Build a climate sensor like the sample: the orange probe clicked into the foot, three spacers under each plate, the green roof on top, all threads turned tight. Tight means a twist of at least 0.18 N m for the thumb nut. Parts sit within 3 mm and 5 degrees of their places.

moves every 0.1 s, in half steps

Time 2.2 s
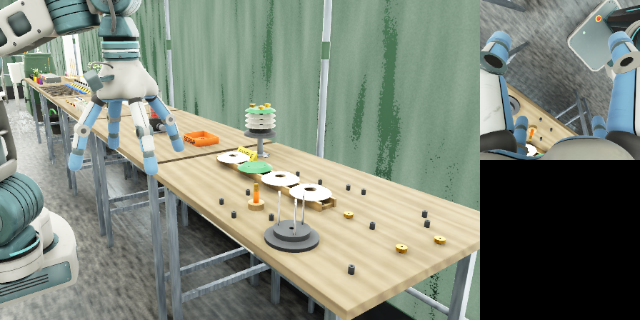C518 R448551418500600500443500582160t500407658i593500658m500593658r407500658e381512419

hold
R500494500
R500480500e500482500
R500464500e500464500
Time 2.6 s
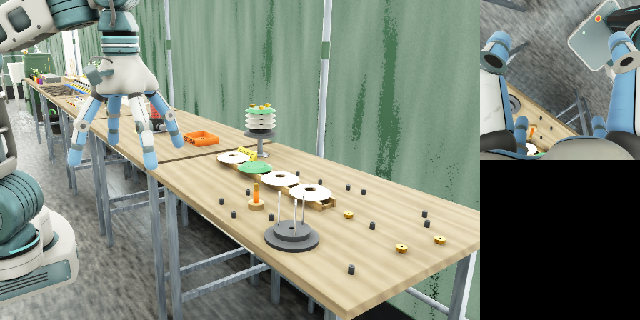C518 R448548418500600500443500582160t500407658i593500658m500593658r407500658e381511419

R500458500e500456500
R500462500e498458501
R500474500e497468499
hold
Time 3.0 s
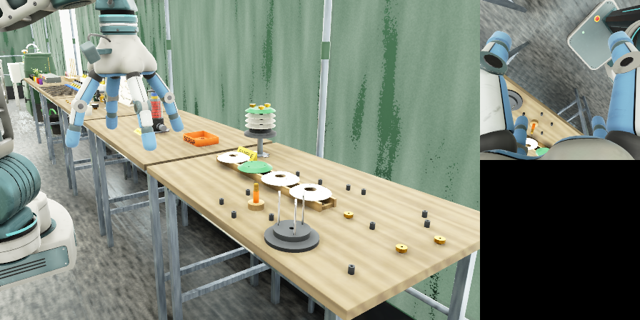C518 R448541418500600500443500582160t500407658i593500658m500593658r407500658e381502419

hold
hold
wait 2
B500500499
B500500492
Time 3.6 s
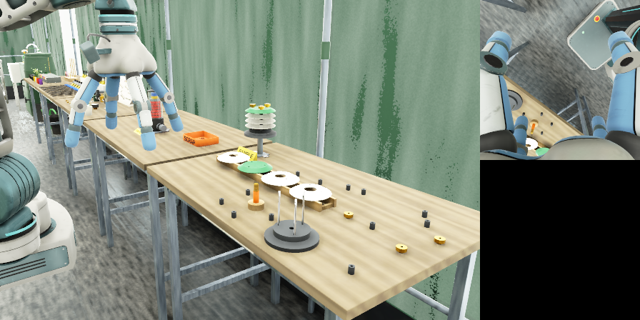C518 R448541418500600500443500582160t500407658i593500658m500593658r407500658e381502419

B500500482
B500500471
B500500462
B500500453
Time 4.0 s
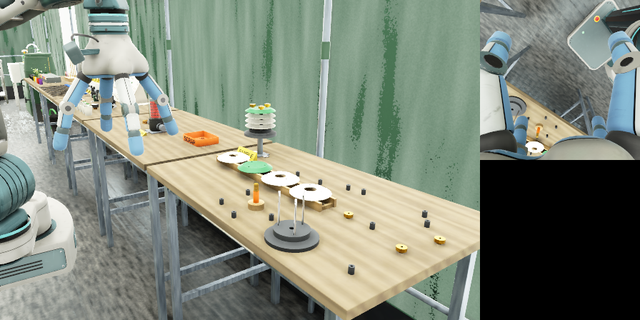C518 R446541412500600500448500586160t500407658i593500658m500593658r407500658e379502417

B500500445
R499500498 B500500438
B500500433
B500500428
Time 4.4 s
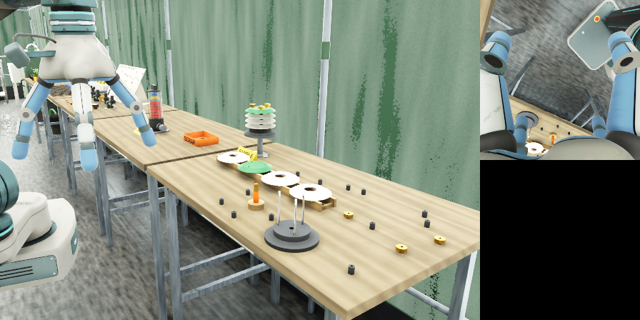C518 R439541397500600500464500593160t500407658i593500658m500593658r407500658e372502413

B500500425
B500500423
B500500422
B500500422
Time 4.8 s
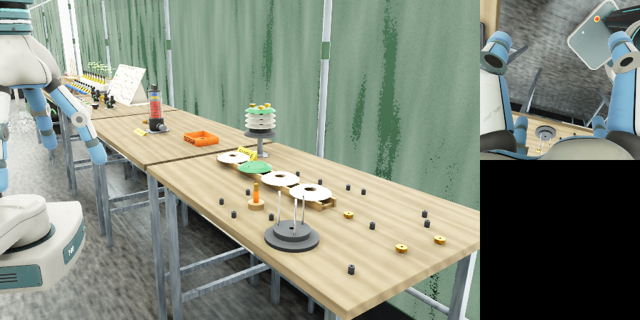C518 R422541377500600500490500599160t500407658i593500658m500593658r407500658e364502411

B500500424
B500500428
B500500432
B500500438
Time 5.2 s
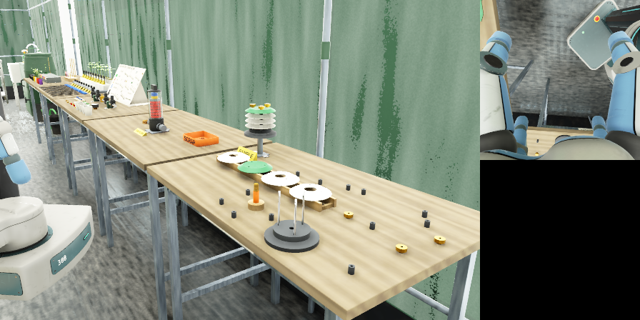C518 R405541364500600500512500599160t500407658i593500658m500593658r407500658e355502410

B500500446
B500500454
B500500463
B500500472
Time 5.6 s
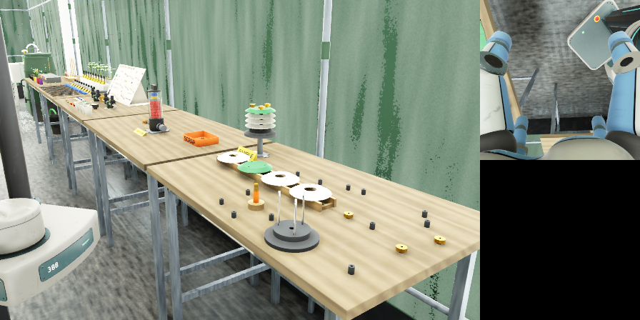C518 R392541358500600500527500596160t500407658i593500658m500593658r407500658e350502411

B500500482
R503500501 B500500492
B503500503
B510500514
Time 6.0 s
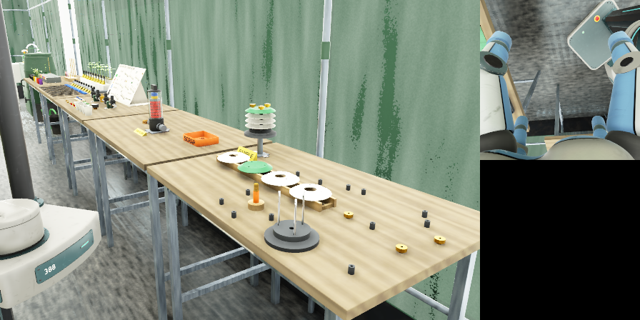C518 R389541357500600500530500595160t500407658i593500658m500593658r407500658e349502411

B518500527
R504500500 B526501538
B533502548
R504500500 B539502554
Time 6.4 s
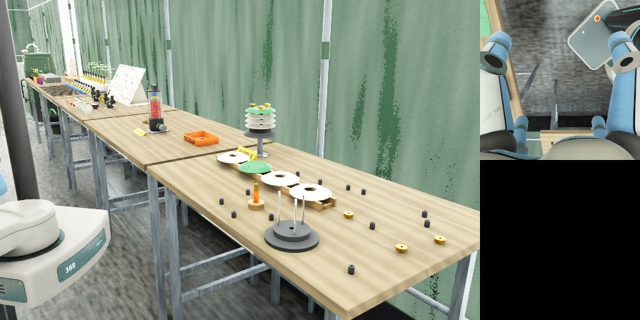C518 R406541358500600500521500598160t500407658i593500658m500593658r407500658e364502407

B544502560
B549503567
R501500502 B552504573
B554504575
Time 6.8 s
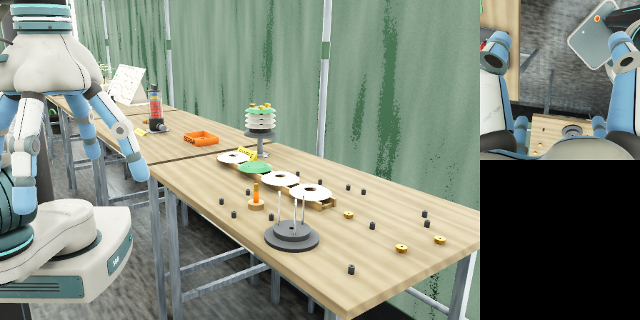C518 R449541367500600500499500600160t500407658i593500658m500593658r407500658e393502405

B555504574
B555504574
B553504573
B551504569
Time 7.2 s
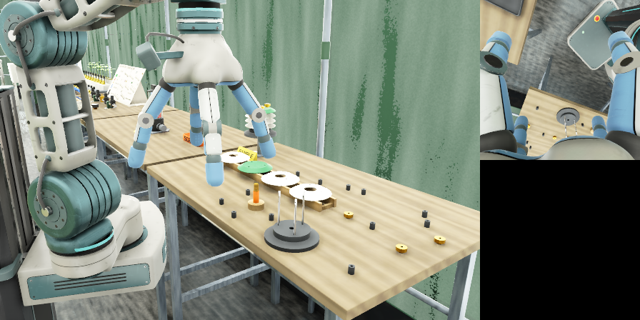C518 R489542386500600500475500597160t500407658i593500658m500593658r407500658e426502410

B547503563
B542503555
B536502548
B529502539
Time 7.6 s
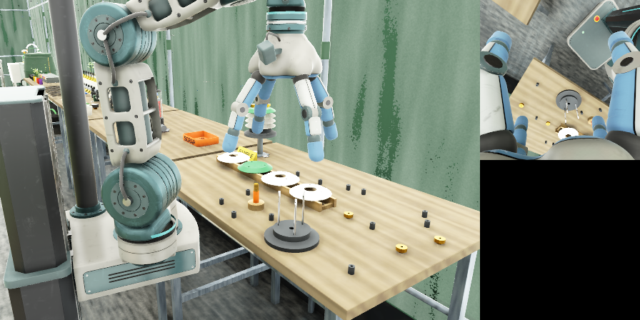C518 R517542408500600500458500591160t500407658i593500658m500593658r407500658e450502420

B522501530
B514501519
B506501508
R496498498
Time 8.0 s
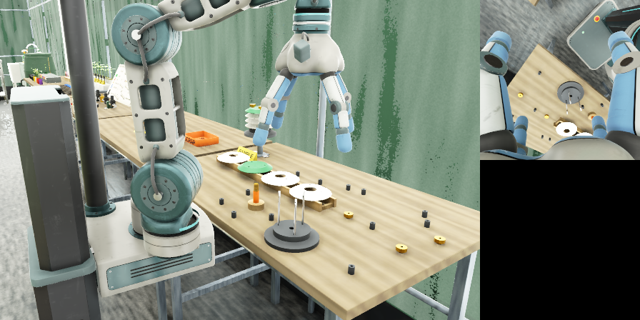C518 R526542416500600500453500588160t500407658i593500658m500593658r407500658e459502424

hold
R500500500
hold
hold
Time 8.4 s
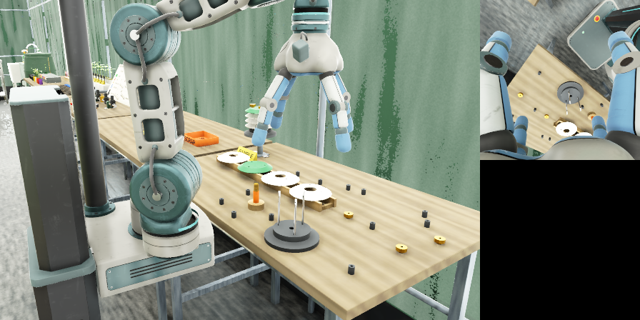C518 R525541416500600500453500588160t500407658i593500658m500593658r407500658e458502424

hold
hold
Ri501500499r499500499 B500500500
Ri508500496r492500496
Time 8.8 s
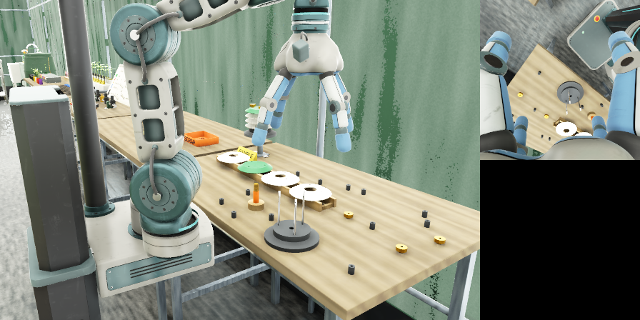C518 R525541416500600500452500588160t500407658i594500657m500593658r406500657e458502424

Ri518500491r482500491
Ri526500484r474500484
Ri520500487r480500487
Ri514500490r486500490
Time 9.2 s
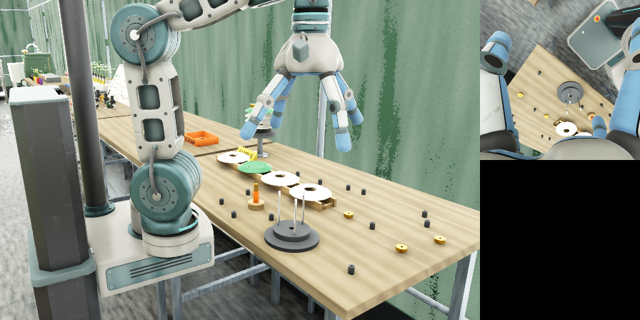C518 R525541416500600500453500588160t500407658i617500644m500593658r383500644e458502424

Ri508500493r492500493
hold
hold
R496510521500504500500t500509500i501500499m500491500r499500499
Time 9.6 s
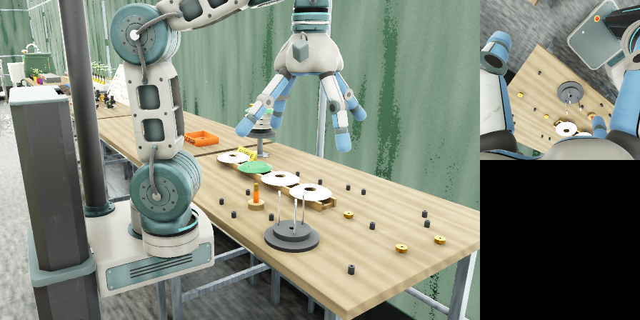C518 R525542416500600500453500588160t500407658i624500639m500593658r376500639e458502424

R492524546500508500500t500512500m500488500
R490534571500514500500t500511500m500489500
R488542586500520500500t500511499m500490499
R487546593500522500500t500511500m500489500
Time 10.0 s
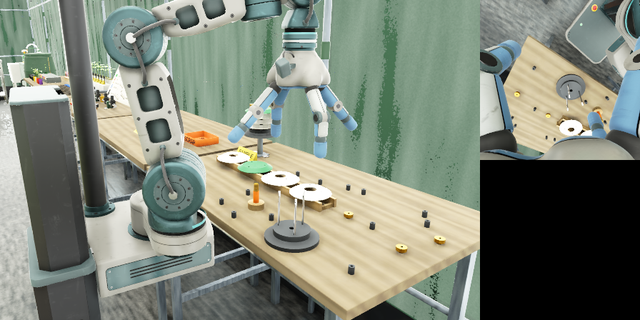C518 R523548430500600499462501592141t500420658i624500638m500581658r376500638e454503424

R486546596502522499500t500511500m500489500
R486546596502524499500t500512500m500489500
R486548596503524501500t500511500m500489500e521504476
R486548596503522501500t500511500m500489500e536498474
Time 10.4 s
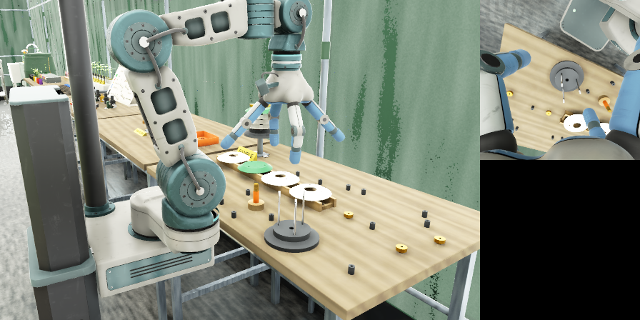C518 R520560453500600500481500598110t500437658i624500638m500566658r376500638e455505421

R485550594500522500500t500512500m500489500e544498484
R486548596500522500500t500512500m500489500e548496502
R486546596502524499500t500512500m500489500
R485546594502524499500t500512500m500488500
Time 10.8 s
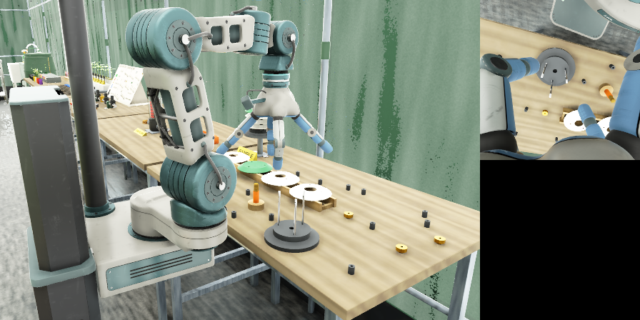C518 R517569470500600499496501600087t500449658i624500638m500555658r376500638e466504420

R486546596503522501500t500512500m500488500
R487546598503522501500t500513500m500487500
R486546596503524501500t500512500m500487500
R486546596503524501500t500506500m500487500
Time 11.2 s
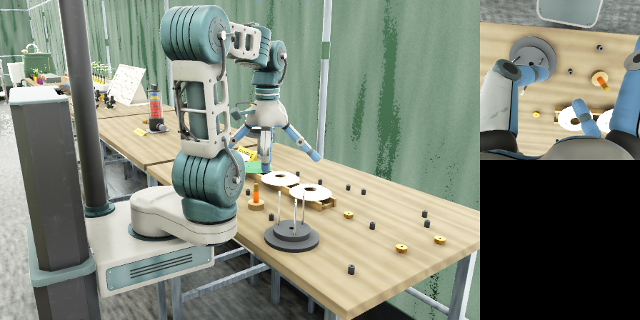C518 R514579491500600499513501599057t500465658i624500638m500541658r376500638e478502430

R486548596503524501500t500504498m500494498
R486548596503524501500t500515494i498500502m500478491r502500502
R486548596503522501500t500505498i499500500m500492497r501500500
R487550593503522501500t500511497i497500502m500482494r503500502
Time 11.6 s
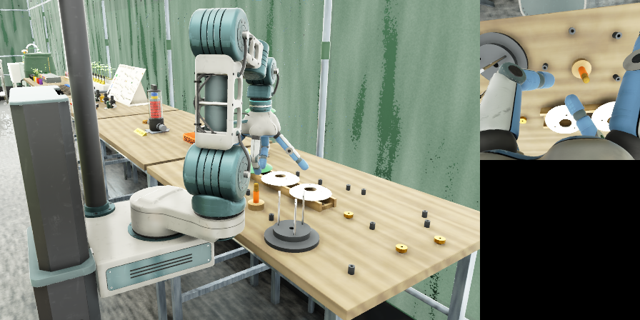C518 R510591514500600499532501595029t500476654i623500639m500524653r377500639e488502447

R488552586503522501500t500492503i501500499m500508504r499500499
R492548562503518501500
R496542537503510501500t500491503
R500524516
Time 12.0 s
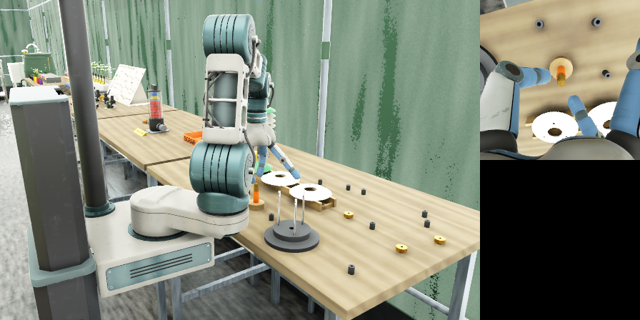C518 R508601525500600499541501591042t500469657i624500638m500530657r376500638e492504462

R501508506502502499500m500502501
hold
hold
R501514497t500504500m500496500
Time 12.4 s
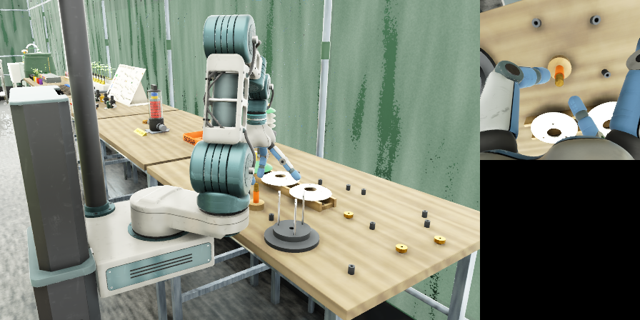C518 R508601526500600500542500591044t500468657i624500638m500532657r376500638e492505463

R501530495501500502500m500495500
R501542497t500504500m500495500
R502544499t500504500m500495500
R500540500t500504500m500495500
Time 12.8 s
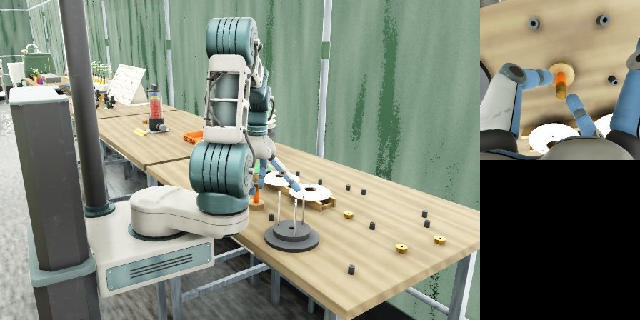C518 R509610525499600500542500591033t500474657i624500638m500526657r376500638e493506466

R500530500t500504500m500495500
R500516500t500504500m500495500
R500506500t500504500m500495500
Rt500504500m500495500
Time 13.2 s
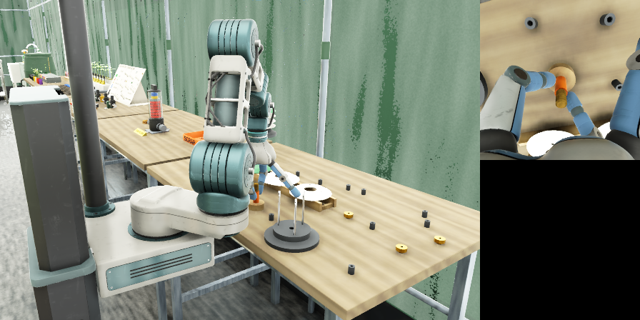C518 R509614525500600500542500591022t500479657i624500638m500520657r376500638e494507468

Rt500504500m500495500
Rt500504500m500495500
Rt500504500m500495500
Rt500505500m500499500
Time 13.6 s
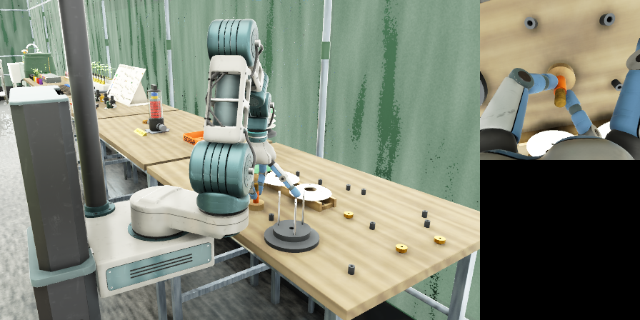C518 R509614525500600500542500591015t500483658i624500638m500516658r376500638e494506468

R500496500t500503498i499500501m500494497r501500501
R500478500t500506496i495500504m500488493r505500504
R503456494t500508495i493500506m500483490r507500506
R512440472
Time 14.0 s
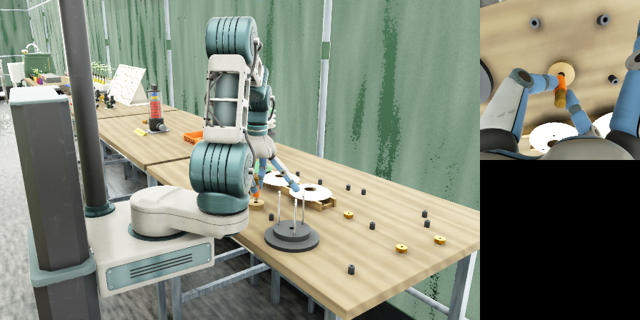C518 R509607524500600500542500591012t500484657i619500642m500515657r381500642e493505465

R523434447i493500505m500485492r507500505
R530442429500502500500i493500505m500486493r507500505
R534452420i493500505r507500505
R537460416i493500505r507500505
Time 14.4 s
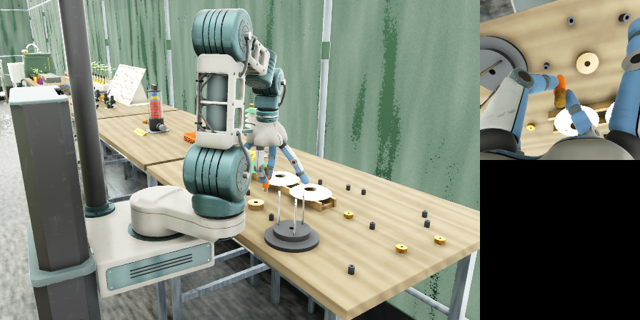C518 R516595509500600501543499590012t500484657i612500648m500515657r388500648e489503449

R538462413497502499500i493500505r507500505
R538464413i493500504r507500504
R538464413i493500504r507500504
R538464413498502501500
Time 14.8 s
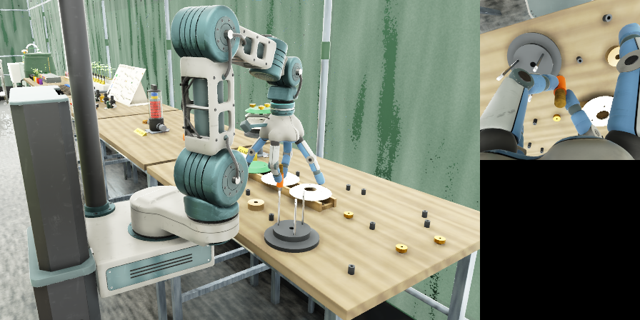C518 R523588492500600501543499590012t500484657i604500652m500515657r396500652e482502436

R536466419i494500503r506500503
R527472436
R520480456499502498500
R512490477i497500501r503500501
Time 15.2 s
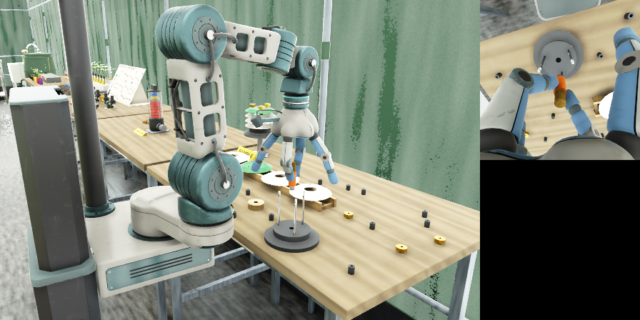C518 R529582477500600501545499589012t500484657i599500655m500515657r401500655e476502431

hold
hold
hold
R499508503498500501500
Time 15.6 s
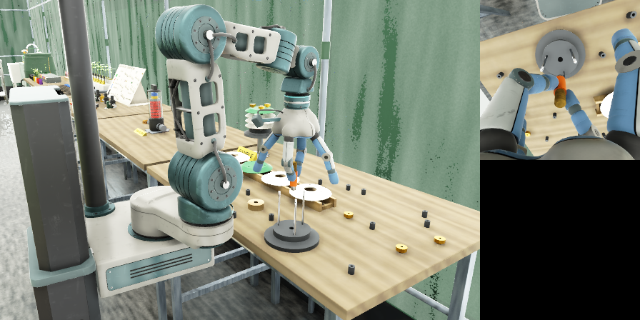C518 R529582477500600500545500589012t500484657i597500656m500515657r403500656e476502430

R500520504
R502542503
R501562502
R500574500
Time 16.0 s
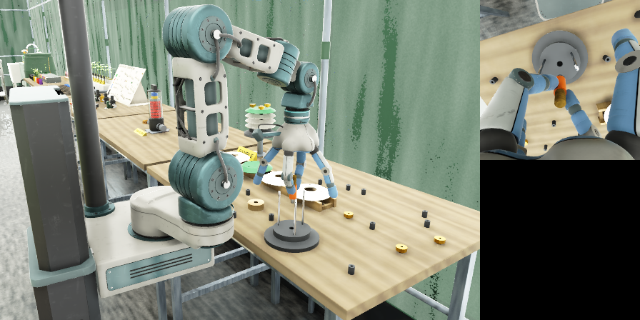C518 R530593477499600499545501589012t500484657i597500656m500515657r403500656e479502433

R500576500
R499566498
R500552500
R500534500
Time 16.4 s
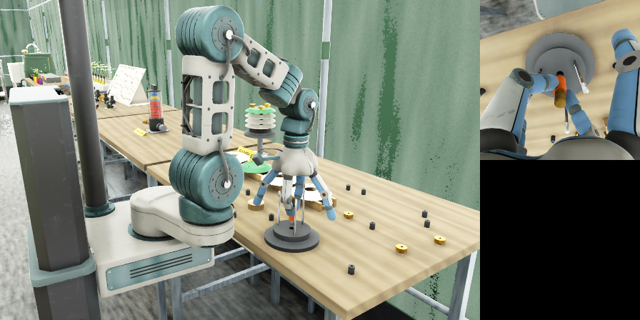C518 R530605477499600499545501589012t500484657i597500656m500515657r403500656e484502437

R500522500
R500514500
R498512501
hold
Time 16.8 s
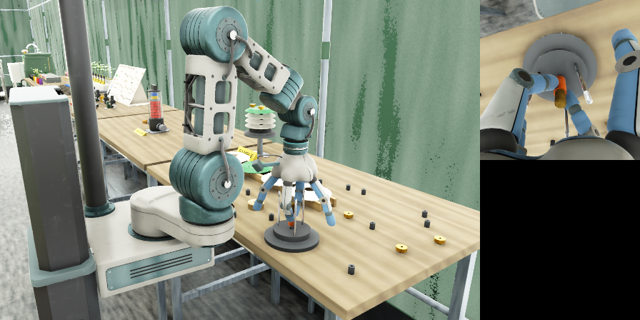C518 R530609477499600500545501589012t500484657i597500656m500515657r403500656e485502439

hold
hold
R500504500t500515492i504500499m500476485r496500499
R500508500t500524485i504500498m500464473r496500498
R500512500t500526483i502500499m500461470r498500499
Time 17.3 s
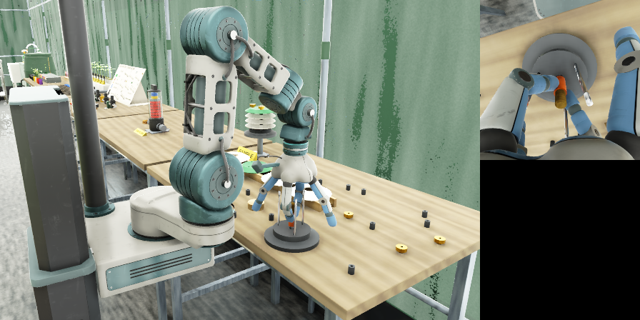C518 R529610477500600500545500589011t500485656i600500655m500514656r400500655e486502439

R500516500i499500500r501500500
R500520500i498500501m500461470r502500501
R499524498t500524485i498500501r502500501
R499526498
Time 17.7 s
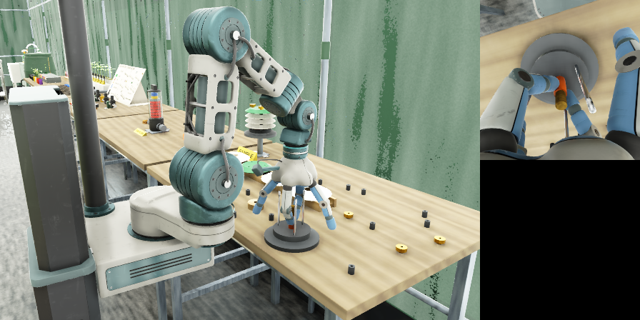C518 R530611477500600500545500589010t500485655i599500655m500514656r401500655e487502440

R500530500
R498534501499500503500
R498536501
hold
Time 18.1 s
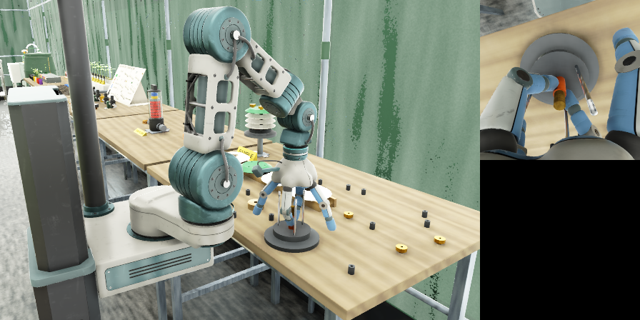C518 R530612477500600500545500589010t500484655i598500655m500513655r402500655e487502440

R504502502500500500500
hold
Rt500526484m500463471
hold
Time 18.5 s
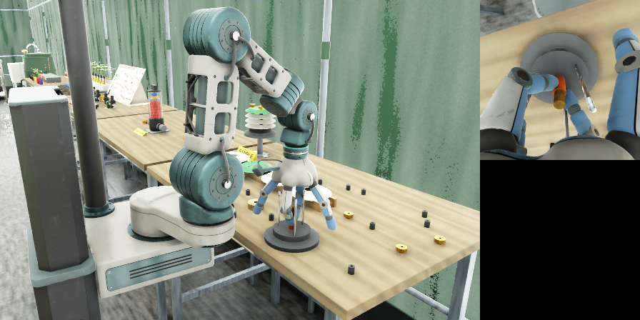C518 R530611478500600500545500589010t500483656i598500655m500513656r402500655e487503440

hold
R501504502
hold
R500502500
R500500500
R500498500
R500496500
R500494500
hold
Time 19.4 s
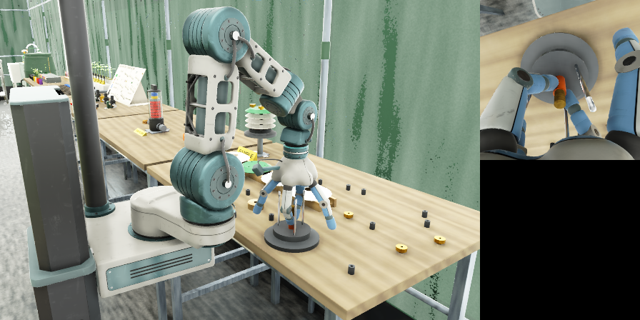C518 R530611477500600500545500589010t500484656i598500655m500513656r402500655e486503440

R502494499
hold
R500494500
Rt500522487m500467476
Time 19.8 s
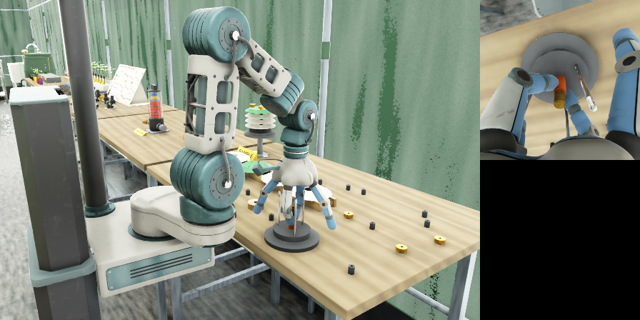C518 R530611477500600500545500589010t500484656i598500655m500513656r402500655e486502439

Rt500512495i499500501m500478487r501500501
Rt500483506i497500501m500511504r503500501
Rt500444507i496500501m500550508r504500501
Rt500434503i496500501m500575502r504500501
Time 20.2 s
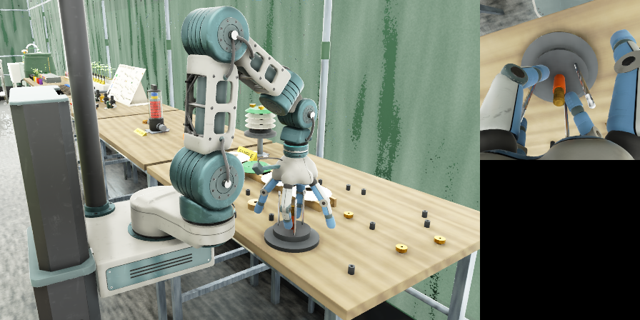C518 R530610477500600500545500589066t500451664i595500657m500536663r405500657e486502439

Ri498500501m500566499r502500501
Rt500471494m500540494
Rt500485496m500519495
Rt500491497m500509497
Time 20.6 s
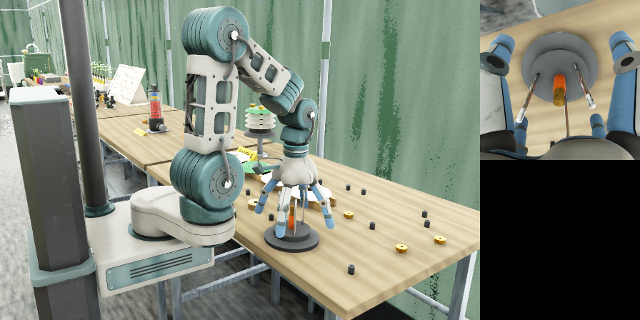C518 R530610477500600500545500589160t500409659i594500657m500590659r406500657e486502439

R500496500t500502498i494500500m500499498r506500500
R500474500t500511499i488500500m500490499r512500500
R500446500i488500500r512500500
R500420500t500511500i489500500m500490500r511500500
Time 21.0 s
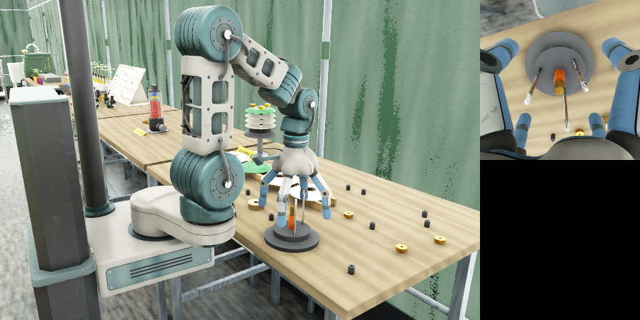C518 R530602477500600500545500589145t500418657i582500658m500582658r418500658e483502437

R501410506t500512500i489500500m500490500r511500500
R506422534t500512500i489500500m500489500r511500500
R511444567498498501500t500511500i489500500m500490500r511500500
R516468595498496501500t500512500i489500500m500490500r511500500
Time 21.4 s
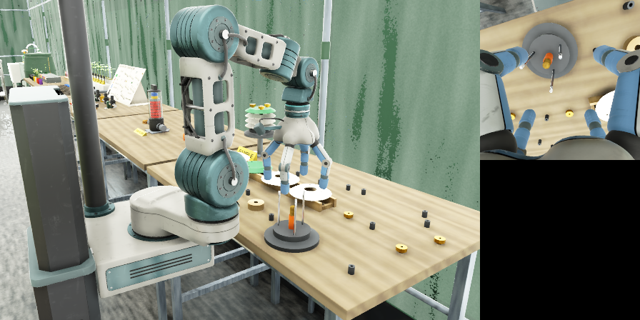C518 R532587487500600500544500590119t500432658i570500658m500571658r430500658e482502436

R519484609t500512500i489500500m500490500r511500500
R519496612500496500500t500512500i489500500m500490500r511500500
R518504614t500512500i489500500m500490500r511500500
R517512613502496499500t500512500i489500500m500489500r511500500
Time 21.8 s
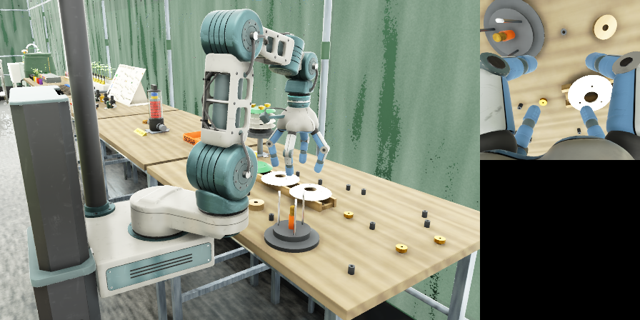C518 R535587511500600499542501591093t500448658i558500658m500560658r442500658e493503453

R519518612502496499500t500512500i488500500m500489500r512500500
R519526609502496499500t500512500i488500500m500488500r512500500
R517532608502496499500t500512500i488500500m500488500r512500500
R517534608502496499500t500513500i487500500m500487500r513500500
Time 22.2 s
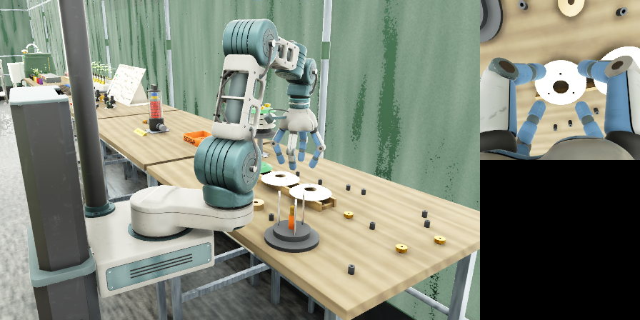C518 R539592535499600500539501592065t500462658i544500658m500546658r456500658e503506473

R518534607502496499500t500512500i487500500m500487500r513500500
R518534607502496499500t500506500i487500500m500486500r513500500e533542592
R518534607502496499500t500505500i492500500m500487500r508500500
R517534606502496499500t500509497i488500496m500488496r512500496
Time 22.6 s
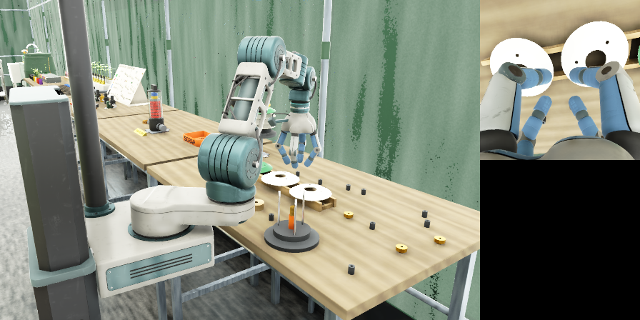C518 R543600558499600499537501593040t500472658i531500658m500531658r469500658e510515494

R518536607502496499500t500502499i495500499m500494499r505500499
R518536607502496499500t500507497i487500495m500488495r513500495
R518534607501496497500t500496501i501500501m500500501r499500501
R518536607502496496500
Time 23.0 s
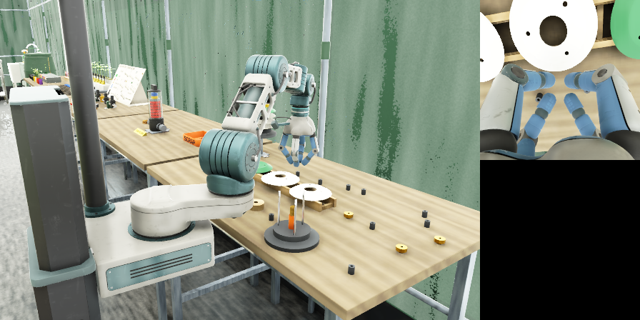C518 R547607581499600499534501594028t500476656i523500655m500523656r477500655e515527516

R516540599502496499500
R514542573502496499500
R510542545i501500501r499500501
R504524519
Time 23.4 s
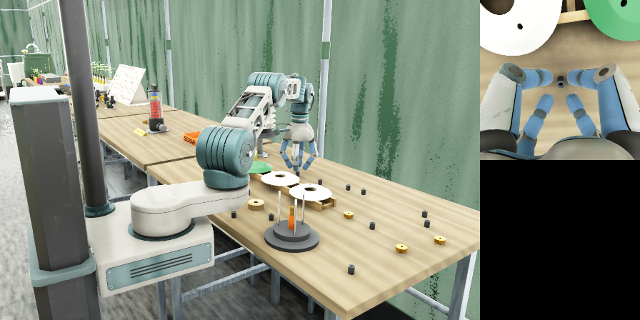C518 R549616595499600499532501595034t500473657i527500657m500526657r473500657e516539532

hold
R502500499
hold
hold
hold
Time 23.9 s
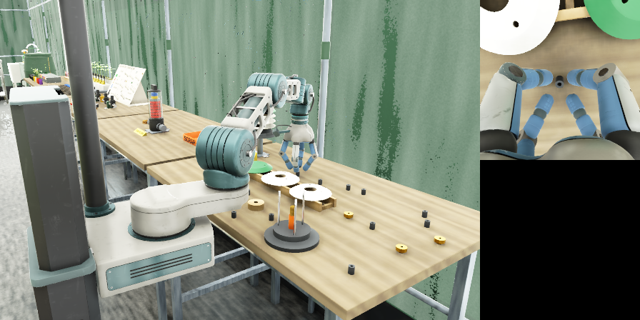C518 R549616595500600500532500595034t500473657i527500658m500526657r473500658e516540532

R502512499t500504501i495500500m500496501r505500500
R502526499
R502528499t500504500i495500500m500495500r505500500
R500522500502500499500t500506500i495500500m500494500r505500500
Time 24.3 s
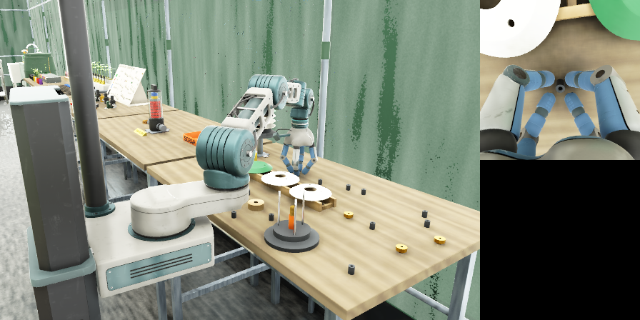C518 R550620595500600500532500595027t500476658i523500658m500523658r477500658e517541532

Rt500506500i495500500m500494500r505500500
R500504500t500505500i495500500m500495500r505500500
Rt500506500i495500500m500494500r505500500
Rt500506500i495500500m500494500r505500500
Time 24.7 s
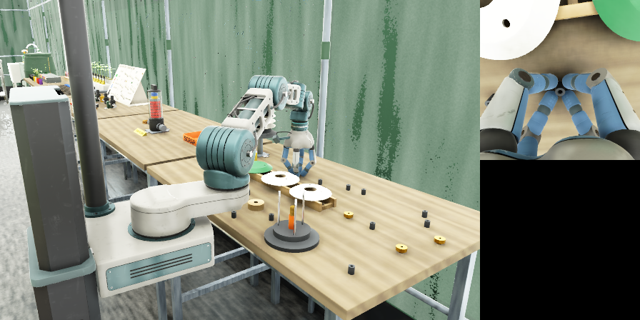C518 R550622595500600500532500595015t500483658i517500658m500517658r483500658e517541532

Rt500506500i495500500m500494500r505500500
Rt500501500i494500500m500499500r506500500
Rt500502499i498500499m500497499r501500499
R500496500t500506497i494500497m500492496r505500497
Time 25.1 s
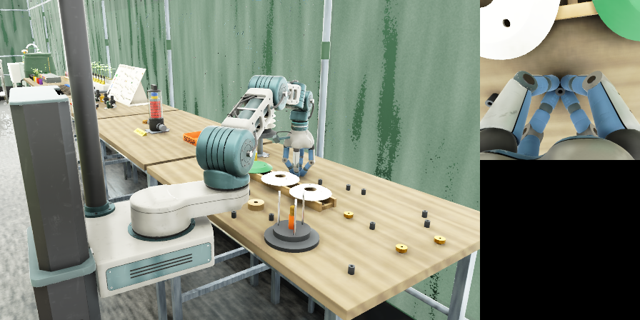C518 R550622595500600500532499595010t500485658i515500659m500515659r486500659e517541532

R500474496t500509496i490500494m500487494r510500494
R498450489t500510495i487500493m500485492r513500493
R495438456500498500500i487500493m500485492e499458454
R491440422
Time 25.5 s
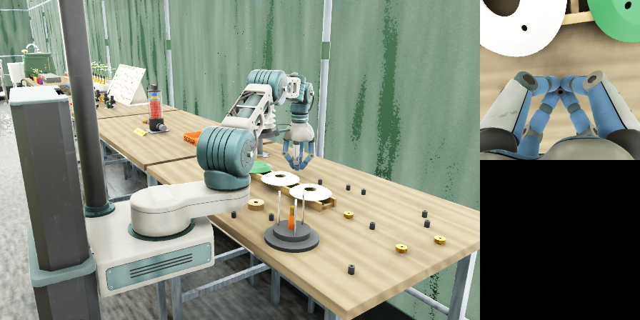C518 R549613591501600500532500595008t500487658i514500658m500514658r487500657e516536528

R492450398500496500500
R488464391
R485472391499496503500
R486474388499496503500
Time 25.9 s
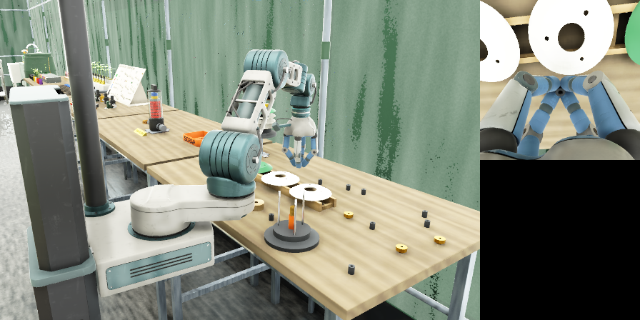C518 R547605572501600501530499595008t500487658i514500658m500514658r487500657e514522506

R487474387498496501500
R487474387498496501500
R487474387
R487474387498496501500
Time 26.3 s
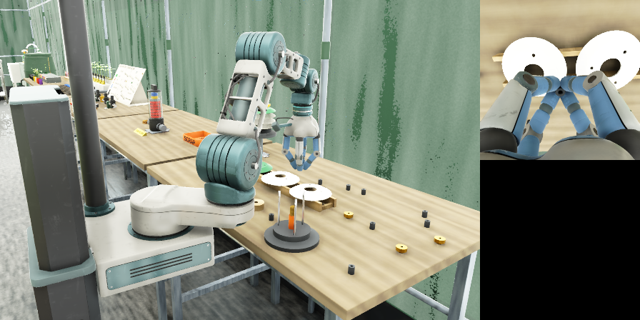C518 R544599545501600501527499596008t500487658i514500658m500514658r487500657e509512485

R487474387498496501500
R488474389498496501500
R488474389498496501500
R486474388498496501500
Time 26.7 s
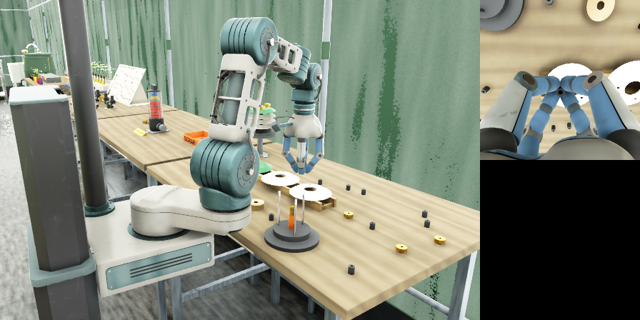C518 R542594524501600501524499597008t500487658i514500658m500514658r487500657e501505464

R486476388499496503500
R487480387
R490486388498496501500
R488490391
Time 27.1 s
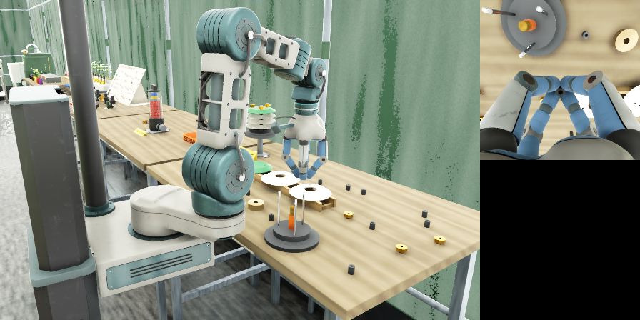C518 R539589496501600501521498598008t500487658i514500658m500514658r487500657e491502446

R490494411498498501500
R492498435498498501500
R497500467
hold
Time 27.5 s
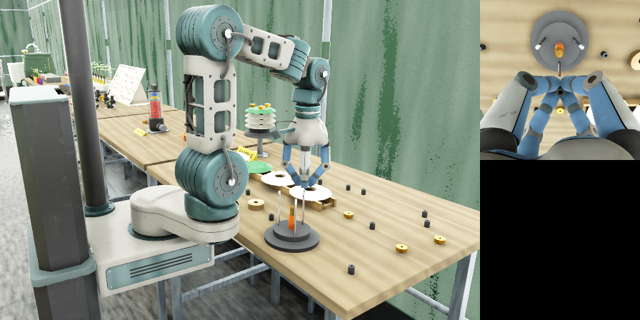C518 R537588482500600501520499598008t500487658i514500658m500514658r487500657e483502437

hold
R501500502498500501500
hold
hold
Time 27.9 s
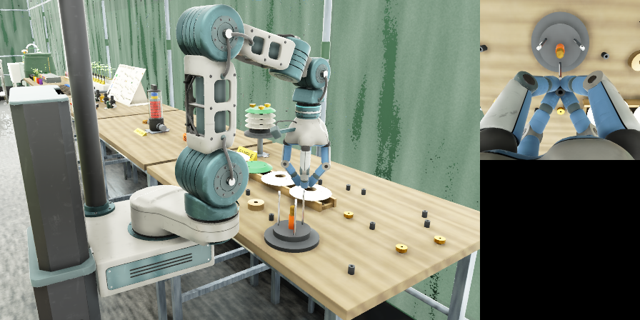C518 R537588482500600500520500598008t500487658i514500658m500514658r487500657e484502438

R498508501
R498516501
R501520502
R501524502
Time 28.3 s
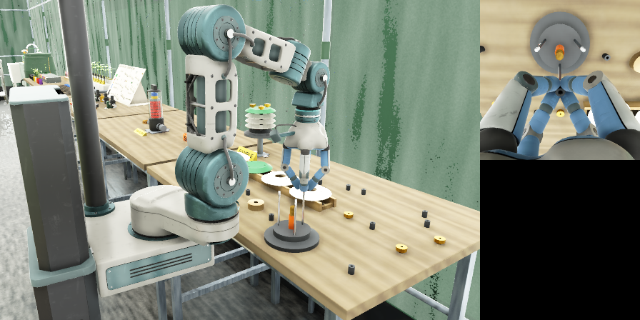C518 R537591482500600500520500598008t500487658i514500658m500514658r487500657e485502439

R500548500
R500572500
R500582500
R500578500e531512521
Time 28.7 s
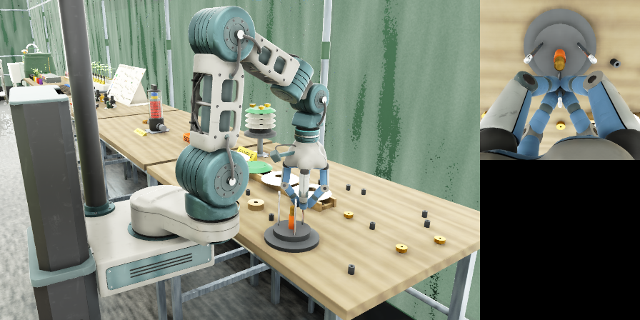C518 R537603482499600500520500598008t500487658i514500658m500514658r487500657e490502443

R500562500
R500542500
R500520500
R500506500
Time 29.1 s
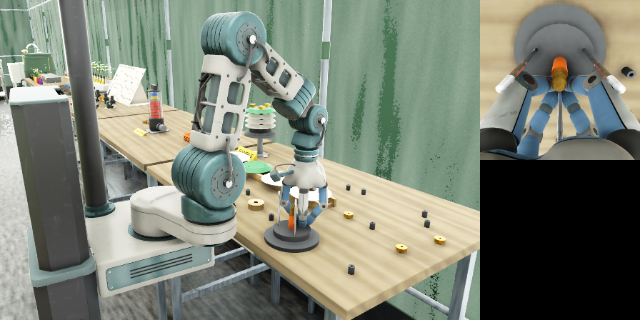C518 R537615482500600500520500598007t500487658i514500658m500513658r487500657e494504446

hold
hold
Rt500504498i494500497m500493496r506500497
Rt500501500i501500500m500501500r501500500
Rt500498500i502500500m500502500r498500500
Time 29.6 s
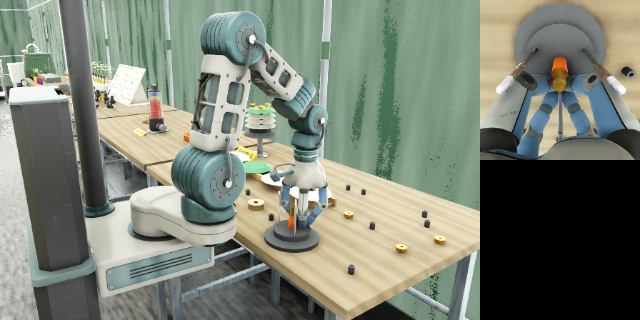C518 R537615482500600500520500598008t500487658i514500658m500514658r486500657e494504446

R500494500t500496500i504500500m500504500r496500500
R500472500t500489499i510500499m500510499r489500499
R500444500t500486499i513500499m500513499r486500499
R500416500t500490500i509500500m500510500r490500500
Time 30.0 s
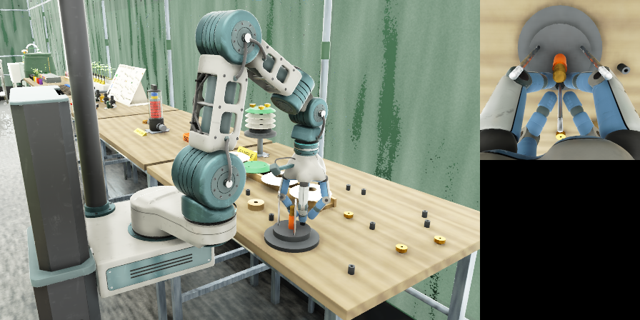C518 R537609482500600500520500598026t500477657i523500657m500522658r477500657e491503443

R498398501t500496500m500505500r495500500
R490402510500502500500
R477422525500506500500
R458468552498512501500
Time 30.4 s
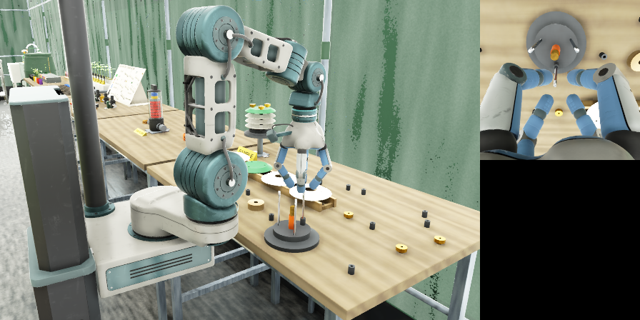C518 R535589484501600501522499598036t500473657i527500658m500527658r473500657e483502438

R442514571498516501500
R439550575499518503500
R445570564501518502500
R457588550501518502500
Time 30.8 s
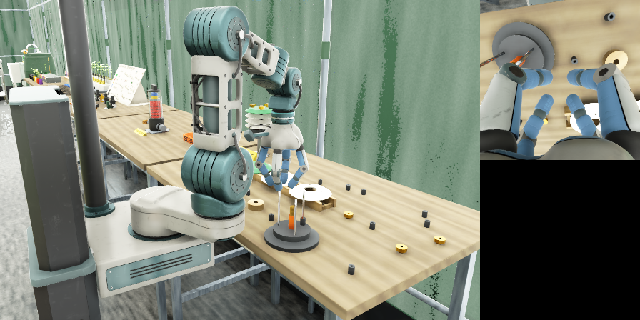C518 R524595498500600500533500595035t500473657i527500658m500527658r473500657e487502444

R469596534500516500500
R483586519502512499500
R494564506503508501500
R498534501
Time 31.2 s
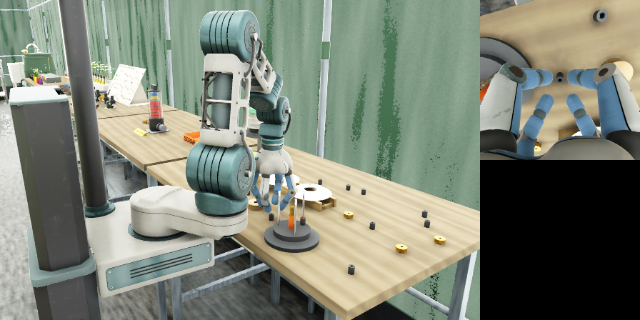C518 R518614504501600500543500591035t500473657i527500658m500527658r473500657e493503455

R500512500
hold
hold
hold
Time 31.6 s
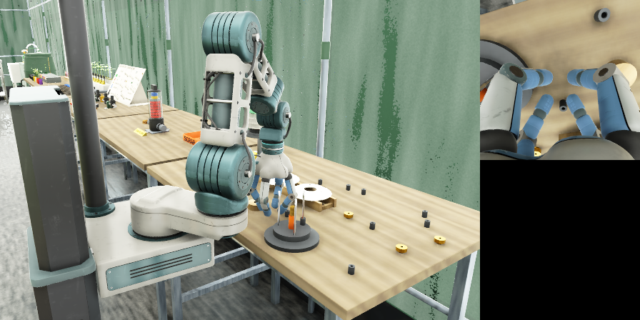C518 R518616504500600500543500590035t500473657i527500658m500527658r473500657e493503456

R513494506
R530490515500502500500
R545490522
R554492524
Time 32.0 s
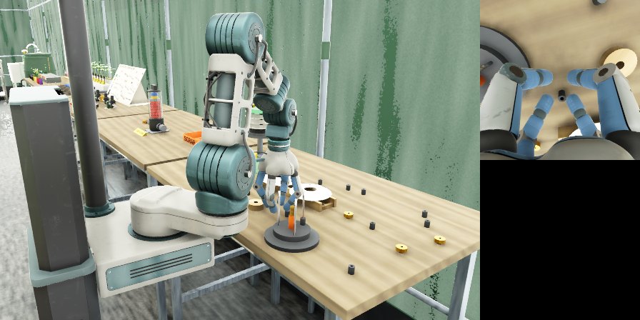C518 R524615507500600500544500590035t500473657i527500658m500527658r473500657e496504458

R542502520500502500500e522512522
R523514512e516514516
R509512504
hold
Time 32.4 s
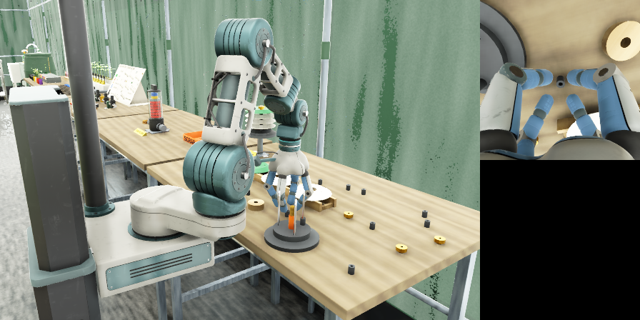C518 R530616510499600500545500589035t500473657i527500658m500527658r473500657e500506462

hold
hold
R499514498t500505500i495500500m500495500r504500500
R500526500
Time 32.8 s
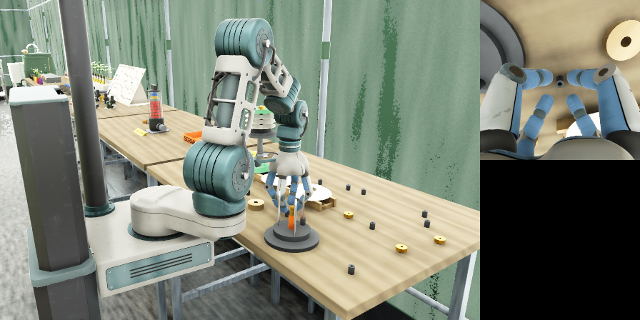C518 R530617510500600500545500589034t500474657i527500658m500527658r473500657e500507463

R500528500t500505500i494500500m500495500
R499522498t500505500i494500500m500495500r504500500
R499512498t500505500i495500500m500495500r504500500
R500504500t500505500i494500500m500495500r504500500
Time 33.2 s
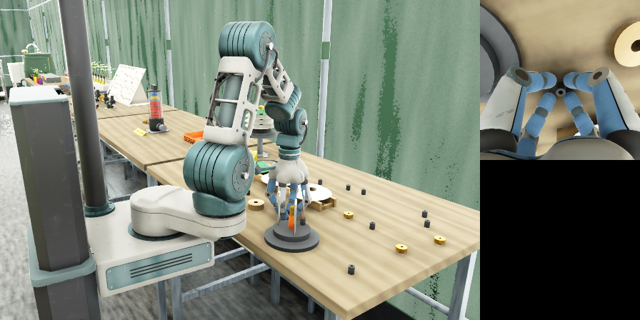C518 R530622510500600500545500589023t500480657i520500658m500521658r477500657e501508465

Rt500505500i494500500m500495500r504500500
Rt500505500i494500500m500495500r504500500
Rt500505500i494500500m500495500r504500501
Rt500505500i494500500m500494500r504500501
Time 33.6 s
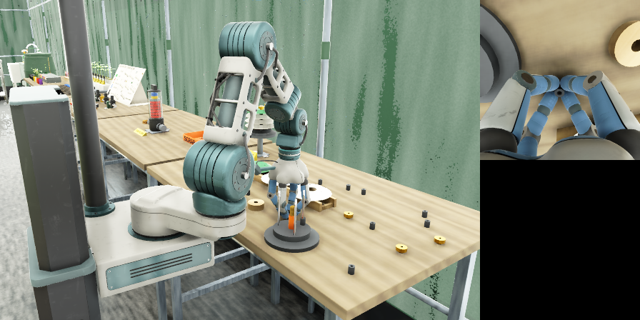C518 R530622510500600500545500589011t500486658i514500658m500516658r482500657e501508465

Rt500500499i499500499m500499499r505500500
R500498500t500502499i496500498m500496498r502500499
R500480500t500505497i492500495m500492495r506500496
R499456498t500509496i487500493m500487493r510500494
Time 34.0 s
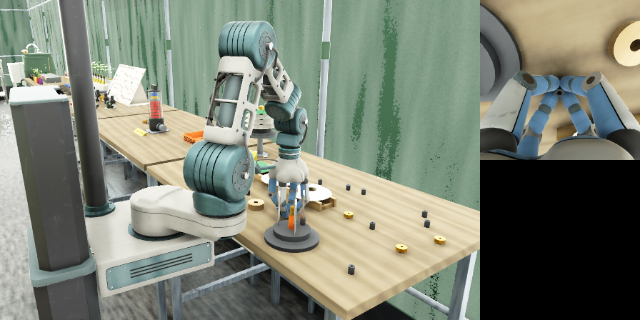C518 R530620510500600500545500589010t500486658i513500658m500515658r484500658e501507464

R499430491499504498500m500487494r511500494
R500414479499508498500i487500494
R499412463500512500500t500509496i486500493m500486493r511500494
R500418449499514503500
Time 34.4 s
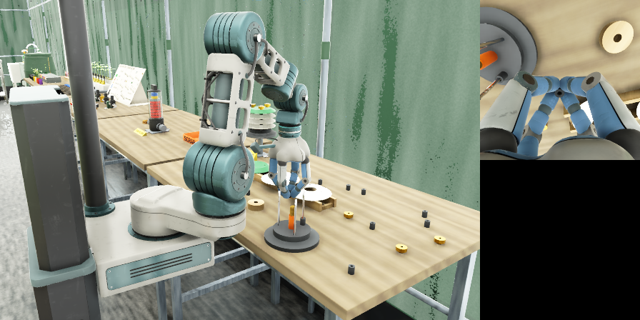C518 R530606507501600500548499588008t500487657i512500658m500514658r485500657e494503453

R499426436498514501500
R499434427500514500500
R499448415500514500500
R501462409498514501500
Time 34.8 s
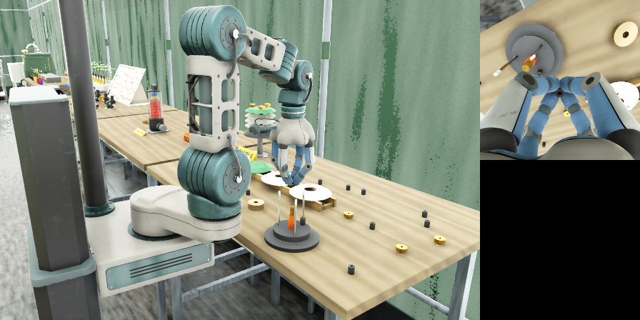C518 R530589490501600501558499581008t500487658i512500658m500514658r485500657e484502438

R500482408498514501500
R500498408498512501500
R500506424498510501500
R500508449498506501500
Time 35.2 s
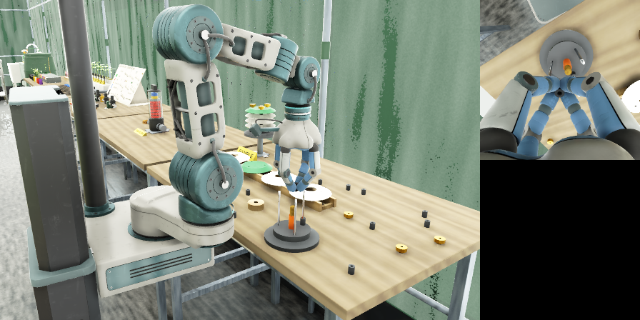C518 R530587471500600501565499576008t500487658i512500658m500514658r485500657e474502429

R499506475
hold
hold
hold
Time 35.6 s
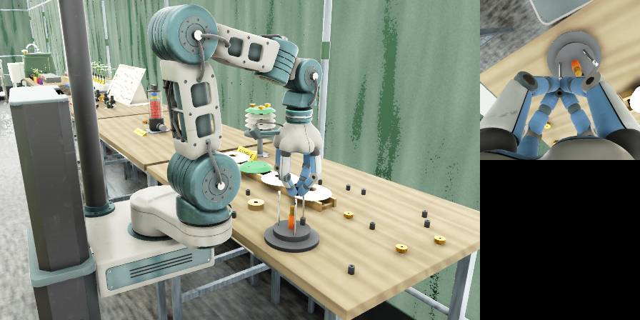C518 R530588468500600500566500575008t500487658i512500658m500514658r485500657e473502429

R499508503
R499518503
R499522503
R500524500
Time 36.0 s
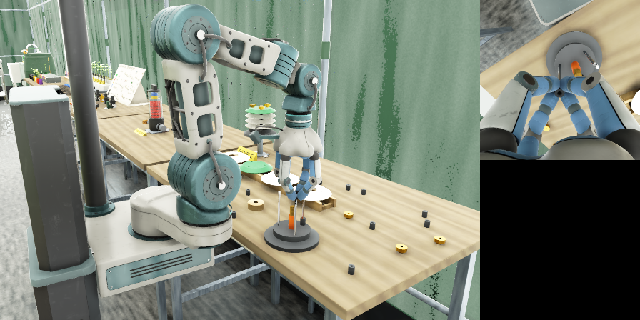C518 R529591468500600500566500575008t500487658i512500658m500514658r485500657e474502429

R500546500
R500572500
R501582502
R500578500
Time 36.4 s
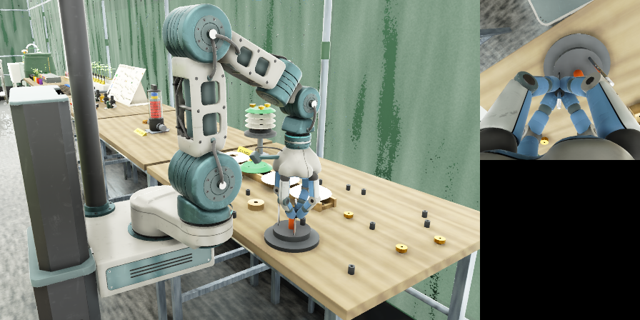C518 R529605468500600500566501575008t500487658i512500658m500514658r485500657e479502433

R500562500
R500542500
R500520500
hold
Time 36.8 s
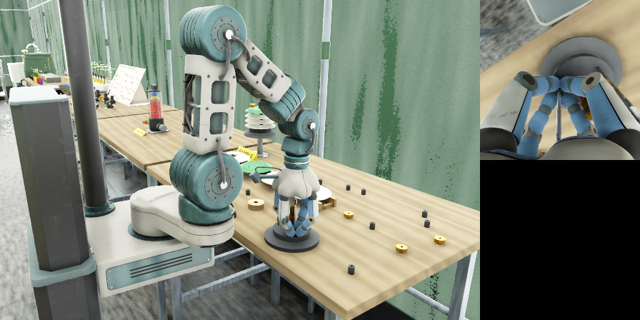C518 R529615468500600500566500575008t500487658i512500658m500514658r485500657e485502437

hold
Rt500507496i490500495m501490495r508500496
Rt500502499i497500499m500496499r503500499
Rt500499500i501500500m500501500r499500500
R500494500t500497500i503500500m500503500r497500500
R500474500t500495500i505500500m500505500r495500500
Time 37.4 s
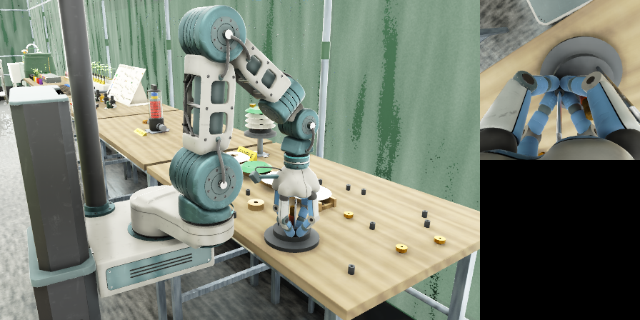C518 R529614468500600500566500575011t500486658i514500658m500516658r483500657e484502437

R500446500t500485500i516500499m500514499r485500500
R500416500t500488500i514500499m500511499r489500500
R502398499i510500499m500507499r495500500
R508396493500496500500t500498500i503500500m500502500
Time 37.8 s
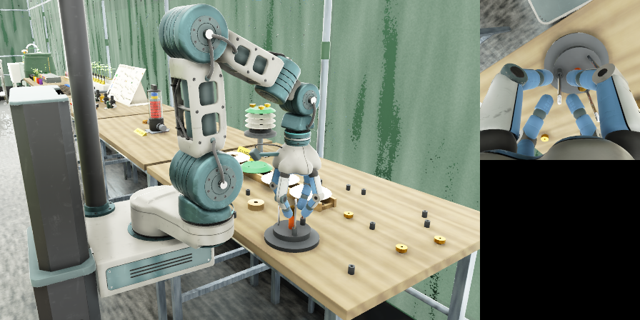C518 R529601468500600500566500575034t500473658i526500657m500526657r472500657e476502431

R516408484500490500500r501500500e479500480
R533452462498482501500
R551500440498476501500t500501500
R565536432500470500500
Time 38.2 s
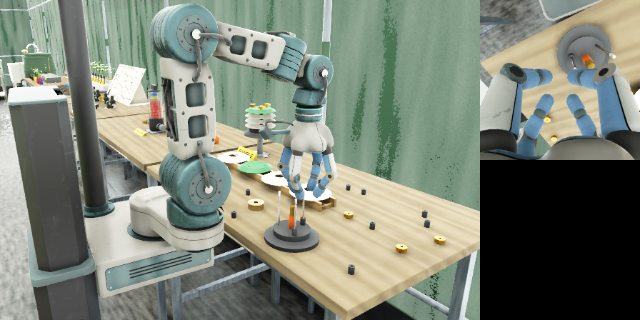C518 R536587461500600500556500583036t500473658i527500658m500527658r473500657e474502429

R567552429500468500500
R564560428500468500500
R562566432499468498500
R555576440499468498500
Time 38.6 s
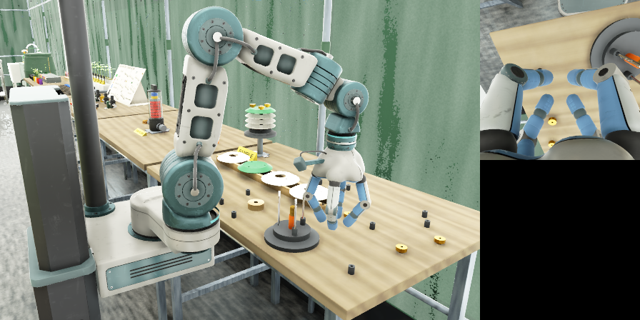C518 R548597448499600501538500593035t500473658i527500658m500527658r473500657e487503431

R546582448499470498500
R529576467499478498500
R514560485498486497500
R502532496
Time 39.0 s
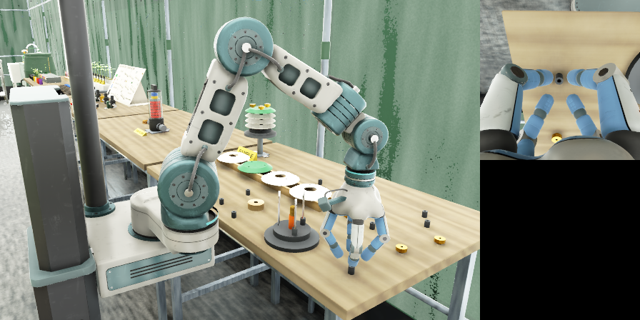C518 R557615438500600500519500598035t500473658i527500658m500527658r473500657e499508431

R500510500499498498500
hold
hold
R500514500t500506500i495500500m500495500r505500500
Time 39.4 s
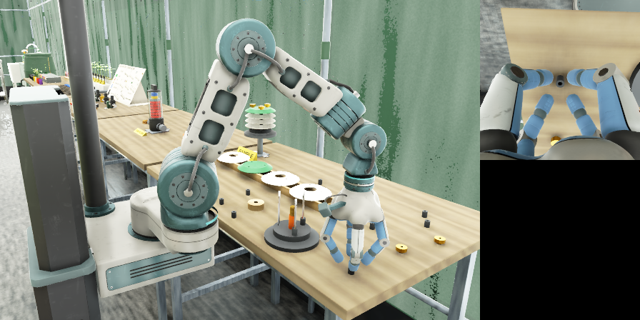C518 R557616438500600500518500598035t500473658i527500658m500527658r473500657e499508431

R500528500
R501530502t500506500i494500500m500495500r505500500
R501522502t500506500i494500500m500494500r505500500
R500512500t500506500i494500500m500495500r505500500
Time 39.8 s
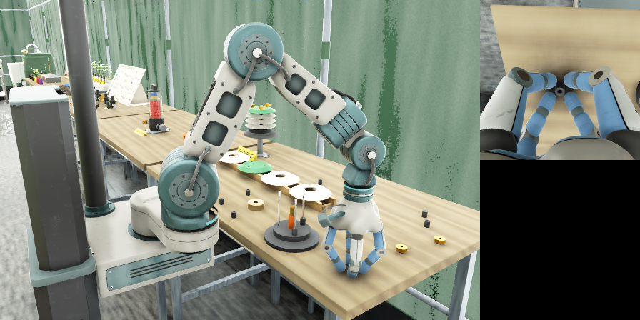C518 R557622438500600500518500598020t500481658i520500658m500521658r479500657e503509432

R500504500t500506500i494500500m500494500r505500500
Rt500506500i494500500m500494500r505500500
Rt500506500i494500500m500494500r505500500
Rt500506500i494500500m500494500r505500500
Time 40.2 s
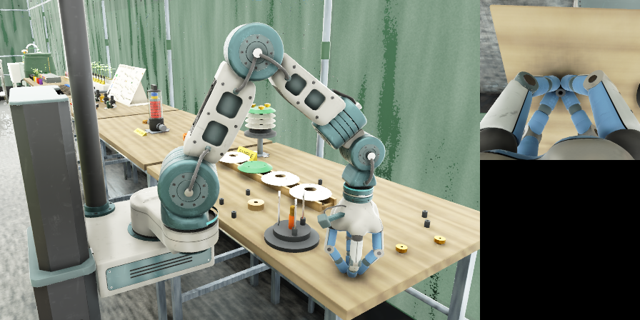C518 R557622438500600500518500598010t500487659i515500658m500516659r484500658e503509432

Rt500501499i499500499m500499499r505500500
Rt500504497i495500497m500494497r503500498
R500498500t500507496i491500495m500490495r507500496
R498474501t500510495i486500493m500485493r511500494
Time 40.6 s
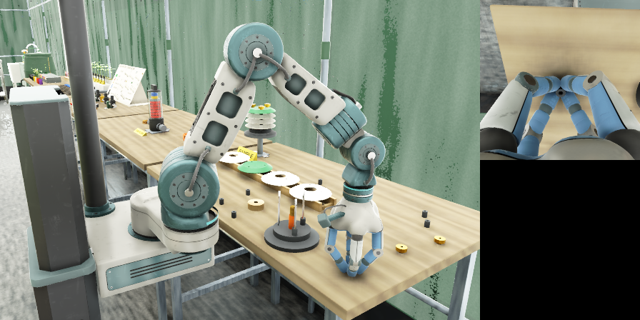C518 R557621438500600500518500598008t500488658i514500658m500516658r486500657e503509432

R496446505500498500500t500510495i486500493m500485492r512500493
R483422519500490500500
R470408536500480500500
R459406549501476502500r511500494
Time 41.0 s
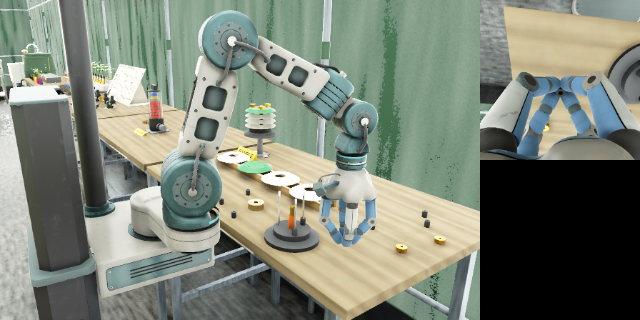C518 R554606442501600500510500599008t500488658i513500658m500515658r486500657e492505432

R453412558501476502500
R445426564499476503500
R438440573499476503500
R433458580501474502500
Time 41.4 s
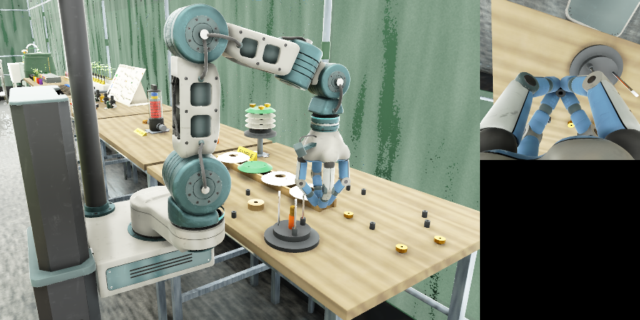C518 R540589458501600500490500600008t500488658i513500658m500515658r486500657e478502431

R429476585501474502500
R427492589501474502500
R430504587499476503500
R442510571499482503500
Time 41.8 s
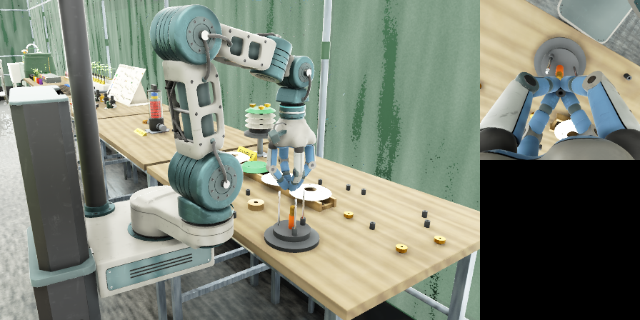C518 R527587474501600500474501597008t500488658i513500658m500515658r486500657e474502429

R456508551501488502500
R477504527501492502500
R492502509
hold
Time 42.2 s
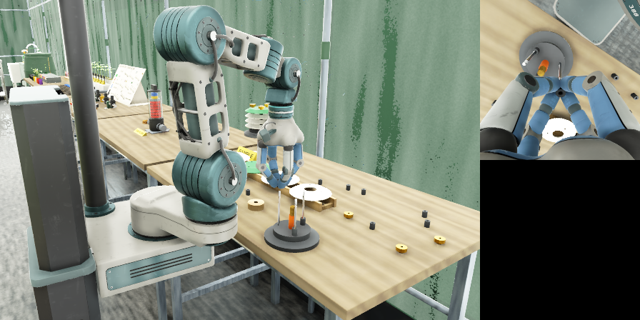C518 R521588481500600499468501595008t500488658i513500658m500515658r486500657e476503429

hold
R502508499
R502516499
R502520499
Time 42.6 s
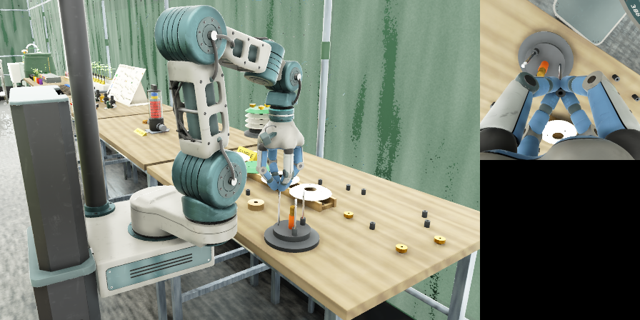C518 R521590481500600500468500595008t500488658i513500658m500515658r486500657e476502429

R502526499
R500548500
R500572500
R500582500
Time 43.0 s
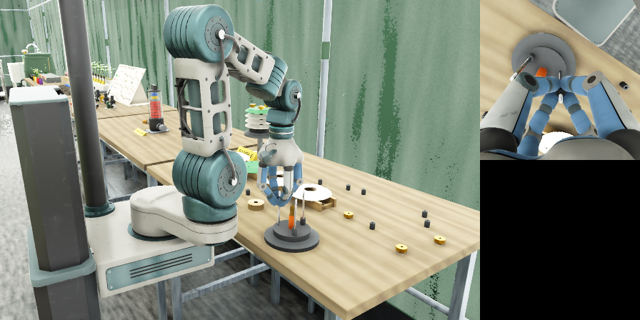C518 R521603481500600499468500595008t500488658i513500658m500515658r486500657e479502433

R500578500
R500560500
R500542500
R500520500
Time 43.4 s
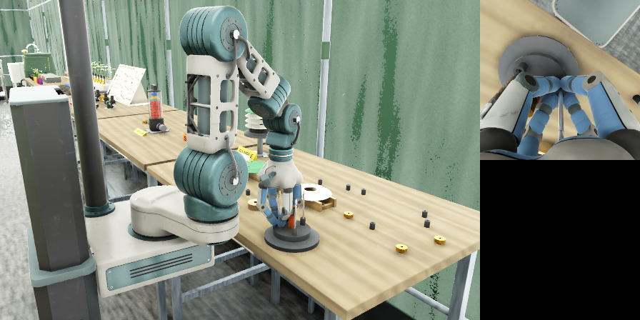C518 R521615481500600500468500595008t500488658i513500658m500515658r486500657e485502440

R500506500
hold
hold
R500500500t500505498i493500497m500493497r506500498
R500494500t500500499i501500500m500499500r501500500
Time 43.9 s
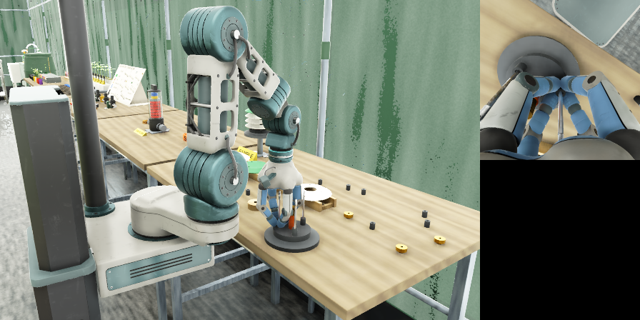C518 R521615481500600500468500595008t500488658i513500658m500515658r486500657e485502440

R500472500t500498500i502500500m500502500r498500500
R500446500t500496500i504500500m500504500r496500500
R500420500t500488500i510500499m500510499r489500499
R499404503t500477499i522500499m500522499r477500500
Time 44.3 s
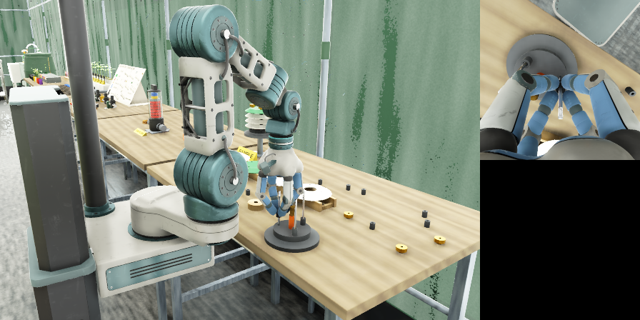C518 R521604481500600500468500595017t500483658i518500658m500519658r482500657e480502434

R500406516500502500500t500470499i530500499m500530499r468500500
R503420537500504500500t500465499i536500500m500536499r463500500
R508448569498510501500t500463500i539500500m500538500r461500500
R511474595498516501500t500462500i540500500m500539500r460500500
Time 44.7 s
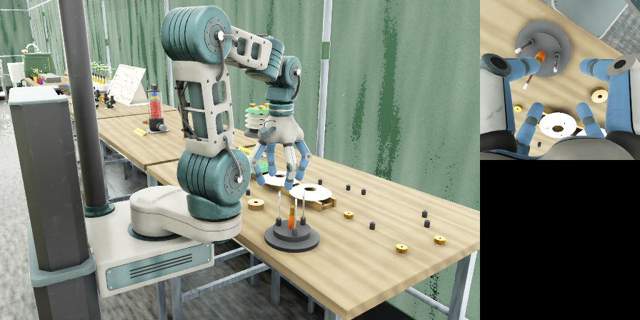C518 R522587489501600500472500596094t500443658i555500658m500556658r443500658e480502433

R512498609498518501500t500472500i530500500r472500500
R512514611500518500500i518500499r484500499
R511526610502518499500
R511530607503518501500e546514591
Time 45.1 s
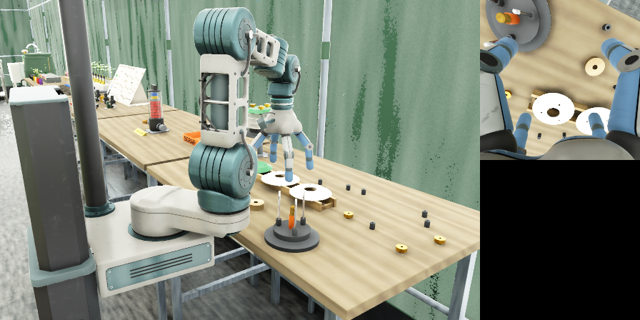C518 R524588509500600499484501599148t500416658i583500658m500583658r417500658e491502452

R510532605503518501500
R511534602502518499500
R511534607502518499500
R511536607502518499500
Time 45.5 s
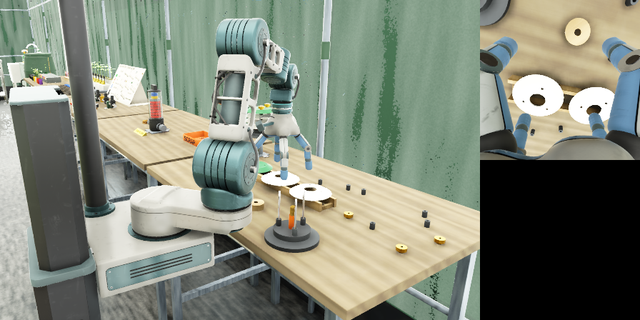C518 R527595532500600499498501600150t500415658i584500658m500584658r415500658e500507473

R512534604502518499500
R512534604502518499500
R512538604503518498500
R510540596503518498500
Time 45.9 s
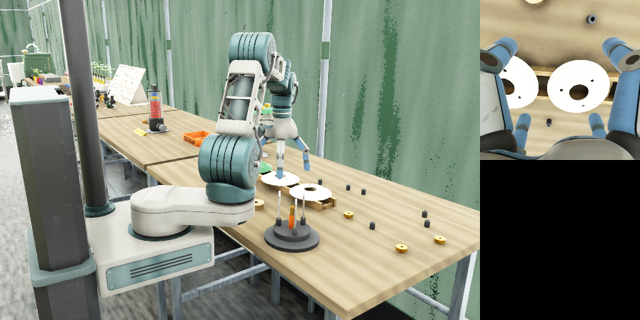C518 R529603555500600499512501599150t500415658i584500657m500584658r415500658e505514495

R508540569502514499500e514540564
R506538543502508499500
R505524516
hold
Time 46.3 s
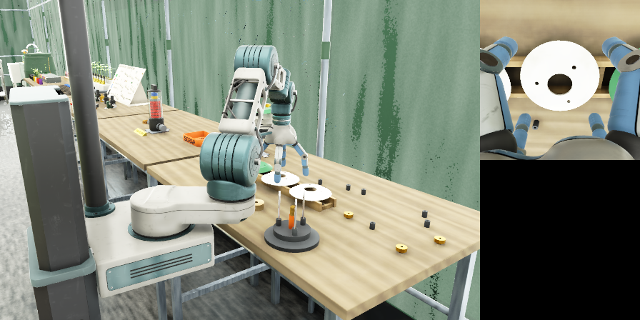C518 R531611568500600500520500598150t500415658i584500657m500584658r415500658e507520505

R500500500
hold
R500502500t500504500i495500500m500496500r505500500
R501516497
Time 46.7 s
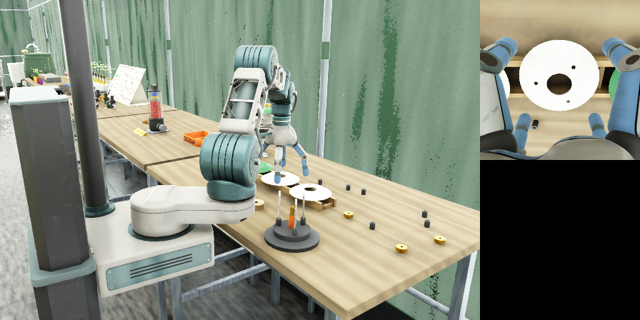C518 R530612568500600500520500598148t500416658i584500658m500583658r416500658e507520505

R501532497t500504500i495500500
R500536500t500504500i495500500m500497500r504500500
R500530500t500504500i495500500m500497500r504500500
R499516498t500504500i495500500m500497500r504500500
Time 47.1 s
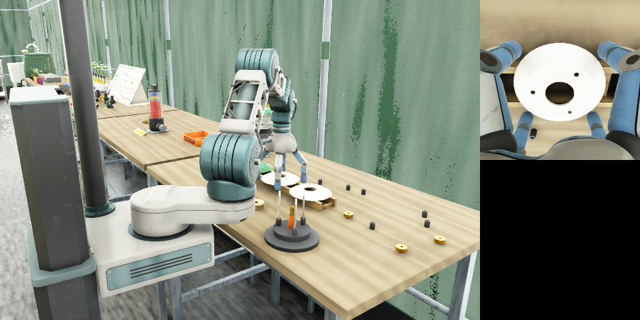C518 R531618568500600500520500598138t500422658i577500658m500579658r422500658e508523507

Rt500504500i495500500m500497500r504500500
Rt500504500i495500500m500497500r504500500
Rt500504500i495500500m500497500r504500500
Rt500504500i495500500m500497500r504500500
Rt500504500i495500500m500497500r504500500
Rt500504500i495500500m500497500r504500500
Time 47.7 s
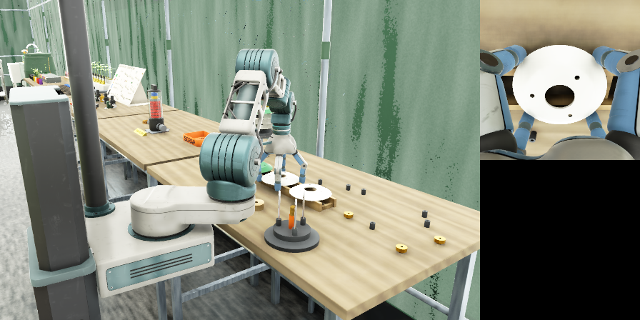C518 R531619568500600500520500598125t500429658i569500657m500574658r428500658e508523507

Rt500504500i501500500m500497500r499500500
Rt500504500i501500500m500497500r499500500
Rt500499500m500496500
Rt500505500i490500500m500492500r510500500
R500496500t500512500i480500500m500482500r520500500
R500476500t500519499i472500498m500475499r528500499
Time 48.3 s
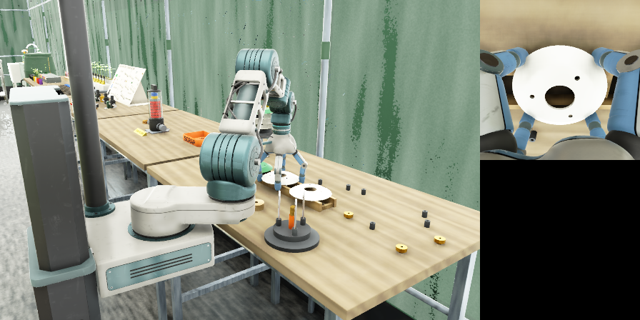C518 R531618568500600500520500598119t500432657i568500657m500570658r430500657e508523507

R500450500m500475500
R500424493500506500500t500516500
R502406483500510500500
R501402467500512500500
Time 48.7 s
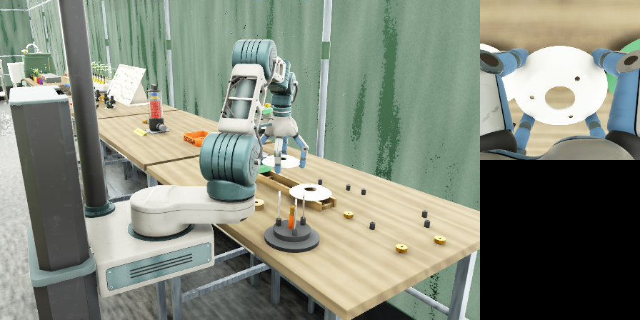C518 R531601565500600501525499597118t500433657i567500657m500570658r430500657e506517501

R499410450498512501500
R497426432498514501500
R499442415500514500500
R499462403500512500500
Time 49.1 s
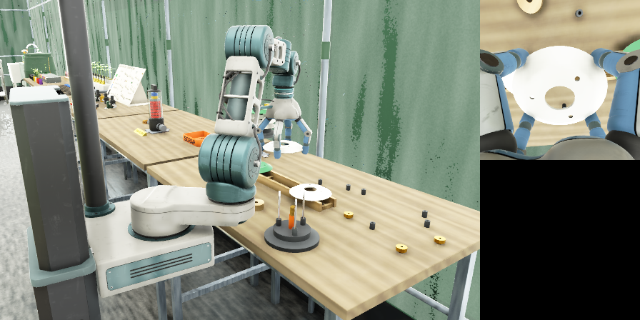C518 R530586550501600501534499594117t500433657i567500657m500570658r430500657e503509486

R498478397498512501500
R497494395498514501500
R499502394498514501500
R499506394498512501500
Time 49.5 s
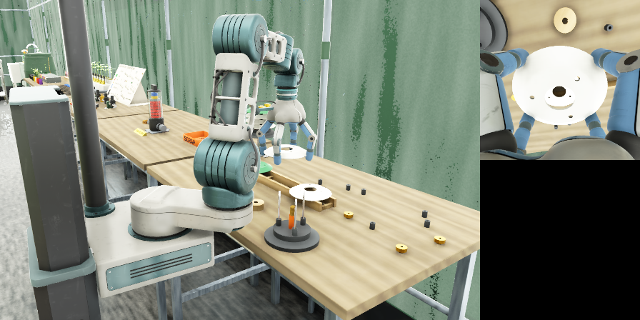C518 R530585527501600501543499590117t500433657i567500657m500570658r430500657e498504466

R499510394498512501500
R499510394498514501500
R499510394498514501500
R500510396498512501500
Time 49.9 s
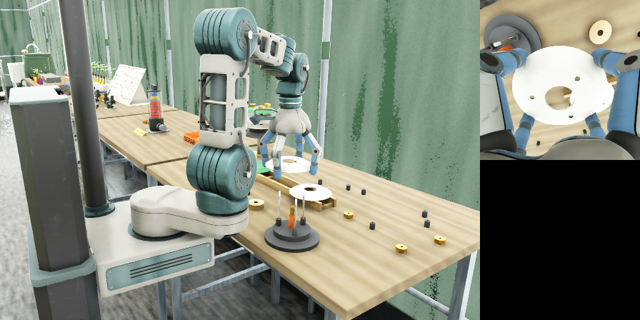C518 R530587507501600501551499586117t500433657i567500657m500570658r430500657e491502449

R498512397498512501500
R498514397498512501500
R498516402500512500500
R499514419500510500500
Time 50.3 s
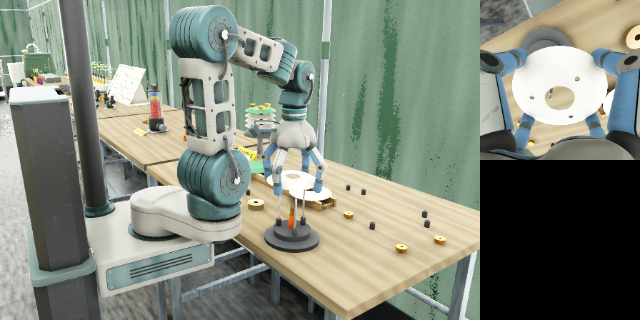C518 R529591483500600501559499581117t500433657i567500657m500570658r430500657e481502436

R499510443498508501500
R500506472
hold
hold
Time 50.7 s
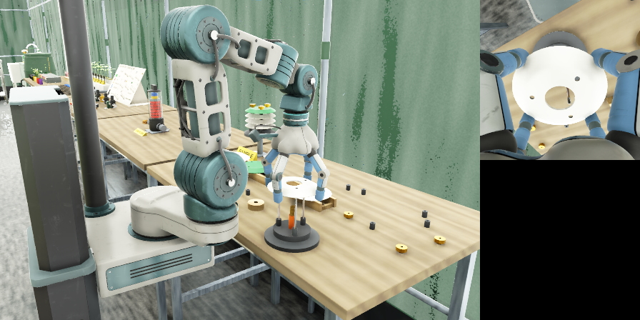C518 R529592477500600500561500579117t500433657i567500657m500570658r430500657e478502432

hold
R498506501
R497514499501498497500
R497522499
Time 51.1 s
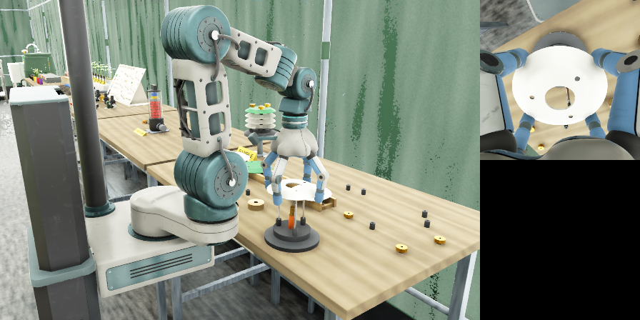C518 R529594477501600500561499580117t500433657i567500657m500570658r430500657e478502432

R500524500
R500520500
R500514500
R500510500
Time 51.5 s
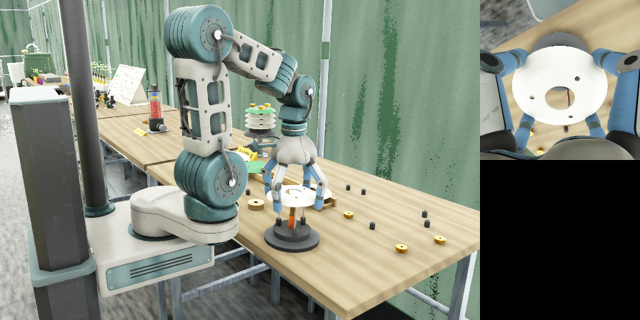C518 R529598477501600500561499580117t500433657i567500657m500570658r430500657e479502433

R500508500
hold
hold
hold
R501508502
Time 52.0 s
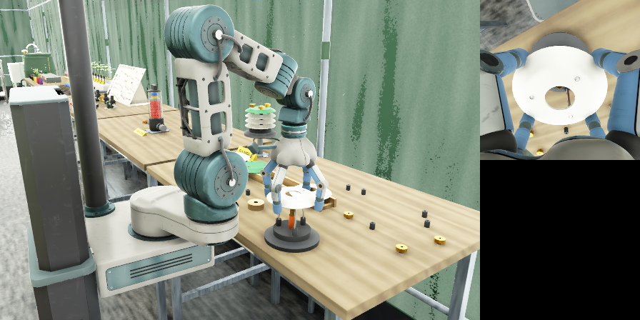C518 R529599477501600500561499580117t500433657i567500657m500570658r430500657e479502434

R501516502
R500518500
R500514500
hold
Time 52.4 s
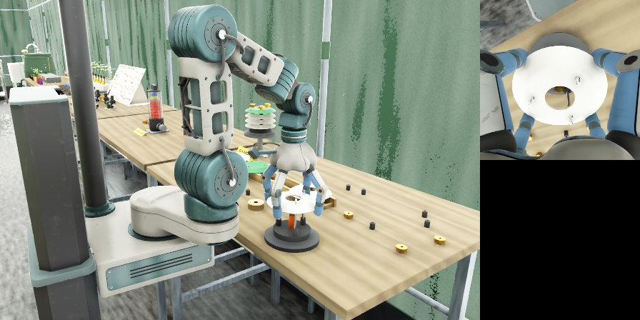C518 R529602477501600500561499580117t500433657i567500657m500570658r430500657e481502435

R500502500
hold
hold
R500532500
R500564500
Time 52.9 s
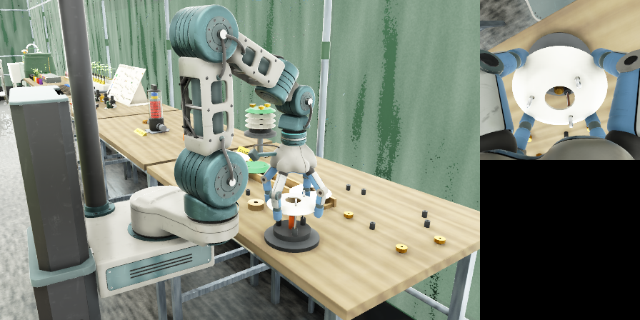C518 R529605477501600501561499580117t500433657i567500657m500570658r430500657e482502436

R500570500
R500554500e530508520
R500530500
hold
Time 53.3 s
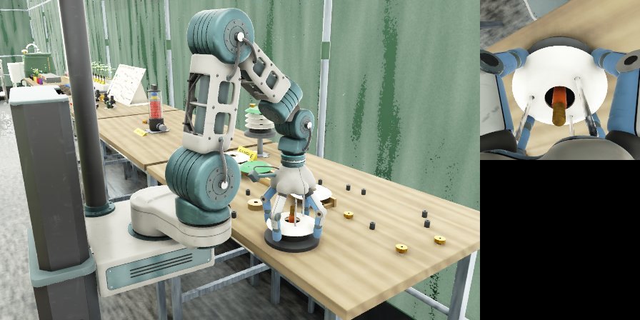C518 R529616477501600500561499580117t500433657i567500657m500570658r430500657e488503441

hold
R500500500
Rt500512500i481500499m499482500r519500500
Rt500504500i494500500m500494500r506500500
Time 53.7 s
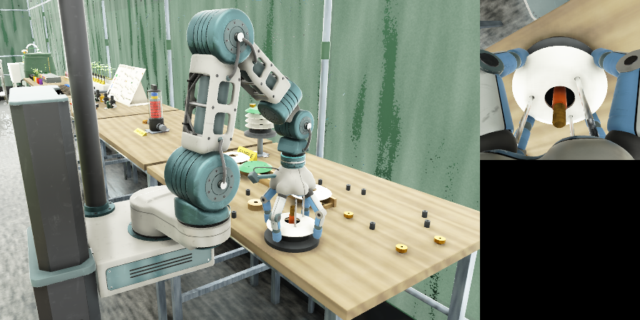C518 R529617477501600501561499580118t500433657i567500657m500570658r430500657e488503441

R500498500t500499500i501500500m500501500r499500500
R500496500t500497500i503500500m500503500r497500500
R500496500t500495500i505500500m500505500r495500500
Rt500482500i518500500m500517500r484500500
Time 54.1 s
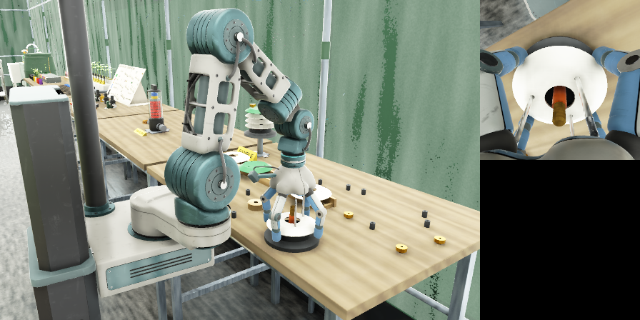C518 R529616477501600501561499580123t500430657i570500657m500572658r428500657e488503441

hold
Rt500489500i511500500m500508500r491500500
Rt500498500r499500500
R500496500t500507500i493500500m500495500r507500500
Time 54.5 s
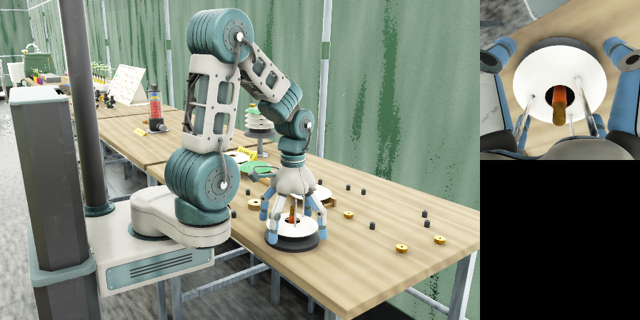C518 R529616477501600500561499580153t500414657i585500657m500586658r414500657e488503441

R500474500t500512500i488500500m500489499r512500500
R500448500t500512500i488500500m500489500r512500500
R500422500t500512500i489500500m500489500r512500500
R501406502t500512500i488500500m500489500r512500500
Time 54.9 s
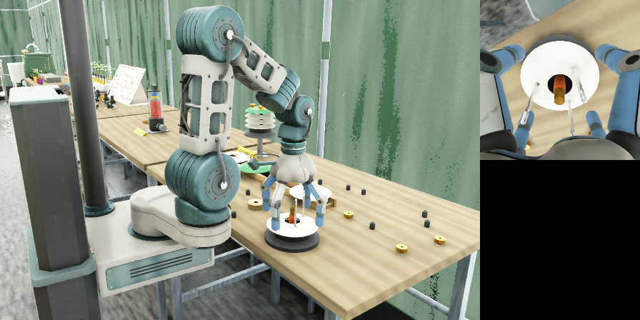C518 R529606477501600501561499580128t500428658i573500658m500575658r427500657e483502436

R501408506t500512500i488500500m500489500r512500500
R506420518t500512500i488500500m500489500r512500500
R519442549498498501500t500512500i488500500m500489500r512500500
R530464580498494501500t500512500i488500500m500489500r512500500
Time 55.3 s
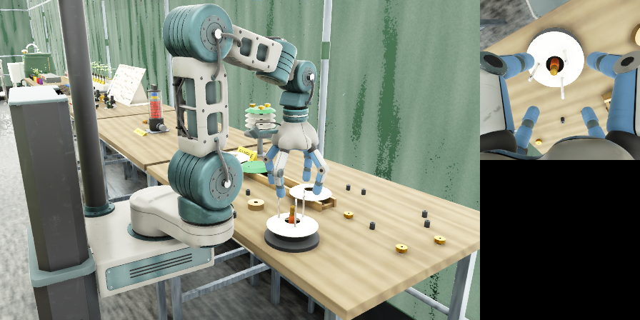C518 R531589482502600501560498580100t500443658i559500658m500562658r440500658e480502434

R538482598498494501500t500512500i488500500m500489500r512500500
R538492601500494500500t500512500i488500500m500488500r512500500
R538500601500492500500t500512500i488500500m500488500r512500500
R538508601500492500500t500512500i488500500m500488500r512500500
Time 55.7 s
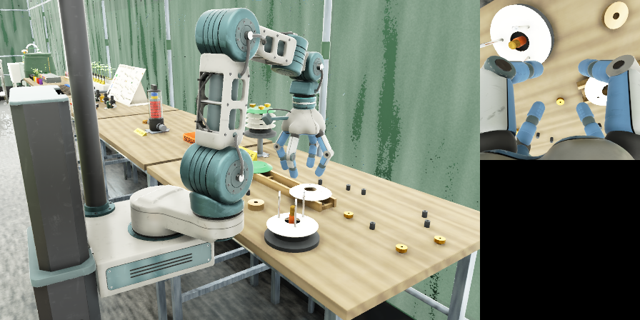C518 R539586503501600500556500583072t500458658i545500658m500549658r454500658e493503450

R538518601502492499500t500512500i487500500m500487500r513500500
R537526599502492499500t500512500i487500500m500487500r512500500
R536532594502492499500t500506500i489500500m500487500r512500500
R536536594502494499500t500504500i494500500m500492500r506500500
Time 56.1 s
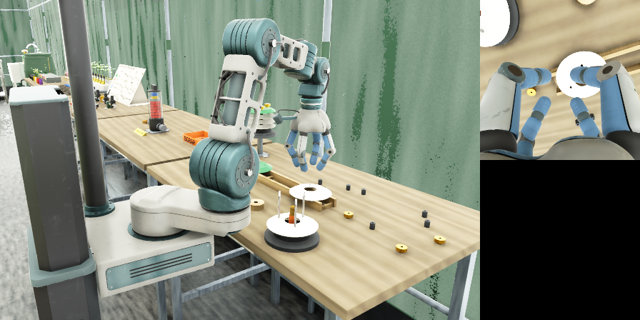C518 R547591524500600500551500586044t500471658i531500658m500534658r468500658e505507469

R535538593502494499500i496500500m500494500r505500500e546538582
R535540593502492499500t500503499i496500499m500496499r503500499e543544582
R535540593502492499500t500501500i499500500r502500500
R536538594501492497500
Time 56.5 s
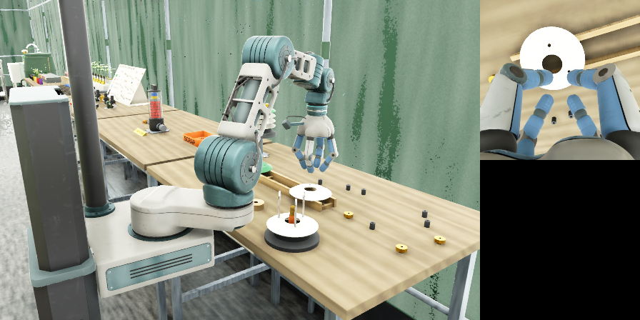C518 R554600544499600500547500589036t500474657i527500657m500528657r473500657e514516488

R536538594501494497500m500499500
R535540593502494499500
R536542590502492499500
R533544585502492499500
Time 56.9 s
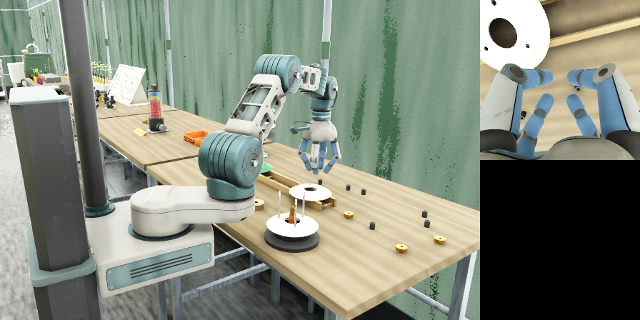C518 R562608564499600499542501591035t500473658i527500658m500527657r473500658e522528507

R525544562
R516542535501498497500
R508524514
hold
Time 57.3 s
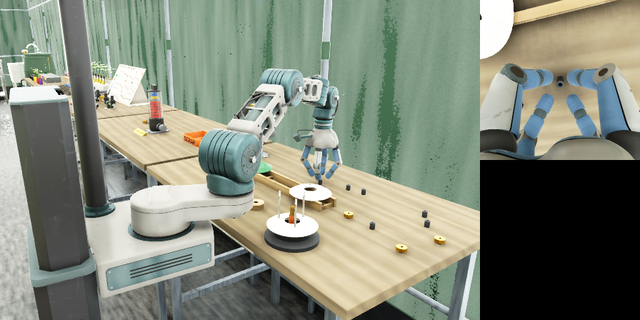C518 R566616574500600499540501592035t500473658i527500658m500527657r473500658e525536517

hold
hold
hold
hold
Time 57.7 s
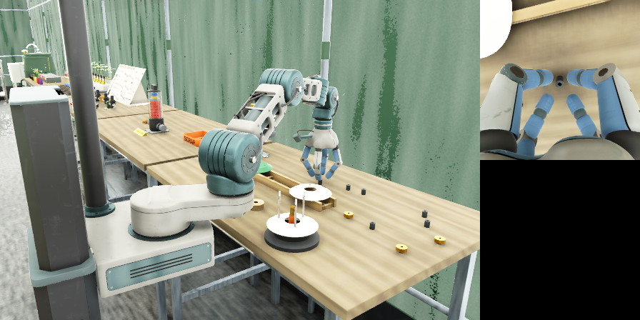C518 R566616574500600500540500592035t500473658i527500658m500527657r473500658e524536517

R502514499t500506500i495500500m500495500r505500500
R502528499
R500530500t500506500i494500500m500495500r506500500
R500522500t500506500i494500500m500495500r506500500
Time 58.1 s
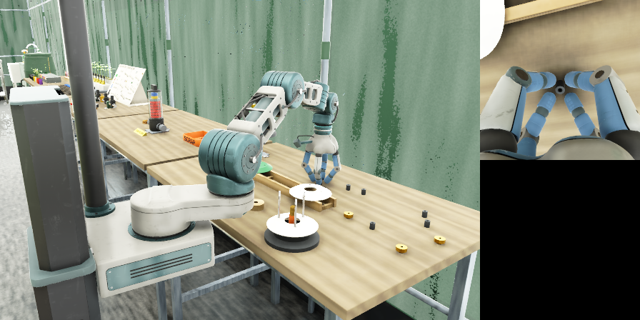C518 R566621574500600500540500592024t500479658i522500658m500523657r478500658e525537517

Rt500506500i494500500m500495500r506500500
R500504500t500506500i494500500m500495500r506500500
Rt500506500i494500500m500495500r506500500
Rt500506500i494500500m500495500r506500500
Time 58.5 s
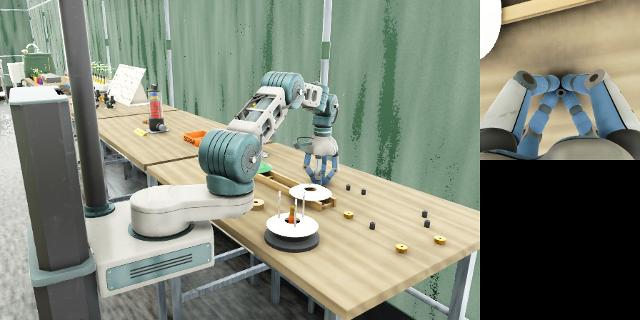C518 R566622574500600500540500592012t500487658i515500658m500517658r485500658e525538517

Rt500506500i494500500m500495500r506500500
Rt500502498i497500498m500497498r503500498
Rt500505496i492500495m500492495r508500495
R500498500t500508494i488500492m500488493r512500492
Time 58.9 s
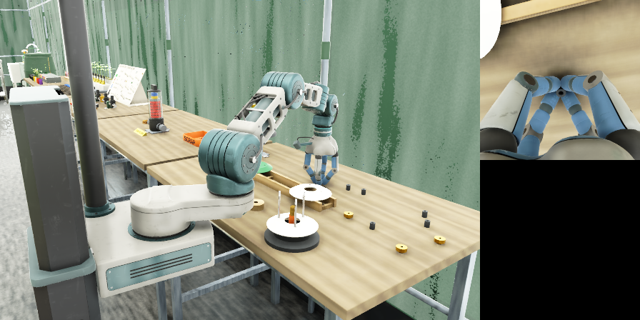C518 R566622574500600500540500592009t500488657i514500658m500516657r486500658e525538517

R499474498i487500493m500488494r513500493
R497450490
R490438462500496500500e488462456
R479438431501494502500
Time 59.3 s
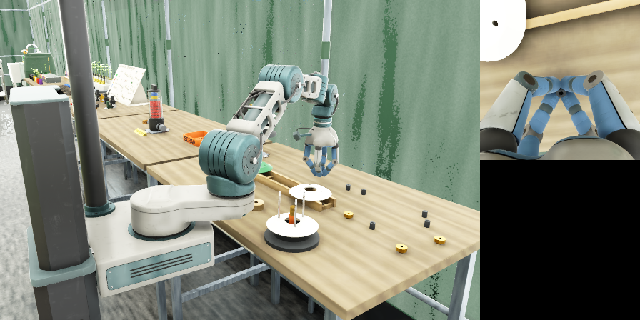C518 R565614571501600500538500592008t500489657i514500657m500516657r487500657e524533513

R473446409501494502500m500488494
R469458403498494501500
R468466401498494501500
R467468399498494501500
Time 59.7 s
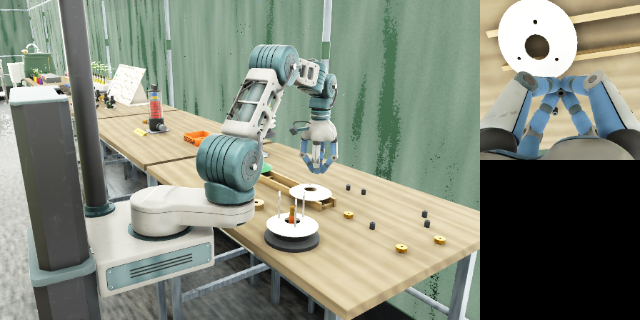C518 R558603548501600500534499594008t500489657i514500657m500516657r487500657e518520494

R467470396499494503500
R466470397499494503500
R467470396498492501500
R468470398498492501500
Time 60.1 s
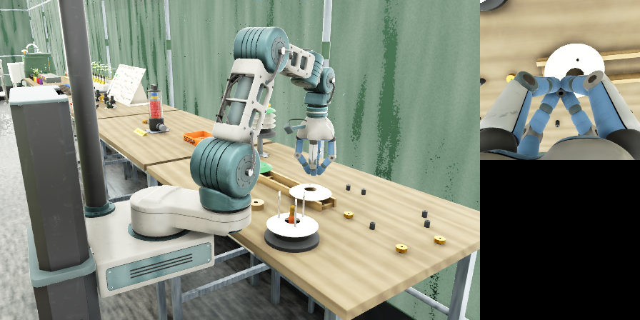C518 R551596526501600501529499596008t500489657i514500657m500516657r487500657e509510474

R467470399498494501500
R467470399498494501500
R467472396498494501500
R467476396499494503500
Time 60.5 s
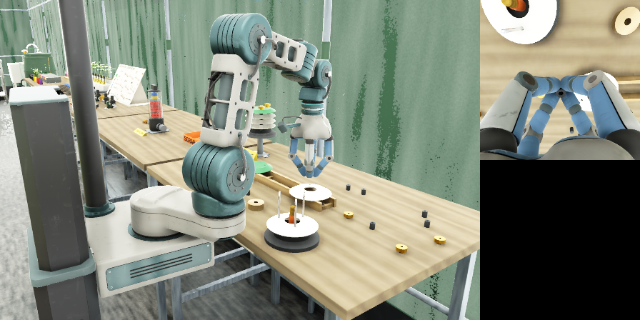C518 R544590504501600500525499597008t500489657i514500657m500516657r487500657e498504455

R467484396499494503500
R468490401498494501500
R473494418498494501500
R482498441
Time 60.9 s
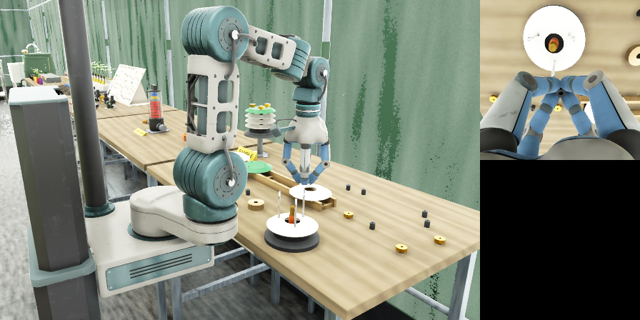C518 R537588485500600501520499598008t500489657i514500657m500516657r487500657e486502440

R491500468
hold
hold
hold
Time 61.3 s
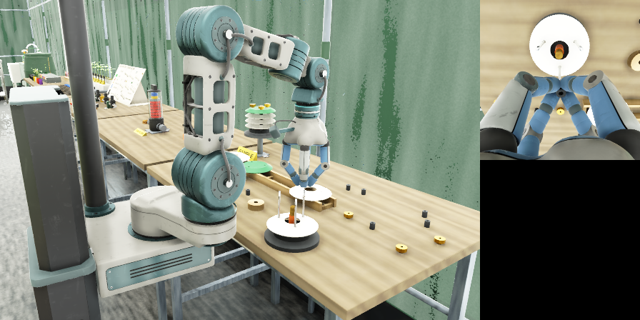C518 R536588482500600500520500598008t500489657i514500657m500516657r487500657e484502437

R502508499t500507497
R502516496
R503520498
R502526499
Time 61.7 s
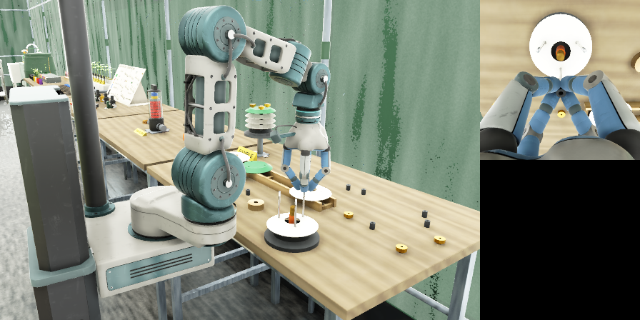C518 R537592482500600500520500598008t500488657i514500657m500515657r487500657e485502438

R500552500
R498576501
R500578500
R500562500
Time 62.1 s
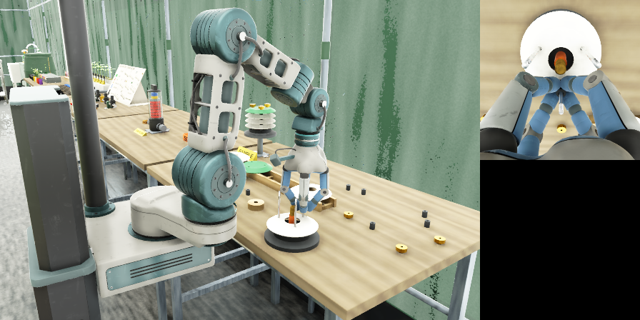C518 R537607482499600500520500598008t500488657i514500657m500515657r487500657e490503442

R500534500
R500512500
hold
hold
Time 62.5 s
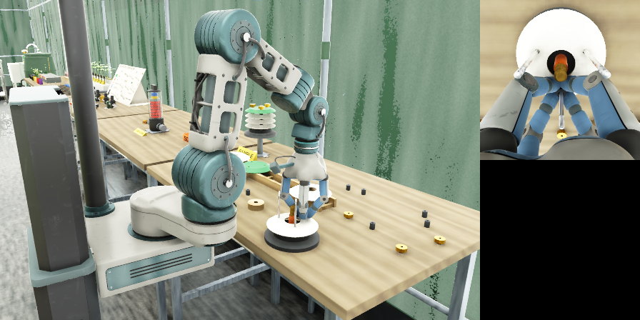C518 R537610482500600500520500598008t500488657i514500657m500515657r487500657e491503444

Rt500503498i494500497m500494497r506500497
Rt500499500i501500500m500499500r499500500
R500498500t500498500i502500500m500502500r498500500
R500494500t500496500i504500500m500504500r496500500
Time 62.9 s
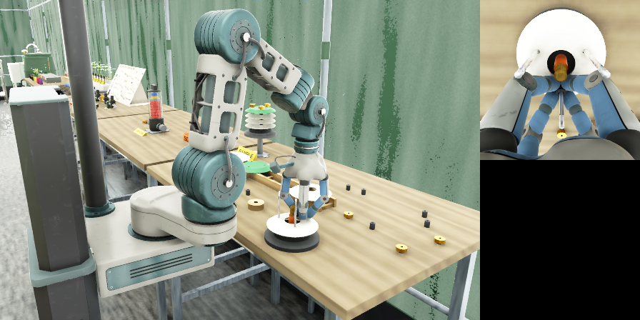C518 R537609482500600500520500598012t500486657i516500658m500517657r485500658e491503444

R500472500t500488500i510500500m500511500r490500500
R500444500t500486500i512500500m500513500r488500500
R498416501t500490500i509500500m500507500
R493400504r495500500
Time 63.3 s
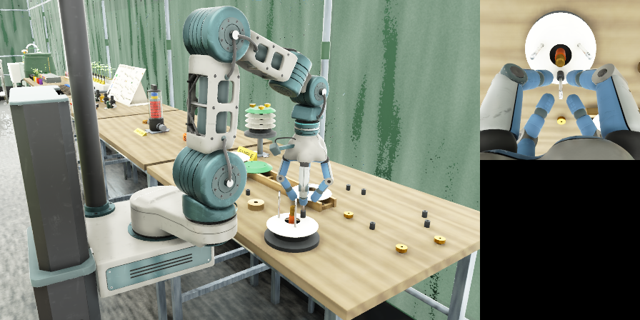C518 R537595482500600500520500598035t500473657i526500658m500528657r474500658e487502440

R468412521500504500500
R441440537500508500500
R420482549500510500500
R411520554499510503500
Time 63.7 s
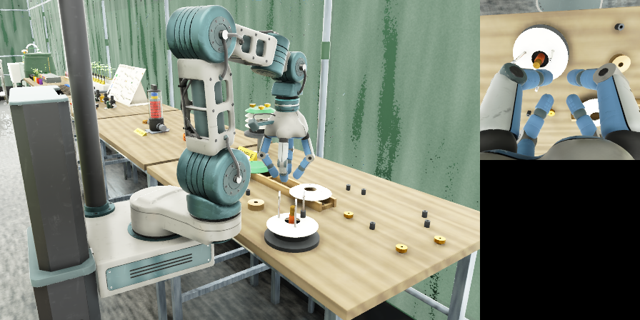C518 R526585488501600500525499597035t500473657i527500658m500527657r473500658e480502434

R413546553499512503500
R416560551501512502500e515498521
R417568548501510502500
R418572546501510502500
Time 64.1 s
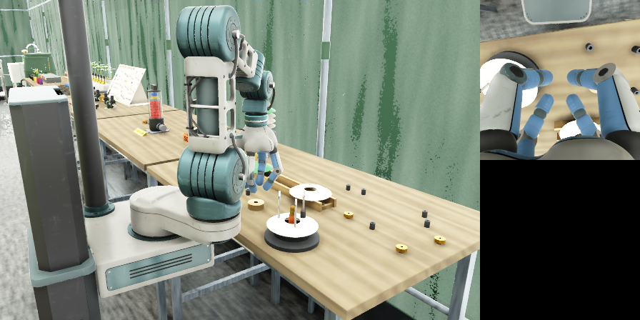C518 R508597499501600500533500594035t500473657i527500658m500527657r473500658e484502438

R426576548501510502500
R430576543501510502500
R445566529501508502500
R468554516501506502500
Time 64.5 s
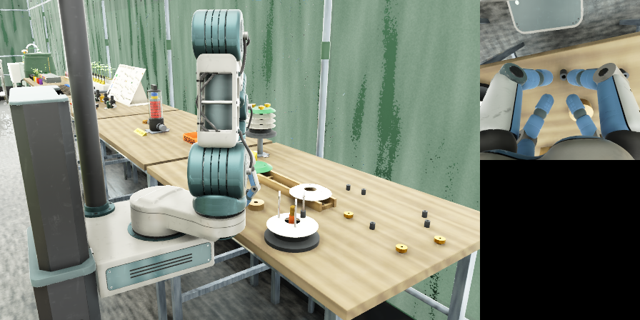C518 R493614508501600499540501591035t500473657i527500658m500527657r473500658e487503452

R486532508
hold
hold
hold
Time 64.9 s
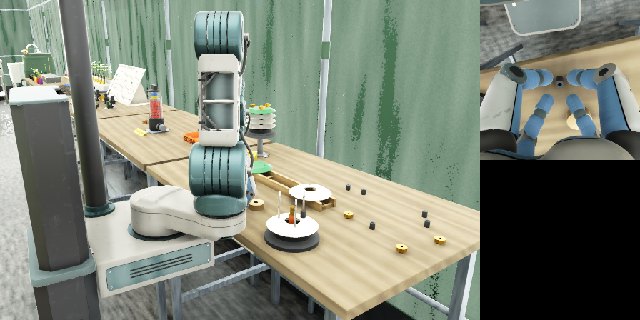C518 R492616509500600500541500591035t500473657i527500658m500527657r473500658e487503455

R500514500t500505500i495500500m500495500r505500500
R500526500
R500528500t500505500i495500500r505500500
R500522500t500505500i495500500m500495500r506500500
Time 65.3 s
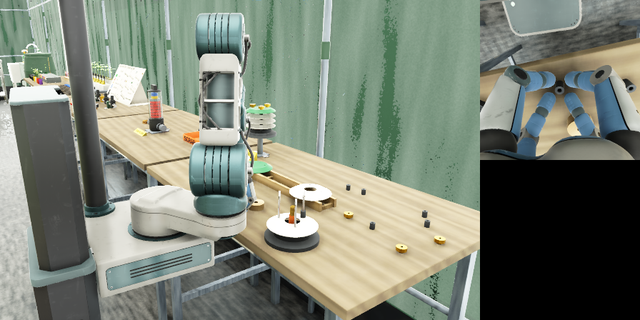C518 R492621509500600499541500591026t500478657i523500658m500523657r477500658e488504458

R502512499t500505500i495500500m500495500r505500500
R502504499t500505500i495500500r506500500
Rt500505500i495500500m500495500r506500500
Rt500505500i495500500m500495500r506500500
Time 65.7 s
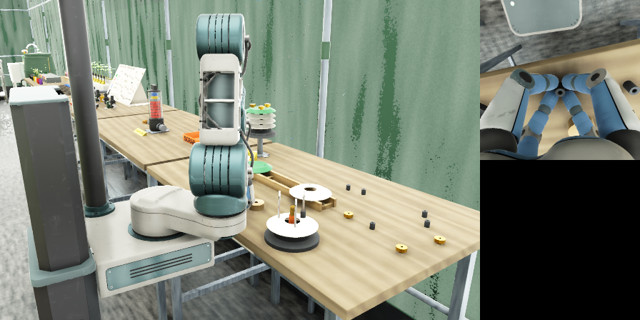C518 R492622508500600500541500591014t500484658i517500658m500517657r484500658e488504460

Rt500505500i495500500m500495500r506500500
Rt500505500i494500500m500495500r506500500
Rt500502499i496500498m500496498r505500498
R498498501t500505496i491500494m500492495r509500494
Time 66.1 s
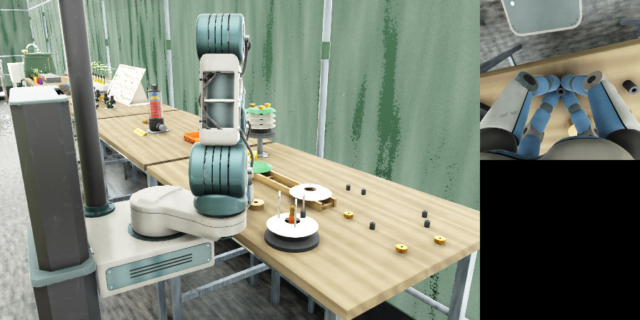C518 R492622508500600500541500591010t500486658i515500659m500515658r486500659e488504459

R500476500t500508494i487500491m500487492r513500491
R504446495t500508495m500488493
R517420481500506500500i488500494r512500493
R532408467500512500500t500506497
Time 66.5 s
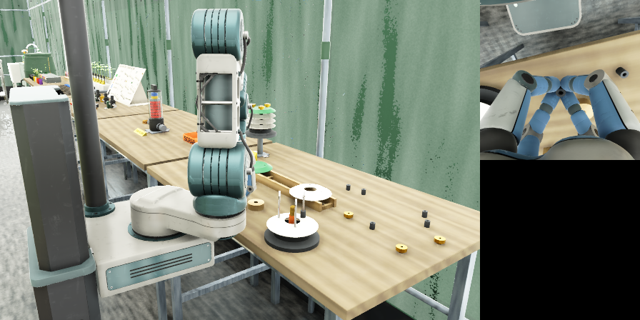C518 R494609506500600500544500590008t500487657i514500657m500514657r487500657e487502450

R543406454500514500500
R549412446500516500500
R557424439498516501500
R565438432497516499500
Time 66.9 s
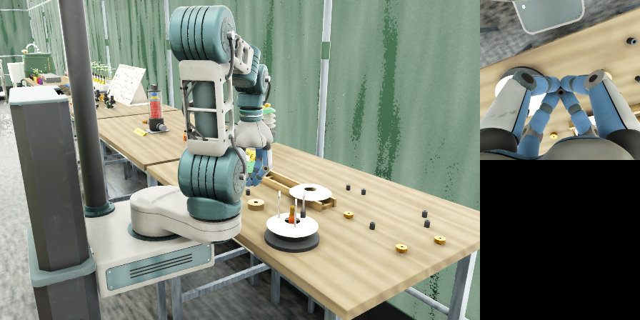C518 R505591494500600501554500584008t500487657i514500657m500514657r487500657e481502432

R571458424497514499500
R576476419497514499500
R579494417500516500500
R578506420499516498500
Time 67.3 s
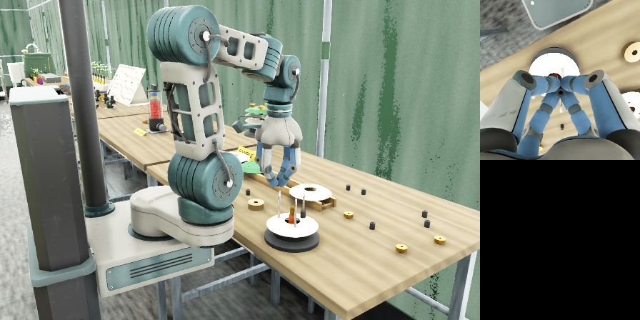C518 R521587477499600501563500578008t500487657i514500657m500514657r487500657e474503427

R565508432497512499500
R545508451497508499500
R524504474499504498500
R508502491
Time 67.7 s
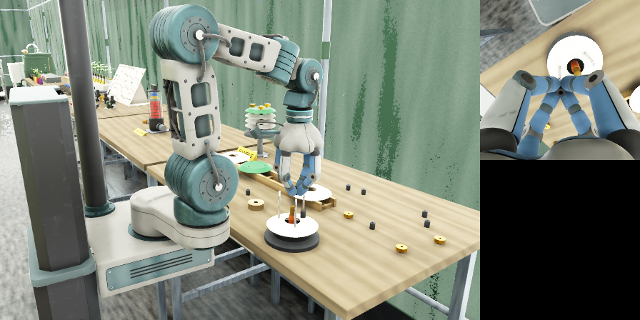C518 R530588468499600500566500575008t500487657i514500657m500514657r487500657e473502429

hold
hold
R500508500
R502516499
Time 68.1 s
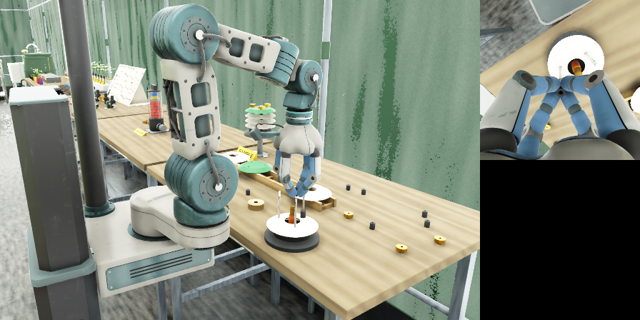C518 R530589468500600500566500575008t500487657i514500657m500514657r487500657e473502429

R502520499
R500526500
R500552500
R500576500
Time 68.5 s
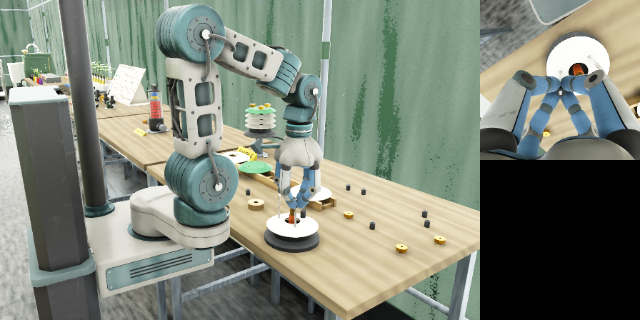C518 R530598468500600500566500575008t500487657i514500657m500514657r487500657e476502430

R500578500
R500562500
R500534500
R500512500
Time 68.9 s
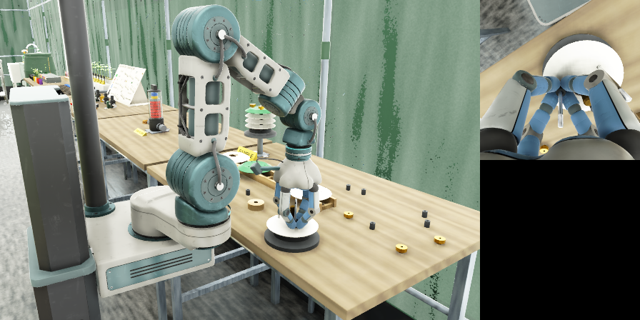C518 R530610468500600500566500575008t500487657i514500657m500514657r487500657e482502435

hold
hold
Rt500505498i491500496m500492496r509500496
Rt500502500i497500499m500497499r503500499
R500498500t500499500i501500500m500501500r499500500
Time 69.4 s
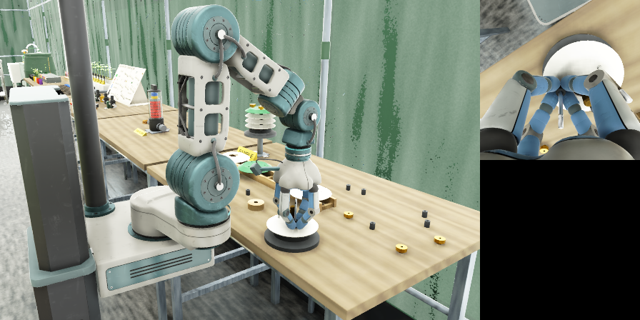C518 R530610468500600500566500575009t500487657i515500657m500515657r487500657e482502435

R500494500t500497500i503500500m500503500r497500500
R500474500t500495499i505500499m500505499r495500499
R500452500t500487500i513500500m500513500r486500500
R500428500t500489500i510500500m500510500r488500500
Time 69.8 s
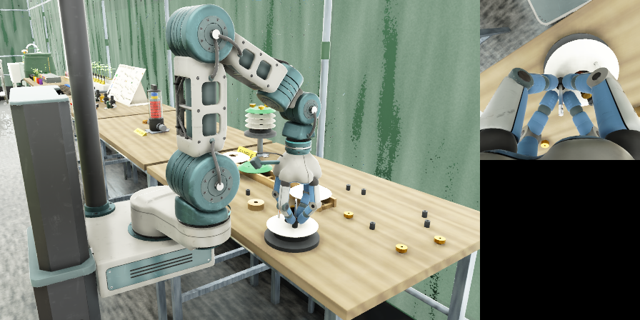C518 R530604468500600500566500575020t500481657i520500657m500520657r481500657e479502433

R505414501r492500500
R528420512500494500500
R555440523500488500500
R579472533499482503500
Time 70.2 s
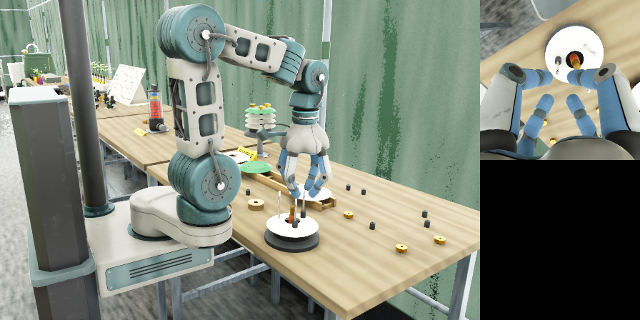C518 R536588470500600501563499578035t500473657i527500657m500527657r473500657e477502432

R591498537498476501500e584506548
R592522539500474500500
R588540537501476497500
R588554537501476497500
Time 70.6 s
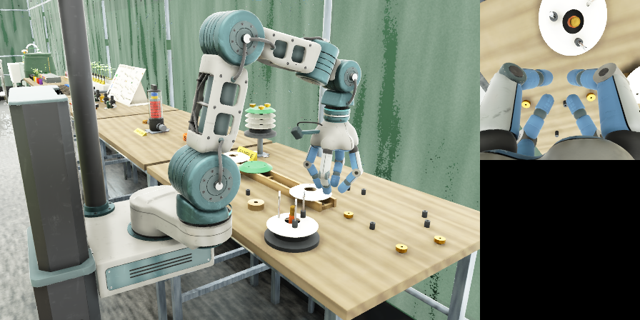C518 R555591478499600500549500587035t500473657i527500657m500527657r473500657e496504443

R586558536499474498500
R582558533499474498500
R582560533501476497500
R580564534501476497500
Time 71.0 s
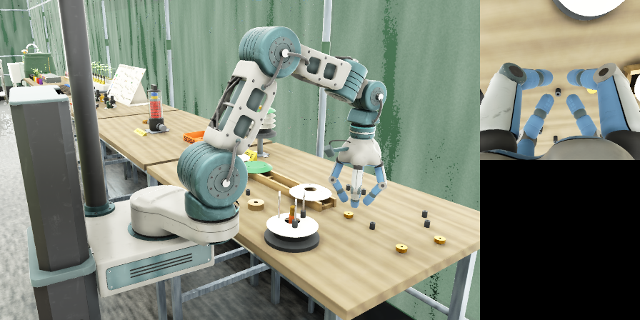C518 R573603485499600500532500595035t500473657i527500657m500527657r473500657e514512454

R573564529501476497500
R552558521501482497500
R530546512501490497500
R514526504
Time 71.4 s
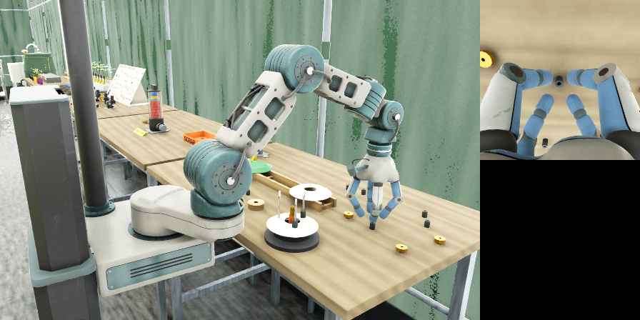C518 R584615490499600500519500598035t500473657i527500657m500527657r473500657e526520461

R504510502
hold
hold
R500514500t500504500i495500500m500496500r504500500
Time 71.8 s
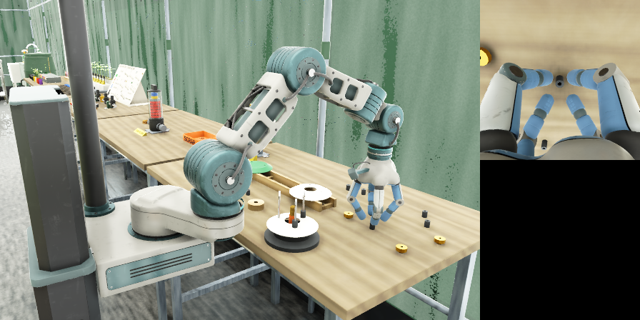C518 R585616490500600500518500598035t500473657i527500657m500527657r473500657e526520461

R500528500
R500530500r504500500
R500522500t500504500i495500500m500496500r504500500
R498512501t500504500i495500500m500496500r504500500
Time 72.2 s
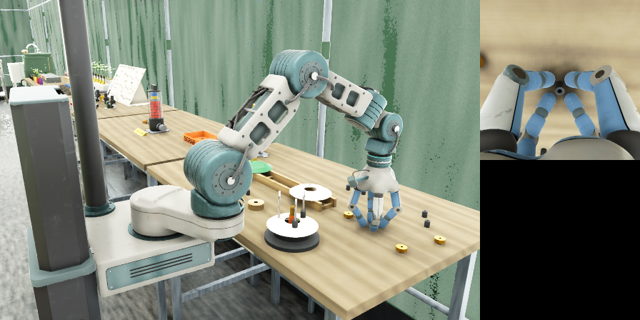C518 R585622490500600500519500598027t500477657i522500657m500523657r478500657e528522462

Ri495500500m500496500r504500500
R500500500t500504500i495500500m500496500r504500500
Rt500504500i495500500m500496500r504500500
Rt500504500i495500500m500496500r504500500
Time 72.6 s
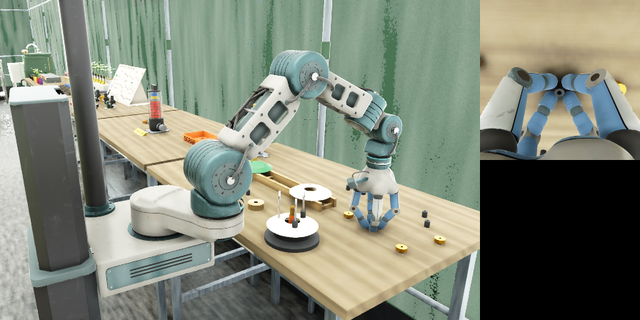C518 R585622490500600500519500598018t500482657i517500657m500519657r482500657e528522462

Rt500504500i495500500m500496500r504500500
Rt500504500i495500500m500496500r504500500
R500496500t500504501i500500499m500496501r499500500
R500476500t500501499i496500498m500498499r503500498
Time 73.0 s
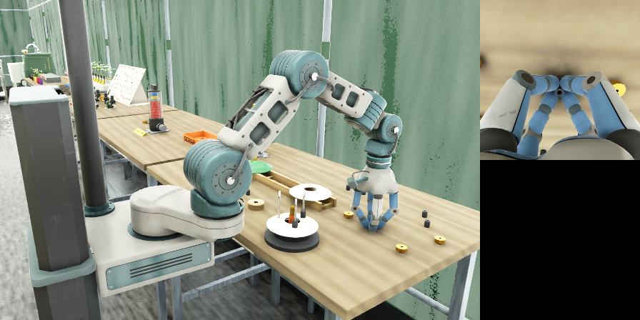C518 R585622490500600500519500598011t500486658i514500658m500516658r484500658e528522462

R497448499500498500500t500503497i492500495m500494496r508500496
R483422498500492500500t500506496i487500494m500489493r513500494e466474481
R465408495500484500500t500507496i487500493m500488493r513500494
R444408491500480500500r512500494
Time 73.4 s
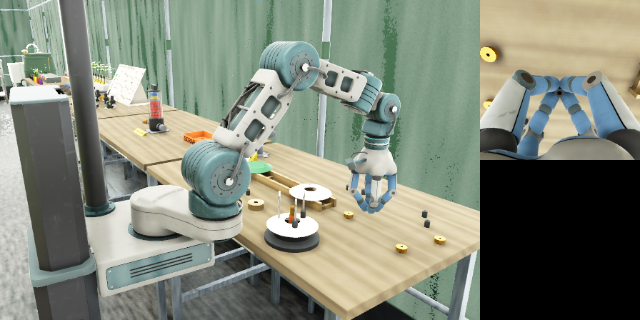C518 R582610490500600500514500599009t500486657i513500657m500514657r485500657e521516458

R429420490498478501500i488500494
R417432488499478503500m500490495
R406442485499480503500
R399456485499478503500
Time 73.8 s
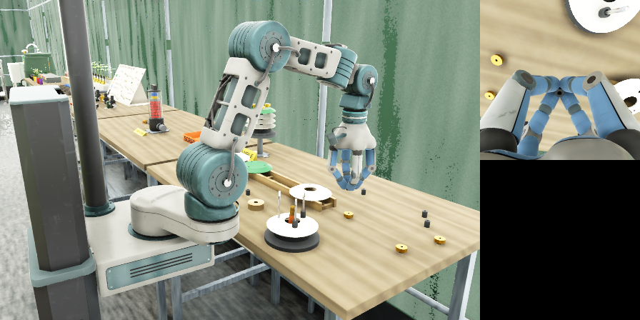C518 R564591487501600500497500600008t500487656i512500657m500514657r485500657e504507450

R394468485499478503500
R392482486499478503500
R391492484501478502500
R391502484501478502500
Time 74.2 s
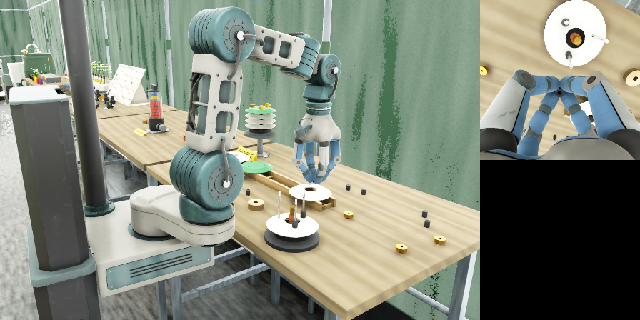C518 R541587484501600500481500598008t500487656i512500657m500514657r485500657e487502440

R394508485499480503500
R414510488499484503500
R438508492499490503500
R466506494499494503500
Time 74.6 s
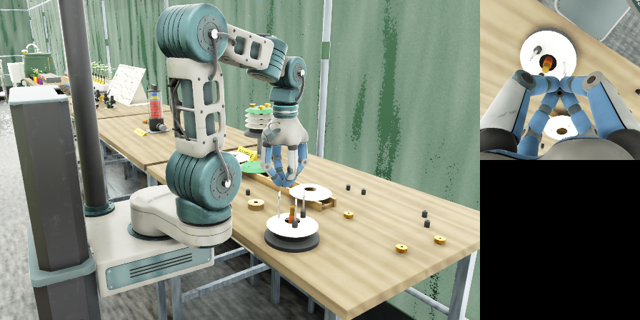C518 R524588482501600500470500595008t500487656i512500657m500514657r485500657e476502430

hold
R498500501
hold
R500502500
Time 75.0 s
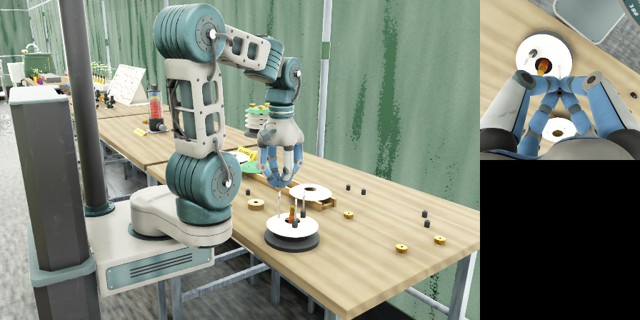C518 R521588481500600500468500595008t500487656i512500657m500514657r485500657e476502429

R500510500
R500516500
R500518500
R500524500
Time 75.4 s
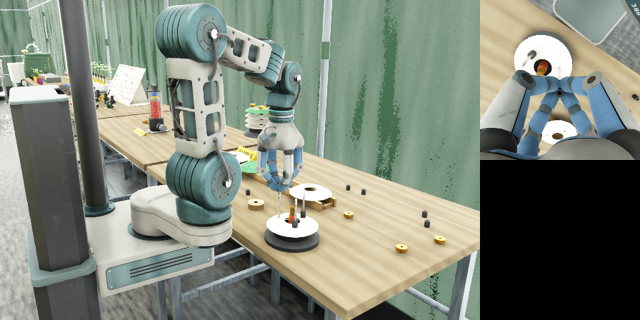C518 R521591481500600500468500595008t500487656i512500657m500514657r485500657e476502430

R500552500
R500576500
R500578500
R500564500
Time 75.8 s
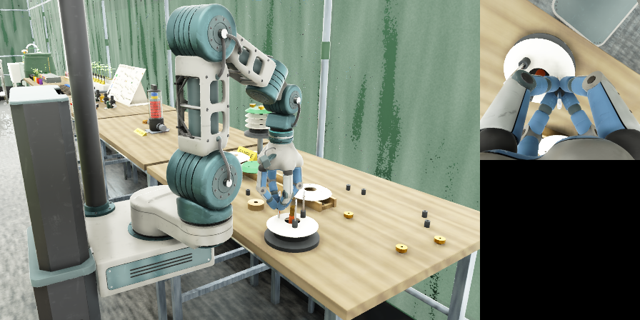C518 R521605481499600500468500595008t500487656i512500657m500514657r485500657e481502435

R500536500
hold
hold
hold
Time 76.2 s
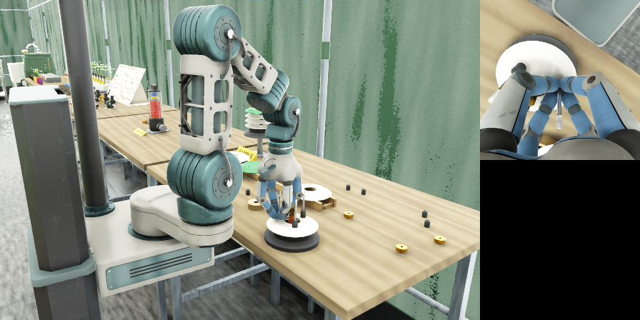C518 R521609481500600500468500595008t500487656i512500657m500514657r485500657e483502437

Rt500504498i491500495m500492496r509500496
R500494500t500501500i497500499m500497499r503500499
R500472500t500499500i501500500m500501500r499500500
R500448500t500497500i503500500m500503500r497500500
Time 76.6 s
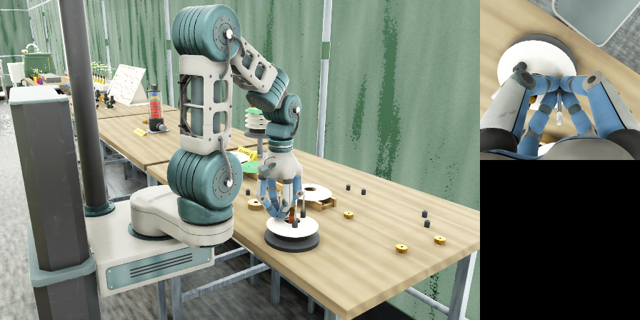C518 R521608481500600500468500595010t500486657i513500658m500515657r485500657e482502436

R501420502t500495500i505500500m500505500r495500500
R504404507t500482500i520500499m500518500r482500500
R515414530500508500500t500472501i529500500m500528501r472500500
R529434557500516500500t500465501i537500500m500536501r465500500
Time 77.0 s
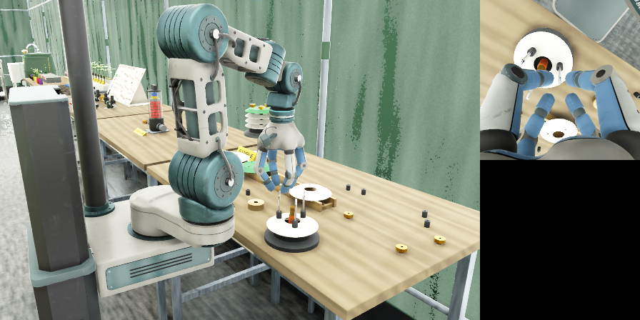C518 R522591482500600501469499595031t500475657i524500658m500525657r475500658e478502431

R543464582498520501500t500463500i539500500m500539500r462500500
R550490594498522501500t500462499i540500499m500540499r461500499
R552510597500522500500t500469499i533500499m500533499r467500499
R551522595500524500500e564520586
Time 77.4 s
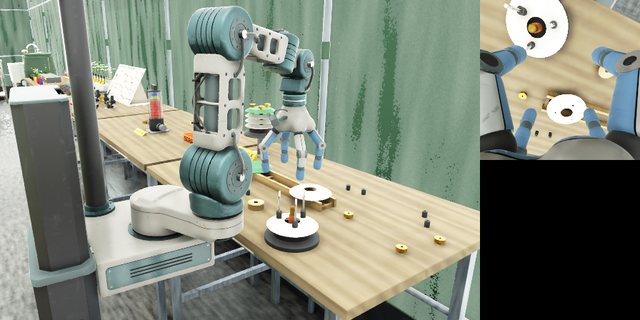C518 R531584500500600500484500599122t500428658i569500658m500569658r431500658e490502447

R549534592500524500500e559522586
R547546588502522499500e556524585
R545554589502522499500e553526583
R542562580501522497500i501500500e549534580
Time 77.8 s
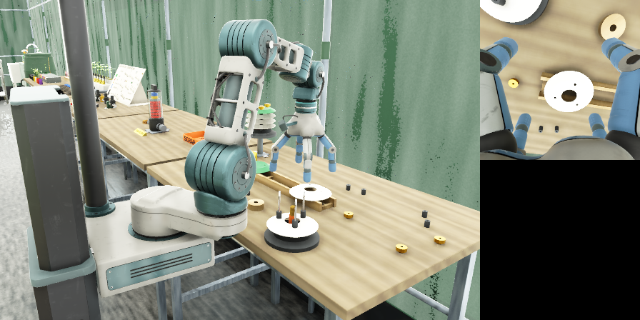C518 R542594522499600499503501600149t500416657i584500657m500584658r416500657e503508466

R542568575501522497500
R537570571502522499500
R527562551502518499500
R516550528503510498500
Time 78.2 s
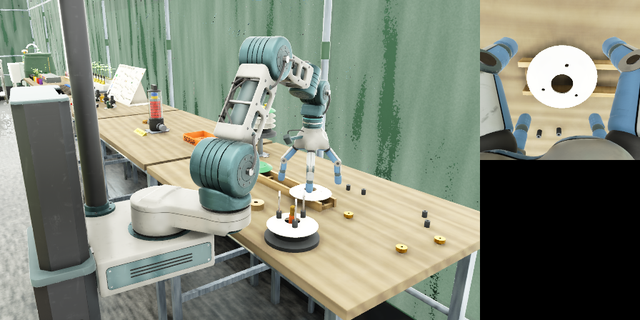C518 R550608536499600499518501598150t500416657i585500657m500584658r416500657e512516481

R506528510
hold
R500500500500500500500
hold
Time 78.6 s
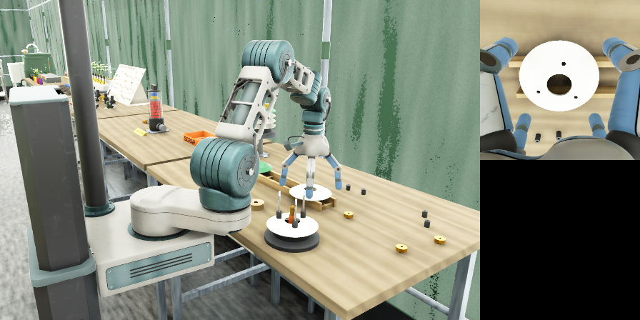C518 R551611537500600500520500598150t500416657i585500657m500584658r416500657e513517483

R500500500
R497504499t500506500i494500500m500496500r506500500
R499518498
R502532499m500496500
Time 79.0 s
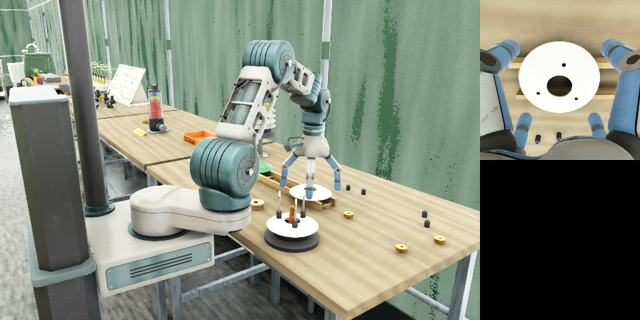C518 R551613537500600500520500598142t500420657i581500657m500582658r420500657e514518483

R503534501t500505500i495500500m500496500r505500500
R500528500t500505500i495500500m500496500r505500500
R497516499t500505500i495500500m500496500r505500500
Rt500505500i495500500m500496500r505500500
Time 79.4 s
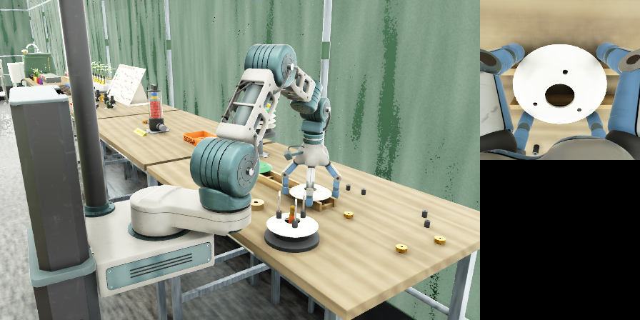C518 R551619537499600500520500598133t500425657i576500657m500578658r424500657e515519485

R500500500t500506500i495500500m500496500r505500500
Rt500506500i495500500m500496500r505500500
Rt500506500i495500500m500496500r506500500
Rt500500501i499500500m500501500r501500500
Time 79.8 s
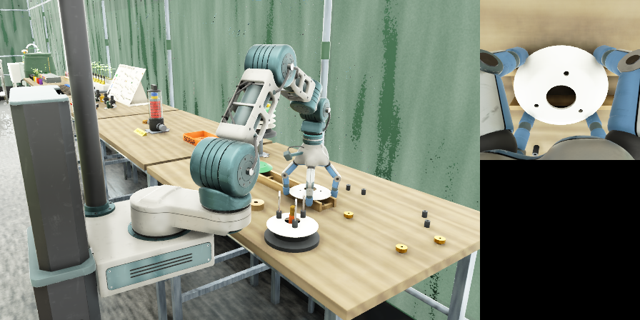C518 R551619537500600500520500598123t500432657i571500657m500574658r429500657e515519485

Rt500506501i490500501m500491501r510500501
Rt500513500i480500500m500481501r520500500
Rt500519499i472500499m500472500r528500499
R500496500
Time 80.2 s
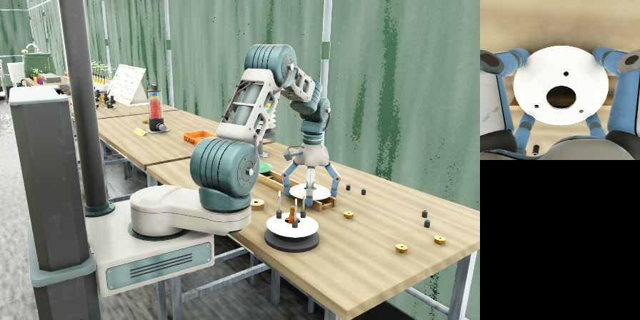C518 R551619537500600500520500598119t500434658i569500657m500572658r431500657e515519485

R500472500t500516499i473500499
R499444498500502500500
R497414490500516500500
R493398481500528500500
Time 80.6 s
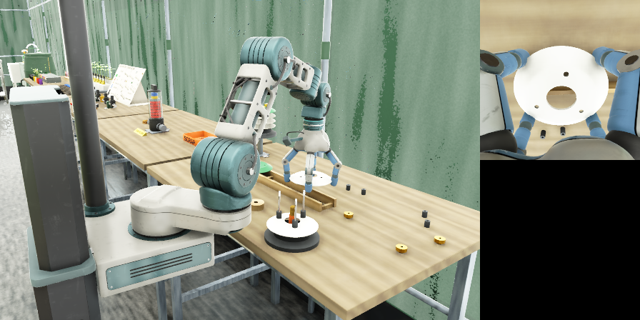C518 R550608536500600500525500597119t500434657i569500657m500572658r431500657e512515481

R488396463500536500500
R479406445498538501500
R472430424498538501500
R466454406498536501500
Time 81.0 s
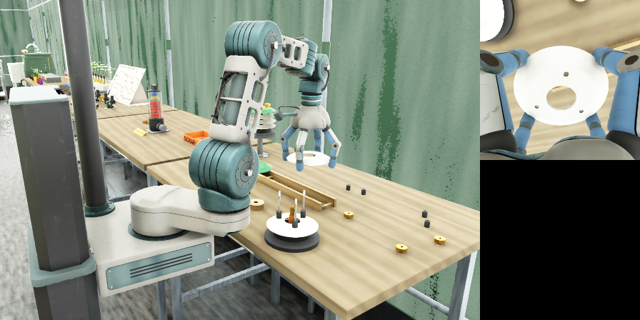C518 R545587523500600500553499585119t500434657i569500657m500572658r431500657e504507468

R462478395498536501500
R462498390498538501500
R462512390498538501500
R461516393501536502500
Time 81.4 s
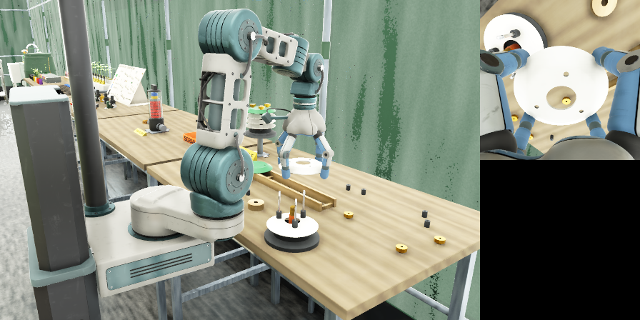C518 R537587499501600500574499567119t500434657i569500657m500572658r431500657e493503449

R461518393501536502500
R463518397498536501500
R471516418498528501500
R477512441498518501500
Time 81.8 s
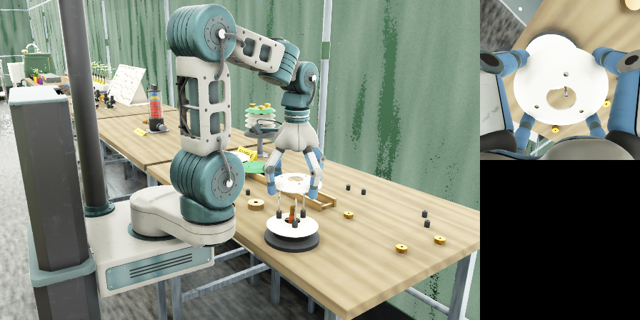C518 R530591480501600501588499548119t500434657i569500657m500572658r431500657e480502434

R489508469498510501500
R497502490
hold
hold
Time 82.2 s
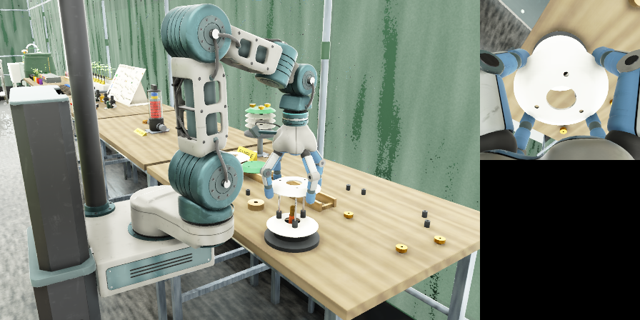C518 R529591477500600500589500546119t500434657i569500657m500572658r431500657e478502432

R499506498i474501499r526501499
R497514499502502499500i474501499r526501499
R497522499i474501499r526501499
R499524498i473501499r526501499
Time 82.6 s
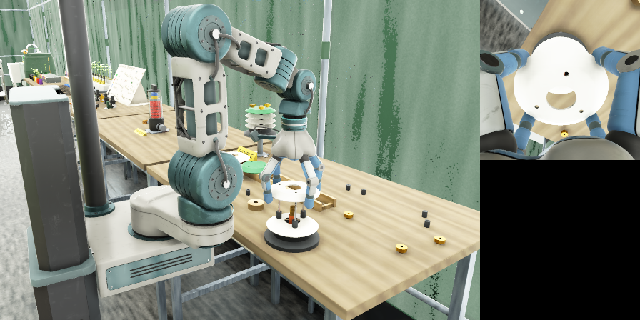C518 R529595477501600501589499545119t500434657i569500657m500572658r431500657e478502432

R500520500i473502499r526502499
R500514500i474502499r526502499
R500510500i474502499r526502499
R500508500i474502499r526502499
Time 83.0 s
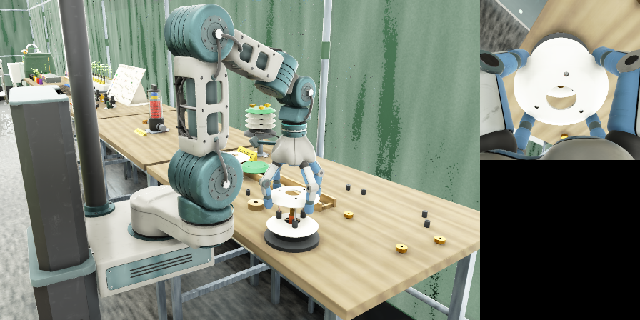C518 R529598477501600501589499545119t500434657i569500657m500572658r431500657e479502433

Ri474502499r526502499
Ri474502499r526502499
Ri474502499r526502499
Ri474502499r526502499
R501502502i474502499r526502499
R500508500i474502499r526502499
R502516499i474502499r526502499
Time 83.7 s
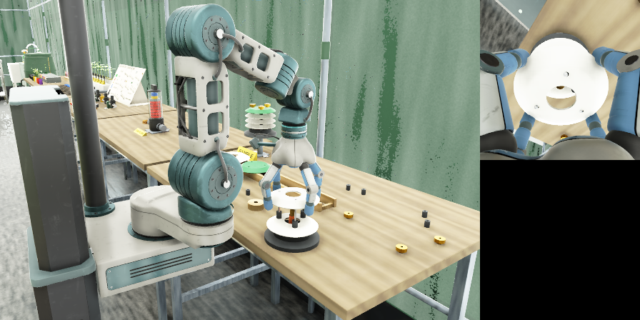C518 R529599477501600501589499545119t500434657i569500657m500572658r431500657e480502434

R502516499i474502499r526502499
R500512500i474502499r526502499
R498506501i474502499r526502499
Ri474502499r526502499
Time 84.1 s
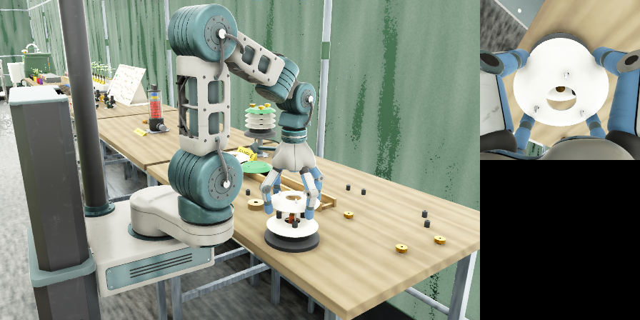C518 R529601477501600501589499545118t500434657i569500657m500572658r432500657e481502435

Ri474502499r526502499
R500504500i474503499r526503499
Ri474503499r526503499
R498498501501500502500i474503499r526503499
R497494499502498503500i474503499r526503499
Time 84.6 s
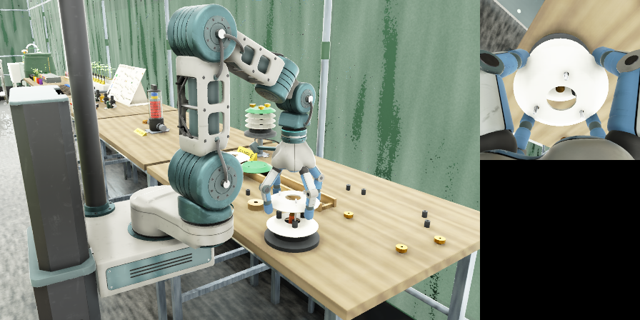C518 R529601477501600502589499545118t500434657i569500657m500572658r432500657e481502434

R499494498i473503499r526503499
R500496500499500503500i473503499r526503499
Ri474503499r526503499
Ri474503499r526503499
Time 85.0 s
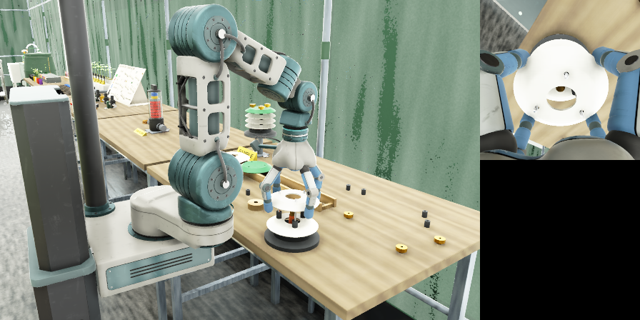C518 R529601477499600501589500545118t500434657i569500657m500572658r432500658e481502435

Ri474503499r526503499
Ri474503499r526503499
R500502500i473503499r526503499
R500508500i474503499r526503499
R500510500i474503499r526503499
R500506500i474504499m501474500r526504499
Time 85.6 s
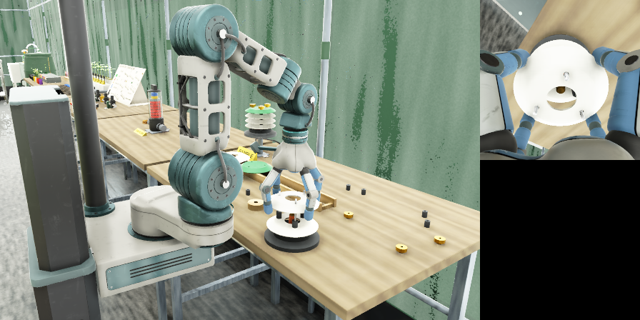C518 R529602477499600501589500545118t500434657i569500657m500572658r432500658e481502435

R500502500i474504499m501474500r526504499
Ri474504499m501474500r526504499
Ri474504499m501474500r526504499
R500504500i474504499m501474500r526504499
R500522500i474504499m501474500r526504499
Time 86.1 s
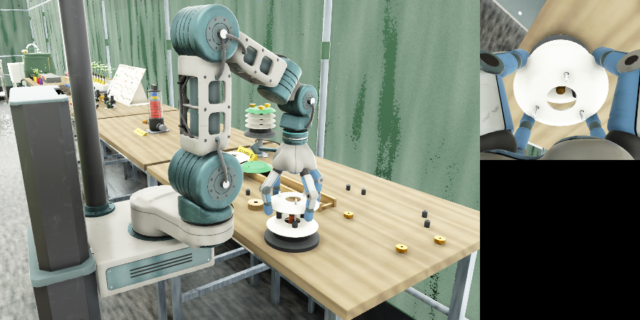C518 R529602477499600501589500545118t500434657i569500657m500572658r432500658e482502435

R500540500i474504499m501474500r526504499
R500542500i474504499m501474500r526504499
R500534500i474504499m501474500r526504499
R500520500i474504499m501474500r526504499
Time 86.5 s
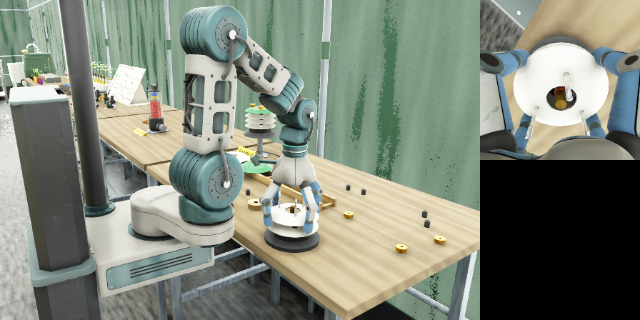C518 R529611477499600501589500545118t500435657i569500657m500572658r432500658e486502439

Ri474504499m501474500r526504499
Ri474504499m501474500r526504499
Ri473504499m501474500r526504499
Rt500511500i480503500m501481500r519503500
R500498500t500504500i493501500m500493500r506501500
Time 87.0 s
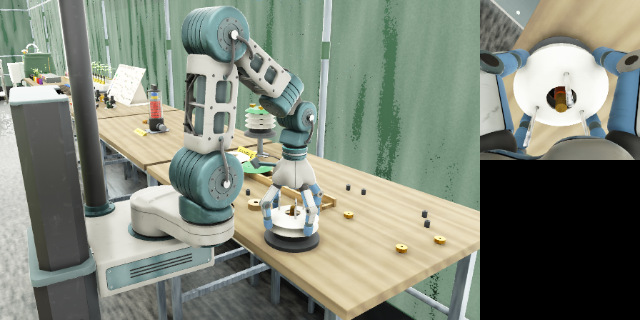C518 R529612477499600501589500545119t500434657i569500657m500572658r432500658e486502439

Rt500499500i501500500m500501500r499500500
R500496500t500497500i503500500m500503500r497500500
Rt500495500i505500500m500505500r495500500
Rt500481500i516500500m500517500r483500500
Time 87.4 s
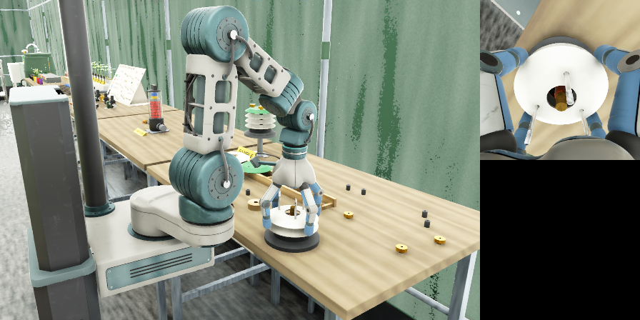C518 R529611477499600501589500545125t500431657i573500657m500575658r428500657e486502439

Rt500482500i516500500m500515500
Rt500488500i509500500m500508500r490500500
Rt500498500m500498500r498500500
R500496500t500507500i493500500m500495500r506500500
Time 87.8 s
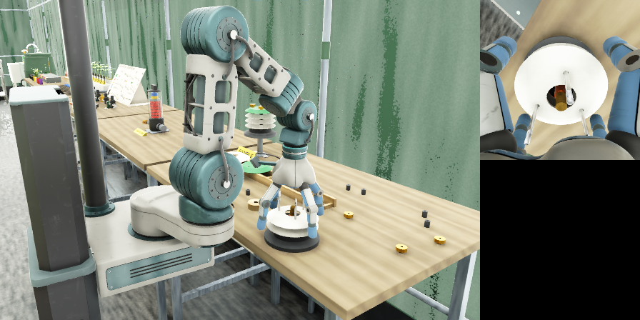C518 R529611477499600501589500545153t500415657i585500658m500587658r414500658e486502439

R500474500t500512500i488500500m500489500r512500500
R500446500t500512500i488500500m500489500r512500500
R500422500500502500500t500512500i489500500m500490500r511500500
R504410502t500512500i488500500m500490499r511500500
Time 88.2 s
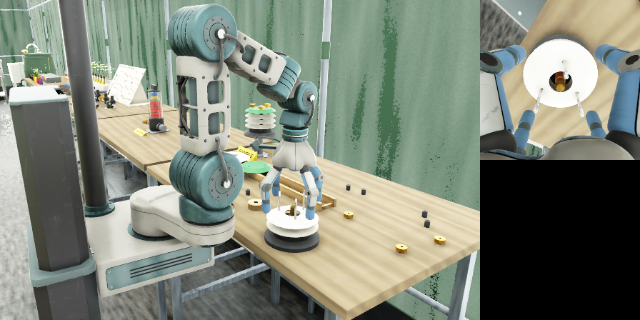C518 R529598477500600502590500544126t500430658i572500658m500575658r428500658e481502434

R526424508500498500500t500512500i488500500m500490499r511500500
R553448515500494500500t500512500i489500500m500489500r511500500
R581474524499490498500t500512500i488500500m500488500r511500500
R600490532499488498500t500512500i488500500m500488500r512500500e575510549
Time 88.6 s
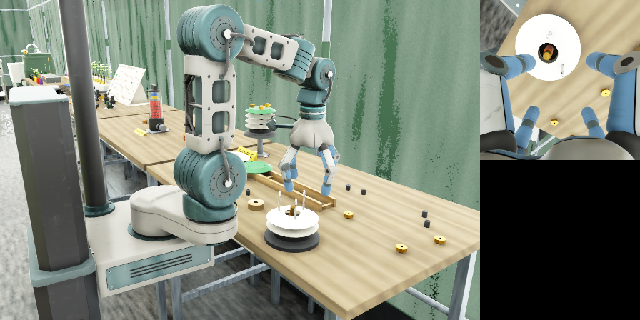C518 R542588481500600502587499549098t500445658i558500658m500562658r440500658e484502437

R605502534499486498500t500512500i488500500m500488500r512500500
R606512531500486496500t500512500i488500500m500488500r512500500
R608518534501486495500t500512500i488500500m500488500r512500500
R606522535500486496500t500512500i487500500m500488500r512500500
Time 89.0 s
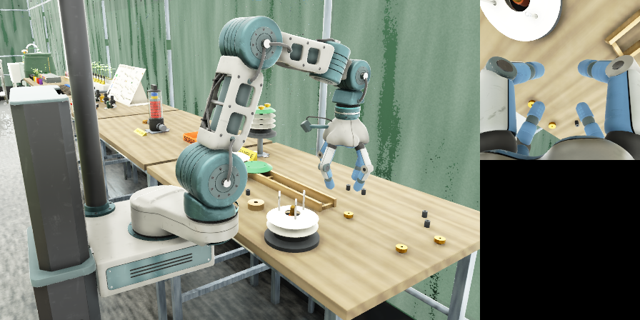C518 R564590488501600502581498558070t500460658i545500658m500548658r454500658e502506449

R604528532500488496500t500512500i487500500m500488500r513500500
R602534533500488493500t500511500i487500500m500488500r513500500
R601536534500486493500t500506500i488500500m500487500r513500500
R602536533500486496500t500504500i494500500m500487500r506500500
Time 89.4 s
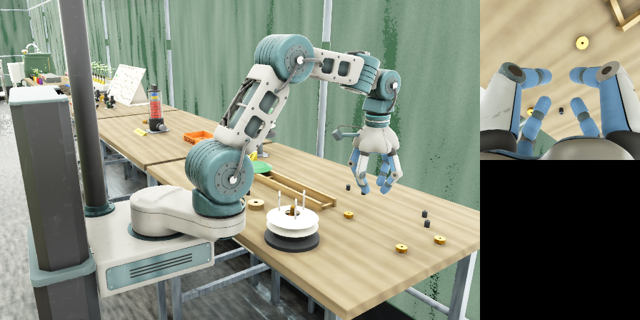C518 R584596494503600502576496565046t500471658i532500658m500536658r467500658e520514460

R602538533500486496500i495500500m500494500r506500500e580562546
R602538533499486494500m500495500
R601536531499486494500t500504499i494500498m500496498r507500498
R601538534500486496500t500501500i499500500m500498500r501500500
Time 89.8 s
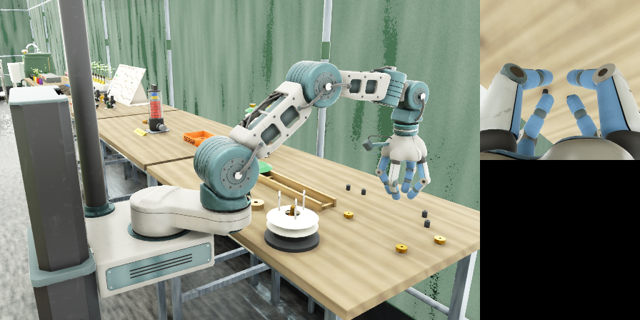C518 R606604501505600502569496572036t500473658i527500658m500528657r473500658e537528471

R600542532500486496500m500499500
R593544529499488494500t500498500
R570544524500492496500t500499500r499500500
R542542517500494496500i501500500
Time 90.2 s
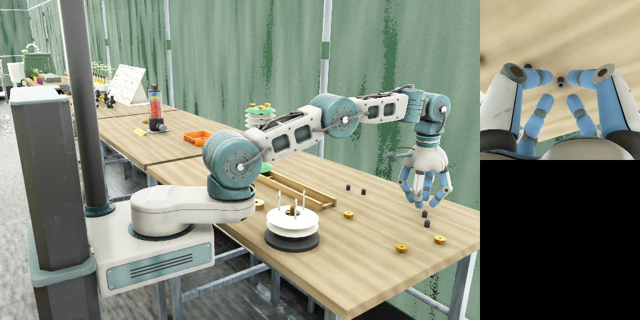C518 R625614507506600502562495578035t500473657i526500658m500527657r473500658e552548483

R522526506
hold
hold
hold
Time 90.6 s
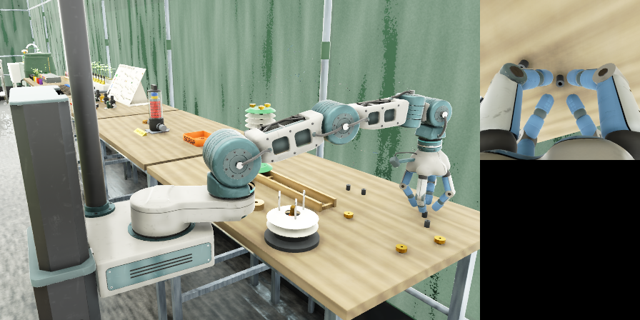C518 R627616507508600502561494579035t500473657i527500658m500527657r473500657e553552485

R501514502t500505500i495500500m500495500r505500500
R503528501
R503530501t500505500i495500500m500495500r505500500
R502522499t500505500i494500500m500495500r505500500
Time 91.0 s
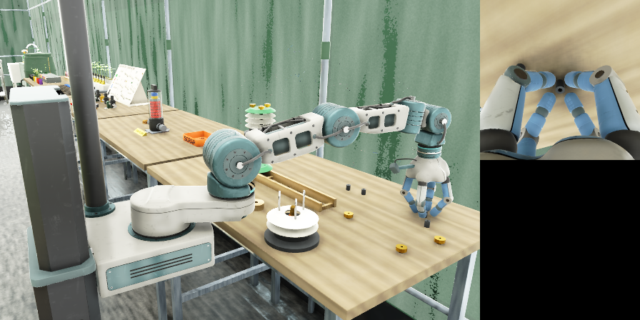C518 R627621508508600502561494579025t500478657i522500658m500523657r478500657e553554485

R500512500t500505500i495500500m500495500r505500500
R500504500t500505500i495500500m500495500r505500500
Rt500505500i494500500m500495500r505500500
Rt500505500i494500500m500495500r505500500
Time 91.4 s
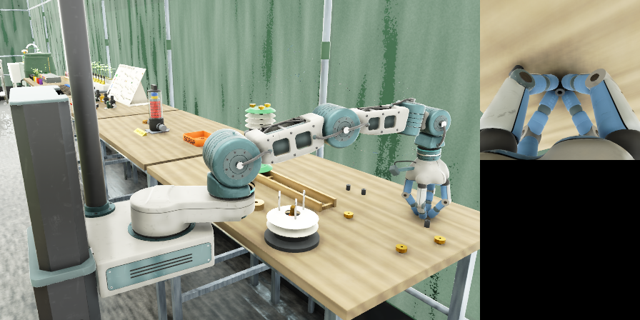C518 R627622508508600502561494579015t500484658i517500658m500518658r483500658e553555485

Rt500505500i494500500m500495500r505500500
Rt500501499i498500499m500499499r501500499
Rt500503498i494500497m500494497r506500497
R500496500t500506496i489500494m500489494r511500494
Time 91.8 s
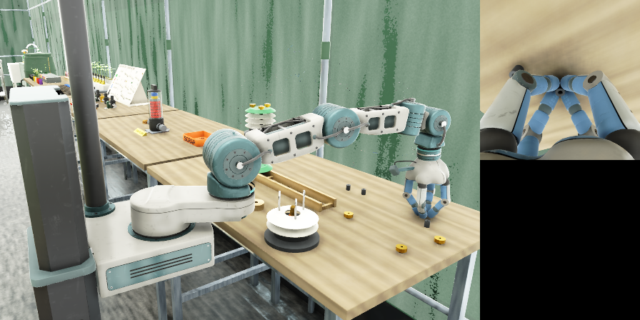C518 R627622508508600502561494579011t500486657i514500658m500516658r485500658e553554485

R497476499t500508496i487500493m500487493r513500493
R489452497
R462438490500494500500e475436466
R433436481499488503500m500489494e454410448
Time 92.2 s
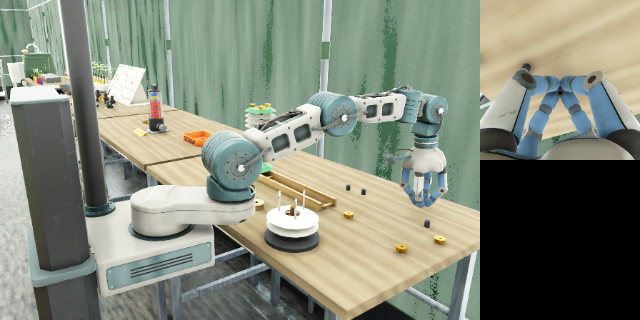C518 R624613507508600502560494580009t500487657i513500658m500515657r486500657e551547482

R411446471499486503500e438402441
R403458473499486503500e429412442
R399466473498484504500e425428447
R398468472499484505500e427434450
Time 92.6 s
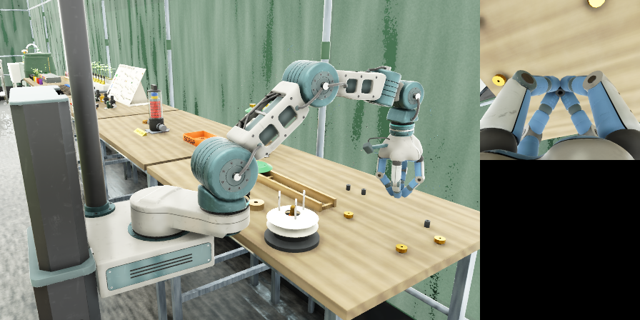C518 R601603500507600501550496587009t500487657i513500658m500515657r486500657e535528470

R398470472499486505500e426438453
R400470471499486505500e426446453
R401470472499484505500
R399470473499484505500
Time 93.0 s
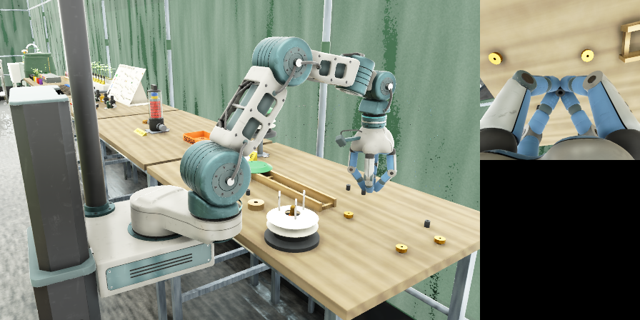C518 R583597495505600501542497591009t500487657i513500658m500515657r486500657e519515459

R399470473499484505500
R398470472499486505500
R400472471500486504500
R398476472499484503500
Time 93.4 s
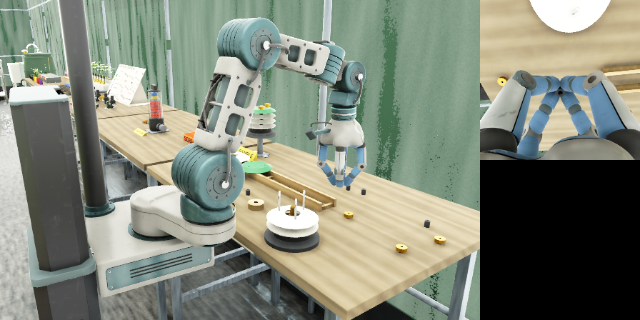C518 R558590488503600501530498595009t500487657i513500658m500515657r486500657e501507449

R398484472498484504500
R402490474499486505500
R420496477499490505500
R442498483500492504500
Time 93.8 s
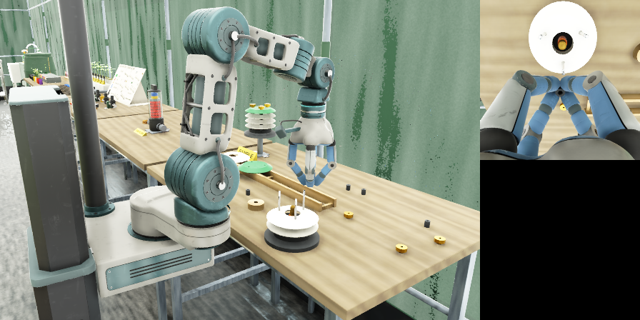C518 R539588482501600500521500598009t500487657i513500658m500515657r486500657e486503439

R470500492
hold
R500500500498500501500
hold
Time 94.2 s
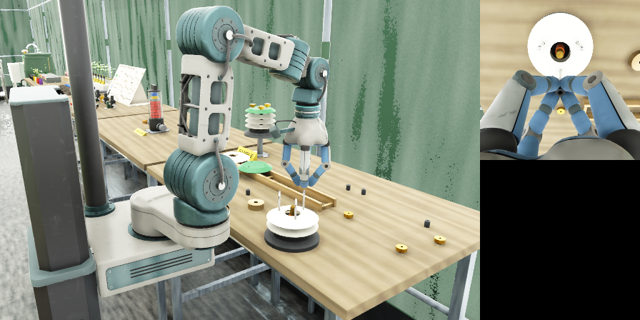C518 R537588482500600500520500598009t500487657i513500658m500515657r486500657e484502437

hold
R500508500
R501514502
R501518502
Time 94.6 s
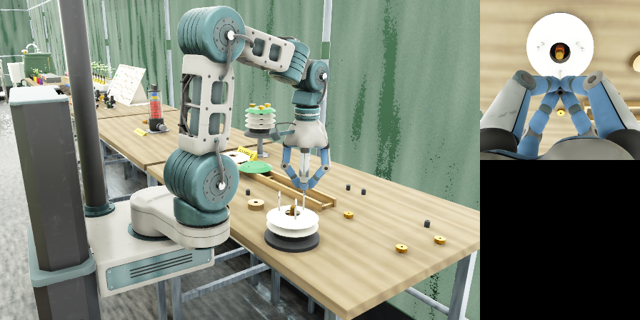C518 R537590482500600500520500598009t500487657i513500658m500515657r486500657e484502437

R500522500
R499538498
R499554498
R500554500
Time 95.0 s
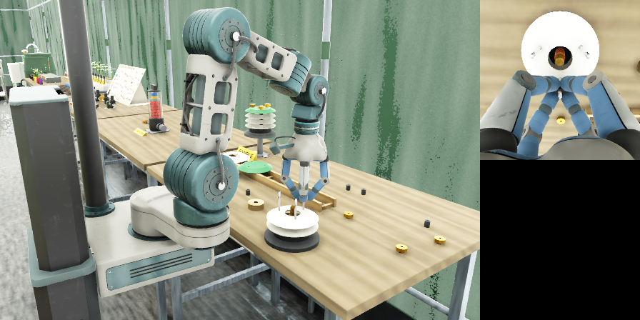C518 R537599482500600500520500598009t500487657i513500658m500515657r486500657e487503439

R500544500
R500524500
hold
hold
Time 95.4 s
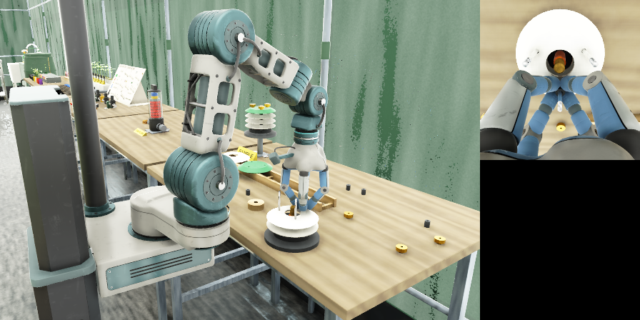C518 R537604482500600500520500598009t500487657i513500658m500515657r486500657e489503441

hold
R500500500t500505498i490500495m500492496r509500496
Rt500502500i497500499m500497499r503500499
Rt500499500i501500500m500501500r499500500
R500494500t500497500i503500500m500503500r497500500
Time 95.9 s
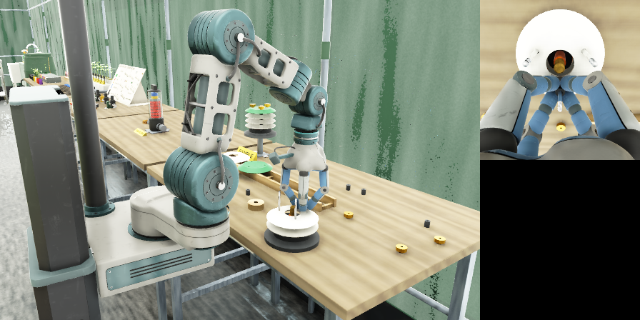C518 R537604482500600500520500598011t500486658i514500658m500516657r485500658e489503441

R500470500t500495499i505500499m500505499r495500499
R498444501t500487499i514500499m500513499r487500499
R491420508500502500500t500489500i511500500m500509500r490500500
R478414522
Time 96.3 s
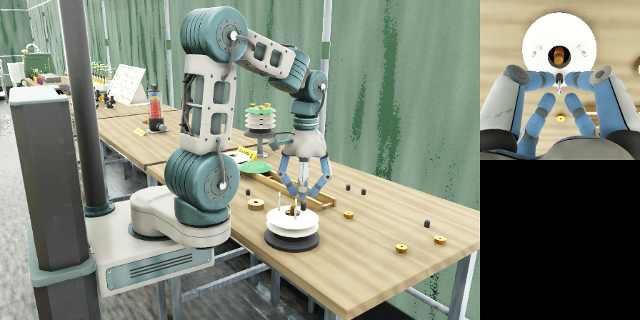C518 R536593482501600500521500598031t500475657i524500657m500525657r475500657e485502438

R453440546500506500500t500498501
R430476566498510501500
R420510574499510503500
R420530574501510502500e507502524
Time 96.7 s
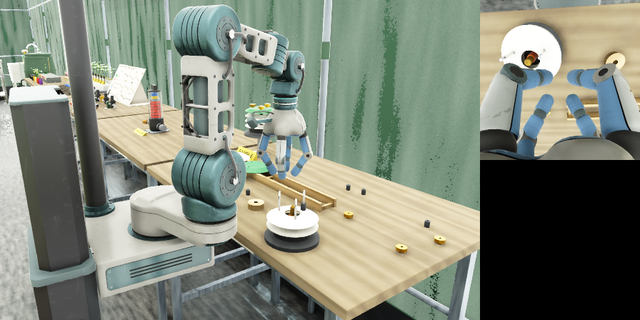C518 R523586495501600500527500596034t500473658i527500658m500526657r473500657e483502438

R419542572501510502500e508504534
R418548571501510502500
R424552572501510502500
R424552572501510502500
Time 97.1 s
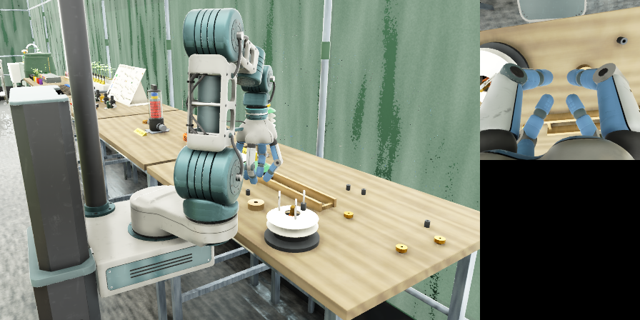C518 R506596510501600499534501594034t500473658i527500658m500526657r473500657e486503447

R421550571501510502500
R423552570503510501500
R425554569503510501500
R429556565501508502500
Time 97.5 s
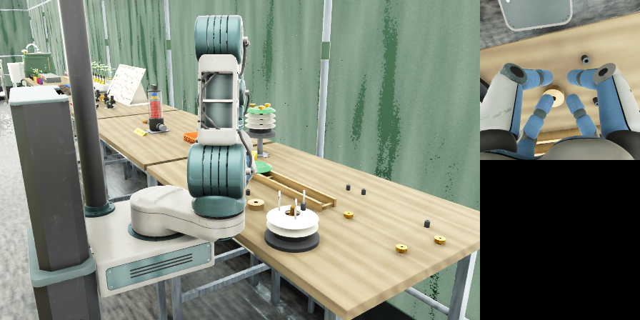C518 R490607525501600500541500591034t500473658i527500658m500526657r473500657e487505463

R448554549501506502500
R468548528503504501500
R485528511503502501500
hold
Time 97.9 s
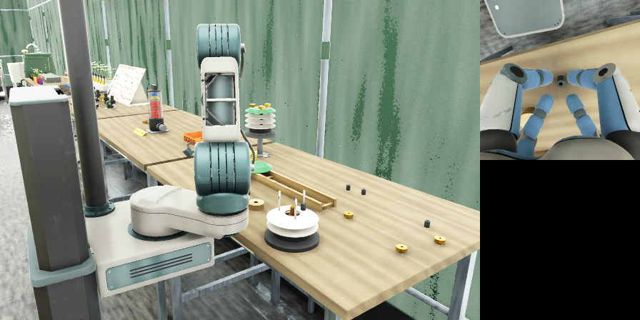C518 R482616532500600500544500590034t500473658i527500658m500526657r473500657e486509474

R501502502
hold
hold
hold
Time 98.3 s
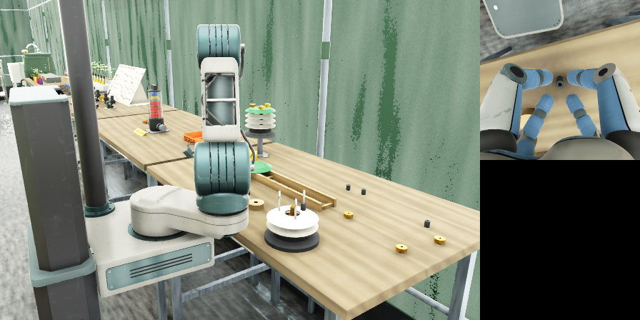C518 R482616532500600500544500590034t500473658i527500658m500526657r473500657e486509474

R500512500t500505500i495500500m500496500r504500500
R500526500
R500530500t500506500i495500500r505500500
R500522500t500506500i494500500m500496500r505500500
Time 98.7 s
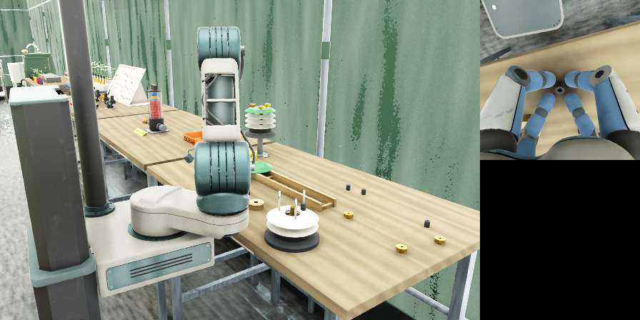C518 R482621532500600500544500590025t500479658i522500658m500523657r477500657e486510476

R502512499t500505500i495500500m500496500r505500500
Rt500506500i494500500r505500501
Rt500506499i494500499m500496500r505500500
Rt500506500i494500500m500496501r505500500
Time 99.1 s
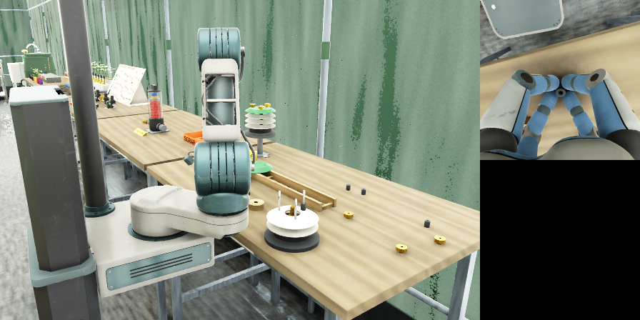C518 R482622532500600500544500590014t500486657i516500657m500519657r483500658e486510477

Rt500505500i495500500m500496501r506500500
Rt500501500i495500500m500498500r505500500
Rt500502498i497500498m500497498r503500498
R500498500t500505496i492500495m500492495r507500495
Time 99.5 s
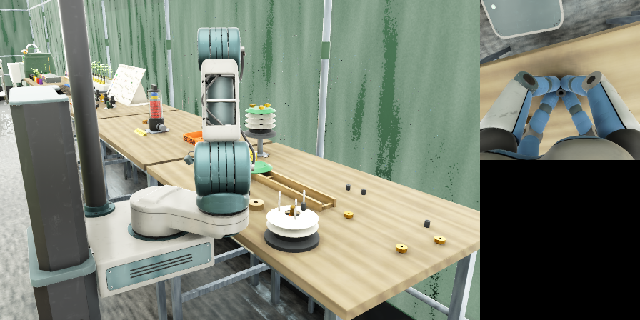C518 R482622532500600500544500590011t500488657i514500658m500518658r485500658e486510477

R500476500t500508496i488500493m500487494r512500493
R503450494t500508496i488500493m500487493r512500493
R519432473500504500500m500488494
R536426451500508500500
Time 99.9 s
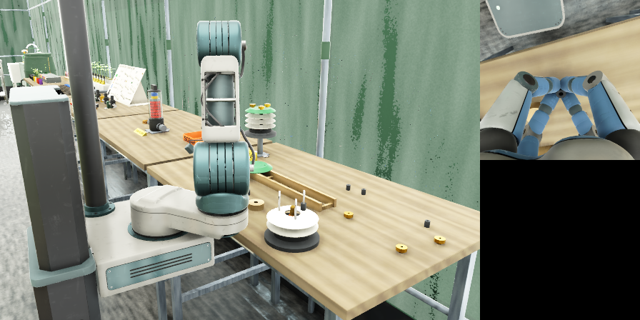C518 R485611528500600500546500589009t500489657i512500657m500517657r485500657e486507470

R549430437500510500500i489500494
R553440428498510501500
R555444424497510499500
R559446422497510499500
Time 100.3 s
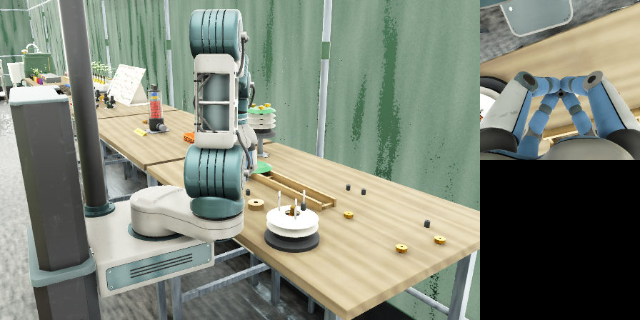C518 R496597513500600501552500585009t500489657i512500657m500517657r485500657e486503450

R559450422498510501500
R560454421498508501500
R561462418499508498500
R564472414499510498500
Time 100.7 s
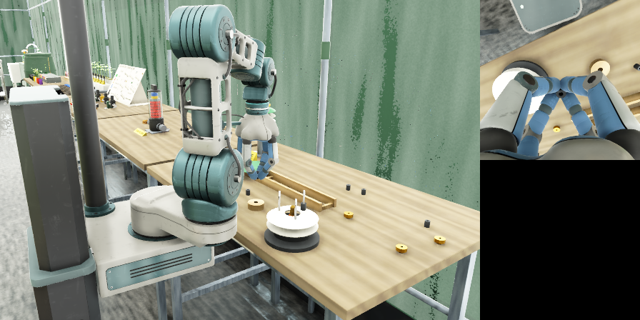C518 R509588496500600501558499581009t500489657i512500657m500517657r485500657e481502434

R565482413497510499500
R565492413497510499500
R565502413497510499500
R564510414499510498500
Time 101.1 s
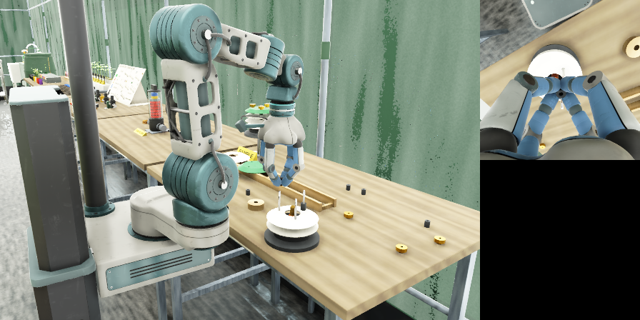C518 R521587479500600500563500577009t500489657i512500657m500517657r485500657e474502428

R552510430499508498500
R538508450
R520504475
R507502492
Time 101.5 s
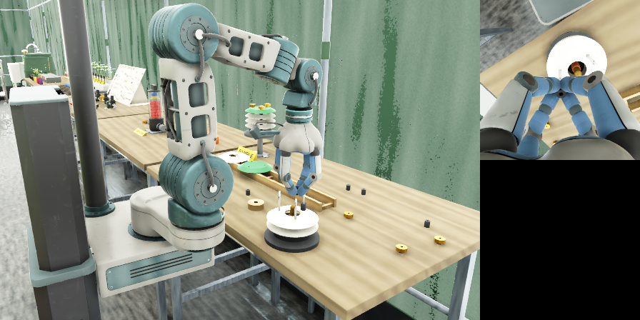C518 R530588468500600500566500575009t500489657i512500657m500517657r485500657e473502428

hold
hold
R498508501500502500500
R497516499500504500500
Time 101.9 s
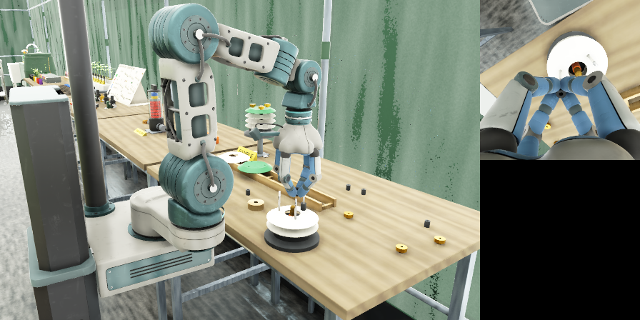C518 R529589468500600500567500575009t500489657i512500657m500517657r485500657e473502428

R497520499
R500524500
R500540500
R500554500
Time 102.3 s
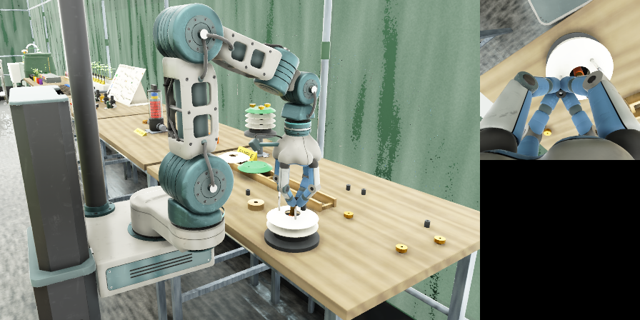C518 R529595468500600500567500574009t500489657i512500657m500517657r485500657e475502429

R500554500
R500542500t500506497m500487493
R500524500
hold
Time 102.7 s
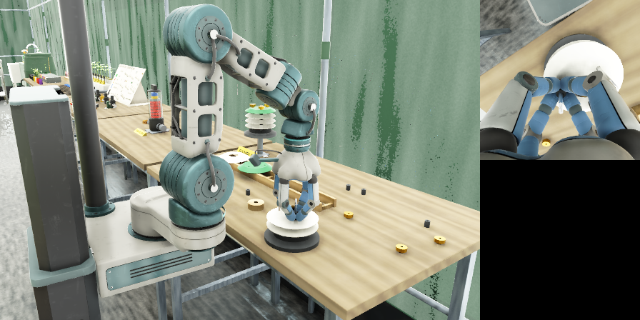C518 R529604468500600500567500574008t500489657i512500657m500516657r485500657e479502432

hold
hold
Rt500505498i492500496m500491496r509500496
Rt500502500i497500499m500497499r503500499
Rt500499500i501500500m500501500r499500500
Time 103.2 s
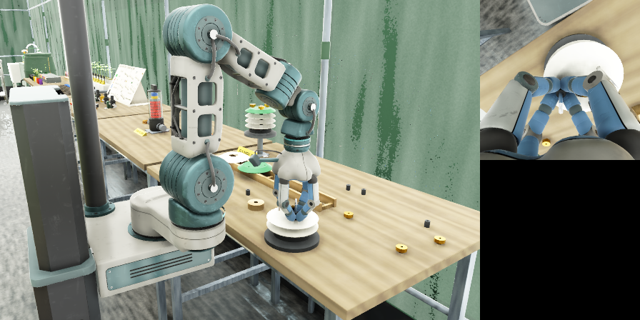C518 R529604468500600500567500574009t500488657i513500657m500517657r485500657e479502432

R500494500t500497500i503500500m500503500r497500500
R500470500t500495499i505500499m500505499r495500499
R499444503t500485499i514500499m500513499r487500499
R497420511500498500500t500487500i512500500m500510500r490500500
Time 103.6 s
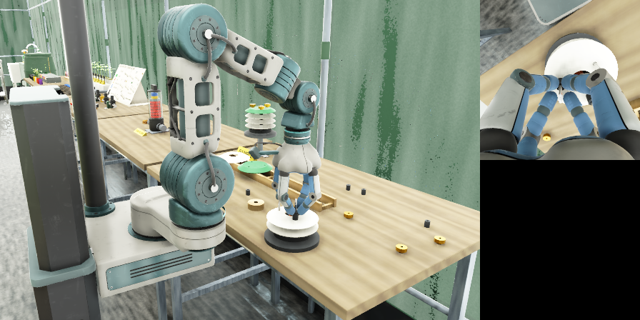C518 R529598468500600500567500574021t500482657i518500657m500522657r480500657e476502430

R492412526500494500500m500505501
R481436559498488501500t500497501i503500501r498500501
R471472589499484503500
R469506606499482503500m500499500
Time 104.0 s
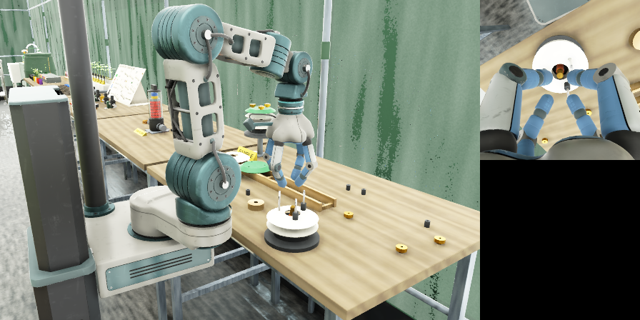C518 R526585477501600500563500578036t500473657i527500657m500528658r473500657e476502430

R467524607500482500500
R465534603500482500500
R465540603503482501500
R467542602503482501500e533508576
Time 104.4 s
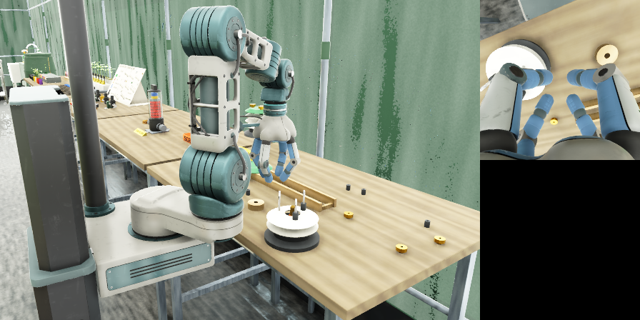C518 R519590499500600499552501586036t500473657i527500658m500527658r473500658e486502443

R468542600500482500500
R465544599502482499500
R468544604503482501500
R469542601503482501500
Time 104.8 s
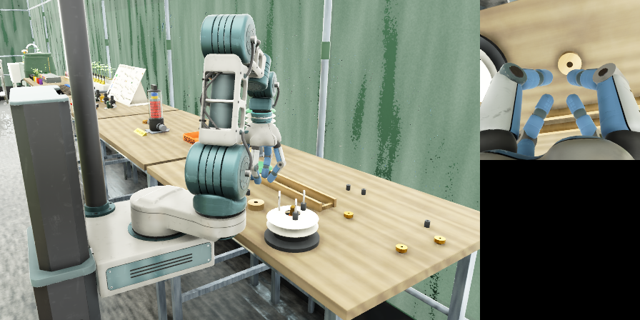C518 R511601524500600499538501592035t500473657i527500658m500527658r473500658e492505462

R468542600503482501500
R470546599502482499500
R471548593502482499500
R477546569503488501500
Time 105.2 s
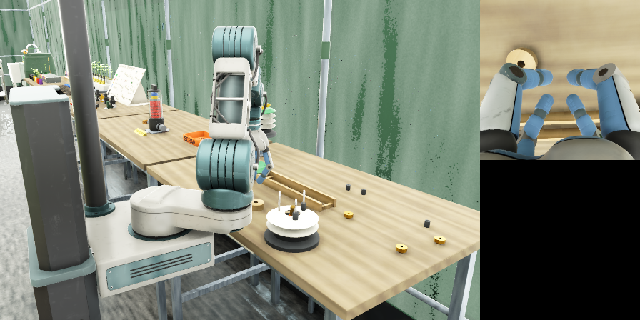C518 R504610545500600499526501597035t500473657i527500658m500527658r473500658e495510483

R486542540503492501500
R497526515
R500508504
hold
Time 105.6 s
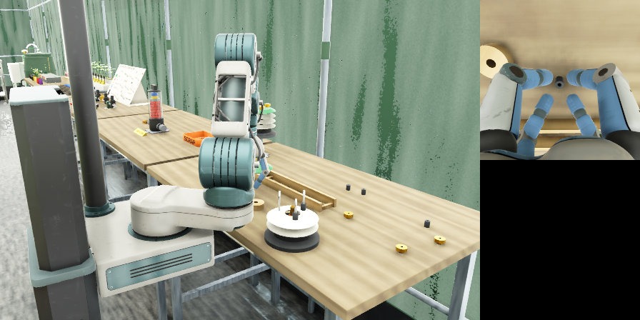C518 R502616551500600500522500598035t500473657i527500658m500527658r473500658e495513490

R502500499500500500500
R502502499t500505500i495500500m500494500r506500500
R500514500
R502524499t500505500i495500500r506500500
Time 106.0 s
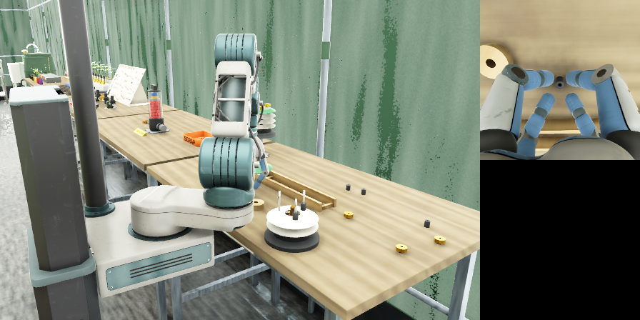C518 R503617551500600500522500598028t500476658i524500658m500524658r476500658e495514490

R502528499t500505500i495500500m500494500r506500500
R500522500t500505500i495500500m500494500r506500500e500514507
R500512500t500505500i495500500m500494500r506500500
Rt500505500i494500500m500494500r506500500
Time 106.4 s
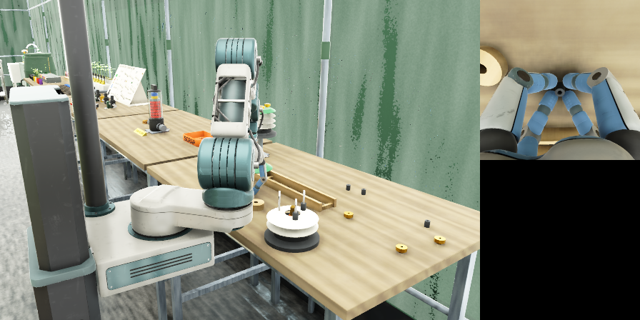C518 R503622551500600500522500598016t500482658i519500658m500517658r483500658e495516492

Rt500505500i494500500m500494500r506500500
Rt500505500i494500500m500494500r506500500
Rt500502499i497500498m500497498r503500498
Rt500504497i493500495m500493495r507500495
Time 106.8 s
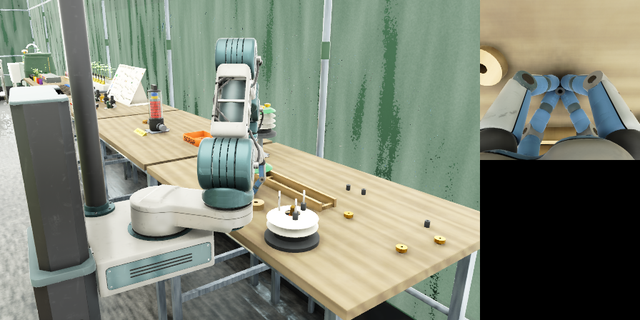C518 R503622551500600500522500598010t500485658i515500659m500514659r486500659e495516492

Rt500507496i488500493m500488493r512500493
R500496500t500508496i487500493m500487493r513500493
R501474497i488500494
R502450492500498500500m500488494
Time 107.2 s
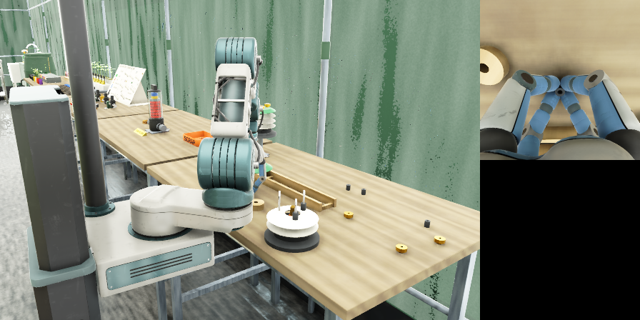C518 R503621550500600500522500598008t500486657i514500657m500513657r487500657e495515491

R509434464500492500500
R518430436500484500500
R522438415500480500500
R525448404500478500500
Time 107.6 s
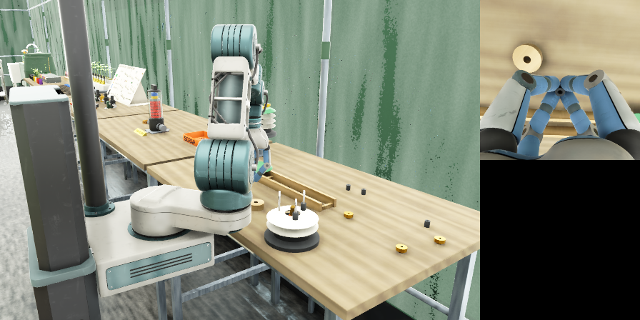C518 R506606538500600501512499599008t500486657i514500657m500513657r487500657e494508475

R526454402498476501500
R527456399498478501500
R527458399497478499500
R527460399497478499500
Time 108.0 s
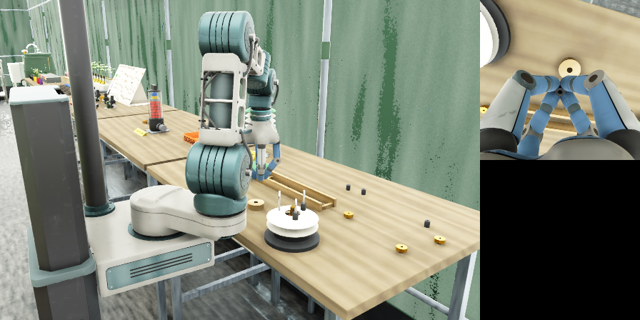C518 R511597520500600501498499600008t500486657i514500657m500513657r487500657e490503454

R527462399498478501500
R528466398498478501500
R529476395497478499500
R528484398497478499500
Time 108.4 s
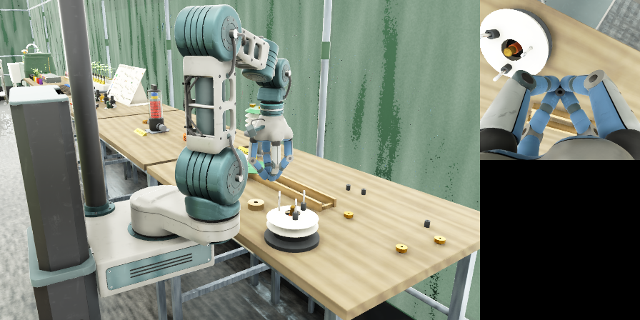C518 R517589495500600501479500598008t500486657i514500657m500513657r487500657e482502436

R523492417498484501500
R516498440500490500500
R510500469499494498500
hold
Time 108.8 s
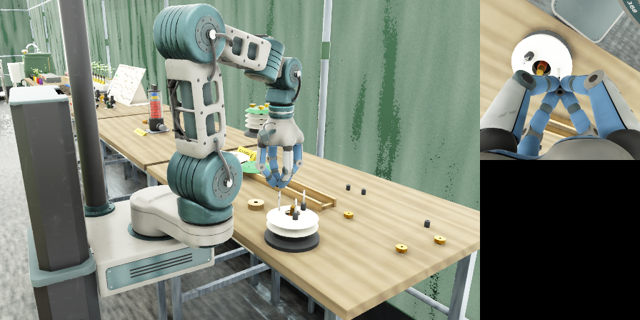C518 R521588481500600501470499595008t500486657i514500657m500513657r487500657e476502429

hold
hold
R500508500500498500500
R503518501
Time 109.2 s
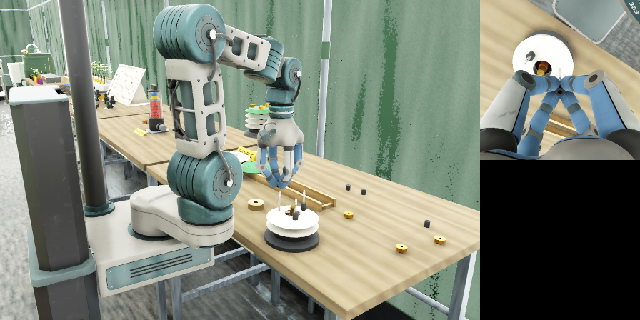C518 R521588481500600500470500595008t500486657i514500657m500513657r487500657e476502429

R503522501500498500500
R500524500
R500538500
R500552500
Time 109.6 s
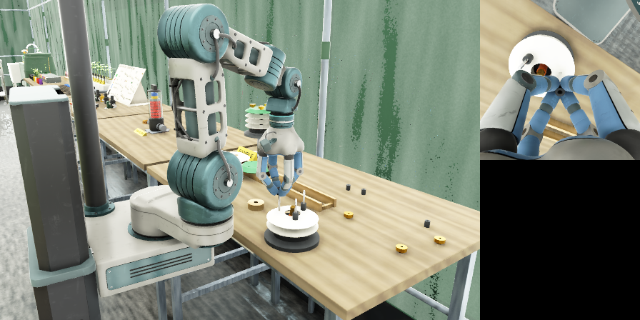C518 R521594481500600500468500595008t500486657i514500657m500513657r487500657e478502431

R500554500
R500544500
R500524500
hold
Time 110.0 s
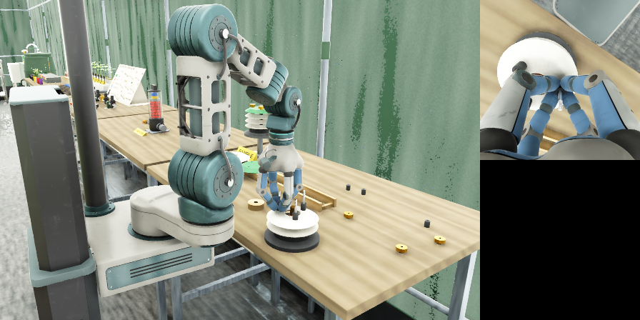C518 R522604481500600500468500595008t500486657i514500657m500513657r487500657e481502435

hold
Rt500505497i491500496m500491496r509500496
R500494500t500502499i497500499m500497499r503500499
R500472500t500499500i501500500m500501500r499500500
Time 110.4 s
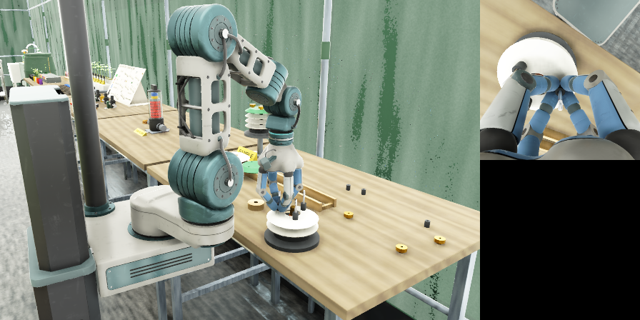C518 R522604481500600500468500595009t500486657i515500657m500514658r487500658e481502435

R499446503t500497500i503500500m500503500r497500500
R497424511t500495500i505500499m500505499r495500499
R494418529500502500500t500483500i517500499m500518499r481500499
R488444563498506501500t500470499i527500500m500527500r472500500
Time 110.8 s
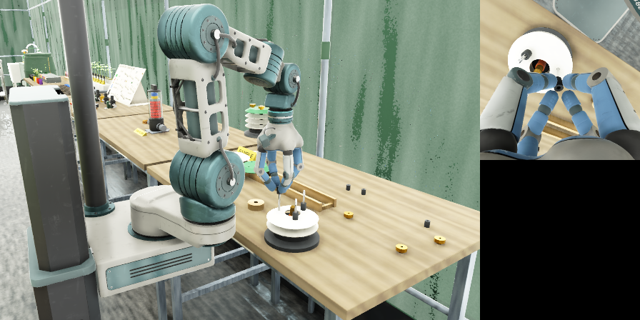C518 R521589484501600501469500595022t500478657i521500657m500520657r481500657e477502430

R481478594498510501500t500460498i535500500m500536500r464500500
R477504611499510503500t500462499i538500500m500539500r462500500
R475514612501510502500t500465500i540500500m500540500r460500500
R476516609502512499500t500473501i534500500m500534500r466500500
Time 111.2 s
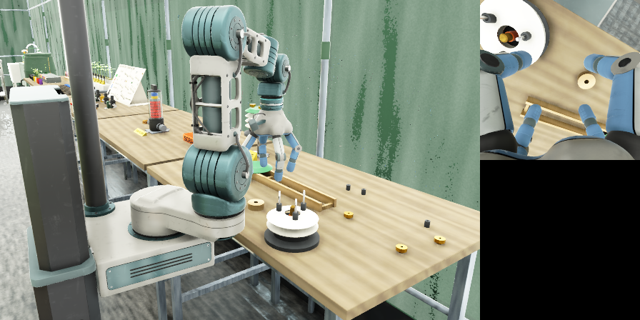C518 R516588506500600500476500597111t500432657i563500658m500562658r438500658e487502444

R476518609502512499500m500522499e530512587
R476518609501510502500r489500499
R475518607501510502500
R477518611502510499500
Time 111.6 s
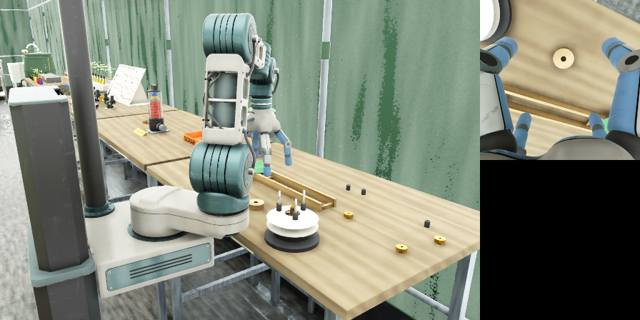C518 R511591529500600499485501599149t500415658i584500658m500584657r416500658e493504464

R478518610502512499500
R477516608503512501500
R478516610503510501500
R477518611502510499500
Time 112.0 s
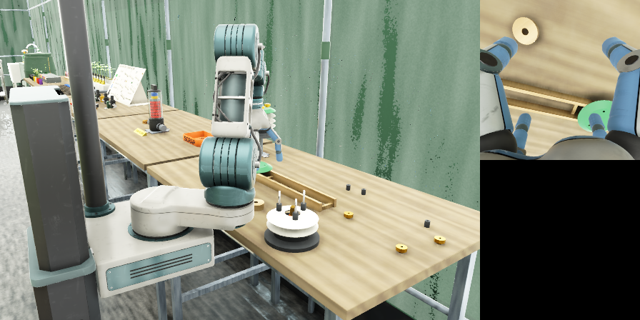C518 R506595553500600499493501600150t500415658i584500658m500584657r416500658e496509485

R476518609502510499500e500536595
R477518608502510499500e497544594
R477518608502510499500
R477518608502512499500
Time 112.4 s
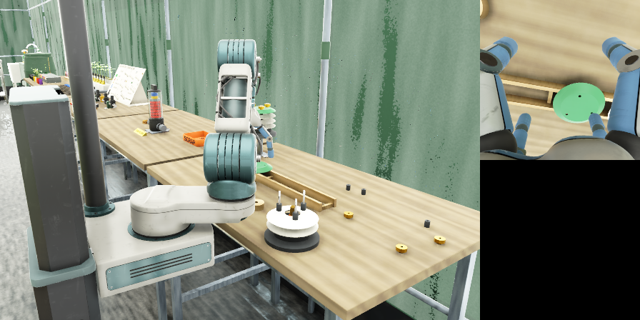C518 R501599577500600499501501600150t500415658i584500658m500584657r416500658e495518507

R477516611502512499500
R477516608503510501500
R477518608503510501500
R478518610502512499500
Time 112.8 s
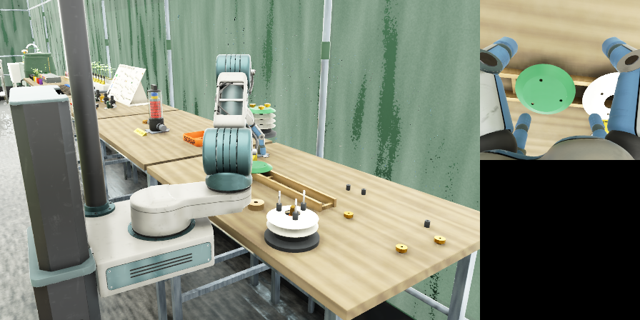C518 R496602597499600499509501600150t500415658i584500658m500584657r416500658e492528529

R478518610502512499500
R477520608502510499500
R479522603502510499500
R484530576
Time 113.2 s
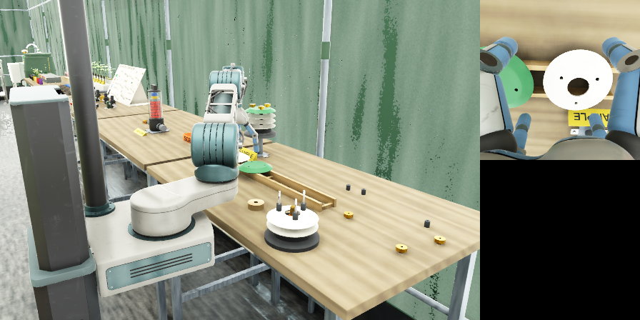C518 R491607623499600499518501598150t500415658i584500658m500584657r416500658e485541552

R490534547503504498500
R499520519
R503506505
hold
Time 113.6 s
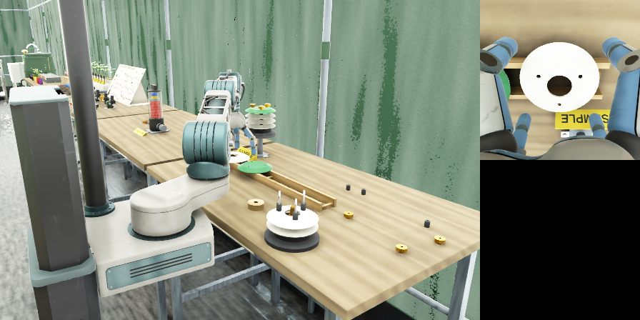C518 R489612630500600500520500598150t500415658i584500658m500584657r416500658e482547558

hold
hold
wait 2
R503498501
hold
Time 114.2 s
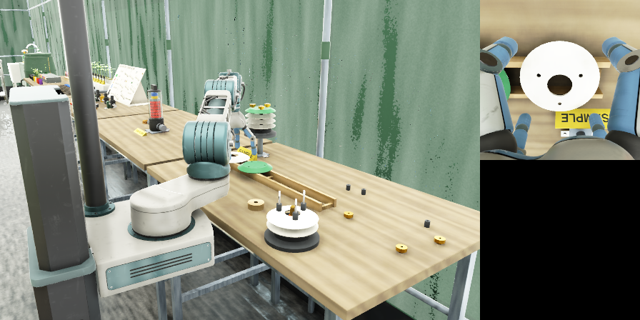C518 R490611630500600500520500598150t500415658i584500658m500584657r416500658e482547558

R500500500
hold
hold
R500516500t500505500i496500500m500495500r505500500
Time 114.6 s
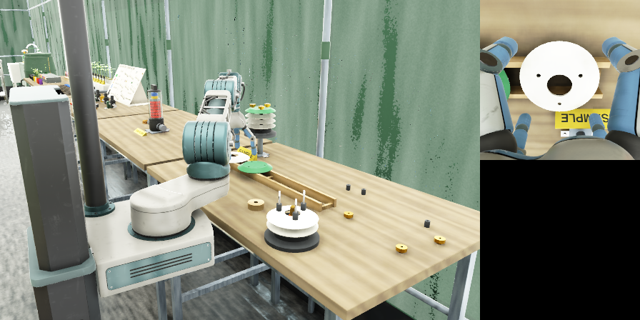C518 R490612630500600500520500598150t500415658i584500658m500584657r416500658e482547558

R500532500
R500536500t500505500m500495500e504520500
R502528499t500504500i496500500m500495500r504500500
R502516499t500505500m500495500r504500500
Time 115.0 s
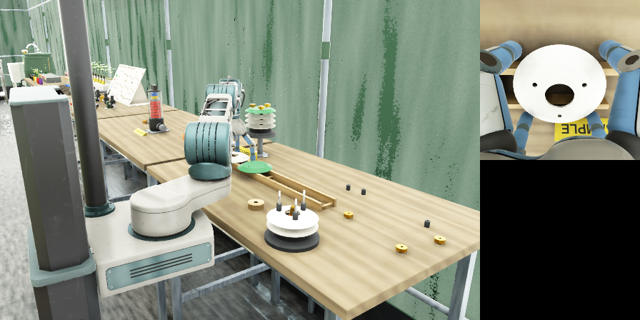C518 R490619630500600500520500598137t500422658i579500658m500578657r422500658e483550558

Ri496500500m500495500r504500500
Rt500505500i497500500m500495500r504500500
Rt500505500i496500500m500495500r504500500
Rt500505500m500495500r504500500
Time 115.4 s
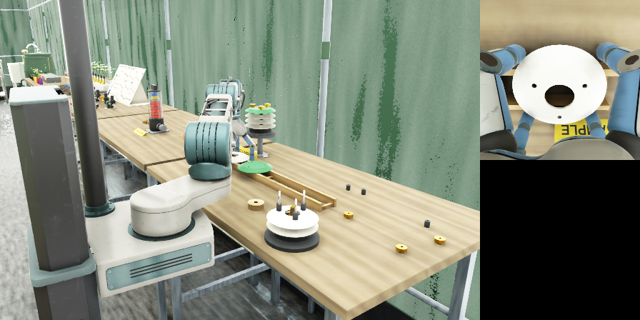C518 R490619630500600500520500598124t500429658i575500658m500571657r427500658e483550558

Rt500505500i496500500m500495500r504500500
Rt500505500i496500500m500495500r505500500
Rt500499500m500499500
Rt500499500i496500500r499500500
R499496498i496500499r499500500
R499474498
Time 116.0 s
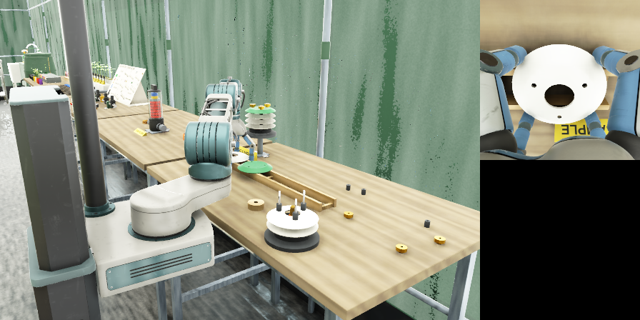C518 R490618630500600500520500598123t500429657i570500657m500570657r428500657e483550558

R501446497i496500500
R502418492t500504501i495500501m500493501r507500501
R505400481t500511501i485500501m500483501r517500501e492436486
R511398463t500517500i476500499m500473499r527500499e495416468
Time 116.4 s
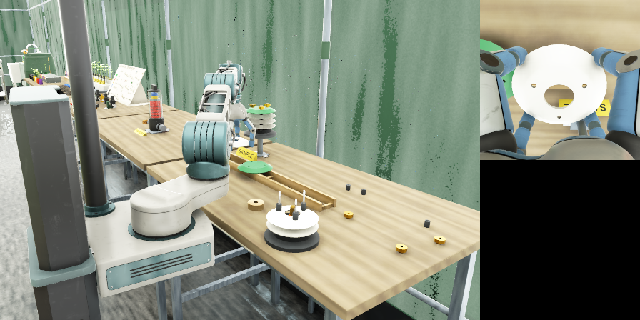C518 R490603628500600500520500598119t500430658i568500658m500569658r429500658e482541556

R514406445t500517499i474500498m500473498r527500498e506416450
R521424425498502501500r526500499e526430429
R524442410e535438413
R527462399e535442401
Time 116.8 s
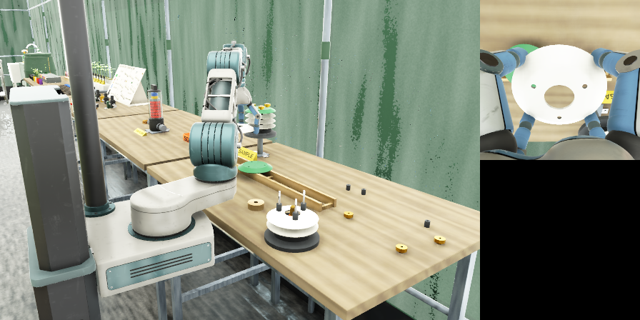C518 R495585610500600501521499598117t500432657i567500658m500568658r431500658e486525541

R526478394
R527492392
R529500391
R527504392
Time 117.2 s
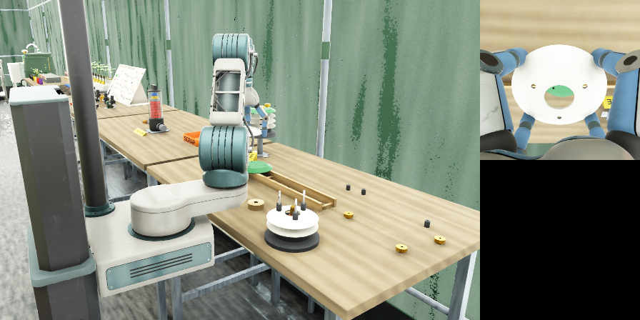C518 R500583590500600501521499598117t500432657i567500658m500568658r431500658e492513518

R527504392
R529504391
R529504391
R528504393498502501500
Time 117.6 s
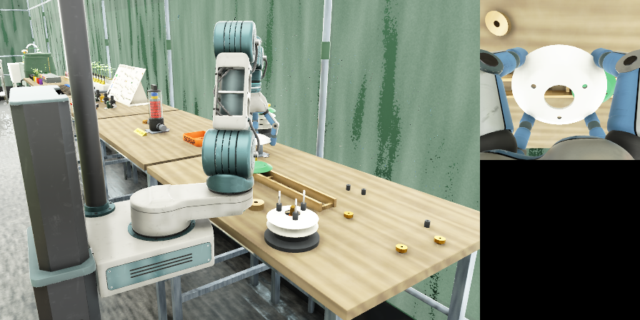C518 R507585563500600501521499598117t500432657i567500658m500568658r431500658e495506496

R528504393
R530504392
R529504391
R528504393
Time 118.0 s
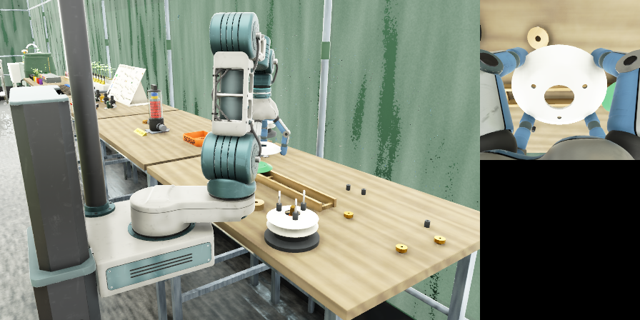C518 R513586540500600501521499598117t500432657i567500658m500568658r431500658e495503475

R528504393
R528504393
R528504393
R528504393
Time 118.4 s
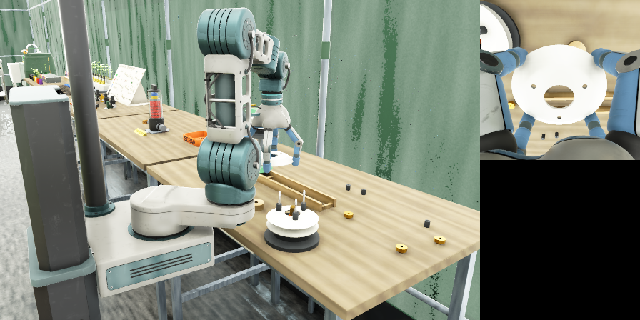C518 R519587517500600501521499598117t500432657i567500658m500568658r431500658e491502456

R527506392
R527506392
R528508393
R529512395
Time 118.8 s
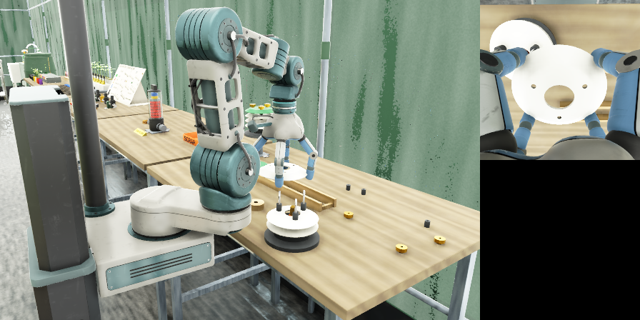C518 R524588496500600501521499598117t500432657i567500658m500568658r431500658e483503440

R527514399
R521514416499502498500
R514510441
R508506470e498498489
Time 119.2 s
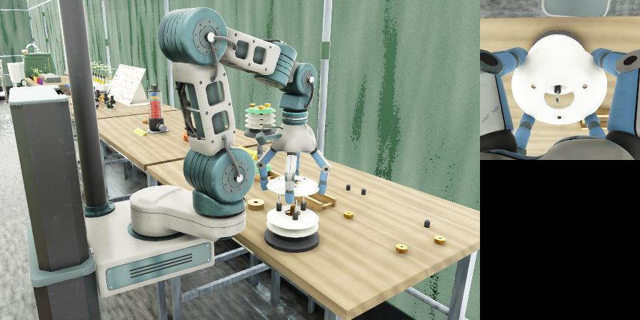C518 R529591477500600501522499598117t500432657i567500658m500568658r431500658e476503434

hold
hold
hold
hold
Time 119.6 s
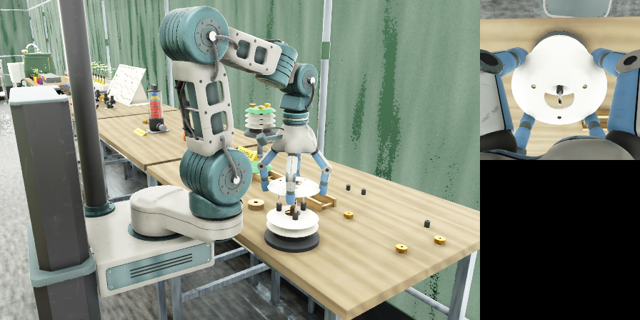C518 R529591477500600500522500598117t500432657i567500658m500568658r431500658e477503433

hold
R500506500500498500500
R500514500
R500522500500498500500
R500526500
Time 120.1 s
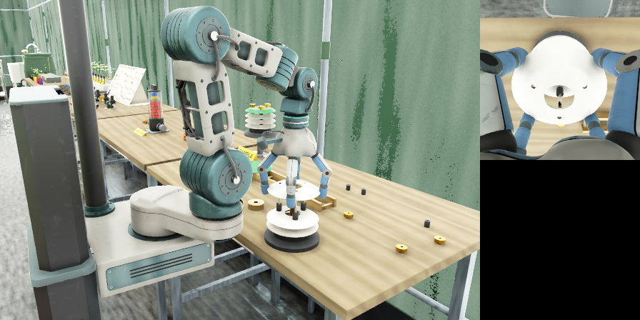C518 R529594477500600500521500598117t500432657i567500658m500568658r431500658e478503434

R500522500
R500514500
R500510500
R500508500
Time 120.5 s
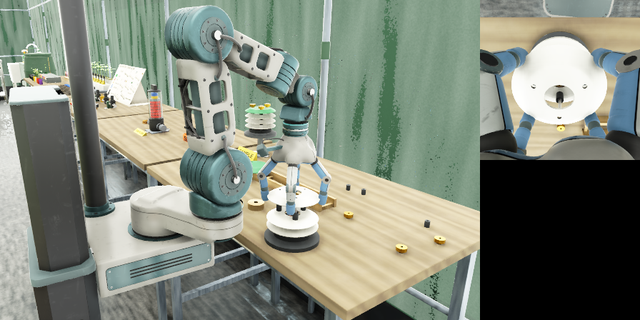C518 R529598477500600500520500598117t500432657i567500658m500568658r431500658e479502435

hold
hold
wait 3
R498500501
hold
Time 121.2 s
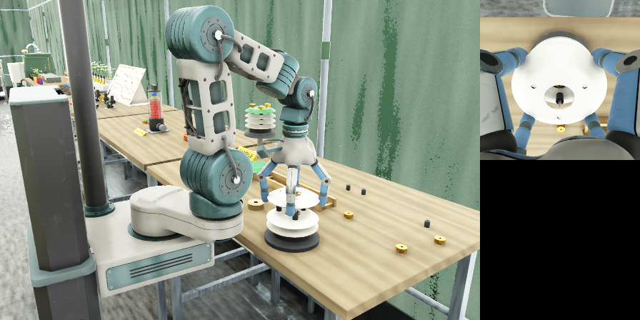C518 R529599477500600500520500598117t500432657i567500658m500568658r431500658e479502435

hold
hold
R499508498
R499516498
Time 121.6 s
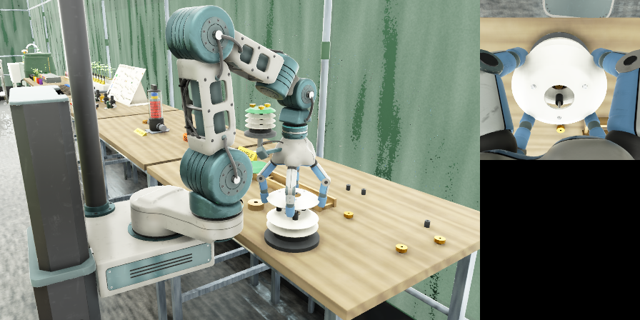C518 R529600477500600500520500598117t500432657i567500658m500568658r431500658e479502435

R500516500
R501512502
R500506500
R500502500
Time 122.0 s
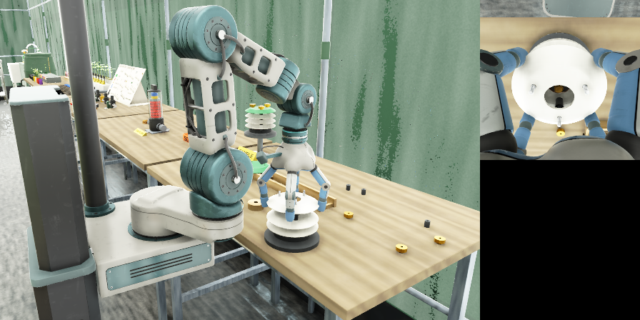C518 R529602477500600500520500598117t500432657i567500658m500568658r431500658e481502436

hold
hold
R500516500
R500530500e517498506
R500522500e515498503
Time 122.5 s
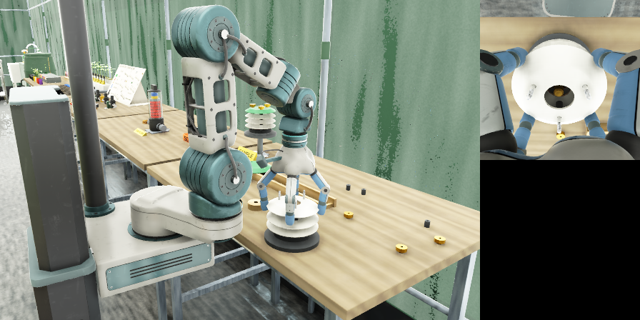C518 R529605477500600500520500598117t500432657i567500658m500568658r431500658e483502437

R499506498
hold
hold
Rt500512501i481500500m499481500r519500500
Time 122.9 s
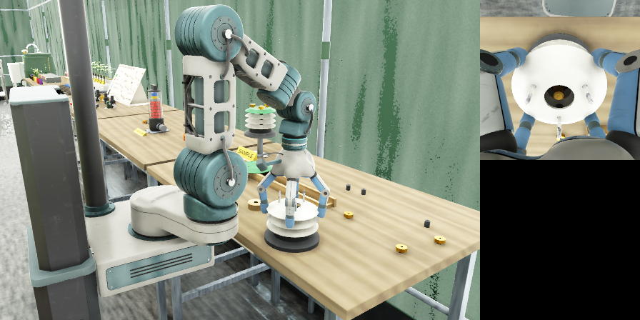C518 R529606477500600500520500598117t500432657i567500658m500568658r431500658e483502437

R500498500t500504500i494500500m500493500r506500500
Rt500499500i501500500m500501500r499500500
R500496500t500497500i503500500m500503500r497500500
Rt500495500i505500500m500505500r495500500
Rt500484500i517500500m500516500r484500500
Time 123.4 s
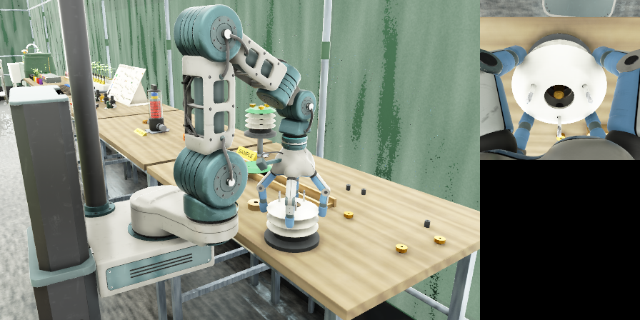C518 R529606477500600500520500598124t500428657i570500658m500571658r427500658e483502437

hold
Rt500491500i511500500m500510500r491500500
Rr499500500
R500496500t500507500i494500500m500494500r506500500
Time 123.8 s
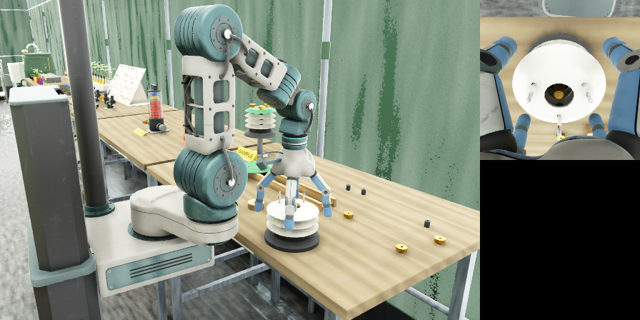C518 R529606477500600500520500598151t500415657i585500658m500585658r414500658e483502437

R500476500t500512500i489500500m500488500r512500500
R501452502t500512500i489500500r511500500
R502432503t500512500i490500500m500489500r511500500
R509422511t500512500i489500500m500489500r511500500
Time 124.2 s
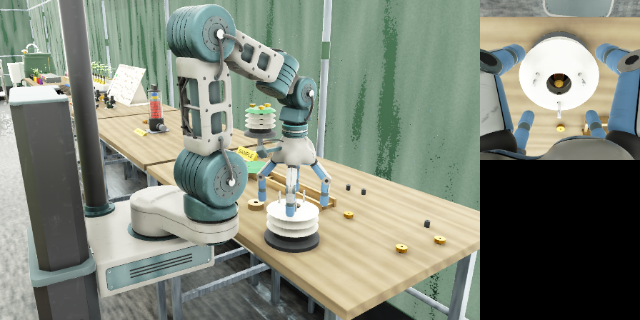C518 R529596477501600500520500598126t500428657i574500658m500573658r426500658e479502434

R527434538t500512500i489500500m500489500r511500500
R544456564t500512500i489500500m500489500r511500500
R557482582t500512500i489500500m500489500r511500500
R559502586t500512500i489500500m500489500r511500500
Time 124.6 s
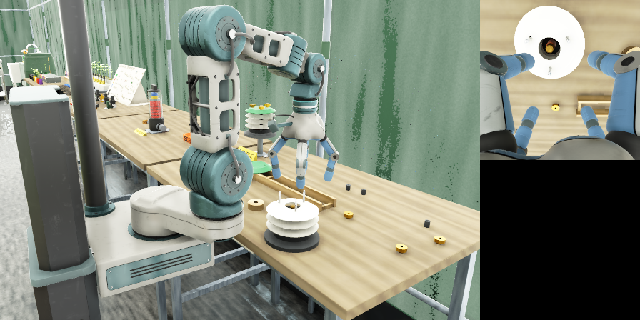C518 R538586489500600500520500598098t500443658i561500658m500560658r439500658e487502442

R559516586t500512500i489500500m500488500r511500500
R559526586t500512500i488500500m500488500r512500500
R559532586t500512500i488500500m500488500r512500500
R558534584t500512500i487500500m500487500r513500500
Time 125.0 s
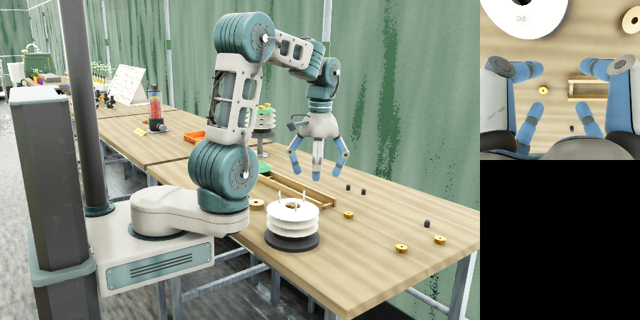C518 R550591508499600500520500598070t500458658i548500658m500547658r452500658e501504459

R557534582t500512500i487500500m500487500r513500500
R557534582t500511500i487500500m500487500r513500500
R558534584t500505500i487500500m500488500r513500500e558542575
R558536584t500504500i493500500m500494500r506500500
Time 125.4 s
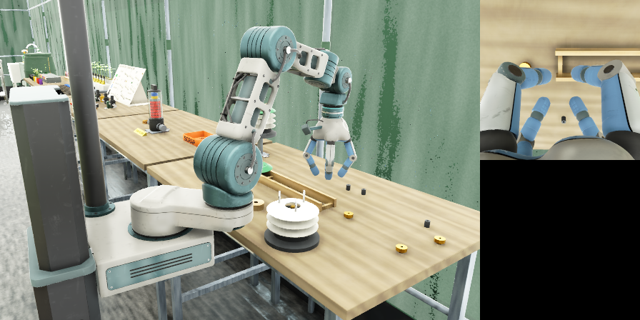C518 R563597525499600500520501598042t500471658i533500658m500532658r467500658e514511477

R557536582i494500500m500495500r506500500
R558534584t500505499i494500498m500494498r506500498
R558534584t500501500i498500500m500498500r503500500
R558536584i499500500m500499500r501500500
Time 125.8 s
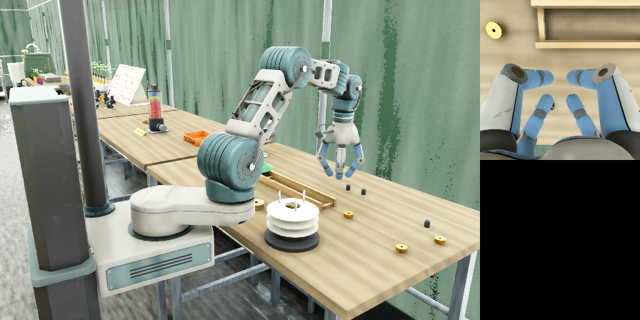C518 R575605543499600500520501598032t500475657i526500657m500526657r473500657e526522494

R557538582i501500500
R551542576
R538544554
R524540533
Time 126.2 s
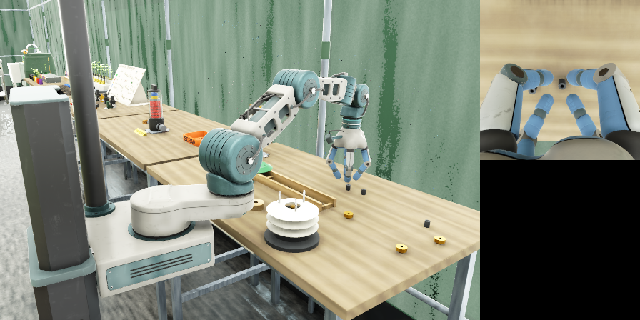C518 R585613559499600499520501598034t500474658i527500657m500527658r473500658e534537510

R511524515
R503508505502498499500
hold
R501500497500500500500
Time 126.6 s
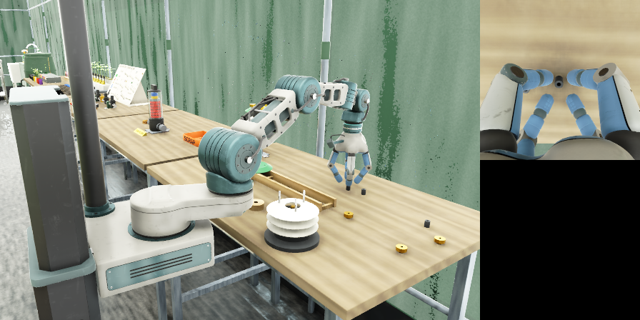C518 R587616560500600500520500598034t500474658i527500657m500527658r473500658e535540512

hold
R500502500t500505500i495500500m500494500r505500500
R500512500
R502526499t500505500m500494500r506500500
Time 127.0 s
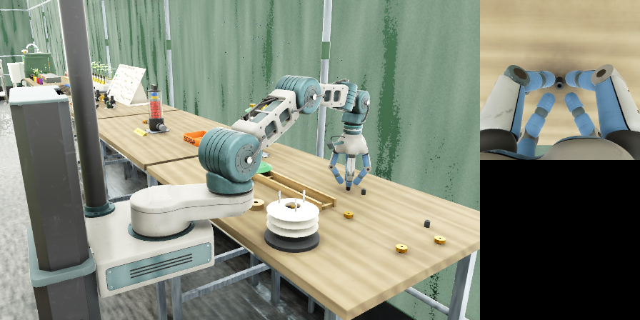C518 R587617560500600500520500598027t500477658i524500657m500523658r476500658e535540512

R502528499t500505500i495500500m500494500r506500500
R500522500t500505500i495500500m500494500r506500500
R500512500t500505500i495500500m500494500r506500500
R500504500t500506500i495500500m500494500r506500500
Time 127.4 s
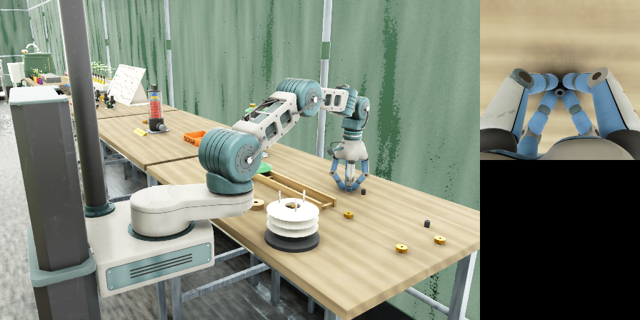C518 R587622560500600500520500598014t500483658i518500657m500516658r483500658e535542512

R500500500t500506500i495500500m500494500r506500500
Rt500506500i495500500m500494500r506500500
Rt500500499i495500500m500499499r501500499
Rt500504498i498500499m500495498r504500498
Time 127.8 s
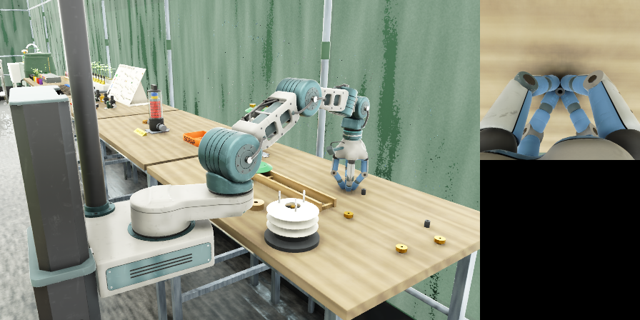C518 R587622560500600500520500598010t500485658i514500658m500515659r485500659e535541512

Rt500507496i494500496m500490495r509500495
R500498500t500510496i490500494m500486493r514500493
R499478498i489500494m500486492
R496452493t500509496i490500495
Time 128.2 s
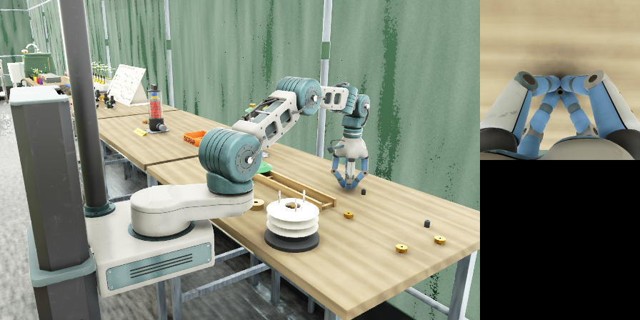C518 R587619560500600500520500598008t500487658i514500657m500514658r487500658e535541512

R480438470m500486493
R465436444e473436437
R453444423t500509495m500486493
R446456416i489500494m500485492r514500493
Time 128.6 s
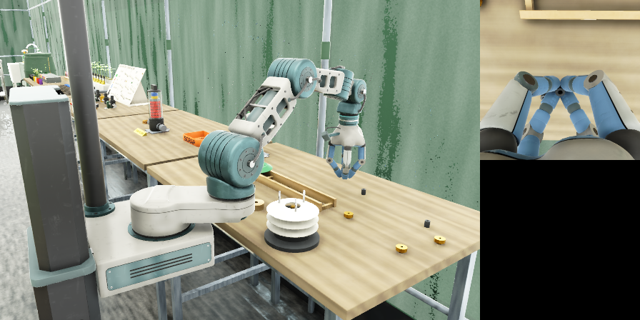C518 R579606547500600500520500598008t500487658i514500657m500514658r487500658e529528500

R444466415
R444468415
R444468412
R444468412
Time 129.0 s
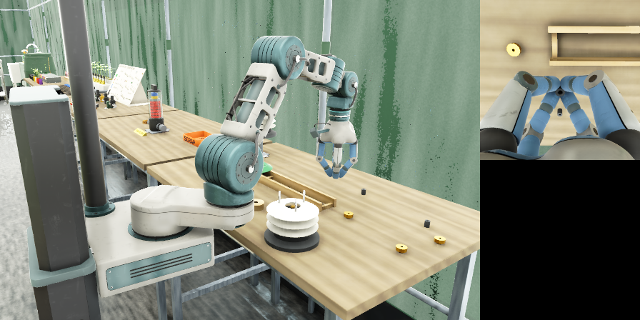C518 R567600529501600500520499598008t500487658i514500657m500514658r487500658e519515482

R444468412
R444470412
R444470412
R444470412
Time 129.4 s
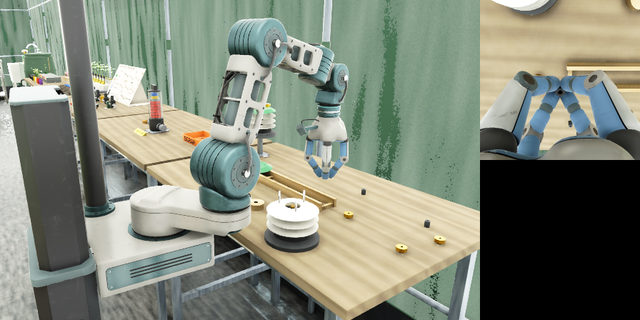C518 R556594513501600501520499598008t500487658i514500657m500514658r487500658e506506465

R444472412
R443476410
R443482410
R445488414
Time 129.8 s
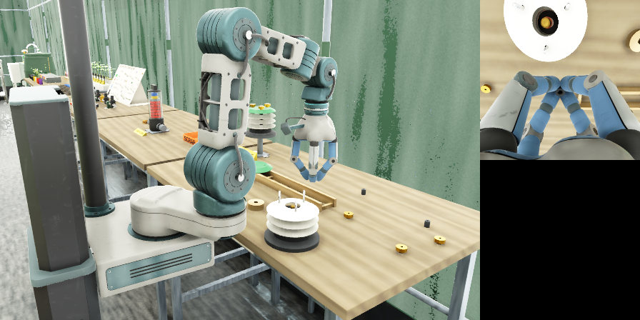C518 R543588491501600500520499598008t500487658i514500657m500514658r487500658e492502448

R455494431
R468500449
R485502474
R495500491
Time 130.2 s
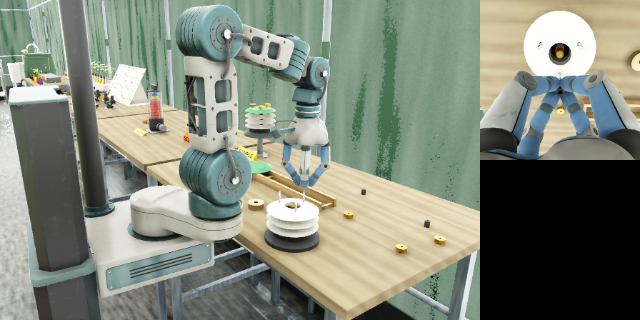C518 R537588482500600500520500598008t500487658i514500657m500514658r487500658e483502438

hold
hold
R501508502
R503516501
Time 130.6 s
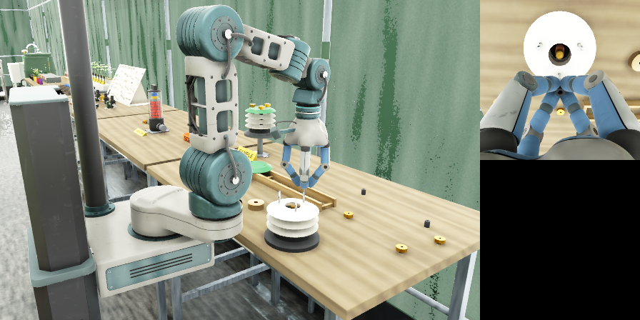C518 R537589482500600500520500598008t500487658i514500657m500514658r487500658e484502439

R503520501500498500500
R500524500
R498536501
R500546500
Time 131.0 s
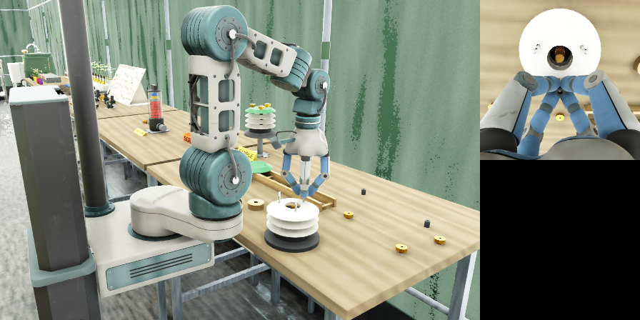C518 R537596482500600500519500598008t500487658i514500657m500514658r487500658e485502440

R500532500
R500512500
hold
hold
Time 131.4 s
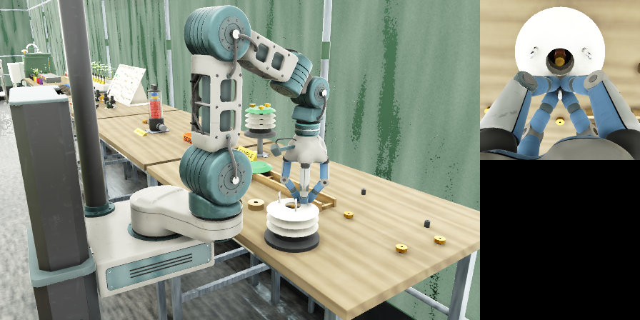C518 R537599482500600500519500598008t500487658i514500657m500514658r487500658e487502441

Rt500507497i492500496m500489494r510500495
Rt500502499i497500499m500496498r503500498
R500498500t500499500i501500500m500501500r499500500
R500494500t500497500i503500500m500503500r497500500
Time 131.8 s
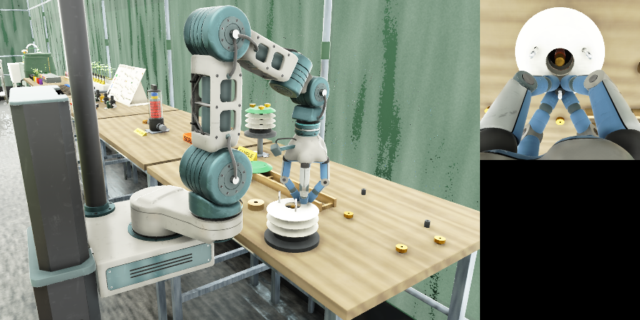C518 R537599482500600500519500598011t500485658i515500657m500515659r485500658e487502441

R500474500t500495500i505500500m500505500r495500500
R504454500t500486499i515500500m500514499r486500499
R525446504500502500500t500488499i511500500m500512499r488500499
R550452506500506500500t500492499i507500500m500508499r492500499
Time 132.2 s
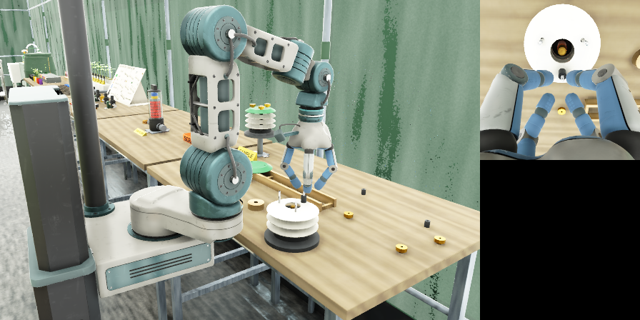C518 R541589483500600500520500598034t500473657i526500657m500526658r474500657e485502440

R576482511500508500500t500498500e552506530
R593512513500508500500
R601530511500510500500
R605534513499510498500t500501500
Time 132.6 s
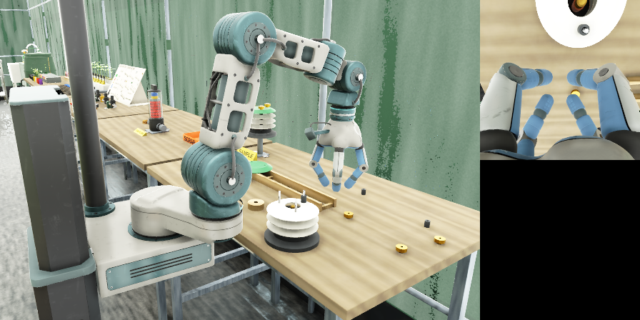C518 R558590485499600500526500597036t500472657i527500657m500527657r473500657e499504448

R603534514499508498500
R602534512499510498500
R602536512501510497500
R602536512501510497500
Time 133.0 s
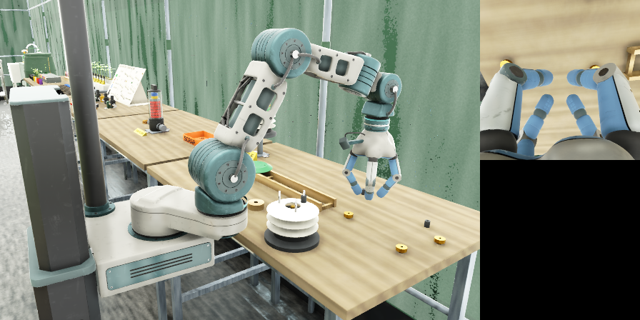C518 R582598488499600500533500594035t500473657i527500657m500527657r473500657e518511458

R602534512501510497500
R603534514501510497500
R601536515499510498500
R600536513499510498500
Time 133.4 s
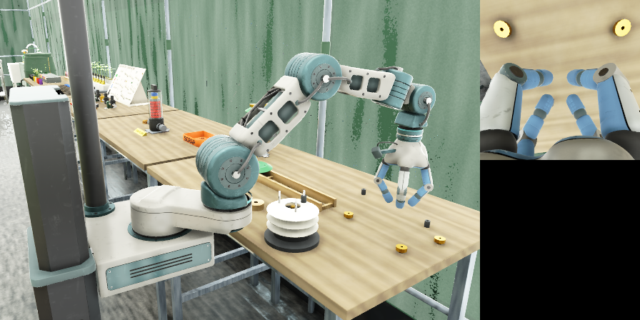C518 R604606490499600500540501592035t500473657i527500657m500527657r473500657e536524466

R600538513501508497500
R595542512501508497500
R568544509501508497500
R539540507
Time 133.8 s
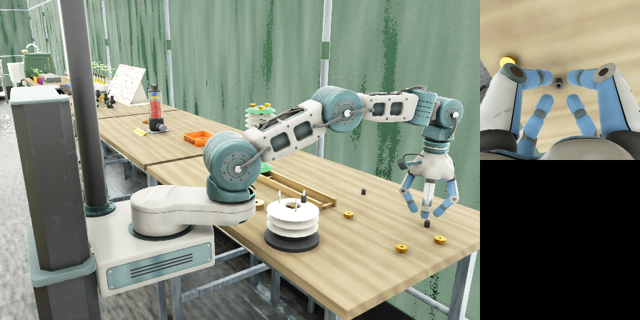C518 R621614492499600500545500589035t500473657i527500657m500527657r473500657e551543474

R518522503
hold
R503502501499500498500
hold
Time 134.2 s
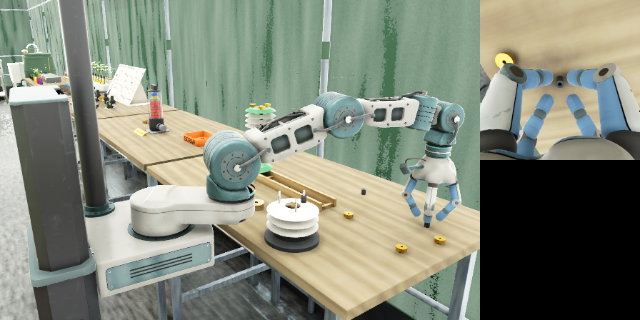C518 R622616492500600500545500589035t500473657i527500657m500527657r473500657e552546475

hold
R500514500t500504500i495500500m500495500r504500500
R500526500
R500528500t500504500m500495500r504500500
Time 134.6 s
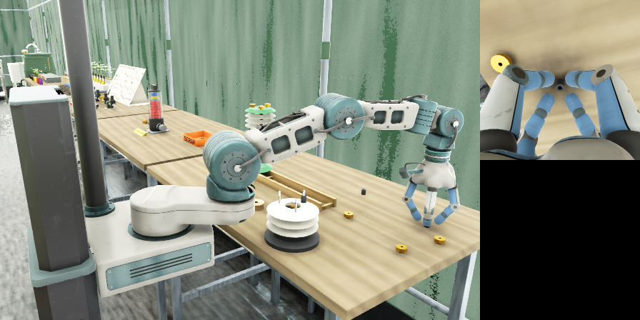C518 R622620493500600500545500589028t500477657i523500657m500524657r476500657e553547475

R500522500t500505500i495500500m500495500r504500500
R500512500i495500500m500495500r504500500
Rt500505500m500495500r504500500
Rt500505500i495500500m500495500r504500500
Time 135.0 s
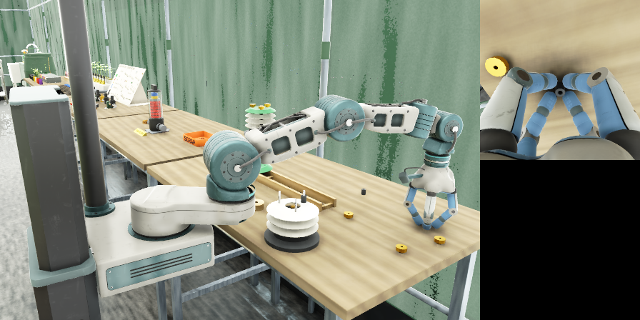C518 R622622492500600500546500589018t500482657i518500657m500518657r480500657e553548475

Rt500505500i495500500m500495500r504500500
Rt500505500i495500500m500495500r504500500
Rt500505500i495500500m500495500r504500500
Rt500499500i495500500m500499500r504500500
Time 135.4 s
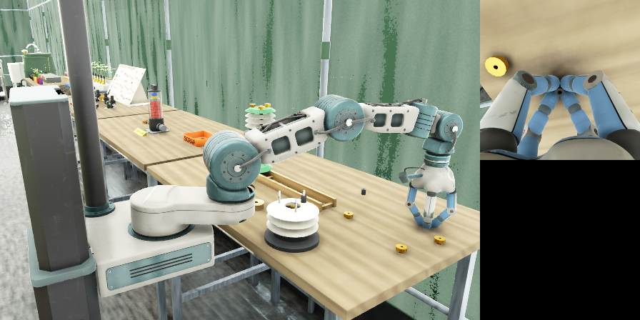C518 R622622493500600500545500589010t500486658i514500658m500515658r484500657e553548475

R500496500t500499499i500500499m500500499r505500500
R498476501t500504498i496500497m500494497r503500498
R492452498t500508497i491500495m500489495r507500496e491478492
R463438489500504500500t500509497i488500494m500487494r510500494e469440474
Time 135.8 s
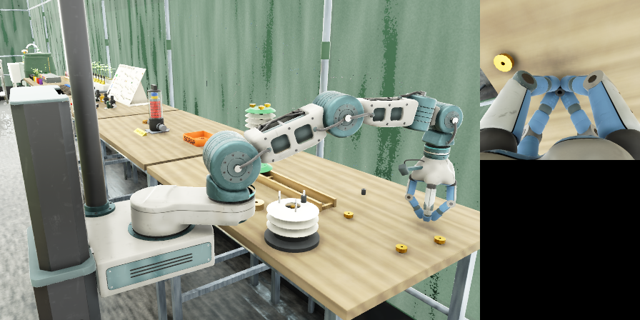C518 R621615492500600500546500589008t500487657i513500657m500514658r485500657e552546475

R433436481500506500500t500507497i490500495m500490495r508500495e444408459
R410446476500508500500m500489495r508500496e426398453
R400458475501508502500t500507496i489500495m500488494r509500495
R396466473501508502500t500508496i488500494m500487493r510500495
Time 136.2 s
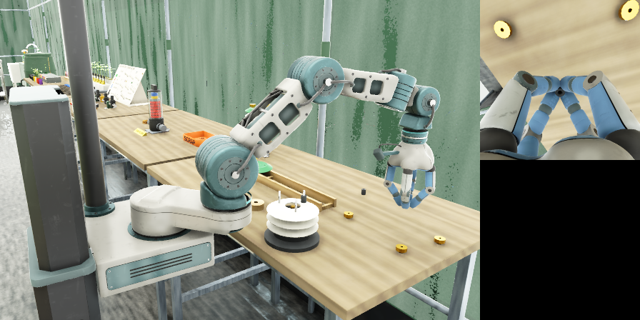C518 R605605488501600500550500586008t500487657i513500657m500514658r486500657e537525466

R396468473501508502500t500509496m500486493r511500495
R396470473499508503500
R396470473499508503500r510500495
R396470473499508503500
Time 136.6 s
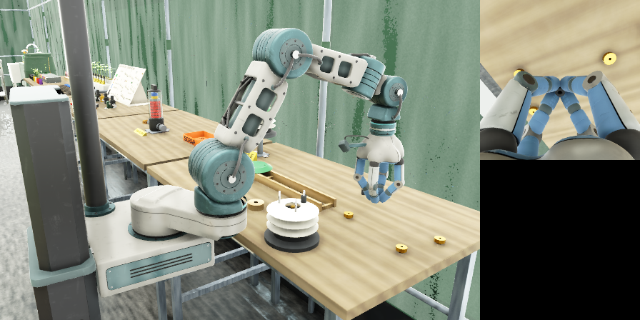C518 R580598481501600500556500583008t500487658i513500657m500514658r486500657e518511456

R396468473499506503500
R397470474501506502500
R397472474502508503500
R395472471500508504500
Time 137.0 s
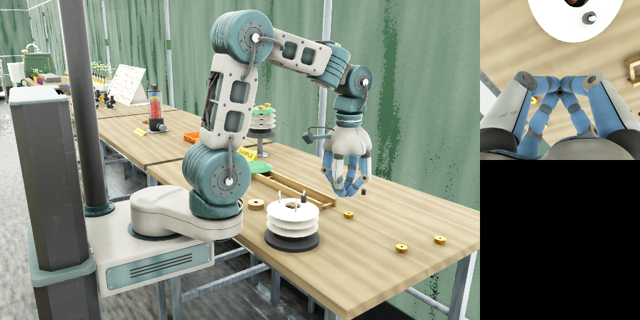C518 R557592475501600500561499580008t500487658i513500657m500514658r486500657e498504446

R396476473499508503500
R394482474499508503500
R397488474499508503500
R416494479499506503500
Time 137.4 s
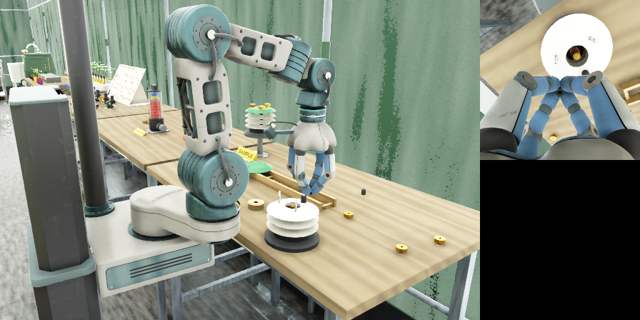C518 R538588470501600500565499576008t500487658i513500657m500514658r486500657e478502435

R440500484
R469502490
hold
hold
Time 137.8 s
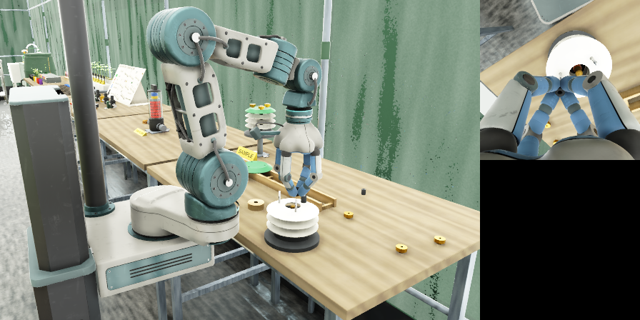C518 R530588468500600500566500575008t500487658i513500657m500514658r486500657e472503430

R501500502
hold
Rt500509495i488501494m499486492r509501495
R501504502
R501510502
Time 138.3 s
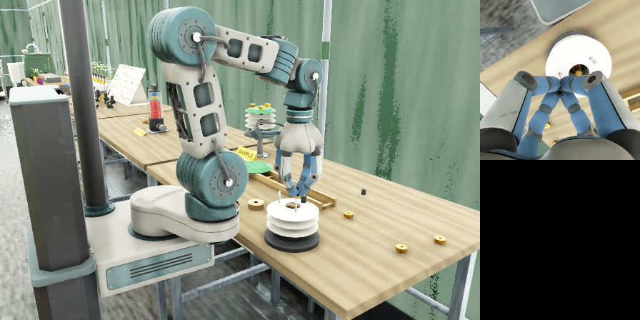C518 R530589468500600500566500576008t500487657i513500657m500514658r486500657e472503430

R500516500
R500520500
R500530500i488501494m499486493r509501496
R500544500500502500500
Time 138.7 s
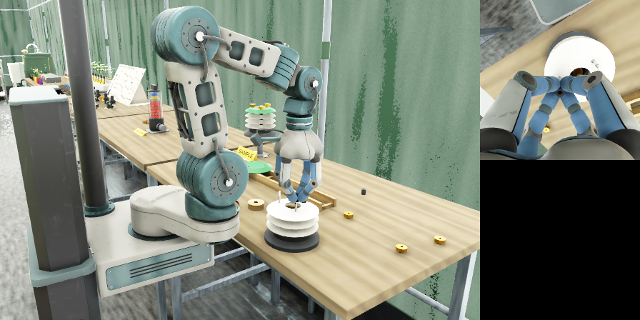C518 R530593468500600500566500576008t500487657i513500657m500514657r486500657e474503431

R501542502i488501494m499486493r509501496
R501522502i488501494m499486493r509501496
Rt500510495i488501494m499486493r509501496
Ri488501494m499486493r509501496
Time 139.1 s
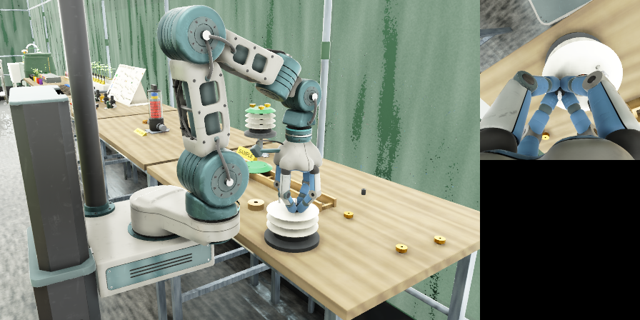C518 R530599468500600500566500575008t500487657i513500657m500514658r486500657e476502433

Ri488501494m499486493r509501496
Rt500505498i494501497m499493497r504501498
R500500500500498500500t500499500i499500500m500500499r500500499
Rt500498500i502500500m500502500r498500500
R500498500500500500500t500496500i504500500m500504500r496500500
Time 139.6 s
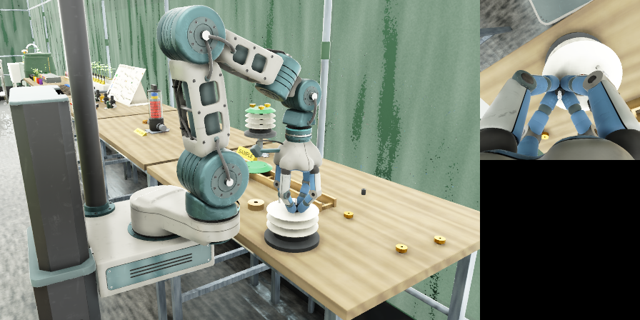C518 R530599468500600500566500576011t500486658i514500658m500515658r484500657e476502433

R500484500t500490499i511500499m500510499r489500500
R500458500t500487499i513500499m500512499r488500500e491500484
R512440512500498500500t500490500i510500500m500509500r492500500
R528432532500494500500t500496500
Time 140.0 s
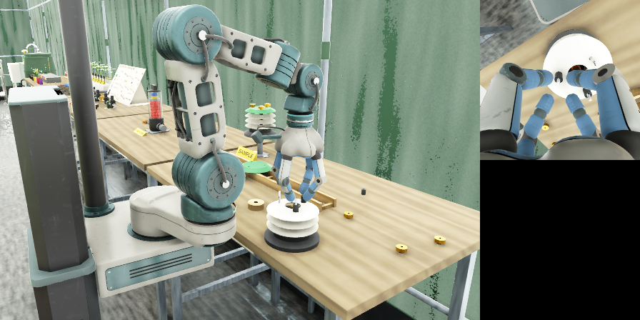C518 R531589470500600500565500576034t500473657i526500657m500526657r473500657e475502431

R550450561500488500500
R562482579498486501500
R568510585500484500500
R570524589500484500500
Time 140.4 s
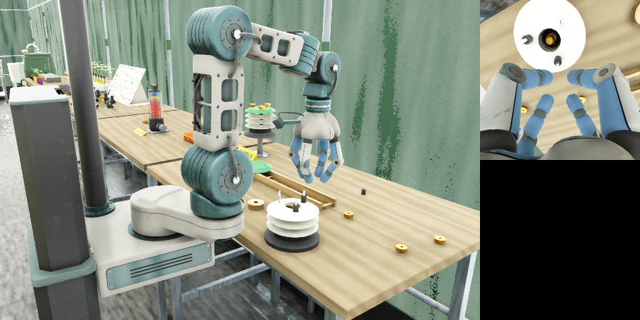C518 R543585484500600499558501582035t500473657i527500657m500527658r473500657e488502442

R569530587500484500500
R571534586502486499500
R571536586501486497500
R568536585501484497500
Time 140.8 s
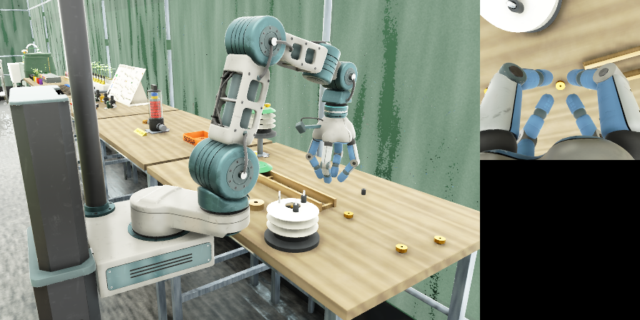C518 R560593505499600499547501588035t500473657i527500657m500527658r473500657e505505460

R569536587501484497500
R571536586502484499500
R570536584502484499500
R568536585501484497500e562556575
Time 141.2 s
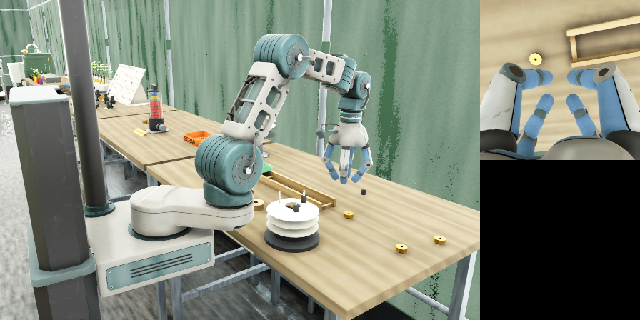C518 R575601523499600499536501593035t500473657i527500657m500527658r473500657e520514477

R569534587501484497500
R568536585501484497500
R568538585501484497500
R568540585502486499500
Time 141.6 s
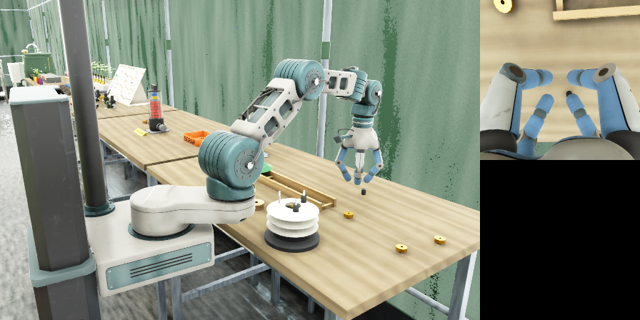C518 R587607539499600499526501596035t500473657i527500657m500527658r473500657e533528495

R557542571502488499500
R539544547501490497500
R521534525502494496500
R509516508
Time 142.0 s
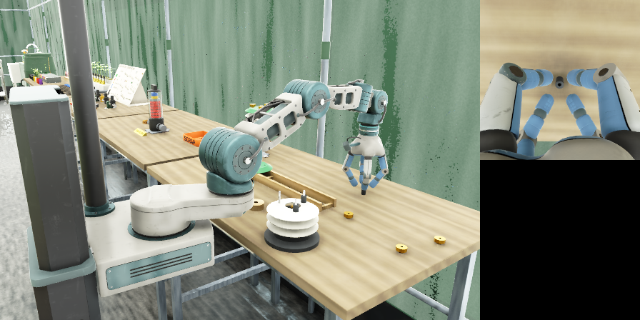C518 R596616550499600500519500598035t500473657i527500657m500527658r473500657e540542507

hold
hold
R500512500t500504501i495500500m500495500r505500500
R500526500
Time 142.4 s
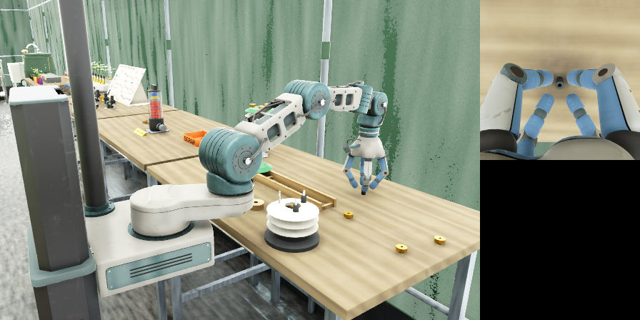C518 R597618550500600500519500598031t500475658i525500658m500525658r475500657e540542507

R500530500t500504500i495500500m500495500
R500524500t500506500i495500500m500494500r505500500
R500512500t500506500i495500500m500495500r505500500
Rt500505500i495500500m500494500r505500500
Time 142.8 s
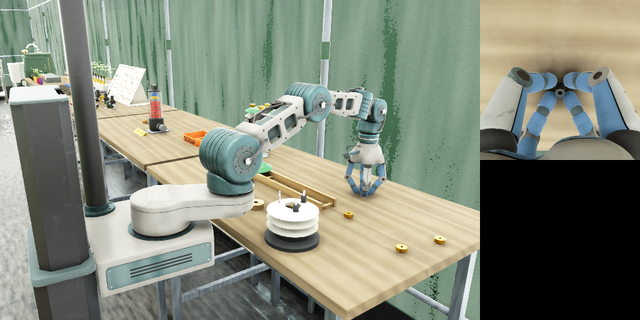C518 R597622550500600500519500598018t500481658i519500658m500519658r481500657e540544507

Rt500506500i495500500m500494500r505500500
Rt500506500i495500500m500494500r505500500
Rt500506500i495500500m500494500r505500500
Rt500500499i495500500m500499499r501500500
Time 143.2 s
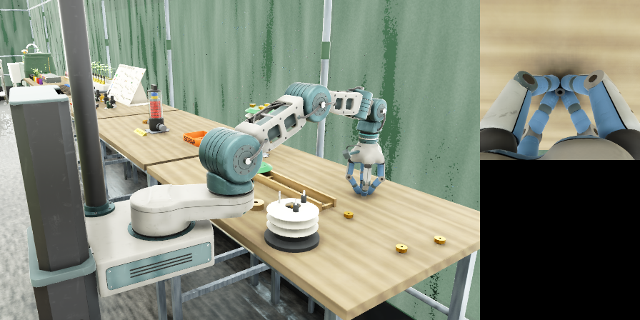C518 R597622550500600500519500598011t500486659i515500658m500515659r484500658e540544507

Rt500503498i497500498m500495497r503500498
R500498500t500507497i493500496m500491495r508500496
R499478498t500510495i489500493m500486493r513500493
R494454494t500510495i488500493m500486492r513500493
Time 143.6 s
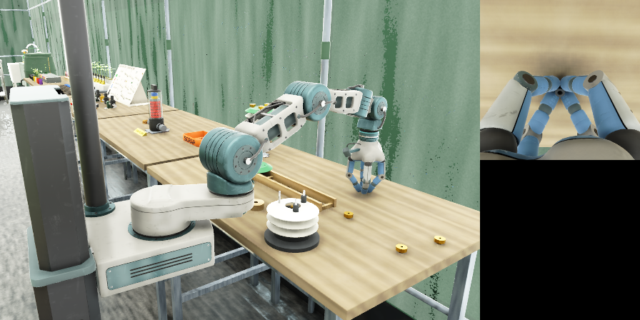C518 R597619550500600500519500598009t500487658i513500657m500515658r485500657e540543507

R474440478500494500500i489500494m500485493
R453438458500490500500m500486493
R437448439500488500500e453424428
R428460431498486501500e449432424
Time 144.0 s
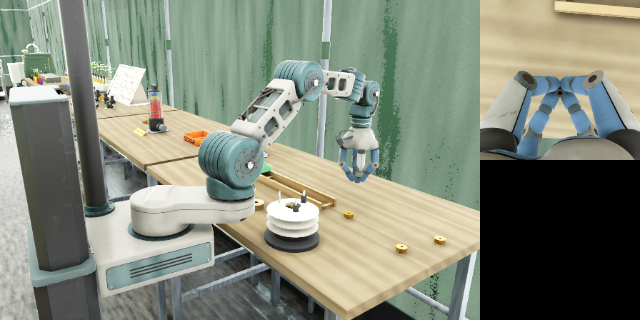C518 R586607540501600500512500599009t500487657i513500657m500515658r485500657e533529497

R425470430499484503500
R425472430499484503500
R425472430499484503500
R425472430499484503500
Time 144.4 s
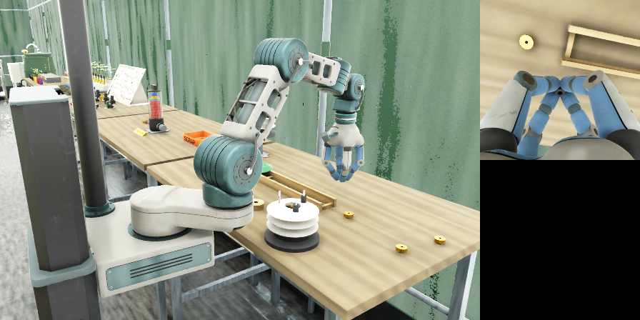C518 R570601526501600500500500600009t500487657i513500657m500515658r485500657e520516480

R422472430499484503500
R424474429498486501500
R424474429498486501500
R425472430499484503500
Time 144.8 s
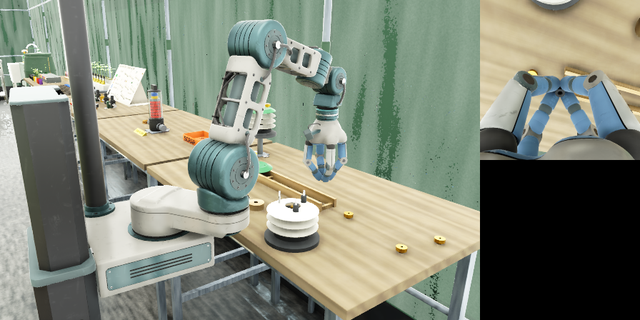C518 R553595511501600500489500599009t500487657i513500657m500515658r485500657e506507464

R425472430499484503500
R425474430499486503500
R423478431499486503500
R422480430498484501500
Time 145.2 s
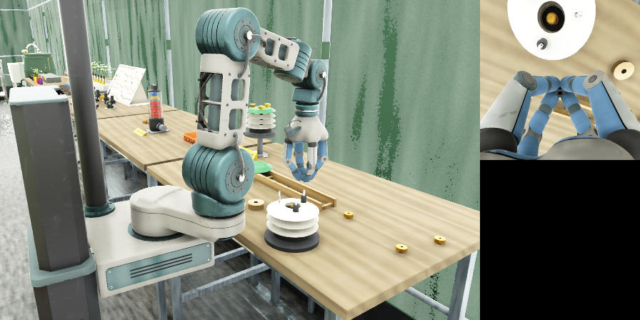C518 R537590496501600501478499598009t500487657i513500657m500515658r485500657e492502448

R424486429498484501500
R428490431499486503500
R440496445499490503500
R456500461499492503500
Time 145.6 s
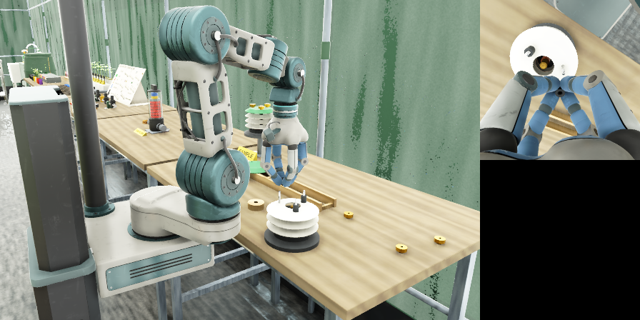C518 R523588483501600501469499595009t500487657i513500657m500515658r485500657e478503431

R477500481t500508496i490501495m499485493r513501494
Ri490501495m499485493r513501494
R500500500498500501500i490501495m499485493r513501494
Ri490501495m499485492r513501493
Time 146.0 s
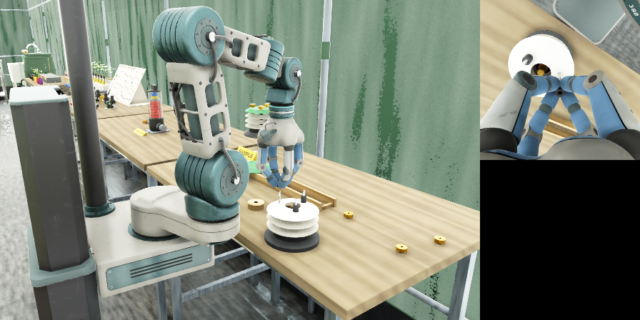C518 R521588481500600500468500595009t500487657i513500657m500514658r485500658e475503429

Ri490501495m499485492r513501493
R500502500i490501495m499485492r513501493
R502508499i489501494m499485492r513501493
R502516499i489501494m499485492r513501493
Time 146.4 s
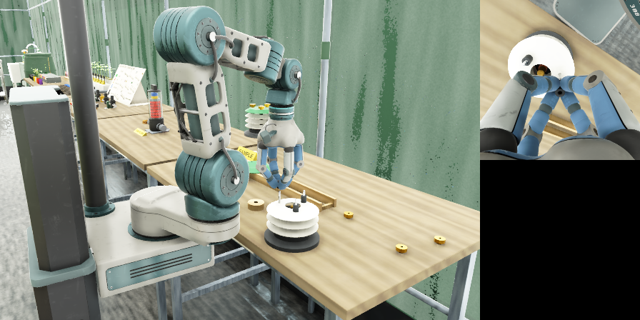C518 R521589481500600500468500595009t500487658i513500657m500514658r486500657e476503429

R500520500i489501494m499485492r513501493
R500524500i490501495m499485492r513501493
R500536500i490501495m499485492r513501493
R500546500i490501495m499485492r513501493
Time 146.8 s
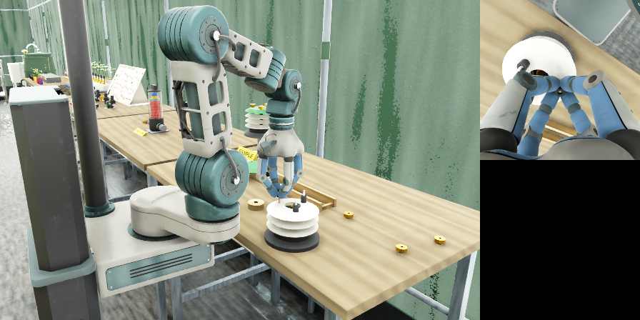C518 R521596481500600500468500595009t500487658i514500657m500514658r486500657e477503431

R500532500i490501495m498485492r513501493
Ri490501495m498485492r513501493
Ri489501494m498485492r513501493
R500500500i489501495m498485492r513501493
Rt500506497i492501496m499489494r510501495
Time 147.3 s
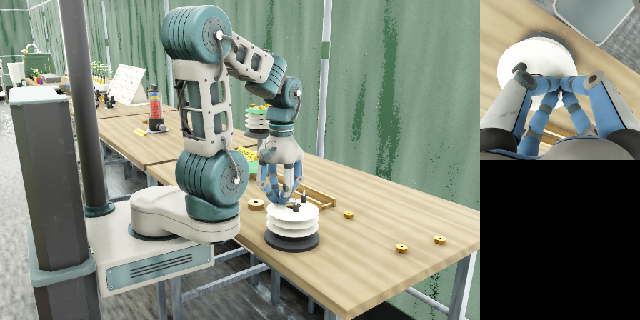C518 R521599481500600500468500595009t500487658i514500657m500514658r486500657e478502432

Rt500502499i497500498m500496498r503500498
R500494500t500499500i501500500m500501500r499500500
R500472500t500497500i503500500m500503500r497500500
R499448505500502500500t500495500i505500500m500505500r495500500
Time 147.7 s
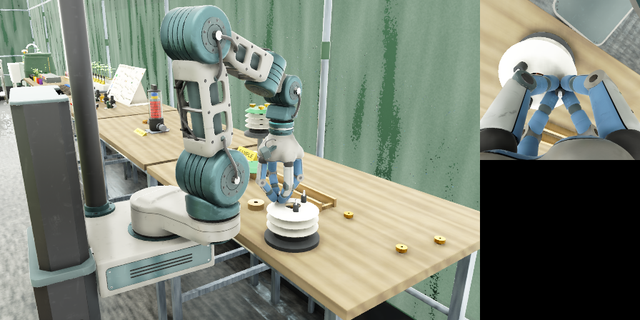C518 R521596481500600500468500595012t500485658i515500657m500516659r484500658e478502431

R497440530500504500500t500483500i517500500m500517499r483500500
R496450560500508500500t500473500i527500500m500526499r473500500
R494476589498510501500t500467500i535500500m500534499r465500500
R490504606498512501500t500464500i538500500m500537500r462500500
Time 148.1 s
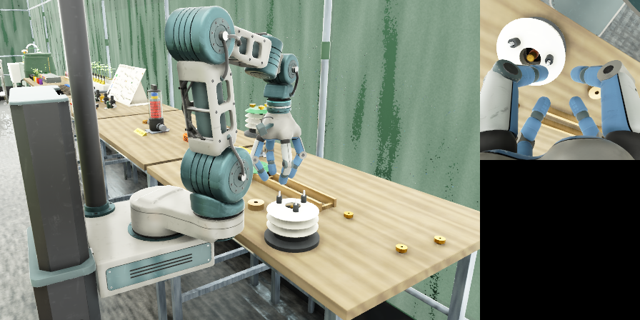C518 R520586492500600500473500596061t500459658i539500658m500539658r460500658e481502435

R488518611500514500500t500463499i540500499m500539499r461500499
R490522610503514501500t500467499i535500499m500535499r467500499
R489522608503514501500i523500499m500523499r478500499
R490522610502514499500
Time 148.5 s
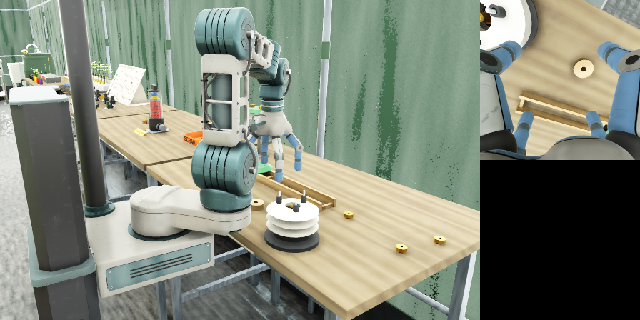C518 R518591516500600500483500599143t500418658i581500658m500580658r420500658e491502454

R490522610502514499500e531516593
R490522610502514499500
R488522607503514501500
R489522613503512501500
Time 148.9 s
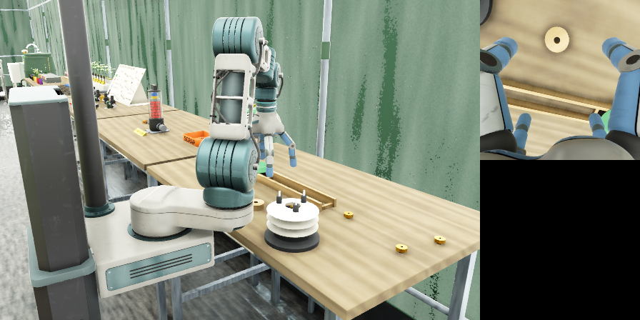C518 R516595540500600499494501600150t500415657i584500657m500584658r416500658e497506475

R491522612502514499500
R491520607502514499500
R489520608502514499500
R490522610502514499500
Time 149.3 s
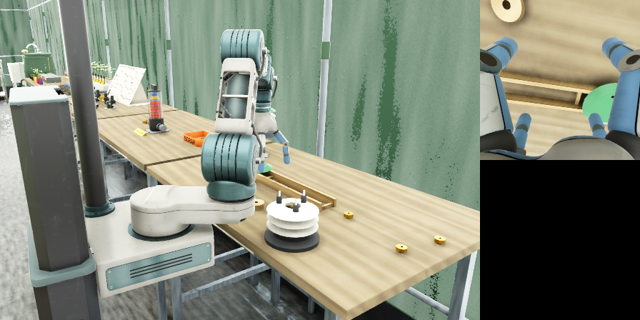C518 R513600564500600499505501600150t500415657i584500657m500584658r416500658e499512497

R490522610502514499500
R491522607502514499500
R491524607502512499500
R492528602502512499500
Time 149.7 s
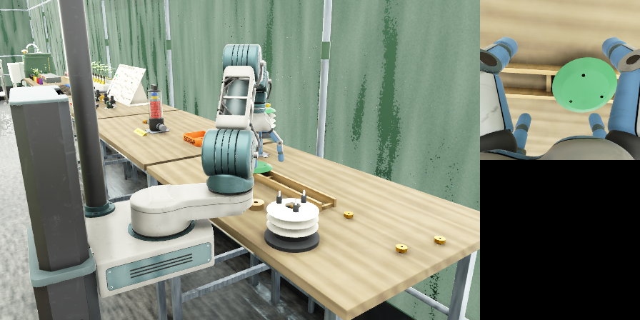C518 R511605587500600499515501599150t500415657i584500657m500584658r416500658e499521519

R493534576502510499500e496550565
R497534546502506499500e498538540
R501522518
hold
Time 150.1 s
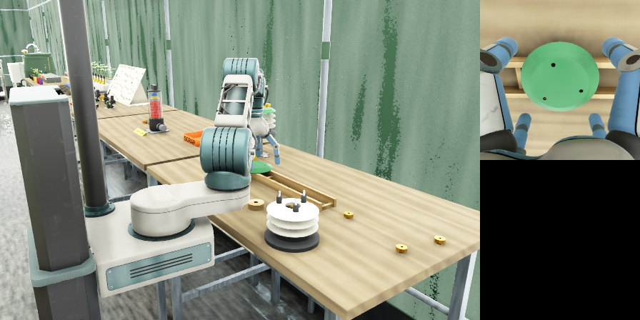C518 R510611599500600499520501598150t500415657i584500657m500584658r416500658e498529530

R502500499503500501500
hold
hold
R500516500t500505500i495500500m500495500r505500500
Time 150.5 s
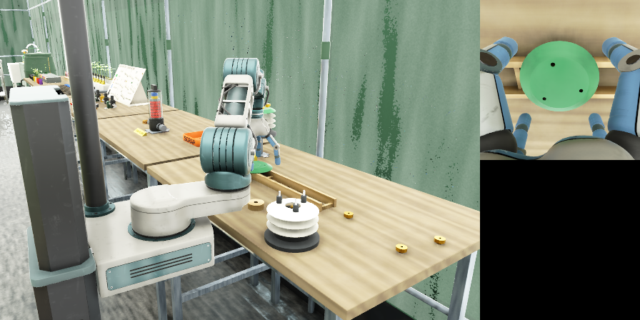C518 R510612599500600500520500598150t500415657i584500657m500584658r416500658e498529530

R502532499
R502536499t500505500i495500500m500495500
R502530499t500505500i495500500m500495500r504500500
R499516498t500505500i495500500m500495500r504500500
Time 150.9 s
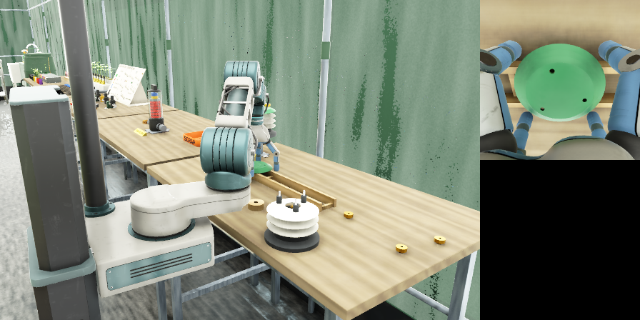C518 R510618599500600500520500598138t500422657i579500658m500578658r421500658e499531531

Rt500505500i495500500r504500500
R500500500t500505500i495500500m500495500r504500500
Rt500505500i495500500m500495500r504500500
Rt500505500i495500500m500495500r504500500
Rt500500501i495500500m500501500r504500500
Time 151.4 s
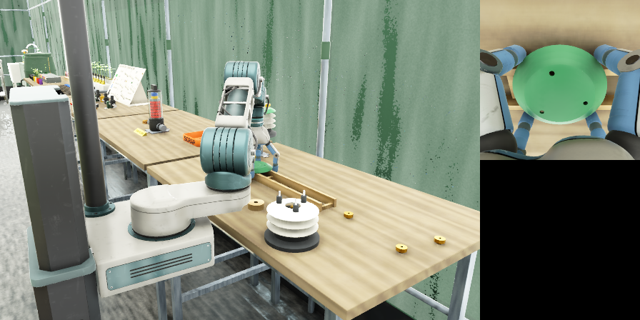C518 R510619599500600500520500598127t500428658i571500657m500574657r427500658e499531531

Rt500503501m500495501
Rt500510500i486500501m500485501r514500501
Rt500517499i477500500m500474500r523500500
R500494500t500518499i474500499m500472499r527500500
R500472500t500516500i475500499m500472499r527500500
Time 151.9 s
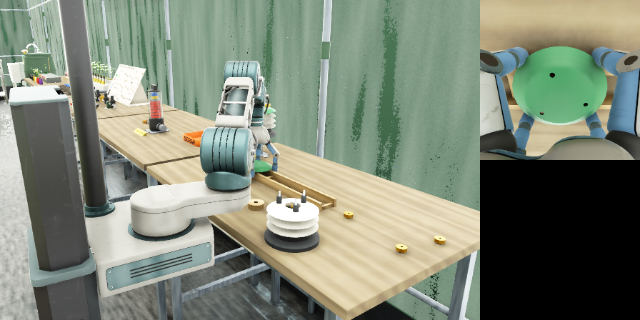C518 R510618599500600500520500598121t500432657i568500658m500572658r428500658e499531531

R501446497500502500500m500471499
R501418490500512500500m500473499
R502398480500524500500
R506396462500530500500
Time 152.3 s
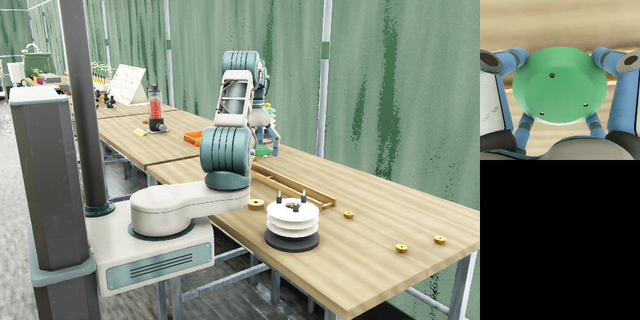C518 R510599596500600501532499595121t500432657i568500658m500572658r428500658e498524526

R509408444500530500500
R515426422498530501500
R515444406498532501500
R516466396498532501500i477501499m499473499r527501500
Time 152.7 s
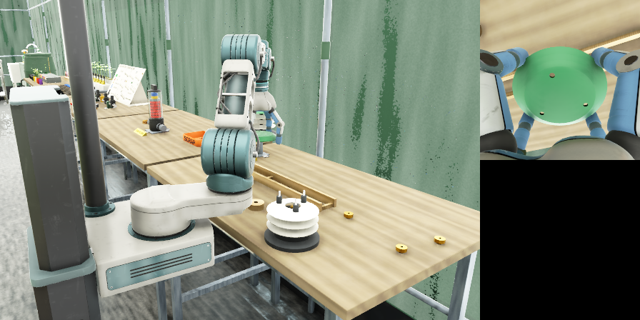C518 R513585578500600501553499585121t500432657i568500658m500572658r428500658e498514510

R516482389498530501500i477501499m499473499r527501500
R518496388498530501500i477501499m499473499r527501500
R518502388498532501500i477502499m499473499r527502500
R518506388498532501500i477502499m498473499r527502500
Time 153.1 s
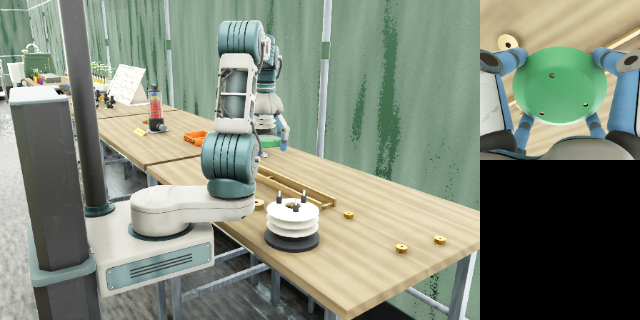C518 R517584554500600501571499570121t500432657i568500658m500572658r428500658e498507488

R518508388498530501500i477502499m498473499r527502500
R518508388498530501500i477502499m498473499r527502500
R518506388498532501500i477502499m498473499r527502500
R518506388498532501500i477502499m498473499r527502500
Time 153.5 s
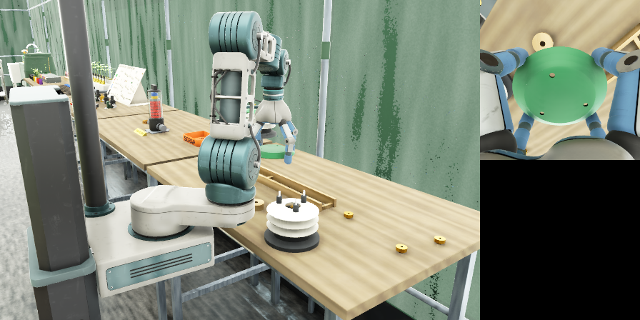C518 R521586530500600501586499552121t500432657i568500658m500572658r428500658e495503467

R518506388498530501500i477502499m498473499r527502500
R516506389498530501500i477503499m498473499r527503500
R517506390497530499500i477503499m498473499r527503500
R517508390497530499500i477503499m497473499r527503500
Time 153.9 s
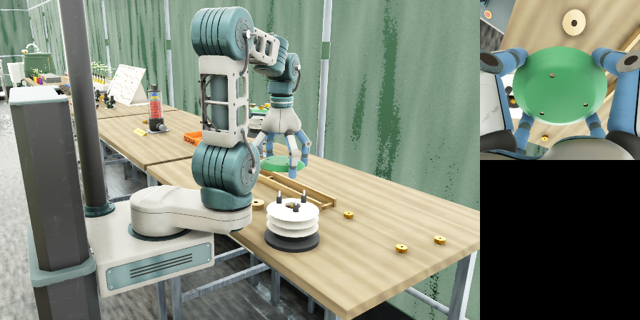C518 R525587506500600500595500531121t500432657i568500658m500572658r428500658e489502449

R517510390498532501500i477503499m497473499r527503500
R517512390498532501500i477503499m497473499r527503500e465500440
R518514395498530501500i477503499m497473499r527503500
R514514413500522500500i477503499m497473499r527503500
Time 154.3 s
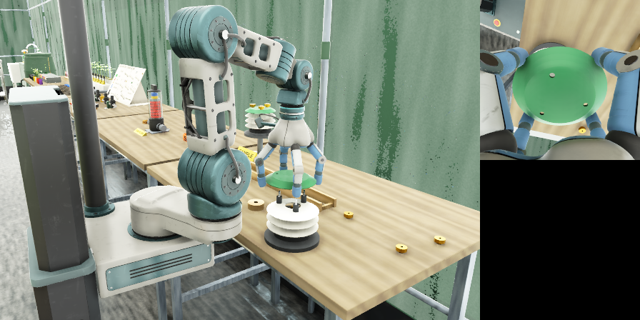C518 R528590485500600500599500511121t500432657i568500658m500572658r428500658e481502436

R511512440500514500500i477503499m497473499r527503500
R505506469497508499500i477503499m497473499r527504500
Ri477504499m497473499r527504500
Ri477504499m497473499r527504500
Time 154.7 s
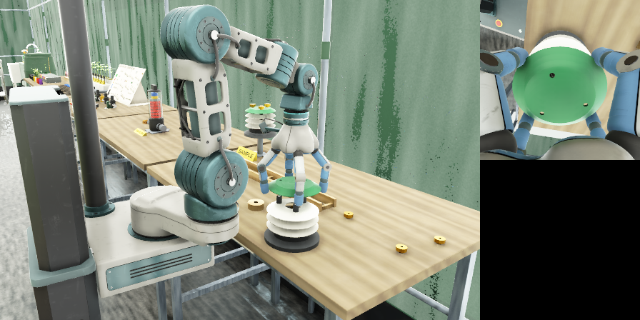C518 R529591477500600500600500504121t500432657i568500658m500572658r428500658e478502433

Ri477504499m497473499r527504500
R500502500i477504499m497473499r527504500
R498506501500496500500i477504499m497473499r527504500
R498512504502494499500i477504499m497473499r527504500
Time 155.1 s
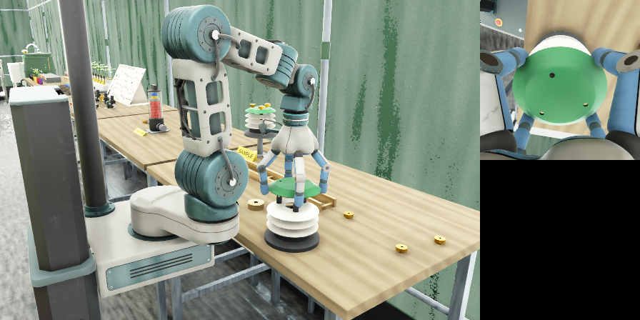C518 R529592477500600500600500506121t500432657i568500658m500572658r428500658e478502433

R498520504i477504499m496473499r527504500
R498526501i478504499m496473499r527504500
R500522500i478504499m496473499r527504500
R500516500t500514500i478504499m496473499r527504500
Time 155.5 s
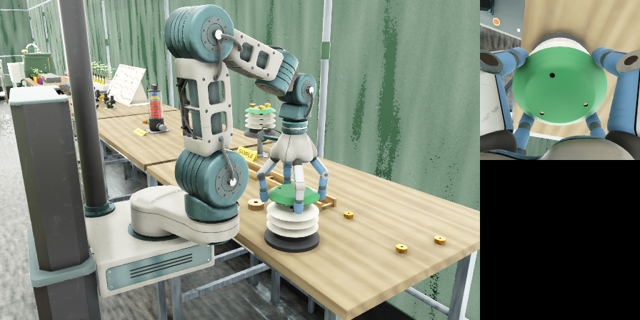C518 R529597478500600500600500507121t500432657i568500657m500572658r428500658e479502434

R500510500i478504499m496473499r527504499
R500508500i478504499m496473499r527504499
R500504500i478504499m496473499r527504500
Ri478504499m496473499r526504500
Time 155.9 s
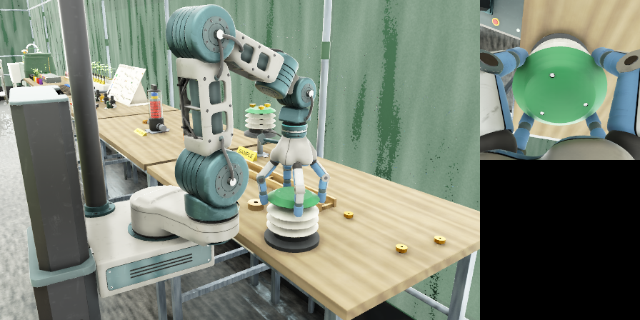C518 R529599478500600500600500506121t500432657i568500657m500572658r428500657e480502434

Ri478504499m496473499r526504500
Ri478505499m496473499r526505500
R500502500i478505499m496473499r526505500
R500508500i478505499m496473499r526505500
R500514500i478505499m496473499r526505500
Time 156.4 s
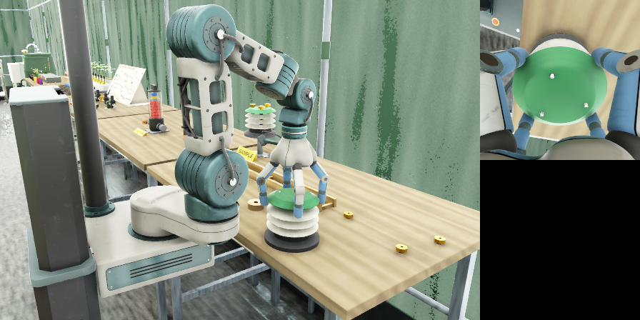C518 R529600478500600500600499506121t500432657i568500657m500572658r428500657e480502435

R500512500i479505499m496473499r526505500
Ri479505499m496473499r526505500
Ri479505499m496473499r526505500
Ri479505499m496473499r526505500
Rt500510500i484504500m497480500r520504500
R500498500t500503500i495501500m499493500r507501500
Rt500499500i501500500m500501500r499500500
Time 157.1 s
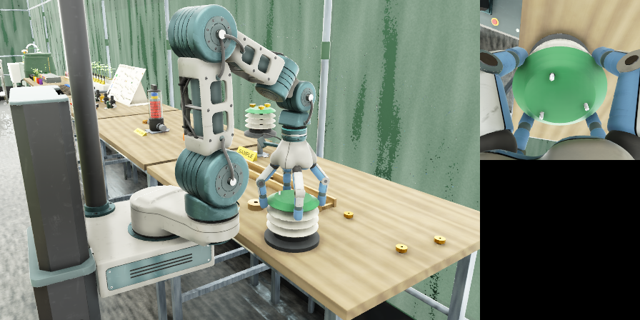C518 R529601478500600500600499506122t500431657i569500657m500572657r427500657e481502435

R501496502t500497500i503500500m500503500r497500500
Rt500495500i505500500m500505500r495500500
R500498500t500484500i516500500m500515500r485500500
Rt500485500i514500500m500512500r485500500
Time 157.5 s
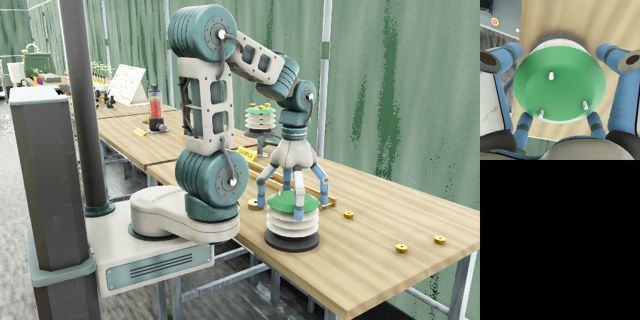C518 R529600478501600500600499506144t500420657i579500658m500582658r417500657e481502435

Rt500491500i510500500m500506500r493500500
Ri503500500r501500500
R500496500t500507500i494500500m500494500r507500500
R500474500t500513500i488500500m500488500r512500500
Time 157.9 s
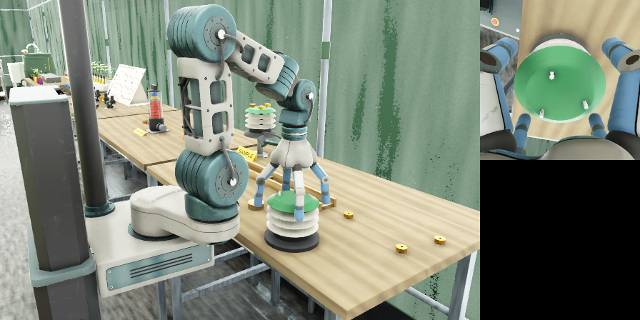C518 R529600478500600500600499506149t500416657i584500658m500584658r415500658e480502435

R504450500500498500500t500513500i488500500m500488500r512500500
R527444498500486500500t500512500i489500500m500489500r512500500
R554452497500468500500t500513500i488500500m500489500r512500500
R585472495498444501500t500513500i488500500m500489500r512500500
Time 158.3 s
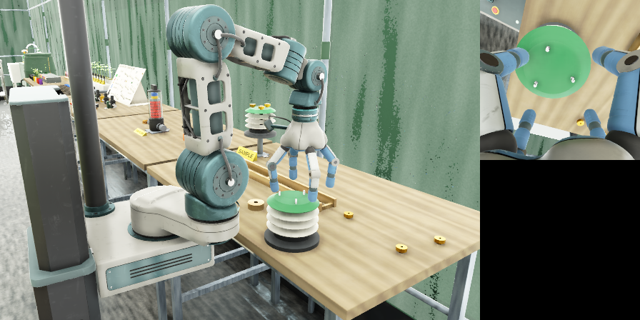C518 R537588477500600501597499523115t500435657i568500658m500569658r431500658e480502435

R604492492497426499500t500512500i488500500m500489500r512500500
R613506492499418498500t500512500i488500500m500489500r512500500
R612512490499414498500t500512500i488500500m500488500r512500500
R612520490499414498500t500512500i488500500m500488500r512500500
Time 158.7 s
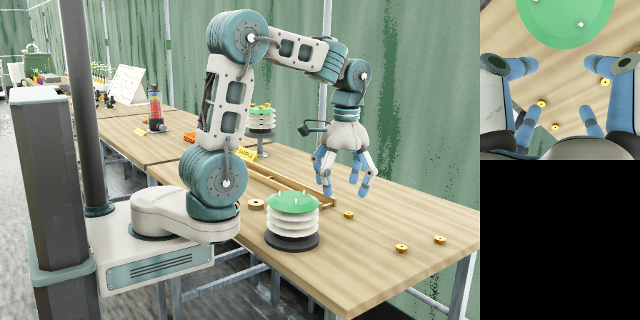C518 R558589475500600500572500570091t500448657i556500658m500558658r443500658e496504444

R612528493499414498500t500512500i488500500m500488500r512500500
R609536492499414498500t500512500i488500500m500488500r512500500
R607540493501414497500t500512500i488500500m500488500r512500500e590548519
R607544493501416497500t500505500i487500500m500487500r513500500
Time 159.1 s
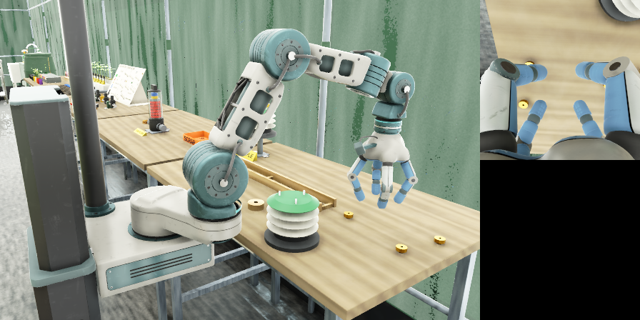C518 R584597473499600500508500600059t500464657i540500658m500542658r458500658e516512450

R606546491501416497500t500505500i494500500m500489500r511500500
R605546494500414496500i494500500m500494500r506500500
R605546494500414496500t500502500i497500499m500497499r502500499
R604548492499414498500t500506498i489500497m500491497r509500497
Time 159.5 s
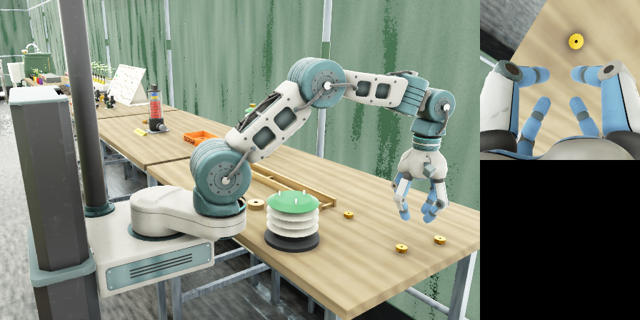C518 R606606471499600500447499585048t500467657i533500657m500534657r466500657e536526454

R598550494499418498500t500501500i499500500m500498500r501500500
R572550497501438497500t500499500
R543544498501462497500t500497501
R518528499500482496500
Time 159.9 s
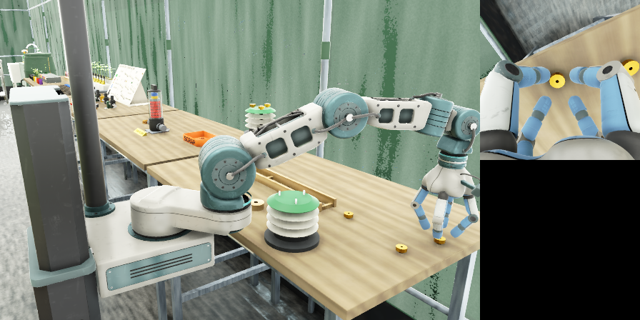C518 R620616470499600500418499557045t500468657i532500657m500532657r468500657e549542458

Rm500501500
R501500502499500498500
hold
hold
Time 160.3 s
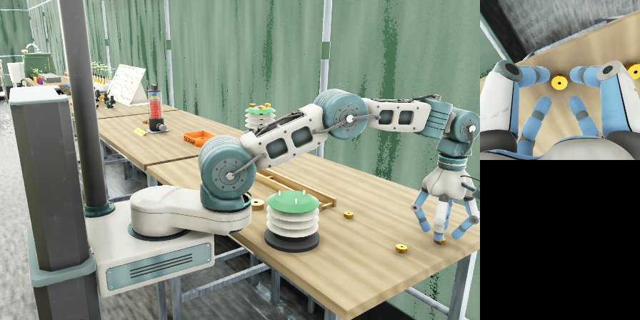C518 R620617470500600500418500557046t500467657i532500658m500532657r467500657e550542459

R500512500t500505500i495500500m500495500r505500500
R500524500
R501528502t500505500i495500500m500495500r505500500
R501522502t500505500i495500500m500495500r505500500
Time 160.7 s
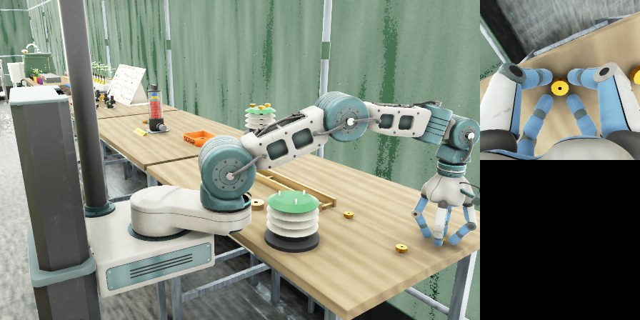C518 R620621470500600500418500557036t500472657i528500658m500528657r472500658e550544459

Rt500505500i495500500m500495500r505500500
R500502500t500505500i495500500m500495500r505500500
Rt500505500i495500500m500495500r505500500
Rt500505500i495500500m500495500r505500500
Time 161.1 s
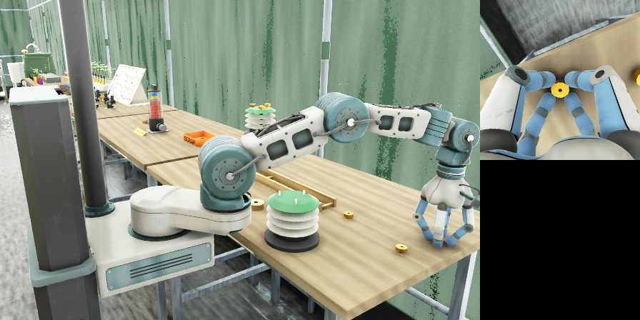C518 R620622470500600500418500557025t500479657i522500658m500522658r478500658e550544459

Rt500505500i495500500m500495500r505500500
Rt500500499i499500500m500499500r505500500
Rt500505498i493500497m500493497r507500497
R498498501t500512494i481500490m500481490r518500490
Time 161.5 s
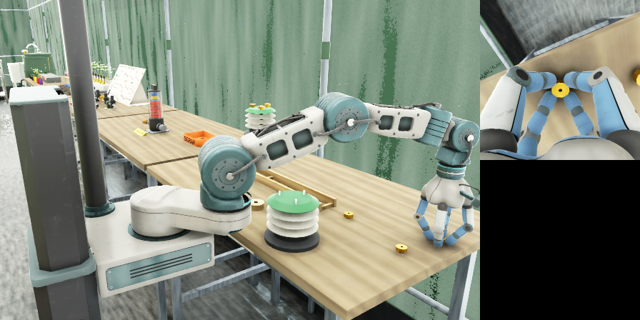C518 R620622470500600500418500557023t500479657i521500658m500521658r480500658e550544459

R497476499t500519490i471500483m500472483r527500483
R491450501500498500500t500519489i470500481m500470481r528500482
R462434506500486500500m500471482e464452486
R432432510500472500500
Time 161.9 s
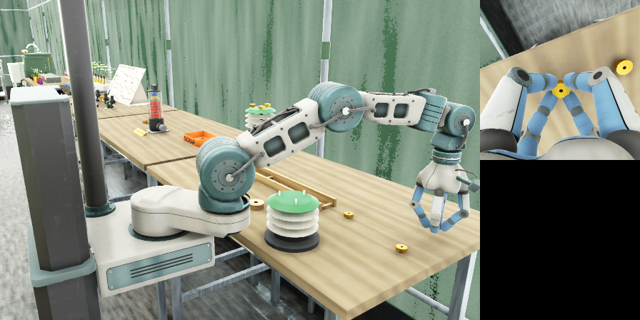C518 R617613471500600500415500553019t500482656i520500657m500520657r482500657e546538458

R408442509500464500500t500517491r526500484
R400454514501462502500
R396462516501462502500
R395464515501462502500
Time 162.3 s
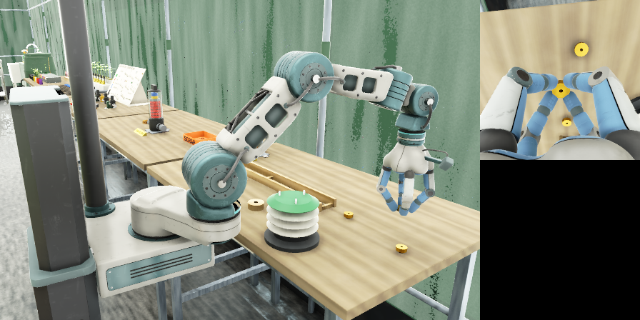C518 R597603474501600500404501529019t500482656i520500657m500520657r482500657e529522452

R392464514499462503500
R393464516499462503500
R395464515499462503500
R394466513499462503500
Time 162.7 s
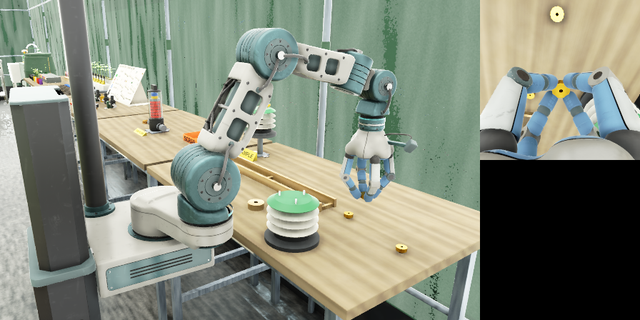C518 R571594477501600500400501497019t500482656i520500657m500520657r482500657e510511448

R392468514501462502500t500516491m501470481
R392472517501462502500
R392480517499464503500
R395488515499464503500
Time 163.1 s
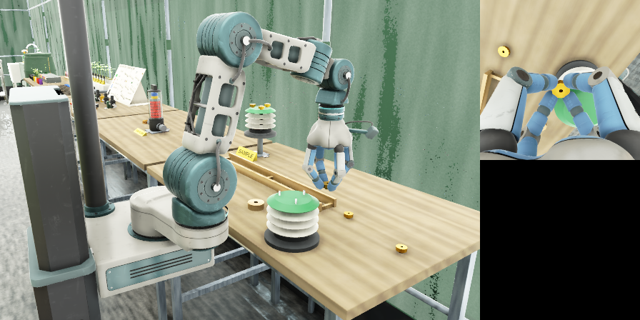C518 R548589481501600500405501470019t500482656i520500657m500520657r482500657e492505442

R415494513499472503500
R438498508499480503500
R468500505
R489500502
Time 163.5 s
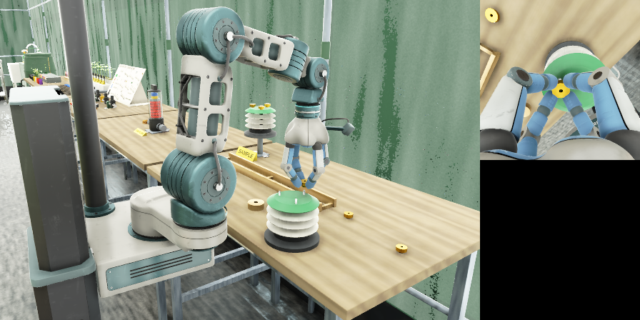C518 R537588482501600499409500459019t500482656i520500657m500520657r482500657e484503437

R498500501501500502500t500516492i470501481m501470481r526501484
R500500500i470501481m501470481r526501484
Ri470501481m501470481r526501484
R500502500i470501481m502470481r526501483
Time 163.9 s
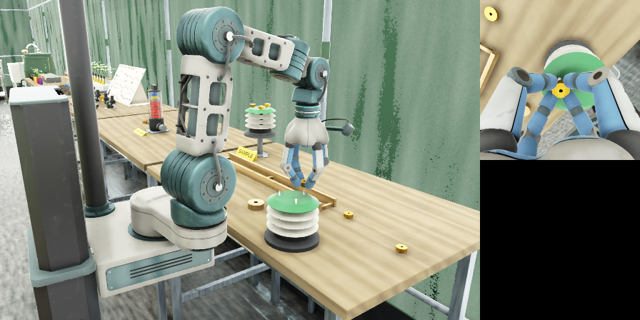C518 R537588482500600500409500459019t500482656i520500657m500520657r482500657e484503437

R501508502i470501481m502470481r526501483
R502514503i470501481m502470481r526501483
R502516503i470501481m502470481r526501484
R501516502i470501481m502470481r526501484
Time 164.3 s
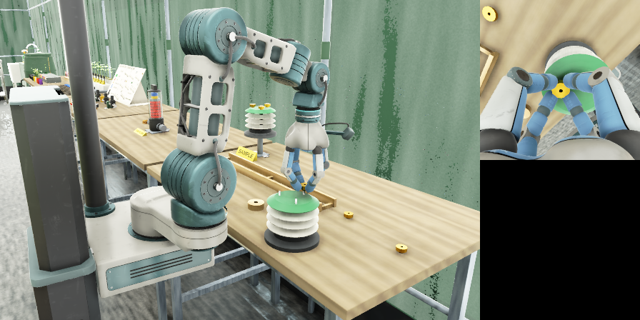C518 R537591483500600500409500459019t500482656i520500657m500520657r482500656e485503438

R500514500i470501481m502470481r526501484
R500512500500508500500i470501481m502470481r526501484
R500506500500550500500i470501481m502470481r526501484
R500502500500594500500i470501481m502471481r526501484
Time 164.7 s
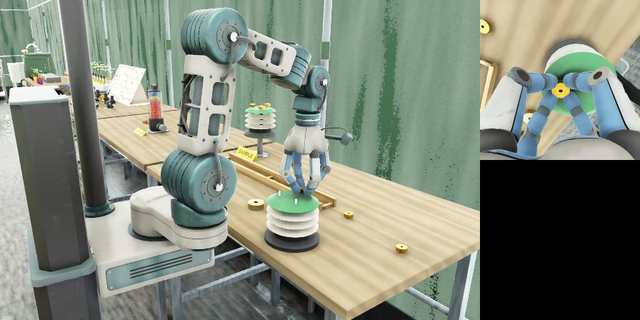C518 R537593482500600500404500473019t500482656i520500657m500519657r482500656e486503439

R500502500500614500500i470501481m502471481r526501484
R500502500500618500500i470501481m502471481r526501484
R500502500500620500500i470501482m502471482r526502484
R501502502500620500500i470501481m502471482r526502484
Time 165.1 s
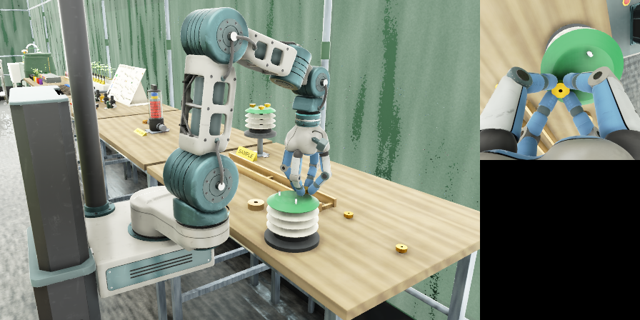C518 R537593482500600500417500556018t500482656i520500657m500519657r482500656e486503439

R501502502500620500500i470501481m502471482r526502484
R499502503500620500500i470501481m502471482r526502484
R499502503500620500500i470501481m502471482r526502484
R499502503500618500500i470501481m502471482r526502484
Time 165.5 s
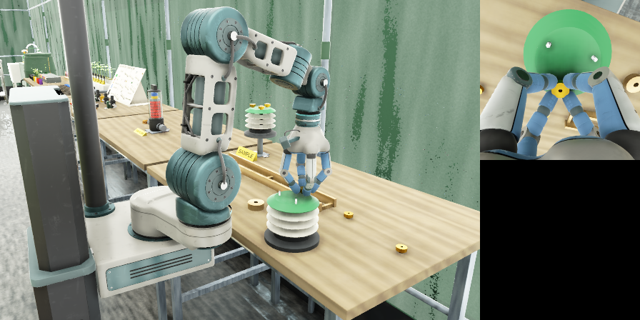C518 R537593482500600500503500600018t500481657i520500657m500519657r482500656e486503439

R499502503500618500500i470501481m503471482r526501484
R499502503500620500500i470501481m503471482r526501484
R499502503500620500500i470501481m503471482r526501484
R500502504500618500500i471501481m503471482r526501484
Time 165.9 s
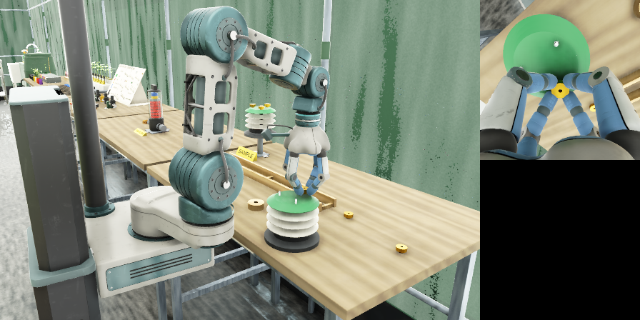C518 R537593482500600500573500569018t500482657i519500657m500519657r482500657e486502439

R500502504500618500500i471501481m503471482r526501484
R502502503500620500500i471501481m503471482r526501484
R502502503500620500500i471501482m503471482r526501484
R502502503502618499500i471501482m503471482r526501484e499508494
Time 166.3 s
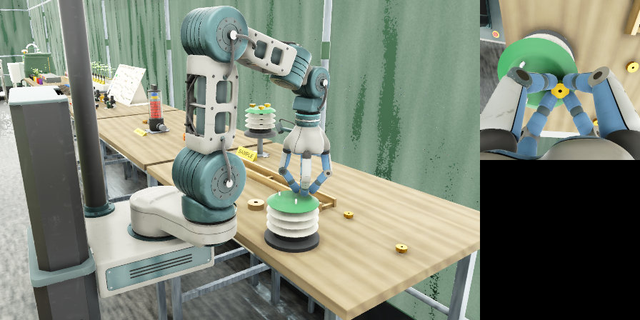C518 R537593482499600500599500487018t500482657i519500657m500519657r482500657e486502439

R502502503501618497500i471501482m503471482r527501484
R501502502501620497500i472501482m503472482r527501483
R502502503500620500500i472501482m503472482r527501483
R501500502500620500500i472501482m503472482r527501483
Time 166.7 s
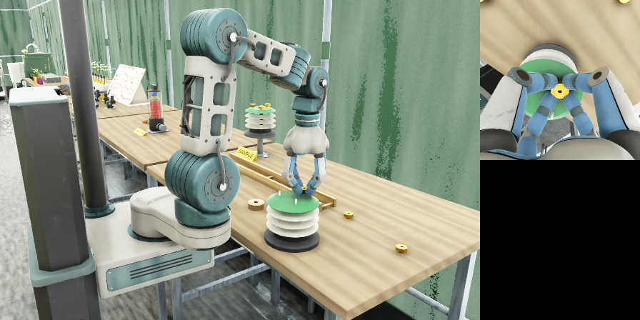C518 R537593482500600499553499415018t500482656i518500656m500519657r481500657e486503439

R501502502502620499500i472501482m503472482r527501483
R501502502502620499500i472501482m503472482r527501483
R501502502500618500500i472501482m503472482r527501483
R502502503500610500500i472501482m503472482r527501483
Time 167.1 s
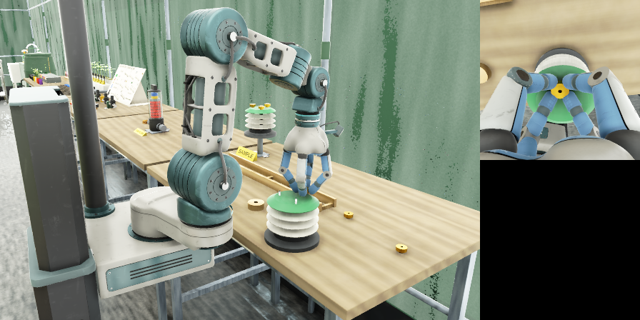C518 R537593482500600500467500406018t500482656i518500656m500519657r481500657e486503439

R501502502500570500500i472501482m503472482r527501483
R501502502500526500500i472501482m503472482r527501483
Ri472501483m503472483r527501484
Ri472501483m502472483r527501484
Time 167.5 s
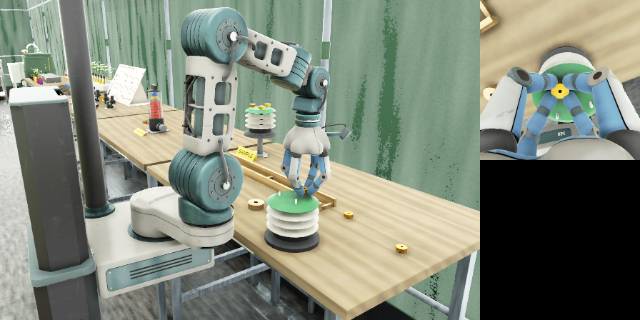C518 R537593482500600500439500421018t500482656i518500656m500519657r481500657e486503439

Rt500512494i479501488m502478488r521501489
R501500502500496500500t500504498i492500496m501492496r507500496
R501500502500492500500t500499500i501500500m500501500r499500500
R503500501500486500500t500497500i503500500m500503500r497500500
R500498500500474500500t500496500i503500500m500503500r497500500
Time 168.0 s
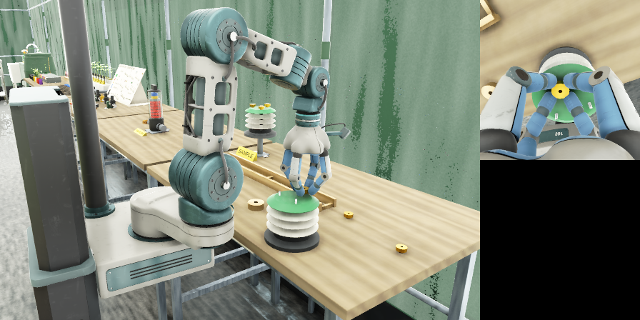C518 R537593482500600500442500419021t500480657i520500657m500521657r480500657e486503439

R500500500500440500500
R500500500500404500500
R500500500500388500500t500499500i502500500m500501500r498500500
R500500500500386500500t500499500m500502500
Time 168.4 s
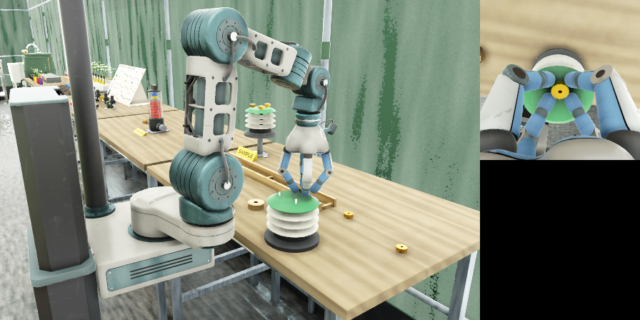C518 R537593482500600500501500400027t500477657i523500657m500523657r477500657e486503439

R499500498500386500500m500501500
R500500500500386500500t500499500i502500500m500501500r499500500
R500500500500386500500m500501500
R500500500500386500500t500499501i501500501
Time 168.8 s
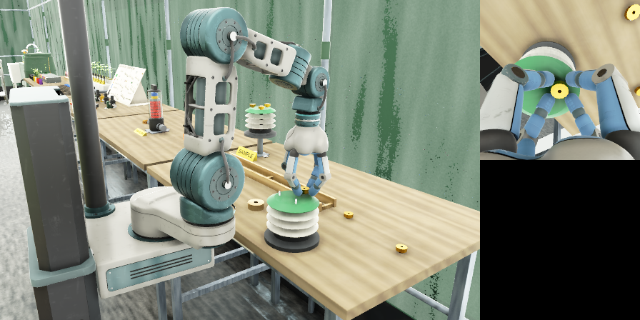C518 R537593482500600500569500427029t500476657i524500657m500524657r476500657e485503439

R500500500500386500500
R500500500500386500500
R500500500500384500500
R500500500500384500500
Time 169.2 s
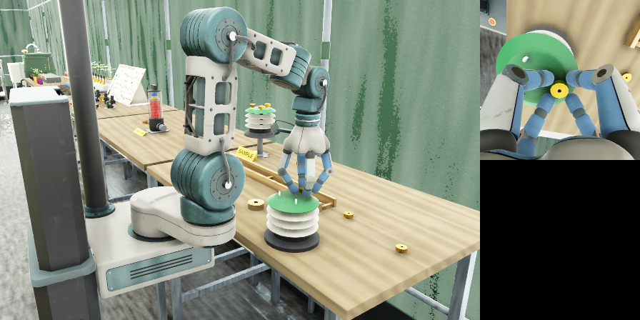C518 R537593482500600500599500515031t500475658i525500658m500525657r475500657e485503438

R500500500500386500500
R500500500498386501500
R500500500498386501500
R500500500500386500500
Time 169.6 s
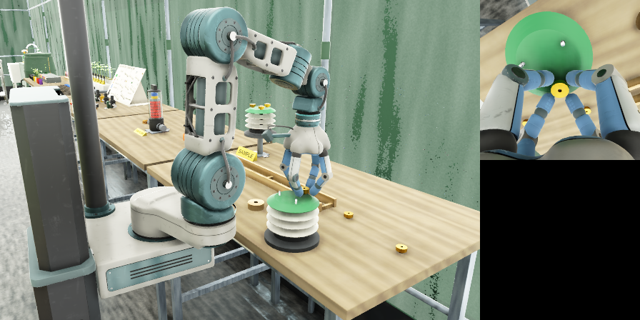C518 R537593482500600500554500584031t500475658i525500658m500525657r475500657e486503439

R500500500500386500500
R499500498500386500500
R500500500500384500500
R500500500500384500500
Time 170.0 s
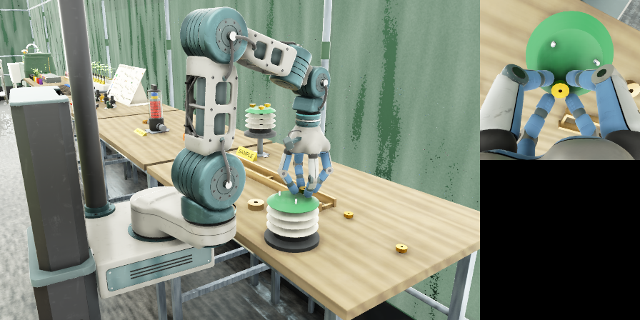C518 R537593482500600500472500596031t500475658i525500658m500525657r475500657e485503439

R498500501500386500500
R498500501500386500500
R500500500500386500500
R500500500500386500500
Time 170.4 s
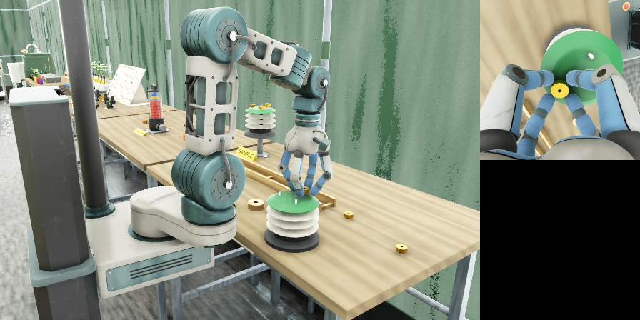C518 R537593482499600500409499542031t500475658i525500658m500525657r475500657e486503439

R500500500502386499500
R500500500502394499500
R499500498499432498500
R500500500
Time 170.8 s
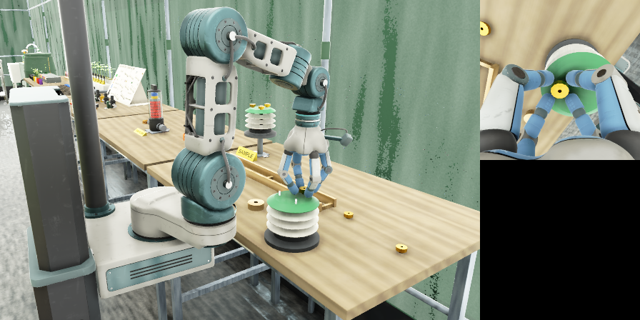C518 R537593482500600500404500472031t500475658i525500658m500525657r475500657e485503439

R500500500500496500500
hold
hold
R500502500500506500500t500505500i495500500m500496501r504500501
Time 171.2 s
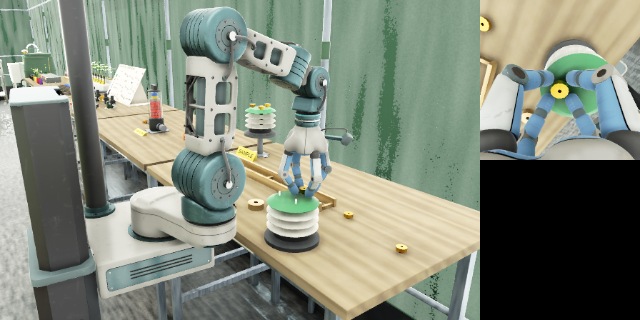C518 R537593482500600500405500470031t500475658i525500658m500525657r475500657e485503439

R498502501500510500500
R498502501500514500500t500506500i494500500m500495500r504500500
R500500500500522500500t500506500i494500500m500494500r506500500
R500500500500558500500t500500499i499500500m500494500r506500500
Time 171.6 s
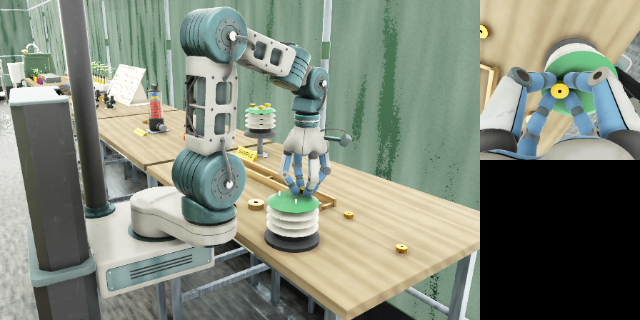C518 R537594482500600500402500481022t500480658i520500658m500520658r479500658e485503439

R499500498500594500500t500502499i497500499m500498499r502500499
R499502498500612500500t500511494i484500492m500485492r514500492
R500502500500616500500t500521489i471500483m500474483r527500483
R500500500500616500500t500526485i464500475m500465476r536500475e502504496
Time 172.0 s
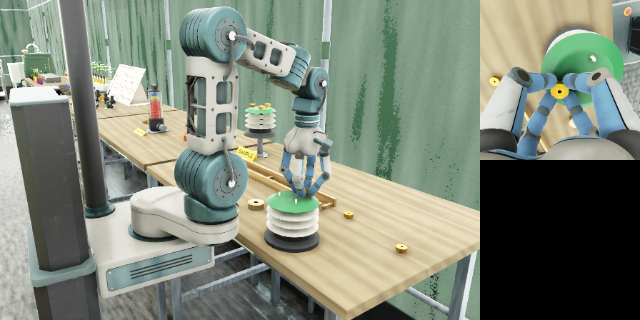C518 R537594482500600500411500545019t500481657i519500658m500519658r481500658e485503439

R500500500500614500500r535500476
R499500498500614500500t500524486
R500500500500616500500
R500498500500616500500
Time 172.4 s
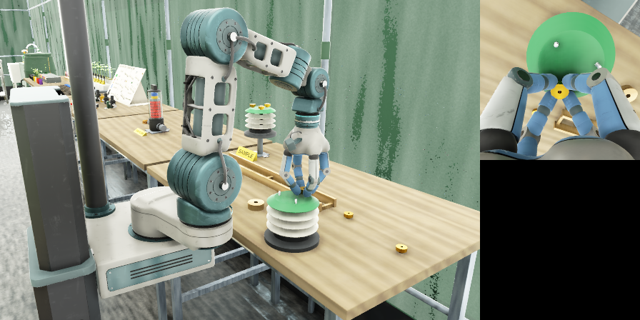C518 R537594482500600500486500599017t500482657i518500657m500518657r482500657e485503438

R500498500500614500500
R500500500500614500500
R500500500500616500500
R500500500500616500500
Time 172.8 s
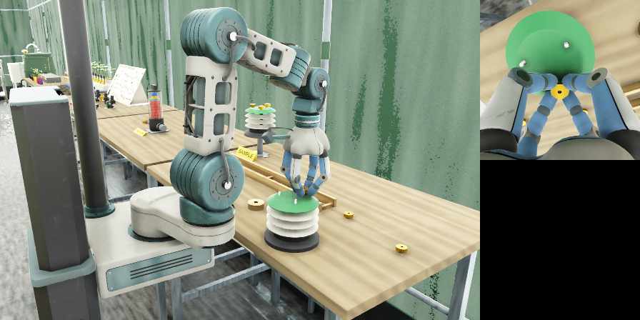C518 R537594482500600500557500582017t500482657i518500657m500518657r482500657e485503439

R500500500500616500500
R500500500500614500500
R500500500500614500500
R498500501500616500500
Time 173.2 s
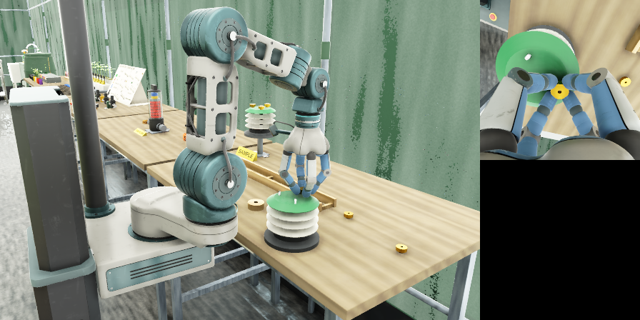C518 R537594482500600500600500500017t500482657i518500657m500518657r482500657e485503439

R498500501500616500500
R498500501500614500500
R500500500500614500500e500504493
R500500500500616500500
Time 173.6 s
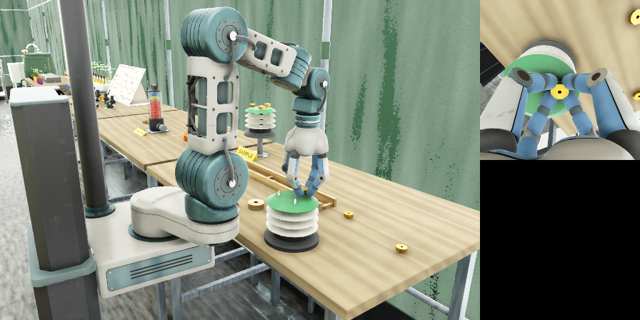C518 R537594482499600499565500424017t500482657i518500657m500518657r482500657e486503439

R499500498501616497500
R500500500500616500500
R500500500500616500500
R500500500500616500500
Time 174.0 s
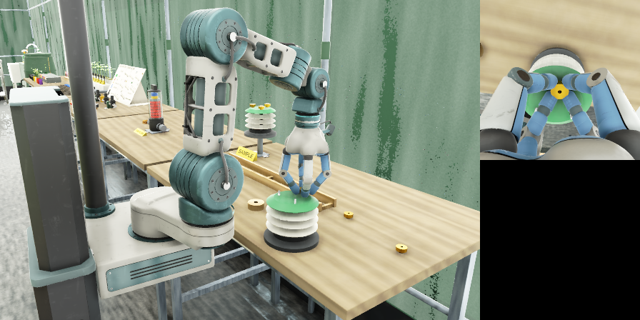C518 R537594482500600500485500401017t500482657i518500657m500518657r482500657e486503439

R500500500500608500500
R500500500502568499500
hold
R498500501500504500500
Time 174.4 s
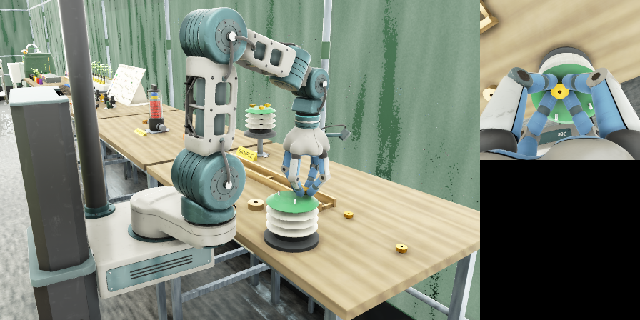C518 R537594482500600500438500421017t500482657i518500657m500518657r482500657e485503438

hold
hold
R500500500500496500500t500518490i473499483m500473483r527499483
R500500500500492500500t500506497i490500495m500490495r510500495
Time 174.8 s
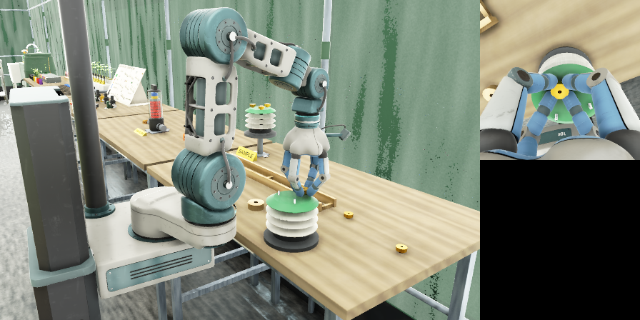C518 R537594482500600500439500421017t500482657i518500657m500518657r482500657e485503439

R500500500500486500500t500499500i501500500m500501500r499500500
R500498500500476500500t500497500i503500500m500503500r497500500
R500498500500442500500t500496500i505500500m500505500r495500500
R500498500500406500500
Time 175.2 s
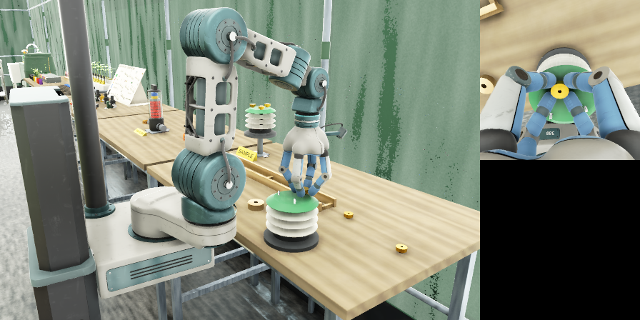C518 R537594482500600500459500409024t500478657i521500657m500521657r478500657e485503439

R500498500500388500500
R500498500500386500500t500498500i502500500m500502500
R500500500500386500500r499500500
R500500500500384500500
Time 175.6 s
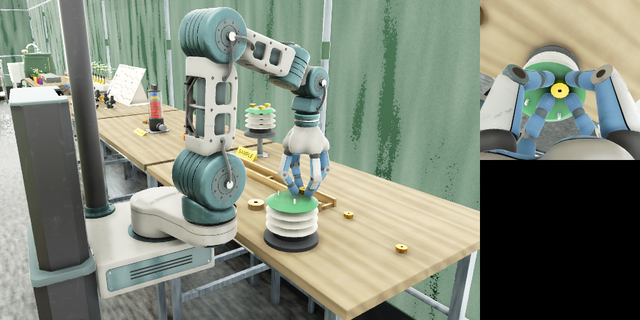C518 R537593482500600500531500405029t500476657i524500657m500524657r476500657e485503439

R500500500501384502500
R500500500501386502500
R502500499500386500500
R500500500500386500500
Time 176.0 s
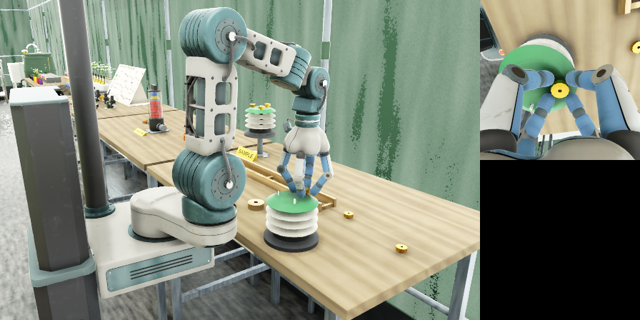C518 R537593482500600500592500461030t500475657i524500657m500525657r475500657e485503438

R501500502500386500500
R501500502500384500500
R500500500500384500500
R500500500500386500500
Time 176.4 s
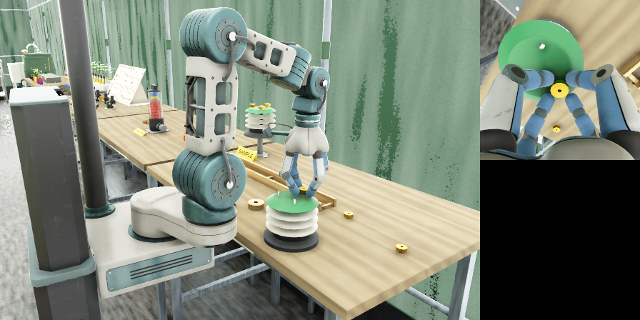C518 R537593482500600500590500544030t500475657i524500657m500525657r475500657e485503439

R500500500500386500500
R500500500500386500500
R498500501499386498500
R500500500499384498500
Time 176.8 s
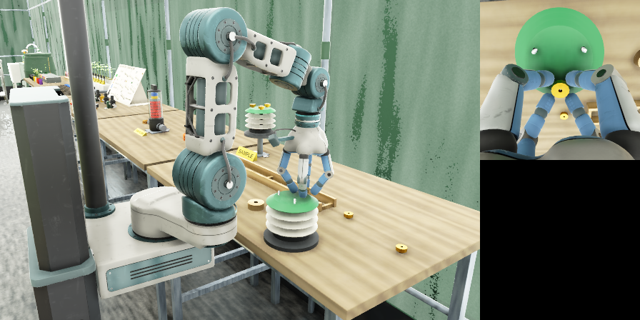C518 R537594482500600500515500599030t500475657i524500657m500525657r475500657e485503439

R500498500500384500500
R500498500500386500500
R500500500500386500500
R500500500500386500500
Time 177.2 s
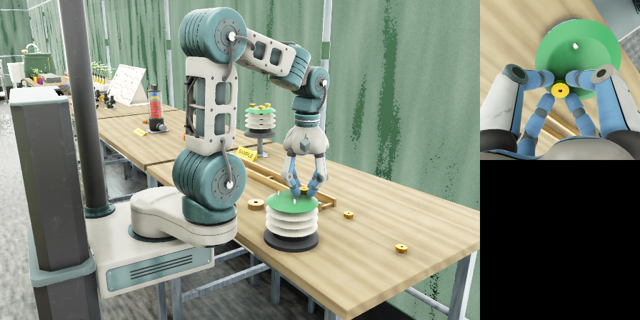C518 R537593482500600500444500583030t500475657i524500657m500525657r475500657e485503439

R501500502500386500500
R500500500500384500500
R500500500499384498500
R500500500499394498500
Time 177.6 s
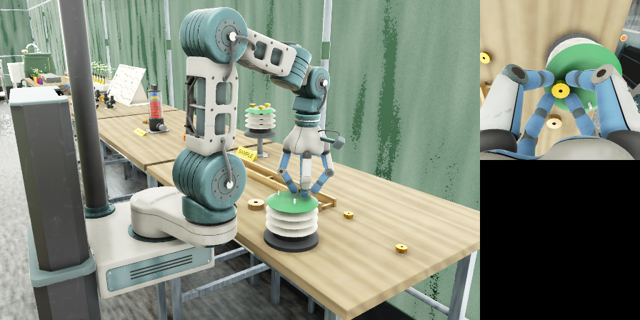C518 R537593482500600500400500501030t500475657i524500657m500525657r475500657e485503439

R498500501500434500500
R500500500500476500500
R500500500500496500500
R500500500
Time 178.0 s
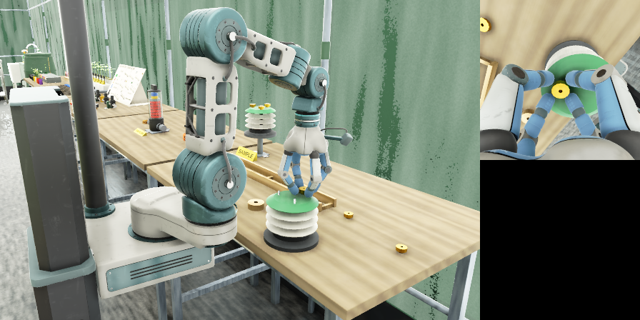C518 R537593482500600500404500471030t500475657i524500657m500525657r475500657e485503439

Rt500504500i495500500m500495500r505500500
R499500498500504500500
R496502498500510500500t500505500i495500500m500495500r505500500
R496502498500514500500t500505500i495500500m500495500r505500500
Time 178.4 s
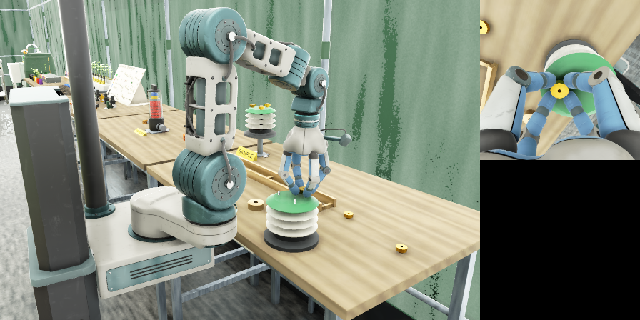C518 R536594482500600500403500476022t500479658i520500658m500520657r479500658e485503439

R499500498500524500500t500499500i499500500m500495500r501500500
R500500500500558500500t500501499i498500499m500499499r501500499
R500502500500594500500t500510495i485500492m500486492r515500492
R500502500500610500500t500520490i472500484m500474484r528500484
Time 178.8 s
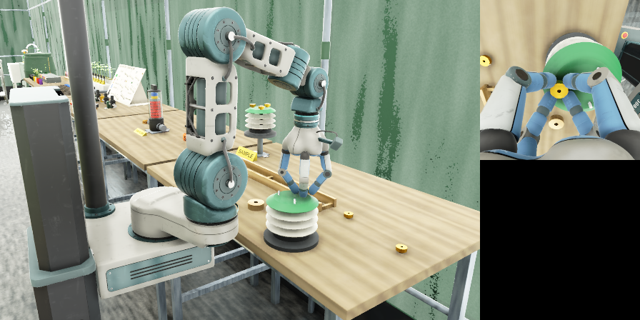C518 R536594482500600500403500526019t500480657i518500657m500518657r481500657e485503439

R500500500500614500500t500525486i465500476m500466476r536500476
R500498500500616500500
R500498500500616500500m500467477
R499498498500614500500
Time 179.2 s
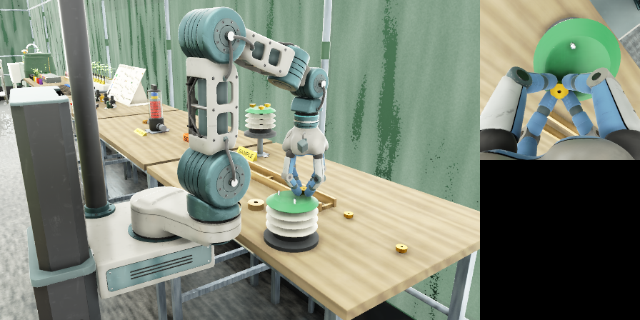C518 R536594482500600500456500590017t500481657i517500657m500517657r481500657e484503439

R499498498500614500500
R499498498500614500500
R499500498500616500500
R499500498501616502500
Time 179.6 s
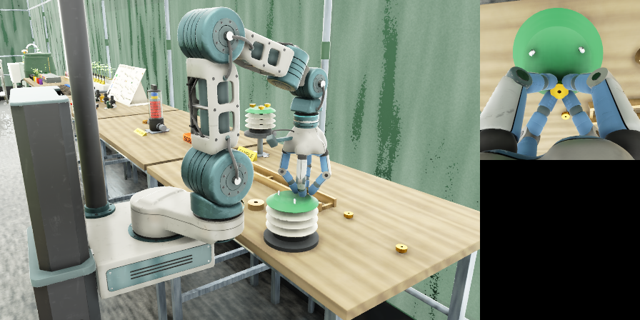C518 R536594482501600500539500592017t500481657i517500657m500517657r481500657e484503439

R499498498501614502500e503500498
R498498497500614500500
R498500497500614500500
R498500497501616502500
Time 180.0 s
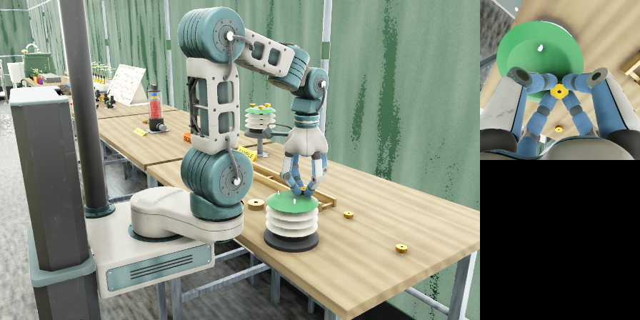C518 R537594482500600500595500531017t500481657i518500657m500517657r482500657e484503439

R496500498501616502500
R497500499500614500500
R497500499498614501500
R497500499500614500500
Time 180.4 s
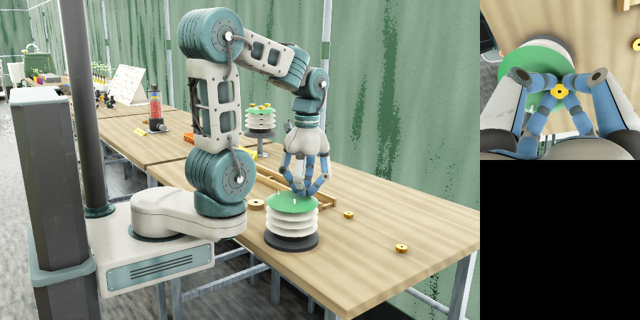C518 R537594482500600500586500449017t500481657i518500657m500517657r482500657e484503441

R497500499500614500500e498500497
R497500499500614500500
R497500499501614502500
R496500500500616500500
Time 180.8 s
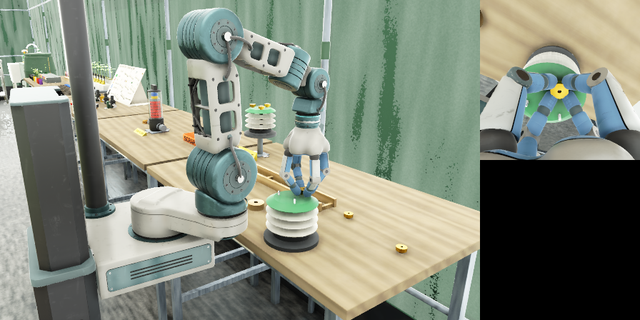C518 R537594482500600500518500402017t500481657i518500657m500517657r482500657e483503441

R496500500500614500500
R497500499500614500500
R498500501500606500500
R498500501500568500500
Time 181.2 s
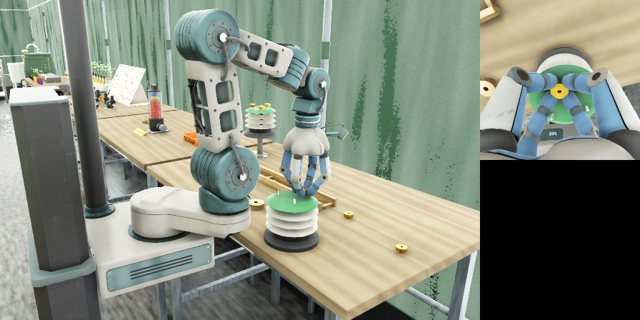C518 R537594482500600500443500418017t500481657i518500657m500517657r482500657e482503442

hold
R498500501500504500500
hold
hold
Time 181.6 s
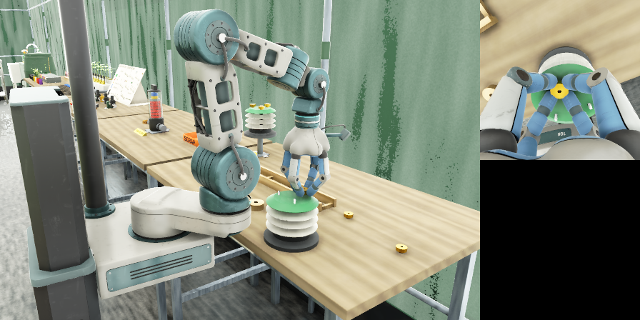C518 R537594482500600500438500421017t500481657i518500657m500517657r482500657e482503443

R498500501500496500500t500517491i474500484m499474484r527500484
R498500501500492500500t500506497i491500495m500491495r510500495
R500500500500486500500t500499500i501500500m500501500r499500500
R500498500500474500500t500497500i503500500m500503500r497500500
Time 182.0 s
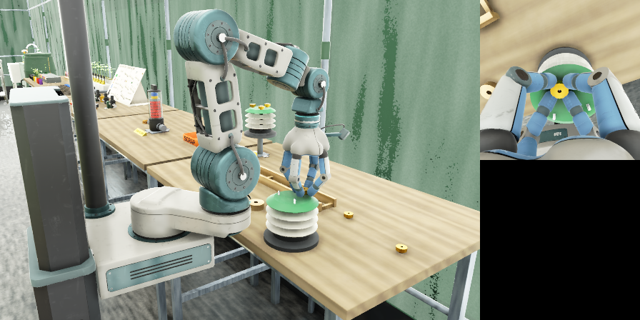C518 R537594482500600500445500417021t500479657i519500657m500519657r480500657e482503443

R500498500500442500500t500496500i504500500m500504500r496500500e507498492
R500498500500408500500
R500498500500392500500t500499500
R498498501500388500500i502500500m500502500r498500500
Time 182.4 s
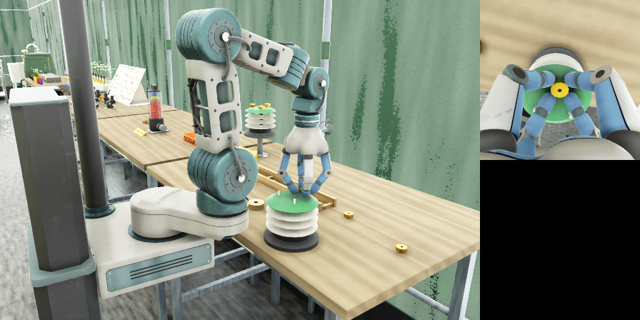C518 R537594482500600500498500400027t500476657i523500657m500522657r477500657e483503441

R500498500500388500500t500499500
R500500500500388500500m500502500
R500500500500390500500i501500500
R501500502500390500500
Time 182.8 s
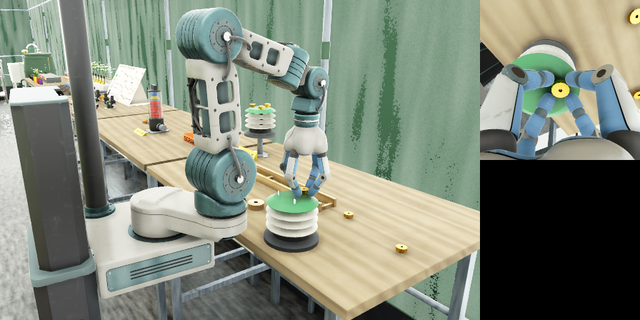C518 R536593482500600500579500439030t500476657i524500657m500524657r476500657e483503440

R500500500500388500500r499500500
R500500500500388500500
R500500500500388500500
R500500500500390500500
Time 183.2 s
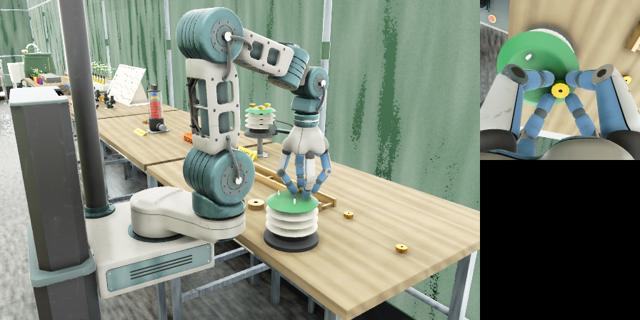C518 R536593482500600500600500508030t500476657i524500657m500524657r475500657e483503440

R500500500500390500500
R501500502498388501500
R501500502498388501500
R500500500500390500500
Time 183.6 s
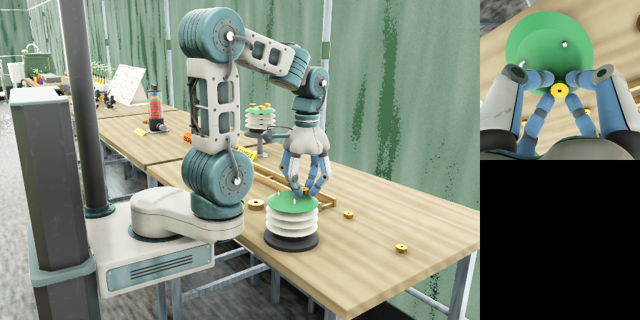C518 R537593482500600500553500585030t500476657i524500657m500524657r475500657e484503440

R499500498500390500500
R500500500500388500500
R501500502500388500500
R500500500500388500500
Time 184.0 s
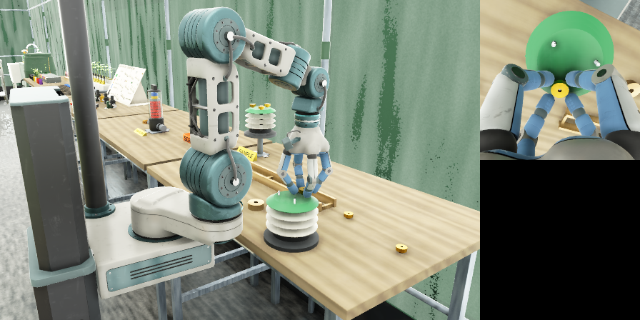C518 R537593482500600500473500596030t500476657i524500657m500524657r475500657e484503439

R500500500500388500500
R500500500500390500500
R500498500500390500500
R500498500500388500500
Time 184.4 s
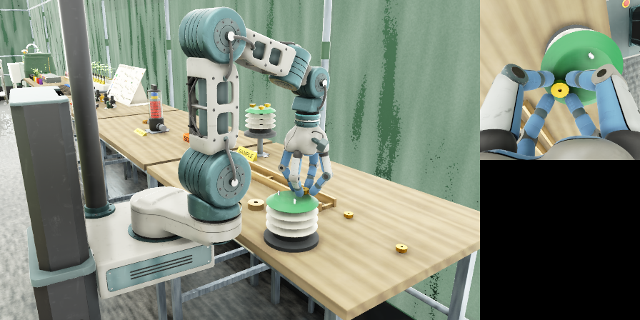C518 R537593482500600500411500545030t500476657i524500657m500524657r475500657e485503439

R500500500500388500500
R500502500500396500500
R500500500502436499500
R500500500502476499500
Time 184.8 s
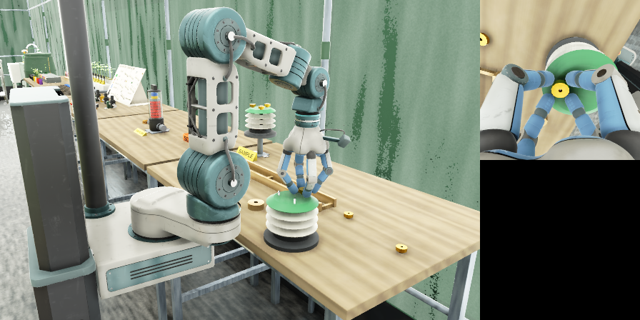C518 R537593482500600500401500487030t500476657i524500657m500524657r475500657e485503439

hold
hold
R500500500500506500500t500504500i496500500m500496500r504500500
R497500499500510500500
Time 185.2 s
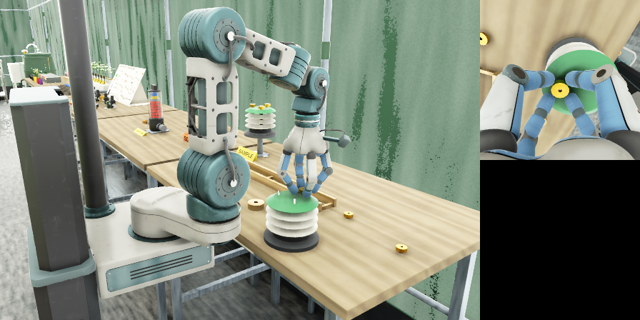C518 R537593482500600500401500487029t500476657i524500657m500524657r475500657e485503439

R497500499500514500500i496500500r504500500
R500500500500524500500t500504500i496500500m500496500r504500500
R500500500498556501500t500499500i501500500m500496500r504500500
R500500500498592501500i501500500m500499500r502500500
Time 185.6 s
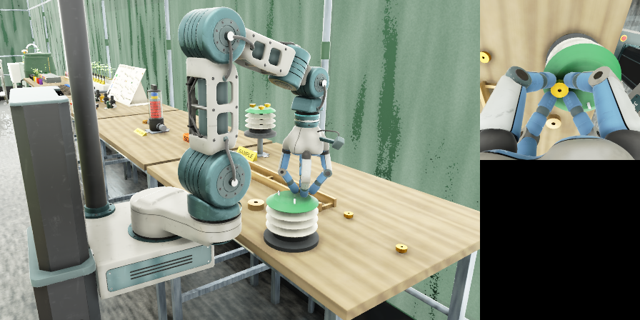C518 R536593482500600500402500520022t500478658i521500658m500520658r480500658e485503439

R500502500500608500500t500509496i486500494m500488494r512500494
R500502500500612500500t500519490i473500485m500476485r525500485e501500495
R500500500500612500500t500525486i465500477m500467477r534500477
R500500500500612500500
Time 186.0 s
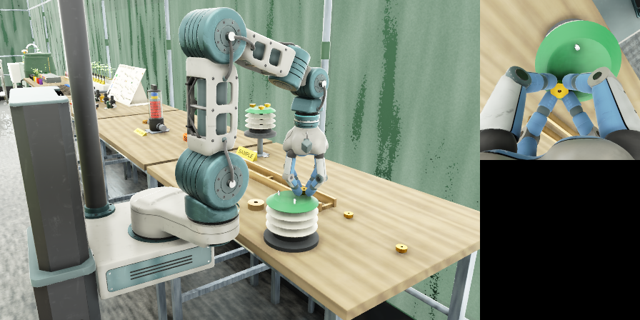C518 R536594482500600500449500586018t500481656i518500656m500518656r481500657e485503439

R500500500500612500500t500522487
R499498498500612500500m500469479
R499498498500612500500
R499498498500612500500
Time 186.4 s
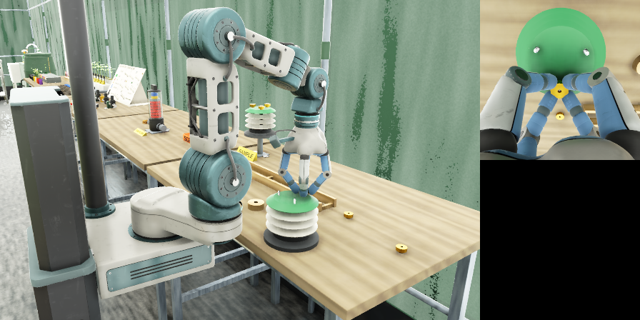C518 R537594482500600500529500596017t500481656i518500656m500518656r482500656e484503439

R499498498500612500500
R499500498500612500500
R499498498501612502500
R497498499501612502500e503500498
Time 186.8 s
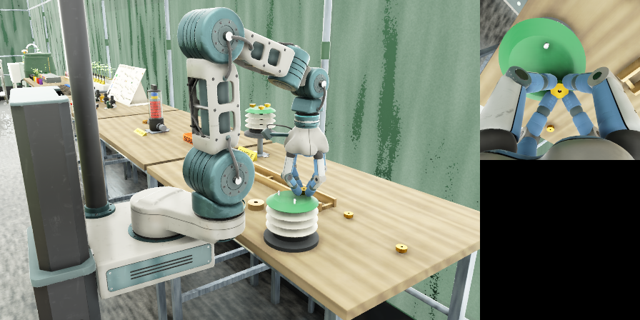C518 R537594482500600500590500543017t500481656i518500656m500518656r482500656e484503440

R497500499500612500500
R497498499500612500500
R497498499500612500500
R497500499500612500500
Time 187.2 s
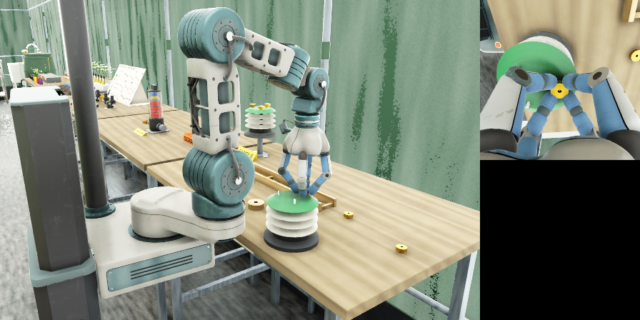C518 R537594482500600500592499462017t500481656i518500656m500518656r482500656e484503440

R497500499500612500500
R497500499501612502500
R498498501501612502500
R498500501500612500500
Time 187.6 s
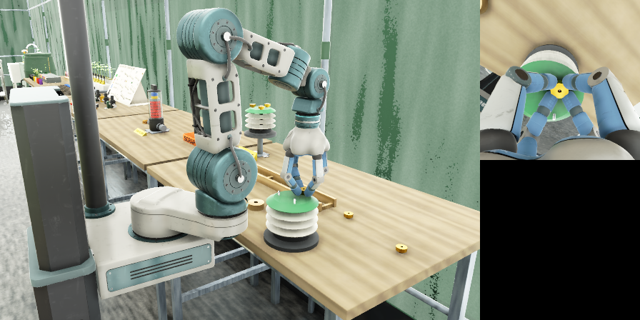C518 R537594482500600500533500406017t500481656i518500656m500518656r482500656e483503441

R498500501500612500500e499500498
R498498501500612500500
R498500501500612500500
R498500501500604500500
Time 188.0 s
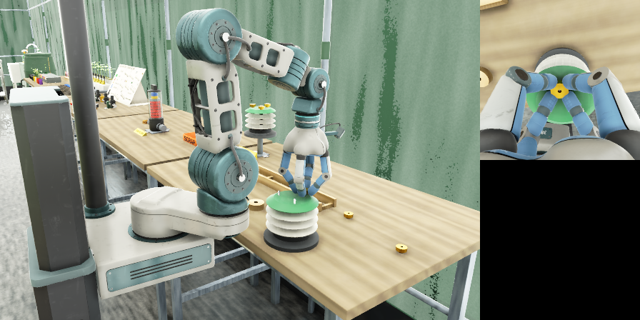C518 R537594482500600500453500412017t500481656i518500656m500518656r482500656e483503442

R498500501500566500500
hold
hold
hold
R498500501500496500500t500511495i482500491m500483491r518500490
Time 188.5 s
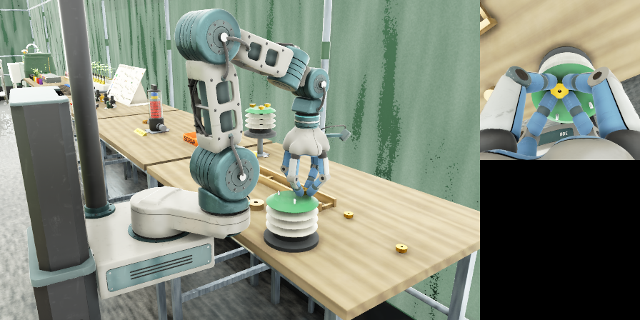C518 R537594482500600500436500423017t500481656i518500656m500518656r482500656e482503442

R498500501500492500500t500501500i499500500m500501500r499500500
R498500501500486500500t500498500i502500500m500502500r498500500
R500500500500474500500t500496500i504500500m500504500r496500500
R500498500500436500500
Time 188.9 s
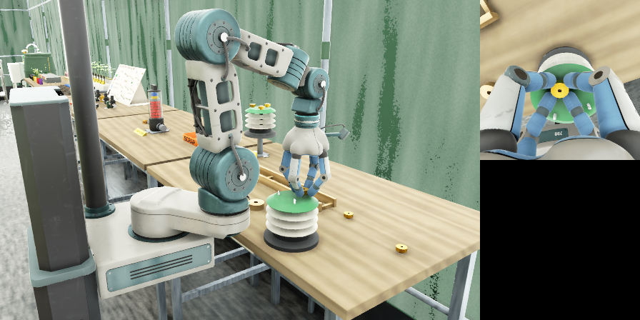C518 R536594482500600500445500417023t500478656i521500657m500520656r479500657e482503442

R500498500500400500500
R500498500500384500500i502500500m500502500r498500500
R500498500500382500500t500499500i502500500m500503500r497500500
R500498500500380500500t500499501i502500500m500503501r498500501
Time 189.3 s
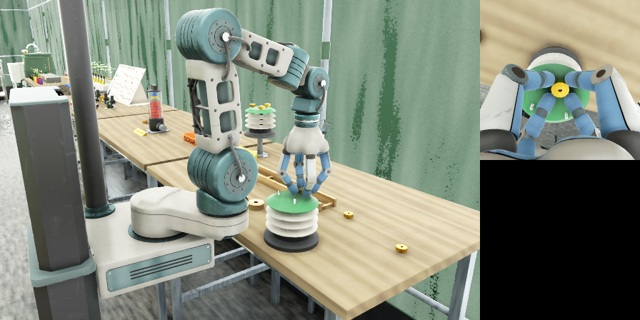C518 R536594482500600500511500401027t500476656i523500657m500523656r477500657e483503441

R501498502500380500500t500498501i502500500r498500501
R501500502500380500500
R500500500500382500500
R500500500500382500500m500501500
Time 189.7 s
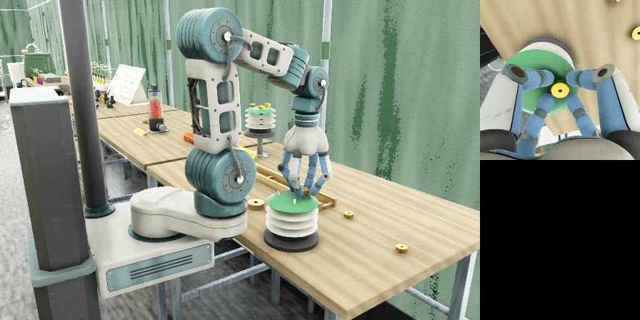C518 R537593482500600500590500455032t500475657i525500657m500525657r475500657e483503440

R500500500500380500500
R500500500500380500500
R500500500498382501500
R500500500498382501500
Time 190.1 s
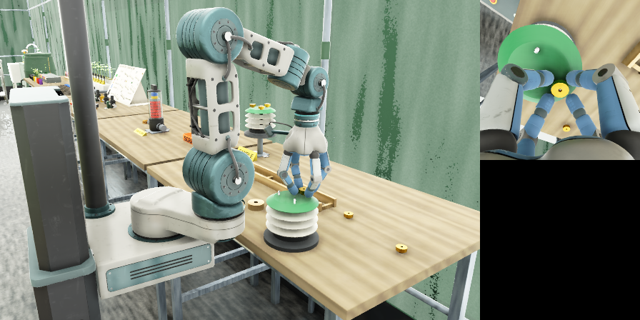C518 R536593482500600500591500541032t500474657i525500657m500526657r475500657e484503440

R501500502500380500500
R500500500500380500500
R500500500500380500500
R501500502500380500500
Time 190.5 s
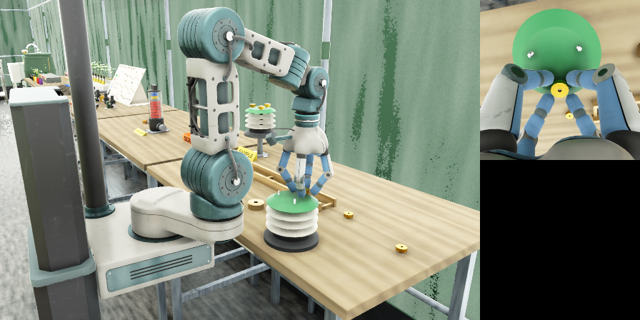C518 R537593482500600500536500593032t500474657i525500657m500526657r475500657e484503439

R500500500500382500500
R499500498500382500500
R500500500500380500500
R501500502499380498500
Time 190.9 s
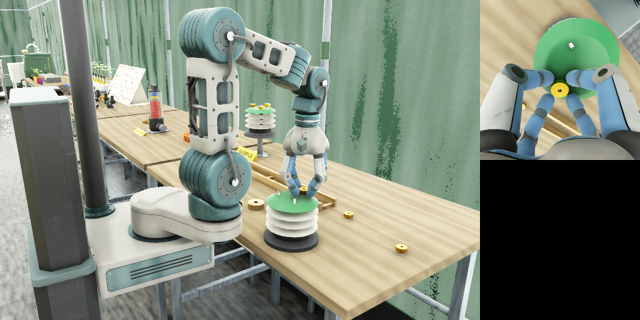C518 R537593482500600500450500587032t500474657i525500657m500526657r475500657e485503439

R501500502499382498500
R500500500500382500500
R499500498500388500500
R499500498500430500500
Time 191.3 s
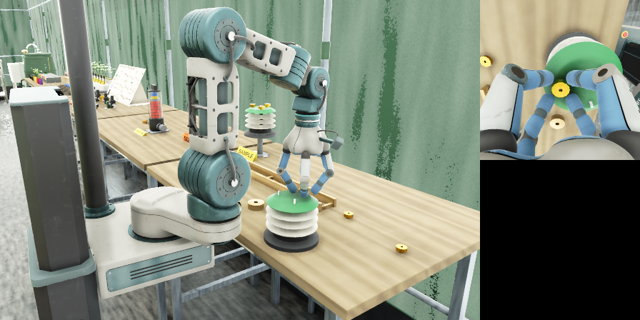C518 R537593482500600500400500507032t500474657i525500657m500526657r475500657e485503439

R498500501500474500500
hold
hold
R499500498500506500500t500505500i496500500m500496500r505500500
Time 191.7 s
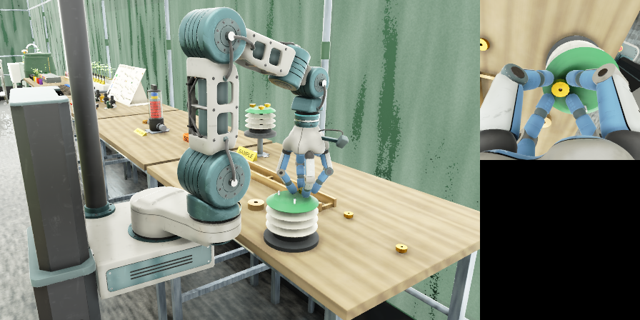C518 R537593482500600500400500495032t500474657i525500657m500526657r475500657e485503439

R501500497500510500500
R501500497500514500500t500505500m500496500r505500500
R500500500500524500500t500505500i496500500m500496500r505500500
R500500500500558500500t500499500i496500501m500496501r501500500
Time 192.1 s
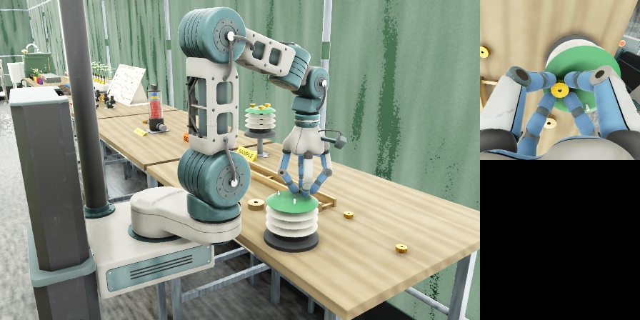C518 R537593482500600500400500504024t500479658i522500657m500522657r479500658e485503439

R499500498500596500500i501500500m500496500
R499502498500614500500t500506497i493500497m500493497r509500496e502500496
R500502500500618500500t500517492i480500488m500480488r524500487
R500500500500618500500t500524487i468500480m500469479r534500478
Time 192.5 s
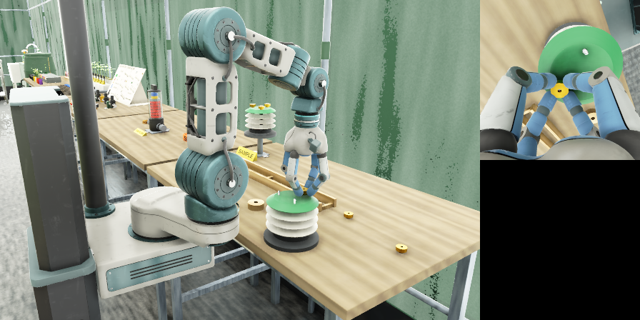C518 R536594482500600500426500567020t500480657i520500657m500519657r480500658e485503439

R500500500500618500500t500524486i468500478m500467476r536500475
R500498500500618500500t500523487i469500479m500468478r535500476
R500498500500618500500
R500498500500616500500
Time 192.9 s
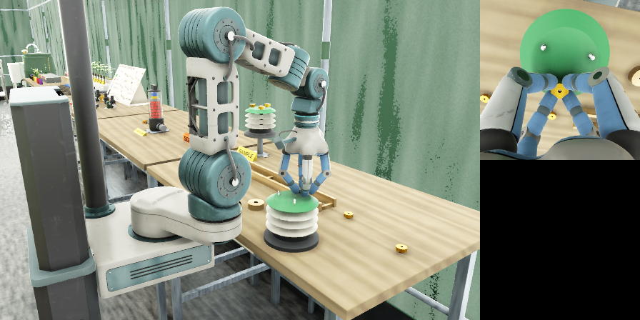C518 R537594482500600500515500599017t500482656i518500656m500518656r482500657e485503439

R499498498500616500500
R499498498501618502500
R500498500501618502500e502500496
R499498498500618500500
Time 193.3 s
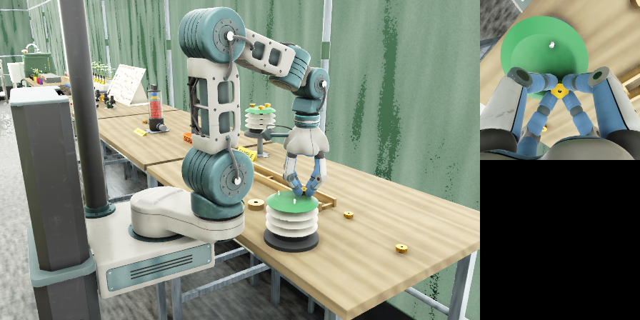C518 R537594482500600500585501552017t500482656i518500656m500518656r482500657e485503440

R499498498500618500500
R500500500500618500500
R499500498500618500500
R499502498500618500500
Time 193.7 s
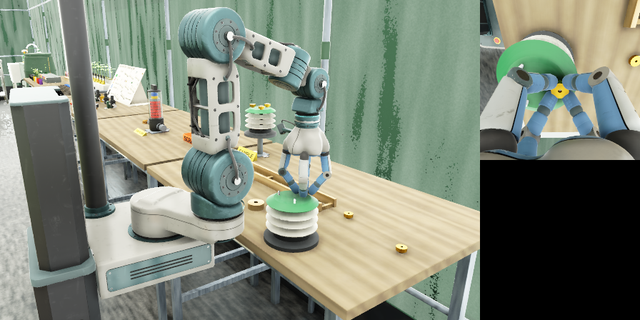C518 R537594482500600500595500467017t500482656i518500656m500518656r482500657e484503440

R499504498500618500500
R499504498500618500500
R497506499500618500500
R498506501500618500500
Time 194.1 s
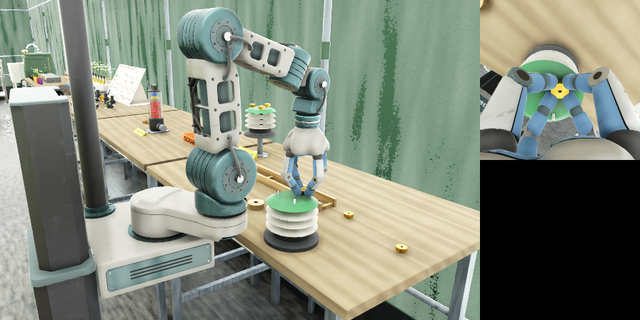C518 R537594482500600500535500406017t500482656i518500656m500518656r482500657e483503441

R500506500500616500500e500500500
R500506500500616500500i469501479r534501477
R499506498499610498500
R498506501499570498500i469501479r534501476
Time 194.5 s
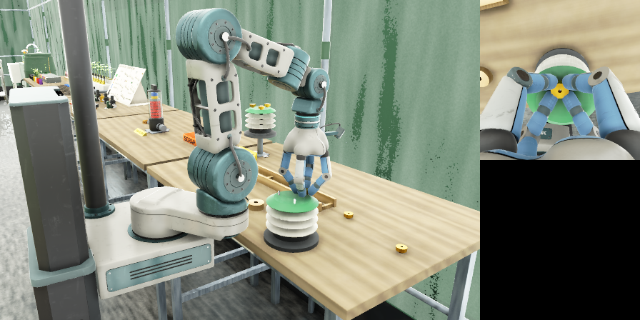C518 R537594482500600500453500412017t500482656i518500656m500518656r482500657e483503442

R500506500500526500500i469501479r534501477
Ri469501479r534501477
Ri469501479r534501477
Rt500517491i476501486m500475485r527501484
R500502500500498500500t500506497i491500496m500491496r510500496
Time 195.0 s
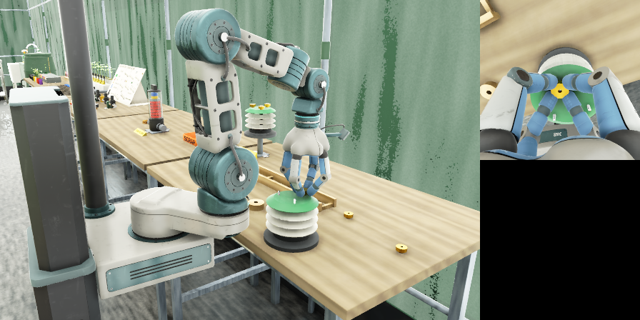C518 R537594482500600500443500418017t500482656i518500656m500518656r482500657e482503442

R500498500500494500500t500499500i501500500m500501500r499500500
R498496501500482500500t500497500i503500500m500503500r497500500
R498494501500468500500t500495500i505500500m500505500r495500500
R500490500500438500500t500487500i513500500m500513500r487500499
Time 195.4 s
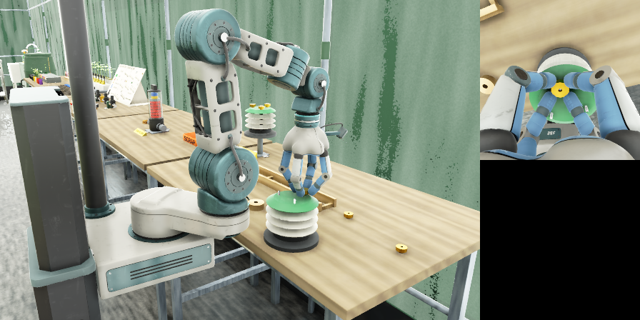C518 R537593482500600500454500411024t500478657i522500657m500521657r479500657e482503441

R500486500500412500500i514500500r488500500
R506476503500402500500i509500500m500508500r492500500
R512468509500402500500t500498501i503500501
R524472518500400500500
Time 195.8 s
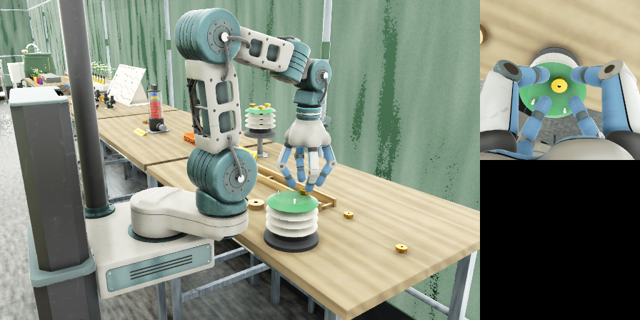C518 R538588483500600500521500402046t500467657i533500657m500532657r468500657e483503441

R536480526500394500500
R544492528500390500500
R545502529499390498500
R542512529499390498500
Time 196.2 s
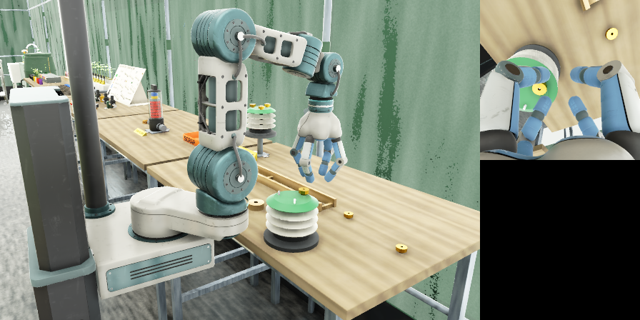C518 R546586488500600500585500447045t500468658i533500658m500532657r468500657e491503447

R539518528500390500500
R538524526500392500500
R537528525502392499500
R535532524502390499500e540514521
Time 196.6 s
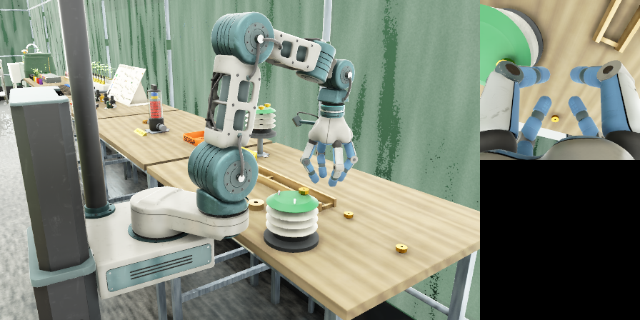C518 R555591494499600500597501526045t500468658i533500658m500532657r468500657e500504454

R532534523500390500500e540518521
R532536523500390500500
R532536523502390499500
R531538521502390499500
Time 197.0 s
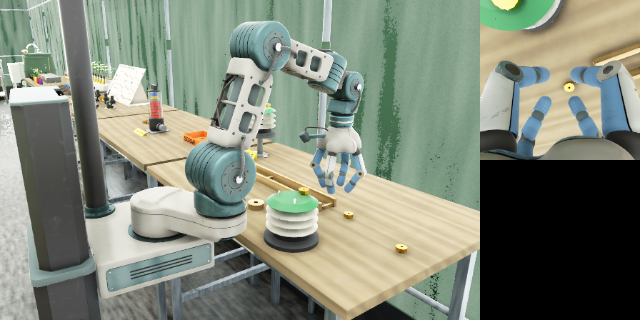C518 R562599499499600500547501588045t500468658i533500658m500532657r468500657e508508459

R530536520501392497500
R531538521501392497500
R531538521500390500500
R530540520500390500500
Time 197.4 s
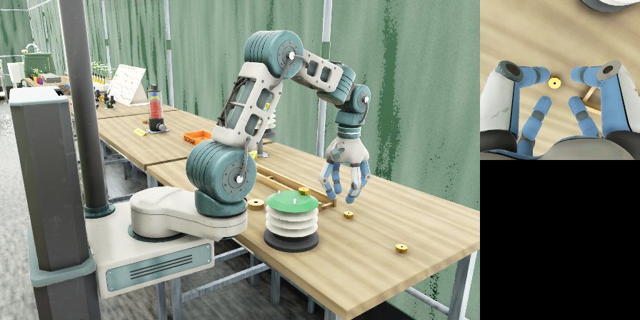C518 R568607504499600500468500595045t500468658i533500658m500532657r468500657e516513465

R526542517501394497500
R517540513501416497500
R512536509500440500500
R506522503500468500500
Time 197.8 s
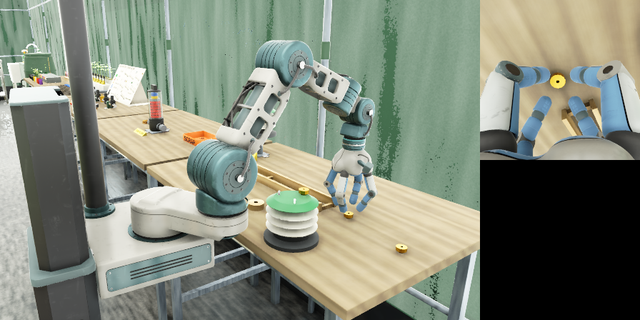C518 R572615506499600500421500561045t500468658i533500658m500532657r468500657e521518469

R503508501
hold
hold
R498512501t500506500i495500500m500496501r504500501e501508497
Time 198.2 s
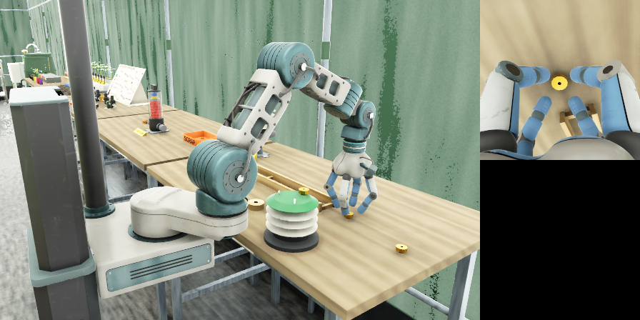C518 R573617507500600500415500553045t500468658i533500658m500532657r468500657e522518469

R498524501
R500526500t500506500i495500500r505500500
R501522502t500506500i495500500m500495500r506500500
Rt500506500i495500500m500494500r506500500
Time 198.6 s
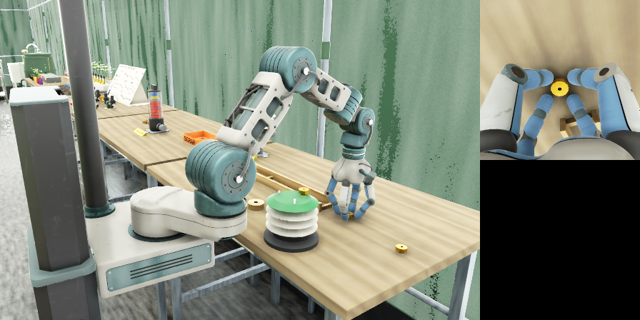C518 R573622507500600500415500553034t500475658i527500658m500528658r473500658e523520470

Rt500506500i495500500m500494500r506500500
R500500500t500506500i495500500m500494500r506500500
Rt500506500i495500500m500494500r506500500
Ri495500500m500494500r506500500
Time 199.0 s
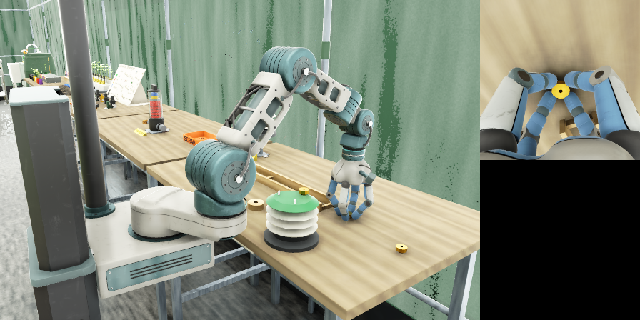C518 R573622507500600500415500553023t500481658i522500658m500522658r479500658e523520470

Rt500500499i495500500m500499499r501500499
Rt500506497i494500497m500492496r507500496
R500498500t500514493i484500491m500481490r519500490
R500476500t500520490i475500485m500471484r528500484
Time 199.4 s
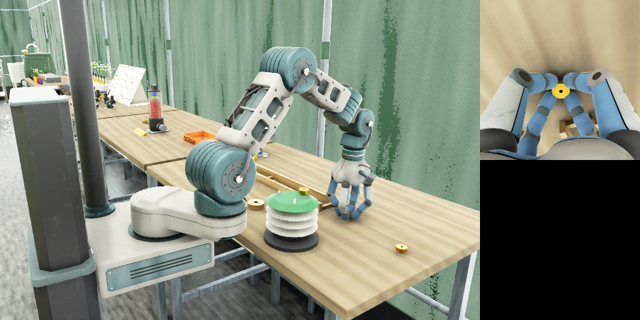C518 R573622507500600500415500553019t500483658i519500657m500521658r481500658e523520470

R497450499501498497500t500516492i480500489m500476488r523500488
R493428495502486499500
R483418491500474500500
R473418486498466501500i479500488m500475486r523500487
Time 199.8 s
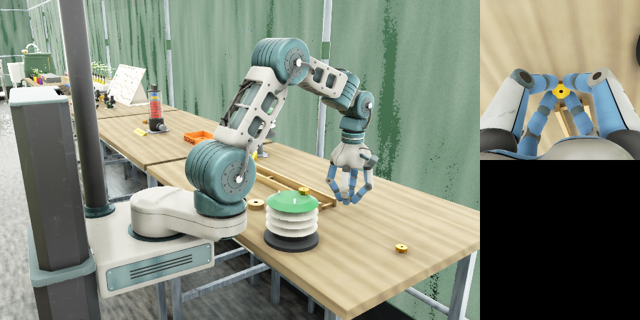C518 R571608506501600501411500545018t500483657i519500657m500520658r482500657e518515466

R461424481498464501500t500517491i476500486m500473484r526500485
R449434476500462500500t500519489i473500484m500470482r528500483
R439444471500462500500t500520489i472500483m500469481r530500482
R430456467498464501500
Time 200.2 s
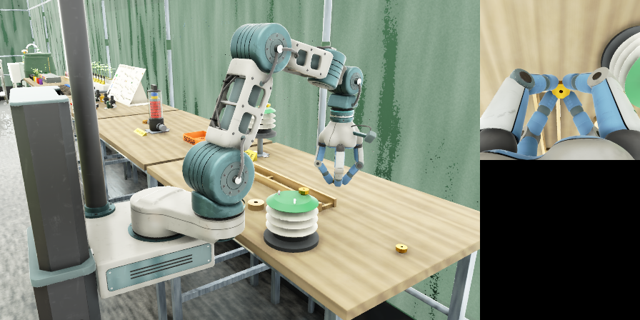C518 R561593501501600500402501518017t500484657i518500657m500520658r482500657e506508457

R427466466499464503500
R423474464499462503500
R422480462498462501500
R422486462498464501500
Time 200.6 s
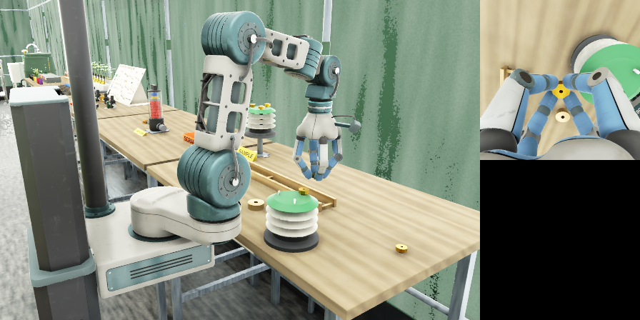C518 R547588494501600500400501494017t500484657i518500657m500520658r482500657e492504446

R421494463499464503500
R420502461499464503500
R422506462501464502500
R435508468501470502500
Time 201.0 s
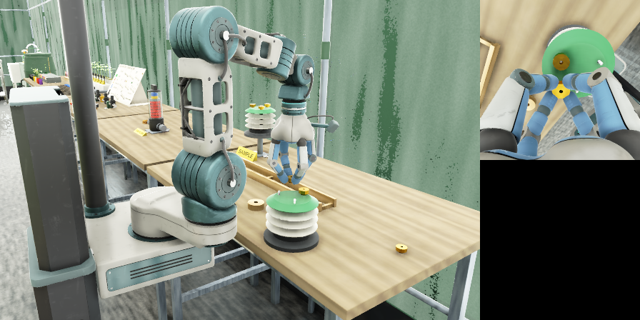C518 R527587485501600500407501464017t500484657i518500657m500520658r482500657e480502434

R451510475498480501500
R472508488498490501500
R491502496
hold
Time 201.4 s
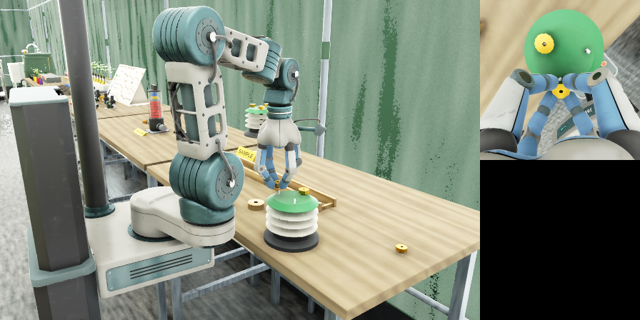C518 R521589482501600500411501455017t500484657i518500657m500520658r482500657e476503429

hold
R501502502
R504502502
R504508502
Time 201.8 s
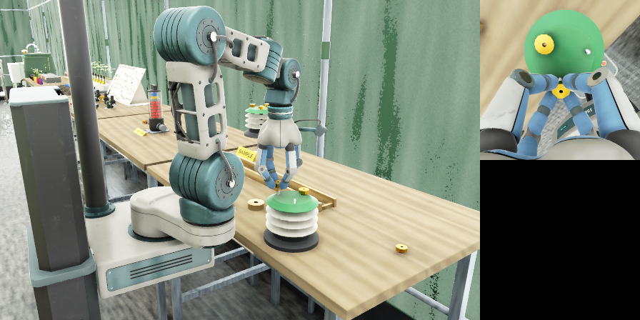C518 R521589482501600500410501455017t500484657i518500657m500520658r482500657e476503429

R503512501
R500516500
R500516500
R500512500
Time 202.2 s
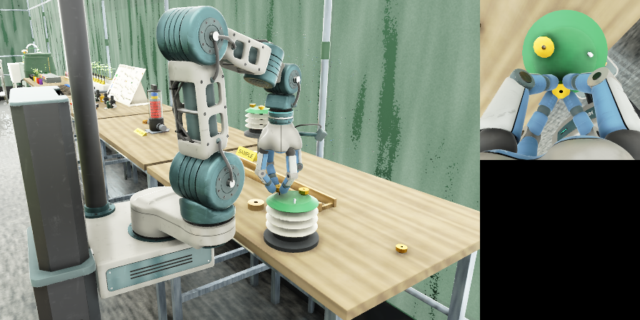C518 R521592482500600500410500456017t500484657i518500657m500520658r482500657e477503430

R501510502500508500500
R500506500500548500500
R500502500502590499500
R498502501502612499500
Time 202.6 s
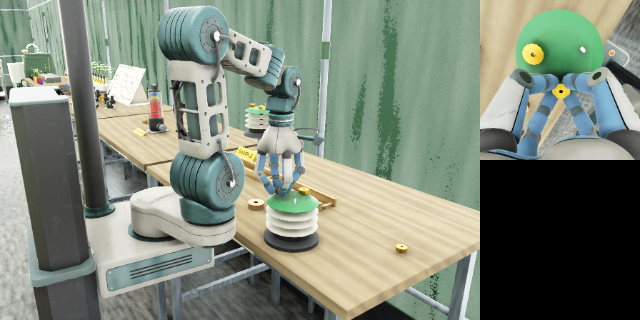C518 R521593482501600500402501478017t500484657i519500657m500520658r482500657e477503430

R499502503500618500500
R499502503501618502500
R499502503501616502500
R499502503502616499500
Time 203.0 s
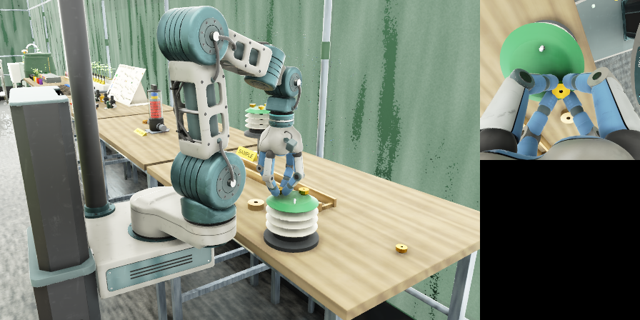C518 R521593481500600500427500568017t500484657i519500657m500520658r482500657e477503430

R500502504500618500500
R500502504500618500500
R500502504500618500500
R501502506502618499500
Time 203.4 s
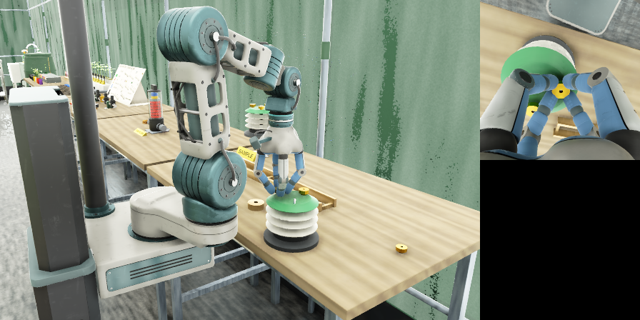C518 R521593481501600500505500600017t500483657i519500657m500520658r482500657e477503430

R501502506502616499500
R501502506502616499500
R503502505503618501500
R503502505503618501500
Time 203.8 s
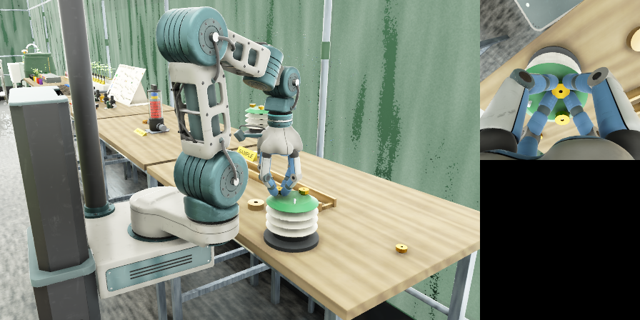C518 R521593481501600500572500569017t500483657i518500657m500520658r482500657e477503430

R503502505502618499500
R505502504500618500500
R505502504502618499500
R505502504502618499500
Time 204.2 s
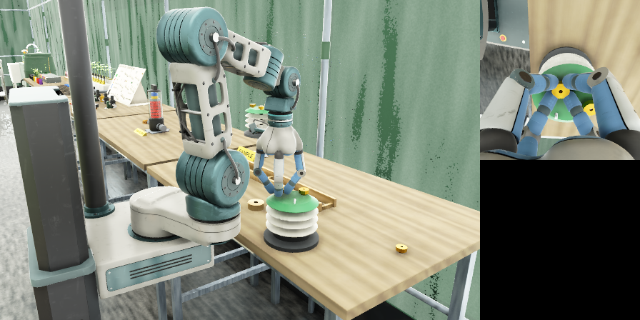C518 R521593482500600500598499478017t500483657i518500657m500520658r482500658e477503430

R505502504502618499500
R505504501502618499500
R505504501502618499500e501496502
R504502502502618499500
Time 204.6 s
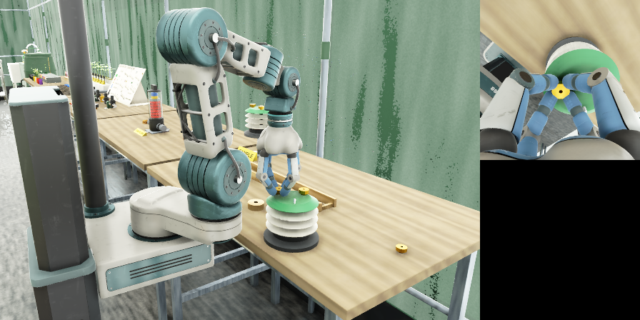C518 R521593482501600500546500411017t500484657i518500657m500520658r482500658e477503430

R503504501502618499500
R503504501502618499500
R503502501500610500500
R503504501500568500500e503498501
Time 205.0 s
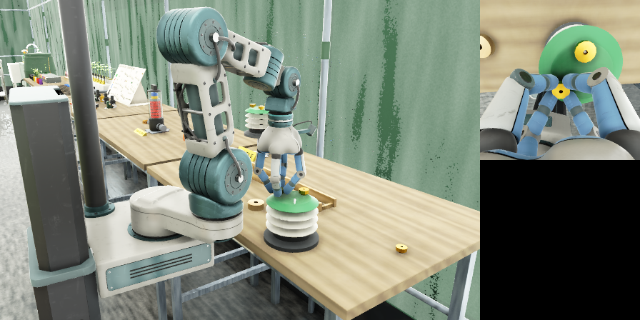C518 R521593482501600500473500404017t500484657i518500657m500520658r482500657e477503431

R502504499500526500500
hold
hold
R500502500500496500500t500515492i478500487m499476486r523500487
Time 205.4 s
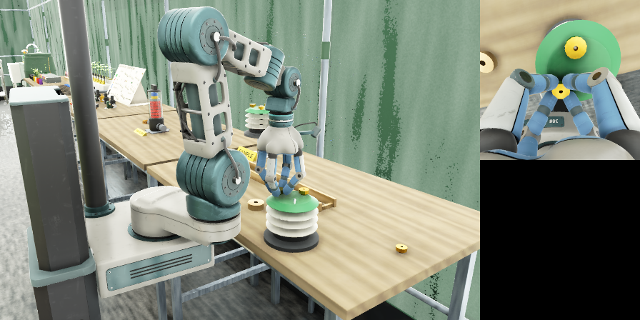C518 R521593482500600500454500411017t500484657i518500657m500520658r482500658e477503431

R500500500500492500500t500505497i492500496m500491496r508500496
R500500500500486500500t500499500i501500500m500501500r499500500
R500500500500476500500t500497500i503500500m500503500r497500500
R500500500500440500500t500495500i505500500m500505500r495500500
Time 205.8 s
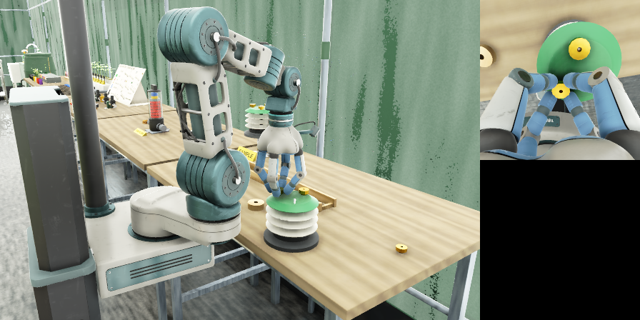C518 R521593482500600500463500407022t500481658i520500657m500522658r480500658e477503431

R500500500500404500500t500493500i507500500m500506500r494500500
R500500500500388500500t500494500i505500500m500504500r496500500
R500502500500386500500t500497500i501500500m500500499
R500502500500386500500
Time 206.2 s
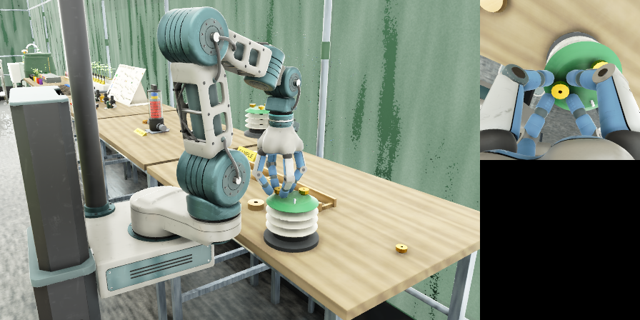C518 R521593482500600500529500404033t500475658i526500657m500527658r475500658e477503430

R500500500500384500500i499500500m500498500
R500498500500384500500m500499500
R500500500500386500500
R500500500500386500500
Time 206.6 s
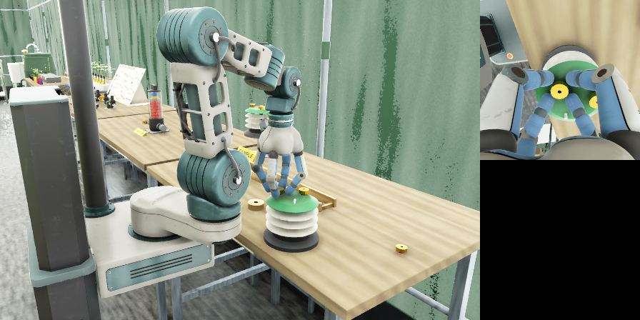C518 R521593482500600500595500469031t500475658i525500657m500525657r475500658e477503430

R500500500500384500500
R500500500500384500500
R500500500500386500500
R500500500499386498500
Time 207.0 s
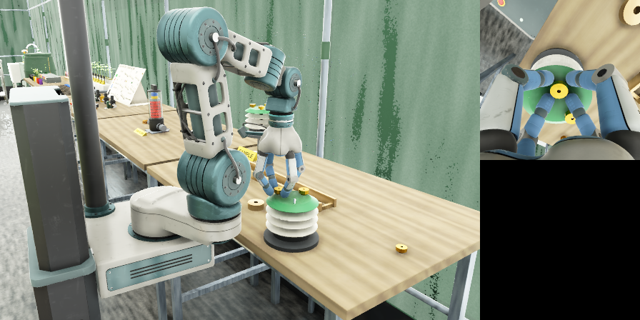C518 R521593482500600501586500552031t500475658i525500657m500525657r475500658e477503430

R500500500499384498500
R500500500498384501500
R499500498498386501500
R500500500500386500500
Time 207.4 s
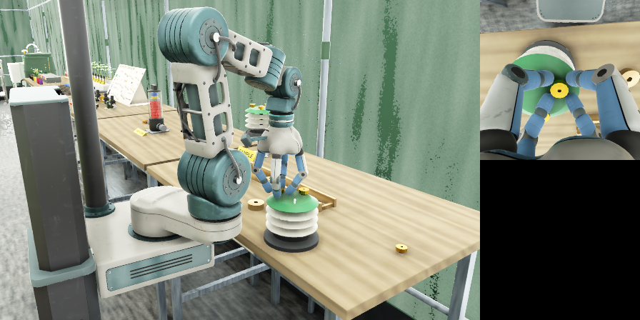C518 R521593482500600500517500599031t500475658i525500657m500525657r475500658e477503431

R497500499500384500500
R500500500500384500500
R500500500500386500500
R500500500500386500500
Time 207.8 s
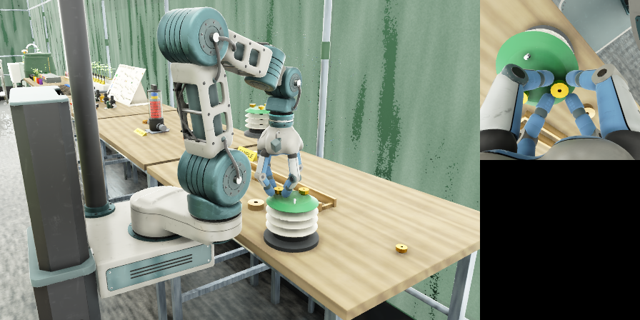C518 R521593482499600500436500577031t500475658i525500657m500525657r475500658e477503431

R499500498500384500500
R500500500502384499500
R500500500502386499500
R500500500499386498500
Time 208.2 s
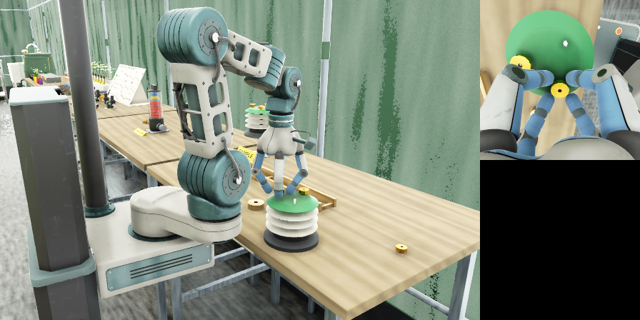C518 R521593482500600500401500513031t500475658i525500657m500525657r475500658e477503430

R500500500499392498500
R500500500500432500500
R499500498500476500500
R500500500
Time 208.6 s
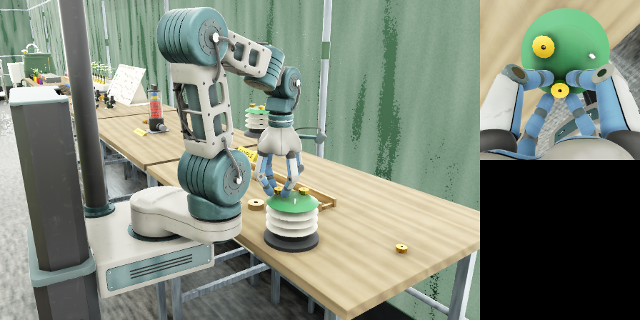C518 R521593482500600500412500452031t500475658i525500657m500525657r475500658e477503430

hold
Rt500505500i496500500m500495500r506500500
R500500500500504500500
R500502500500508500500t500505500i496500500m500495500r506500500
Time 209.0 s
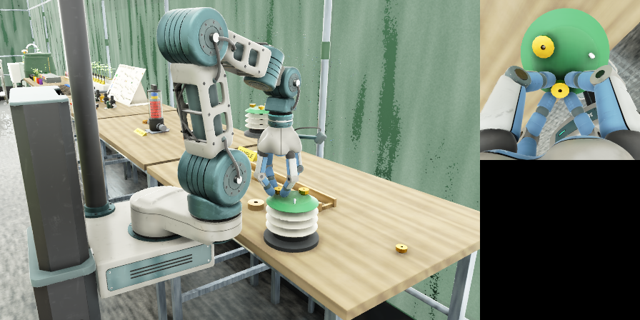C518 R521593482500600500411500454024t500479658i522500657m500521658r479500658e477503430

R500502500500514500500t500505500i496500500m500495500r506500499
R500500500500524500500t500501500i495500500m500495500r506500500
R500500500500558500500t500505498i494500497m500494497r507500497
R500502500500594500500t500514492i481500489m500480488r521500488
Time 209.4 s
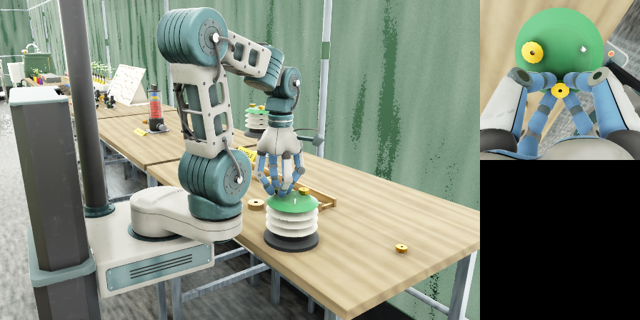C518 R521594482500600500401500485020t500480658i520500658m500519658r482500658e477503430

R500502500500612500500t500522487i469500480m500469479r532500478
R499500498500616500500t500524485i466500477m500466476r535500475
R499500498500616500500t500523486e503494498
R499498498500616500500m500467477
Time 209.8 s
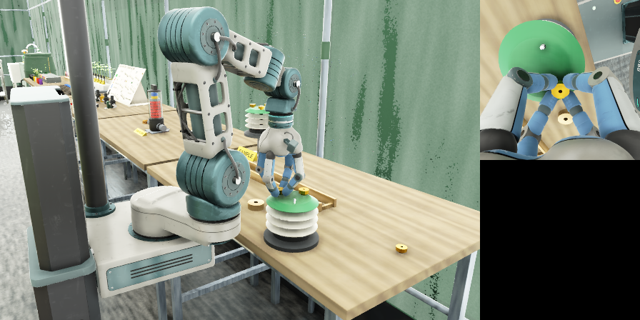C518 R521594482500600500424500565017t500482657i519500656m500518657r483500657e477503430

R499498498500616500500
R500500500501616502500
R500498500500616500500
R498498501500616500500
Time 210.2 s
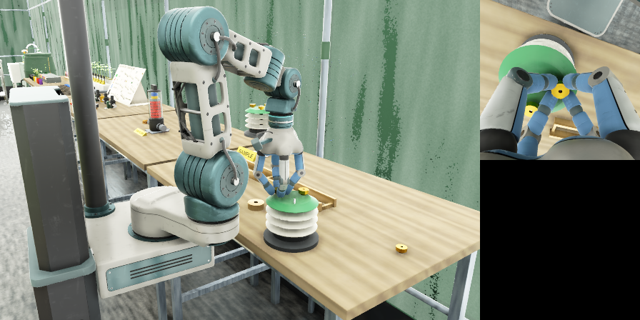C518 R521594481500600500500500600017t500482657i519500657m500518657r483500657e477503430

R498500501500614500500
R498500501500614500500
R498500501500616500500
R498500501501616502500
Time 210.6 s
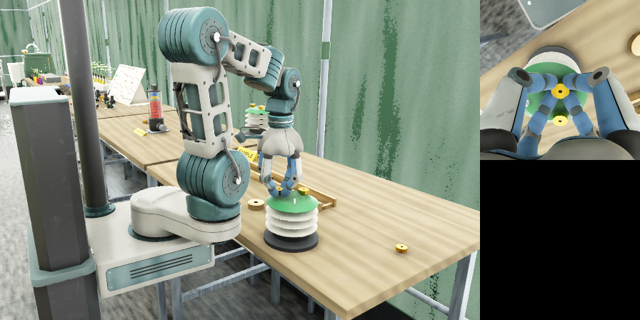C518 R521594481500600499568500573017t500482657i519500656m500518657r483500657e477503430

R498500501503616501500
R499500503500616500500
R499500503500616500500
R499500503500614500500
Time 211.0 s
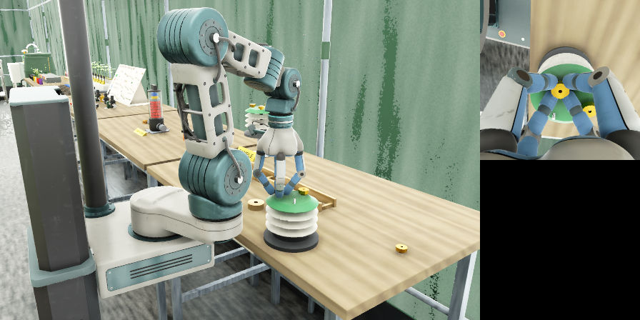C518 R521594481500600499599500485017t500482657i519500657m500518657r483500657e477503430

R499500503502614499500
R501500502502616499500
R501500502502616499500e504494500
R501500502502616499500
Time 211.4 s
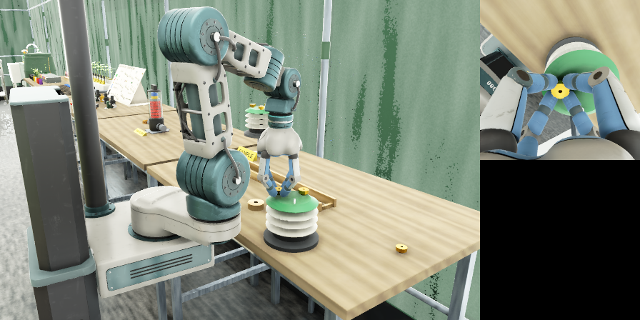C518 R521594481500600499553499415017t500482657i519500657m500518657r483500657e477503430

R501500502502616499500
R501500502503616501500
R501500502502616499500
R501500502500608500500
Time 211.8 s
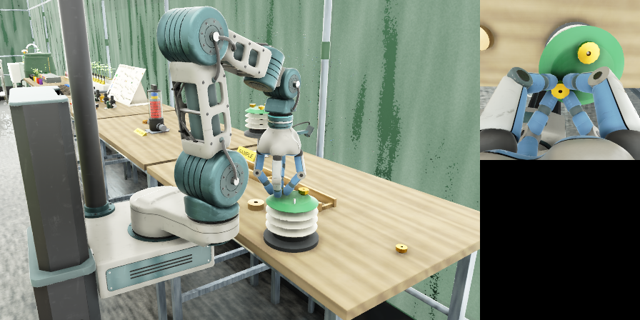C518 R521594481500600500471500404017t500482656i519500657m500518657r483500657e477503430

R503500501500568500500
R503500501500526500500
hold
hold
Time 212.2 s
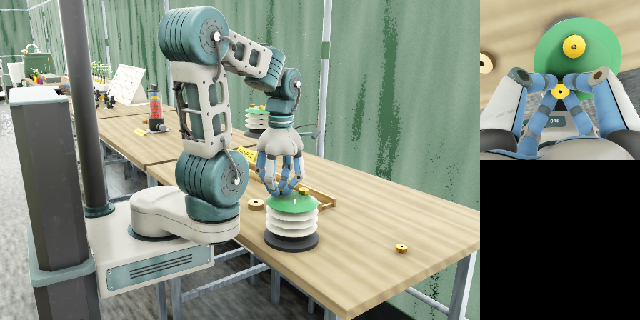C518 R521594482499600500452499412017t500482656i519500656m500518657r483500657e477503431

R500500500502496499500t500517491i474500484m500474484r527500483
R500500500502492499500t500506497i491500495m500491495r510500495
R500500500500486500500t500499500i501500500m500501500r499500500
R501498502500474500500t500497500i503500500m500503500r497500500
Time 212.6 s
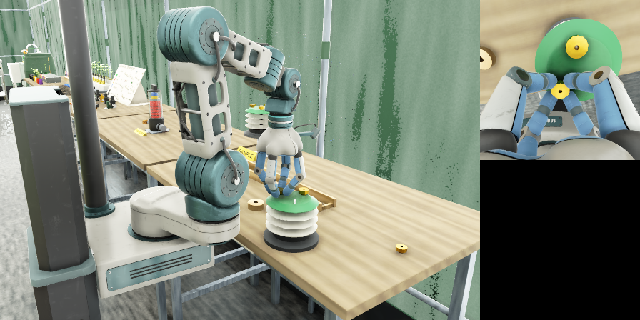C518 R521594482500600500459500409020t500480657i521500657m500520657r481500658e477503430

R500498500500440500500t500496500i504500500m500504500r496500500
R500498500500406500500
R500498500500388500500
R500498500500384500500i499500500
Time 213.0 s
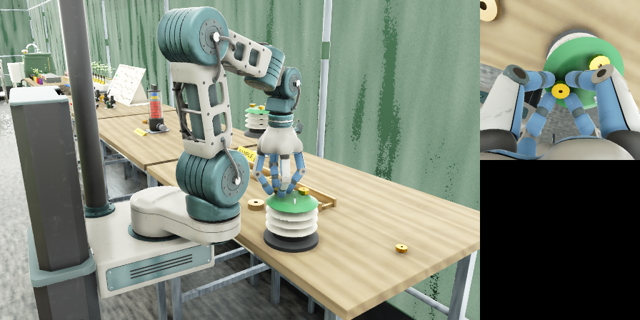C518 R521593482500600500527500404027t500477657i524500657m500523657r478500658e477503430

R500498500500384500500i499500500r498500500
R500500500500384500500t500499500i500500501m500501500r497500500
R500500500500384500500
R500500500500386500500i501500500m500501500
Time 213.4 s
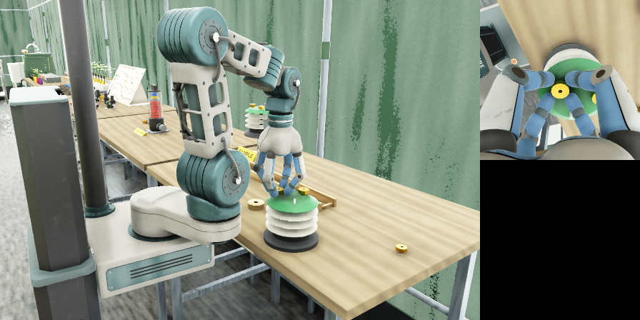C518 R521593482500600500591500458028t500476657i524500658m500524657r476500658e477503430

R500500500500386500500i501500500
R500500500500384500500t500499501m500501501
R500500500500384500500
R500500500500384500500
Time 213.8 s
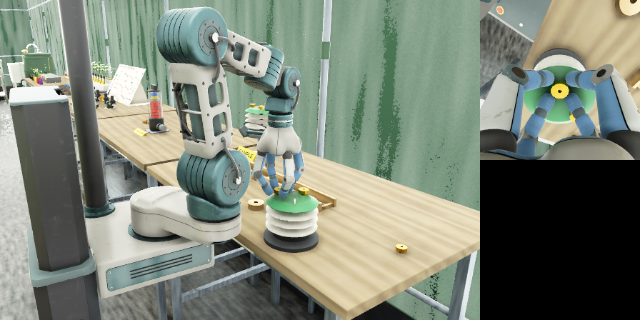C518 R521593482500600500595500531030t500475658i524500657m500525658r475500658e477503430

R500500500500384500500
R500500500500386500500
R500500500500386500500
R500500500499384498500
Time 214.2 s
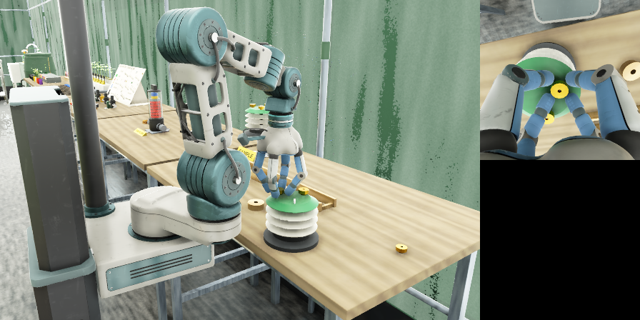C518 R521593482500600501529499596031t500475658i524500657m500525658r475500658e477503430

R500500500499384498500
R500500500500384500500
R500500500498386501500
R500500500499386498500
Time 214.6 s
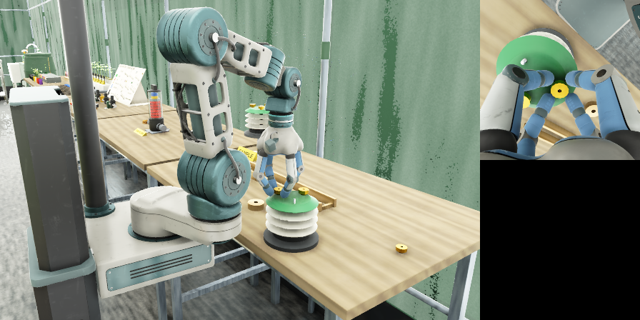C518 R521593481500600500455500589031t500475658i524500657m500525658r475500658e477503430

R500500500500384500500
R500500500500384500500
R500500500500386500500
R498500501500384500500
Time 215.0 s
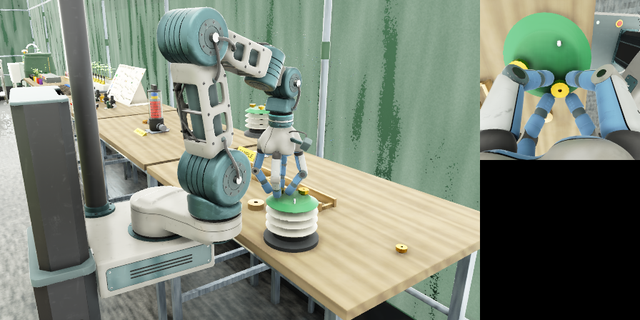C518 R521593482499600500401499514031t500475658i524500657m500525658r475500658e477503430

R500500500500384500500
R500500500502392499500
R500500500502432499500
hold
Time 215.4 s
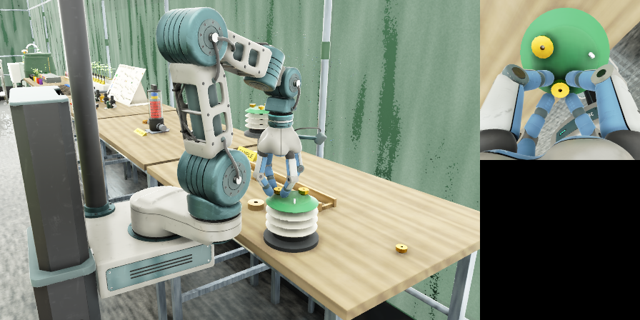C518 R521593482500600500411500454031t500475658i524500657m500525658r475500658e477503430

hold
hold
R500500500499504498500t500506500i495500500m500494500r505500500
R500500500500508500500
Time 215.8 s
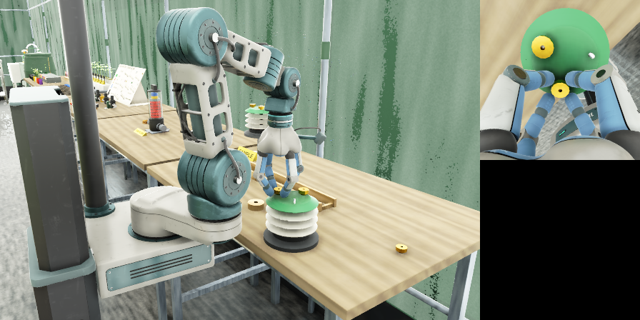C518 R521593482500600500411500455026t500478658i523500657m500523658r477500658e477503430

R500500500500514500500t500506500i495500500m500494500r505500500
R501500497500524500500t500501500i499500500m500494500r505500500
R499500498500558500500i501500500m500499499r505500500
R500500500500594500500t500503498i498500499m500497498r502500499
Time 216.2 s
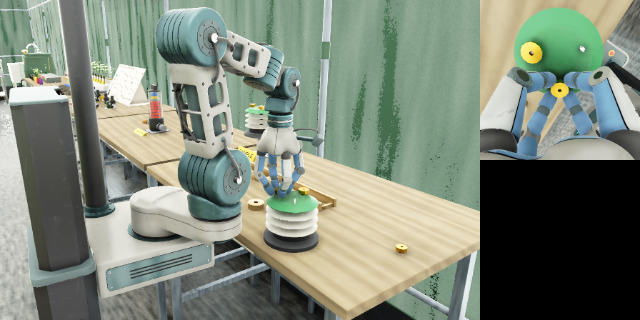C518 R521593482500600500401500486022t500479658i522500658m500520658r481500658e476503430

R500502500500612500500t500513494i484500492m500484491r515500492
R500502500498616501500t500521489i471500484m500471483r527500483
R500500500500616500500t500526484i464500476m500464475r535500475e504494500
R500500500500616500500t500525485i466500477m500465476r534500476
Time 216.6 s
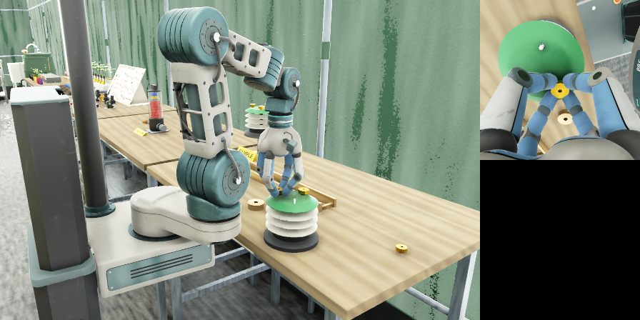C518 R521594482500600500418500557017t500481657i519500657m500518657r482500657e477503430

R499498498500616500500
R500498500501616502500
R499498498500616500500
R499498498500616500500
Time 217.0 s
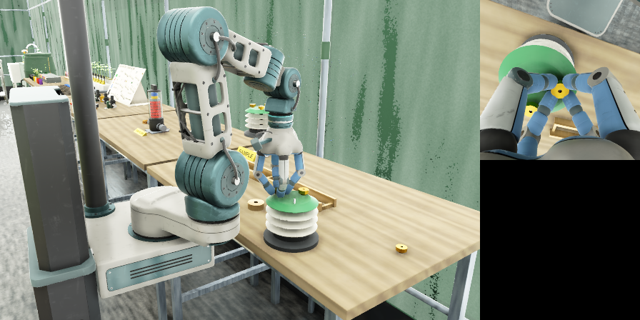C518 R521594482500600500501500600017t500482657i518500657m500518657r482500657e477503430

R498500501500616500500
R497498499500616500500
R497498499501616502500
R498500501501616502500
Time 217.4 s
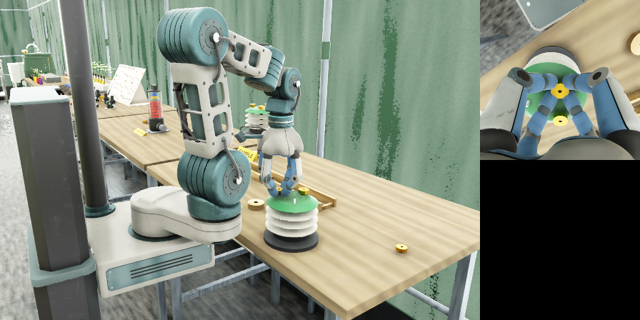C518 R521594481500600500569500572017t500482657i518500657m500518657r482500657e477503430

R498500501500614500500
R498498501500614500500
R498498501500616500500
R498500501500616500500
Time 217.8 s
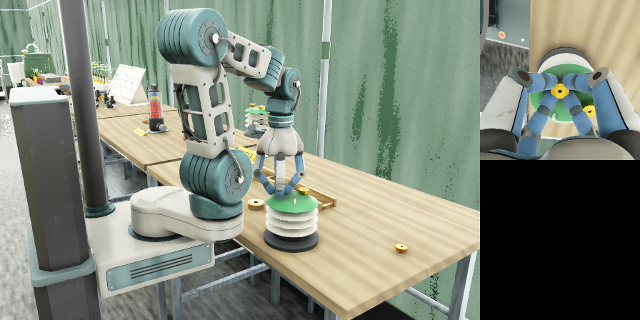C518 R521594481500600500600500495017t500482657i518500657m500518657r482500657e477504430

R498500501500616500500e502496499
R498500501500616500500
R498500501502616499500
R498500501500616500500
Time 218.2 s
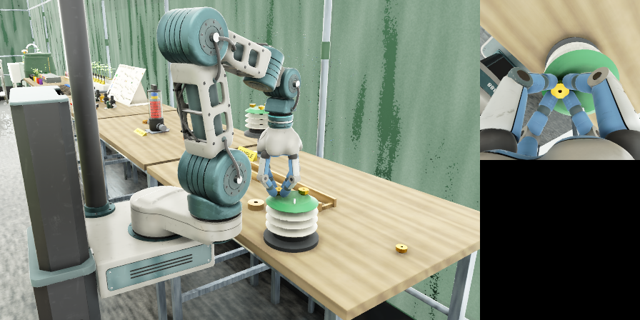C518 R521594481500600500561500420017t500482657i518500657m500518657r482500657e477503430

R498500501500616500500
R500500500500616500500
R500500500502614499500
R500500500502608499500
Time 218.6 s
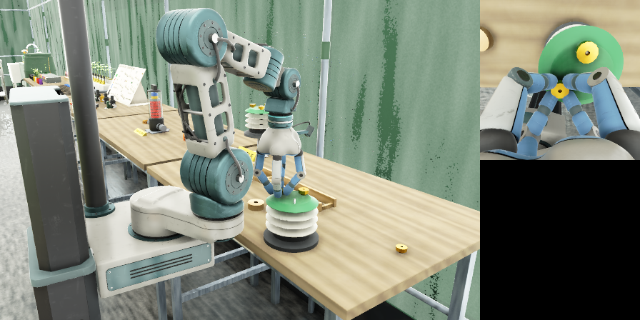C518 R521594481500600500470500405017t500482657i518500657m500518657r482500657e477504430

R500500500500568500500
R500500500500526500500
Rt500522488i469499480m500468479r531499479
Rt500518491i474499485m500473484r526499484
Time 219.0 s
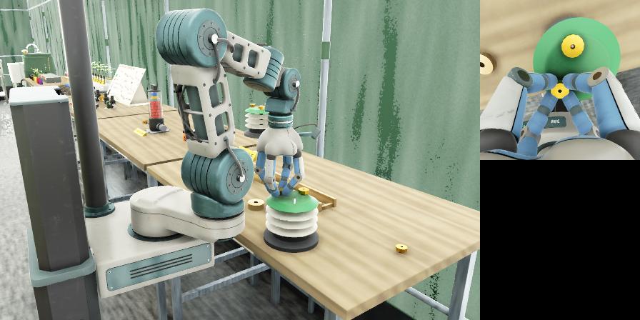C518 R521594481500600500451500413017t500482657i518500657m500518657r482500657e476504430

R500500500500498500500t500515493i479500488m500478488r522499487
R500500500500496500500t500505498i492500497m500492497r508500497
R500500500500492500500t500499500i501500500m500501500r499500500
R500500500500486500500t500497500i503500500m500503500r497500500
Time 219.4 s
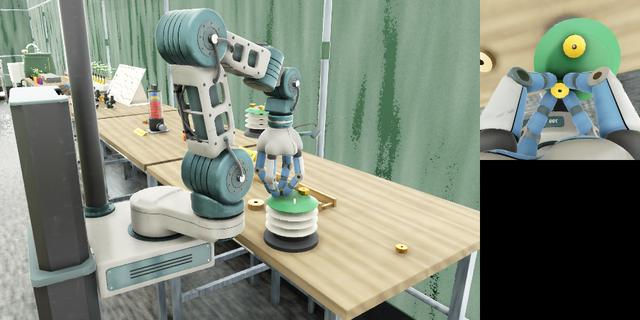C518 R521594481500600500454500411020t500480658i520500658m500519658r481500658e476504430

R500500500500476500500t500496499i504500499m500505499r496500499
R500498500500442500500
R500498500500406500500m500503500r497500500
R500498500500390500500t500499500i501500500m500502500
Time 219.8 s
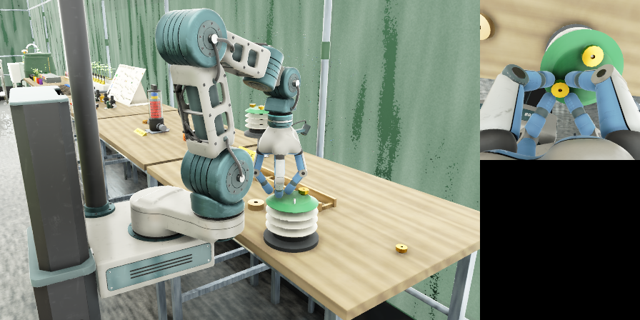C518 R521593481500600500493500400027t500477657i523500657m500523657r478500657e476504430

R500498500500388500500t500499501i501500501r498500501
R500498500500386500500i501500501
R500500500500386500500m500501500
R501500502500386500500r499500500
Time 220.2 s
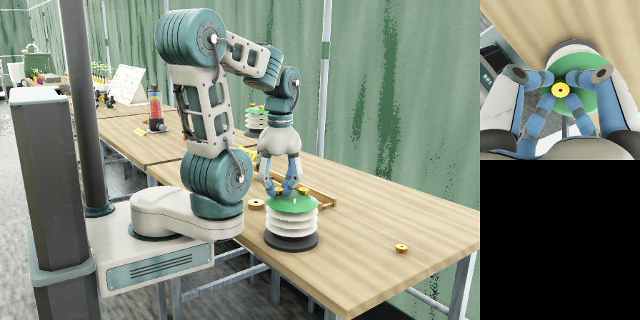C518 R521593481500600500577500437030t500475658i525500657m500524657r476500658e476504430

R501500502500386500500
R500500500500386500500
R500500500498386501500
R500500500498386501500
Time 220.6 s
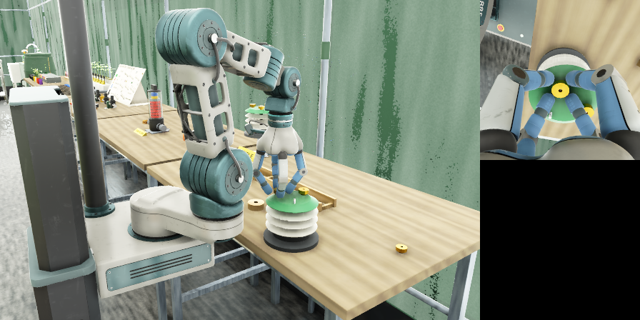C518 R521593481500600500599500517030t500475658i525500658m500525657r475500657e476504430

R500500500500386500500
R500500500500386500500
R500500500500386500500
R501500502500388500500
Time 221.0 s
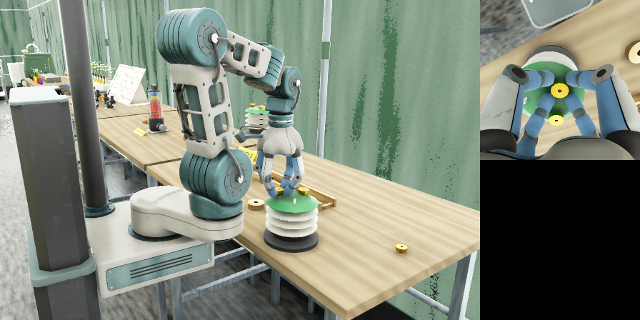C518 R521593482500600500553500585030t500475658i525500658m500525657r475500657e476503430

R500500500500388500500
R500500500500386500500
R500500500500386500500
R500500500499386498500
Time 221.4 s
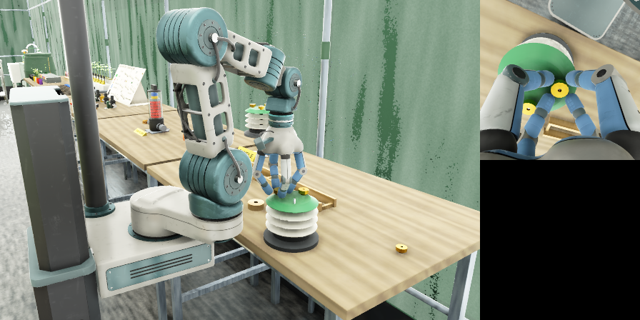C518 R521593482500600500471500596030t500475658i525500658m500525657r475500657e477503430

R500500500499386498500
R500500500500386500500
R500500500500386500500
R500500500500386500500
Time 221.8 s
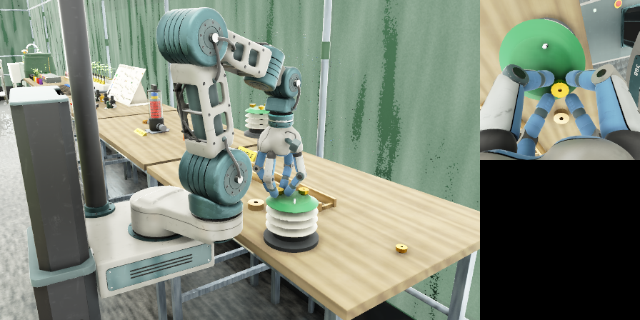C518 R521593482500600500409500542030t500475658i525500658m500525657r475500657e477503430

R500500500500386500500
R500500500500386500500
R500500500500394500500
R500500500500434500500
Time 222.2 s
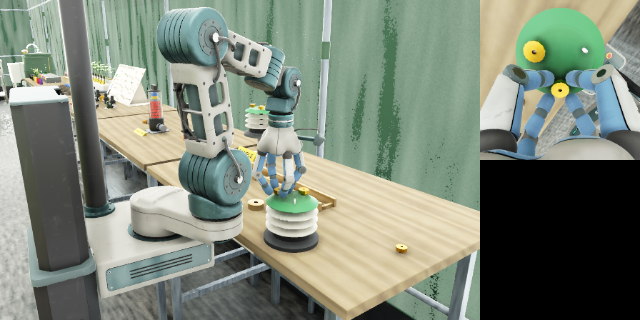C518 R521593482500600500406500465030t500475658i525500658m500525657r475500657e477503431

hold
hold
R500498500502500499500
hold
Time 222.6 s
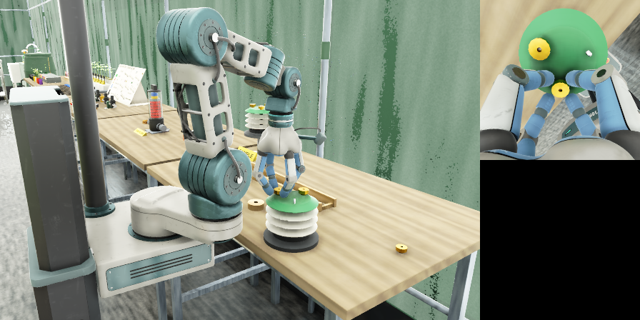C518 R521593482500600500408500461030t500475658i525500658m500525657r475500657e477503430

R499500498500500500500
Rt500506500i495500500m500496501r505500500
R500502500500504500500
R499504498500508500500t500506500i495500500m500496500r505500500
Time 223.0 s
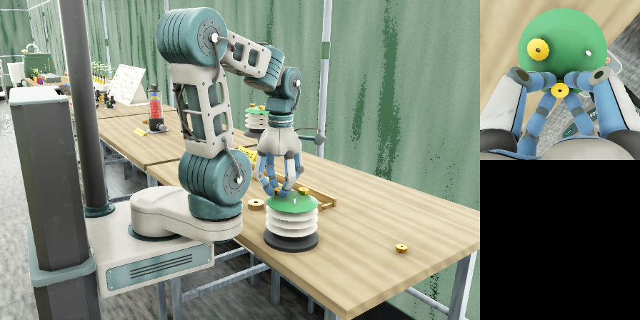C518 R521593481500600500407500463023t500480658i521500658m500522658r479500657e476503430

R499502498500514500500t500501500i495500500m500494500r505500500
R497500499500524500500i497500500m500494500r501500500
R497502499500558500500t500500499i500500499m500497500
R500502500498594501500t500512495i486500493m500488493r514500493
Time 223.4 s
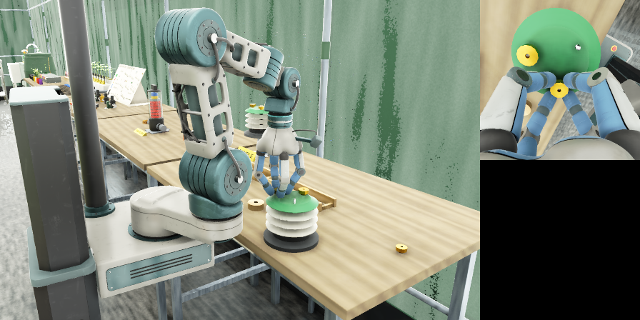C518 R521594481500600500400500494021t500479658i520500658m500519658r480500658e476503430

R500502500498610501500t500521489i473500484m500476484r527500484e505494501
R500500500500614500500t500527484i464500476m500466476r536500475
R499500498502614499500r535500476
R499500498500614500500t500525485
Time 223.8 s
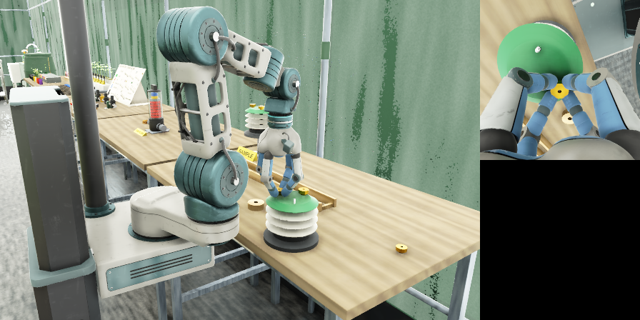C518 R521594481500600500429500571017t500482657i518500657m500518657r482500657e477503430

R499500498500614500500
R499500498501614502500t500524486
R499500498501614502500
R499500498500614500500
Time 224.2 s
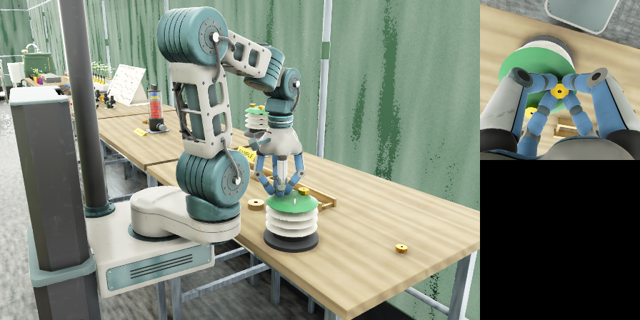C518 R521594482500600500506500600017t500482657i518500657m500518657r482500657e477503430

R499500498500614500500
R499500498501614502500
R499500498501614502500
R499500498500614500500
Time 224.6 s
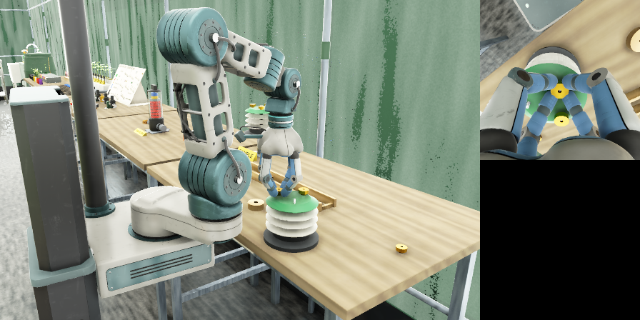C518 R521594482500600500579500561017t500482657i518500657m500518657r482500657e477503430

R497500499500614500500
R497500499500614500500
R496500498500614500500e502496499
R496500498501614502500
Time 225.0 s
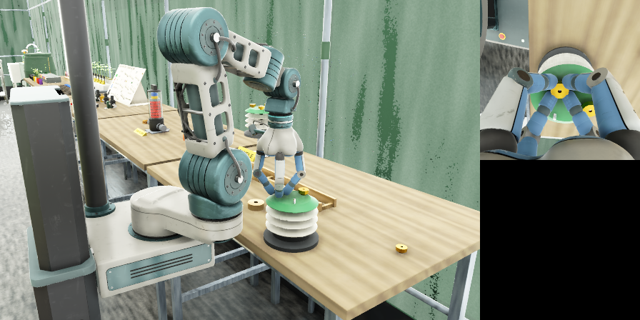C518 R521594481500600500598500481017t500482657i518500657m500518657r482500657e477503430

R496500498501614502500
R497500499500614500500
R497500499500614500500
R497500499500614500500
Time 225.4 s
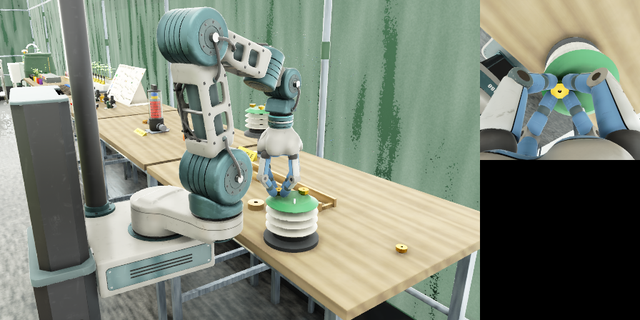C518 R521594481500600500551500414017t500482657i518500657m500518657r482500657e477503430

R497500499500614500500
R497500499500614500500
R497500499500614500500e503496498
R497500499500606500500
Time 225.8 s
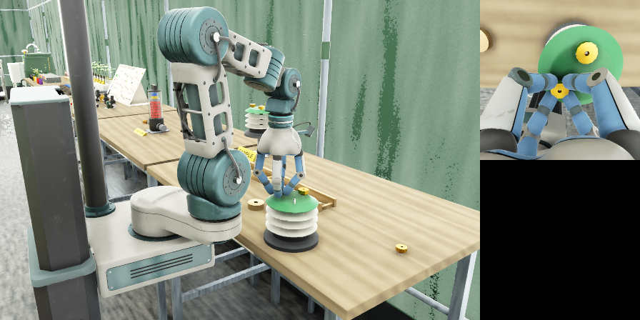C518 R521594481500600500469500405017t500482657i518500657m500518657r482500657e477503430

R497500499502568499500
Ri466499476r534499476
Ri466499476r534499476
Ri466499476r534499476
Rt500518491i473499484m500474484r527499484
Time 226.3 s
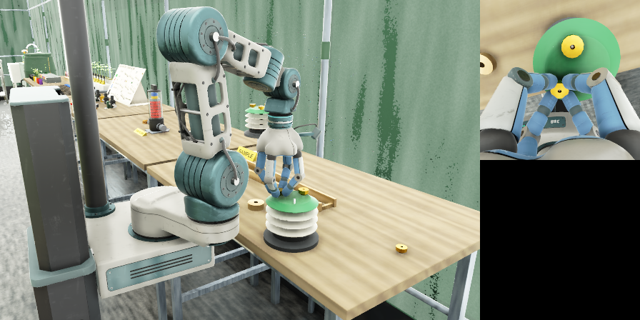C518 R521594481501600500451500413017t500482657i518500657m500517657r482500657e477503430

R497500499500496500500t500506497i490500495m500491495r510500495
R499502498500492500500t500499500i501500500m500501500r499500500
R500500500501486502500t500497500i503500500m500503500r497500500
R500500500499474503500t500495500i505500500m500505500r495500500
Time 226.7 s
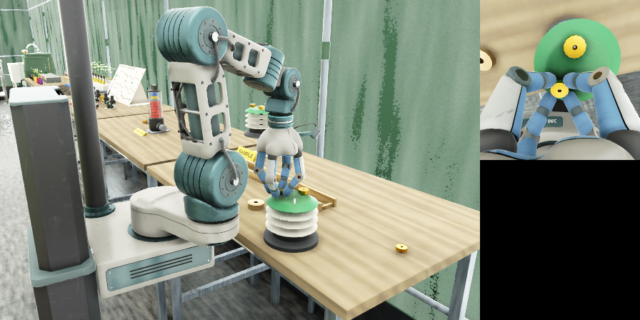C518 R521594481500600500457500410022t500479658i520500657m500520657r479500657e477503430

R500500500500442500500
R500498500500408500500r498500500
R500498500500392500500
R501498502500388500500i501500500m500501500r499500500
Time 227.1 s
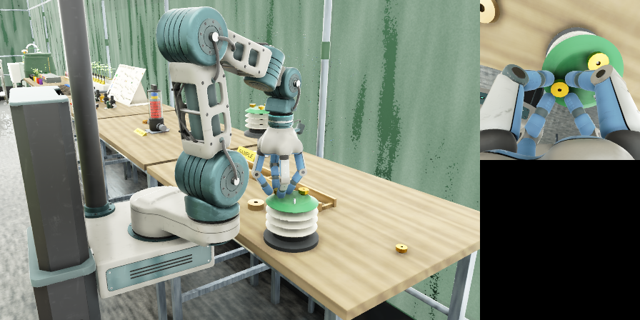C518 R521594481500600500523500403029t500475657i524500657m500523657r476500657e477503430

R500500500500388500500i501500500m500501500
R500500500500388500500m500501500
R500500500500388500500i501500500m500501500
R500500500500388500500
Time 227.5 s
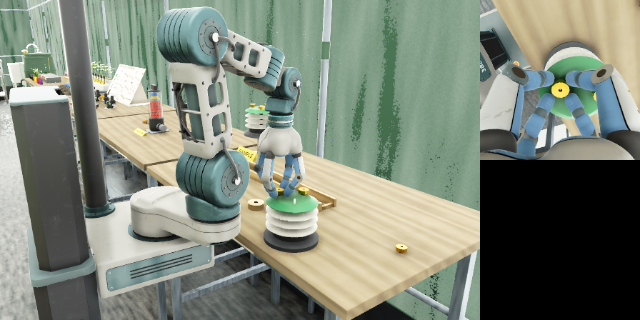C518 R521594481500600500588500452030t500475657i525500657m500524657r475500657e477503430

R500500500500390500500
R500498500500390500500
R500498500500388500500
R500500500500388500500
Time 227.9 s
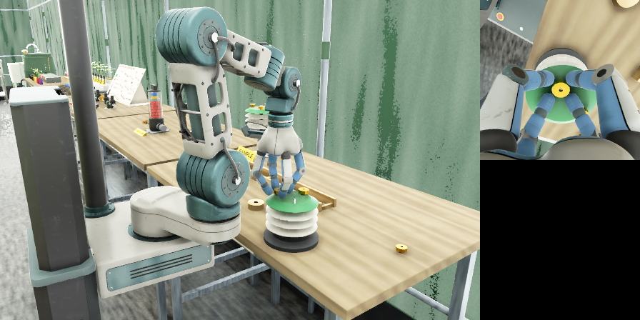C518 R521593481500600500595500532030t500475657i525500657m500524657r475500657e476503430

R500502500500388500500
R501500502500388500500
R501500502500388500500
R500500500500390500500
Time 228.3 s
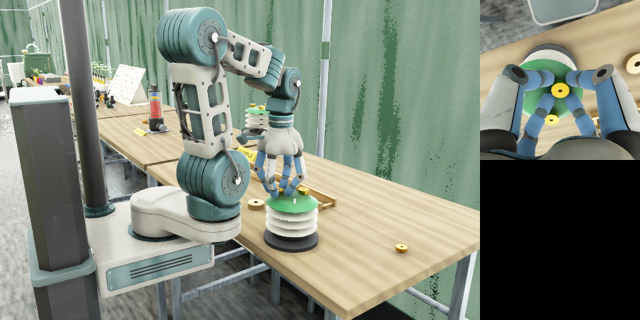C518 R521594481500600500540500592030t500475657i525500657m500524657r475500657e477503430

R500500500499390498500
R498500501499388498500
R498500501500388500500
R500500500500388500500
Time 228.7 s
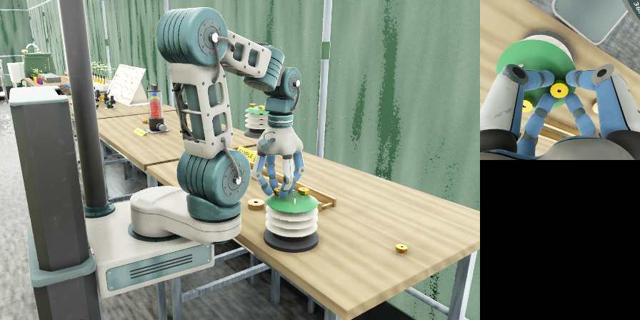C518 R521594481500600500459500591030t500475657i525500657m500524657r475500657e477503430

R502500499500390500500
R500500500500390500500
R500500500499388498500
R500500500499388498500
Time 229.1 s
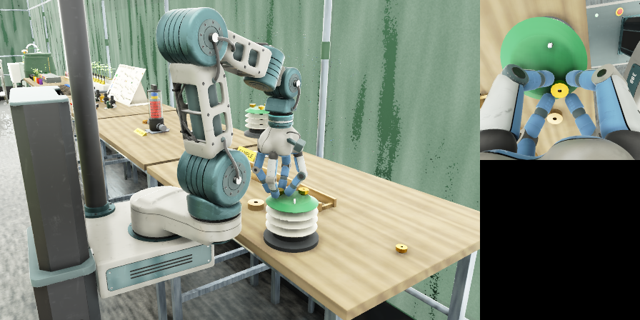C518 R521594481500600500405500531030t500475657i525500657m500524657r475500657e477503430

R500500500500388500500
R500500500500396500500
R500500500500436500500
R500500500500476500500
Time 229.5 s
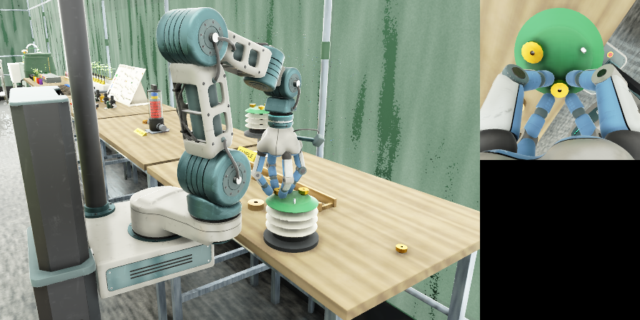C518 R521594481500600500404500472030t500475657i525500657m500524657r475500657e477503430

hold
hold
R500498500500506500500t500505500i495500500m500496500r505500500
R498500501500510500500
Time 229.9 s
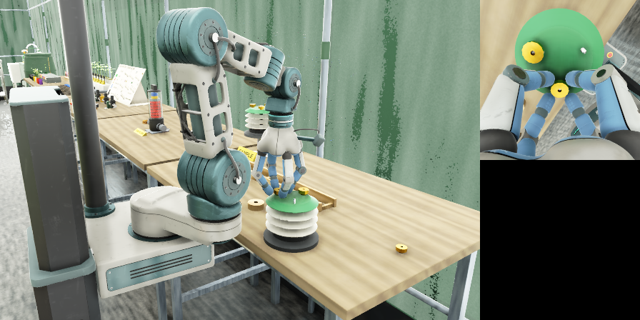C518 R521593481500600500404500474026t500478658i523500657m500523657r477500657e477503430

R498500501500514500500t500505500i495500500m500496500r505500500
R499500498500522500500i495500500m500496500r505500500
R499500498500558500500t500500499i499500500m500496500r505500500
R499500498500598500500m500496501r500500499
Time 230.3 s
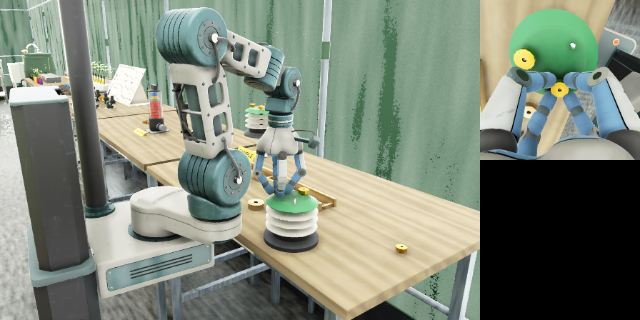C518 R521593481500600500400500506022t500479658i521500658m500520658r480500658e476503430

R500500500500616500500t500507497i491500496m500493497r508500496
R500502500500618500500t500516493i477500488m500481489r522500488e504494500
R500502500500618500500t500524487i466500478m500469478r534500478
R499500498500618500500t500524486i465500476m500467476r536500476
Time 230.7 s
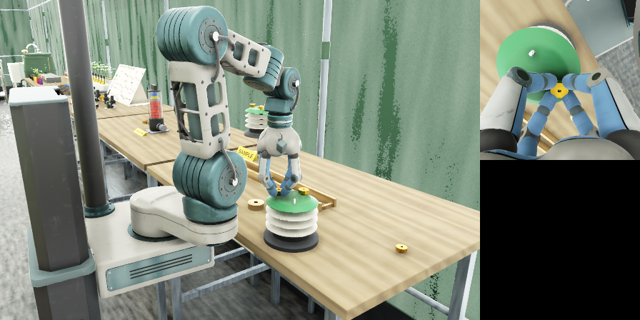C518 R521594481501600500441500581017t500481657i518500657m500518657r481500657e477503430

R500500500501618502500r536500475
R499498498500618500500
R499498498500618500500
R499500498501618502500
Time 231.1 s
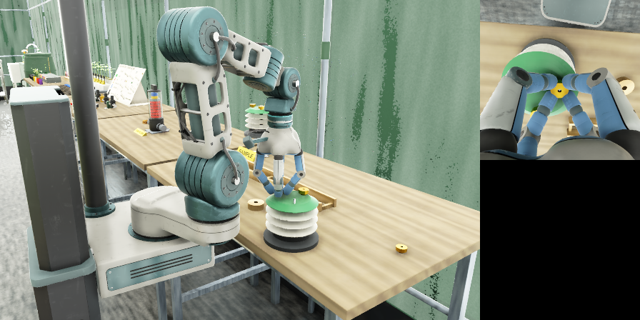C518 R521594482500600500525500597017t500482656i518500657m500518657r482500657e477503430

R499500498501618502500
R499498498500618500500
R499498498500620500500
R499500498500620500500
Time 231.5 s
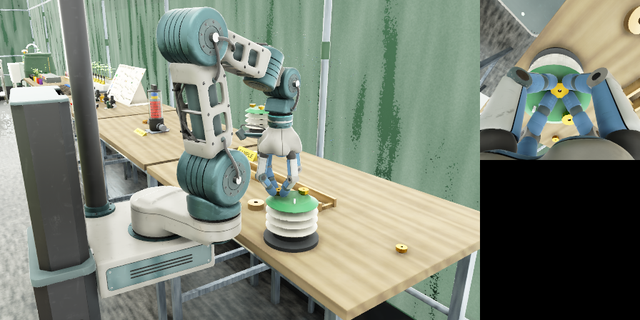C518 R521594482501600500591499542017t500482656i518500657m500518657r482500657e477503430

R499500498501618502500
R499502498501618502500
R497502499500618500500
R497504499500618500500
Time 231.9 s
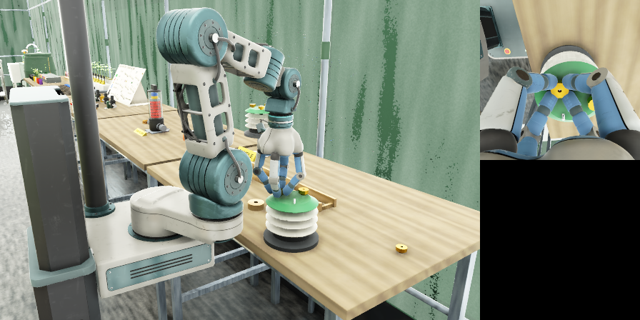C518 R521594481500600500590500457017t500482656i518500657m500518657r482500657e477503430

R497506499500618500500e505496501
R497506499500618500500
R497506499500618500500
R497506499501618502500
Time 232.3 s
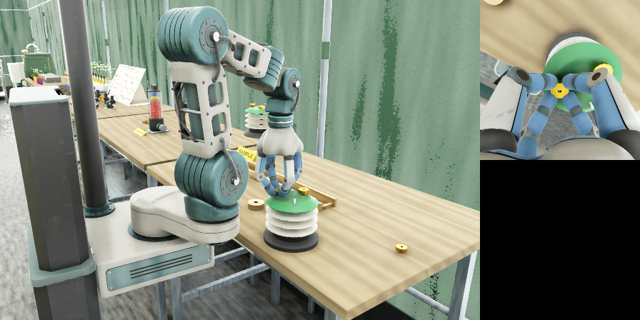C518 R521594481500600500535500406017t500482656i518500657m500518656r482500657e477503430

R497506499501618502500
R497506499500610500500
R498506501498570501500
Rt500522488i466499476m499467477r535499476
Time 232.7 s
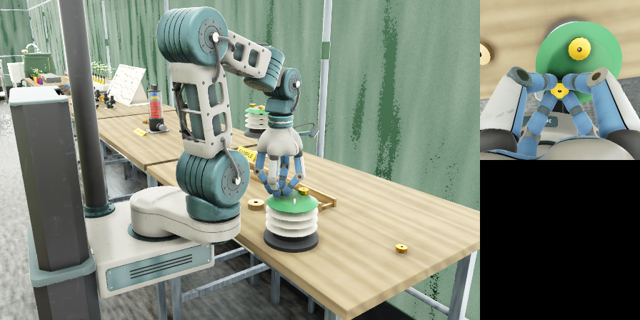C518 R521594481500600500463500407017t500482656i518500657m500518656r482500657e477503430

R498506501500504500500
hold
hold
R498502501t500517491i473499483m499474484r527499483
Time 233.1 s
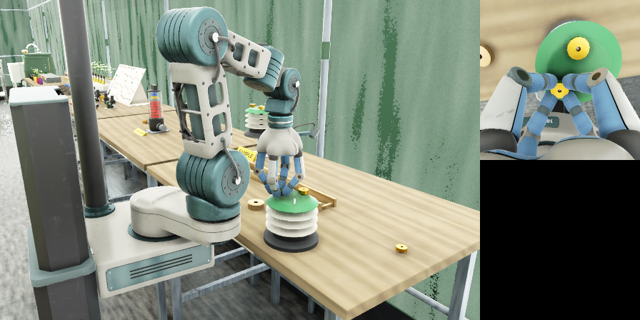C518 R521594481500600500461500408017t500481656i518500657m500518656r482500657e477503430

R498498501500494500500t500506497i490500495m500491495r510500495
R498496501500482500500t500499500i501500500m500501500r499500500
R498492501500466500500t500497500i503500500m500503500r497500500
R498490501498438501500t500495500i505500500m500505500r495500500
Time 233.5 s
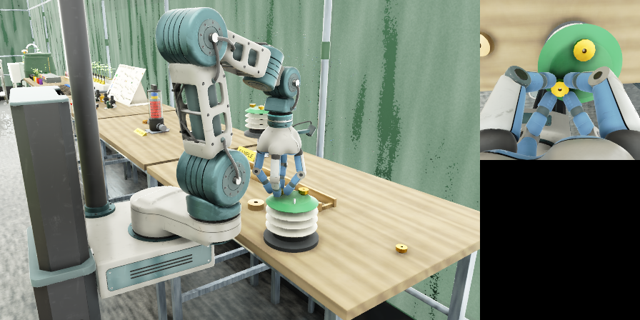C518 R521593481500600500479500402023t500479657i521500658m500520657r479500657e476503430

R502486499500414500500t500487500i513500499m500513500r486500500
R514474496500410500500t500489500i514500499r488500500
R527464491500416500500i509500500
R551470484500408500500t500498500i503500500r497500500
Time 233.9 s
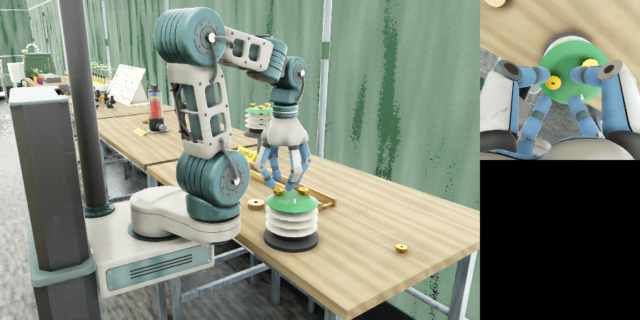C518 R523588480500600500536500407045t500468657i533500657m500531657r468500657e476503430

R573484478498394501500
R583496475498388501500
R584502477500386500500
R584510477501386497500
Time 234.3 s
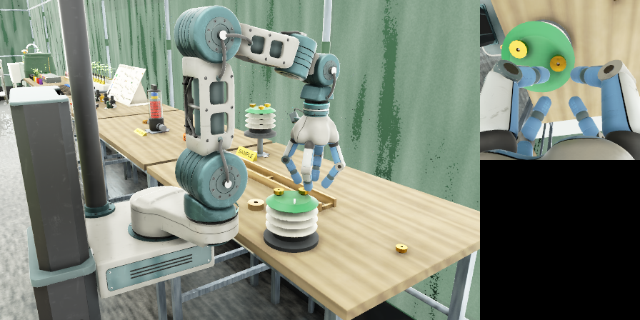C518 R542586475499600500596501471047t500467657i533500657m500533657r467500657e483502437

R583516475501388497500
R583524475499388498500
R581530476499386498500
R577536478499386498500e564522511
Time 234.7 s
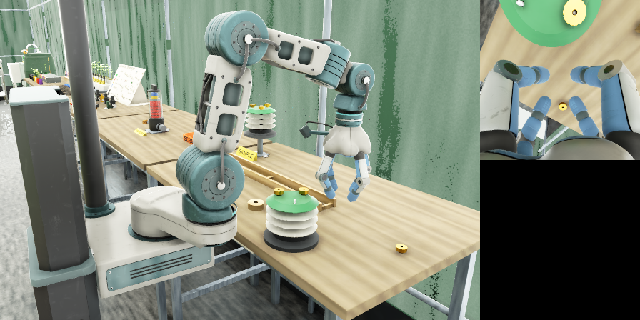C518 R560592470499600500585501552047t500467657i533500657m500533657r467500657e495504442

R574540480501386497500
R571544479501386497500
R572548481501386497500
R572548481499388498500
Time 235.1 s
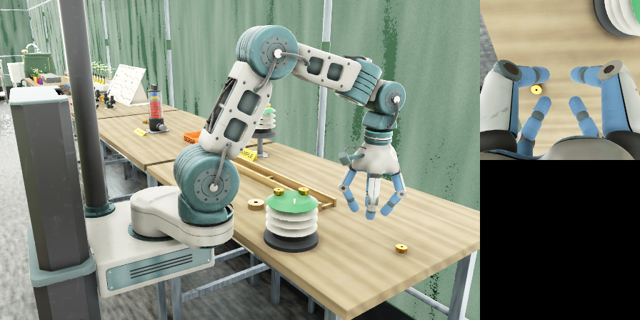C518 R575601465499600500517500598047t500467657i533500657m500533657r467500657e510510444

R571548479499388498500
R570550480501386497500
R564552483501390497500
R549552488501416497500e542540501
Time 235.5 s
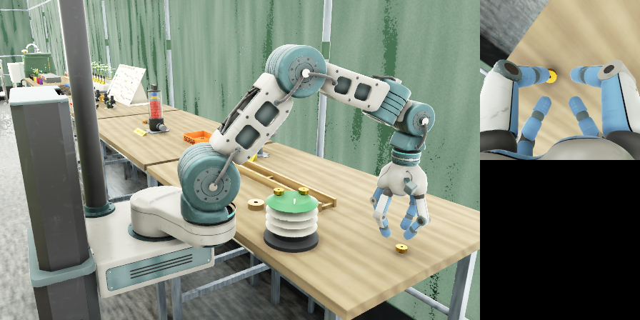C518 R588610461499600500448499585047t500467657i533500657m500533657r467500657e524519445

R531546494501444497500e530534499
R513528499499470498500e513518502
hold
R501500502
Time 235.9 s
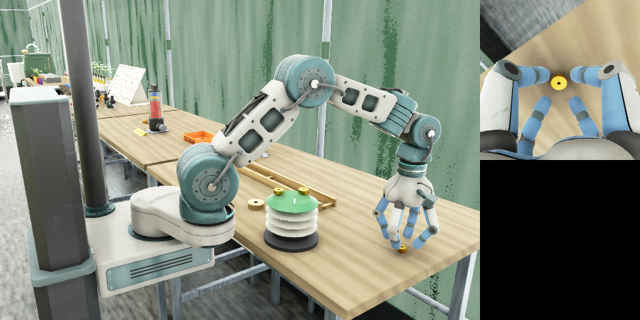C518 R592617460499600500427499568047t500467657i533500657m500533657r467500657e528524445

hold
R500502500t500504500i496500500m500496500r505500500
R500512500501500497500
R500522500
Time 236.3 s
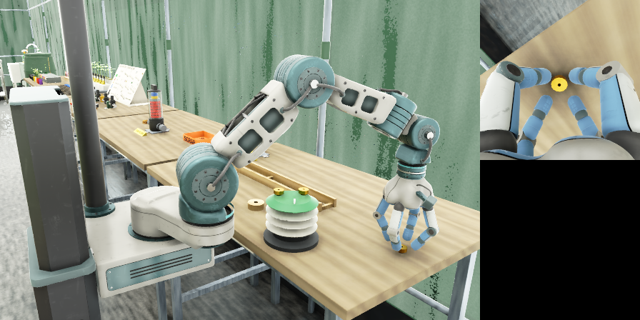C518 R592618460501600500427500568040t500471657i530500657m500530657r471500657e528524445

R500526500t500504500i496500500m500496500r505500500
R501522502i496500500m500496500r505500500
R500512500t500504500m500496500
Rt500504500i496500500m500496500r505500500
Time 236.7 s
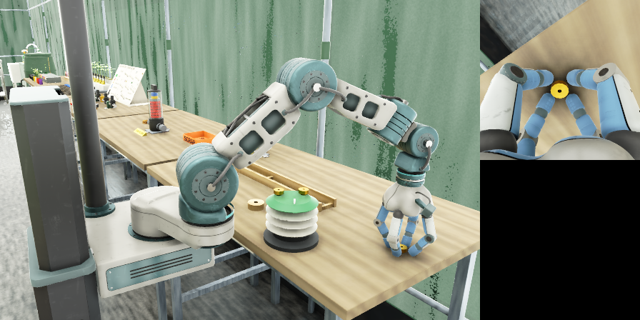C518 R592622460500600500427500568032t500475657i526500657m500526657r476500657e529525445

R500500500i496500500m500496500r505500500
Rt500504500i496500500m500496500r505500500
Rt500504500i496500500m500496500r505500500
Ri496500500m500496500r505500500
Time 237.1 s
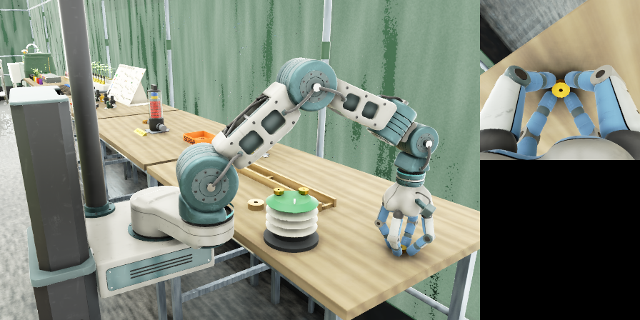C518 R592622460501600500427500568024t500479657i523500657m500522657r480500658e529525445

Rt500504500i501500500m500496500r500500499
Rt500502499i495500498m500495498r506500497
Rt500510495i483500492m500484492r518500491
R498496501t500516491i472500485m500474485r528500484
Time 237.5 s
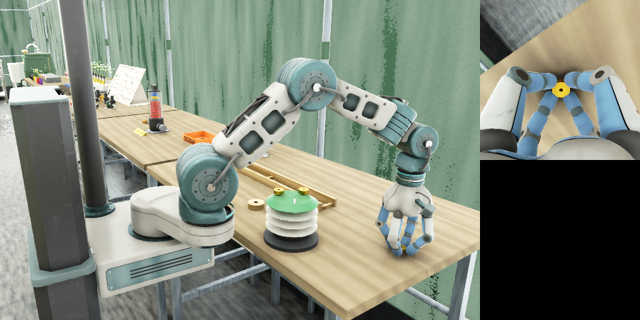C518 R592622460501600500427500568020t500481656i522500657m500520657r483500657e529525445

R497476499t500517490i471500483m500472483r529500482
R493452500r527500483
R474436503500488500500
R454432508500474500500t500515492i472500483
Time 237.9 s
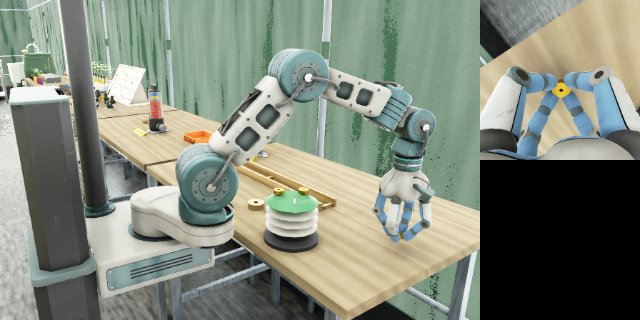C518 R589612461501600500423500564018t500482655i521500657m500519657r483500657e525521445

R438438508500466500500
R431448508498462501500
R426454508498462501500
R423456510499464503500
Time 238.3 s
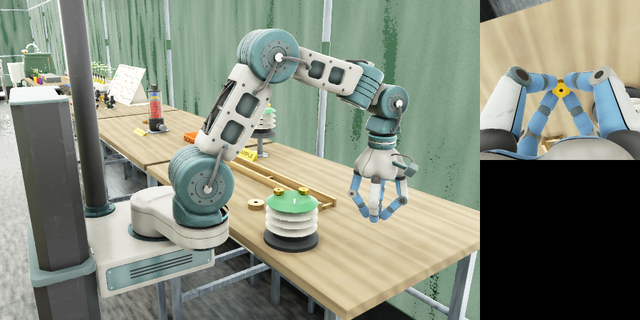C518 R574600462502600500409501540018t500482656i521500657m500519657r483500657e510512442

R423456510501464502500
R423458510501462502500
R421460511499462503500
R421462511499464503500
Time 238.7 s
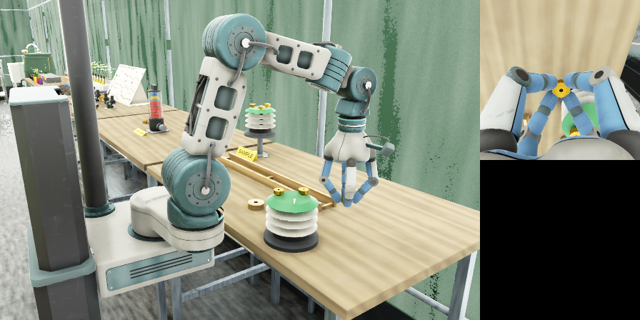C518 R557591465501600500401501514018t500482655i521500657m500519657r483500657e494506438

R418468511499464503500
R415476510500462500500
R414488511500462500500
R416498512499464503500
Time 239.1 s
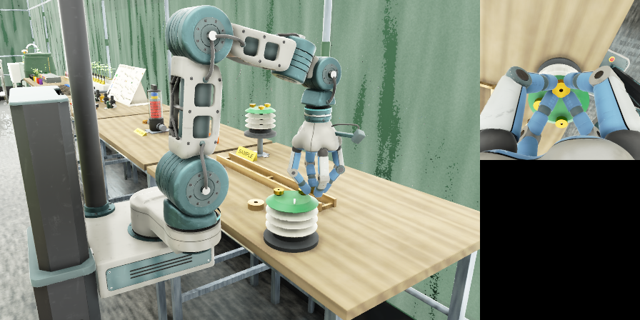C518 R538587467502600500401502486018t500482655i521500657m500519657r483500657e479503432

R429506509499472503500
R447510508501480502500m501473482
R471508505501488502500
R490502503
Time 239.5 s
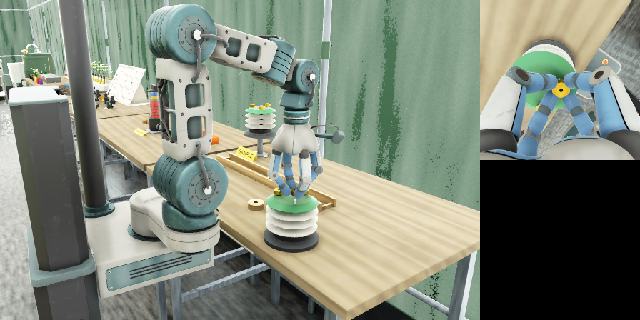C518 R529589468501600500404501473018t500482656i521500657m500519656r483500657e472502428

hold
hold
R501508502
R502514503
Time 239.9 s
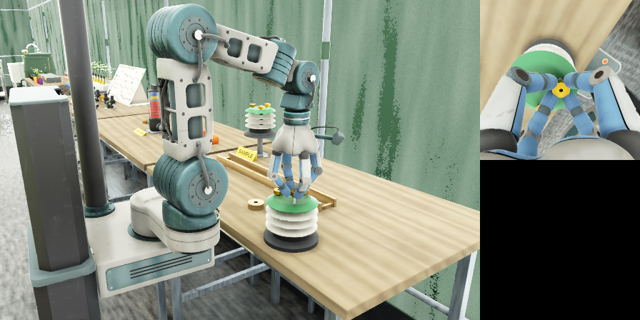C518 R529590468501600500404501473018t500482656i521500657m500519656r483500657e473502428

R500516504
R501514502i471500482m501473483
R500512500
R500512500500508500500
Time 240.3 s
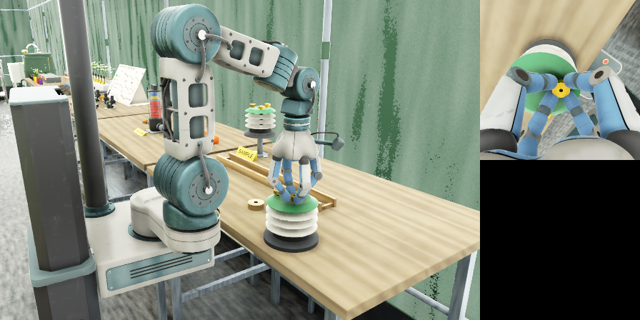C518 R529593469501600500404501474018t500482656i521500657m500519656r483500657e474502429

R500506500500550500500
R500502500500594500500
R498502501500614500500t500515492m501473483
R498502501502618499500m501473484
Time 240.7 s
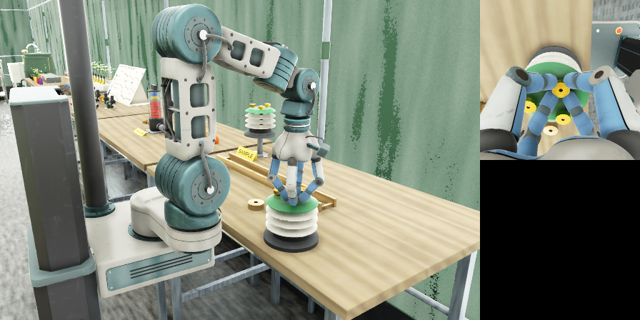C518 R529593469501600500408501540018t500481656i520500657m500519656r483500657e474502429

R498502501502618499500m501474484
R498502501501618502500m501474484
R497502502501618502500i472500483m501474484
R497502502501618502500m501474484
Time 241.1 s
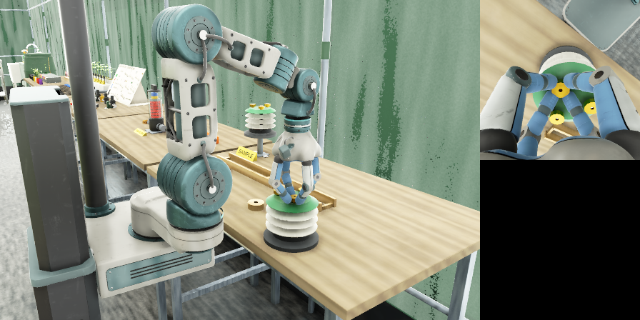C518 R529593468501600500473500596018t500481656i520500656m500519656r483500657e474502429

R497502502501618502500m501474484
R495502503500618500500m501474484
R496502505500618500500m501474484
R496502505503616501500m501474484e496504505
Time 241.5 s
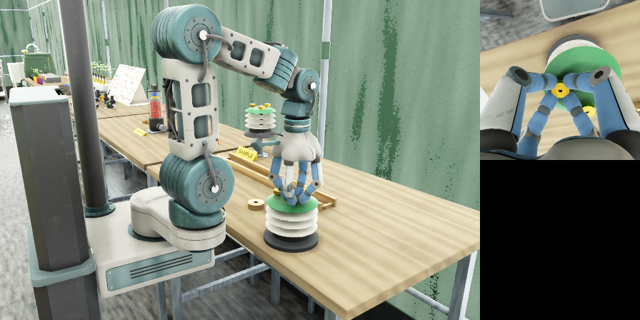C518 R529593468501600500557500582018t500481656i520500656m500519656r483500657e474502429

R496502505503616501500m501474484
R497502506501618502500m501474483
R497502506500618500500m501474484
R499502505500616500500m501474483
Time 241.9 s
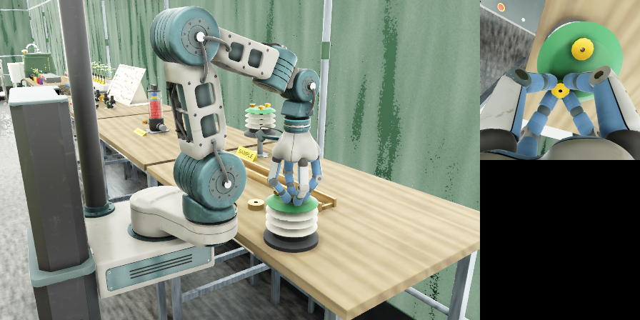C518 R529593468501600499600499509018t500481656i520500656m500519656r483500657e473503430

R499502505503616501500m501474484
R499502505503618501500
R499502505502618499500e502500499
R500502507502618499500
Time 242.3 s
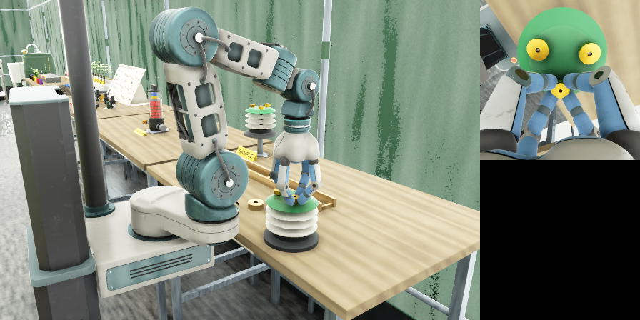C518 R529593468501600500570499429018t500482656i520500656m500519656r483500657e473503430

R500502507502618499500
R501502506502618499500
R501502506502618499500
R500502504502618499500e503500501
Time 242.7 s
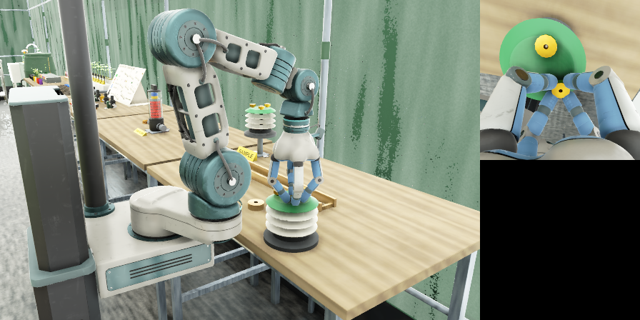C518 R529593468501600500501500400018t500482656i520500656m500519656r483500657e472504431

R500502504502618499500
R502502503502610499500
R502502503502568499500
R502502503500524500500
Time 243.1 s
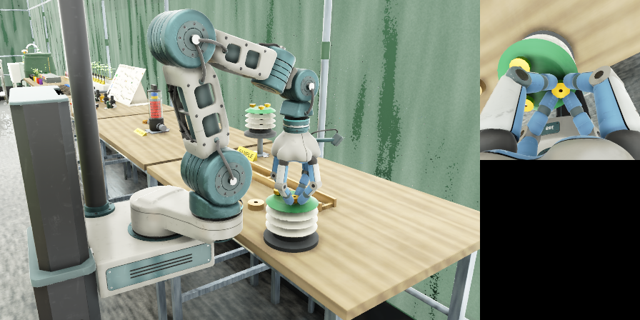C518 R529593468501600500433501426018t500482656i520500656m500519656r483500657e472504431

hold
hold
R501502502500496500500t500511494i479500488m501480488r521500488
R501500502501492502500t500504499i492500497m500493497r507500497
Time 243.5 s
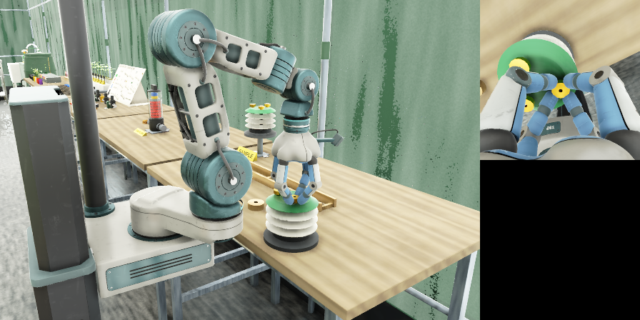C518 R529593468500600500434500425018t500481656i520500656m500519656r483500657e472504431

R501500502501486502500t500499500i501500500m500501500r499500500
R500500500500474500500t500497500i503500500m500503500r497500500
R500500500500440500500t500496500i503500500m500503500r497500500
R500500500500406500500
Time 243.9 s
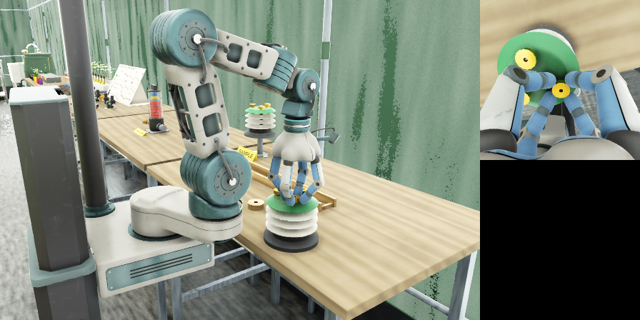C518 R529593469500600500462500408025t500478656i523500657m500522656r480500657e472504431

R500500500500388500500m500502500r495500500
R500500500500386500500t500498500i501500500m500502500r495500500
R500500500500386500500i501500500
R500500500500386500500t500498501m500502501
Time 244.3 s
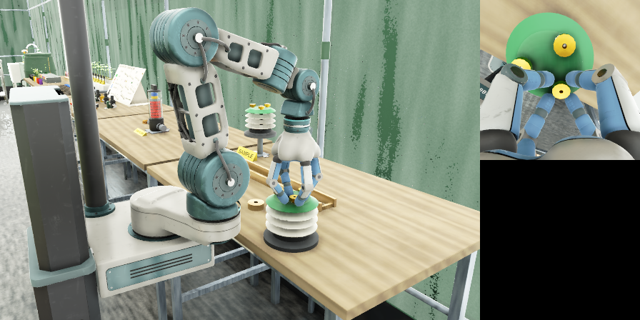C518 R529593469500600500544500410029t500476656i525500657m500524656r475500657e473503431

R500500500500386500500i501500500r498500500
R500500500500386500500i501500501m500502501
R502500499500386500500t500499500
R500500500500386500500t500499500
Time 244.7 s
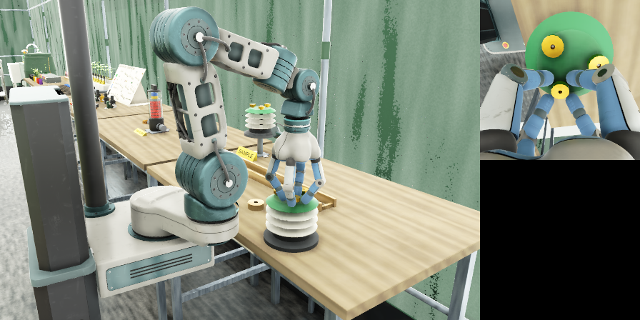C518 R529593468500600500597500474033t500474657i526500658m500526657r474500657e473503430

R500500500500386500500i501500500
R500500500500386500500
R500500500500386500500
R500500500500386500500
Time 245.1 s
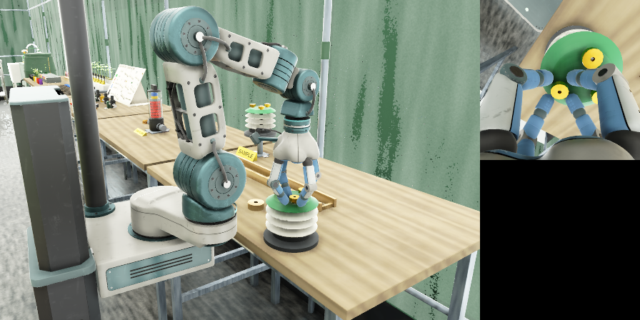C518 R529593468500600500583500555033t500474657i526500657m500526657r474500657e473503430

R500500500500386500500
R500500500500386500500
R500500500499386498500
R500500500499386498500
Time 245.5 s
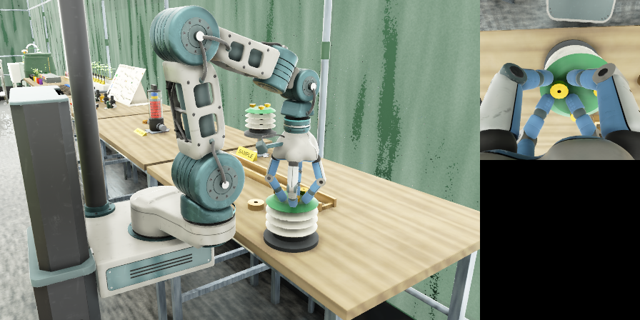C518 R529593468500600501513499599033t500474657i527500657m500526657r474500657e473503430

R499500498498386501500
R500500500498386501500
R500500500500386500500
R500500500502386499500
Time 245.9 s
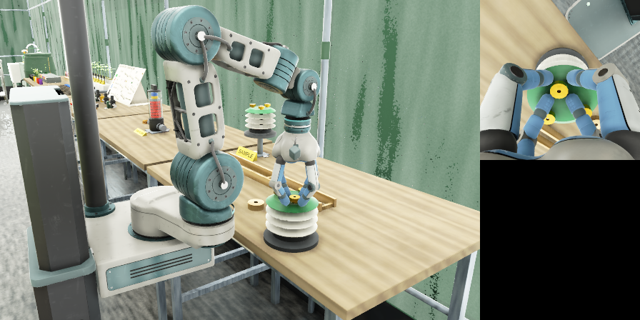C518 R529594468500600500434500575033t500474657i527500657m500526657r474500657e474503430

R500500500499386498500
R500500500499384498500
R500500500500384500500
R500498500500394500500
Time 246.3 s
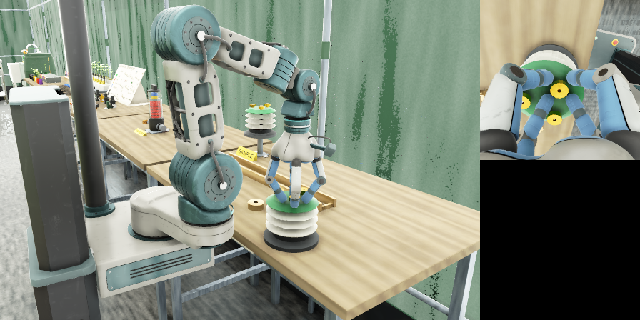C518 R529594468500600500400500510033t500474657i527500657m500526657r474500657e474503429

R500500500500434500500
R500500500500476500500
hold
hold
Rt500504500i495500500m500495500r504500500
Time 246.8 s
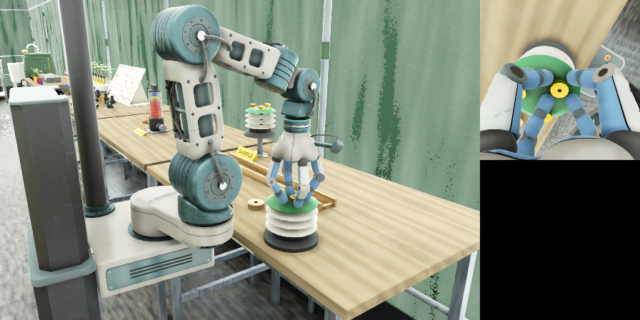C518 R529593468500600500402500480033t500474657i527500657m500526657r474500657e474502429

hold
R502500499t500504500i495500500m500495500
Rt500504500i495500500m500495500r504500500
Rt500504500i495500500m500495500r504500500
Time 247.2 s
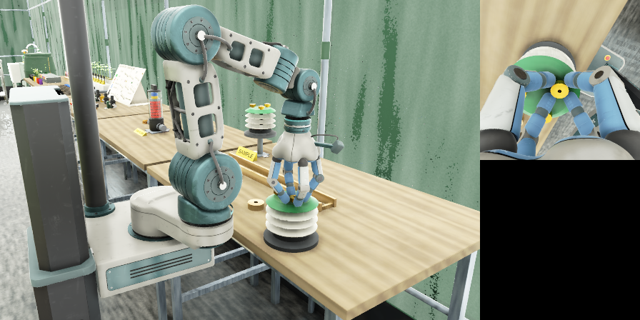C518 R529593468500600500402500480023t500478657i521500658m500521658r478500657e474502429

Rt500504500i495500500m500495500r504500500
Rt500499500i500500499m500500499r501500500
Rt500508496i486500493m500486493r512500494
Rt500517490i473500483m500473483r525500485
Rt500524486i464500476m500464476r534500477
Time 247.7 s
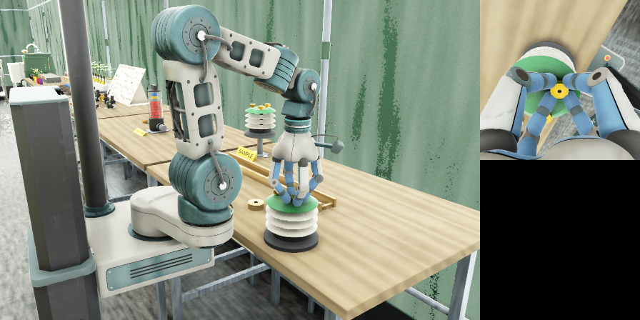C518 R529594468500600500402500480018t500481657i518500657m500518657r481500657e474502430

hold
R500500500500504500500t500522487i466500477
R500500500500508500500
R500500500500514500500
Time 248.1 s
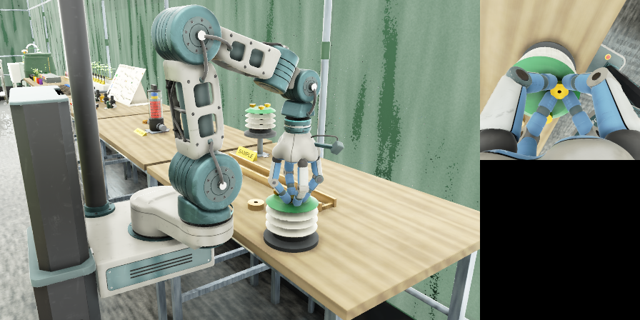C518 R529594468500600500401500483017t500481656i517500657m500518657r481500656e474502430

R500500500500524500500
R500500500500558500500
R500500500500594500500
R500500500500610500500
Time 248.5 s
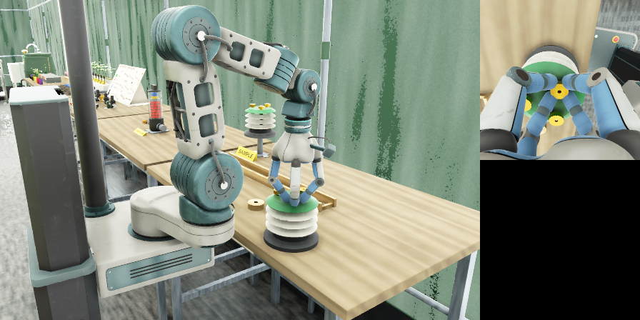C518 R529594468500600500401500515017t500482656i517500657m500518657r481500656e474503430

R500500500500614500500e501498495
R500500500500616500500
R499500498499616498500
R500500500500614500500
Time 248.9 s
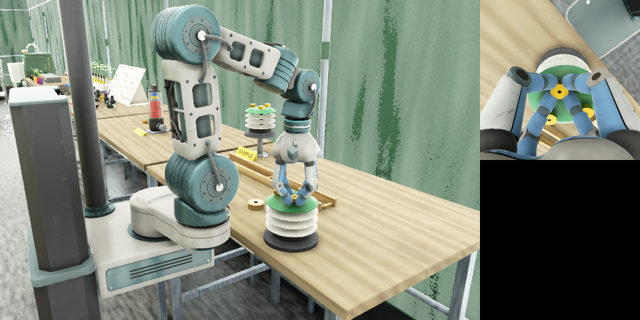C518 R529594468500600500455500589017t500482656i517500657m500518657r481500656e474502429

R501500497500614500500
R501500497500614500500
R499500498500616500500
R501500497500616500500
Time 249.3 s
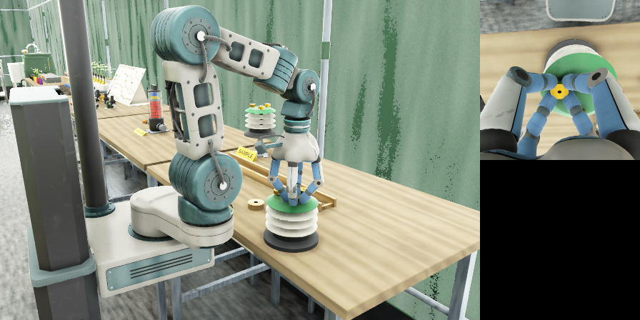C518 R529594468501600500537500593017t500482656i517500657m500518657r481500656e473503429

R501500497501616502500
R499500498501614502500
R499500498500614500500
R499500498498616501500
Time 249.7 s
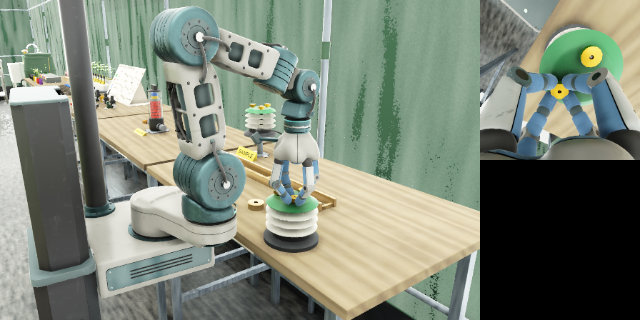C518 R529594468500600501590499543017t500482656i517500657m500518657r481500656e473503430

R499500498501616502500e504498500
R498500497501614502500
R498500497500614500500
R499500498498616501500
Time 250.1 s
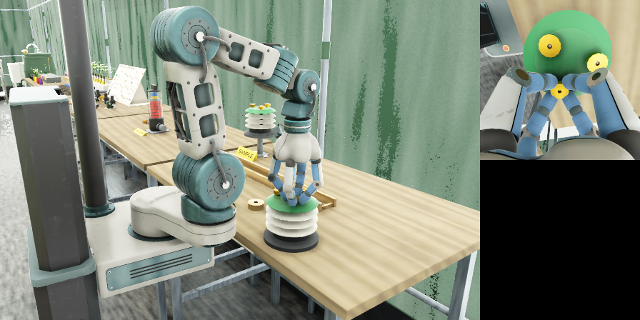C518 R529594468500600500587500450017t500482656i518500657m500518657r482500656e473503430

R499500498500616500500
R497500499500614500500
R497500499501614502500
R497500499501614502500
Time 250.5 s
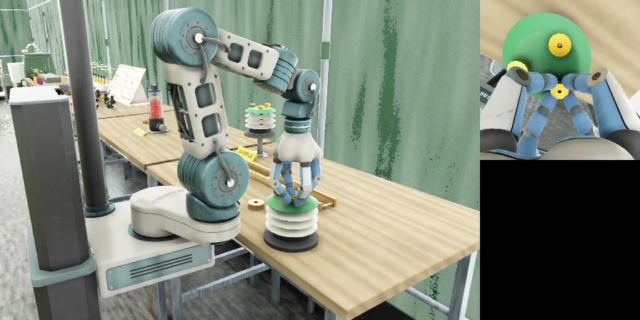C518 R529594468500600500519500402017t500482656i518500657m500518657r482500656e473503431

R497500499500614500500
R497500499500614500500e500500500
R497500499500608500500t500521488m500466476
R497500499500568500500
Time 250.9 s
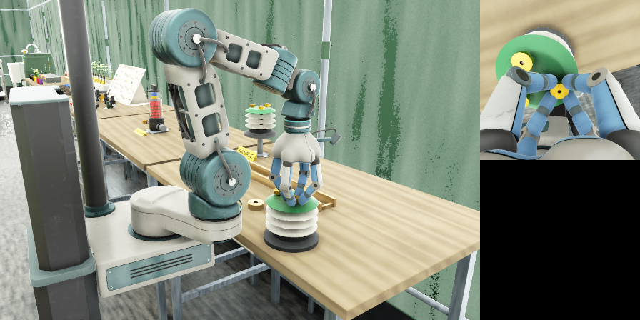C518 R529594468500600500440500420017t500481656i518500657m500517657r481500656e472504431

hold
R500500500500504500500
hold
hold
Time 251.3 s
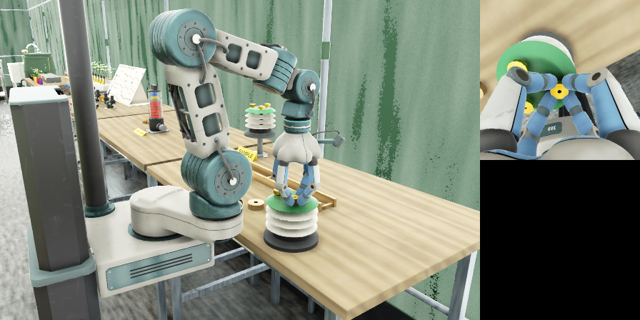C518 R529594468500600500431500427017t500481656i518500657m500517657r481500656e472504431

R500500500500494500500t500516492i474500484m500473484r525500485
R500500500500490500500t500506498i491500496m500490496r509500496
R500500500500486500500t500499500i501500500m500501500r499500500
R500500500500476500500t500497500i503500500m500503500r497500500
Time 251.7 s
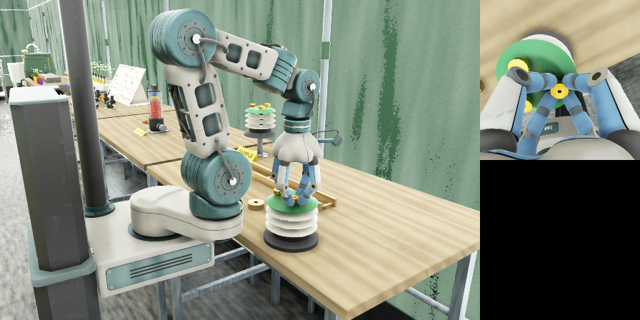C518 R529594468500600500436500423019t500480657i519500657m500519657r480500657e472504431

R500500500500442500500t500497499i503500499m500503499r497500499
R500498500500406500500
R500498500500390500500i501500500r499500500
R500498500500386500500
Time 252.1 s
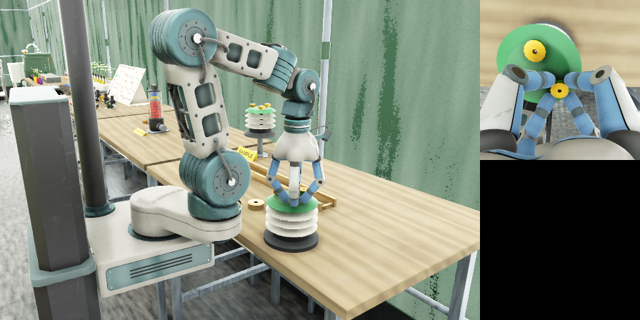C518 R529594468500600500480500402025t500477656i522500657m500521657r478500656e472503431

R500498500500384500500
R500500500500384500500t500499501i502500501m500503501r499500501
R500500500500386500500i503500500
R500500500500386500500t500499501
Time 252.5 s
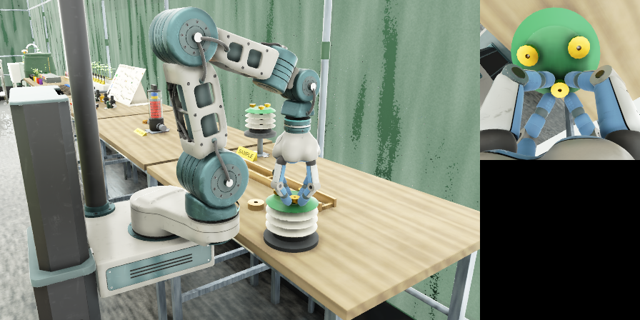C518 R529593468500600500569500428028t500477656i523500657m500523657r477500657e473503430

R500500500500386500500t500499501i502500500m500502500r499500500
R500500500500386500500r499500500
R500500500500386500500m500501500
R500500500498384501500t500499500
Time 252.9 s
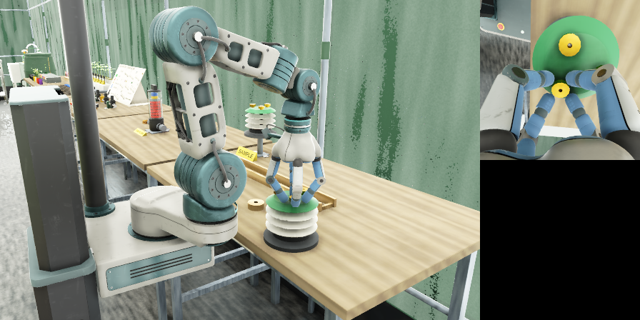C518 R529593468500600501600500504030t500475657i525500657m500525657r476500657e473503430

R500500500499384498500r499500500
R500500500500386500500
R498500501500386500500
R501500502500386500500
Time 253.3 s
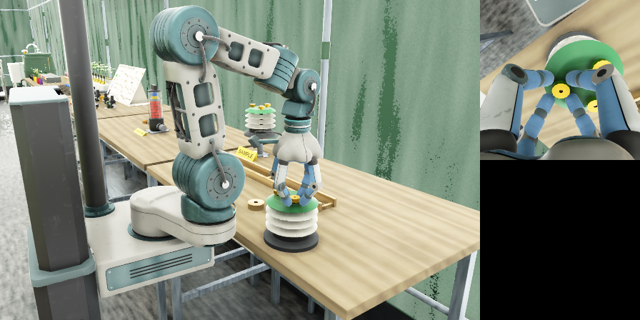C518 R529593468500600500562500579031t500475657i525500657m500525657r475500657e473503430

R500500500499386498500
R500500500499386498500
R500500500500384500500
R500500500500384500500
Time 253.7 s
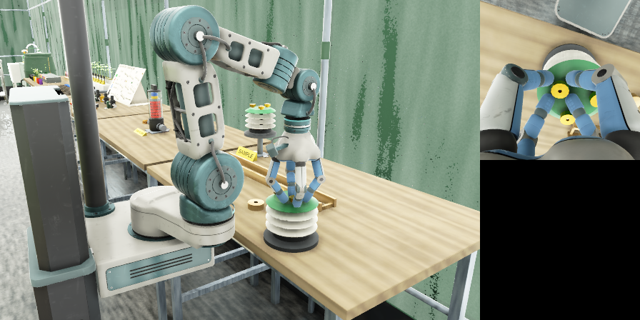C518 R529593468500600500492500600031t500475657i525500657m500525657r475500657e473503430

R500500500499386498500
R498500501499386498500
R500500500500386500500
R500500500500386500500
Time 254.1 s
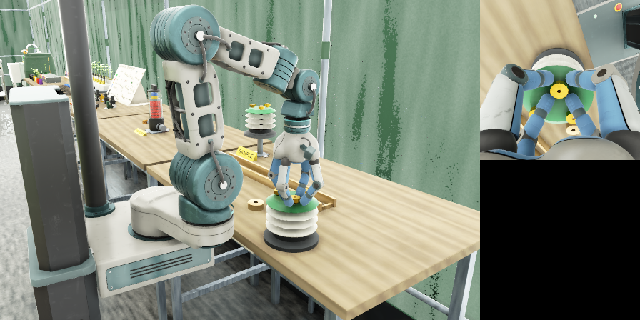C518 R529594468500600500419500559031t500475657i525500657m500525657r475500657e474502429

R500498500499386498500
R500498500499392498500
R500500500500432500500
R500500500500476500500
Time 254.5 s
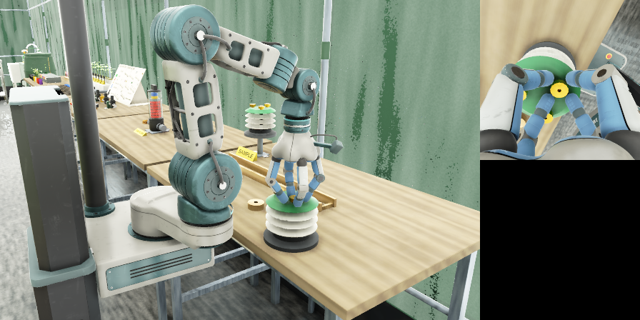C518 R529593468500600500402500481031t500475657i525500657m500525657r475500657e474502429

R500500500
hold
Rt500505500i495500500m500496500r504500500
R500502500500504500500
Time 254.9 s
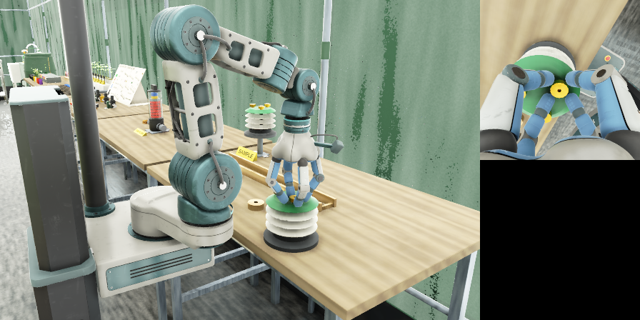C518 R529593468500600500402500480028t500477657i523500657m500524657r476500657e474502429

R500502500500508500500t500505500m500495500r504500500
R500502500500514500500t500505500i495500500m500495500r504500500
R500500500500524500500t500499500i495500500m500495500r504500500
R500500500500558500500t500499500i501500500m500495500r504500500
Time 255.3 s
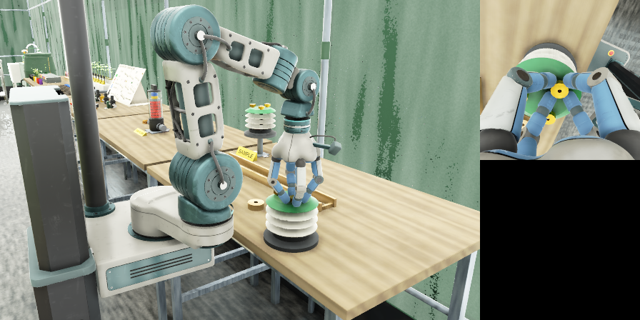C518 R529594468500600500400500491021t500480658i520500658m500520658r479500657e474502429

R500502500500594500500t500506497i493500496m500493496r507500497
R500502500500612500500t500517492i479500488m500480489r520500489
R502502499501614502500t500524487i467500479m500468479r532500479e505498497
R500500500501614502500t500524486i465500477m500466476r534500477
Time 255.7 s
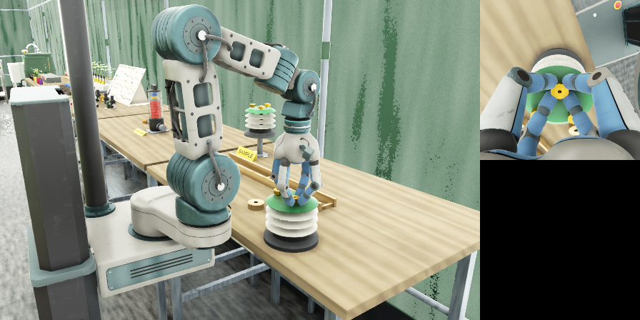C518 R529594468500600500429500570017t500482657i518500657m500518657r481500657e474502429

R499500498500616500500m500466476
R500500500500616500500r534500477
R500498500500614500500i467500477
R499500498500614500500
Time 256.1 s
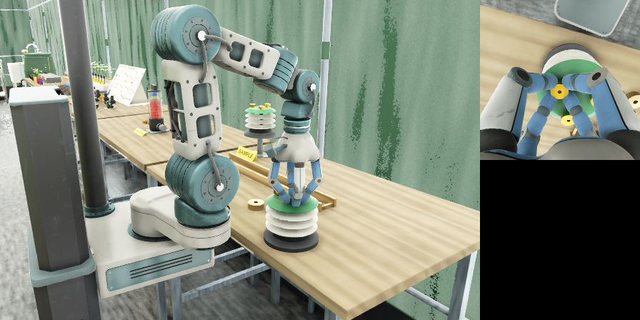C518 R529594468500600500506500600017t500482657i517500657m500518657r481500657e474503429

R499500498501616502500
R499500498501616502500
R499500498500614500500
R499500498500614500500
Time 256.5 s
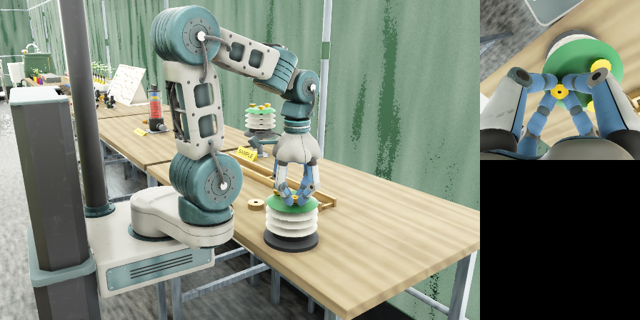C518 R529594468501600500579499561017t500482657i517500657m500518657r481500657e474503429

R499500498501616502500
R499500498501616502500
R499500498500614500500
R499500498500614500500
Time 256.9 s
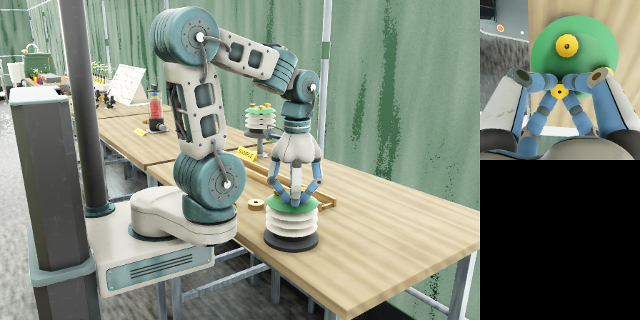C518 R529594468501600500600499490017t500482657i518500657m500518657r481500657e473503430

R499500498501616502500
R499500498501616502500e502498499
R497500499500614500500i467501478m500467477r533501477
R497500499500614500500i467501478r533501477
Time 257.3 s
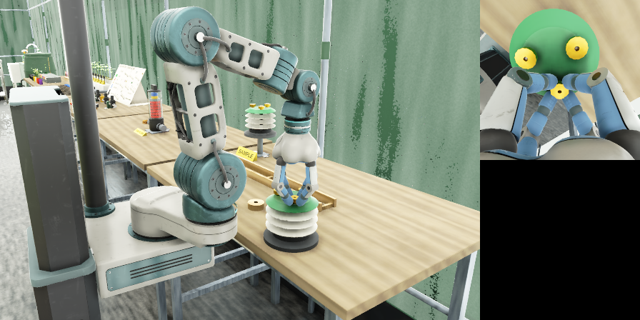C518 R529594468501600500549500413017t500482657i518500657m500518657r482500657e473503430

R497500499500614500500i467501477m500466476r533501477
R497500499500616500500i467501477r533501477
R497500499500616500500i467502477r533502477
R497500499501614502500i467502477r533502477
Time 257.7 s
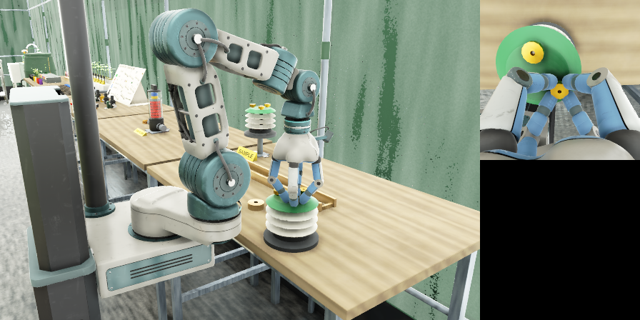C518 R529594468500600500466500406017t500482657i518500657m500518657r482500657e472504431

R497500499500606500500i467502477r533502477
R498500501500568500500i467502477r533502477
Ri467502477r533502477
R500500500500504500500i467502477r533502477
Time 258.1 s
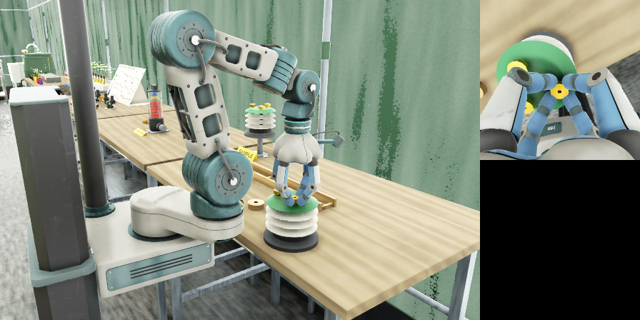C518 R529594468500600500431500427017t500482657i518500657m500518657r482500657e472504432

Ri467502477r533502477
Rt500518490i474502484m500474483r526502484
R500500500500496500500t500506497i491501495m500490495r509501495
R500500500500492500500t500499500i501500500m500501500r499500500
R500500500500486500500t500497500i503500500m500503500r497500500
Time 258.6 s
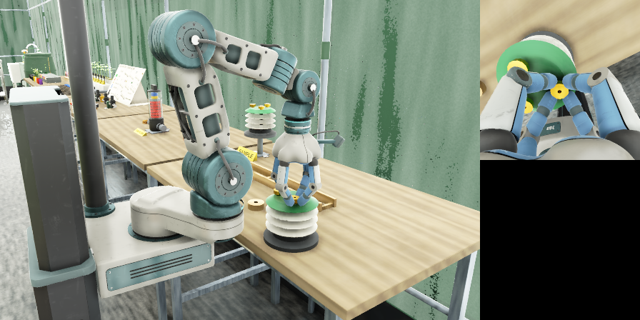C518 R529594468500600500433500426019t500480657i519500657m500519657r480500657e472504432

R500500500500476500500t500496500i504500500m500504500r496500500
R500500500500440500500
R500498500500404500500e507494492
R500498500500388500500
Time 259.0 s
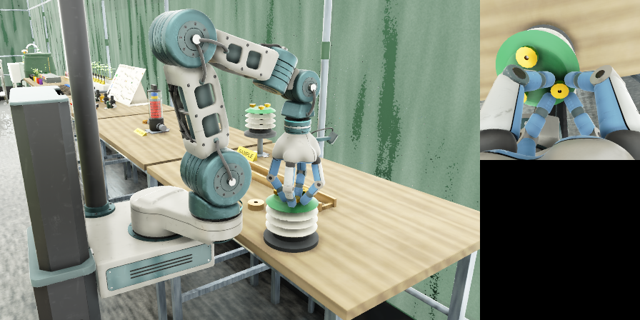C518 R529594468500600500470500404027t500477657i522500657m500522657r477500657e472504431

R500498500500384500500i502500500m500502500
R500498500500382500500t500499500r499500500
R500498500500382500500m500502500
R500500500500384500500
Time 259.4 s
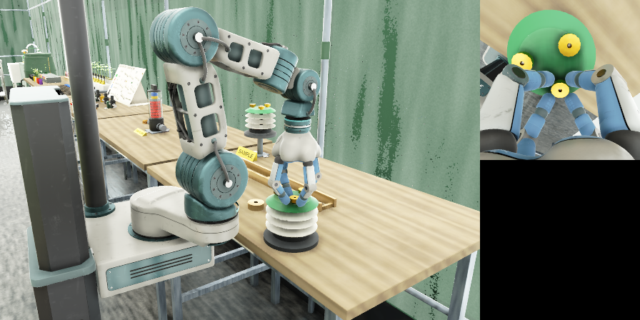C518 R529594468500600500545500411029t500476657i524500657m500524657r476500657e473503430

R500500500500384500500
R500500500500384500500
R500500500500384500500
R500500500500382500500
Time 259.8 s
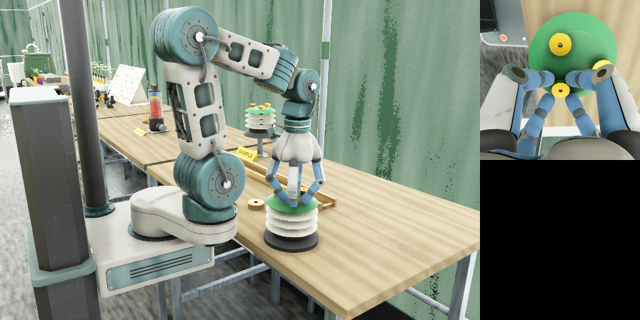C518 R529594468500600500599500487030t500476657i524500657m500525657r476500657e473503430

R500500500500382500500
R500500500500384500500
R499500503500384500500
R499500503500384500500
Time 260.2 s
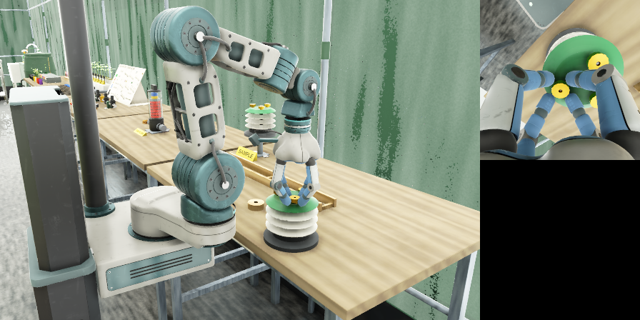C518 R529594468500600500574500567030t500476657i524500657m500525657r476500657e473503430

R500500500499382498500
R499500498499382498500
R500500500500384500500
R500500500500384500500
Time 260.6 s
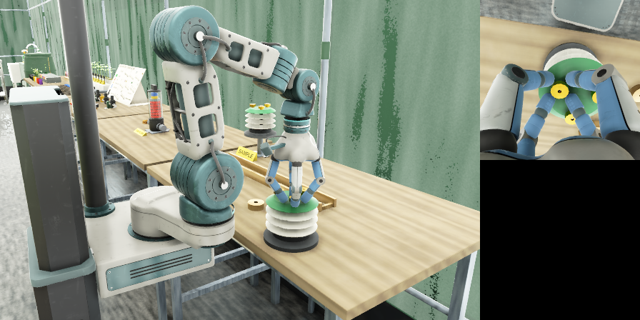C518 R529594468500600500496500600030t500476657i524500657m500525657r476500657e473503429

R500500500500384500500
R500498500499384498500
R500500500499382498500
R500500500500382500500
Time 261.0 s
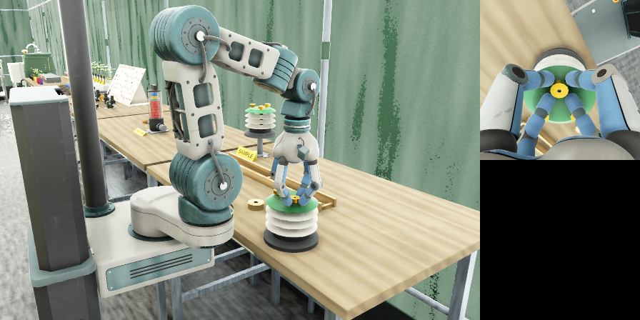C518 R529594468500600500421500561030t500476657i524500657m500525657r476500657e473503429

R500500500500384500500
R500500500500384500500
R498500501499392498500
R500500500499432498500
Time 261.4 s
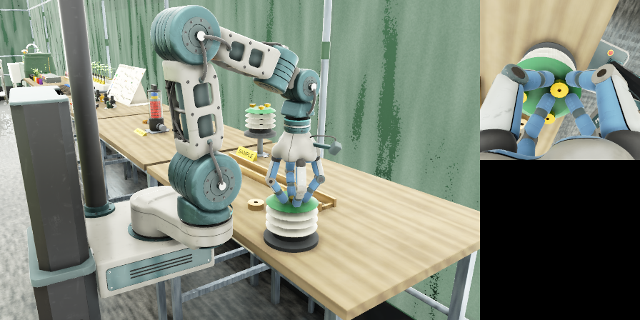C518 R529594468500600500402500481030t500476657i524500657m500525657r476500657e474503429

R500500500500474500500
hold
hold
R500500500500506500500t500504500i496500500m500496500r504500500
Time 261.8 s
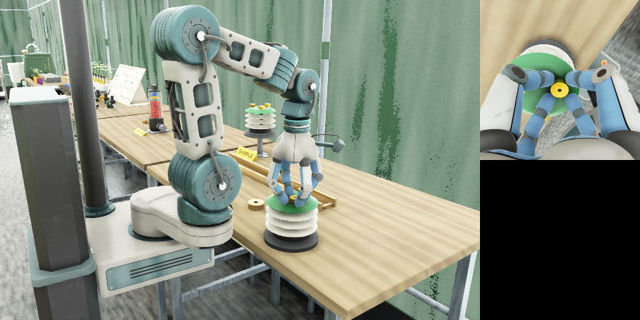C518 R529594468500600500405500470030t500476657i524500657m500525657r476500657e474503429

R500500500500510500500
R500500500500514500500m500496500
R500500500500524500500t500499500i496500500m500495500r504500500
R500500500500558500500i496500500
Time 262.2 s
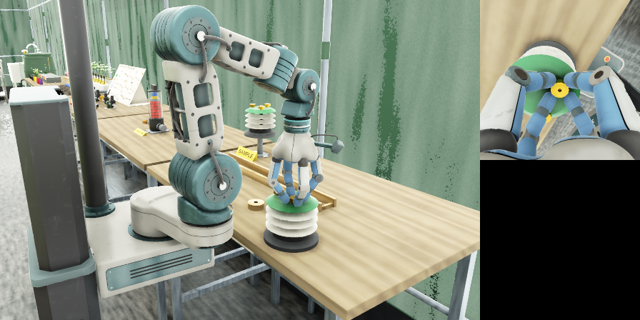C518 R529594468500600500402500481023t500478657i521500657m500520657r479500657e474503429

R500500500500596500500i501500500m500495500r504500500
R500500500500614500500t500503499i494500498m500495498r505500498
R502500499500616500500t500513494i481500489m500481489r519500489e503496498
R502502499500616500500t500521489i468500480m500470480r531500480
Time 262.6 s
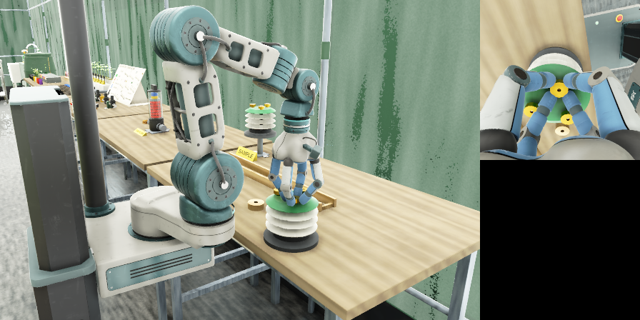C518 R529594468500600500417500555019t500479656i519500657m500518657r481500657e474502429

R501500497500618500500t500522487i466500476m500466475r534500476
R501500497501618502500t500521488i467500478m500467477
R501500497501618502500
R499498498500618500500r533500477
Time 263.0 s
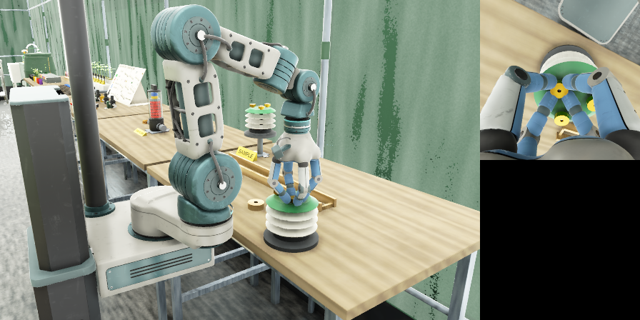C518 R529594468500600501489499599017t500481656i518500656m500517657r482500656e474502430

R499498498498618501500
R498500497500616500500
R498500497500616500500
R498498497501616502500e503498498
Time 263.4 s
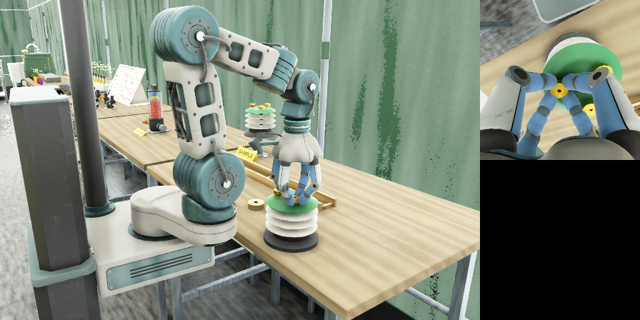C518 R529594468501600500560499580017t500481656i518500656m500517657r482500656e473503430

R496500498501618502500
R496500498500618500500
R496500498499616503500
R496498498501616502500
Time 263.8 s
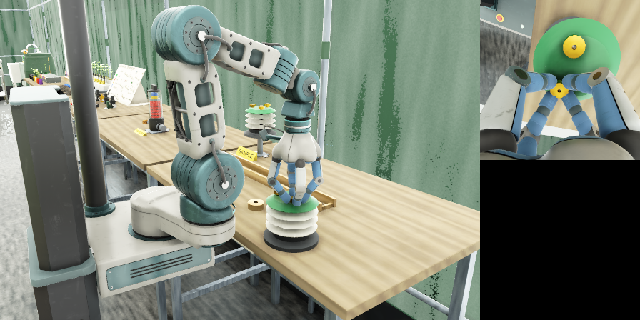C518 R529594468501600500600499505017t500481656i518500656m500517657r482500656e474503430

R496500498500616500500
R496500500500618500500
R496500500501618502500
R496500500501616502500
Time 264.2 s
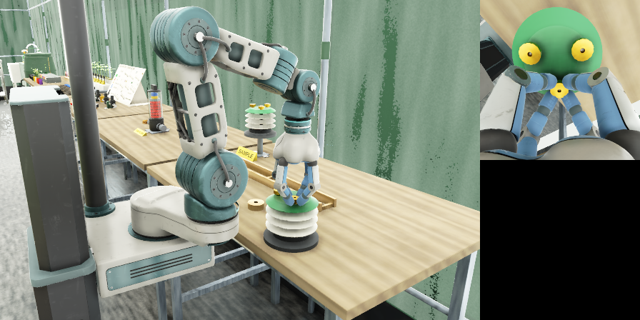C518 R529594468500600500559500420017t500481656i518500656m500517657r482500656e473503430

R497500502500616500500
R497500502500616500500e499500498
R498500501500616500500
R498500501500616500500t500520489i467501478m499467477r533501478
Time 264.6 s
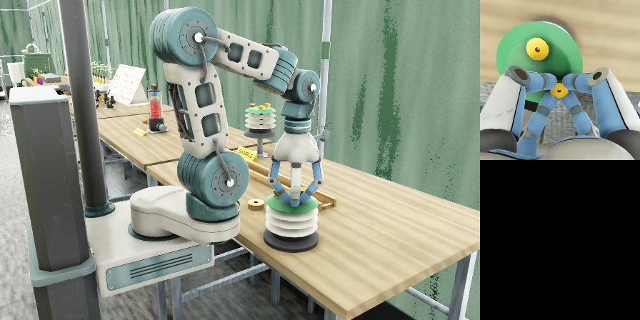C518 R529594468500600500477500403017t500481656i518500656m500517657r482500656e473503431

R498500501500610500500i467501478m499467477r533501478
R498500501502568499500i467501478m499467477r533501478
R499500503500524500500i467501478m499467477r533501478
Ri467501478m499467477r533501478
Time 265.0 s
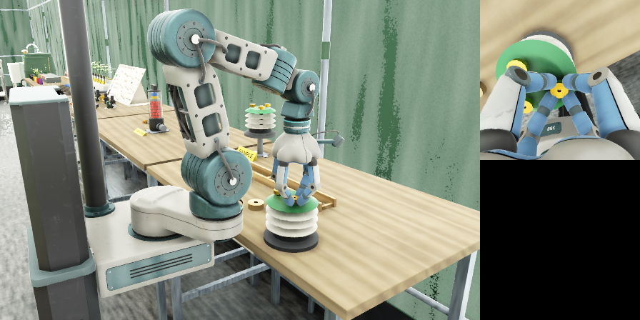C518 R529594468500600500431500427017t500481656i518500656m500517657r482500656e472504431

Ri467502478m499467477r533502478
Rt500515492i474501484m499474484r526501484
R500500500502496499500t500505498i491500496m500491496r509500496
R500500500500492500500t500499500i501500500m500501500r499500500
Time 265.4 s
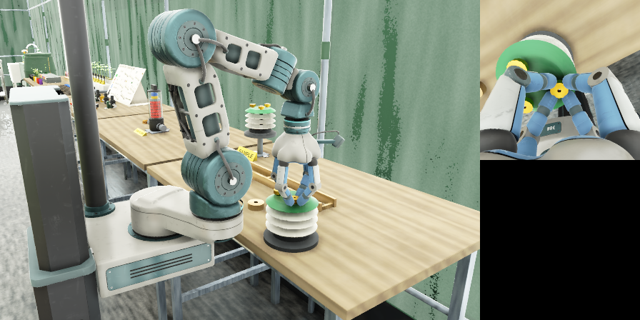C518 R529594468500600500432500426019t500480656i519500657m500517657r481500657e472504431

R500500500500486500500t500497500i503500500m500503500r497500500
R500500500500474500500t500497500i503500500m500504500r497500500
R500498500500440500500
R500498500500406500500
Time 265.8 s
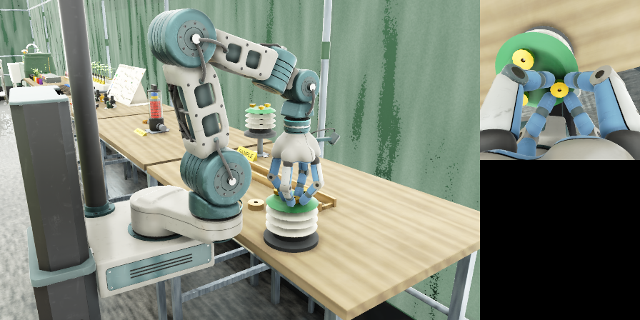C518 R529594468500600500460500408026t500477656i522500657m500521657r478500657e472504431

R500498500500390500500i503500500m500504500r497500500
R500498500500386500500i503500500m500504500r497500500
R500498500500386500500
R501500502500386500500t500498501i502500500m500502500r498500500
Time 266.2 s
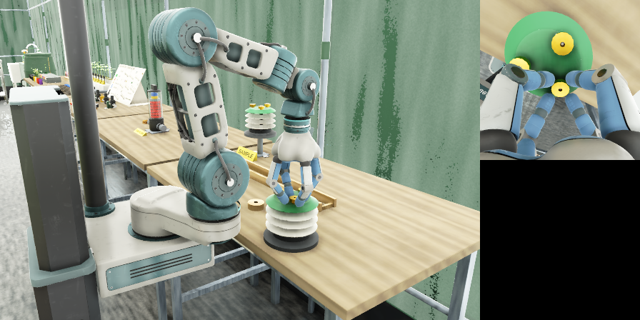C518 R529593468500600500542500409029t500476656i525500657m500525657r475500657e472503430

R500500500500386500500
R500500500500386500500t500498501m500501500
R500498500500384500500
R500500500500386500500
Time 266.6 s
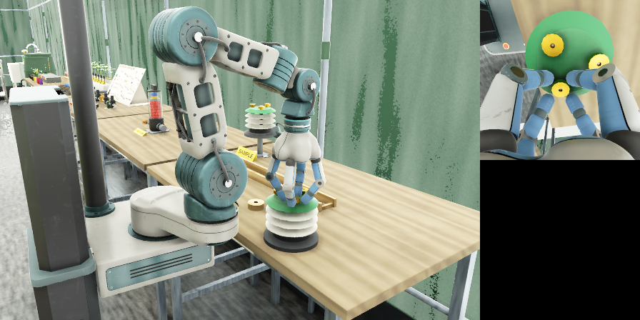C518 R529593468500600500593500463032t500474657i526500657m500526657r475500657e473503430

R500500500500386500500
R500500500500386500500
R500500500500386500500
R501500502499386498500
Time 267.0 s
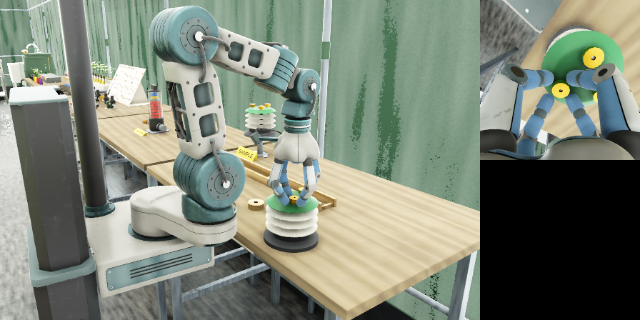C518 R529593468500600501584500554033t500474657i526500657m500526657r474500657e473503430

R501500502499386498500
R498500501500386500500
R500500500500386500500
R500500500500384500500
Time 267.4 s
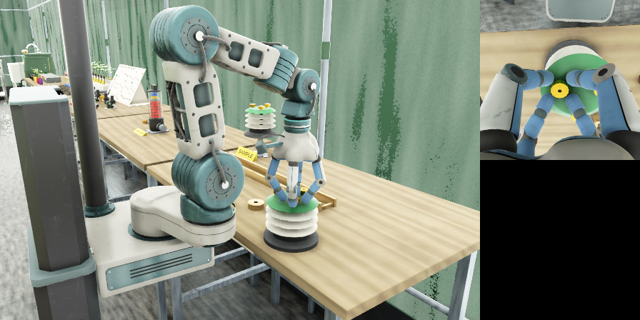C518 R529593468500600501515499599033t500474657i526500657m500526657r474500657e473503430

R500500500499384498500
R500500500499386498500
R500500500499386498500
R500500500498386501500
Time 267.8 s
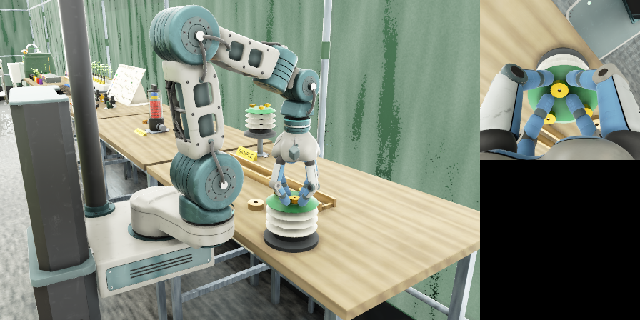C518 R529593468500600500435500576033t500474657i526500657m500526657r474500657e473503429

R500500500498386501500
R500500500500386500500
R500500500502386499500
R500498500500394500500
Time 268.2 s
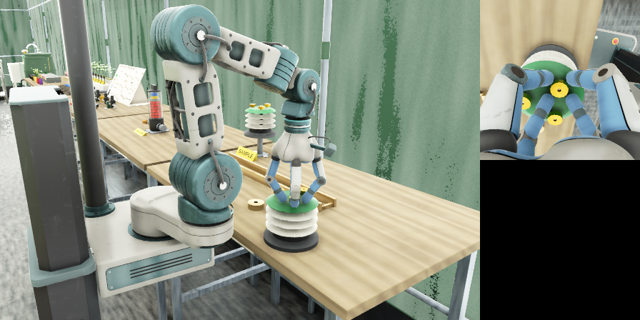C518 R529593468500600500400500501033t500474657i526500657m500526657r474500657e474502429

R500498500499432498500
hold
hold
hold
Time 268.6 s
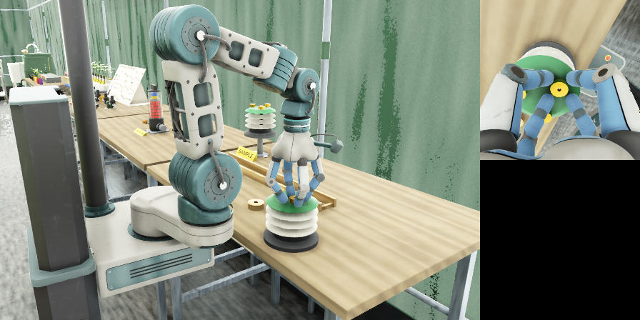C518 R529593468500600500402500481033t500474657i526500657m500526657r474500657e474502429

R501502502500504500500t500504500i496500500m500496500r504500500
R501504502500508500500
R500502500500514500500t500504500m500496500
R500500500500524500500t500504500i496500500m500496500r504500500
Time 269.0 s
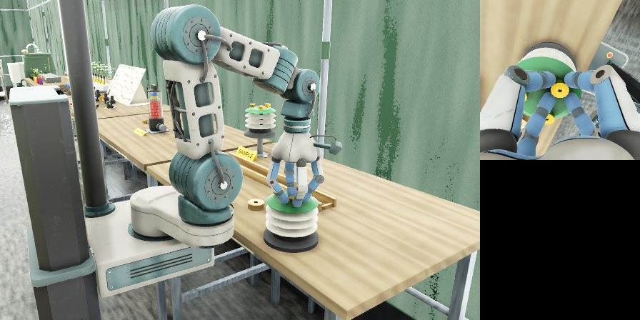C518 R529594468500600500401500489025t500478657i522500657m500522657r478500657e474502429

R500500500500558500500t500504500i496500500m500496500r504500500
R500500500501594502500t500502500m500496500
R500500500501610502500i499500500m500499500r501500500
R500502500500614500500t500509495i487500493m500487493r513500493e502498496
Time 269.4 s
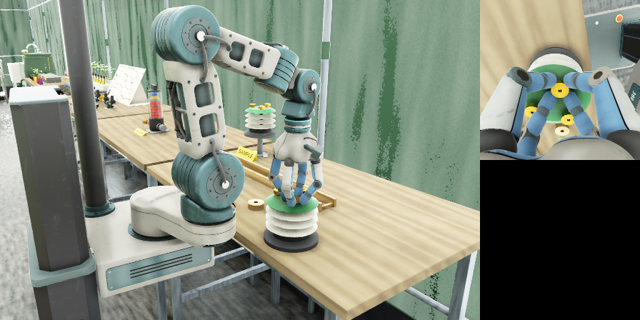C518 R529594468500600500411500545022t500480658i521500658m500520658r480500658e474503430

R498502501500614500500t500518490i474500484m500474484r526500484
R497500499500614500500t500524485i465500476m500466476r534500477
R498500501500614500500t500523487i467500478m500467478
R498498501500614500500t500522487r532500478
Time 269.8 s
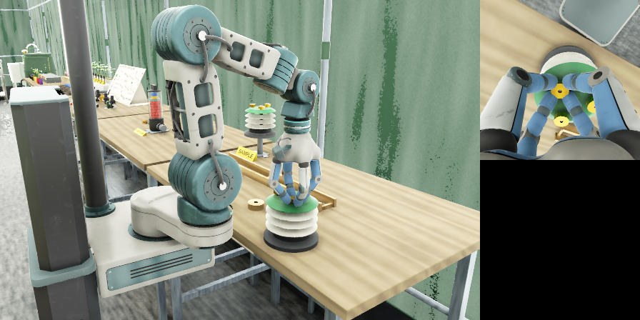C518 R529594468501600500486500599017t500482656i518500656m500518656r482500656e474502429

R498498501501614502500
R500498500501614502500i468500479
R498498501500614500500
R498498501500616500500
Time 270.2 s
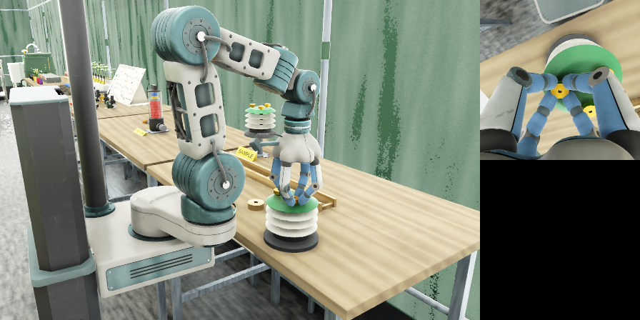C518 R529594468500600500557500582017t500482656i518500656m500518656r482500656e474503430

R498498501500616500500e501498497
R498498501500614500500
R498498501502614499500
R498500501501614502500
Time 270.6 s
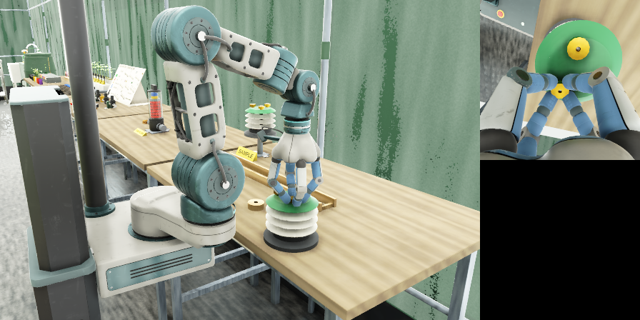C518 R529594468500600500600500500017t500482656i518500656m500518656r482500656e474503430

R498500501501614502500
R498500501500614500500
R498502501500614500500
R498504501500614500500
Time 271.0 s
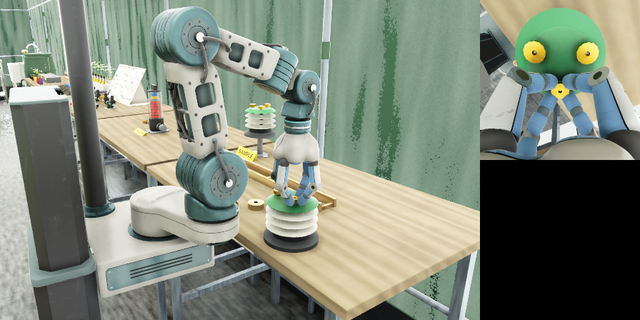C518 R529594468500600500574500433017t500482656i518500656m500518656r482500656e473503431

R498504501500614500500e502498499
R500506500500616500500
R500506500500616500500
R498506501500616500500
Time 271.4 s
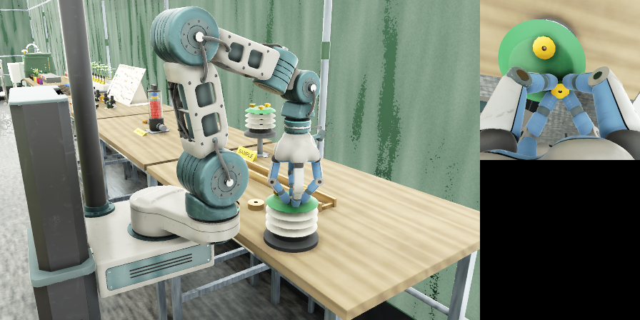C518 R529594468500600500489500401017t500482656i518500656m500518656r482500656e473503431

R500506500500616500500
R500506500500610500500
R500506500500572500500
hold
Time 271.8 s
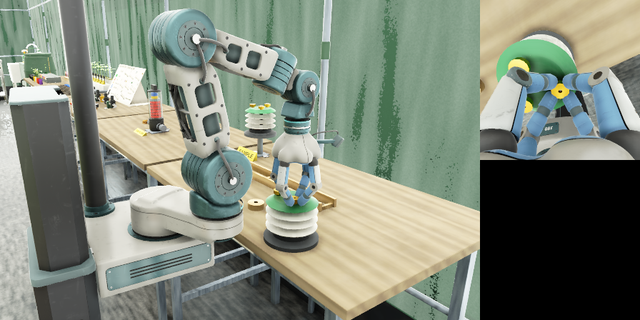C518 R529594468500600500434500425018t500482656i519500656m500519656r482500656e472504432

hold
hold
R500504500500502500500t500511495i482500491m500482491r517500491
R500502500500498500500t500499500i501500500m500499500r501500500
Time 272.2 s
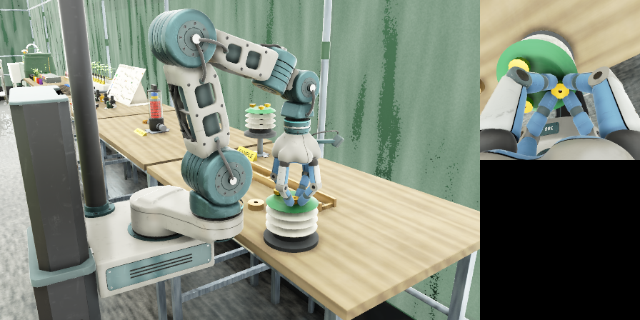C518 R529594468500600500435500424019t500481656i519500657m500519657r481500656e472504432

R500500500500492500500t500498500i502500500m500502500r498500500
R500500500500482500500t500496500i504500500m500504500r496500500
R500500500500446500500
R500498500500410500500
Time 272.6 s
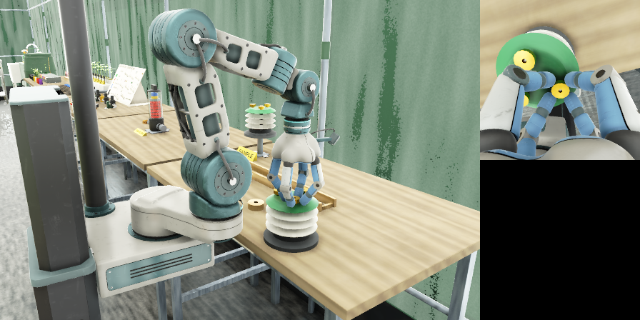C518 R529594468500600500452500412026t500478656i523500657m500522657r478500656e472504431

R500496500500392500500t500499500m500502500r498500500
R500496500500390500500t500498500i502500500m500502500r498500500
R500498500500390500500t500498501r498500501
R500500500500388500500t500498501r498500501
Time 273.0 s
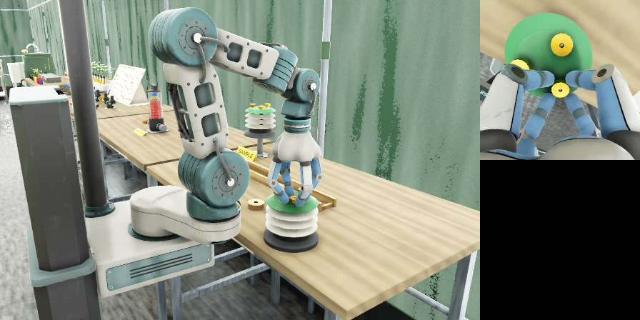C518 R529593468500600500541500409030t500475657i525500657m500524657r476500657e472503431

R500500500500388500500i501500501m500501501
R500500500500388500500
R500500500500388500500
R501500502499390498500
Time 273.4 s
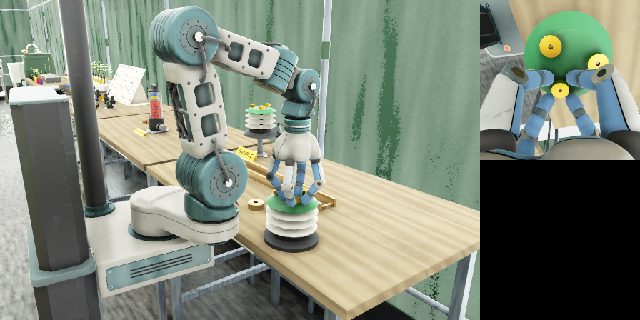C518 R529593468500600500595500469032t500475657i525500658m500525658r475500657e473503430

R500500500499390498500
R500500500500388500500
R500500500498388501500
R500500500498388501500
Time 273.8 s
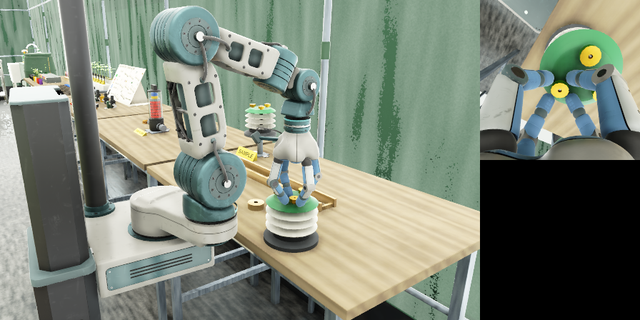C518 R529593468500600500587500549032t500475657i525500658m500525658r475500657e473503430

R500500500500388500500
R500500500500388500500
R500500500500390500500
R500500500500390500500
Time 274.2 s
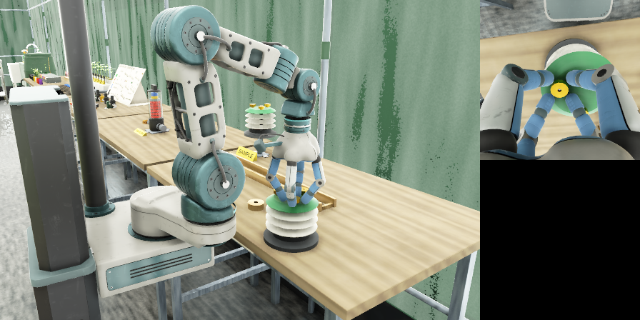C518 R529593468500600500522500597032t500475657i525500658m500525658r475500657e474503430

R500500500500388500500
R500500500499388498500
R500500500499388498500
R500500500500388500500
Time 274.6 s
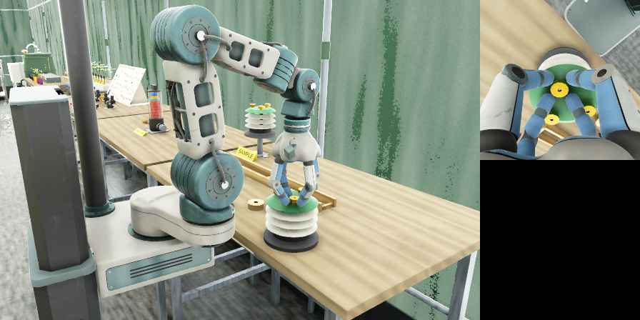C518 R529593468500600500443500582032t500475657i525500658m500525658r475500657e474503430

R500500500500390500500
R500500500500390500500
R500500500500388500500
R500500500500396500500
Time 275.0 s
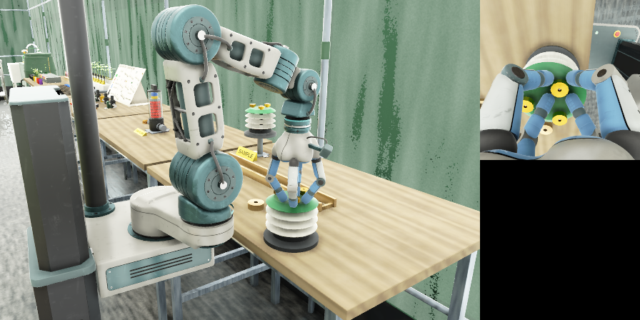C518 R529594468500600500401500514032t500475657i525500658m500525658r475500657e474502430

R500500500499434498500
hold
R500500500500496500500
hold
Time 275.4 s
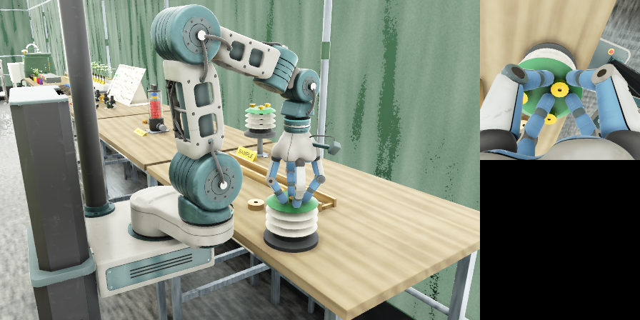C518 R529594468500600500400500493032t500475657i525500658m500525658r475500657e474502430

hold
R500502500500504500500t500505500i494500500m500494500r505500500
R500504500500506500500
R500504500500506500500t500505500i494500500m500494500
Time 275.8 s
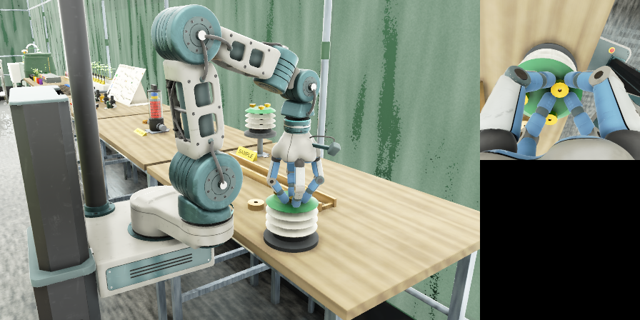C518 R529594468500600500400500496025t500478658i522500658m500522658r478500657e474502430

R500506500500508500500t500501500i494500500m500494500r505500500
R500510500500512500500t500502500i497500499m500497499r501500500
R500514500500522500500t500511495i484500492m500484492r515500493
R500516500500558500500t500520489i471500482m500473483r527500483
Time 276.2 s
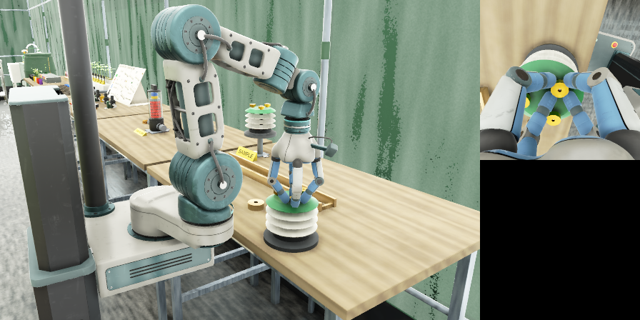C518 R529594468500600500401500511020t500480657i520500658m500519657r481500657e474502430

R500514500500596500500t500525485i463500474m500465476r535500476
R499514498500616500500t500523486m500467478r533500477
R499512498500622500500t500522488i465500476r532500479e508498498
R500512500499624503500i466500476m500469479
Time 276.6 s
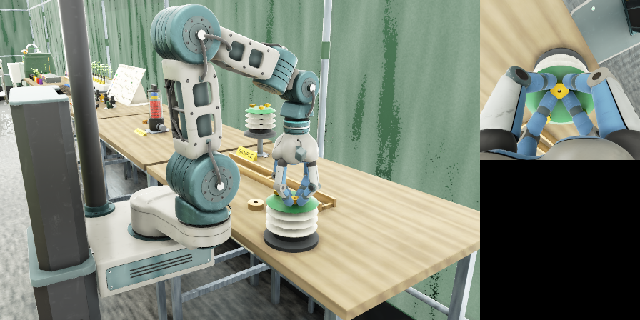C518 R529594468501600500440500580018t500481656i518500657m500518656r481500656e474502429

R499512498501626502500t500523487m500468478r532500478
R504514500500628500500
R503514494499626503500
R502514496499626503500
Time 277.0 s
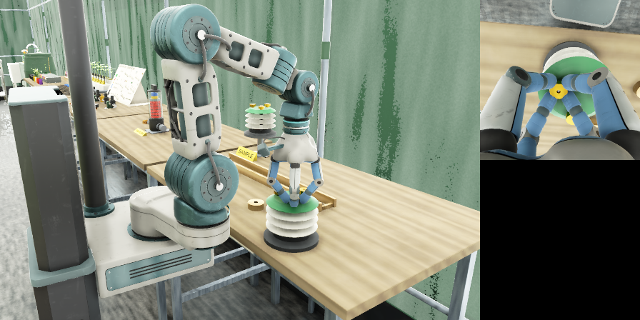C518 R529594469501600501524499597018t500479657i517500656m500516656r480500656e474502429

R502514499499618503500
R499514491499578503500
hold
hold
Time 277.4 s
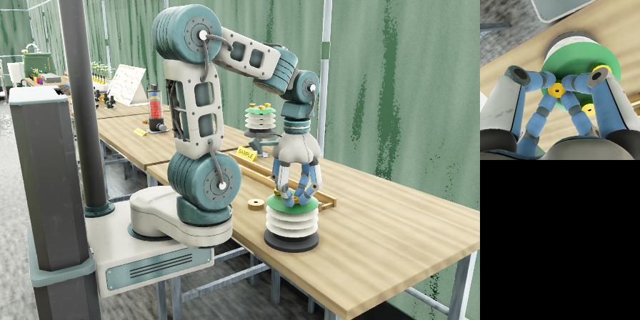C518 R529594469501600500562499578017t500478657i516500655m500514655r481500656e474502430

hold
R496516493499542503500
R496518493499572503500
R497516495501556502500
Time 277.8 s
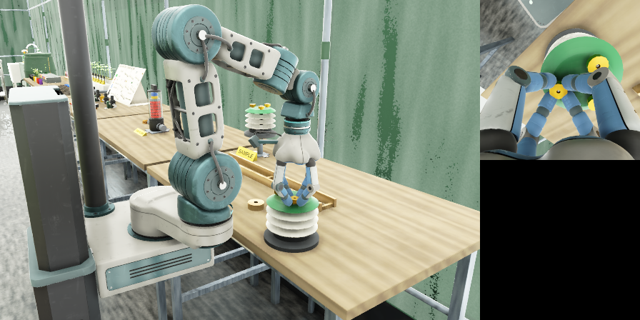C518 R529594469500600500582500557018t500480656i517500656m500517656r480500656e474502430

R498518497
R498518497500512500500
hold
hold
R499508498t500518491i474500485m500475485r527500485
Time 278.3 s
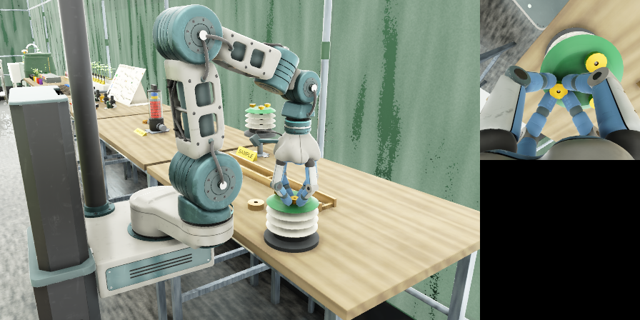C518 R529594469500600500584500555018t500480656i517500656m500517656r480500656e475502430

R499500498500506500500t500506498i491500496m500491496r510500496
R499498498502504499500t500499500i501500500m500501500r499500500
R499496498501496497500t500497500i503500500m500504500r497500500
R499486498501464497500t500497499i504500500m500504500r497500499
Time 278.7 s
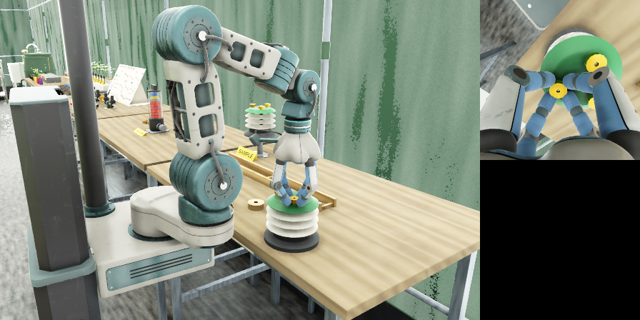C518 R529594468500600500583500556023t500477657i520500657m500519656r478500657e474503430

R501478502500428500500
R503474505500412500500t500499500i503500500m500503500
R507478512500408500500i504500501m500504501r498500501
R514486524500406500500t500499501m500504501
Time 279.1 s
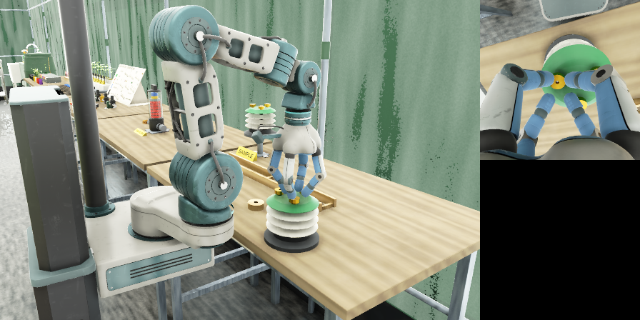C518 R530589470500600500536500593028t500475657i523500657m500523656r476500656e473503429

R521496536500406500500i503500501m500504501r498500501
R525502543498406501500t500499501
R525500543499406498500t500499500i502500500
R521500536499406498500r499500500
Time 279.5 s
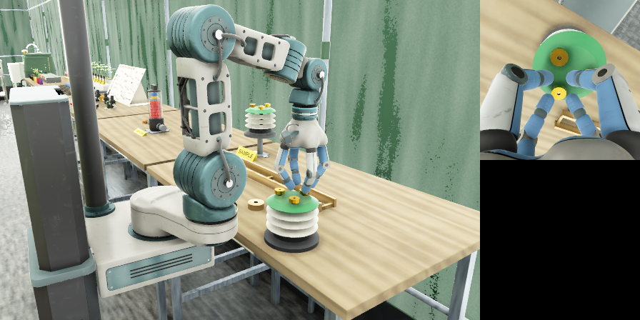C518 R535588478500600500467500594033t500474658i526500657m500526657r474500657e481502435

R515502526500408500500i501500500
R508508514500408500500
R502514503502406499500
R499518498502406499500
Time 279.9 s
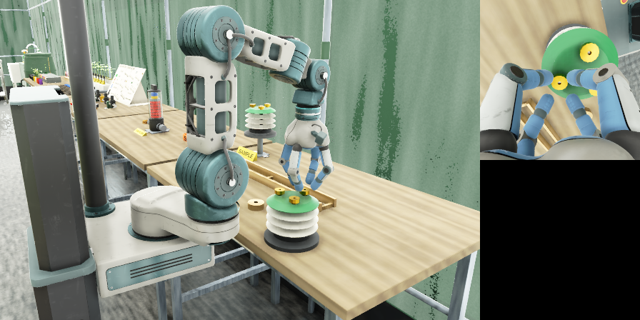C518 R537590482500600500414500551034t500474657i526500657m500526657r473500657e484502438

R500518500500406500500
R500514500499406498500
R500510500499414498500
R499506498500446500500
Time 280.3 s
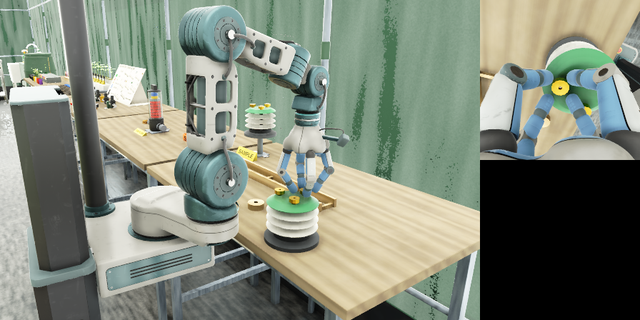C518 R537593482500600500401500486034t500474657i527500657m500526657r473500657e485502439

R500502500
hold
R500500500500500500500
R500500500
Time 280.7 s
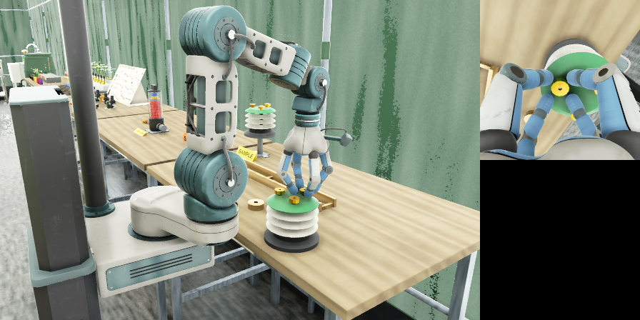C518 R537593481500600500403500477034t500474657i527500657m500526657r473500657e485502439

hold
Rt500504500i495500500m500496500r505500500
hold
R501502497t500504500m500496500
R501504497500502500500t500504500i495500500m500496500r505500500
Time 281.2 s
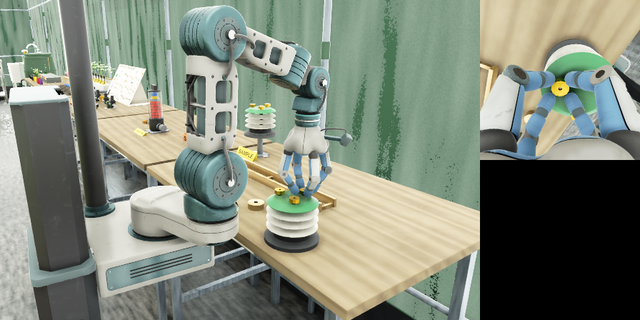C518 R537593481500600500403500477027t500477657i522500657m500523657r478500657e485502439

R499506498500504500500t500504500i495500500m500496500r505500500
R500506500500506500500t500504500m500496500
R500506500500508500500t500499500i501500500m500496500r499500500
R500510500500512500500t500501500i499500500m500499500r501500500
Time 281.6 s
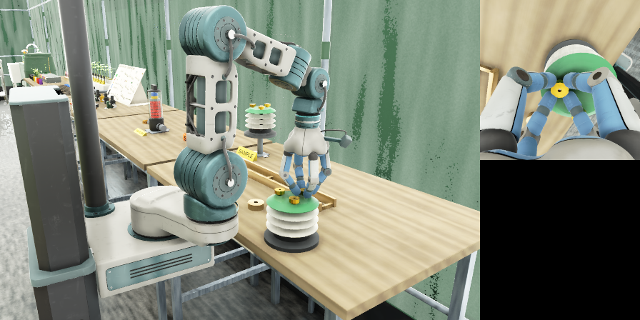C518 R537594481500600500402500481021t500479658i520500658m500520658r480500658e485502439

R500514500500520500500t500510495i485500493m500487493r515500493
R500514500500550500500t500520490i473500485m500475486r527500485
R500514500500584500500t500525485i464500476m500466477r536500476
R500512500500600500500
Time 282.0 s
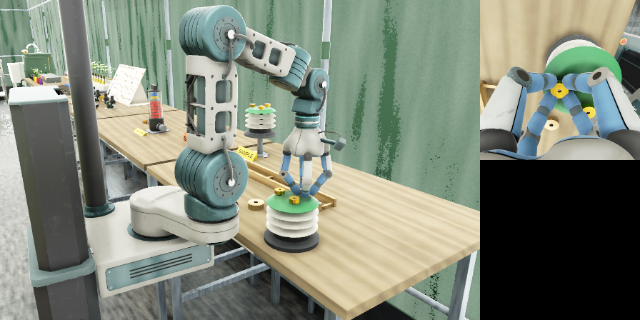C518 R537594481501600500400500508018t500481657i518500657m500518656r482500657e485502439

R500512500501602502500t500523486i466500477
R500512500501604502500
R500514500500604500500
R500514500500604500500e505502497
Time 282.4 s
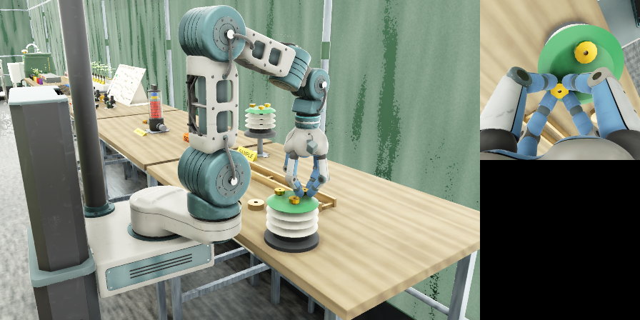C518 R537594481501600500439500579017t500482656i518500656m500517656r482500657e485502439

R500514500501604502500
R499514498501604502500
R499514498500598500500
R499514498500564500500
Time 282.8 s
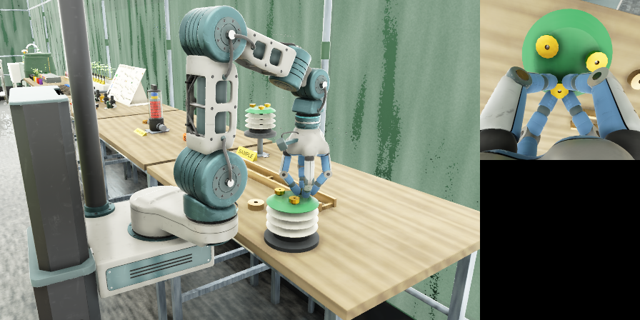C518 R537594481500600500500500600017t500482656i518500656m500517656r482500657e485502439

hold
hold
hold
hold
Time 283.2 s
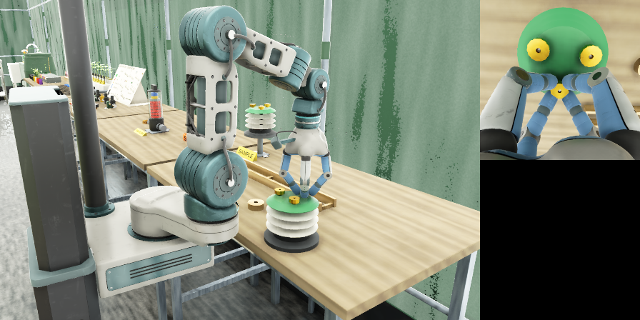C518 R537594481500600500517500598017t500482656i518500656m500518656r482500657e485502439

hold
R499514498500540500500
R499514498500572500500
R497514499500556500500
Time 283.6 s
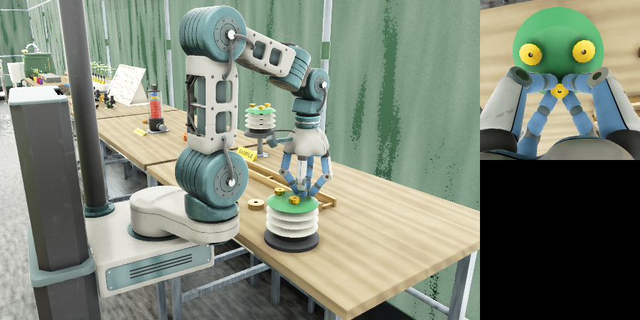C518 R537594481501600500541500591017t500482656i518500656m500518656r482500657e485502439

hold
hold
hold
R499514498501540502500
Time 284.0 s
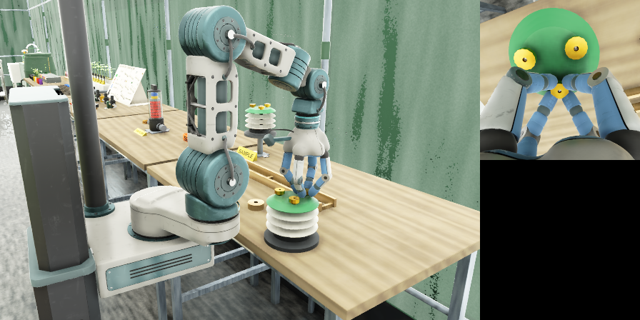C518 R537594481501600500549499587017t500482656i518500656m500518656r482500657e485502439

R499512498501570502500
R496514498498556501500
hold
R497514499501508502500
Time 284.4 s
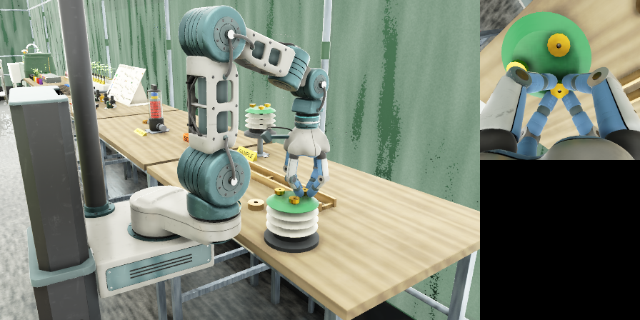C518 R537594481501600500574499568017t500481656i518500656m500517656r482500657e485502439

hold
hold
R497514499499540503500
R497514499501572502500
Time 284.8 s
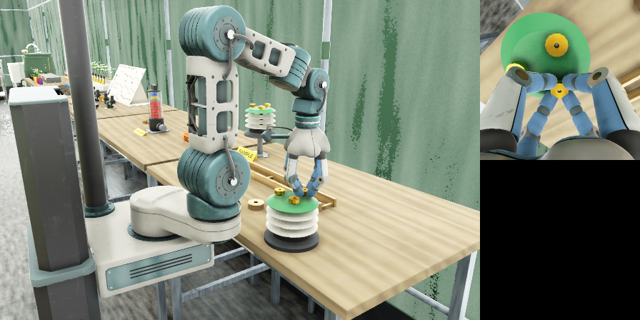C518 R537594481501600500580499559017t500481656i518500656m500517656r482500657e485502439

R497512499501556502500
hold
hold
hold
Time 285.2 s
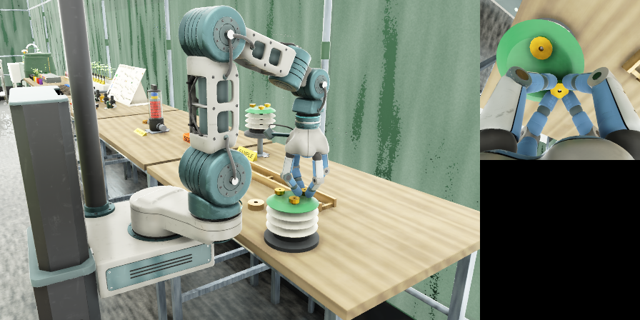C518 R537594481501600500592499540017t500481656i518500657m500517656r482500657e485502439

R497512499500542500500
R497512499501574502500
R497512499501556502500
R497512499501524502500
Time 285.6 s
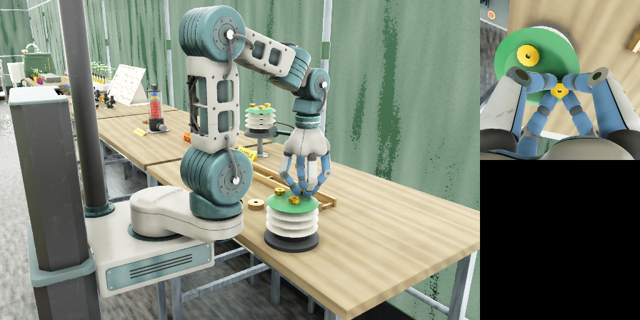C518 R537594481501600500600499509017t500481656i518500657m500517656r482500656e485502440

hold
hold
R496512500501542502500
R496514500501574502500
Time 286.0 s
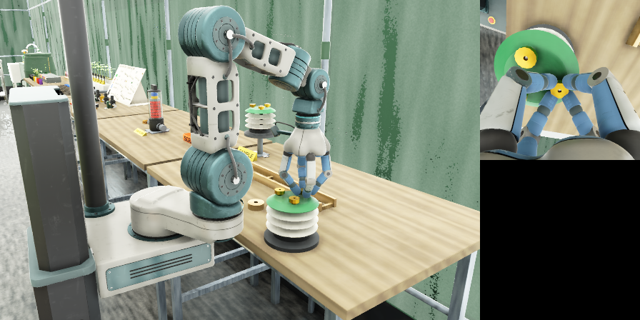C518 R537594481501600500600499498017t500481656i518500657m500517656r482500656e484502440

R496514500501556502500
R496512500500524500500e507500496
hold
R496512500501506502500
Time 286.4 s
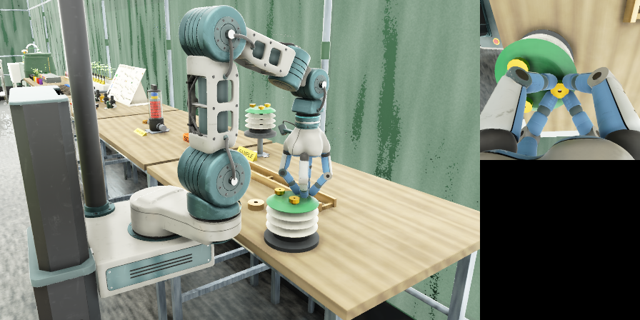C518 R537594481501600500597499475017t500481656i518500657m500517657r482500656e485502439

hold
hold
R496512500500542500500
R496514500501572502500
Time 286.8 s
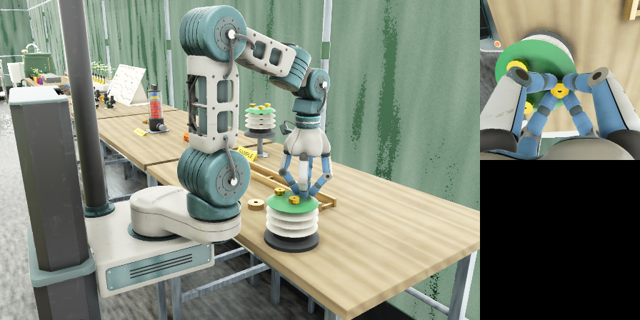C518 R537594481501600500594499465017t500481656i518500657m500517657r482500656e485502439

R496514500501556502500
R497514502500526500500
hold
hold
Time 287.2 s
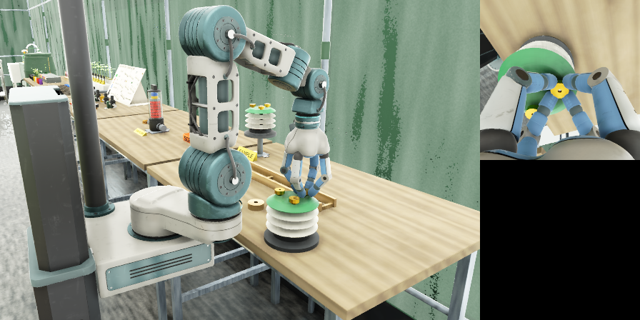C518 R537594481501600499583499445017t500481656i518500657m500517657r482500656e485502440

R498514501503542501500
R498512501503572501500
R497514502501558502500
hold
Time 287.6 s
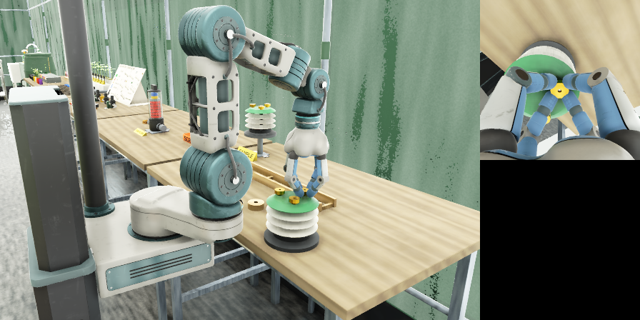C518 R537594481501600500564499424017t500481656i519500657m500517657r482500656e485502440

hold
hold
R497512502501544502500
R497512502501574502500
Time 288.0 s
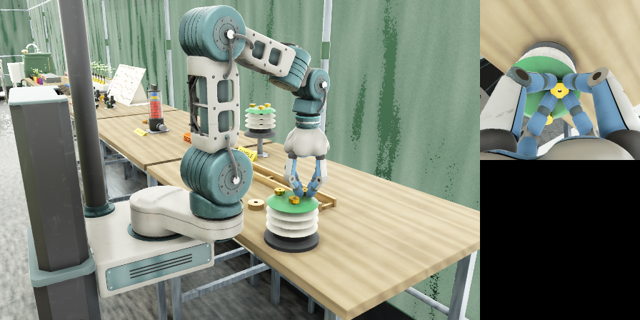C518 R537594481500600500559499419017t500481656i519500657m500517657r482500656e485502440

R498514501500558500500
R499512503502526499500
R502512503
hold
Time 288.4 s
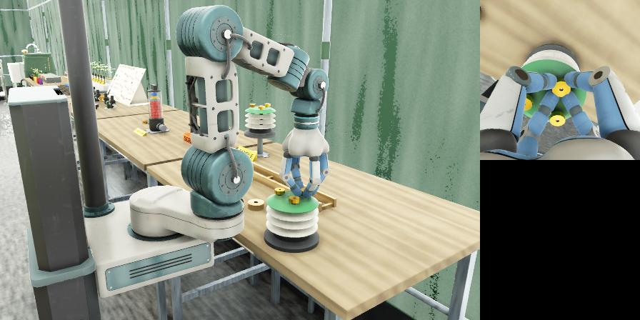C518 R536594481501600500531500405017t500481656i522500658m500517656r485500656e484502439

hold
R505514504500528500500
R505516504500546500500
R505516504500536500500
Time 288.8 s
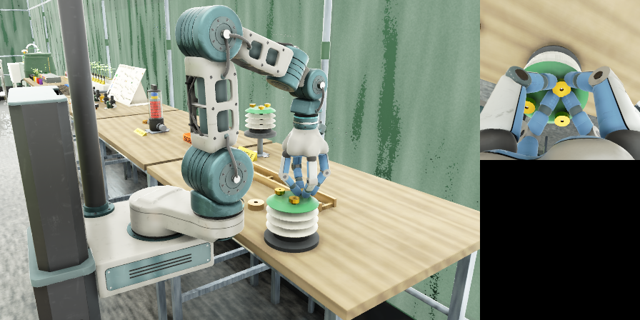C518 R536594481501600500516500401017t500481656i522500658m500517656r485500655e484502440

hold
hold
hold
R501508502501502502500t500512494i479500489m500483490r517500490
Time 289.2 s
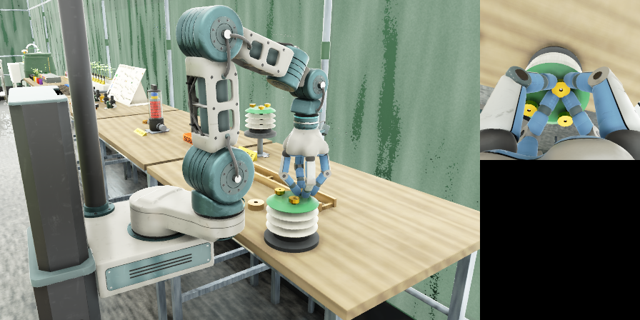C518 R536594481501600500510500401017t500481656i521500658m500517656r485500656e484502440

R501500502t500499500i501500500m500499500r501500500
R500498500500500500500t500498500i502500500m500502500r498500500
R500494500500490500500t500496500i504500500m500504500r496500500
R500486500500450500500
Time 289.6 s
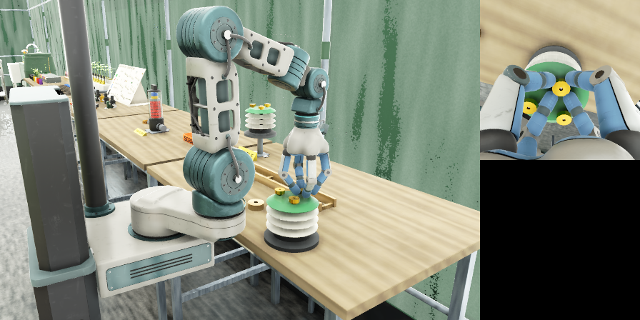C518 R536594481500600500513500401023t500478656i524500658m500520657r482500656e484502440

R500478500500406500500
R498476501500386500500i502500499m500502500r496500500
R496478500500384500500t500499501m500503501r496500501
R491486501500384500500i501500500m500503501r496500501
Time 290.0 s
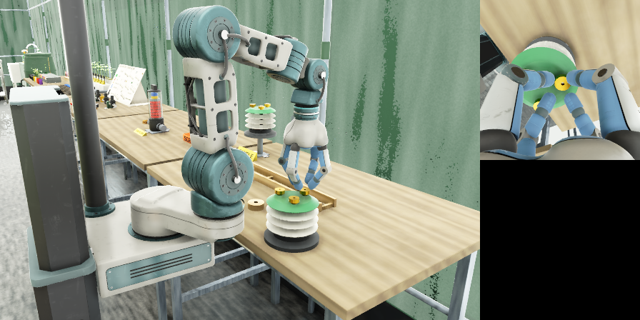C518 R536589481500600500585500447028t500476657i526500657m500523657r477500656e482502438

R484496500500382500500t500499501r497500501
R478500501500382500500m500502501
R473500502498382501500t500499500
R471500503498384501500r499500500
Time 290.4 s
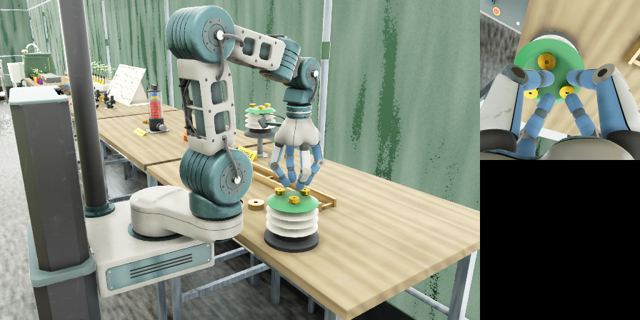C518 R531588481500600500595500531031t500475657i526500658m500525658r475500657e480502435

R469502502500384500500
R469502502500382500500i499500499
R470500501500382500500
R475500501498384501500
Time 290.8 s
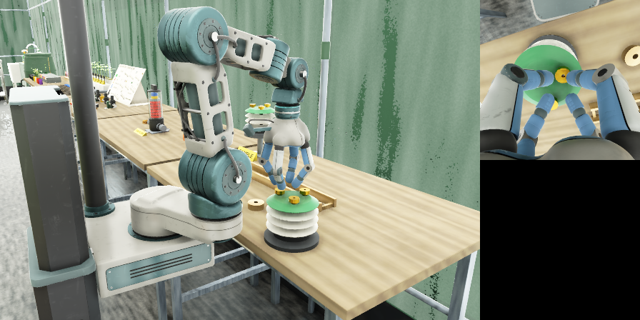C518 R524588482500600500537500593032t500475657i526500657m500525658r475500657e477503431

R478500501498384501500
R485500502500382500500
R489502502500382500500
R496508500500384500500
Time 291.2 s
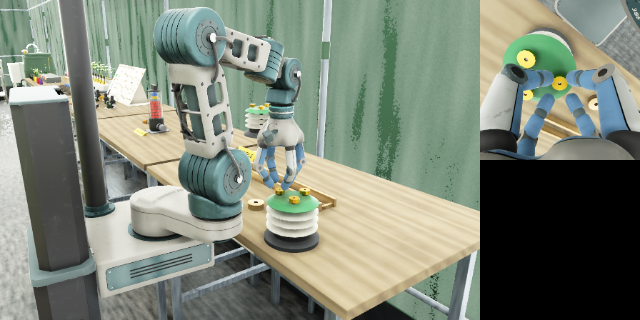C518 R521589482500600500452500588032t500475657i525500657m500525658r475500657e476503429

R498514501500382500500
R500518500500382500500
R500518500500384500500
R500514500499384498500
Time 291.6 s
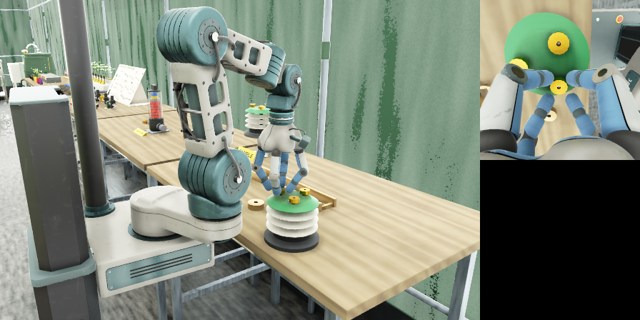C518 R521592482500600500405500530032t500475657i525500657m500525658r475500657e477503430

R500510500499390498500
R500504500500430500500
hold
hold
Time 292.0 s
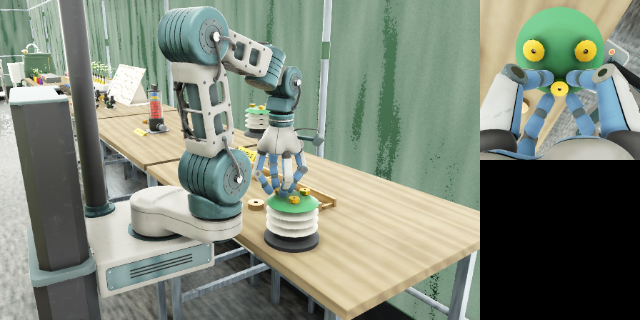C518 R521593482500600500402500478032t500475657i525500657m500525658r475500657e477503431

hold
R500504500t500504500i496500500m500495500r504500500
R502508499500504500500
R502508499500508500500t500504500m500494499
R500506500500510500500t500505500i496500500m500494499r504500500
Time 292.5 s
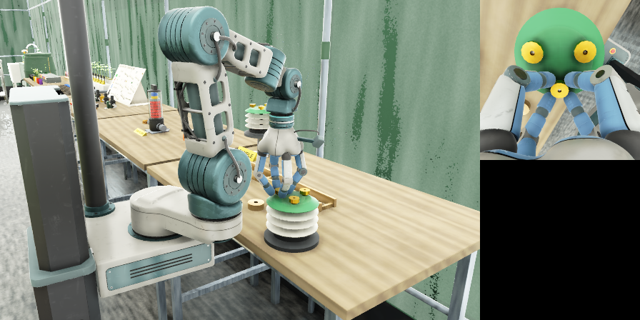C518 R521594482500600500402500481024t500478657i522500657m500521658r478500657e477503431

R498510501500510500500t500500501i496500501m500497500r504500501
R498512501500520500500t500499500m500499500r499500500
R499514498500554500500t500508496i489500494m500486493r512500494
R497514499501588502500t500517491i477500486m500473484r525500485
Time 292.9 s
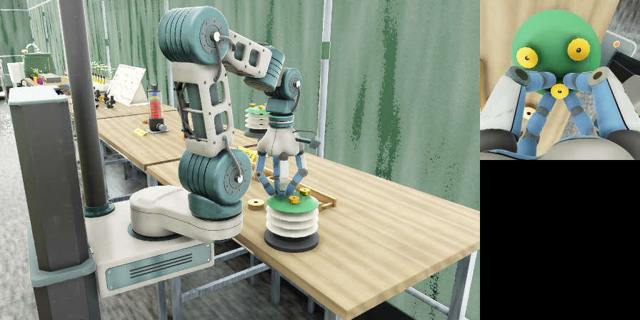C518 R522594482501600500400501494023t500479657i519500657m500521658r478500658e477503431

R498514501501606502500t500523486i468500478m500463475r536500476
R500512500501610502500m500466477r533500478
R500512500501610502500i469500480r532500479e507494505
R500512500499610503500t500521488
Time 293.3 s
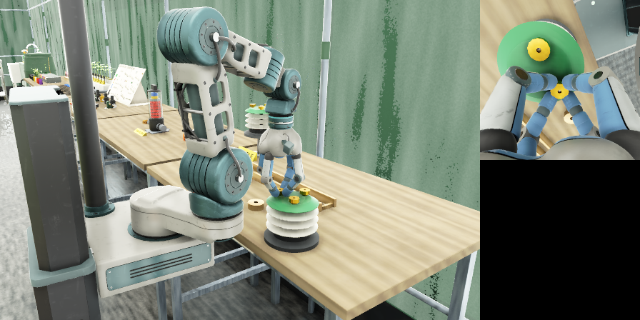C518 R521594482501600500430500572017t500482655i518500655m500518657r481500656e477503431

R500512500501612502500
R500512500501612502500
R499512498501610502500
R499512498499610503500
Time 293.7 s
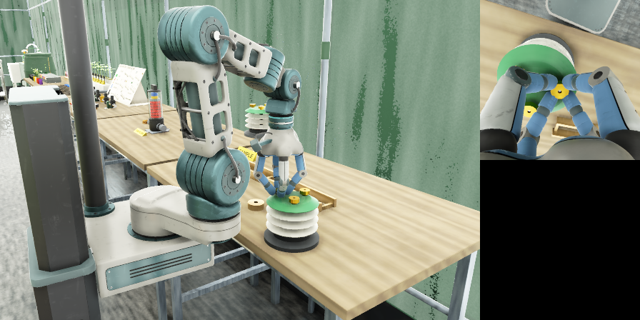C518 R521594482501600501503499600017t500481655i517500655m500518657r481500656e477503431

R499514498499612503500
R499514498499614503500
R498514497499614503500
R498514497499612503500
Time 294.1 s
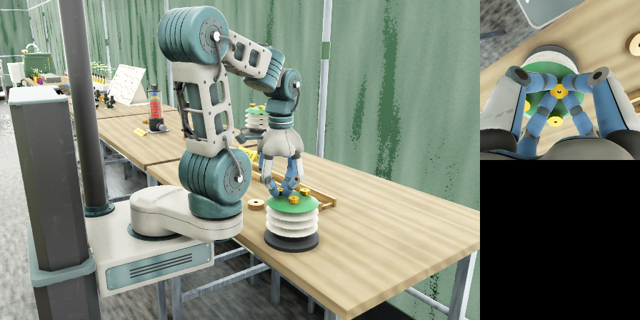C518 R522594482501600501574499567017t500481655i517500655m500517656r481500656e477503431

R498514497499612503500
R498514497499606503500
R498514497499568503500
hold
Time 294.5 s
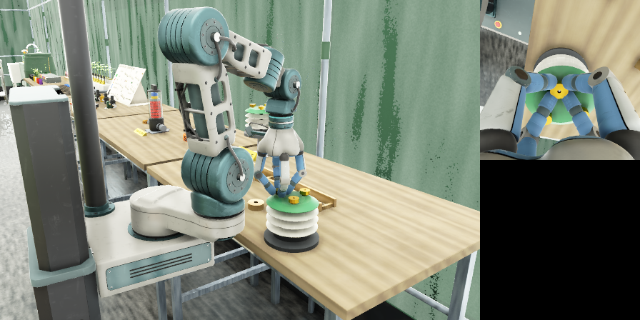C518 R522594482501600500600499506017t500481656i517500656m500517656r482500656e477503431

R496514498501508502500
hold
hold
R496514498499540503500
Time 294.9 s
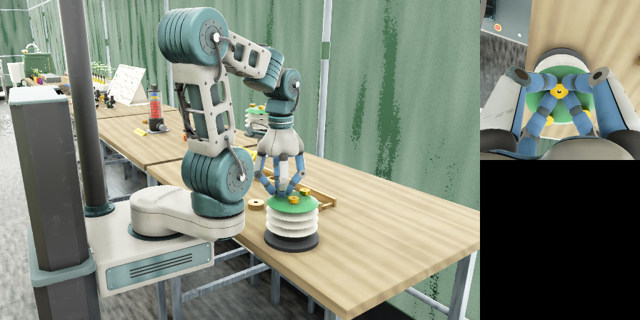C518 R522594482502600500600498505017t500481655i517500656m500517656r482500656e477503431

R496514498500572504500
R496514498502556503500
R496514498501524502500
hold
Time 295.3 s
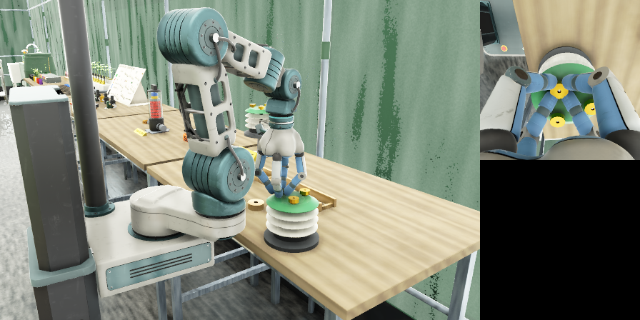C518 R522594482501600500596499472017t500481656i518500656m500517656r482500655e477503431

hold
R496514498501542502500
R496514498501572502500e506494503
R496514498499556503500e506494503
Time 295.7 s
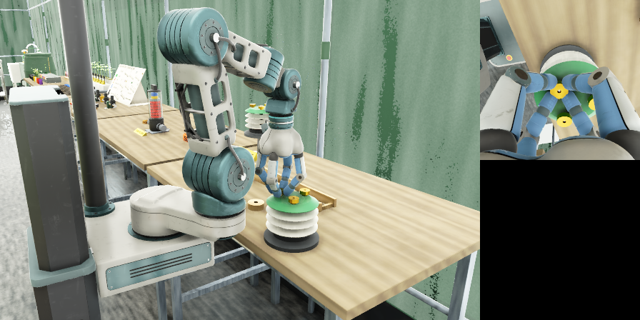C518 R522594482501600500586499449017t500481656i517500656m500517656r482500656e477503431

hold
hold
hold
R496514498501542502500
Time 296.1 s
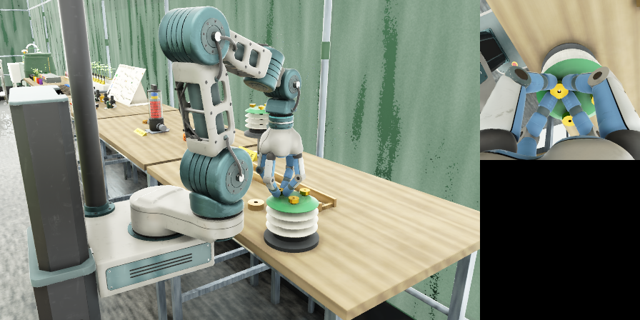C518 R522594482501600500582499442017t500481656i518500656m500517656r482500656e478503431

R497514499501572502500
R497514499501556502500
hold
R497514499501510502500
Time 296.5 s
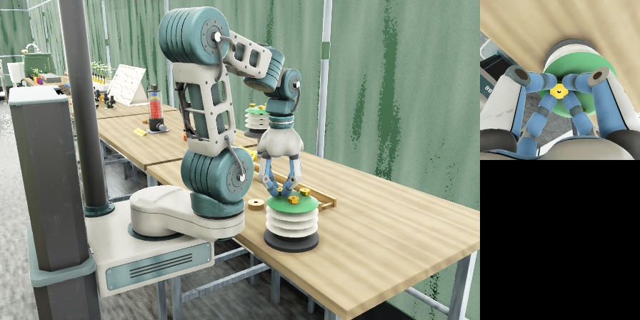C518 R522594482501600499560499420017t500481656i518500656m500517656r481500656e478503431

hold
R497514499501512502500
R497514499501530502500
R497514499501548502500
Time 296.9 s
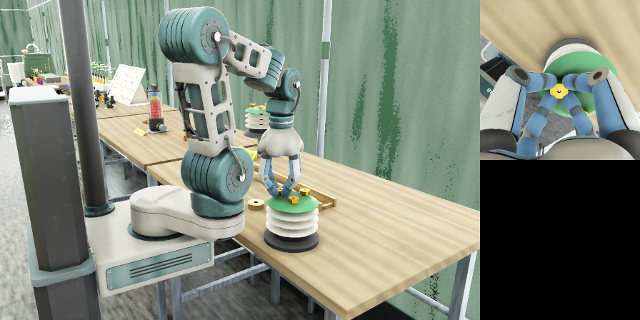C518 R522594482501600500554499416018t500480656i518500656m500517656r481500656e477503431

R496514500501538502500
R496514500501520502500
R495514503
hold
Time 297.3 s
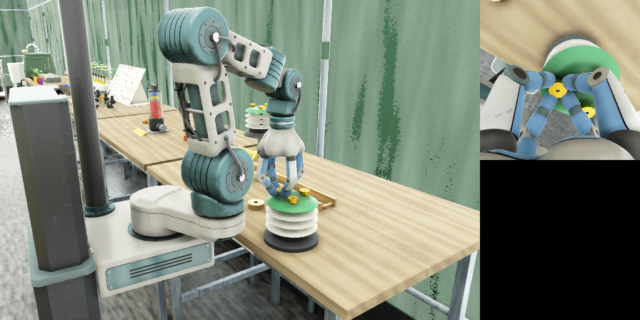C518 R522594481500600500540500408019t500478657i517500656m500515655r482500655e477503431

Rt500520490i476500485m500476485r525500485
R497508502500502500500t500507497i492500496m500492496r509500496
R498502501500500500500t500499500i501500500m500501500r499500500
R498498501500500500500t500497500i503500500m500503500r497500500
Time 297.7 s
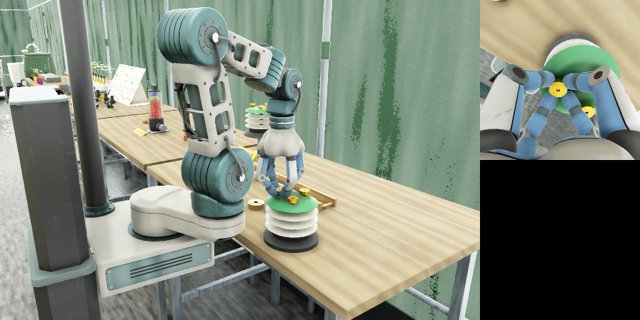C518 R522594481500600500540500409022t500476657i520500656m500517656r480500656e477503431

R498496501500494500500t500497500i503500500m500503500r496500500
R500488500500468500500
R502478499500442500500r499500500
R501474495500430500500t500501500
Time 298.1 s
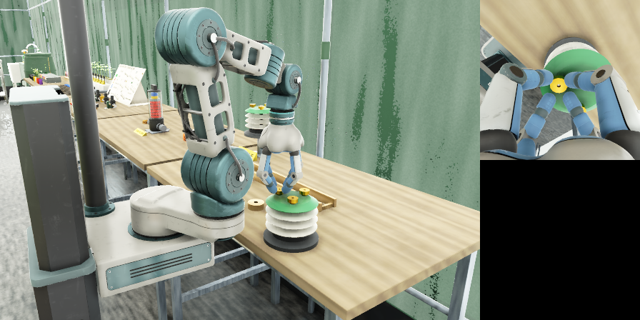C518 R522591481500600500565500424027t500473657i522500656m500519656r478500656e476503430

R506476490500428500500t500501500i503500500m500506501r498500501
R511486475500428500500t500500501i504500501r497500501
R517496462500428500500t500499500i504500501m500506501r496500501
R519502454498428501500t500499500m500504501r497500501
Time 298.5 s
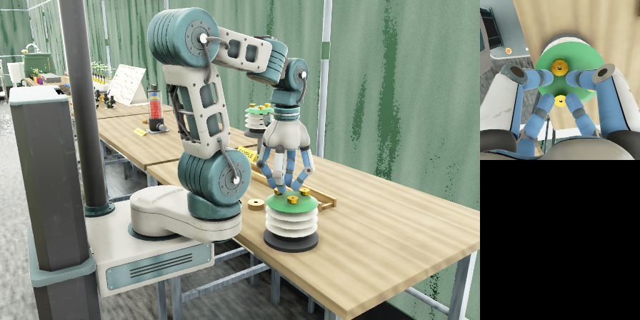C518 R524588475500600501595500469032t500474657i525500657m500525657r475500657e473504428

R520502456498428501500
R518500464500428500500
R513500474499428498500
R505508485499426498500
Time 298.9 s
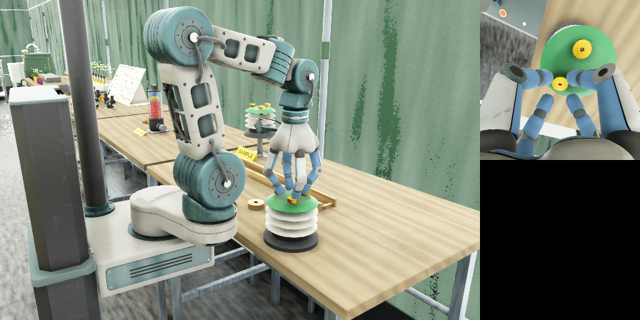C518 R528589468500600500598500522034t500473657i526500657m500526657r474500657e471503428

R501516497500426500500
R500518500500428500500i501500500
R500518500499428498500
R498514501499428498500
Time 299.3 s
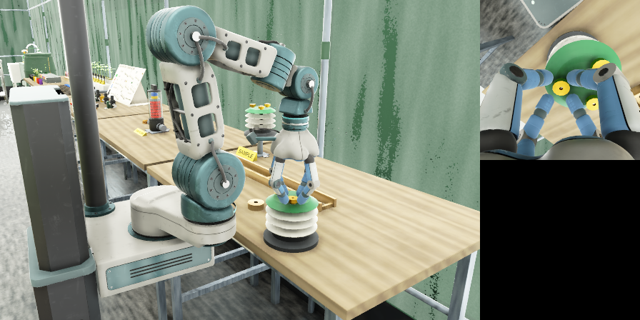C518 R528592468500600500572500569034t500473657i527500657m500526657r474500657e472503429

R500510500500432500500
R500506500500458500500
R500502500500484500500
hold
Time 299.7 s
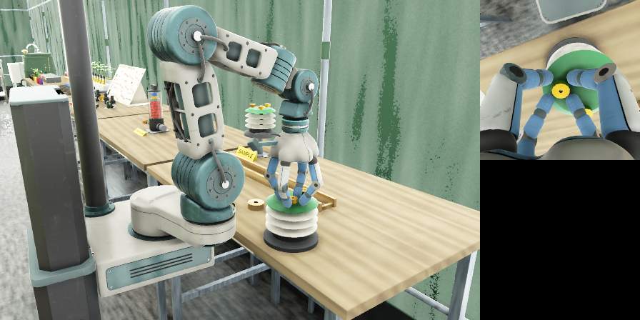C518 R528593468500600500551500586034t500473657i527500657m500526657r474500657e472503429

hold
R501500502t500504500i496500500m500495500r504500500
R502500503500502500500
R502502503500504500500t500504500m500495500r504500500
R501506502500504500500t500505500i496500500m500495500r504500500
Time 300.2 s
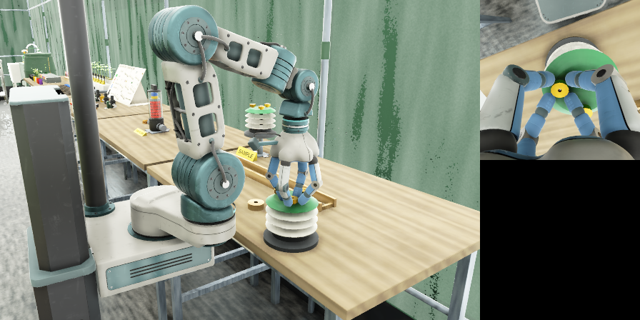C518 R528594468500600500553500585026t500477657i524500657m500522657r477500657e473503429

R500506500500506500500i496500500m500495500r504500500
R499504498500508500500t500505500i496500500m500495500r504500500
R499510498500512500500t500499500i496500500m500501500r499500500
R499514498498514501500t500501499i501500500m500499499r501500499
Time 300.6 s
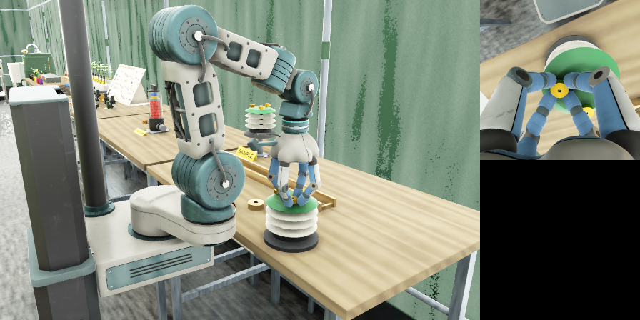C518 R528594468501600501556499583021t500479658i520500657m500519658r479500658e473503429

R499516498498520501500t500510495i488500494m500486493r514500493
R502516499498524501500t500519490i476500486m500473485r528500485
R499514498498518501500t500525485i467500478m500465477r536500476
Rt500524486r535500477
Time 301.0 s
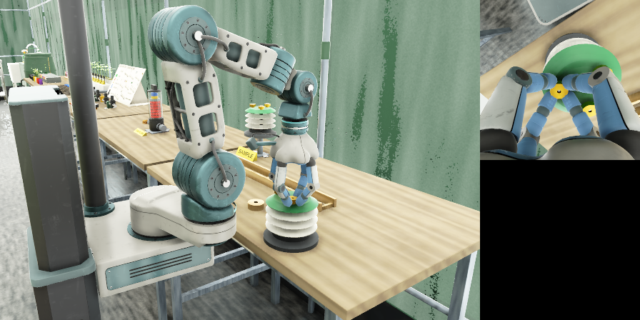C518 R528594468501600501568499573017t500481657i517500655m500517656r481500656e473503429

hold
Ri469500479
Rt500521488i472500482m500469480r531500480
R501516497499498503500t500516492i479500488m500477487r524500487
Rt500511495i486500493m500483492r517500492
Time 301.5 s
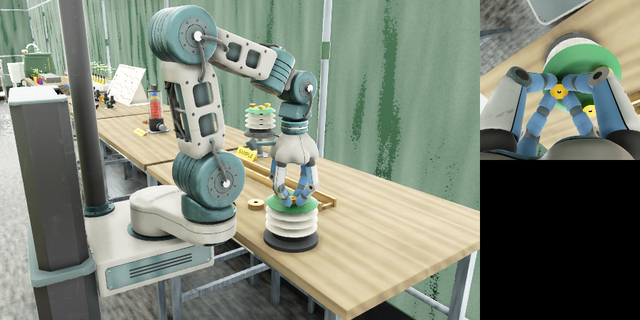C518 R528594468501600501567498574017t500481657i517500655m500517656r481500656e473503429

R499518498t500509497i490500496m500488495r513500495
Rt500507497i493500497m500491496r510500496
Rt500505498i495500498m500493497r507500497
Ri497500499m500494498r506500498
R499518498499506503500t500506498i495500498m500492498r508500497
R499516498499536503500t500513494i484500492m500482491r519500491
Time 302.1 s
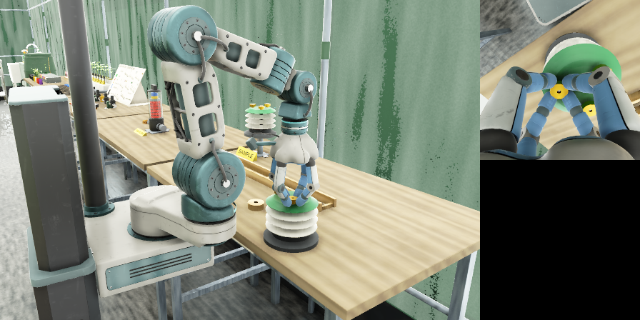C518 R528594469501600501571498571018t500480657i518500656m500517656r480500657e473503429

R501516497499564503500t500521488i472500483m500470482r531500481e511496503
R501516497499550503500t500525485i468500479m500467478r535500477
R499516498498522501500
R499516498498510501500t500524486m500466477
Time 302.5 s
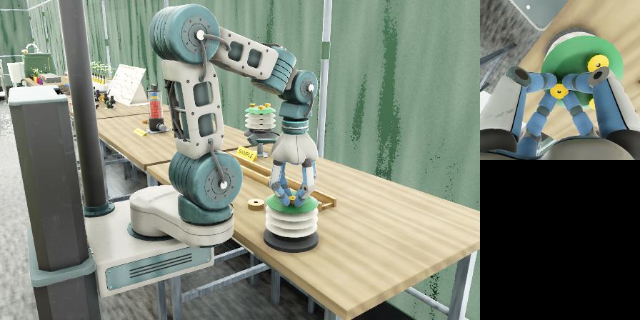C518 R528594468501600500586499551018t500480657i518500656m500518656r481500657e474502429

hold
R499516498501504502500t500526484i465500475m500463474r537500474
R499516498501484502500t500528483i463500473m500461472r539500471
R499516498500460500500m500461471
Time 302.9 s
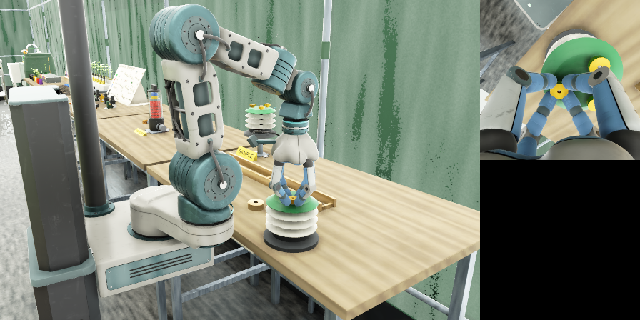C518 R528594468501600501580499560017t500481656i518500656m500517656r481500657e474502429

R499516498498432501500r539500471
R499514498498408501500
R499514498498396501500
R497514499498390501500
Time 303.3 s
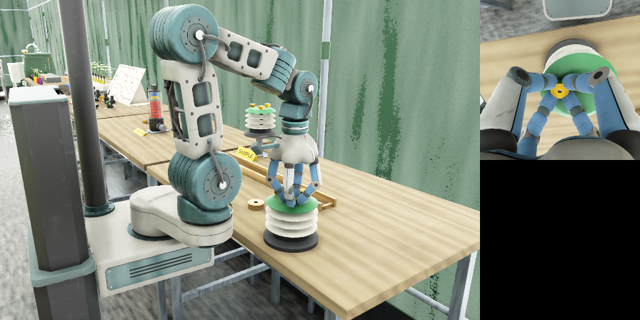C518 R528594468501600501526499596017t500481656i518500656m500517656r482500656e473502429

R497514499498388501500
R499514498498390501500
R499514498498390501500
R499514498498390501500
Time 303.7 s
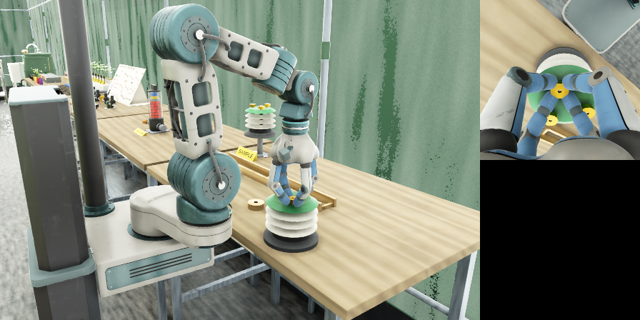C518 R528594468500600501449499586017t500481656i518500656m500517656r482500656e473502429

R500514500497390499500
R500512500497392499500
R500512500497392499500
R500514500500390500500
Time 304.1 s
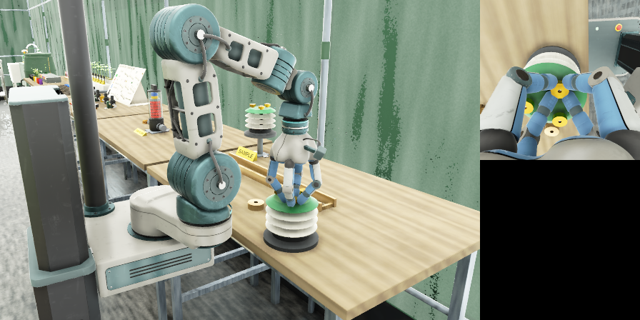C518 R528594468500600500403500524016t500482656i518500656m500517656r482500656e474502429

R500514500500390500500
R500512500498398501500
R500512500498436501500
R500512500500474500500
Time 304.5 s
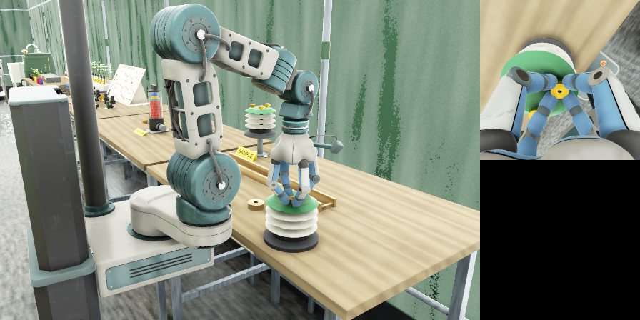C518 R528594468500600500406500467016t500482656i518500656m500517656r482500656e474502429

hold
hold
R501518502500502500500t500525485i465500475m500464474r535500475
R503520501500504500500t500520489i472500482m500471481r528500482
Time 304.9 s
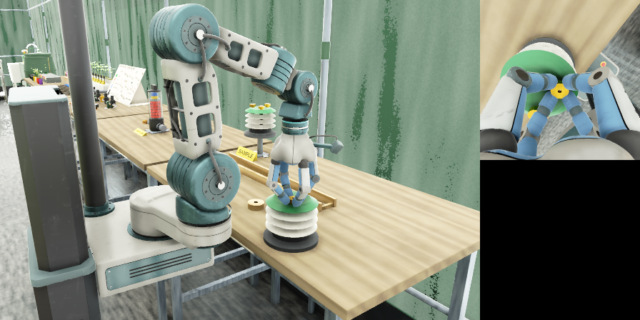C518 R528594468500600500406501466016t500482656i518500656m500517656r482500656e474502429

R503522501t500514493i480500489m500478489r521500489
Rt500510496i487500493m500485493r514500493
Rt500507498i490500496m500489496r510500496
Rt500505498i493500497m500492497r507500497
Rt500504499i494500498m500493498r506500498
Rt500503499i496500498m500495498r504500498
R503520501t500502499i497500499m500496499r503500499
R503512501498502501500t500501500i499500500m500499500r501500500
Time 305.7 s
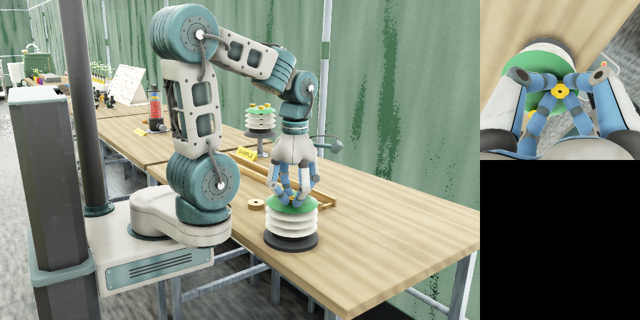C518 R528594468501600500405501467018t500481656i520500656m500518656r481500656e474502429

R500502500498504501500t500499500i501500500m500501500r499500500
R500498500500508500500t500497500i503500500m500503500r497500500
R500496500500516500500t500497500i503500500m500503500r497500500
R500488500500554500500
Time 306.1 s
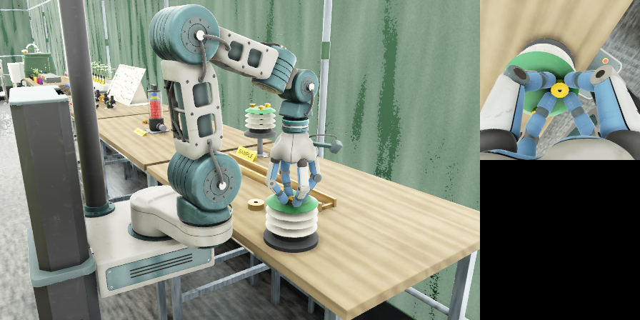C518 R528594468500600500404500474024t500478657i522500657m500521656r479500656e473502429

R501480502500592500500t500498500m500502500r498500500
R501476502500612500500t500498500i502500500m500503500r497500500
R502478503500616500500t500498501m500503501
R507486508501616502500t500498501r497500501e508496502
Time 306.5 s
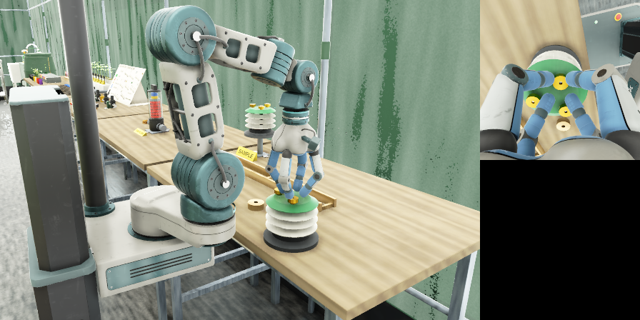C518 R528589469501600500418500557030t500475657i524500657m500524657r476500657e472503428

R510496513501614502500i502500501m500502501
R512500516500614500500
R516500523500616500500
R518502527500616500500
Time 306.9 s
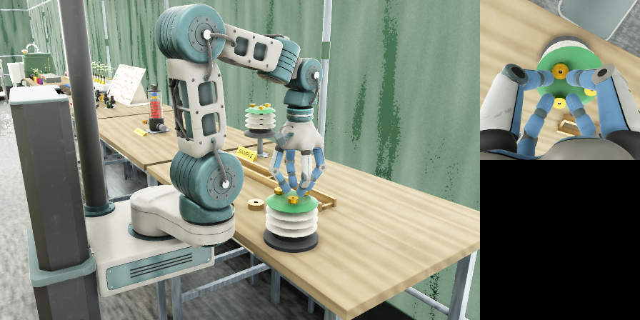C518 R531588473500600500489500599032t500475658i526500658m500526657r474500657e476502431

R517502525500614500500
R517500525500614500500
R517500525502616499500
R515500521502616499500
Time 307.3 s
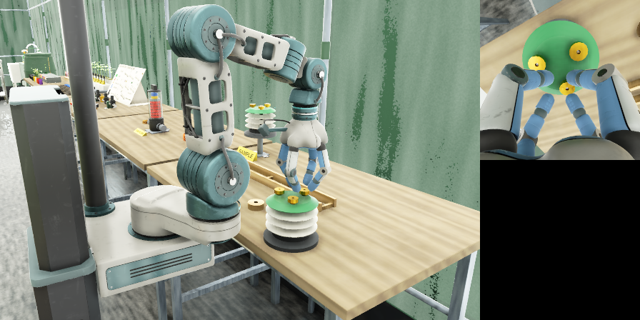C518 R535588478500600500568500573032t500475658i526500658m500526657r474500657e480502435

R513500518500616500500
R511500515500614500500
R506502510502614499500e509500504
R502508503502616499500
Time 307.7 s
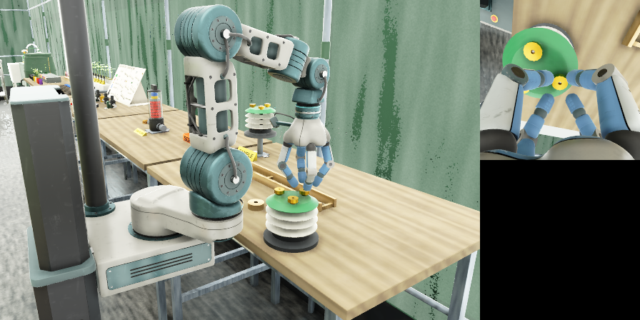C518 R537589481500600500600500496032t500475658i526500658m500526657r474500657e483502438

R499514498502616499500
R501518502500614500500
R500518500501614502500
R500514500502616499500
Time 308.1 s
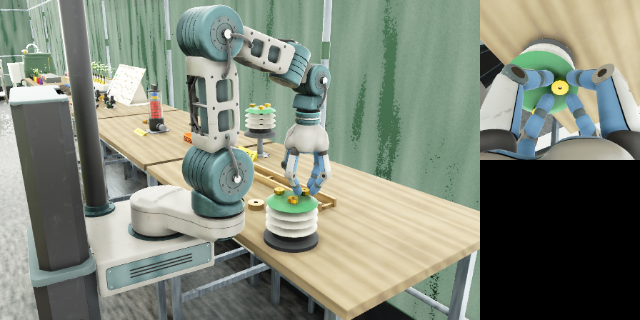C518 R537592481500600500562500422032t500475658i526500658m500526657r474500657e484502439

R500510500500608500500
R500506500500568500500
hold
hold
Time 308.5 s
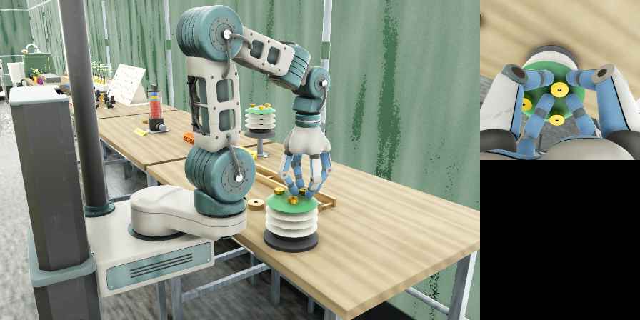C518 R537593481500600500526500403032t500475658i526500658m500526657r474500657e483502440

hold
R498504501500502500500t500505500i494500500m500495500r505500500
R497506502500504500500
R498506501500506500500t500505500i494500500m500495500r505500500
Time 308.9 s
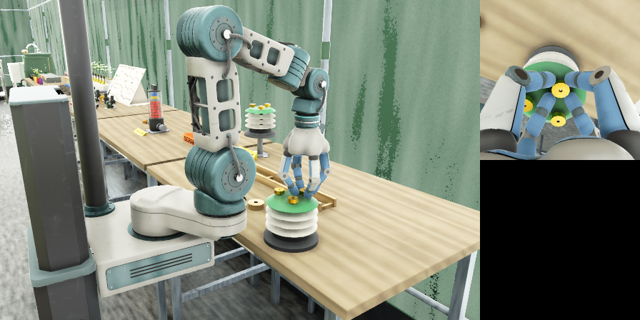C518 R537594481500600500524500403024t500479658i522500658m500522657r478500657e483502440

R500506500500508500500t500505500i494500500m500495500r505500500
R500510500500510500500t500505500i499500499m500495500r505500500
R499514498500514500500t500500499m500500499r505500500
R499516498500520500500t500505497i489500495m500492496r507500496
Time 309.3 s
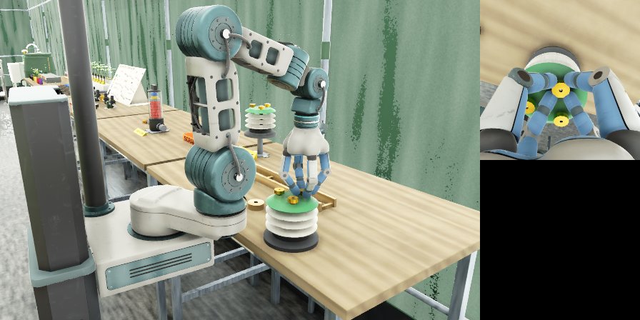C518 R536594481501600500515500401021t500480658i522500658m500520657r482500657e483502440

R500516500501524502500t500514492i475500487m500479488r520500488e509500499
R503516501500516500500t500523487i464500477m500468479r530500479
R500514500500506500500t500524486i462500475m500466477r533500477
Ri463500475m500467478r532500478
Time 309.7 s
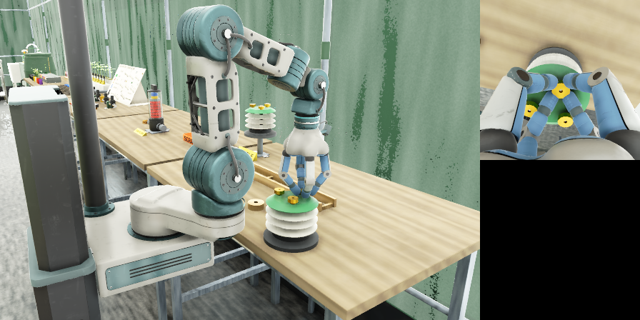C518 R536594481500600500506500400017t500482656i519500657m500518656r483500656e484502440

hold
Rt500521488i466500478m500470481r529500481
R500516500t500515493i474500486m500477488r521500488
R500516500500498500500t500511495i480500490m500484492r515500492
Rt500508497i484500493m500488495r511500495
R500518500t500506498i487500495m500491497r508500497
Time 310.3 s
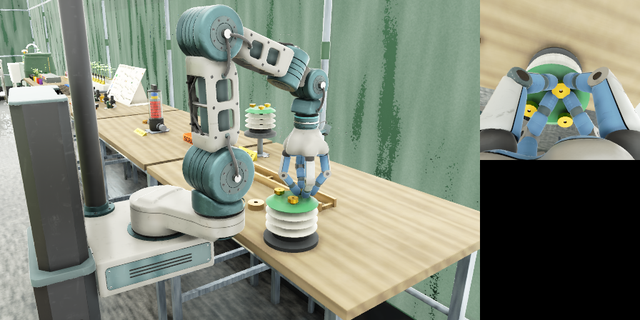C518 R536594481501600500507500400018t500482656i520500658m500519656r483500656e484502440

Rt500505499i490500496m500493498r505500498
Rt500504499i491500496m500495498r504500498
R500518500498506501500t500505498i489500495m500493497r506500497
R500518500498536501500t500512494i478500488m500482491r517500491
R500516500501564502500t500520489i467500479m500470482r529500482
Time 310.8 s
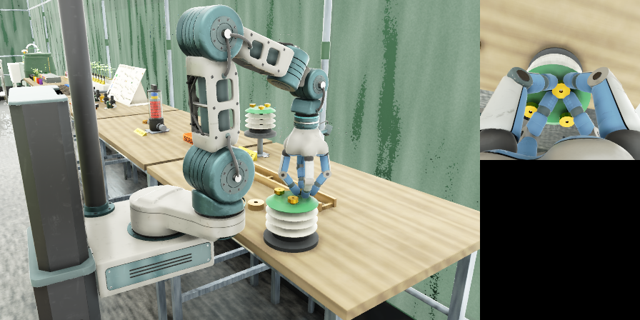C518 R537594481501600500502500400018t500482656i520500658m500520656r482500656e484502440

R499516498501550502500t500523487i463500475m500466478r533500478
hold
R500516500498508501500
hold
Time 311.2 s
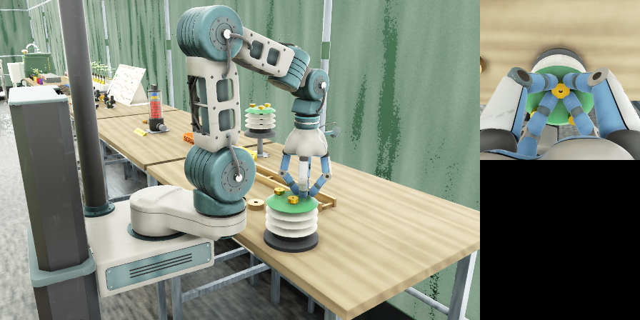C518 R537594481500600500477500403017t500482656i519500658m500519656r483500656e484502441

hold
R500518500500528500500
R500520500500548500500
R500520500500540500500
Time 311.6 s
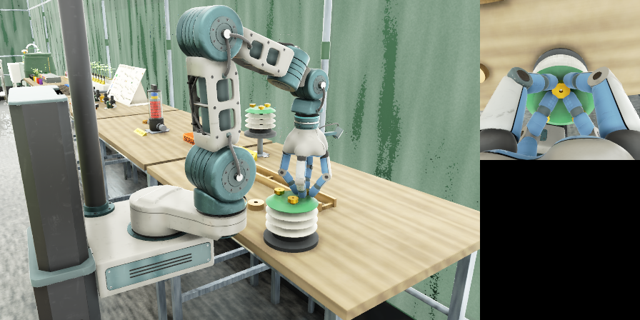C518 R536594481500600500463500407018t500482656i521500658m500519656r483500656e484502441

hold
hold
R501510497t500517491i469500482m500473485r524500485
R499502498501504502500t500506497i489500495m500490496r508500496
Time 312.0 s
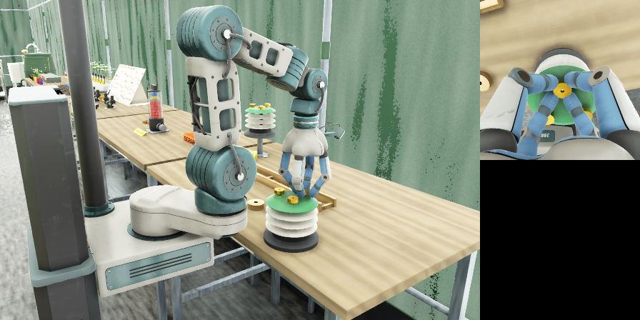C518 R536594482501600499457500410017t500484656i522500658m500520656r485500655e484502441

R499498498503502501500t500498500i501500500m500501500r498500500
R501496497503492501500t500496500i503500499m500503499r496500500
R501486497501454502500t500495500i503500499m500503499r495500500
R499478498500414500500t500497500r497500500
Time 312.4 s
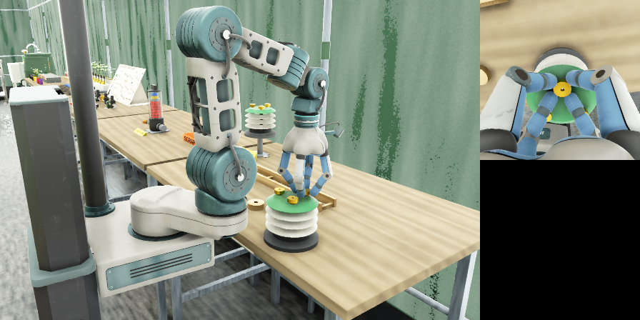C518 R536593481500600500471500404024t500480656i525500658m500523656r481500655e483502440

R498474497500394500500t500498500i502500500m500501500r498500500
R493478488500390500500t500497501i501500500m500500501r497500501
R484486477500388500500i499500500m500500501r496500501
R476496463500388500500t500497501m500501501
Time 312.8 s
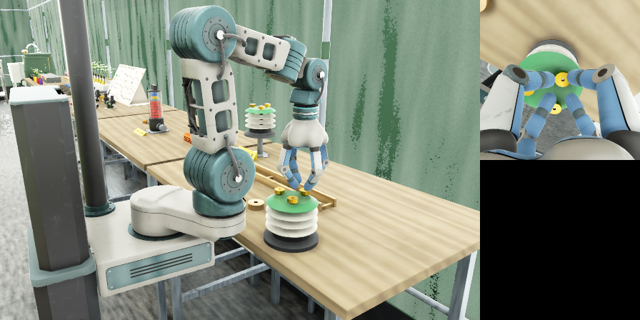C518 R535588479500600500549500413028t500477657i527500658m500524656r478500656e480502437

R470500457500388500500m500501501r497500502
R469500455500388500500r498500501
R476500463498390501500
R485502474498390501500
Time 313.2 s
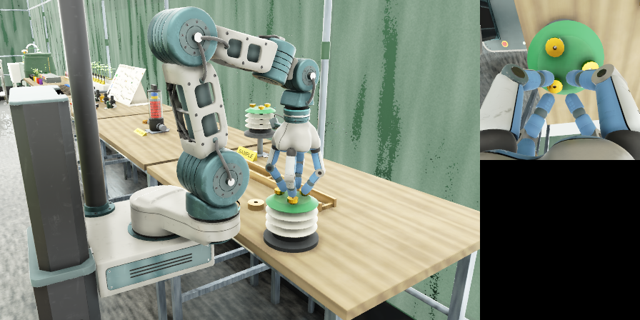C518 R529588470501600500597499477031t500475657i525500658m500525657r475500657e472503429

R493510488498388501500
R498516497500388500500
R500518500500388500500
R500518500498388501500
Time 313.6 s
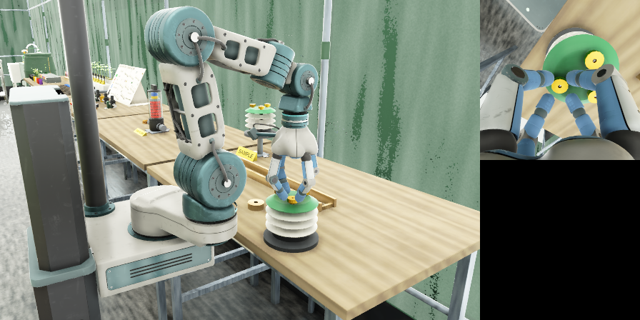C518 R528591468500600501582499557031t500475657i525500658m500525657r475500657e471503429

R500514500498390501500
R500510500500398500500
R500504500500434500500
hold
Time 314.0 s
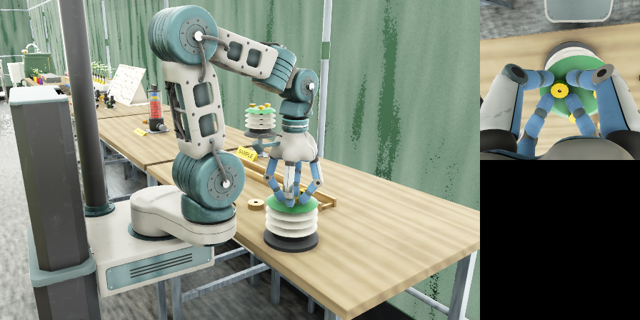C518 R528593468500600500530500595031t500475657i525500658m500525657r475500657e473503429

hold
hold
R500504500t500504500i494500499m500495500r505500500
R500508500502504499500
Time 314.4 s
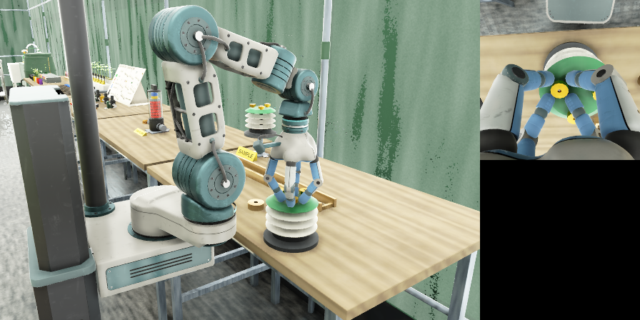C518 R528594468500600500526500597027t500477657i523500657m500523657r477500657e473503429

R500508500502508499500t500504500i494500500m500495500
R500506500500510500500t500504500i496500500m500495500r505500500
R500510500498512501500t500501500i501500500m500499500r501500500
R500514500498518501500t500508496i488500494m500487494r514500494
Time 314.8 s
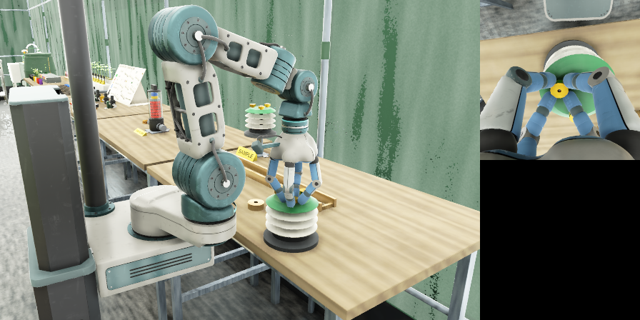C518 R528594468501600500534499594022t500479658i520500657m500519657r479500657e473503429

R499516498500548500500t500517490i475500485m500475485r526500485
R499514498501582502500t500524485i466500477m500467477r534500477e506498499
R499512498499598503500t500522487i468500479m500468479
R497512499499600503500m500469479r532500479
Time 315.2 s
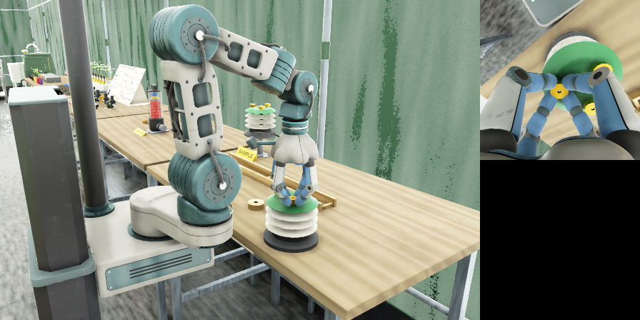C518 R528594468501600500580499560017t500481656i517500655m500517656r481500656e473502429

R497512499499602503500
R497512499501602502500m500469479
R497514499498602501500
R497514499498600501500
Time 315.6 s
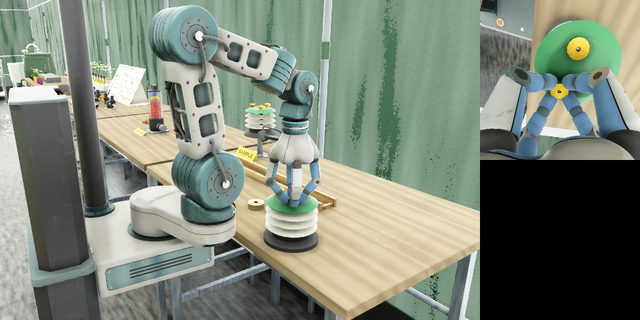C518 R528594468501600500600499491017t500481656i518500656m500517656r481500656e473503429

R497514499501600502500
R497514499501594502500
R497514499499562503500
hold
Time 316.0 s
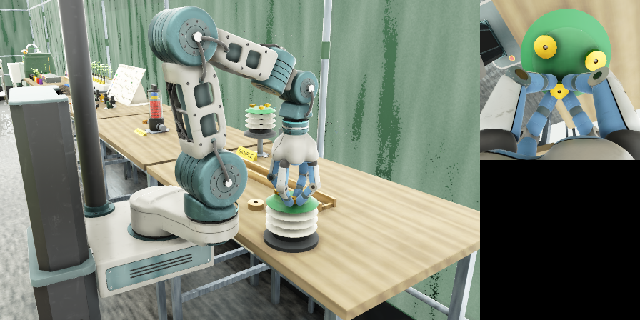C518 R528594468501600500581500441017t500481656i518500656m500517656r482500656e473503430

hold
hold
hold
hold
R498514501500538500500
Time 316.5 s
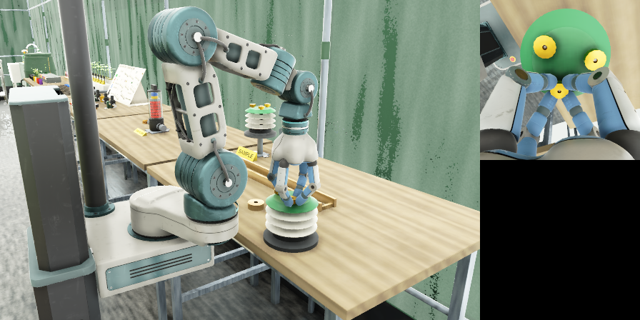C518 R528594468501600500581500441017t500481656i518500656m500517656r482500656e473503430

R498514501500568500500
R498514501499552503500
R498514501499522503500
hold
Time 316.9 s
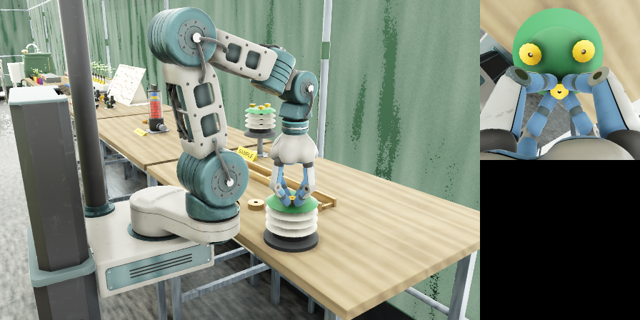C518 R528594468500600501557500418017t500481655i517500656m500517656r482500656e472503430

hold
R499514498
hold
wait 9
R499514498498536501500e509496499
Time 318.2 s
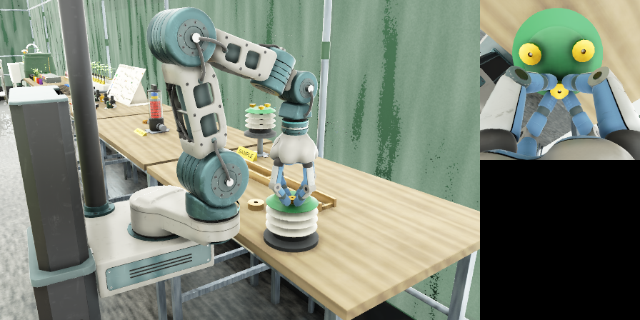C518 R528594468501600501557500418017t500481655i517500656m500517656r482500656e472503430

R499514498498568501500
R499514498498552501500
R500514500498522501500
hold
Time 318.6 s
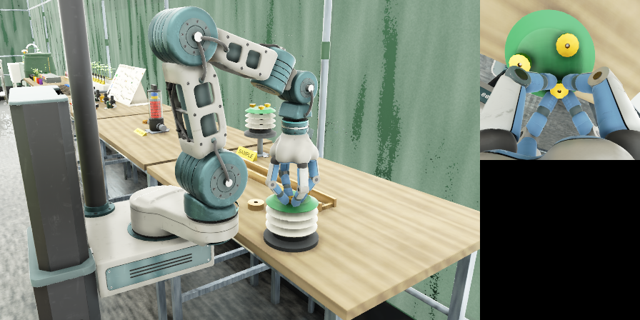C518 R528594468500600500528500404017t500481656i518500656m500517656r482500656e473503430

hold
R499514498500538500500
R499514498500570500500e504496500
R500514500500554500500e509496499
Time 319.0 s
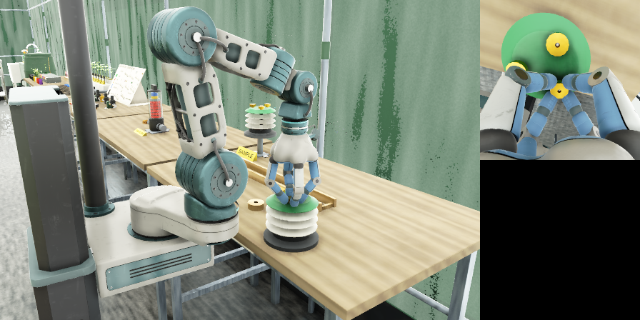C518 R528594468501600500503500400017t500481656i518500656m500517656r482500656e473503430

hold
hold
hold
R500514500501540502500
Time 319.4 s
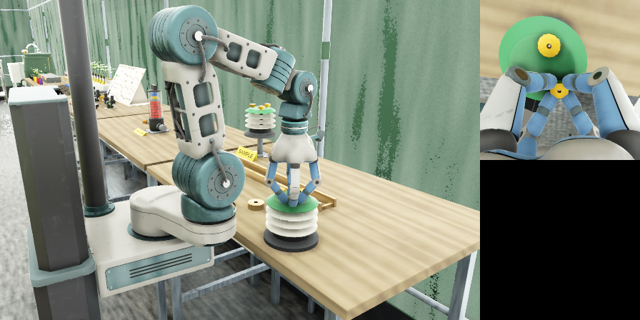C518 R528594468501600500495500400017t500481656i518500656m500517656r482500656e473503429

R500514500501570502500
R500514500498552501500
R500514500498522501500
hold
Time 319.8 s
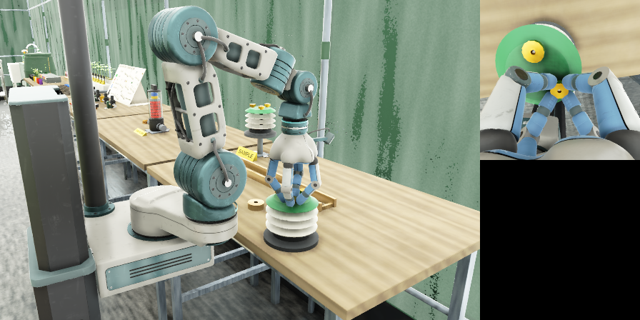C518 R528594468500600500462500407017t500481656i518500656m500517656r482500656e473503430

hold
R500514500500538500500
R500514500500568500500
R502514499500554500500
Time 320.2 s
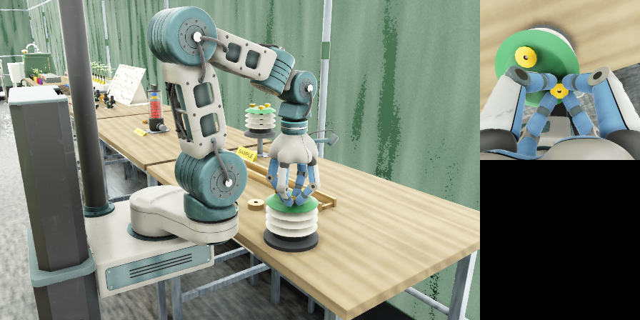C518 R528594468501600500441501419017t500481656i518500656m500517656r482500656e472503430

hold
R502514499
hold
R502512499498502501500t500516492i475500485m500475485r525500486
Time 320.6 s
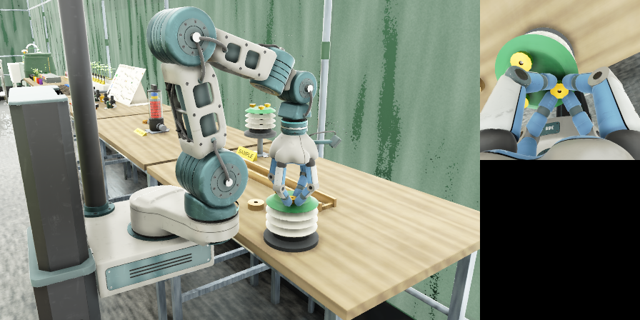C518 R528594468501600501434501425017t500481656i518500656m500517656r482500655e472503430

R500508500t500506498i491500496m500491496r509500496
R500502500498500501500t500499500i501500500m500501500r499500500
R500498500500498500500t500497500i503500500m500503500r497500500
R500498500500488500500t500497500i503500500m500503500r497500500
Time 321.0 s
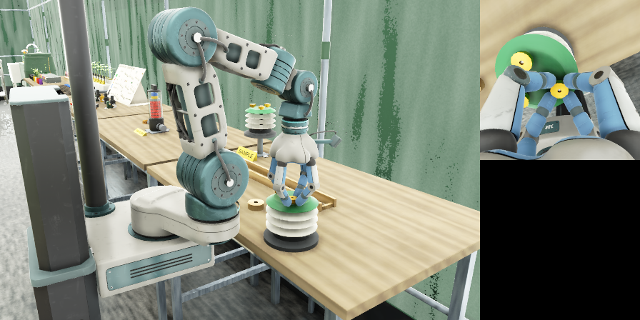C518 R528594468500600500435500424022t500479656i520500657m500519657r479500656e472503430

R500496500500452500500m500502499r498500499
R500496500500414500500t500499500
R500498500500394500500
R500498500500390500500
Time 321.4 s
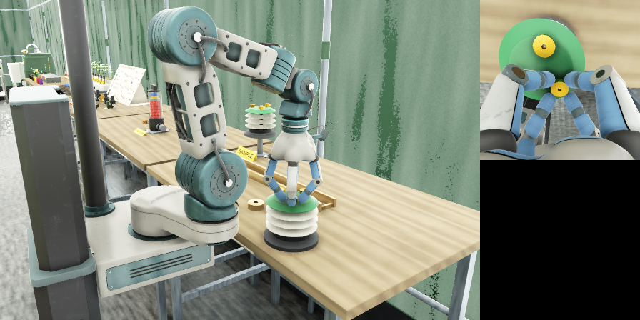C518 R528593468500600500494500400025t500477656i522500657m500521656r478500655e472503430

R500498500500390500500i501500499m500501500
R500500500500390500500t500499500i503500500m500504501r498500501
R500502500500390500500t500498501
R500502500500390500500r497500501
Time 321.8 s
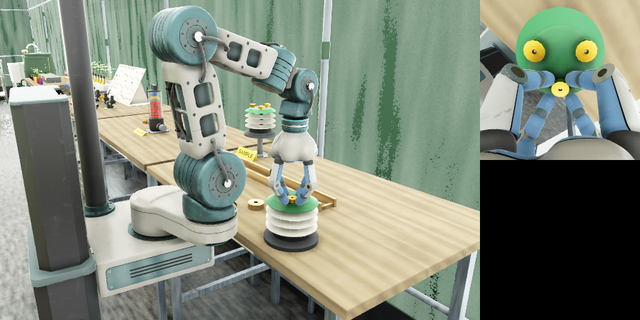C518 R528593468500600500569500427030t500476657i524500656m500524656r476500656e473503429

R500500500500390500500t500498501i502500501m500502501r498500501
R500500500500392500500m500502501r498500501
R500500500500392500500
R501500502500390500500t500499500
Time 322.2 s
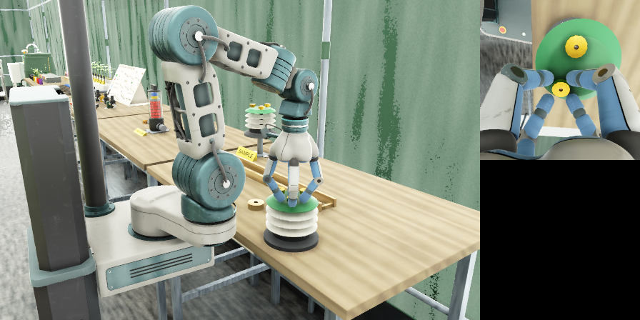C518 R528593468500600500600500500033t500474657i526500657m500526657r474500657e473503429

R501500502500390500500
R500500500500390500500i501500500
R500500500500390500500
R500500500500390500500
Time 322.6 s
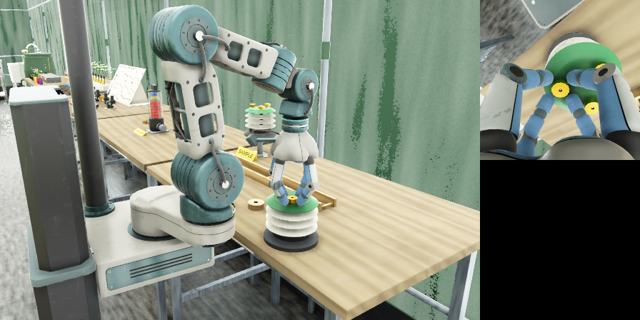C518 R528593468500600500575500566034t500474657i526500657m500526657r474500657e473503429

R500500500500390500500r499500500
R498500501499398498500
R498502501499436498500
R500502500500476500500
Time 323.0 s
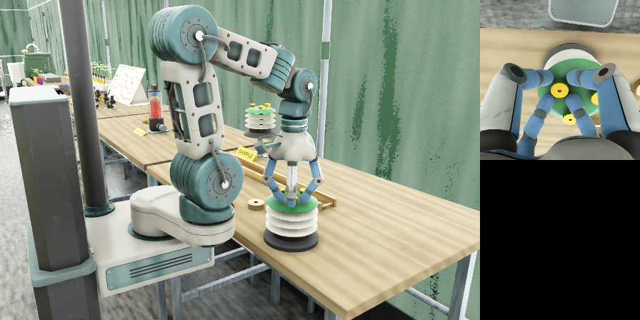C518 R527593469500600500515500599034t500474657i527500657m500526657r473500657e473503429

hold
hold
Rt500504500i496500500m500495500r504500500
hold
Rt500504500i496500500m500495500
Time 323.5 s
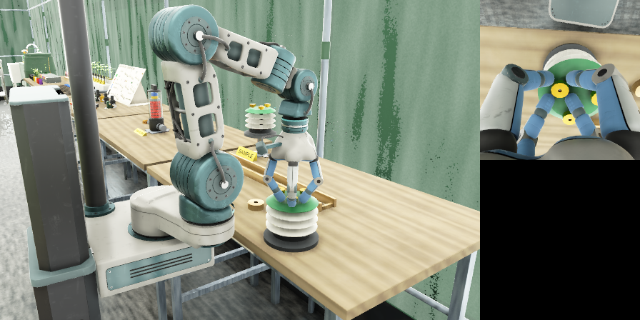C518 R528593469500600500515500599028t500476657i524500657m500523658r476500657e473502429

Rt500504500i496500500m500495500r504500500
R498500501t500504500i496500500m500495500r504500500
Rt500504500i496500500m500499500r504500500
Rt500499500i496500500r499500500
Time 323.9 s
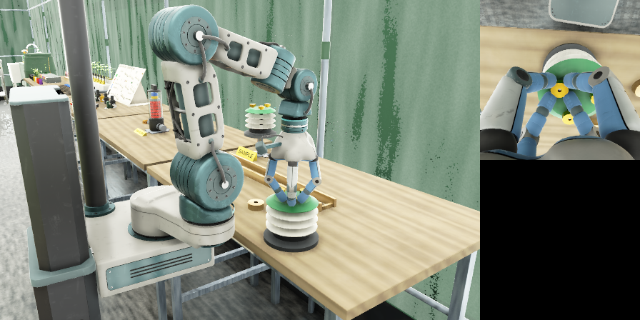C518 R527593469500600500515500599023t500479658i519500658m500521658r478500658e473503429

Rt500499500i495500500r499500500
R500500500t500505498i494500497m500490496r508500497
Rt500515493i481500489m500478488r522500489
Rt500519490i475500484m500472484r528500485
R500502500500502500500t500517491r526500485
R500504500500504500500t500519490i473500483m500470482r529500483
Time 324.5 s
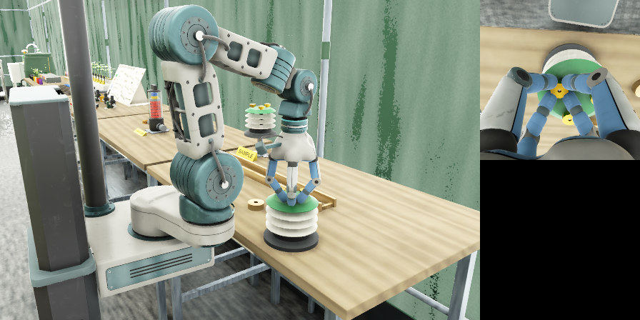C518 R527594469500600500516500599018t500482657i517500657m500518657r480500657e473503429

R500506500500508500500t500521488i470500480m500467479r532500480
R500506500500510500500t500523487i467500477m500465476r535500477
R500510500500512500500
R500514500500516500500
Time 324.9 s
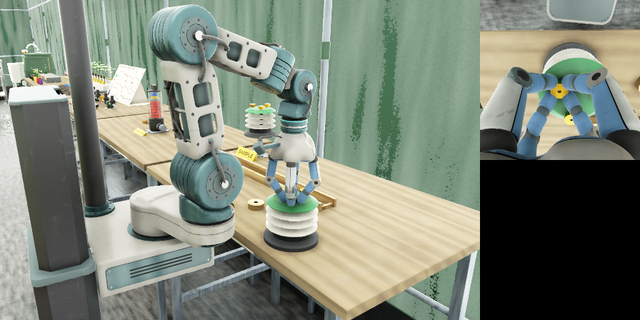C518 R527594469501600501522499597017t500482657i517500656m500518657r481500657e473502429

R500516500498522501500
R500516500499524503500
R500516500499518503500
hold
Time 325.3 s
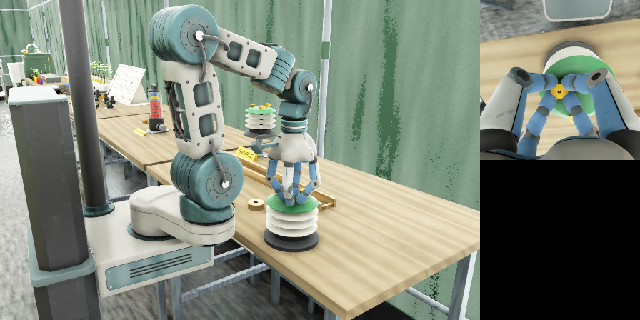C518 R527594469500600500534500594017t500482657i517500656m500518657r481500657e473502429

hold
R499516498500540500500
R499514498500570500500
R501514497499554503500
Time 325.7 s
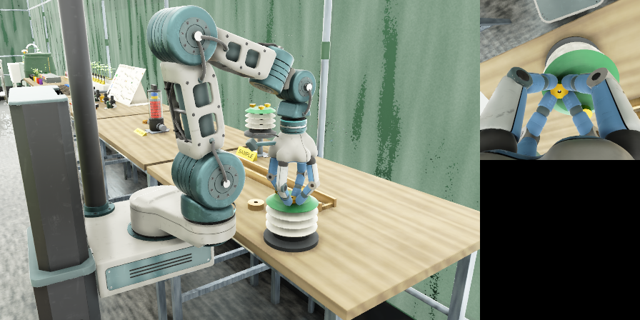C518 R527594469501600500560499580017t500482656i517500656m500518657r481500657e473503429

R501514497499522503500
hold
hold
R499514498501540502500e509496499
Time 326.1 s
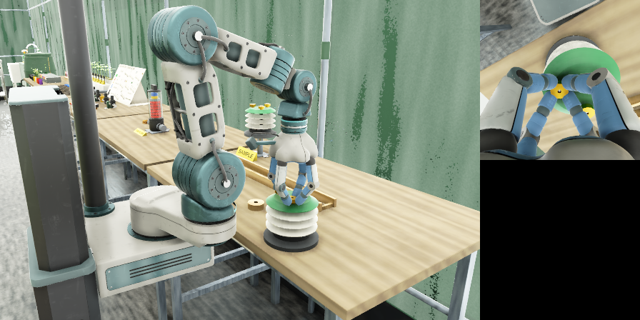C518 R527594469501600500565499576017t500482657i517500656m500518657r481500657e473503429

R499512498501572502500
R499512498500556500500
R499514498498524501500
hold
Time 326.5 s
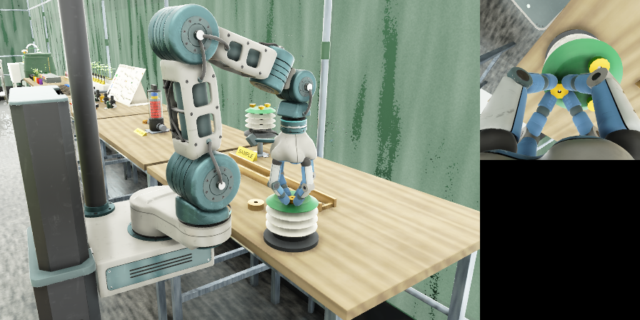C518 R527594469501600500584499554017t500482657i517500656m500518657r480500657e473502429

hold
R501512497499542503500
R501512497501572502500
R499514498501556502500
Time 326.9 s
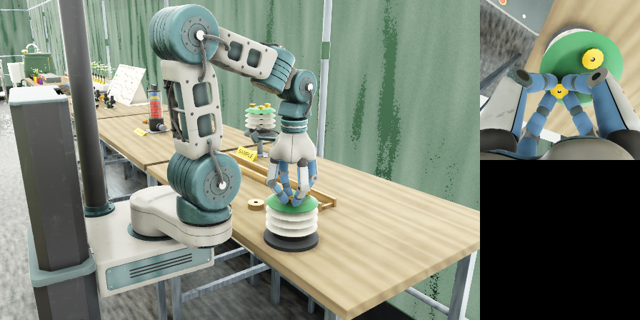C518 R528594469501600501596499527017t500482657i517500656m500518657r480500657e473502429

hold
hold
R498512497498506501500
hold
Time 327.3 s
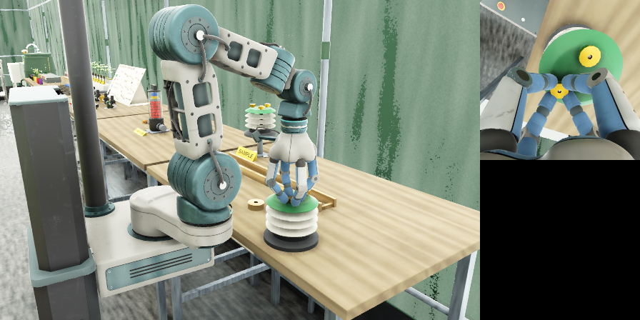C518 R528594469501600500597499524017t500482657i517500656m500518657r480500657e473502429

hold
R498512497501542502500
R498512497501574502500
R498512497499558503500
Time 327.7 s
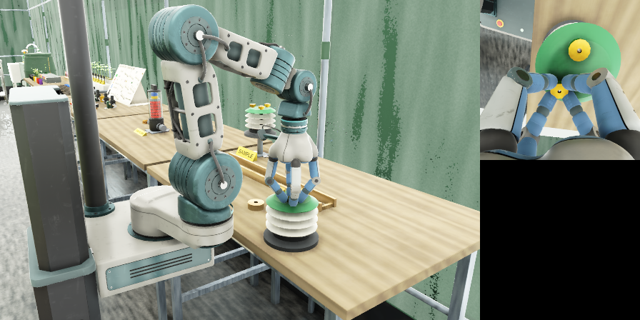C518 R528594469501600501600499495018t500482657i517500656m500518657r480500657e473502429

hold
hold
hold
R498512497500544500500
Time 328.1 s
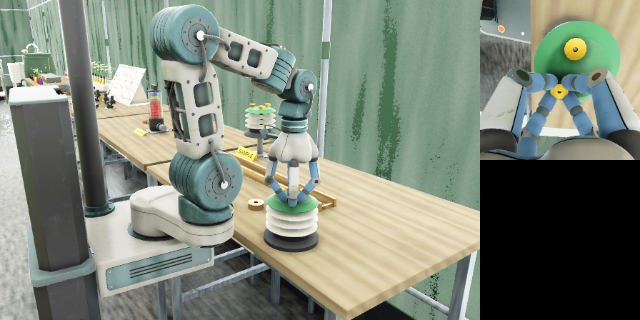C518 R528594469501600500599499488018t500482657i517500656m500519657r479500657e473502429

R498512497500574500500
R499512494499558503500t500522487i469500479r537500476
R498512492499526503500
Ri471500480r539500475
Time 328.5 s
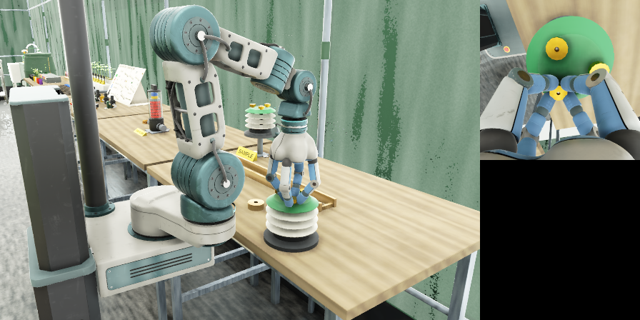C518 R528594470501600500591499458016t500484656i515500655m500519657r477500658e473503429

hold
R498512492501506502500
R498512492501526502500t500520488m499464475r539501474
R498512492501542502500i472501480m499464475r539501474
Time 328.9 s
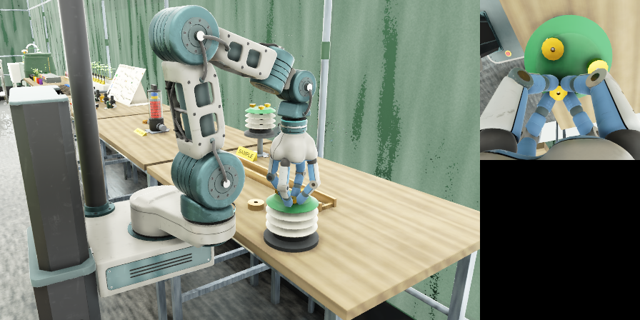C518 R528594470501600500585499448016t500484656i515500655m500519657r477500658e473503429

R498512492499534503500i472501480m498464475r539501474
Ri472501481m498464476r539501474
Ri472501480m498464475r539501473
Ri472501480m498464475r539501473
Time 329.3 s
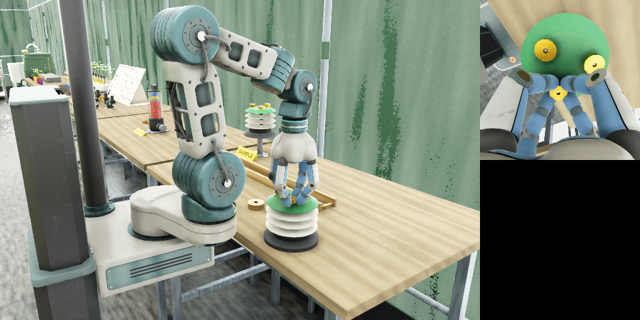C518 R528594469501600500580499440016t500484656i515500655m500519657r477500658e473503429

R496512493501508502500t499520488i472501481m498464475r539501473
R496512493501540502500t499520488i472501481m497464475r539501473
R496512493501566502500t499520488i472501481m497464475r539501473
R495512491501552502500t499519488i473502481m497464475r540502473
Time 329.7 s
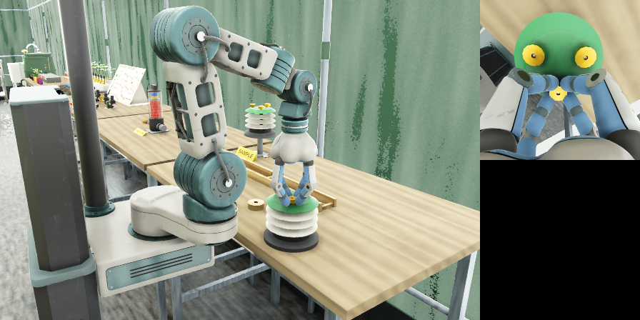C518 R528594469501600500559499419016t500484656i514500655m500519657r477500658e473503429

R493512492i473502481m497464475r540502473
Rt499519489i473502482m497464475r540502473
Rt499519489i473502482m496464475r540502473
R494512494499508503500t499519489i473502482m496464475r540502473
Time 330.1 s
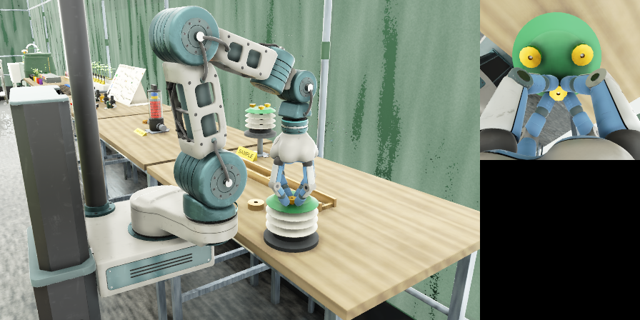C518 R528594469501600500555499417016t500484655i514500655m500519657r477500658e473503429

R494512494499540503500t499519489i473502482m496464475r540502473
R494512494501566502500t499519489i474502482m496464475r540502472
R493514495501552502500t500521487i471500479m500464476r538500475
hold
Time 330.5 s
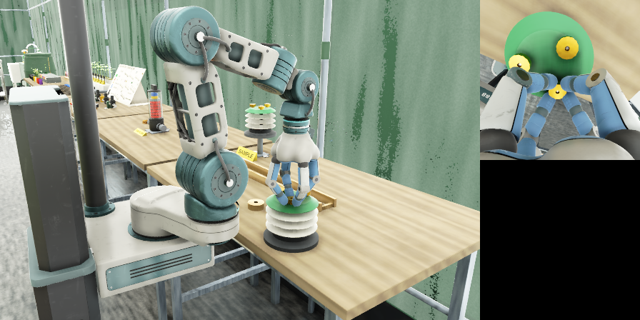C518 R528594468500600499527499404017t500481656i514500655m500517656r477500657e473503430

hold
R492514502502504499500
hold
R494514501
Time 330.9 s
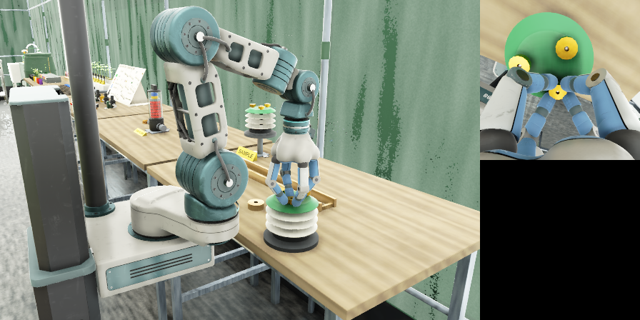C518 R528594468500600500526500403017t500482656i514500655m500518657r478500657e473503430

R494514501502506499500
R494514501502526499500
R492512502500542500500
R494512501499534498500e503498494
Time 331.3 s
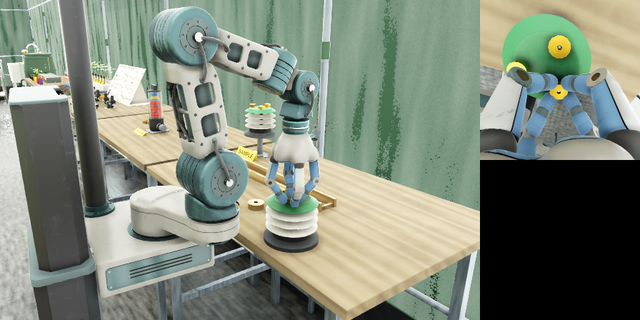C518 R528594468500600500507500400017t500482656i516500656m500518657r480500656e473503430

Rr535500478
hold
R497512502
R497512502500506500500
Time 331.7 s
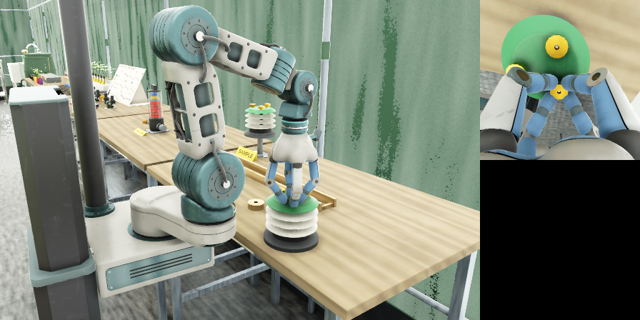C518 R528594468500600500504500400017t500482656i516500656m500518657r480500656e473503429

R497514502500524500500
R497516502501542502500
R497516502501532502500
R497516502500514500500
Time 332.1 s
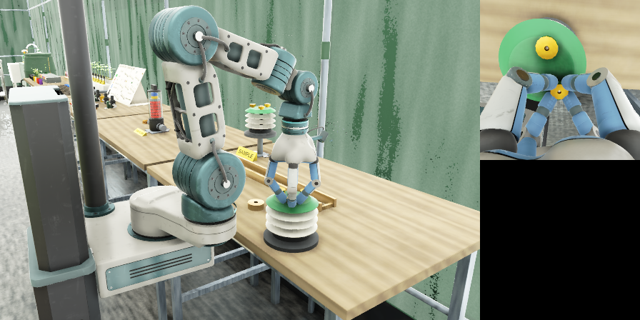C518 R528594468500600500485500401017t500482656i516500656m500518657r481500656e473503430

hold
hold
R499518503500540500500
R498520501500570500500
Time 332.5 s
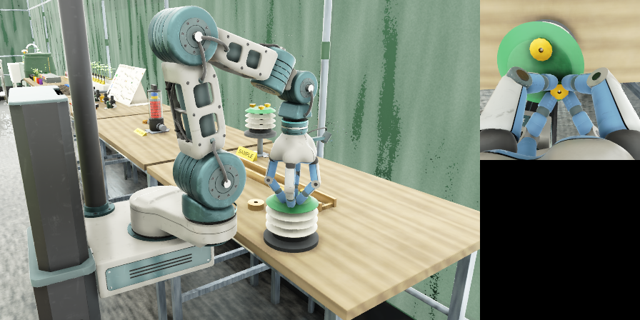C518 R528594468500600500474500403017t500482656i516500656m500518657r481500656e473503429

R498520504500554500500
hold
R499520503
hold
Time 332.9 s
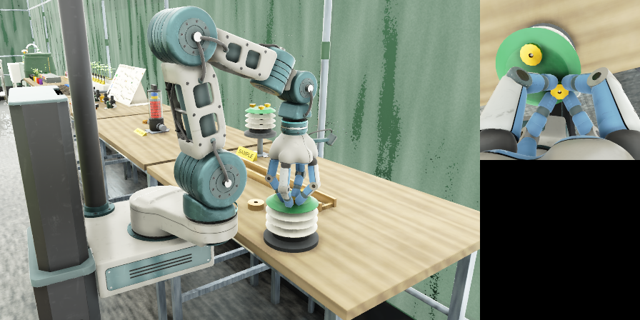C518 R527594468500600500453501412017t500482656i517500656m500518657r481500656e473503430

R499518503t500517491i475500485m500472483r526500485
R498510501t500506498i491500496m500490496r509500496
R498500501t500499500i501500500m500501500r499500500
R498498501500500500500t500497500i503500500m500503500r497500500
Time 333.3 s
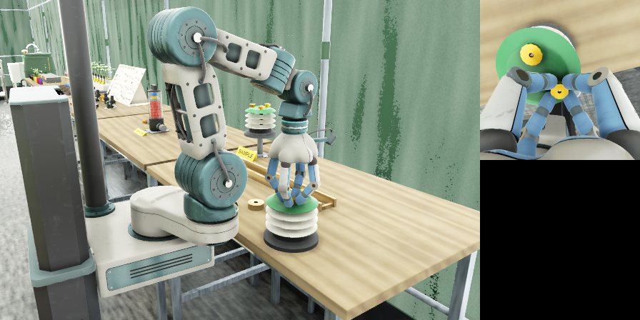C518 R527594468500600500453500412020t500481656i518500656m500520658r479500657e472503429

R498498501500490500500t500497499i503500499m500503499r497500499
R500496500500450500500i502500499m500502499
R500496500500408500500r499500500
R500498500500388500500i501500500r501500500
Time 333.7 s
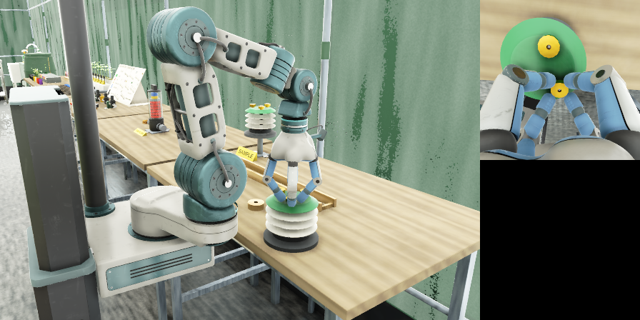C518 R527593468500600500498500400025t500478655i521500656m500522657r477500656e472503429

R500498500500384500500
R500498500500384500500m500501500r501500500
R500500500500384500500t500498501i503500501m500503500r499500501
R500502500500384500500r498500501
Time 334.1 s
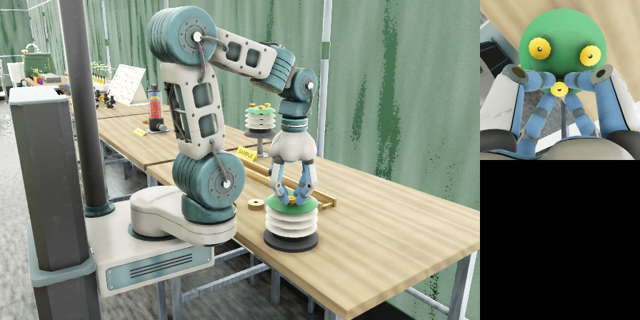C518 R527593468500600500575500433028t500477656i522500656m500524657r477500656e472503429

R498502501500384500500t500498501
R498500501500384500500t500498501i502500501
R500500500500384500500r498500501
R500500500500384500500
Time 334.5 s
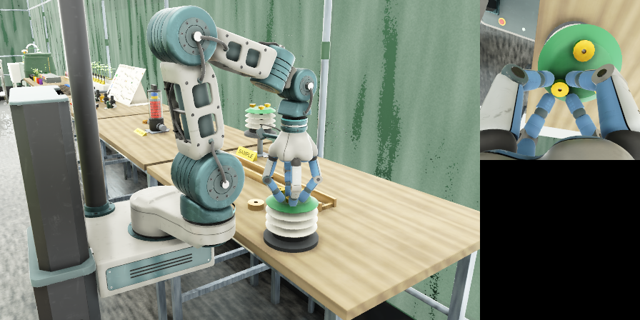C518 R527593468500600500599500514031t500475657i524500657m500525657r476500657e472503429

R500500500499384498500i501500501
R499500498499384498500
R499500498500384500500
R500500500500384500500
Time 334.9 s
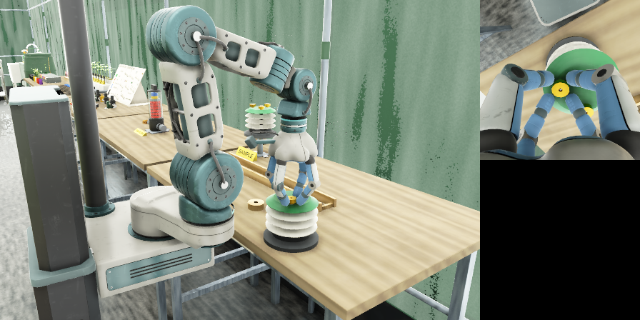C518 R527593468500600501554500584031t500475657i525500658m500525657r475500657e472503428

R501500502500392500500
R499500503500432500500
R500500500500474500500
hold
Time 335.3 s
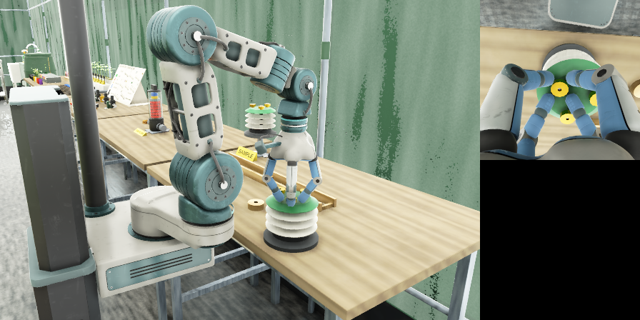C518 R527593468500600501514499599031t500475657i525500658m500525657r475500657e472503428

hold
R498506501499504498500t500504501i494500500m500496501r505500500
R497510499499506498500
R499508498500508500500t500505500i494500500m500496500r505500500
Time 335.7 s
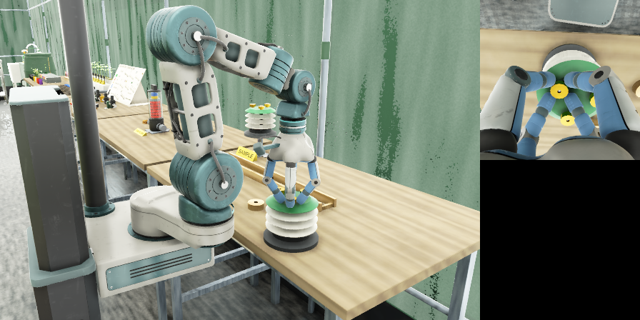C518 R527594468501600500517499599025t500478658i521500658m500523658r477500658e472503428

R502506499500508500500t500506500i495500500m500494500r501500500
R500510500498512501500t500506500i499500500m500494500
R500516500498514501500t500504498i493500497m500493497r508500497
R502518499500520500500t500513492i480500489m500480489r523500488
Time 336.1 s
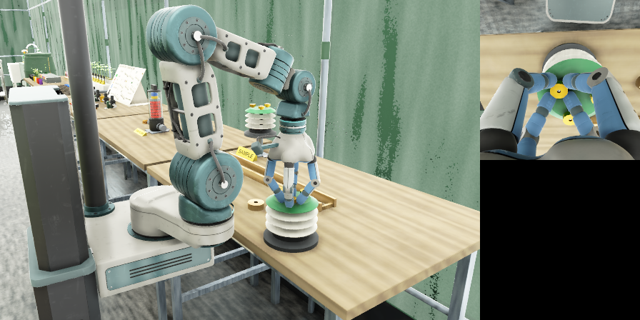C518 R527594468501600501526499597020t500480658i518500657m500520657r478500657e472503428

R501518497500524500500t500522486i469500480m500469480r534500480
R501516497498518501500t500524485i466500477m500466477r536500477
hold
hold
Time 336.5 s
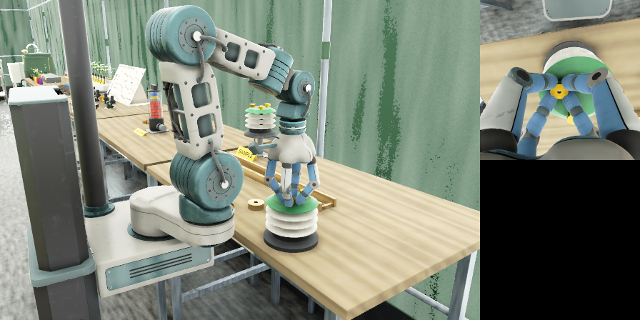C518 R527594468501600501535499594017t500482657i517500656m500518656r481500656e472503428

R499518498499538503500
R499520498499570503500
R499520498499554503500
hold
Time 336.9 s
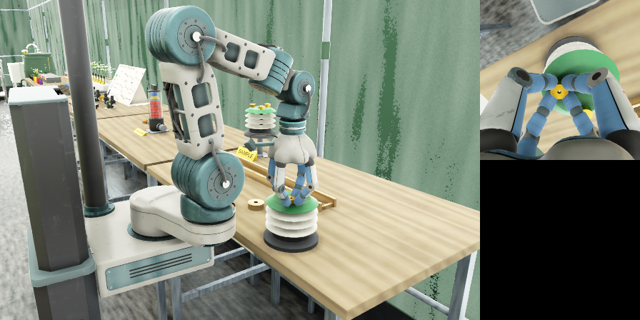C518 R527594468501600501562499578017t500482657i517500656m500518656r481500656e472503428

hold
hold
R499520498499528503500e514494504
R499522498499548503500
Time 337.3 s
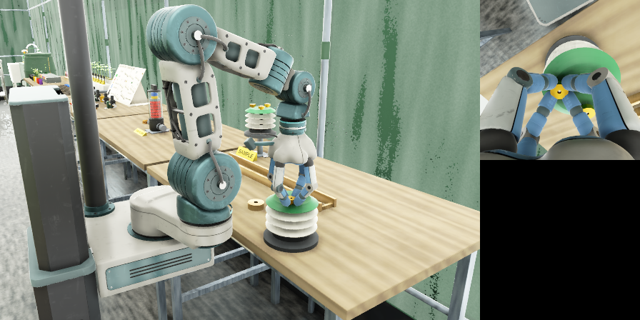C518 R527594468501600501571499571017t500482656i517500656m500518656r481500656e472502428

R499522498499536503500
R501522497498516504500
hold
hold
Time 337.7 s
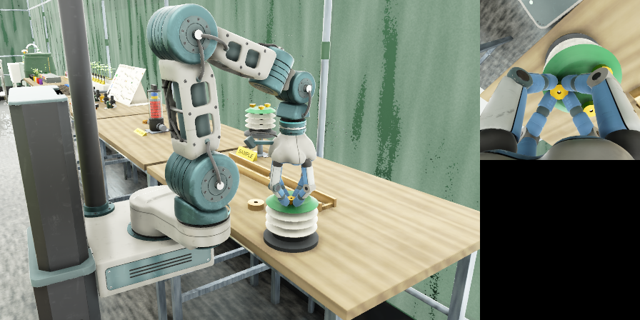C518 R527595469501600501577499564017t500482656i516500656m500518656r480500656e473502428

R501522497498542501500
R501522497498572501500
R500522496499556503500
R501522497499526503500
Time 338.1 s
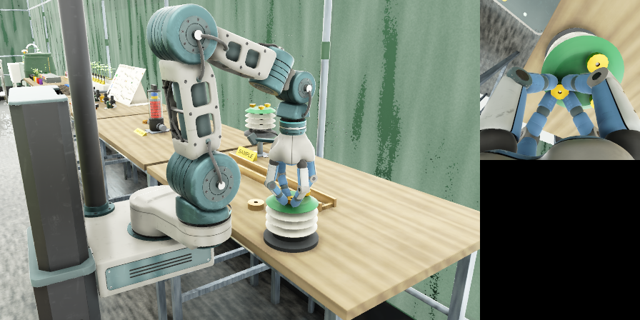C518 R527594468501600501593499536017t500482656i517500656m500518656r481500657e473502428

hold
hold
R501522497498542501500
R501522497498574501500
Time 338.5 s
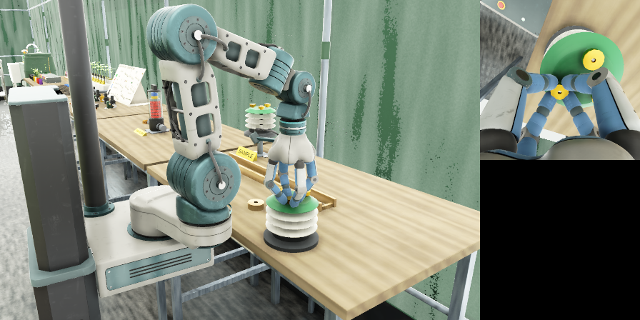C518 R527594469501600501598499519017t500482656i517500656m500519656r480500657e473502428

R501522497498558501500
hold
R500522493499510503500
hold
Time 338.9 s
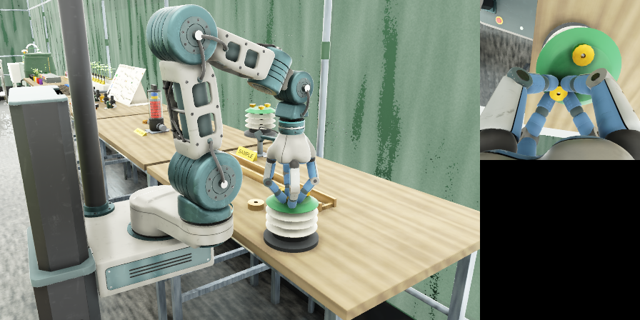C518 R527595469502600500600498503016t500484655i515500655m500519656r477500658e473502428

R500520493t500516492i477500485m500474485r530500483
R500512493t500505498i492500496m500491496r511500496
R500502496t500499500i501500500m500501500r499500500
R501500497499502503500t500496500i503500500m500503500r497500500
R501498497499496503500i503500500m500503500r497500500
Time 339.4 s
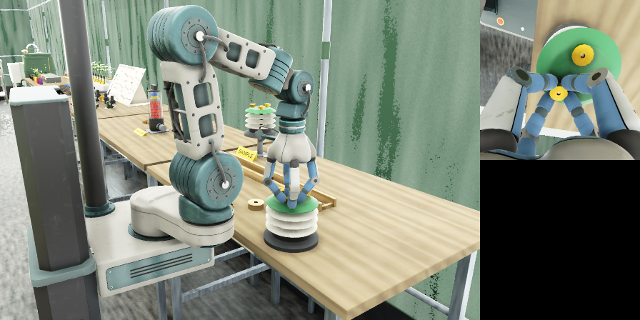C518 R527594469501600500600499502020t500482656i516500656m500521656r475500659e473503428

R501496497501480502500
R501496497501462502500t500499500r499500500
R501498497500456500500m500499500
R501500497500454500500
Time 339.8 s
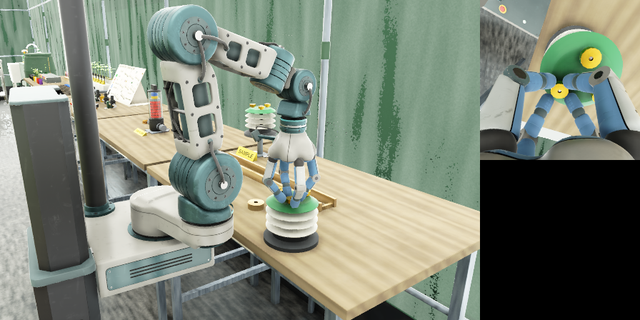C518 R527594469500600500597500526025t500479655i519500656m500523656r473500659e473502428

R499500498500454500500
R499500498500458500500
R500500500500474500500
R500500500500490500500
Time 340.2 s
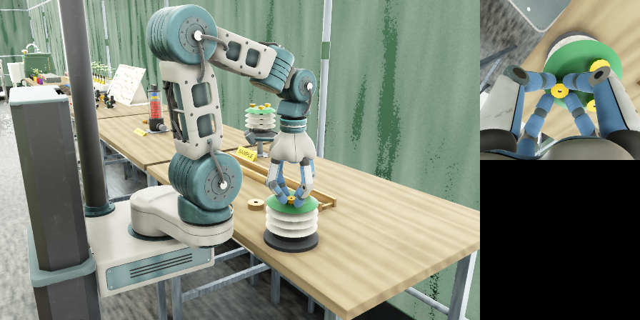C518 R527593468500600500586500551024t500479655i519500656m500522656r473500659e472502428

Ri500500499
hold
Rt500497501i505500500m500503500r497500500
R501502497t500495501i507500501m500504500r498500499
Rt500495502i507500502m500505501
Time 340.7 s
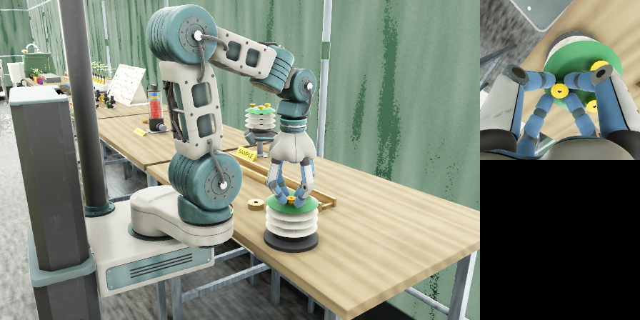C518 R527593468500600500585500553028t500477656i523500656m500524656r472500658e472502428

Rt500496501r500500499
Ri503500501
Rt500498500
Rm500501500
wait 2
Rt500504500i496500500m500495500r505500500
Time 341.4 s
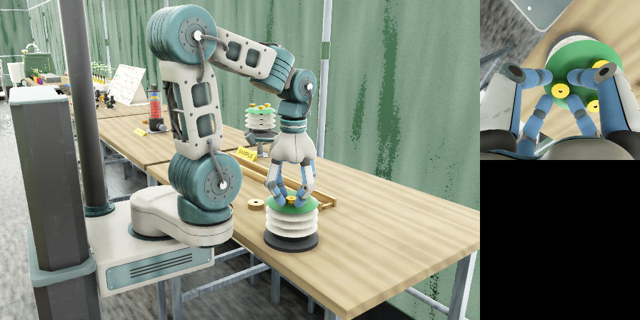C518 R527594468500600500585500553037t500472657i528500657m500528657r472500658e472502428

R502500499m500495500
Rt500504500i496500500r505500500
Rt500504500i496500500m500495500r505500500
Rt500504500i496500500m500495500r505500500
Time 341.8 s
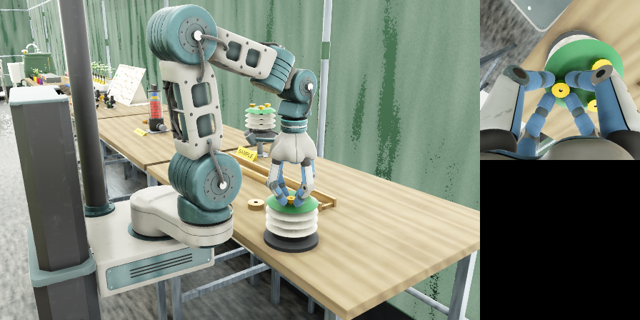C518 R527594468500600500585500553025t500478657i523500657m500522657r478500658e472502428

Rt500504500i496500500m500495500r505500500
Rt500504500i495500500m500500499r505500500
Rt500504500i501500500m500501500r501500500
Rt500504498i493500497m500491496r507500496
R500502500t500512493i479500488m500476488r521500488
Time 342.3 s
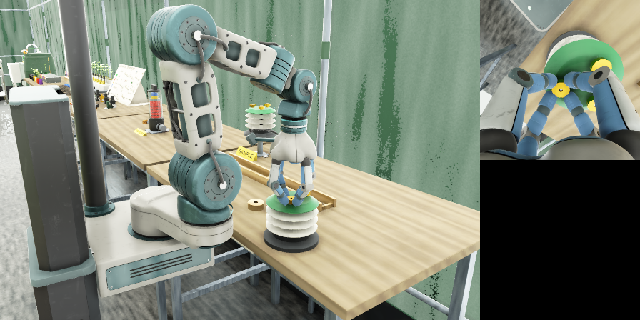C518 R527593468500600500585500553022t500481658i521500658m500522658r480500658e472502428

Rt500520487i467500479m500465478r533500478
Rt500522486i465500476m500464476r535500476
Rt500521487i466500477
R500502500500502500500
R500506500500506500500
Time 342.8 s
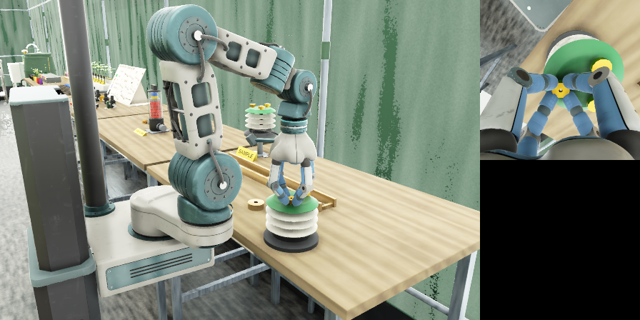C518 R527594468500600500586500552017t500483656i519500657m500519657r483500657e472502428

R500506500500508500500
R500508500498508501500
R500514500498512501500
R500516500500518500500
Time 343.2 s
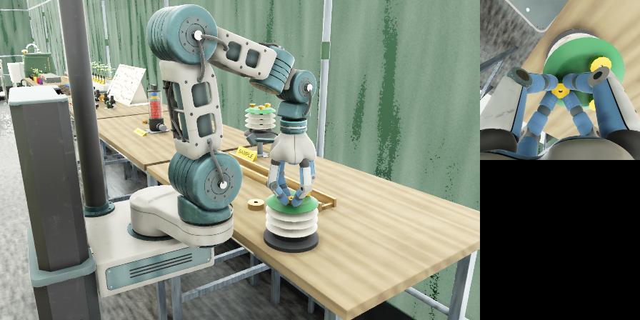C518 R527594468501600500589499546017t500483656i519500656m500518657r483500657e473502428

R500516500500524500500
R500516500499522503500
R500516500
hold
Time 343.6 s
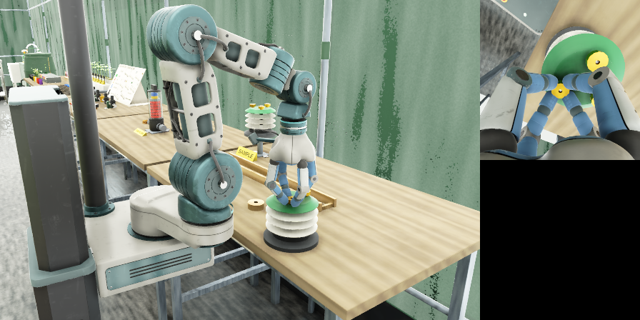C518 R527594468501600501594499535017t500482656i519500656m500518656r483500657e473502428

hold
R500518500498502501500t500516491i474500484m500472483r527500483
R500520500498500501500t500511495i481500490m500480489r519500489
Rt500508497i486500494m500485493r515500493
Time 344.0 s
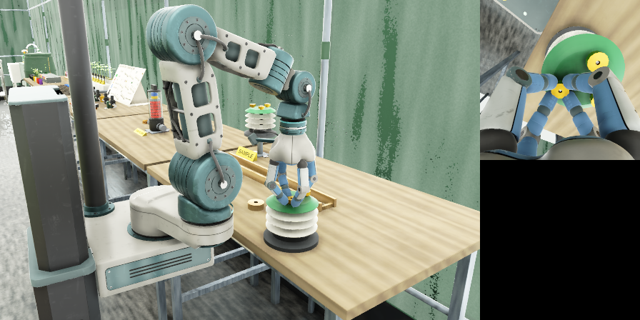C518 R527594468501600500593499537017t500482656i518500656m500518656r482500657e473502428

Rt500506498i490500496m500489495r511500495
Rt500500501i499500500m500497500r503500499
Ri500500501m500499500r502500499
R499520498499508503500t500502500i497500499m500495499r505500498
R499518498499538503500t500510496i486500494m500484493r517500492
R499518498499566503500t500518490i474500485m500472484r529500483
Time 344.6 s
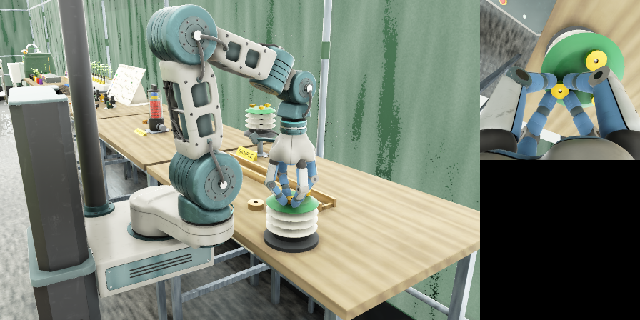C518 R527594468500600501596499526020t500481657i520500657m500519657r481500657e473502429

R500518500498552501500t500523486i466500477m500465476r535500476
R499518498498524501500
Rm500465477
Ri467500478
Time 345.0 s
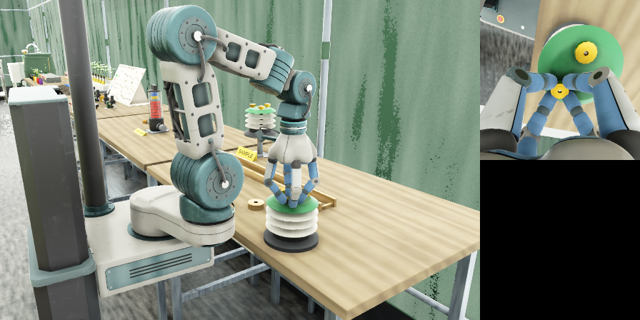C518 R527594468501600500600499506019t500481656i519500656m500519656r481500657e473503429

R499518498498510501500
R499520498499530503500
R499522498499546503500
R498522497499536503500
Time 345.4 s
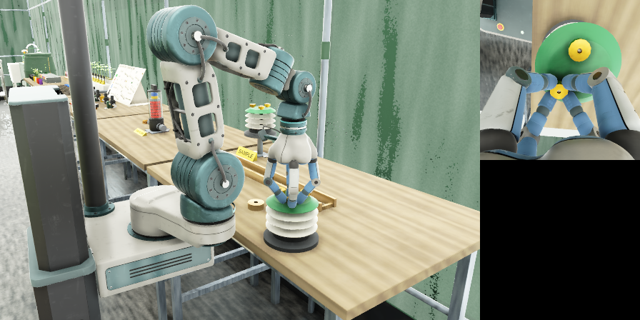C518 R527594469501600500599499490018t500481656i517500656m500518656r480500658e473503429

hold
hold
R498512497t500517491i476500485m500473484r529500483
R499502498499502503500t500506498i491500496m500491496r510500496
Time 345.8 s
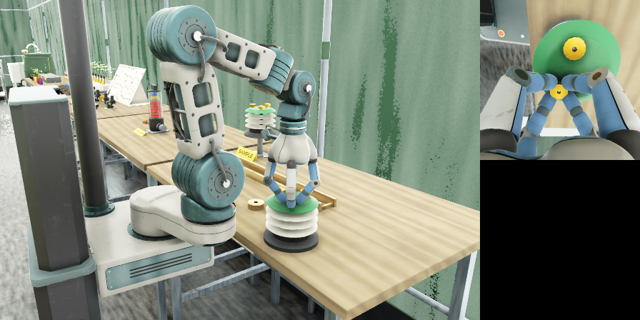C518 R527594468501600501599499484017t500482655i517500656m500518656r480500658e472503429

R499500498499500503500t500499500i501500500m500501500r499500500
R499498498501494502500t500497500i503500500m500503500r497500500
R501494497500474500500t500495499i504500499m500505499r495500499
R502486499500458500500t500487500i514500500m500513500r487500499
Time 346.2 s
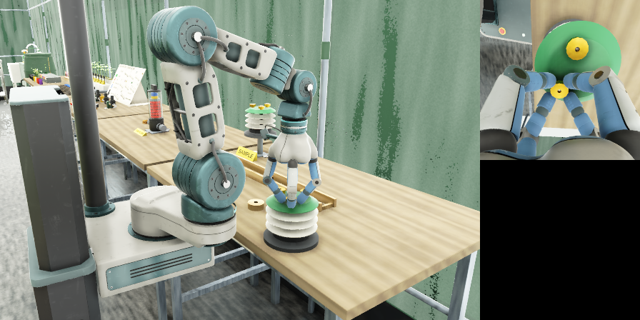C518 R527594468500600500600500492025t500478656i521500656m500522656r477500658e472503429

R500472500500462500500t500485501i516500501r489500500
R500456500500472500500t500491501i512500501m500509501
R497434499500472500500t500498501i505500501
R495416499498468501500
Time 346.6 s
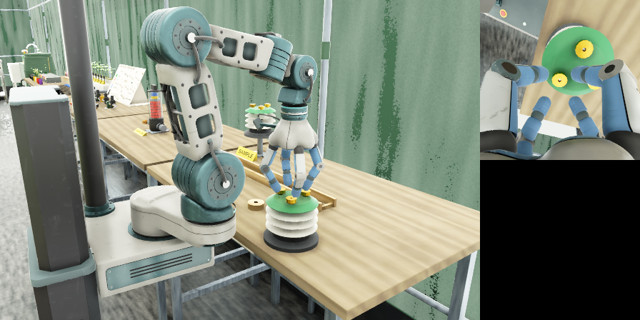C518 R527584468500600501598499518048t500466657i534500657m500533657r466500658e469503427

R488410500498466501500
R486414499500466500500i499500500
R486432499500472500500e493500488
R489452497498482501500e499498491
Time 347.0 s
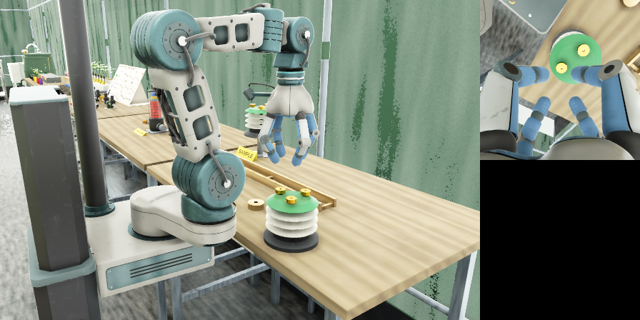C518 R524566468501600501591499541047t500467657i534500657m500533657r466500658e466504424

R493476500498492501500e502500496
Re502500499
hold
hold
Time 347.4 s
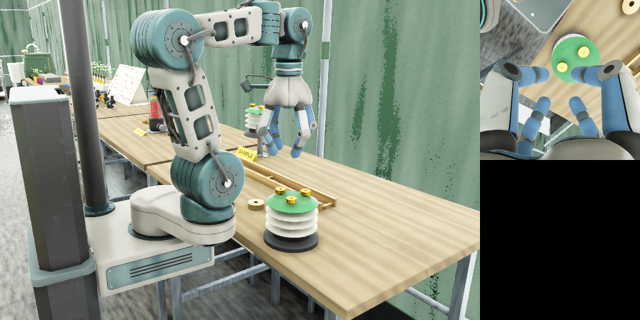C518 R523563468500600500590500544047t500467657i534500657m500533657r466500658e467504423

hold
hold
hold
hold
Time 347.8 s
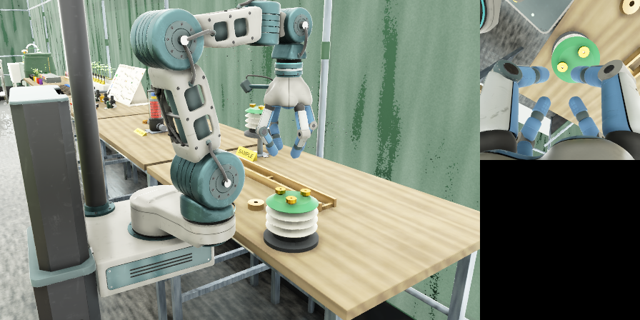C518 R523563468500600500590500544047t500467657i534500657m500533657r466500658e467504423

hold
hold
hold
hold
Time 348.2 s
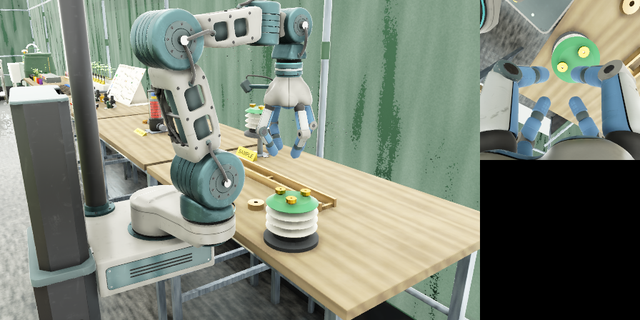C518 R523563468500600500590500544047t500467657i534500657m500533657r466500658e467504423

done
